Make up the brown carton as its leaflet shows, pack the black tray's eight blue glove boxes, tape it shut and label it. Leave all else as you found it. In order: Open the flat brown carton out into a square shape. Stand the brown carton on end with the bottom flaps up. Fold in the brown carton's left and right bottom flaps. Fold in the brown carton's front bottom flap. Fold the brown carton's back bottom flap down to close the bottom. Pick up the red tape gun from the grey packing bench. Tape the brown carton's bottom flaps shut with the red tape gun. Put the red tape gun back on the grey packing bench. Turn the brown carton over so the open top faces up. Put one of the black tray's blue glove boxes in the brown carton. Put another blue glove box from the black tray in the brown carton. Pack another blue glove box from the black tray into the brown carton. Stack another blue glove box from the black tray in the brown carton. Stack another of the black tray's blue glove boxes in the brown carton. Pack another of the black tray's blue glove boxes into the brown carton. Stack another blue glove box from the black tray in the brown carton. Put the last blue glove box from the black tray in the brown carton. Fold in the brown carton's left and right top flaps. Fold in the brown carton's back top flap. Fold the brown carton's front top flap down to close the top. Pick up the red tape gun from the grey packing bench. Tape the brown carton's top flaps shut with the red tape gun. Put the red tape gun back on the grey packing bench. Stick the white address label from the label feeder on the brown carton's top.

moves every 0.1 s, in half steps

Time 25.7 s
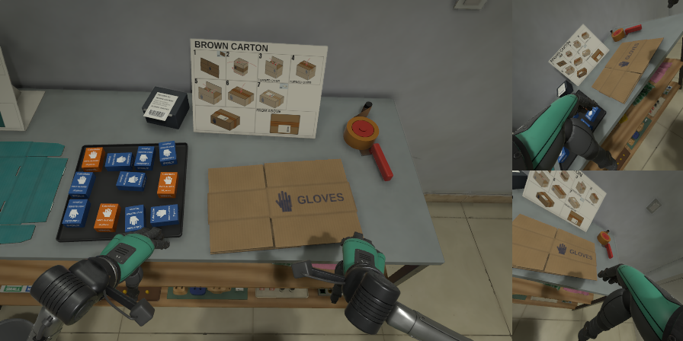C557 R550667299500600501535499594096t515488623i521606624m504606625r487607622l472604602e614640236 L452669298500600499465499406096t515512623i521394624m504394625r487393622l472396602e406677227

hold
R499494499 L499494499
R500482497e498480493 L500484497e503496508
R500468497e496462486 L500470497e503488511
R498458496503500500500e496450483 L498458496503500500500e502472507
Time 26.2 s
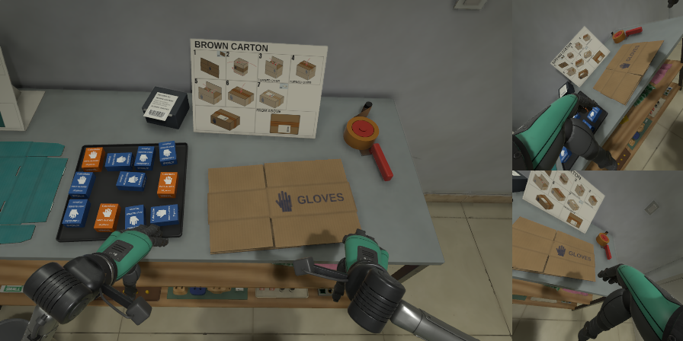C557 R550662299500600501535499594096t515488623i521606624m504606625r487607622l472604602e614635234 L452664298500600500465500406096t515512623i521394624m504394625r487393622l472396602e407676228

R498454496e494452486 L498452496e502466510
R501450499e492450485 L499450499e503462508
R500454500e492450485 L500454500e501456501
R500458500e494450486 L500458500e500456497
R500460500e494450486 L500458500e500456497
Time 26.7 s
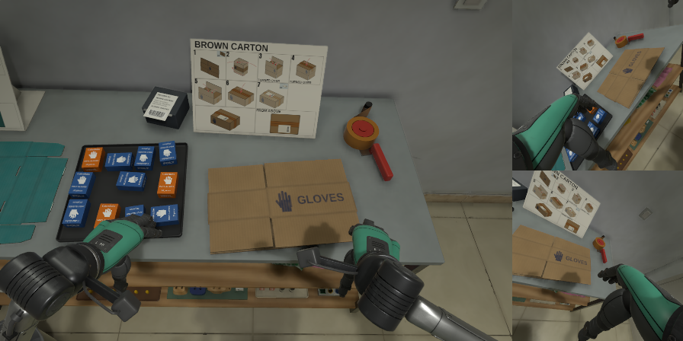C557 R550649299500600502535498594096t515488623i521606624m504606625r487607622l472604602e612621230 L452651298500600500465500406096t515512623i521394624m504394625r487393622l472396602e407665230

R500456500e494450486 L500456500e499454499
R500460500e494456489 L500458500e500460500
R501462501e494458489 L501460501e500462500
R501464501e495458490 L501464501e500462497
R500462500e494458492 L500462500e501462499
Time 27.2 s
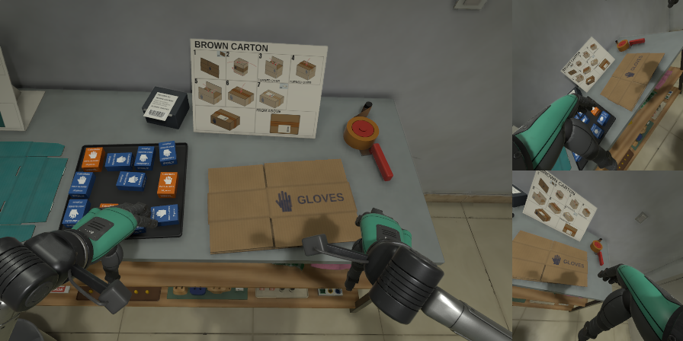C557 R550638299500600502535498594096t515488623i521606624m504606625r487607622l472604602e610609227 L452641298500600500465500406096t515512623i521394624m504394625r487393622l472396602e407653229

R500460500500500500500e494454492 L500458500e501460499
R500458500e494452489 L500456500e501456501
R501462501e494456492 L500460500e501462501
R501464501e495460493 L501464501e503466503
R501470501e497462495 L501470501e506472503
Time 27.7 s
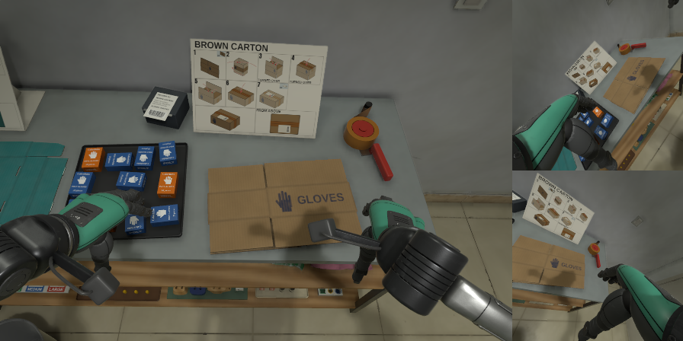C557 R550627299500600501535499594096t515488623i521606624m504606625r487607622l472604602e609597225 L452630298500600500465500406096t515512623i521394624m504394625r487393622l472396602e407642230

R501480501e498468496 L500480500e507482501
R501492501499500501500e499484499 L500492500499500501500e507496504
R500500500
hold
hold
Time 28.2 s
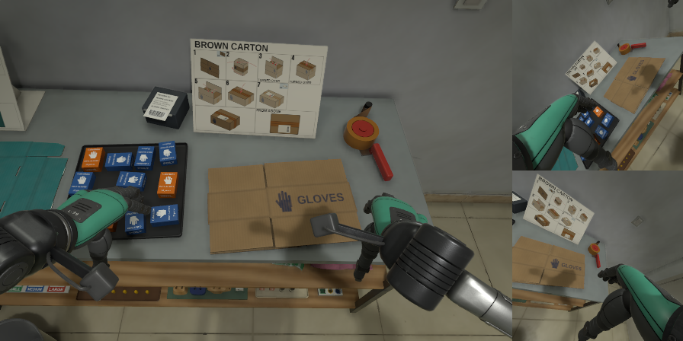C557 R550626299500600501534499594096t515488623i521606624m504606625r487607622l472604602e609593224 L452629298499600499465499406096t515512623i521394624m504394625r487393622l472396602e409640230

L500496500
hold
B502500503
B507499508
B513497515
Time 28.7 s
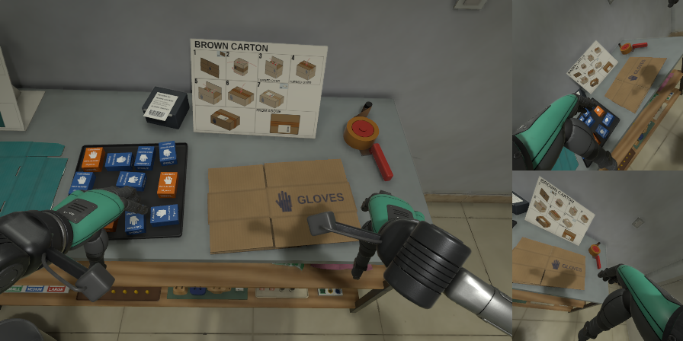C557 R548626301500600501533499594096t515488623i521606624m504606625r487607622l472604602e609593226 L451628298499600500467500406096t515512623i521394624m504394625r487393622l472396602e408640230

B518496522
B523496528
B527496533
B531495538
B535495542
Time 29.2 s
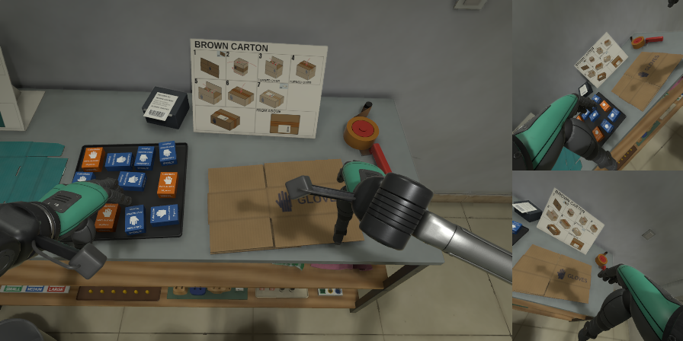C557 R540626316500600501521499598096t515488623i521606624m504606625r487607622l472604602e609593247 L444628302499600499478499402096t515512623i521394624m504394625r487393622l472396602e410640229

B538494545
B540494548
B541494551
B543494552
B543494551
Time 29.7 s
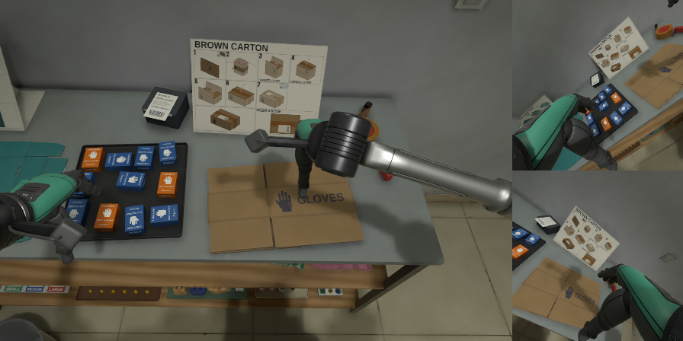C557 R524626338499600501503499600096t515488623i521606624m504606625r487607622l472604602e605593282 L432628305499600499497499400096t515512623i521394624m504394625r487393622l472396602e412640227

B542494551
B540494549
B539494547
B536494544
B533495540
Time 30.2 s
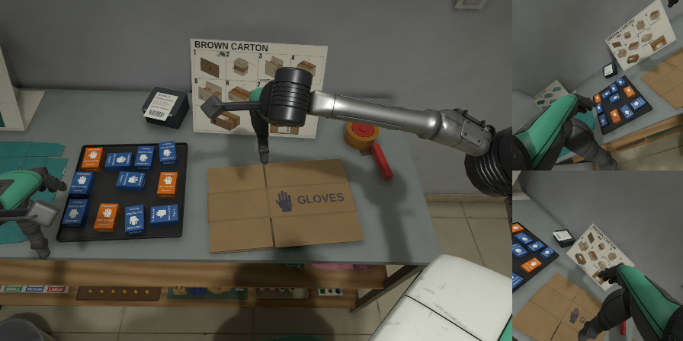C557 R505626355499600500485499599096t515488623i521606624m504606625r487607622l472604602e594593315 L420628307500600499515499401096t515512623i521394624m504394625r487393622l472396602e414640226

B529495535
B524496529
B519497524
B515498518
B510498512
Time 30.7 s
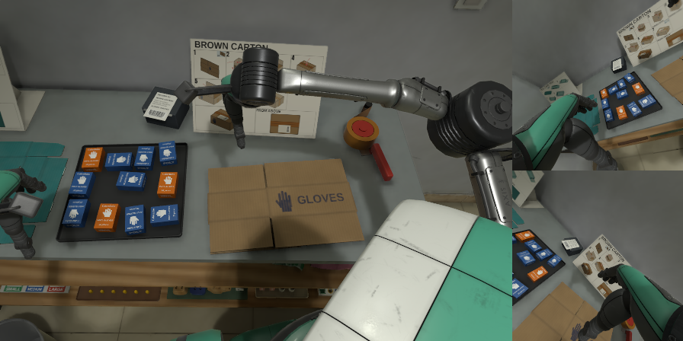C557 R494626362499600500476499597096t515488623i521606624m504606625r487607622l472604602e585593332 L414628306500600499524499403096t515512623i521394624m504394625r487393622l472396602e416640225

hold
hold
hold
hold
hold
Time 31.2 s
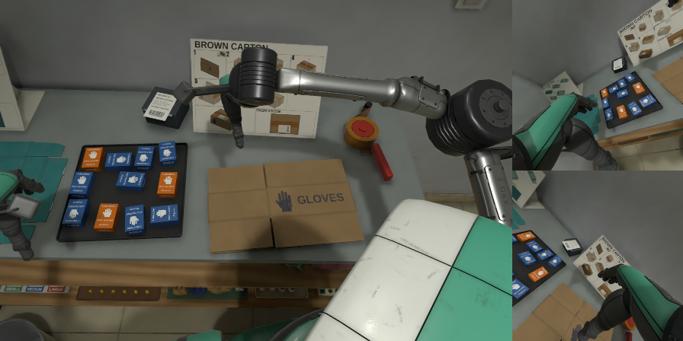C557 R493626362499600501475499597096t515488623i521606624m504606625r487607622l472604602e584593334 L414628306500600499524499403096t515512623i521394624m504394625r487393622l472396602e416640225

hold
hold
hold
hold
hold
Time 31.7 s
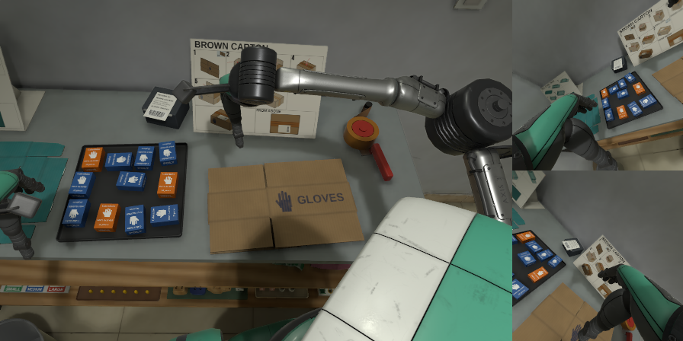C557 R493626362499600501475499597096t515488623i521606624m504606625r487607622l472604602e584593334 L413628306500600499524499403096t515512623i521394624m504394625r487393622l472396602e416640225

R499502499499500501500
R498506496495500503500
R495512490488498505500
R492518485481496510500
R489522479473496516500
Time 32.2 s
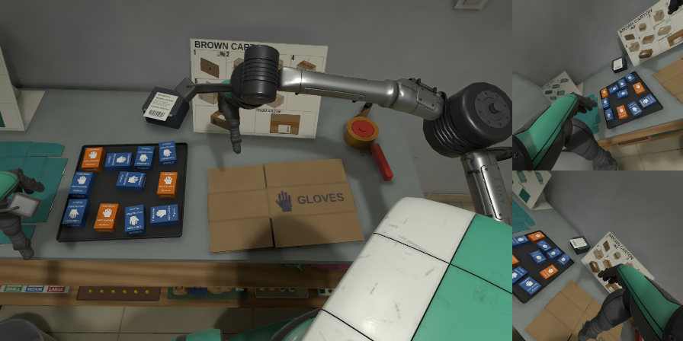C557 R492629359494599489473509596096t515488623i521606624m504606625r487607622l472604602e585595335 L413628306500600499524499403096t515512623i521394624m504394625r487393622l472396602e416640225

R486524474464498519500
R483524468459498522500
R481522464453498525500e518540510
R481516461446500530500
R481506461440502535500
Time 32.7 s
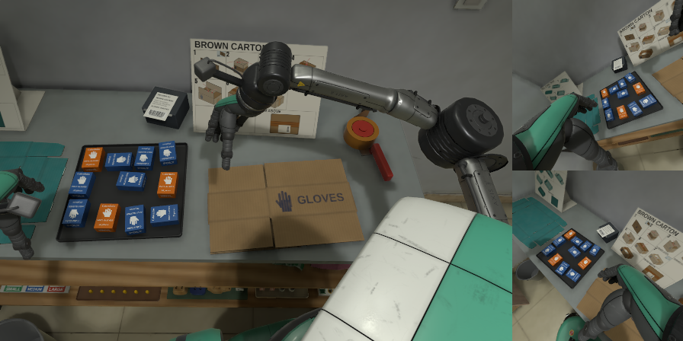C557 R486634348472581449466541584096t515488623i521606624m504606625r487607622l472604602e589607338 L413628306500600499524499403096t515512623i521394624m504394625r487393622l472396602e416640225

R484496467434504540500
R487482475430506545500e534570504
R492470485426510547500e533570500
R497458495423512550500e531578495
R503450503422512551500e529584488
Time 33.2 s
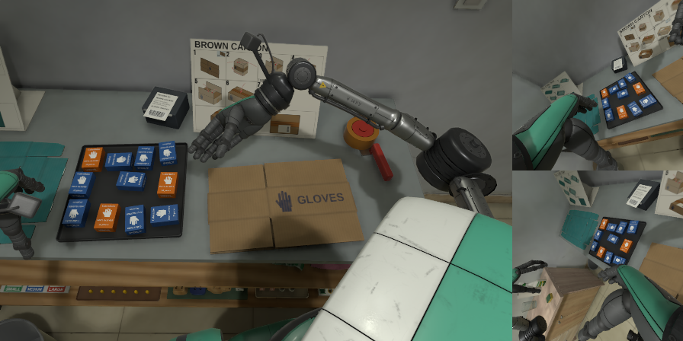C557 R482624342444514418445568549096t515488623i521606624m504606625r487607622l472604602e597626338 L413628306500600499524499403096t515512623i521394624m504394625r487393622l472396602e416640225

R512442513424510555500e526588483
R520436523425510559500e521588476
R530438529427512561500e517592469
R539438537430514563500e511592461
R551446548433516563500e506594454
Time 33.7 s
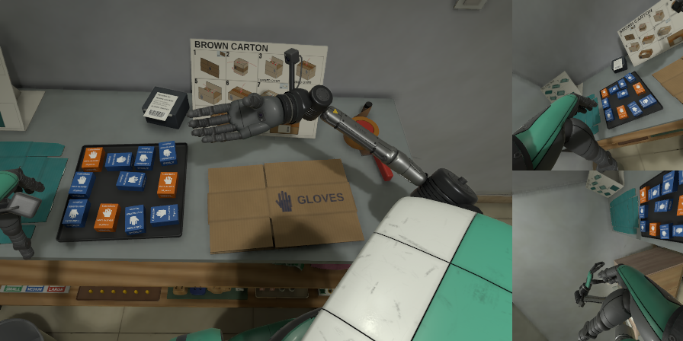C557 R490605351453433442414548515096t515488623i521606624m504606625r487607622l472604602e602649331 L413628306500600499524499403096t515512623i521394624m504394625r487393622l472396602e416640225

R561460560434522562500e503594446
R575482578432526558500e504592436
R587510591428530551500e503586428
R599540599426532544500e505582419
R605572599425532535500e506576412
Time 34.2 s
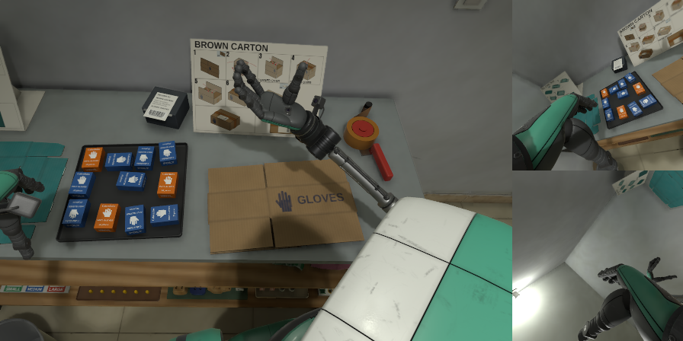C557 R514606377486401508403515520096t515488623i521606624m504606625r487607622l472604602e604672314 L413628306500600499524499403096t515512623i521394624m504394625r487393622l472396602e416640225

R607604596422532527500e507568405
R611634589416528522500e511560400
R614664580412518518500e517548400
R610690566405508517500e522534407
R605704551399498520500
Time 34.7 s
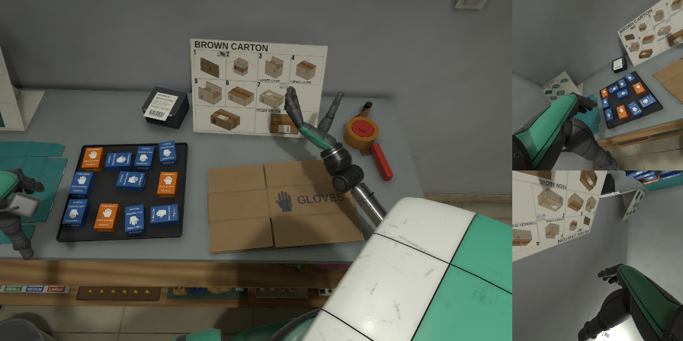C557 R545649402507439579404518523096t515488623i521606624m504606625r487607622l472604602e609686289 L413628306500600499524499403096t515512623i521394624m504394625r487393622l472396602e416640225

R595708529395488527500
R587698505394482534500e538500451
R577676483396482538500
R567646464402484544500
R562616451408488543500
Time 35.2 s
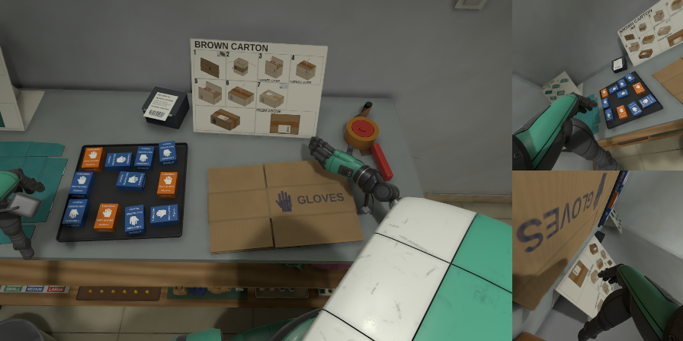C557 R566700399497530595400493499096t515488623i521606624m504606625r487607622l472604602e621685277 L414628306500600499524499403096t515512623i521394624m504394625r487393622l472396602e416640225

R555586442413488543500e536486487
R549560436420490541500
R543538437428492538500
R539518438435494536500
R535504440442494532500
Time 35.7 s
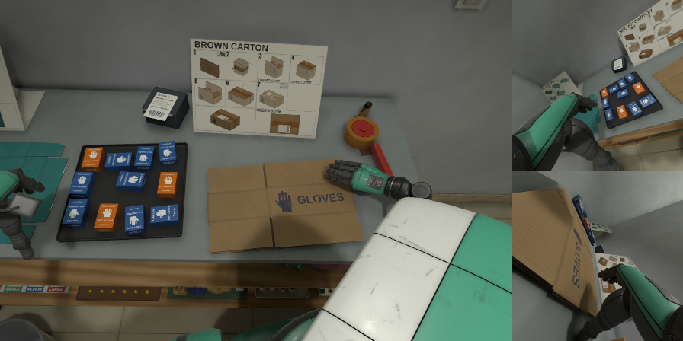C557 R577714381469577555409458507096t514488623i521606624m504606625r487607622l472604602e630681274 L414628306500600499524499403096t515512623i521394624m504394625r487393622l472396602e416640225

R532494446451492528500
R527490452456492525500
R523486459462494522500t503499500
R522484466468494517500t503498500
R520482472474494514500t501499500
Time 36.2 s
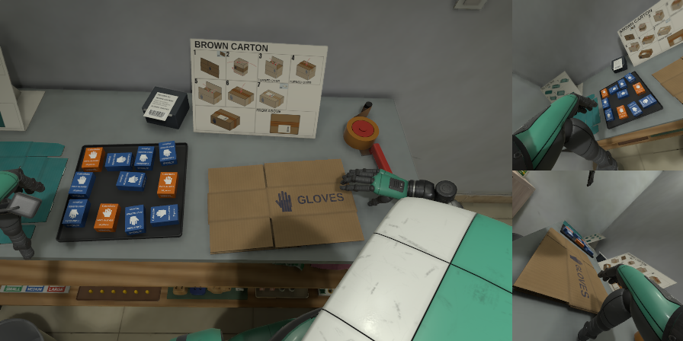C557 R583711367449583523419445519096t516488623i521606624m504606625r487607622l472604602e636677272 L414628306500600499524499403096t515512623i521394624m504394625r487393622l472396602e416640225

R513484479481496512500
R509488487488498508500
R504494493495498503500
hold
hold
R500500500t499502501 L501502501m500501500r500501500
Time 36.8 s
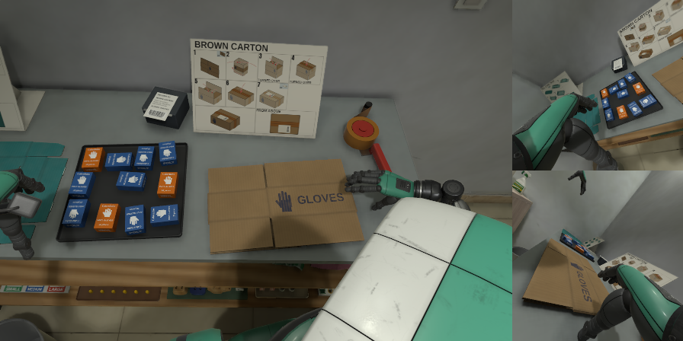C557 R585709364445582516421443522096t516487623i521606624m504606625r487607622l472604602e638676272 L414628306500600499524499403096t515512623i521394624m504394625r487393622l472396602e416640225

Rt499508501i500494501m500494500r500494500l500496502 L506510505501506499500t500494501i500506501m500506500r500506500l500504502
R500500500497500500500t500512501i500489501m500488500r500488500l500491504 L515522511504512498500t500489501i500511501m500512500r500512500l500509504
Rt500511501i500488501m500488500r500488500 L525538520505518497500t500488501i500512501m500512500r500512500
R500500500500500500500t500512500i500488500m500488500r500488500 L533550529507524495500t500487500i500512500m500512500r500512500
Rt500512500i500489500m500488500r500488500l501495503 L537556533510528495500t500488500i500511500m500512500r500512500l501505503
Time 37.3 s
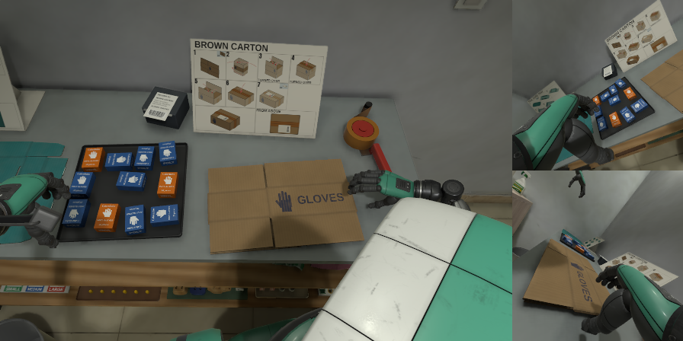C557 R585709364445582515421443522071t515504625i521589626m504591625r488591622l472595606e638676272 L420638311503600504509503400071t515496624i521411626m504410625r488410622l472405606e418647225

Rt500512500i500489500m500488500r500488500l501490503 L539558532510530495500t500488500i500511500m500512500r500512500l501510503
Rt500512500i500489500m500488500r500488500l500485503 L537558531510530495500t500488500i500511500m500512500r500512500l500515503
Rt500511500i500489500m500488500r500488500l500485501 L539558532510530495500t500489500i500511500m500512500r500512500l500515501
Rt500509500i500488500m500488500r500488500l500488500 L539560532510530495500t500490500i500512500m500512500r500512500l500512500
Rt500509500i500489500m500489500r500489500l500489500 L539560532510528495500t500491500i500513500m500512500r500512500l500511500
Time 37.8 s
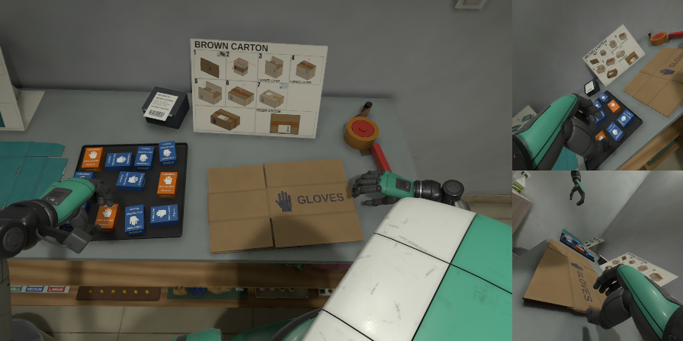C557 R585709364445582515421443522035t515521625i521571626m504571625r488571622l472575609e638676272 L431654320509599511481512403035t515479625i521429626m504429625r488429622l472425609e424657225

Rt500508500i500494500m500495500r500495500l500496500 L539560532508528494500t500491500i500513500m500512500r500512500l500511500
Rt500503500i500496500m500496500r500497500l500495500 L539558532508530494500t500490500i500512500m500512500r500512500l500512500
Rm500499500 L537558533510530495500t500489500i500507500m500506500r500506500
Rt500505499i500496499m500497499 L537558533510528495500t500497499i500503499m500501499r500504500l500506500
Rt500502500i500499500m500499500r500499500 L536558532510528495500t501490497i500507498m500504499
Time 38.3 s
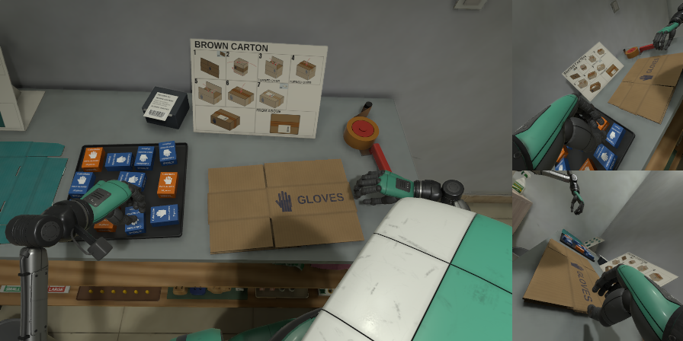C557 R585709364445582515421443522022t515528624i521564625m504565625r488566622l472568609e638676272 L442670329517597515456521413010t515467624i521443625m504441625r487442622l472439609e428664228

Rt500502500 L536558532510530495500t500498500i500501500m500502500
L537560533510530495500t500496499i500502499m500501500
Ri500501500 L537560533510528495500t501486495i499507497m500503498
L537558533510528495500t500501500i500499500m500499500
L537558533510528495500t500496499i500502500m500502500
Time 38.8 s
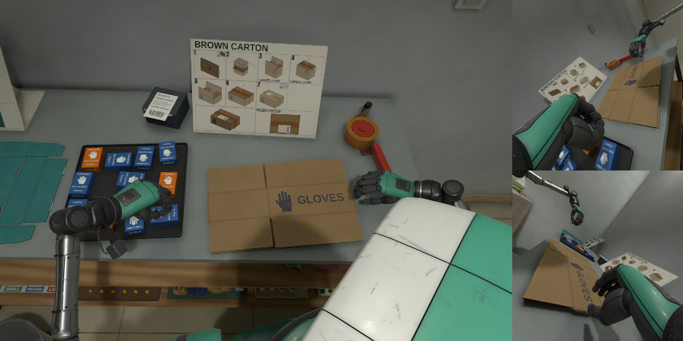C557 R585709364445582515421443522022t515528624i521565626m504565625r488566622l472568609e638676272 L452686339526595517435531430000t515459622i521446624m504444624r487443622l472440609e432670236

L537558533510528495500t500504502i500499501m500499501
L536558532510530495500t501495498i500503499m500502499
L536558532508530497500t500504502i500497501m500499501
L537558533508528497500
L537558533510528495500i500497501
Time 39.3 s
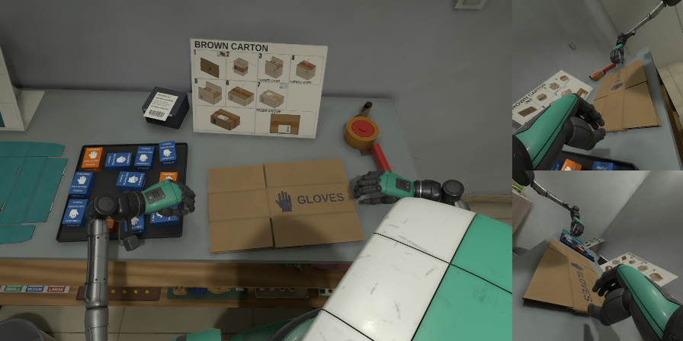C557 R585709364445582515421443522022t515528624i521566626m504565625r488566622l472568609e638676272 L463703347535592516420539454003t515463624i521444625m504444626r487443622l472440609e439675249

L534554531510526495500m500499500
L527542524507520498500
L518528516504514498500
L509514508
L501504501501502501500
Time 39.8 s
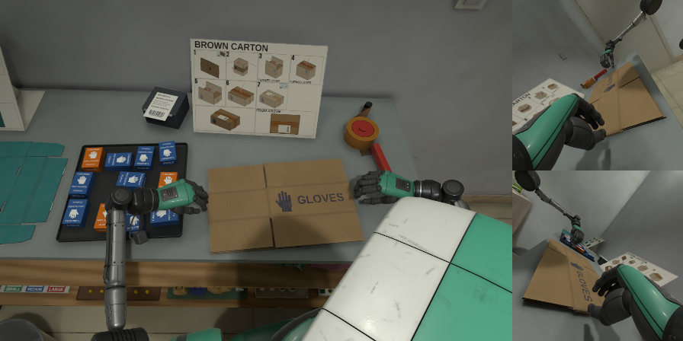C557 R585709364445582515421443522022t515528624i521566626m504565625r488566622l472568609e638676272 L469711352540590515416543467005t515463624i521444626m504443625r487443622l472440609e444676260

hold
L499498499500500500500
L500500500
R499508501 L501508501
R497516503 L506520503
R493526505 L509534502
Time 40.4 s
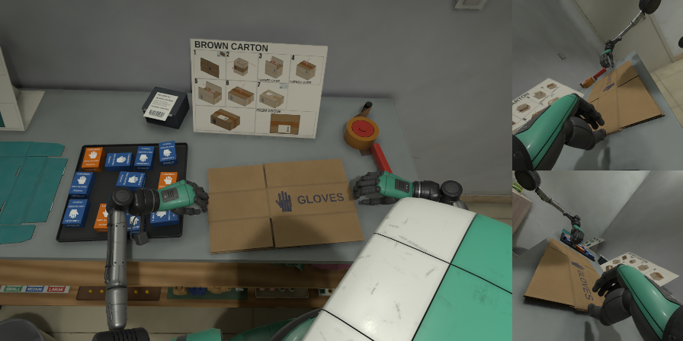C557 R585711365445582515421443522022t515528624i521566626m504565625r488566622l472568609e637676273 L469713352540591515415542467005t515463624i521444626m504443625r487443622l472440609e445676260

R492534506 L513542504
R489534506 L516540503
R486526504 L516532503
R484516499 L513520501
R483506498 L511512499
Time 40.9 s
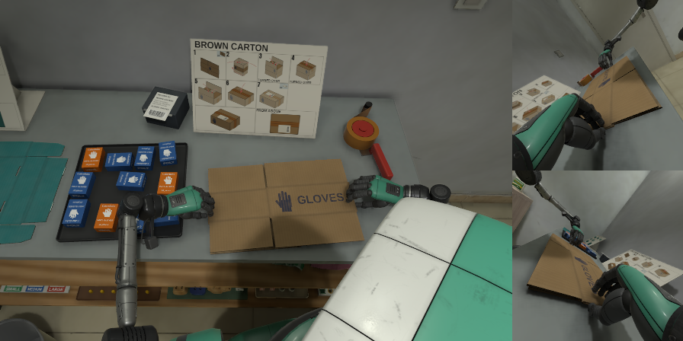C557 R582718366445582515421443522021t515530624i521566626m504565625r488566622l472568609e634679275 L473721353540590516416543468002t515460624i521444626m504443625r487443622l472440609e448678261

R483504498 Lt499503501
R484504499t501498501 Lt500504501
R486500501 L504510501499500499500t500504501
R489494501500500503500t503498500i500502500m500503500r500503500l500502500 L504510501500500497500
R489480501500500506500t504499500 L503510500501500496500t501505502
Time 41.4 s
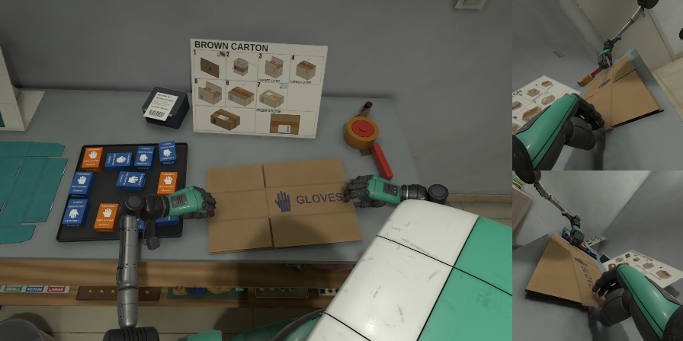C557 R579716366445582516421443522027t512524625i521566626m504566625r488566622l472569609e634679274 L473721353540590516416543467003t515461624i521444626m504443625r487443622l472440609e448678261

R487466499500500506500m500502500r500502500 L501510499501500493500
R484456499500500506500t505505499 L500510500502500489500t500506502
R480452498502500507500t505506499i500503500m500502500r500502500l500503500 L499510499504500487500
R474444499502500510500t505509499 L497510497506500487500t500507502
R469438499502500510500t506510499i500504500m500504500r500504500l500504500 L494510497505502486500
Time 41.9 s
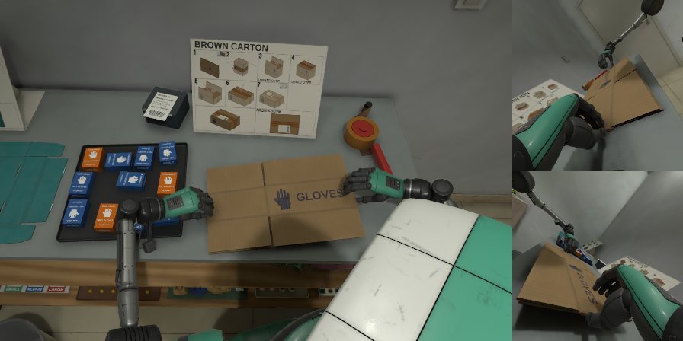C557 R576705366441579517424439522041t512513625i521570626m504569625r488570622l472572609e635678273 L473721353548586519420552469003t515461624i521444626m504443625r487443622l472440609e449678262

R459434498502498510500t507513499i500503500l500503500 L493510499504502487500t500507502
R449430494502498510500t508514498i500504500m500504500r500504500l500504500 L496512499504500487500
R437430492501500511500t509517498 L496512499504500490500
R426434493499500513500t511521498 L499514499501502493500
R417440493502500513500t511521498 L499520499500502494500t501501500
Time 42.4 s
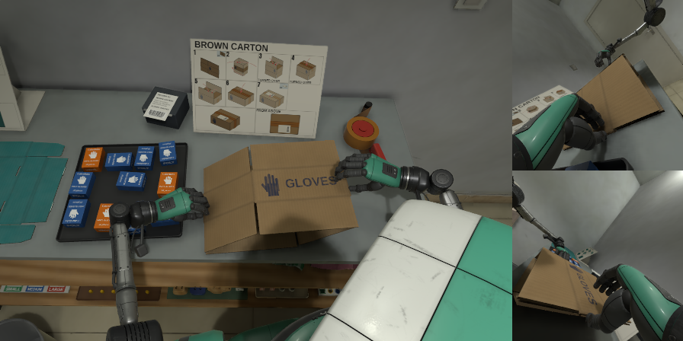C557 R565686364436575519428433520045t513515624i521574626m504574626r488575622l472577609e634678274 L470719353557579523426561472009t515468626i521444625m504443625r487443622l472440609e449678264

R412452491502500510500t510518498 L500524500498500496500t500497499
R405468493499498510500e481510518 L501528499499500499500t500496499i501498501
R408480492t507503501 L501524499500500497500
R423490493t504494503 L503516500501502496500t500498499i501490503
R439496494t501492503 L501510499501502496500i501491503
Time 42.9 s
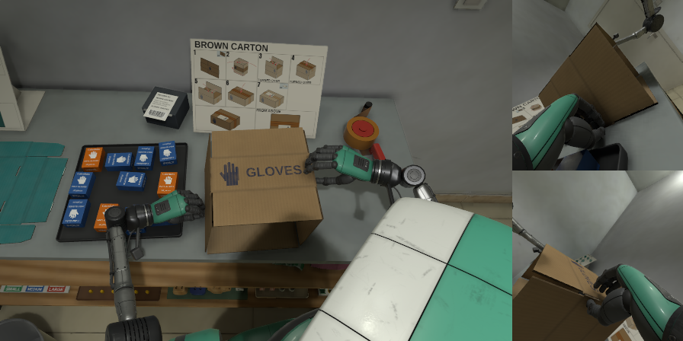C557 R543677362433572518431430519028t521532623i521574626m504574626r488575622l472577609e630680280 L468722353560576523429565472000t516459623i521446625m504444625r487443622l472440609e450677265

R455504497500502500500t499492502 L500506500501500496500t499505501i501493502m500498501
R466512499500502497500t498492501 L497504500t499506502i500494502m500498501
R476512500500500497500t497493501 L497502500501500499500t499508502
R485510502t497494501 L497502500t499509503
R493508502499500499500t497495500 L497502500t499510503
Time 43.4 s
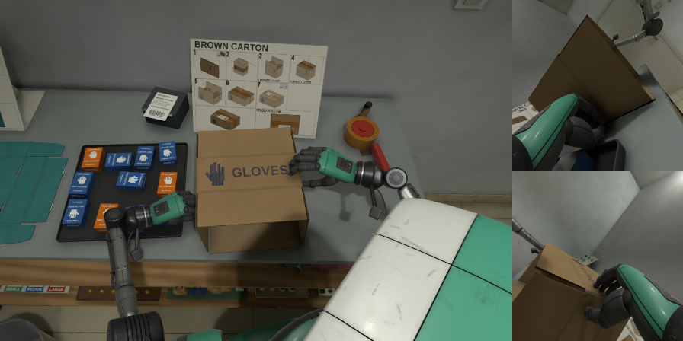C557 R535679362434572519430431520040t518520625i521575626m504575625r488575622l472577609e627681282 L467722352562574524431567473001t516458623i521442626m504443626r487443622l472440609e450677267

R497506500t497498500 Lt499511503
R499504501 Lt499512503i500498500
Rt499501500m500498500 Lt498513503m500501500
R496504502500500497500 Lt498514503
R482504500498500493500i500499500m500497500 L496504499499500499500t498515503i500499500
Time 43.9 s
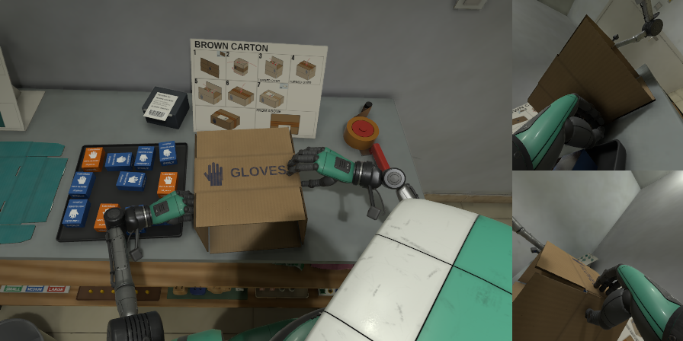C557 R534679362434573519430432520042t516519625i521575626m504576625r488575622l472577609e627681282 L467722352563574524431567473001t516459623i521442626m504444626r487443622l472440609e450677267

R462504498496500486500 L493504499500500497500t498516504
R432508495493500478500i500499499 L486502498501500496500t498516504m500499500
R409516494490500469500i500499499 L477496498t498517503i501499501
R408524492491500468500 L459482495501500499500i500501500
R423524493493500472500 L440466492t498515502i500503499m500497500
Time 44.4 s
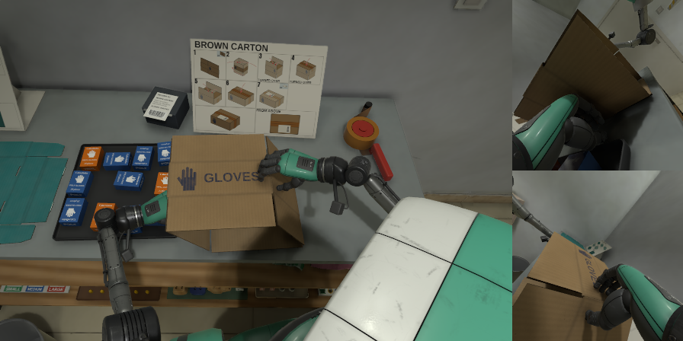C557 R515684360453588513416452524042t515517625i521574625m504573625r488575622l472577609e619680296 L461719352565572525433569474012t515470626i521441626m504445625r487443622l472440609e448675268

R460514497t500504499 L420454490
R501498499500500503500i500501501 L413450486t499503501i500501500m500497501
R550482504505500518500t500503499m500500499 L426456472500500497500t500496499
R583474507507500528500t500501500m500501500e561498447 L446468452503498494500t501490498m500500501
R598480507509500532500t500499500m500501500e560500433 L472480427504496490500t501489498m500501500
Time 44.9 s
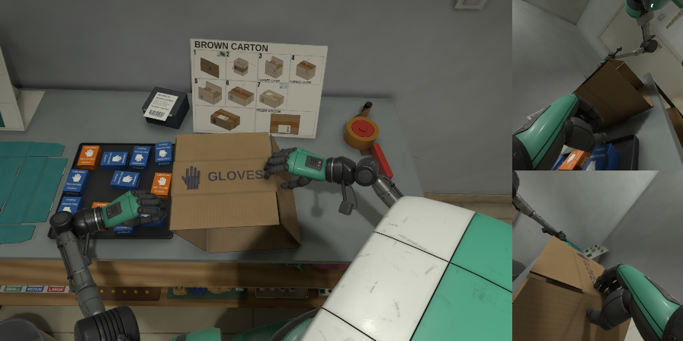C557 R523681361444582515421442522039t515520624i521575626m504575625r488575622l472577609e622680293 L442708344567570527435572474011t514469625i521443626m504442626r487443622l472440609e440669267

R600490509509500532500e547502429 L496488408506496487500e495540391
R581500508507500525500 L515492409506496487500
R556506507505502515500 L530494425504496487500
R527508506i500499499m500497499 L551498457502498491500
R509506505499500501500 L570500488
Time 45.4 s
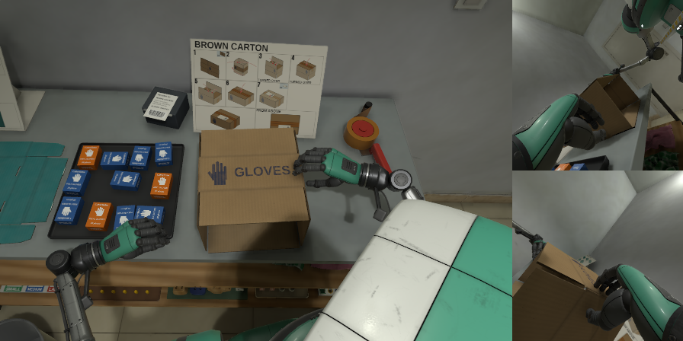C557 R538679362432570520432429519042t515519624i521575625m504576625r488575622l472577609e629681280 L450706325571562532443578475006t515464625i521443626m504443626r487443622l472440609e442678241

Ri500498500m500496500 L578500506500500497500
Ri500498500 L577502510
Rm499496500 L561502506
Rm499495500 L541500505
L520500505
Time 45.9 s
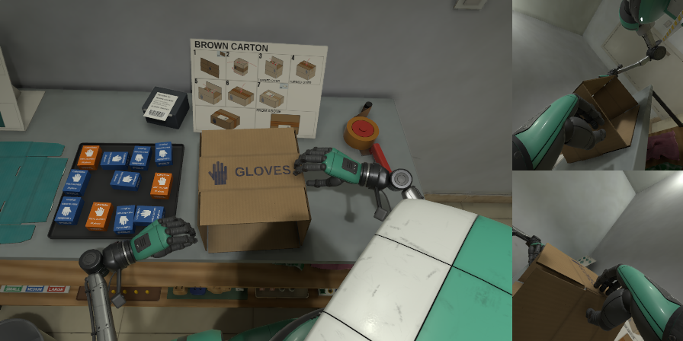C557 R538679362431570519433428519041t515519624i521575625m504576626r488575622l472577609e629681280 L466706327572562532444579475006t515464625i521443626m504443626r487443622l472440609e450683236

Rm500495499 L506500503
Ri500498500
Rm500494499
R503506503 L500500503
R511506502 L507500507
R519508503i499499500 L516500512
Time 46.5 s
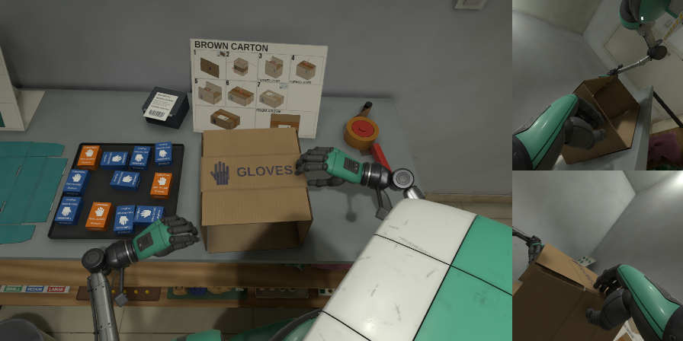C557 R539679362431570520433428519040t515519624i521574625m504575625r488575622l472577609e629681280 L467706328572561532444579475006t515464625i521443626m504443626r487443622l472440609e451684236

R514508502 L529500515500494500500
L538500515500486500500
L544500510500476500500
Rm500494499 L546500509500468500500e544512445
L547500510500466500500
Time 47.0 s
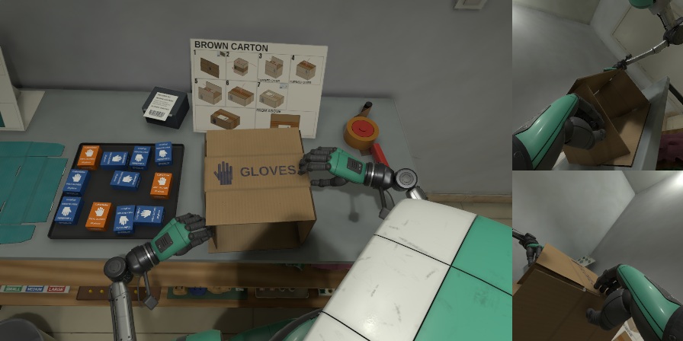C557 R541679362431570520433428519039t515519624i520573625m503574625r488575622l472577609e630680279 L477706331564562546450579464004t515464625i521446624m504444625r487443622l472440609e458686228

Ri501500500m501495500 L546500514501466499500i500496501
L544502520501466499500i500495501
R499508501i501501500 L537500522500468500500i500496501
L529500518500474500500i500497501m500496501e535502475
L521500513500482500500m500495502e516498482
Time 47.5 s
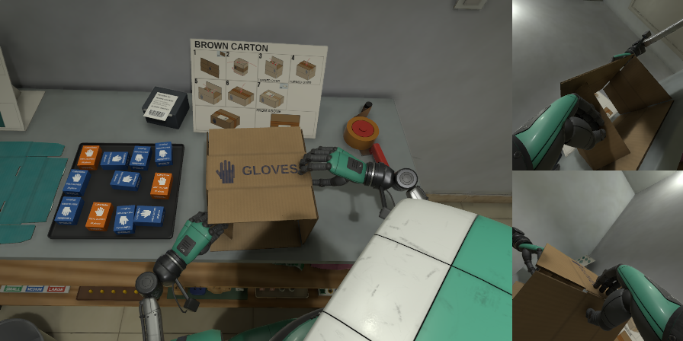C557 R541679363431570520433428519040t515519624i521574625m504574625r488575622l472577609e630680279 L485706336549561562462579452004t515464625i521444625m504446624r487443622l472440609e472688218

L512500508
Li500497501m500494502
L504502504m500493502
hold
Rm501496500 Li501498501m499493503
L500500500500504500500
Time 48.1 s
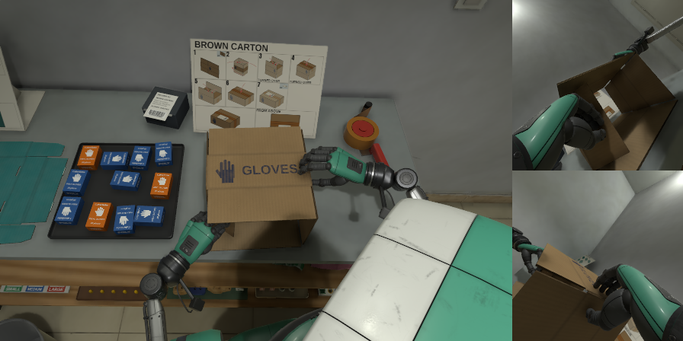C557 R541679363431570520433428519040t515519624i521574625m504574625r488575622l472577609e630680279 L486706336548561563463579451006t515464625i521442626m504444625r487443622l472440609e473688217

L491500495500510500500
L475500489500520500500
R499504501m501495499 L459500482500530500500
R506496503500500497500 L445500483499536501500i500500499m500497501
R517484505500504497500 L436500488499538501500i500500499m501501499
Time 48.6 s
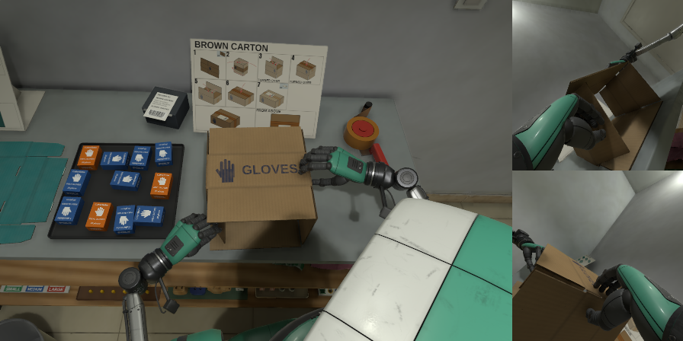C557 R541679363432570520433429519039t515519624i522574625m505573625r488575622l472577609e630680280 L479706332559561552454579459009t515464625i522442626m503439627r487443622l472440609e462687223

R540476509499506499500 L432500492500536500500i500501500m501504499
R566474510497504500500m499502500 L432498498500536500500m500504499
R571482507493502502500t500501500m499501500r500498500l500497500 L441498503496532499500t500505500i499496500m500497499r500494500l500494500
R554494505485504505500t501506500i499497500m499499500 L454496510488522495500t500511499i499490499m500490499r500488500l500489500
R530504505476506508500t500501500i500498500m500500501l500499500 L471494514480510493500t500514500i500487500m500487500r500490499l501489500
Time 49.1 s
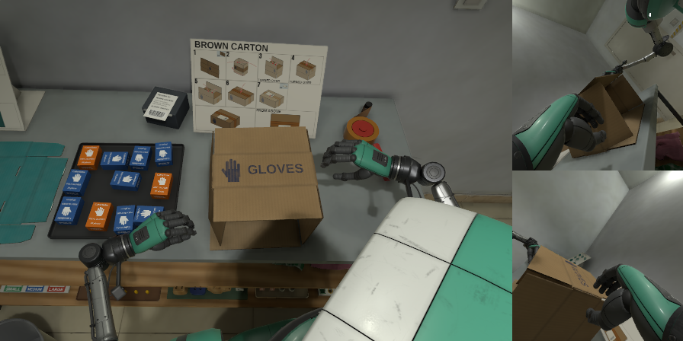C557 R556674365432570519434429527036t515521624i521573625m504571625r488573622l472575609e636677277 L463706332573561531446579472015t515468625i521438625m504438625r487437622l472435610e447682241

R512510505472508510500t500504500i500497500m500499500l500499500 L487494518472498489500i500490500r500491500l501491500
R502512504468510512500t500499500i500499500m500501500 L498494520469492486500m500495500
R499514504468512512500 L503494521468492485500
R500514506468510512500i500501500 L501494520467492486500
R500514506468510512500e507496498 L500494521467490486500
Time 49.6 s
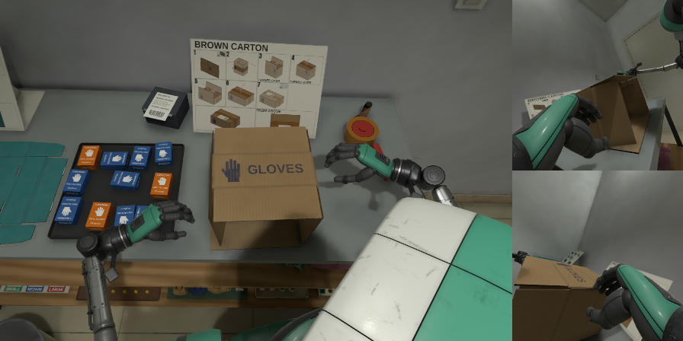C557 R557677366425566505445434552035t515522624i521571625m504572625r488573622l472574609e636677276 L462704336580558517458574448035t514478625i521428625m504428625r487428622l473426610e446680246

R499514504468510512500 L500494521469490486500
R500516503468510512500 L500494521469490486500e493494505
R500514503468510512500 L501494520468490485500
R500514503468510512500 L501494520468490485500
R500516503468510512500 L501494520468492485500
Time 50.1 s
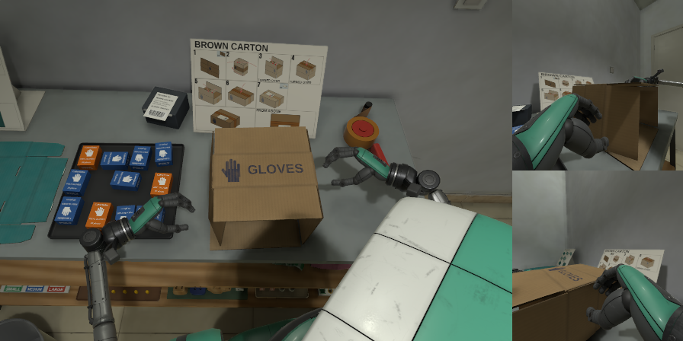C557 R556681366418557493458448575035t515522624i521572625m504572625r488573622l472574609e637676275 L462702342586550508473559424035t514478625i521428625m504428625r487428622l473426610e445679247

R500516503468510512500 L500494521468492485500
R500516503468510512500 L500494521469490486500
R500516503468510512500 L501494520468490488500
R500514503468510512500 L501496520467492486500
R500514503468510512500 L500496518468492485500
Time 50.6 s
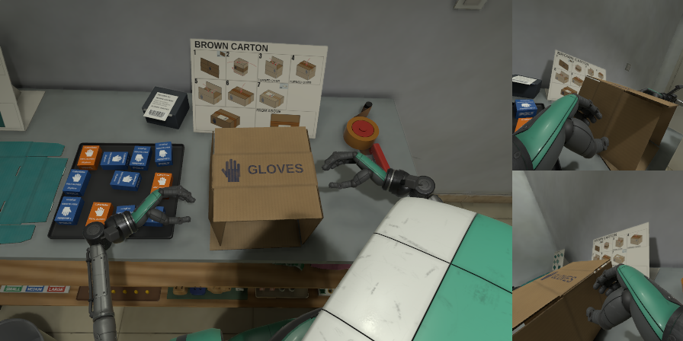C557 R556685367411544486471470591035t515522624i521572625m504572625r488573622l472574609e638675274 L463700347592539501486535408035t514478625i521428625m504428625r487428622l473426610e443678250

R499516504468510512500 L500494518469490486500
R500516503468510512500 L501494520469490486500
R499514501469510510500 L501494520468490485500
R499516501469510510500 L500496518468490485500
R499516501468510512500e513488504 L501496517468492485500e488490505
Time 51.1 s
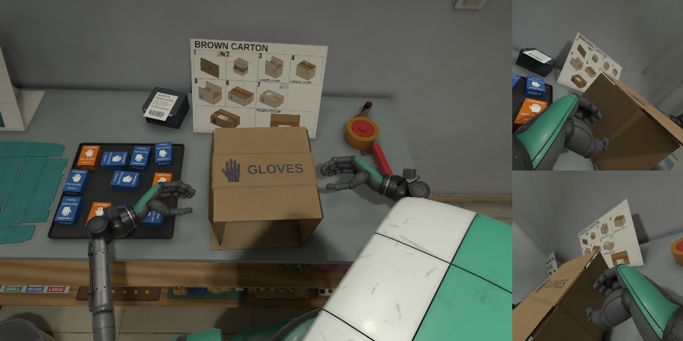C557 R556688368406529484482496598035t515522624i521572625m504572625r488573622l472574609e639674274 L463699352597525499497507400035t514478625i521428625m504428625r487428622l473426610e442677251

R500516500468510512500e514488505 L501496520467492486500
R501516501467510510500e510490504 L501494520468492488500
R500516503467510510500e507492504 L502494518469490486500
R499514501468510512500e507492504 L501494517468490485500
R500516500468510512500e507492504 L501496517468492485500
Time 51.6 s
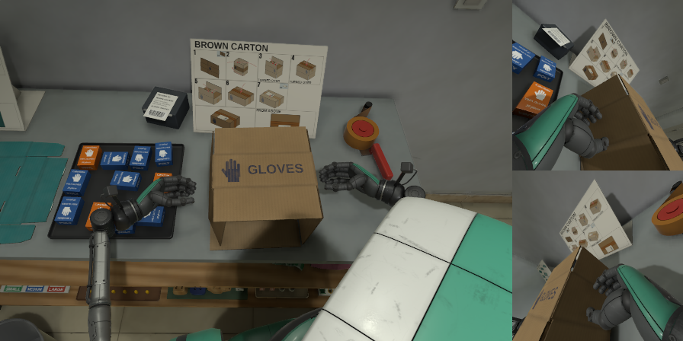C557 R555692368402513486490525596035t515522624i521572625m504572625r488573622l472574609e642672275 L464697358599512502504477403035t514478625i521428625m504428625r487428622l473426610e439674253

R500516500468510512500e509492505 L500496518468492485500
R499514501468510512500 L501496520469490486500
R497512500472508510500 L502496515472492489500
R499508501481506507500 L502494510480494493500
R500506500489504503500 L500496506488496495500
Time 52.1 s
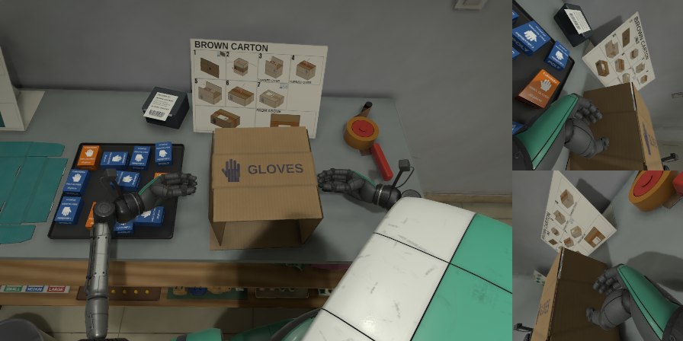C557 R555695369400501492494549587035t515522624i521572625m504572625r488573622l472574609e644670276 L464695362600501507507452413035t514478625i521428625m504428625r487428622l473426610e437672255

hold
L500500500499500499500
hold
hold
R496498499 L504500501
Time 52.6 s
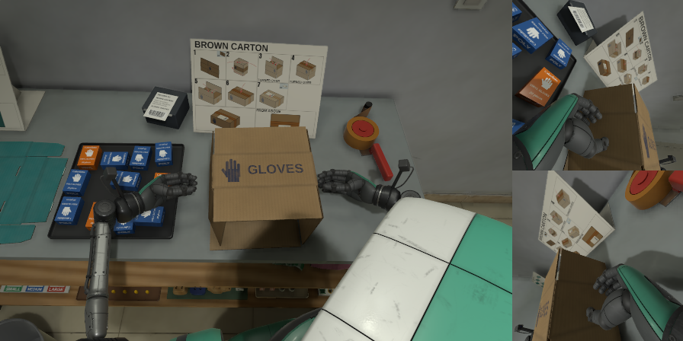C557 R555696369400500493494550586035t515522624i521572625m504572625r488573622l472574609e644670277 L464695362600500508507450414035t514478625i521428625m504428625r487428622l473426610e437672256

R489498498 L510500501
R480500498 L520500502
R474500499 L526500504500502500500
R473498497 L529498504
R473500497 L527498506
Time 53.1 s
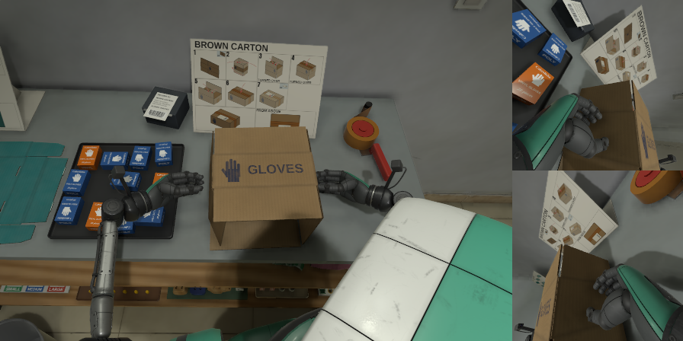C557 R550696369400500493494550586035t515522624i521572625m504572625r488573622l472574609e643670278 L469695363600500507506450414035t514478625i521428625m504428625r487428622l473426610e439673256

R472500499500502500500 L521500503
R474498499 L514500502
R480498498 L507500501
R483500498
Lt501500500
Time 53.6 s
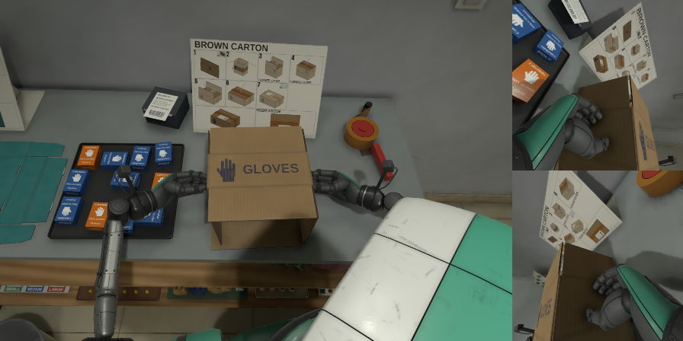C557 R545696369400500494495550587035t515521624i521572625m504572625r488573622l472574609e642671281 L471695364600500507506450414035t514478625i521428625m504429625r487428622l473426610e439673256

R490500496t500500501 Lm500499501
Rt500502500i500499500m500499500
Rt500507499i500496499m500498499 Lt501500500
Rt501509498i500495499
R493494499496500499500t500507499 L514492499497502500500
R496486502491500498500t499497501i500503501m500502501 L514484499492500500500m500499501
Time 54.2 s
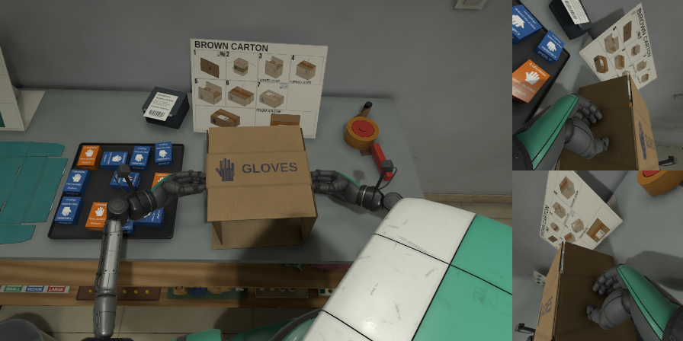C557 R544695368400500493494551586027t516527623i521568624m504570624r488573622l472574609e642670281 L471695364600500507507449414035t514478624i521428625m504428625r487428622l473426610e439673256

R500472506483500498500t499494502 L517472502483500498500
R502462507474498499500t499492502i500505501 L520464502474500496500
R503458508467498498500t500493502e526446542 L523458502469500496500t501501500i500501500
R505460507466496496500t500494502i500504501e521450540 L524458503466500496500
R506464508466498496500t501495501 L523462504463498496500
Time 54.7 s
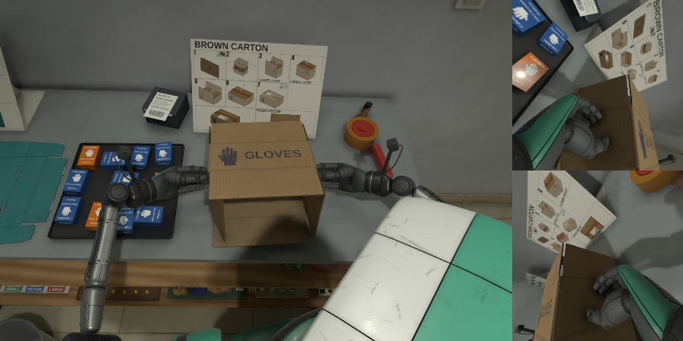C557 R547686371400500492494570572035t514521625i521572625m504572625r488573622l472574609e649659290 L473686365600500509507430429034t515477624i521428625m504428625r487428622l473426610e433667258

R503468508464498495500 L523466504463498496500i500501500
R503468508464496495500 L523468504466498496500t500502501
R503472508463496496500 L523472502464500495500
R502478507463498496500i500501500 L523476502464500495500m500500501
R502482507464498495500t501498500 L523480504464498495500
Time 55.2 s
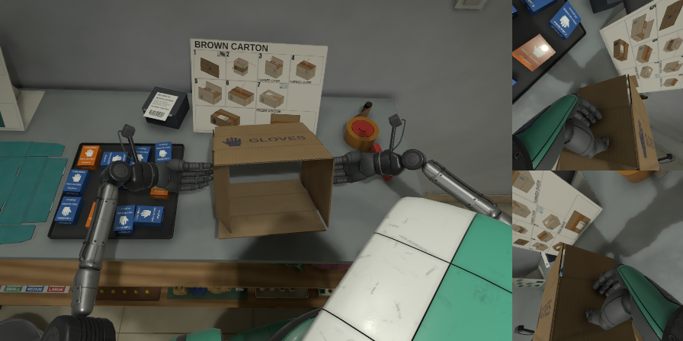C557 R550679374400500490495589545038t514519625i521573626m504572625r488573622l472574609e649653297 L477679366599500511505411456034t516477624i521429625m504428625r487428622l473426610e431661264

R502484507464496495500t501500500 L523484504466498496500t500503500i500499500
R502488507464496495500 L524488503466500496500
R503494505464496495500t501501500 L523492502464500495500t499503500
R502500504466496493500i499500499 L523496502464498495500
R502502504466496493500t501502500i499499499 L523500502464498495500
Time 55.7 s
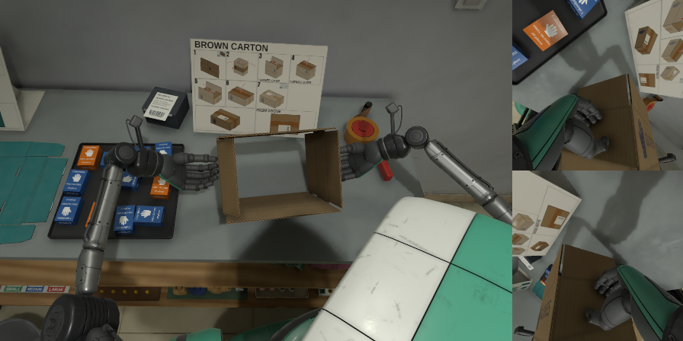C557 R553677376401500488498599513038t515520624i521573626m504572625r488573622l472574609e645653304 L480677367599501513503401487035t515478624i521429625m504428625r487428622l473426610e432657271

R502506504464496495500i500499500 L523504502466500493500
R502512504464496495500t501502500 L523508502466500493500
R502516504466496493500 L523512502466498493500
R500520503466496493500 L523518502464498492500
R501522501464496495500t501503501 L523520502464498492500t500501501
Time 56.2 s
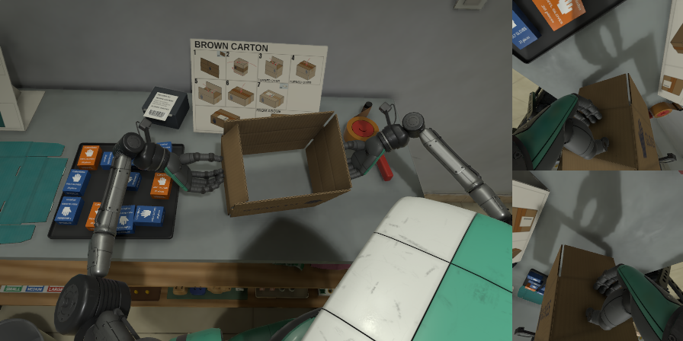C557 R556680378401500486503598481037t515520624i521572626m504572625r488573622l472574609e638654311 L483680367599501515498402520036t515479624i521428625m504428626r487428622l473426610e436656279

R501526501464496495500 L523524502467498492500
R501530501466496493500t500503500m500499500 L523528499467498492500m499500501
R499530499468496493500 L521528500470500492500
R497528497476496494500 L520524502476500494500t501500500
R494518497484498497500t499500500 L517514502486500495500i501500501
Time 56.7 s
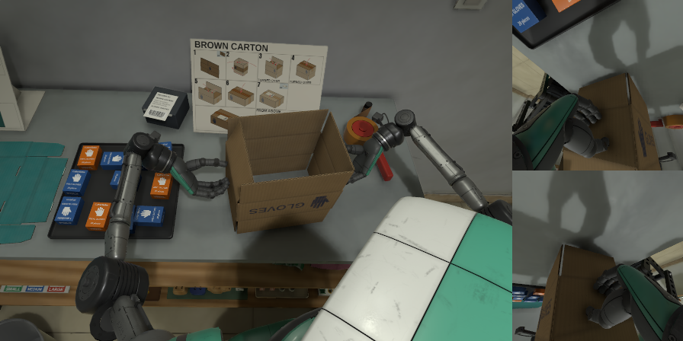C557 R559688379401500484507588454034t516523624i521572626m504571625r488573622l472574609e629656317 L486688367599501517493412547036t515479625i521428625m504428626r487428622l473426610e443655286

R490506496494498497500 Lm500499500
R490502496m500501500 Lm500500499
L513496501
Rt501503500m500502501 Li500501500
R500500500500500500500t502503500 L500500500500500500500t500501499
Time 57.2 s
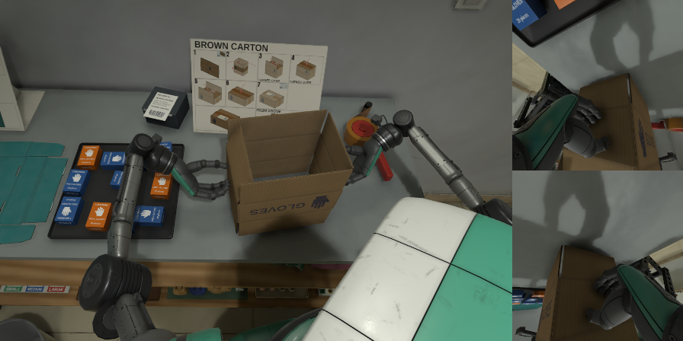C557 R559689379401500484508587451036t514521625i521572626m504571625r488573622l472574609e628656318 L486689367599501517493413549036t515478625i522427626m503428625r487428622l473426610e444655287

Li499502499
Rm500501500 Lt500500499
Rt500499500 Lt500499500i500500499
Rm500499500 Li500499500m501500500
hold
R499500499 L504500501
R494502497499498499500t499499500 L510500501500500497500
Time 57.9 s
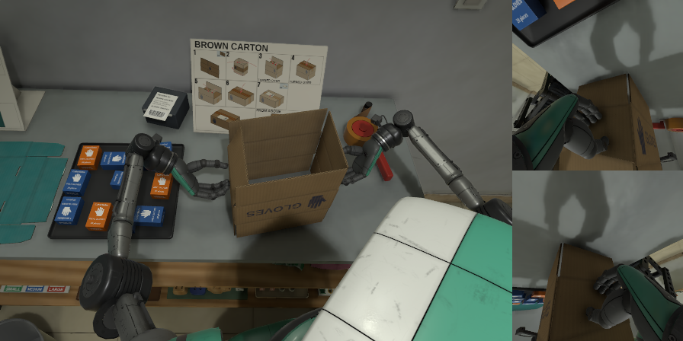C557 R559689379401500484508587451035t516522625i521572626m504572626r488573622l472574609e628656318 L486689367599501517493413549035t515478624i521428625m504428625r487428622l473426610e444655287

R503502500 L499500499m500500501
R521502503 L480500495
R540500506 L461500492
R547498507 L454498491
R533498505 L467498495
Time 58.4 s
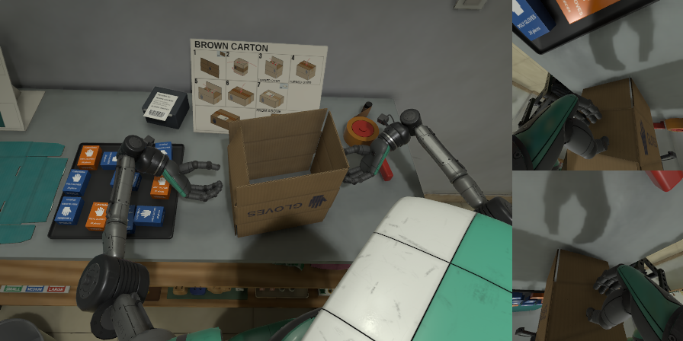C557 R566689381401500483509587451036t515521625i521572626m504572626r488573622l472574609e629655318 L480689366599500517492413549035t515478624i521428625m504428626r487428622l473426610e442654286

R514500502 L486498498
hold
hold
hold
Lt499503501i500496501m500499500
Lt499517502i500480499m499488500r500494500l499498500
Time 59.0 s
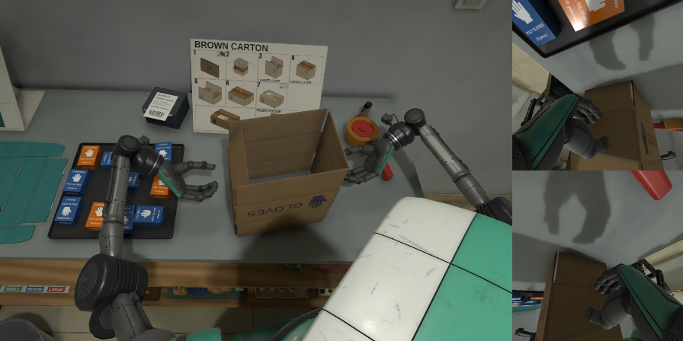C557 R568689381401501483509587451036t515521625i521572626m504572626r488573622l472574609e629654318 L478689365599500517492413549039t515480625i521425626m504427626r487428622l473426610e442654286

Lt498535497i500460492m499473498r500479499l498489499
Lt499547487i500453484m500457491r500458492l498473493
Lt500539483m500456484r500453485l497460482
Lt500523485i500481488r500466486l498468482
Lt501509492m500485490l499478482
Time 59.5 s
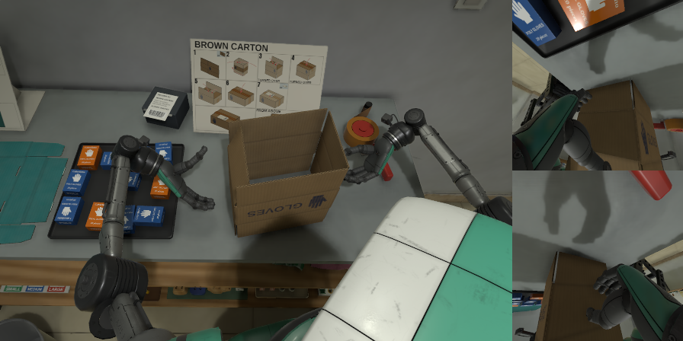C557 R568689381401501483509587451036t515521625i521572626m504572626r488573622l472574609e629654318 L478689365599500517492413549096t514534609i521373609m504373611r487374608l469383592e442654286

Lt501504496i500496497r500493495l500489488
Lt501502498l500494493
R500494500 L500494500
R500482500e491492498 L499482499e508490500
R500466500e484480497 L499466499e517476499
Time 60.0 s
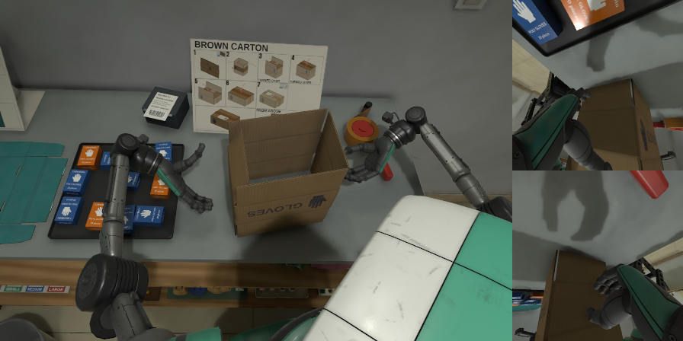C557 R568687381401500483509587451036t515521625i521572626m504572626r488573622l472574609e629654318 L478686365599500517491413549096t515536606i521370607m504370608r487369605l469375583e443653286

R499452499e484468497 L501454499e520464502
R500448497e487466496 L501448499e517462502
R500452500e487466496 L501452499e514462502
R500462500e489466498 L500460500e513462501
R499466499e489466498 L500464500e511462502
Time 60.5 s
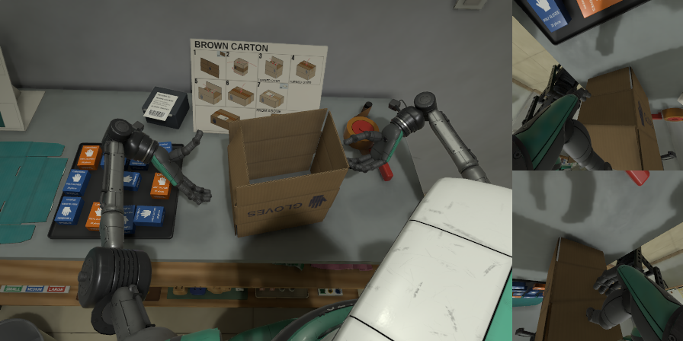C557 R568674381401501483509587451036t515521625i521572626m504572626r488573622l472574609e625645317 L478674365599500517491413549096t515536606i521370607m504370608r487369605l469375583e447643287

R500464500e489466498 L500464500e511460502
R500462500e490464499 L500464500e511460502
R499464499e490466499 L500466500e511462502
R501466499e489468498 L500466500e511464502
R500466500e487468499 L500466500e511466502
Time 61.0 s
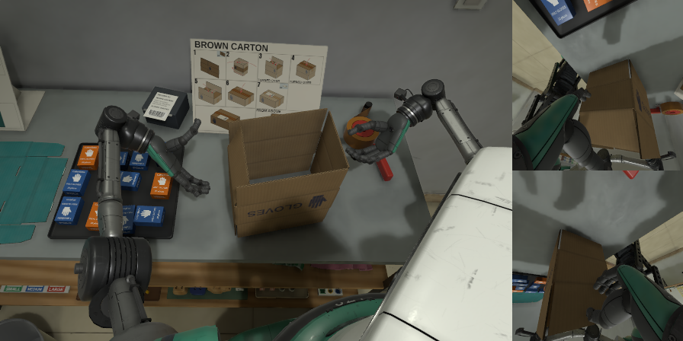C557 R568664381401500483509587451036t515521625i521572626m504572626r488573622l472574609e623636317 L478664365599500517491413549096t515536606i521370607m504370608r487369605l469375583e450633288

R499472499e484470499 L501472501e513466504
R500486500e486482498 L500486500e513478504
Re490494499 Le509494502
hold
hold
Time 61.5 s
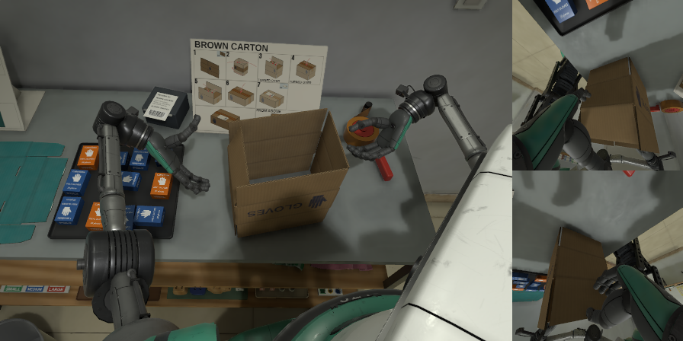C557 R568662381401501483509587451036t515521625i521572626m504572626r488573622l472574609e620632316 L478662365599500517492413549096t515536606i521370607m504370608r487369605l469375583e452628289

hold
R500496500534500507500 L500496500534500507500
R501498499569500513500 L500498500569500513500
R501496496583500515500 L501498496582500514500
R501494496586500515500 L501494496584500514500
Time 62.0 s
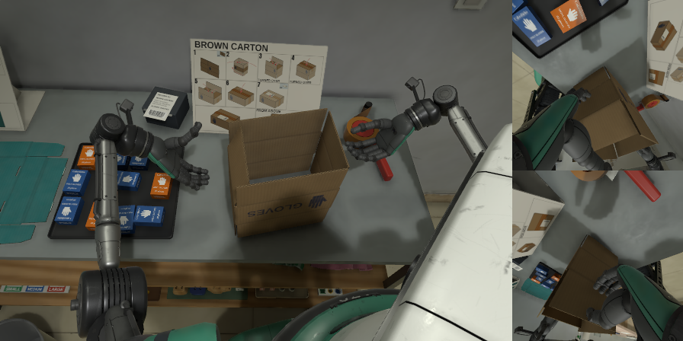C557 R568661381402500483501600497036t515521625i521572626m504572626r488573622l472574609e628637307 L478661365599500516500400503096t515536606i521370607m504370608r487369605l469375583e449638277

R501496499586500515500 L500496497587500514500
R501500501586500515500 L500500500587500514500
R501500501586500515500 L500500500584500514500
R501498501583500515500t500503500i500497500m500497500r500497500l500498500 L500498500582498514500t500498502i500502502m500502502r500502502l501502503
R501498499557500508500t500509500i500492500m500494500r500492500l500492500 L500494500557500511500t500495505i500505505m500505505r500505504l502504505
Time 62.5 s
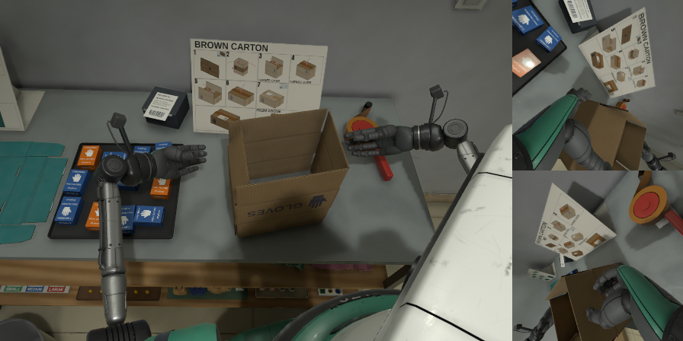C557 R568661381402501482488573567032t515523625i521571626m504570626r488571622l472573609e631647288 L478661365599500517512427432096t515535607i521371608m504371609r487371606l469376584e452651259

R500498494528498498500t500506500i500494500m500494500r500495500l501495500 L500488500529504507500r500505504l502504505
R497496492521494492500t500505500i500494500m500494500r500494500l501495500 L500478503519508509500i500504503m500504503r500504503
R497494489523492486500t500501500i500499500m500499500r500495500l500496500 L500470503523512513500t500496502i500503501m500502500
R496494486526492483500t501510498i500494499m500497499 L500466503526514516500t500501499i500501501m500501501
R495492485529490483500t500502500i500497500 L500464500526514516500t500499500i500501500
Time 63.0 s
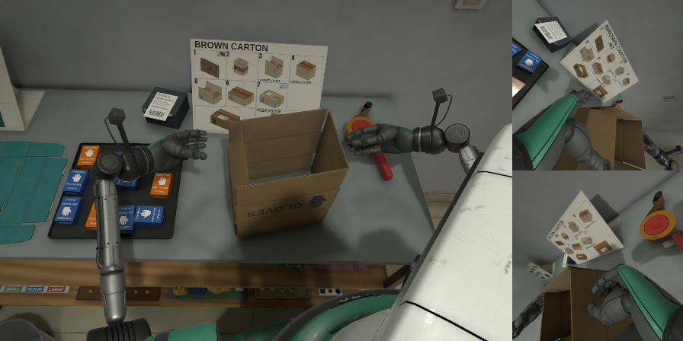C557 R567661378404517478491556582015t515533624i521562625m504563625r488562622l472565609e632648284 L478655366599509508511446416096t515531611i521376612m504375613r487375609l471379588e452651259

R495492485529490483500t500504499i500497499 L500464500528514514500t500493504i500504503m500502502
R495492485529490483500t501512496i500493498m500495499 L501464501528514514500t500500501i500499500m501500500
R495492485529490483500t500499500i500501500m500499500 L501466501528514517500t500497502i500502501m500502500
R495492485529490483500i500502501 L501464501528514517500t500504498i500498498m500499499
R495492485529490483500m500502501 L501466501528516514500
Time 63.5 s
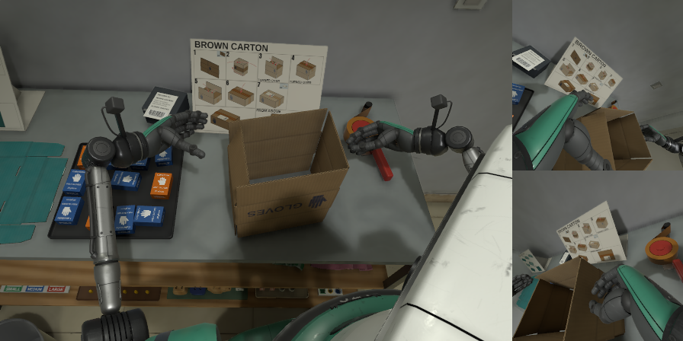C557 R566660374411539477490533594012t515534624i521561625m504561625r488562622l472564609e635647281 L478645366597523498505472404096t515529613i521378613m504377613r487375609l471379589e451649262

R495494485529490483500 L506472500528516514500i500498499
R495494485529492483500 L513482501526516516500i500499500
R496492483529492483500 L520492502526516516500
R496492483529490483500 L523496502526516516500
R493494483527490484500 L523498502526516516500
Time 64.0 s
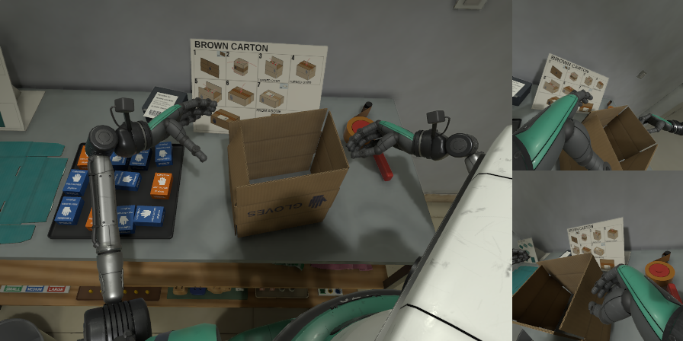C557 R565659370421559483485509599014t515532624i521561625m504561625r488562622l472564609e639646276 L482643366592538491492497400096t515531612i521376612m504376613r487375609l471379589e451647266

R495496488522492487500 L523498502526516516500
R497496492515494492500 L526498501526516516500
R498498496507498495500 L526498501528516517500
L524498500528516517500
R500500500500500500500 L524498500526516516500
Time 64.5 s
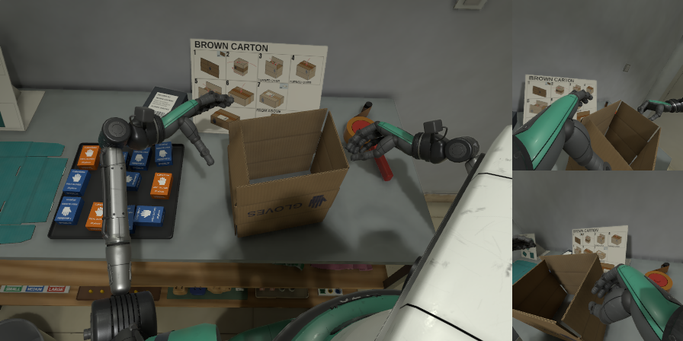C557 R565659368425565486483501598014t515532624i521561625m504561625r488562622l472564609e640645274 L488643366584554490476520405096t515531612i521376612m504376613r487375609l471379589e453647269

L524498500526516516500
L524500500526516516500
L524500500526516516500
L524498500526516516500
L525498499526518516500
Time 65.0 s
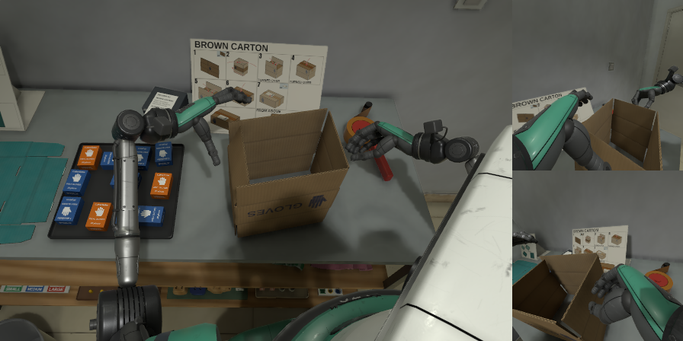C557 R565659368425564486482500598014t515532624i521561625m504561625r488562622l472564609e640645274 L495644366573568493457537418096t515531612i521376612m504376613r487375609l471379589e455646272

L525500499526518516500
L524500500526516516500
L524500500526516516500
L525500499526516516500
L524504500526516516500
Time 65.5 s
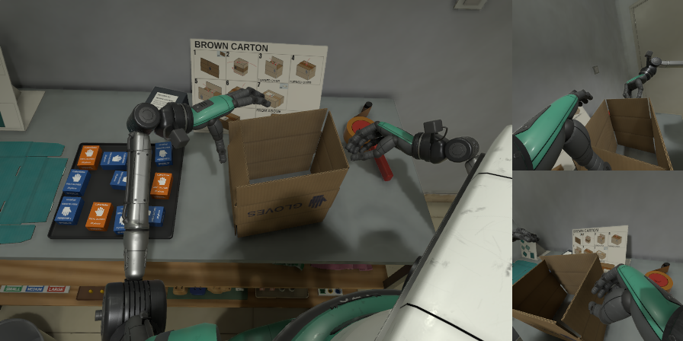C557 R565659368425564486482501598014t515532624i521561625m504561625r488562622l472564609e640645274 L501644366562579501439548437096t515531612i521376612m504376613r487375609l471379589e456645274

L521508500526516516500
L518516500526516516500
L516522501526516516500
L514526499526516516500
L513526501525516514500
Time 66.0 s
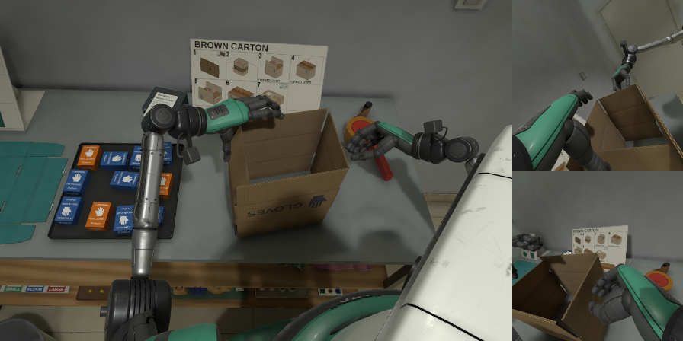C557 R565659368425564486482501598014t515532624i521561625m504561625r488562622l472564609e640645274 L505650367550585513424551460096t515531612i521376612m504376613r487375609l471379589e458645275

L510522501519512512500
L506516500513508509500
L503508500
L501502499501502501500
hold
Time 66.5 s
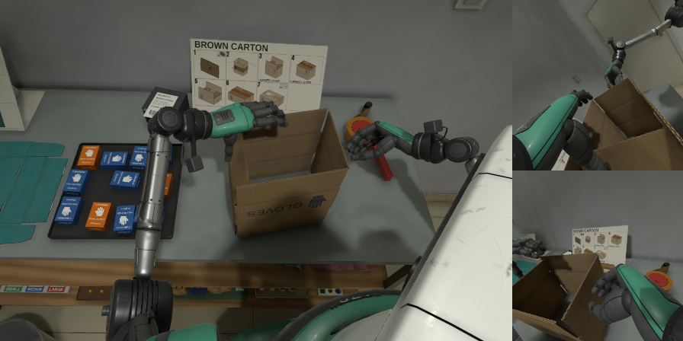C557 R565659368425564486482501598014t515532624i521561625m504561625r488562622l472564609e640645274 L507653367547587518419550469096t515531612i521376612m504376613r487375609l471379589e458646275

L500498500
hold
R496500496 L508502500
R487500494 L517504499
R478500491503500497500 L527508500501500499500
R470500489504502493500 L533510500
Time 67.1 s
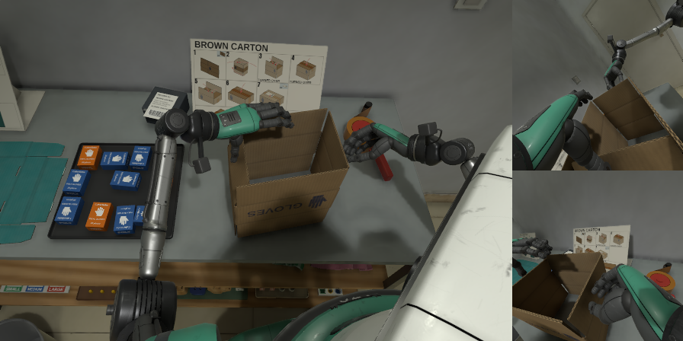C557 R561659367426566487483500598014t515532624i521561625m504561625r488562622l472564609e639646274 L511654367547586518419550469096t515531612i521376612m504376613r487375609l471379589e460646275

R464500489502502486500 L530510503
R463500491502500480500 L524508503
R461502492504498477500 L521510503
R461508492504498477500 L521510503
R463512491503500476500 L519512503t500498501
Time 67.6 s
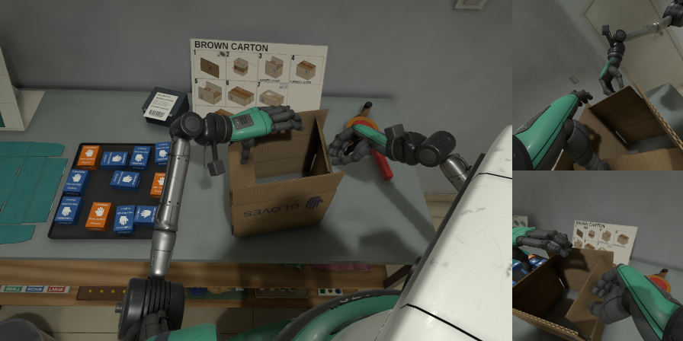C557 R553660365440579490483500599014t515532624i521560625m504561625r488562622l472564609e637646280 L517657368547587518419550469096t515532611i521376612m504376613r487375609l471379589e463647275

R464516492503500476500i501502501 L519512503e499498501
R468518493504498477500 L519514503500500500500t501497502e493494502
R471520493503498479500 L517518505499500501500t501496503e495494503
R478518494502498483500 L519520503496500507500
R483516495501498487500 L519522503494500516500t502495503
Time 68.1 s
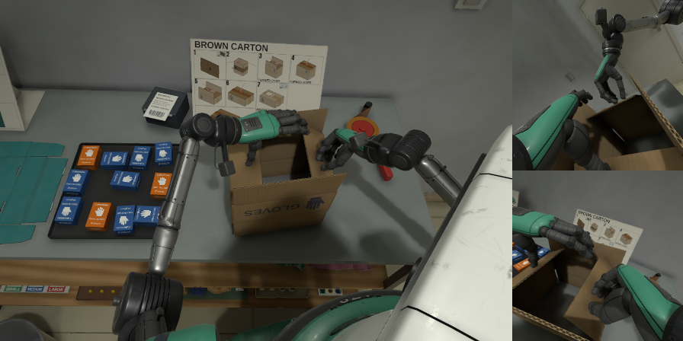C557 R547664364456590493483499599013t515532624i521560625m504561625r488562622l472564609e632647286 L520661368541590516416544469096t514533610i521376612m504376613r487375609l471379589e462646277

R488512495i500503501 L520524505491500522500t502495503
R491510498500500497500i500504501 L519526506490498523500t503494504
R494508497500500497500 L516526503489498528500
L514526502489500530500e499474528
Ri501505501 L513526504489500528500e496468531
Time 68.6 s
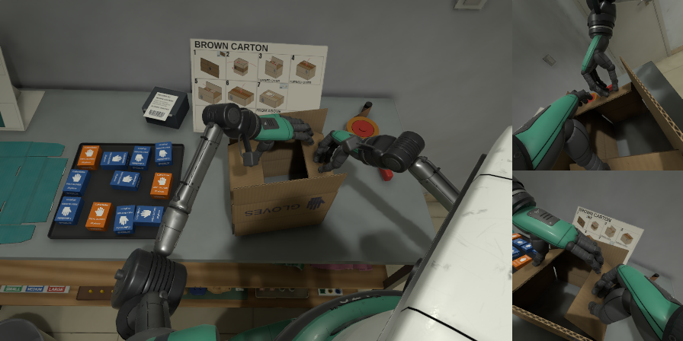C557 R546665364459591494484499599014t515532624i521560625m504561625r488562622l472564609e630648287 L523668369515599506407517466096t513532611i521376612m504376613r487375609l471379589e462640284

L510524504489498528500e502472528
Ri501505501 L507518501491498522500t504495503
L504514501495500514500
L503512500496500507500t504495503
R501500501 L503514500t502498501m500499500
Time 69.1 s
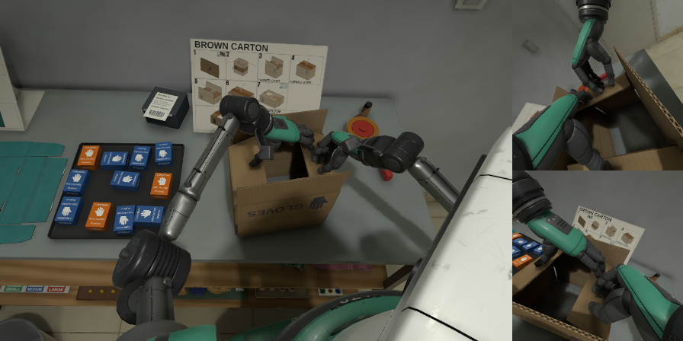C557 R545666363459591493483500599016t515532624i522564626m504561625r488562622l472564609e630648287 L523671369501600501406501465096t516531611i521376612m504375612r487375609l471379589e464635289

R509492502499500501500 L500518500t500497502i500502501m500501500
R520480505497500506500t500497501i500502500m500503500r500503500l500503500 L500524500t500494504i500504502m500502501
R537466504496498513500t500492500i499505499m500508500r500508500l500508500 L500530500t500489506i500506503m500504502
R552458498495498520500 L500534500t500490506
R560464487494498527500t500495500 L499536499
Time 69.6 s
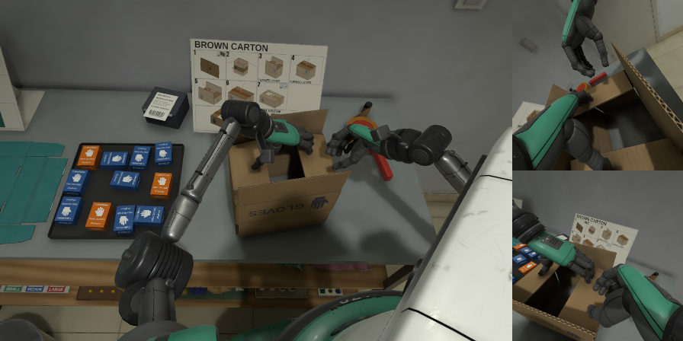C557 R554658363448585491482500598029t515525624i521569625m504569625r488569622l472571610e637645284 L524674369501600501406501465096t516526615i521381614m504377613r487375609l471379589e465636289

R561474477495496530500i500501500 L499534499497500503500
R561480471493494532500 L499532499499500504500t500497502
R556482470493496529500 L499530499499500504500t500499501i500498500m500500501
R544486478494498524500 L497526500t499501500i500497499
R529492486495498517500 L497522500t500502499
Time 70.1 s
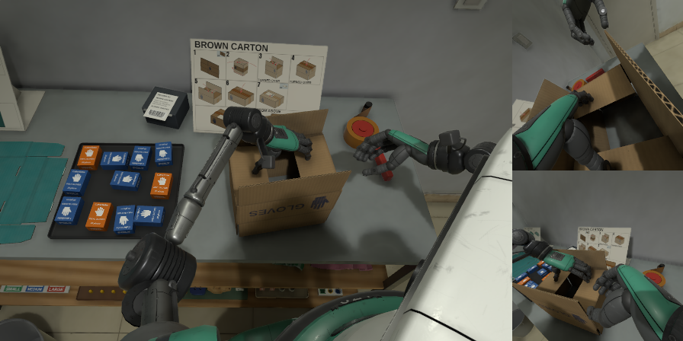C557 R567652355429569485479500598031t515524625i521570625m504569625r488570622l472572609e645641266 L524679369498600500406499465096t515525616i521380614m504377614r487375609l471379589e466637288

R515496495498498509500 Lt500503498i500498498m500499500
Lt500503498i500498499
Lt500503498
hold
hold
Lt500503498i500499499
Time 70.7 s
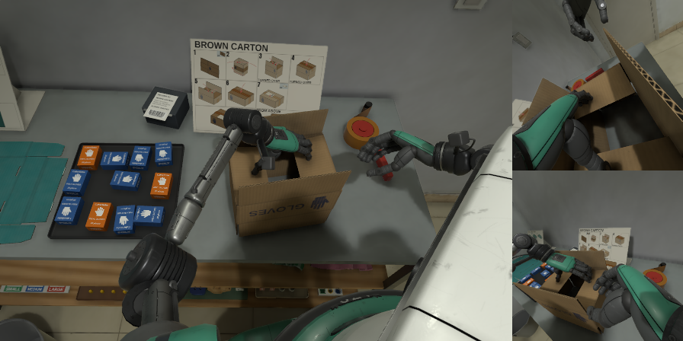C557 R569652355428567484478500598031t515524625i521570625m504569625r488570622l472572609e645641264 L524680369498600500406499465096t515527614i521377613m504377613r487375609l471379589e466637288

R491504498t500505500i500496500m500495500r500495500l501495500
R473510492
R460514488500502500500i500496500l500496500
R454516488t500505499 Lt500500501i500501501
R454518488501502501500t500501500 Lt500499501i500502501m500500501
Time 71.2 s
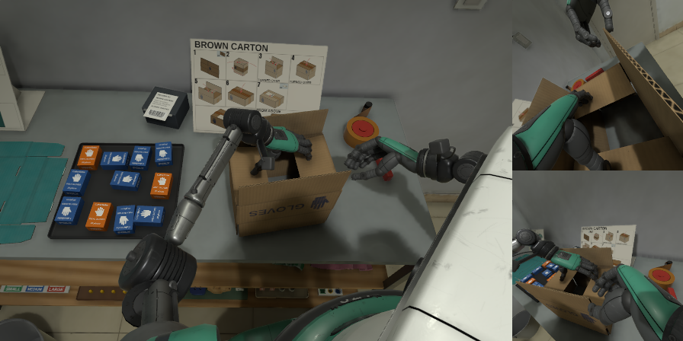C557 R560655352427567485479500598019t515530624i521565625m504564625r488565622l472567610e644643264 L523680369498600500406499465096t515528614i521377613m504377613r487375609l471379589e466637288

R455518487501502501500i500499500
R464514489
R481506494 Lt500500499i500499500
Lt500501499
hold
Rt500505500i500496500m500495500r500494500l500494500
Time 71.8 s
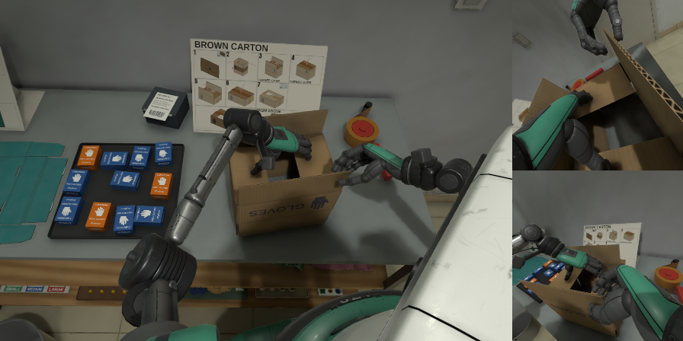C557 R554658350427567486480499598020t515530624i521564625m504564625r488565622l472567610e641646264 L523680369498600500406499465096t516528614i521377613m504377614r487375609l471379589e466637288

Lt500502499
Rt500505500i500495500m500495500r500494500l500494500 Li500500499
Rt500505500i500495500m500495500r500494500l501494500
Rt500505500i500495500m500495500r500494500l501494500 Lm500499499
Rt500505500i500495500m500494500r500494500l500494500 Li500499500
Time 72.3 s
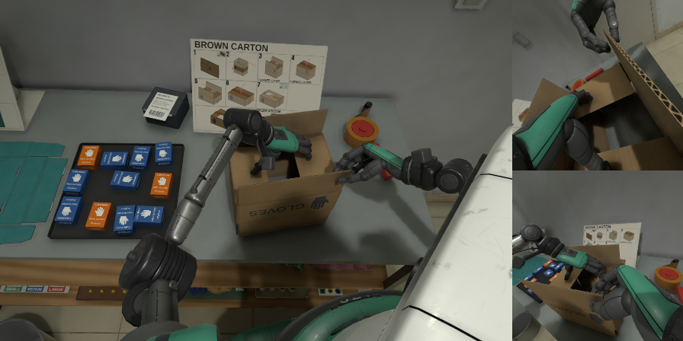C557 R554658350427567486480499598005t515537625i521557625m504556626r487555622l473557610e641646264 L524680369498600500406499465096t515529613i521377612m504377614r487375609l471379589e466637288

Rt500500499i500495500m500494500l500496500 Lm500499500
Ri500495500r500499499 Lt500500501i500501501m500500501
Rt501509497i500497498m500498498r500497499l500496499
Rt501519494i500494497m500498498 Lt500500499
Rt502525491i499492496m500496497r501497499l500498500 Lt499501499i500499500
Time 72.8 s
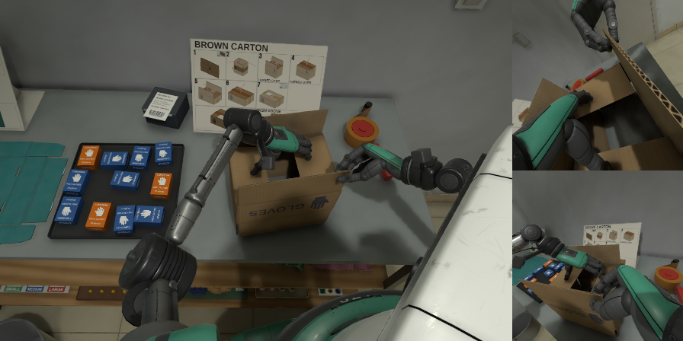C557 R554658350427567486480499598000t515539624i521553625m504553625r487553622l472551609e641646264 L523680369498600500406498465096t516528614i521378613m505377614r487375609l471379589e466637288

Rt502522491i499491496r501495498
R499500504499500499500t502521492i499490496m501494497 Lt499500500i500500499
R499502507494502497500t502520492 Lt500501500i500501500
R496502513486500495500 Lt500501499
R495504520477500493500 Li500499500
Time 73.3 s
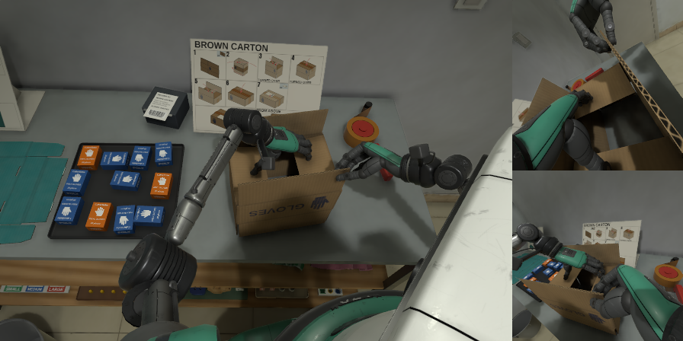C557 R554658351428567482480504598000t515540624i521553625m504553625r487553622l472551609e640646267 L524680369498600500406498465096t515529614i521378613m504377614r487375609l471379589e466637288

R493506526471500490500
R492508527468500490500 Lm500499500
R492510527468500490500
R493514526470500489500
R493516526468498488500
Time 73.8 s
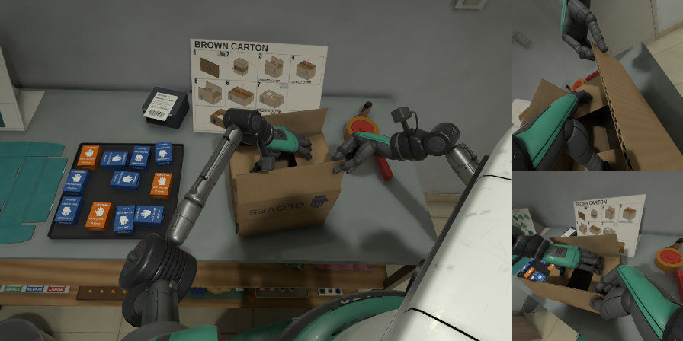C557 R553659357434566464481532593000t516539624i521552625m505553625r487552622l472551609e637644285 L523680369498600500406499465096t514529613i521376613m503376613r487375609l471379589e466637288

R493518526467498489500
R493522526467498489500
R493524523468498488500
R493524520470498489500
R492526517470498489500
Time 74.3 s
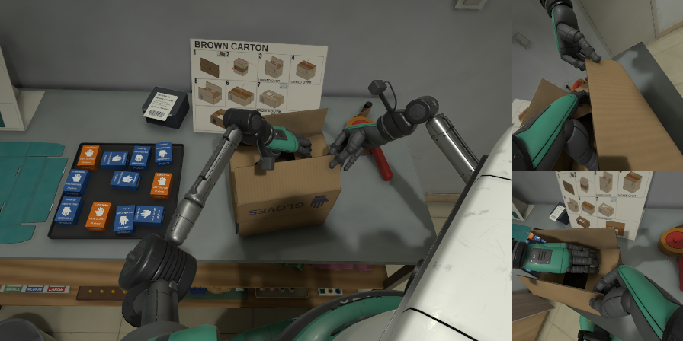C557 R552662363440557444484560579000t516539624i521552625m505552625r487551622l472551609e629642300 L523680369498600500406499465096t514529613i521377613m503375613r487375609l471379589e466637288

R492524515474498490500
R493518510480498493500m500496498r501495498 Lt501501500
R495514506488498495500 L497500500
L499488499t500502498i500499499m500499499r500499499l500499499
L500468500t500496502i500506504m500505504r500504504l501505505
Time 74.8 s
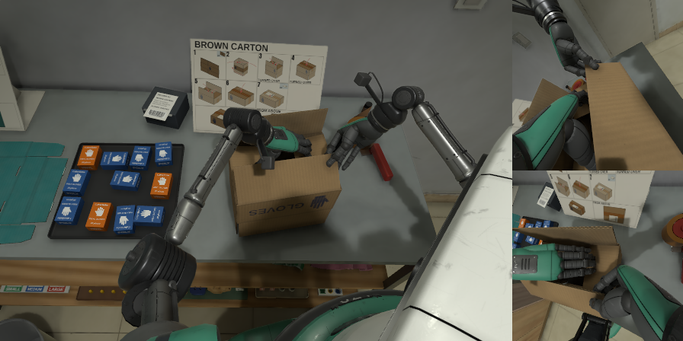C557 R551665365444551435486572568000t516539624i521553625m504552625r488551622l472551609e623640306 L523679369498600500406498465096t515530612i521376612m504375613r487375609l471379588e465637288

L499442501t500491506i500511508m500511508r500510508l501510509
L500428503500498500500t500490506i500512508m500512508r500511508l501511510
L500424506501494499500t500493505i500512508m500513508r500513508l500511508
L502428507501486496500t500496502i500512506m500512505r500513505l500510507
L503440508505478491500t500497502i500512504m500512503r500512503l500509506
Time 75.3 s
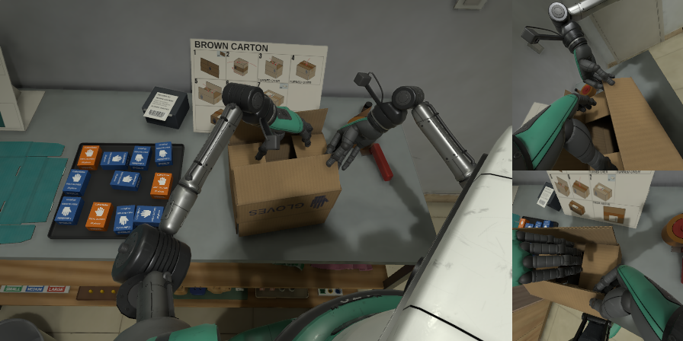C557 R551665365444551435486572568000t516539624i521553625m504552625r488551622l472551609e623640306 L524661370500600501408500460096t515519620i521393623m504392624r488392620l472394601e463633291

L506450511508472488500t500495502i500512502m500512501r500510501l501508505
L509458511508468488500t500493503i500510500m500512500r500511500l501507503
L509458511508466488500t500489504i500511500m500512500r500513500l501508504
L509460511509466487500t500489503i500511500m500512500r500513500l500508503
L508468512508468488500i500505500m500505500r500506500
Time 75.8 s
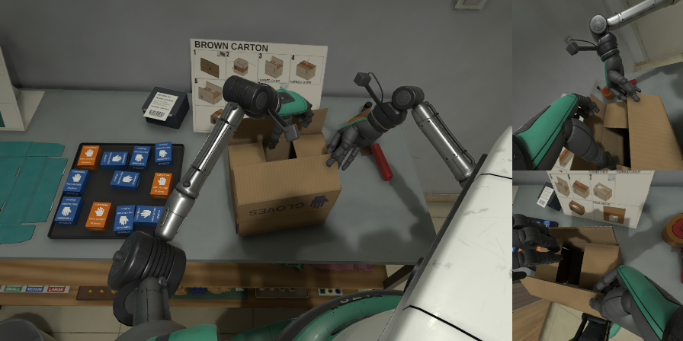C557 R551665365444551435486572568000t516539624i521553625m504552625r488551622l472551609e623640306 L527649373509599510425514435080t515507624i521412625m504412625r488411621l473408608e462635288

L509480514508466491500t500492500i500504500m500504500r500504500l500505501
L512492516509466492500t500489500e503508494
L514502518511466497500t500490500e497502497
Rt500521491i499491496r501495497 L511508518510464498500t500499500i500502500m500501500e497498500
L512508519510464498500t501492501i500506500m500503500e500496503
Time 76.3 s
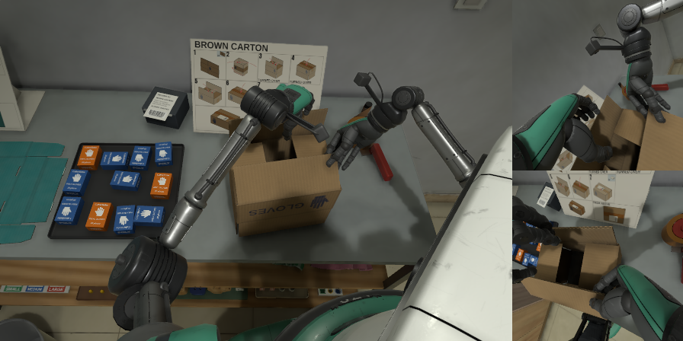C557 R551665365444551435486572568000t516539624i521553625m504552625r488550622l472551609e623640306 L530647378509597522450523416063t515494625i521416625m504416625r488415621l473414609e462636287

L512508519511466497500t500497500i500499500m501500500e509500505
L514508518510466495500t500498499i500498500m500499500e523508502
L514510518508464497500t500503499m500499500
L515508519510464498500t500500499
L514510520510464498500t500499500
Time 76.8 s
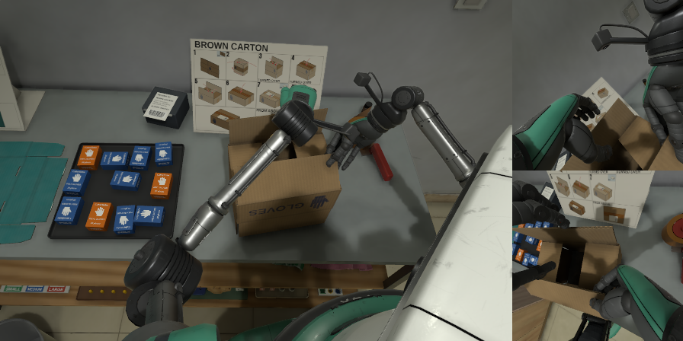C557 R551665365444551435486572568000t516539624i521553625m504552625r488551622l472551609e623640306 L533649383503595532481532407061t515493624i521416625m504416625r488415621l473414609e469638288

L512508519511464497500
L512508519511466497500
L514510518510466498500e544498510
L512508516508468500500e535488518
L509504514507476498500e522484517
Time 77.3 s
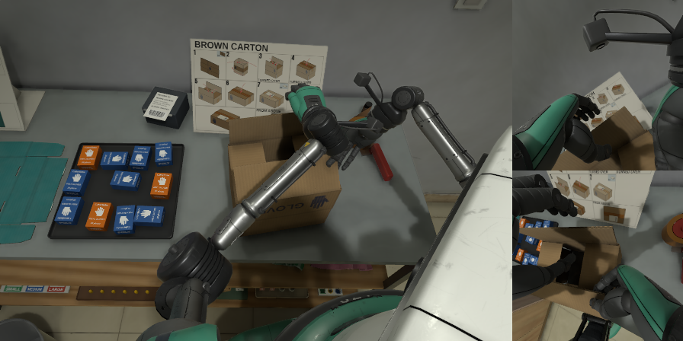C557 R551665365444551435486572568000t516539624i521553625m504552625r488551622l472551609e623640306 L537651388494591540512541410060t515491624i521416625m504416625r488415621l473414609e481639290

L505502510504486498500e513488512
hold
hold
hold
L500516503e493496502
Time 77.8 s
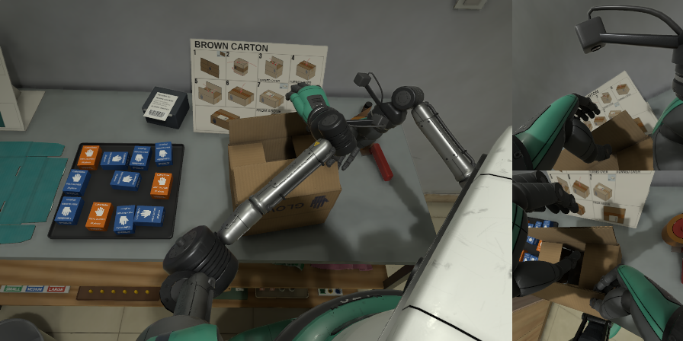C557 R551665365444551435486572568000t516540624i521553625m504552625r488551622l472551609e623640306 L537652390492591542518543411060t515491624i521416625m504416625r488415621l473414609e482637292

L500534503e488492505
L501544496497500500500e485492505
L504542487493500499500e486492504
L506524476484500497500e493494505
L505504470476500494500e499494504
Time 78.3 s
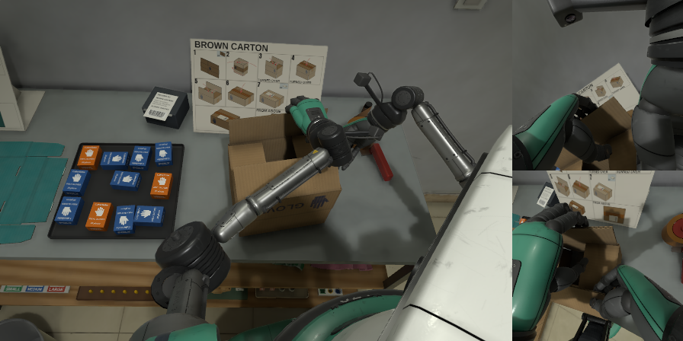C557 R551665365444551435486572568000t516540624i521553625m504552625r488551622l472551609e623640306 L538661387492593536518537409060t515491624i521416625m504416625r488415621l473413609e479635293

L505494470470500495500e501486511
L506490473466500493500e500472521
L506492478466500493500e500466524
L506494481466500493500e503464524
L506496481466500493500e504464522
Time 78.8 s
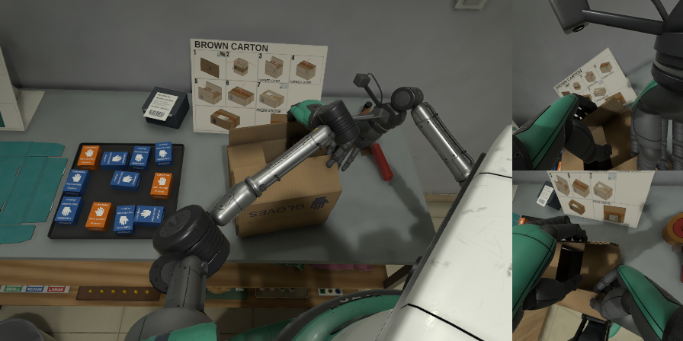C557 R551665365444551435486572568000t515539624i521553625m504552625r488550621l472551609e623641306 L539659379498600507519508402063t515491624i521413625m504413625r487413621l473413609e479628298

L507498480467500492500i501504500m500504500e504466520
L510506474473500494500r500503501e499474513
L510516471483500495500i501506500m501506499e492486506
L510524471499500499500r500503500e486506495
L511526472511502502500i501506500m501507499r501503500e482520487
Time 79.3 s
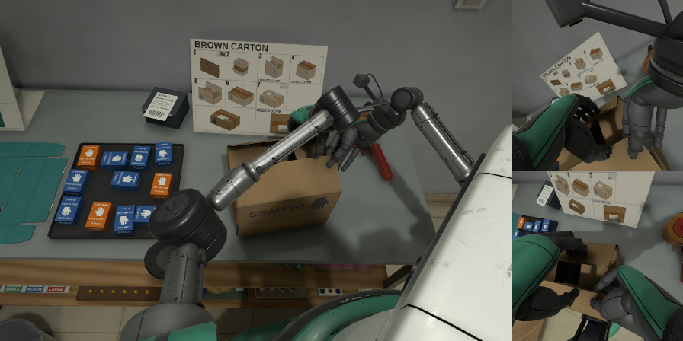C557 R551665365444551434486572568000t515539624i521553625m504552625r488550621l472551609e623641306 L541661373501600490520490403063t515491624i521414625m504413625r487415622l473413609e478623301

L512524478516502503500i500506500m501507500e485522487
Rt500516495i500494498m500498499r500496498 L508518485514500502500m501508500r501500500
Rt500505498i500498499m500499499r500499499 Lr500499500
Rt500499500i500501500m500501500r500501500l500501500 L505510494m501508499r499498500
Rt500499500m500501500r500501500l500502500 L505510497499502499500i500506500m501509499
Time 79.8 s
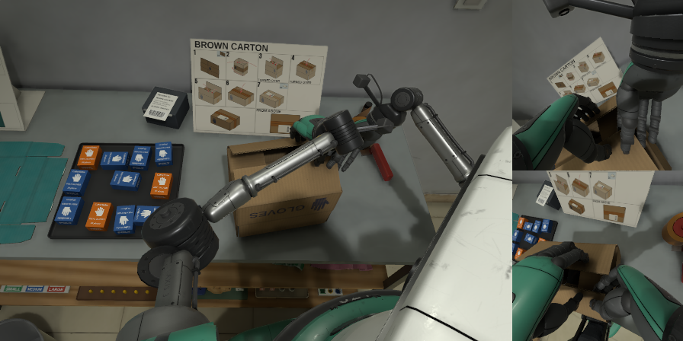C557 R551666365444551435486572568001t515537625i521554625m504553625r488551621l472551609e623641306 L541663370499600501520501402062t515491624i521415625m504414625r487415622l473413609e475626299

Rt500499500i500502500m500502500r500502500l500503500
Rt500499500i500503500m500503500r500503500l500503500 Lt500499500
Rt501495499i500507500m500507500r500508500l500505500 Lm501509500
Rt501489499i500514500m500512500r500513500l500512500
Rt501484499i500520499m500516500r500517500l499518500 Lt501498500i501505500
Rt500487500i501522499m500514500l500514500 Lm500509499
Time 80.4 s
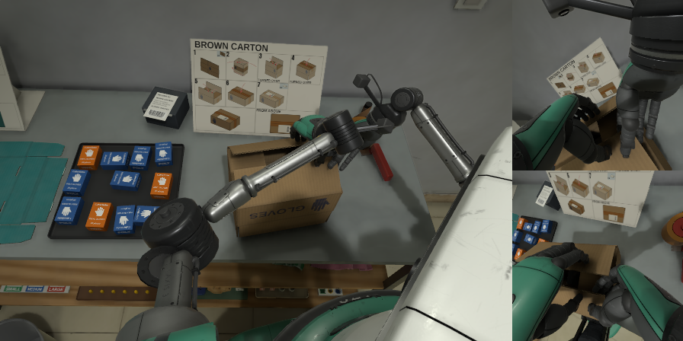C557 R551666365444551435487572568026t515526624i520567625m504566625r487565621l472565610e624641306 L542663370499600501520501402062t515492624i521417625m504415625r487415622l473413609e475626299

Rt500493500i501517499r500510500l501510500 Lt501497500
Ri501511500l501507500 Lt501496501i500504500
Ri501505500 Li500503500m501509499
Ri501501500r500504501
Ri501498501r500504501 Lt501496500m501510499
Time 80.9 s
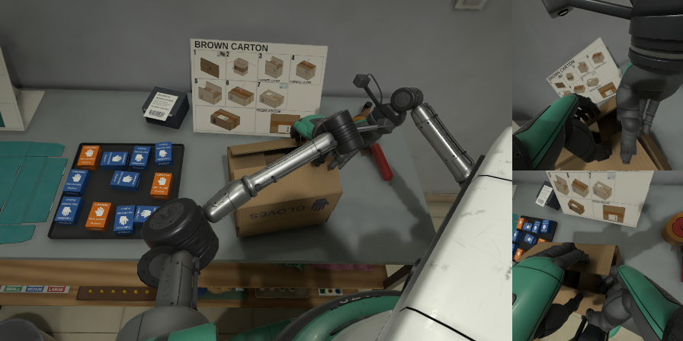C557 R551665365444551435487572568045t515519624i521584624m504574625r488572621l473577610e624641306 L542663370499600501520501402061t515492625i521417625m504415625r487415622l473413609e475626299

Ri500496501r500505501
R502500504i500495501
R509498508i500495501
R523496513i501495500r500505500 Lt502496500i500502500
R541494518i501496500 Lt502495500
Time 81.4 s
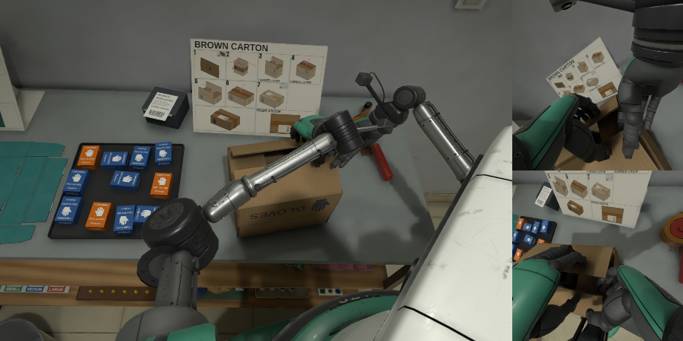C557 R554665366444551435487572568042t515519624i521577625m504574625r488577622l473577610e624640306 L542664370499600501520501402060t515492624i521418625m504417625r487415622l473413609e475626299

R556494521i500497500r500499500
R568494523r500497500 L501512499i501500500
R572494524 L501518499t501494500i500499500
R561496519 L503526500m501507499
R542498513 L503532500i500498500m501505499
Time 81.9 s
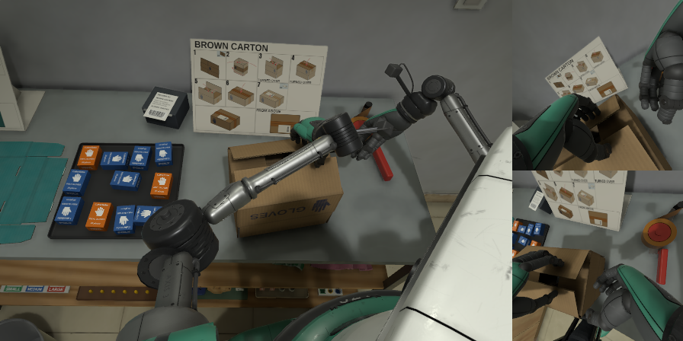C557 R570663372444551435486572568040t515519624i521574625m504574625r488575622l473577610e629636307 L542665370499600501520501402055t515489624i521417625m504420624r487415622l473413609e475627298

R522500506 L501536499i500498500m501503500
L501538499t501499500m501500501
L500540500t501501500m500498501
L500538500t501503500m500495502
L500534500t501505500m500493502
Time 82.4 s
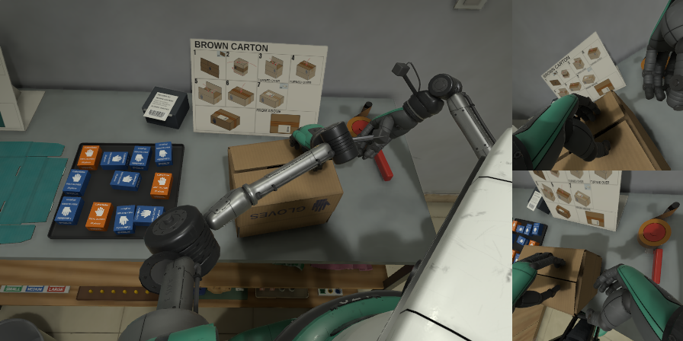C557 R573663372444551435486572568040t515519624i521574625m504574625r488575622l473577610e630635307 L542671370500600500520500402049t515484624i521416625m505425623r487415622l473413609e476629297

L500528500t501506501m500492503
Lt501507500m500491502
Lt501507501m500492502
R500500503 Lt501508500m500492501
Lt500508500m499492501
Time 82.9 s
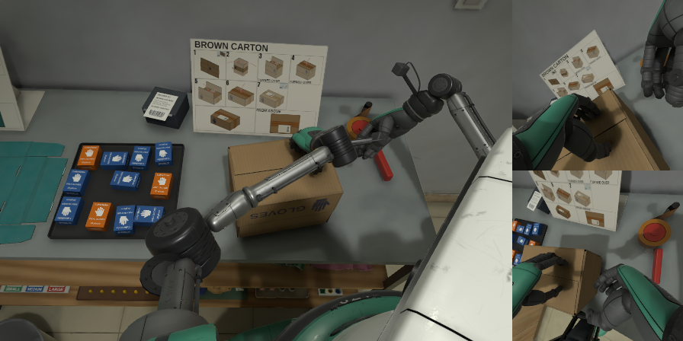C557 R573663372444551435486572568040t515519624i521574625m504574625r488575622l473577610e630635307 L542673370500600501520501402056t516488624i521416625m505418625r487415622l473413609e476630297

Lt500508500
Lt500507500m499493501
Lm500494502
R500500503 Lm500494502
Lt499505500
Lt499504500
L497514500
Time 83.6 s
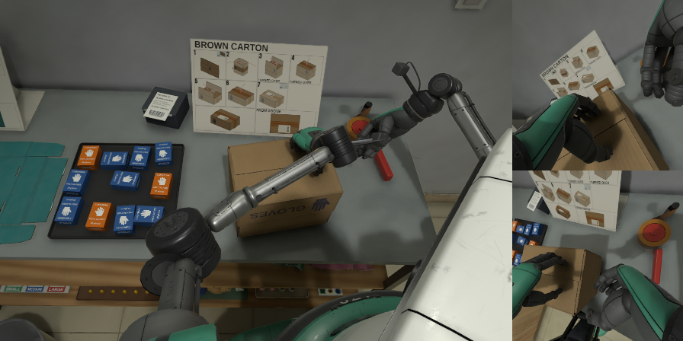C557 R573663372444551435486572568040t515519624i521574625m504574625r488575622l473577610e630635307 L542673370500600501520501402063t516493624i521415625m504414626r487415622l473413609e476630297

Lt499502500
R499502501 Lm500496501
R499502501500502500500 Lt499501500 B499498503
R499500499 L497514500499502501500 B499495506
R500500497500504500500 L496514499499504501500t498500500m500497501 B498492509
R503502497 L494514500499504501500 B498490511
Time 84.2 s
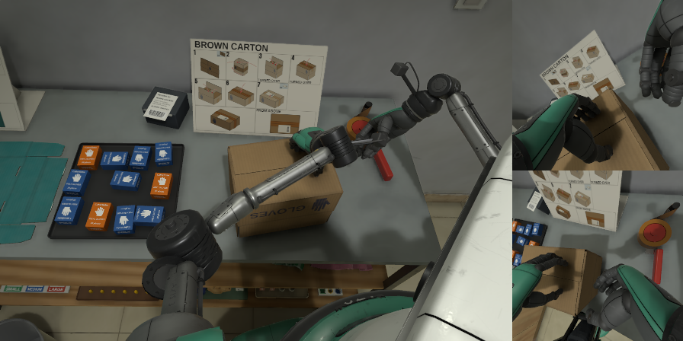C557 R572663372444551435486572568040t515519624i521574625m504574625r488575622l473577610e632636308 L542673370500600501520501402063t516493624i521415625m504414626r487415622l473413609e477630295

R501500496500504500500 L494514500500506500500t498499500 B497488513
R498500496499506499500 L493514502500506500500m499498501 B497487514
R497502495497508500500 L492514500499506501500 B496486515
R497500495499506501500 L492514500499506501500t498498500 B496486516
R500500494500506500500 L492514500499506501500m500499500 B496486516
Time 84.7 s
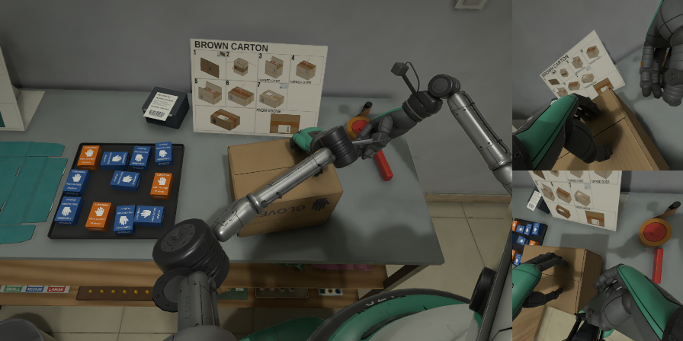C557 R573663372444551434486572568040t515519624i521574625m504574625r488575622l473577610e637637310 L542673370500600501519501402063t516492624i521415625m504413626r487415622l473413609e480630291

R497500495500506500500 L492514500500506500500t497498500 B497486515
R496500496500506500500 L492514500500504500500m500501500 B497487513
R496500496500504500500 L492514500499504501500 B498489512
R497500497500504500500 L492514500499504501500m500502501 B498492510
Lt497497500 B498494507
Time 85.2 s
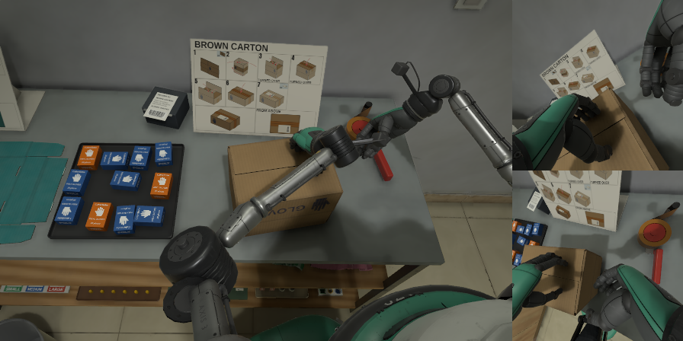C557 R573663373444551435486572568040t515519624i521574625m504574625r488575622l473577610e642637313 L543673370500600500520501402063t515492624i521416625m504414625r487415622l473413609e483630288

R497500500 L492514500500502500500m500502501 B499496504
Lm500503501
Lt497496500
hold
Lm500503500
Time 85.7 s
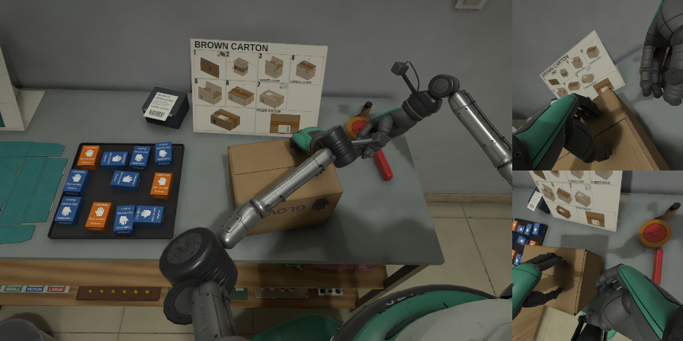C557 R573663373444551435486572568040t515519624i521574625m504574625r488575622l473577610e643638313 L542673370500600501519501402061t515492624i521416625m504414626r487415622l473413609e483630288

Lt498496500
Lm500503500
Lm500504500
hold
Lt498496500
Lm499504500
R500500503501498499500 L499500501500500500500t499495500
R502504504506494500500 Lm499504500
R506508505510490498500 Lm500504500
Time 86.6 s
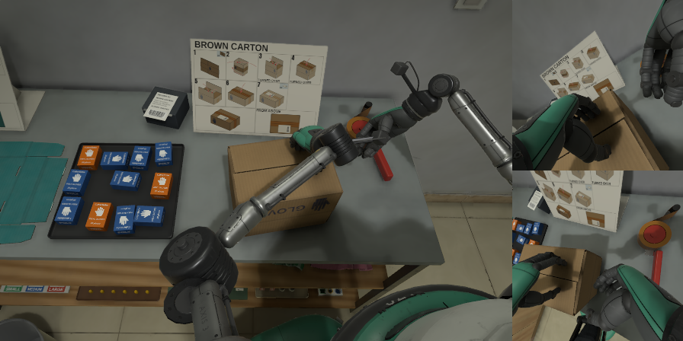C557 R573664373446552434484571569040t515519624i521574625m504574625r488575622l473577610e643637313 L543672370500600501519501402060t514491624i521416625m503416625r487415622l473413609e483629288

R512512508517484496500
R515514511522478496500
R513516512525476496500 Lt500496500m501503500
R513516512527476497500 Lt501496500
R516516512527476494500
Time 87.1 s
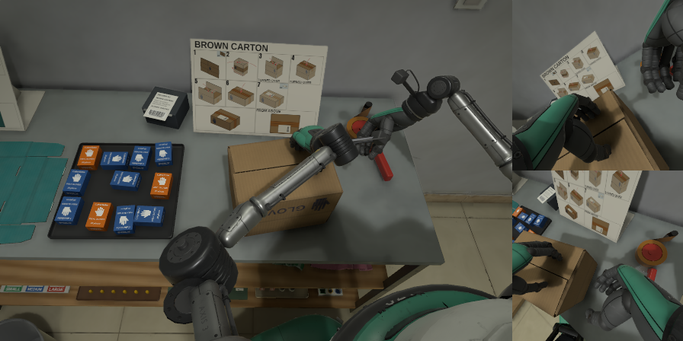C557 R577668376460567437472556578040t515519624i521574625m504574625r488575622l473577610e645636314 L542672370500600501519501402060t514491624i521416625m504416625r487415622l473413609e483629288

R516516512527476494500
R516516512525476496500
R516516509525476496500
R516518509525476496500 Lt501496500
R515518511525476496500
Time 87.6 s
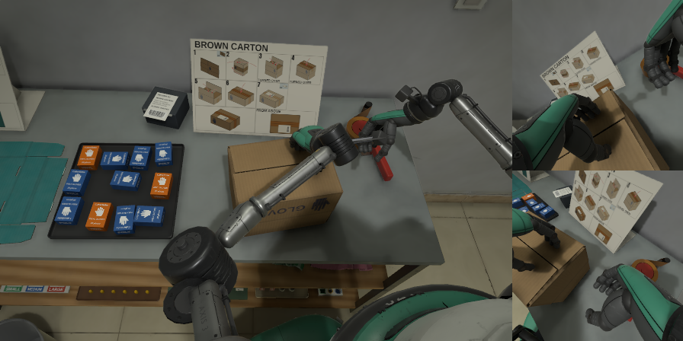C557 R582673379477583449456538581040t515519624i521574625m504574625r488575622l473577610e647635312 L542672370500600501519501402060t514491624i521416625m504416625r487415622l473413609e483629288

R515516511525476496500
R516516509525476496500 Lm501502500
R518518510525476496500 Lt502496500
R518518510527476494500
R516518509527476494500
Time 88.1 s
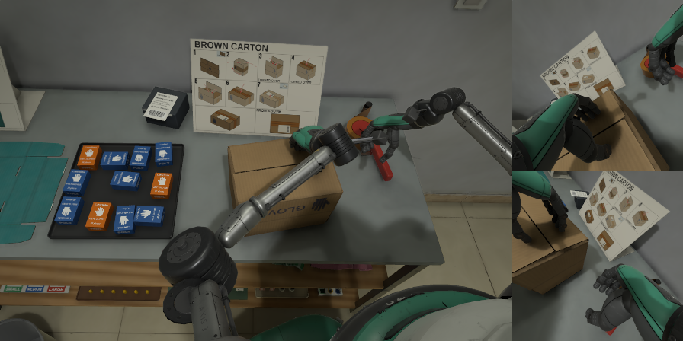C557 R587678382491594467439521576040t515519624i521574625m504574625r488575622l473577610e651634309 L542672370500600501519501402060t515491624i521416625m504416625r487415622l473413609e483629288

R517518508525476496500 Lm500502500
R519518509525476496500
R518518510525474496500
R516520509525474496500
R517520508525476496500 Lm500501500
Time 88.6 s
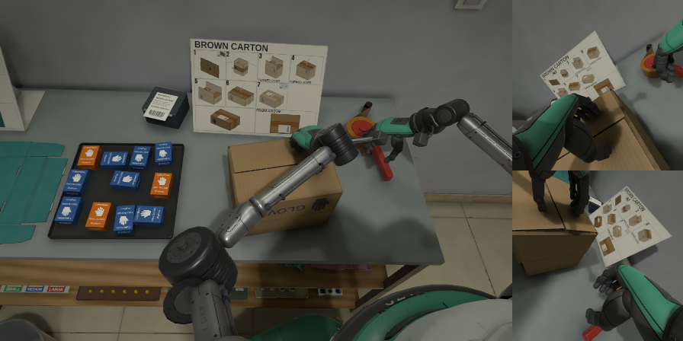C557 R592683385501599490423507563040t515519624i521574625m504574625r488575622l473577610e655634305 L542672370500600501519501402059t515490624i521416625m504416625r487415622l473413609e483629288

R519518509525476496500
R519518509525476496500 Lt502497500
R519520509525476496500
R519520509525476496500
R519520509525476496500
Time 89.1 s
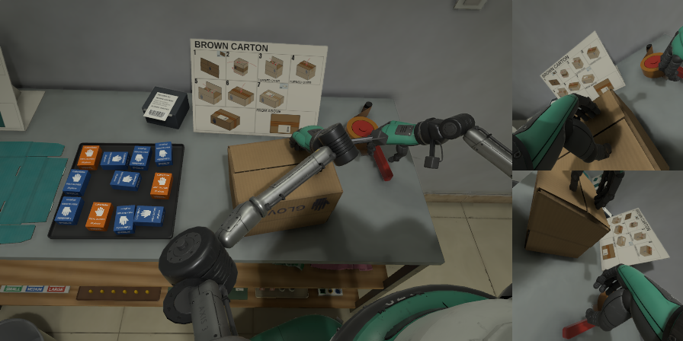C557 R597688389505599515410498545040t515519624i521574625m504574625r488575622l473577610e659633301 L542672370500600501519501402059t515490624i521416625m504416625r487415622l473413609e483629288

R519520506525476496500 Lt502498501
R520522507525476496500
R520522510525476496500 Lt502499501m500501501
R519522509527476494500 Lt502499500
R519520509527476494500
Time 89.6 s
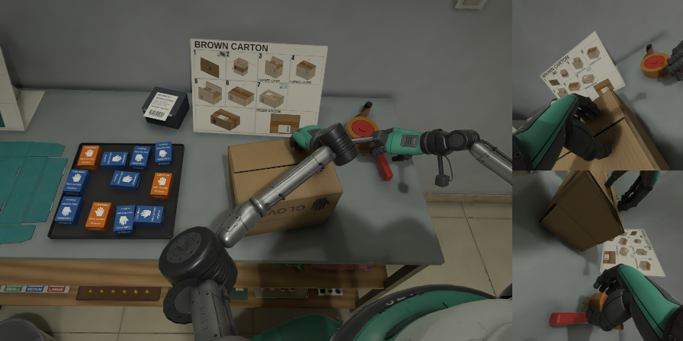C557 R602694392503592539403494522040t515519624i521574625m504574625r488575622l473577610e660633296 L542672370500600501519501402058t515489625i521416625m504416625r487415622l473413609e483629288

R522520509525476496500 Lt502500500
R520522510525474496500 Lt502500500m499500501
R519524509525474496500
R520522510527476494500
R520522510527476494500 Lt502500499
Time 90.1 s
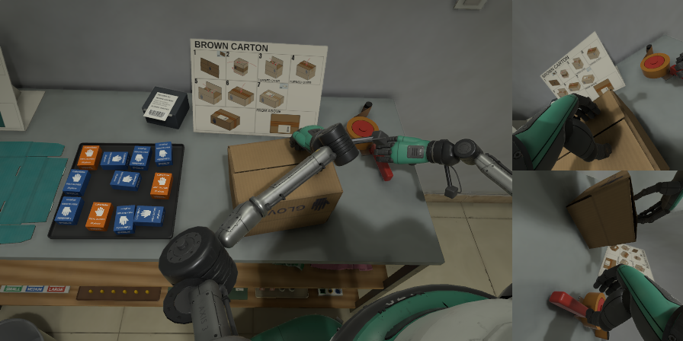C557 R608699395495580560400496498040t515519624i521574625m504574625r488575622l473577610e658638293 L542672370500600501519501402059t515490625i521416625m504416626r487415622l473413609e483629288

R517520508524478494500 Lt502501499
R513514506518482498500
R509510505513488498500 Lt501501500
R504504504 Lm500499500
hold
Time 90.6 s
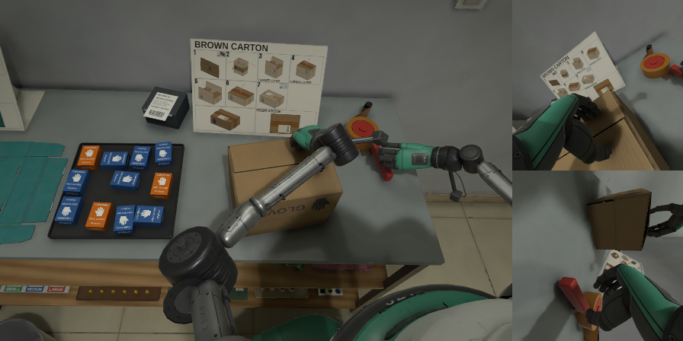C557 R610702397488570570401500483040t515519624i521574625m504574625r488575622l473577610e655642291 L542672370500600501519501402059t515490624i521416625m504416626r487415622l473413609e483629288

Lt501501501
hold
R500504503
R498512509
R497526516 Lm501499500
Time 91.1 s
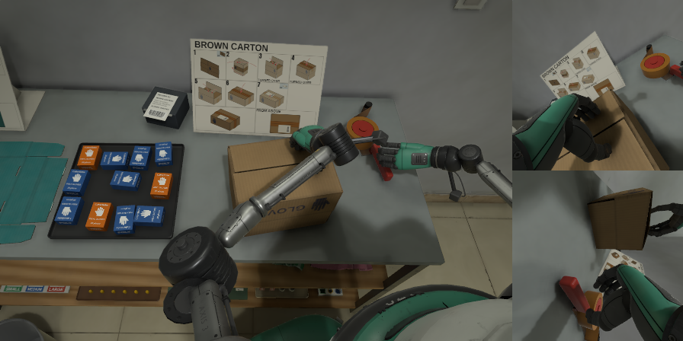C557 R610703397488570570401500484040t515519624i521574625m504574625r488575622l473577610e654643292 L542672370500600501519501402059t515490625i521416625m504416625r487415622l473413609e483629288

R497542524 Lt501502500
R496550531t500503500i500496500m500497500r500496500l500498500
R494550527t500504500i500495500m500496500r500495500l500496500 Lm500499501
R497542519i500495500m500496500r500495500 Lt500502500
R498528509t500503500i500495500m500496500r500495500l500496500 Lt500502500
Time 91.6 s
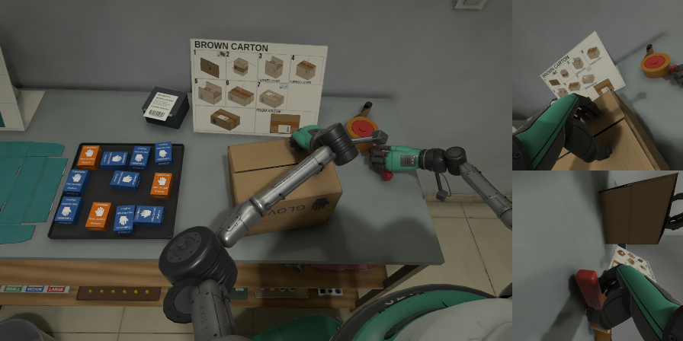C557 R610715404488570570401499483033t515522624i521569625m504571625r488570622l472574610e643647300 L542672370500600501519501402059t516490624i521416625m504416625r487415622l473413609e483629288

R499516501t500503500i500495500m500496500r500495500l500496500
Ri500495500m500496500r500495500l500496500 Lm500498501
Rt500503500i500495500m500496500r500495500l500495500 Lt500502500
Rt500503501i500494500m500496501r500495500l500495500 Lm500498501
Rt500503501i500494500m500496501r500495500l500494500
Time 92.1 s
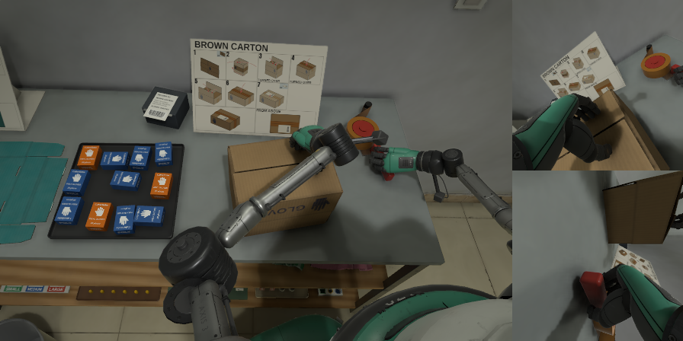C557 R609717404488570570401500484022t515526624i521562626m504565625r488563622l472567610e641647301 L542672370500600501519501402060t515491624i521416625m504416625r487415622l473413609e483629288

Rt500504500i500494500m500495500r500494500l500494500
Rt500500499i500500499m500494499r500499500l500494500
Rt500500499m500494499l500494500
R500498503t500505499i500496499m500500499r500498499l500494500 Lt499502500m500498501
R499486504t500510498i499494499m500500499
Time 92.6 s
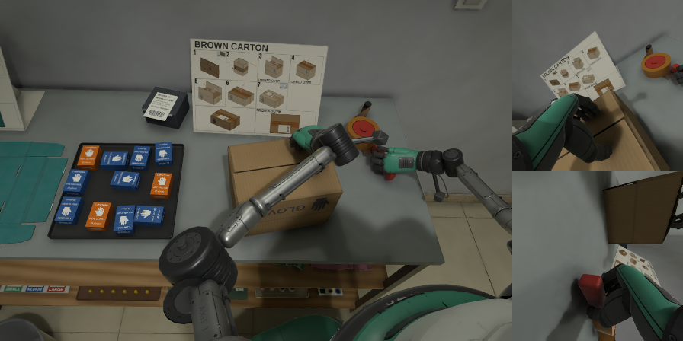C557 R609717404488571570401500484020t515524624i521560625m504559625r488560622l472557610e641647301 L542672370500600501519501402060t515491624i521416625m504416625r487415622l473413609e483629288

R498470509t501515497i499492498m500499499 Lt499501500
R499452513t501515497i499492498m500497499
R497438519r500496498 Lm500497501
R497428524r501494498
R495424530e522472520
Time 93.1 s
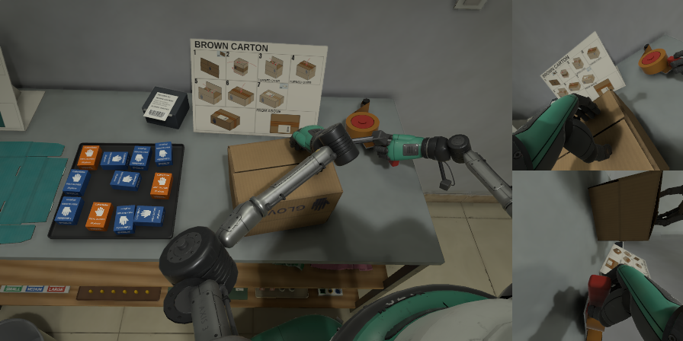C557 R609704408488571570401500484018t514526625i521558626m504561626r487562623l472555610e646644302 L542672370500600501519501402060t515491624i521416625m504416625r487415622l473413609e483629288

R494422537
R491422546
R490426550
R490432550 Lm501497501
R494448540t503514497m500494498r500498499
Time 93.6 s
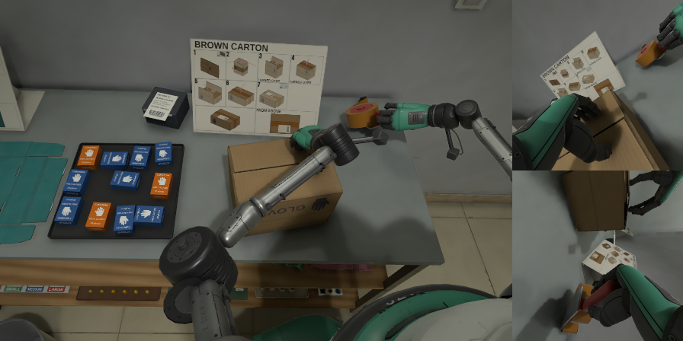C557 R607684419488571570401500484019t513526625i521558626m504563626r488558622l472555610e647636311 L542672370500600501519501402060t515491624i521416625m504416625r487415622l473413609e483629288

R496466526
R498484511
Rt504514496m500493496r500501500
hold
hold
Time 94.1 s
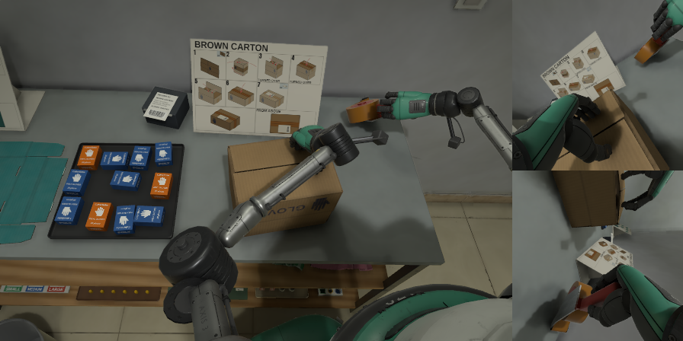C557 R606679423488571570401500484019t514527624i521558626m504562626r488558621l472555610e646635314 L542672370500600501520501402060t515491624i521416625m504416625r487415622l473413609e483629288

R500490500497500500500t504517495i500490496m500492496
R499482501490500499500t505529490i499484493m501489495r500498500
R500468503483500498500t506540482i498477489m501485493r500497499 Lt499500500
R499462501476500497500t506540482r500497499
R500460500470500495500m500484493r500497499 Lm500497501
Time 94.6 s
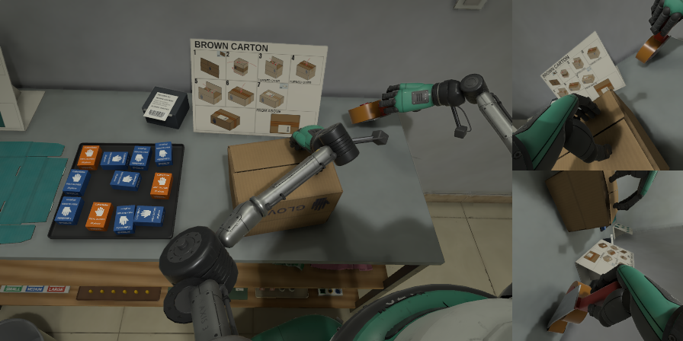C557 R606674423490579560401500483017t515528624i523558626m504562626r488556621l472555610e645631318 L542672370500600501520501402060t515491624i521416625m504416625r487415622l473413609e483629288

R500462497467500495500i496477489
R501466496467500495500i496476489r500499500
R500472494467500495500
R501474493467500495500
R501472490466500493500i499474487
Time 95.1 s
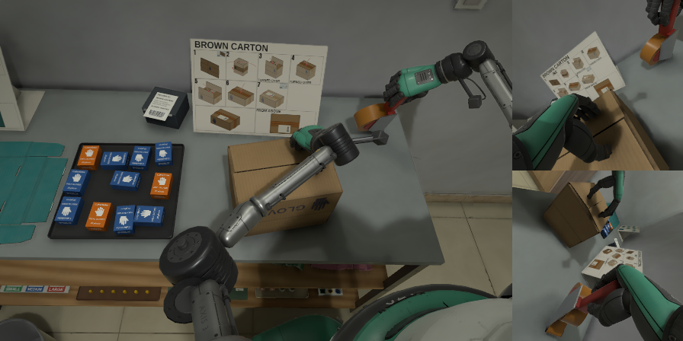C557 R607667420494594533401500484016t517529624i520560626m503562626r488555620l472555610e638621329 L542672370500600501520501402060t515491624i521416625m504415625r487415622l473413609e483629288

R501464484467500495500
R502456480470500495500
R504440474474500496500
R504426471481500497500
R503432476489500498500t502538483i499473487m502485492r500501501
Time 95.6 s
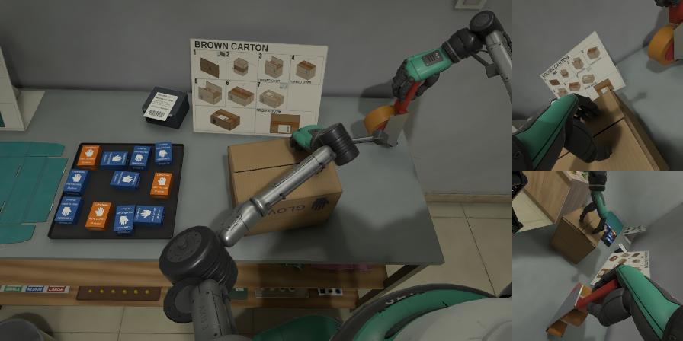C557 R608653413499600507401500484016t517529624i520559626m503561626r488554620l472555610e634612335 L542672370500600501519501402060t515491624i521416625m504415625r487415622l473413609e483629288

R502450483493500499500
R488464489494500500500
R471466493
R447454490497500503500
R430440486496502504500 Lm501498500
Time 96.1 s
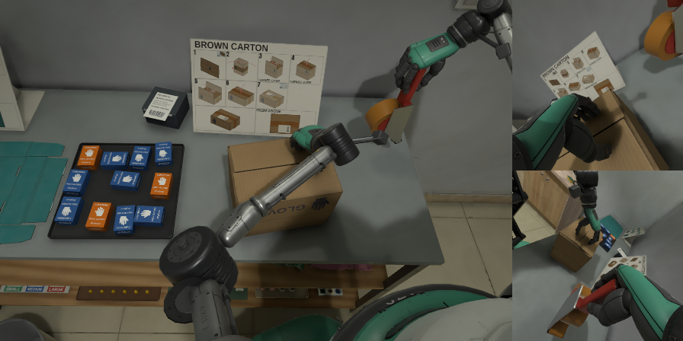C557 R602642409499600503401499484016t517529624i521559626m504561626r488554621l472555610e635611335 L542672370500600501520501402060t515490624i521416625m504415626r487415622l473413609e483629288

R421432483496502504500e485490511 Lt499501500
R421432483496502504500e482484514
R421432483496502504500t501538483m501484492
R420430485495502506500
R421430483495502506500 Lm500499501
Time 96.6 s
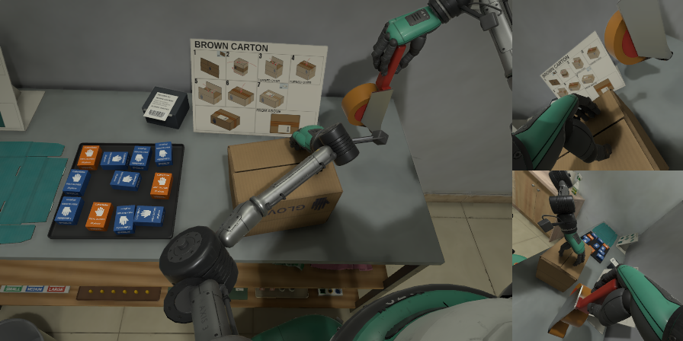C557 R581624404495600498401495486016t516529624i521559626m503561626r488555621l472555610e628608338 L542672370500600501520501402060t515490624i521416625m504415625r487415622l473413609e483629288

R421432483496502504500
R418436483496502504500 Lt499502501
R417442482 L499510499
R411458482497500503500
R405476480 Lt499502500m500499501
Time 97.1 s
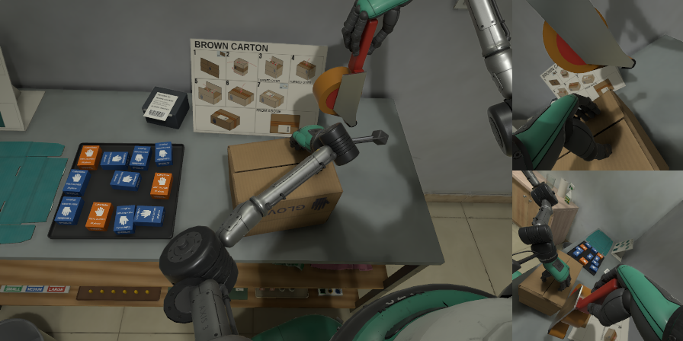C557 R558609399492600495401492487016t516529624i521559626m503561626r488555621l472555610e616602342 L542672370500600501519501402060t515490625i521416625m504415625r487415622l473413609e483629288

R401490479t500537483i498472486m502484491r500501501
R398496479 Lt499502499
R398496479
R397496477r500498500
R397498477
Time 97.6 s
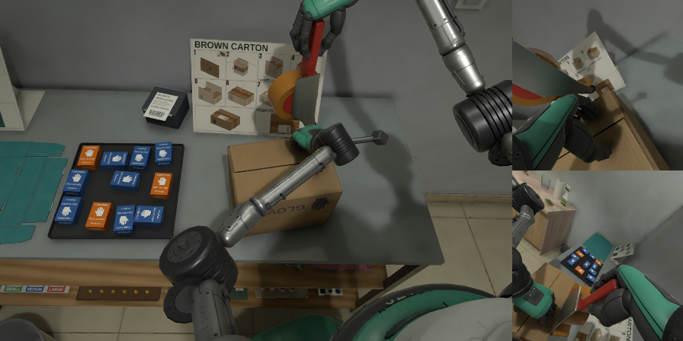C557 R530608393492600495401492487016t513529624i522558626m506563626r487556622l472555610e600600343 L542672370500600501519501402060t515491624i521416625m504415625r487415622l473413609e483629288

R398498479
R400496477t505537484i497474487r500497499 Lm501500500
R402496474 L499514499
R409498467 L499520499
R420498458e462488488 L499524499
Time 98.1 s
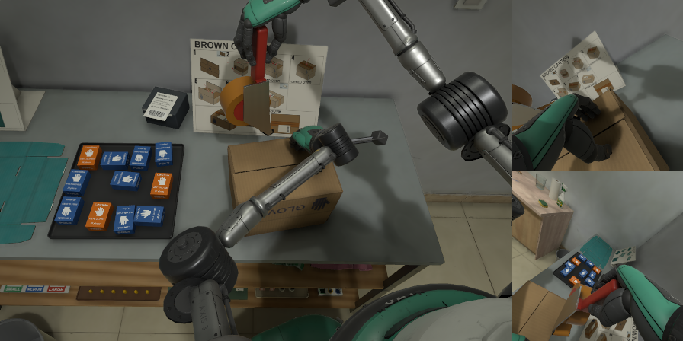C557 R503608386492600494401492487016t513529624i521558626m506562626r487554622l472555610e582595339 L542673370500600501520501402060t515491624i521416625m504416625r487415622l473413609e483630288

R431498449t506538483e472504489 L500524497t499501500m500499501
R437498441e474512490 L500524497
R439500440
R439498443
R437500444e478494488
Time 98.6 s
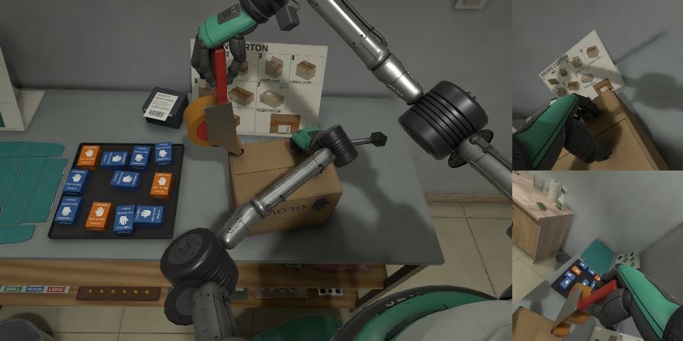C557 R485608371492600495401492487016t514529624i521558626m506562626r487554622l472555610e574597336 L542673370501600500520500402060t515491624i521416625m504416625r487415622l473413609e483630288

R439502443e484482494
R448506448e491484495 Lm500498501
R456514456e494484497 Li499500500
R476534470e506504503
R495548485e515524508 Lt500500501m500498502
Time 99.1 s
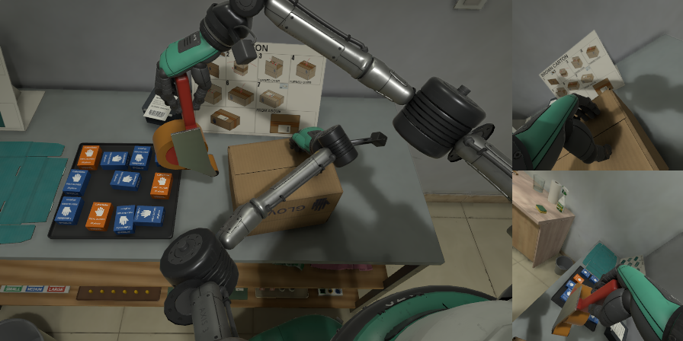C557 R472613357493600495401492487016t514529624i521558626m506562626r487553622l472555610e572594335 L543673370501600501519500402060t515491624i521416625m504416625r487415622l473413609e483630288

R505558494e522534509
R508556497 Lm500497502
R507544498t506538483i498473486 Li501500500
R506530500499500501500
R504514501 Lm501496501
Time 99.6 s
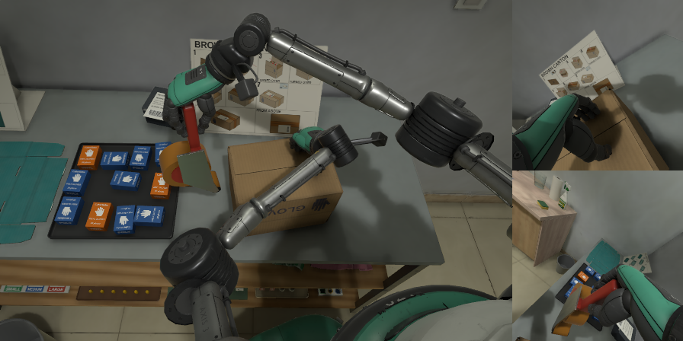C557 R473626355492600495401491487016t515529624i522558626m506562625r487553622l472555610e576602336 L543673370501600501519501402060t515491625i521416625m504417626r487415622l473413609e483630288

hold
hold
hold
hold
Lm500496501
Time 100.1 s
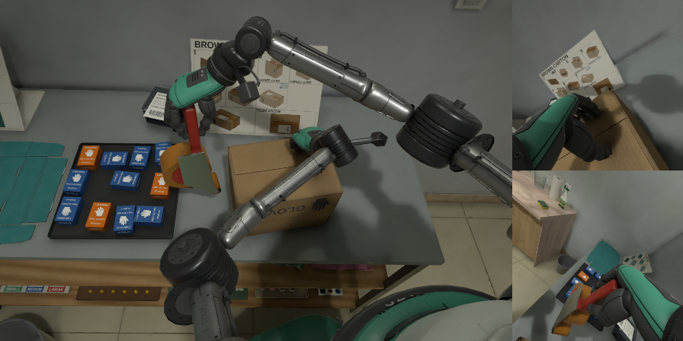C557 R473627355492600495401491487016t515529624i522558626m506562625r487553622l472555610e577602336 L542673370501600500520500402060t515491625i521416625m504416625r487415622l473413609e483630288

R500496506
hold
Lt500500499m501495501
hold
Rt507538483m499483491
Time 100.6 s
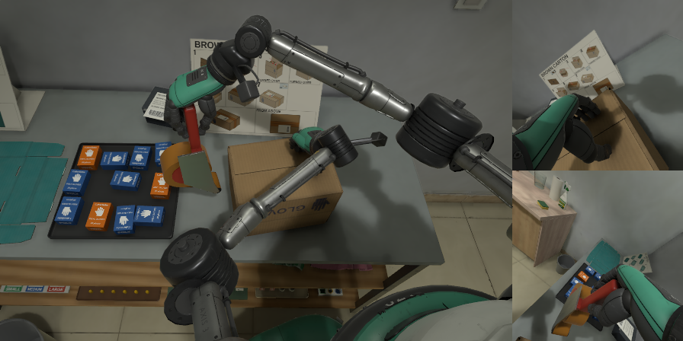C557 R473627355492600495401491487016t515529624i522558626m506562625r487553622l472555610e577602336 L542673370500600501519501402060t515491624i521416625m504415625r487415622l473413609e483630288

hold
R504504504504504498500 Lt500500501m500496501
R509508505507508495500t504538483m499486493r501495498
R516512506508510488500 L499522501
R522512509509512481500 Lm500497501
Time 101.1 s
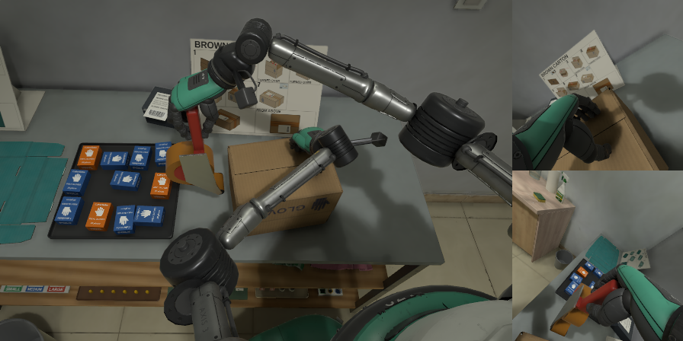C557 R475629356497600499400496492016t518528624i521558626m504560625r488550620l472555610e578602337 L543673370501600500519500402060t515490624i521416625m504415625r487415622l473413609e483630288

R529508510506508476500t502538483r500501500 L497522500
R530502511503502473500
R525502509502500477500 Lt501501500
R522504509500500482500t501536484i498470485r500498499
R519504506501500484500
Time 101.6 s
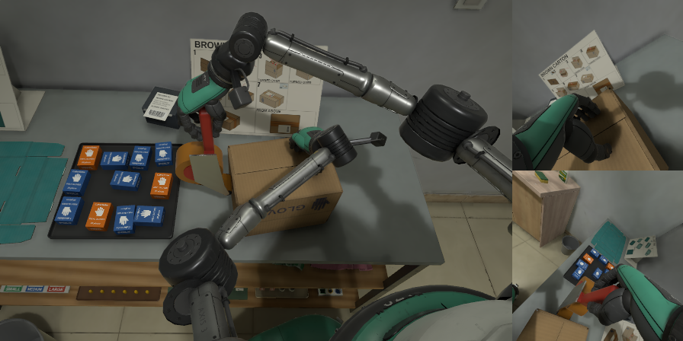C557 R481630357512599502401512495016t518531624i521562626m504563625r488551621l472555610e577598337 L542673370501600501519500402060t516490624i521416625m505415625r487415622l473413609e483630288

Rt501533486i498469486m500482493 Lt500502501
Lm499498502
R510502507i499468485m501482492r501499500 Lt499502501
Rt501532486i498466484
R509502511498502493500
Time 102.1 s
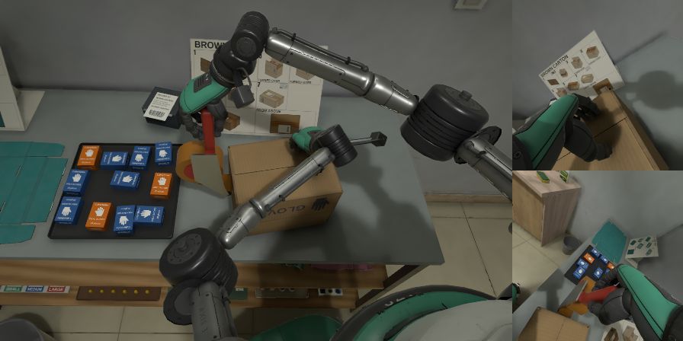C557 R481630357512599502401512494016t517532624i521563627m502563626r488551621l472555610e577598337 L542673370501600501519500402060t515491625i521416625m504416626r487415622l473413609e483630288

R511502515496502499500t500532486i499467485r500499500
R512496516496500502500i497467484
R512490513497500503500r500501500
R513484509499500501500i498467483r500503501 Lt500502500m500496501
R513480506499500499500
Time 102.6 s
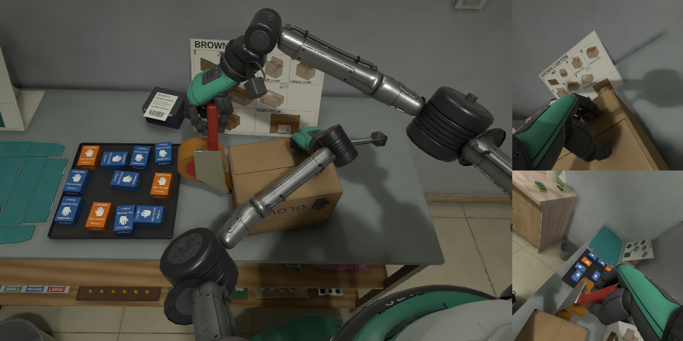C557 R483628359505600498400504494016t517530624i522561626m503562626r488551621l472555610e581600338 L543673370501600501519501402060t515491625i521416625m504416626r487415622l473413609e483630288

R513478506499500499500t500534485i497468484r500499500 Lm500496500
R514480505500500500500
R517480505500500500500 Lt500502499
R519482506499502501500r500502501
R520484507499502504500
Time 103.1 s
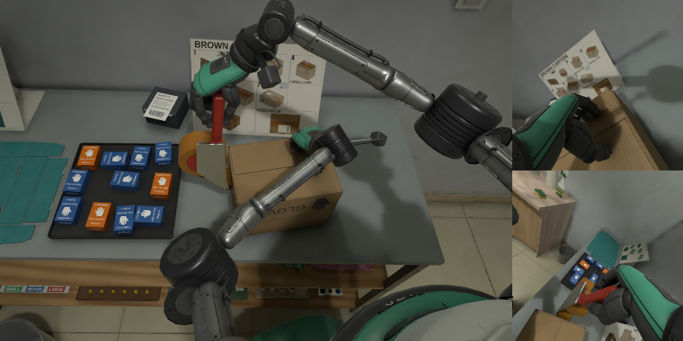C557 R486623360500600497400500494016t516530624i521561626m503562626r488550621l472555610e585601340 L543673370501600500519500402060t515491624i521416625m504416625r487415622l473413609e483630288

R523486507499500504500
R525488509499500504500
R525492509497500506500 Lt500501501
R527494508499500507500e534506507 Lm499496502
R530492508498500509500
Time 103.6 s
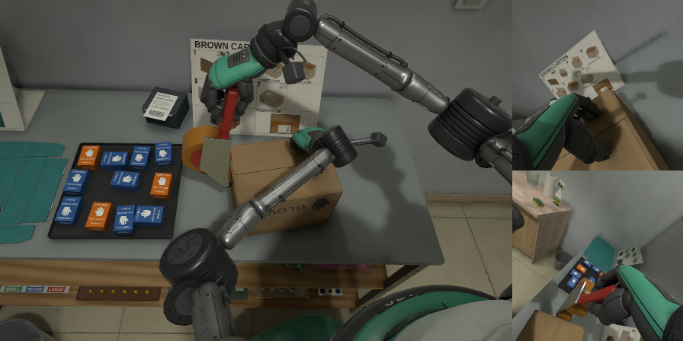C557 R491620361491599496401490494016t516530624i521561626m503562626r488551621l472555610e594604341 L543673370501600501519500402060t515491624i521416625m504416625r487415622l473413609e483630288

R536494511496500513500t499534485m502483492r500501500
R540496512497502519500
R547498513497502524500
R550498513496500526500r500499500 Lm500496501
R550500513496500523500
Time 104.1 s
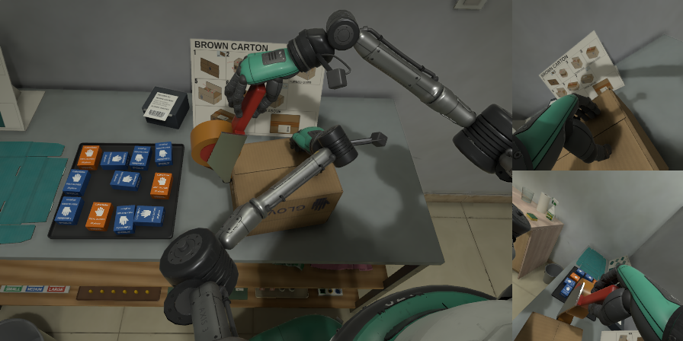C557 R501620363470595493405470495016t514529625i521559626m503562626r488551621l472555610e610613340 L543673370501600501519501402060t515491624i521416625m504416625r487415622l473413609e483630288

R549502511495500520500
R546506512498500514500t502536484r500502500
R546508512498500509500
R547508513
R549508514499500499500t501535485r500498499e539496492
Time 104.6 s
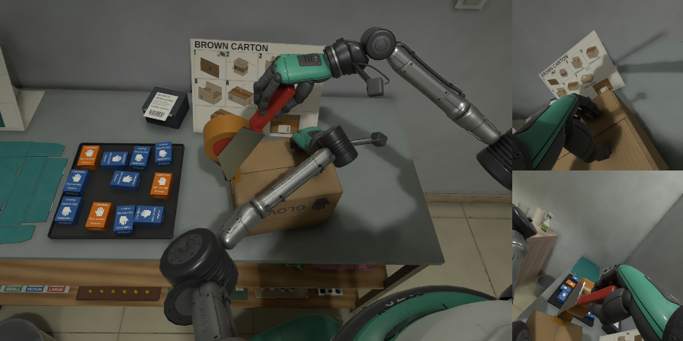C557 R513620365457590491410457496016t515530624i522560626m503562626r488552621l472555610e623620336 L543673370501600501519501402060t515491624i521416625m504416625r487415622l473413609e483630288

R553506513 Lt500502501
R557506514
R556510515
R549512514
R536512511
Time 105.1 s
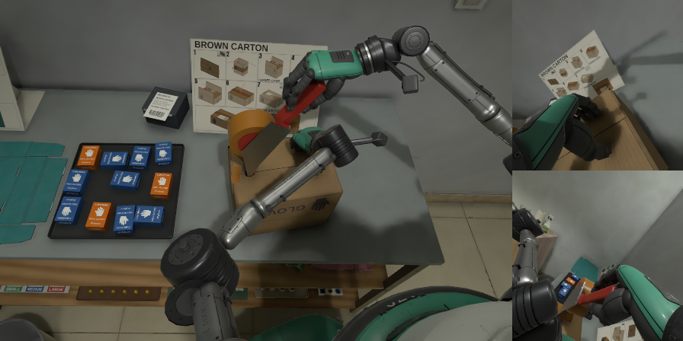C557 R527620367455589491411455496016t515530624i522561626m503563626r487551621l472555610e634619332 L543673370501600500519500402059t515490625i521416625m504415625r487415622l473413609e483630288

R525512509
hold
R503512505 Lt501503500
hold
hold
R499504504 Lt501504499m500497501
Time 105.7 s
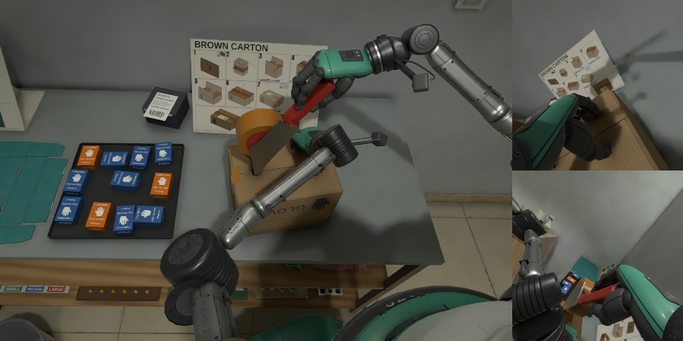C557 R530620368455589491411455496016t515530624i522561626m503563626r487551621l472555610e636619331 L543673370501600500519500402060t515490625i521416625m504415625r487415622l473413609e483630288

R495498503
R480492498498500496500t502534485r501500500
R465486491497498503500
R451486486498498509500
R444492485496498513500
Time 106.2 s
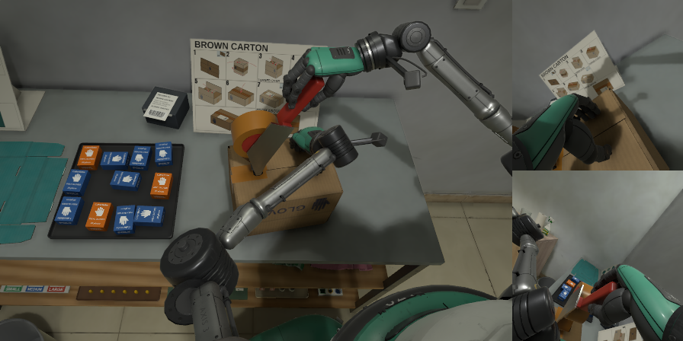C557 R524617365454588489412453496016t515529624i522558626m503561626r488551620l472555610e631620333 L543673370500600501519501402061t515492624i521416625m504416625r487415622l473413609e483630288

R453498487 Lt501502501m500496501
R468506493
R486514498500498497500 Lm500495501
R499518501500498492500
R512516505501500493500
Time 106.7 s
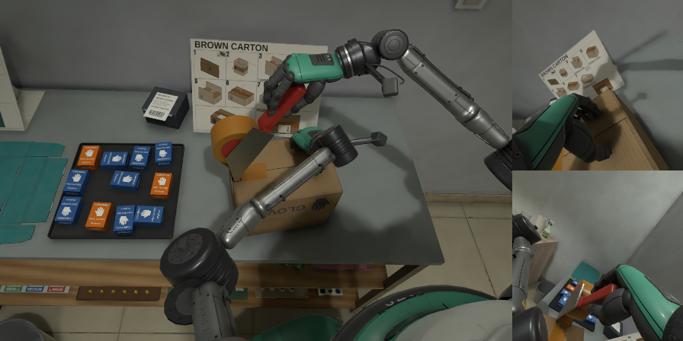C557 R516619363454588487412453495016t515529624i522559626m503561625r488551620l472555610e626621334 L543673370501600500519500402060t515491624i521416625m504416625r487415622l473413609e483630288

R523516507500500494500
R536514511t503536485r500501501e528494493 Lt500502500
R545512513
R547512513
R543512512 Lm500496502
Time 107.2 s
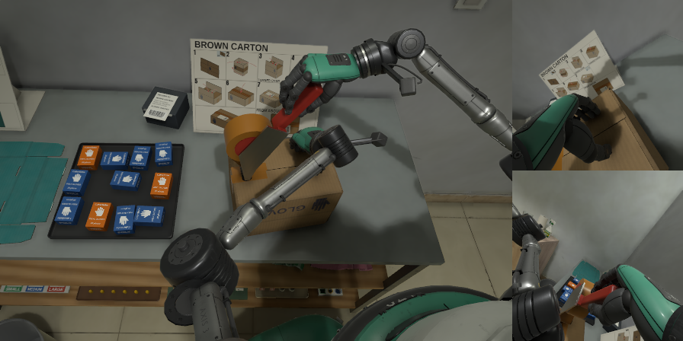C557 R525620365453588488412452495016t515529624i522559626m503562626r488551621l472555610e633620332 L543673370501600500519500402060t515491624i521416625m504415625r487415622l473413609e483630288

R535510512
R525510509
R513510506
hold
Lt500502501
hold
L497520500
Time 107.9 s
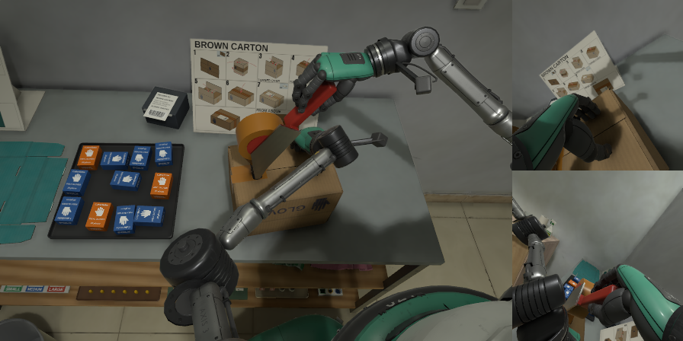C557 R531620366453587487412452495016t515529624i522559626m503562626r488551621l472555610e636620330 L543673370500600501519501402060t515490625i521416625m504416626r487415622l473413609e483630288

L497512500t500503500
L498500496m500496501
L504488477
L510478453t500499500m499499500
L518482425m500503499
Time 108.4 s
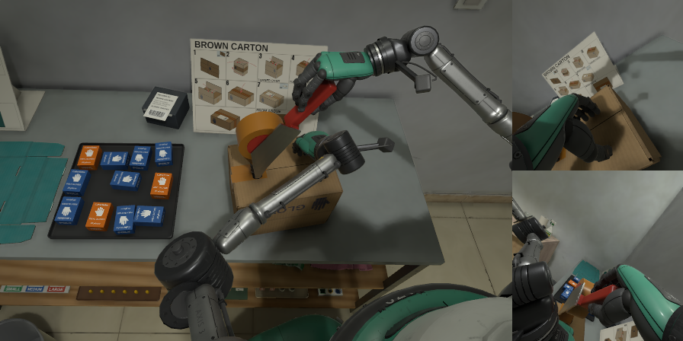C557 R531620366453587487412452495016t515529624i522559626m503562626r488551621l472555610e636620331 L544670363500600501519501402064t515492625i521416625m504412627r487415622l473413609e481631286

R501510499 L523494405e476518476
R503510500 L516500401499502501500m500503499
R506510503 L502502411497502500500
R516512503500500494500 L468500434
R526512504 L431500454
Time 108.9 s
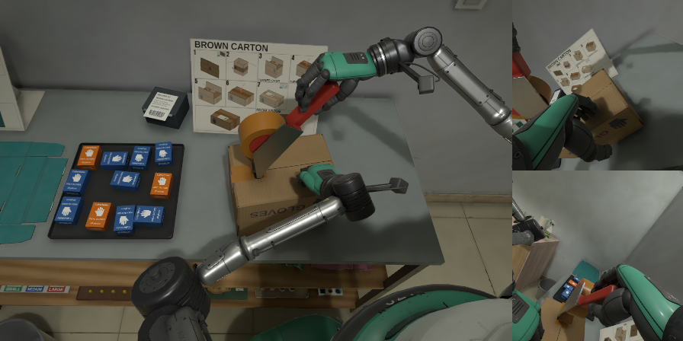C557 R533620367452587487413451495016t515529624i522559626m503562626r488551621l472555610e637620330 L542669340500600501519500402061t515492625i521416625m504415625r487415622l473413609e473636278

R534512507498500496500 L406500470e419488446
R541514508498500496500 L397502477e417478439
R546514509500500497500 L393500479e420474431
R547512510 L393500482e426470426
R547514510498500496500 L396500487e435466429
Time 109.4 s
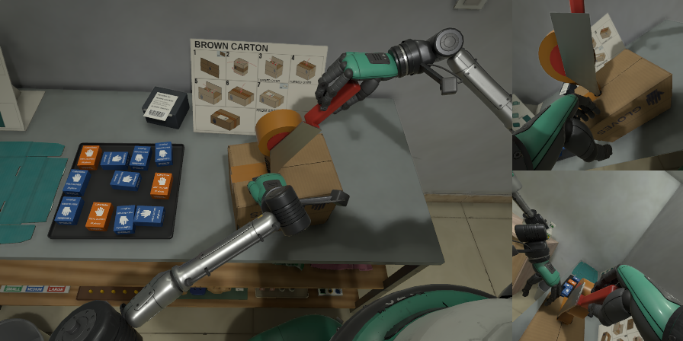C557 R544621369450585487414449495016t515529624i522559626m503562626r488551621l472555610e645620326 L514670334500600500519500402061t515492625i521416625m504415625r487415622l473413609e451630260

R546512509498500496500 L399498499
R546512509498500496500 L408500525
R547514510498500496500 L417500554
R547514510500500497500 L423500574
R547514510500500497500e525486487 L431504578
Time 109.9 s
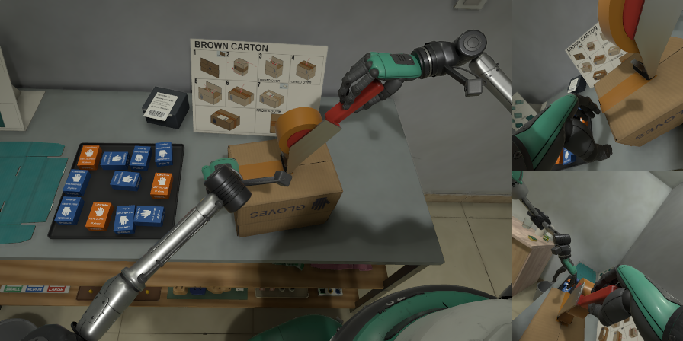C557 R555622371446583487416445496016t515529624i522559626m503562626r488551621l472555610e651620321 L490670346500600500519499402061t515492625i521416625m504415625r487415622l473413609e443623252

R547512510498498496500t504535485r499502501 L447526571
R546512509498498496500 L465546560
R544512507498500496500 L487558545e520514526
R546514506498500496500 L503558530
R547514507498500496500 L512538516
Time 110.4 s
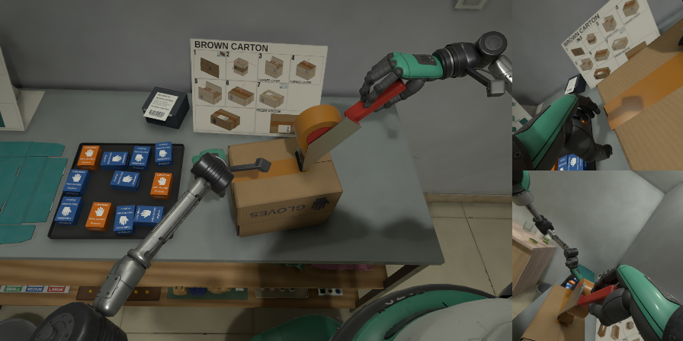C557 R567623373443581486418442496016t515529624i522559626m503562626r487552621l472555610e657618317 L485682358500600499518499402061t515491625i521416625m504415625r487415622l473413609e447626259

R547512510498500496500 L513518506
R546512509498500496500 L509504502
R544512507499500499500
R543512506499500504500
R540510506498500511500e513498485
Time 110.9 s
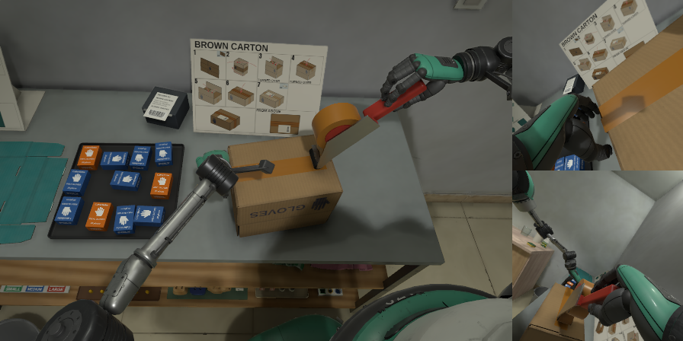C557 R578624375438577485423437497016t515529624i522559626m503561625r487552621l472555610e660618313 L486683359500600500519500402061t515491625i521416625m504415625r487415622l473413609e449627260

R536508505497500519500
R533502505496502526500e498528485
R534502507495502530500e486544482
R541504508496502529500e479550484
R549506509496502526500e472550489
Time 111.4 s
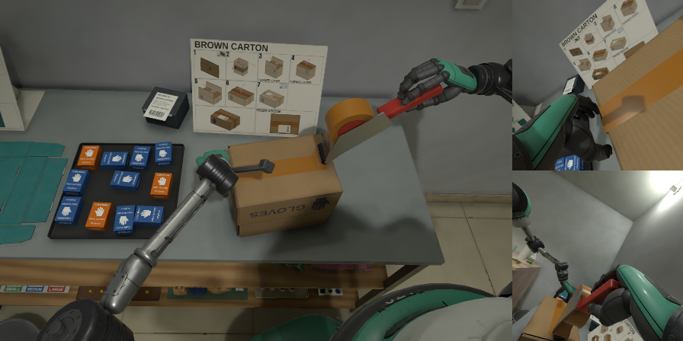C557 R588626377421559484440420501016t515529624i522559626m503561626r487552622l472555610e659626309 L486683359500600500519500402061t515491625i521416625m504415625r487415622l473413609e448627260

R556514510496500523500e467548495
R559524509497500521500e462544501
R556532510497500519500e465534503
R544540507497500516500e474520509
R530542505498498514500e478512510
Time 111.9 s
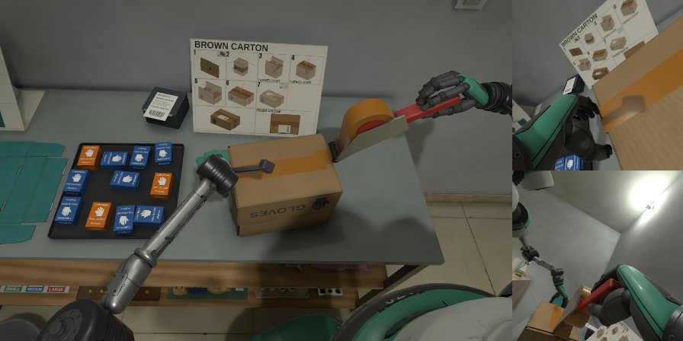C557 R601634380413545482453412504016t515529624i521559626m503561626r487552622l472555610e651635308 L486683359500600500519500402061t515491625i521416625m504415625r487415622l473413609e449627260

R516536501499498510500
R504526498
R499512499
hold
hold
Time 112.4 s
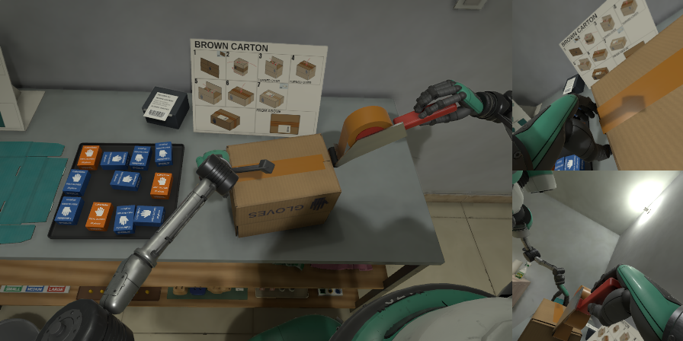C557 R602639380412543482455411503016t516529624i521559626m503561626r487552622l472555610e648637310 L486683359500600500519500402061t515491625i521416625m504415625r487415622l473413609e449627260

hold
hold
R501496499
R501496496499500504500
R501496496
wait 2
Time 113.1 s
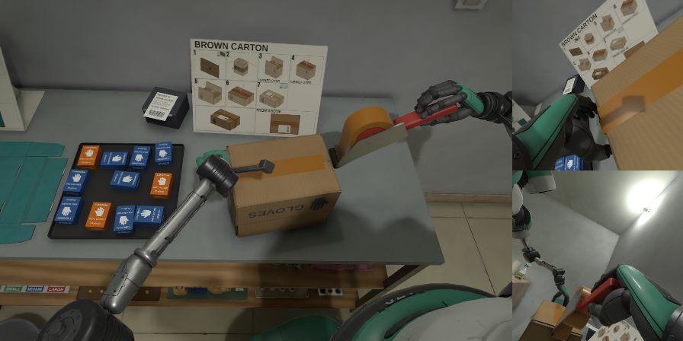C557 R603639380412543481456410504016t516529624i521559626m503561626r487552622l472555610e649637309 L486683359500600500519500402061t515491625i521416625m504415625r487415622l473413609e449627260

R494498500500498503500 L503500503
R489500501499494501500 L506500505500502500500
R483500501496492502500 L506500505
R479500500496494504500
R477498498496496510500t502535486
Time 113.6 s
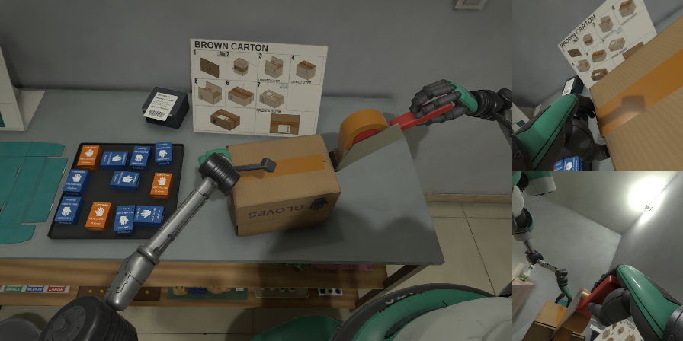C557 R599639380413543477455411504016t516530624i521560626m503561626r487552622l472555610e646637311 L487684360500600500518500402061t515491625i521416625m504415625r487415622l473413609e449627261

R480496495496498513500 L500498497
R486494495499500513500
R487496496499502513500t501537484
Lt502499499
hold
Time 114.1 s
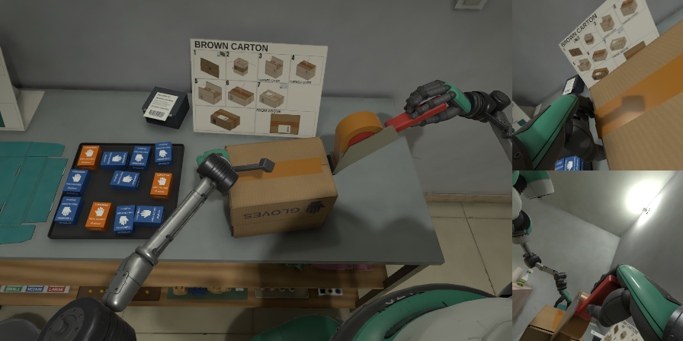C557 R597639380411540475458409505016t516526624i521557626m503558625r487552622l472555610e645638311 L486683360500600500518500402060t513490624i520416625m504415625r487415622l473413609e449627261

Ri498473485m501488493 Lt503500500
hold
Lt503501500i502500500
R494502497 Lt504501500
R496506499
R496514499
R496520496 Li502501501
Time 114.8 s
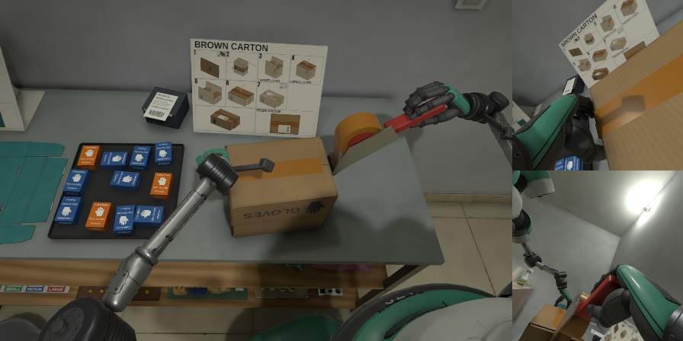C557 R597641380411540476458409505016t516526624i521557626m503558625r487552622l472555610e644638312 L486683360500600500518500402060t514490624i521416625m504415625r487415622l473413609e449627261

R496522496
R494522497 Lt504501501
R494522497 Li502501500
R494522497
R494518497
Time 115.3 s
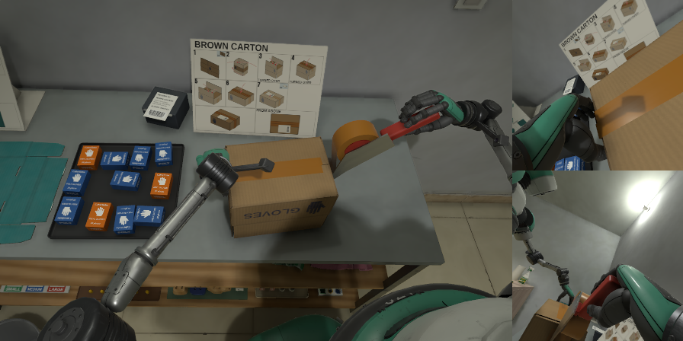C557 R597647379411540476458409504016t516526624i521557625m503558625r487552622l472555610e642639312 L486683360500600500518500402061t515492625i521416626m504415625r487415622l473413609e449627260

R496510499 Lt504499500
R499502499500500508500
R503498500500500506500
R510492501500500500500 L506500500
R514486502500500494500 L499500499i501501499
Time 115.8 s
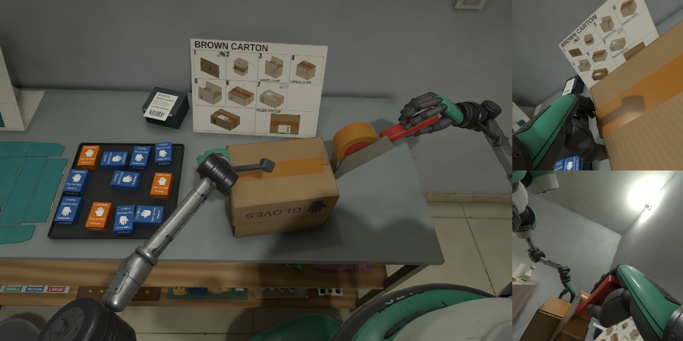C557 R598648380413542475456410504016t515527624i521557626m503558625r487553622l472555610e642638313 L487683360500600500518500402061t517491625i522416626m504415625r487415622l473413609e449627261

R520472502502500491500t501539484r500499500e526480501 L490500496t501499499
R521458503502500489500e531474501 L481498494t498499500i499500500
R513448506503500484500e527474503 L470494492500498497500t497500500i498499500
R501444511505500480500r500501500 L460490491500498494500t497497500i499504500m500503500r500503500l500502500
R485442516506500476500 L456486490499496486500t498491500i499510500m500509500r500508500l500508500
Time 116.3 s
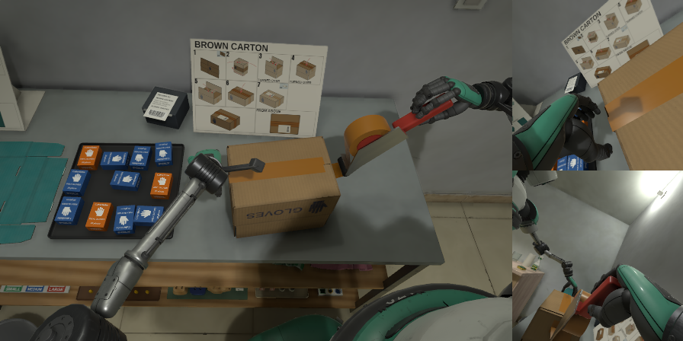C557 R602638382421557477442419501016t515527624i521557626m503559625r487553622l472555610e649632314 L481682358502600500519499402058t516490624i521417625m504416625r487415622l473414609e446626257

R474444517506500473500 L461484489500494476500t499488500i500511500m500512500r500512500l500511500
R470444516505500470500r501497499 L467484489497492470500t500491499i500504500m500502499r500507500l499506500
R471444517505500470500 L474484490497492468500t500501500i500501500m500501500r500502500l499500500
R471444517505500470500 L477484490498492466500t500498500i500502500m500503500r500502500l500502500
R470446519505500470500 L480486490498492466500t501489498i500507499m500505499
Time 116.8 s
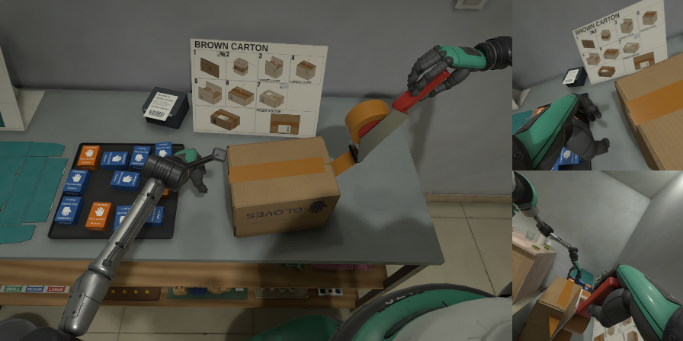C557 R595625387442579480420440498016t514527624i521557626m503559625r487553622l472555610e650622320 L473678356529596499524491403040t515481624i521426625m504425625r487425622l472423609e442623250

R468448517505498470500 L478486491497492468500t500499500i500501500m500502500l500501500
R470450516507498471500 L478486491498492469500t500495499i500503500m500502500l500501500
R478460513506500478500 L483488492499494475500t499504501i500498501m500501501
R485472508504502487500 L488492495499496483500
R495484503503500494500
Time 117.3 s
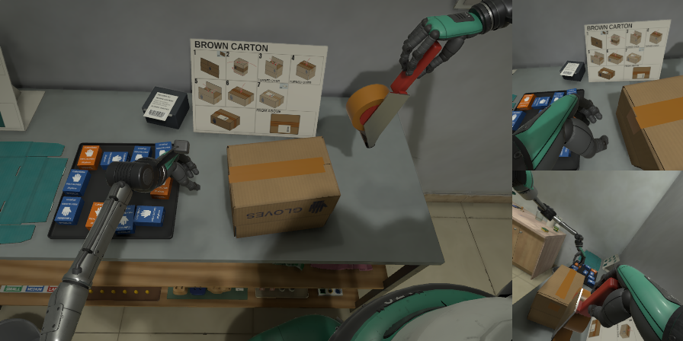C557 R589615391462591483408461495016t514527624i521557625m503559625r487553622l472555610e645613329 L469675354552585500527483405033t515477624i521429626m504428626r487427622l473425609e441622247

L500498497
hold
Rt504539484
hold
hold
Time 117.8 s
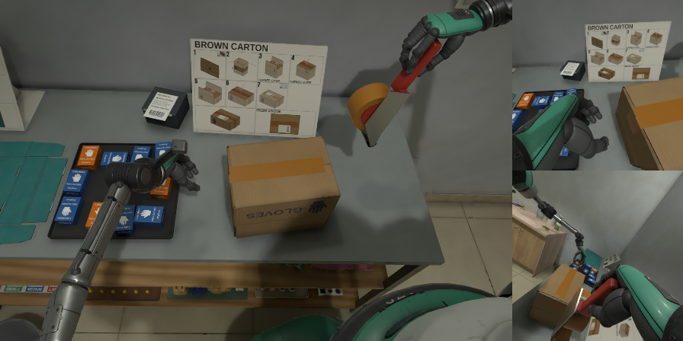C557 R589614391463592484408462495016t514527624i521557625m503559625r487553622l472555610e645613329 L469675354552585500527483405034t515478624i521428626m504428626r487427622l473425609e440622246

R500496497500500500500
hold
hold
L501500499
hold
Rt505539484 L500500497
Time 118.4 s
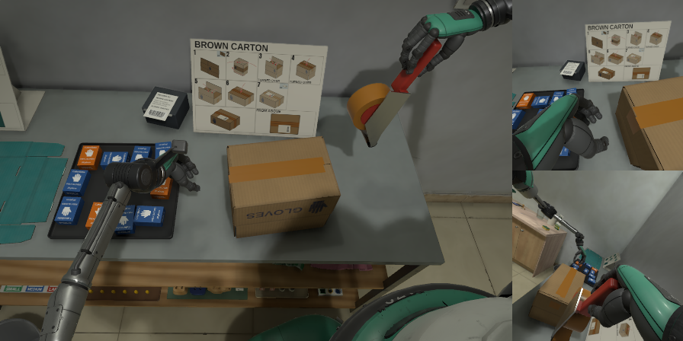C557 R589614391464592483407463495016t514527624i521557625m503559625r487553622l472555610e645613329 L469675354552585500527483405034t515478624i521428626m504428626r487427622l473425609e440622246

R495496490m502488493 L501498499500500503500
R490492478499502504500 L506498500500502508500
R484486458498502509500 L511500502501506517500
R475480438496502513500m500489495e543514461 L517502505503508524500
R468480428496502513500e543514458 L522502506505510531500
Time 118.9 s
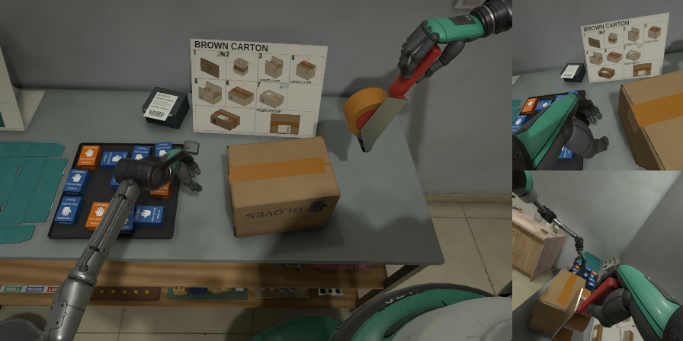C557 R585612382460590483409458496016t514527624i521557626m505560625r487552622l472555610e651615324 L471675355542591499525487404034t515478624i521428626m504428626r487427622l473425609e441622248

R458484433495502512500e532514464 L523502504503512535500
R446492449496502510500e513516479 L522502506503512535500
R433504470 L522504506503510532500e505496521
R431514484 L525510509503510532500t500505500i500495500m500495500r500496500l500496500
R440518489499500501500 L527516508503510530500t500511500i500489500m500489500r500490500l500490500
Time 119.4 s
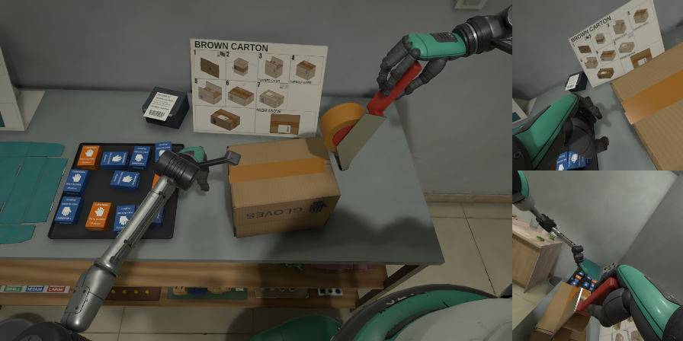C557 R569612371455587482411454498016t514528624i521557626m505560625r487552622l472555610e652619320 L476677356511599499518497402036t515479624i521427626m504427626r487426622l473424609e443622253

R463518494 L534524507501508523500t500512500i500488500m500488500r500489500l500492500
R491518498 L539530505502504513500l500495500
R511520499500500500500 L537526504l500496500
R521522500 L526514501
R523524502 L511504502499500501500
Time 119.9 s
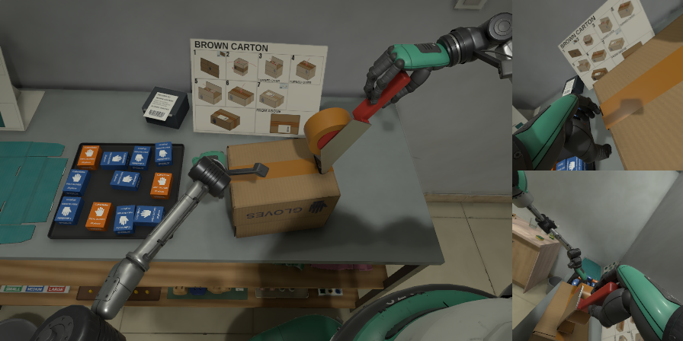C557 R567618370455587482411454498016t513526625i521556625m505559625r487552621l472555610e652621319 L484683358500600500514500401060t515491624i521415626m504416626r487416622l473413610e447626258

R521522503t507540483m500490496
R523520504 L499500501
R524516506
R527514506
R529512504500500492500
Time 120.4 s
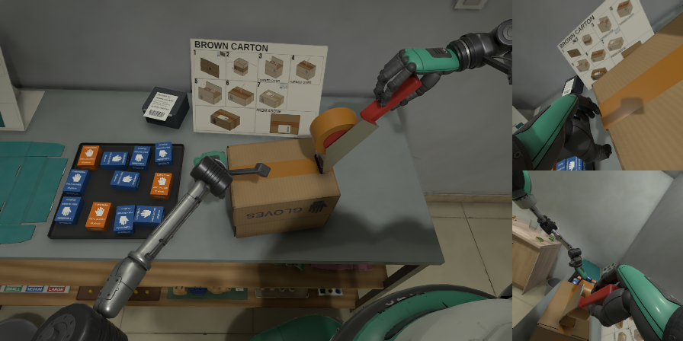C557 R573620371452586481413451498016t514528624i521557625m505560625r487552622l472555610e655622316 L485683358500600500514500401060t515491624i521415626m504416626r487416622l473413610e447626259

R526510504
R519510503
R511510502
Rt507538484r500498499
hold
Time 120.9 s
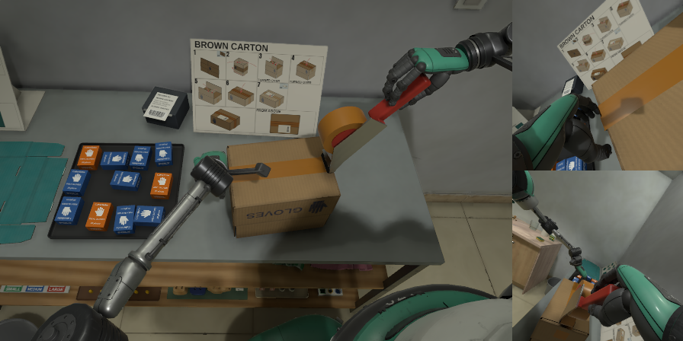C557 R577620372452586482413451499016t514528624i521557625m505560625r487552621l472555610e656621315 L485683358500600500514500401060t515491624i521415626m504416626r487416622l473413610e447626259

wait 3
L502500504
hold
Rt508538484
hold
hold
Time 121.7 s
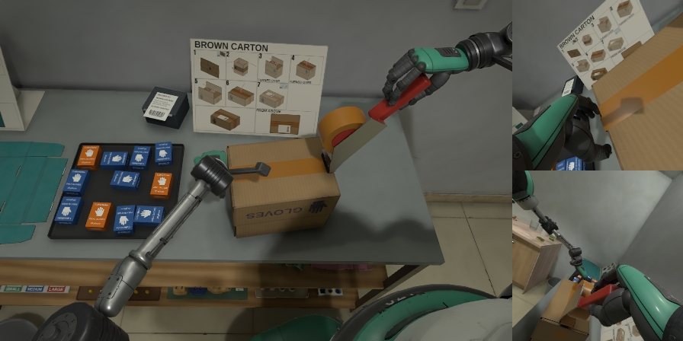C557 R577620372452586482413451498016t514528624i521557625m505561625r487552621l472555610e656621315 L485683358500600500514500401060t515491624i521415626m504416626r487416622l473413610e448626259

R507512501498500496500
R516514503499500501500
R526514504499502510500
R534514507498502520500
R541514508497502524500e509518475
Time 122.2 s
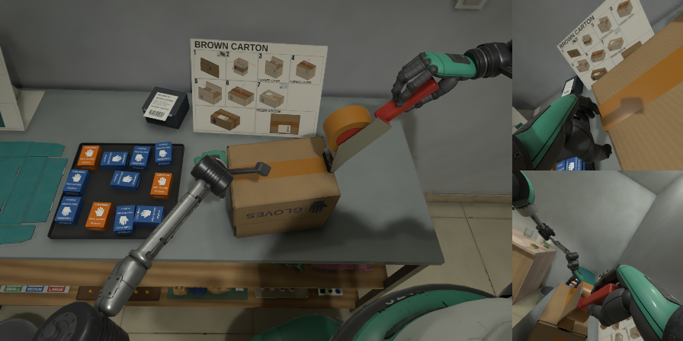C557 R582622373440578481421439500016t515527625i521557625m505559625r487551621l472555610e657625312 L485683358500600500514500401060t515491624i521415626m504416626r487416622l473413610e448626259

R549514509499502526500t508540483m500490497e507518477
R554516508497500524500
R557522508496500523500
R556524507496500523500t503538483i498471484m500491495
R548530506497500521500t500537484r501500500
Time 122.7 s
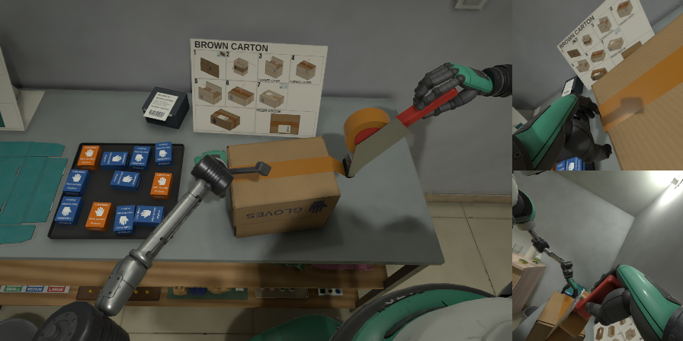C557 R596628375424562480436423503015t520528625i521559626m504558625r487550621l472555610e657630307 L485683359500600500514500401060t515491624i521415626m504416626r487416622l473413610e448626259

R536532505498500517500
R524532503499500513500
R510524501t499537484m501492496r500498499
R500514497499498504500
R493506496497500506500 L504498498
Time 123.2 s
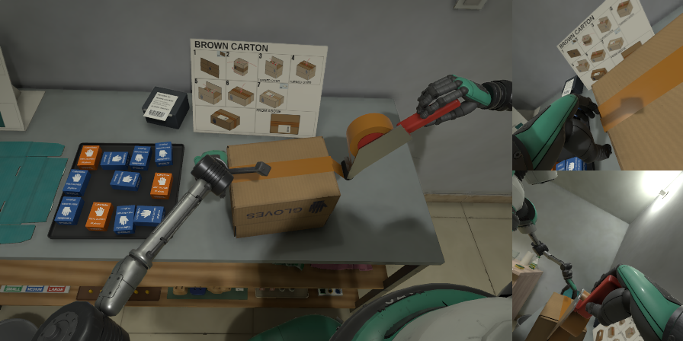C557 R600634376420556479442419503015t519528625i521559626m505558625r488549620l472555610e654634306 L485683359500600500514500401060t515491624i521415626m504416626r487416622l473413610e448626259

R490500496499500510500 L508498500
R489498498500502518500t498537484i498470484r500501500 L510500501
R489500498499502526500 L510500501
R490504496499502526500e484520494
R493506496497502521500t499537484r500498499e487516494
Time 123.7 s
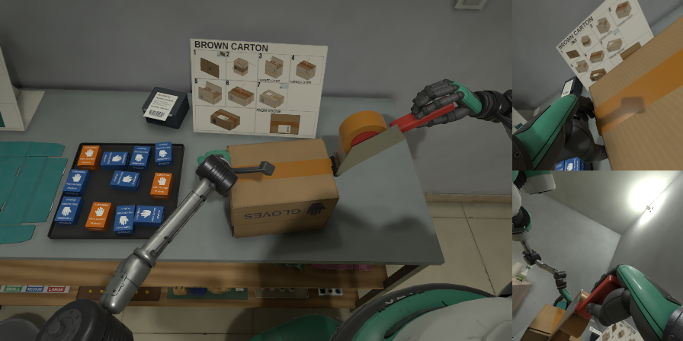C557 R597635375412543480456410505016t517528625i521558626m505559626r488551620l472555610e651638305 L487683359500600500514500401060t514491624i520415626m504416626r487416622l473413610e448627260

R496510499498502514500
R496514499 Lt501500500i501501500
R494516497500500508500 Lt502500500
R494514497
R496510499
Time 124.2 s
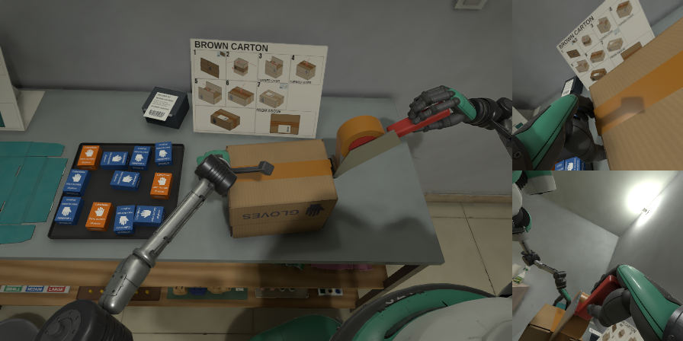C557 R597639375411541480458410505016t516527625i521557625m505559625r487550620l472555610e649640304 L486683359500600500515500401060t514490624i520416626m504416626r487416622l473413610e448627260

R497506497 Lt502501500i502501499
R499502499500500503500 Lt503501500
R503498500500500497500
R510492501501498490500 L504498498
R517486502503498481500 L497498497i501499501
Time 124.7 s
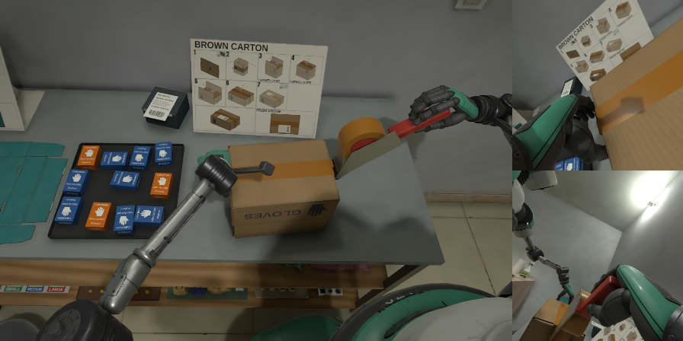C557 R598640376415548479450413504016t515527624i521558626m505559626r487550620l472555610e650638305 L487683359500600500514500401060t516491624i522417625m504416626r487416622l473413610e448627260

R520476505503498479500 L489500498t499500500i500499501
R519464506503500476500 L481498497i499499500
R506456511504500474500 L468494493500498497500i499500500
R489448515506500473500 L457490491501498493500t499497500i499503500m500503500r500503500l500502500
R476446518506500473500 L456488490498496485500t499491500i500508500m500509500r500508500l500507500
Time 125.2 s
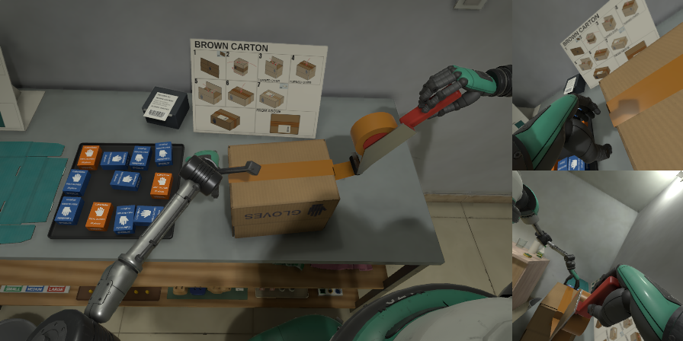C557 R600630379431570481429430501016t515527624i521558626m505559626r487550620l472555610e656629309 L479682357504600500515499401057t515490624i521417625m504417626r487417622l473415610e446625256

R469446520506500473500e505456534 L458484490497494476500t500488500i500512500m500512500r500512500l500511500
R464448522505500470500 L467484492497494470500t501490499i500505499m500502499r500505500l500506499
R464448522505500470500 L475484491497492468500t500501500i500501500m500502500r500502500l500499500
R467450522506500473500 L478484491497490468500t500498500i500502500m500503500r500502500l500502500
R469452520506500473500 L478484491495492466500t500491499i500506500m500504500l500504500e488488484
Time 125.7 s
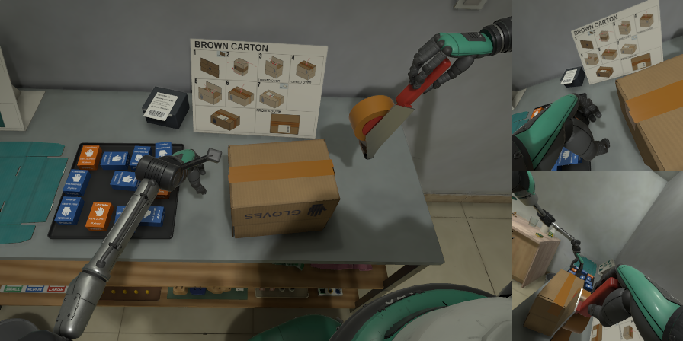C557 R592618385454588484412453498016t514527624i521557625m505560626r487551620l472555610e654618319 L473678355532595498521490403039t515480624i521426625m504427625r487426622l473423609e442622250

R475462516505500480500 L478486491495492466500t502474494i499514498m500507498
R484472509504500487500 L478486491497492468500t500501500i499500500m500501500
R492484503 L484488494499494475500t499508502i500496501
Rt504538484i498473485m500490495 L488492495498496485500
hold
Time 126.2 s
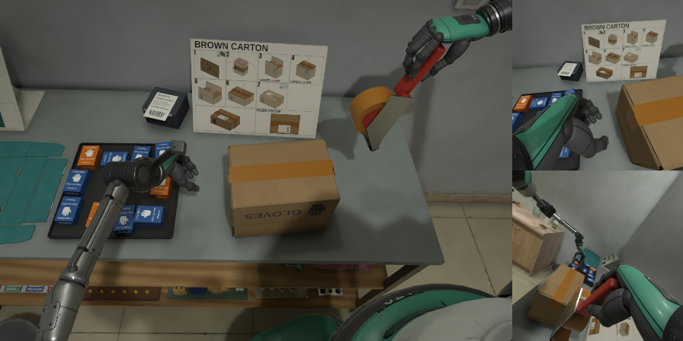C557 R589614387463592486408462497016t514527624i522557625m505560626r487551620l472555610e650614325 L469675354552585497523483404034t515477624i521428626m504428625r487428622l473426609e440621247

R503498500500502500500 L499498499501498499500
L501498499
L501498499500500500500
hold
R500498500501498501500
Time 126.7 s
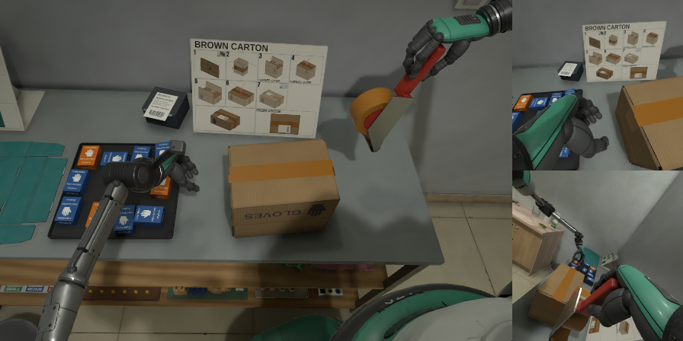C557 R589614387463592487407463498016t514527624i522557625m505560626r487551620l472555610e650614325 L469675354553585498524483404034t515478625i521428626m504428625r487428622l473426609e440621247

R505510507506496500500
R509528516510494495500
R515552532515492492500
R518570543522488490500t505538484m500489495r501498500
R521580548526486489500
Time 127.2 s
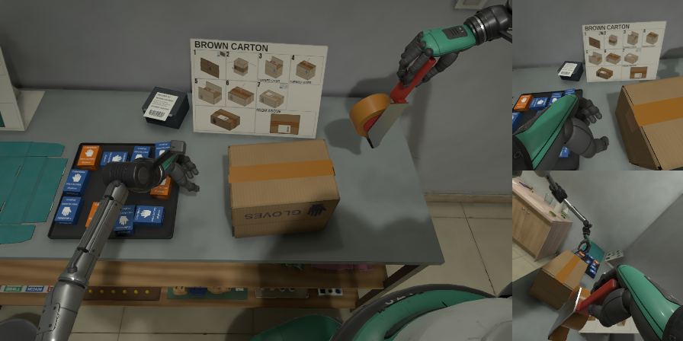C557 R593628395470595497406470485016t514527624i522557625m505560626r487551621l472555610e647615327 L469675354552585498524483404034t515478625i521428626m504428625r487428622l473426609e440621247

R524582548528486487500 L499500499
R524582548528486487500t506539484r500500499
R522580547528486487500
R519576541526488489500
R516572530525492493500r501497499
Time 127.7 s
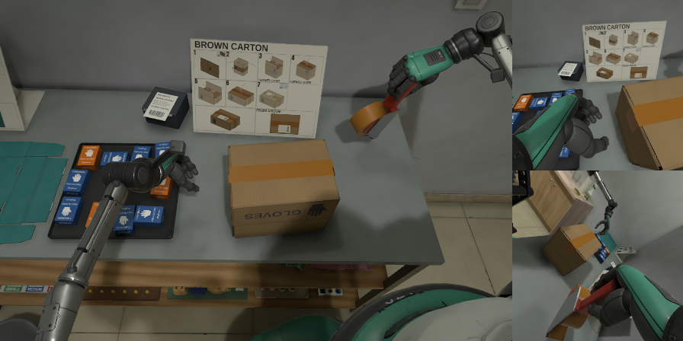C557 R599650409481597517406487469016t514527624i522557625m505560626r487552621l472555610e640617330 L469675354552585498524483404034t515478625i521428626m504428625r487428622l473426609e440621247

R509562516523494502500e508516488
R506554503520498505500
R507546490520500507500
R510540477520500510500
R513532461525500511500
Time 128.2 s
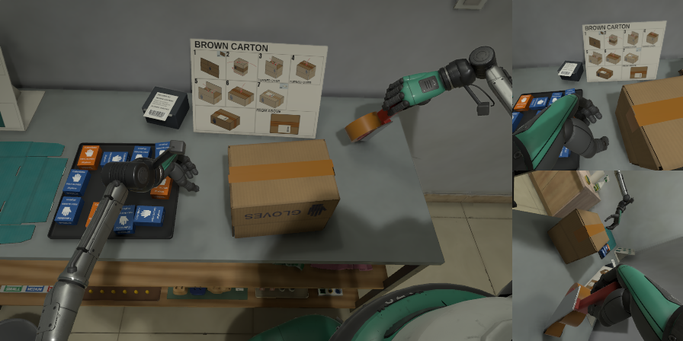C557 R601665408475591535407488465016t514527625i522557625m505560626r488551621l472555610e646623323 L469675354553585498524483404034t515478625i521428626m504428625r487428622l473426609e440621247

R517526451526498513500t507539483m500488494
R516516455520498510500
R511508467515500508500
R505504483
hold
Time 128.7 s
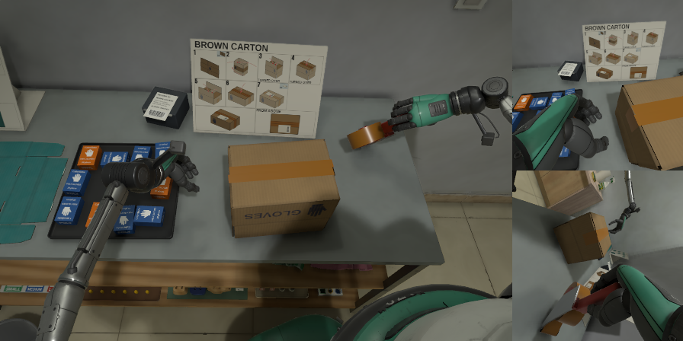C557 R604669400470583547408488463016t515527625i522557625m504560626r488551621l472555610e658627309 L469675353552585498524483404034t515478625i521428626m504428625r487428622l473426609e440621247

hold
hold
hold
R501496499
R501496499503500500500
R503496500
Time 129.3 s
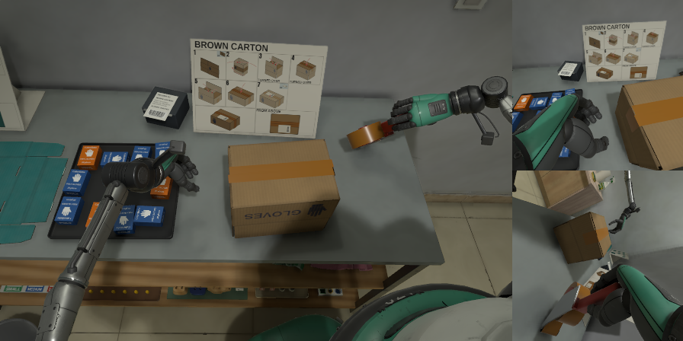C557 R604669400470583547408488463016t515527625i522557625m504560626r488551621l472555610e658627309 L469675354552585498524483404034t515478625i521428626m504428625r487428622l473426609e440621247

hold
R500496500
hold
hold
R504504487507500504500t505532488i497476488m500490495r500499499
R508514473513498506500t504527491i497480491m500492496
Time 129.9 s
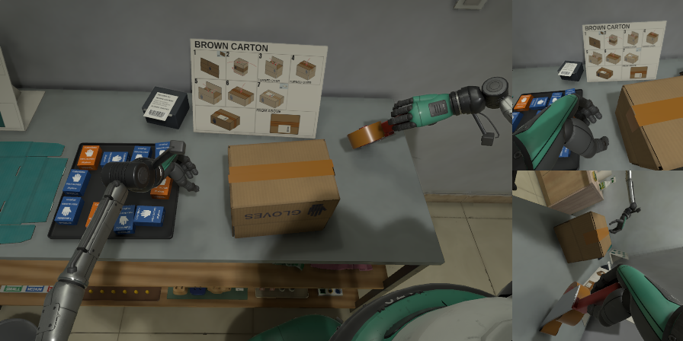C557 R604669400470582548408488462016t515527625i522557625m504560626r488551621l472555610e659627308 L469675354552585498524483404034t515478625i521428626m504428625r487428622l473426609e440621247

R516528455519498509500t503523493i498483493m500493497
R519540442525498511500t502521494i496486494m500494497
R519554442523500510500t503520495i494489495r500501500e520522424
R517564451520500507500t504518496i497489496m500494497r500501501e505528437
R514572464513500506500t505517496i499490496r500501501
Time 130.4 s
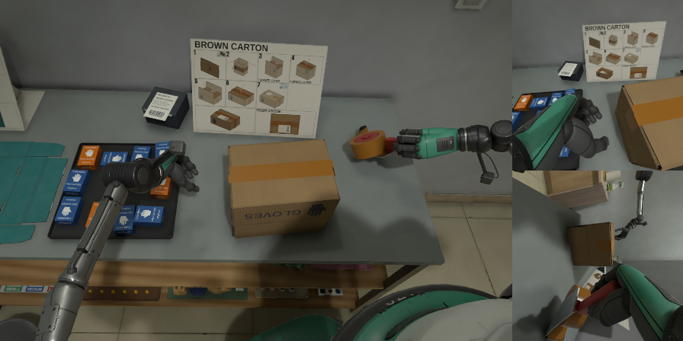C557 R608680387463568563410489459018t513526625i521557625m504561626r488551620l472555610e664632290 L469674353552585498524483404034t515478625i521428626m504428625r487428622l473426609e440621247

R508580473507500504500t505516496
R503580484i499490496
R501580490t505515497m500494498r500499500
R501574493i499491497
R501568496i499492497m500495498
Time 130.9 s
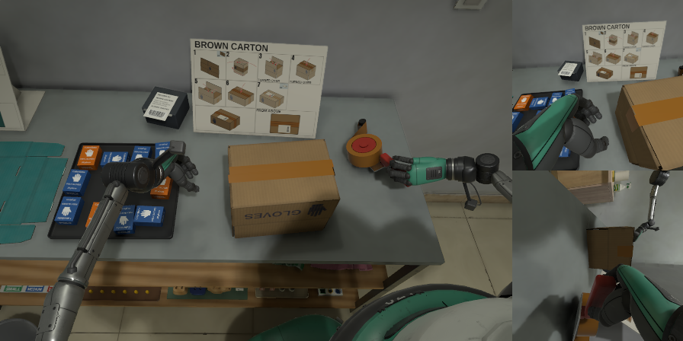C557 R610702383462565566410490458019t513525625i521556625m504561626r487552621l472555610e657642287 L469675354552585498524483404034t515478625i521428626m504428625r487428622l473426609e440621247

R500560497t507516496e476516518
R500550497
R501540499t503516496m500496499
R501532499t500515496r500501501
R500522500t498513497m500498500r500502501
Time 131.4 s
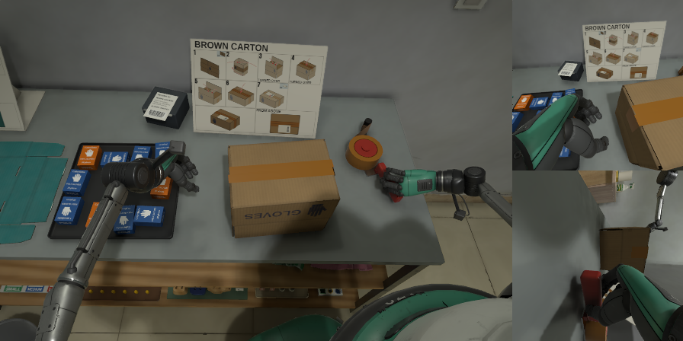C557 R610715383462565566410489458018t518526625i521558626m504559625r488549620l472555610e650646290 L469675353552585498524483404034t515478625i521428626m504428625r487428622l473426609e440621247

R501516499497500497500t498509498i500494498m500499500
Rt499503500i500498500m500499500r500501501
Rt500499500i500501500m500500499l500501500
Rt500499500m500501500r500501501l500502500
R500512500496502496500t500498500i500502500m500503500r500503501l500503500
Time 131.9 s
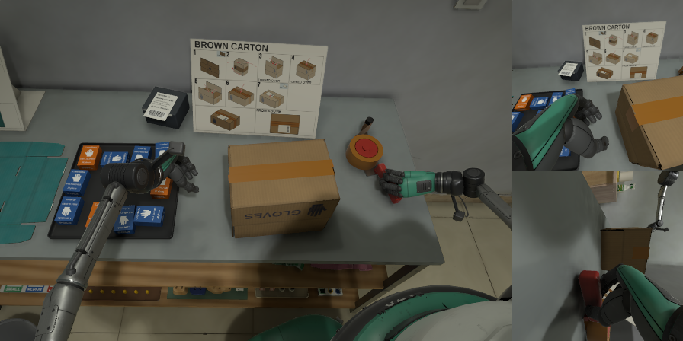C557 R610715382462565566410489458021t518524625i521560626m504560625r488549619l472556610e650646290 L469675353553585498524483404034t515478625i521428626m504428625r487428622l473426609e440621247

Rt500498500i500502500m500503500r500504501l500503500
R500510500497502497500t500496500i500507500m500507500r500506501l500507500
Rt499493499i500513499m500511500r499523502l500514500
R501502499t498492499i500514499m500513500r500528502l500518500
R502478491497502497500t498496499r500527503
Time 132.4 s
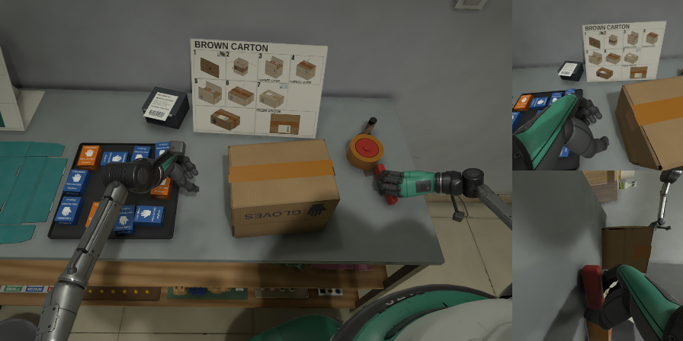C557 R610716382463566566409490459041t517517625i521573625m504572625r487568620l472571610e650646289 L469675353552585498524483404034t515478625i521428626m504428625r487428622l473426609e440621247

R504448487500504494500t498500500r502517501l501508499
R505432483501506496500r500502501
R506434481501506496500t499501500r500497500
R502460489r499495500
R500486497
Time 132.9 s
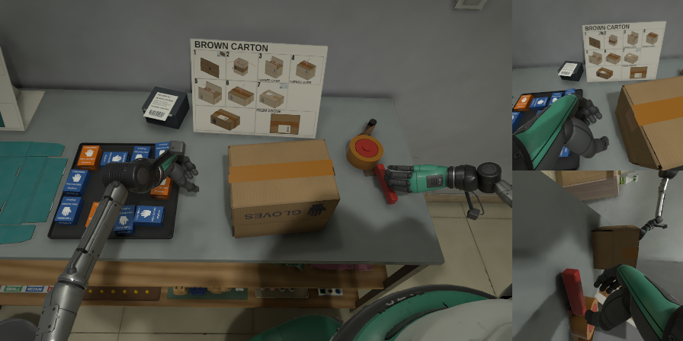C557 R611702378469567568407494463045t515517625i521577625m504577625r488578621l473579609e660640281 L469674353552585498524483404034t515478625i521428626m504428625r487428622l473426609e440621247

hold
hold
hold
hold
R497496497495502503500t500505500i500495500m500495500r500495500l500495500 L503496500498498493500
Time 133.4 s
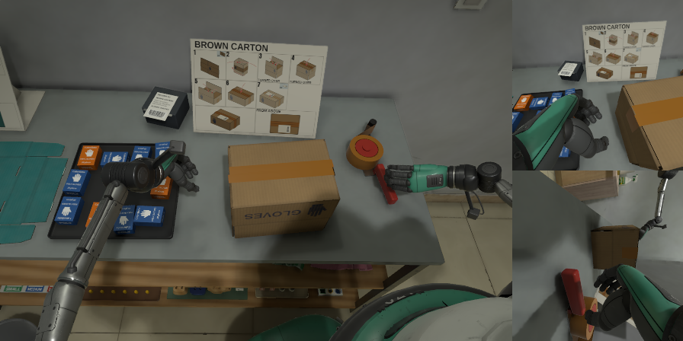C557 R611702379469567568407494463045t515517624i521577625m504577625r487577621l473579609e660640281 L469675354552585498524483404034t515478625i521428626m504428625r487428622l473426609e440621247

R493492499489506506500e507490507 L503494503499498486500
R489486501482510508500t500501500i499500500m500499500e509488511 L504490504497496479500
R484482499474512511500t500506499i500498500m500499500e508488512 L506486505497494470500
R483480498472514513500t500501500i500499500 L507484507495492466500
R483480498471514514500t500503500 L507484507494492465500
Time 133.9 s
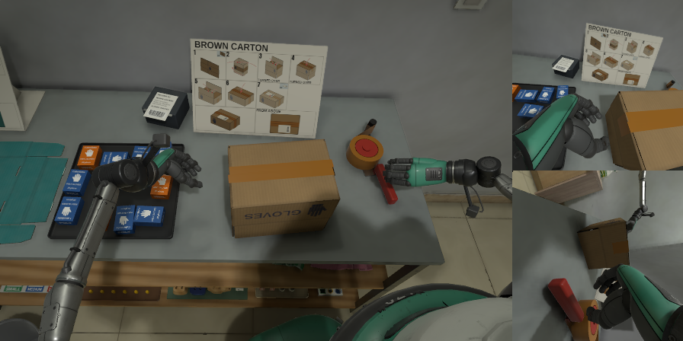C557 R608699378469576557405480475034t515523624i521572625m504572625r487573621l473574609e662637283 L471671355570571498524475406034t515478625i521428626m504428625r487428622l473426609e441623248

R483480498470514513500t500499500 L509484505495492463500
R484480499470514513500 L509484505497492465500
R484480499471514514500 L510484507495492466500
R483480498471514514500 L512484505495492466500
R483482498471514514500 L510484507497492465500
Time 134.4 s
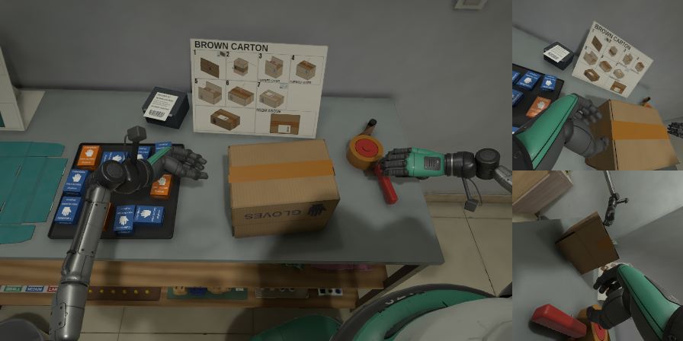C557 R603694377464585538407463495035t515522624i521572625m504572625r487573621l473574609e663635286 L475666356589545502520463409034t515478625i521428626m504428625r487428622l473426609e444627249

R484482499471514514500 L510486507497492465500
R484480499471514512500 L510486504495492466500
R484482499471514512500e506486514 L512484505495492466500
R482482500471514514500 L512486505495492466500
R484482499471514514500 L512486505495492466500
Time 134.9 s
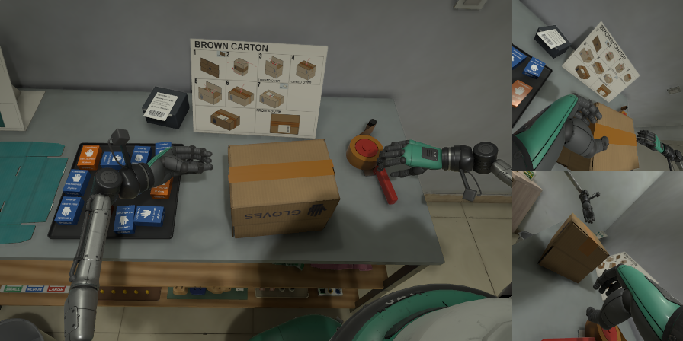C557 R598689376457588519413454519035t515522624i521572625m504572625r487573621l473574609e664632289 L478661358599514508514454413034t515478625i521428626m504428625r487428622l473426609e447632250

R486482498471514514500 L509490502497494473500
R484482499471516514500 L507494501498496482500
R483482498470516513500 L504496501
R483482498471514512500
R484482499472514513500
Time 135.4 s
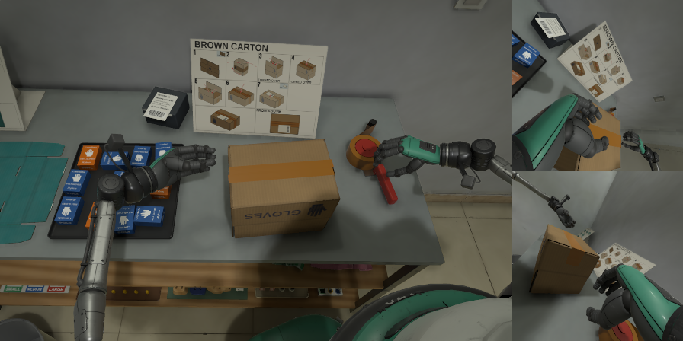C557 R593684375448585501424453544035t515522624i521572625m504572625r487573621l473574609e665631291 L480659359599500511510450414034t515478625i521428626m504428625r487428622l473426609e449634249

R484484499471514514500
R486484498471514514500
R486484498470514513500
R484484497470514513500e507488507
R484484497471514514500
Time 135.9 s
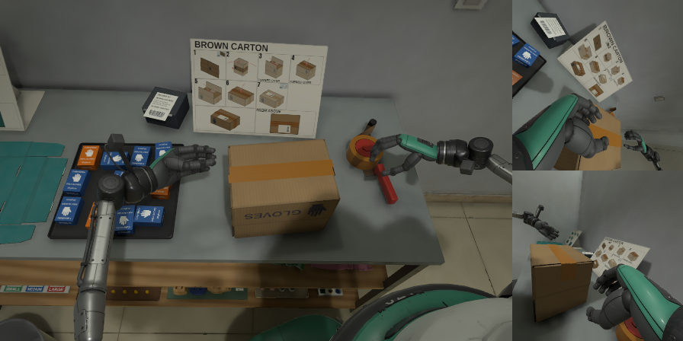C557 R589679374436576486437459566035t515522624i521572625m504572625r487573621l473574609e665629292 L480659359599500511510450414034t515478625i521428626m504428625r487428622l473426609e449634249

R486484498472514513500
R484484497471516512500
R484484497470516513500
R484484497471514514500
R484484497471514514500
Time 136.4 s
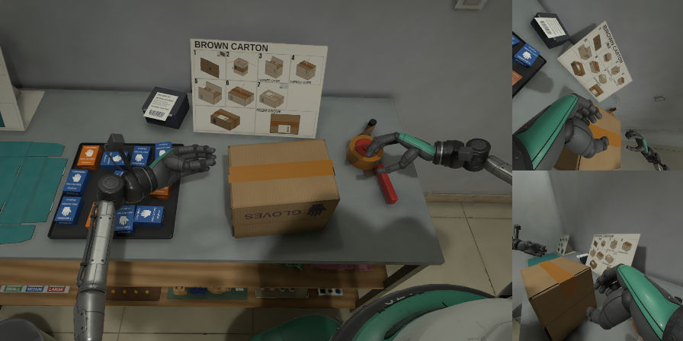C557 R584675373425562477452473583035t515522624i521572625m504572625r487573621l473574609e666627293 L480659359599500511510450414034t515478625i521428626m504428625r487428622l473426609e449635249

R484484497471514514500
R484486497470514513500e500502494
R484486497471514512500
R484484497472514513500e501502493
R486486495471516514500e501504490
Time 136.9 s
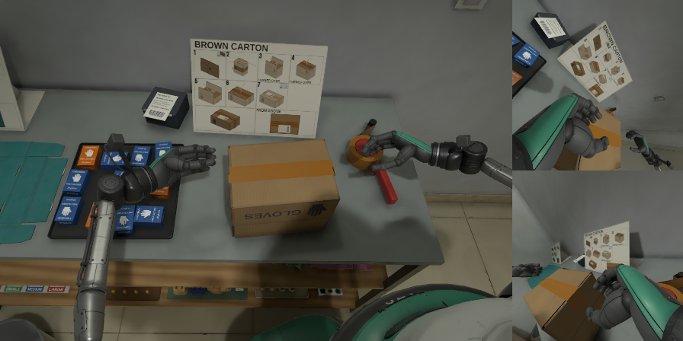C557 R580670372415544472466492594035t515522624i521572625m504572625r487573621l473574609e667627292 L480659359599500511510450414034t515478625i521428626m504428625r487428622l473426609e449634249

R484486494471514514500e504498493
R484484497470514513500e504492498
R484484497470514513500e504496496
R486484495472514513500e504498493
R484486494472514513500e504496496
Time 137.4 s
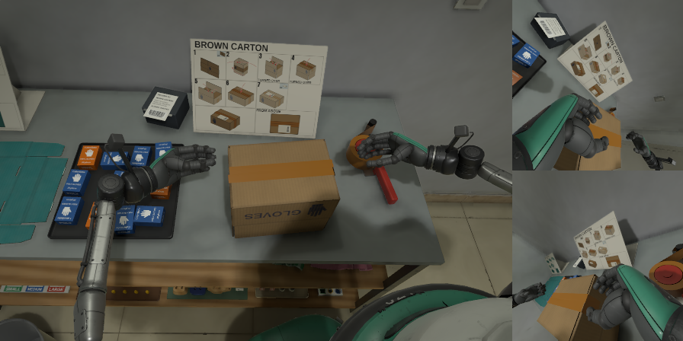C557 R575665370407525475478516596035t515522624i521572625m504572625r487573621l473574609e668626290 L480659359599500511510450414034t515478625i521428626m504428625r487428622l473426609e449634250

R484486494470514513500e505494497
R484486494470514513500e505494497
R483484495471516514500e506490500
R483484495472516513500e506488500
R484486494474512511500e506490500
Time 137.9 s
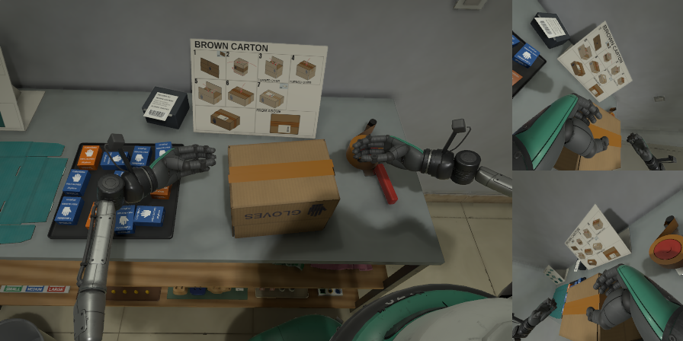C557 R570661369402507484488540591035t515522624i521572625m504572625r487573621l473574609e669624290 L480658359599500511510450414034t515478625i521428626m504428625r487428622l473426609e449634249

R488488495478510510500e504492501
R493492496485508508500e504490504
R496496499e503494503
hold
hold
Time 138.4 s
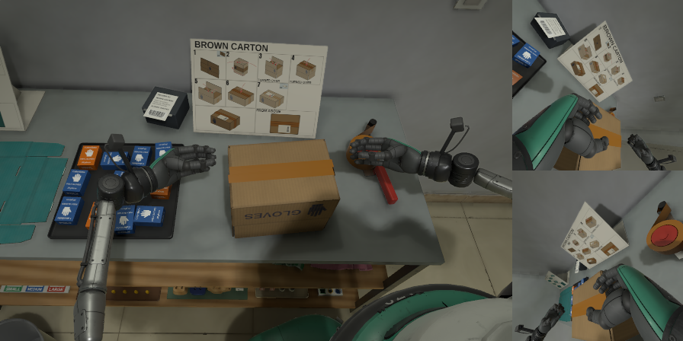C557 R568659369401500489490550586035t515522624i521572625m504572625r487573621l473574609e670622290 L480659359599500511510450414034t515478625i521428626m504428625r487428622l473426609e449635249

hold
hold
hold
L500500497
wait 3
R497500500 B500501499
R496500502500498500500 L498498496500498500500 B500502497
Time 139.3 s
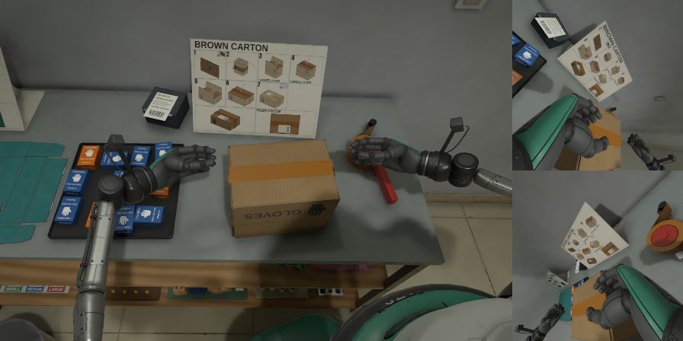C557 R568659369401500489490550586035t515522624i521572625m504572625r487573621l473574609e670623290 L480659359599500511510450414034t515478625i521428626m504428625r487428622l473426609e449635249

R495500503500496500500 L497498492 B501504493
R493498505500496500500 L494500489500496500500e491494484 B502506489
R490500505499494499500 L494500486500494500500 B502508485
R489500506499492499500 L491502484500492500500 B502510483
R489498506500492500500 L492500482501492499500 B502511481
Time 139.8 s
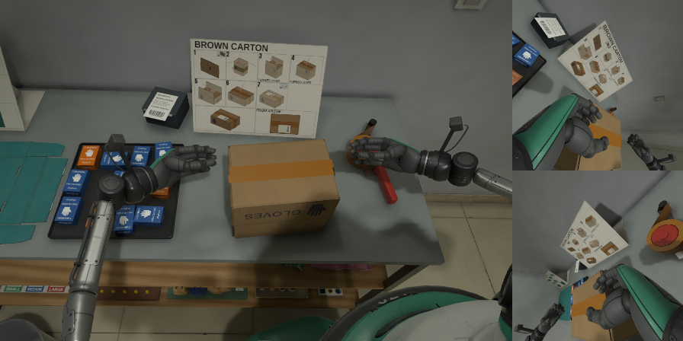C557 R568659369401500488490550586035t515522624i521572625m504572625r487573621l473574609e667623288 L480659359599501512510450414034t515478625i521428626m504428625r487428622l473426609e443634248

R488498508500492500500 L492500479500492500500 B503512480
R488498508500492500500 L492500479500492500500 B503512479
R489500509500492500500 L492498482500492500500 B503512479
R489500509500492500500 L495500482499492499500 B503512479
R491500508500492500500 L495500482499494499500 B503511480
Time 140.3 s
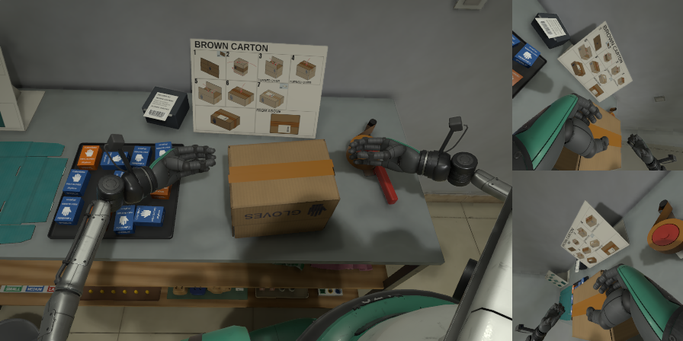C557 R568659369401500489490550586035t515522624i521572625m504572625r487573621l473574609e660626283 L479659359599500512510450414034t515478625i521428626m504428625r487428622l473426609e434633248

R489500506500494500500 L493500483500494500500 B502510482
R492500506500496500500 L495498488500494500500 B501508485
R495498503500496500500 L499498489500496500500 B501507489
R499498501500496500500 L500498492 B501505492
R500500503 L498500496500498500500
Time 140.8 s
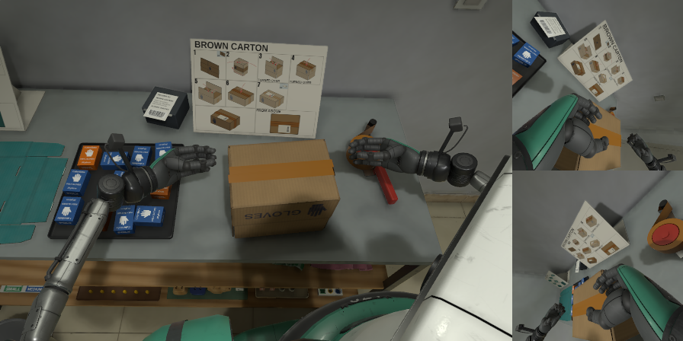C557 R568658369401500489490550586035t515522624i521572625m504572625r487573621l473574609e656627279 L480658359599500511509450414034t515478625i521428626m504428625r487428622l473426609e428631249

hold
hold
hold
hold
hold
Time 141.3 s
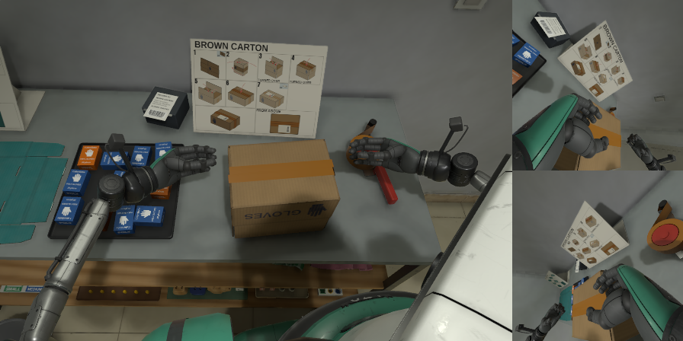C557 R568659369401500489490550586035t515522624i521572625m504572625r487573621l473574609e656627279 L480658359599500511510450414034t515478625i521428626m504428625r487428622l473426609e427631249

hold
R500508500e494518495 L500508500e507518498
R500522500e489544488 L500520500e514542496
R500536500e486564485 L501538499e518562495
R500546500e485572487 L500548500e520570496
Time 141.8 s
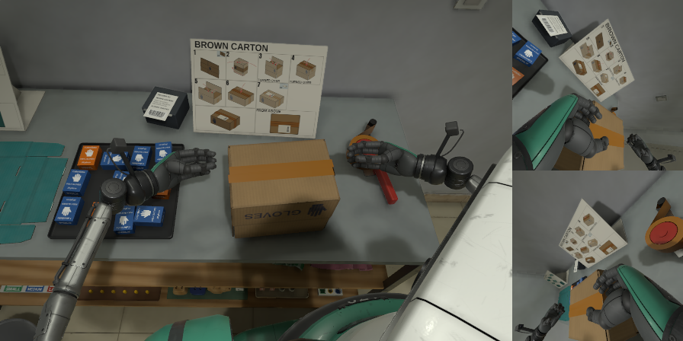C557 R568663369401500489490550586035t515522624i521572625m504572625r487573621l473574609e654635277 L479663359599500511510450414034t515478625i521428626m504428625r487428622l473426609e430639248

R500552500e484572488 L500552500e518570498
R500546500e487564491 L500546500e513562498
R500542500e490558493 L500542500e510556498
R500538500e491554495 L500538500e508554500
R500540500e491554495 L500540500e508554500
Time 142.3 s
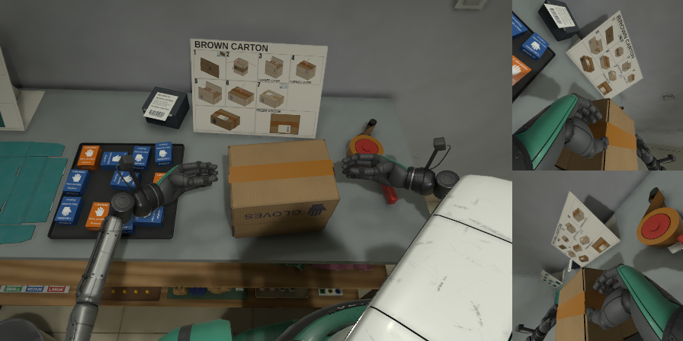C557 R568677369401500489490550586035t515522624i521572625m504572625r487573621l473574609e650653275 L479677359599500511510450414034t515478625i521428626m504428625r487428622l473426609e434656247

R500540500e491556495 L500540500e508554500
R501538501e490556493 L501540501e508554500
R500538500e490556493 L503538500e508554500
R500532500e490554493 L500530500e508554500
R500520500e491548492 L500520500e508548500
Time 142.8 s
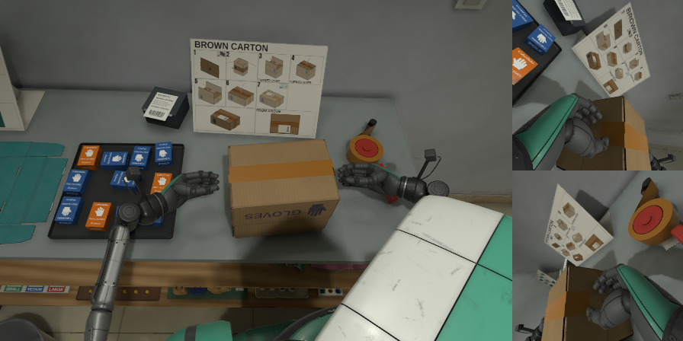C557 R568687369401500489490550586035t515522624i521572625m504572625r487573621l473574609e647668273 L479687359599500512510450414034t515478625i521428626m504428625r487428622l473426609e436671247

Re490530493 L500506500e508528500
R500498500 Le506508500
hold
hold
hold
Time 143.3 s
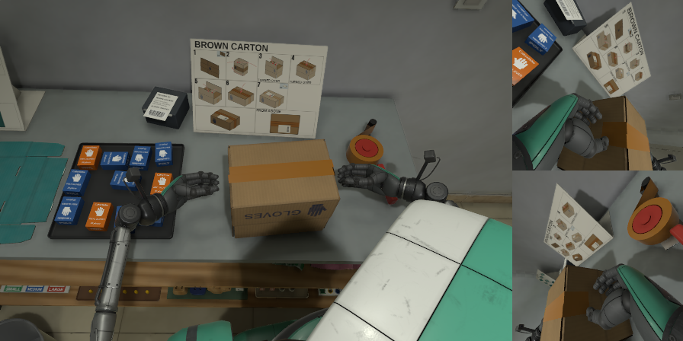C557 R568688369401500489490550586035t515522624i521572625m504572625r487573621l473574609e646672272 L479688359599500511510450414034t515478625i521428626m504428625r487428622l473426609e437674247

R493504499 L510504501
R489504498 L521504500
R480502495 L526504501
R474502496 L526506501
R470504495 L526506501
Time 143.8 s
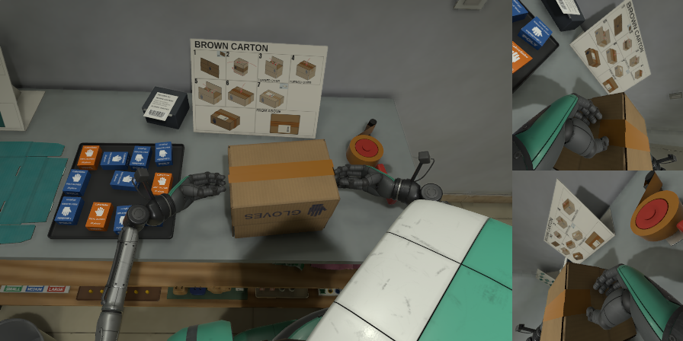C557 R564688368401500489490550586035t515522624i521572625m504572625r487573621l473574609e645673273 L484689359599500511510450414034t515478625i521428626m504428625r487428622l473426609e439676247

R471504496 L523504502
R477504496 L514502502
R484502497 L506502500500502500500
hold
R488502495 Lt501499500
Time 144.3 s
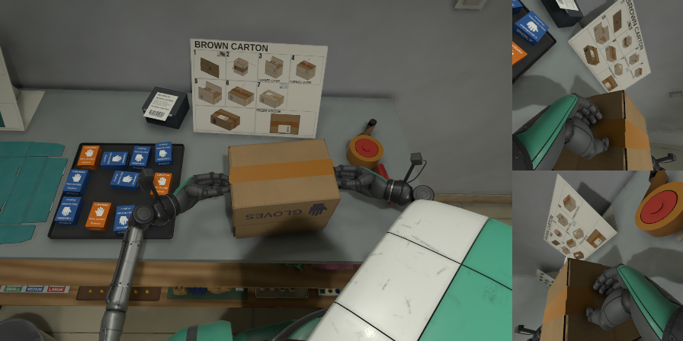C557 R560689368401500490491550586035t515522624i521572625m504572625r487573621l473574609e645673273 L486689359599500511509450414035t515479624i521428626m504428625r487428622l473426609e439676248

L510500501
Ri500500501
Rt499500501
R490496496497498500500 L508496500497500500500
R490488496492498500500 L508488500493498499500
R490480496483498498500 L510480501483498498500i500501500
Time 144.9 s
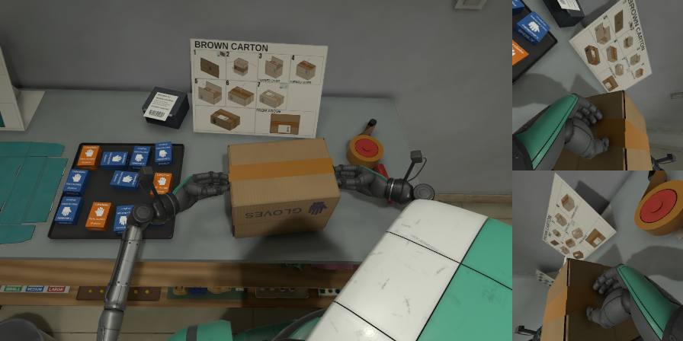C557 R560688368401500490491554584034t515523625i521572626m504572625r487573621l473574609e645672274 L486688359599500512510446416035t514479624i521428626m504428625r487428622l473426609e438675248

R493474496474498496500 L511476499473500497500
R491472498469498496500t500498500 L511474499467500498500t502498500
R491474498466496496500 L511476499464500498500
R493478499464498495500 L511478499463500496500i500501499
R491482498464498495500t500497500 L511482499464500495500
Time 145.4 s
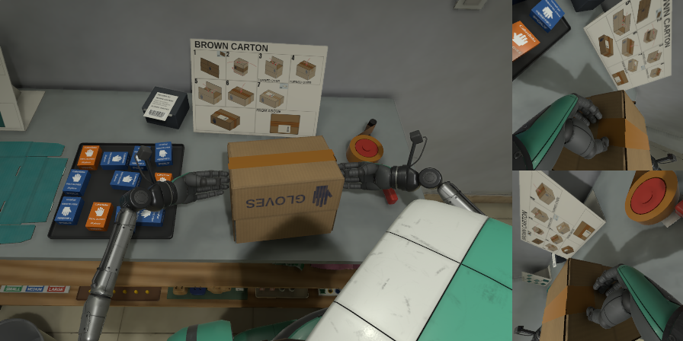C557 R560681368401501489494577564034t515523624i521572626m504572625r487573621l473574609e651663282 L486681360599500512508423436035t515478624i521429625m504428625r487428622l473426609e432668252

R491486498464498498500i500500499 L510486501466500496500
R491490498464498498500t499497500 L510490501463500496500
R492492500464498495500 L511494499463500496500i500499501
R492496500464498495500 L510498498464500495500
R493502499466498496500t499499500i500501500 L510502501464500495500
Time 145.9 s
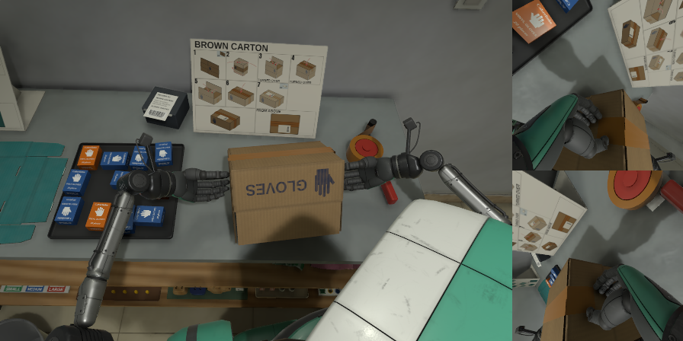C557 R560680369401500489496593535035t515522624i521572625m504571625r487573621l473574609e651660289 L487680360599500513504407465034t516477624i521428625m504428625r487428622l473426609e430664259

R491504498466498496500t500504500i500499500m500499500 L510504501466500496500
R493508499464498495500t500509499i500497500m500498500 L511508499466500496500t501500500
R493512499464498495500t501511499i500495500 L511512499464500495500t500501500
R492518500464498495500t501508499 L510516501464500495500m501501500
R492522500464498495500t500492502i500503501m500502501 L510518501464502495500t499501500
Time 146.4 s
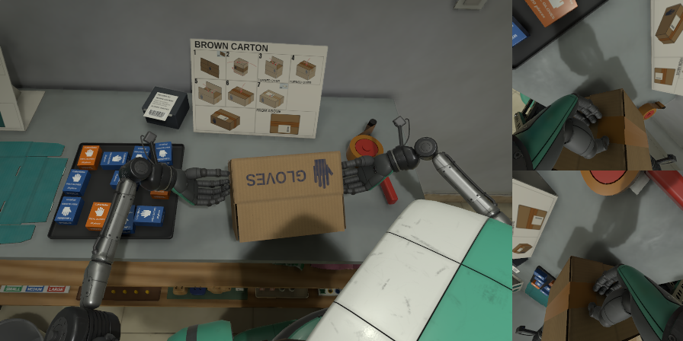C557 R560683370401500488499600504023t516531623i521568625m504570625r487573621l473574609e647660296 L487684360599501514502400497035t516478624i521426626m504428625r487428622l473426609e432662266

R493526499464498495500t499489502 L511522499464502492500i500502500
R491530498464498495500t499487502m500503501 L511526499464500492500
R491532498464498495500t500490501i500504500 L511530499466500493500i500503499m499500500
R491534498464498495500t500491501m500504501 L510532501466500493500i499503499
R492538500464498495500i500504500 L511536502466500493500
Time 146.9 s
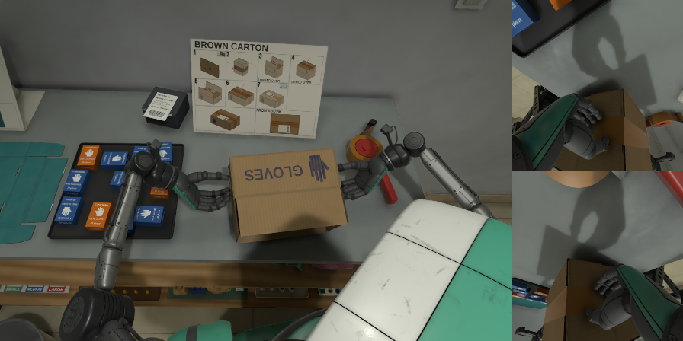C557 R560692370401500487504596471036t515521625i521573625m504571625r487573621l473574609e640662303 L487692360599500514496404529034t515478624i521429625m504428625r487428622l473426609e436662274

R492540500466498496500t500493500 L511540502466500493500
R491538498470498495500t500495500i501500500 L510538501470502495500i500499500
R491532498474498496500m500504501 L510532501474502496500i501499501
R491522498486498498500i500499500 L510522501483500498500
R491512498493500499500t499499500 L508512500t498501501i501499501
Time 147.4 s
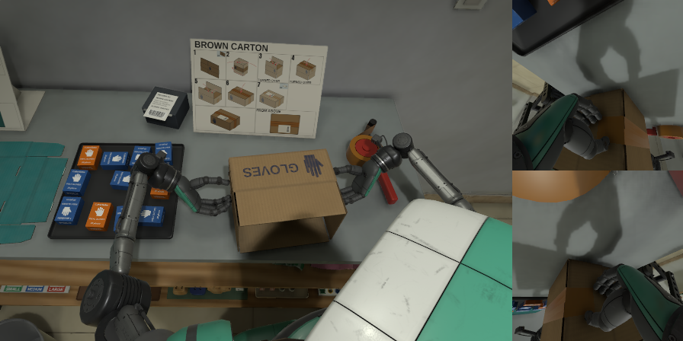C557 R560700371401500486507587451040t515515625i521570625m504571625r487573621l473574609e632664309 L487701360599500515492413549035t516479624i521429625m504429625r487428622l473426609e442663282

R500508497497500500500t499502500i500501501 L503506497
R508504497t500504500 L497502495500502500500i500498500
R519500490t500505500i500502501m500504501 L486500485t498498500i500499500
R527498481t500504500m500501500 L480498474t499499500i499500500
R521500476t500503500i500499500m500498500 L484498473t500499500i500501500
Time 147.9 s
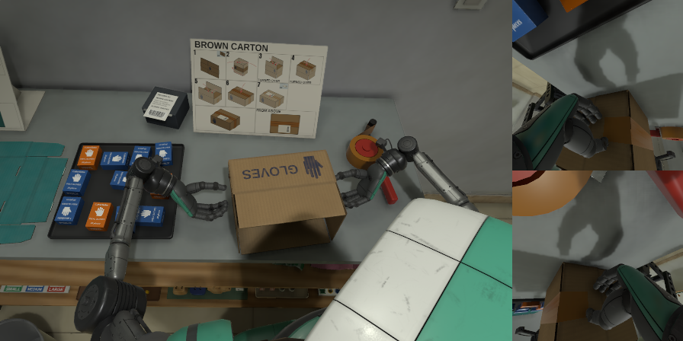C557 R565701368401500486507587450038t515520625i521573626m504575626r487573621l473574609e634664307 L484701356599500514493413550035t514478625i521428626m504428625r487428622l473426609e440663279

R513498479507500501500 L492498476506502500500
R508500488536500505500m500497500 L496500486536502505500
R503500497569500510500 L501500496569500510500t501500499e464508430
R501498499583500512500e552492439 L501498499583500512500
R501498499586500512500 L500498497586500512500
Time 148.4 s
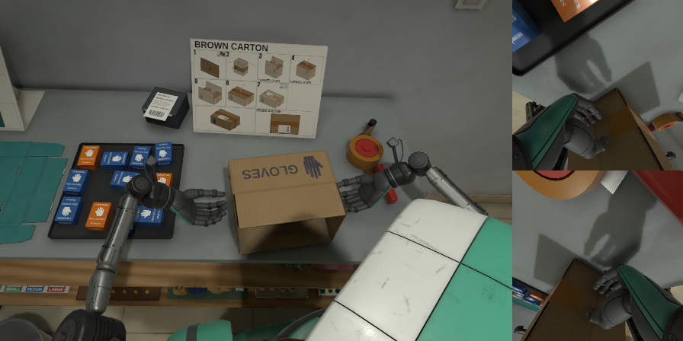C557 R566701366401500486500600498035t515521625i521572626m504572626r487573621l473574609e645664295 L484701354599500513500400502034t515478624i521428626m504428625r487428622l473426609e433665265

R501498499586502512500 L499498499586500512500
R503500500587502514500 L500500500586500512500
R501498501587500514500 L500500500587500511500
R501500501580502513500 L500500500581498511500
R501500501550502507500 L499500501550498507500
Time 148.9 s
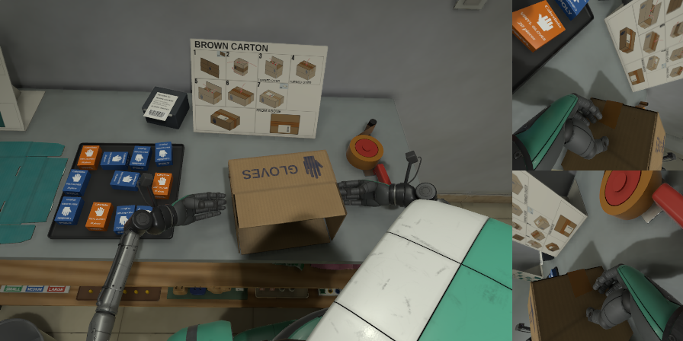C557 R566701365401500486490573568035t515521625i521572626m504572626r487573621l473574609e648668278 L484701354599500514510427432034t515478624i521428626m504428625r487428622l473426609e434672247

R501500499517502502500 L499502501517498502500
hold
R500502503 L500502500500500500500
hold
hold
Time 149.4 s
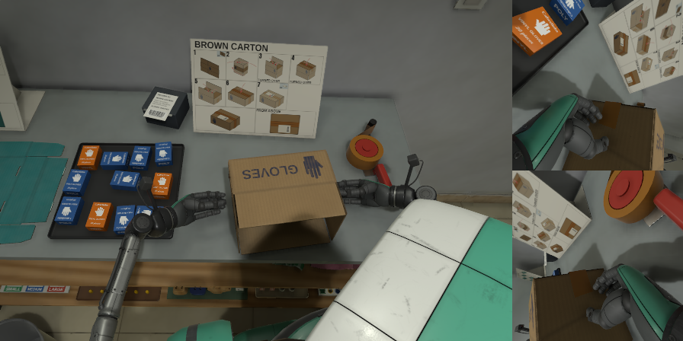C557 R566701366401500486490571570035t515521625i521572626m504572626r487573621l473574609e647670276 L484701354599500514510429430034t515478624i521428626m504428625r487428622l473426609e436673245

R489498498 L511498499
R477500496500498500500 L523498499
R474500496 L527500500500498500500
R476500497500498500500 L524502500
R486500498 L516500501
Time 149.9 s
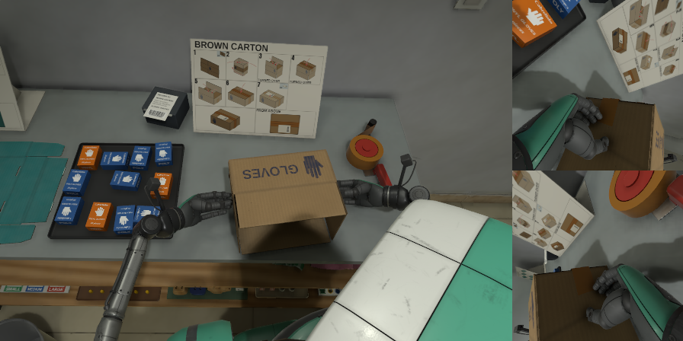C557 R561701365401500485490571570035t515521625i521571626m504571625r487573621l473574609e646671277 L488701354599500515511429430035t515479624i521429625m504428625r487428622l473426609e436674245

Ri500501500m500501500
hold
Lt500499501
R491498495i500501500 L511498499499500499500i499499500
R490494496496498502500m500501501 L511494499496500499500
R490488496492498500500m500501501 L511490499493500499500i500499500
R491480498483498498500 L510484501483500498500
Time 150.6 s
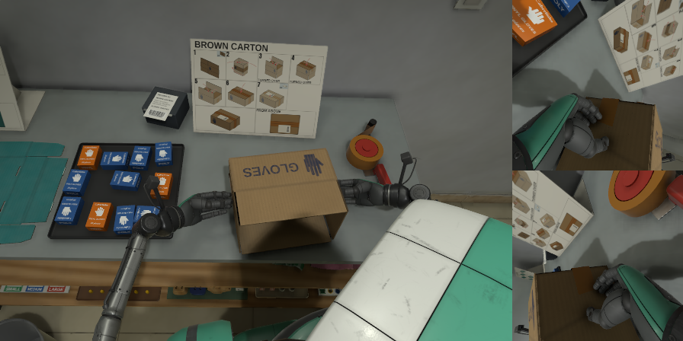C557 R561700365401500485490574567035t515523624i521572625m504572625r487573621l473574609e647670278 L488700354599499515510426433035t515478625i521428625m504428625r487428622l473426609e436673245

R491476498474498496500 L510478501473500497500
R490474499469498496500 L510476501467500498500
R490476499466498496500 L510478501466500496500
R492478500464500495500t501498500i500499500 L510482501464500495500
R490482502464500495500 L509484502464500495500t500501500
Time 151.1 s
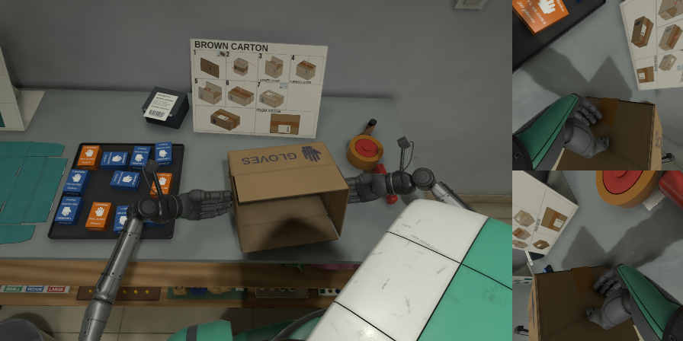C557 R562694366401501485494591542034t515523624i521572625m504572625r487573621l473574609e650664285 L488694355599500516506409459034t515477625i521428625m504428625r487428622l473426609e431668251

R490484502464498495500 L509486502464500495500i500501500
R490486502464498495500 L510488504464502495500t499501500
R492490503464498495500t500498501 L510490504464502495500
R492494503464500495500 L509492505464500495500
R490496502464500495500 L509496505466500493500
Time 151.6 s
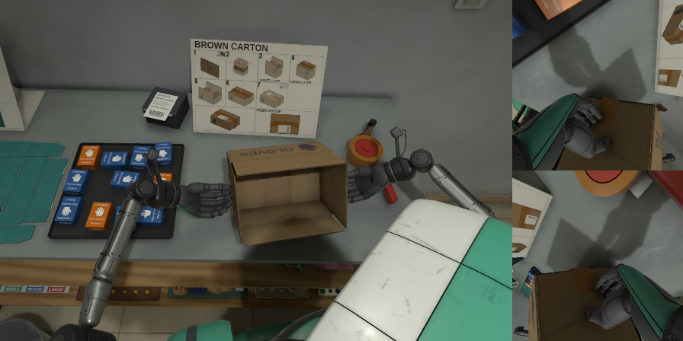C557 R561692368401500485499599510034t515522624i521572625m504572625r487573621l473574609e647662294 L488692356599500517502400490035t515478625i521428625m504428625r487428622l473426609e431665259

R489498503464498495500 L509500505466502493500
R490502505464498495500t501498500 L509502505466502493500
R490506505464500495500 L510504507466502493500
R490510505464500495500t501498500 L510508507466502493500
R490512505466498493500m500502501 L510510507466500493500
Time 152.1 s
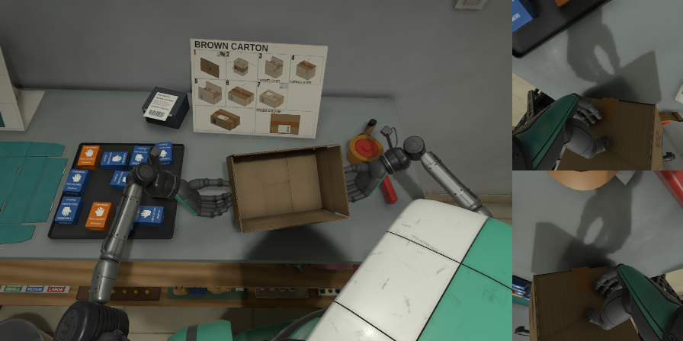C557 R561694369401500484503597478035t515521624i521572625m504571625r487573621l473574609e640663302 L488694358599500517497403522035t515478625i521428625m504428625r487428622l473426609e434664269

R490514505466498493500 L510514507466500493500
R490516505464500495500 L509516508464502492500
R489520506464500495500 L508518509464502492500t499501499
R489524506464498495500m500503502 L509520508467500492500
R489526506466498493500 L509522508467500492500
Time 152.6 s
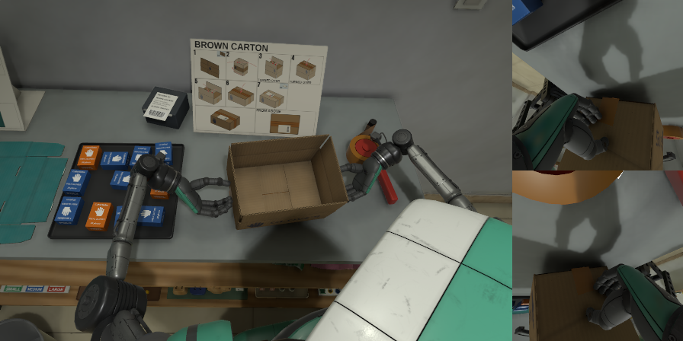C557 R561700372401500483509585448035t515521624i521572625m504571625r487573621l473574609e630663311 L488700359599501517492415552035t515479624i521428625m504428625r487428622l473426609e441663279

R490526505466500493500 L509524508467500492500i499501500
R490526505470500495500 L509524508470500492500t500499501
R490524505474500496500t500499500m500504501 L510522507474500493500
R490518502484500497500m500505501 L510514507486500495500i500500501
R493510499493500499500t500500501 L509506502494500497500
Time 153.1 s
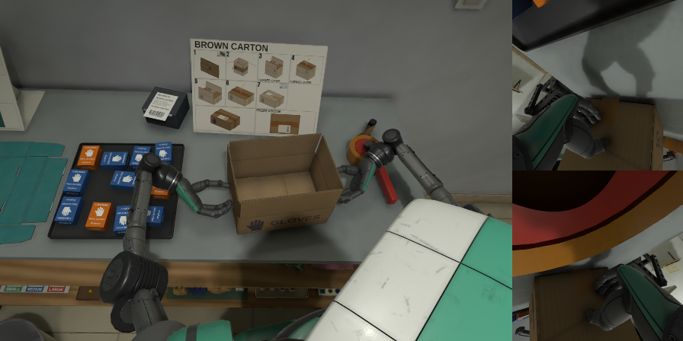C557 R560705373401500483512571431037t514519624i521571625m504571625r487573621l473574609e619662318 L487706361598501517488429569034t514478625i521429625m504428625r487428622l473426609e449661290

R500506497 L503502500t501500500
R510502501t502502500i500501500m501505502 L494496497i500499500
R526490504t501502500 L477486496t502500500
R540474506m500499500 L460474494t501500500
R544452507t499501500m499497499 L456452493
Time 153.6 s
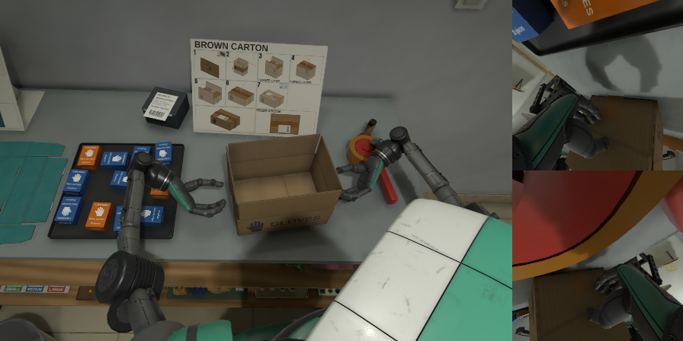C557 R567702374401500484512571430037t516522625i521572625m504575626r487573621l473574609e620661318 L482702360599500517488429570035t515478625i521428626m504428625r487428622l473426609e448660289

R541436508 L460436491
R532440507m500498499 L470442492
R521458503 L480458495e478484494
R510478501 L490478499
hold
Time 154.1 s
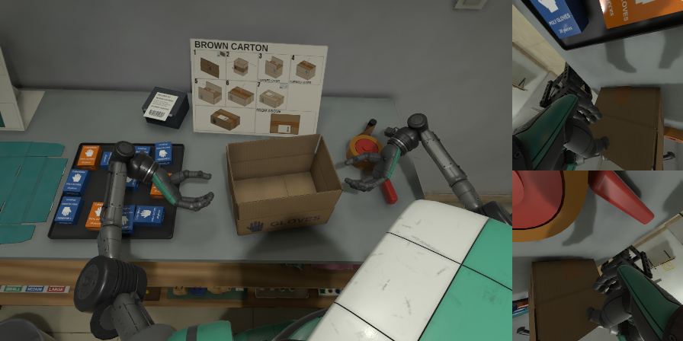C557 R573691375401500483512571430035t515522625i521572625m504572625r487573621l473574609e627658318 L476691359599501517488429570035t515478625i521428626m504428625r487428622l473426609e441656286

hold
hold
R500500500543500506500e545502471 L500500500543500506500
R500500500586500515500 L500500500586500515500
R501498496602500518500 L500498494602502518500
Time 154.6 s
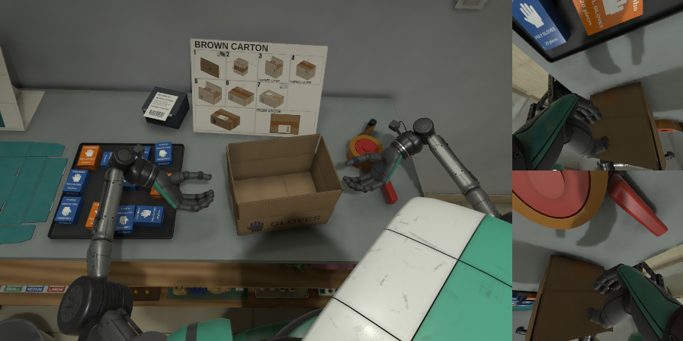C557 R573691375401500483506593463035t515522625i521572625m504572625r487573621l473574609e635659311 L476691359599500517494407536035t515478625i521428626m504428625r487428622l473426609e436659278

R503496497604500518500 L500496494604502518500
R503498500604502518500 L501498499604500518500
R501498501604502518500 L500498500604500518500
R501498501604500518500 L500498500604500518500
R501498499599500516500t500504500i500497500m500497500r500498500l500497500 L500498500597500517500t500502500i500498500m500497500r500498500l499498500
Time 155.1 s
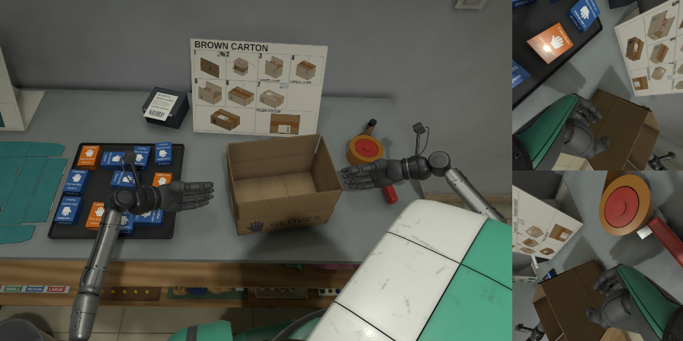C557 R573691375402500482490583555035t515522625i521572625m504572625r487573621l473574609e649663290 L476691359599500516509417444035t515478625i521428626m504428625r487428622l473426609e430666253

R503496497567500509500t500507500i500492500m500492500r500492500l500491500 L499498499562502515500t500508500i500492500m500492500r500492500l500492500
R503494497534500498500i500490500m500490500r500490500l500495500 L497494500525504514500t500513500i500487500m500487500r500487500l500487500
R500490497522496490500t500506500i500495500m500495500r500495500l500495500e514486494 L497488503508506521500
R498488493523494483500t500502499i500499500m500500499r500496500l500496500e517480496 L497488503506510527500
R498486490527492481500t501507498i500497499m500499499e517482493 L497484500507512531500
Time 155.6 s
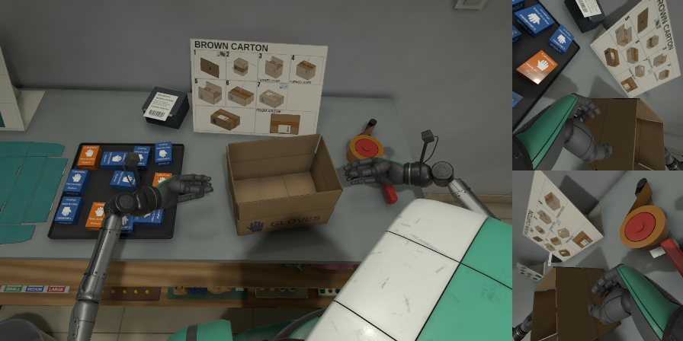C557 R573689374403513480492560579018t515530624i521564625m504564625r487563621l473565609e650664283 L475689359598517510518435427061t515491625i521415626m504415625r487415622l473412609e430666250

R499484489529492483500t500502500i500498500m500498500l500499500 L497482500506512532500
R499484489529492483500t500502500i500498500m500500501l500499500 L497482500506512532500
R498484490527492481500t500505499i500497499m500499500 L497482500508512534500
R498486490527492481500t500499500i500499500m500499500 L500484500509512532500
R498484490529492483500i500501500 L499484501507512531500
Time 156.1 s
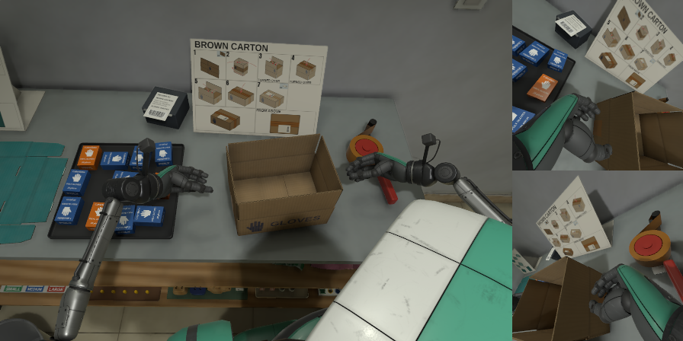C557 R573686371409535479494538592012t515534624i521560625m504562625r487562621l472564609e655659281 L474686359589545501528447420061t515491625i521415626m504415625r487414622l473412609e426660253

R499484489529492483500 L499482501506512532500
R498484487529492483500 L499484499508514534500
R497484489529492480500 L499484499508514534500
R497486489527492481500 L500484500506512532500
R499486489529492483500 L500484500507512531500
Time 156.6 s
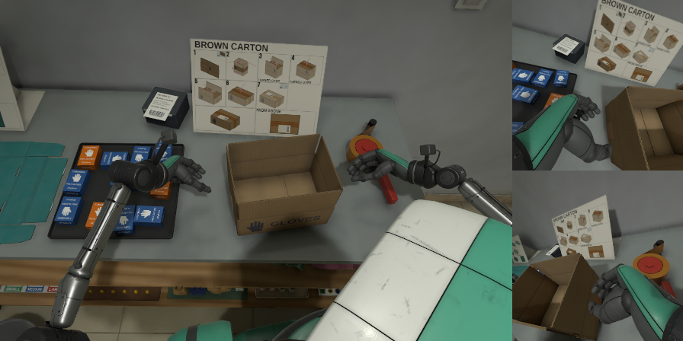C557 R572683368418555485491513599014t515532624i521561625m504561625r487562621l473563609e659653279 L473682358571570495532462413061t515491625i521415626m504415625r487414622l473412609e424655257

R499488489527492484500 L501484499507512531500e494480513
R498488490520494486500 L501484499508512534500
R498492493514496491500 L501484499508512534500
L503486500506514532500
L501486501506514532500
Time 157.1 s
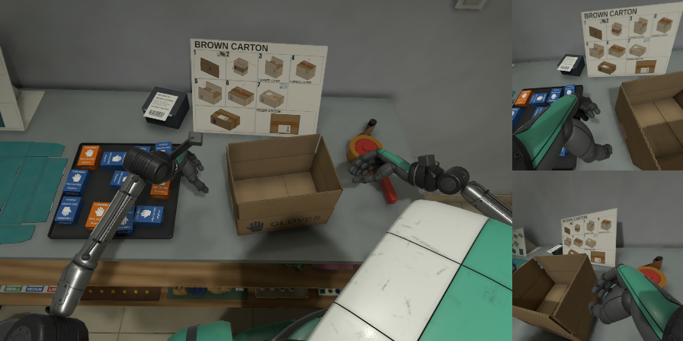C557 R572681366424564490487500599014t515532624i521561625m504561625r487562621l473563609e661650277 L472679358545589494530478407061t515491625i521415626m504415625r487414622l473412609e423651262

L503484500507512531500
R500498500 L501484499509512532500
L503486497508512534500
L503486497506512532500
L501488499507514531500
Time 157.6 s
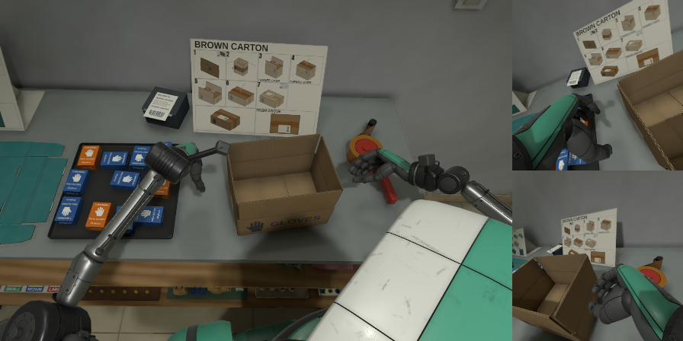C557 R572681366424564490487500599014t515532624i521561625m504561625r487562621l473563609e661650277 L472676358516599497523493403061t515491625i521415626m504415625r487414622l473412609e424649266

L501490499506512529500
L501492499506508524500
L501494499504506517500
hold
hold
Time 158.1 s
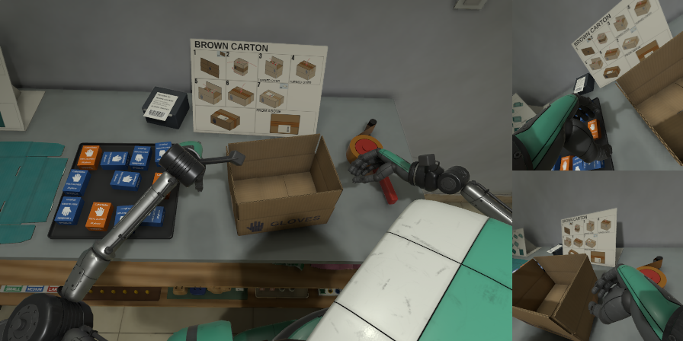C557 R572681366424564490487500599014t515532624i521561625m504561625r487562621l473563609e661650277 L471674358500600500517500402061t515491625i521415626m504415625r487414622l473412609e424648268

hold
R500500500
R503500500 B500502499
R504500501 B501504498
R506500503 B501505497
R506498503501498499500 L497500500 B501507497
R509500502 B501509496
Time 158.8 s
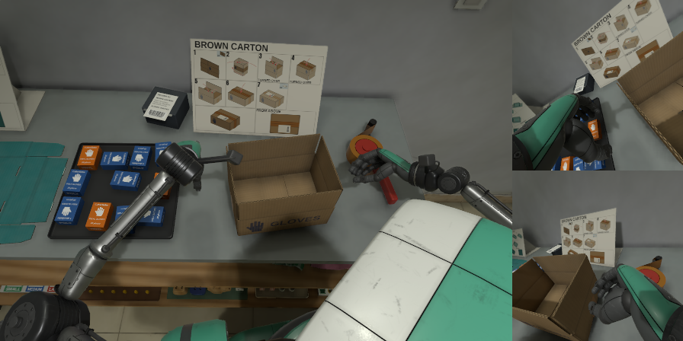C557 R572681367424564491488500599014t515532624i521561625m504561625r487562621l473563609e659650275 L470674358500600500517500401061t515491625i521415626m504415625r487414622l473412609e422648269

R510500504500498500500 B501510495
R512500505500498500500 B501511494
R514498505500498500500 B502513493
R516498506500496500500 B502514492
R515500508500496500500 B502515492
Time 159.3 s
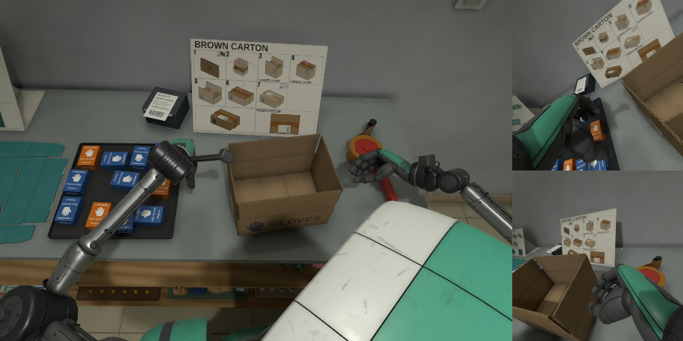C557 R572681366424564491488500599014t515532624i521561625m504561625r487562621l473563609e653651272 L466674360500600500514500401061t515491625i521415626m504415625r487414622l473412609e416648271

R516500506 B502516493
R517500505500496500500 B502516492
R519500506 B502516492
R519498506500496500500 B502516492
R519500506 B502516492
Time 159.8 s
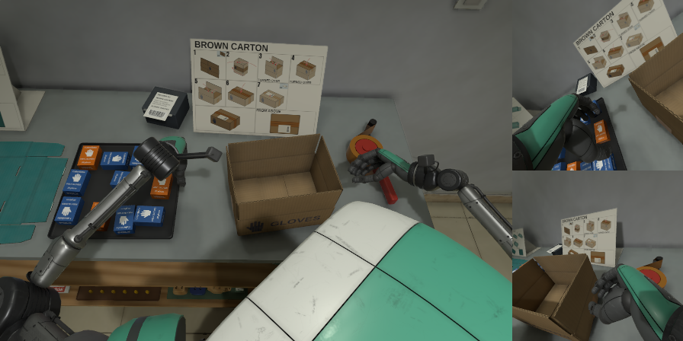C557 R572681366424564490487500599014t515532624i521561625m504561625r487562621l473563609e644652268 L461674361500600500511500401061t515491625i521415626m504415625r487414622l473412609e408648275

R516500506500496500500 B502515492
R514500505 B502514492
R514500505500498500500 B502514493
R516500506500498500500 B502513493
R514500505500498500500 B502512494
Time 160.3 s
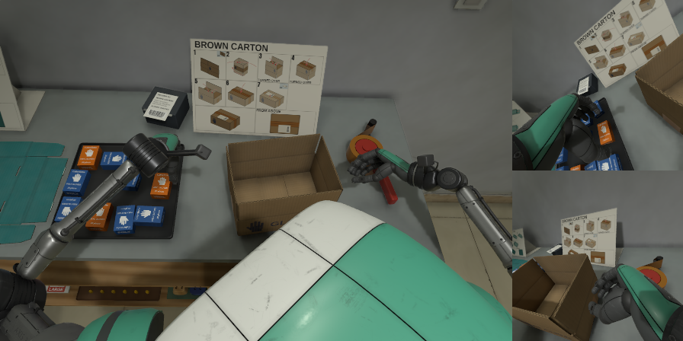C557 R572681366424564491488500599014t515532624i521561625m504561625r487562621l472563609e636653266 L456674363500600500508500400061t515491625i521415626m504415625r487414622l473412609e401648278

R510500504500498500500 B501510495
R510500504500498500500 B501509496
R509498502500498500500 B501507496
R507500501 B501505497
B500503498
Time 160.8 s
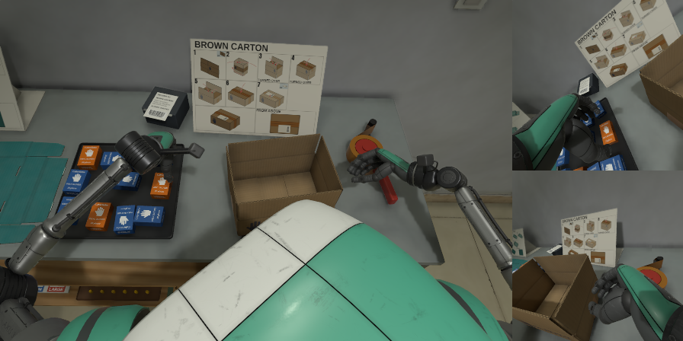C557 R572681366424564491488500599014t515532624i521561625m504561625r487562621l473563609e631654265 L453674364500600500507500400061t515491625i521415626m504415625r487414622l473412609e397648280

R503500500
hold
hold
hold
hold
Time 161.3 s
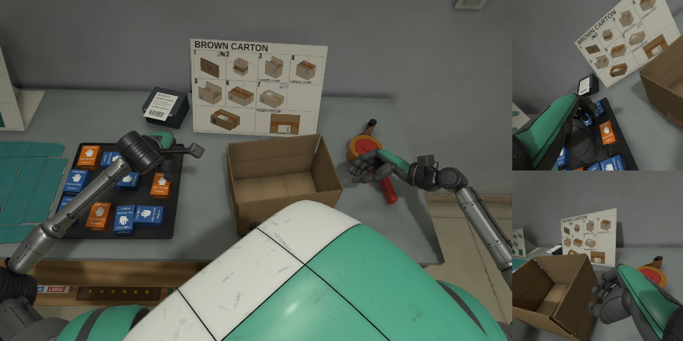C557 R572681366424564491488500599014t515532624i521561625m504561625r487562621l472563609e631654264 L454674364500600500507500400061t515491625i521415626m504415625r487414622l473412609e397648280

L494510513t500501500i500499500m500499500
L488522532500498503500t500506500i500494500m500494500r500494500l500495499
L479536554499496504500t500512500i500488500m500488500r500488500l500491497
L473548572499496504500t500511500i500489500m500489500r500489499l499491497
L469556582500496506500
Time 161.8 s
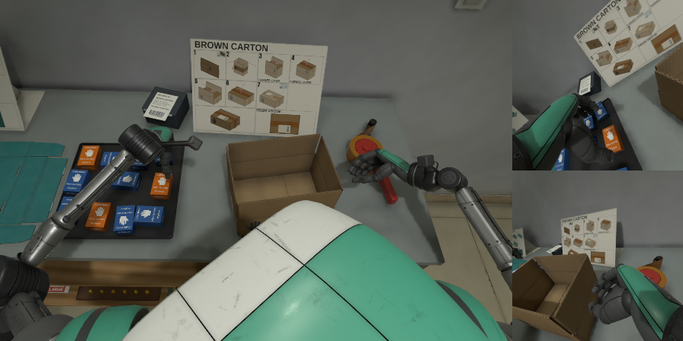C557 R572681366424564491488500599014t515532624i521561625m504561625r487562621l472563609e631654264 L449682375498600499509499400082t515502625i521404626m504404625r487404622l473404607e401651284

L468556584502496507500
L468556581502496507500
L468556581502496507500
L469556582502494507500
L470552578500494506500
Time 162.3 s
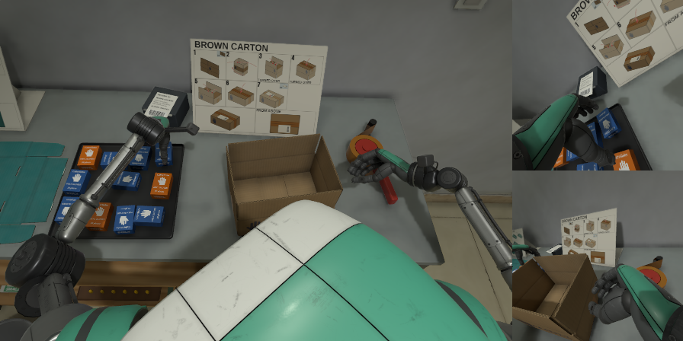C557 R572681366424564491488500599014t515532624i521561625m504561625r487562621l472563609e631654264 L441698397492600498513499401087t515504625i521402626m504402625r487402621l472403606e413654296

L475540561502496504500
L484526542
L491512522503500503500
hold
hold
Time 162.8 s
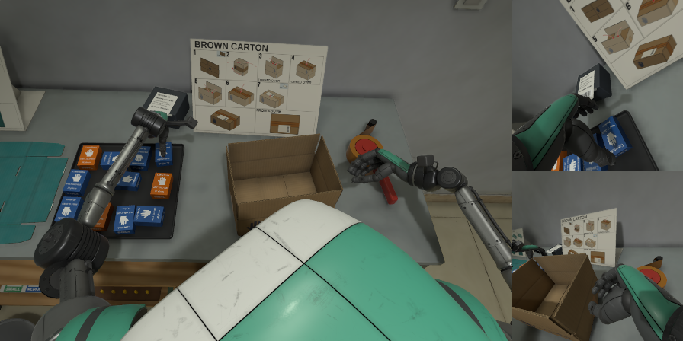C557 R572681366424564491488500599014t515532624i521561625m504561625r487562621l472563609e631654264 L437704407490599498514500401087t515504625i521402626m504402625r487402621l472403606e421653302

hold
L501516499
L501534499t500498500i500502500m500503500r501504500l500503501
L503552497500502500500t500496500i500504500m500505500r501506500l500505502e507510498
L501558499m500505500r500506500l500505502
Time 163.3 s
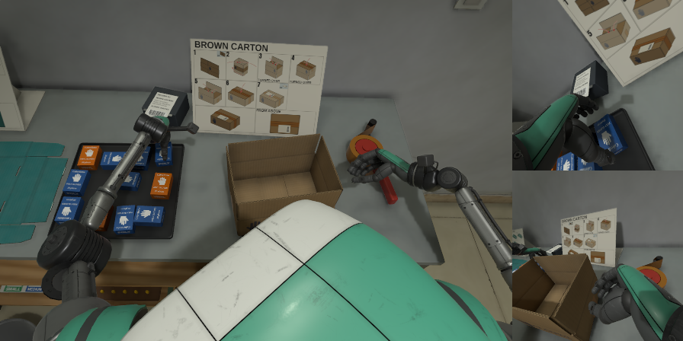C557 R572681366424564491488500599014t515532624i521561625m504561625r487562621l472563609e631654264 L437711407489599498513500401082t515502625i521405626m504405625r488406621l473408608e422655301

L500546497t500496500i500504500m500505500r500506500l500506501
L501528499t499496500i500504500m500505500r500506500l500505500
L500512500i500504500m500505500r500506500l500503500
L500504500t500501500i500504500m500505500r500501500l499499499
Li500504500m501500500l499497498
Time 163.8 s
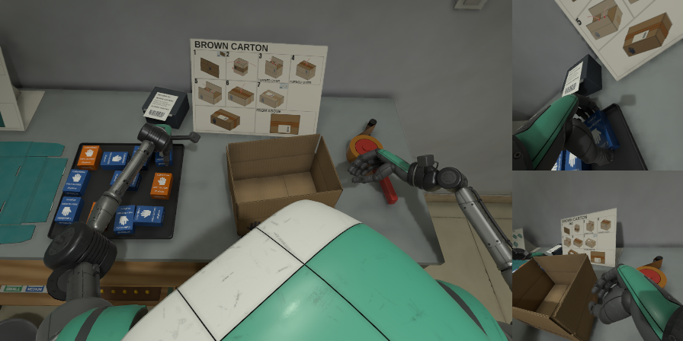C557 R572681366424564491488500599014t515532624i521561625m504561625r487562621l472563609e631654264 L437718406489599499513500401073t515499624i521410626m504411625r487412621l474418611e424656301

L500500500i500504500m500499500l499496498
L500486500i500499500m500501500r500501501l499492498
L501470499t500492501i500502500m500503500
L508448494t500486501i500505500m500504500r500502500
L519430488499500499500t500484500i500507500m500505499
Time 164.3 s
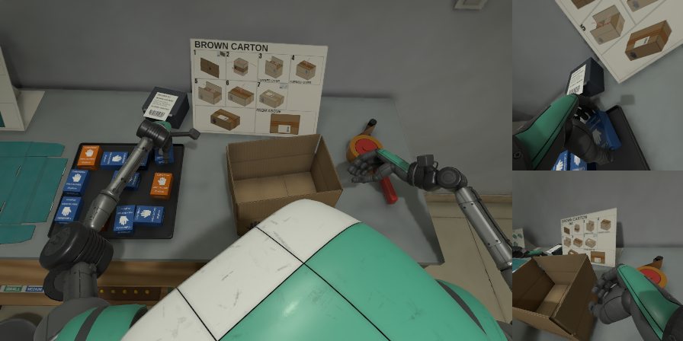C557 R572681366424564491488500599014t515532624i521561625m504561625r487562621l473563609e631654264 L438712406489599498513500401072t515498625i521411626m504412625r488413622l473411609e422655301

L536424478496500499500t500486500i500507500r500502500
L552428469494500500500i500508500r500502500
L562432464494498500500m500506500
L565432464493498499500e499482510
L566430462493498499500
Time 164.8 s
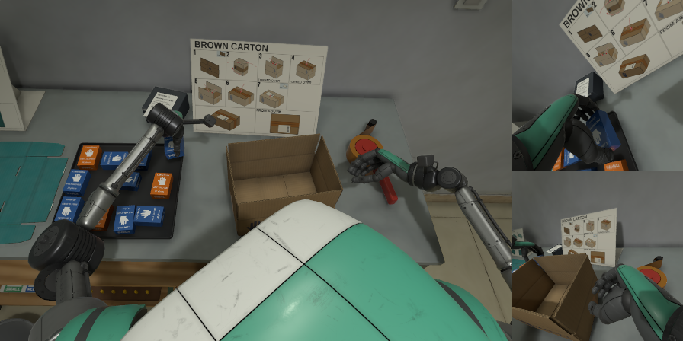C557 R572681366424564491488500599014t515532624i521561625m504561625r487562621l472563609e631654264 L451692398490599495514496401071t515498625i521412625m504412625r488415621l473410609e419652301

L564430461493498499500
L566430462493498499500r500502500
L565432464493500499500
L565432464493500499500
L560436465493498499500
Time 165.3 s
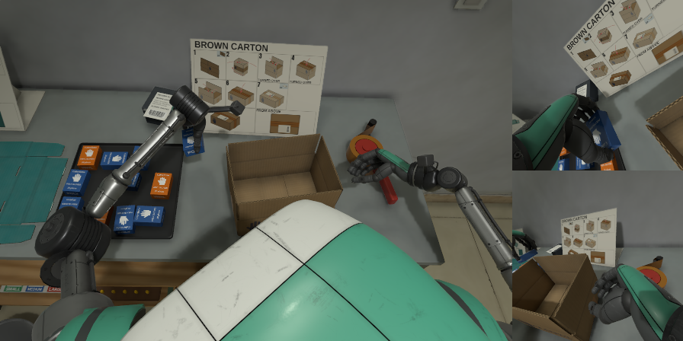C557 R572681366424564491488500599014t515532624i521561625m504561625r487562621l473563609e631654264 L469674388491599489516491402071t515498625i521412625m504412626r488416621l473410609e423648306

L548450473494498497500
L532468483
L514484491
L504494496
hold
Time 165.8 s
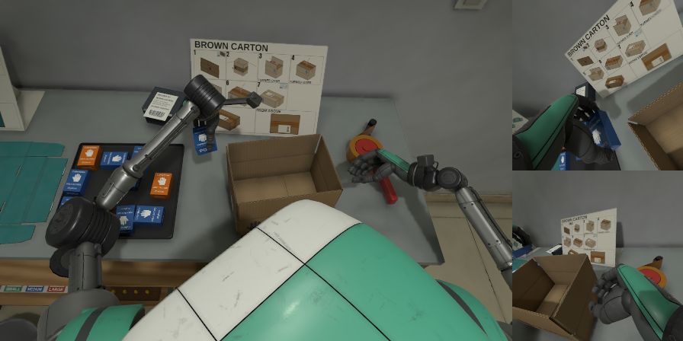C557 R572681366424564491488500599014t515532624i521561625m504561625r487562621l472563609e631654264 L476666383492599487517488402071t515498625i521412625m504412626r488416621l473410609e427645309

hold
L516500491497500500500
L536500478
L559500464497500500500e522502509
L578502452497500500500e533504511
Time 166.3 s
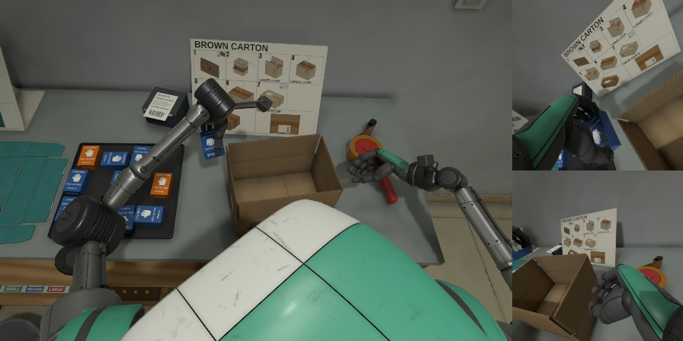C557 R572681366424564491488500599014t515532624i521561625m504561625r487562621l472563609e631654264 L483666379492599485517486402071t515498625i521412625m504412626r488416621l473410609e430646310

L586502446496498499500e545506513
L588504444496498499500
L578516452494500500500e543506512
L563530462e526496510
L537560477497498500500e500494503
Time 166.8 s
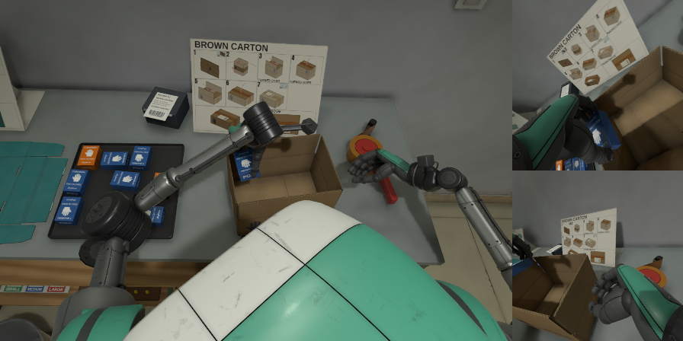C557 R572681366424564491488500599014t515532624i521561625m504561625r487562621l472563609e631654264 L505670365492598482517483403071t515498625i521412625m504412626r488416621l473410609e441647313

L515584489e488510492
L503602497499500499500e488532484
L500606500e492540479
L499606501
L499602501
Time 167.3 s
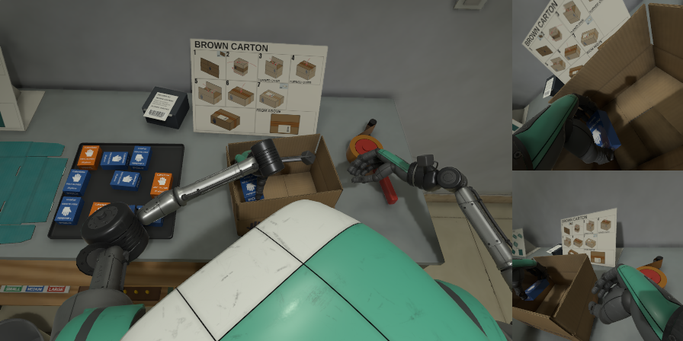C557 R572681366424564491488500599014t515532624i521561625m504561625r487562621l473563609e631654264 L507696364492598481518482403071t515498625i521412625m504412626r488416621l473410609e439654309

L500596500
L500584500
L501558499
L500532500t500490500i499506500m500504499r500501500
Lt500496500i500502500m500501500
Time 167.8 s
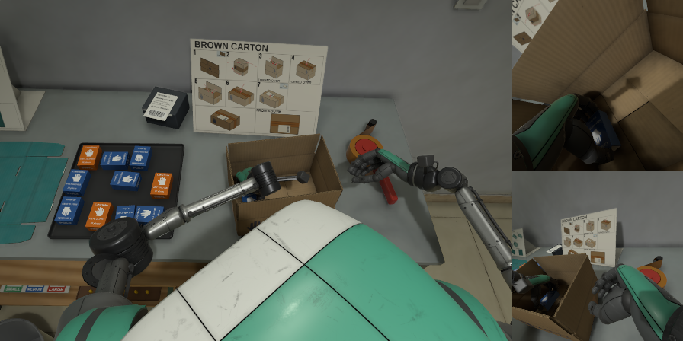C557 R572681366424564491488500599014t515532624i521561625m504561625r487562621l473563609e631654264 L507714364492598482517483403071t516499624i521413625m504413625r487417620l473410609e440660306

Lt499499500i500499500m500499500r500499501
L494512497t499500500i500498500m500498500r500497501l500499499
Lt500501500i500497500m500497500r500496501l500498499
Lt500501500i500497500m500496500l500496499
Lt500502501i500496500m500496500r500496501l499494498
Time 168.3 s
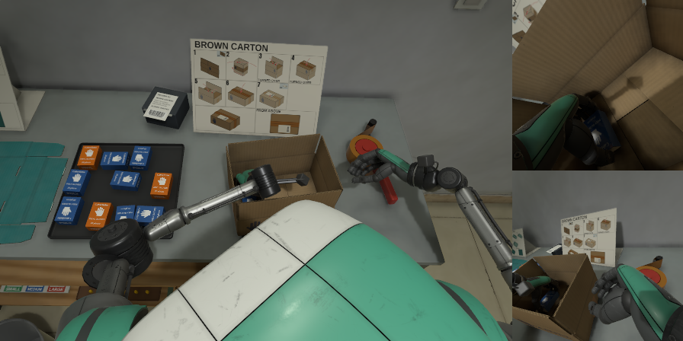C557 R572681366424564491488500599014t515532624i521561625m504561625r487562621l472563609e631654264 L507716364492598481517483403077t516502624i521409625m504409625r488413621l473410609e440661305

hold
hold
Lt500499500i500497500m500497500r500494500l500498499
Lr500493500l500498499
Ll500498499
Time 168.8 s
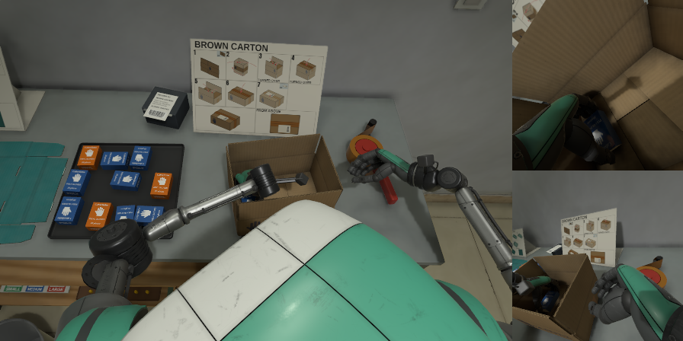C557 R572681366424564491488500599014t515532624i521561625m504561625r487562621l472563609e631654264 L507716364493598481518482403083t515503625i521405626m504405625r488406622l473406607e440661305

hold
hold
L500484500
L500464500
L500436500
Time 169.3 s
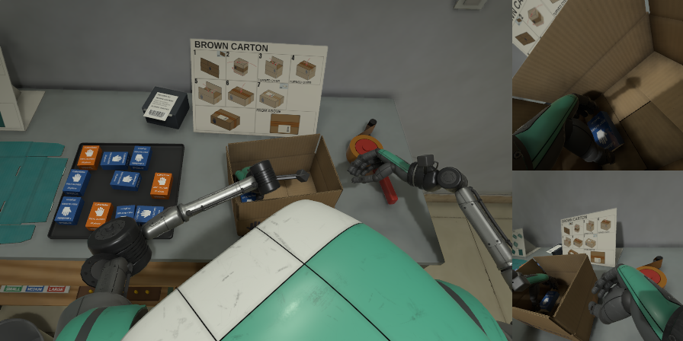C557 R572681366424564491488500599014t515532624i521561625m504561625r487562621l473563609e631654264 L507711364492598481518483403083t515502625i521404626m504404625r488404622l473406607e440660306

L501416499
L501402499
L501396499
L501392499
L497396497t500499500i500502500m500503500r500502500l500503501
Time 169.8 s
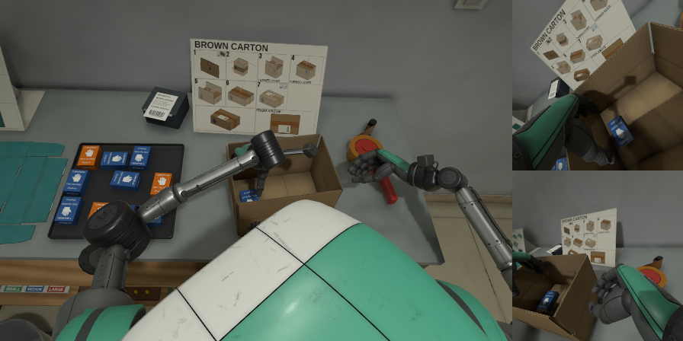C557 R572681366424564491488500599014t515532624i521561625m504561625r487562621l473563609e631654264 L507683364493598481518483403083t515502625i521404626m504404625r488404622l473406607e440652310

L484408497t500494500i500508500m500508500r500508500l500505502e489462515
L467424495501502496500t499490500i500510500m500505500r500510500l499505502e466460508
L437452489501504493500i500504500m500505500r500504500e429468490
L413478484502506491500t500498499i500503500m500504500r500503500e405488466
L398494482504506490500t500498500
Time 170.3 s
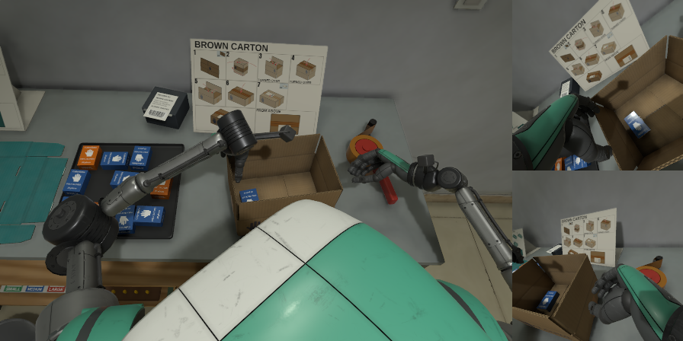C557 R572681366424564491488500599014t515532624i521561625m504561625r487562621l473563609e631654264 L492669361497599484513484402065t515493625i521413626m504413625r488413622l472412610e426644309

L396504482504506487500t500499500m500501500
L401524481504506487500t500493500i500504500m500502500
L408540482504508487500t500499500i500501500m500501500
L413552484504508487500t500494500i500503500m500503500
L413560484504508487500t500502500i500498500m500499500l500498499
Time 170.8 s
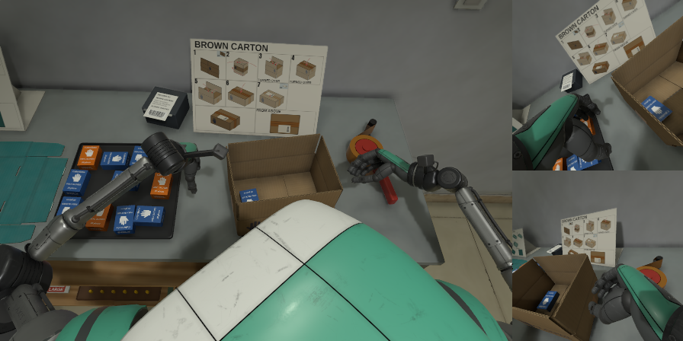C557 R572681366424564491488500599014t515532624i521561625m504561625r487562621l472563609e631654264 L466679357509599487505487401057t515488625i521417626m504416625r488414622l472412610e401648287

L414562485504508487500m500499500
L414564485504506487500i500498500m500499500
L414564485505506486500l500499500
L413562486505508486500l499498499
L416560486505508486500
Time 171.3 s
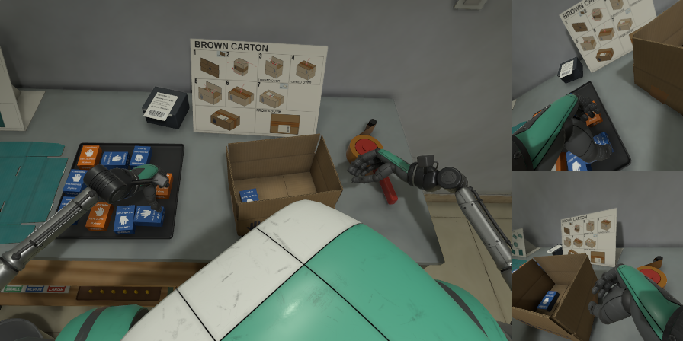C557 R572681366424564491488500599014t515532624i521561625m504561625r487562621l472563609e631654264 L443696353521597490496490401061t515491625i521415626m504415625r488414622l473412609e388642262

L420558487505506488500
L437546489504504490500l500501500
L457532494504502493500l500501500
L479516497
hold
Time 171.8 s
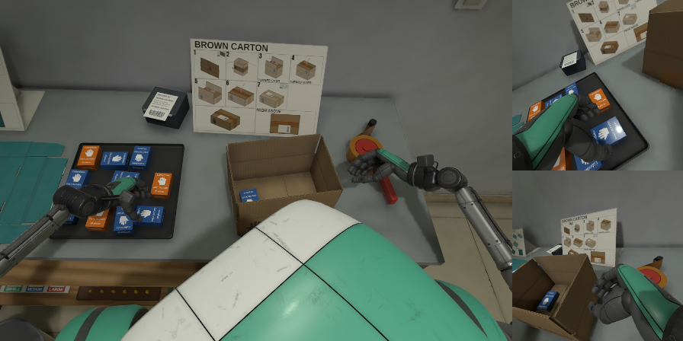C557 R572681366424564491488500599014t515532624i521561625m504561625r487562621l472563609e631654264 L431705351527596492493494400061t515491625i521415626m504415625r488414622l472412609e385636254

hold
hold
hold
L500516500500502500500
L501534499t500498500i500502500m500503500r500503500l500504500
L501550499499502499500t500496500i500504500m500505500r500505500l500506500
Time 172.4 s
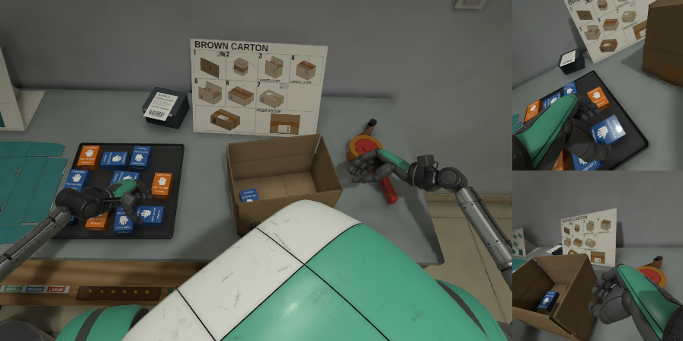C557 R572681366424564491488500599014t515532624i521561625m504561625r487562621l472563609e631654264 L431709351527596492492494401061t515491625i521415626m504415625r488414622l472414609e385638255

L500558500i500504500m500505500r500505500l500506500
L501548499t500496500i500505500m500505500r500505500l500506500
L501528499t500496500i500505500m500505500r500505500l500506500
L500510500501500501500t500496500i500505500m500505500r500505500l500506500
Lt500501500i500505500m500505500r500505500l500506500
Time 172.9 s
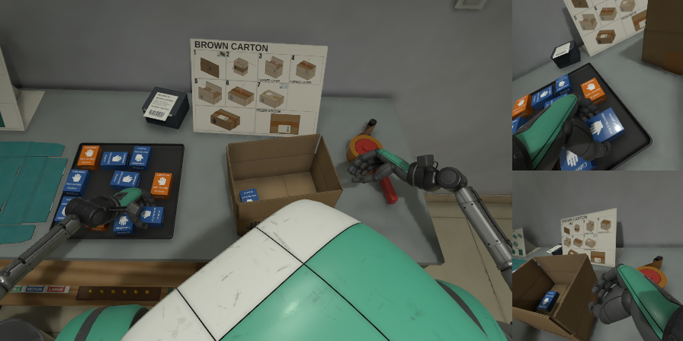C557 R572681366424564491488500599014t515532624i521561625m504561625r487562621l473563609e631654264 L431719351527596491491493401048t515486625i521422626m504423626r488423622l472424609e387643256

Lt500498500i500502500m500501500r500505500l500502500
Lt500491499i500503499m500501499
L500486500t501484498i500504499m500501499
L503468500t501484497i500505499m500502499
L511444502t500484497i500508499m500505499r500503499l500501500
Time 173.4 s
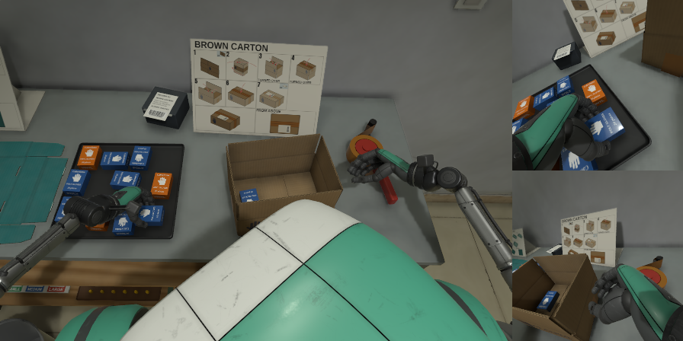C557 R572681366424564491488500599014t515532624i521561625m504561625r487562621l472563609e631654264 L432716350527596491491493401046t516484624i521423625m504423625r488425622l473426609e386641255

L526430504499498499500i500509499l500502500
L547426507497496500500t499486498
L566428510497494500500
L574430513497494500500t499485498
L577430516497494500500
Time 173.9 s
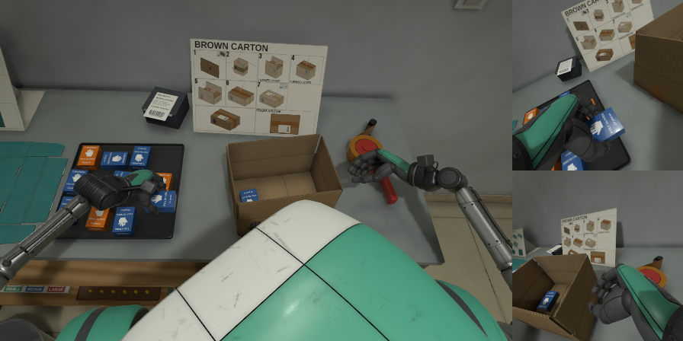C557 R572681366424564491488500599014t515532624i521561625m504561625r487562621l472563609e631654264 L445697353527596491496492400046t516485624i521423625m504424625r488426622l473428609e387641260

L579430514496494499500
L577432513496496499500
L577432513497496500500
L577432513497494500500e535514572
L577432513497494500500e540506576
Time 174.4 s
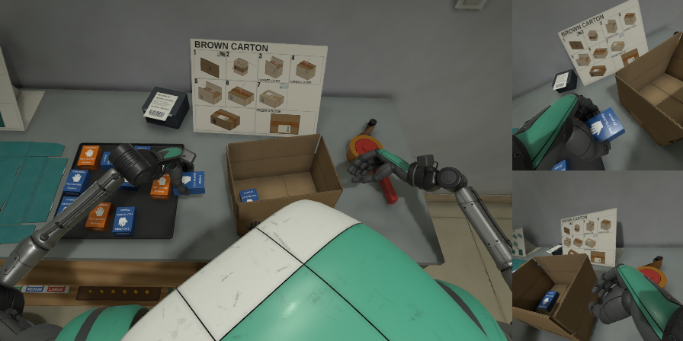C557 R572681366424564491488500599014t515532624i521561625m504561625r487562621l472563609e631654264 L466678356528595489501488401046t516485624i521424625m504424625r488426622l473428609e395648276

L572436513497494500500
L556450510
L537466506499498499500
L519482503
hold
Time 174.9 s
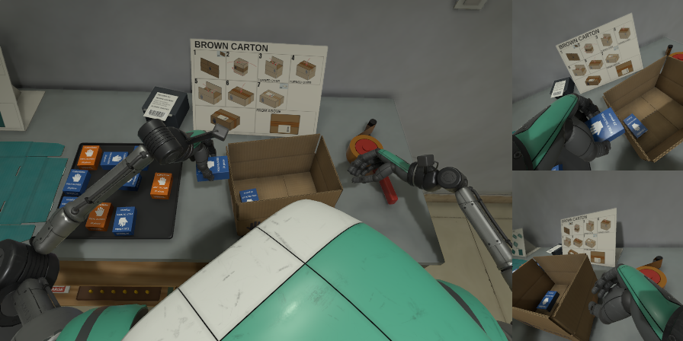C557 R572681366424564491488500599014t515532624i521561625m504561625r487562621l472563609e631654264 L480666359528595488504487401046t516485624i521424625m504424625r488426622l473428609e404648290

hold
hold
L519500503500498500500
L541500508
L570500514499498499500
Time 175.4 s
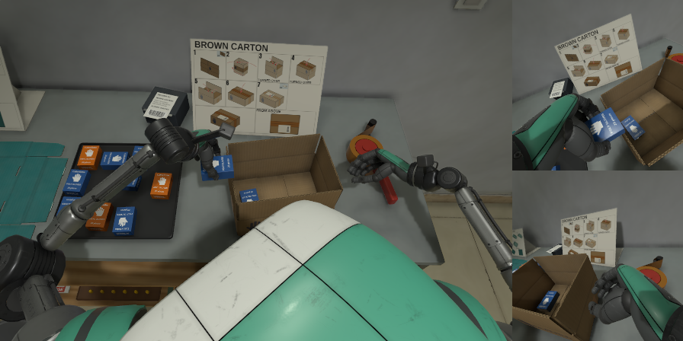C557 R572681366424564491488500599014t515532624i521561625m504561625r487562621l473563609e631654264 L484666359529595488505486401046t516485624i521424625m504424625r488426622l473428609e407648293

L590500519497496500500
L602500521497494500500
L605502521
L603504520499496499500t498485498e582492549
L597510517497496500500
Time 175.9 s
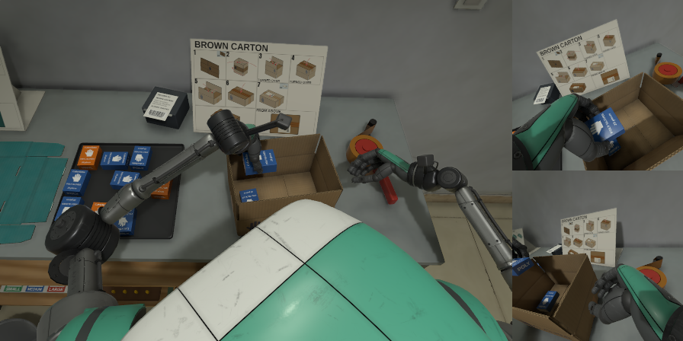C557 R572681366424564491488500599014t515532624i521561625m504561625r487562621l472563609e631654264 L510667365529595487509484402046t515485624i521424625m504424625r488426622l473428609e428649308

L583534515500496500500
L567560512
L553580510
L544592510
L541598508
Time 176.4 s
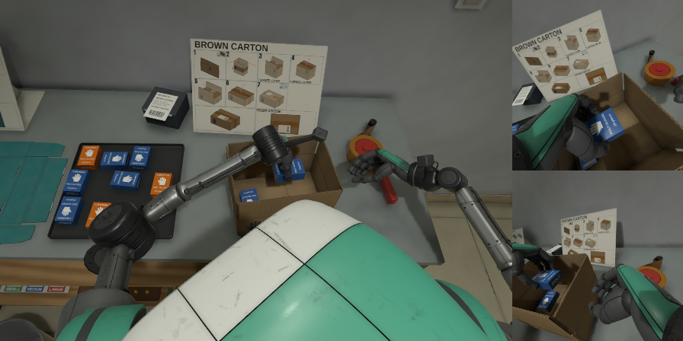C557 R572681366424564491488500599014t515532624i521561625m504561625r487562621l473563609e631654264 L529683368529595487510483402046t514485624i521424625m504424625r487425622l473428609e443654311

L541600508e535528491
L541600508e538524491
L541598508t501484498e542526489
L537592506e543524488
L529580504
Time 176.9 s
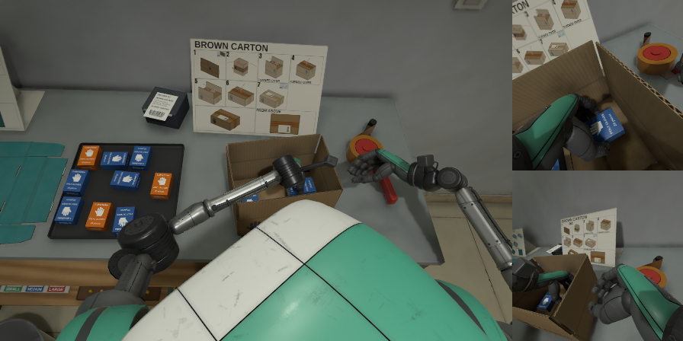C557 R572681366424564491488500599014t515532624i521561625m504561625r487562621l472563609e631654264 L540709370529595487510483402046t515485624i521424625m504424625r487425622l473428609e454660308

L517556502
L506534500t500488499i500506500m500503500r500502499
L500514500t500496500i500502500m500501500r500501500
Lt500501500i500499500m500499500r500499500l500499500
Li500498500m500498500r500498500l500498500
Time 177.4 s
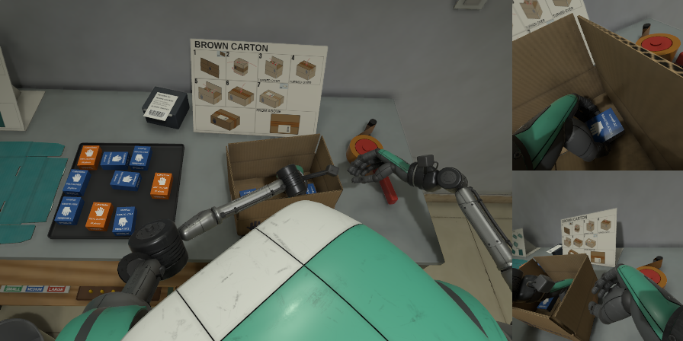C557 R572681366424564491488500599014t515532624i521561625m504561625r487562621l472563609e631654264 L543717370530595488510484402048t515487625i521423626m504424625r487425622l473428609e458663306

Lt500501500i500498500m500498500r500497500l500497500
Lt500501500i500497500m500497500r500497500l500497500
Lt500504500i500495500m500494500r500491501l500493500
Lr500489500l500492500
Lt500502500i500497500m500496500r500489500
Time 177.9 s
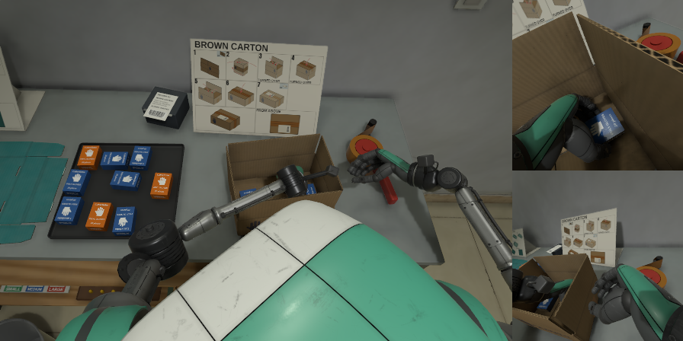C557 R572681366424564491488500599014t515532624i521561625m504561625r487562621l473563609e631654264 L543717370529595488510484402057t515490625i521418626m504418625r488420621l473420609e458663306

Lt500499500r500491500l500496500
Lt500499500r499493500l500497500
Lr499494501l500497500
hold
hold
L499488501
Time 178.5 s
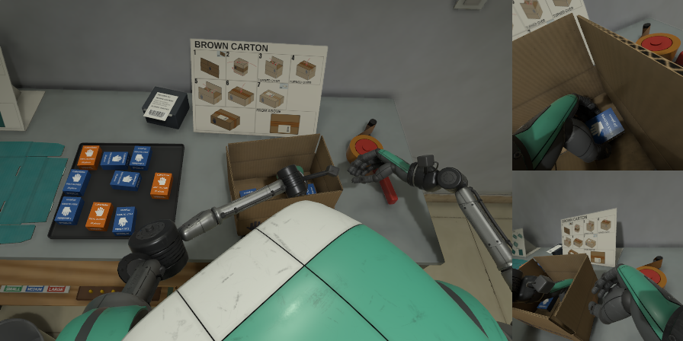C557 R572681366424564491488500599014t515532624i521561625m504561625r487562621l473563609e631654264 L543717370529595488510484402058t515490625i521417626m504416625r488414622l473414609e458663306

L497468500
L489440498499500499500r500501500
L477418496r500504500
L461408492r500505500e457474515
L451404491e450470514
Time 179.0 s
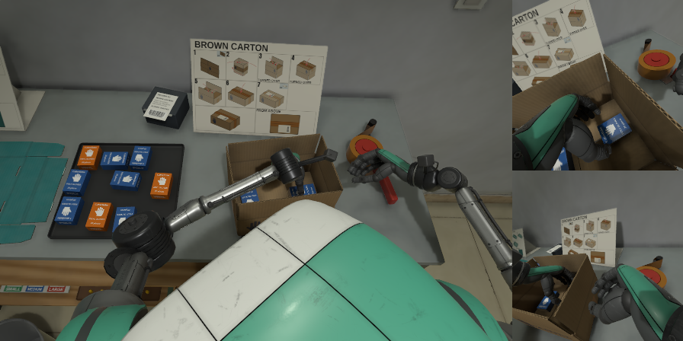C557 R572681366424564491488500599014t515532624i521561625m504561625r487562621l472563609e631654264 L536698369530595488511484402058t515490625i521417626m504416625r487415622l473414609e451659309

L447404490e450470511
L447406490
L446406492
L443410495t500503500i500497500m500497500r500497500l500497500
L434430505500502503500t500509500i500491500m500491500r500491500l500495499
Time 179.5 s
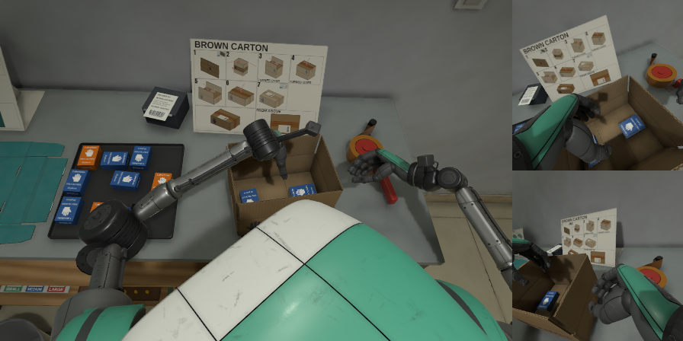C557 R572681366424564491488500599014t515532624i521561625m504561625r487562621l473563609e631654264 L521674368530595488511484402062t515492625i521415626m504415625r487414622l473412609e438651311

L422452519502502504500t500514500i500486500m500486500r500486500l500491497
L411474533500504506500
L406490539502504507500e445482486
L402496541503504505500
L400496542503504505500
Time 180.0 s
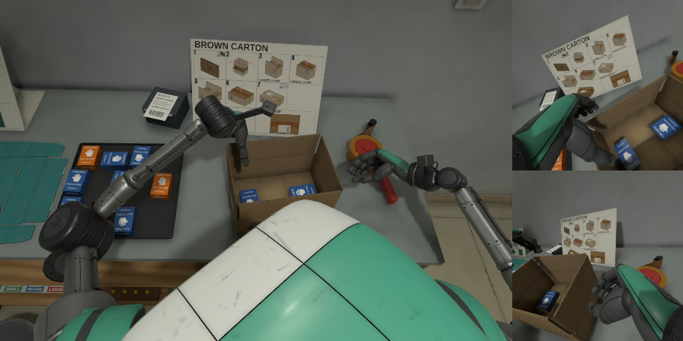C557 R572681366424564491488500599014t515532624i521561625m504561625r487562621l472563609e631654264 L496669377524596489508486401087t515505625i521402626m504402625r487402622l473404606e424647307

L402496544503504505500
L403498542505504507500
L404510538505504507500
L406524534503504508500
L408538528505504510500
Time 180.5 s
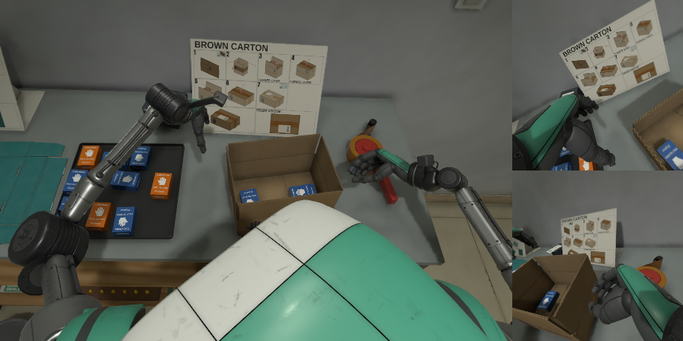C557 R572681366424564491488500599014t515532624i521561625m504561625r487562621l472563609e631654264 L470672388517598491505490401087t515505625i521402626m504402625r487402622l473404606e414645302

L411548522506506508500e467502471
L410554519506506508500
L410554519505504510500
L412556520505504510500
L412554520506506508500
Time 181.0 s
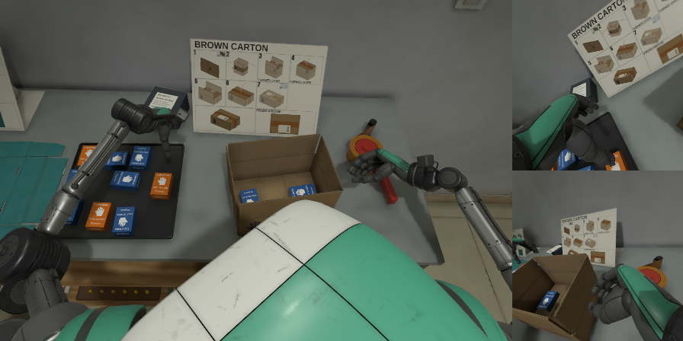C557 R572681366424564491488500599014t515532624i521561625m504561625r487562621l473563609e631654264 L445687394509599495500495400087t515505625i521402626m504402625r487402622l473404606e407647295

L412554520506506508500
L412554520505504510500
L412554520505504510500
L418550520505506507500
L436540515505504507500
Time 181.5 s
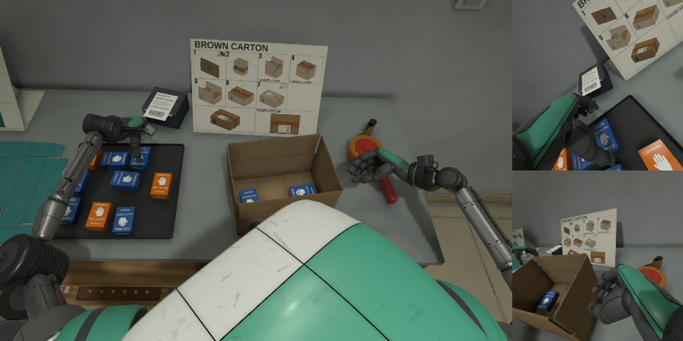C557 R572681366424564491488500599014t515532624i521561625m504561625r487562621l472563609e631654264 L422702400502600498495499400087t515505625i521402626m504402625r487402622l473404606e407649292

L457528510503502505500
L478512504
L493502502
hold
hold
L501516499500498500500
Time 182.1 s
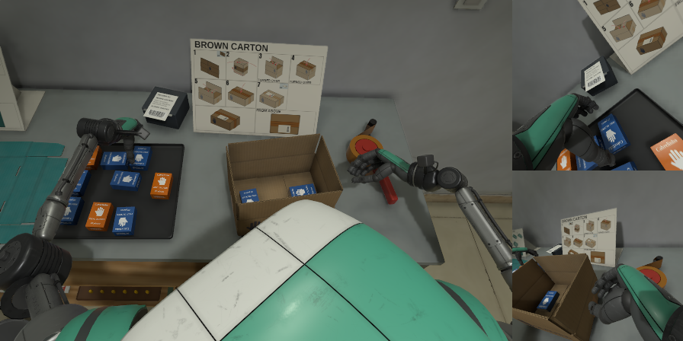C557 R572681366424564491488500599014t515532624i521561625m504561625r487562621l473563609e631654264 L418704401500600499494499400087t515505625i521402626m504402625r487402622l473404606e407649293

L500534497500496500500t500498500i500502500m500503500r500502500l500510503
L500552497t500496500i500504500m500505500r500504500l500513503e507512501
L500556500500498500500t500496500i500504500m500505500l500511502
L500546500500498500500t500496500i500504500m500505500r500504500l500507500
L500528500t500496500i500504500m500505500r500504500l500505500
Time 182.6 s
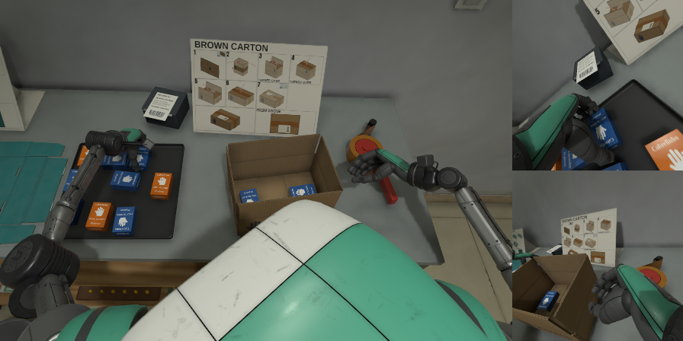C557 R572681366424564491488500599014t515532624i521561625m504561625r487562621l473563609e631654264 L418717400500600499496499400077t515500625i521407626m504407625r487406622l473418609e410653293

L501512499t500496500i500504500m500499500r500504500l500506500
Lt500496500i500504500m500498500r500504500l500506500
Lt500499500i500501500m500502500r500506500l500493501
L500496500t500493500i500503500m500504500r500505500l500489500
L500484500t501486500i500506500m500505500r500501500
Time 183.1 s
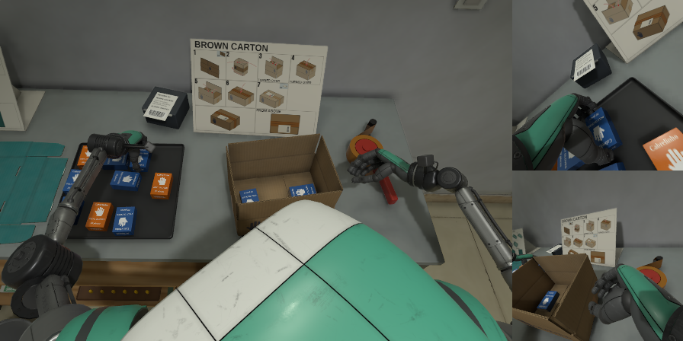C557 R572681366424564491488500599014t515532624i521561625m504561625r487562621l472563609e631654264 L418718400500600499496499400073t515498624i521410625m504410625r487411622l473415610e410653293

L500468500t500484500m500504500
L511450497500498500500t500484500i500508500m500506500l499500500
L526436491i500509500l500502500
L549432485497498500500
L568436481496496499500
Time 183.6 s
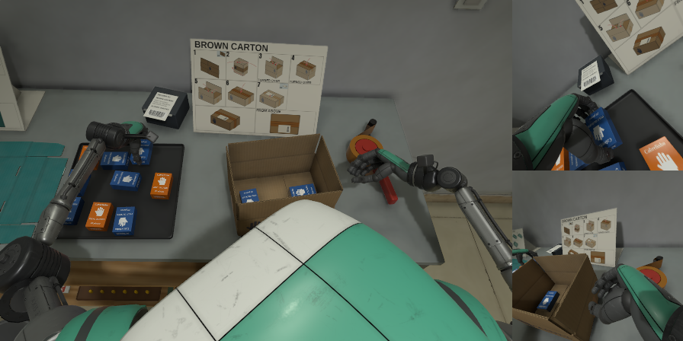C557 R572681366424564491488500599014t515532624i521561625m504561625r487562621l472563609e631654264 L423704398500600499498499400071t515496624i521411625m504411625r487410622l473415609e406650291

L578440476494494500500
L581442476494494500500
L582442477494496497500e505484515
L582442477494496497500
L581442476494496500500
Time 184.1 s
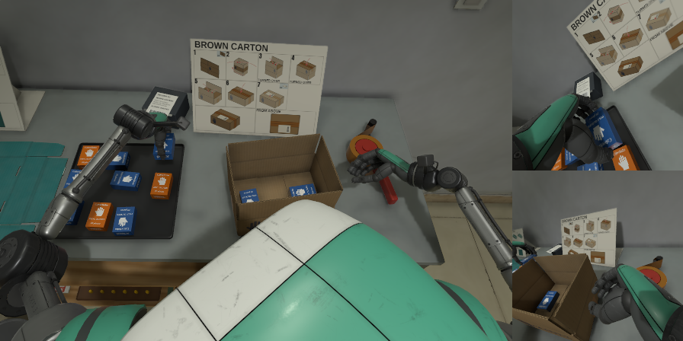C557 R572681366424564491488500599014t515532624i521561625m504561625r487562621l472563609e631654264 L445688392501600495503495400071t515496624i521411625m504411625r487410622l473415609e407647294

L581442476494496500500
L581442476493496499500
L581442476493494499500
L579442477496494499500
L575446479496496499500t499485500r501502500
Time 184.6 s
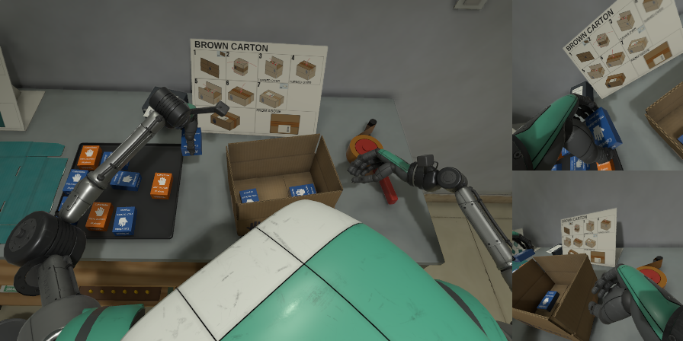C557 R572681366424564491488500599014t515532624i521561625m504561625r487562621l473563609e631654264 L467673385501600490508490401071t515496624i521411625m504411625r487410622l473415609e414644302

L559458483
L539472489497498500500
L518486495
Le502490504
hold
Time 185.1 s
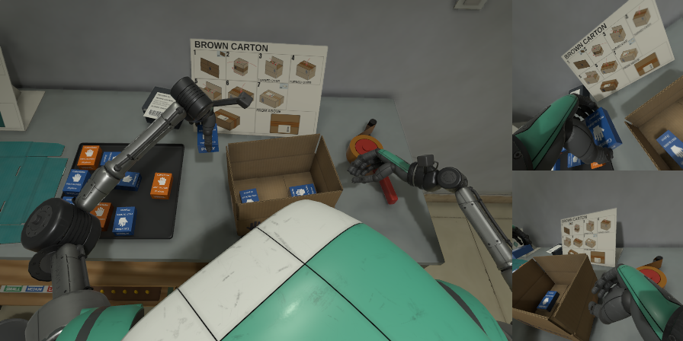C557 R572681366424564491488500599014t515532624i521561625m504561625r487562621l472563609e631654264 L476666382501599488510488401071t515497624i521411625m504411625r488410622l473415609e420641307

hold
hold
hold
L515500492
L534500482497498500500
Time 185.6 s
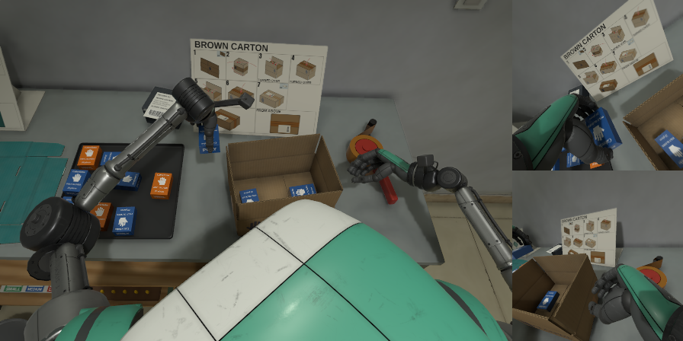C557 R572681366424564491488500599014t515532624i521561625m504561625r487562621l473563609e631654264 L478666381502599488510488401071t515497624i521411625m504411625r488410622l473415609e420641307

L561500471
L580500464497496500500
L590502460496496499500
L593502459496496499500
L590504460497496500500
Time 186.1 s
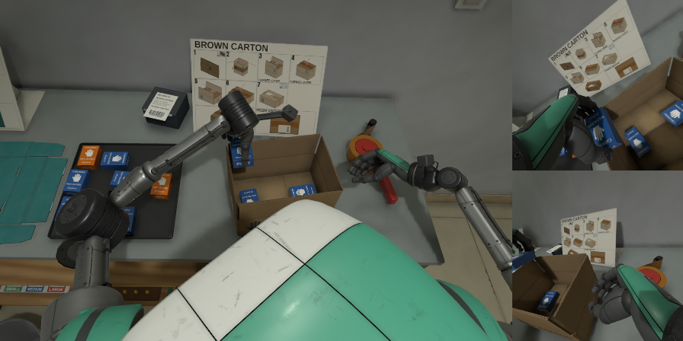C557 R572681366424564491488500599014t515532624i521561625m504561625r487562621l473563609e631654264 L501667371502599485514485402071t515497624i521411625m504411625r488410622l473415609e431643312

L586508461497496500500e556500518
L572530470496498499500e545500513
L554554484e526500507
L537576495e518514500
L526590501e514528494
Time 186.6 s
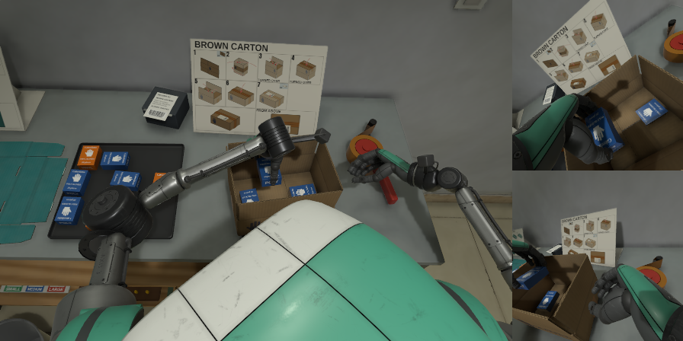C557 R572681366424564491488500599014t515532624i521561625m504561625r487562621l473563609e631654264 L517680366503598483515482403071t515497624i521411625m504411625r488410622l473415609e442644314

L521598503500498500500e515536489
L521600503e519536488
L523598504
L523596504
L519590503
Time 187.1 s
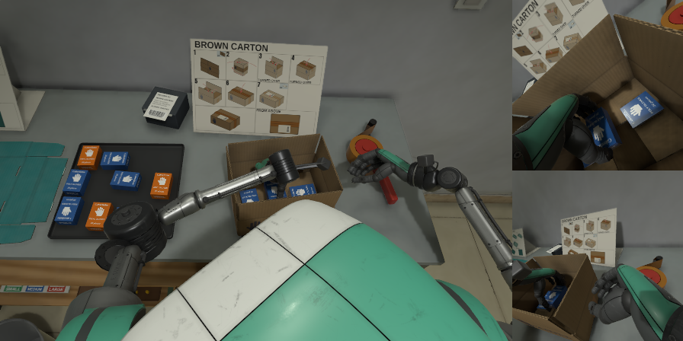C557 R572681366424564491488500599014t515532624i521561625m504561625r487562621l473563609e631654264 L523707367502598482516482403071t515497624i521411625m504411625r488410622l473415609e448654311

L513576504
L509552502
L504530498t500488500i500506500m501504499r500501500
L500510500t500496500i500502500m500501500
Lt501500500i500499500m500499500r500499500
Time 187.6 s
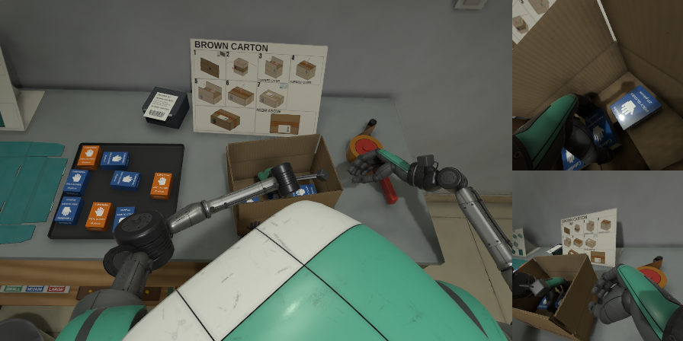C557 R572681366424564491488500599014t515532624i521561625m504561625r487562621l473563609e631654264 L524717367503599483516483403072t515498624i521411625m504410625r488410622l473415609e451658309

Lt500501500i500498500m500498500r500498500l500498500
Lt500501500i500498500m500498500r500497500
L500500500t500502500i500497500m500497500r500497500l501500500
Lt500504500i500495500m500495500r500495500l500494499
Ll499490497
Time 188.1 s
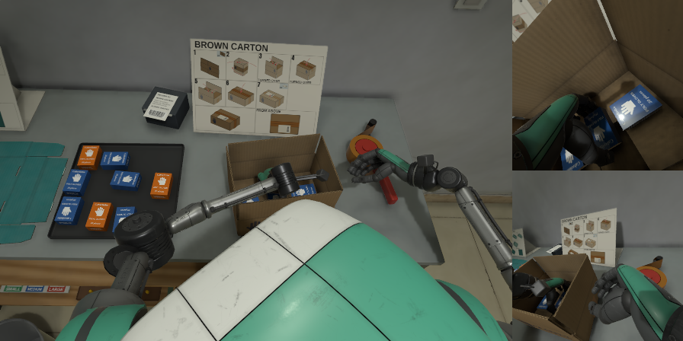C557 R572681366424564491488500599014t515532624i521561625m504561625r487562621l472563609e631654264 L524717367503598483516483403081t515502624i521405625m504405625r488405622l473409608e451658309

Lt500501500
hold
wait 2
L500484500
L499464499e492484509
L493440499e485476514
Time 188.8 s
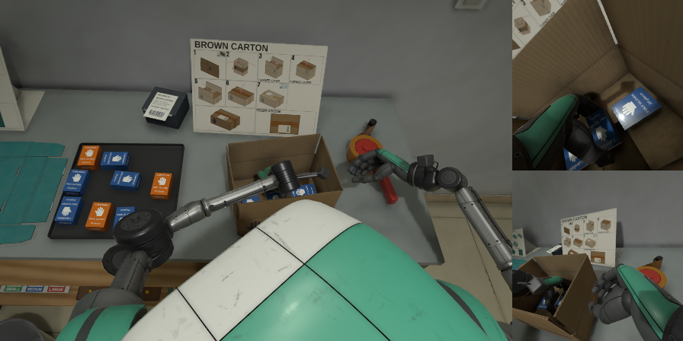C557 R572681366424564491488500599014t515532624i521561625m504561625r487562621l472563609e631654264 L524714367503598483516483403083t515502624i521404625m504404625r488404622l473405607e451657310

L489420498e480472514
L481408497e475468513
L474402496
L473400494
L471400493
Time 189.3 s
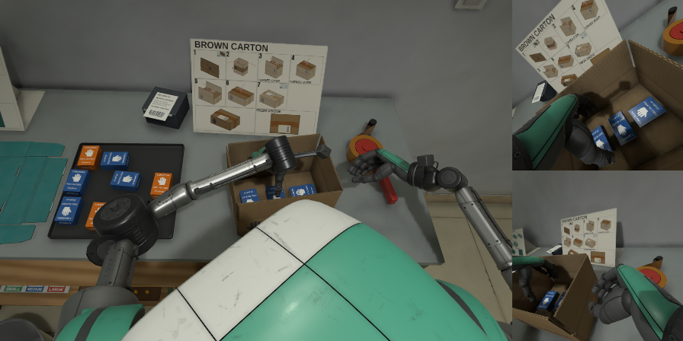C557 R572681366424564491488500599014t515532624i521561625m504561625r487562621l473563609e631654264 L519689366503599483516483403083t515502624i521404625m504404625r488404622l473405607e444649313

L469404496
L462414501t500496500i500504500m500503500r500502500l500504501e472462507
L444438512501502501500t500494500i500506500m500509500r500508500l500506502
L428462521501504501500t500494500i500506500m500505500r500510500l500505501
L414482527501504501500t500494500i500506500m500505500r500504500l499501500
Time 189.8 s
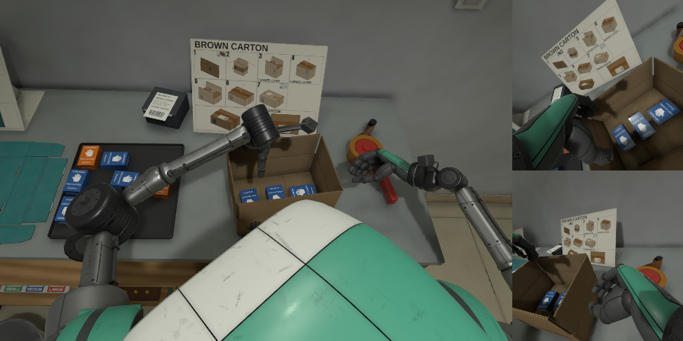C557 R572681366424564491488500599014t515532624i521561625m504561625r487562621l472563609e631654264 L506670368502599484514484402072t515497624i521410625m504411625r488411622l474414610e434641313

L406492534503504503500t500497500i500502500m500501500r500503500
L404496535504504504500t500493500i500504500m500503500
L403498534t500499500i500502500m500501500
L404504532503502503500t500493500i500505500m500502500e447494472
L407514529504504504500t500501500i500501500m500502500e447494469
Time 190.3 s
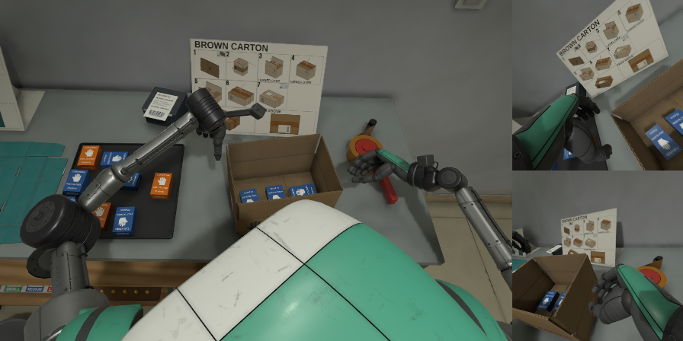C557 R572681366424564491488500599014t515532624i521561625m504561625r487562621l473563609e631654264 L479669377499599487512487402062t515491624i521415625m504413625r488414622l473416611e419640306

L407526526504504504500t500501500
L406536524503504503500
L408540522504504501500i500499500
L409542521506504503500
L409542521504504504500
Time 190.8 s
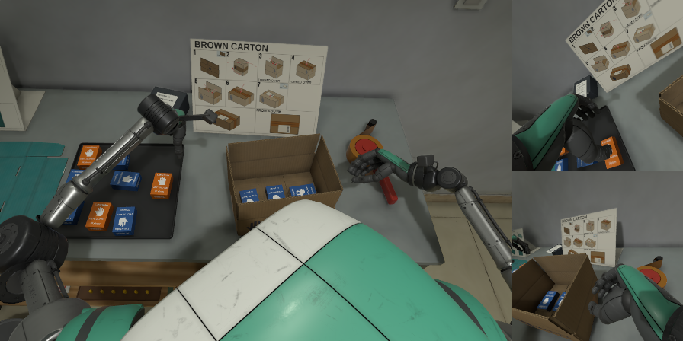C557 R572681366424564491488500599014t515532624i521561625m504561625r487562621l473563609e631654264 L454679384496599491508491401061t515491624i521415625m504415625r488414622l473416611e407642297

L409540521504504504500
L411542522504504504500e476500473
L411542522506502503500e480498477
L408542522506502503500
L408540522506504503500
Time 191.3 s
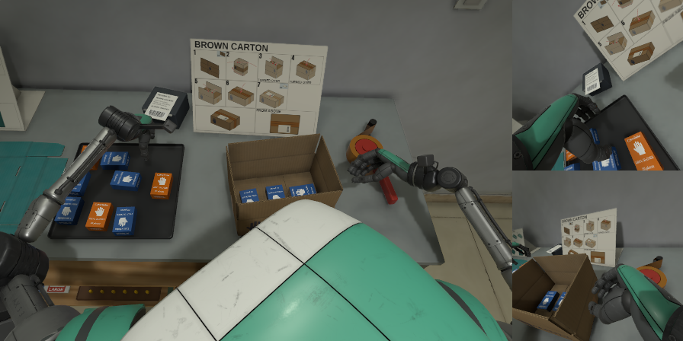C557 R572681366424564491488500599014t515532624i521561625m504561625r487562621l473563609e631654264 L429690391493600495505495400062t515491624i521415625m504415625r488414622l473416611e401642290

L409542521504504504500
L409542521504504504500
L411540522506504503500
L415538520506504503500
L436530515
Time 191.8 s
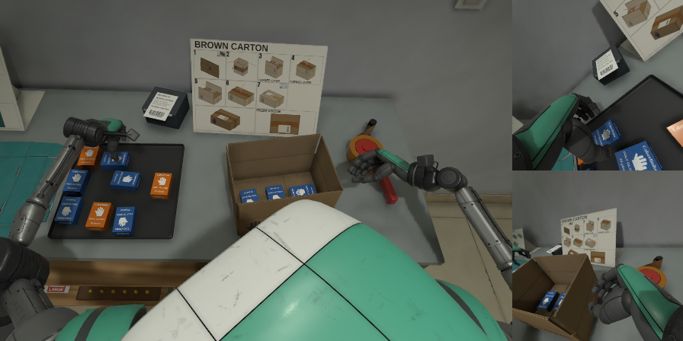C557 R572681366424564491488500599014t515532624i521561625m504561625r487562621l473563609e631654264 L404702397491600499501499400062t515491624i521415625m504415625r488414622l473416611e401645289

L458518511
L479508505501500501500
hold
hold
L500498500
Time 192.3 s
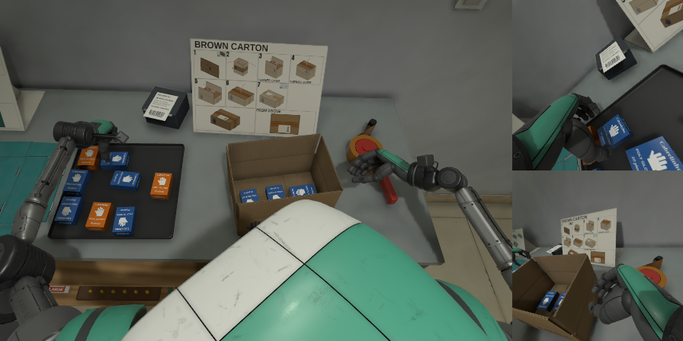C557 R572681366424564491488500599014t515532624i521561625m504561625r487562621l472563609e631654264 L399704398490599500500500400062t515491624i521415625m504415625r488414622l473416611e403645290

L500502500
L503514503
L506530503500498500500t500497500i500504500m500503500r500503500
L504548501500496500500t500494500i500506500m500505500r500505500l499498499
L503560500m500505500l499498499
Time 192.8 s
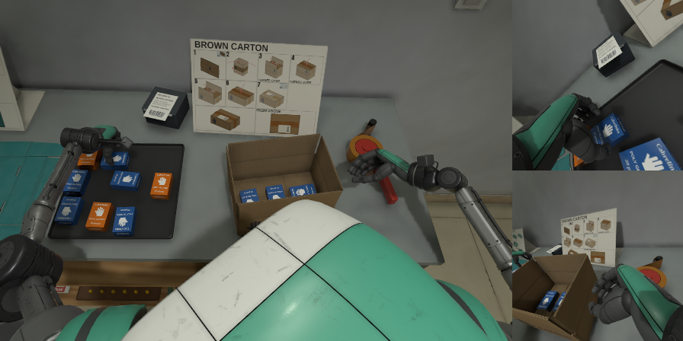C557 R572681366424564491488500599014t515532624i521561625m504561625r487562621l472563609e631654264 L399712398490600499502500400054t515488624i521419625m504418625r488417622l473417611e405648291

L503550500t500495500i500505500m500505500r500505500l499498499
L500528500t500496500i500505500m500505500r500505500l499497498
Lt500496500i500505500m500505500r500505500l499497498
Lt500501500i500499500m500499500r500506500l499492498
Lt500495500i500502500m500500499
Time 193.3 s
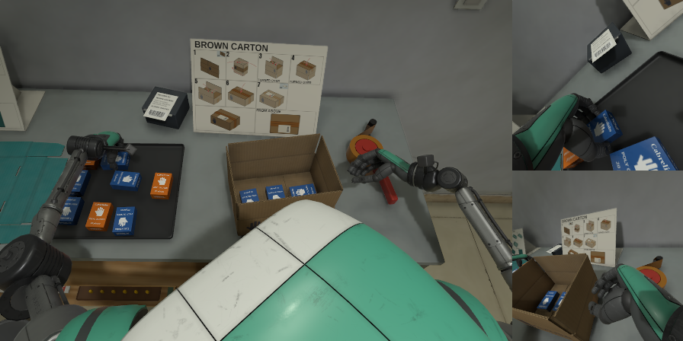C557 R572681366424564491488500599014t515532624i521561625m504561625r487562621l473563609e631654264 L400718398490599500502500400049t515486624i521422625m504422625r488424622l473414610e407650292

Lt501488499i500504500m500502500r500501500
L500486500t501484498i500507499m500504499r500503499
L504468498e484482494
L515446495500498500500i499509499m500505499
L533434490t500486498
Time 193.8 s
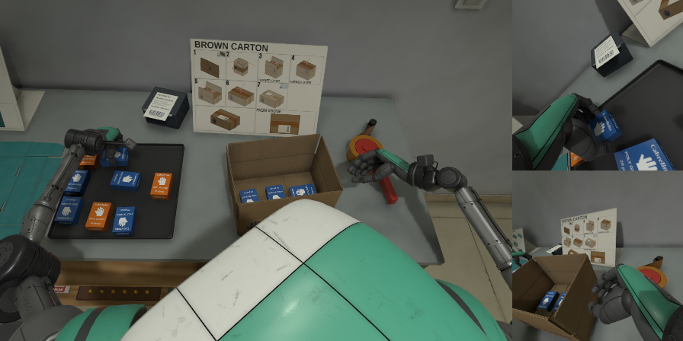C557 R572681366424564491488500599014t515532624i521561625m504561625r487562621l472563609e631654264 L402710398490599499503500400046t516484624i521423625m504424625r487424622l472410609e404647291

L560436481497498500500t499485498
L579444474497496500500
L588448471497496500500
L592450469496496499500
L593450471496496499500
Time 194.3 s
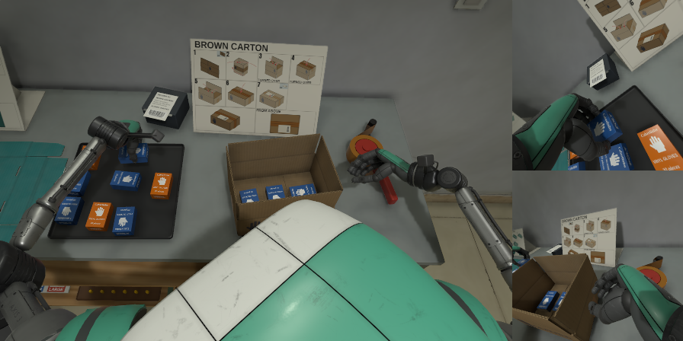C557 R572681366424564491488500599014t515532624i521561625m504561625r487562621l473563609e631654264 L424695390490599497506498400046t516484625i521424625m504424625r487424622l472410609e400644287

L595450472496498499500
L595450472496498499500
L593450471496496499500e514490523
L593450471496496499500e519486530
L593450471496496499500
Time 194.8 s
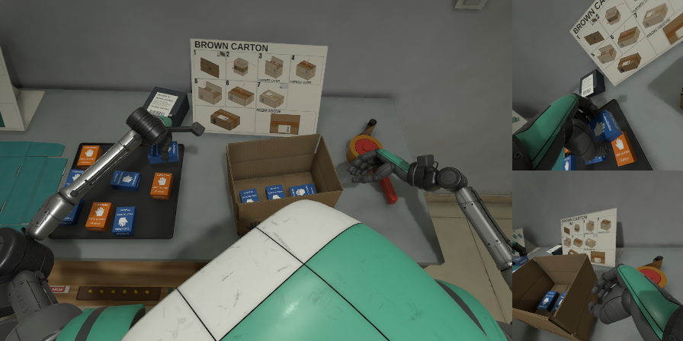C557 R572681366424564491488500599014t515532624i521561625m504561625r487562621l473563609e631654264 L449681382490599494510495401046t516484625i521424625m504424625r487424622l472410609e403642292

L592450472496496499500
L590450471494498500500
L590450471494498500500
L586452473496496499500t498485498i501508499
L567462479
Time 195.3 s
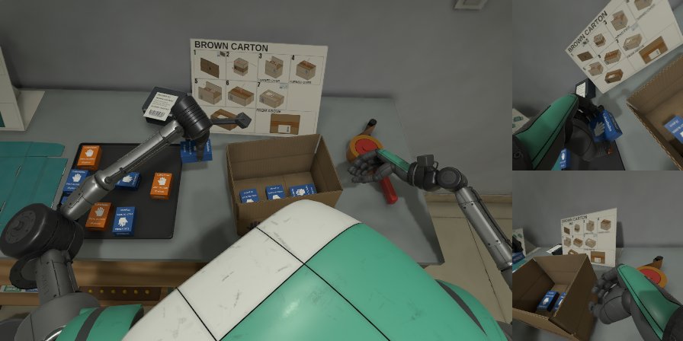C557 R572681366424564491488500599014t515532624i521561625m504561625r487562621l473563609e631654264 L473668374491599490513491401046t515484625i521424626m504424625r487424622l472410609e414640303

L545476486
L522488493
hold
hold
hold
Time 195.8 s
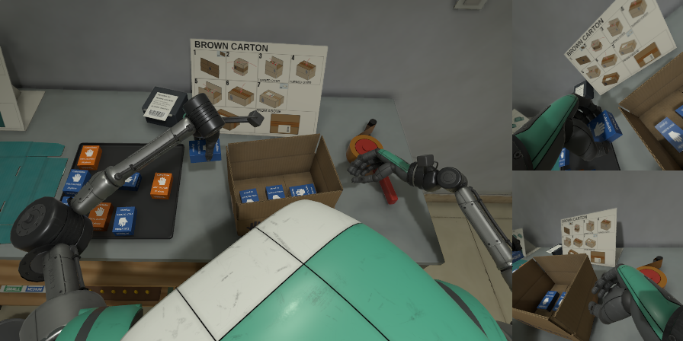C557 R572681366424564491488500599014t515532624i521561625m504561625r487562621l472563609e631654264 L477666373491599490513491401046t514485625i522424626m504424625r487424622l472410609e417640306

L518500495
L540500488497498500500
L567500479e540496525
L585502474497496500500e554496530
L593504471497496500500t501485498i499508499r500502500e564500530
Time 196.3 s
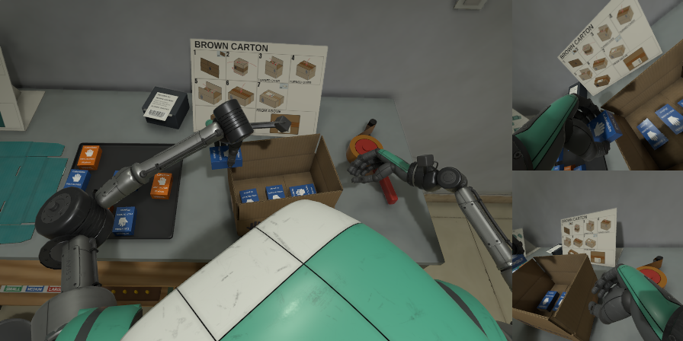C557 R572681366424564491488500599014t515532624i521561625m504561625r487562621l473563609e631654264 L493666368491599488515489402046t514485625i522424626m504424625r487424622l472410609e426639310

L589512472497496500500
L567536479
L540562488
L517586493499500499500
L504600498
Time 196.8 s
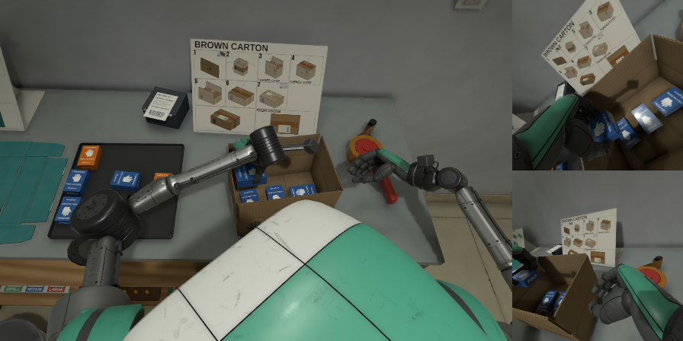C557 R572681366424564491488500599014t515532624i521561625m504561625r487562621l473563609e631654264 L506682364491599486517487402046t515485625i521424626m504424625r487424622l472410609e436645313

L499606501e495538482
L499604501e495534482
L499594499e499532483
L499582499
L499556501
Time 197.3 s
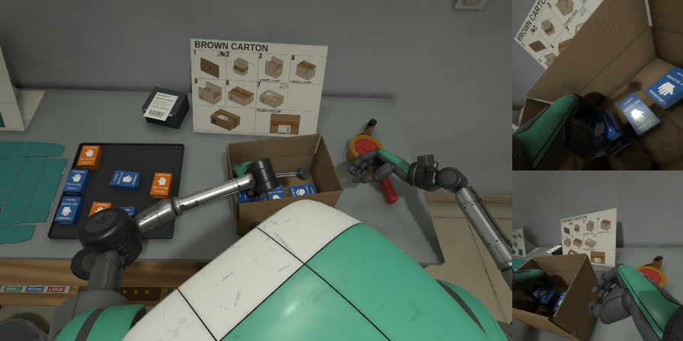C557 R572681366424564491488500599014t515532624i521561625m504561625r487562621l473563609e631654264 L506707364492599486517487402046t515485625i521424626m504424625r487424622l472410609e436655308

L500532500t500488498i500506499m500503499
L500512500t500496500i500502500m500501500r500501500
Lt500501500i500499500m500499500r500499500
Lt500501500i500498500m500498500r500498500l500499499
Lt500501500i500498500m500498500r500497500l500498499
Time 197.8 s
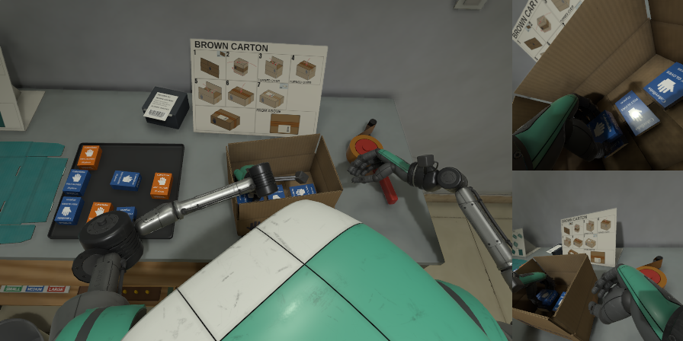C557 R572681366424564491488500599014t515532624i521561625m504561625r487562621l473563609e631654264 L506710364492599486516487402049t515487625i521422626m504422625r487423622l473410609e437656307

Lt500502500i500497500m500497500r500497500l500496499
Lt500505500i500494500m500495500r500494500l499493498
Lt500503500i500495500l499495498
Ll500499500
Ll500501501
Ll500502501
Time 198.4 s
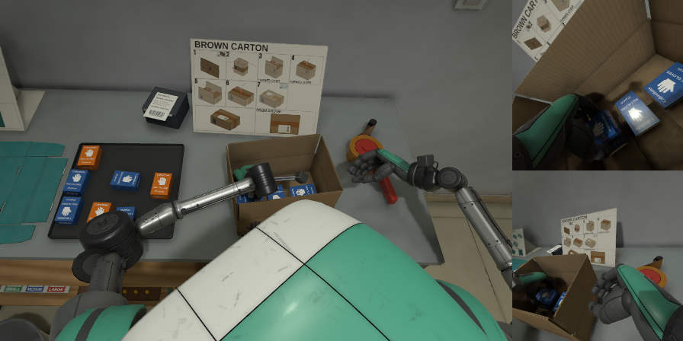C557 R572681366424564491488500599014t515532624i521561625m504561625r487562621l473563609e631654264 L506710364492599486517487402058t515490625i521416626m504417625r487416622l472406608e437656307

Ll500504501
hold
hold
L499484499l500503500
L500462497l500504501
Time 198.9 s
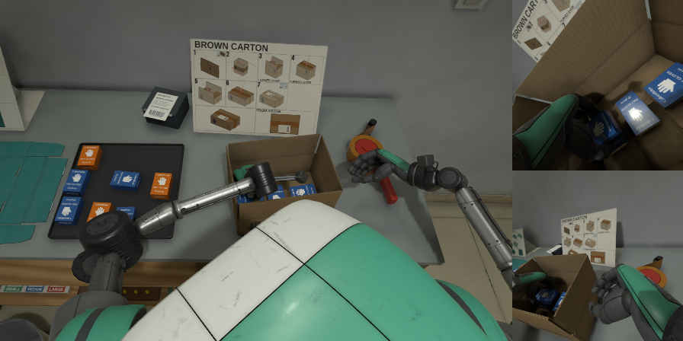C557 R572681366424564491488500599014t515532624i521561625m504561625r487562621l473563609e631654264 L505709364492599486517487402058t515490625i521416626m504417625r487416622l472411609e436656307

L501434499
L500412500l500501500e495466517
L500398500e498458520
L500392500e501458520
L496394499500502500500e501458517
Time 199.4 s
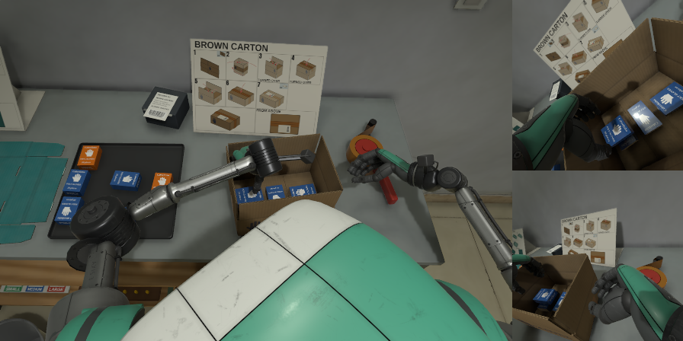C557 R572681366424564491488500599014t515532624i521561625m504561625r487562621l473563609e631654264 L506685364492599486517488402058t515490625i521416626m504417625r487416622l472414609e436647312

L490404496500504500500t500501500i500498500m500498501r500498500l500499500e494462513
L470430495497512497500
L449460492496524496500m500498500l500499500
L433480488495532493500l500499500
L424492486494534492500
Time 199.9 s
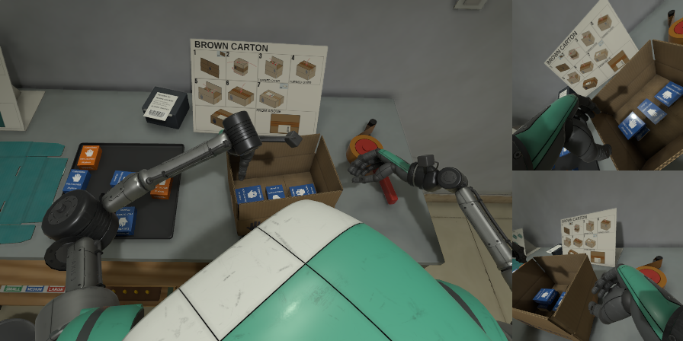C557 R572681366424564491488500599014t515532624i521561625m504561625r487562621l472563609e631654264 L496669362493599485500485401061t515491625i521415626m504415625r487415622l472413609e425642309

L423498487494534492500
L426502487495536493500
L428510487495536493500
L430520488494534492500
L431530490494534492500
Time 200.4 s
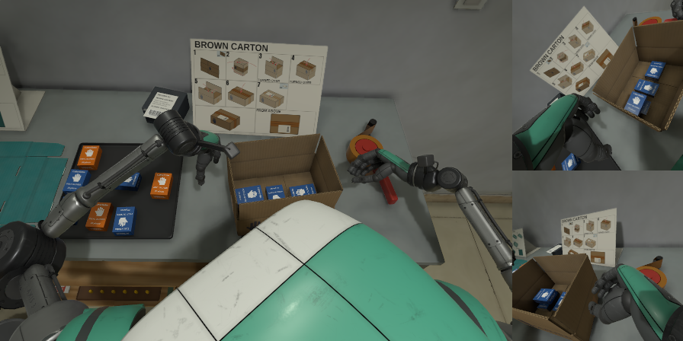C557 R572681366424564491488500599014t515532624i521561625m504561625r487562621l473563609e631654264 L476671359495598483467482407061t515491625i521415626m504415625r487415622l472412609e405643294

L434534490494536492500e453496445
L437536489495536490500
L437536489497536492500
L437538489495536493500
L437536489495536493500
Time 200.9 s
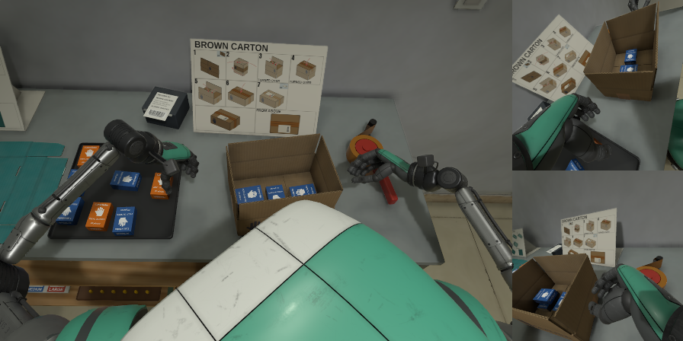C557 R572681366424564491488500599014t515532624i521561625m504561625r487562621l473563609e631654264 L458681356496598480437482425061t515491625i521415626m504415625r487415622l472412609e395643281

L436536491494536492500
L436536491494536492500
L437536489495536493500
L437536489495536493500
L437536489495536493500
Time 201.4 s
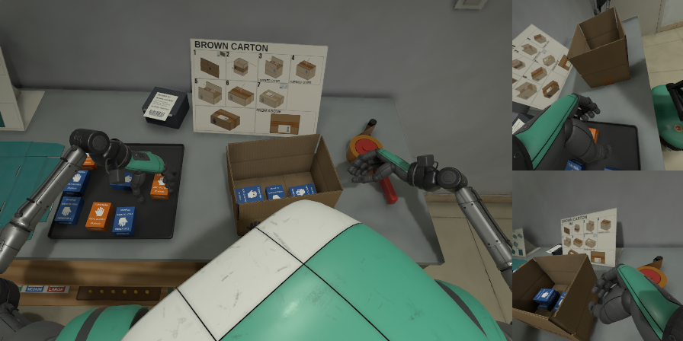C557 R572681366424564491488500599014t515532624i521561625m504561625r487562621l472563609e631654264 L441691353496597476414485451061t515491625i521415626m504415625r487415622l472412609e393644276

L439538491495536493500
L439536491495536493500
L437536489495536493500
L439536491495534493500
L441534491495534493500
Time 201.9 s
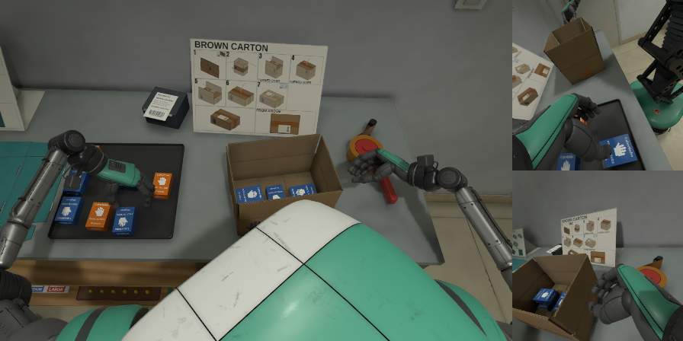C557 R572681366424564491488500599014t515532624i521561625m504561625r487562621l472563609e631654264 L424701350496596473402491482061t515491625i521415626m504415625r487415622l472412609e396647280

L453526493497528495500
L469518496497518497500
L484508497500510500500
L496502499
hold
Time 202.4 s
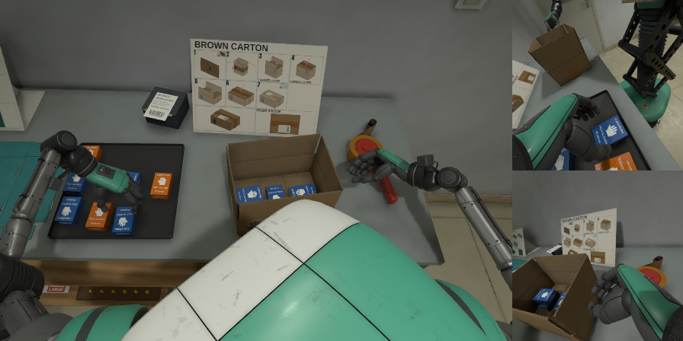C557 R572681366424564491488500599014t515532624i521561625m504561625r487562621l473563609e631654264 L416705349494596473400493498061t515491625i521415626m504415625r487415622l472412609e399648284

hold
L500514497
L498532496t500498500i500502500m500503500r500503500l500504500
L498550496t500496500i500504500m500505500r500505500l500506500
L500558497i500504500l500505500e512512508
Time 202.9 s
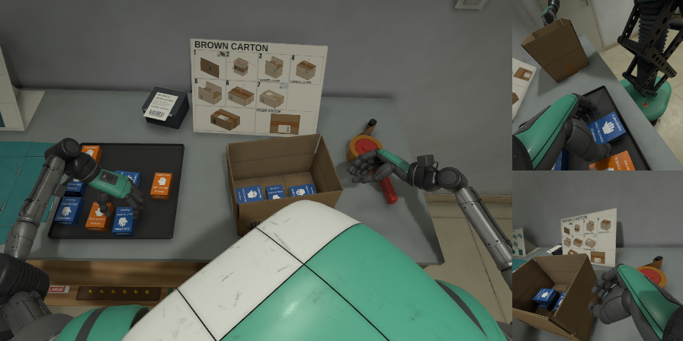C557 R572681366424564491488500599014t515532624i521561625m504561625r487562621l473563609e631654264 L416714348494596472400493498056t515489625i521417626m504418625r487418622l472417609e400650284

L501548496t500497500i500505500m500505500r500505500l500505500
L500528500t500497500i500505500m500505500r500505500l500506500
L500514500t500497500i500505500m500505500r500505500
Lt500496500i500505500m500505500r500505500l500505500
Lt500501500i500506500m501500500r500506500l500505500
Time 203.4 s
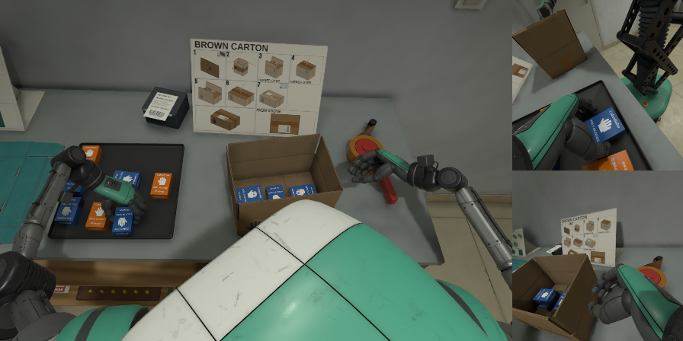C557 R572681366424564491488500599014t515532624i521561625m504561625r487562621l472563609e631654264 L416719348494596473400493498048t515487625i521424626m504424625r487425622l472425609e402651285

L500496500t500495499i500502499m500500499r500504500l500502500
L500484500t501488498i500503499m500501499r500501499
L501470499t501482497i500505499m500503499r500502499
L510452501500496500500t500485498r501502499
L521438503499488501500t500485498i500509499m500505500l500501500
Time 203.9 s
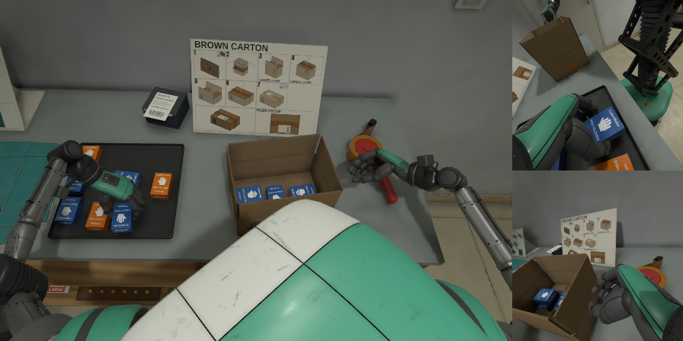C557 R572681366424564491488500599014t515532624i521561625m504561625r487562621l473563609e631654264 L417711348494596472400493495046t516485624i521423625m504424625r487425622l472426609e400650283

L540438506497478500500
L554448508499472499500t499486498r500502500
L563454511500468500500l500501500
L564452512500466500500
L566454510499466499500
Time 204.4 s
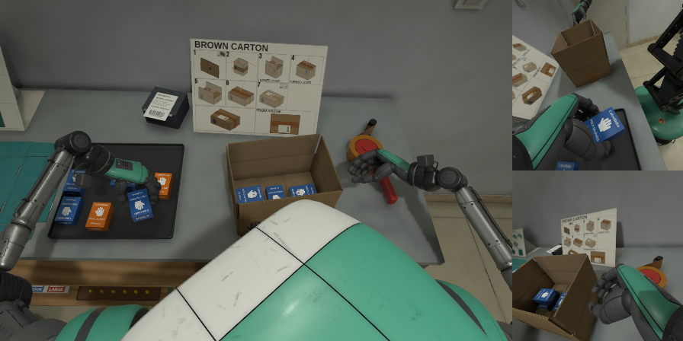C557 R572681366424564491488500599014t515532624i521561625m504561625r487562621l472563609e631654264 L433697351502596471406492468046t515485624i521424625m504424625r487425622l472428609e396647279

L566454510499464499500e488486489
L567454512499464499500
L566454510500466500500
L566454510500466500500
L564452512499464499500
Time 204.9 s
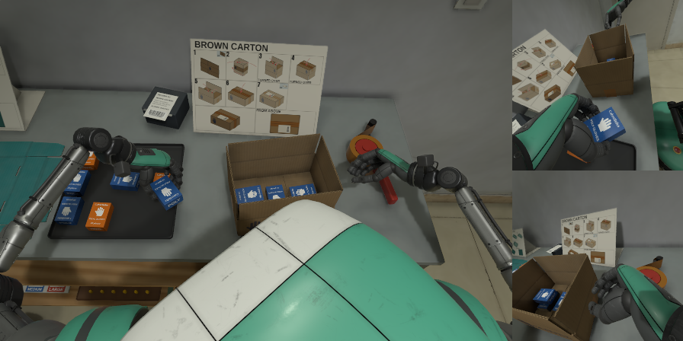C557 R572681366424564491488500599014t515532624i521561625m504561625r487562621l473563609e631654264 L452685354511596472421491439046t515485624i521424625m504424625r487425622l472428609e394644277

L566454510499464499500
L567454512500466500500
L567454512499466501500
L566454510499466501500
L564456509499466499500
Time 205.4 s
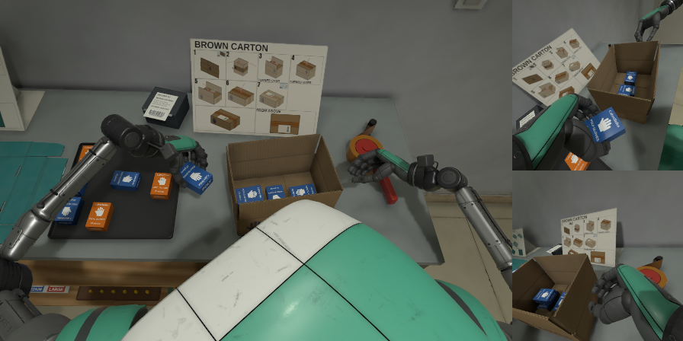C557 R572681366424564491488500599014t515532624i521561625m504561625r487562621l472563609e631654264 L470672357518595476444490418046t515485624i521424625m504424625r487425622l472428609e397643283

L561458509499468499500
L547466507500474500500
L531476504500482500500
L514488502
L504496501
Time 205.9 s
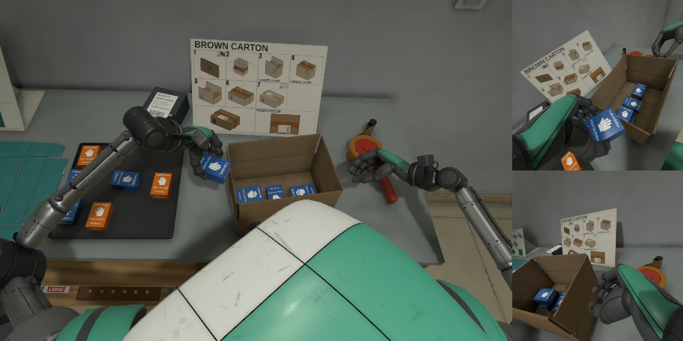C557 R572681366424564491488500599014t515532624i521561625m504561625r487562621l473563609e631654264 L479666359522595479459490409046t515485624i521424625m504424625r487425622l472428609e401642289

L500500500m501505498r500503499
hold
L503500500500498500500
L516500503500492500500
L534500507500486500500e515500519
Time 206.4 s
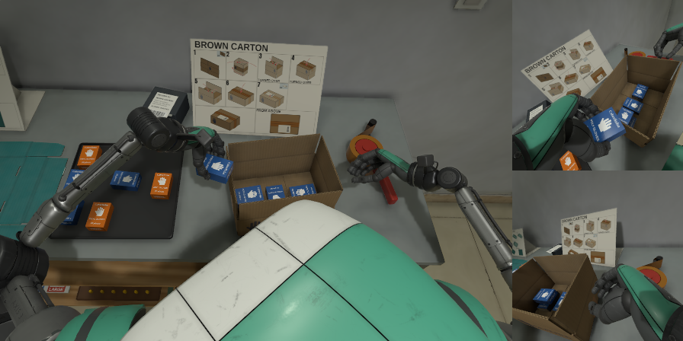C557 R572681366424564491488500599014t515532624i521561625m504561625r487562621l473563609e631654264 L482666359523595480463490408046t515485624i521424625m505424625r487425622l472428609e401643290

L559500509500478500500e532500536
L579500514499470501500e550506550
L590500516499466501500e563504559
L593500519500464500500
L592500518500464500500
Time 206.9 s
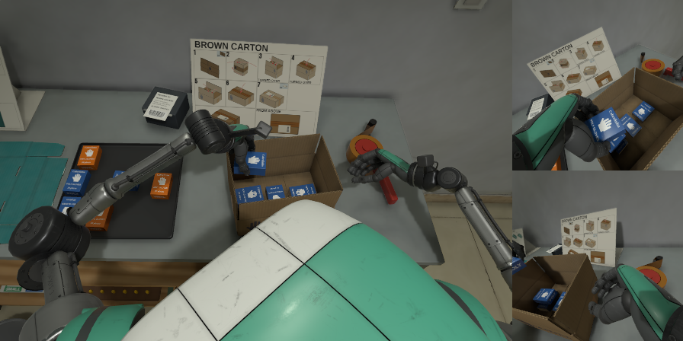C557 R572681366424564491488500599014t515532624i521561625m504561625r487562621l473563609e631654264 L504666364527595486491488401046t515485624i521424625m505424625r487425622l472428609e415643303

L591502515500466500500
L586516515500470500500
L577532513501476501500
L566558510500486500500
L556580510e545524503
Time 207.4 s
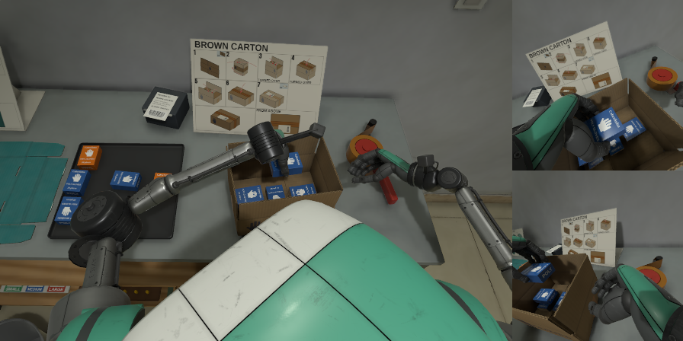C557 R572681366424564491488500599014t515532624i521561625m504561625r487562621l473563609e631654264 L526676367529595492512488402046t515485624i521424625m505424625r487425622l472428609e436646312

L549590509
L546594509
L547596507
L547594507
L541586508e544524493
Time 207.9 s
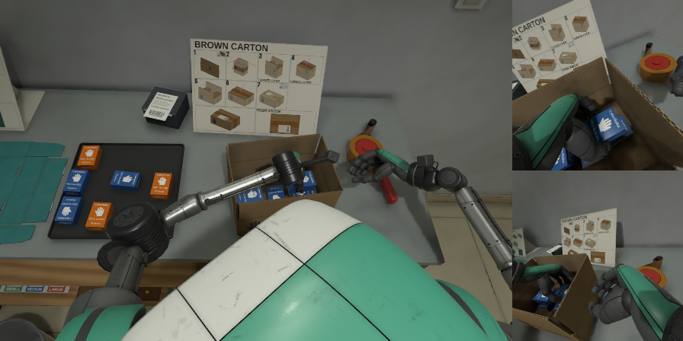C557 R572681366424564491488500599014t515532624i521561625m504561625r487562621l473563609e631654264 L539701370529595492512488401046t515485624i521424625m505424625r487425622l472428609e449655311

L533576505
L519554503
L507532501t500489499i500506499m500504499r500501500
L500512500t500496500i500502500m500501500
Lt500501500i500499500m500499500r500499500l500499500
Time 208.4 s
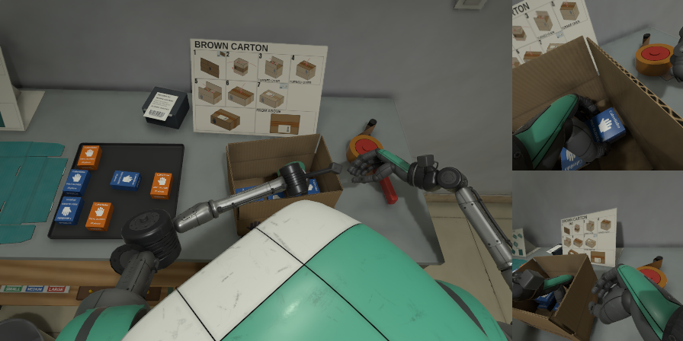C557 R572681366424564491488500599014t515532624i521561625m504561625r487562621l472563609e631654264 L543711370529595492512488401047t515486624i521424625m505424625r487425622l472428609e455658309

Li500498500m500498500r500498500l500498500
Lt500501500i500498500m500498500r500497500l500497500
Lt500502500i500497500m500497500r500497500l500497500
Lt500504500i500494500m500495500r500494500l500493500
Lt500503500r500494500l500489500
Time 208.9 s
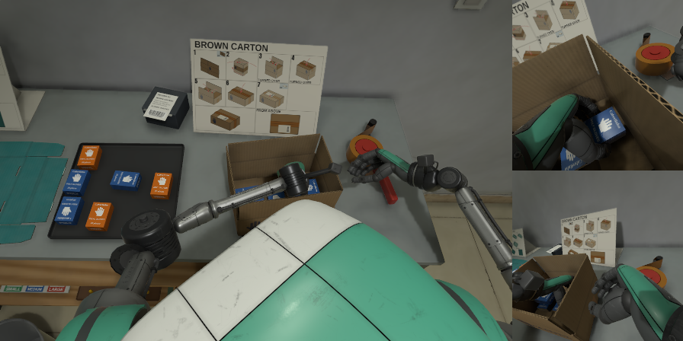C557 R572681366424564491488500599014t515532624i521561625m504561625r487562621l473563609e631654264 L542711370529595492512488401056t515490624i521418625m504419625r487419622l472421609e455658309

Lt500501500m500497501
hold
L500500500t500499500
Lm500499500
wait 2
L500484500
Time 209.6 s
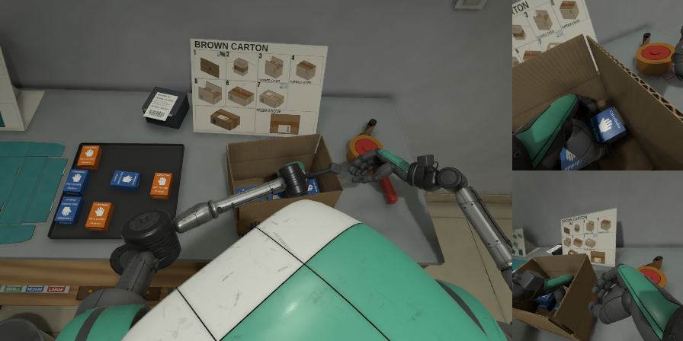C557 R572681366424564491488500599014t515532624i521561625m504561625r487562621l473563609e631654264 L542711370529595492512488401058t515490624i521417625m504416625r487416622l472414609e455658309

L499464499
L487442496
L474424496e470472513
L460414494e457468512
L447412490e448472507
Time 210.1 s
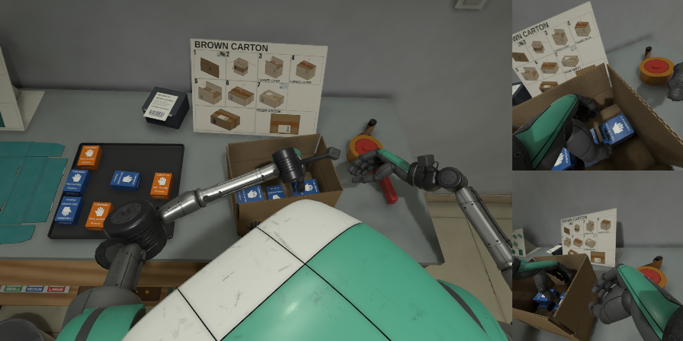C557 R572681366424564491488500599014t515532624i521561625m504561625r487562621l472563609e631654264 L536693369529595492512488401058t515490624i521417625m504416625r487416622l472414609e448653312

L440412489e445472504
L440412489499500501500t500502500i500498500m500498500r500498500l500498500e449470503
L439418491e449470500
L433428494499502501500
L419450503500504503500
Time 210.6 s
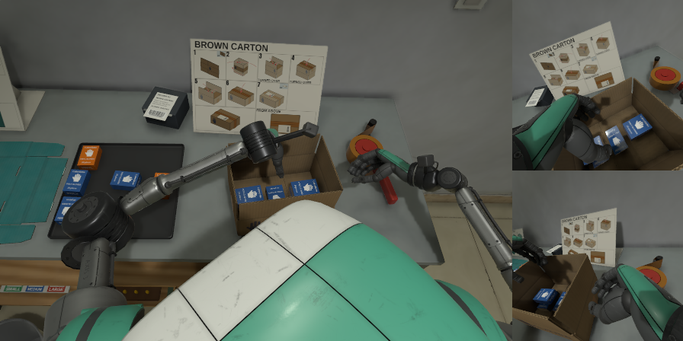C557 R572681366424564491488500599014t515532624i521561625m504561625r487562621l472563609e631654264 L518671367529596492511489401062t515491624i521415625m504415625r487415622l472412609e433645312

L409470512500504506500
L400488515500506506500
L398494518500506506500
L398496518499506507500e437484465
L398498518499506507500
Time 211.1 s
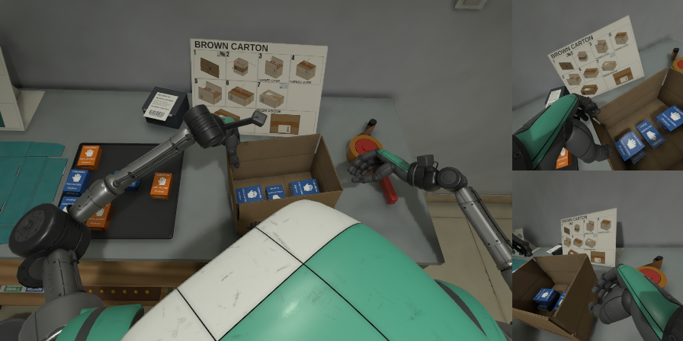C557 R572681366424564491488500599014t515532624i521561625m504561625r487562621l472563609e631654264 L491669372523597491507490401062t515491624i521415625m504414625r487415622l472412609e416642304

L399504517502506507500
L402512514502506507500
L403526510502508507500
L404540508500508508500
L408548507500506508500
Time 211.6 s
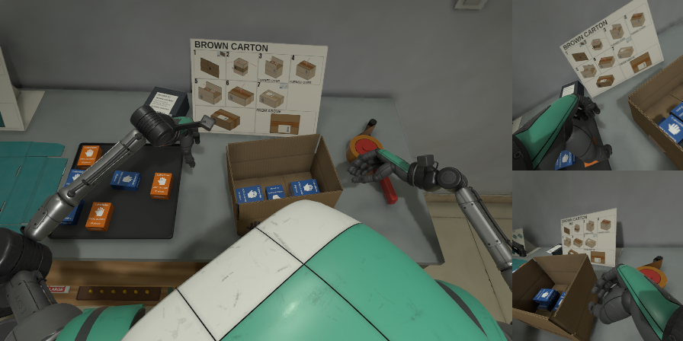C557 R572681366424564491488500599014t515532624i521561625m504561625r487562621l472563609e631654264 L464676375515598491501491400062t515491624i521415625m504414625r487415622l472412609e403641292

L411550506502506507500e466496457
L410550505502508507500
L408550504500508508500
L408550507500506508500
L408550507502506507500
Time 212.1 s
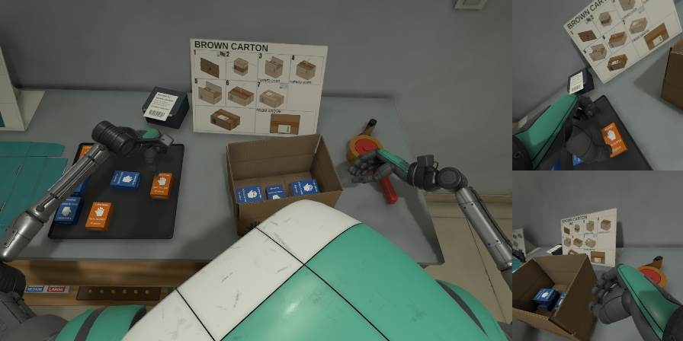C557 R572681366424564491488500599014t515532624i521561625m504561625r487562621l473563609e631654264 L439690377508599491494492400062t515491624i521415625m504414625r487415622l472412609e395641282

L408550507503506508500
L410550505502508507500
L410548505502508507500
L415546505502506507500
L435538504502504507500
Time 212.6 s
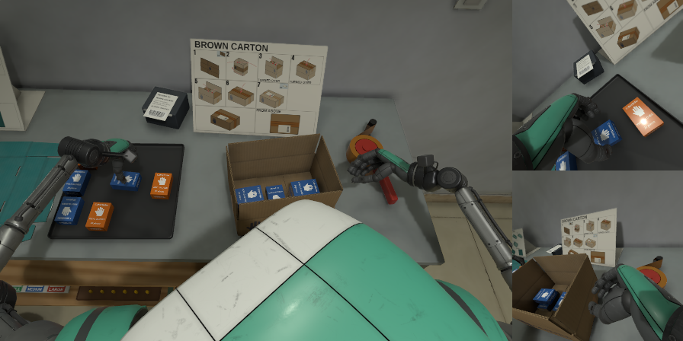C557 R572681366424564491488500599014t515532624i521561625m504561625r487562621l472563609e631654264 L415703378501600492488493401062t515491624i521415625m504414625r487415622l472412609e393642276

L456524504
L477512501500502503500
hold
hold
hold
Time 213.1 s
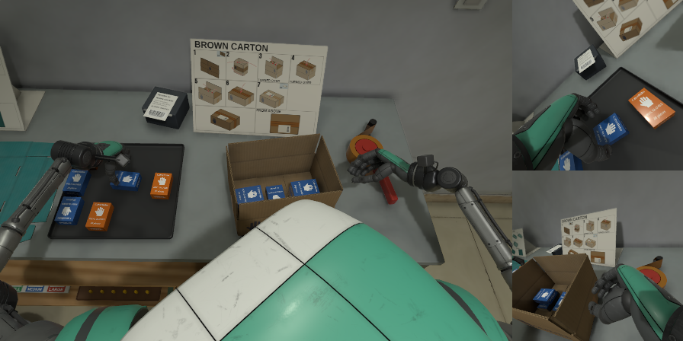C557 R572681366424564491488500599014t515532624i521561625m504561625r487562621l472563609e631654264 L411705379499600493487493401062t515491624i521415625m504414625r487415622l472412609e393643276

L500514500500496500500
L497532500500494500500t500497500i500503500m500503500r500503500l500503500
L499550499500494500500t500495500i500505500m500505500r500505500l500505500e504510504
L499558499t500495500i500505500m500505500r500505500l500505500
L497546500501498501500t500495500i500505500m500505500r500505500l500505500
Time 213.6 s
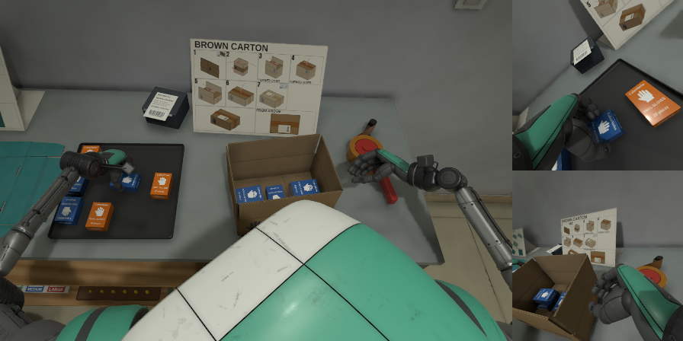C557 R572681366424564491488500599014t515532624i521561625m504561625r487562621l472563609e631654264 L410717379499600493491493401052t515487624i521420625m504419625r487420622l472418609e394646277

L499528499500498500500t500496500i499500500m499500500r500505500l500505500
L501512499t500496500i500499500r500505500l500505500
Lt500499500i500501500m500501500r501500500l500504500
Lt500494499i500505499m500504499r500501500
L500498500t501488498i500508499m500505499r500502500
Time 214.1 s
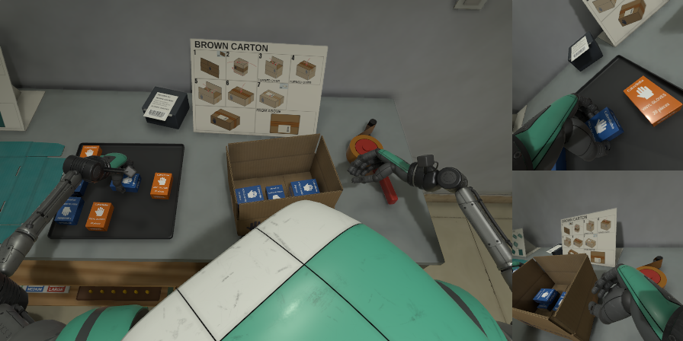C557 R572681366424564491488500599014t515532624i521561625m504561625r487562621l472563609e631654264 L410719378500600493492493401047t515484624i521422625m504421625r487422622l472424609e395647277

L500484500t501486498i500508499m500504499
L503466500t500486498i500508499m500505499l500501500
L515444498i500509499r501503499l500502500
L534432495500498500500
L558430495500496500500
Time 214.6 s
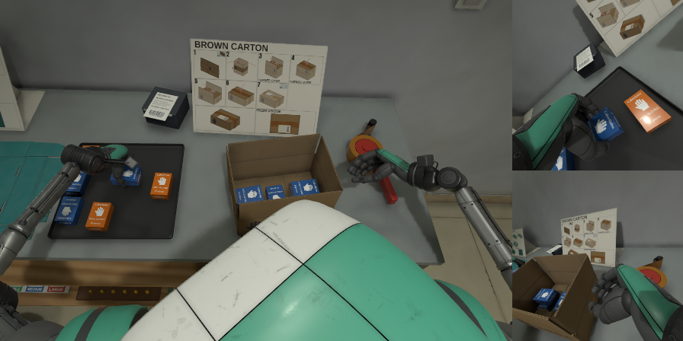C557 R572681366424564491488500599014t515532624i521561625m504561625r487562621l473563609e631654264 L415706378500600493493493401046t516484624i521423625m504422625r488423621l472426609e393644276

L579436493497494500500
L589440491497494500500
L593442492497494500500
L593442492499494499500e513492530
L590442492499492499500
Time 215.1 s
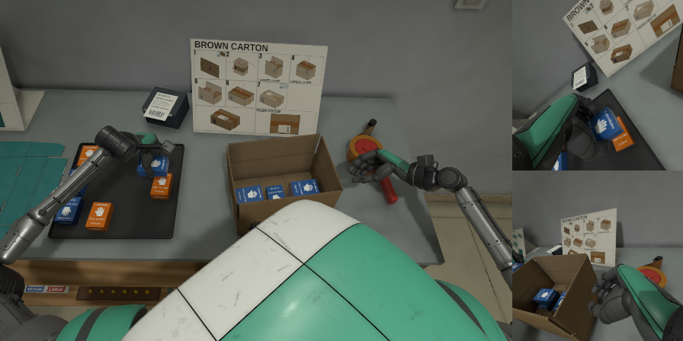C557 R572681366424564491488500599014t515532624i521561625m504561625r487562621l472563609e631654264 L440690376500600492499492400046t516484624i521423625m504423625r488423621l472426609e395642281

L592442491497494500500
L592442491497494500500
L590440492499494499500
L592442493499494499500
L590442492497494500500
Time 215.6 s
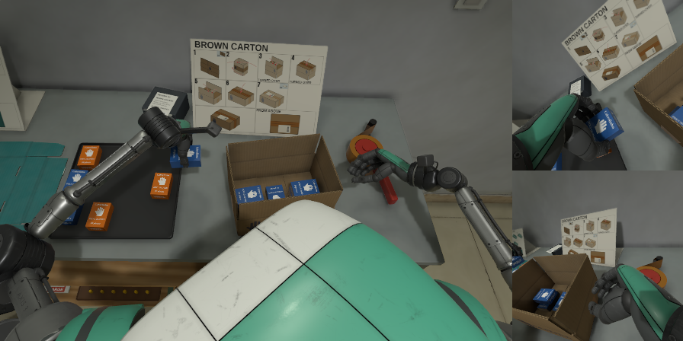C557 R572681366424564491488500599014t515532624i521561625m504561625r487562621l472563609e631654264 L464674373501600490505490401046t516484624i521423625m504423625r488423621l472426609e403641293

L586446491499494501500
L568456493499496501500e541482542
L547470496499498499500
L521484497
hold
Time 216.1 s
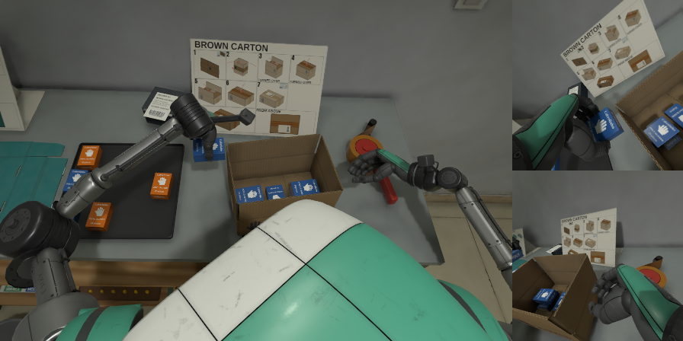C557 R572681366424564491488500599014t515532624i521561625m504561625r487562621l472563609e631654264 L478666372501599489508489401046t516484624i521423625m504423625r488423621l472426609e413638303

L500500500500500500500
L500500500
L504500498
L517500496
L536500492500498500500
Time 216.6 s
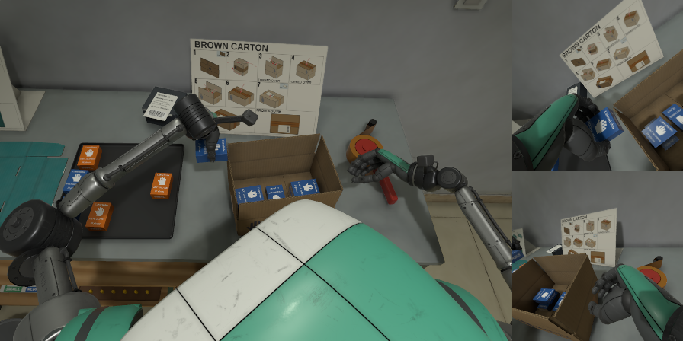C557 R572681366424564491488500599014t515532624i521561625m504561625r487562621l473563609e631654264 L480666372501599489508489401046t516484624i521423625m504423625r488423621l472426609e414638303

L564500488500496500500
L588500485499494501500
L601500483499494501500
L602502482499494499500e573496536
L594512482499496499500
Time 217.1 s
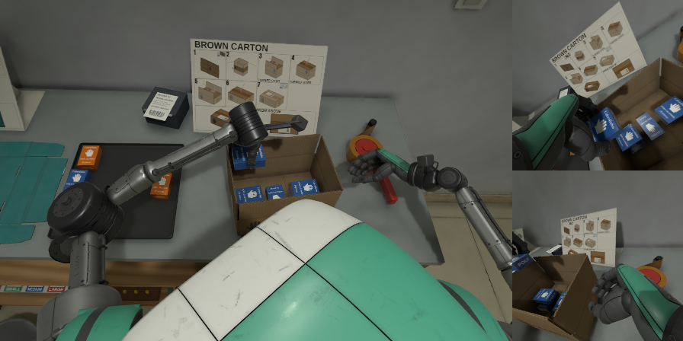C557 R572681366424564491488500599014t515532624i521561625m504561625r487562621l472563609e631654264 L505667367502599488514488402046t516484624i521423625m504423625r488423621l472426609e430639312

L581526487500496500500t499486498m501504500r500501500
L559554494
L541580499
L530594503
L529598504e521534492
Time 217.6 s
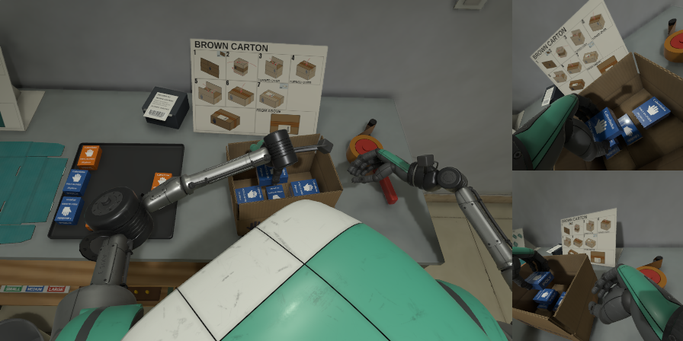C557 R572681366424564491488500599014t515532624i521561625m504561625r487562621l473563609e631654264 L519685366502599488515488402046t515484624i521423625m505422626r488423621l472426609e442645314

L526600504e521532492
L526598504e525534490
L521592503e526534489
L517578502e523528489
L509554502e515518492
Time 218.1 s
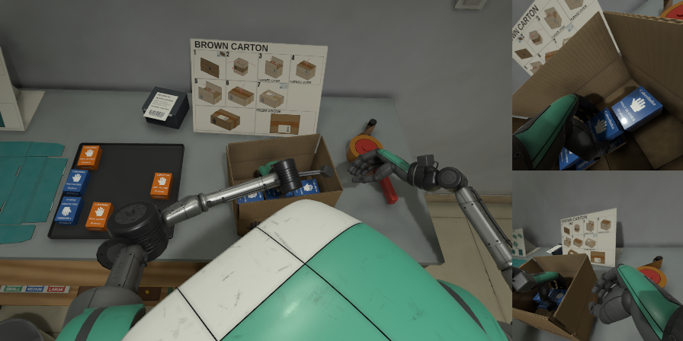C557 R572681366424564491488500599014t515532624i521561625m504561625r487562621l473563609e631654264 L525710367502599488515488402046t515484624i521423625m505422626r488423621l472426609e449654311

L504530501t500489499i499506500m500503500
L500512500t500496500i500502500m500501500r500501500
L499506499t500500499i500499500m500499500r500499500l500499500
Lt500501500i500498500m500498500r500498500l500498500
Lt500501500i500498500m500498500r500497500l500497500
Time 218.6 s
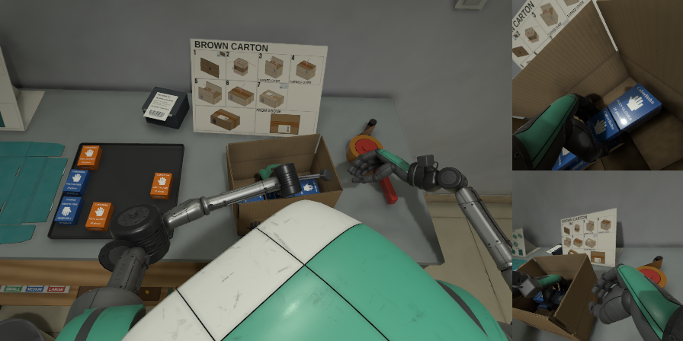C557 R572681366424564491488500599014t515532624i521561625m504561625r487562621l473563609e631654264 L525712367502599488515488402050t515486624i521421625m504421626r488422621l472424609e450655311

Lt500502500i500497500m500497500r500497500l500497500
Lt500504500i500495500m500495500r500495500l500494500
Li500497500m500496500l500491500
Lt500502500m500498500
hold
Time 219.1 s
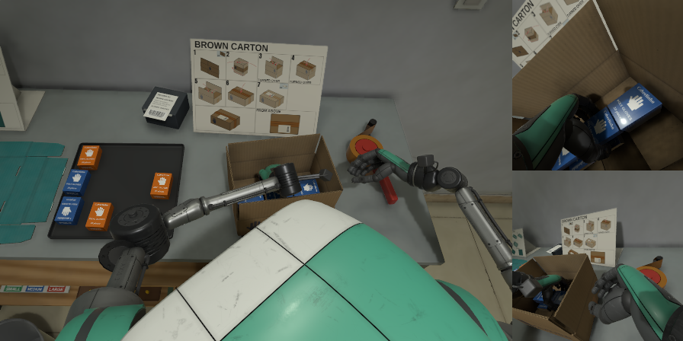C557 R572681366424564491488500599014t515532624i521561625m504561625r487562621l472563609e631654264 L525712367502599488515488402058t515490624i521417625m504417626r488416621l472414609e450655311

hold
hold
L500484500
L499464499
L494440497
L486420498
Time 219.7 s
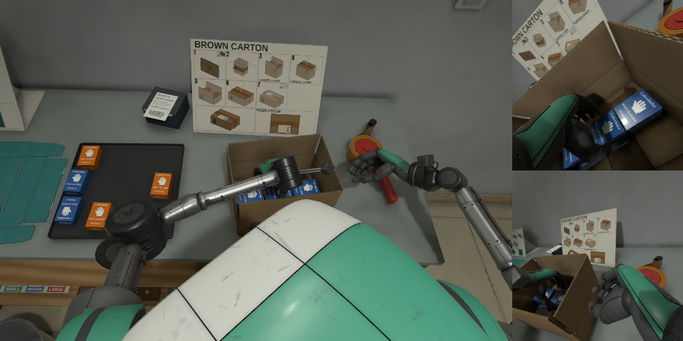C557 R572681366424564491488500599014t515532624i521561625m504561625r487562621l472563609e631654264 L524703367502599488515488402058t515490624i521417625m504417626r488416621l472414609e448653312

L477408496
L470402495e470462513
L468402493e470456513
L466404493t500502500i500497500m500498500r500498500l501498500
L457414494t500508500i500492500m500492500r500492500l501496500
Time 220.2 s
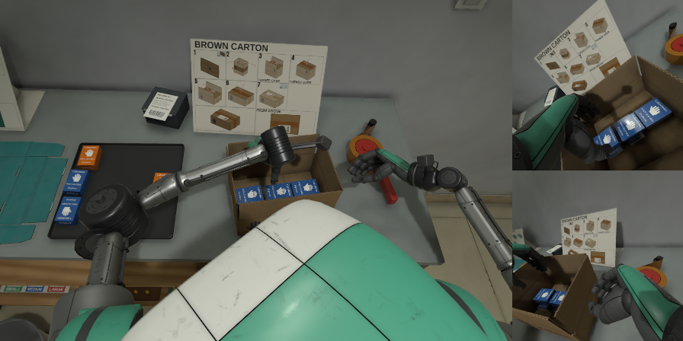C557 R572681366424564491488500599014t515532624i521561625m504561625r487562621l473563609e631654264 L515677366502599489515489402060t515491624i521416625m504415626r488415621l472412609e440643314

L444430493t500513500i500487500m500487500r500487500l501492498
L426456493500502503500t500512500i500488500m500488500r500488500l500491497
L409480491500504503500l499493497
L400494491500504503500
L398498492503504503500e414494455
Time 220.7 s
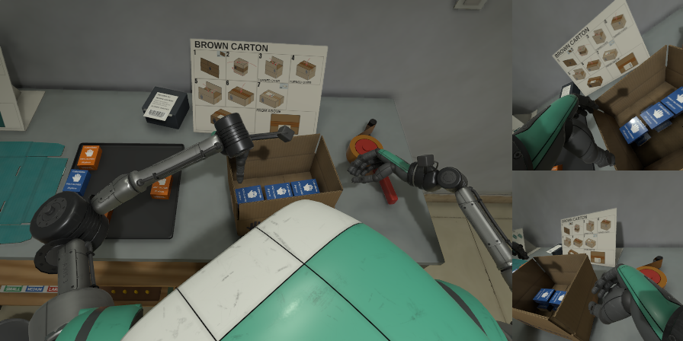C557 R572681366424564491488500599014t515532624i521561625m504561625r487562621l473563609e631654264 L493669364500599490513490401087t515504624i521402625m504402626r488402621l472404607e423641309

L398502492503504503500
L399508490502504504500l500497499
L402518490500504503500
L402526490501504501500
L402532490503504503500
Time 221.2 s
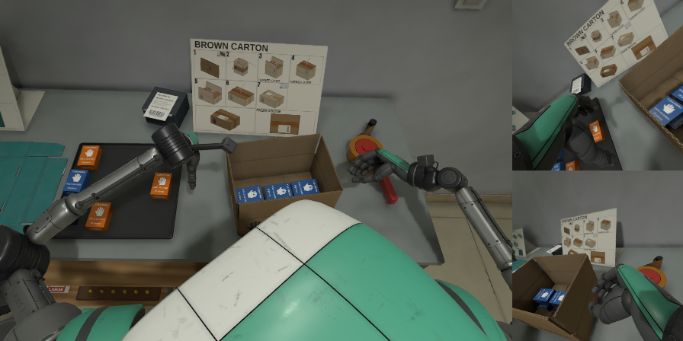C557 R572681366424564491488500599014t515532624i521561625m504561625r487562621l472563609e631654264 L465673361498600492509492401088t515504624i521402625m504402626r488402621l472402605e402640292

L402534490502504504500
L403532491502504504500e448482424
L405532490501504501500e455476425
L405534490501504501500
L402534490503504503500
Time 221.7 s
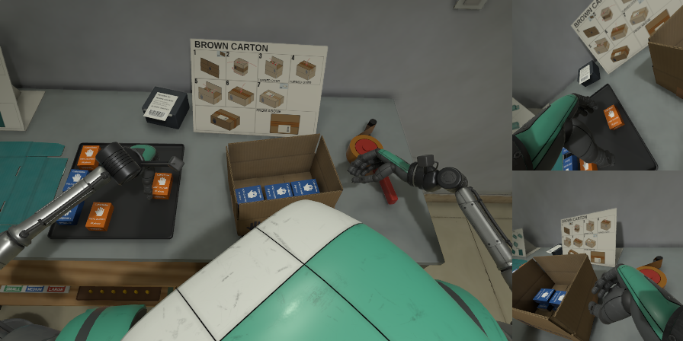C557 R572681366424564491488500599014t515532624i521561625m504561625r487562621l472563609e631654264 L439683359495600494505494400088t515504624i521402625m504402626r488402621l472401605e389636272

L402534490503504503500
L403534491503504503500
L403534491
L402532490501502501500
L402532490503504503500
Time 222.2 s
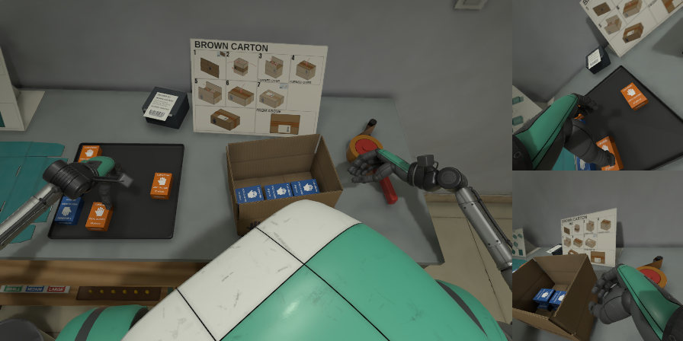C557 R572681366424564491488500599014t515532624i521561625m504561625r487562621l472563609e631654264 L412692356493600497502497400088t515504624i521402625m504402626r488402621l472401605e384629256

L405534490503504503500
L405534490503504503500
L403532491503504503500
L403532491503504503500
L409532491
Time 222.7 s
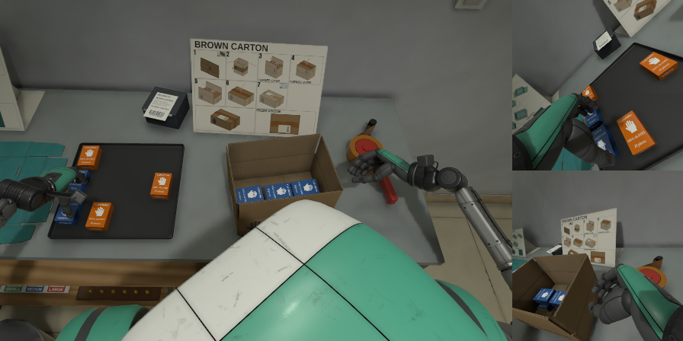C557 R572681366424564491488500599014t515532624i521561625m504561625r487562621l473563609e631654264 L385701354491600499498499400088t515504624i521402625m504402626r488402621l472401605e383626250

L429524493503502503500
L454516494
L479508497
L494502500
hold
hold
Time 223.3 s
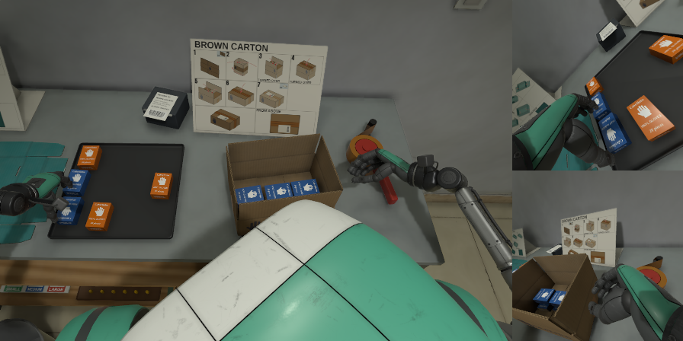C557 R572681366424564491488500599014t515532624i521561625m504561625r487562621l473563609e631654264 L377705353490599500497500400088t515504624i521402625m504402626r488402621l472401605e383626250

L500498500
L500500500
L503514500
L504532498t500497500i500503500m500502500r500503500
L504550498499502501500t500495500i500505500m500504500r500505500l500502501
L501560499t500495500i500505500r500505500
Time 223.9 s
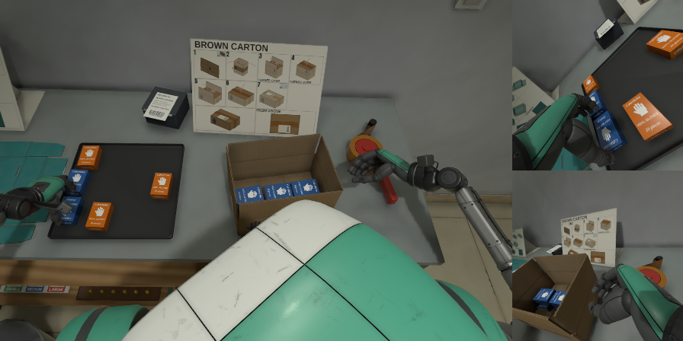C557 R572681366424564491488500599014t515532624i521561625m504561625r487562621l472563609e631654264 L377711353490599500497500400082t515502624i521405625m504404626r488404621l472402606e383628251

L501548499500500500500t500495500i500505500m500504500r500505500l500503501
L500528500t500495500i500505500m500504500r500505500l500503502
L500510500t500495500i500499500m500504500r500505500
Lt500499500i500498500m500505500r500501500
Lm500505500l500505502
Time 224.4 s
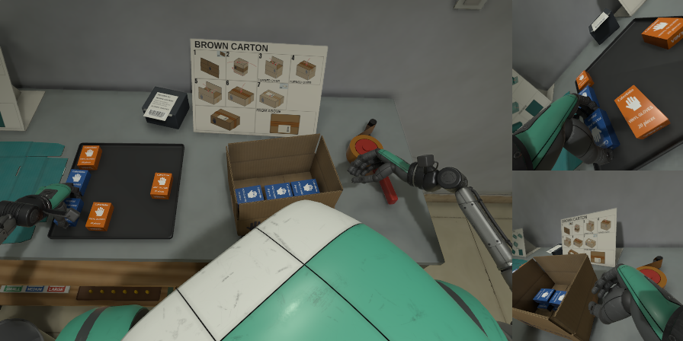C557 R572681366424564491488500599014t515532624i521561625m504561625r487562621l473563609e631654264 L377718353490599500497500400074t515497624i521408625m504409626r488409621l473407608e384632253

Lt500495500i500504500m500500499r500501500l500505501
L500486500t500488500i500507500m500500499r500502500
L503468500t500483500i500509500m500502499
L514448502m500504500r500503500
L533440502t500483500i499509500m500506500l500501500
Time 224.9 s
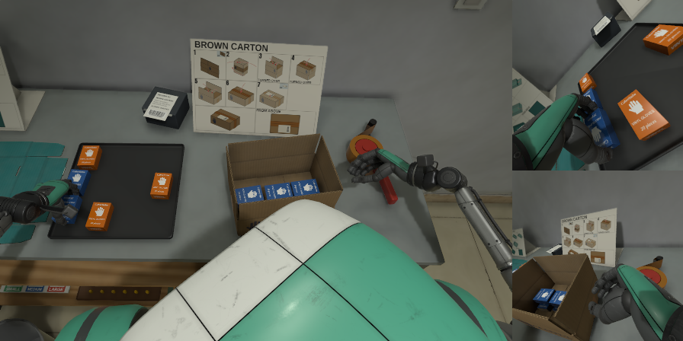C557 R572681366424564491488500599014t515532624i521561625m504561625r487562621l473563609e631654264 L379712353489599500497500400071t515496624i521410625m504409625r487409621l473412609e383629252

L558444504499498499500
L583452507499496499500
L594458509497496500500
L597460509497496500500
L597460509499496499500
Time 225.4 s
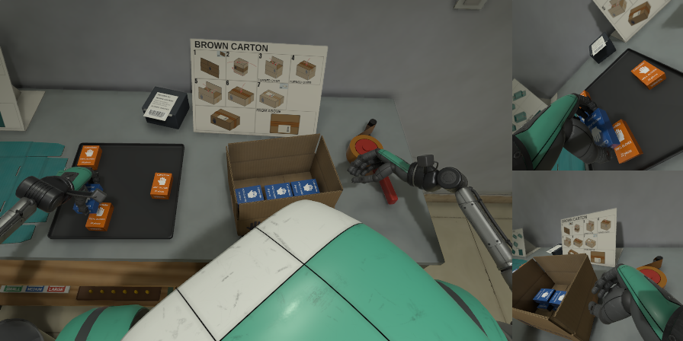C557 R572681366424564491488500599014t515532624i521561625m504561625r487562621l473563609e631654264 L400699355489599498500498400071t515496624i521410625m504410625r487410621l473414609e383627252

L597460509499496499500e503510527
L595460507497496500500
L595458510497496500500
L597460509499496499500
L597460509500496500500
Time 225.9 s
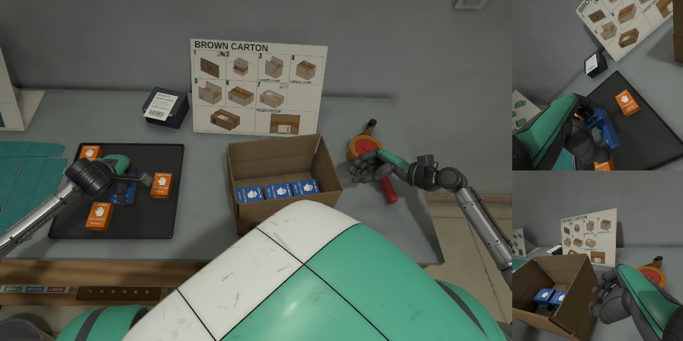C557 R572681366424564491488500599014t515532624i521561625m504561625r487562621l473563609e631654264 L426688357490599497504497400071t515496624i521410625m504410625r487410621l473414609e385632262

L597460509497496500500
L597460509497496500500
L597462509e535518575
L595460510499496499500
L594460509
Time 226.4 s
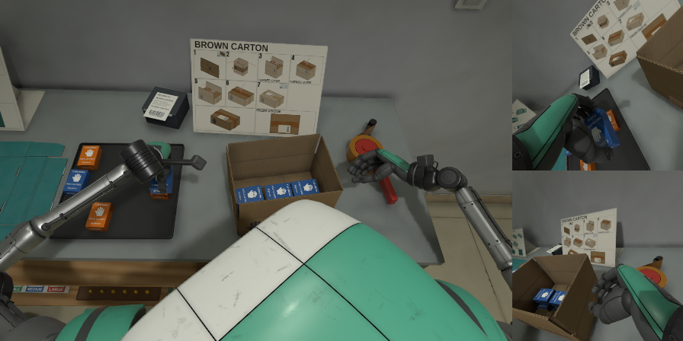C557 R572681366424564491488500599014t515532624i521561625m504561625r487562621l473563609e631654264 L452677359490599495508496400071t515496624i521410625m504410625r487410621l473414609e394638281

L595460507497496500500
L595460507t499484499i500509500
L590462508500496500500
L570472506
L547480504500498500500e536490535
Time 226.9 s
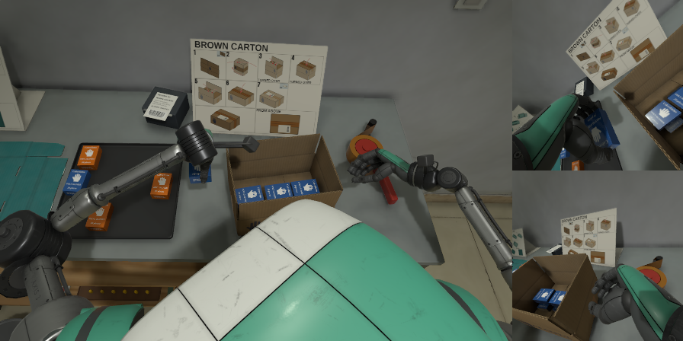C557 R572681366424564491488500599014t515532624i521561625m504561625r487562621l472563609e631654264 L476667361490599494511495401071t515496624i521410625m504410625r487410621l473414609e410640300

L523490502
L506496500
hold
hold
L520500502499500499500
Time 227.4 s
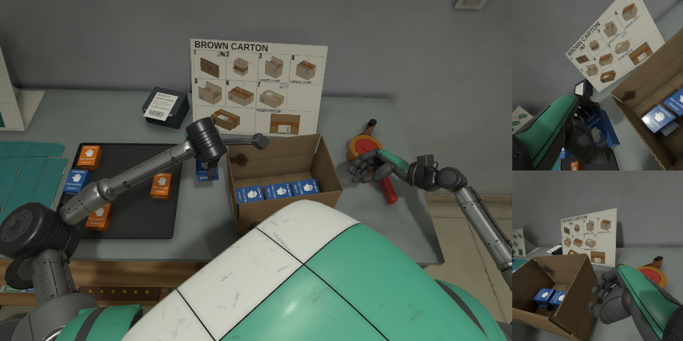C557 R572681366424564491488500599014t515532624i521561625m504561625r487562621l472563609e631654264 L479666362490599494512495401071t514496624i521410625m504410625r487410621l473414609e413639303

L541500505499498499500
L571500507499496501500
L593502510499496501500
L595512510500496500500
L581526508500496500500e570504527
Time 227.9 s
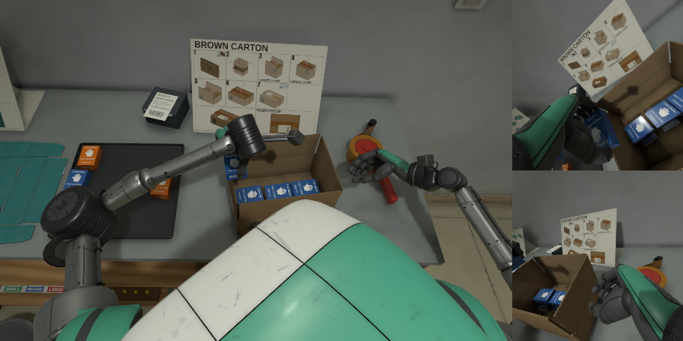C557 R572681366424564491488500599014t515532624i521561625m504561625r487562621l473563609e631654264 L498667364490599492515493401071t514496624i521411625m504410625r487410621l473414609e429640312

L553554504499496499500e542514510
L524580503
L507600501
L500604500
L497598500
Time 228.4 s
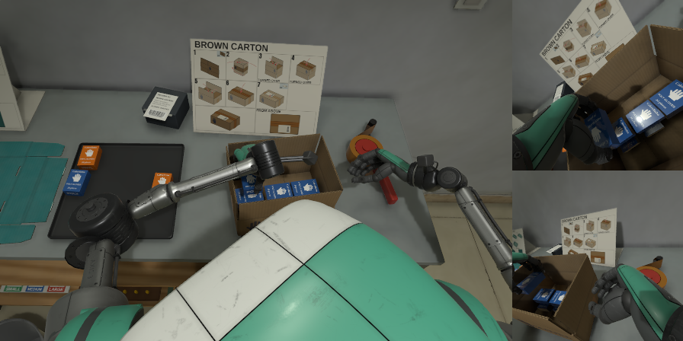C557 R572681366424564491488500599014t515532624i521561625m504561625r487562621l473563609e631654264 L506689364491599491516492402071t514496624i521411625m504410625r487410621l473414609e435648311

L499586499e498528487
L500560500
L500532500t500487500i500506500m500503500r500502500
L500512500t500496500i500502500m500501500r500501500
Lt500501500i500499500m500499500r500499500
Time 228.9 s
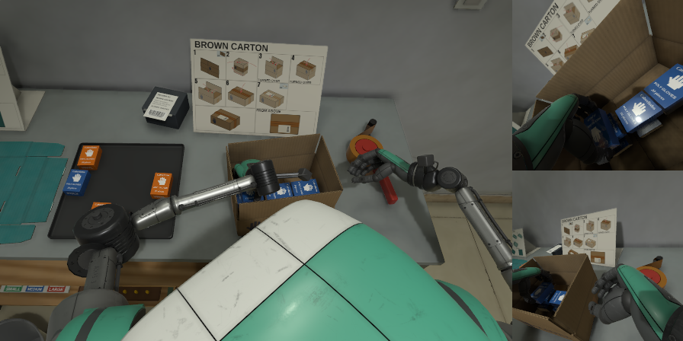C557 R572681366424564491488500599014t515532624i521561625m504561625r487562621l472563609e631654264 L506703364491599491516493402071t514497624i521410625m504410625r487410621l473414609e435653309

L499504499t500501500i500499500m500499500r500498500l500498500
Lt500501500i500498500m500498500r500497500l500499500
Lt500502500i500498500m500497500r500497500l500498500
Lt500506500i500495500m500494500r500495500l500493498
Lt500504500m500497500l500491497
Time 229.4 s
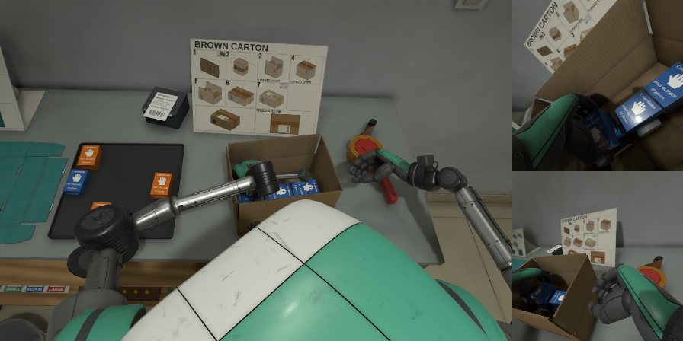C557 R572681366424564491488500599014t515532624i521561625m504561625r487562621l473563609e631654264 L506703364491599491516493402080t514501624i521406625m504406625r487405621l472409609e435653309

Lr500498500
hold
hold
hold
L500482500
L500464500t501499500
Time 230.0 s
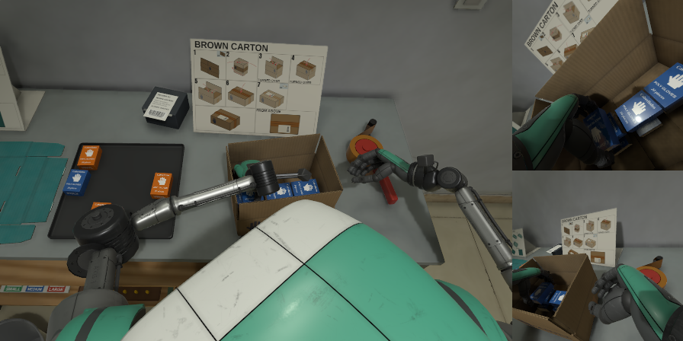C557 R572681366424564491488500599014t515532624i521561625m504561625r487562621l473563609e631654264 L506702364491599491516493402084t514503624i521404625m504404625r487403621l472403606e435652309

L500438500
L500416497
L501398499e502458518
L499396499t500501500m500499500r500499500l500499500e502454518
L483410501t500502500i500498500m500498500r500498500l500498499
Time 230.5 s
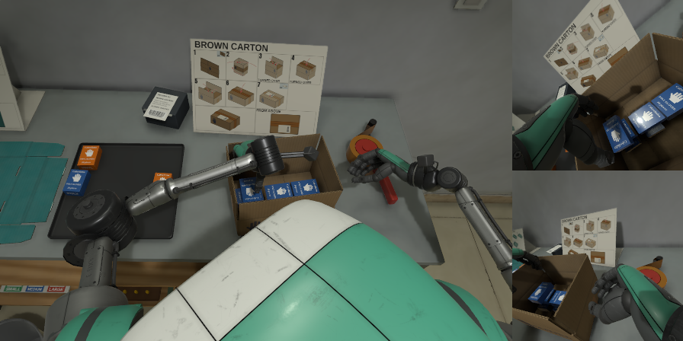C557 R572681366424564491488500599014t515532624i521561625m504561625r487562621l473563609e631654264 L506679364491599491516493402083t515502624i521404625m504404625r487403621l472403606e435644313

L462430504500502500500
L431458505501504499500
L405480507501506499500
L394494507501506499500
L394502507501506499500e415494448
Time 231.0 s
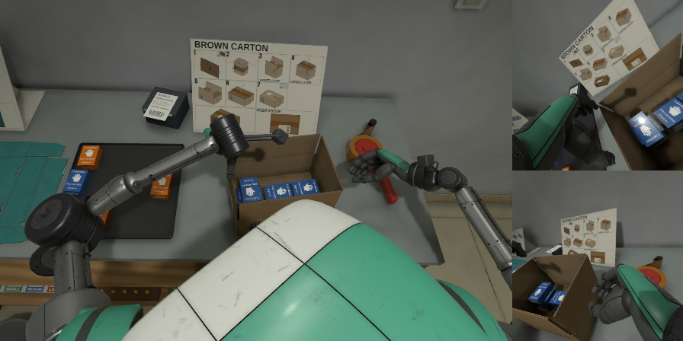C557 R572681366424564491488500599014t515532624i521561625m504561625r487562621l472563609e631654264 L486669366492599493513494401087t515504624i521402625m504402625r487402621l473402606e419641307

L397514507501506499500
L398522508503504497500
L400530510503504497500
L398534508500506497500
L398534508500506497500
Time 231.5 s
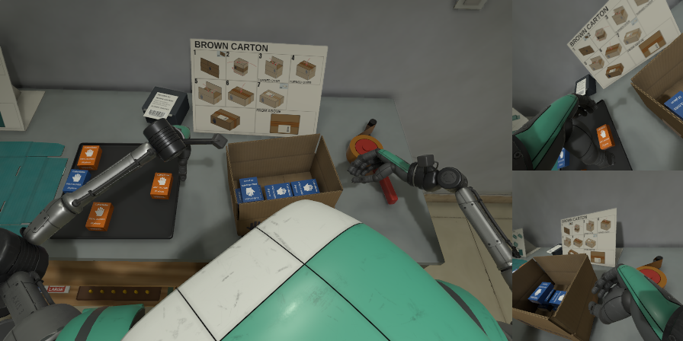C557 R572681366424564491488500599014t515532624i521561625m504561625r487562621l472563609e631654264 L459675369494600495507495400087t515504624i521402625m504402625r487402621l473402606e400640289

L398534508501504499500
L398534508503504500500e460486440
L398534508503504497500e466482445
L398534508503504497500
L400536507501504499500
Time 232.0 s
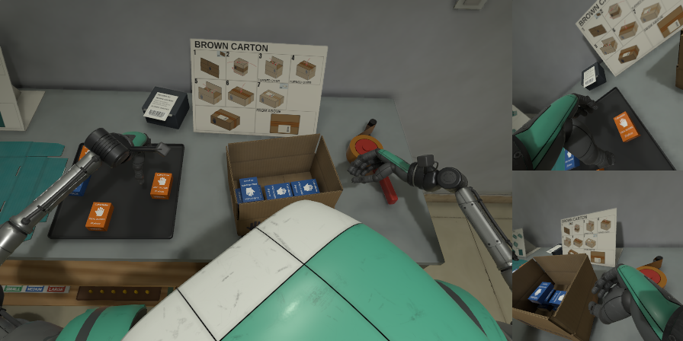C557 R572681366424564491488500599014t515532624i521561625m504561625r487562621l473563609e631654264 L431685371496600496503496400087t515504624i521402625m504402625r487402621l473402606e390637274

L400534510501504499500
L400534510503506497500
L398534508503506497500
L398534508501504499500
L400534507501504499500
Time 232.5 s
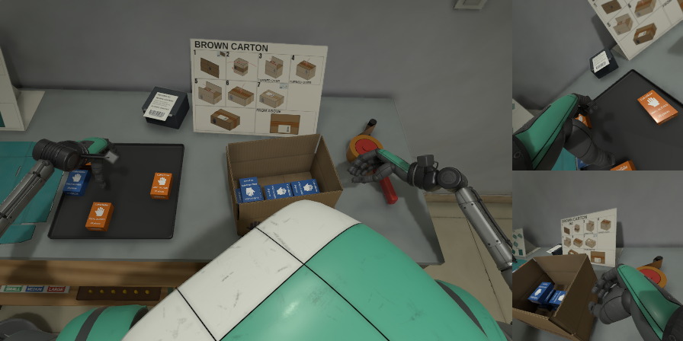C557 R572681366424564491488500599014t515532624i521561625m504561625r487562621l473563609e631654264 L403695374498600497498497400087t515504624i521402625m504402625r487402621l473402606e388636268

L401532508504504498500
L400532510504504498500
L406532510501506499500
L427526507
L451518504501502501500
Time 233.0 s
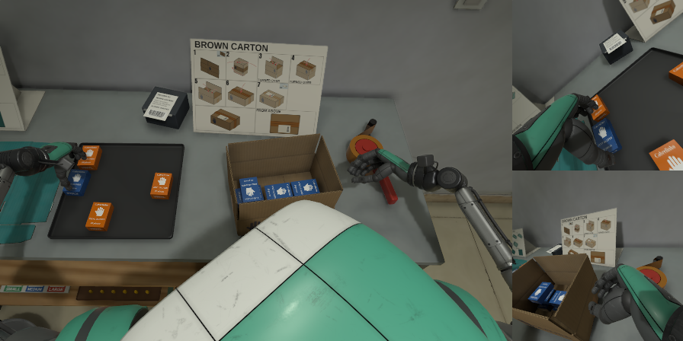C557 R572681366424564491488500599014t515532624i521561625m504561625r487562621l473563609e631654264 L379703376501600499493499400087t515504624i521402625m504402625r487402621l473402606e390640271

L475508501
hold
hold
hold
L499516499e500498503
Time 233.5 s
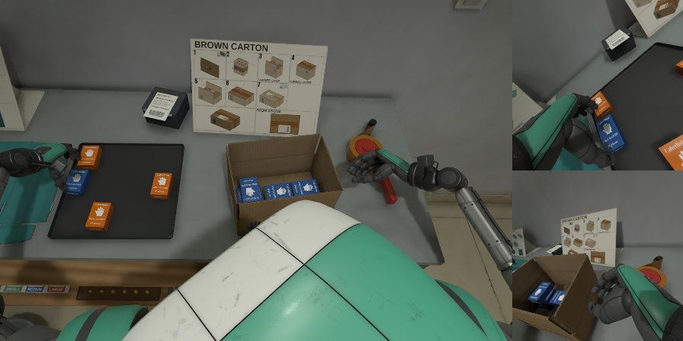C557 R572681366424564491488500599014t515532624i521561625m504561625r487562621l473563609e631654264 L375704376500600500493500400087t515504624i521402625m504402625r487402621l473402606e390641272

L500534500t500495500i500505500m500503500r500504500l500503501
L499548501500498500500t500493500i500507500m500505500r500506500l500505502
L500558500t500493500i500507500m500505500r500506500l500505502
L500548500t500493500i500507500m500505500r500506500l499506501
L500528500t500493500i500507500m500505500r500506500l499505501
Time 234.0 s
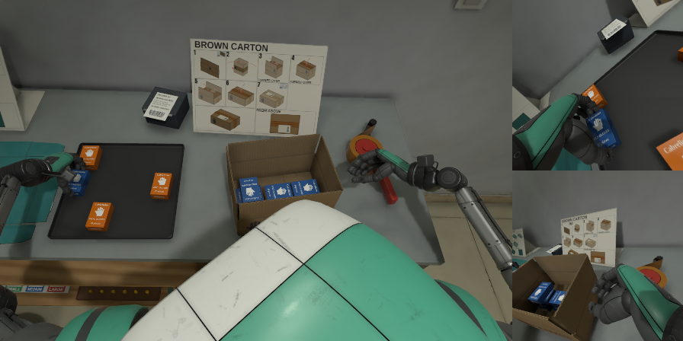C557 R572681366424564491488500599014t515532624i521561625m504561625r487562621l472563609e631654264 L375716377500600500494500400072t515496624i521409625m504408625r487409621l473412609e393645275

L500518497t500498501i500503501m500500501r500506500l499503500
Lt500491501i500505501m500499500r500501500l499498499
Lt500485501i500507501m500502500r500501500l499496498
L501500499t500480499i500509500m500504499r501502500
L501488499
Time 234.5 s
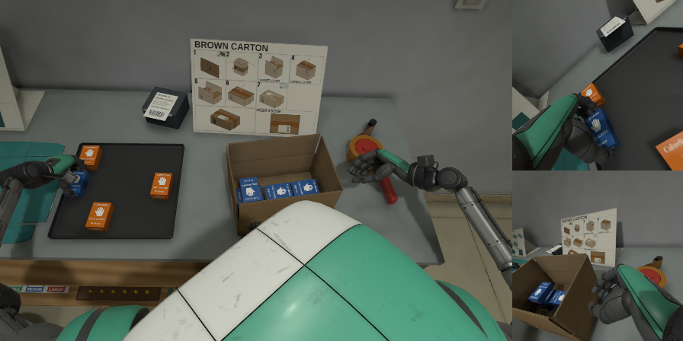C557 R572681366424564491488500599014t515532624i521561625m504561625r487562621l473563609e631654264 L375718376500600500494500400071t515496624i521410625m504409625r487410621l473417611e393645275

L503472500m500503500
L514450499t500483499i500510500
L532438497500498500500
L559440497500496500500
L583452494499496499500
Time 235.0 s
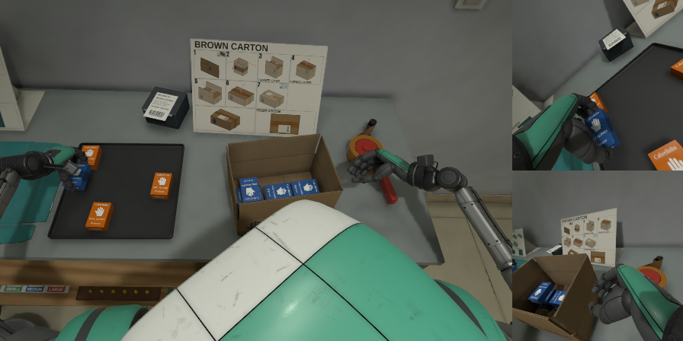C557 R572681366424564491488500599014t515532624i521561625m504561625r487562621l473563609e631654264 L382705376500600500495500400071t515495624i521410625m504409625r488410621l473417611e389640270

L595458493499496499500
L596460495499496499500
L598460496499496499500
L596460495497496500500e500490508
L596458495497496500500e504492517
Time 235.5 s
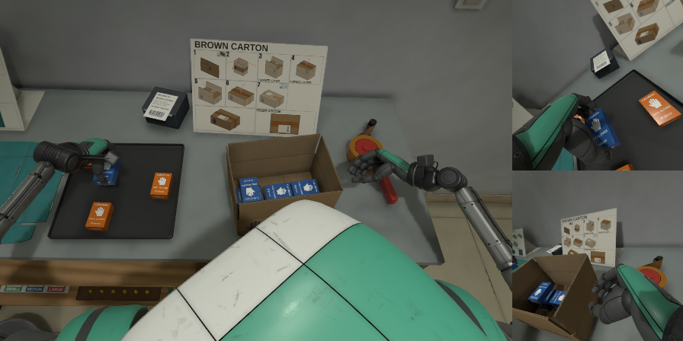C557 R572681366424564491488500599014t515532624i521561625m504561625r487562621l473563609e631654264 L408694374499600498499498400071t515495624i521410625m504409625r488410621l473417611e388637268

L599460494499496499500
L599462494497496497500
L596460495499496499500
L596458495499496499500
L596460495497496500500
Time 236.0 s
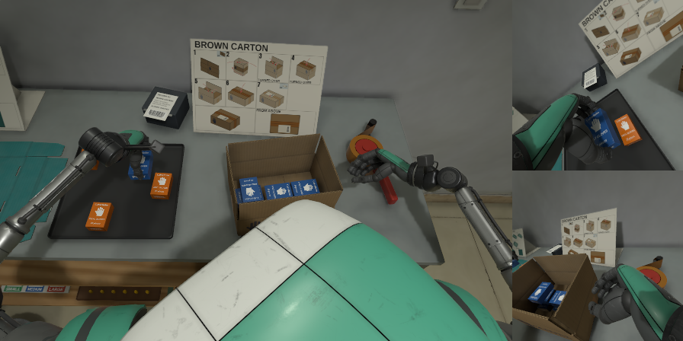C557 R572681366424564491488500599014t515532624i521561625m504561625r487562621l472563609e631654264 L435683373500600497503497400071t515495624i521410625m504409625r488410621l473416611e391638276

L596460495497496500500
L598460496499496499500e531502555
L599460494499496499500e537498557
L597460493497496500500
L595460493497496500500
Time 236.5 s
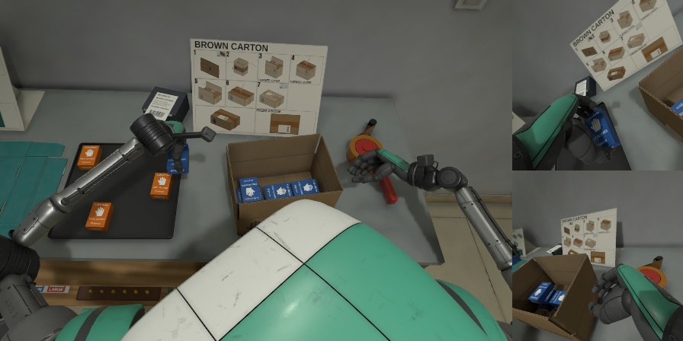C557 R572681366424564491488500599014t515532624i521561625m504561625r487562621l473563609e631654264 L461672371501600495508495400071t515495624i521410625m504409625r488410621l473416611e401639291

L588464495
L571470496500498500500
L548480497500498500500
L523490499
L506496500
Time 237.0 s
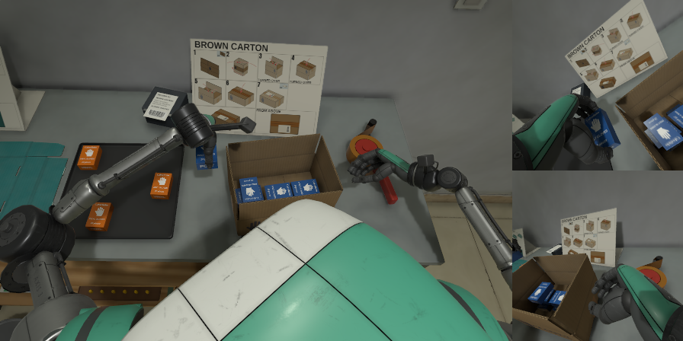C557 R572681366424564491488500599014t515532624i521561625m504561625r487562621l472563609e631654264 L478666370500600495510495401071t515495624i521410625m504409625r488410621l473416611e411639301

hold
hold
L518500498500498500500
L542500495t501483499i499510500r499503501
L572502492499498499500e544496534
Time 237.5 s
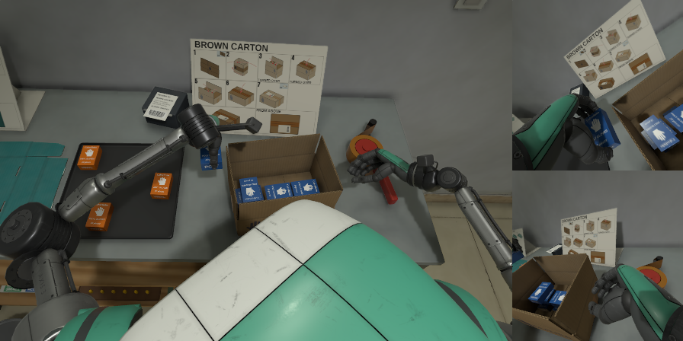C557 R572681366424564491488500599014t515532624i521561625m504561625r487562621l472563609e631654264 L482666369501600495511495401071t515495624i521410625m504409625r487410621l473416611e414639303

L594502488499496499500
L606500487499496501500
L606502487499496501500
L596516489499496499500t500484500r501502500l500498499
L582536493
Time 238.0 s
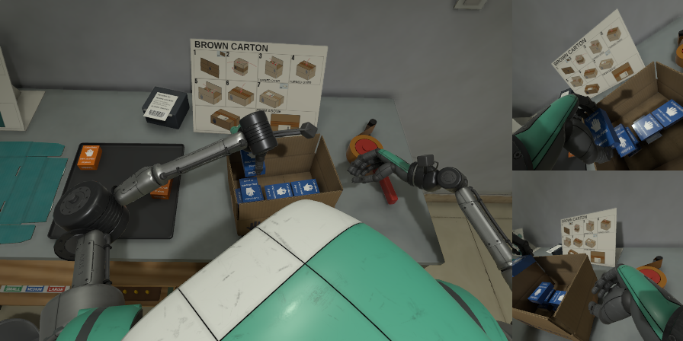C557 R572681366424564491488500599014t515532624i521561625m504561625r487562621l472563609e631654264 L509667366501600493514493401071t516495624i521409625m504409625r487410622l473416611e434639314

L561564498500498500500
L545586503e535528499
L536598505e527532494
L533600505e526536491
L530596505e528536490
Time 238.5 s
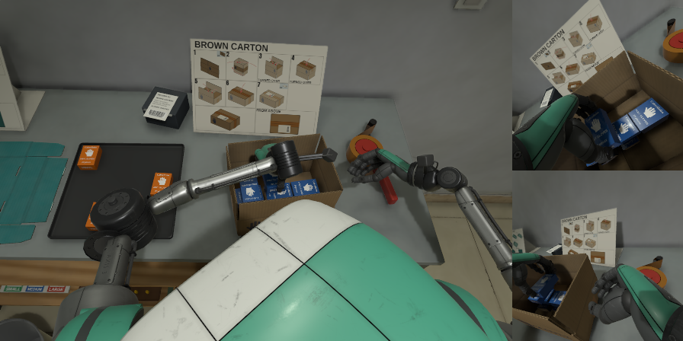C557 R572681366424564491488500599014t515532624i521561625m504561625r487562621l473563609e631654264 L522690367501600493515493401071t516495624i521410625m504409625r487410622l474417611e445647314

L524584503e525532490
L514558502e515522492
L504532501t499488500i500508501m500502500r500501500l499497499
L500512500t500496500i500503500m500501500l500499500
Lt500501500i500499500m500499500r500499500
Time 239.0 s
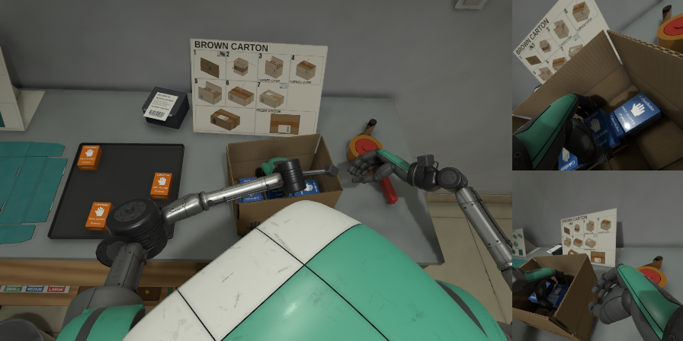C557 R572681366424564491488500599014t515532624i521561625m504561625r487562621l473563609e631654264 L526703367501600493515493401072t515496624i521409625m504409625r487410622l474418611e449652312

Li500499500m500498500r500498500
Lt500501500i500498500m500497500r500497500l500498499
Lt500501500i500497500m500497500r500497500l500497499
Lt500505500i500495500m500495500r500495500l499493498
Li500497500m500498500r500497500l499489497
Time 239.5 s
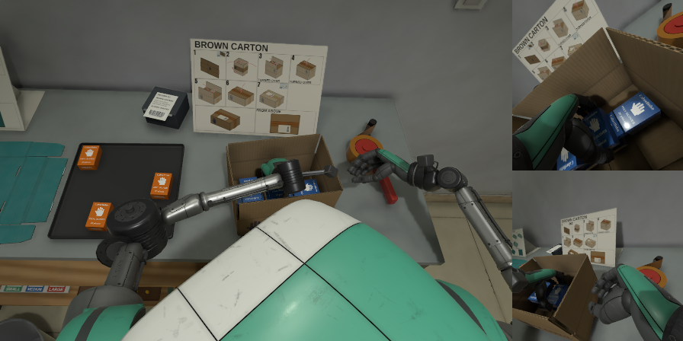C557 R572681366424564491488500599014t515532624i521561625m504561625r487562621l473563609e631654264 L525704367501600493515493401079t516499624i521405625m504405625r487405622l474416611e449652312

Ll499490497
Ll499492497
hold
hold
L500482500
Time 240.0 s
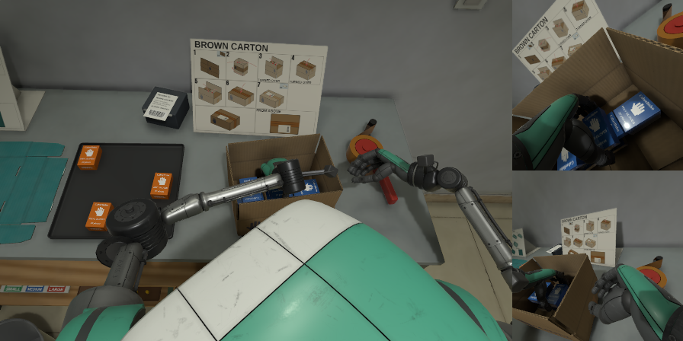C557 R572681366424564491488500599014t515532624i521561625m504561625r487562621l472563609e631654264 L525704367501600493515493401084t515503624i521404625m504404625r487404622l472404607e449652312

L499462499t500502500i500498500m500498500r500497500l500497499
L496436499t500507499i500492500m500492500r500492500l500493497
L491416498t500512497i500488497m500487498r500488498l500489494
L484404497t500515494i500486494m500484495r500485495l500487491e482460514
L477404496500502500500t500516492i500486491m500483491r500484492l499485488e477458511
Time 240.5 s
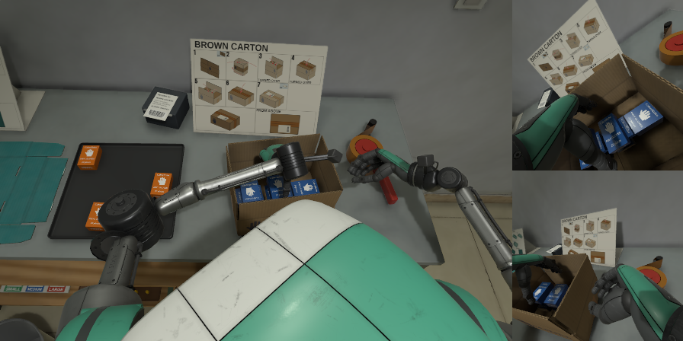C557 R572681366424564491488500599014t515532624i521561625m504561625r487562621l472563609e631654264 L523686367501600493515493401096t516515621i521393624m504391623r487391620l473394601e446646315

L474418496503510497500t499516491i500483489m500488492r500484490
L474440496507518495500t497510494m500490493l499492493
L474464496510524495500t500506496i500494495
L476476497511530494500
L477482498512534492500t501501499l499496496
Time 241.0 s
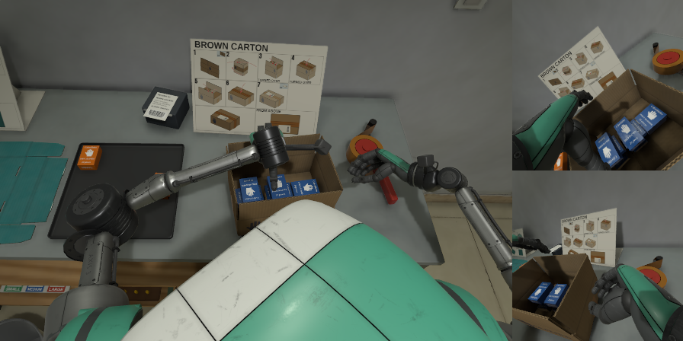C557 R572681366424564491488500599014t515532624i521561625m504561625r487562621l472563609e631654264 L517671366505600500497500400096t515531612i521377613m504376613r487375610l472384594e434642313

L476482497512534492500
L477482496512532492500l499496496
L477484496514532491500
L476484497512532489500l499497497
L474484499511534491500e446496468
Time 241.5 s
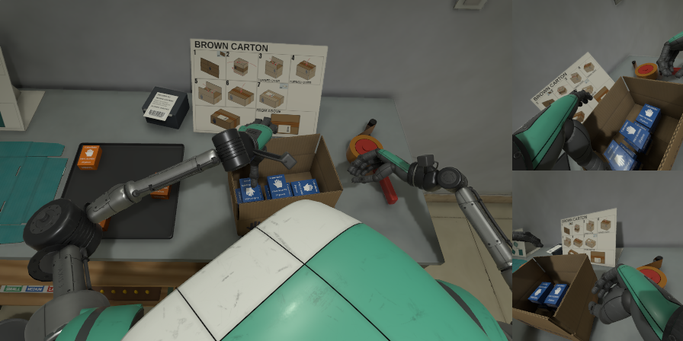C557 R572681366424564491488500599014t515532624i521561625m504561625r487562621l473563609e631654264 L511666366514599509467514407096t515531612i521377612m504376613r487375610l471381591e419643305

L477486498512534492500e449492467
L480488498512532492500
L483494498512532492500
L486500498512534492500
L489504498512534492500
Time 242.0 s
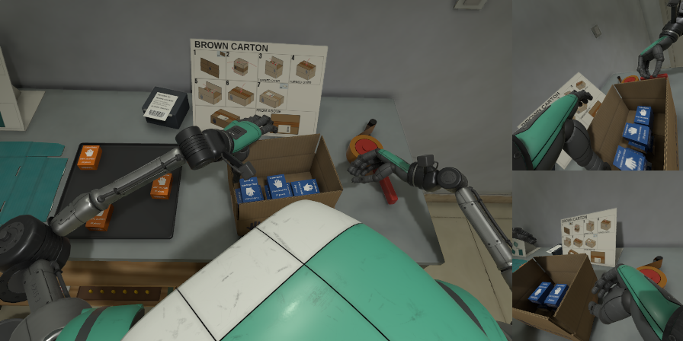C557 R572681366424564491488500599014t515532624i521561625m504561625r487562621l473563609e631654264 L506664366525596515441527424096t515531612i521377612m504376613r487375610l471380589e408642297

L489504498512532489500
L489506498512532489500
L489506498512534492500
L490504499512534492500
L490504499512532492500
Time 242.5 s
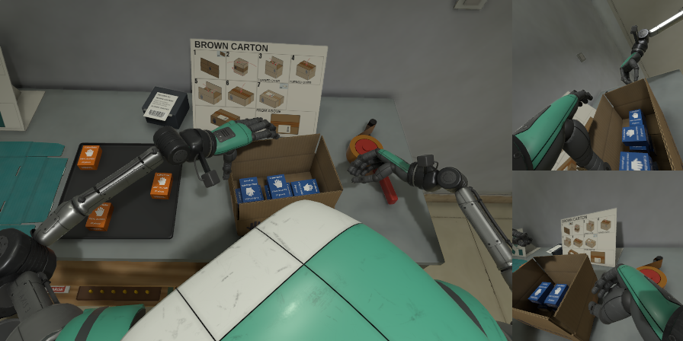C557 R572681366424564491488500599014t515532624i521561625m504561625r487562621l473563609e631654264 L504665365538591516424540449096t515531612i521377612m504376613r487375610l471380589e403644292

L490504499512532492500
L490506499512532492500
L493504499511526494500
L496502499507518495500
L499500499504508498500
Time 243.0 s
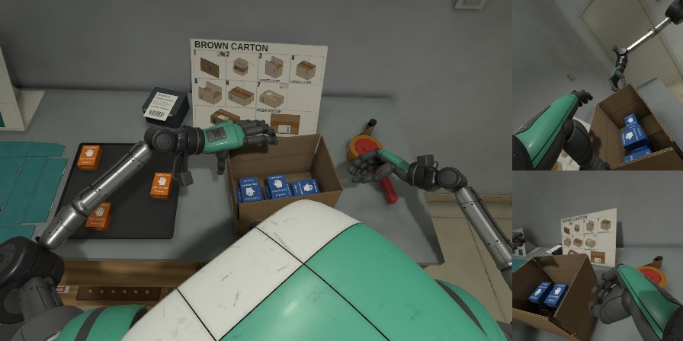C557 R572681366424564491488500599014t515532624i521561625m504561625r487562621l472563609e631654264 L502666365548587514417550474096t515531612i521377612m504376613r487375610l471380589e405649291

hold
L500498500500500500500
hold
R500500500 L500500500
R500502500 L500502500e499490499
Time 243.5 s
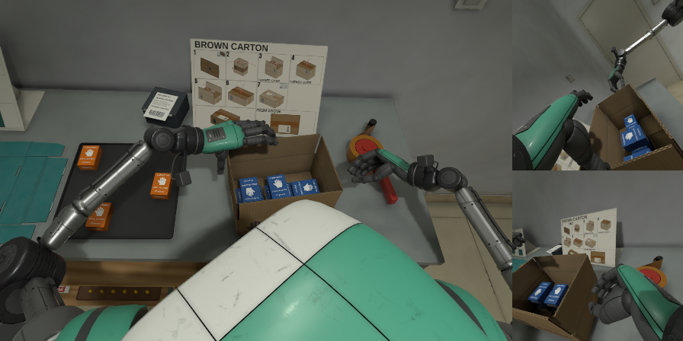C557 R572681366424564491488500599014t515532624i521561625m504561625r487562621l473563609e631654264 L502666365548587514417550475096t515531612i521377612m504376613r487375610l471380589e405649291

Re496494499 Le500484497
Re493488499 Le503482494
Re491484498 Le507482493
Re490482499 Le508478491
R499500499e490484499 Le507480493
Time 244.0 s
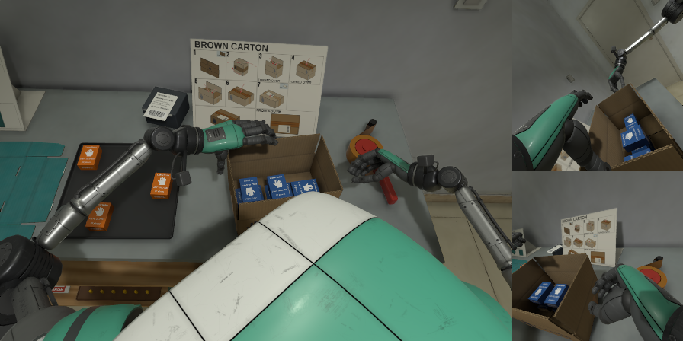C557 R572681366424564491488500599014t515532624i521561625m504561625r487562621l472563609e629651264 L502666365548587514417550475096t515531612i521377612m504376613r487375610l471380589e406644289

Re493486499 L500500500e505484494
R500500500 Le503490497
hold
hold
hold
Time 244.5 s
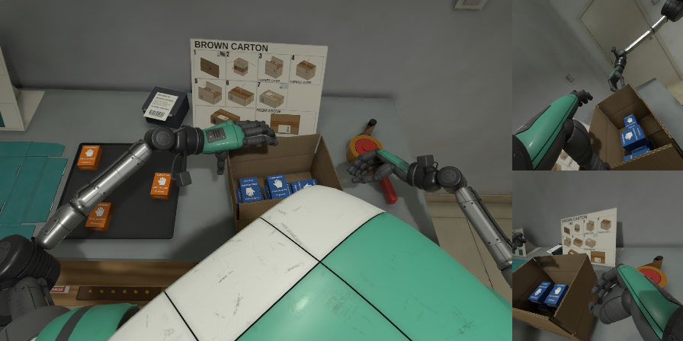C557 R572681366424564491488500599014t515532624i521561625m504561625r487562621l473563609e628649264 L502666365548587514417550475096t515531612i521377612m504376613r487375610l471380589e407642289

hold
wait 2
B500499501
R499500499 B500498502
R498500496500502500500 L499498501500502500500 B499496503
R498500496 L499498501 B499495504
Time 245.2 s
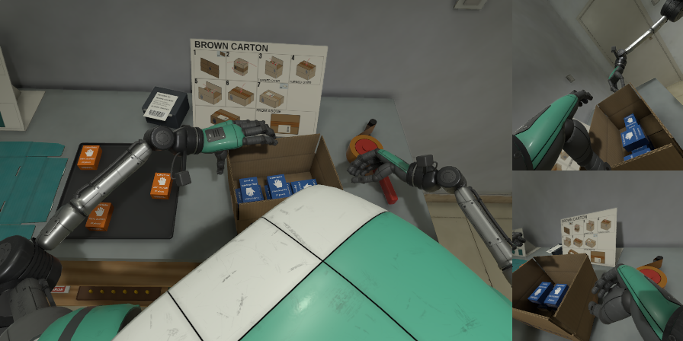C557 R572681366424564491488500599014t515532624i521561625m504561625r487562621l472563609e629648264 L502666365548587514417550475096t515531612i521377612m504376613r487375610l471380589e408642288

R498498496500502500500 L497498500500502500500 B499494506
R497498495500502500500 L496500502500504500500 B499493507
R496498496500504500500 L495500503 B498491508
R496500496500504500500 L496500504500504500500 B498490509
R495498493500504500500 L495500503 B498489510
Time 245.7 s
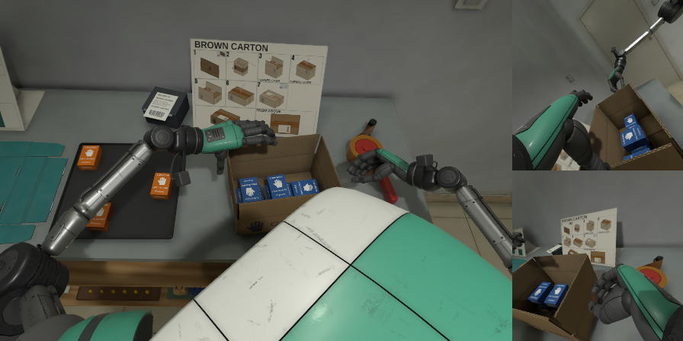C557 R572681366424564491488500599014t515532624i521561625m504561625r487562621l472563609e634648265 L502666365548587514417550475096t515531612i521377612m504376613r487375610l471380589e412642285

R495498490500504500500 L495498503500504500500 B498488511
R494500492500504500500 L493498505500504500500 B497487512
R494500492500506500500 L493498505500506500500 B497486512
R494498492500506500500 L493500505500506500500 B497486513
R492498491500504500500 L493500505500506500500 B498485514
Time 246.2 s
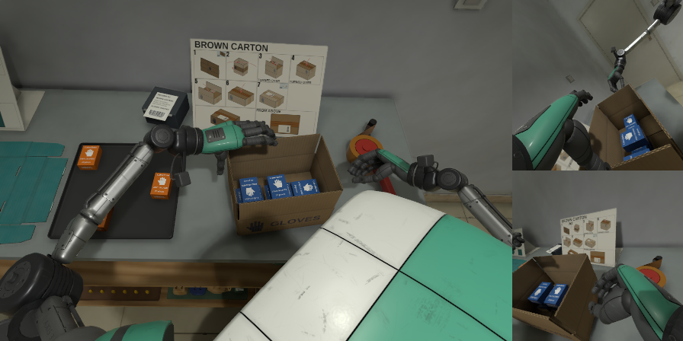C557 R572681366424564491488500599014t515532624i521561625m504561625r487562621l472563609e641646267 L502666365548587514417550475096t515531612i521377612m504376613r487375610l471380589e418643282

R492500491500504500500 L492500506500506500500 B498485514
R492500491500506500500 L492498506500506500500 B497484514
R492500491500506500500 L492500506499506501500 B497484515
R491498489500506500500 L493498505500506500500 B497483515
R491498489500506500500 L492498506500506500500 B497483515
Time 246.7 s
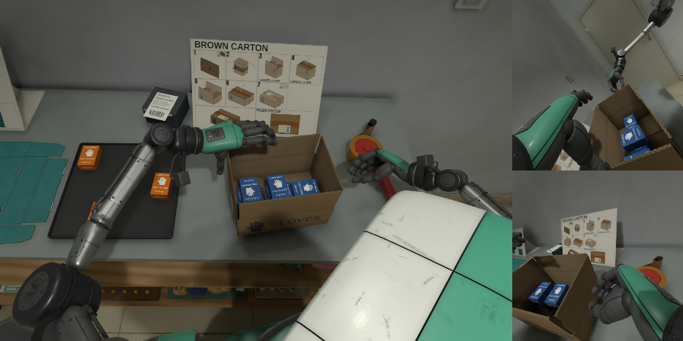C557 R572681366424565491488500599014t515532624i521561625m504561625r487562621l473563609e650644272 L502666365548586514417550475096t515531612i521377612m504376613r487375610l471380589e427643278

R492500491500506500500 L491500508500504500500 B497483515
R492500491500506500500 L492500506501504501500 B497484515
R492498491500506500500 L490500505500506500500 B497484515
R491498489500506500500 L490498505500506500500 B497485514
R492500491500506500500 L490498505500506500500 B497485514
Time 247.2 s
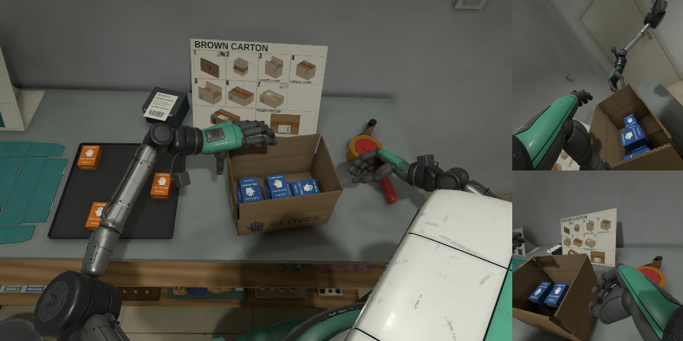C557 R572681366424565491488500599014t515532624i521561625m504561625r487562621l472563609e659642277 L501666365548587515417550475096t515531612i521377612m504376613r487375610l471380589e436642275

R492500491 L493500505500506500500 B497485513
R491498492500504500500 L493500505500504500500 B498486513
R494500492500506500500 L493500505499504501500 B498487512
R493500493 L493500505500504500500 B498488511
R493498493500504500500 L493500505500504500500 B498488510
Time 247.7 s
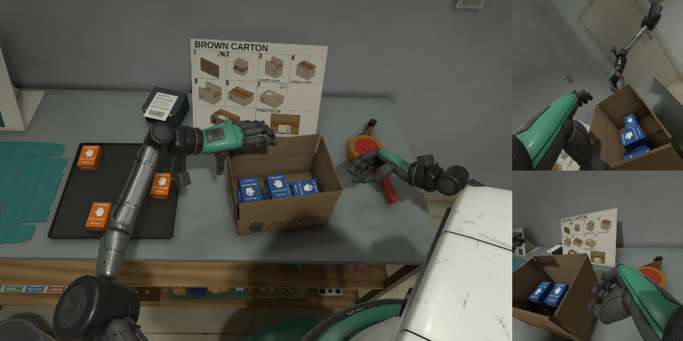C557 R571681366424564490488500599014t515532624i521561625m504561625r487562621l473563609e665642281 L502666365548587515417550475096t515531612i521377612m504376613r487375610l471380589e444642273

R495498493 L495498503500504500500 B498490510
R497500495500504500500 L495498503500504500500 B498491509
R494500495 L496500502 B498492507
R494498495500502500500 L494500500500502500500 B499493506
L496500502 B499495505
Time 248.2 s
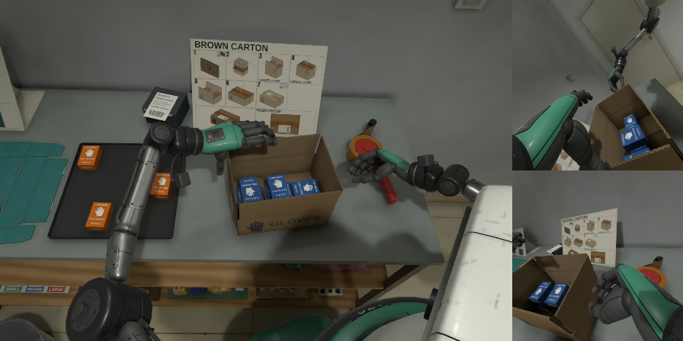C557 R572681366424564490488500599014t515532624i521561625m504561625r487562621l473563609e668644283 L501666365548587515417550475096t515531612i521377612m504376613r487375610l471380589e449641273

R497500497500502500500 B499496504
hold
L499498499 B500498501
L499498499500502500500
hold
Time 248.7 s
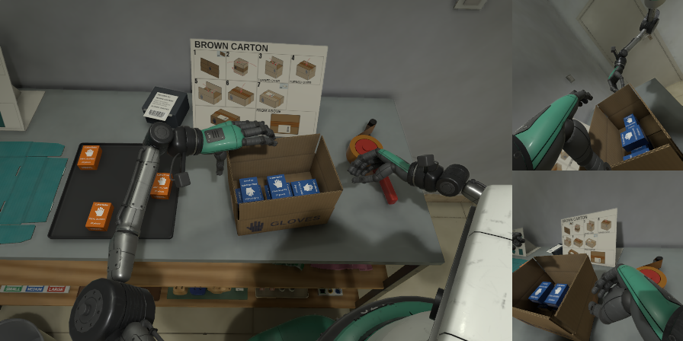C557 R572681366424564491488500599014t515532624i521561625m504561625r487562621l473563609e669645284 L502666365548587514417550475096t515531612i521377612m504376613r487375610l471380589e450641272

hold
hold
R497500497 L500502500
R487500496 L501514501
R474502493500502500500 L503530505
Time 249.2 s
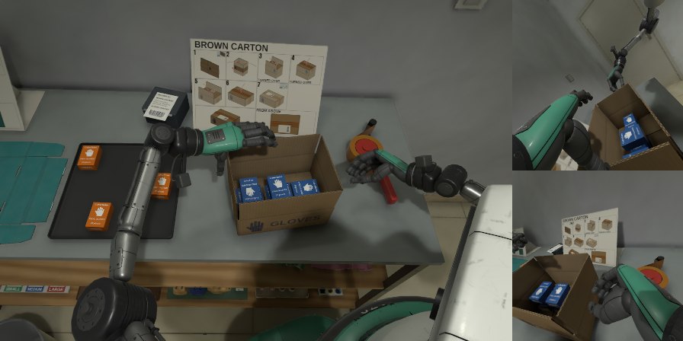C557 R570681366424564491488500599014t515532624i521561625m504561625r487562621l472563609e669646284 L502668365548587514417550475096t515531612i521377612m504376613r487375610l471380589e451641273

R463502491501504499500 L510540509
R456502490501502496500 L518542510
R459500492500502494500 L525528509
R467498495500502494500 L527512506
R477498496501500496500 L524502503
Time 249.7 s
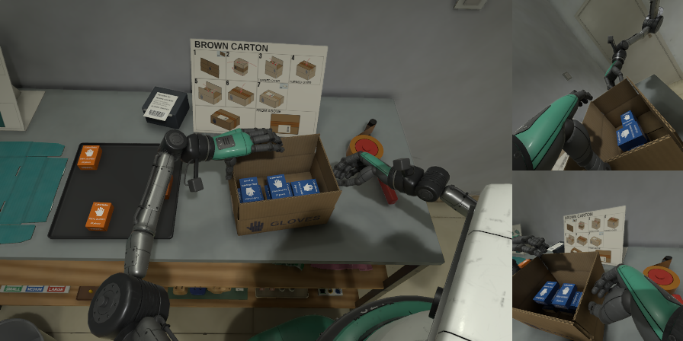C557 R560682364427568493490500600014t515532624i521561625m504561625r487562621l473563609e661656285 L507676367548587514417550475096t515531612i521377612m504376613r487375610l471380589e455645275

R484498497 L516500501
Rt500503499 L507500501
Rt501507498i500498499m500499499 Lt501500500
Rt501510497i500496499m500498499
Rt501508498
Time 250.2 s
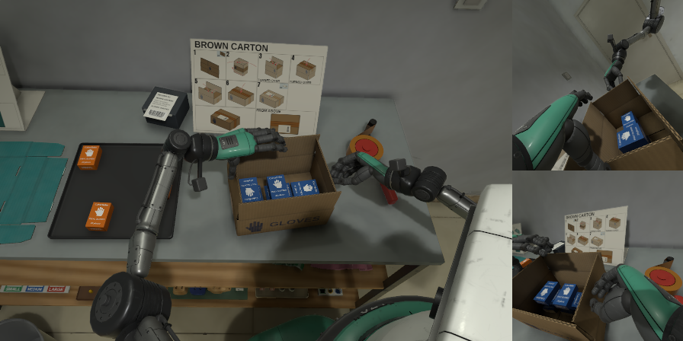C557 R559682364427568493490500599005t516540622i521558624m504560624r487562621l473563609e660657286 L509676367548587514417550475096t515531612i521377612m504376613r487375610l471380589e456645275

hold
Rt499491503i500504502m500501501
R497500497t499490503i501505502m500502501 Lt501499501
R494500497500500497500i501506502 L506500500
R489500498501500493500 L510502501
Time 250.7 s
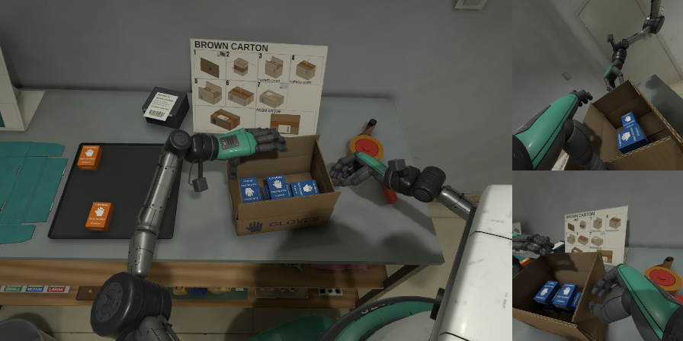C557 R558682364428569493490500600013t515533624i521560625m504561625r487562621l472563609e660658286 L509676367548587514417550475096t515531612i521377612m504376613r487375610l471380589e456645275

R479502497501498487500i501505501 L519504503
R470504495500498482500 L526506504t501499501
R467508495502500480500i500505501 L531510504
R467510495503500479500 L533514505t501498501
R467512495503498479500i500504501 L530516505
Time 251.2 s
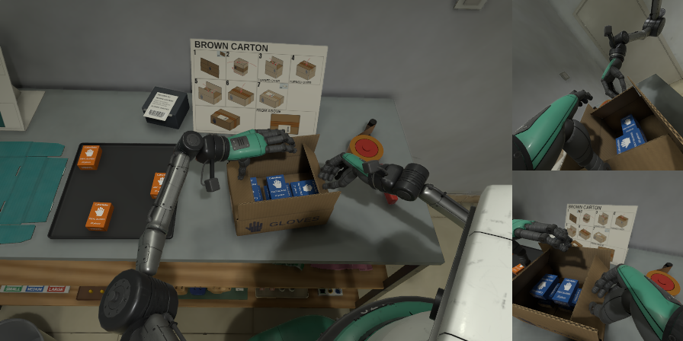C557 R551684363441581494490500599015t514532624i521563625m504562625r487562621l472563609e652663292 L516678368547587514417549475096t514532611i521377612m504376613r487375610l471380589e458646277

R470516495503498479500 L529518504e509506505
R474518496502500480500 L526522504500498500500e507504504
R477518496500500482500t502500500i500501501 L526522504500498503500t502497502
R481514497501500484500t503500500i500498500 L523524504498498509500
R486512498501500487500 L521524503495500514500
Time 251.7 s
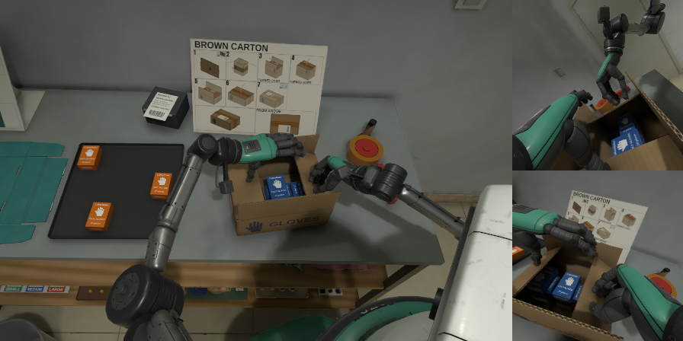C557 R546687362456589496490500599015t514532624i521564626m504562625r487562621l473563609e644667298 L521684369542590513414544474096t514532611i521377612m504376613r487375610l471380589e460647279

R491510498i500497499 L519524503491500522500t502496502
R494508497500500497500 L517524505490500526500t503496502
R497508497500500497500t503500501 L516526503490498529500
L513526504490498532500t503495503
Rt503499501 L511524502490500532500
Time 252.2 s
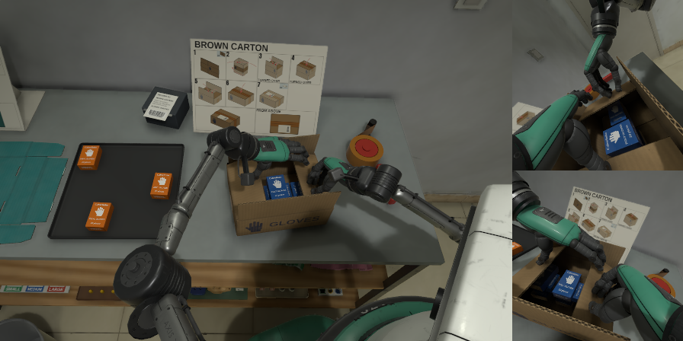C557 R545689362458591496490500599013t515533624i521561625m504562625r487562621l473563609e641668299 L523690370516599505406517471096t514532611i521377612m504376613r487375610l471380589e463641285

L509522502492500530500t503496503
L507518501493498523500t503497502
L506514500495498514500
L503510500498500509500
R500502500t502498500 L500510500t502498502
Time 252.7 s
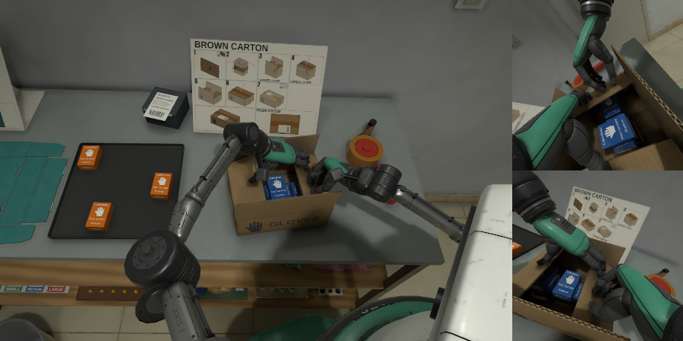C557 R545689362458591496490500599013t516533625i521561625m504562625r487562621l472563609e641668299 L524694370500600500404499471096t515532610i521377612m504375613r487375610l471380589e468637290

R507494501500500503500 L500512500t502499501
R519482503499500507500t501496500i500502500m500502500r500502500l500502500 L501518499t500498502i500501501m500501501
R537468501496500513500t499492500i500507500m500507500r500508500l500508500 L501524499t500494504i500503502m500503502
R552458496497498519500t498493500i500508500m500507500 L499530499t500492504i500504502e501506499
R560462484496498526500 L499532499t500494503
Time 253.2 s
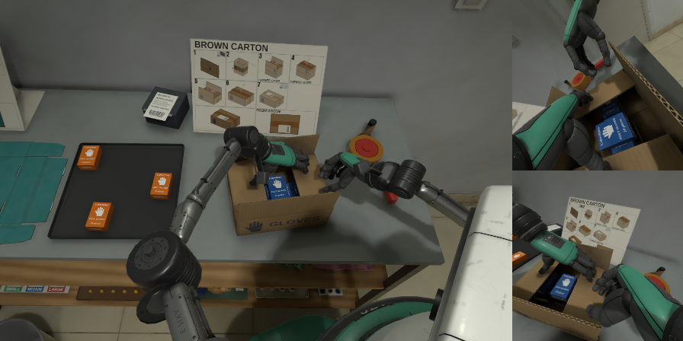C557 R554681361448585494489500599028t516525625i521568625m504568625r487569621l472571609e650663296 L524697370500600500404500471096t515529613i521379614m504376614r487375610l471380589e468638290

R559472473496496531500t499499500i500502500l500502500 L499532499497498503500t500497502i500501500m500501501
R556478467496496531500 L499530499499498504500
R553482467497496530500 L499528499499500504500t500499501
R540486474497496524500 L497524500i500499500
R527492484497496516500e526466462 L497520500t501500500
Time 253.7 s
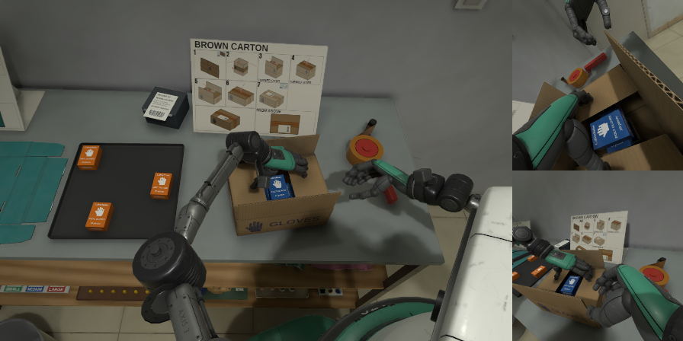C557 R566675352428569489485499599029t515525625i521569625m504569625r487570621l472572609e667650277 L524702370499600500404499471096t515529613i521379614m504377614r487375610l471380589e470639290

R515496495498498509500e513478482 L497516500i500498499
Re505492494 L496514499499500501500
L496514499t501500500m500499500
hold
hold
hold
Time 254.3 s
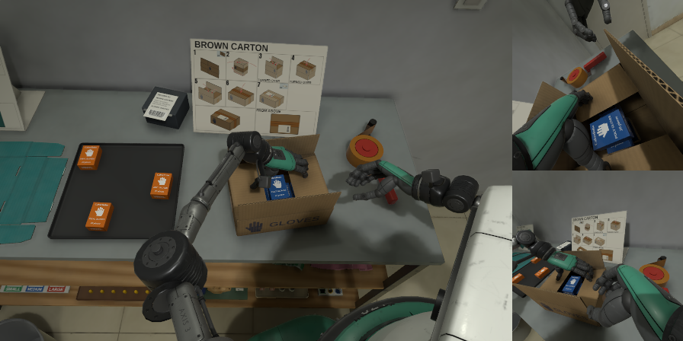C557 R567675352427567489484500599029t515525625i521569625m504569625r487570621l472572609e669647275 L524702370498600500404498471096t515530612i521377613m504377614r487375610l471380589e470639290

hold
R499502501
hold
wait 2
R477508498t500505500i500495500m500496500r500495500l500495500
R457516494t500506499i500498500m500499500
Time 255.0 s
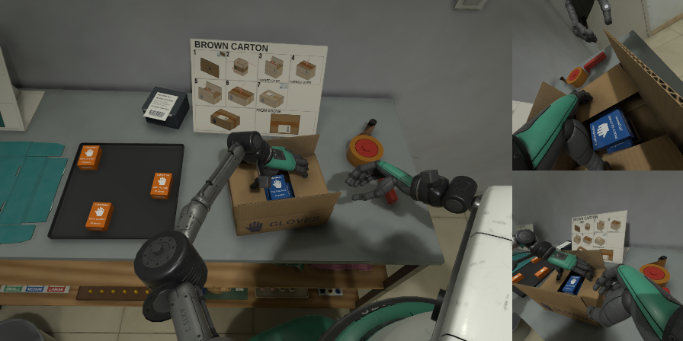C557 R566676351427567488484500599028t515526625i521568625m504568625r487569621l472571609e668649276 L524702370497600500404497471096t515530612i521377613m504377614r487375610l471380589e470639290

R452518494t500503500m500499500r500499500l500498500
R453516493t500503499i500498500m500499500r500499500l500499500
R451516491t500509498i500494499m500497500
R454516494501500501500t500501500i500499500m499500500
R471510496t500506498i500497499m500498499
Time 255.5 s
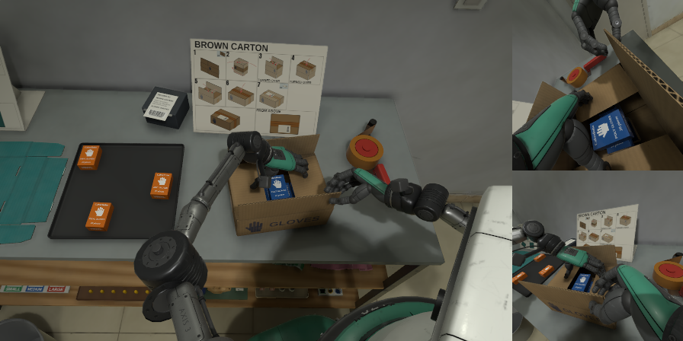C557 R553680349426567489484499599015t515534623i521563625m504565625r487565621l472567609e660660279 L524702370497600500404497471096t515530612i521377613m504377614r487375610l471380589e470639290

Rt500495501i500501500m500499500
hold
Rt500497502i500500501m500499501r500498500l500497500
Rt500503501i500497501m500496501r500495500l500495500
Ri500496500m500495500l500495500
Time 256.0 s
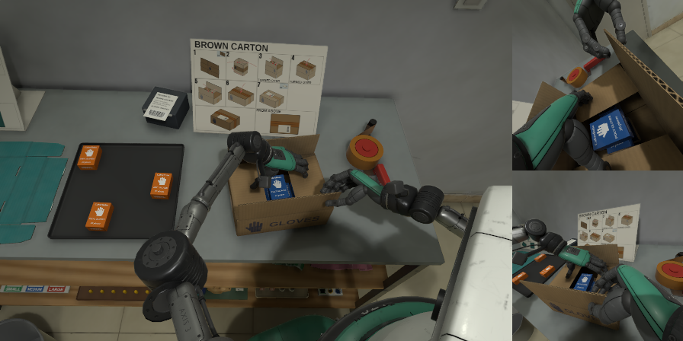C557 R552681349426567489484499599017t515531625i521563626m504563626r487563621l472564609e659661278 L524702370497600500404497471096t515530612i521377613m504377614r487375610l471380589e470639290

Rt500506500i500494500m500494500r500495500l500495500
Rt500506500i500494500m500494500r500495500l500495500
Rt500505500i500495500m500494500r500495500l500495500
Ri500494500m500494500r500495500l500495500
Rt500503499i500498499m500499499r500493500l501494500
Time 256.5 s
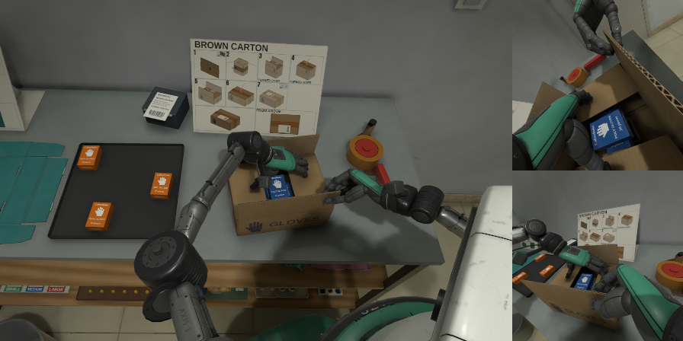C557 R552681349426567489484499599002t516538625i521555626m504554626r487555622l472556609e659661278 L524702370497600500404497471096t515530612i521377613m504377614r487375610l471380589e470639290

Rt500511496i500495498m500498498
Rt501519492i499492496m500496497r501497499
R499500501499500499500t502522491i499491496r501495498l500499500
R497500506494500497500m501495498
R498502511489500498500i499490496r501495498l500499500
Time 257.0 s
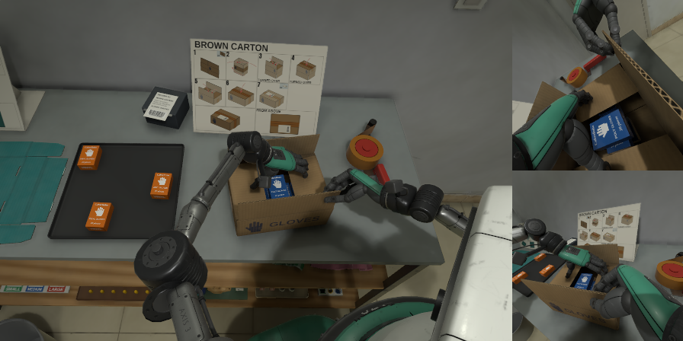C557 R552681349427567488484501599000t515540624i521553625m504554625r487553622l473552609e658661280 L524702370497600500404497471096t515530612i521377613m504377614r487375610l471380589e470639290

R495504517480500495500
R496506523474500493500r501495498
R494508527471500490500
R493510529468500490500
R493512529467500489500
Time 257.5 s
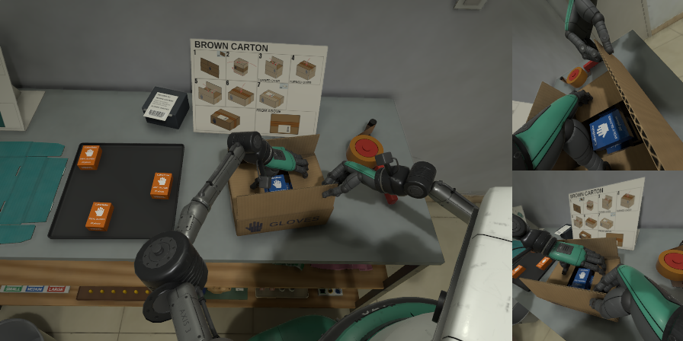C557 R551682354431567472484524596000t516539624i520552625m505553625r487552622l473551609e655660292 L524702370497600500404497471096t514530612i521377613m503377614r487375610l471380589e470639290

R495514530467500489500
R493516529468500490500
R493518529468498490500
R494520527468498490500
R493522526468498490500
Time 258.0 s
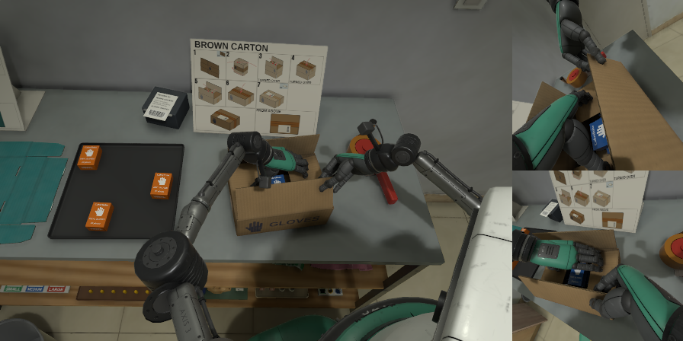C557 R550684360437561452486553584000t516539624i520553625m505552625r487551622l473551609e646661305 L524702370497600500404497471096t514530612i521377613m503377614r487375610l471380589e470639290

R493524523468498490500
R494522522471498490500
R494518516478498494500
R495514512486500495500m500498499 L496510499t501500500
R496508507493500496500 L494500497t501501499i500499499m501499499r500499499l500499499
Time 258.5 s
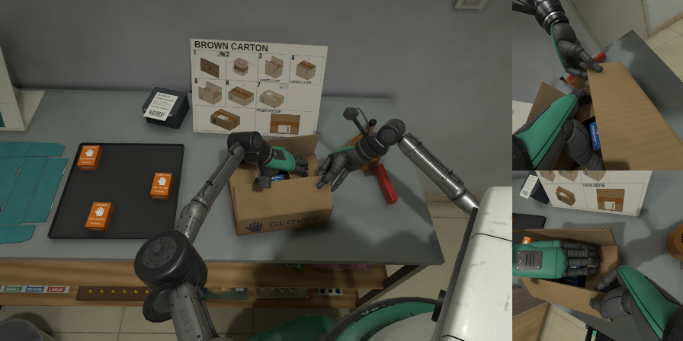C557 R550688363441551438489571569000t516539624i520553625m505552625r487550622l473551609e637661313 L524702370497600500404497471096t514530612i521377613m503377614r487375610l471380589e470639290

L493488496t501499501i500502502m501502502r500503502l501503503
R497504503 L493464496t501493505i500507506m501508507r500509507l501508508
R499504501 L496444496t501489507i500511508m501511509r500512508l501511510
L497430500500498500500i500513508m500513508r500512508l500511509
L499426504501494499500t500494503i500513507m500513505r500512506l500510507e480468501
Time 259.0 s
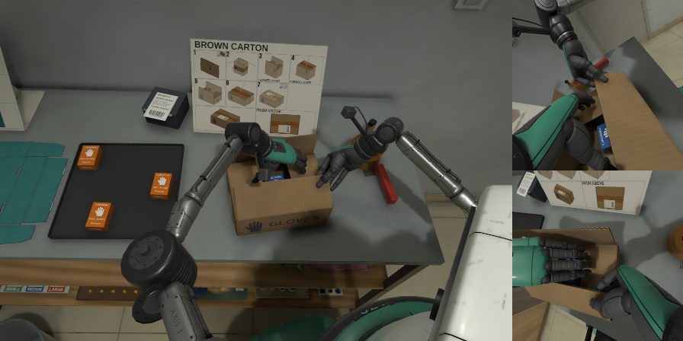C557 R549688364441551437489572569000t516539624i520553625m504552625r487551622l473551609e637661314 L524690369498600500405498470096t515521618i521387620m504387622r487387618l472391599e466635290

L502436507503484494500t500496502i500512505m500513503r500511504l500510506e477474496
L505448510504476490500t500495503i500512503m500511502r500511502l501510505e477486490
L506458511505472488500t500494504i500509501m500510501r500511500e477490487
Ri500491496r501496498 L508462509508470488500t500492503i500510500m500512500r500512500l500503501e475494483
L510462509508468488500t500488503i501511500m500512500r500512500l500501501
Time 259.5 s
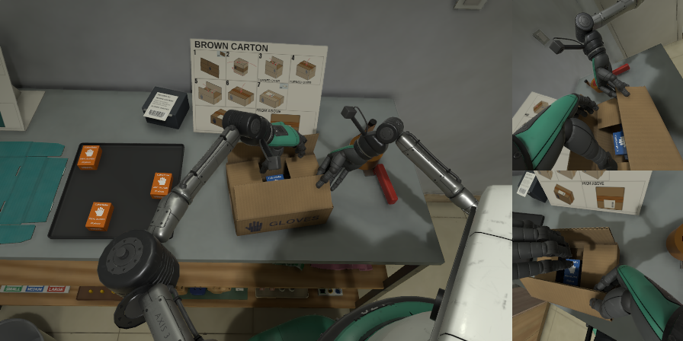C557 R549688364441551437489572569000t516539624i520553625m504553625r487551622l473551609e637661313 L525676372505600505413507450092t515513623i520406626m504406625r487405622l473404606e459631287

L509464511508468488500t500486502i501510500m500506500r500505500l500505502
L509468511508468488500t500488501i500504500m500505500r500505500l500510503
L509476511507468490500i500502500r500504500l500508502
L509488514507468493500t500495499i500501500m500503500l500504501
L512498516508468494500t500501500i500502500
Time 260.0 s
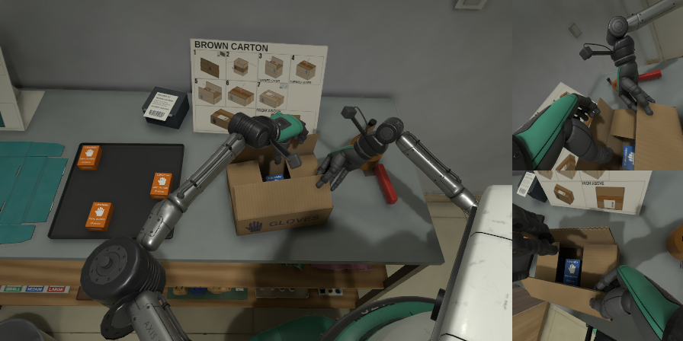C557 R549688364441551437489572569000t516539624i521553625m504553625r487551622l473551609e637661313 L528669375512598514434519428066t515496625i521415626m504415625r487415622l472413609e456630284

L512506516510466495500t500491500i500507499m500504499
L512508516510466498500t500497500i500501500m500501500
L514508518510466498500t500498499i500498500m500499500
L514508518508466497500t500500499e517518508
L514510518508466497500e522520509
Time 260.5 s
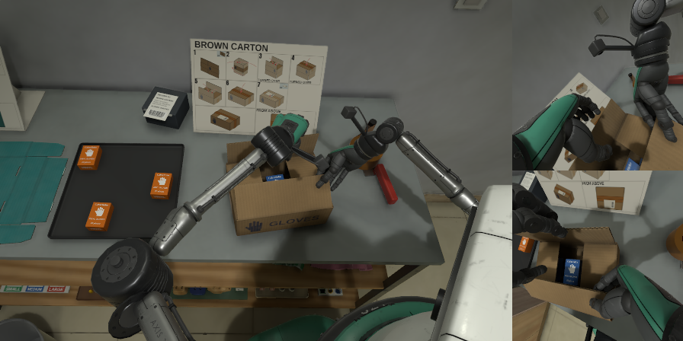C557 R549688364441551437489572569000t516539624i521553625m504553625r487551622l473551609e637661313 L532670380508596526460527412061t515492624i521416625m504416625r487415622l472413609e458634285

L514508518510468498500
L512506519511466497500
L514508518511466497500
L514510518510466498500
Ri500492497m500499499 L512508519508466497500
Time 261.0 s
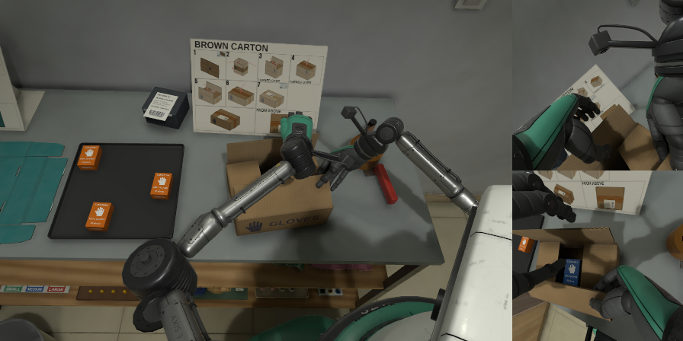C557 R549688364441551437489572569000t516539624i521553625m504553625r487551622l473551609e637661313 L535672385501593536490536407060t515491624i521416625m504415625r487415622l472413609e467641288

L512508519508468497500
L512508516510470498500
L511506512508476500500
L506504508504484498500
L503502505503492500500
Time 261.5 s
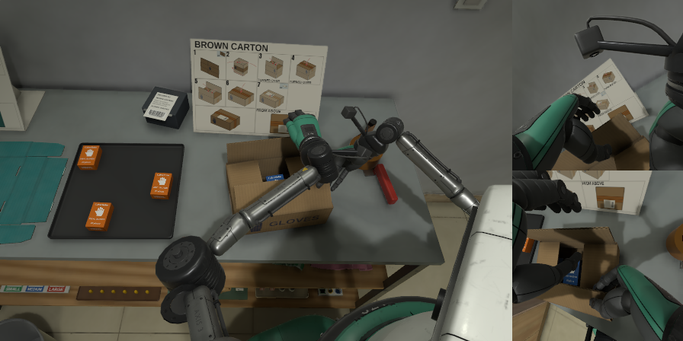C557 R549688364441551437489572569000t516539624i522553625m504553625r487551622l473551609e637661313 L538674389494591542513542410060t515491624i521416625m504415625r487415622l472413609e478646290

hold
hold
hold
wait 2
Rm500498500r501495497 L497502503
hold
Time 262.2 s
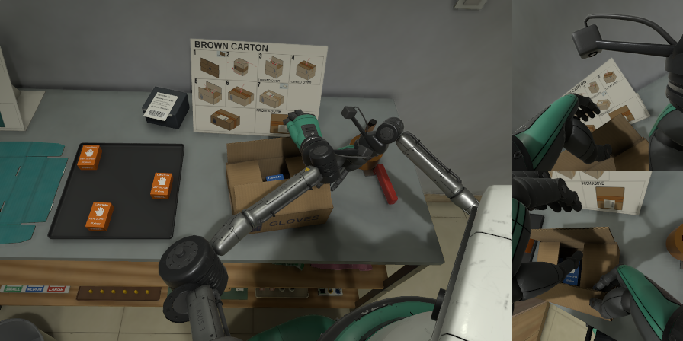C557 R549688364441551437489572569000t516539624i522553625m504553625r488550621l473551609e637661313 L538674389493590542514543411060t515491624i521416625m504415625r487415622l472413609e479646291

hold
L499500501
hold
L499502501
L497516500e499500501
L496534499497498500500e500506497
L494544492496498499500e500512492
L498542482493498499500
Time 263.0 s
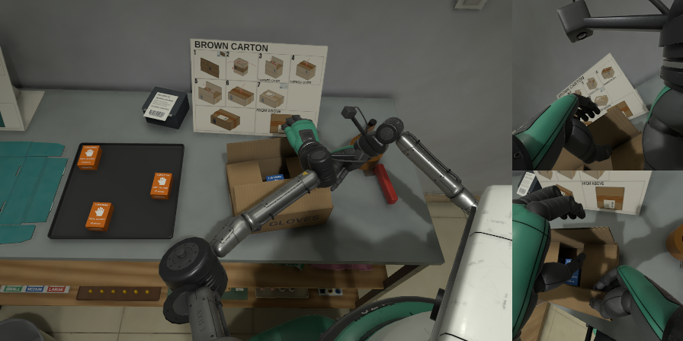C557 R549688364441551437489572569000t516539624i522553625m504553625r488550621l473551609e637661313 L537680388493591541515541410060t515491624i521416625m504415625r487415622l472413609e478647290

L500524473484500497500
L504504469476500494500
L505492470470500495500
L506490473467500495500
L504492477464500495500l500502500
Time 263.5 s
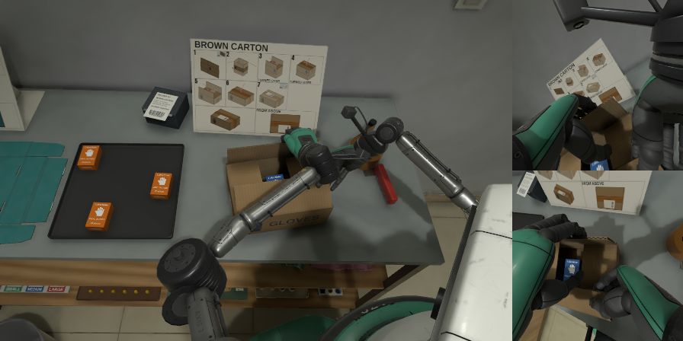C557 R549688364441551437489572569000t516539624i522553625m504553625r488550621l473551609e637661313 L538682380497598520516520403063t515491624i521413625m504413625r487414622l473412609e478646290

L506492478464500495500i500503500m500503500l500501500
L506496478466500493500m500504500
L506498478467500495500i500505500m500505500r501503500
L507506474474500496500i500506500m500506500r501504500
L510516471484500497500i500507500m500507499e500500500
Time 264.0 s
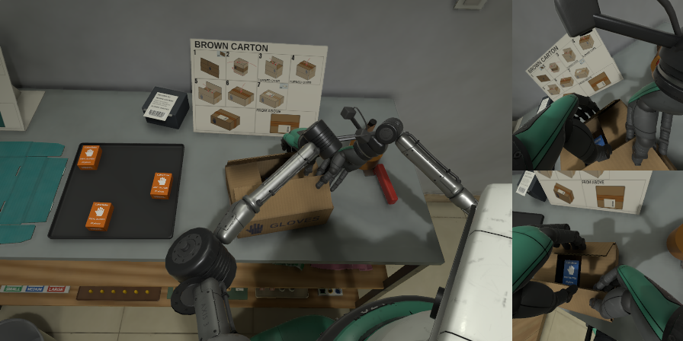C557 R549688363442551437489572568000t516539624i522553625m504553625r488550621l473551609e637661313 L539682374501600491517491402064t515491624i521412625m504412626r488414622l473413609e482643293

L510524468500502500500i500508500m500508499
L510526471513502504500i500508500
L509522478516500503500m501509499
Rt501516494i499494498r501497498 L508516485513500501500i500507500m501509499r500499500
Rt500506498i500498499m500499500r500499499 L505512491m501509499
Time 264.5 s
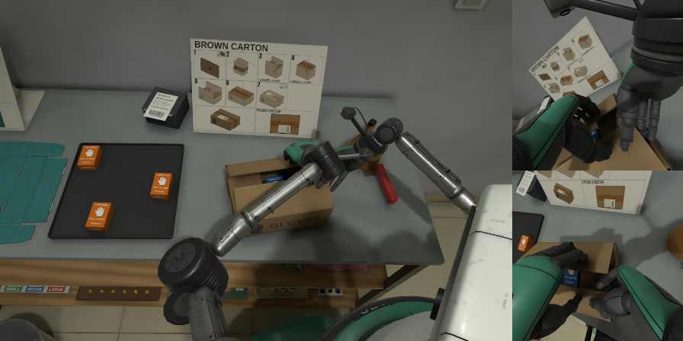C557 R549688363441551437489572568000t516539624i522554625m504553625r488551621l473551609e637661313 L540686369500600500517500401062t515491624i521415625m504413625r488417622l473413609e478647290

Rt500499500i500501500m500501500r500501500l500501500
Rt500499500m500502500r500501500l500502500 Li500506500m501510499
Rt500499500i500502500m500503500r500502500l500503500 Li500506500m501510500
Rt500499499i500503500m500503500r500503500l500503500
Rt500496499i500507500m500507500r500508500l500506500 Lt500499501i500506500m501510500
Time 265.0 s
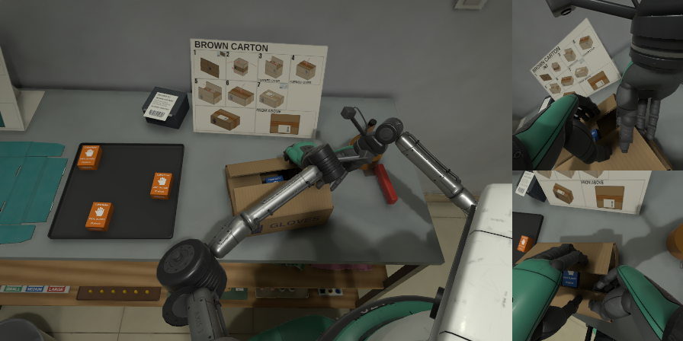C557 R549688364441551437489572568005t516535625i522555625m504555625r488553621l473554609e637661313 L540686369500600501517501401062t515492624i521416625m504414626r488416622l473413609e478647290

Rt499490499i500514500m500511500r500512500l500511500 Lt500498501m501511499
Rt499483499i500520500m500514500r500515501l500519500
Rt499487500i499522499m500513500l500516500
Rt500493500i499517498r500510500l500511500 L503508494500500500500t500497500i500503500
Ri499510499l500505500
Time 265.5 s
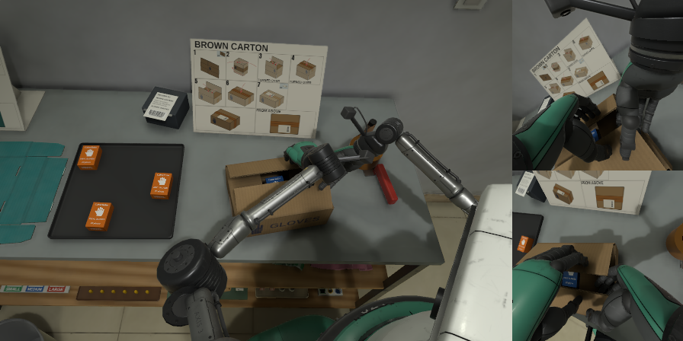C557 R549688364441551437489572569043t515519624i521581624m504573625r488567621l473575609e637661313 L540686369500600501517501401059t515492625i521418625m504416626r488416622l473413609e478647290

Ri500504500m500502500r499510500 L503510497t500497500i501502500m501509498
Rt500501500i500499501r499510501 L501510499i501501500
Ri500496501r499511501
Ri500495501r499512501 Lm500508499
R503504503i501494501r499512501 Li499500500m500507499
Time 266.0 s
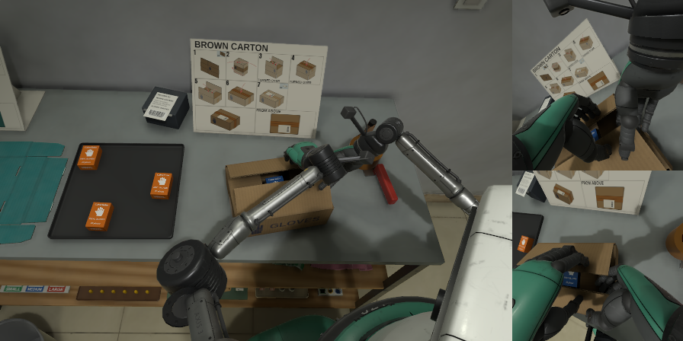C557 R549688364441551437490572569044t515519624i520581625m504575625r488570621l473577609e637661313 L540686369500600501517501401058t515491625i522418626m505417625r488416622l473413609e478647289

R513502506i501494501r499513501 Li500499500
R525502511i501494500r498513502 Lt501497500i500499500
R542500516r498511501 Li500499500
R558498519i500498500 L501510499m499506499
R569494522r500498500 L501514499i500499500
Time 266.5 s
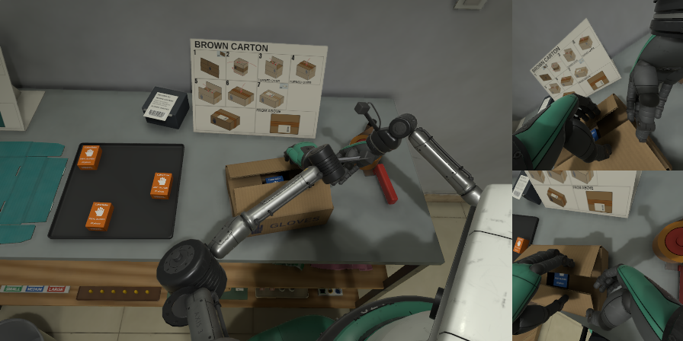C557 R560687367441551437489572569040t515519624i521574625m504575625r486584622l473577609e641659313 L540686369500600501516501401059t515491624i521417625m504417625r488416622l473413609e478647289

R573494520r501492500 L501520499i500499500
R562496515r501492500 L500528497m500504500
R542498510 L500536497
R522500506r500498500 L500542497t502500500m500501501
L500542497t502501500m500498501
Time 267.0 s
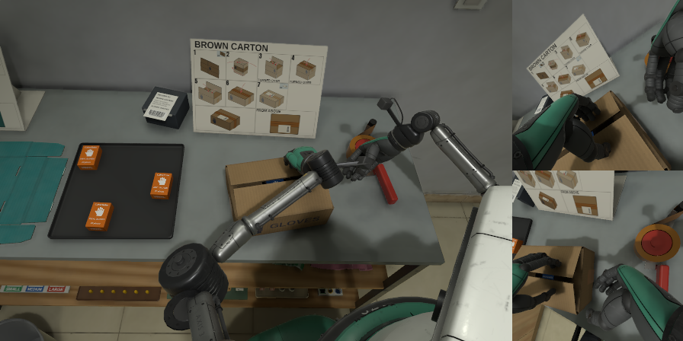C557 R572686370441551437489572569040t515519624i521574625m504575625r487576622l473577609e647656311 L541691368500600501516501401053t514487624i521416625m504423624r488416622l473413609e479649289

R500500503 L499542499m500496502
L499540499t502503500m500494502
L499536499m500492502
L500530500t501504500m500492502
Lt501505500i500499500m500493501
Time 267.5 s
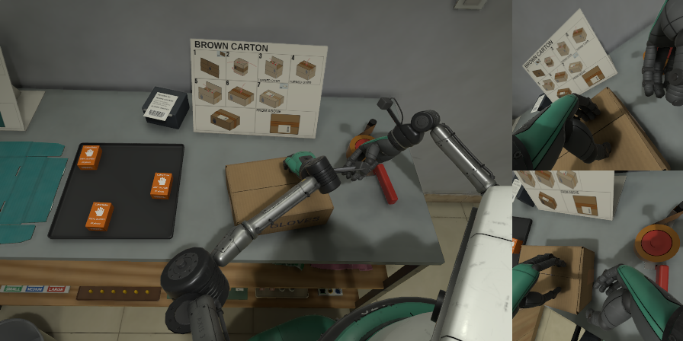C557 R572686370441551437489572569040t515519624i521574625m504575625r487575622l473577609e647656311 L541696368500600501516500401055t515488624i521417625m504419625r488416622l473413609e479651287

L499522499t501505501m500493501
Li500498500
Lt501506501m501493501
Lt501507501
hold
Lt501508500m500494501
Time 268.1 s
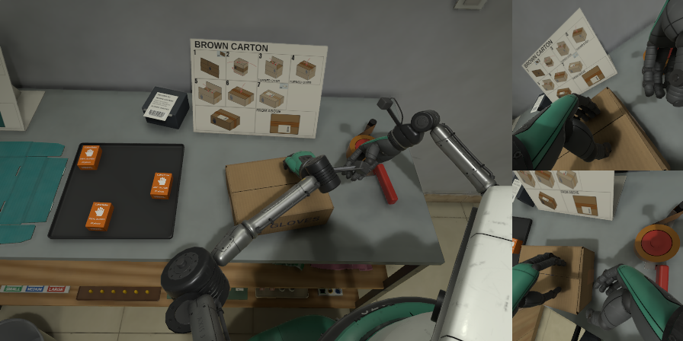C557 R572686370441551437489572569040t515519624i521574625m504575625r487575622l473577609e647656311 L541695369501600500516500401058t515488624i521415625m504415625r488416622l473413609e479651288

Lt501508500i500501500
hold
Lt501509500
Lm499495502
Lt501510500
R503502503503498500500
R504502504507494498500
R509502505513488498500 Lm500496501
R512504505520480496500 Lt501507500
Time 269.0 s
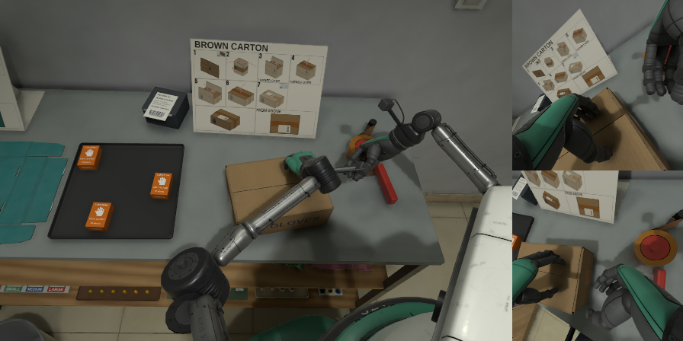C557 R573687371446557437485567573040t515519624i521574625m504575625r487575622l473577609e648655311 L541695368500600501516501401064t515494624i521416625m504415625r488416622l473413609e479651288

R513506506524476494500 Lt501505500
R513506506525476493500
R514506505524476494500 Lt501502500
R517506505525476496500 Lt501500500m500497501
R516506503527474494500 Lt500499500
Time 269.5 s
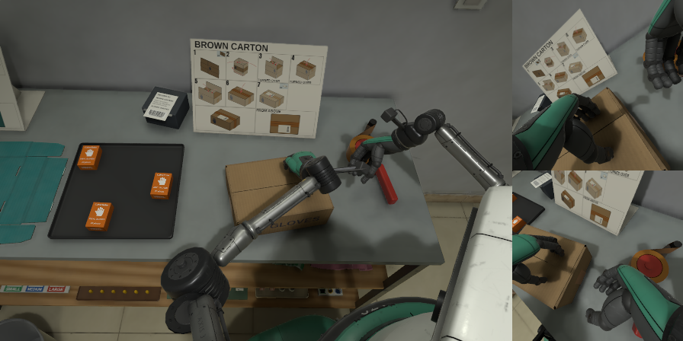C557 R578689372464574443470549582040t515519624i521574625m504575625r487575622l473577609e651653310 L541696368500600501516501401066t516496624i521416625m504414625r488416622l473413609e479651287

R516506503525474493500 Lt500498500
R514506505524476494500 Lt500497500m500498501
R514506505525476496500 Lt500496500
R517506505525476496500 Lt500495500
R517508505525476496500 Lt500494501m500499502
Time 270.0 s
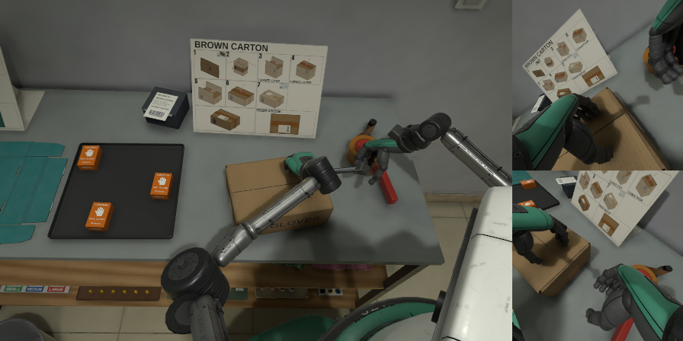C557 R583691373481588456453531583040t515519624i521574625m504575625r487575622l473577609e655650307 L541696368500600501516501401066t516495624i521416625m504414625r488416622l473413609e479651287

R516508503527476494500 Lt500493501m500500502
R516508503525476493500
R516506503524476494500 Lt500492500m500501501
R514506505525476496500 Lt499491500
R517508505525474496500 Lt499490500
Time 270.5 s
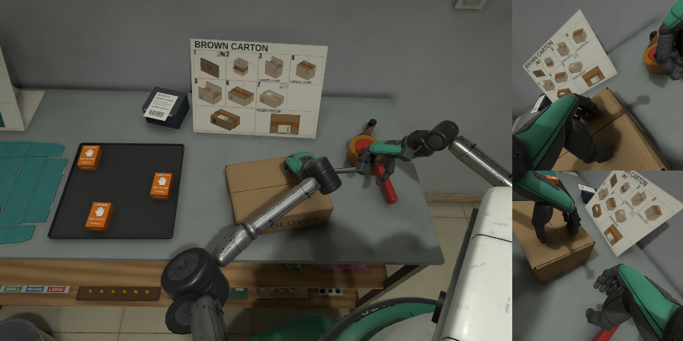C557 R588693374494597476436514575040t515519624i521574625m504575625r487575622l473577609e660647303 L541695368500600501516501401065t515495625i521416625m504413626r488416622l473413609e479651287

R517510502524474494500 Lm501502501
R516508503524476494500 Lt499489500
R516510503524476494500 Lt499488500m501503501
R519508503527476494500
R519510503527476494500 Lt500489499m501504500
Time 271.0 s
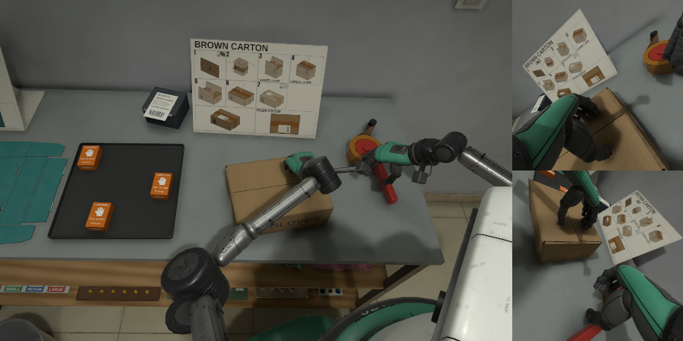C557 R593695375502600500420502560040t515519624i521574625m504575625r487575622l473577609e666642298 L541695368500600501516501401061t515491625i521416625m504414626r488416622l473413609e479651287

R519510503524476494500
R519510503524476494500
R519510503525476496500 Lm500505501
R519510503525476496500 Lt500494500
R520510502525476493500 Lt500495500
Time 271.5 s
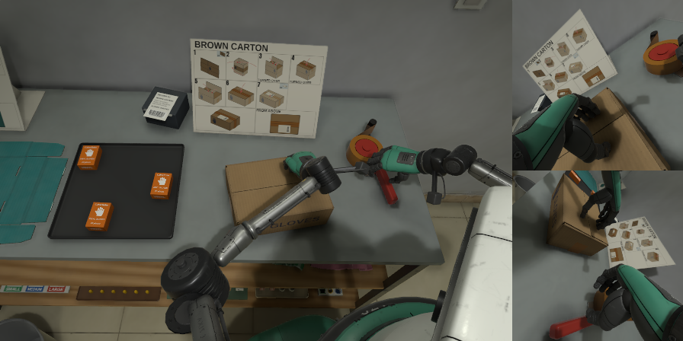C557 R598697376505597524408494540040t515519624i521574625m504575625r487575622l473577609e670638293 L541695368500600501516501401057t515487624i521416625m504415626r488416622l473413609e479651287

R520510502525476493500 Lt500497500m500505500
R519510503524474494500 Lt500497501
R520512505524474494500 Lt500498501
R521512503527476494500 Lt500499501
R520510502527476494500 Lt500500501
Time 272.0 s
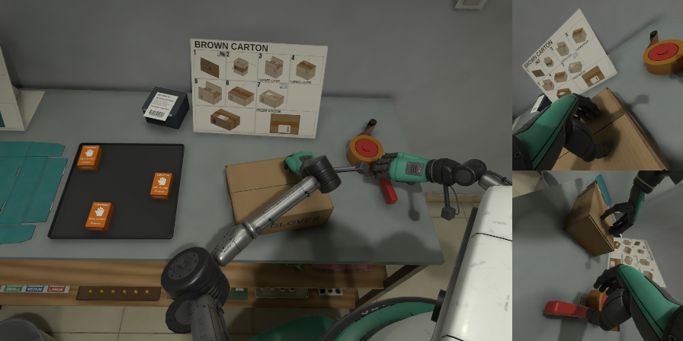C557 R604700377501588548401493515040t515519624i521574625m504575625r487575622l473577609e672637286 L541695368501600500516500401055t515487624i521416625m504417625r488416622l473413609e479651288

R520510502525476493500 Lt500501500
R520512505525476493500 Lt500502500
R519512503525474493500 Lm500502500
R519512503524474494500 Lt501503500
R517510502522478496500 Lt501503501
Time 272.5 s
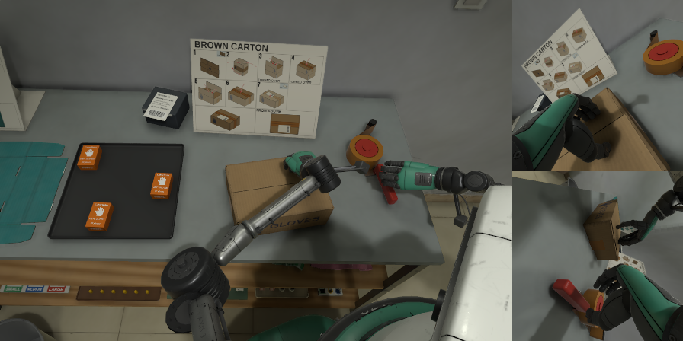C557 R608702378492575566400497491040t515519624i521574625m504575625r487575622l473577609e671643278 L541696369501600500516500401056t515487624i521416625m504417625r488416622l473413609e479651288

R513508504517484496500 Lt501504501m500501501
R507504504510490498500 Lt501505501
R503502503504496498500 Lm500500501
Lt501506500
Lt501507500m500499500
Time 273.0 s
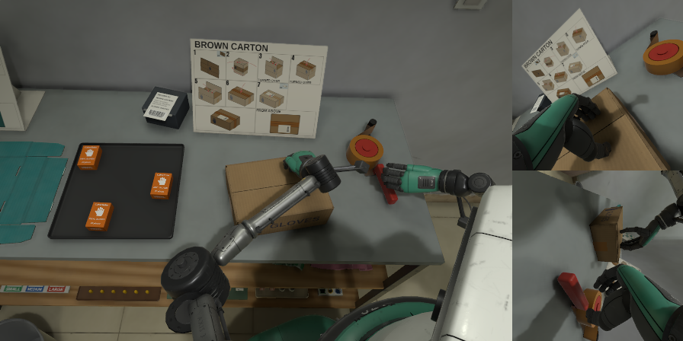C557 R610702378489570570401500485040t515519624i521574625m504575625r487575622l473577609e669647275 L541695369501600500516500401056t515488624i521416625m504418625r488416622l473413609e479651288

hold
R499506504 Lt501508500m500498500
R498516509
R496530513 Lt501509500m500498501
R492546517e486520522 Lt501510500m500497501
R491552519t500504500i500495500m500495500r500494500l500496500
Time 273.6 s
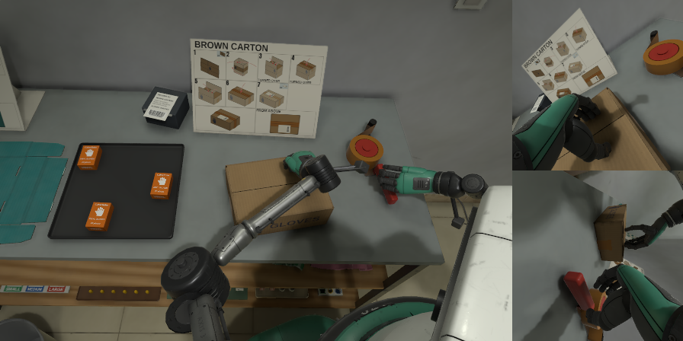C557 R609708380489570570401500485040t515519624i521574625m504575625r487575622l473577609e667650278 L541695369501600500516500401056t515488624i521416625m504418625r488416622l473413609e479651288

R494550516 Lt501511500m500496501
R496538510i500495500m500495500r500494500l500495500
R497524506t500503500i500495500m500495500r500494500l500495500 Lt501512500i500499500
R499512501t500503500i500495500m500495500r500494500l500495500 Lm499495501
Rt500503500i500495500m500495500r500494499l500495500 Lt501513500
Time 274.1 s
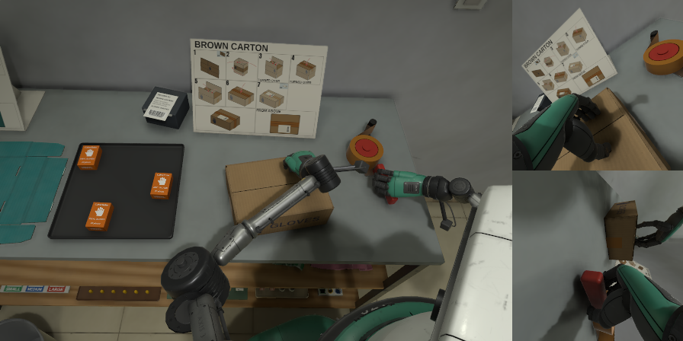C557 R608717383489570570401500485027t515524624i521566625m504566625r487565622l472569609e663655280 L541695369501600500516500401056t515488624i521416625m504417625r488416622l473413609e479651288

Rt500503500i500495500m500495500r500494499l500495500 Lm499494501
Rt500503500i500495500m500495500r500499500l500495500
Rt500504500i500495500m500495500l500495500
Rt500499500i500494500m500498500l500495500 Li500501500
Rt500503499i500498499m500499499r500499500l500495500 Lt500505499m500495501
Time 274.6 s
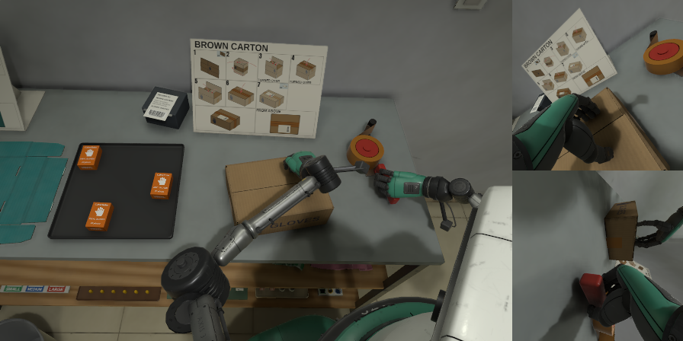C557 R608717383489570570401500485020t515526625i521560626m504561626r487563622l472561609e663655280 L541696368501600500516500401066t516497625i521415625m504416625r488416622l473413609e479651288

Rt501509498i500497498m500499499 Lt500502499
R500494503t501514497i500496498m500498499r501498499 Lm500495502
R499482507r501498499 Lt500498500
R498466511i499493498m500496498l500499500 Lt500497501i500502500
R497448516m500495498 Lt500496501m500495502
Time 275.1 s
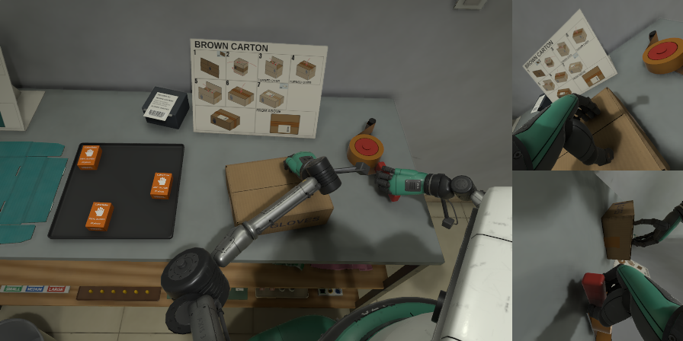C557 R608713383489570570401500485018t515528624i521560625m504562626r488563622l472558609e664653281 L541696368500600501516501401067t516497624i521416625m504415625r488416622l473413609e479651287

R497436521r500497499e521464521 Lt499495501
R496428529i500494498 Lt499494501i500499500
R493426534 Lt499493500
R492424541 Lt499492500
R491424549 Lt499491500
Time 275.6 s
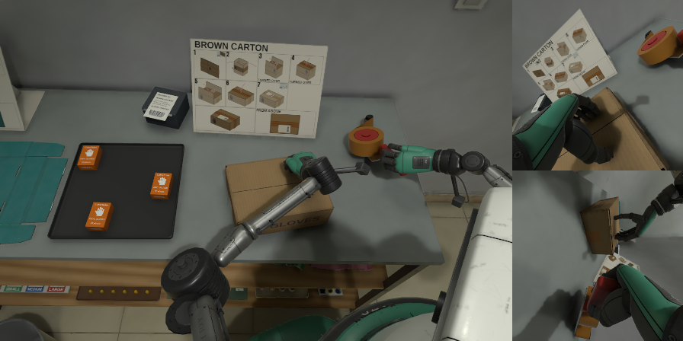C557 R607694391490570570401500485018t514528624i521559625m504562626r488563622l472557609e669644288 L541695368500600501516501401066t515496624i521416625m504414625r488416622l473413609e479651287

R492428554 Lt499490500
R492440551e497474545 Lt499489500m501497501
R494456540t504511498i499495499m500492497
R497474524 Lt499489500m501498501
R498490511 Lt499489500
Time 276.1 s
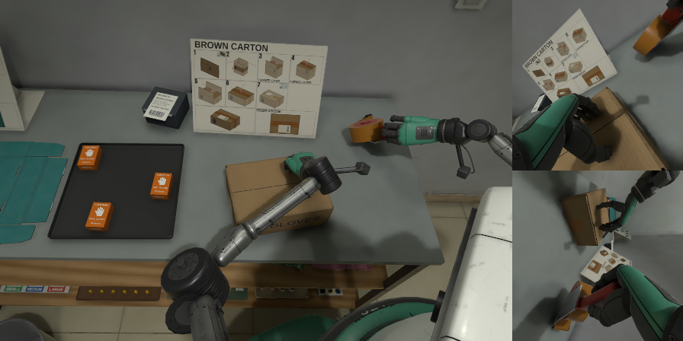C557 R605680401490571570401500485019t515528624i521560626m504563626r488560621l472557609e668638298 L541695368500600501517500401063t515493624i521416625m504414625r488416622l473413609e479651287

R499498504t503512497m500492496r500501500
Lt500490500
Lm501499501
Lt500493500
hold
R497502506
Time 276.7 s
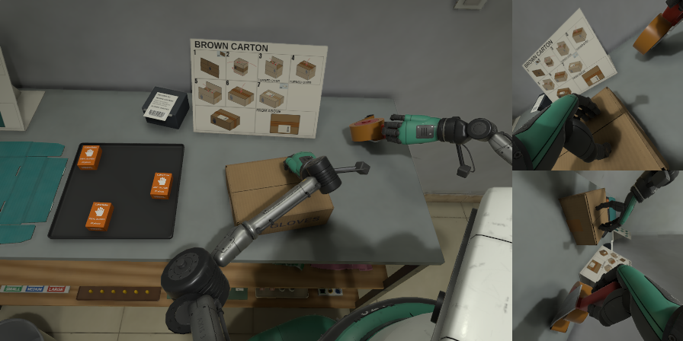C557 R605679401490570570401500485018t515528624i521560626m504563626r488561621l472557609e668638298 L541695368500600500517500401058t515489624i521416625m504414625r488416622l473413609e479651288

Lt500495500
Lm500500501
Lt500496500
hold
R500500503499500501500t502515496i500493497m501491496r500499500
R500492503494498500500t504527490i499486494m501488494r500498499 Lt500496500
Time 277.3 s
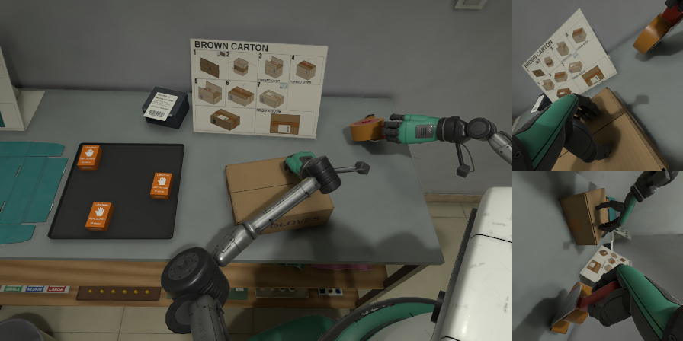C557 R605679401489571570401500485018t515528624i521560625m504563626r488561621l472557609e668638298 L541695368500600500516500401059t515489624i521416625m504415625r488416622l473413609e479651288

R499484504490498499500t505538482i499480491m501484492r500496499 Lt500497500
R499472504483500498500 Lm501500502
R497462503476500497500t505538483i498478491m501483492l500499500 Lt501497501
R497460503470500497500t505537483r500498500
R499464501469500496500m500482491r500498499 Lt501497501
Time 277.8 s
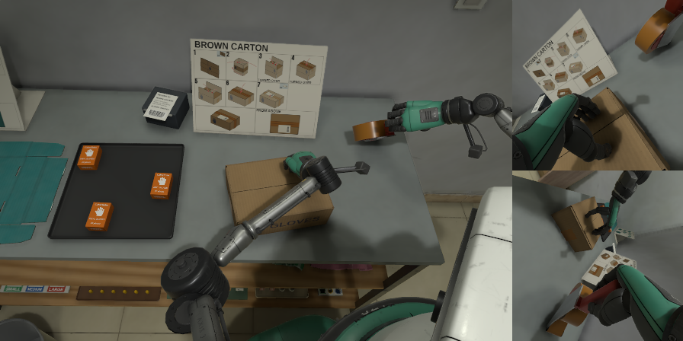C557 R605672401491584553401499485016t516531624i517561626m505562626r487557620l472556609e667633305 L541695368500600501517501401059t515490625i521416625m504416626r488416622l473413609e479651288

R500468500467500495500 Lm500500501
R500472497464500495500i503476490r501499500 Lt500498500
R500474494464500495500 Lm500499500
R501472493467500495500t501535483i503474489
R501466487469500496500
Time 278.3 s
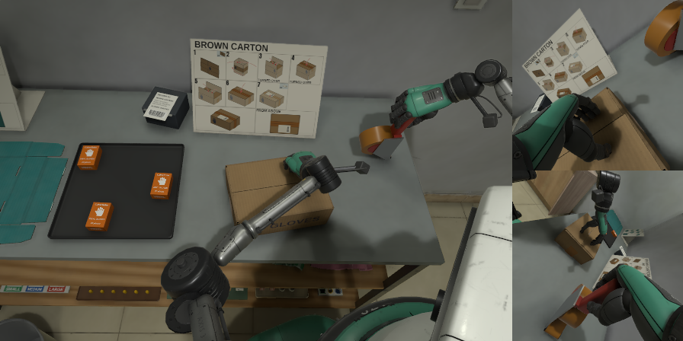C557 R606665397496597523401499485015t518531624i518561626m504561626r488555620l472556609e659634316 L541695368500600500516500401059t515490625i521416625m504416625r488416622l473413609e479651288

R500456482470500495500 Lt501498500
R503440476474500496500
R504428474481500497500t499535484 Lt501499500
R503436479489500498500
R499452486493500499500
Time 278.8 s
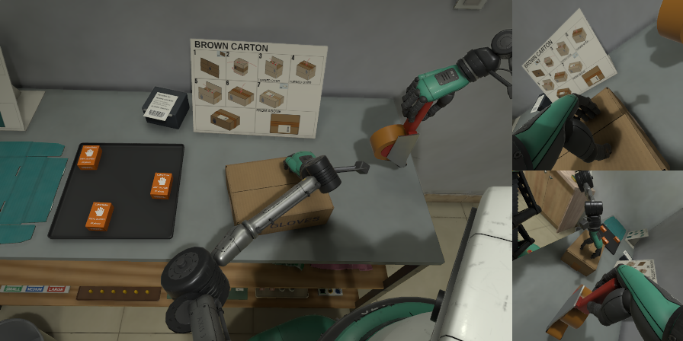C557 R607649390499600505401500485015t518531624i519561626m504561626r488555620l472556609e655630321 L541695368500600500516500401059t515490624i521416625m504416625r488416622l473413609e479651288

R483468498494500500500
R462478509496500502500
R436478518497500503500t498535484
R415470523496502504500 Lt501500500
R404466524496502504500
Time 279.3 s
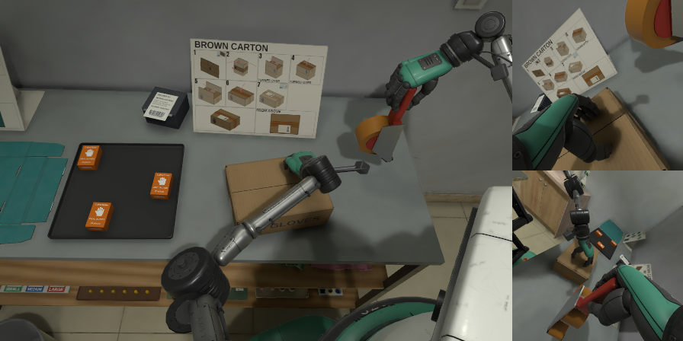C557 R591642393497600501401497485016t517531624i519561626m504561626r488555620l472556609e646630329 L541695368500600500516500401059t515490624i521416625m504416625r488416622l473413609e479651288

R401464524496500504500
R401464524495500506500 Lm500498501
R402464522495500506500t497535483
R403466521496500504500
R403468518496502504500
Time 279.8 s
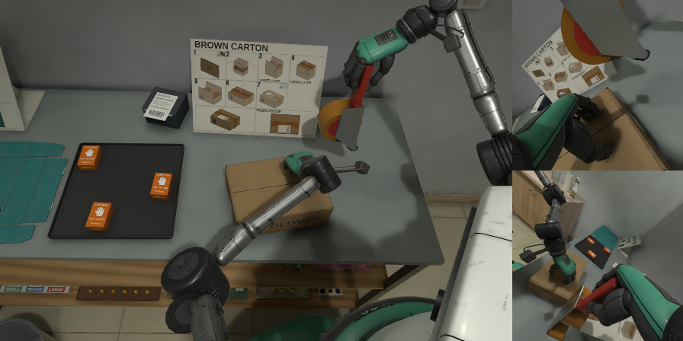C557 R565633398493600495401492486016t516531624i519561626m504562626r488556620l472556609e625625340 L541696368500600500516500401059t515490624i521416625m504416625r488416622l473413609e479651288

R400476507
R398486497500500503500e444482512
R399494487
R398496482 Lt501500501
R397498477
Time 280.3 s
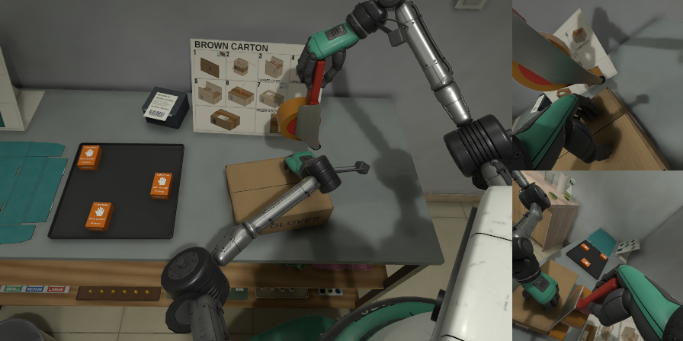C557 R537630395492600495401491486016t516530624i519561626m504562626r488556620l472556609e608621344 L541695368500600500516500401059t515490624i521416625m504416625r488416622l473413609e479651288

R395498479 Lm500497501
R397500480
R398498479t497535484m501483491
R398498479 Lt501501500
R400498477
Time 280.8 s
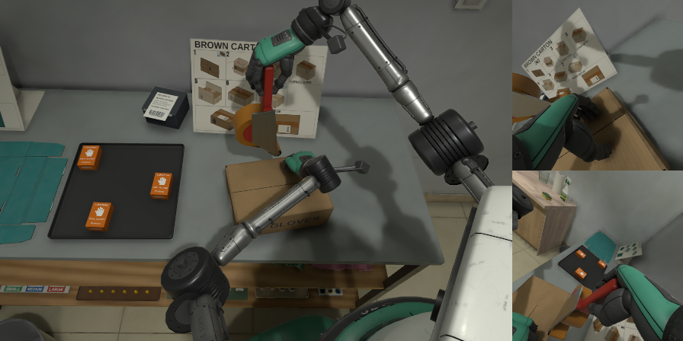C557 R509631389492600495401491486016t514530624i519560626m504562626r487557620l472556609e590618342 L541695368501600500516500401059t515490625i521416625m504416625r488416622l473413609e479651288

R409498470
R418500459
R429500450
R436500443e478506491
R437500441t501536483i501477489 Lt501501500
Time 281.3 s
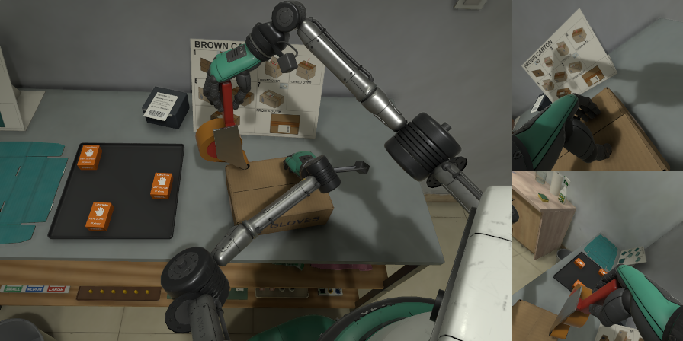C557 R488631376492600495401492486016t513529624i519559626m504562626r487558621l472556609e578616338 L541695368501600500516500401059t515490624i521416625m504416625r488416622l473413609e479651288

R439498443
R439500440e472498489
R439502440t502537483i500479491r500498500e478488491 Lt501502501m500496502
R446506446e486480495
R455514454i498481491e490482496
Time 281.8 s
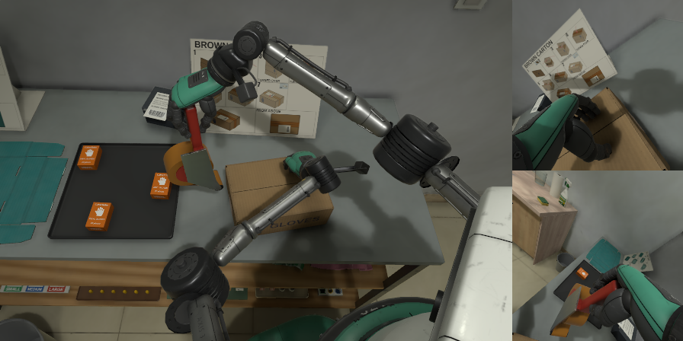C557 R472633359492600495401492486016t512529624i525557625m504562626r487558621l472556609e571614336 L541695368501600500516500401059t515490625i521416625m504416626r488416622l473413609e479651288

R476530470t503537483i495484493r501497499e506498503
R493548483e516512509
R507560493t505537483i499480491r501496499
R510558495
R507546498 Lt501503500
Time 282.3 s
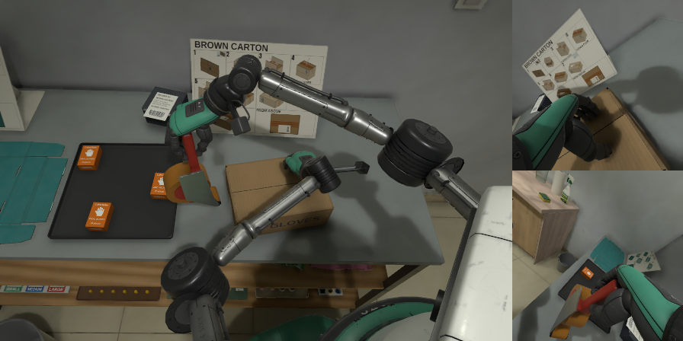C557 R470647355492600495401491486016t512529624i522558625m504562626r487558621l472556609e574618337 L541695368500600500516500401059t515490625i521416625m504416626r488416622l473413609e479651288

R504530498 Lm500496501
R503514500
Rt506537483i498481491
Lt501503499m499495500
hold
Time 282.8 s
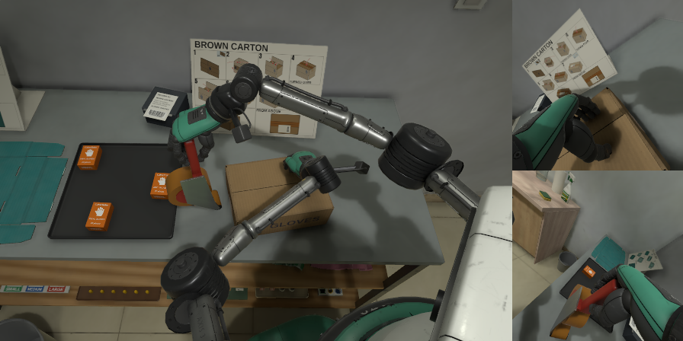C557 R471650355492600495401491486016t513529624i522559625m504562626r487557621l472556609e576621337 L541696368500600500516500401060t515490624i521416625m504416625r488416622l473413609e479651288

hold
hold
R501496501 Lt501503501
R501494501t506537483i498480491m501482490r501496499
hold
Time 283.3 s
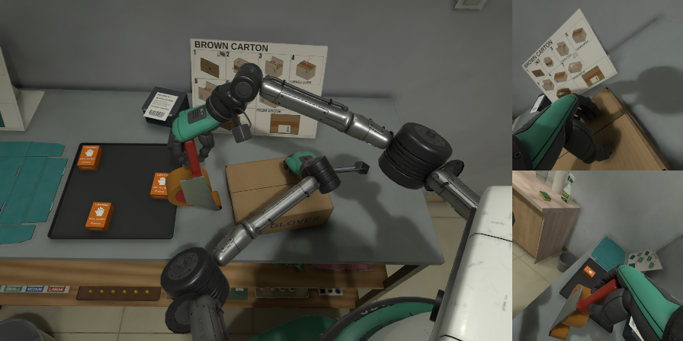C557 R471649355492600495401491486016t514529624i523559625m503562626r487556621l472556609e576621337 L541696368501600500516500401060t515490624i521415625m504415625r488416622l473413609e479651287

Lm500496502
Li500501500
hold
R503502503
R504508504503504497500
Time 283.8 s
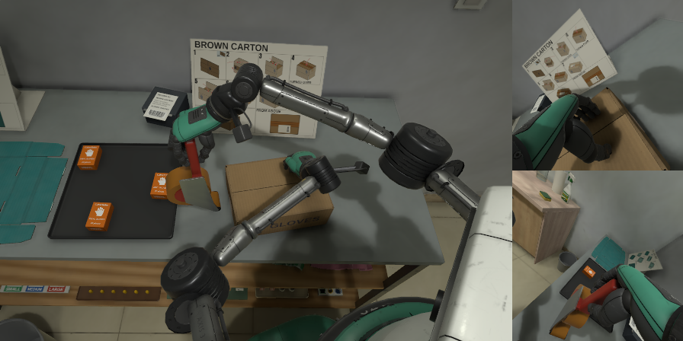C557 R471650355492600495401492487016t515529624i523559625m503561625r487555621l472556609e576621337 L541695368500600501516501401059t515490624i521416625m504416625r488416622l473413609e479651288

R512512505504506493500
R520514507504506490500 Lt501504501
R529512510504504487500
R533508511503502484500 Lm500495501
R530502511502502486500
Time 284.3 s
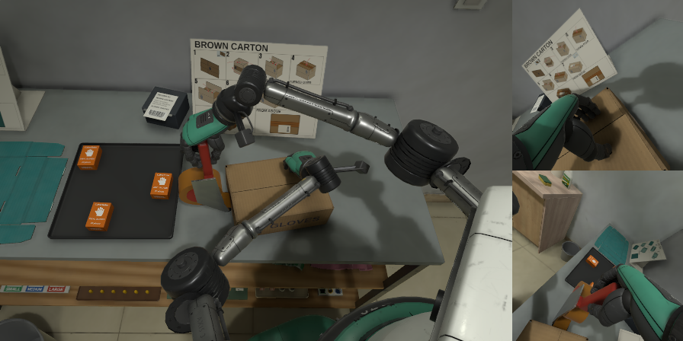C557 R478653356503600499400503491016t515529624i523559625m503560625r488554621l472556609e579620338 L541695368501600500516500401059t515490625i521416625m504416626r488416622l473413609e479651288

R523502507499500489500
R514500505500500492500
hold
L499524499t500505500
Lt500505499
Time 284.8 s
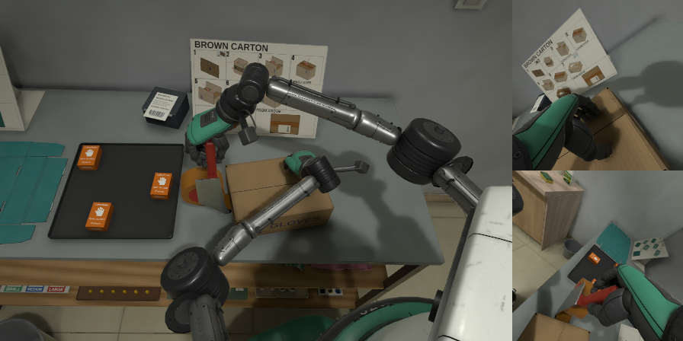C557 R480653357505600499401505491016t516529624i523559625m503561625r488554621l472556609e580620339 L541695368501600500516500401059t515490625i521416625m504416625r488416622l473413609e479651288

hold
hold
R504496504500500492500
R506492505
R509486505i496478491m502483492r500498499
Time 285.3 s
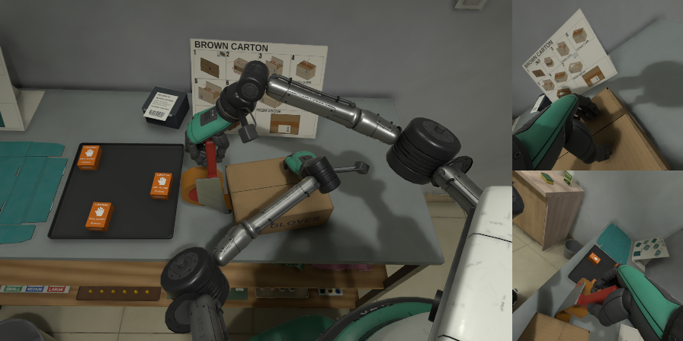C557 R480652357506600498401506490016t516529624i523560625m503561625r488554621l472556609e580620339 L541696369501600501516501401060t515491624i521416625m504416625r488416622l473413609e479651288

R512482505
R514480505501502496500 Lm500494501
R514478505501500499500t501536483i503475489
R516478506500500500500
R516480506500500500500 Lt500504501
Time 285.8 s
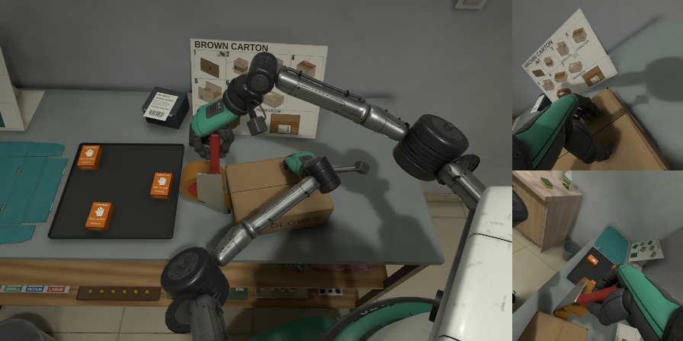C557 R483647357503600498400502491016t518530624i521561626m504561625r487552620l472556609e583619340 L541696369501600501516500401060t515491624i521416625m504416625r488416622l473413609e479651288

R517482508500500500500e516488506
R519482509499500501500t499536483m501484492
R522484509499500501500
R523488507499500504500
R526490507499500504500
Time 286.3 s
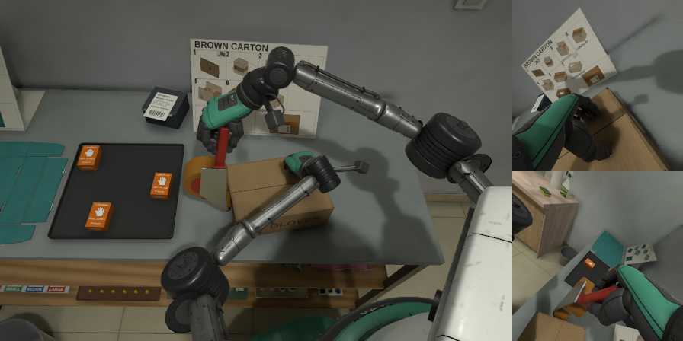C557 R487643358495600496401494491016t518530624i521561626m505561625r487553620l472556609e590620342 L541695369501600500516500401060t515491625i521416625m504415625r488416622l473413609e479651288

R527492508499500504500t498536483i499476489m500484493 Lm499495502
R527492508497500506500
R533494511498502509500
R539496511498502514500 Lt500504500
R545496513497500521500
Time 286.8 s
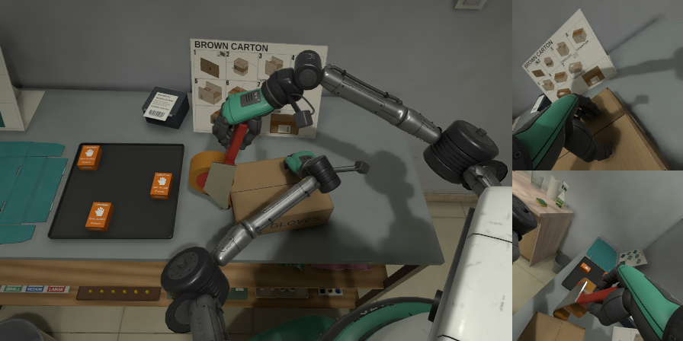C557 R495642360481598494402481491016t517530624i517560625m505560625r487552620l472556609e601625343 L541695369501600501516500401060t515491625i521416625m504416626r488416622l473413609e479651288

R547498513494500524500t497537483i503476490
R550500513494500524500
R549502514497500521500
R547504513497500516500e556520486 L497524497m500494501
R546506512496500510500e547512486
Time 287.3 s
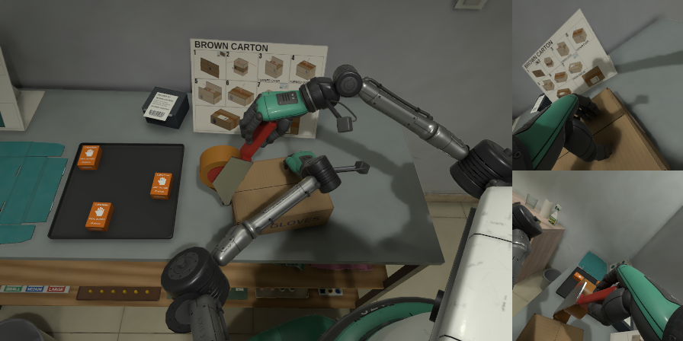C557 R507642362461592490409460492016t516530624i516560625m505560625r487553620l472556609e618634339 L541695369501600501516500401060t515491625i521416625m504415626r488416622l473413609e479651288

R546508512499500504500e542508486
R547508513e538504488 Lm500495501
R550508513498500496500t497536483i503474489m500485493r501499500e538498491
R555508517 Lm500495501
R556510515
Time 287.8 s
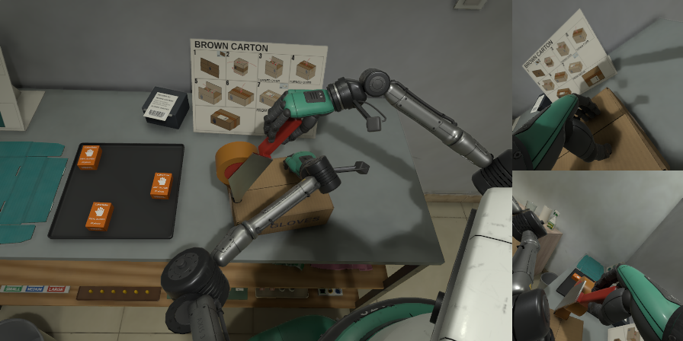C557 R520642364456589490411455493016t516531624i522561626m506562625r487554621l472556609e630637335 L541695368501600500516500401059t515490625i521416625m504415626r488416622l473413609e479651288

R553514515i499475489m499483492
R545514513 Lt500505499
R532514510
R519512506t498534484i503472488m502482492r501498499 Lm501496501
Lt501505500
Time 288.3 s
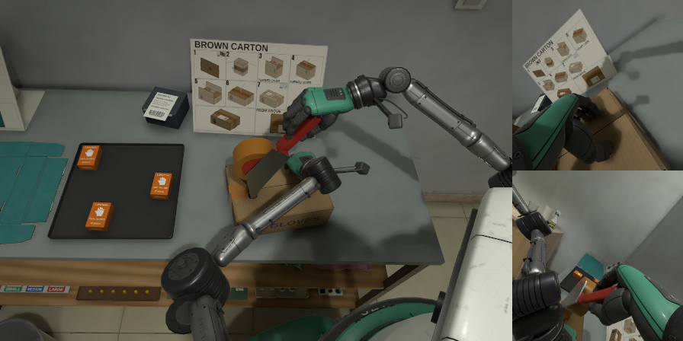C557 R529642366456589490411455493016t515531624i520561626m504562625r487553620l472556609e637636332 L541696368500600501517501401060t515491623i521416625m504415625r488416622l473413609e479651288

hold
Ri498476490 Lt500504501
Ri497478490 Lt500504501m500497501
Ri499476489 L499516499
L499506499
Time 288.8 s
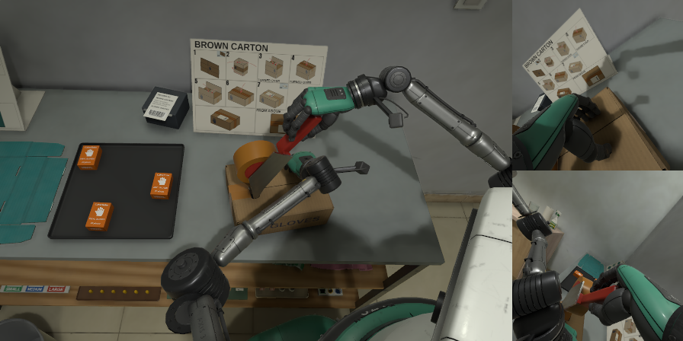C557 R529642366456589490411456493016t514531624i525560626m506563625r488553620l472556609e637636332 L541695368500600500517500401060t515491624i521416625m504414625r488416622l473413609e479651288

Rt499534484i495479491 L501492487
L507478468t500501500m500499501e486496495
R499514501t500534484i496477490 L517476442t500498500i500499500m500502500e482500490
L524488417500498500500t500497500m500503499e483514483
L523498402e484522475
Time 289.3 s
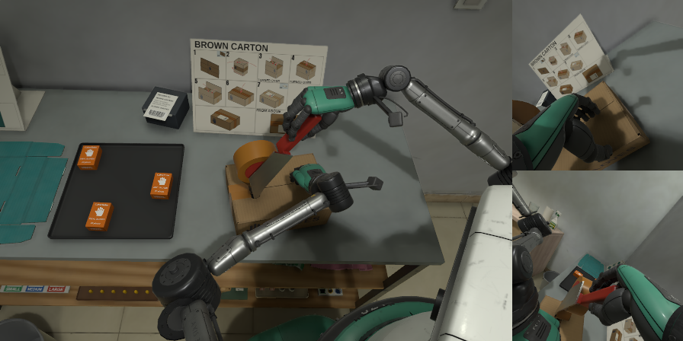C557 R529642366456589489411456493016t514531624i527560626m506563625r488553620l472556609e637636332 L545691353500600501517501402062t515492625i521416625m504414626r488416622l473413609e476652285

R501514501i493479491 L516502404499498501500m500502499e484522473
R507514504 L490502421e471514469
R519516506501502493500t501534484i495477490 L450504445e448504459
R530514505t502534484i499474488 L417502464e428494449
R537514506501500493500 L399500474e417484439
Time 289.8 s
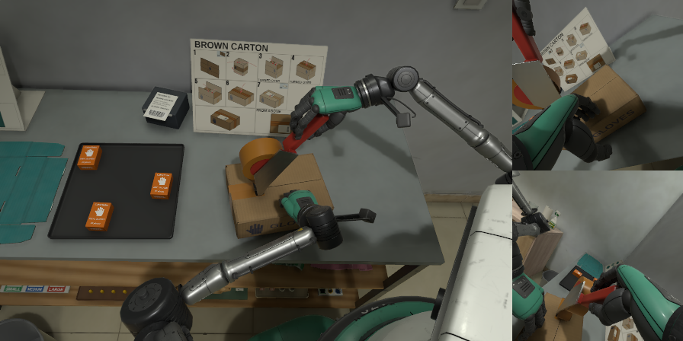C557 R534642368455589490411455493016t514531624i525561626m506563625r487553620l472556609e640636331 L533692336500600501518501402061t515491625i521415625m504416625r488416622l473413609e464655275

R541514508501500493500i496476490 L394500478e418478432
R544514507501500493500 L393498482e422470428
R546514509500502494500 L393500485e429464426
R546514509500502494500t502534484i500473488 L396500490e438460428
R546512509 L404500511e454462446
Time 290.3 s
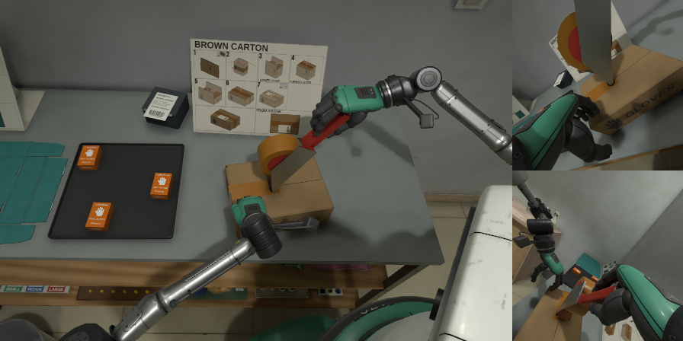C557 R545643370453588492412453494016t514531624i522562626m505563625r487552620l472556609e648635326 L505691332500600500518500402061t515491625i521415625m504416625r488416622l473413609e443646255

R544512507500500494500 L413500540
R544512510i496475489 L420500563500498500500
R544512510 L426502576
R544512510 L438514576
R546512509t502535484i492477490 L453536568
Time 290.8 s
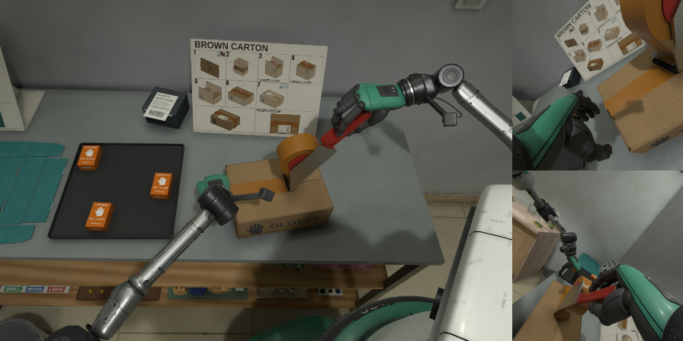C557 R557643372452587492413452494016t516531624i528560626m506563625r488552620l472556609e655632321 L485694350500600500519500402061t515491625i521415625m504416625r488416622l473413609e441642254

R546512509 L475552552
R546512509e519480488 L496562537e521518524
R544506507i490486493m500479491r501498500 L510550522
R544506507 L515526511
R541508508500500494500i491482491r501498499 L513510504
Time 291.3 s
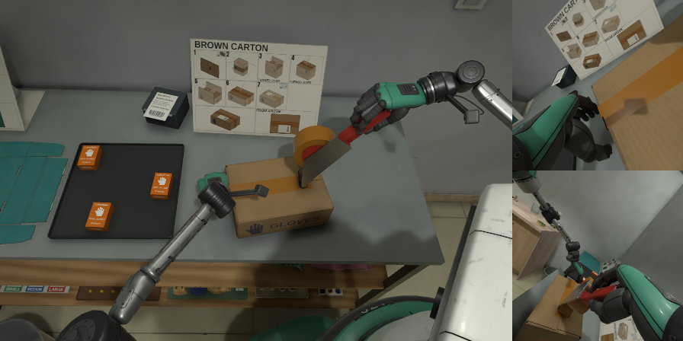C557 R569644374453588492412453494013t517536623i526560626m506566626r487550620l472556609e660628317 L485705357500600500519500402061t515491625i521415625m504416625r488416622l473413609e445646260

R539506508t501529486i493477490m499477490r501500500 L504502501
R536504508
R532506507
R530508505499500501500
R530510505496500510500
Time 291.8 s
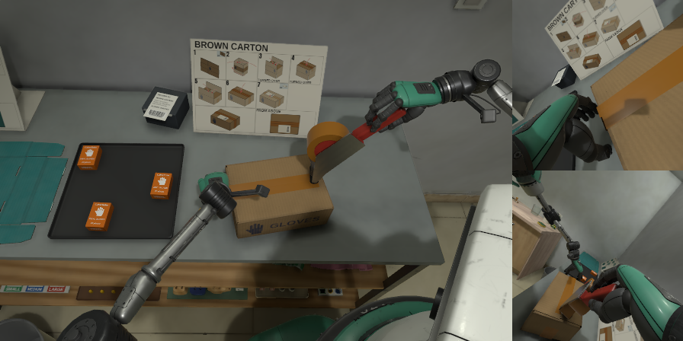C557 R577644376451587492414450494013t517536623i525562626m506566626r487549620l472556609e663626314 L485705357500600500519500402061t515491625i521415625m504416625r488416622l473413609e446646260

R533512505494500519500t501527486i494474488m499476489r501502501
R537514506494502527500
R544516507495502530500t500529486i494471488m500473489r502498500l500498500
R553518510495500530500e499536483
R557524511494500527500e488558487
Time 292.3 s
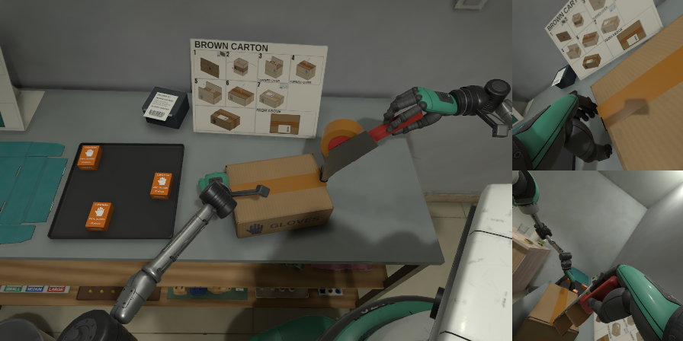C557 R589648378430570489429429497010t521537623i525562627m501561626r488544618l472554609e665630309 L485705357500600500519500402061t515491625i521415625m504416625r488416622l473413609e446646260

R556530510494500524500t497529486i494470486m504477488r501502502l501498500e481566488
R551532508496500523500t494529486r499509505e474562493
R540536506497500519500t491529486r497516508e470556497
R524532503498500511500t489530485m503481490r497520510e473544500
R508524500499498507500e479532500
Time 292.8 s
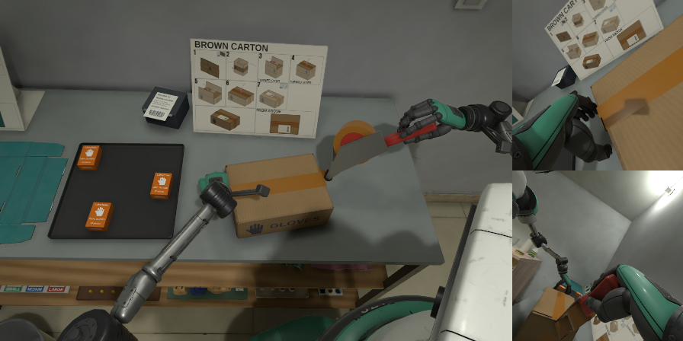C557 R599657380420559487441419500009t524537623i524563627m503559626r490538615l473553609e659645307 L485705357500600500519500402061t515491625i521415625m504416625r488416622l473413609e446646260

R500512500
Rt488530485m502480489r497520509
hold
Rt487530485i495468485m502479488
hold
R500498497502500504500
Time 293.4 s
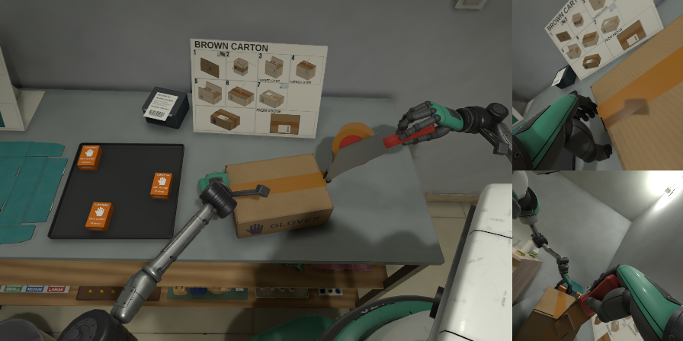C557 R599658380420558486441419500010t523537623i524563627m503560626r489539615l473553609e658646308 L485705357500600500519500402061t515491625i521415625m504416625r488416622l473413609e445646260

hold
Rt487530484m502478487r497521510 L503498497
R500496500
hold
R500496500499500504500t487531484i495467484m500479488r497520509 L499500499
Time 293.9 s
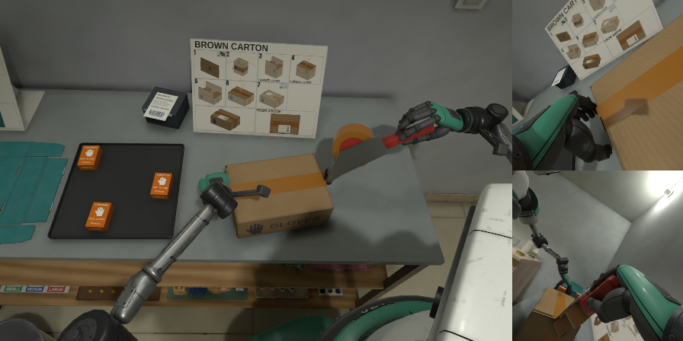C557 R599658380420558486442419499011t522536623i525563627m505562626r489542617l473553609e658647308 L485705357500600500519500402061t515491625i521415625m504416625r488416622l473413609e445646260

hold
Rt488530484m499481490r498516507
R501496499t491530485m497480491r500510504 L500498500
Rt494528486m497473487r502500500e505508497 L501496499e496506502
Rt500528487m499472486r505490496e510514498 Le493514502
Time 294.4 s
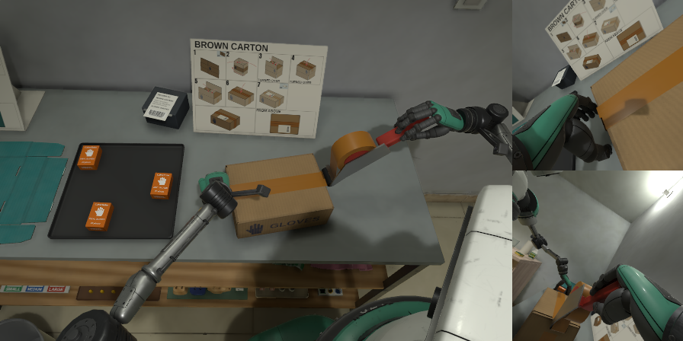C557 R599658380419557486442418500010t505535623i523554625m505566628r482560624l473553609e658647308 L485705357500600500519500402061t515491625i521415625m504416625r488416622l473413609e445646260

Rt504529487i496474486r506486495e510522498 Le490522502
R500492500t509532486i497480489r507484494e510524498 Le490524502
Rt513534485i498485491e510528498 Le489526503
Re511528499 Le490528505
Rt516535485i498486492r507482493e510528501 Le490528505
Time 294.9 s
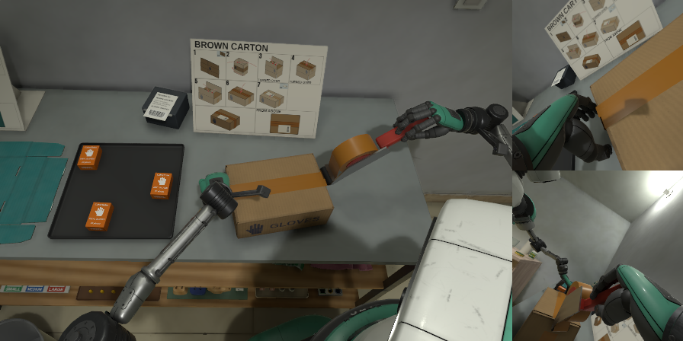C557 R599658380419557486442419500009t502532623i522548623m505564627r482561625l473553609e661653308 L485705357500600500519500402061t515491625i521415625m504416625r488416622l473413609e443653261

Re507526501 Le490526505
R500496500t517535485i498486492e507524501 L499498499e492524506
Re504520501 Le493520505
R500498500t517535485m501474486 L500500500
Re501510499 Le499508501
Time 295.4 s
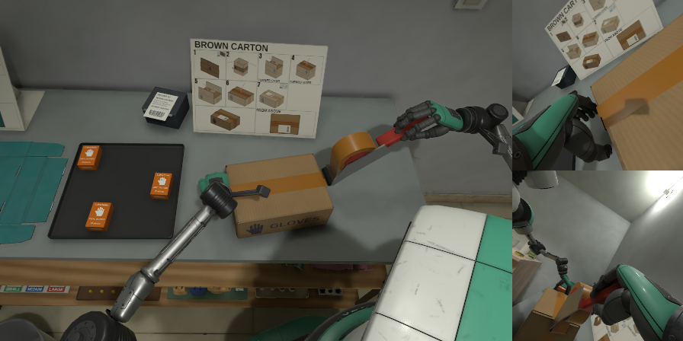C557 R599658380419557486442419500010t506533623i522551623m503564627r482558624l473553609e662658309 L485705357500600500519500402061t515491625i521415625m504416625r488416622l473413609e441659262

Rt516535484 L501500499
hold
hold
Rt516534484m502473485
hold
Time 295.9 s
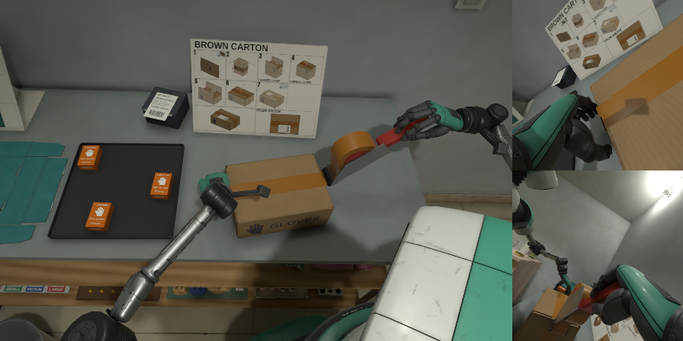C557 R599658380419557486442418500010t508533623i522552624m504565627r482558624l473553609e663659309 L485705357500600500519500402061t515491625i521415625m504416625r488416622l473413609e440660262

L499500499
R496498499t517534485r507485493 L494500497 B499498500
R489498498 L489500498 B498495500
R484498497 L484500499 B497492500
R483498498t517534484i497482491r507484493 L480500498 B497489500
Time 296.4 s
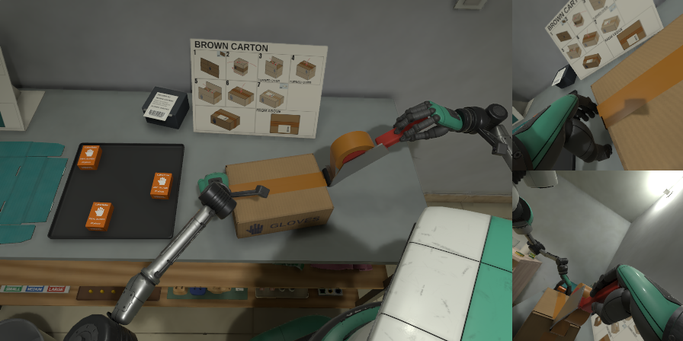C557 R598658380419557486442419500010t510534623i523553624m505565627r482557624l473553609e664659309 L485705357500600500519500402061t515491625i521415625m504416625r488416622l473413609e442659261

R479498500 L476500497 B496487500
R474498499 L474500499 B495487500
R473498497 L474498499 B495487500
R473496497t511531485i496476489m501472484r506489494 L473498497 B496487500
R476496497t506529486i495473487m501472484r504495496 L474500499 B496489500
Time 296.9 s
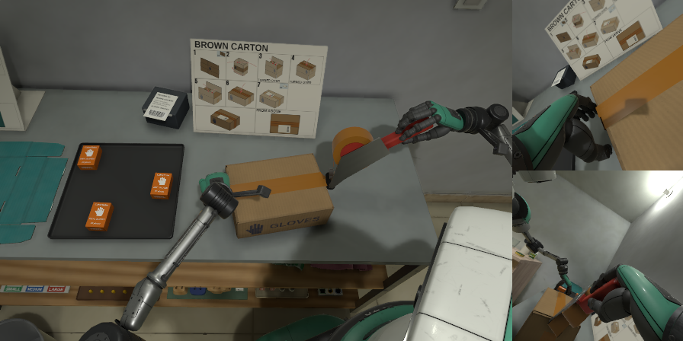C557 R599658380419557486442418500010t520537623i525560626m503564627r486548621l473553609e670661310 L485705357500600500519500402061t515491625i521415625m504416625r488416622l473413609e447658258

R480498501 L479502500 B497491500
R484498499t504528487m502473484r503498497 L483500498 B498493500
R490498499 B499495500
R496498499500502503500 L496500499
hold
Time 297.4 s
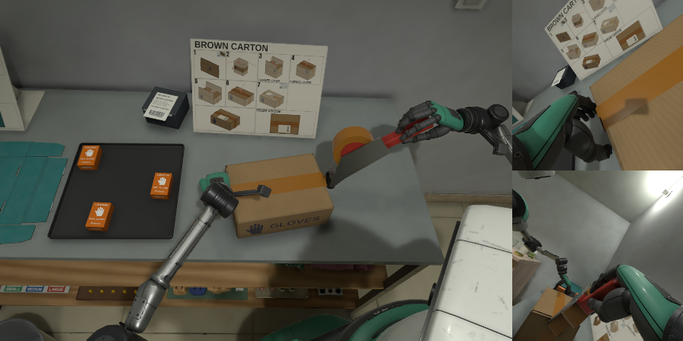C557 R599658380419557487442418500010t519536623i525559626m504564627r486548621l473553609e673662311 L486705357500600500519500402061t515491625i521415625m504416625r488416622l473413609e450657257

Rt503528486i494472486m501472483r503497498
hold
hold
hold
R500498500503496503500t502528487
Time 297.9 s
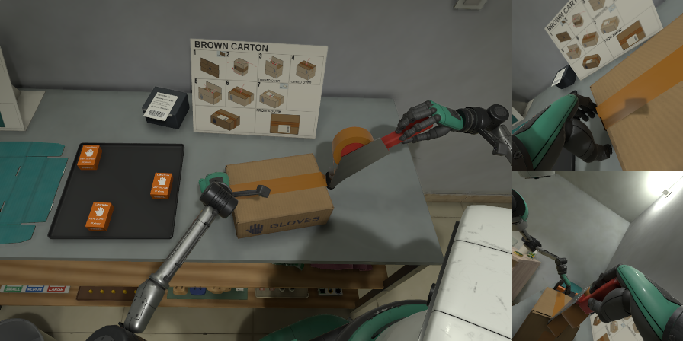C557 R599658380419557487442418500010t519536623i525558626m504563627r486548621l473553609e673662311 L485705357500600500519500402061t515491625i521415625m504416625r488416622l473413609e450657257

R500496500506492503500e485512511
R499496501507488504500
R499496501510484504500
R499496501513482504500
R499496501516482503500
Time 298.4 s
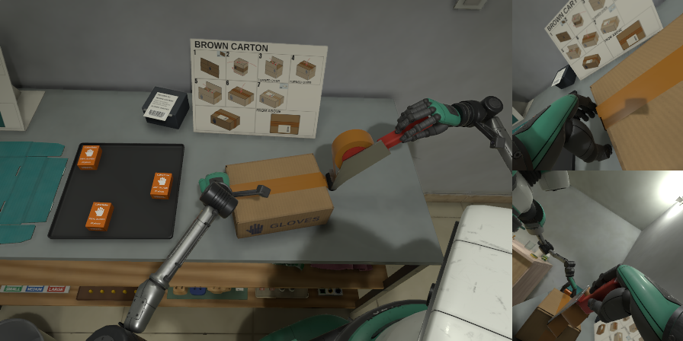C557 R599658380421558481444419484010t519536623i525558626m504563627r486548621l473553609e668664316 L485705357500600500519500402061t515491625i521415625m504416625r488416622l473413609e450657257

R499496501516480503500t501528487
R499496501513480504500
R497496503513480504500
R499496501513482504500
R499496501513482504500
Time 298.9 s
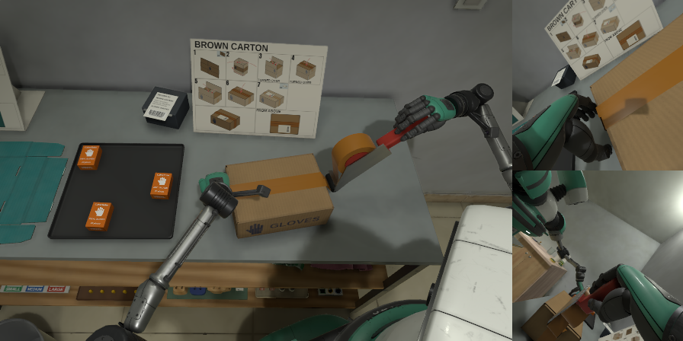C557 R599658381425561475449422464010t518536623i525558626m504564627r486548621l473553609e660663325 L485705357500600500519500402061t515491625i521415625m504416625r488416622l473413609e450657257

R499498501514480502500
R499496501514480502500t500528487
R499496501513482504500
R499496501509486502500
R500496500506492503500
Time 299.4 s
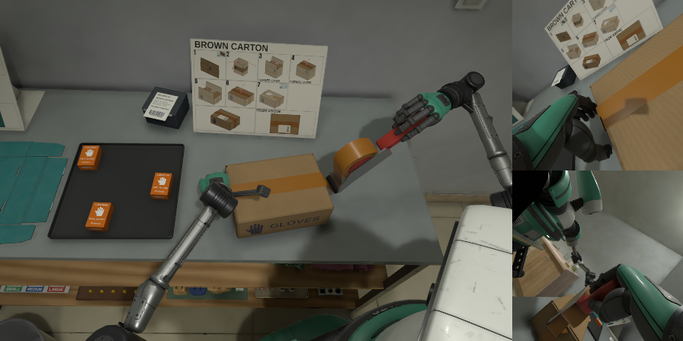C557 R598657381429564470456427448010t518536623i525558626m504564627r486549621l473553609e652661332 L485705357500600500519500402061t515491625i521415625m504416625r488416622l473413609e450657257

hold
hold
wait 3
R500498497
Rt499528487m501473484
R500496497
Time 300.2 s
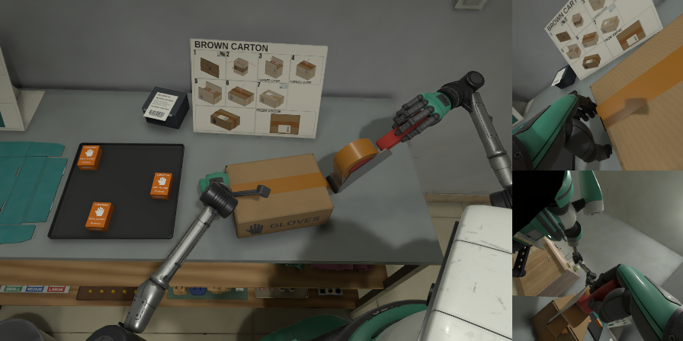C557 R598658381429564470457427447010t518536623i525558626m504564627r486549621l473553609e652661332 L485705357500600500519500402061t515491625i521415625m504416625r488416622l473413609e450657257

hold
hold
R500496497497504503500 L507500501
R498496496495510503500 L514500502
R497496495492516503500
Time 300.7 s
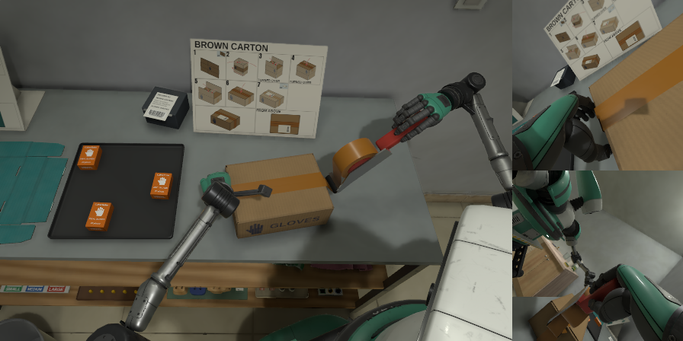C557 R598657381428563472455426450010t518536623i525558626m503564627r486549621l473553609e654662330 L487706358500600500519500402061t515491625i521415625m504416625r488416622l473413609e450658258

R494498492489520506500
R493500493488518513500 L501498499
R491500495490510520500e510518480 Li501501500
R491500498494504522500e501514490
R493498499497502519500e494514495
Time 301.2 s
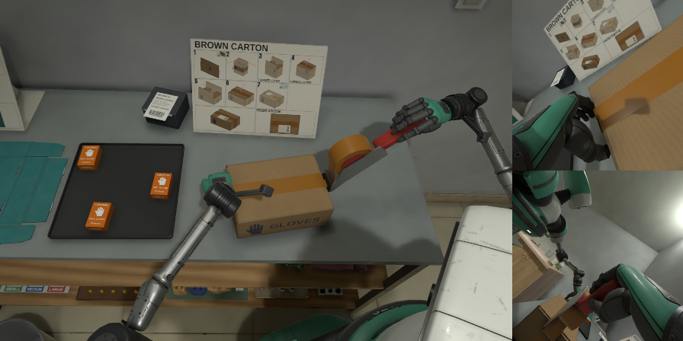C557 R596657380419554476457418462010t518536623i525558626m503564627r486549621l473553609e658666324 L487705358500600500519500402060t515491625i521416625m504416625r488416622l473413609e450658258

Rt498528487i494473487
hold
hold
R497500497499498510500
R496504499
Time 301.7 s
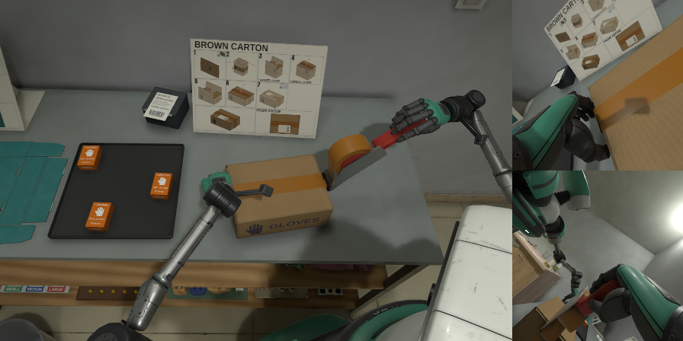C557 R596658380418551476459417462010t518536623i525558626m503563627r486549621l473553609e658666324 L487705358500600500519500402060t515491625i520416625m504416625r488416622l473413609e450658258

R496510499498500511500
R496514499498500511500
R496518499 Li502500501
R496520499499498510500
R494522497
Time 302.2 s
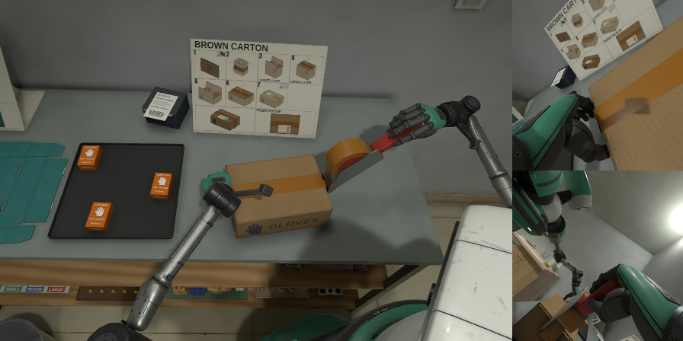C557 R596663380417550476460416463010t518536623i525558626m503563627r486549621l473553609e657668323 L487705358500600500520500402061t515491625i521415626m504416625r488416622l473413609e450658258

R494522497
R496522496 Li502501500
R496520496
R494514497
R496508499
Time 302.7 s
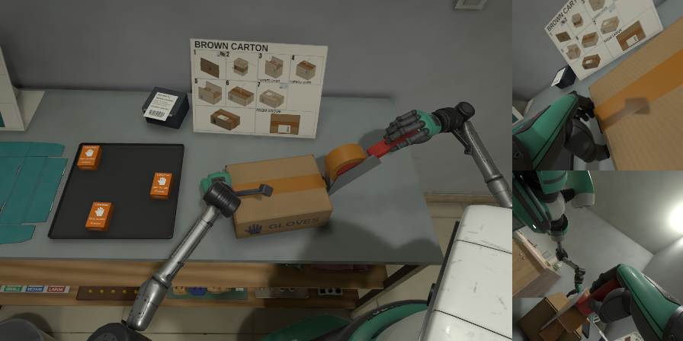C557 R596668380417550476460416463010t518536623i525558626m503563627r486549621l473553609e656670323 L487705358500600500520500402061t515491625i521415626m504416625r488416622l473413609e450658258

R499502499499498504500 Li502501499
R503496497501498499500
R508490497504498490500t497528487 L503500500
R514486499505500480500 L499498499
R520472502504500477500 L493498496
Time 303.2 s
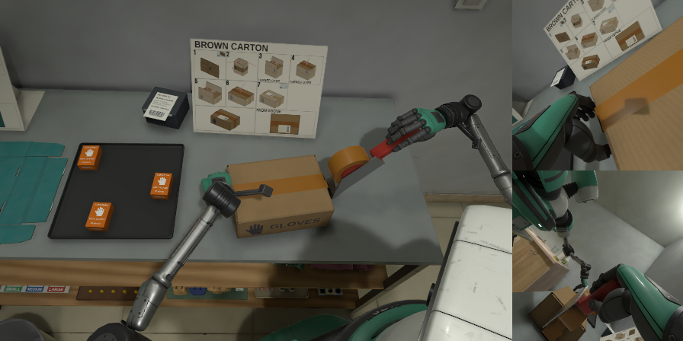C557 R598667380425562478449424460010t517537623i525558626m503564627r486550622l473553609e658667324 L487705358500600500519500402060t515491625i523416625m504416625r488416622l473413609e450658258

R520458505504500477500 L486498495500500500500i499500500
R506446511506500476500 L471496493
R488440516506498476500 L454490491t500498500i499504501m500503501r500503500l500504500
R476436518506500473500 L436478488504500501500t500492500i499510501m500508501r500508500l500509500
R467436519507500471500 L423468487507500501500t500488500i499511500m500512500r500511500l500511500
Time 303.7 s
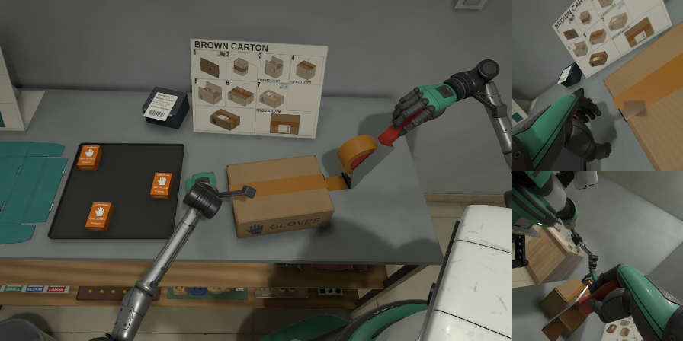C557 R597653384444581481431442457010t517537623i525558626m503564627r486550622l473553609e657657330 L475702356499600502519502402049t515487625i521423626m504421626r488421622l473420609e448655252

R461434519507500471500 L416460486510500501500t500490500i500505500m500506500r500505500l500505500
R461434519507500471500 L414454488511500502500t500497500i500503500m499505500r500504500l500504500
R463436520507500471500 L417454488511500502500i500501500m499501500
R467440519507500471500e458432535 L423458487511500502500t500495499i500505499m500503499
R474454514506500478500e470438524 L439468491509500502500t500498500i500501500m500501500
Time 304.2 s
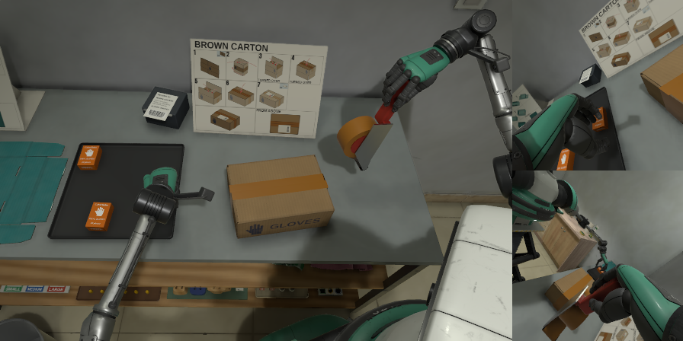C557 R588638390470594486418467454010t517537623i525559626m503565627r485550622l473553609e645642342 L453691353498599512519512403034t515478624i521429625m504428625r488427622l473426609e443647240

R484468509504502487500e481458515 L460478494504500501500t500495499i500503499m500502499
R493482505503500494500 L481488497503500500500t500501500i500499500m500499500
Lm500499500
Lm500499500
hold
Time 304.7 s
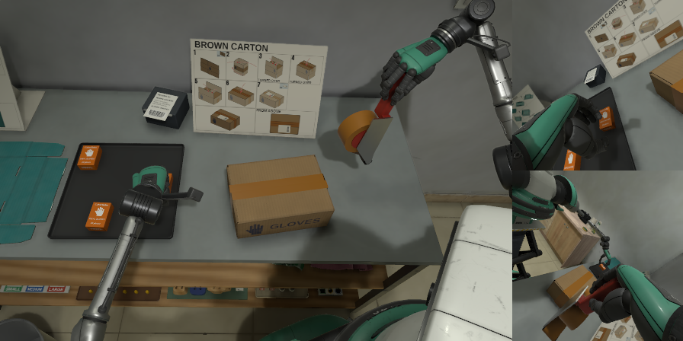C557 R587636391474596487416471453010t517537623i525559626m503565627r485550622l473553609e642636344 L449689353498599514519514403035t515478624i521429625m504428625r488427622l473426609e443645238

R501498499
R509504511504502498500
R521514524508506497500
R536526543515508498500
R549538560521510495500
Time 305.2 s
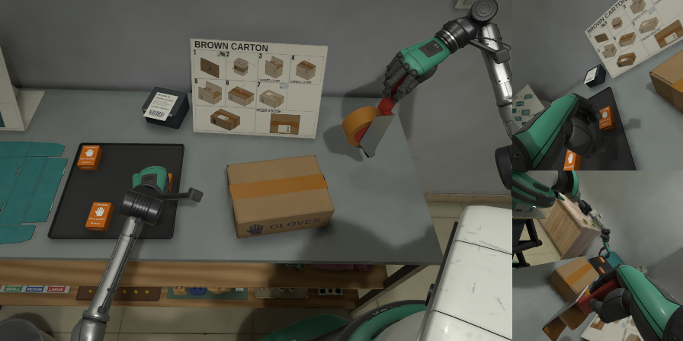C557 R593641399476597496414477455010t516537623i525559626m503565627r485551622l473553609e643636344 L449689353498599514519514403035t515478624i521429625m504428625r488427622l473426609e443645238

R553542566524510494500
R555542568525510493500
R552542565525510493500t498526488r504493496
R546544560524510494500
R534546543522508496500
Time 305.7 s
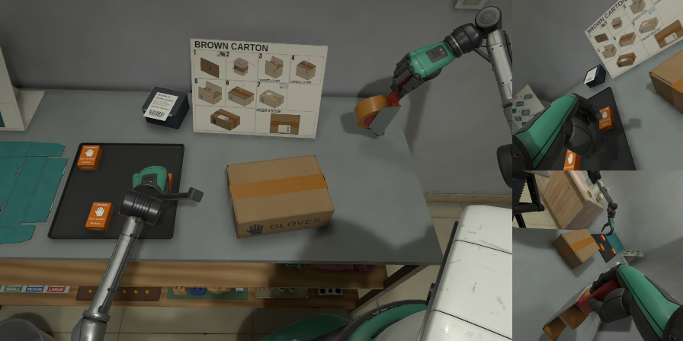C557 R607653417483597519409492460010t516537623i525559626m503565627r485551622l473553609e643634344 L449689353498599514519514403035t515478624i521429625m504428625r488427622l473426609e443645238

R521546524520504499500
R512546508520502502500
R505544494520502505500e554540470
R503540479523500504500t498528488i494471487m502470484r504490495e571538454
R505534467527500506500
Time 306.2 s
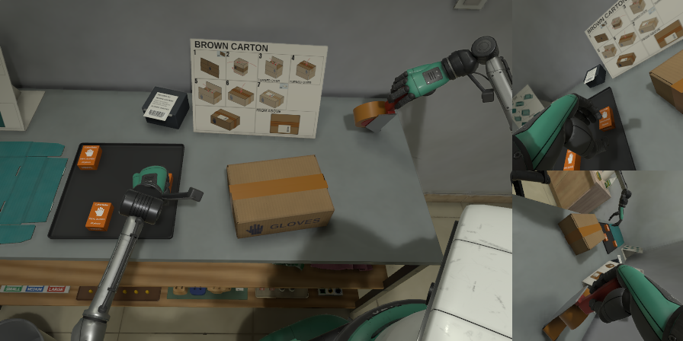C557 R609666417483591537408498461010t516537623i525559626m504565628r485551622l473553609e655643337 L449689353498599513519514403035t515478624i521429625m504428625r488427622l473426609e443645238

R505524467524500506500
R504512474517500505500t498528487i494471486r504492495l500499500
R501502487
R498498496503498503500
hold
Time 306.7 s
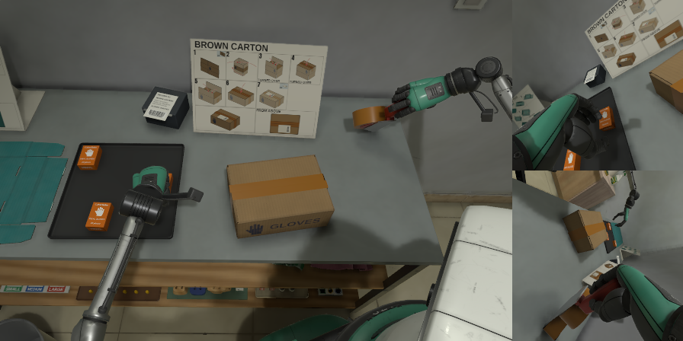C557 R609669414480586546408500461010t516537624i525558626m504565628r485551622l473552609e665646328 L449689353498599514519514403035t515478624i521429625m504428625r488427622l473426609e443645238

hold
R504504490507500501500t498525489i494473487m501475488
R506512478514500502500t497518493i494477490m501478490
R509526463523500504500t497514495i495480492m500480491r504493496
R510538453529500507500t498511496i494483493m499481492
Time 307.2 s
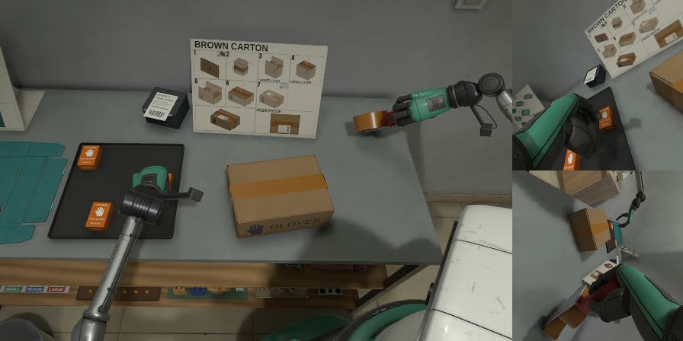C557 R610673409479580557408504461010t516535624i527556626m504565628r486552623l473552609e673645321 L449689353498599514519514403035t515478624i521429625m504428625r488427622l473426609e443645238

R510552450530500508500t498510496i493485494m500482492r503493496
R506564454527500506500t499509497i493487495m501483493r503493497
R504576463520500505500t499508497i494487495m501484493r503494497
R506588473514500505500t500508498i495488496
R508596483506500503500t502508498i496490497m500484494
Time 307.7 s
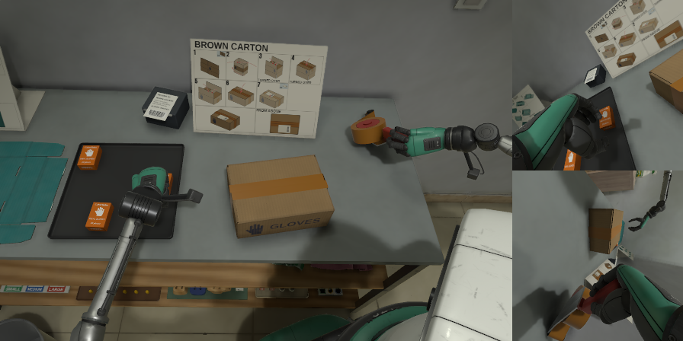C557 R611690400477561576408511463011t509532624i523552625m504565628r482558624l473552609e684628307 L449689352498599514519514403035t515478624i521429625m504428625r488427622l473426609e443645238

R508600488497500503500t506510498i497495498r506490496
R505590494496500504500t511512497i498499499
R504588490493500502500t513513497
R504580490i497494498m501486494
R504560498493498499500t505516496i497489496r503492497
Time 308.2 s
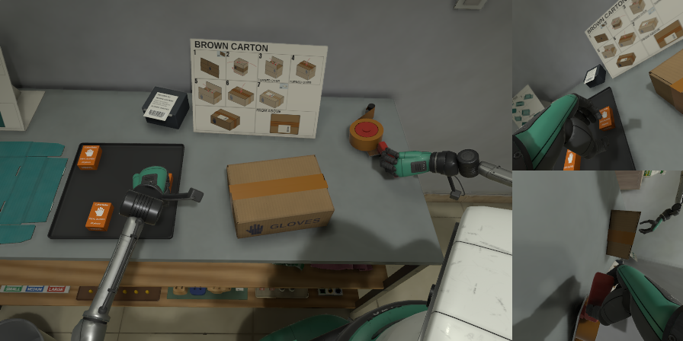C557 R612711399476559577408510463017t518526626i521558626m504557626r487551622l473552609e682639308 L449689353498599514519514403035t515478624i521429625m504428625r488427622l473426609e443645238

R501546499493498499500t500518496r501497498
R500536497t497518495
R500524497497502500500t495517496i500490497m501495497r500503501
R503516497t495511498i500493498m500497499
Rt499504500i500498500m500499500r500501501e498512496
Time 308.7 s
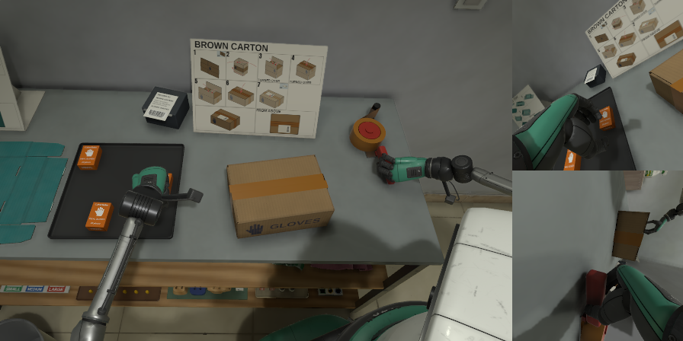C557 R612716399476559577408510463017t519524626i520558627m504555625r488548619l473552609e681646308 L449689352498599514519514403035t515478624i521429625m504428625r488427622l473426609e443645238

Rt501500500i500501500m500501500r500500501l500501500
Rt501499500i500501500m500501500r500501501l500502500
Rt500499499i500502499m500502499r500503501l500503500
Rt500499499i500503499m500503500r500504501l500503500
Rt499496499i500507499m500508500r500506501l500506500
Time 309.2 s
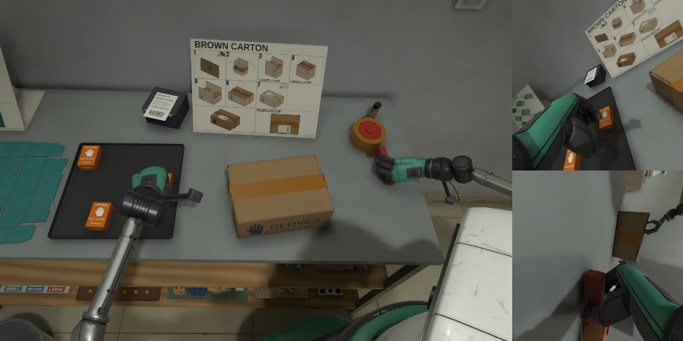C557 R612717399476559577408510463023t520522625i520562626m504559625r488549618l473555609e681646308 L449689352498599514519514403035t515478624i521429625m504428625r488427622l473426609e443645238

Rt497494499i500512500m500513501r499519503l500514500
R503510500499500499500t496491499i500514500m500515500r498531503l500520500
R500506500t497494499i500511499m500513500r500525502l500515501
Rt498499500i500506500m500508500l500512500
Rr501502500l500507499
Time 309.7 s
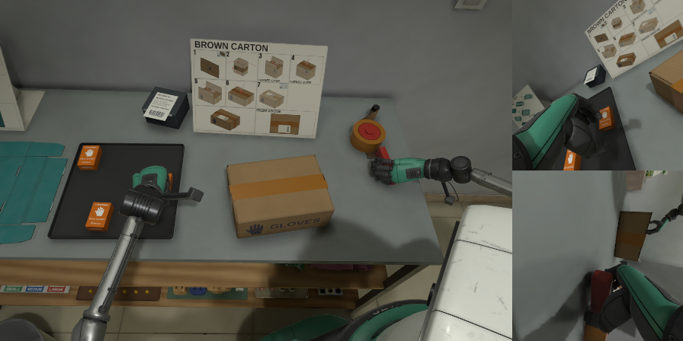C557 R612718399476560576408510463048t516514624i520578625m504577625r488579621l473578610e681647308 L449689353498599514519514403035t515478624i521429625m504428625r488427622l473426609e443645238

Rt499502500l500504499
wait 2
R500498500
hold
R500498500
hold
R500498500
hold
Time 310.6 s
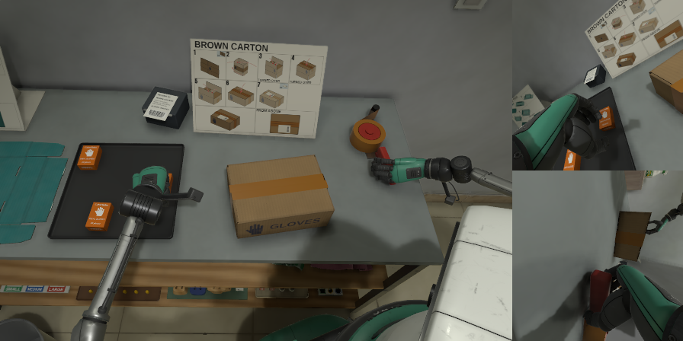C557 R612718399476560576408510463047t515516624i520578626m504578625r488579621l473580609e681647308 L449689353498599514519514403035t515478624i521429625m504428625r488427622l473426609e443645238

hold
R500494497
R501470493497500500500
R504444487493500499500
R503430484493500499500
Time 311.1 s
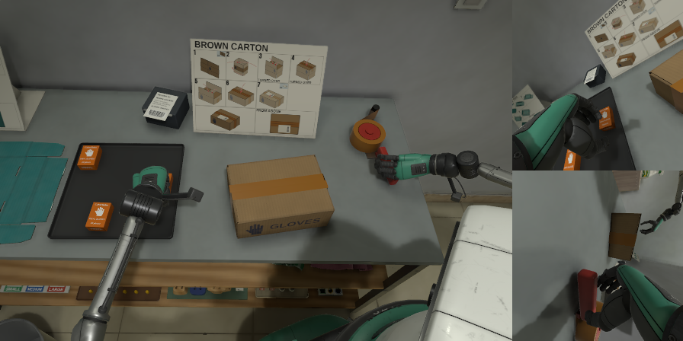C557 R612710397476563574408509463047t515516624i520578626m504578625r488579621l473580609e682640308 L449689353498599514519514403035t515478624i521429625m504428625r488427622l473426609e443645238

R502434483493500499500
R501460490
R500486497
hold
hold
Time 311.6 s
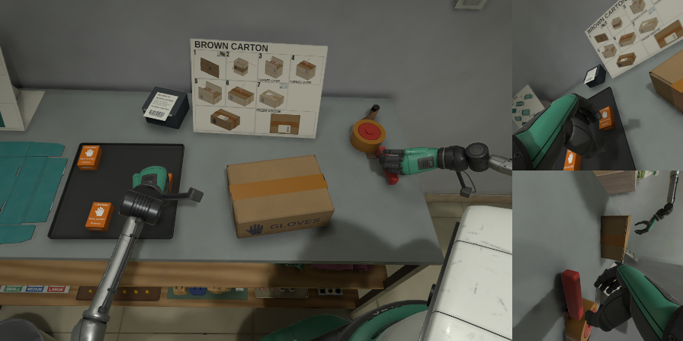C557 R612703395477565573408509463047t515516624i520578626m504578625r488579621l473580609e683630307 L449689353498599514519514403035t515478624i521429625m504428625r488427622l473426609e443645238

hold
hold
R500482500
R500462500t500503500i501496500m500497500r500498501l500497500
R499444501497500497500t500508500i501491500m500492500r500492501l500491500
R495436503490500496500t500512500i500486500m500488500r500488500l500488500e500478497
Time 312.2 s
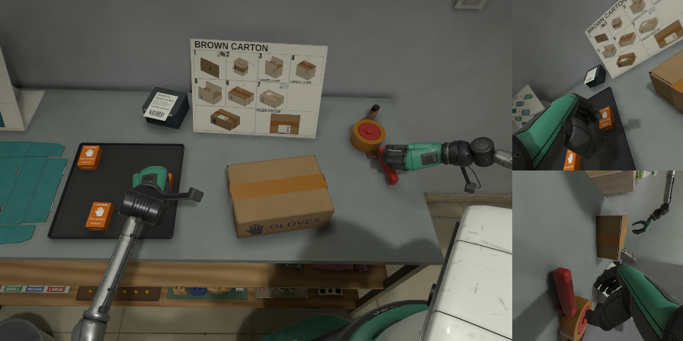C557 R612695395477565572408509463040t516519624i521574626m504574625r488576622l472576609e684624307 L449689353498599514519514403035t515478624i521429625m504428625r488427622l473426609e443645238

R488444505481500494500t499511500i500486500m500488500r500488500l500488500e499508504
R482460505474500493500t500510500i500493499m500495500l500495500e496550510 Le500500500
R486474506468502490500t500503500i500496499m500495500r500495500l500495500e488612516
R492480512468506488500t500503500m500496500r500496500e473632524
R489478515468506488500i500498500m500499500
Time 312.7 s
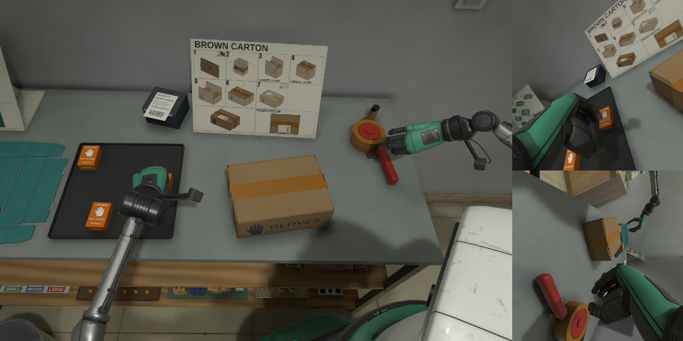C557 R609686396484582555408507462015t515531624i521561625m504562625r488562622l472564609e681643310 L449689353498599514519514403035t515478624i521429625m504428625r488427622l473426609e443645238

R482478511468504488500t500507498i500496499m500499499
R479476508468504488500t500501500i500501500m500499500
R481476507467504486500t500504499i500499500m500497500
R482478508468502488500t500498501i500502501m500499500
R484478509468502488500
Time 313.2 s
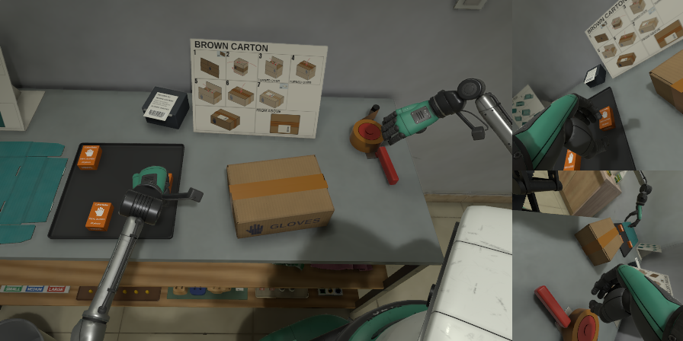C557 R605680397495596528407506463009t515535624i521559625m504559625r488561622l472563609e666653325 L449689353498599514519514403035t515478624i521429625m504428625r488427622l473426609e443645238

R484480509468504488500m500501500
R485480508470504489500
R488484505477502493500
R492488503486502495500
R496494502493500496500
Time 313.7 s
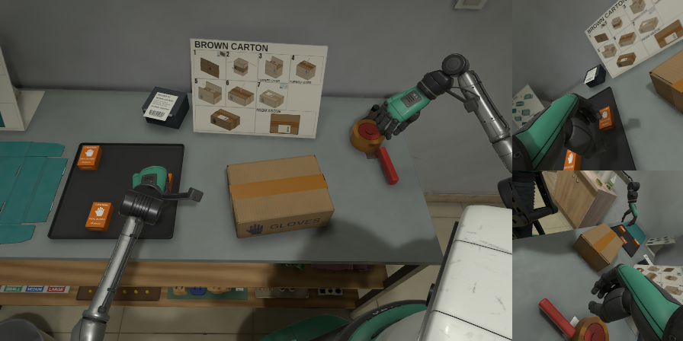C557 R602676398504600504407505465012t515533624i521560626m504560625r488561622l472563609e652651336 L449689353498599514519514403035t515478624i521429625m504428625r488427622l473426609e443645238

hold
hold
hold
B501506497
B504516492
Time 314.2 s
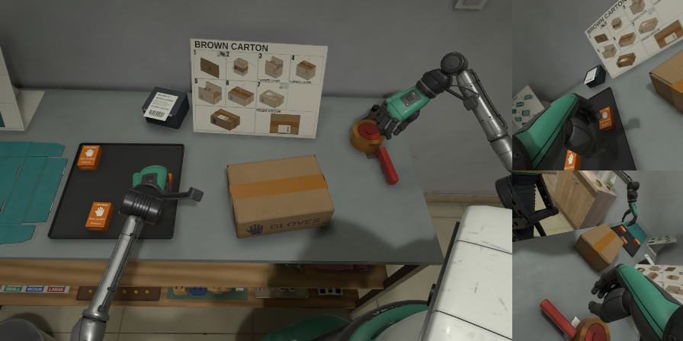C557 R602676398504600503407505465012t515533624i521560626m504560625r488561622l472563609e651651336 L449689353497599514518514403035t515478624i521429625m504428625r488427622l473426609e442645238

B507527486
B509537481
B511547476
B513554472
B515558469
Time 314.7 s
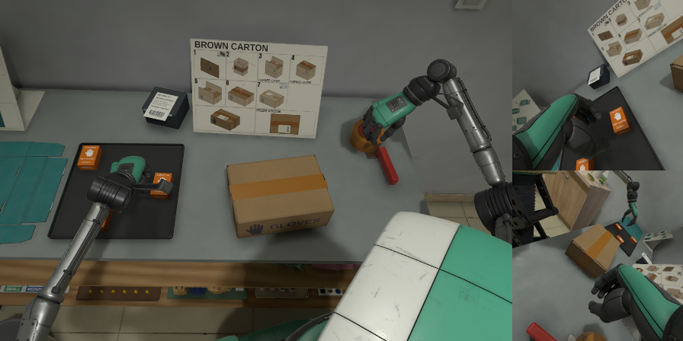C557 R590676392505600502404505473012t515533624i521560626m504560625r488561622l472563609e635651327 L433689360499599514510514401035t515478624i521429625m504428625r488427622l473426609e420645245

B516561467
B516563466
B516563467
B516560469
B514556471
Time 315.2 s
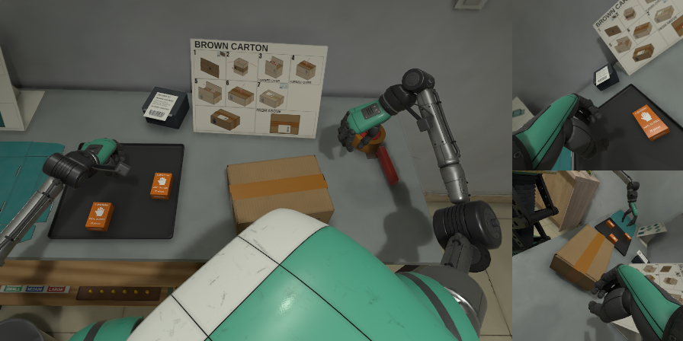C557 R572675385505600502401505485012t515533624i521560626m504560625r488561622l472563609e610651315 L413689373501599514497514401035t515478624i521429625m504428625r488427622l473426609e386645261

B512549474
B510540478
B508531484
B505521489
B502509495
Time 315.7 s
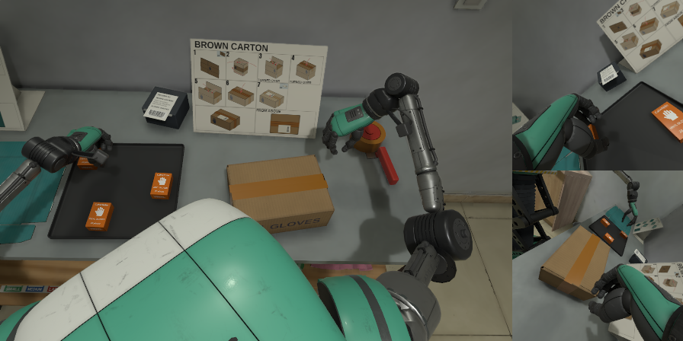C557 R563676383506600501401506491012t515533624i521560626m504560625r488561622l472563609e594651310 L403690382502599514491514401035t515478624i521429625m504428625r488427622l473426609e366645272

hold
hold
hold
hold
hold
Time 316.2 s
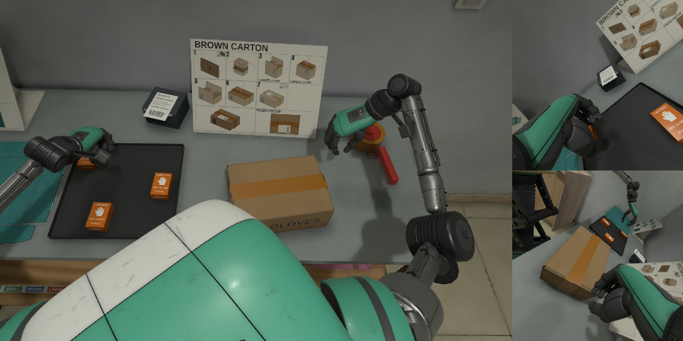C557 R564676383505600501401505491012t515533624i521560626m504560625r488561622l472563609e594651310 L404689381501599514491514401035t515478624i521429625m504428625r488427622l473426609e366645273

R497498500 L497498500
R501498499e501504501 Le499504501
R503496500e502512504 Le497512500
Re502518507 Le496518502
Re503522508 Le496522502
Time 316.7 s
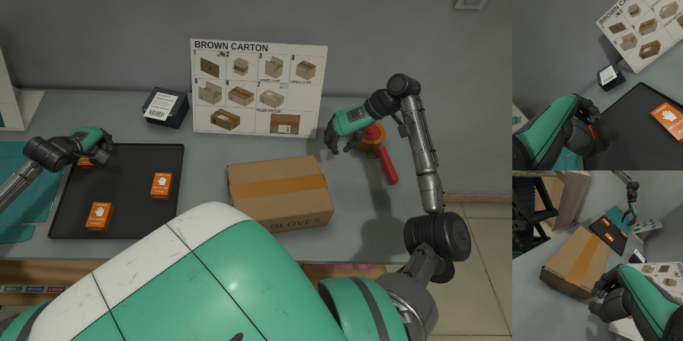C557 R564676383505600501401505491012t515533624i521560626m504560625r488561622l472563609e594653311 L404689381501599514491514401035t515478624i521429625m504428625r488427622l473426609e366647273

Re502526510 Le495526503
Re502530513 L501496499e496530504
R501498499e502528513 L501496499e496528504
Re502526513 Le496526504
R500498500e502522510 L500498500e496522504
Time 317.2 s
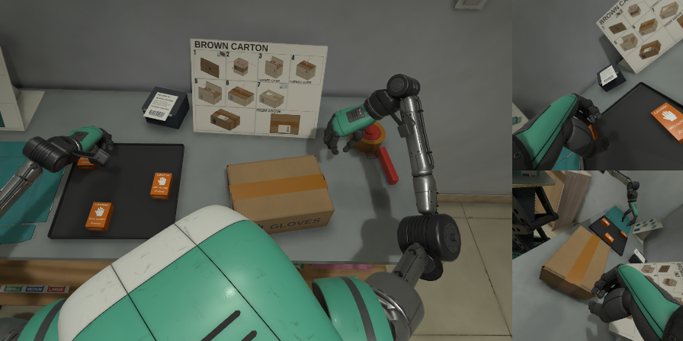C557 R564676383505600501401505491012t515533624i521560626m504560625r488561622l472563609e595660314 L404689381501599514491514401035t515478624i521429625m504428625r488427622l473426609e364655274

R500500500e500516508 Le499518504
R500500500e500510506 L500500500
hold
hold
L500498500
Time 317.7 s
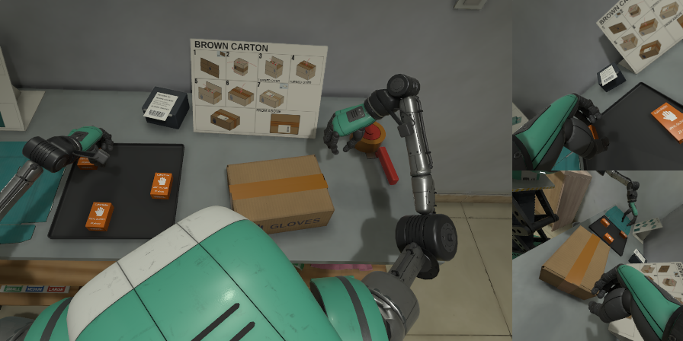C557 R564675383505600502401505491012t515533624i521560626m504560625r488561622l472563609e595663315 L404689381501599514491514401035t515478624i521429625m504428625r488427622l473426609e364658275

hold
hold
L505502507506502500500t500497500i500503500m500503500r500504500l500503500
L509502514513502498500t500495499i500502500m500501500
L516504525520504496500t501483496i500508498m500504499
L518506534527506494500t500501500i500499500m500499500
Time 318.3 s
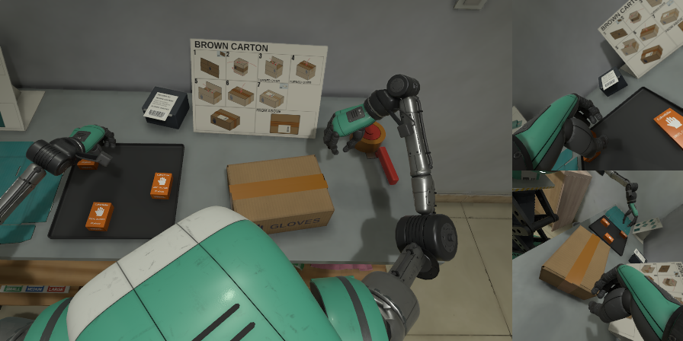C557 R564676383505600501401505491012t515533624i521560626m504560625r488561622l472563609e595663315 L406689385503597522489522403025t516472623i521433625m504430625r488431622l473429609e364659274

L521506540531506495500t500492498i500505499m500503499
L522506541532506494500t499507502i500498501m500501501
L523506540532506494500t500497500i500501500m500501500
L523506540534506495500t501488497i500505499m500503499
L522506541534506495500t500504501i500498500m500500501
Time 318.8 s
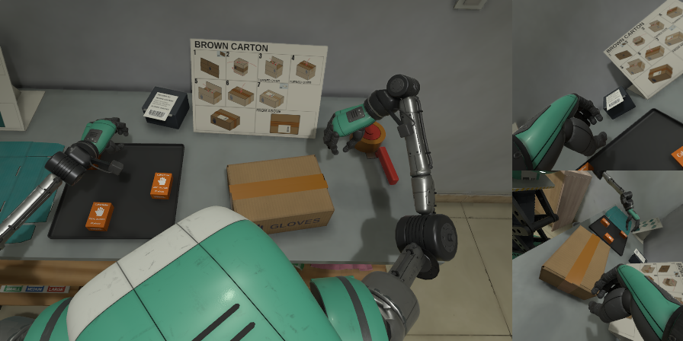C557 R564676383505600501401505491012t515533624i521560626m504560625r488561622l472563609e595663315 L412691397510586549486550415018t516467623i521435624m504432624r488431622l473429609e366665276

L522508541532506494500i500497501m500499501
L522508541532506494500
L524508543534506495500
L522510544534506495500
L519514544529506494500
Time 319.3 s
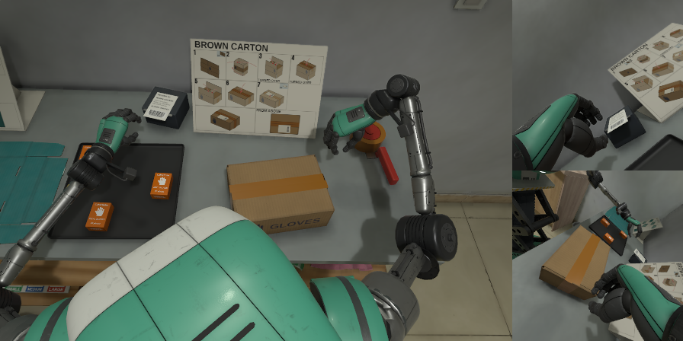C557 R564676383505600501401505491012t515533624i521560626m504560625r488561622l472563609e595663315 L419692409518567572485574435028t515475624i521432625m504431625r488431622l473429609e375681281

L517530544522504496500
L515542543515502498500
L512544535
L508532524
L503518511
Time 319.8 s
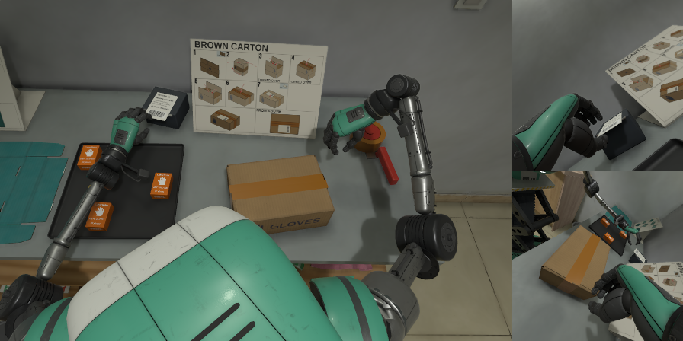C557 R564676383505600501401505491012t515533624i521560626m504560625r488561622l472563609e595663315 L423701420521558579485582444028t515475624i521432625m504431625r488431622l473429609e387693287

hold
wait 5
L500498500
hold
hold
hold
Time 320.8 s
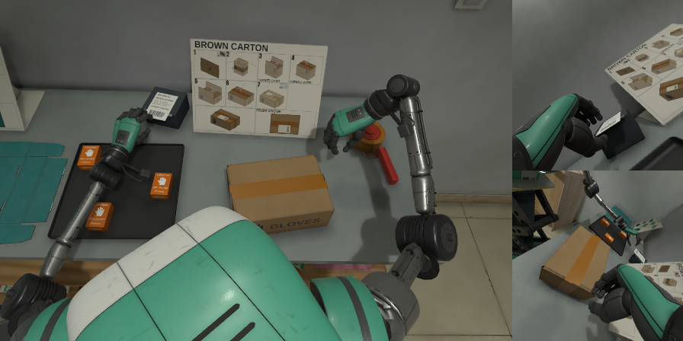C557 R564676383505600501401505491012t515533624i521560626m504560625r488561622l472563609e595663315 L423702420521558579485582444028t515475624i521432625m504431625r488431622l473429609e388693288

L502504507
L505510515
L507514522
L507512531
L508508534
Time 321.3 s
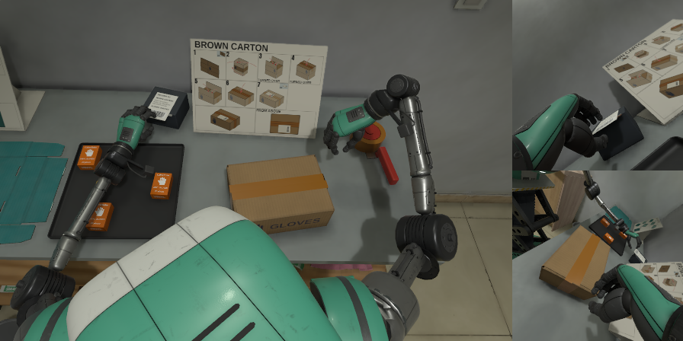C557 R564676383505600501401505491012t515533624i521560626m504560625r488561622l472563609e595663315 L425705426521558579485582444028t515475624i521432625m504431625r488431622l473429609e391693292

L507504531
L505502521
L504502514
hold
hold
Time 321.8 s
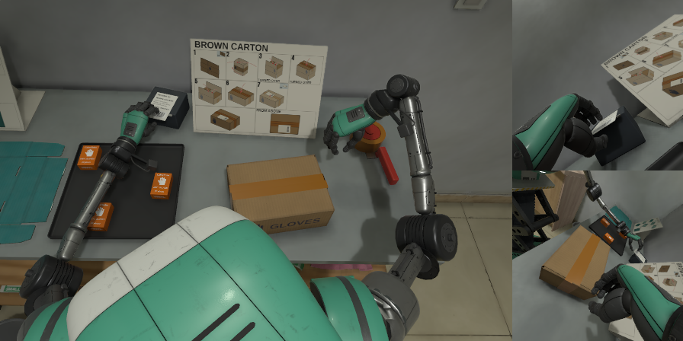C557 R564676383505600501401505491012t515533624i521560626m504560625r488561622l472563609e595663315 L426706430521558579485582444028t515475624i521432625m504431625r488431622l473429609e395692297

L501498499
Lt500495500i500505500m500505500r499505500l500505500
hold
Lt500495500i500505500m500505500r500505500l500505500
Lt500496500i500505500m500505500r500506500l500505500
Lt500496500i500505500m500505500r500506500l500505500
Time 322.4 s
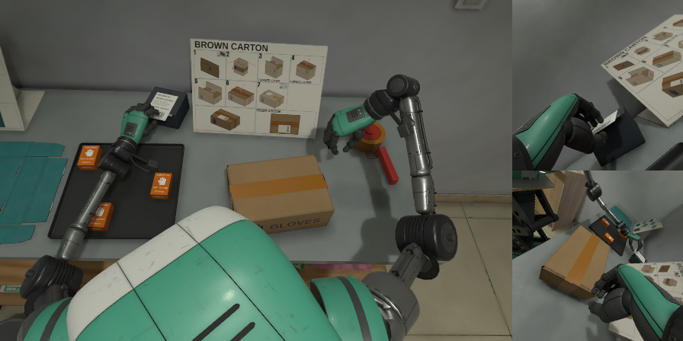C557 R564676383505600501401505491012t515533624i521560626m504560625r488561622l472563609e595663315 L426706430521558579485582444014t515468624i521439626m504439625r487439622l473436609e395692297

Lt500496500i500505500m500505500r500506500l500505500
Lt500496500i500505500m500505500r500506500l500505500
Lt500496500i500505500m500505500r500506500l500505500
Lt500496500i500506500m500506500r500506500l500505500
Lt500496500i500505500m500506500l500505500
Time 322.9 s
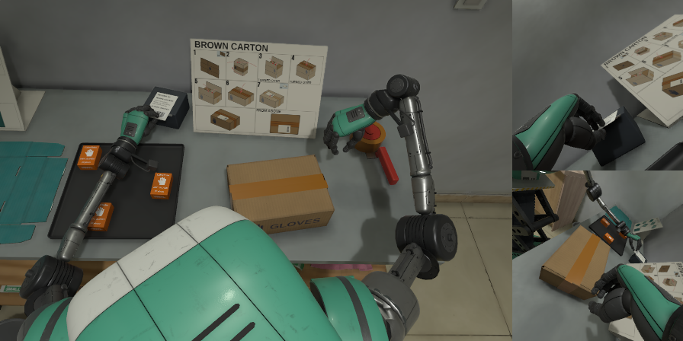C557 R564676383505600501401505491012t515533624i521560626m504560625r488561622l472563609e595663315 L426706430521558579485582444002t515463625i521447626m504446626r487448622l473444609e395692297

Lt500495500
Lt500498499m500502499r500502500l500504500
Lt500493497i499504498m500502498r500504500l500505500
Lt501491497i499505498m501503498
L500496500r500502499
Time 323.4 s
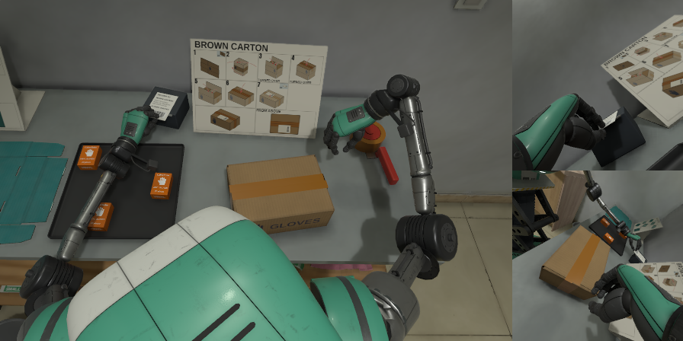C557 R564676383505600501401505491012t515533624i521560626m504560625r488561622l472563609e595663315 L426705430521558579485582444000t515463625i521449625m504448625r487451623l473451609e395692297

L500492500500498500500t501490497r501503499
L500482500m500502499
L500474500t501490497i500505498r501503499
L498464493t501489497m500502499
L495458482i500506498m500503499
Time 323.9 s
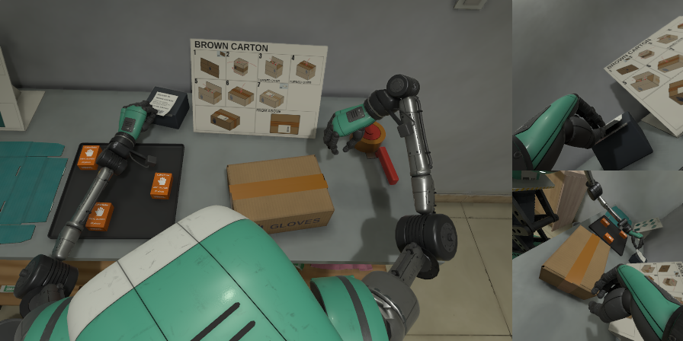C557 R564676383505600501401505491012t515533624i521560626m504560625r488561622l472563609e595663315 L426699430520558579485582444000t515460624i521449626m504448625r488453622l473451609e393690297

L491450465t501490496i499507497
L487446448i499508497m500504498
L485444439
L484444437
L487452445
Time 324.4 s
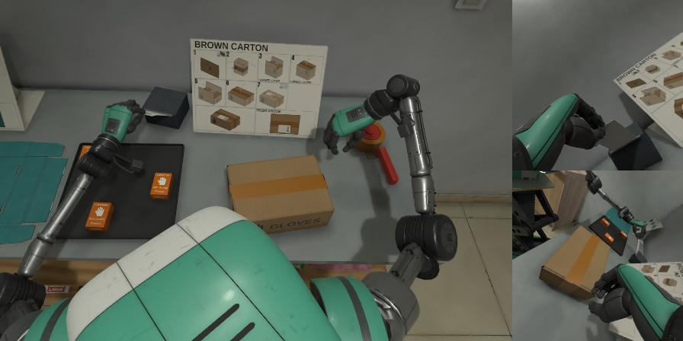C557 R564676383505600501401505491012t515533624i521560626m504560625r488561622l472563609e595663315 L422684415520558579485582444000t515460624i521449625m504449625r488454621l473451609e380686286

L492464461
L496478478
L500492492500502500500
hold
L500500500
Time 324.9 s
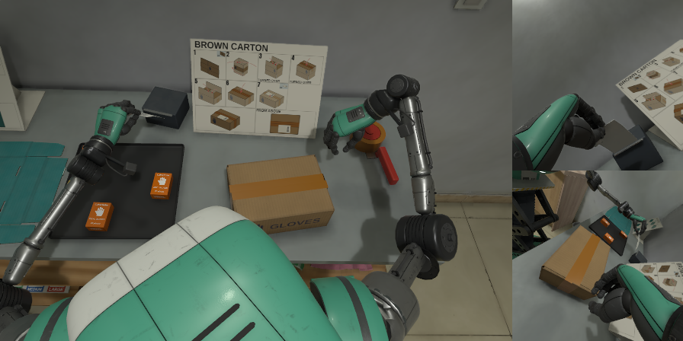C557 R564676383505600501401505491012t515533624i521560626m504560625r488561622l472563609e595663315 L421681411521558579485582444000t515460624i521449625m504449625r488454621l473451609e376683282

hold
R486510495 L507498495500504500500
R462530488e511506485 L522496487500510500500
R445546483e512510484 L544492478500518500500
R441550482497502500500 L566486465500528500500
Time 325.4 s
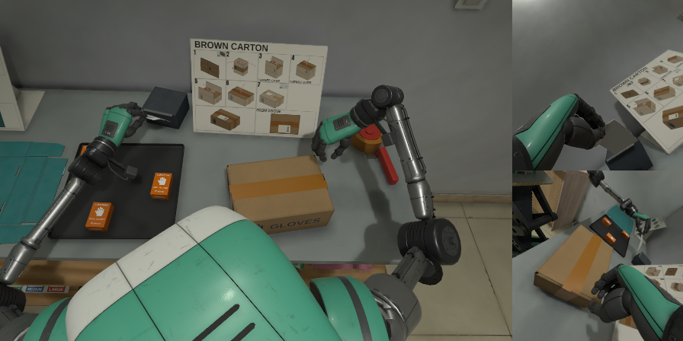C557 R555683380506600501401506491012t515533624i521560626m504560625r488561622l472563609e597664312 L428679407529558577479582446000t515460624i521449625m504449625r488454621l473451609e375680281

R454540486 L583486459500534500500
R478518494 L585484458500536500500
L587484457500538500500
L585484456499538499500
L585484456499538499500
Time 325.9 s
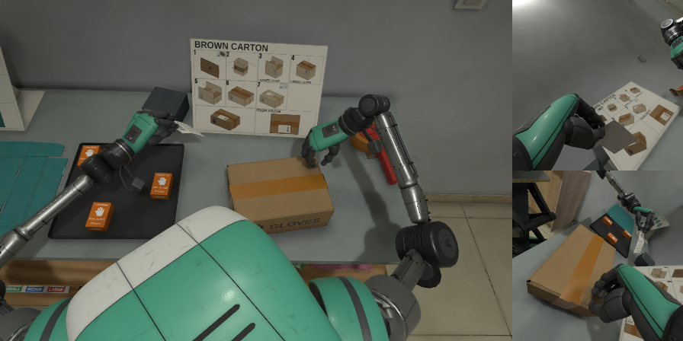C557 R551687379505600500400505492012t515533624i521560626m504560625r488561622l472563609e596667312 L453675395553557563463582456000t515460624i521449625m504449625r488454621l473451609e370667285

L587484457500538500500
L588484458500538500500e511464536
L588484458500538500500
L588484458500538500500
L590484460500538500500
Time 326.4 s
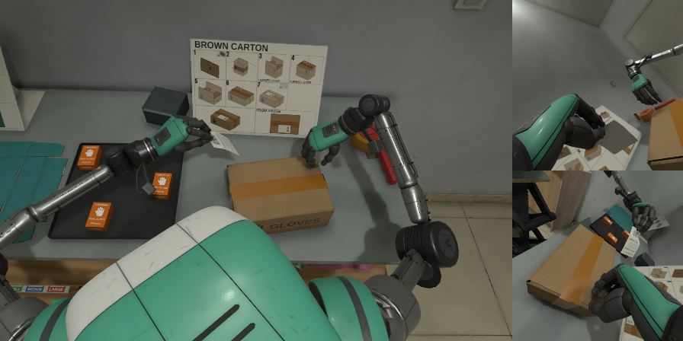C557 R551687379505600500400505492012t515533624i521560626m504560625r488561622l472563609e596667312 L477671383571557541450582472000t515460624i521449625m504449625r488454621l473451609e374657295

L590484460499538501500
L588484461499536501500
L589488464500534500500
L590494468500530500500
L592506481500522500500
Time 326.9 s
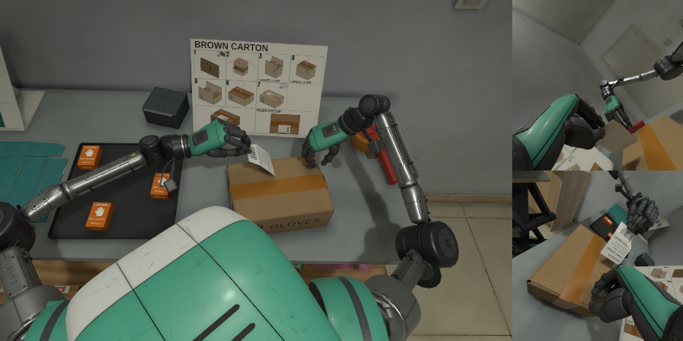C557 R551687379505600500400505492012t515533624i521560626m504560625r488561622l472563609e596667312 L502668372580558516443582489000t515460624i521449625m504449625r488454621l473451609e385652309

L595522499500512500500
L584530508
L561524509
L534514507501500499500
L513504504
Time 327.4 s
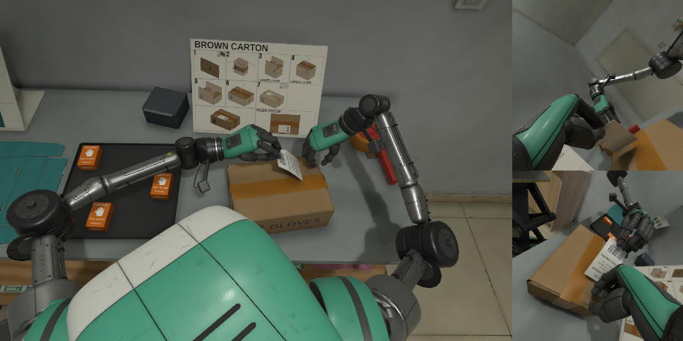C557 R551687379505600500400505492012t515533624i521560626m504560625r488561622l472563609e596667312 L519674374581557513443582491000t515460624i521449625m504449625r488454621l473451609e399657319

hold
L499500499
hold
hold
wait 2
R503500500
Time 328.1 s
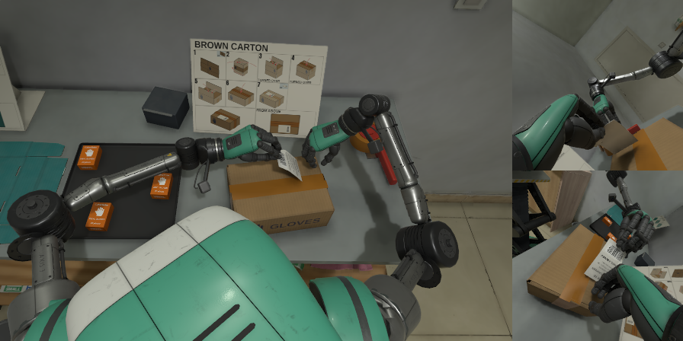C557 R551687379505600500400505492012t515533624i521560626m504560625r488561622l472563609e596667312 L519674373581557513443582491000t515460624i521449625m504449625r488454621l473451609e399658319

hold
R500498500
hold
hold
L500504500
L499510501
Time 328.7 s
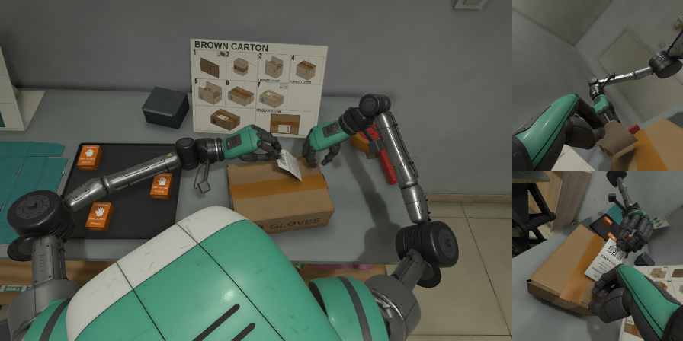C557 R551687379505600500400505492012t515533624i521560626m504560625r488561622l472563609e596667312 L519675374581557514443582491000t515460624i521449625m504449625r488454621l473451609e399658319

L496518502
R499500499 L493522502
R491500498 L487526499
R480502495 L483528498
R461504492 L479528497
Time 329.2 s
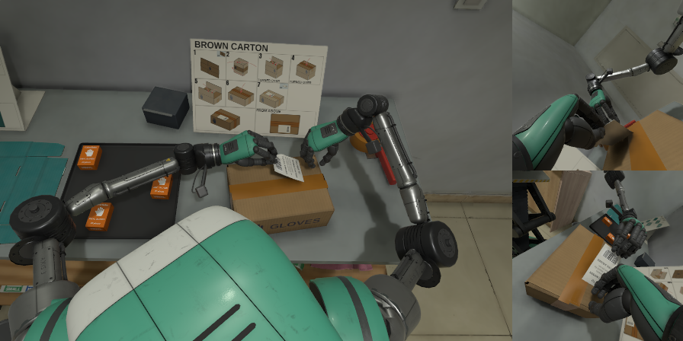C557 R549687379505600500400505492012t515533624i521560626m504560625r488561622l472563609e596668312 L517681374581557514443582491000t515460624i521449625m504449625r488454621l473451609e398662317

R449506492 L477530496
R446508492 L480528495
R451512491500498500500 L483528495
R466516493 L486522498
R478520494 L493516499
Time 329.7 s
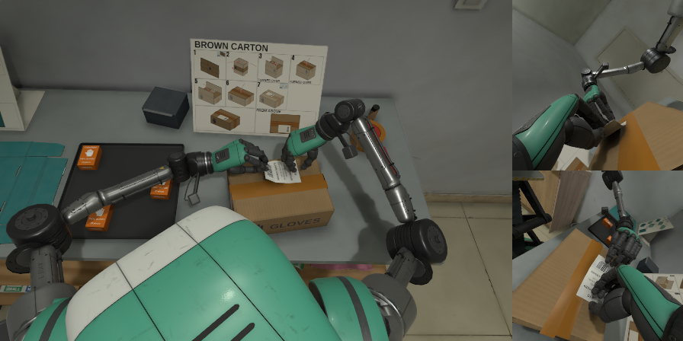C557 R537690377506600500401506491012t515533624i521560626m504560625r488561622l472563609e593670314 L512689373581557514444582491000t515460624i521449625m504449625r488454621l473451609e396666314

R490522496 L497506500
R496524499 Lt501493498i500505498m500503499
R499520499 L500500500t500498500i500502500m500501500
R500518500 Lt500501500i500499500m500499500l500499500
Lt500501500i500498500m500498500r500498500l500498500
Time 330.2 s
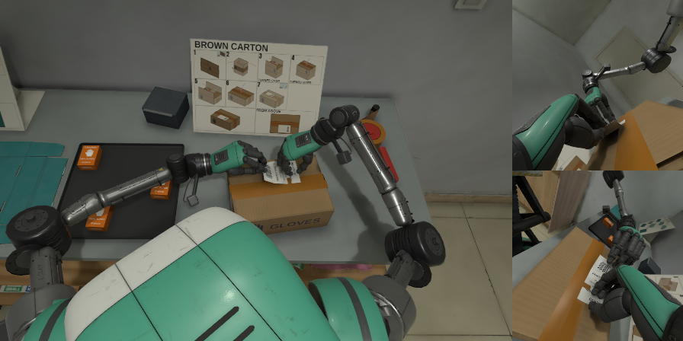C557 R534694376505600501400505491010t515533624i521557624m504559624r488561622l472563609e592672313 L511690373581557514443582491000t515461624i521449626m504448626r488454621l473451609e396666314

Ri500504501 Lt500502500i500498500m500498500r500497500l500497500
R504516501m500502501 Lt500502500i500497500m500497500r500496500l500497500
Ri500505502 Lt500506500i500493500m500493500r500493500l499493500
Ri500506502m500503502 L497500500t500514500i500485501m500487500r500480502l499483500
L492500500t500518500i500485500m500486500r500484500l499486500
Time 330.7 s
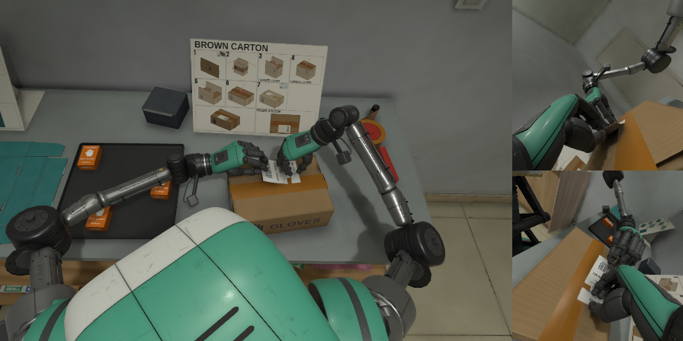C557 R534694376505600501400505491010t515533625i521557624m504559624r488561622l472563609e592672313 L511690372581557514443582491014t515469624i521440626m504440625r488443622l472441609e395666314

Ri500507502m500503502 L484500499t501516499r500491499l500491500
Rm500503502 L476498497t500505500m500496500r500495499l500494500
Ri500508502 L466498496t500496500i500499500
L461496495
Ri501509503m500504503 L466498496t500495500
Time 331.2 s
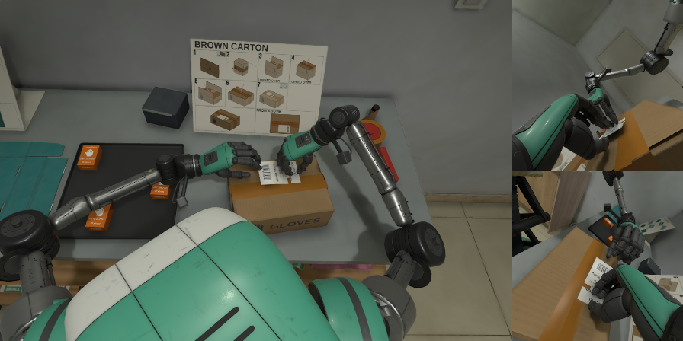C557 R534694376505600501400505491010t515533625i521558624m504559625r488561622l472563609e592672313 L503689371581557514443582491032t515478624i521430626m504431625r488431621l472429609e390665311

L476498497r500499500
Ri501509503
Ri500510503 L499500501
Rm500505502
Ri500511502 L500500503
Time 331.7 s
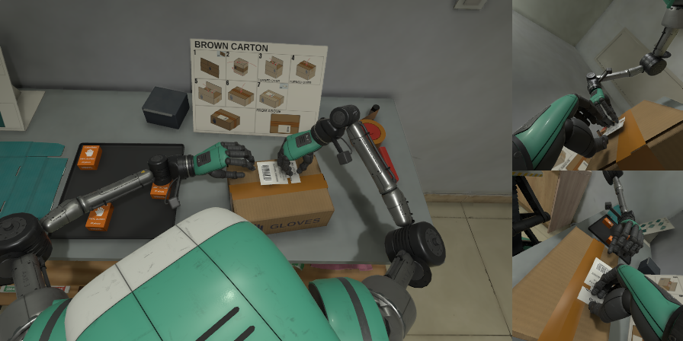C557 R535693377505600501400505491011t515533625i521558625m504560625r488561622l472563609e593672313 L500689371581557514443582491030t515476624i521431626m504431625r488430621l472429609e388664309

hold
Ri501511502
Ri501511503 L499502504
L500502506
Ri500512503
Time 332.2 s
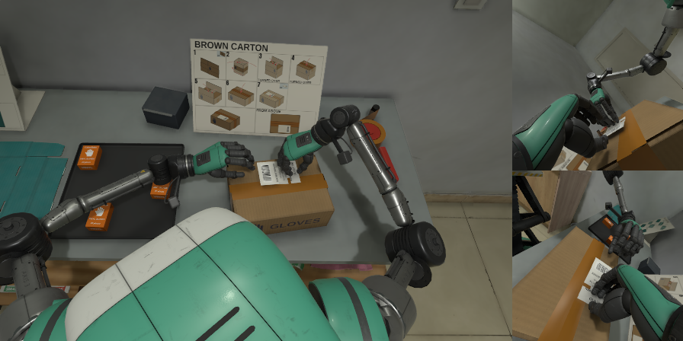C557 R535693377505600501400505491012t515533625i521559625m504560625r488561622l472563609e593672313 L500689371581557514443582491030t515476624i521431626m504431625r488430621l472429609e388664309

hold
hold
R500510500 L486496501t500506500i500494500m500494500r500494500l500494500
R497500500i501513503 L470488497t500512500i500489500m500488500r500489500l500488500
R486492498 L447478493t500516500i500485500m500484500r500486500l500484500
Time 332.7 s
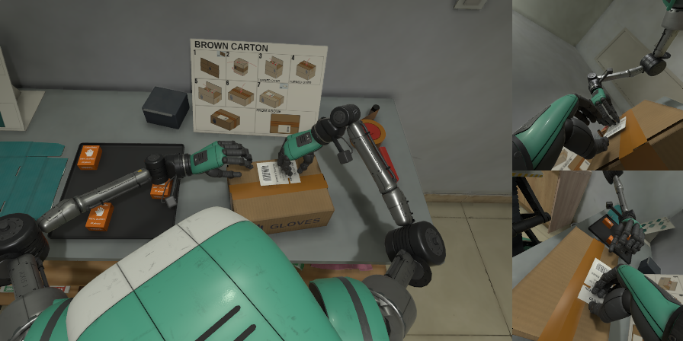C557 R535693377505600500400505491015t515533625i521563626m504563626r488561622l472563609e592672313 L497688371581557514443582491041t515481624i521425626m504425625r488424622l472422610e386663308

R473486494m499501501 L428470487t500517500i500483500m500483500r500484500l501487499
R461488492i500501500m500497499 L418464483t500518500i500483500m500483500r500483500l501489497
R457498491i499491498 L417464482t500517500i499486500m500483500r500482500l500487495
R468512493i499490498 L420466485t500513499i500488499m500487500r500487500l499488495
R481520497i500492498m500499499 L426468487i500493499
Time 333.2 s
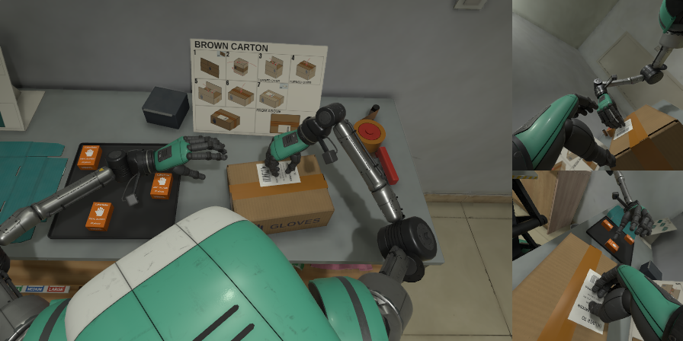C557 R526692375506600500401506491015t515533625i521564626m504561626r488561622l472563609e589673316 L476679367581557514443582491094t515508624i521399626m504398626r488398622l472400605e374656296

R493518499 L443474492
R500516500 L463484494r500499500
L483494498e492488491
Re507498495
R506506500i500502501 L503500503
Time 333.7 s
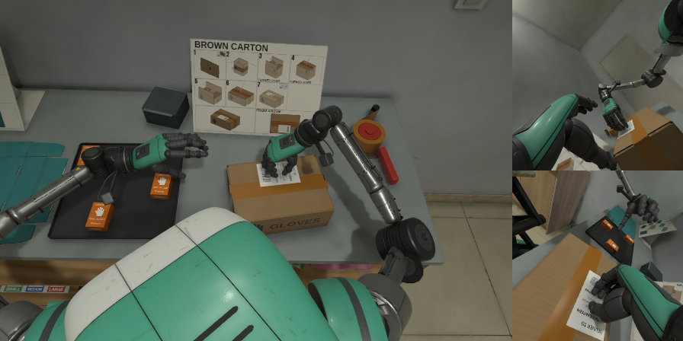C557 R524694375505600500400505491011t515533625i521559625m504560625r488561622l472563609e589674316 L467675365581557514443582491096t515510623i521396625m504396626r488395622l472398604e370653291

R503498500m500501501
R489490498i500502501
R473482494
R461488492
R457500491i500499500
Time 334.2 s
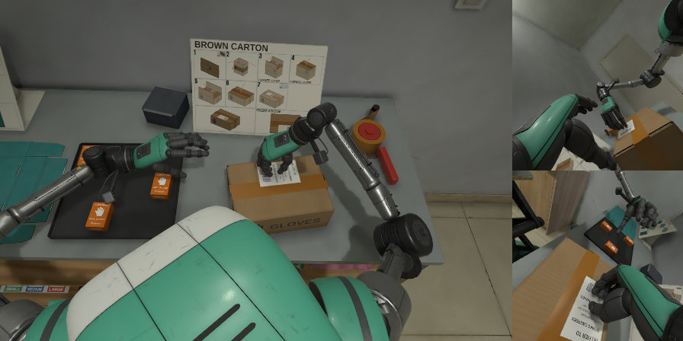C557 R520691374506600500401506491013t515533625i521561626m504561626r488561622l472563609e587673318 L467675366581557513443582491096t515510623i521396625m504396626r488395622l472398604e370652291

R467512495
R481518497
R494518497
R500514497i500501500
R501514499
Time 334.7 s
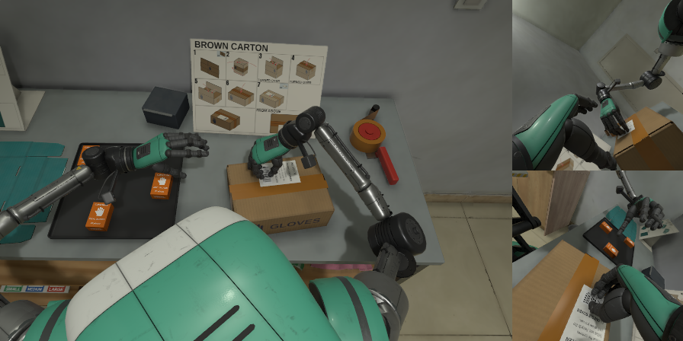C557 R514694373505600501401505491011t515533625i521558625m504559625r488561622l472563609e585674319 L467675366581557513443582491096t515510623i521396625m504396626r488395622l472398604e370652291

hold
R503506500i500504501
R506496500t500498500i500507501m500505501r500502500l500502500
R511478499t500492500i500514501m500512501r500508500l500508500
R521462500t500487500i500518500m500516500r500513500l500513500
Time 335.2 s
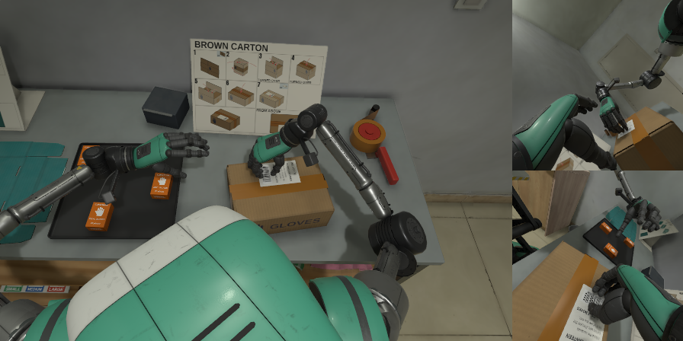C557 R516691373505600500401505491024t515528625i521568626m504567626r488566622l472568609e585674319 L467675366581557513443582491096t515510623i521396625m504396626r488395622l472398604e370652291

R545460497t500484500i500516500m500516500r500511500l500513500
R569466498t500483500i500514500m500515500r500513500l500516500
R588470498t500482500i500514500m500515500r500515500l501514500
R596472497t500482500i500516500m500516500r500518500l501514498
R598472499t500482500i500517500m500517500r500520500l501512496
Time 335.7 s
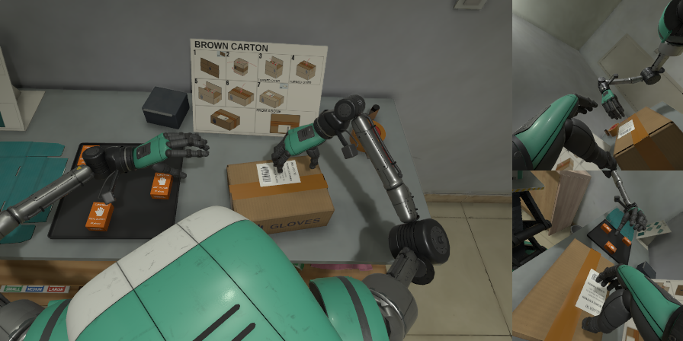C557 R537682372505600500401505491078t515501625i521594626m504593626r488591622l473592608e594669314 L467675366581557513443582491096t515510623i521396625m504396626r488395622l472398604e370652291

R596472497t500484498i500515498m500516499r500518499l500511495
R596472497r500512499l500508496e535472473
R596472497i500503499m500505500r500506499l499507496
R595474499r500503500
R588474498
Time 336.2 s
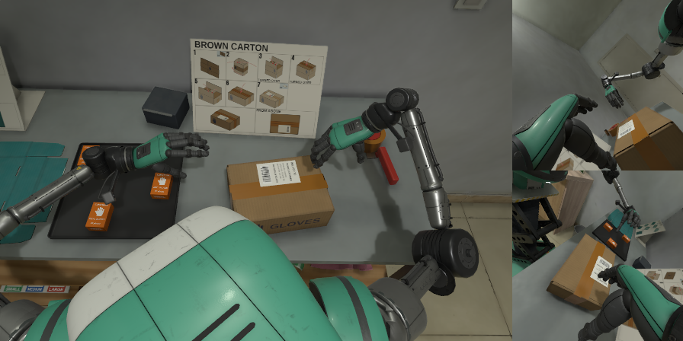C557 R563674372505600500401505491096t515488623i521605624m504606626r487607621l473601604e602663307 L467675366581557513443582491096t515510623i521396625m504396626r488395622l472398604e370653291

R569480498
R545486497e509482492
R521492500e507486493
R506498500
hold
hold
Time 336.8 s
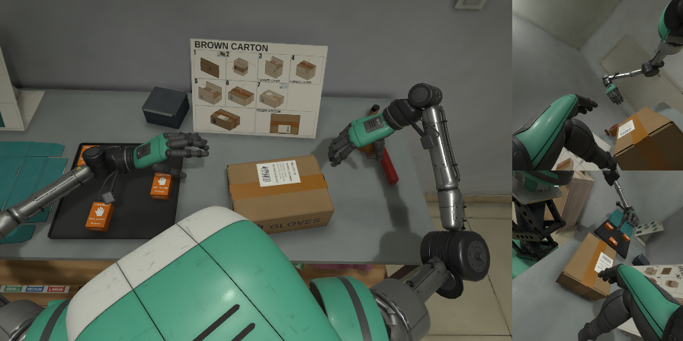C557 R571672371505600500401505491096t515488623i521606624m504606626r487607622l473601604e604659304 L467675366581557513443582491096t515510623i521396625m504396626r488395622l472398604e370652291

hold
hold
L500498497
hold
L500498497
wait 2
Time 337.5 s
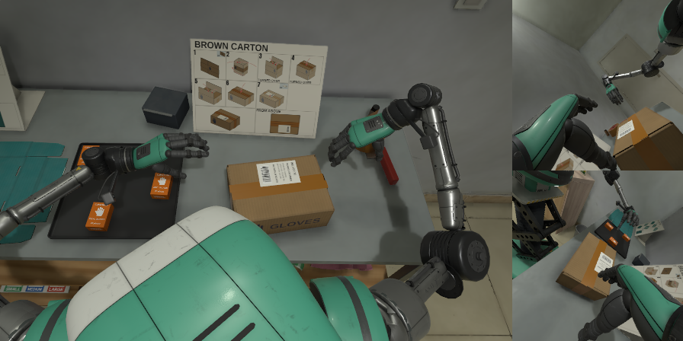C557 R571672371505600500401505491096t515488623i521606624m504606626r487607622l473601604e604659304 L467675365581557513443582491096t515510623i521396625m504396626r488395622l472398604e370652290

hold
hold
hold
hold
hold
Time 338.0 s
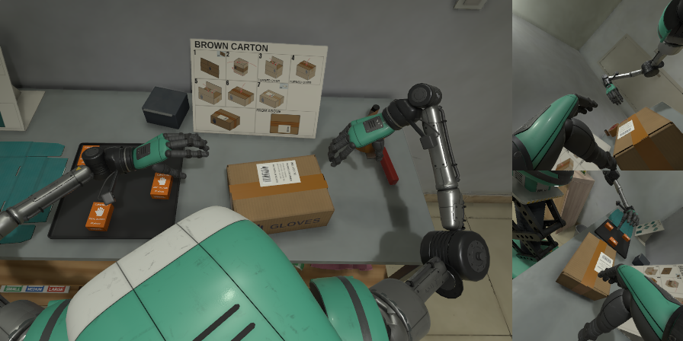C557 R571672371505600500401505491096t515488623i521606624m504606626r487607622l473602604e604659304 L467675365581557513443582491096t515510623i521396625m504396626r488395622l472398604e370652290

hold
hold
hold
hold
hold
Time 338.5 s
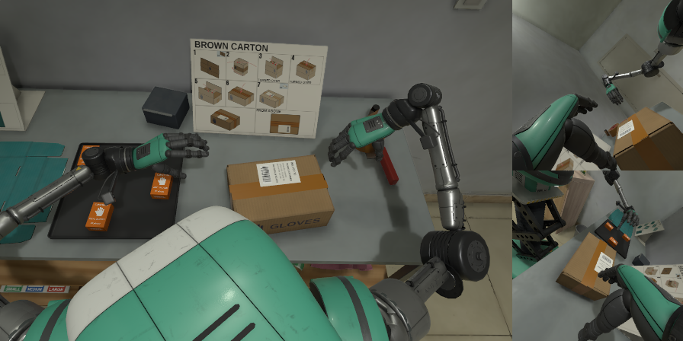C557 R571672371505600500401505491096t515488623i521606624m504606626r487607622l473602604e604659304 L467675365581557513443582491096t515510623i521396625m504396626r488395622l472398604e370652290

done
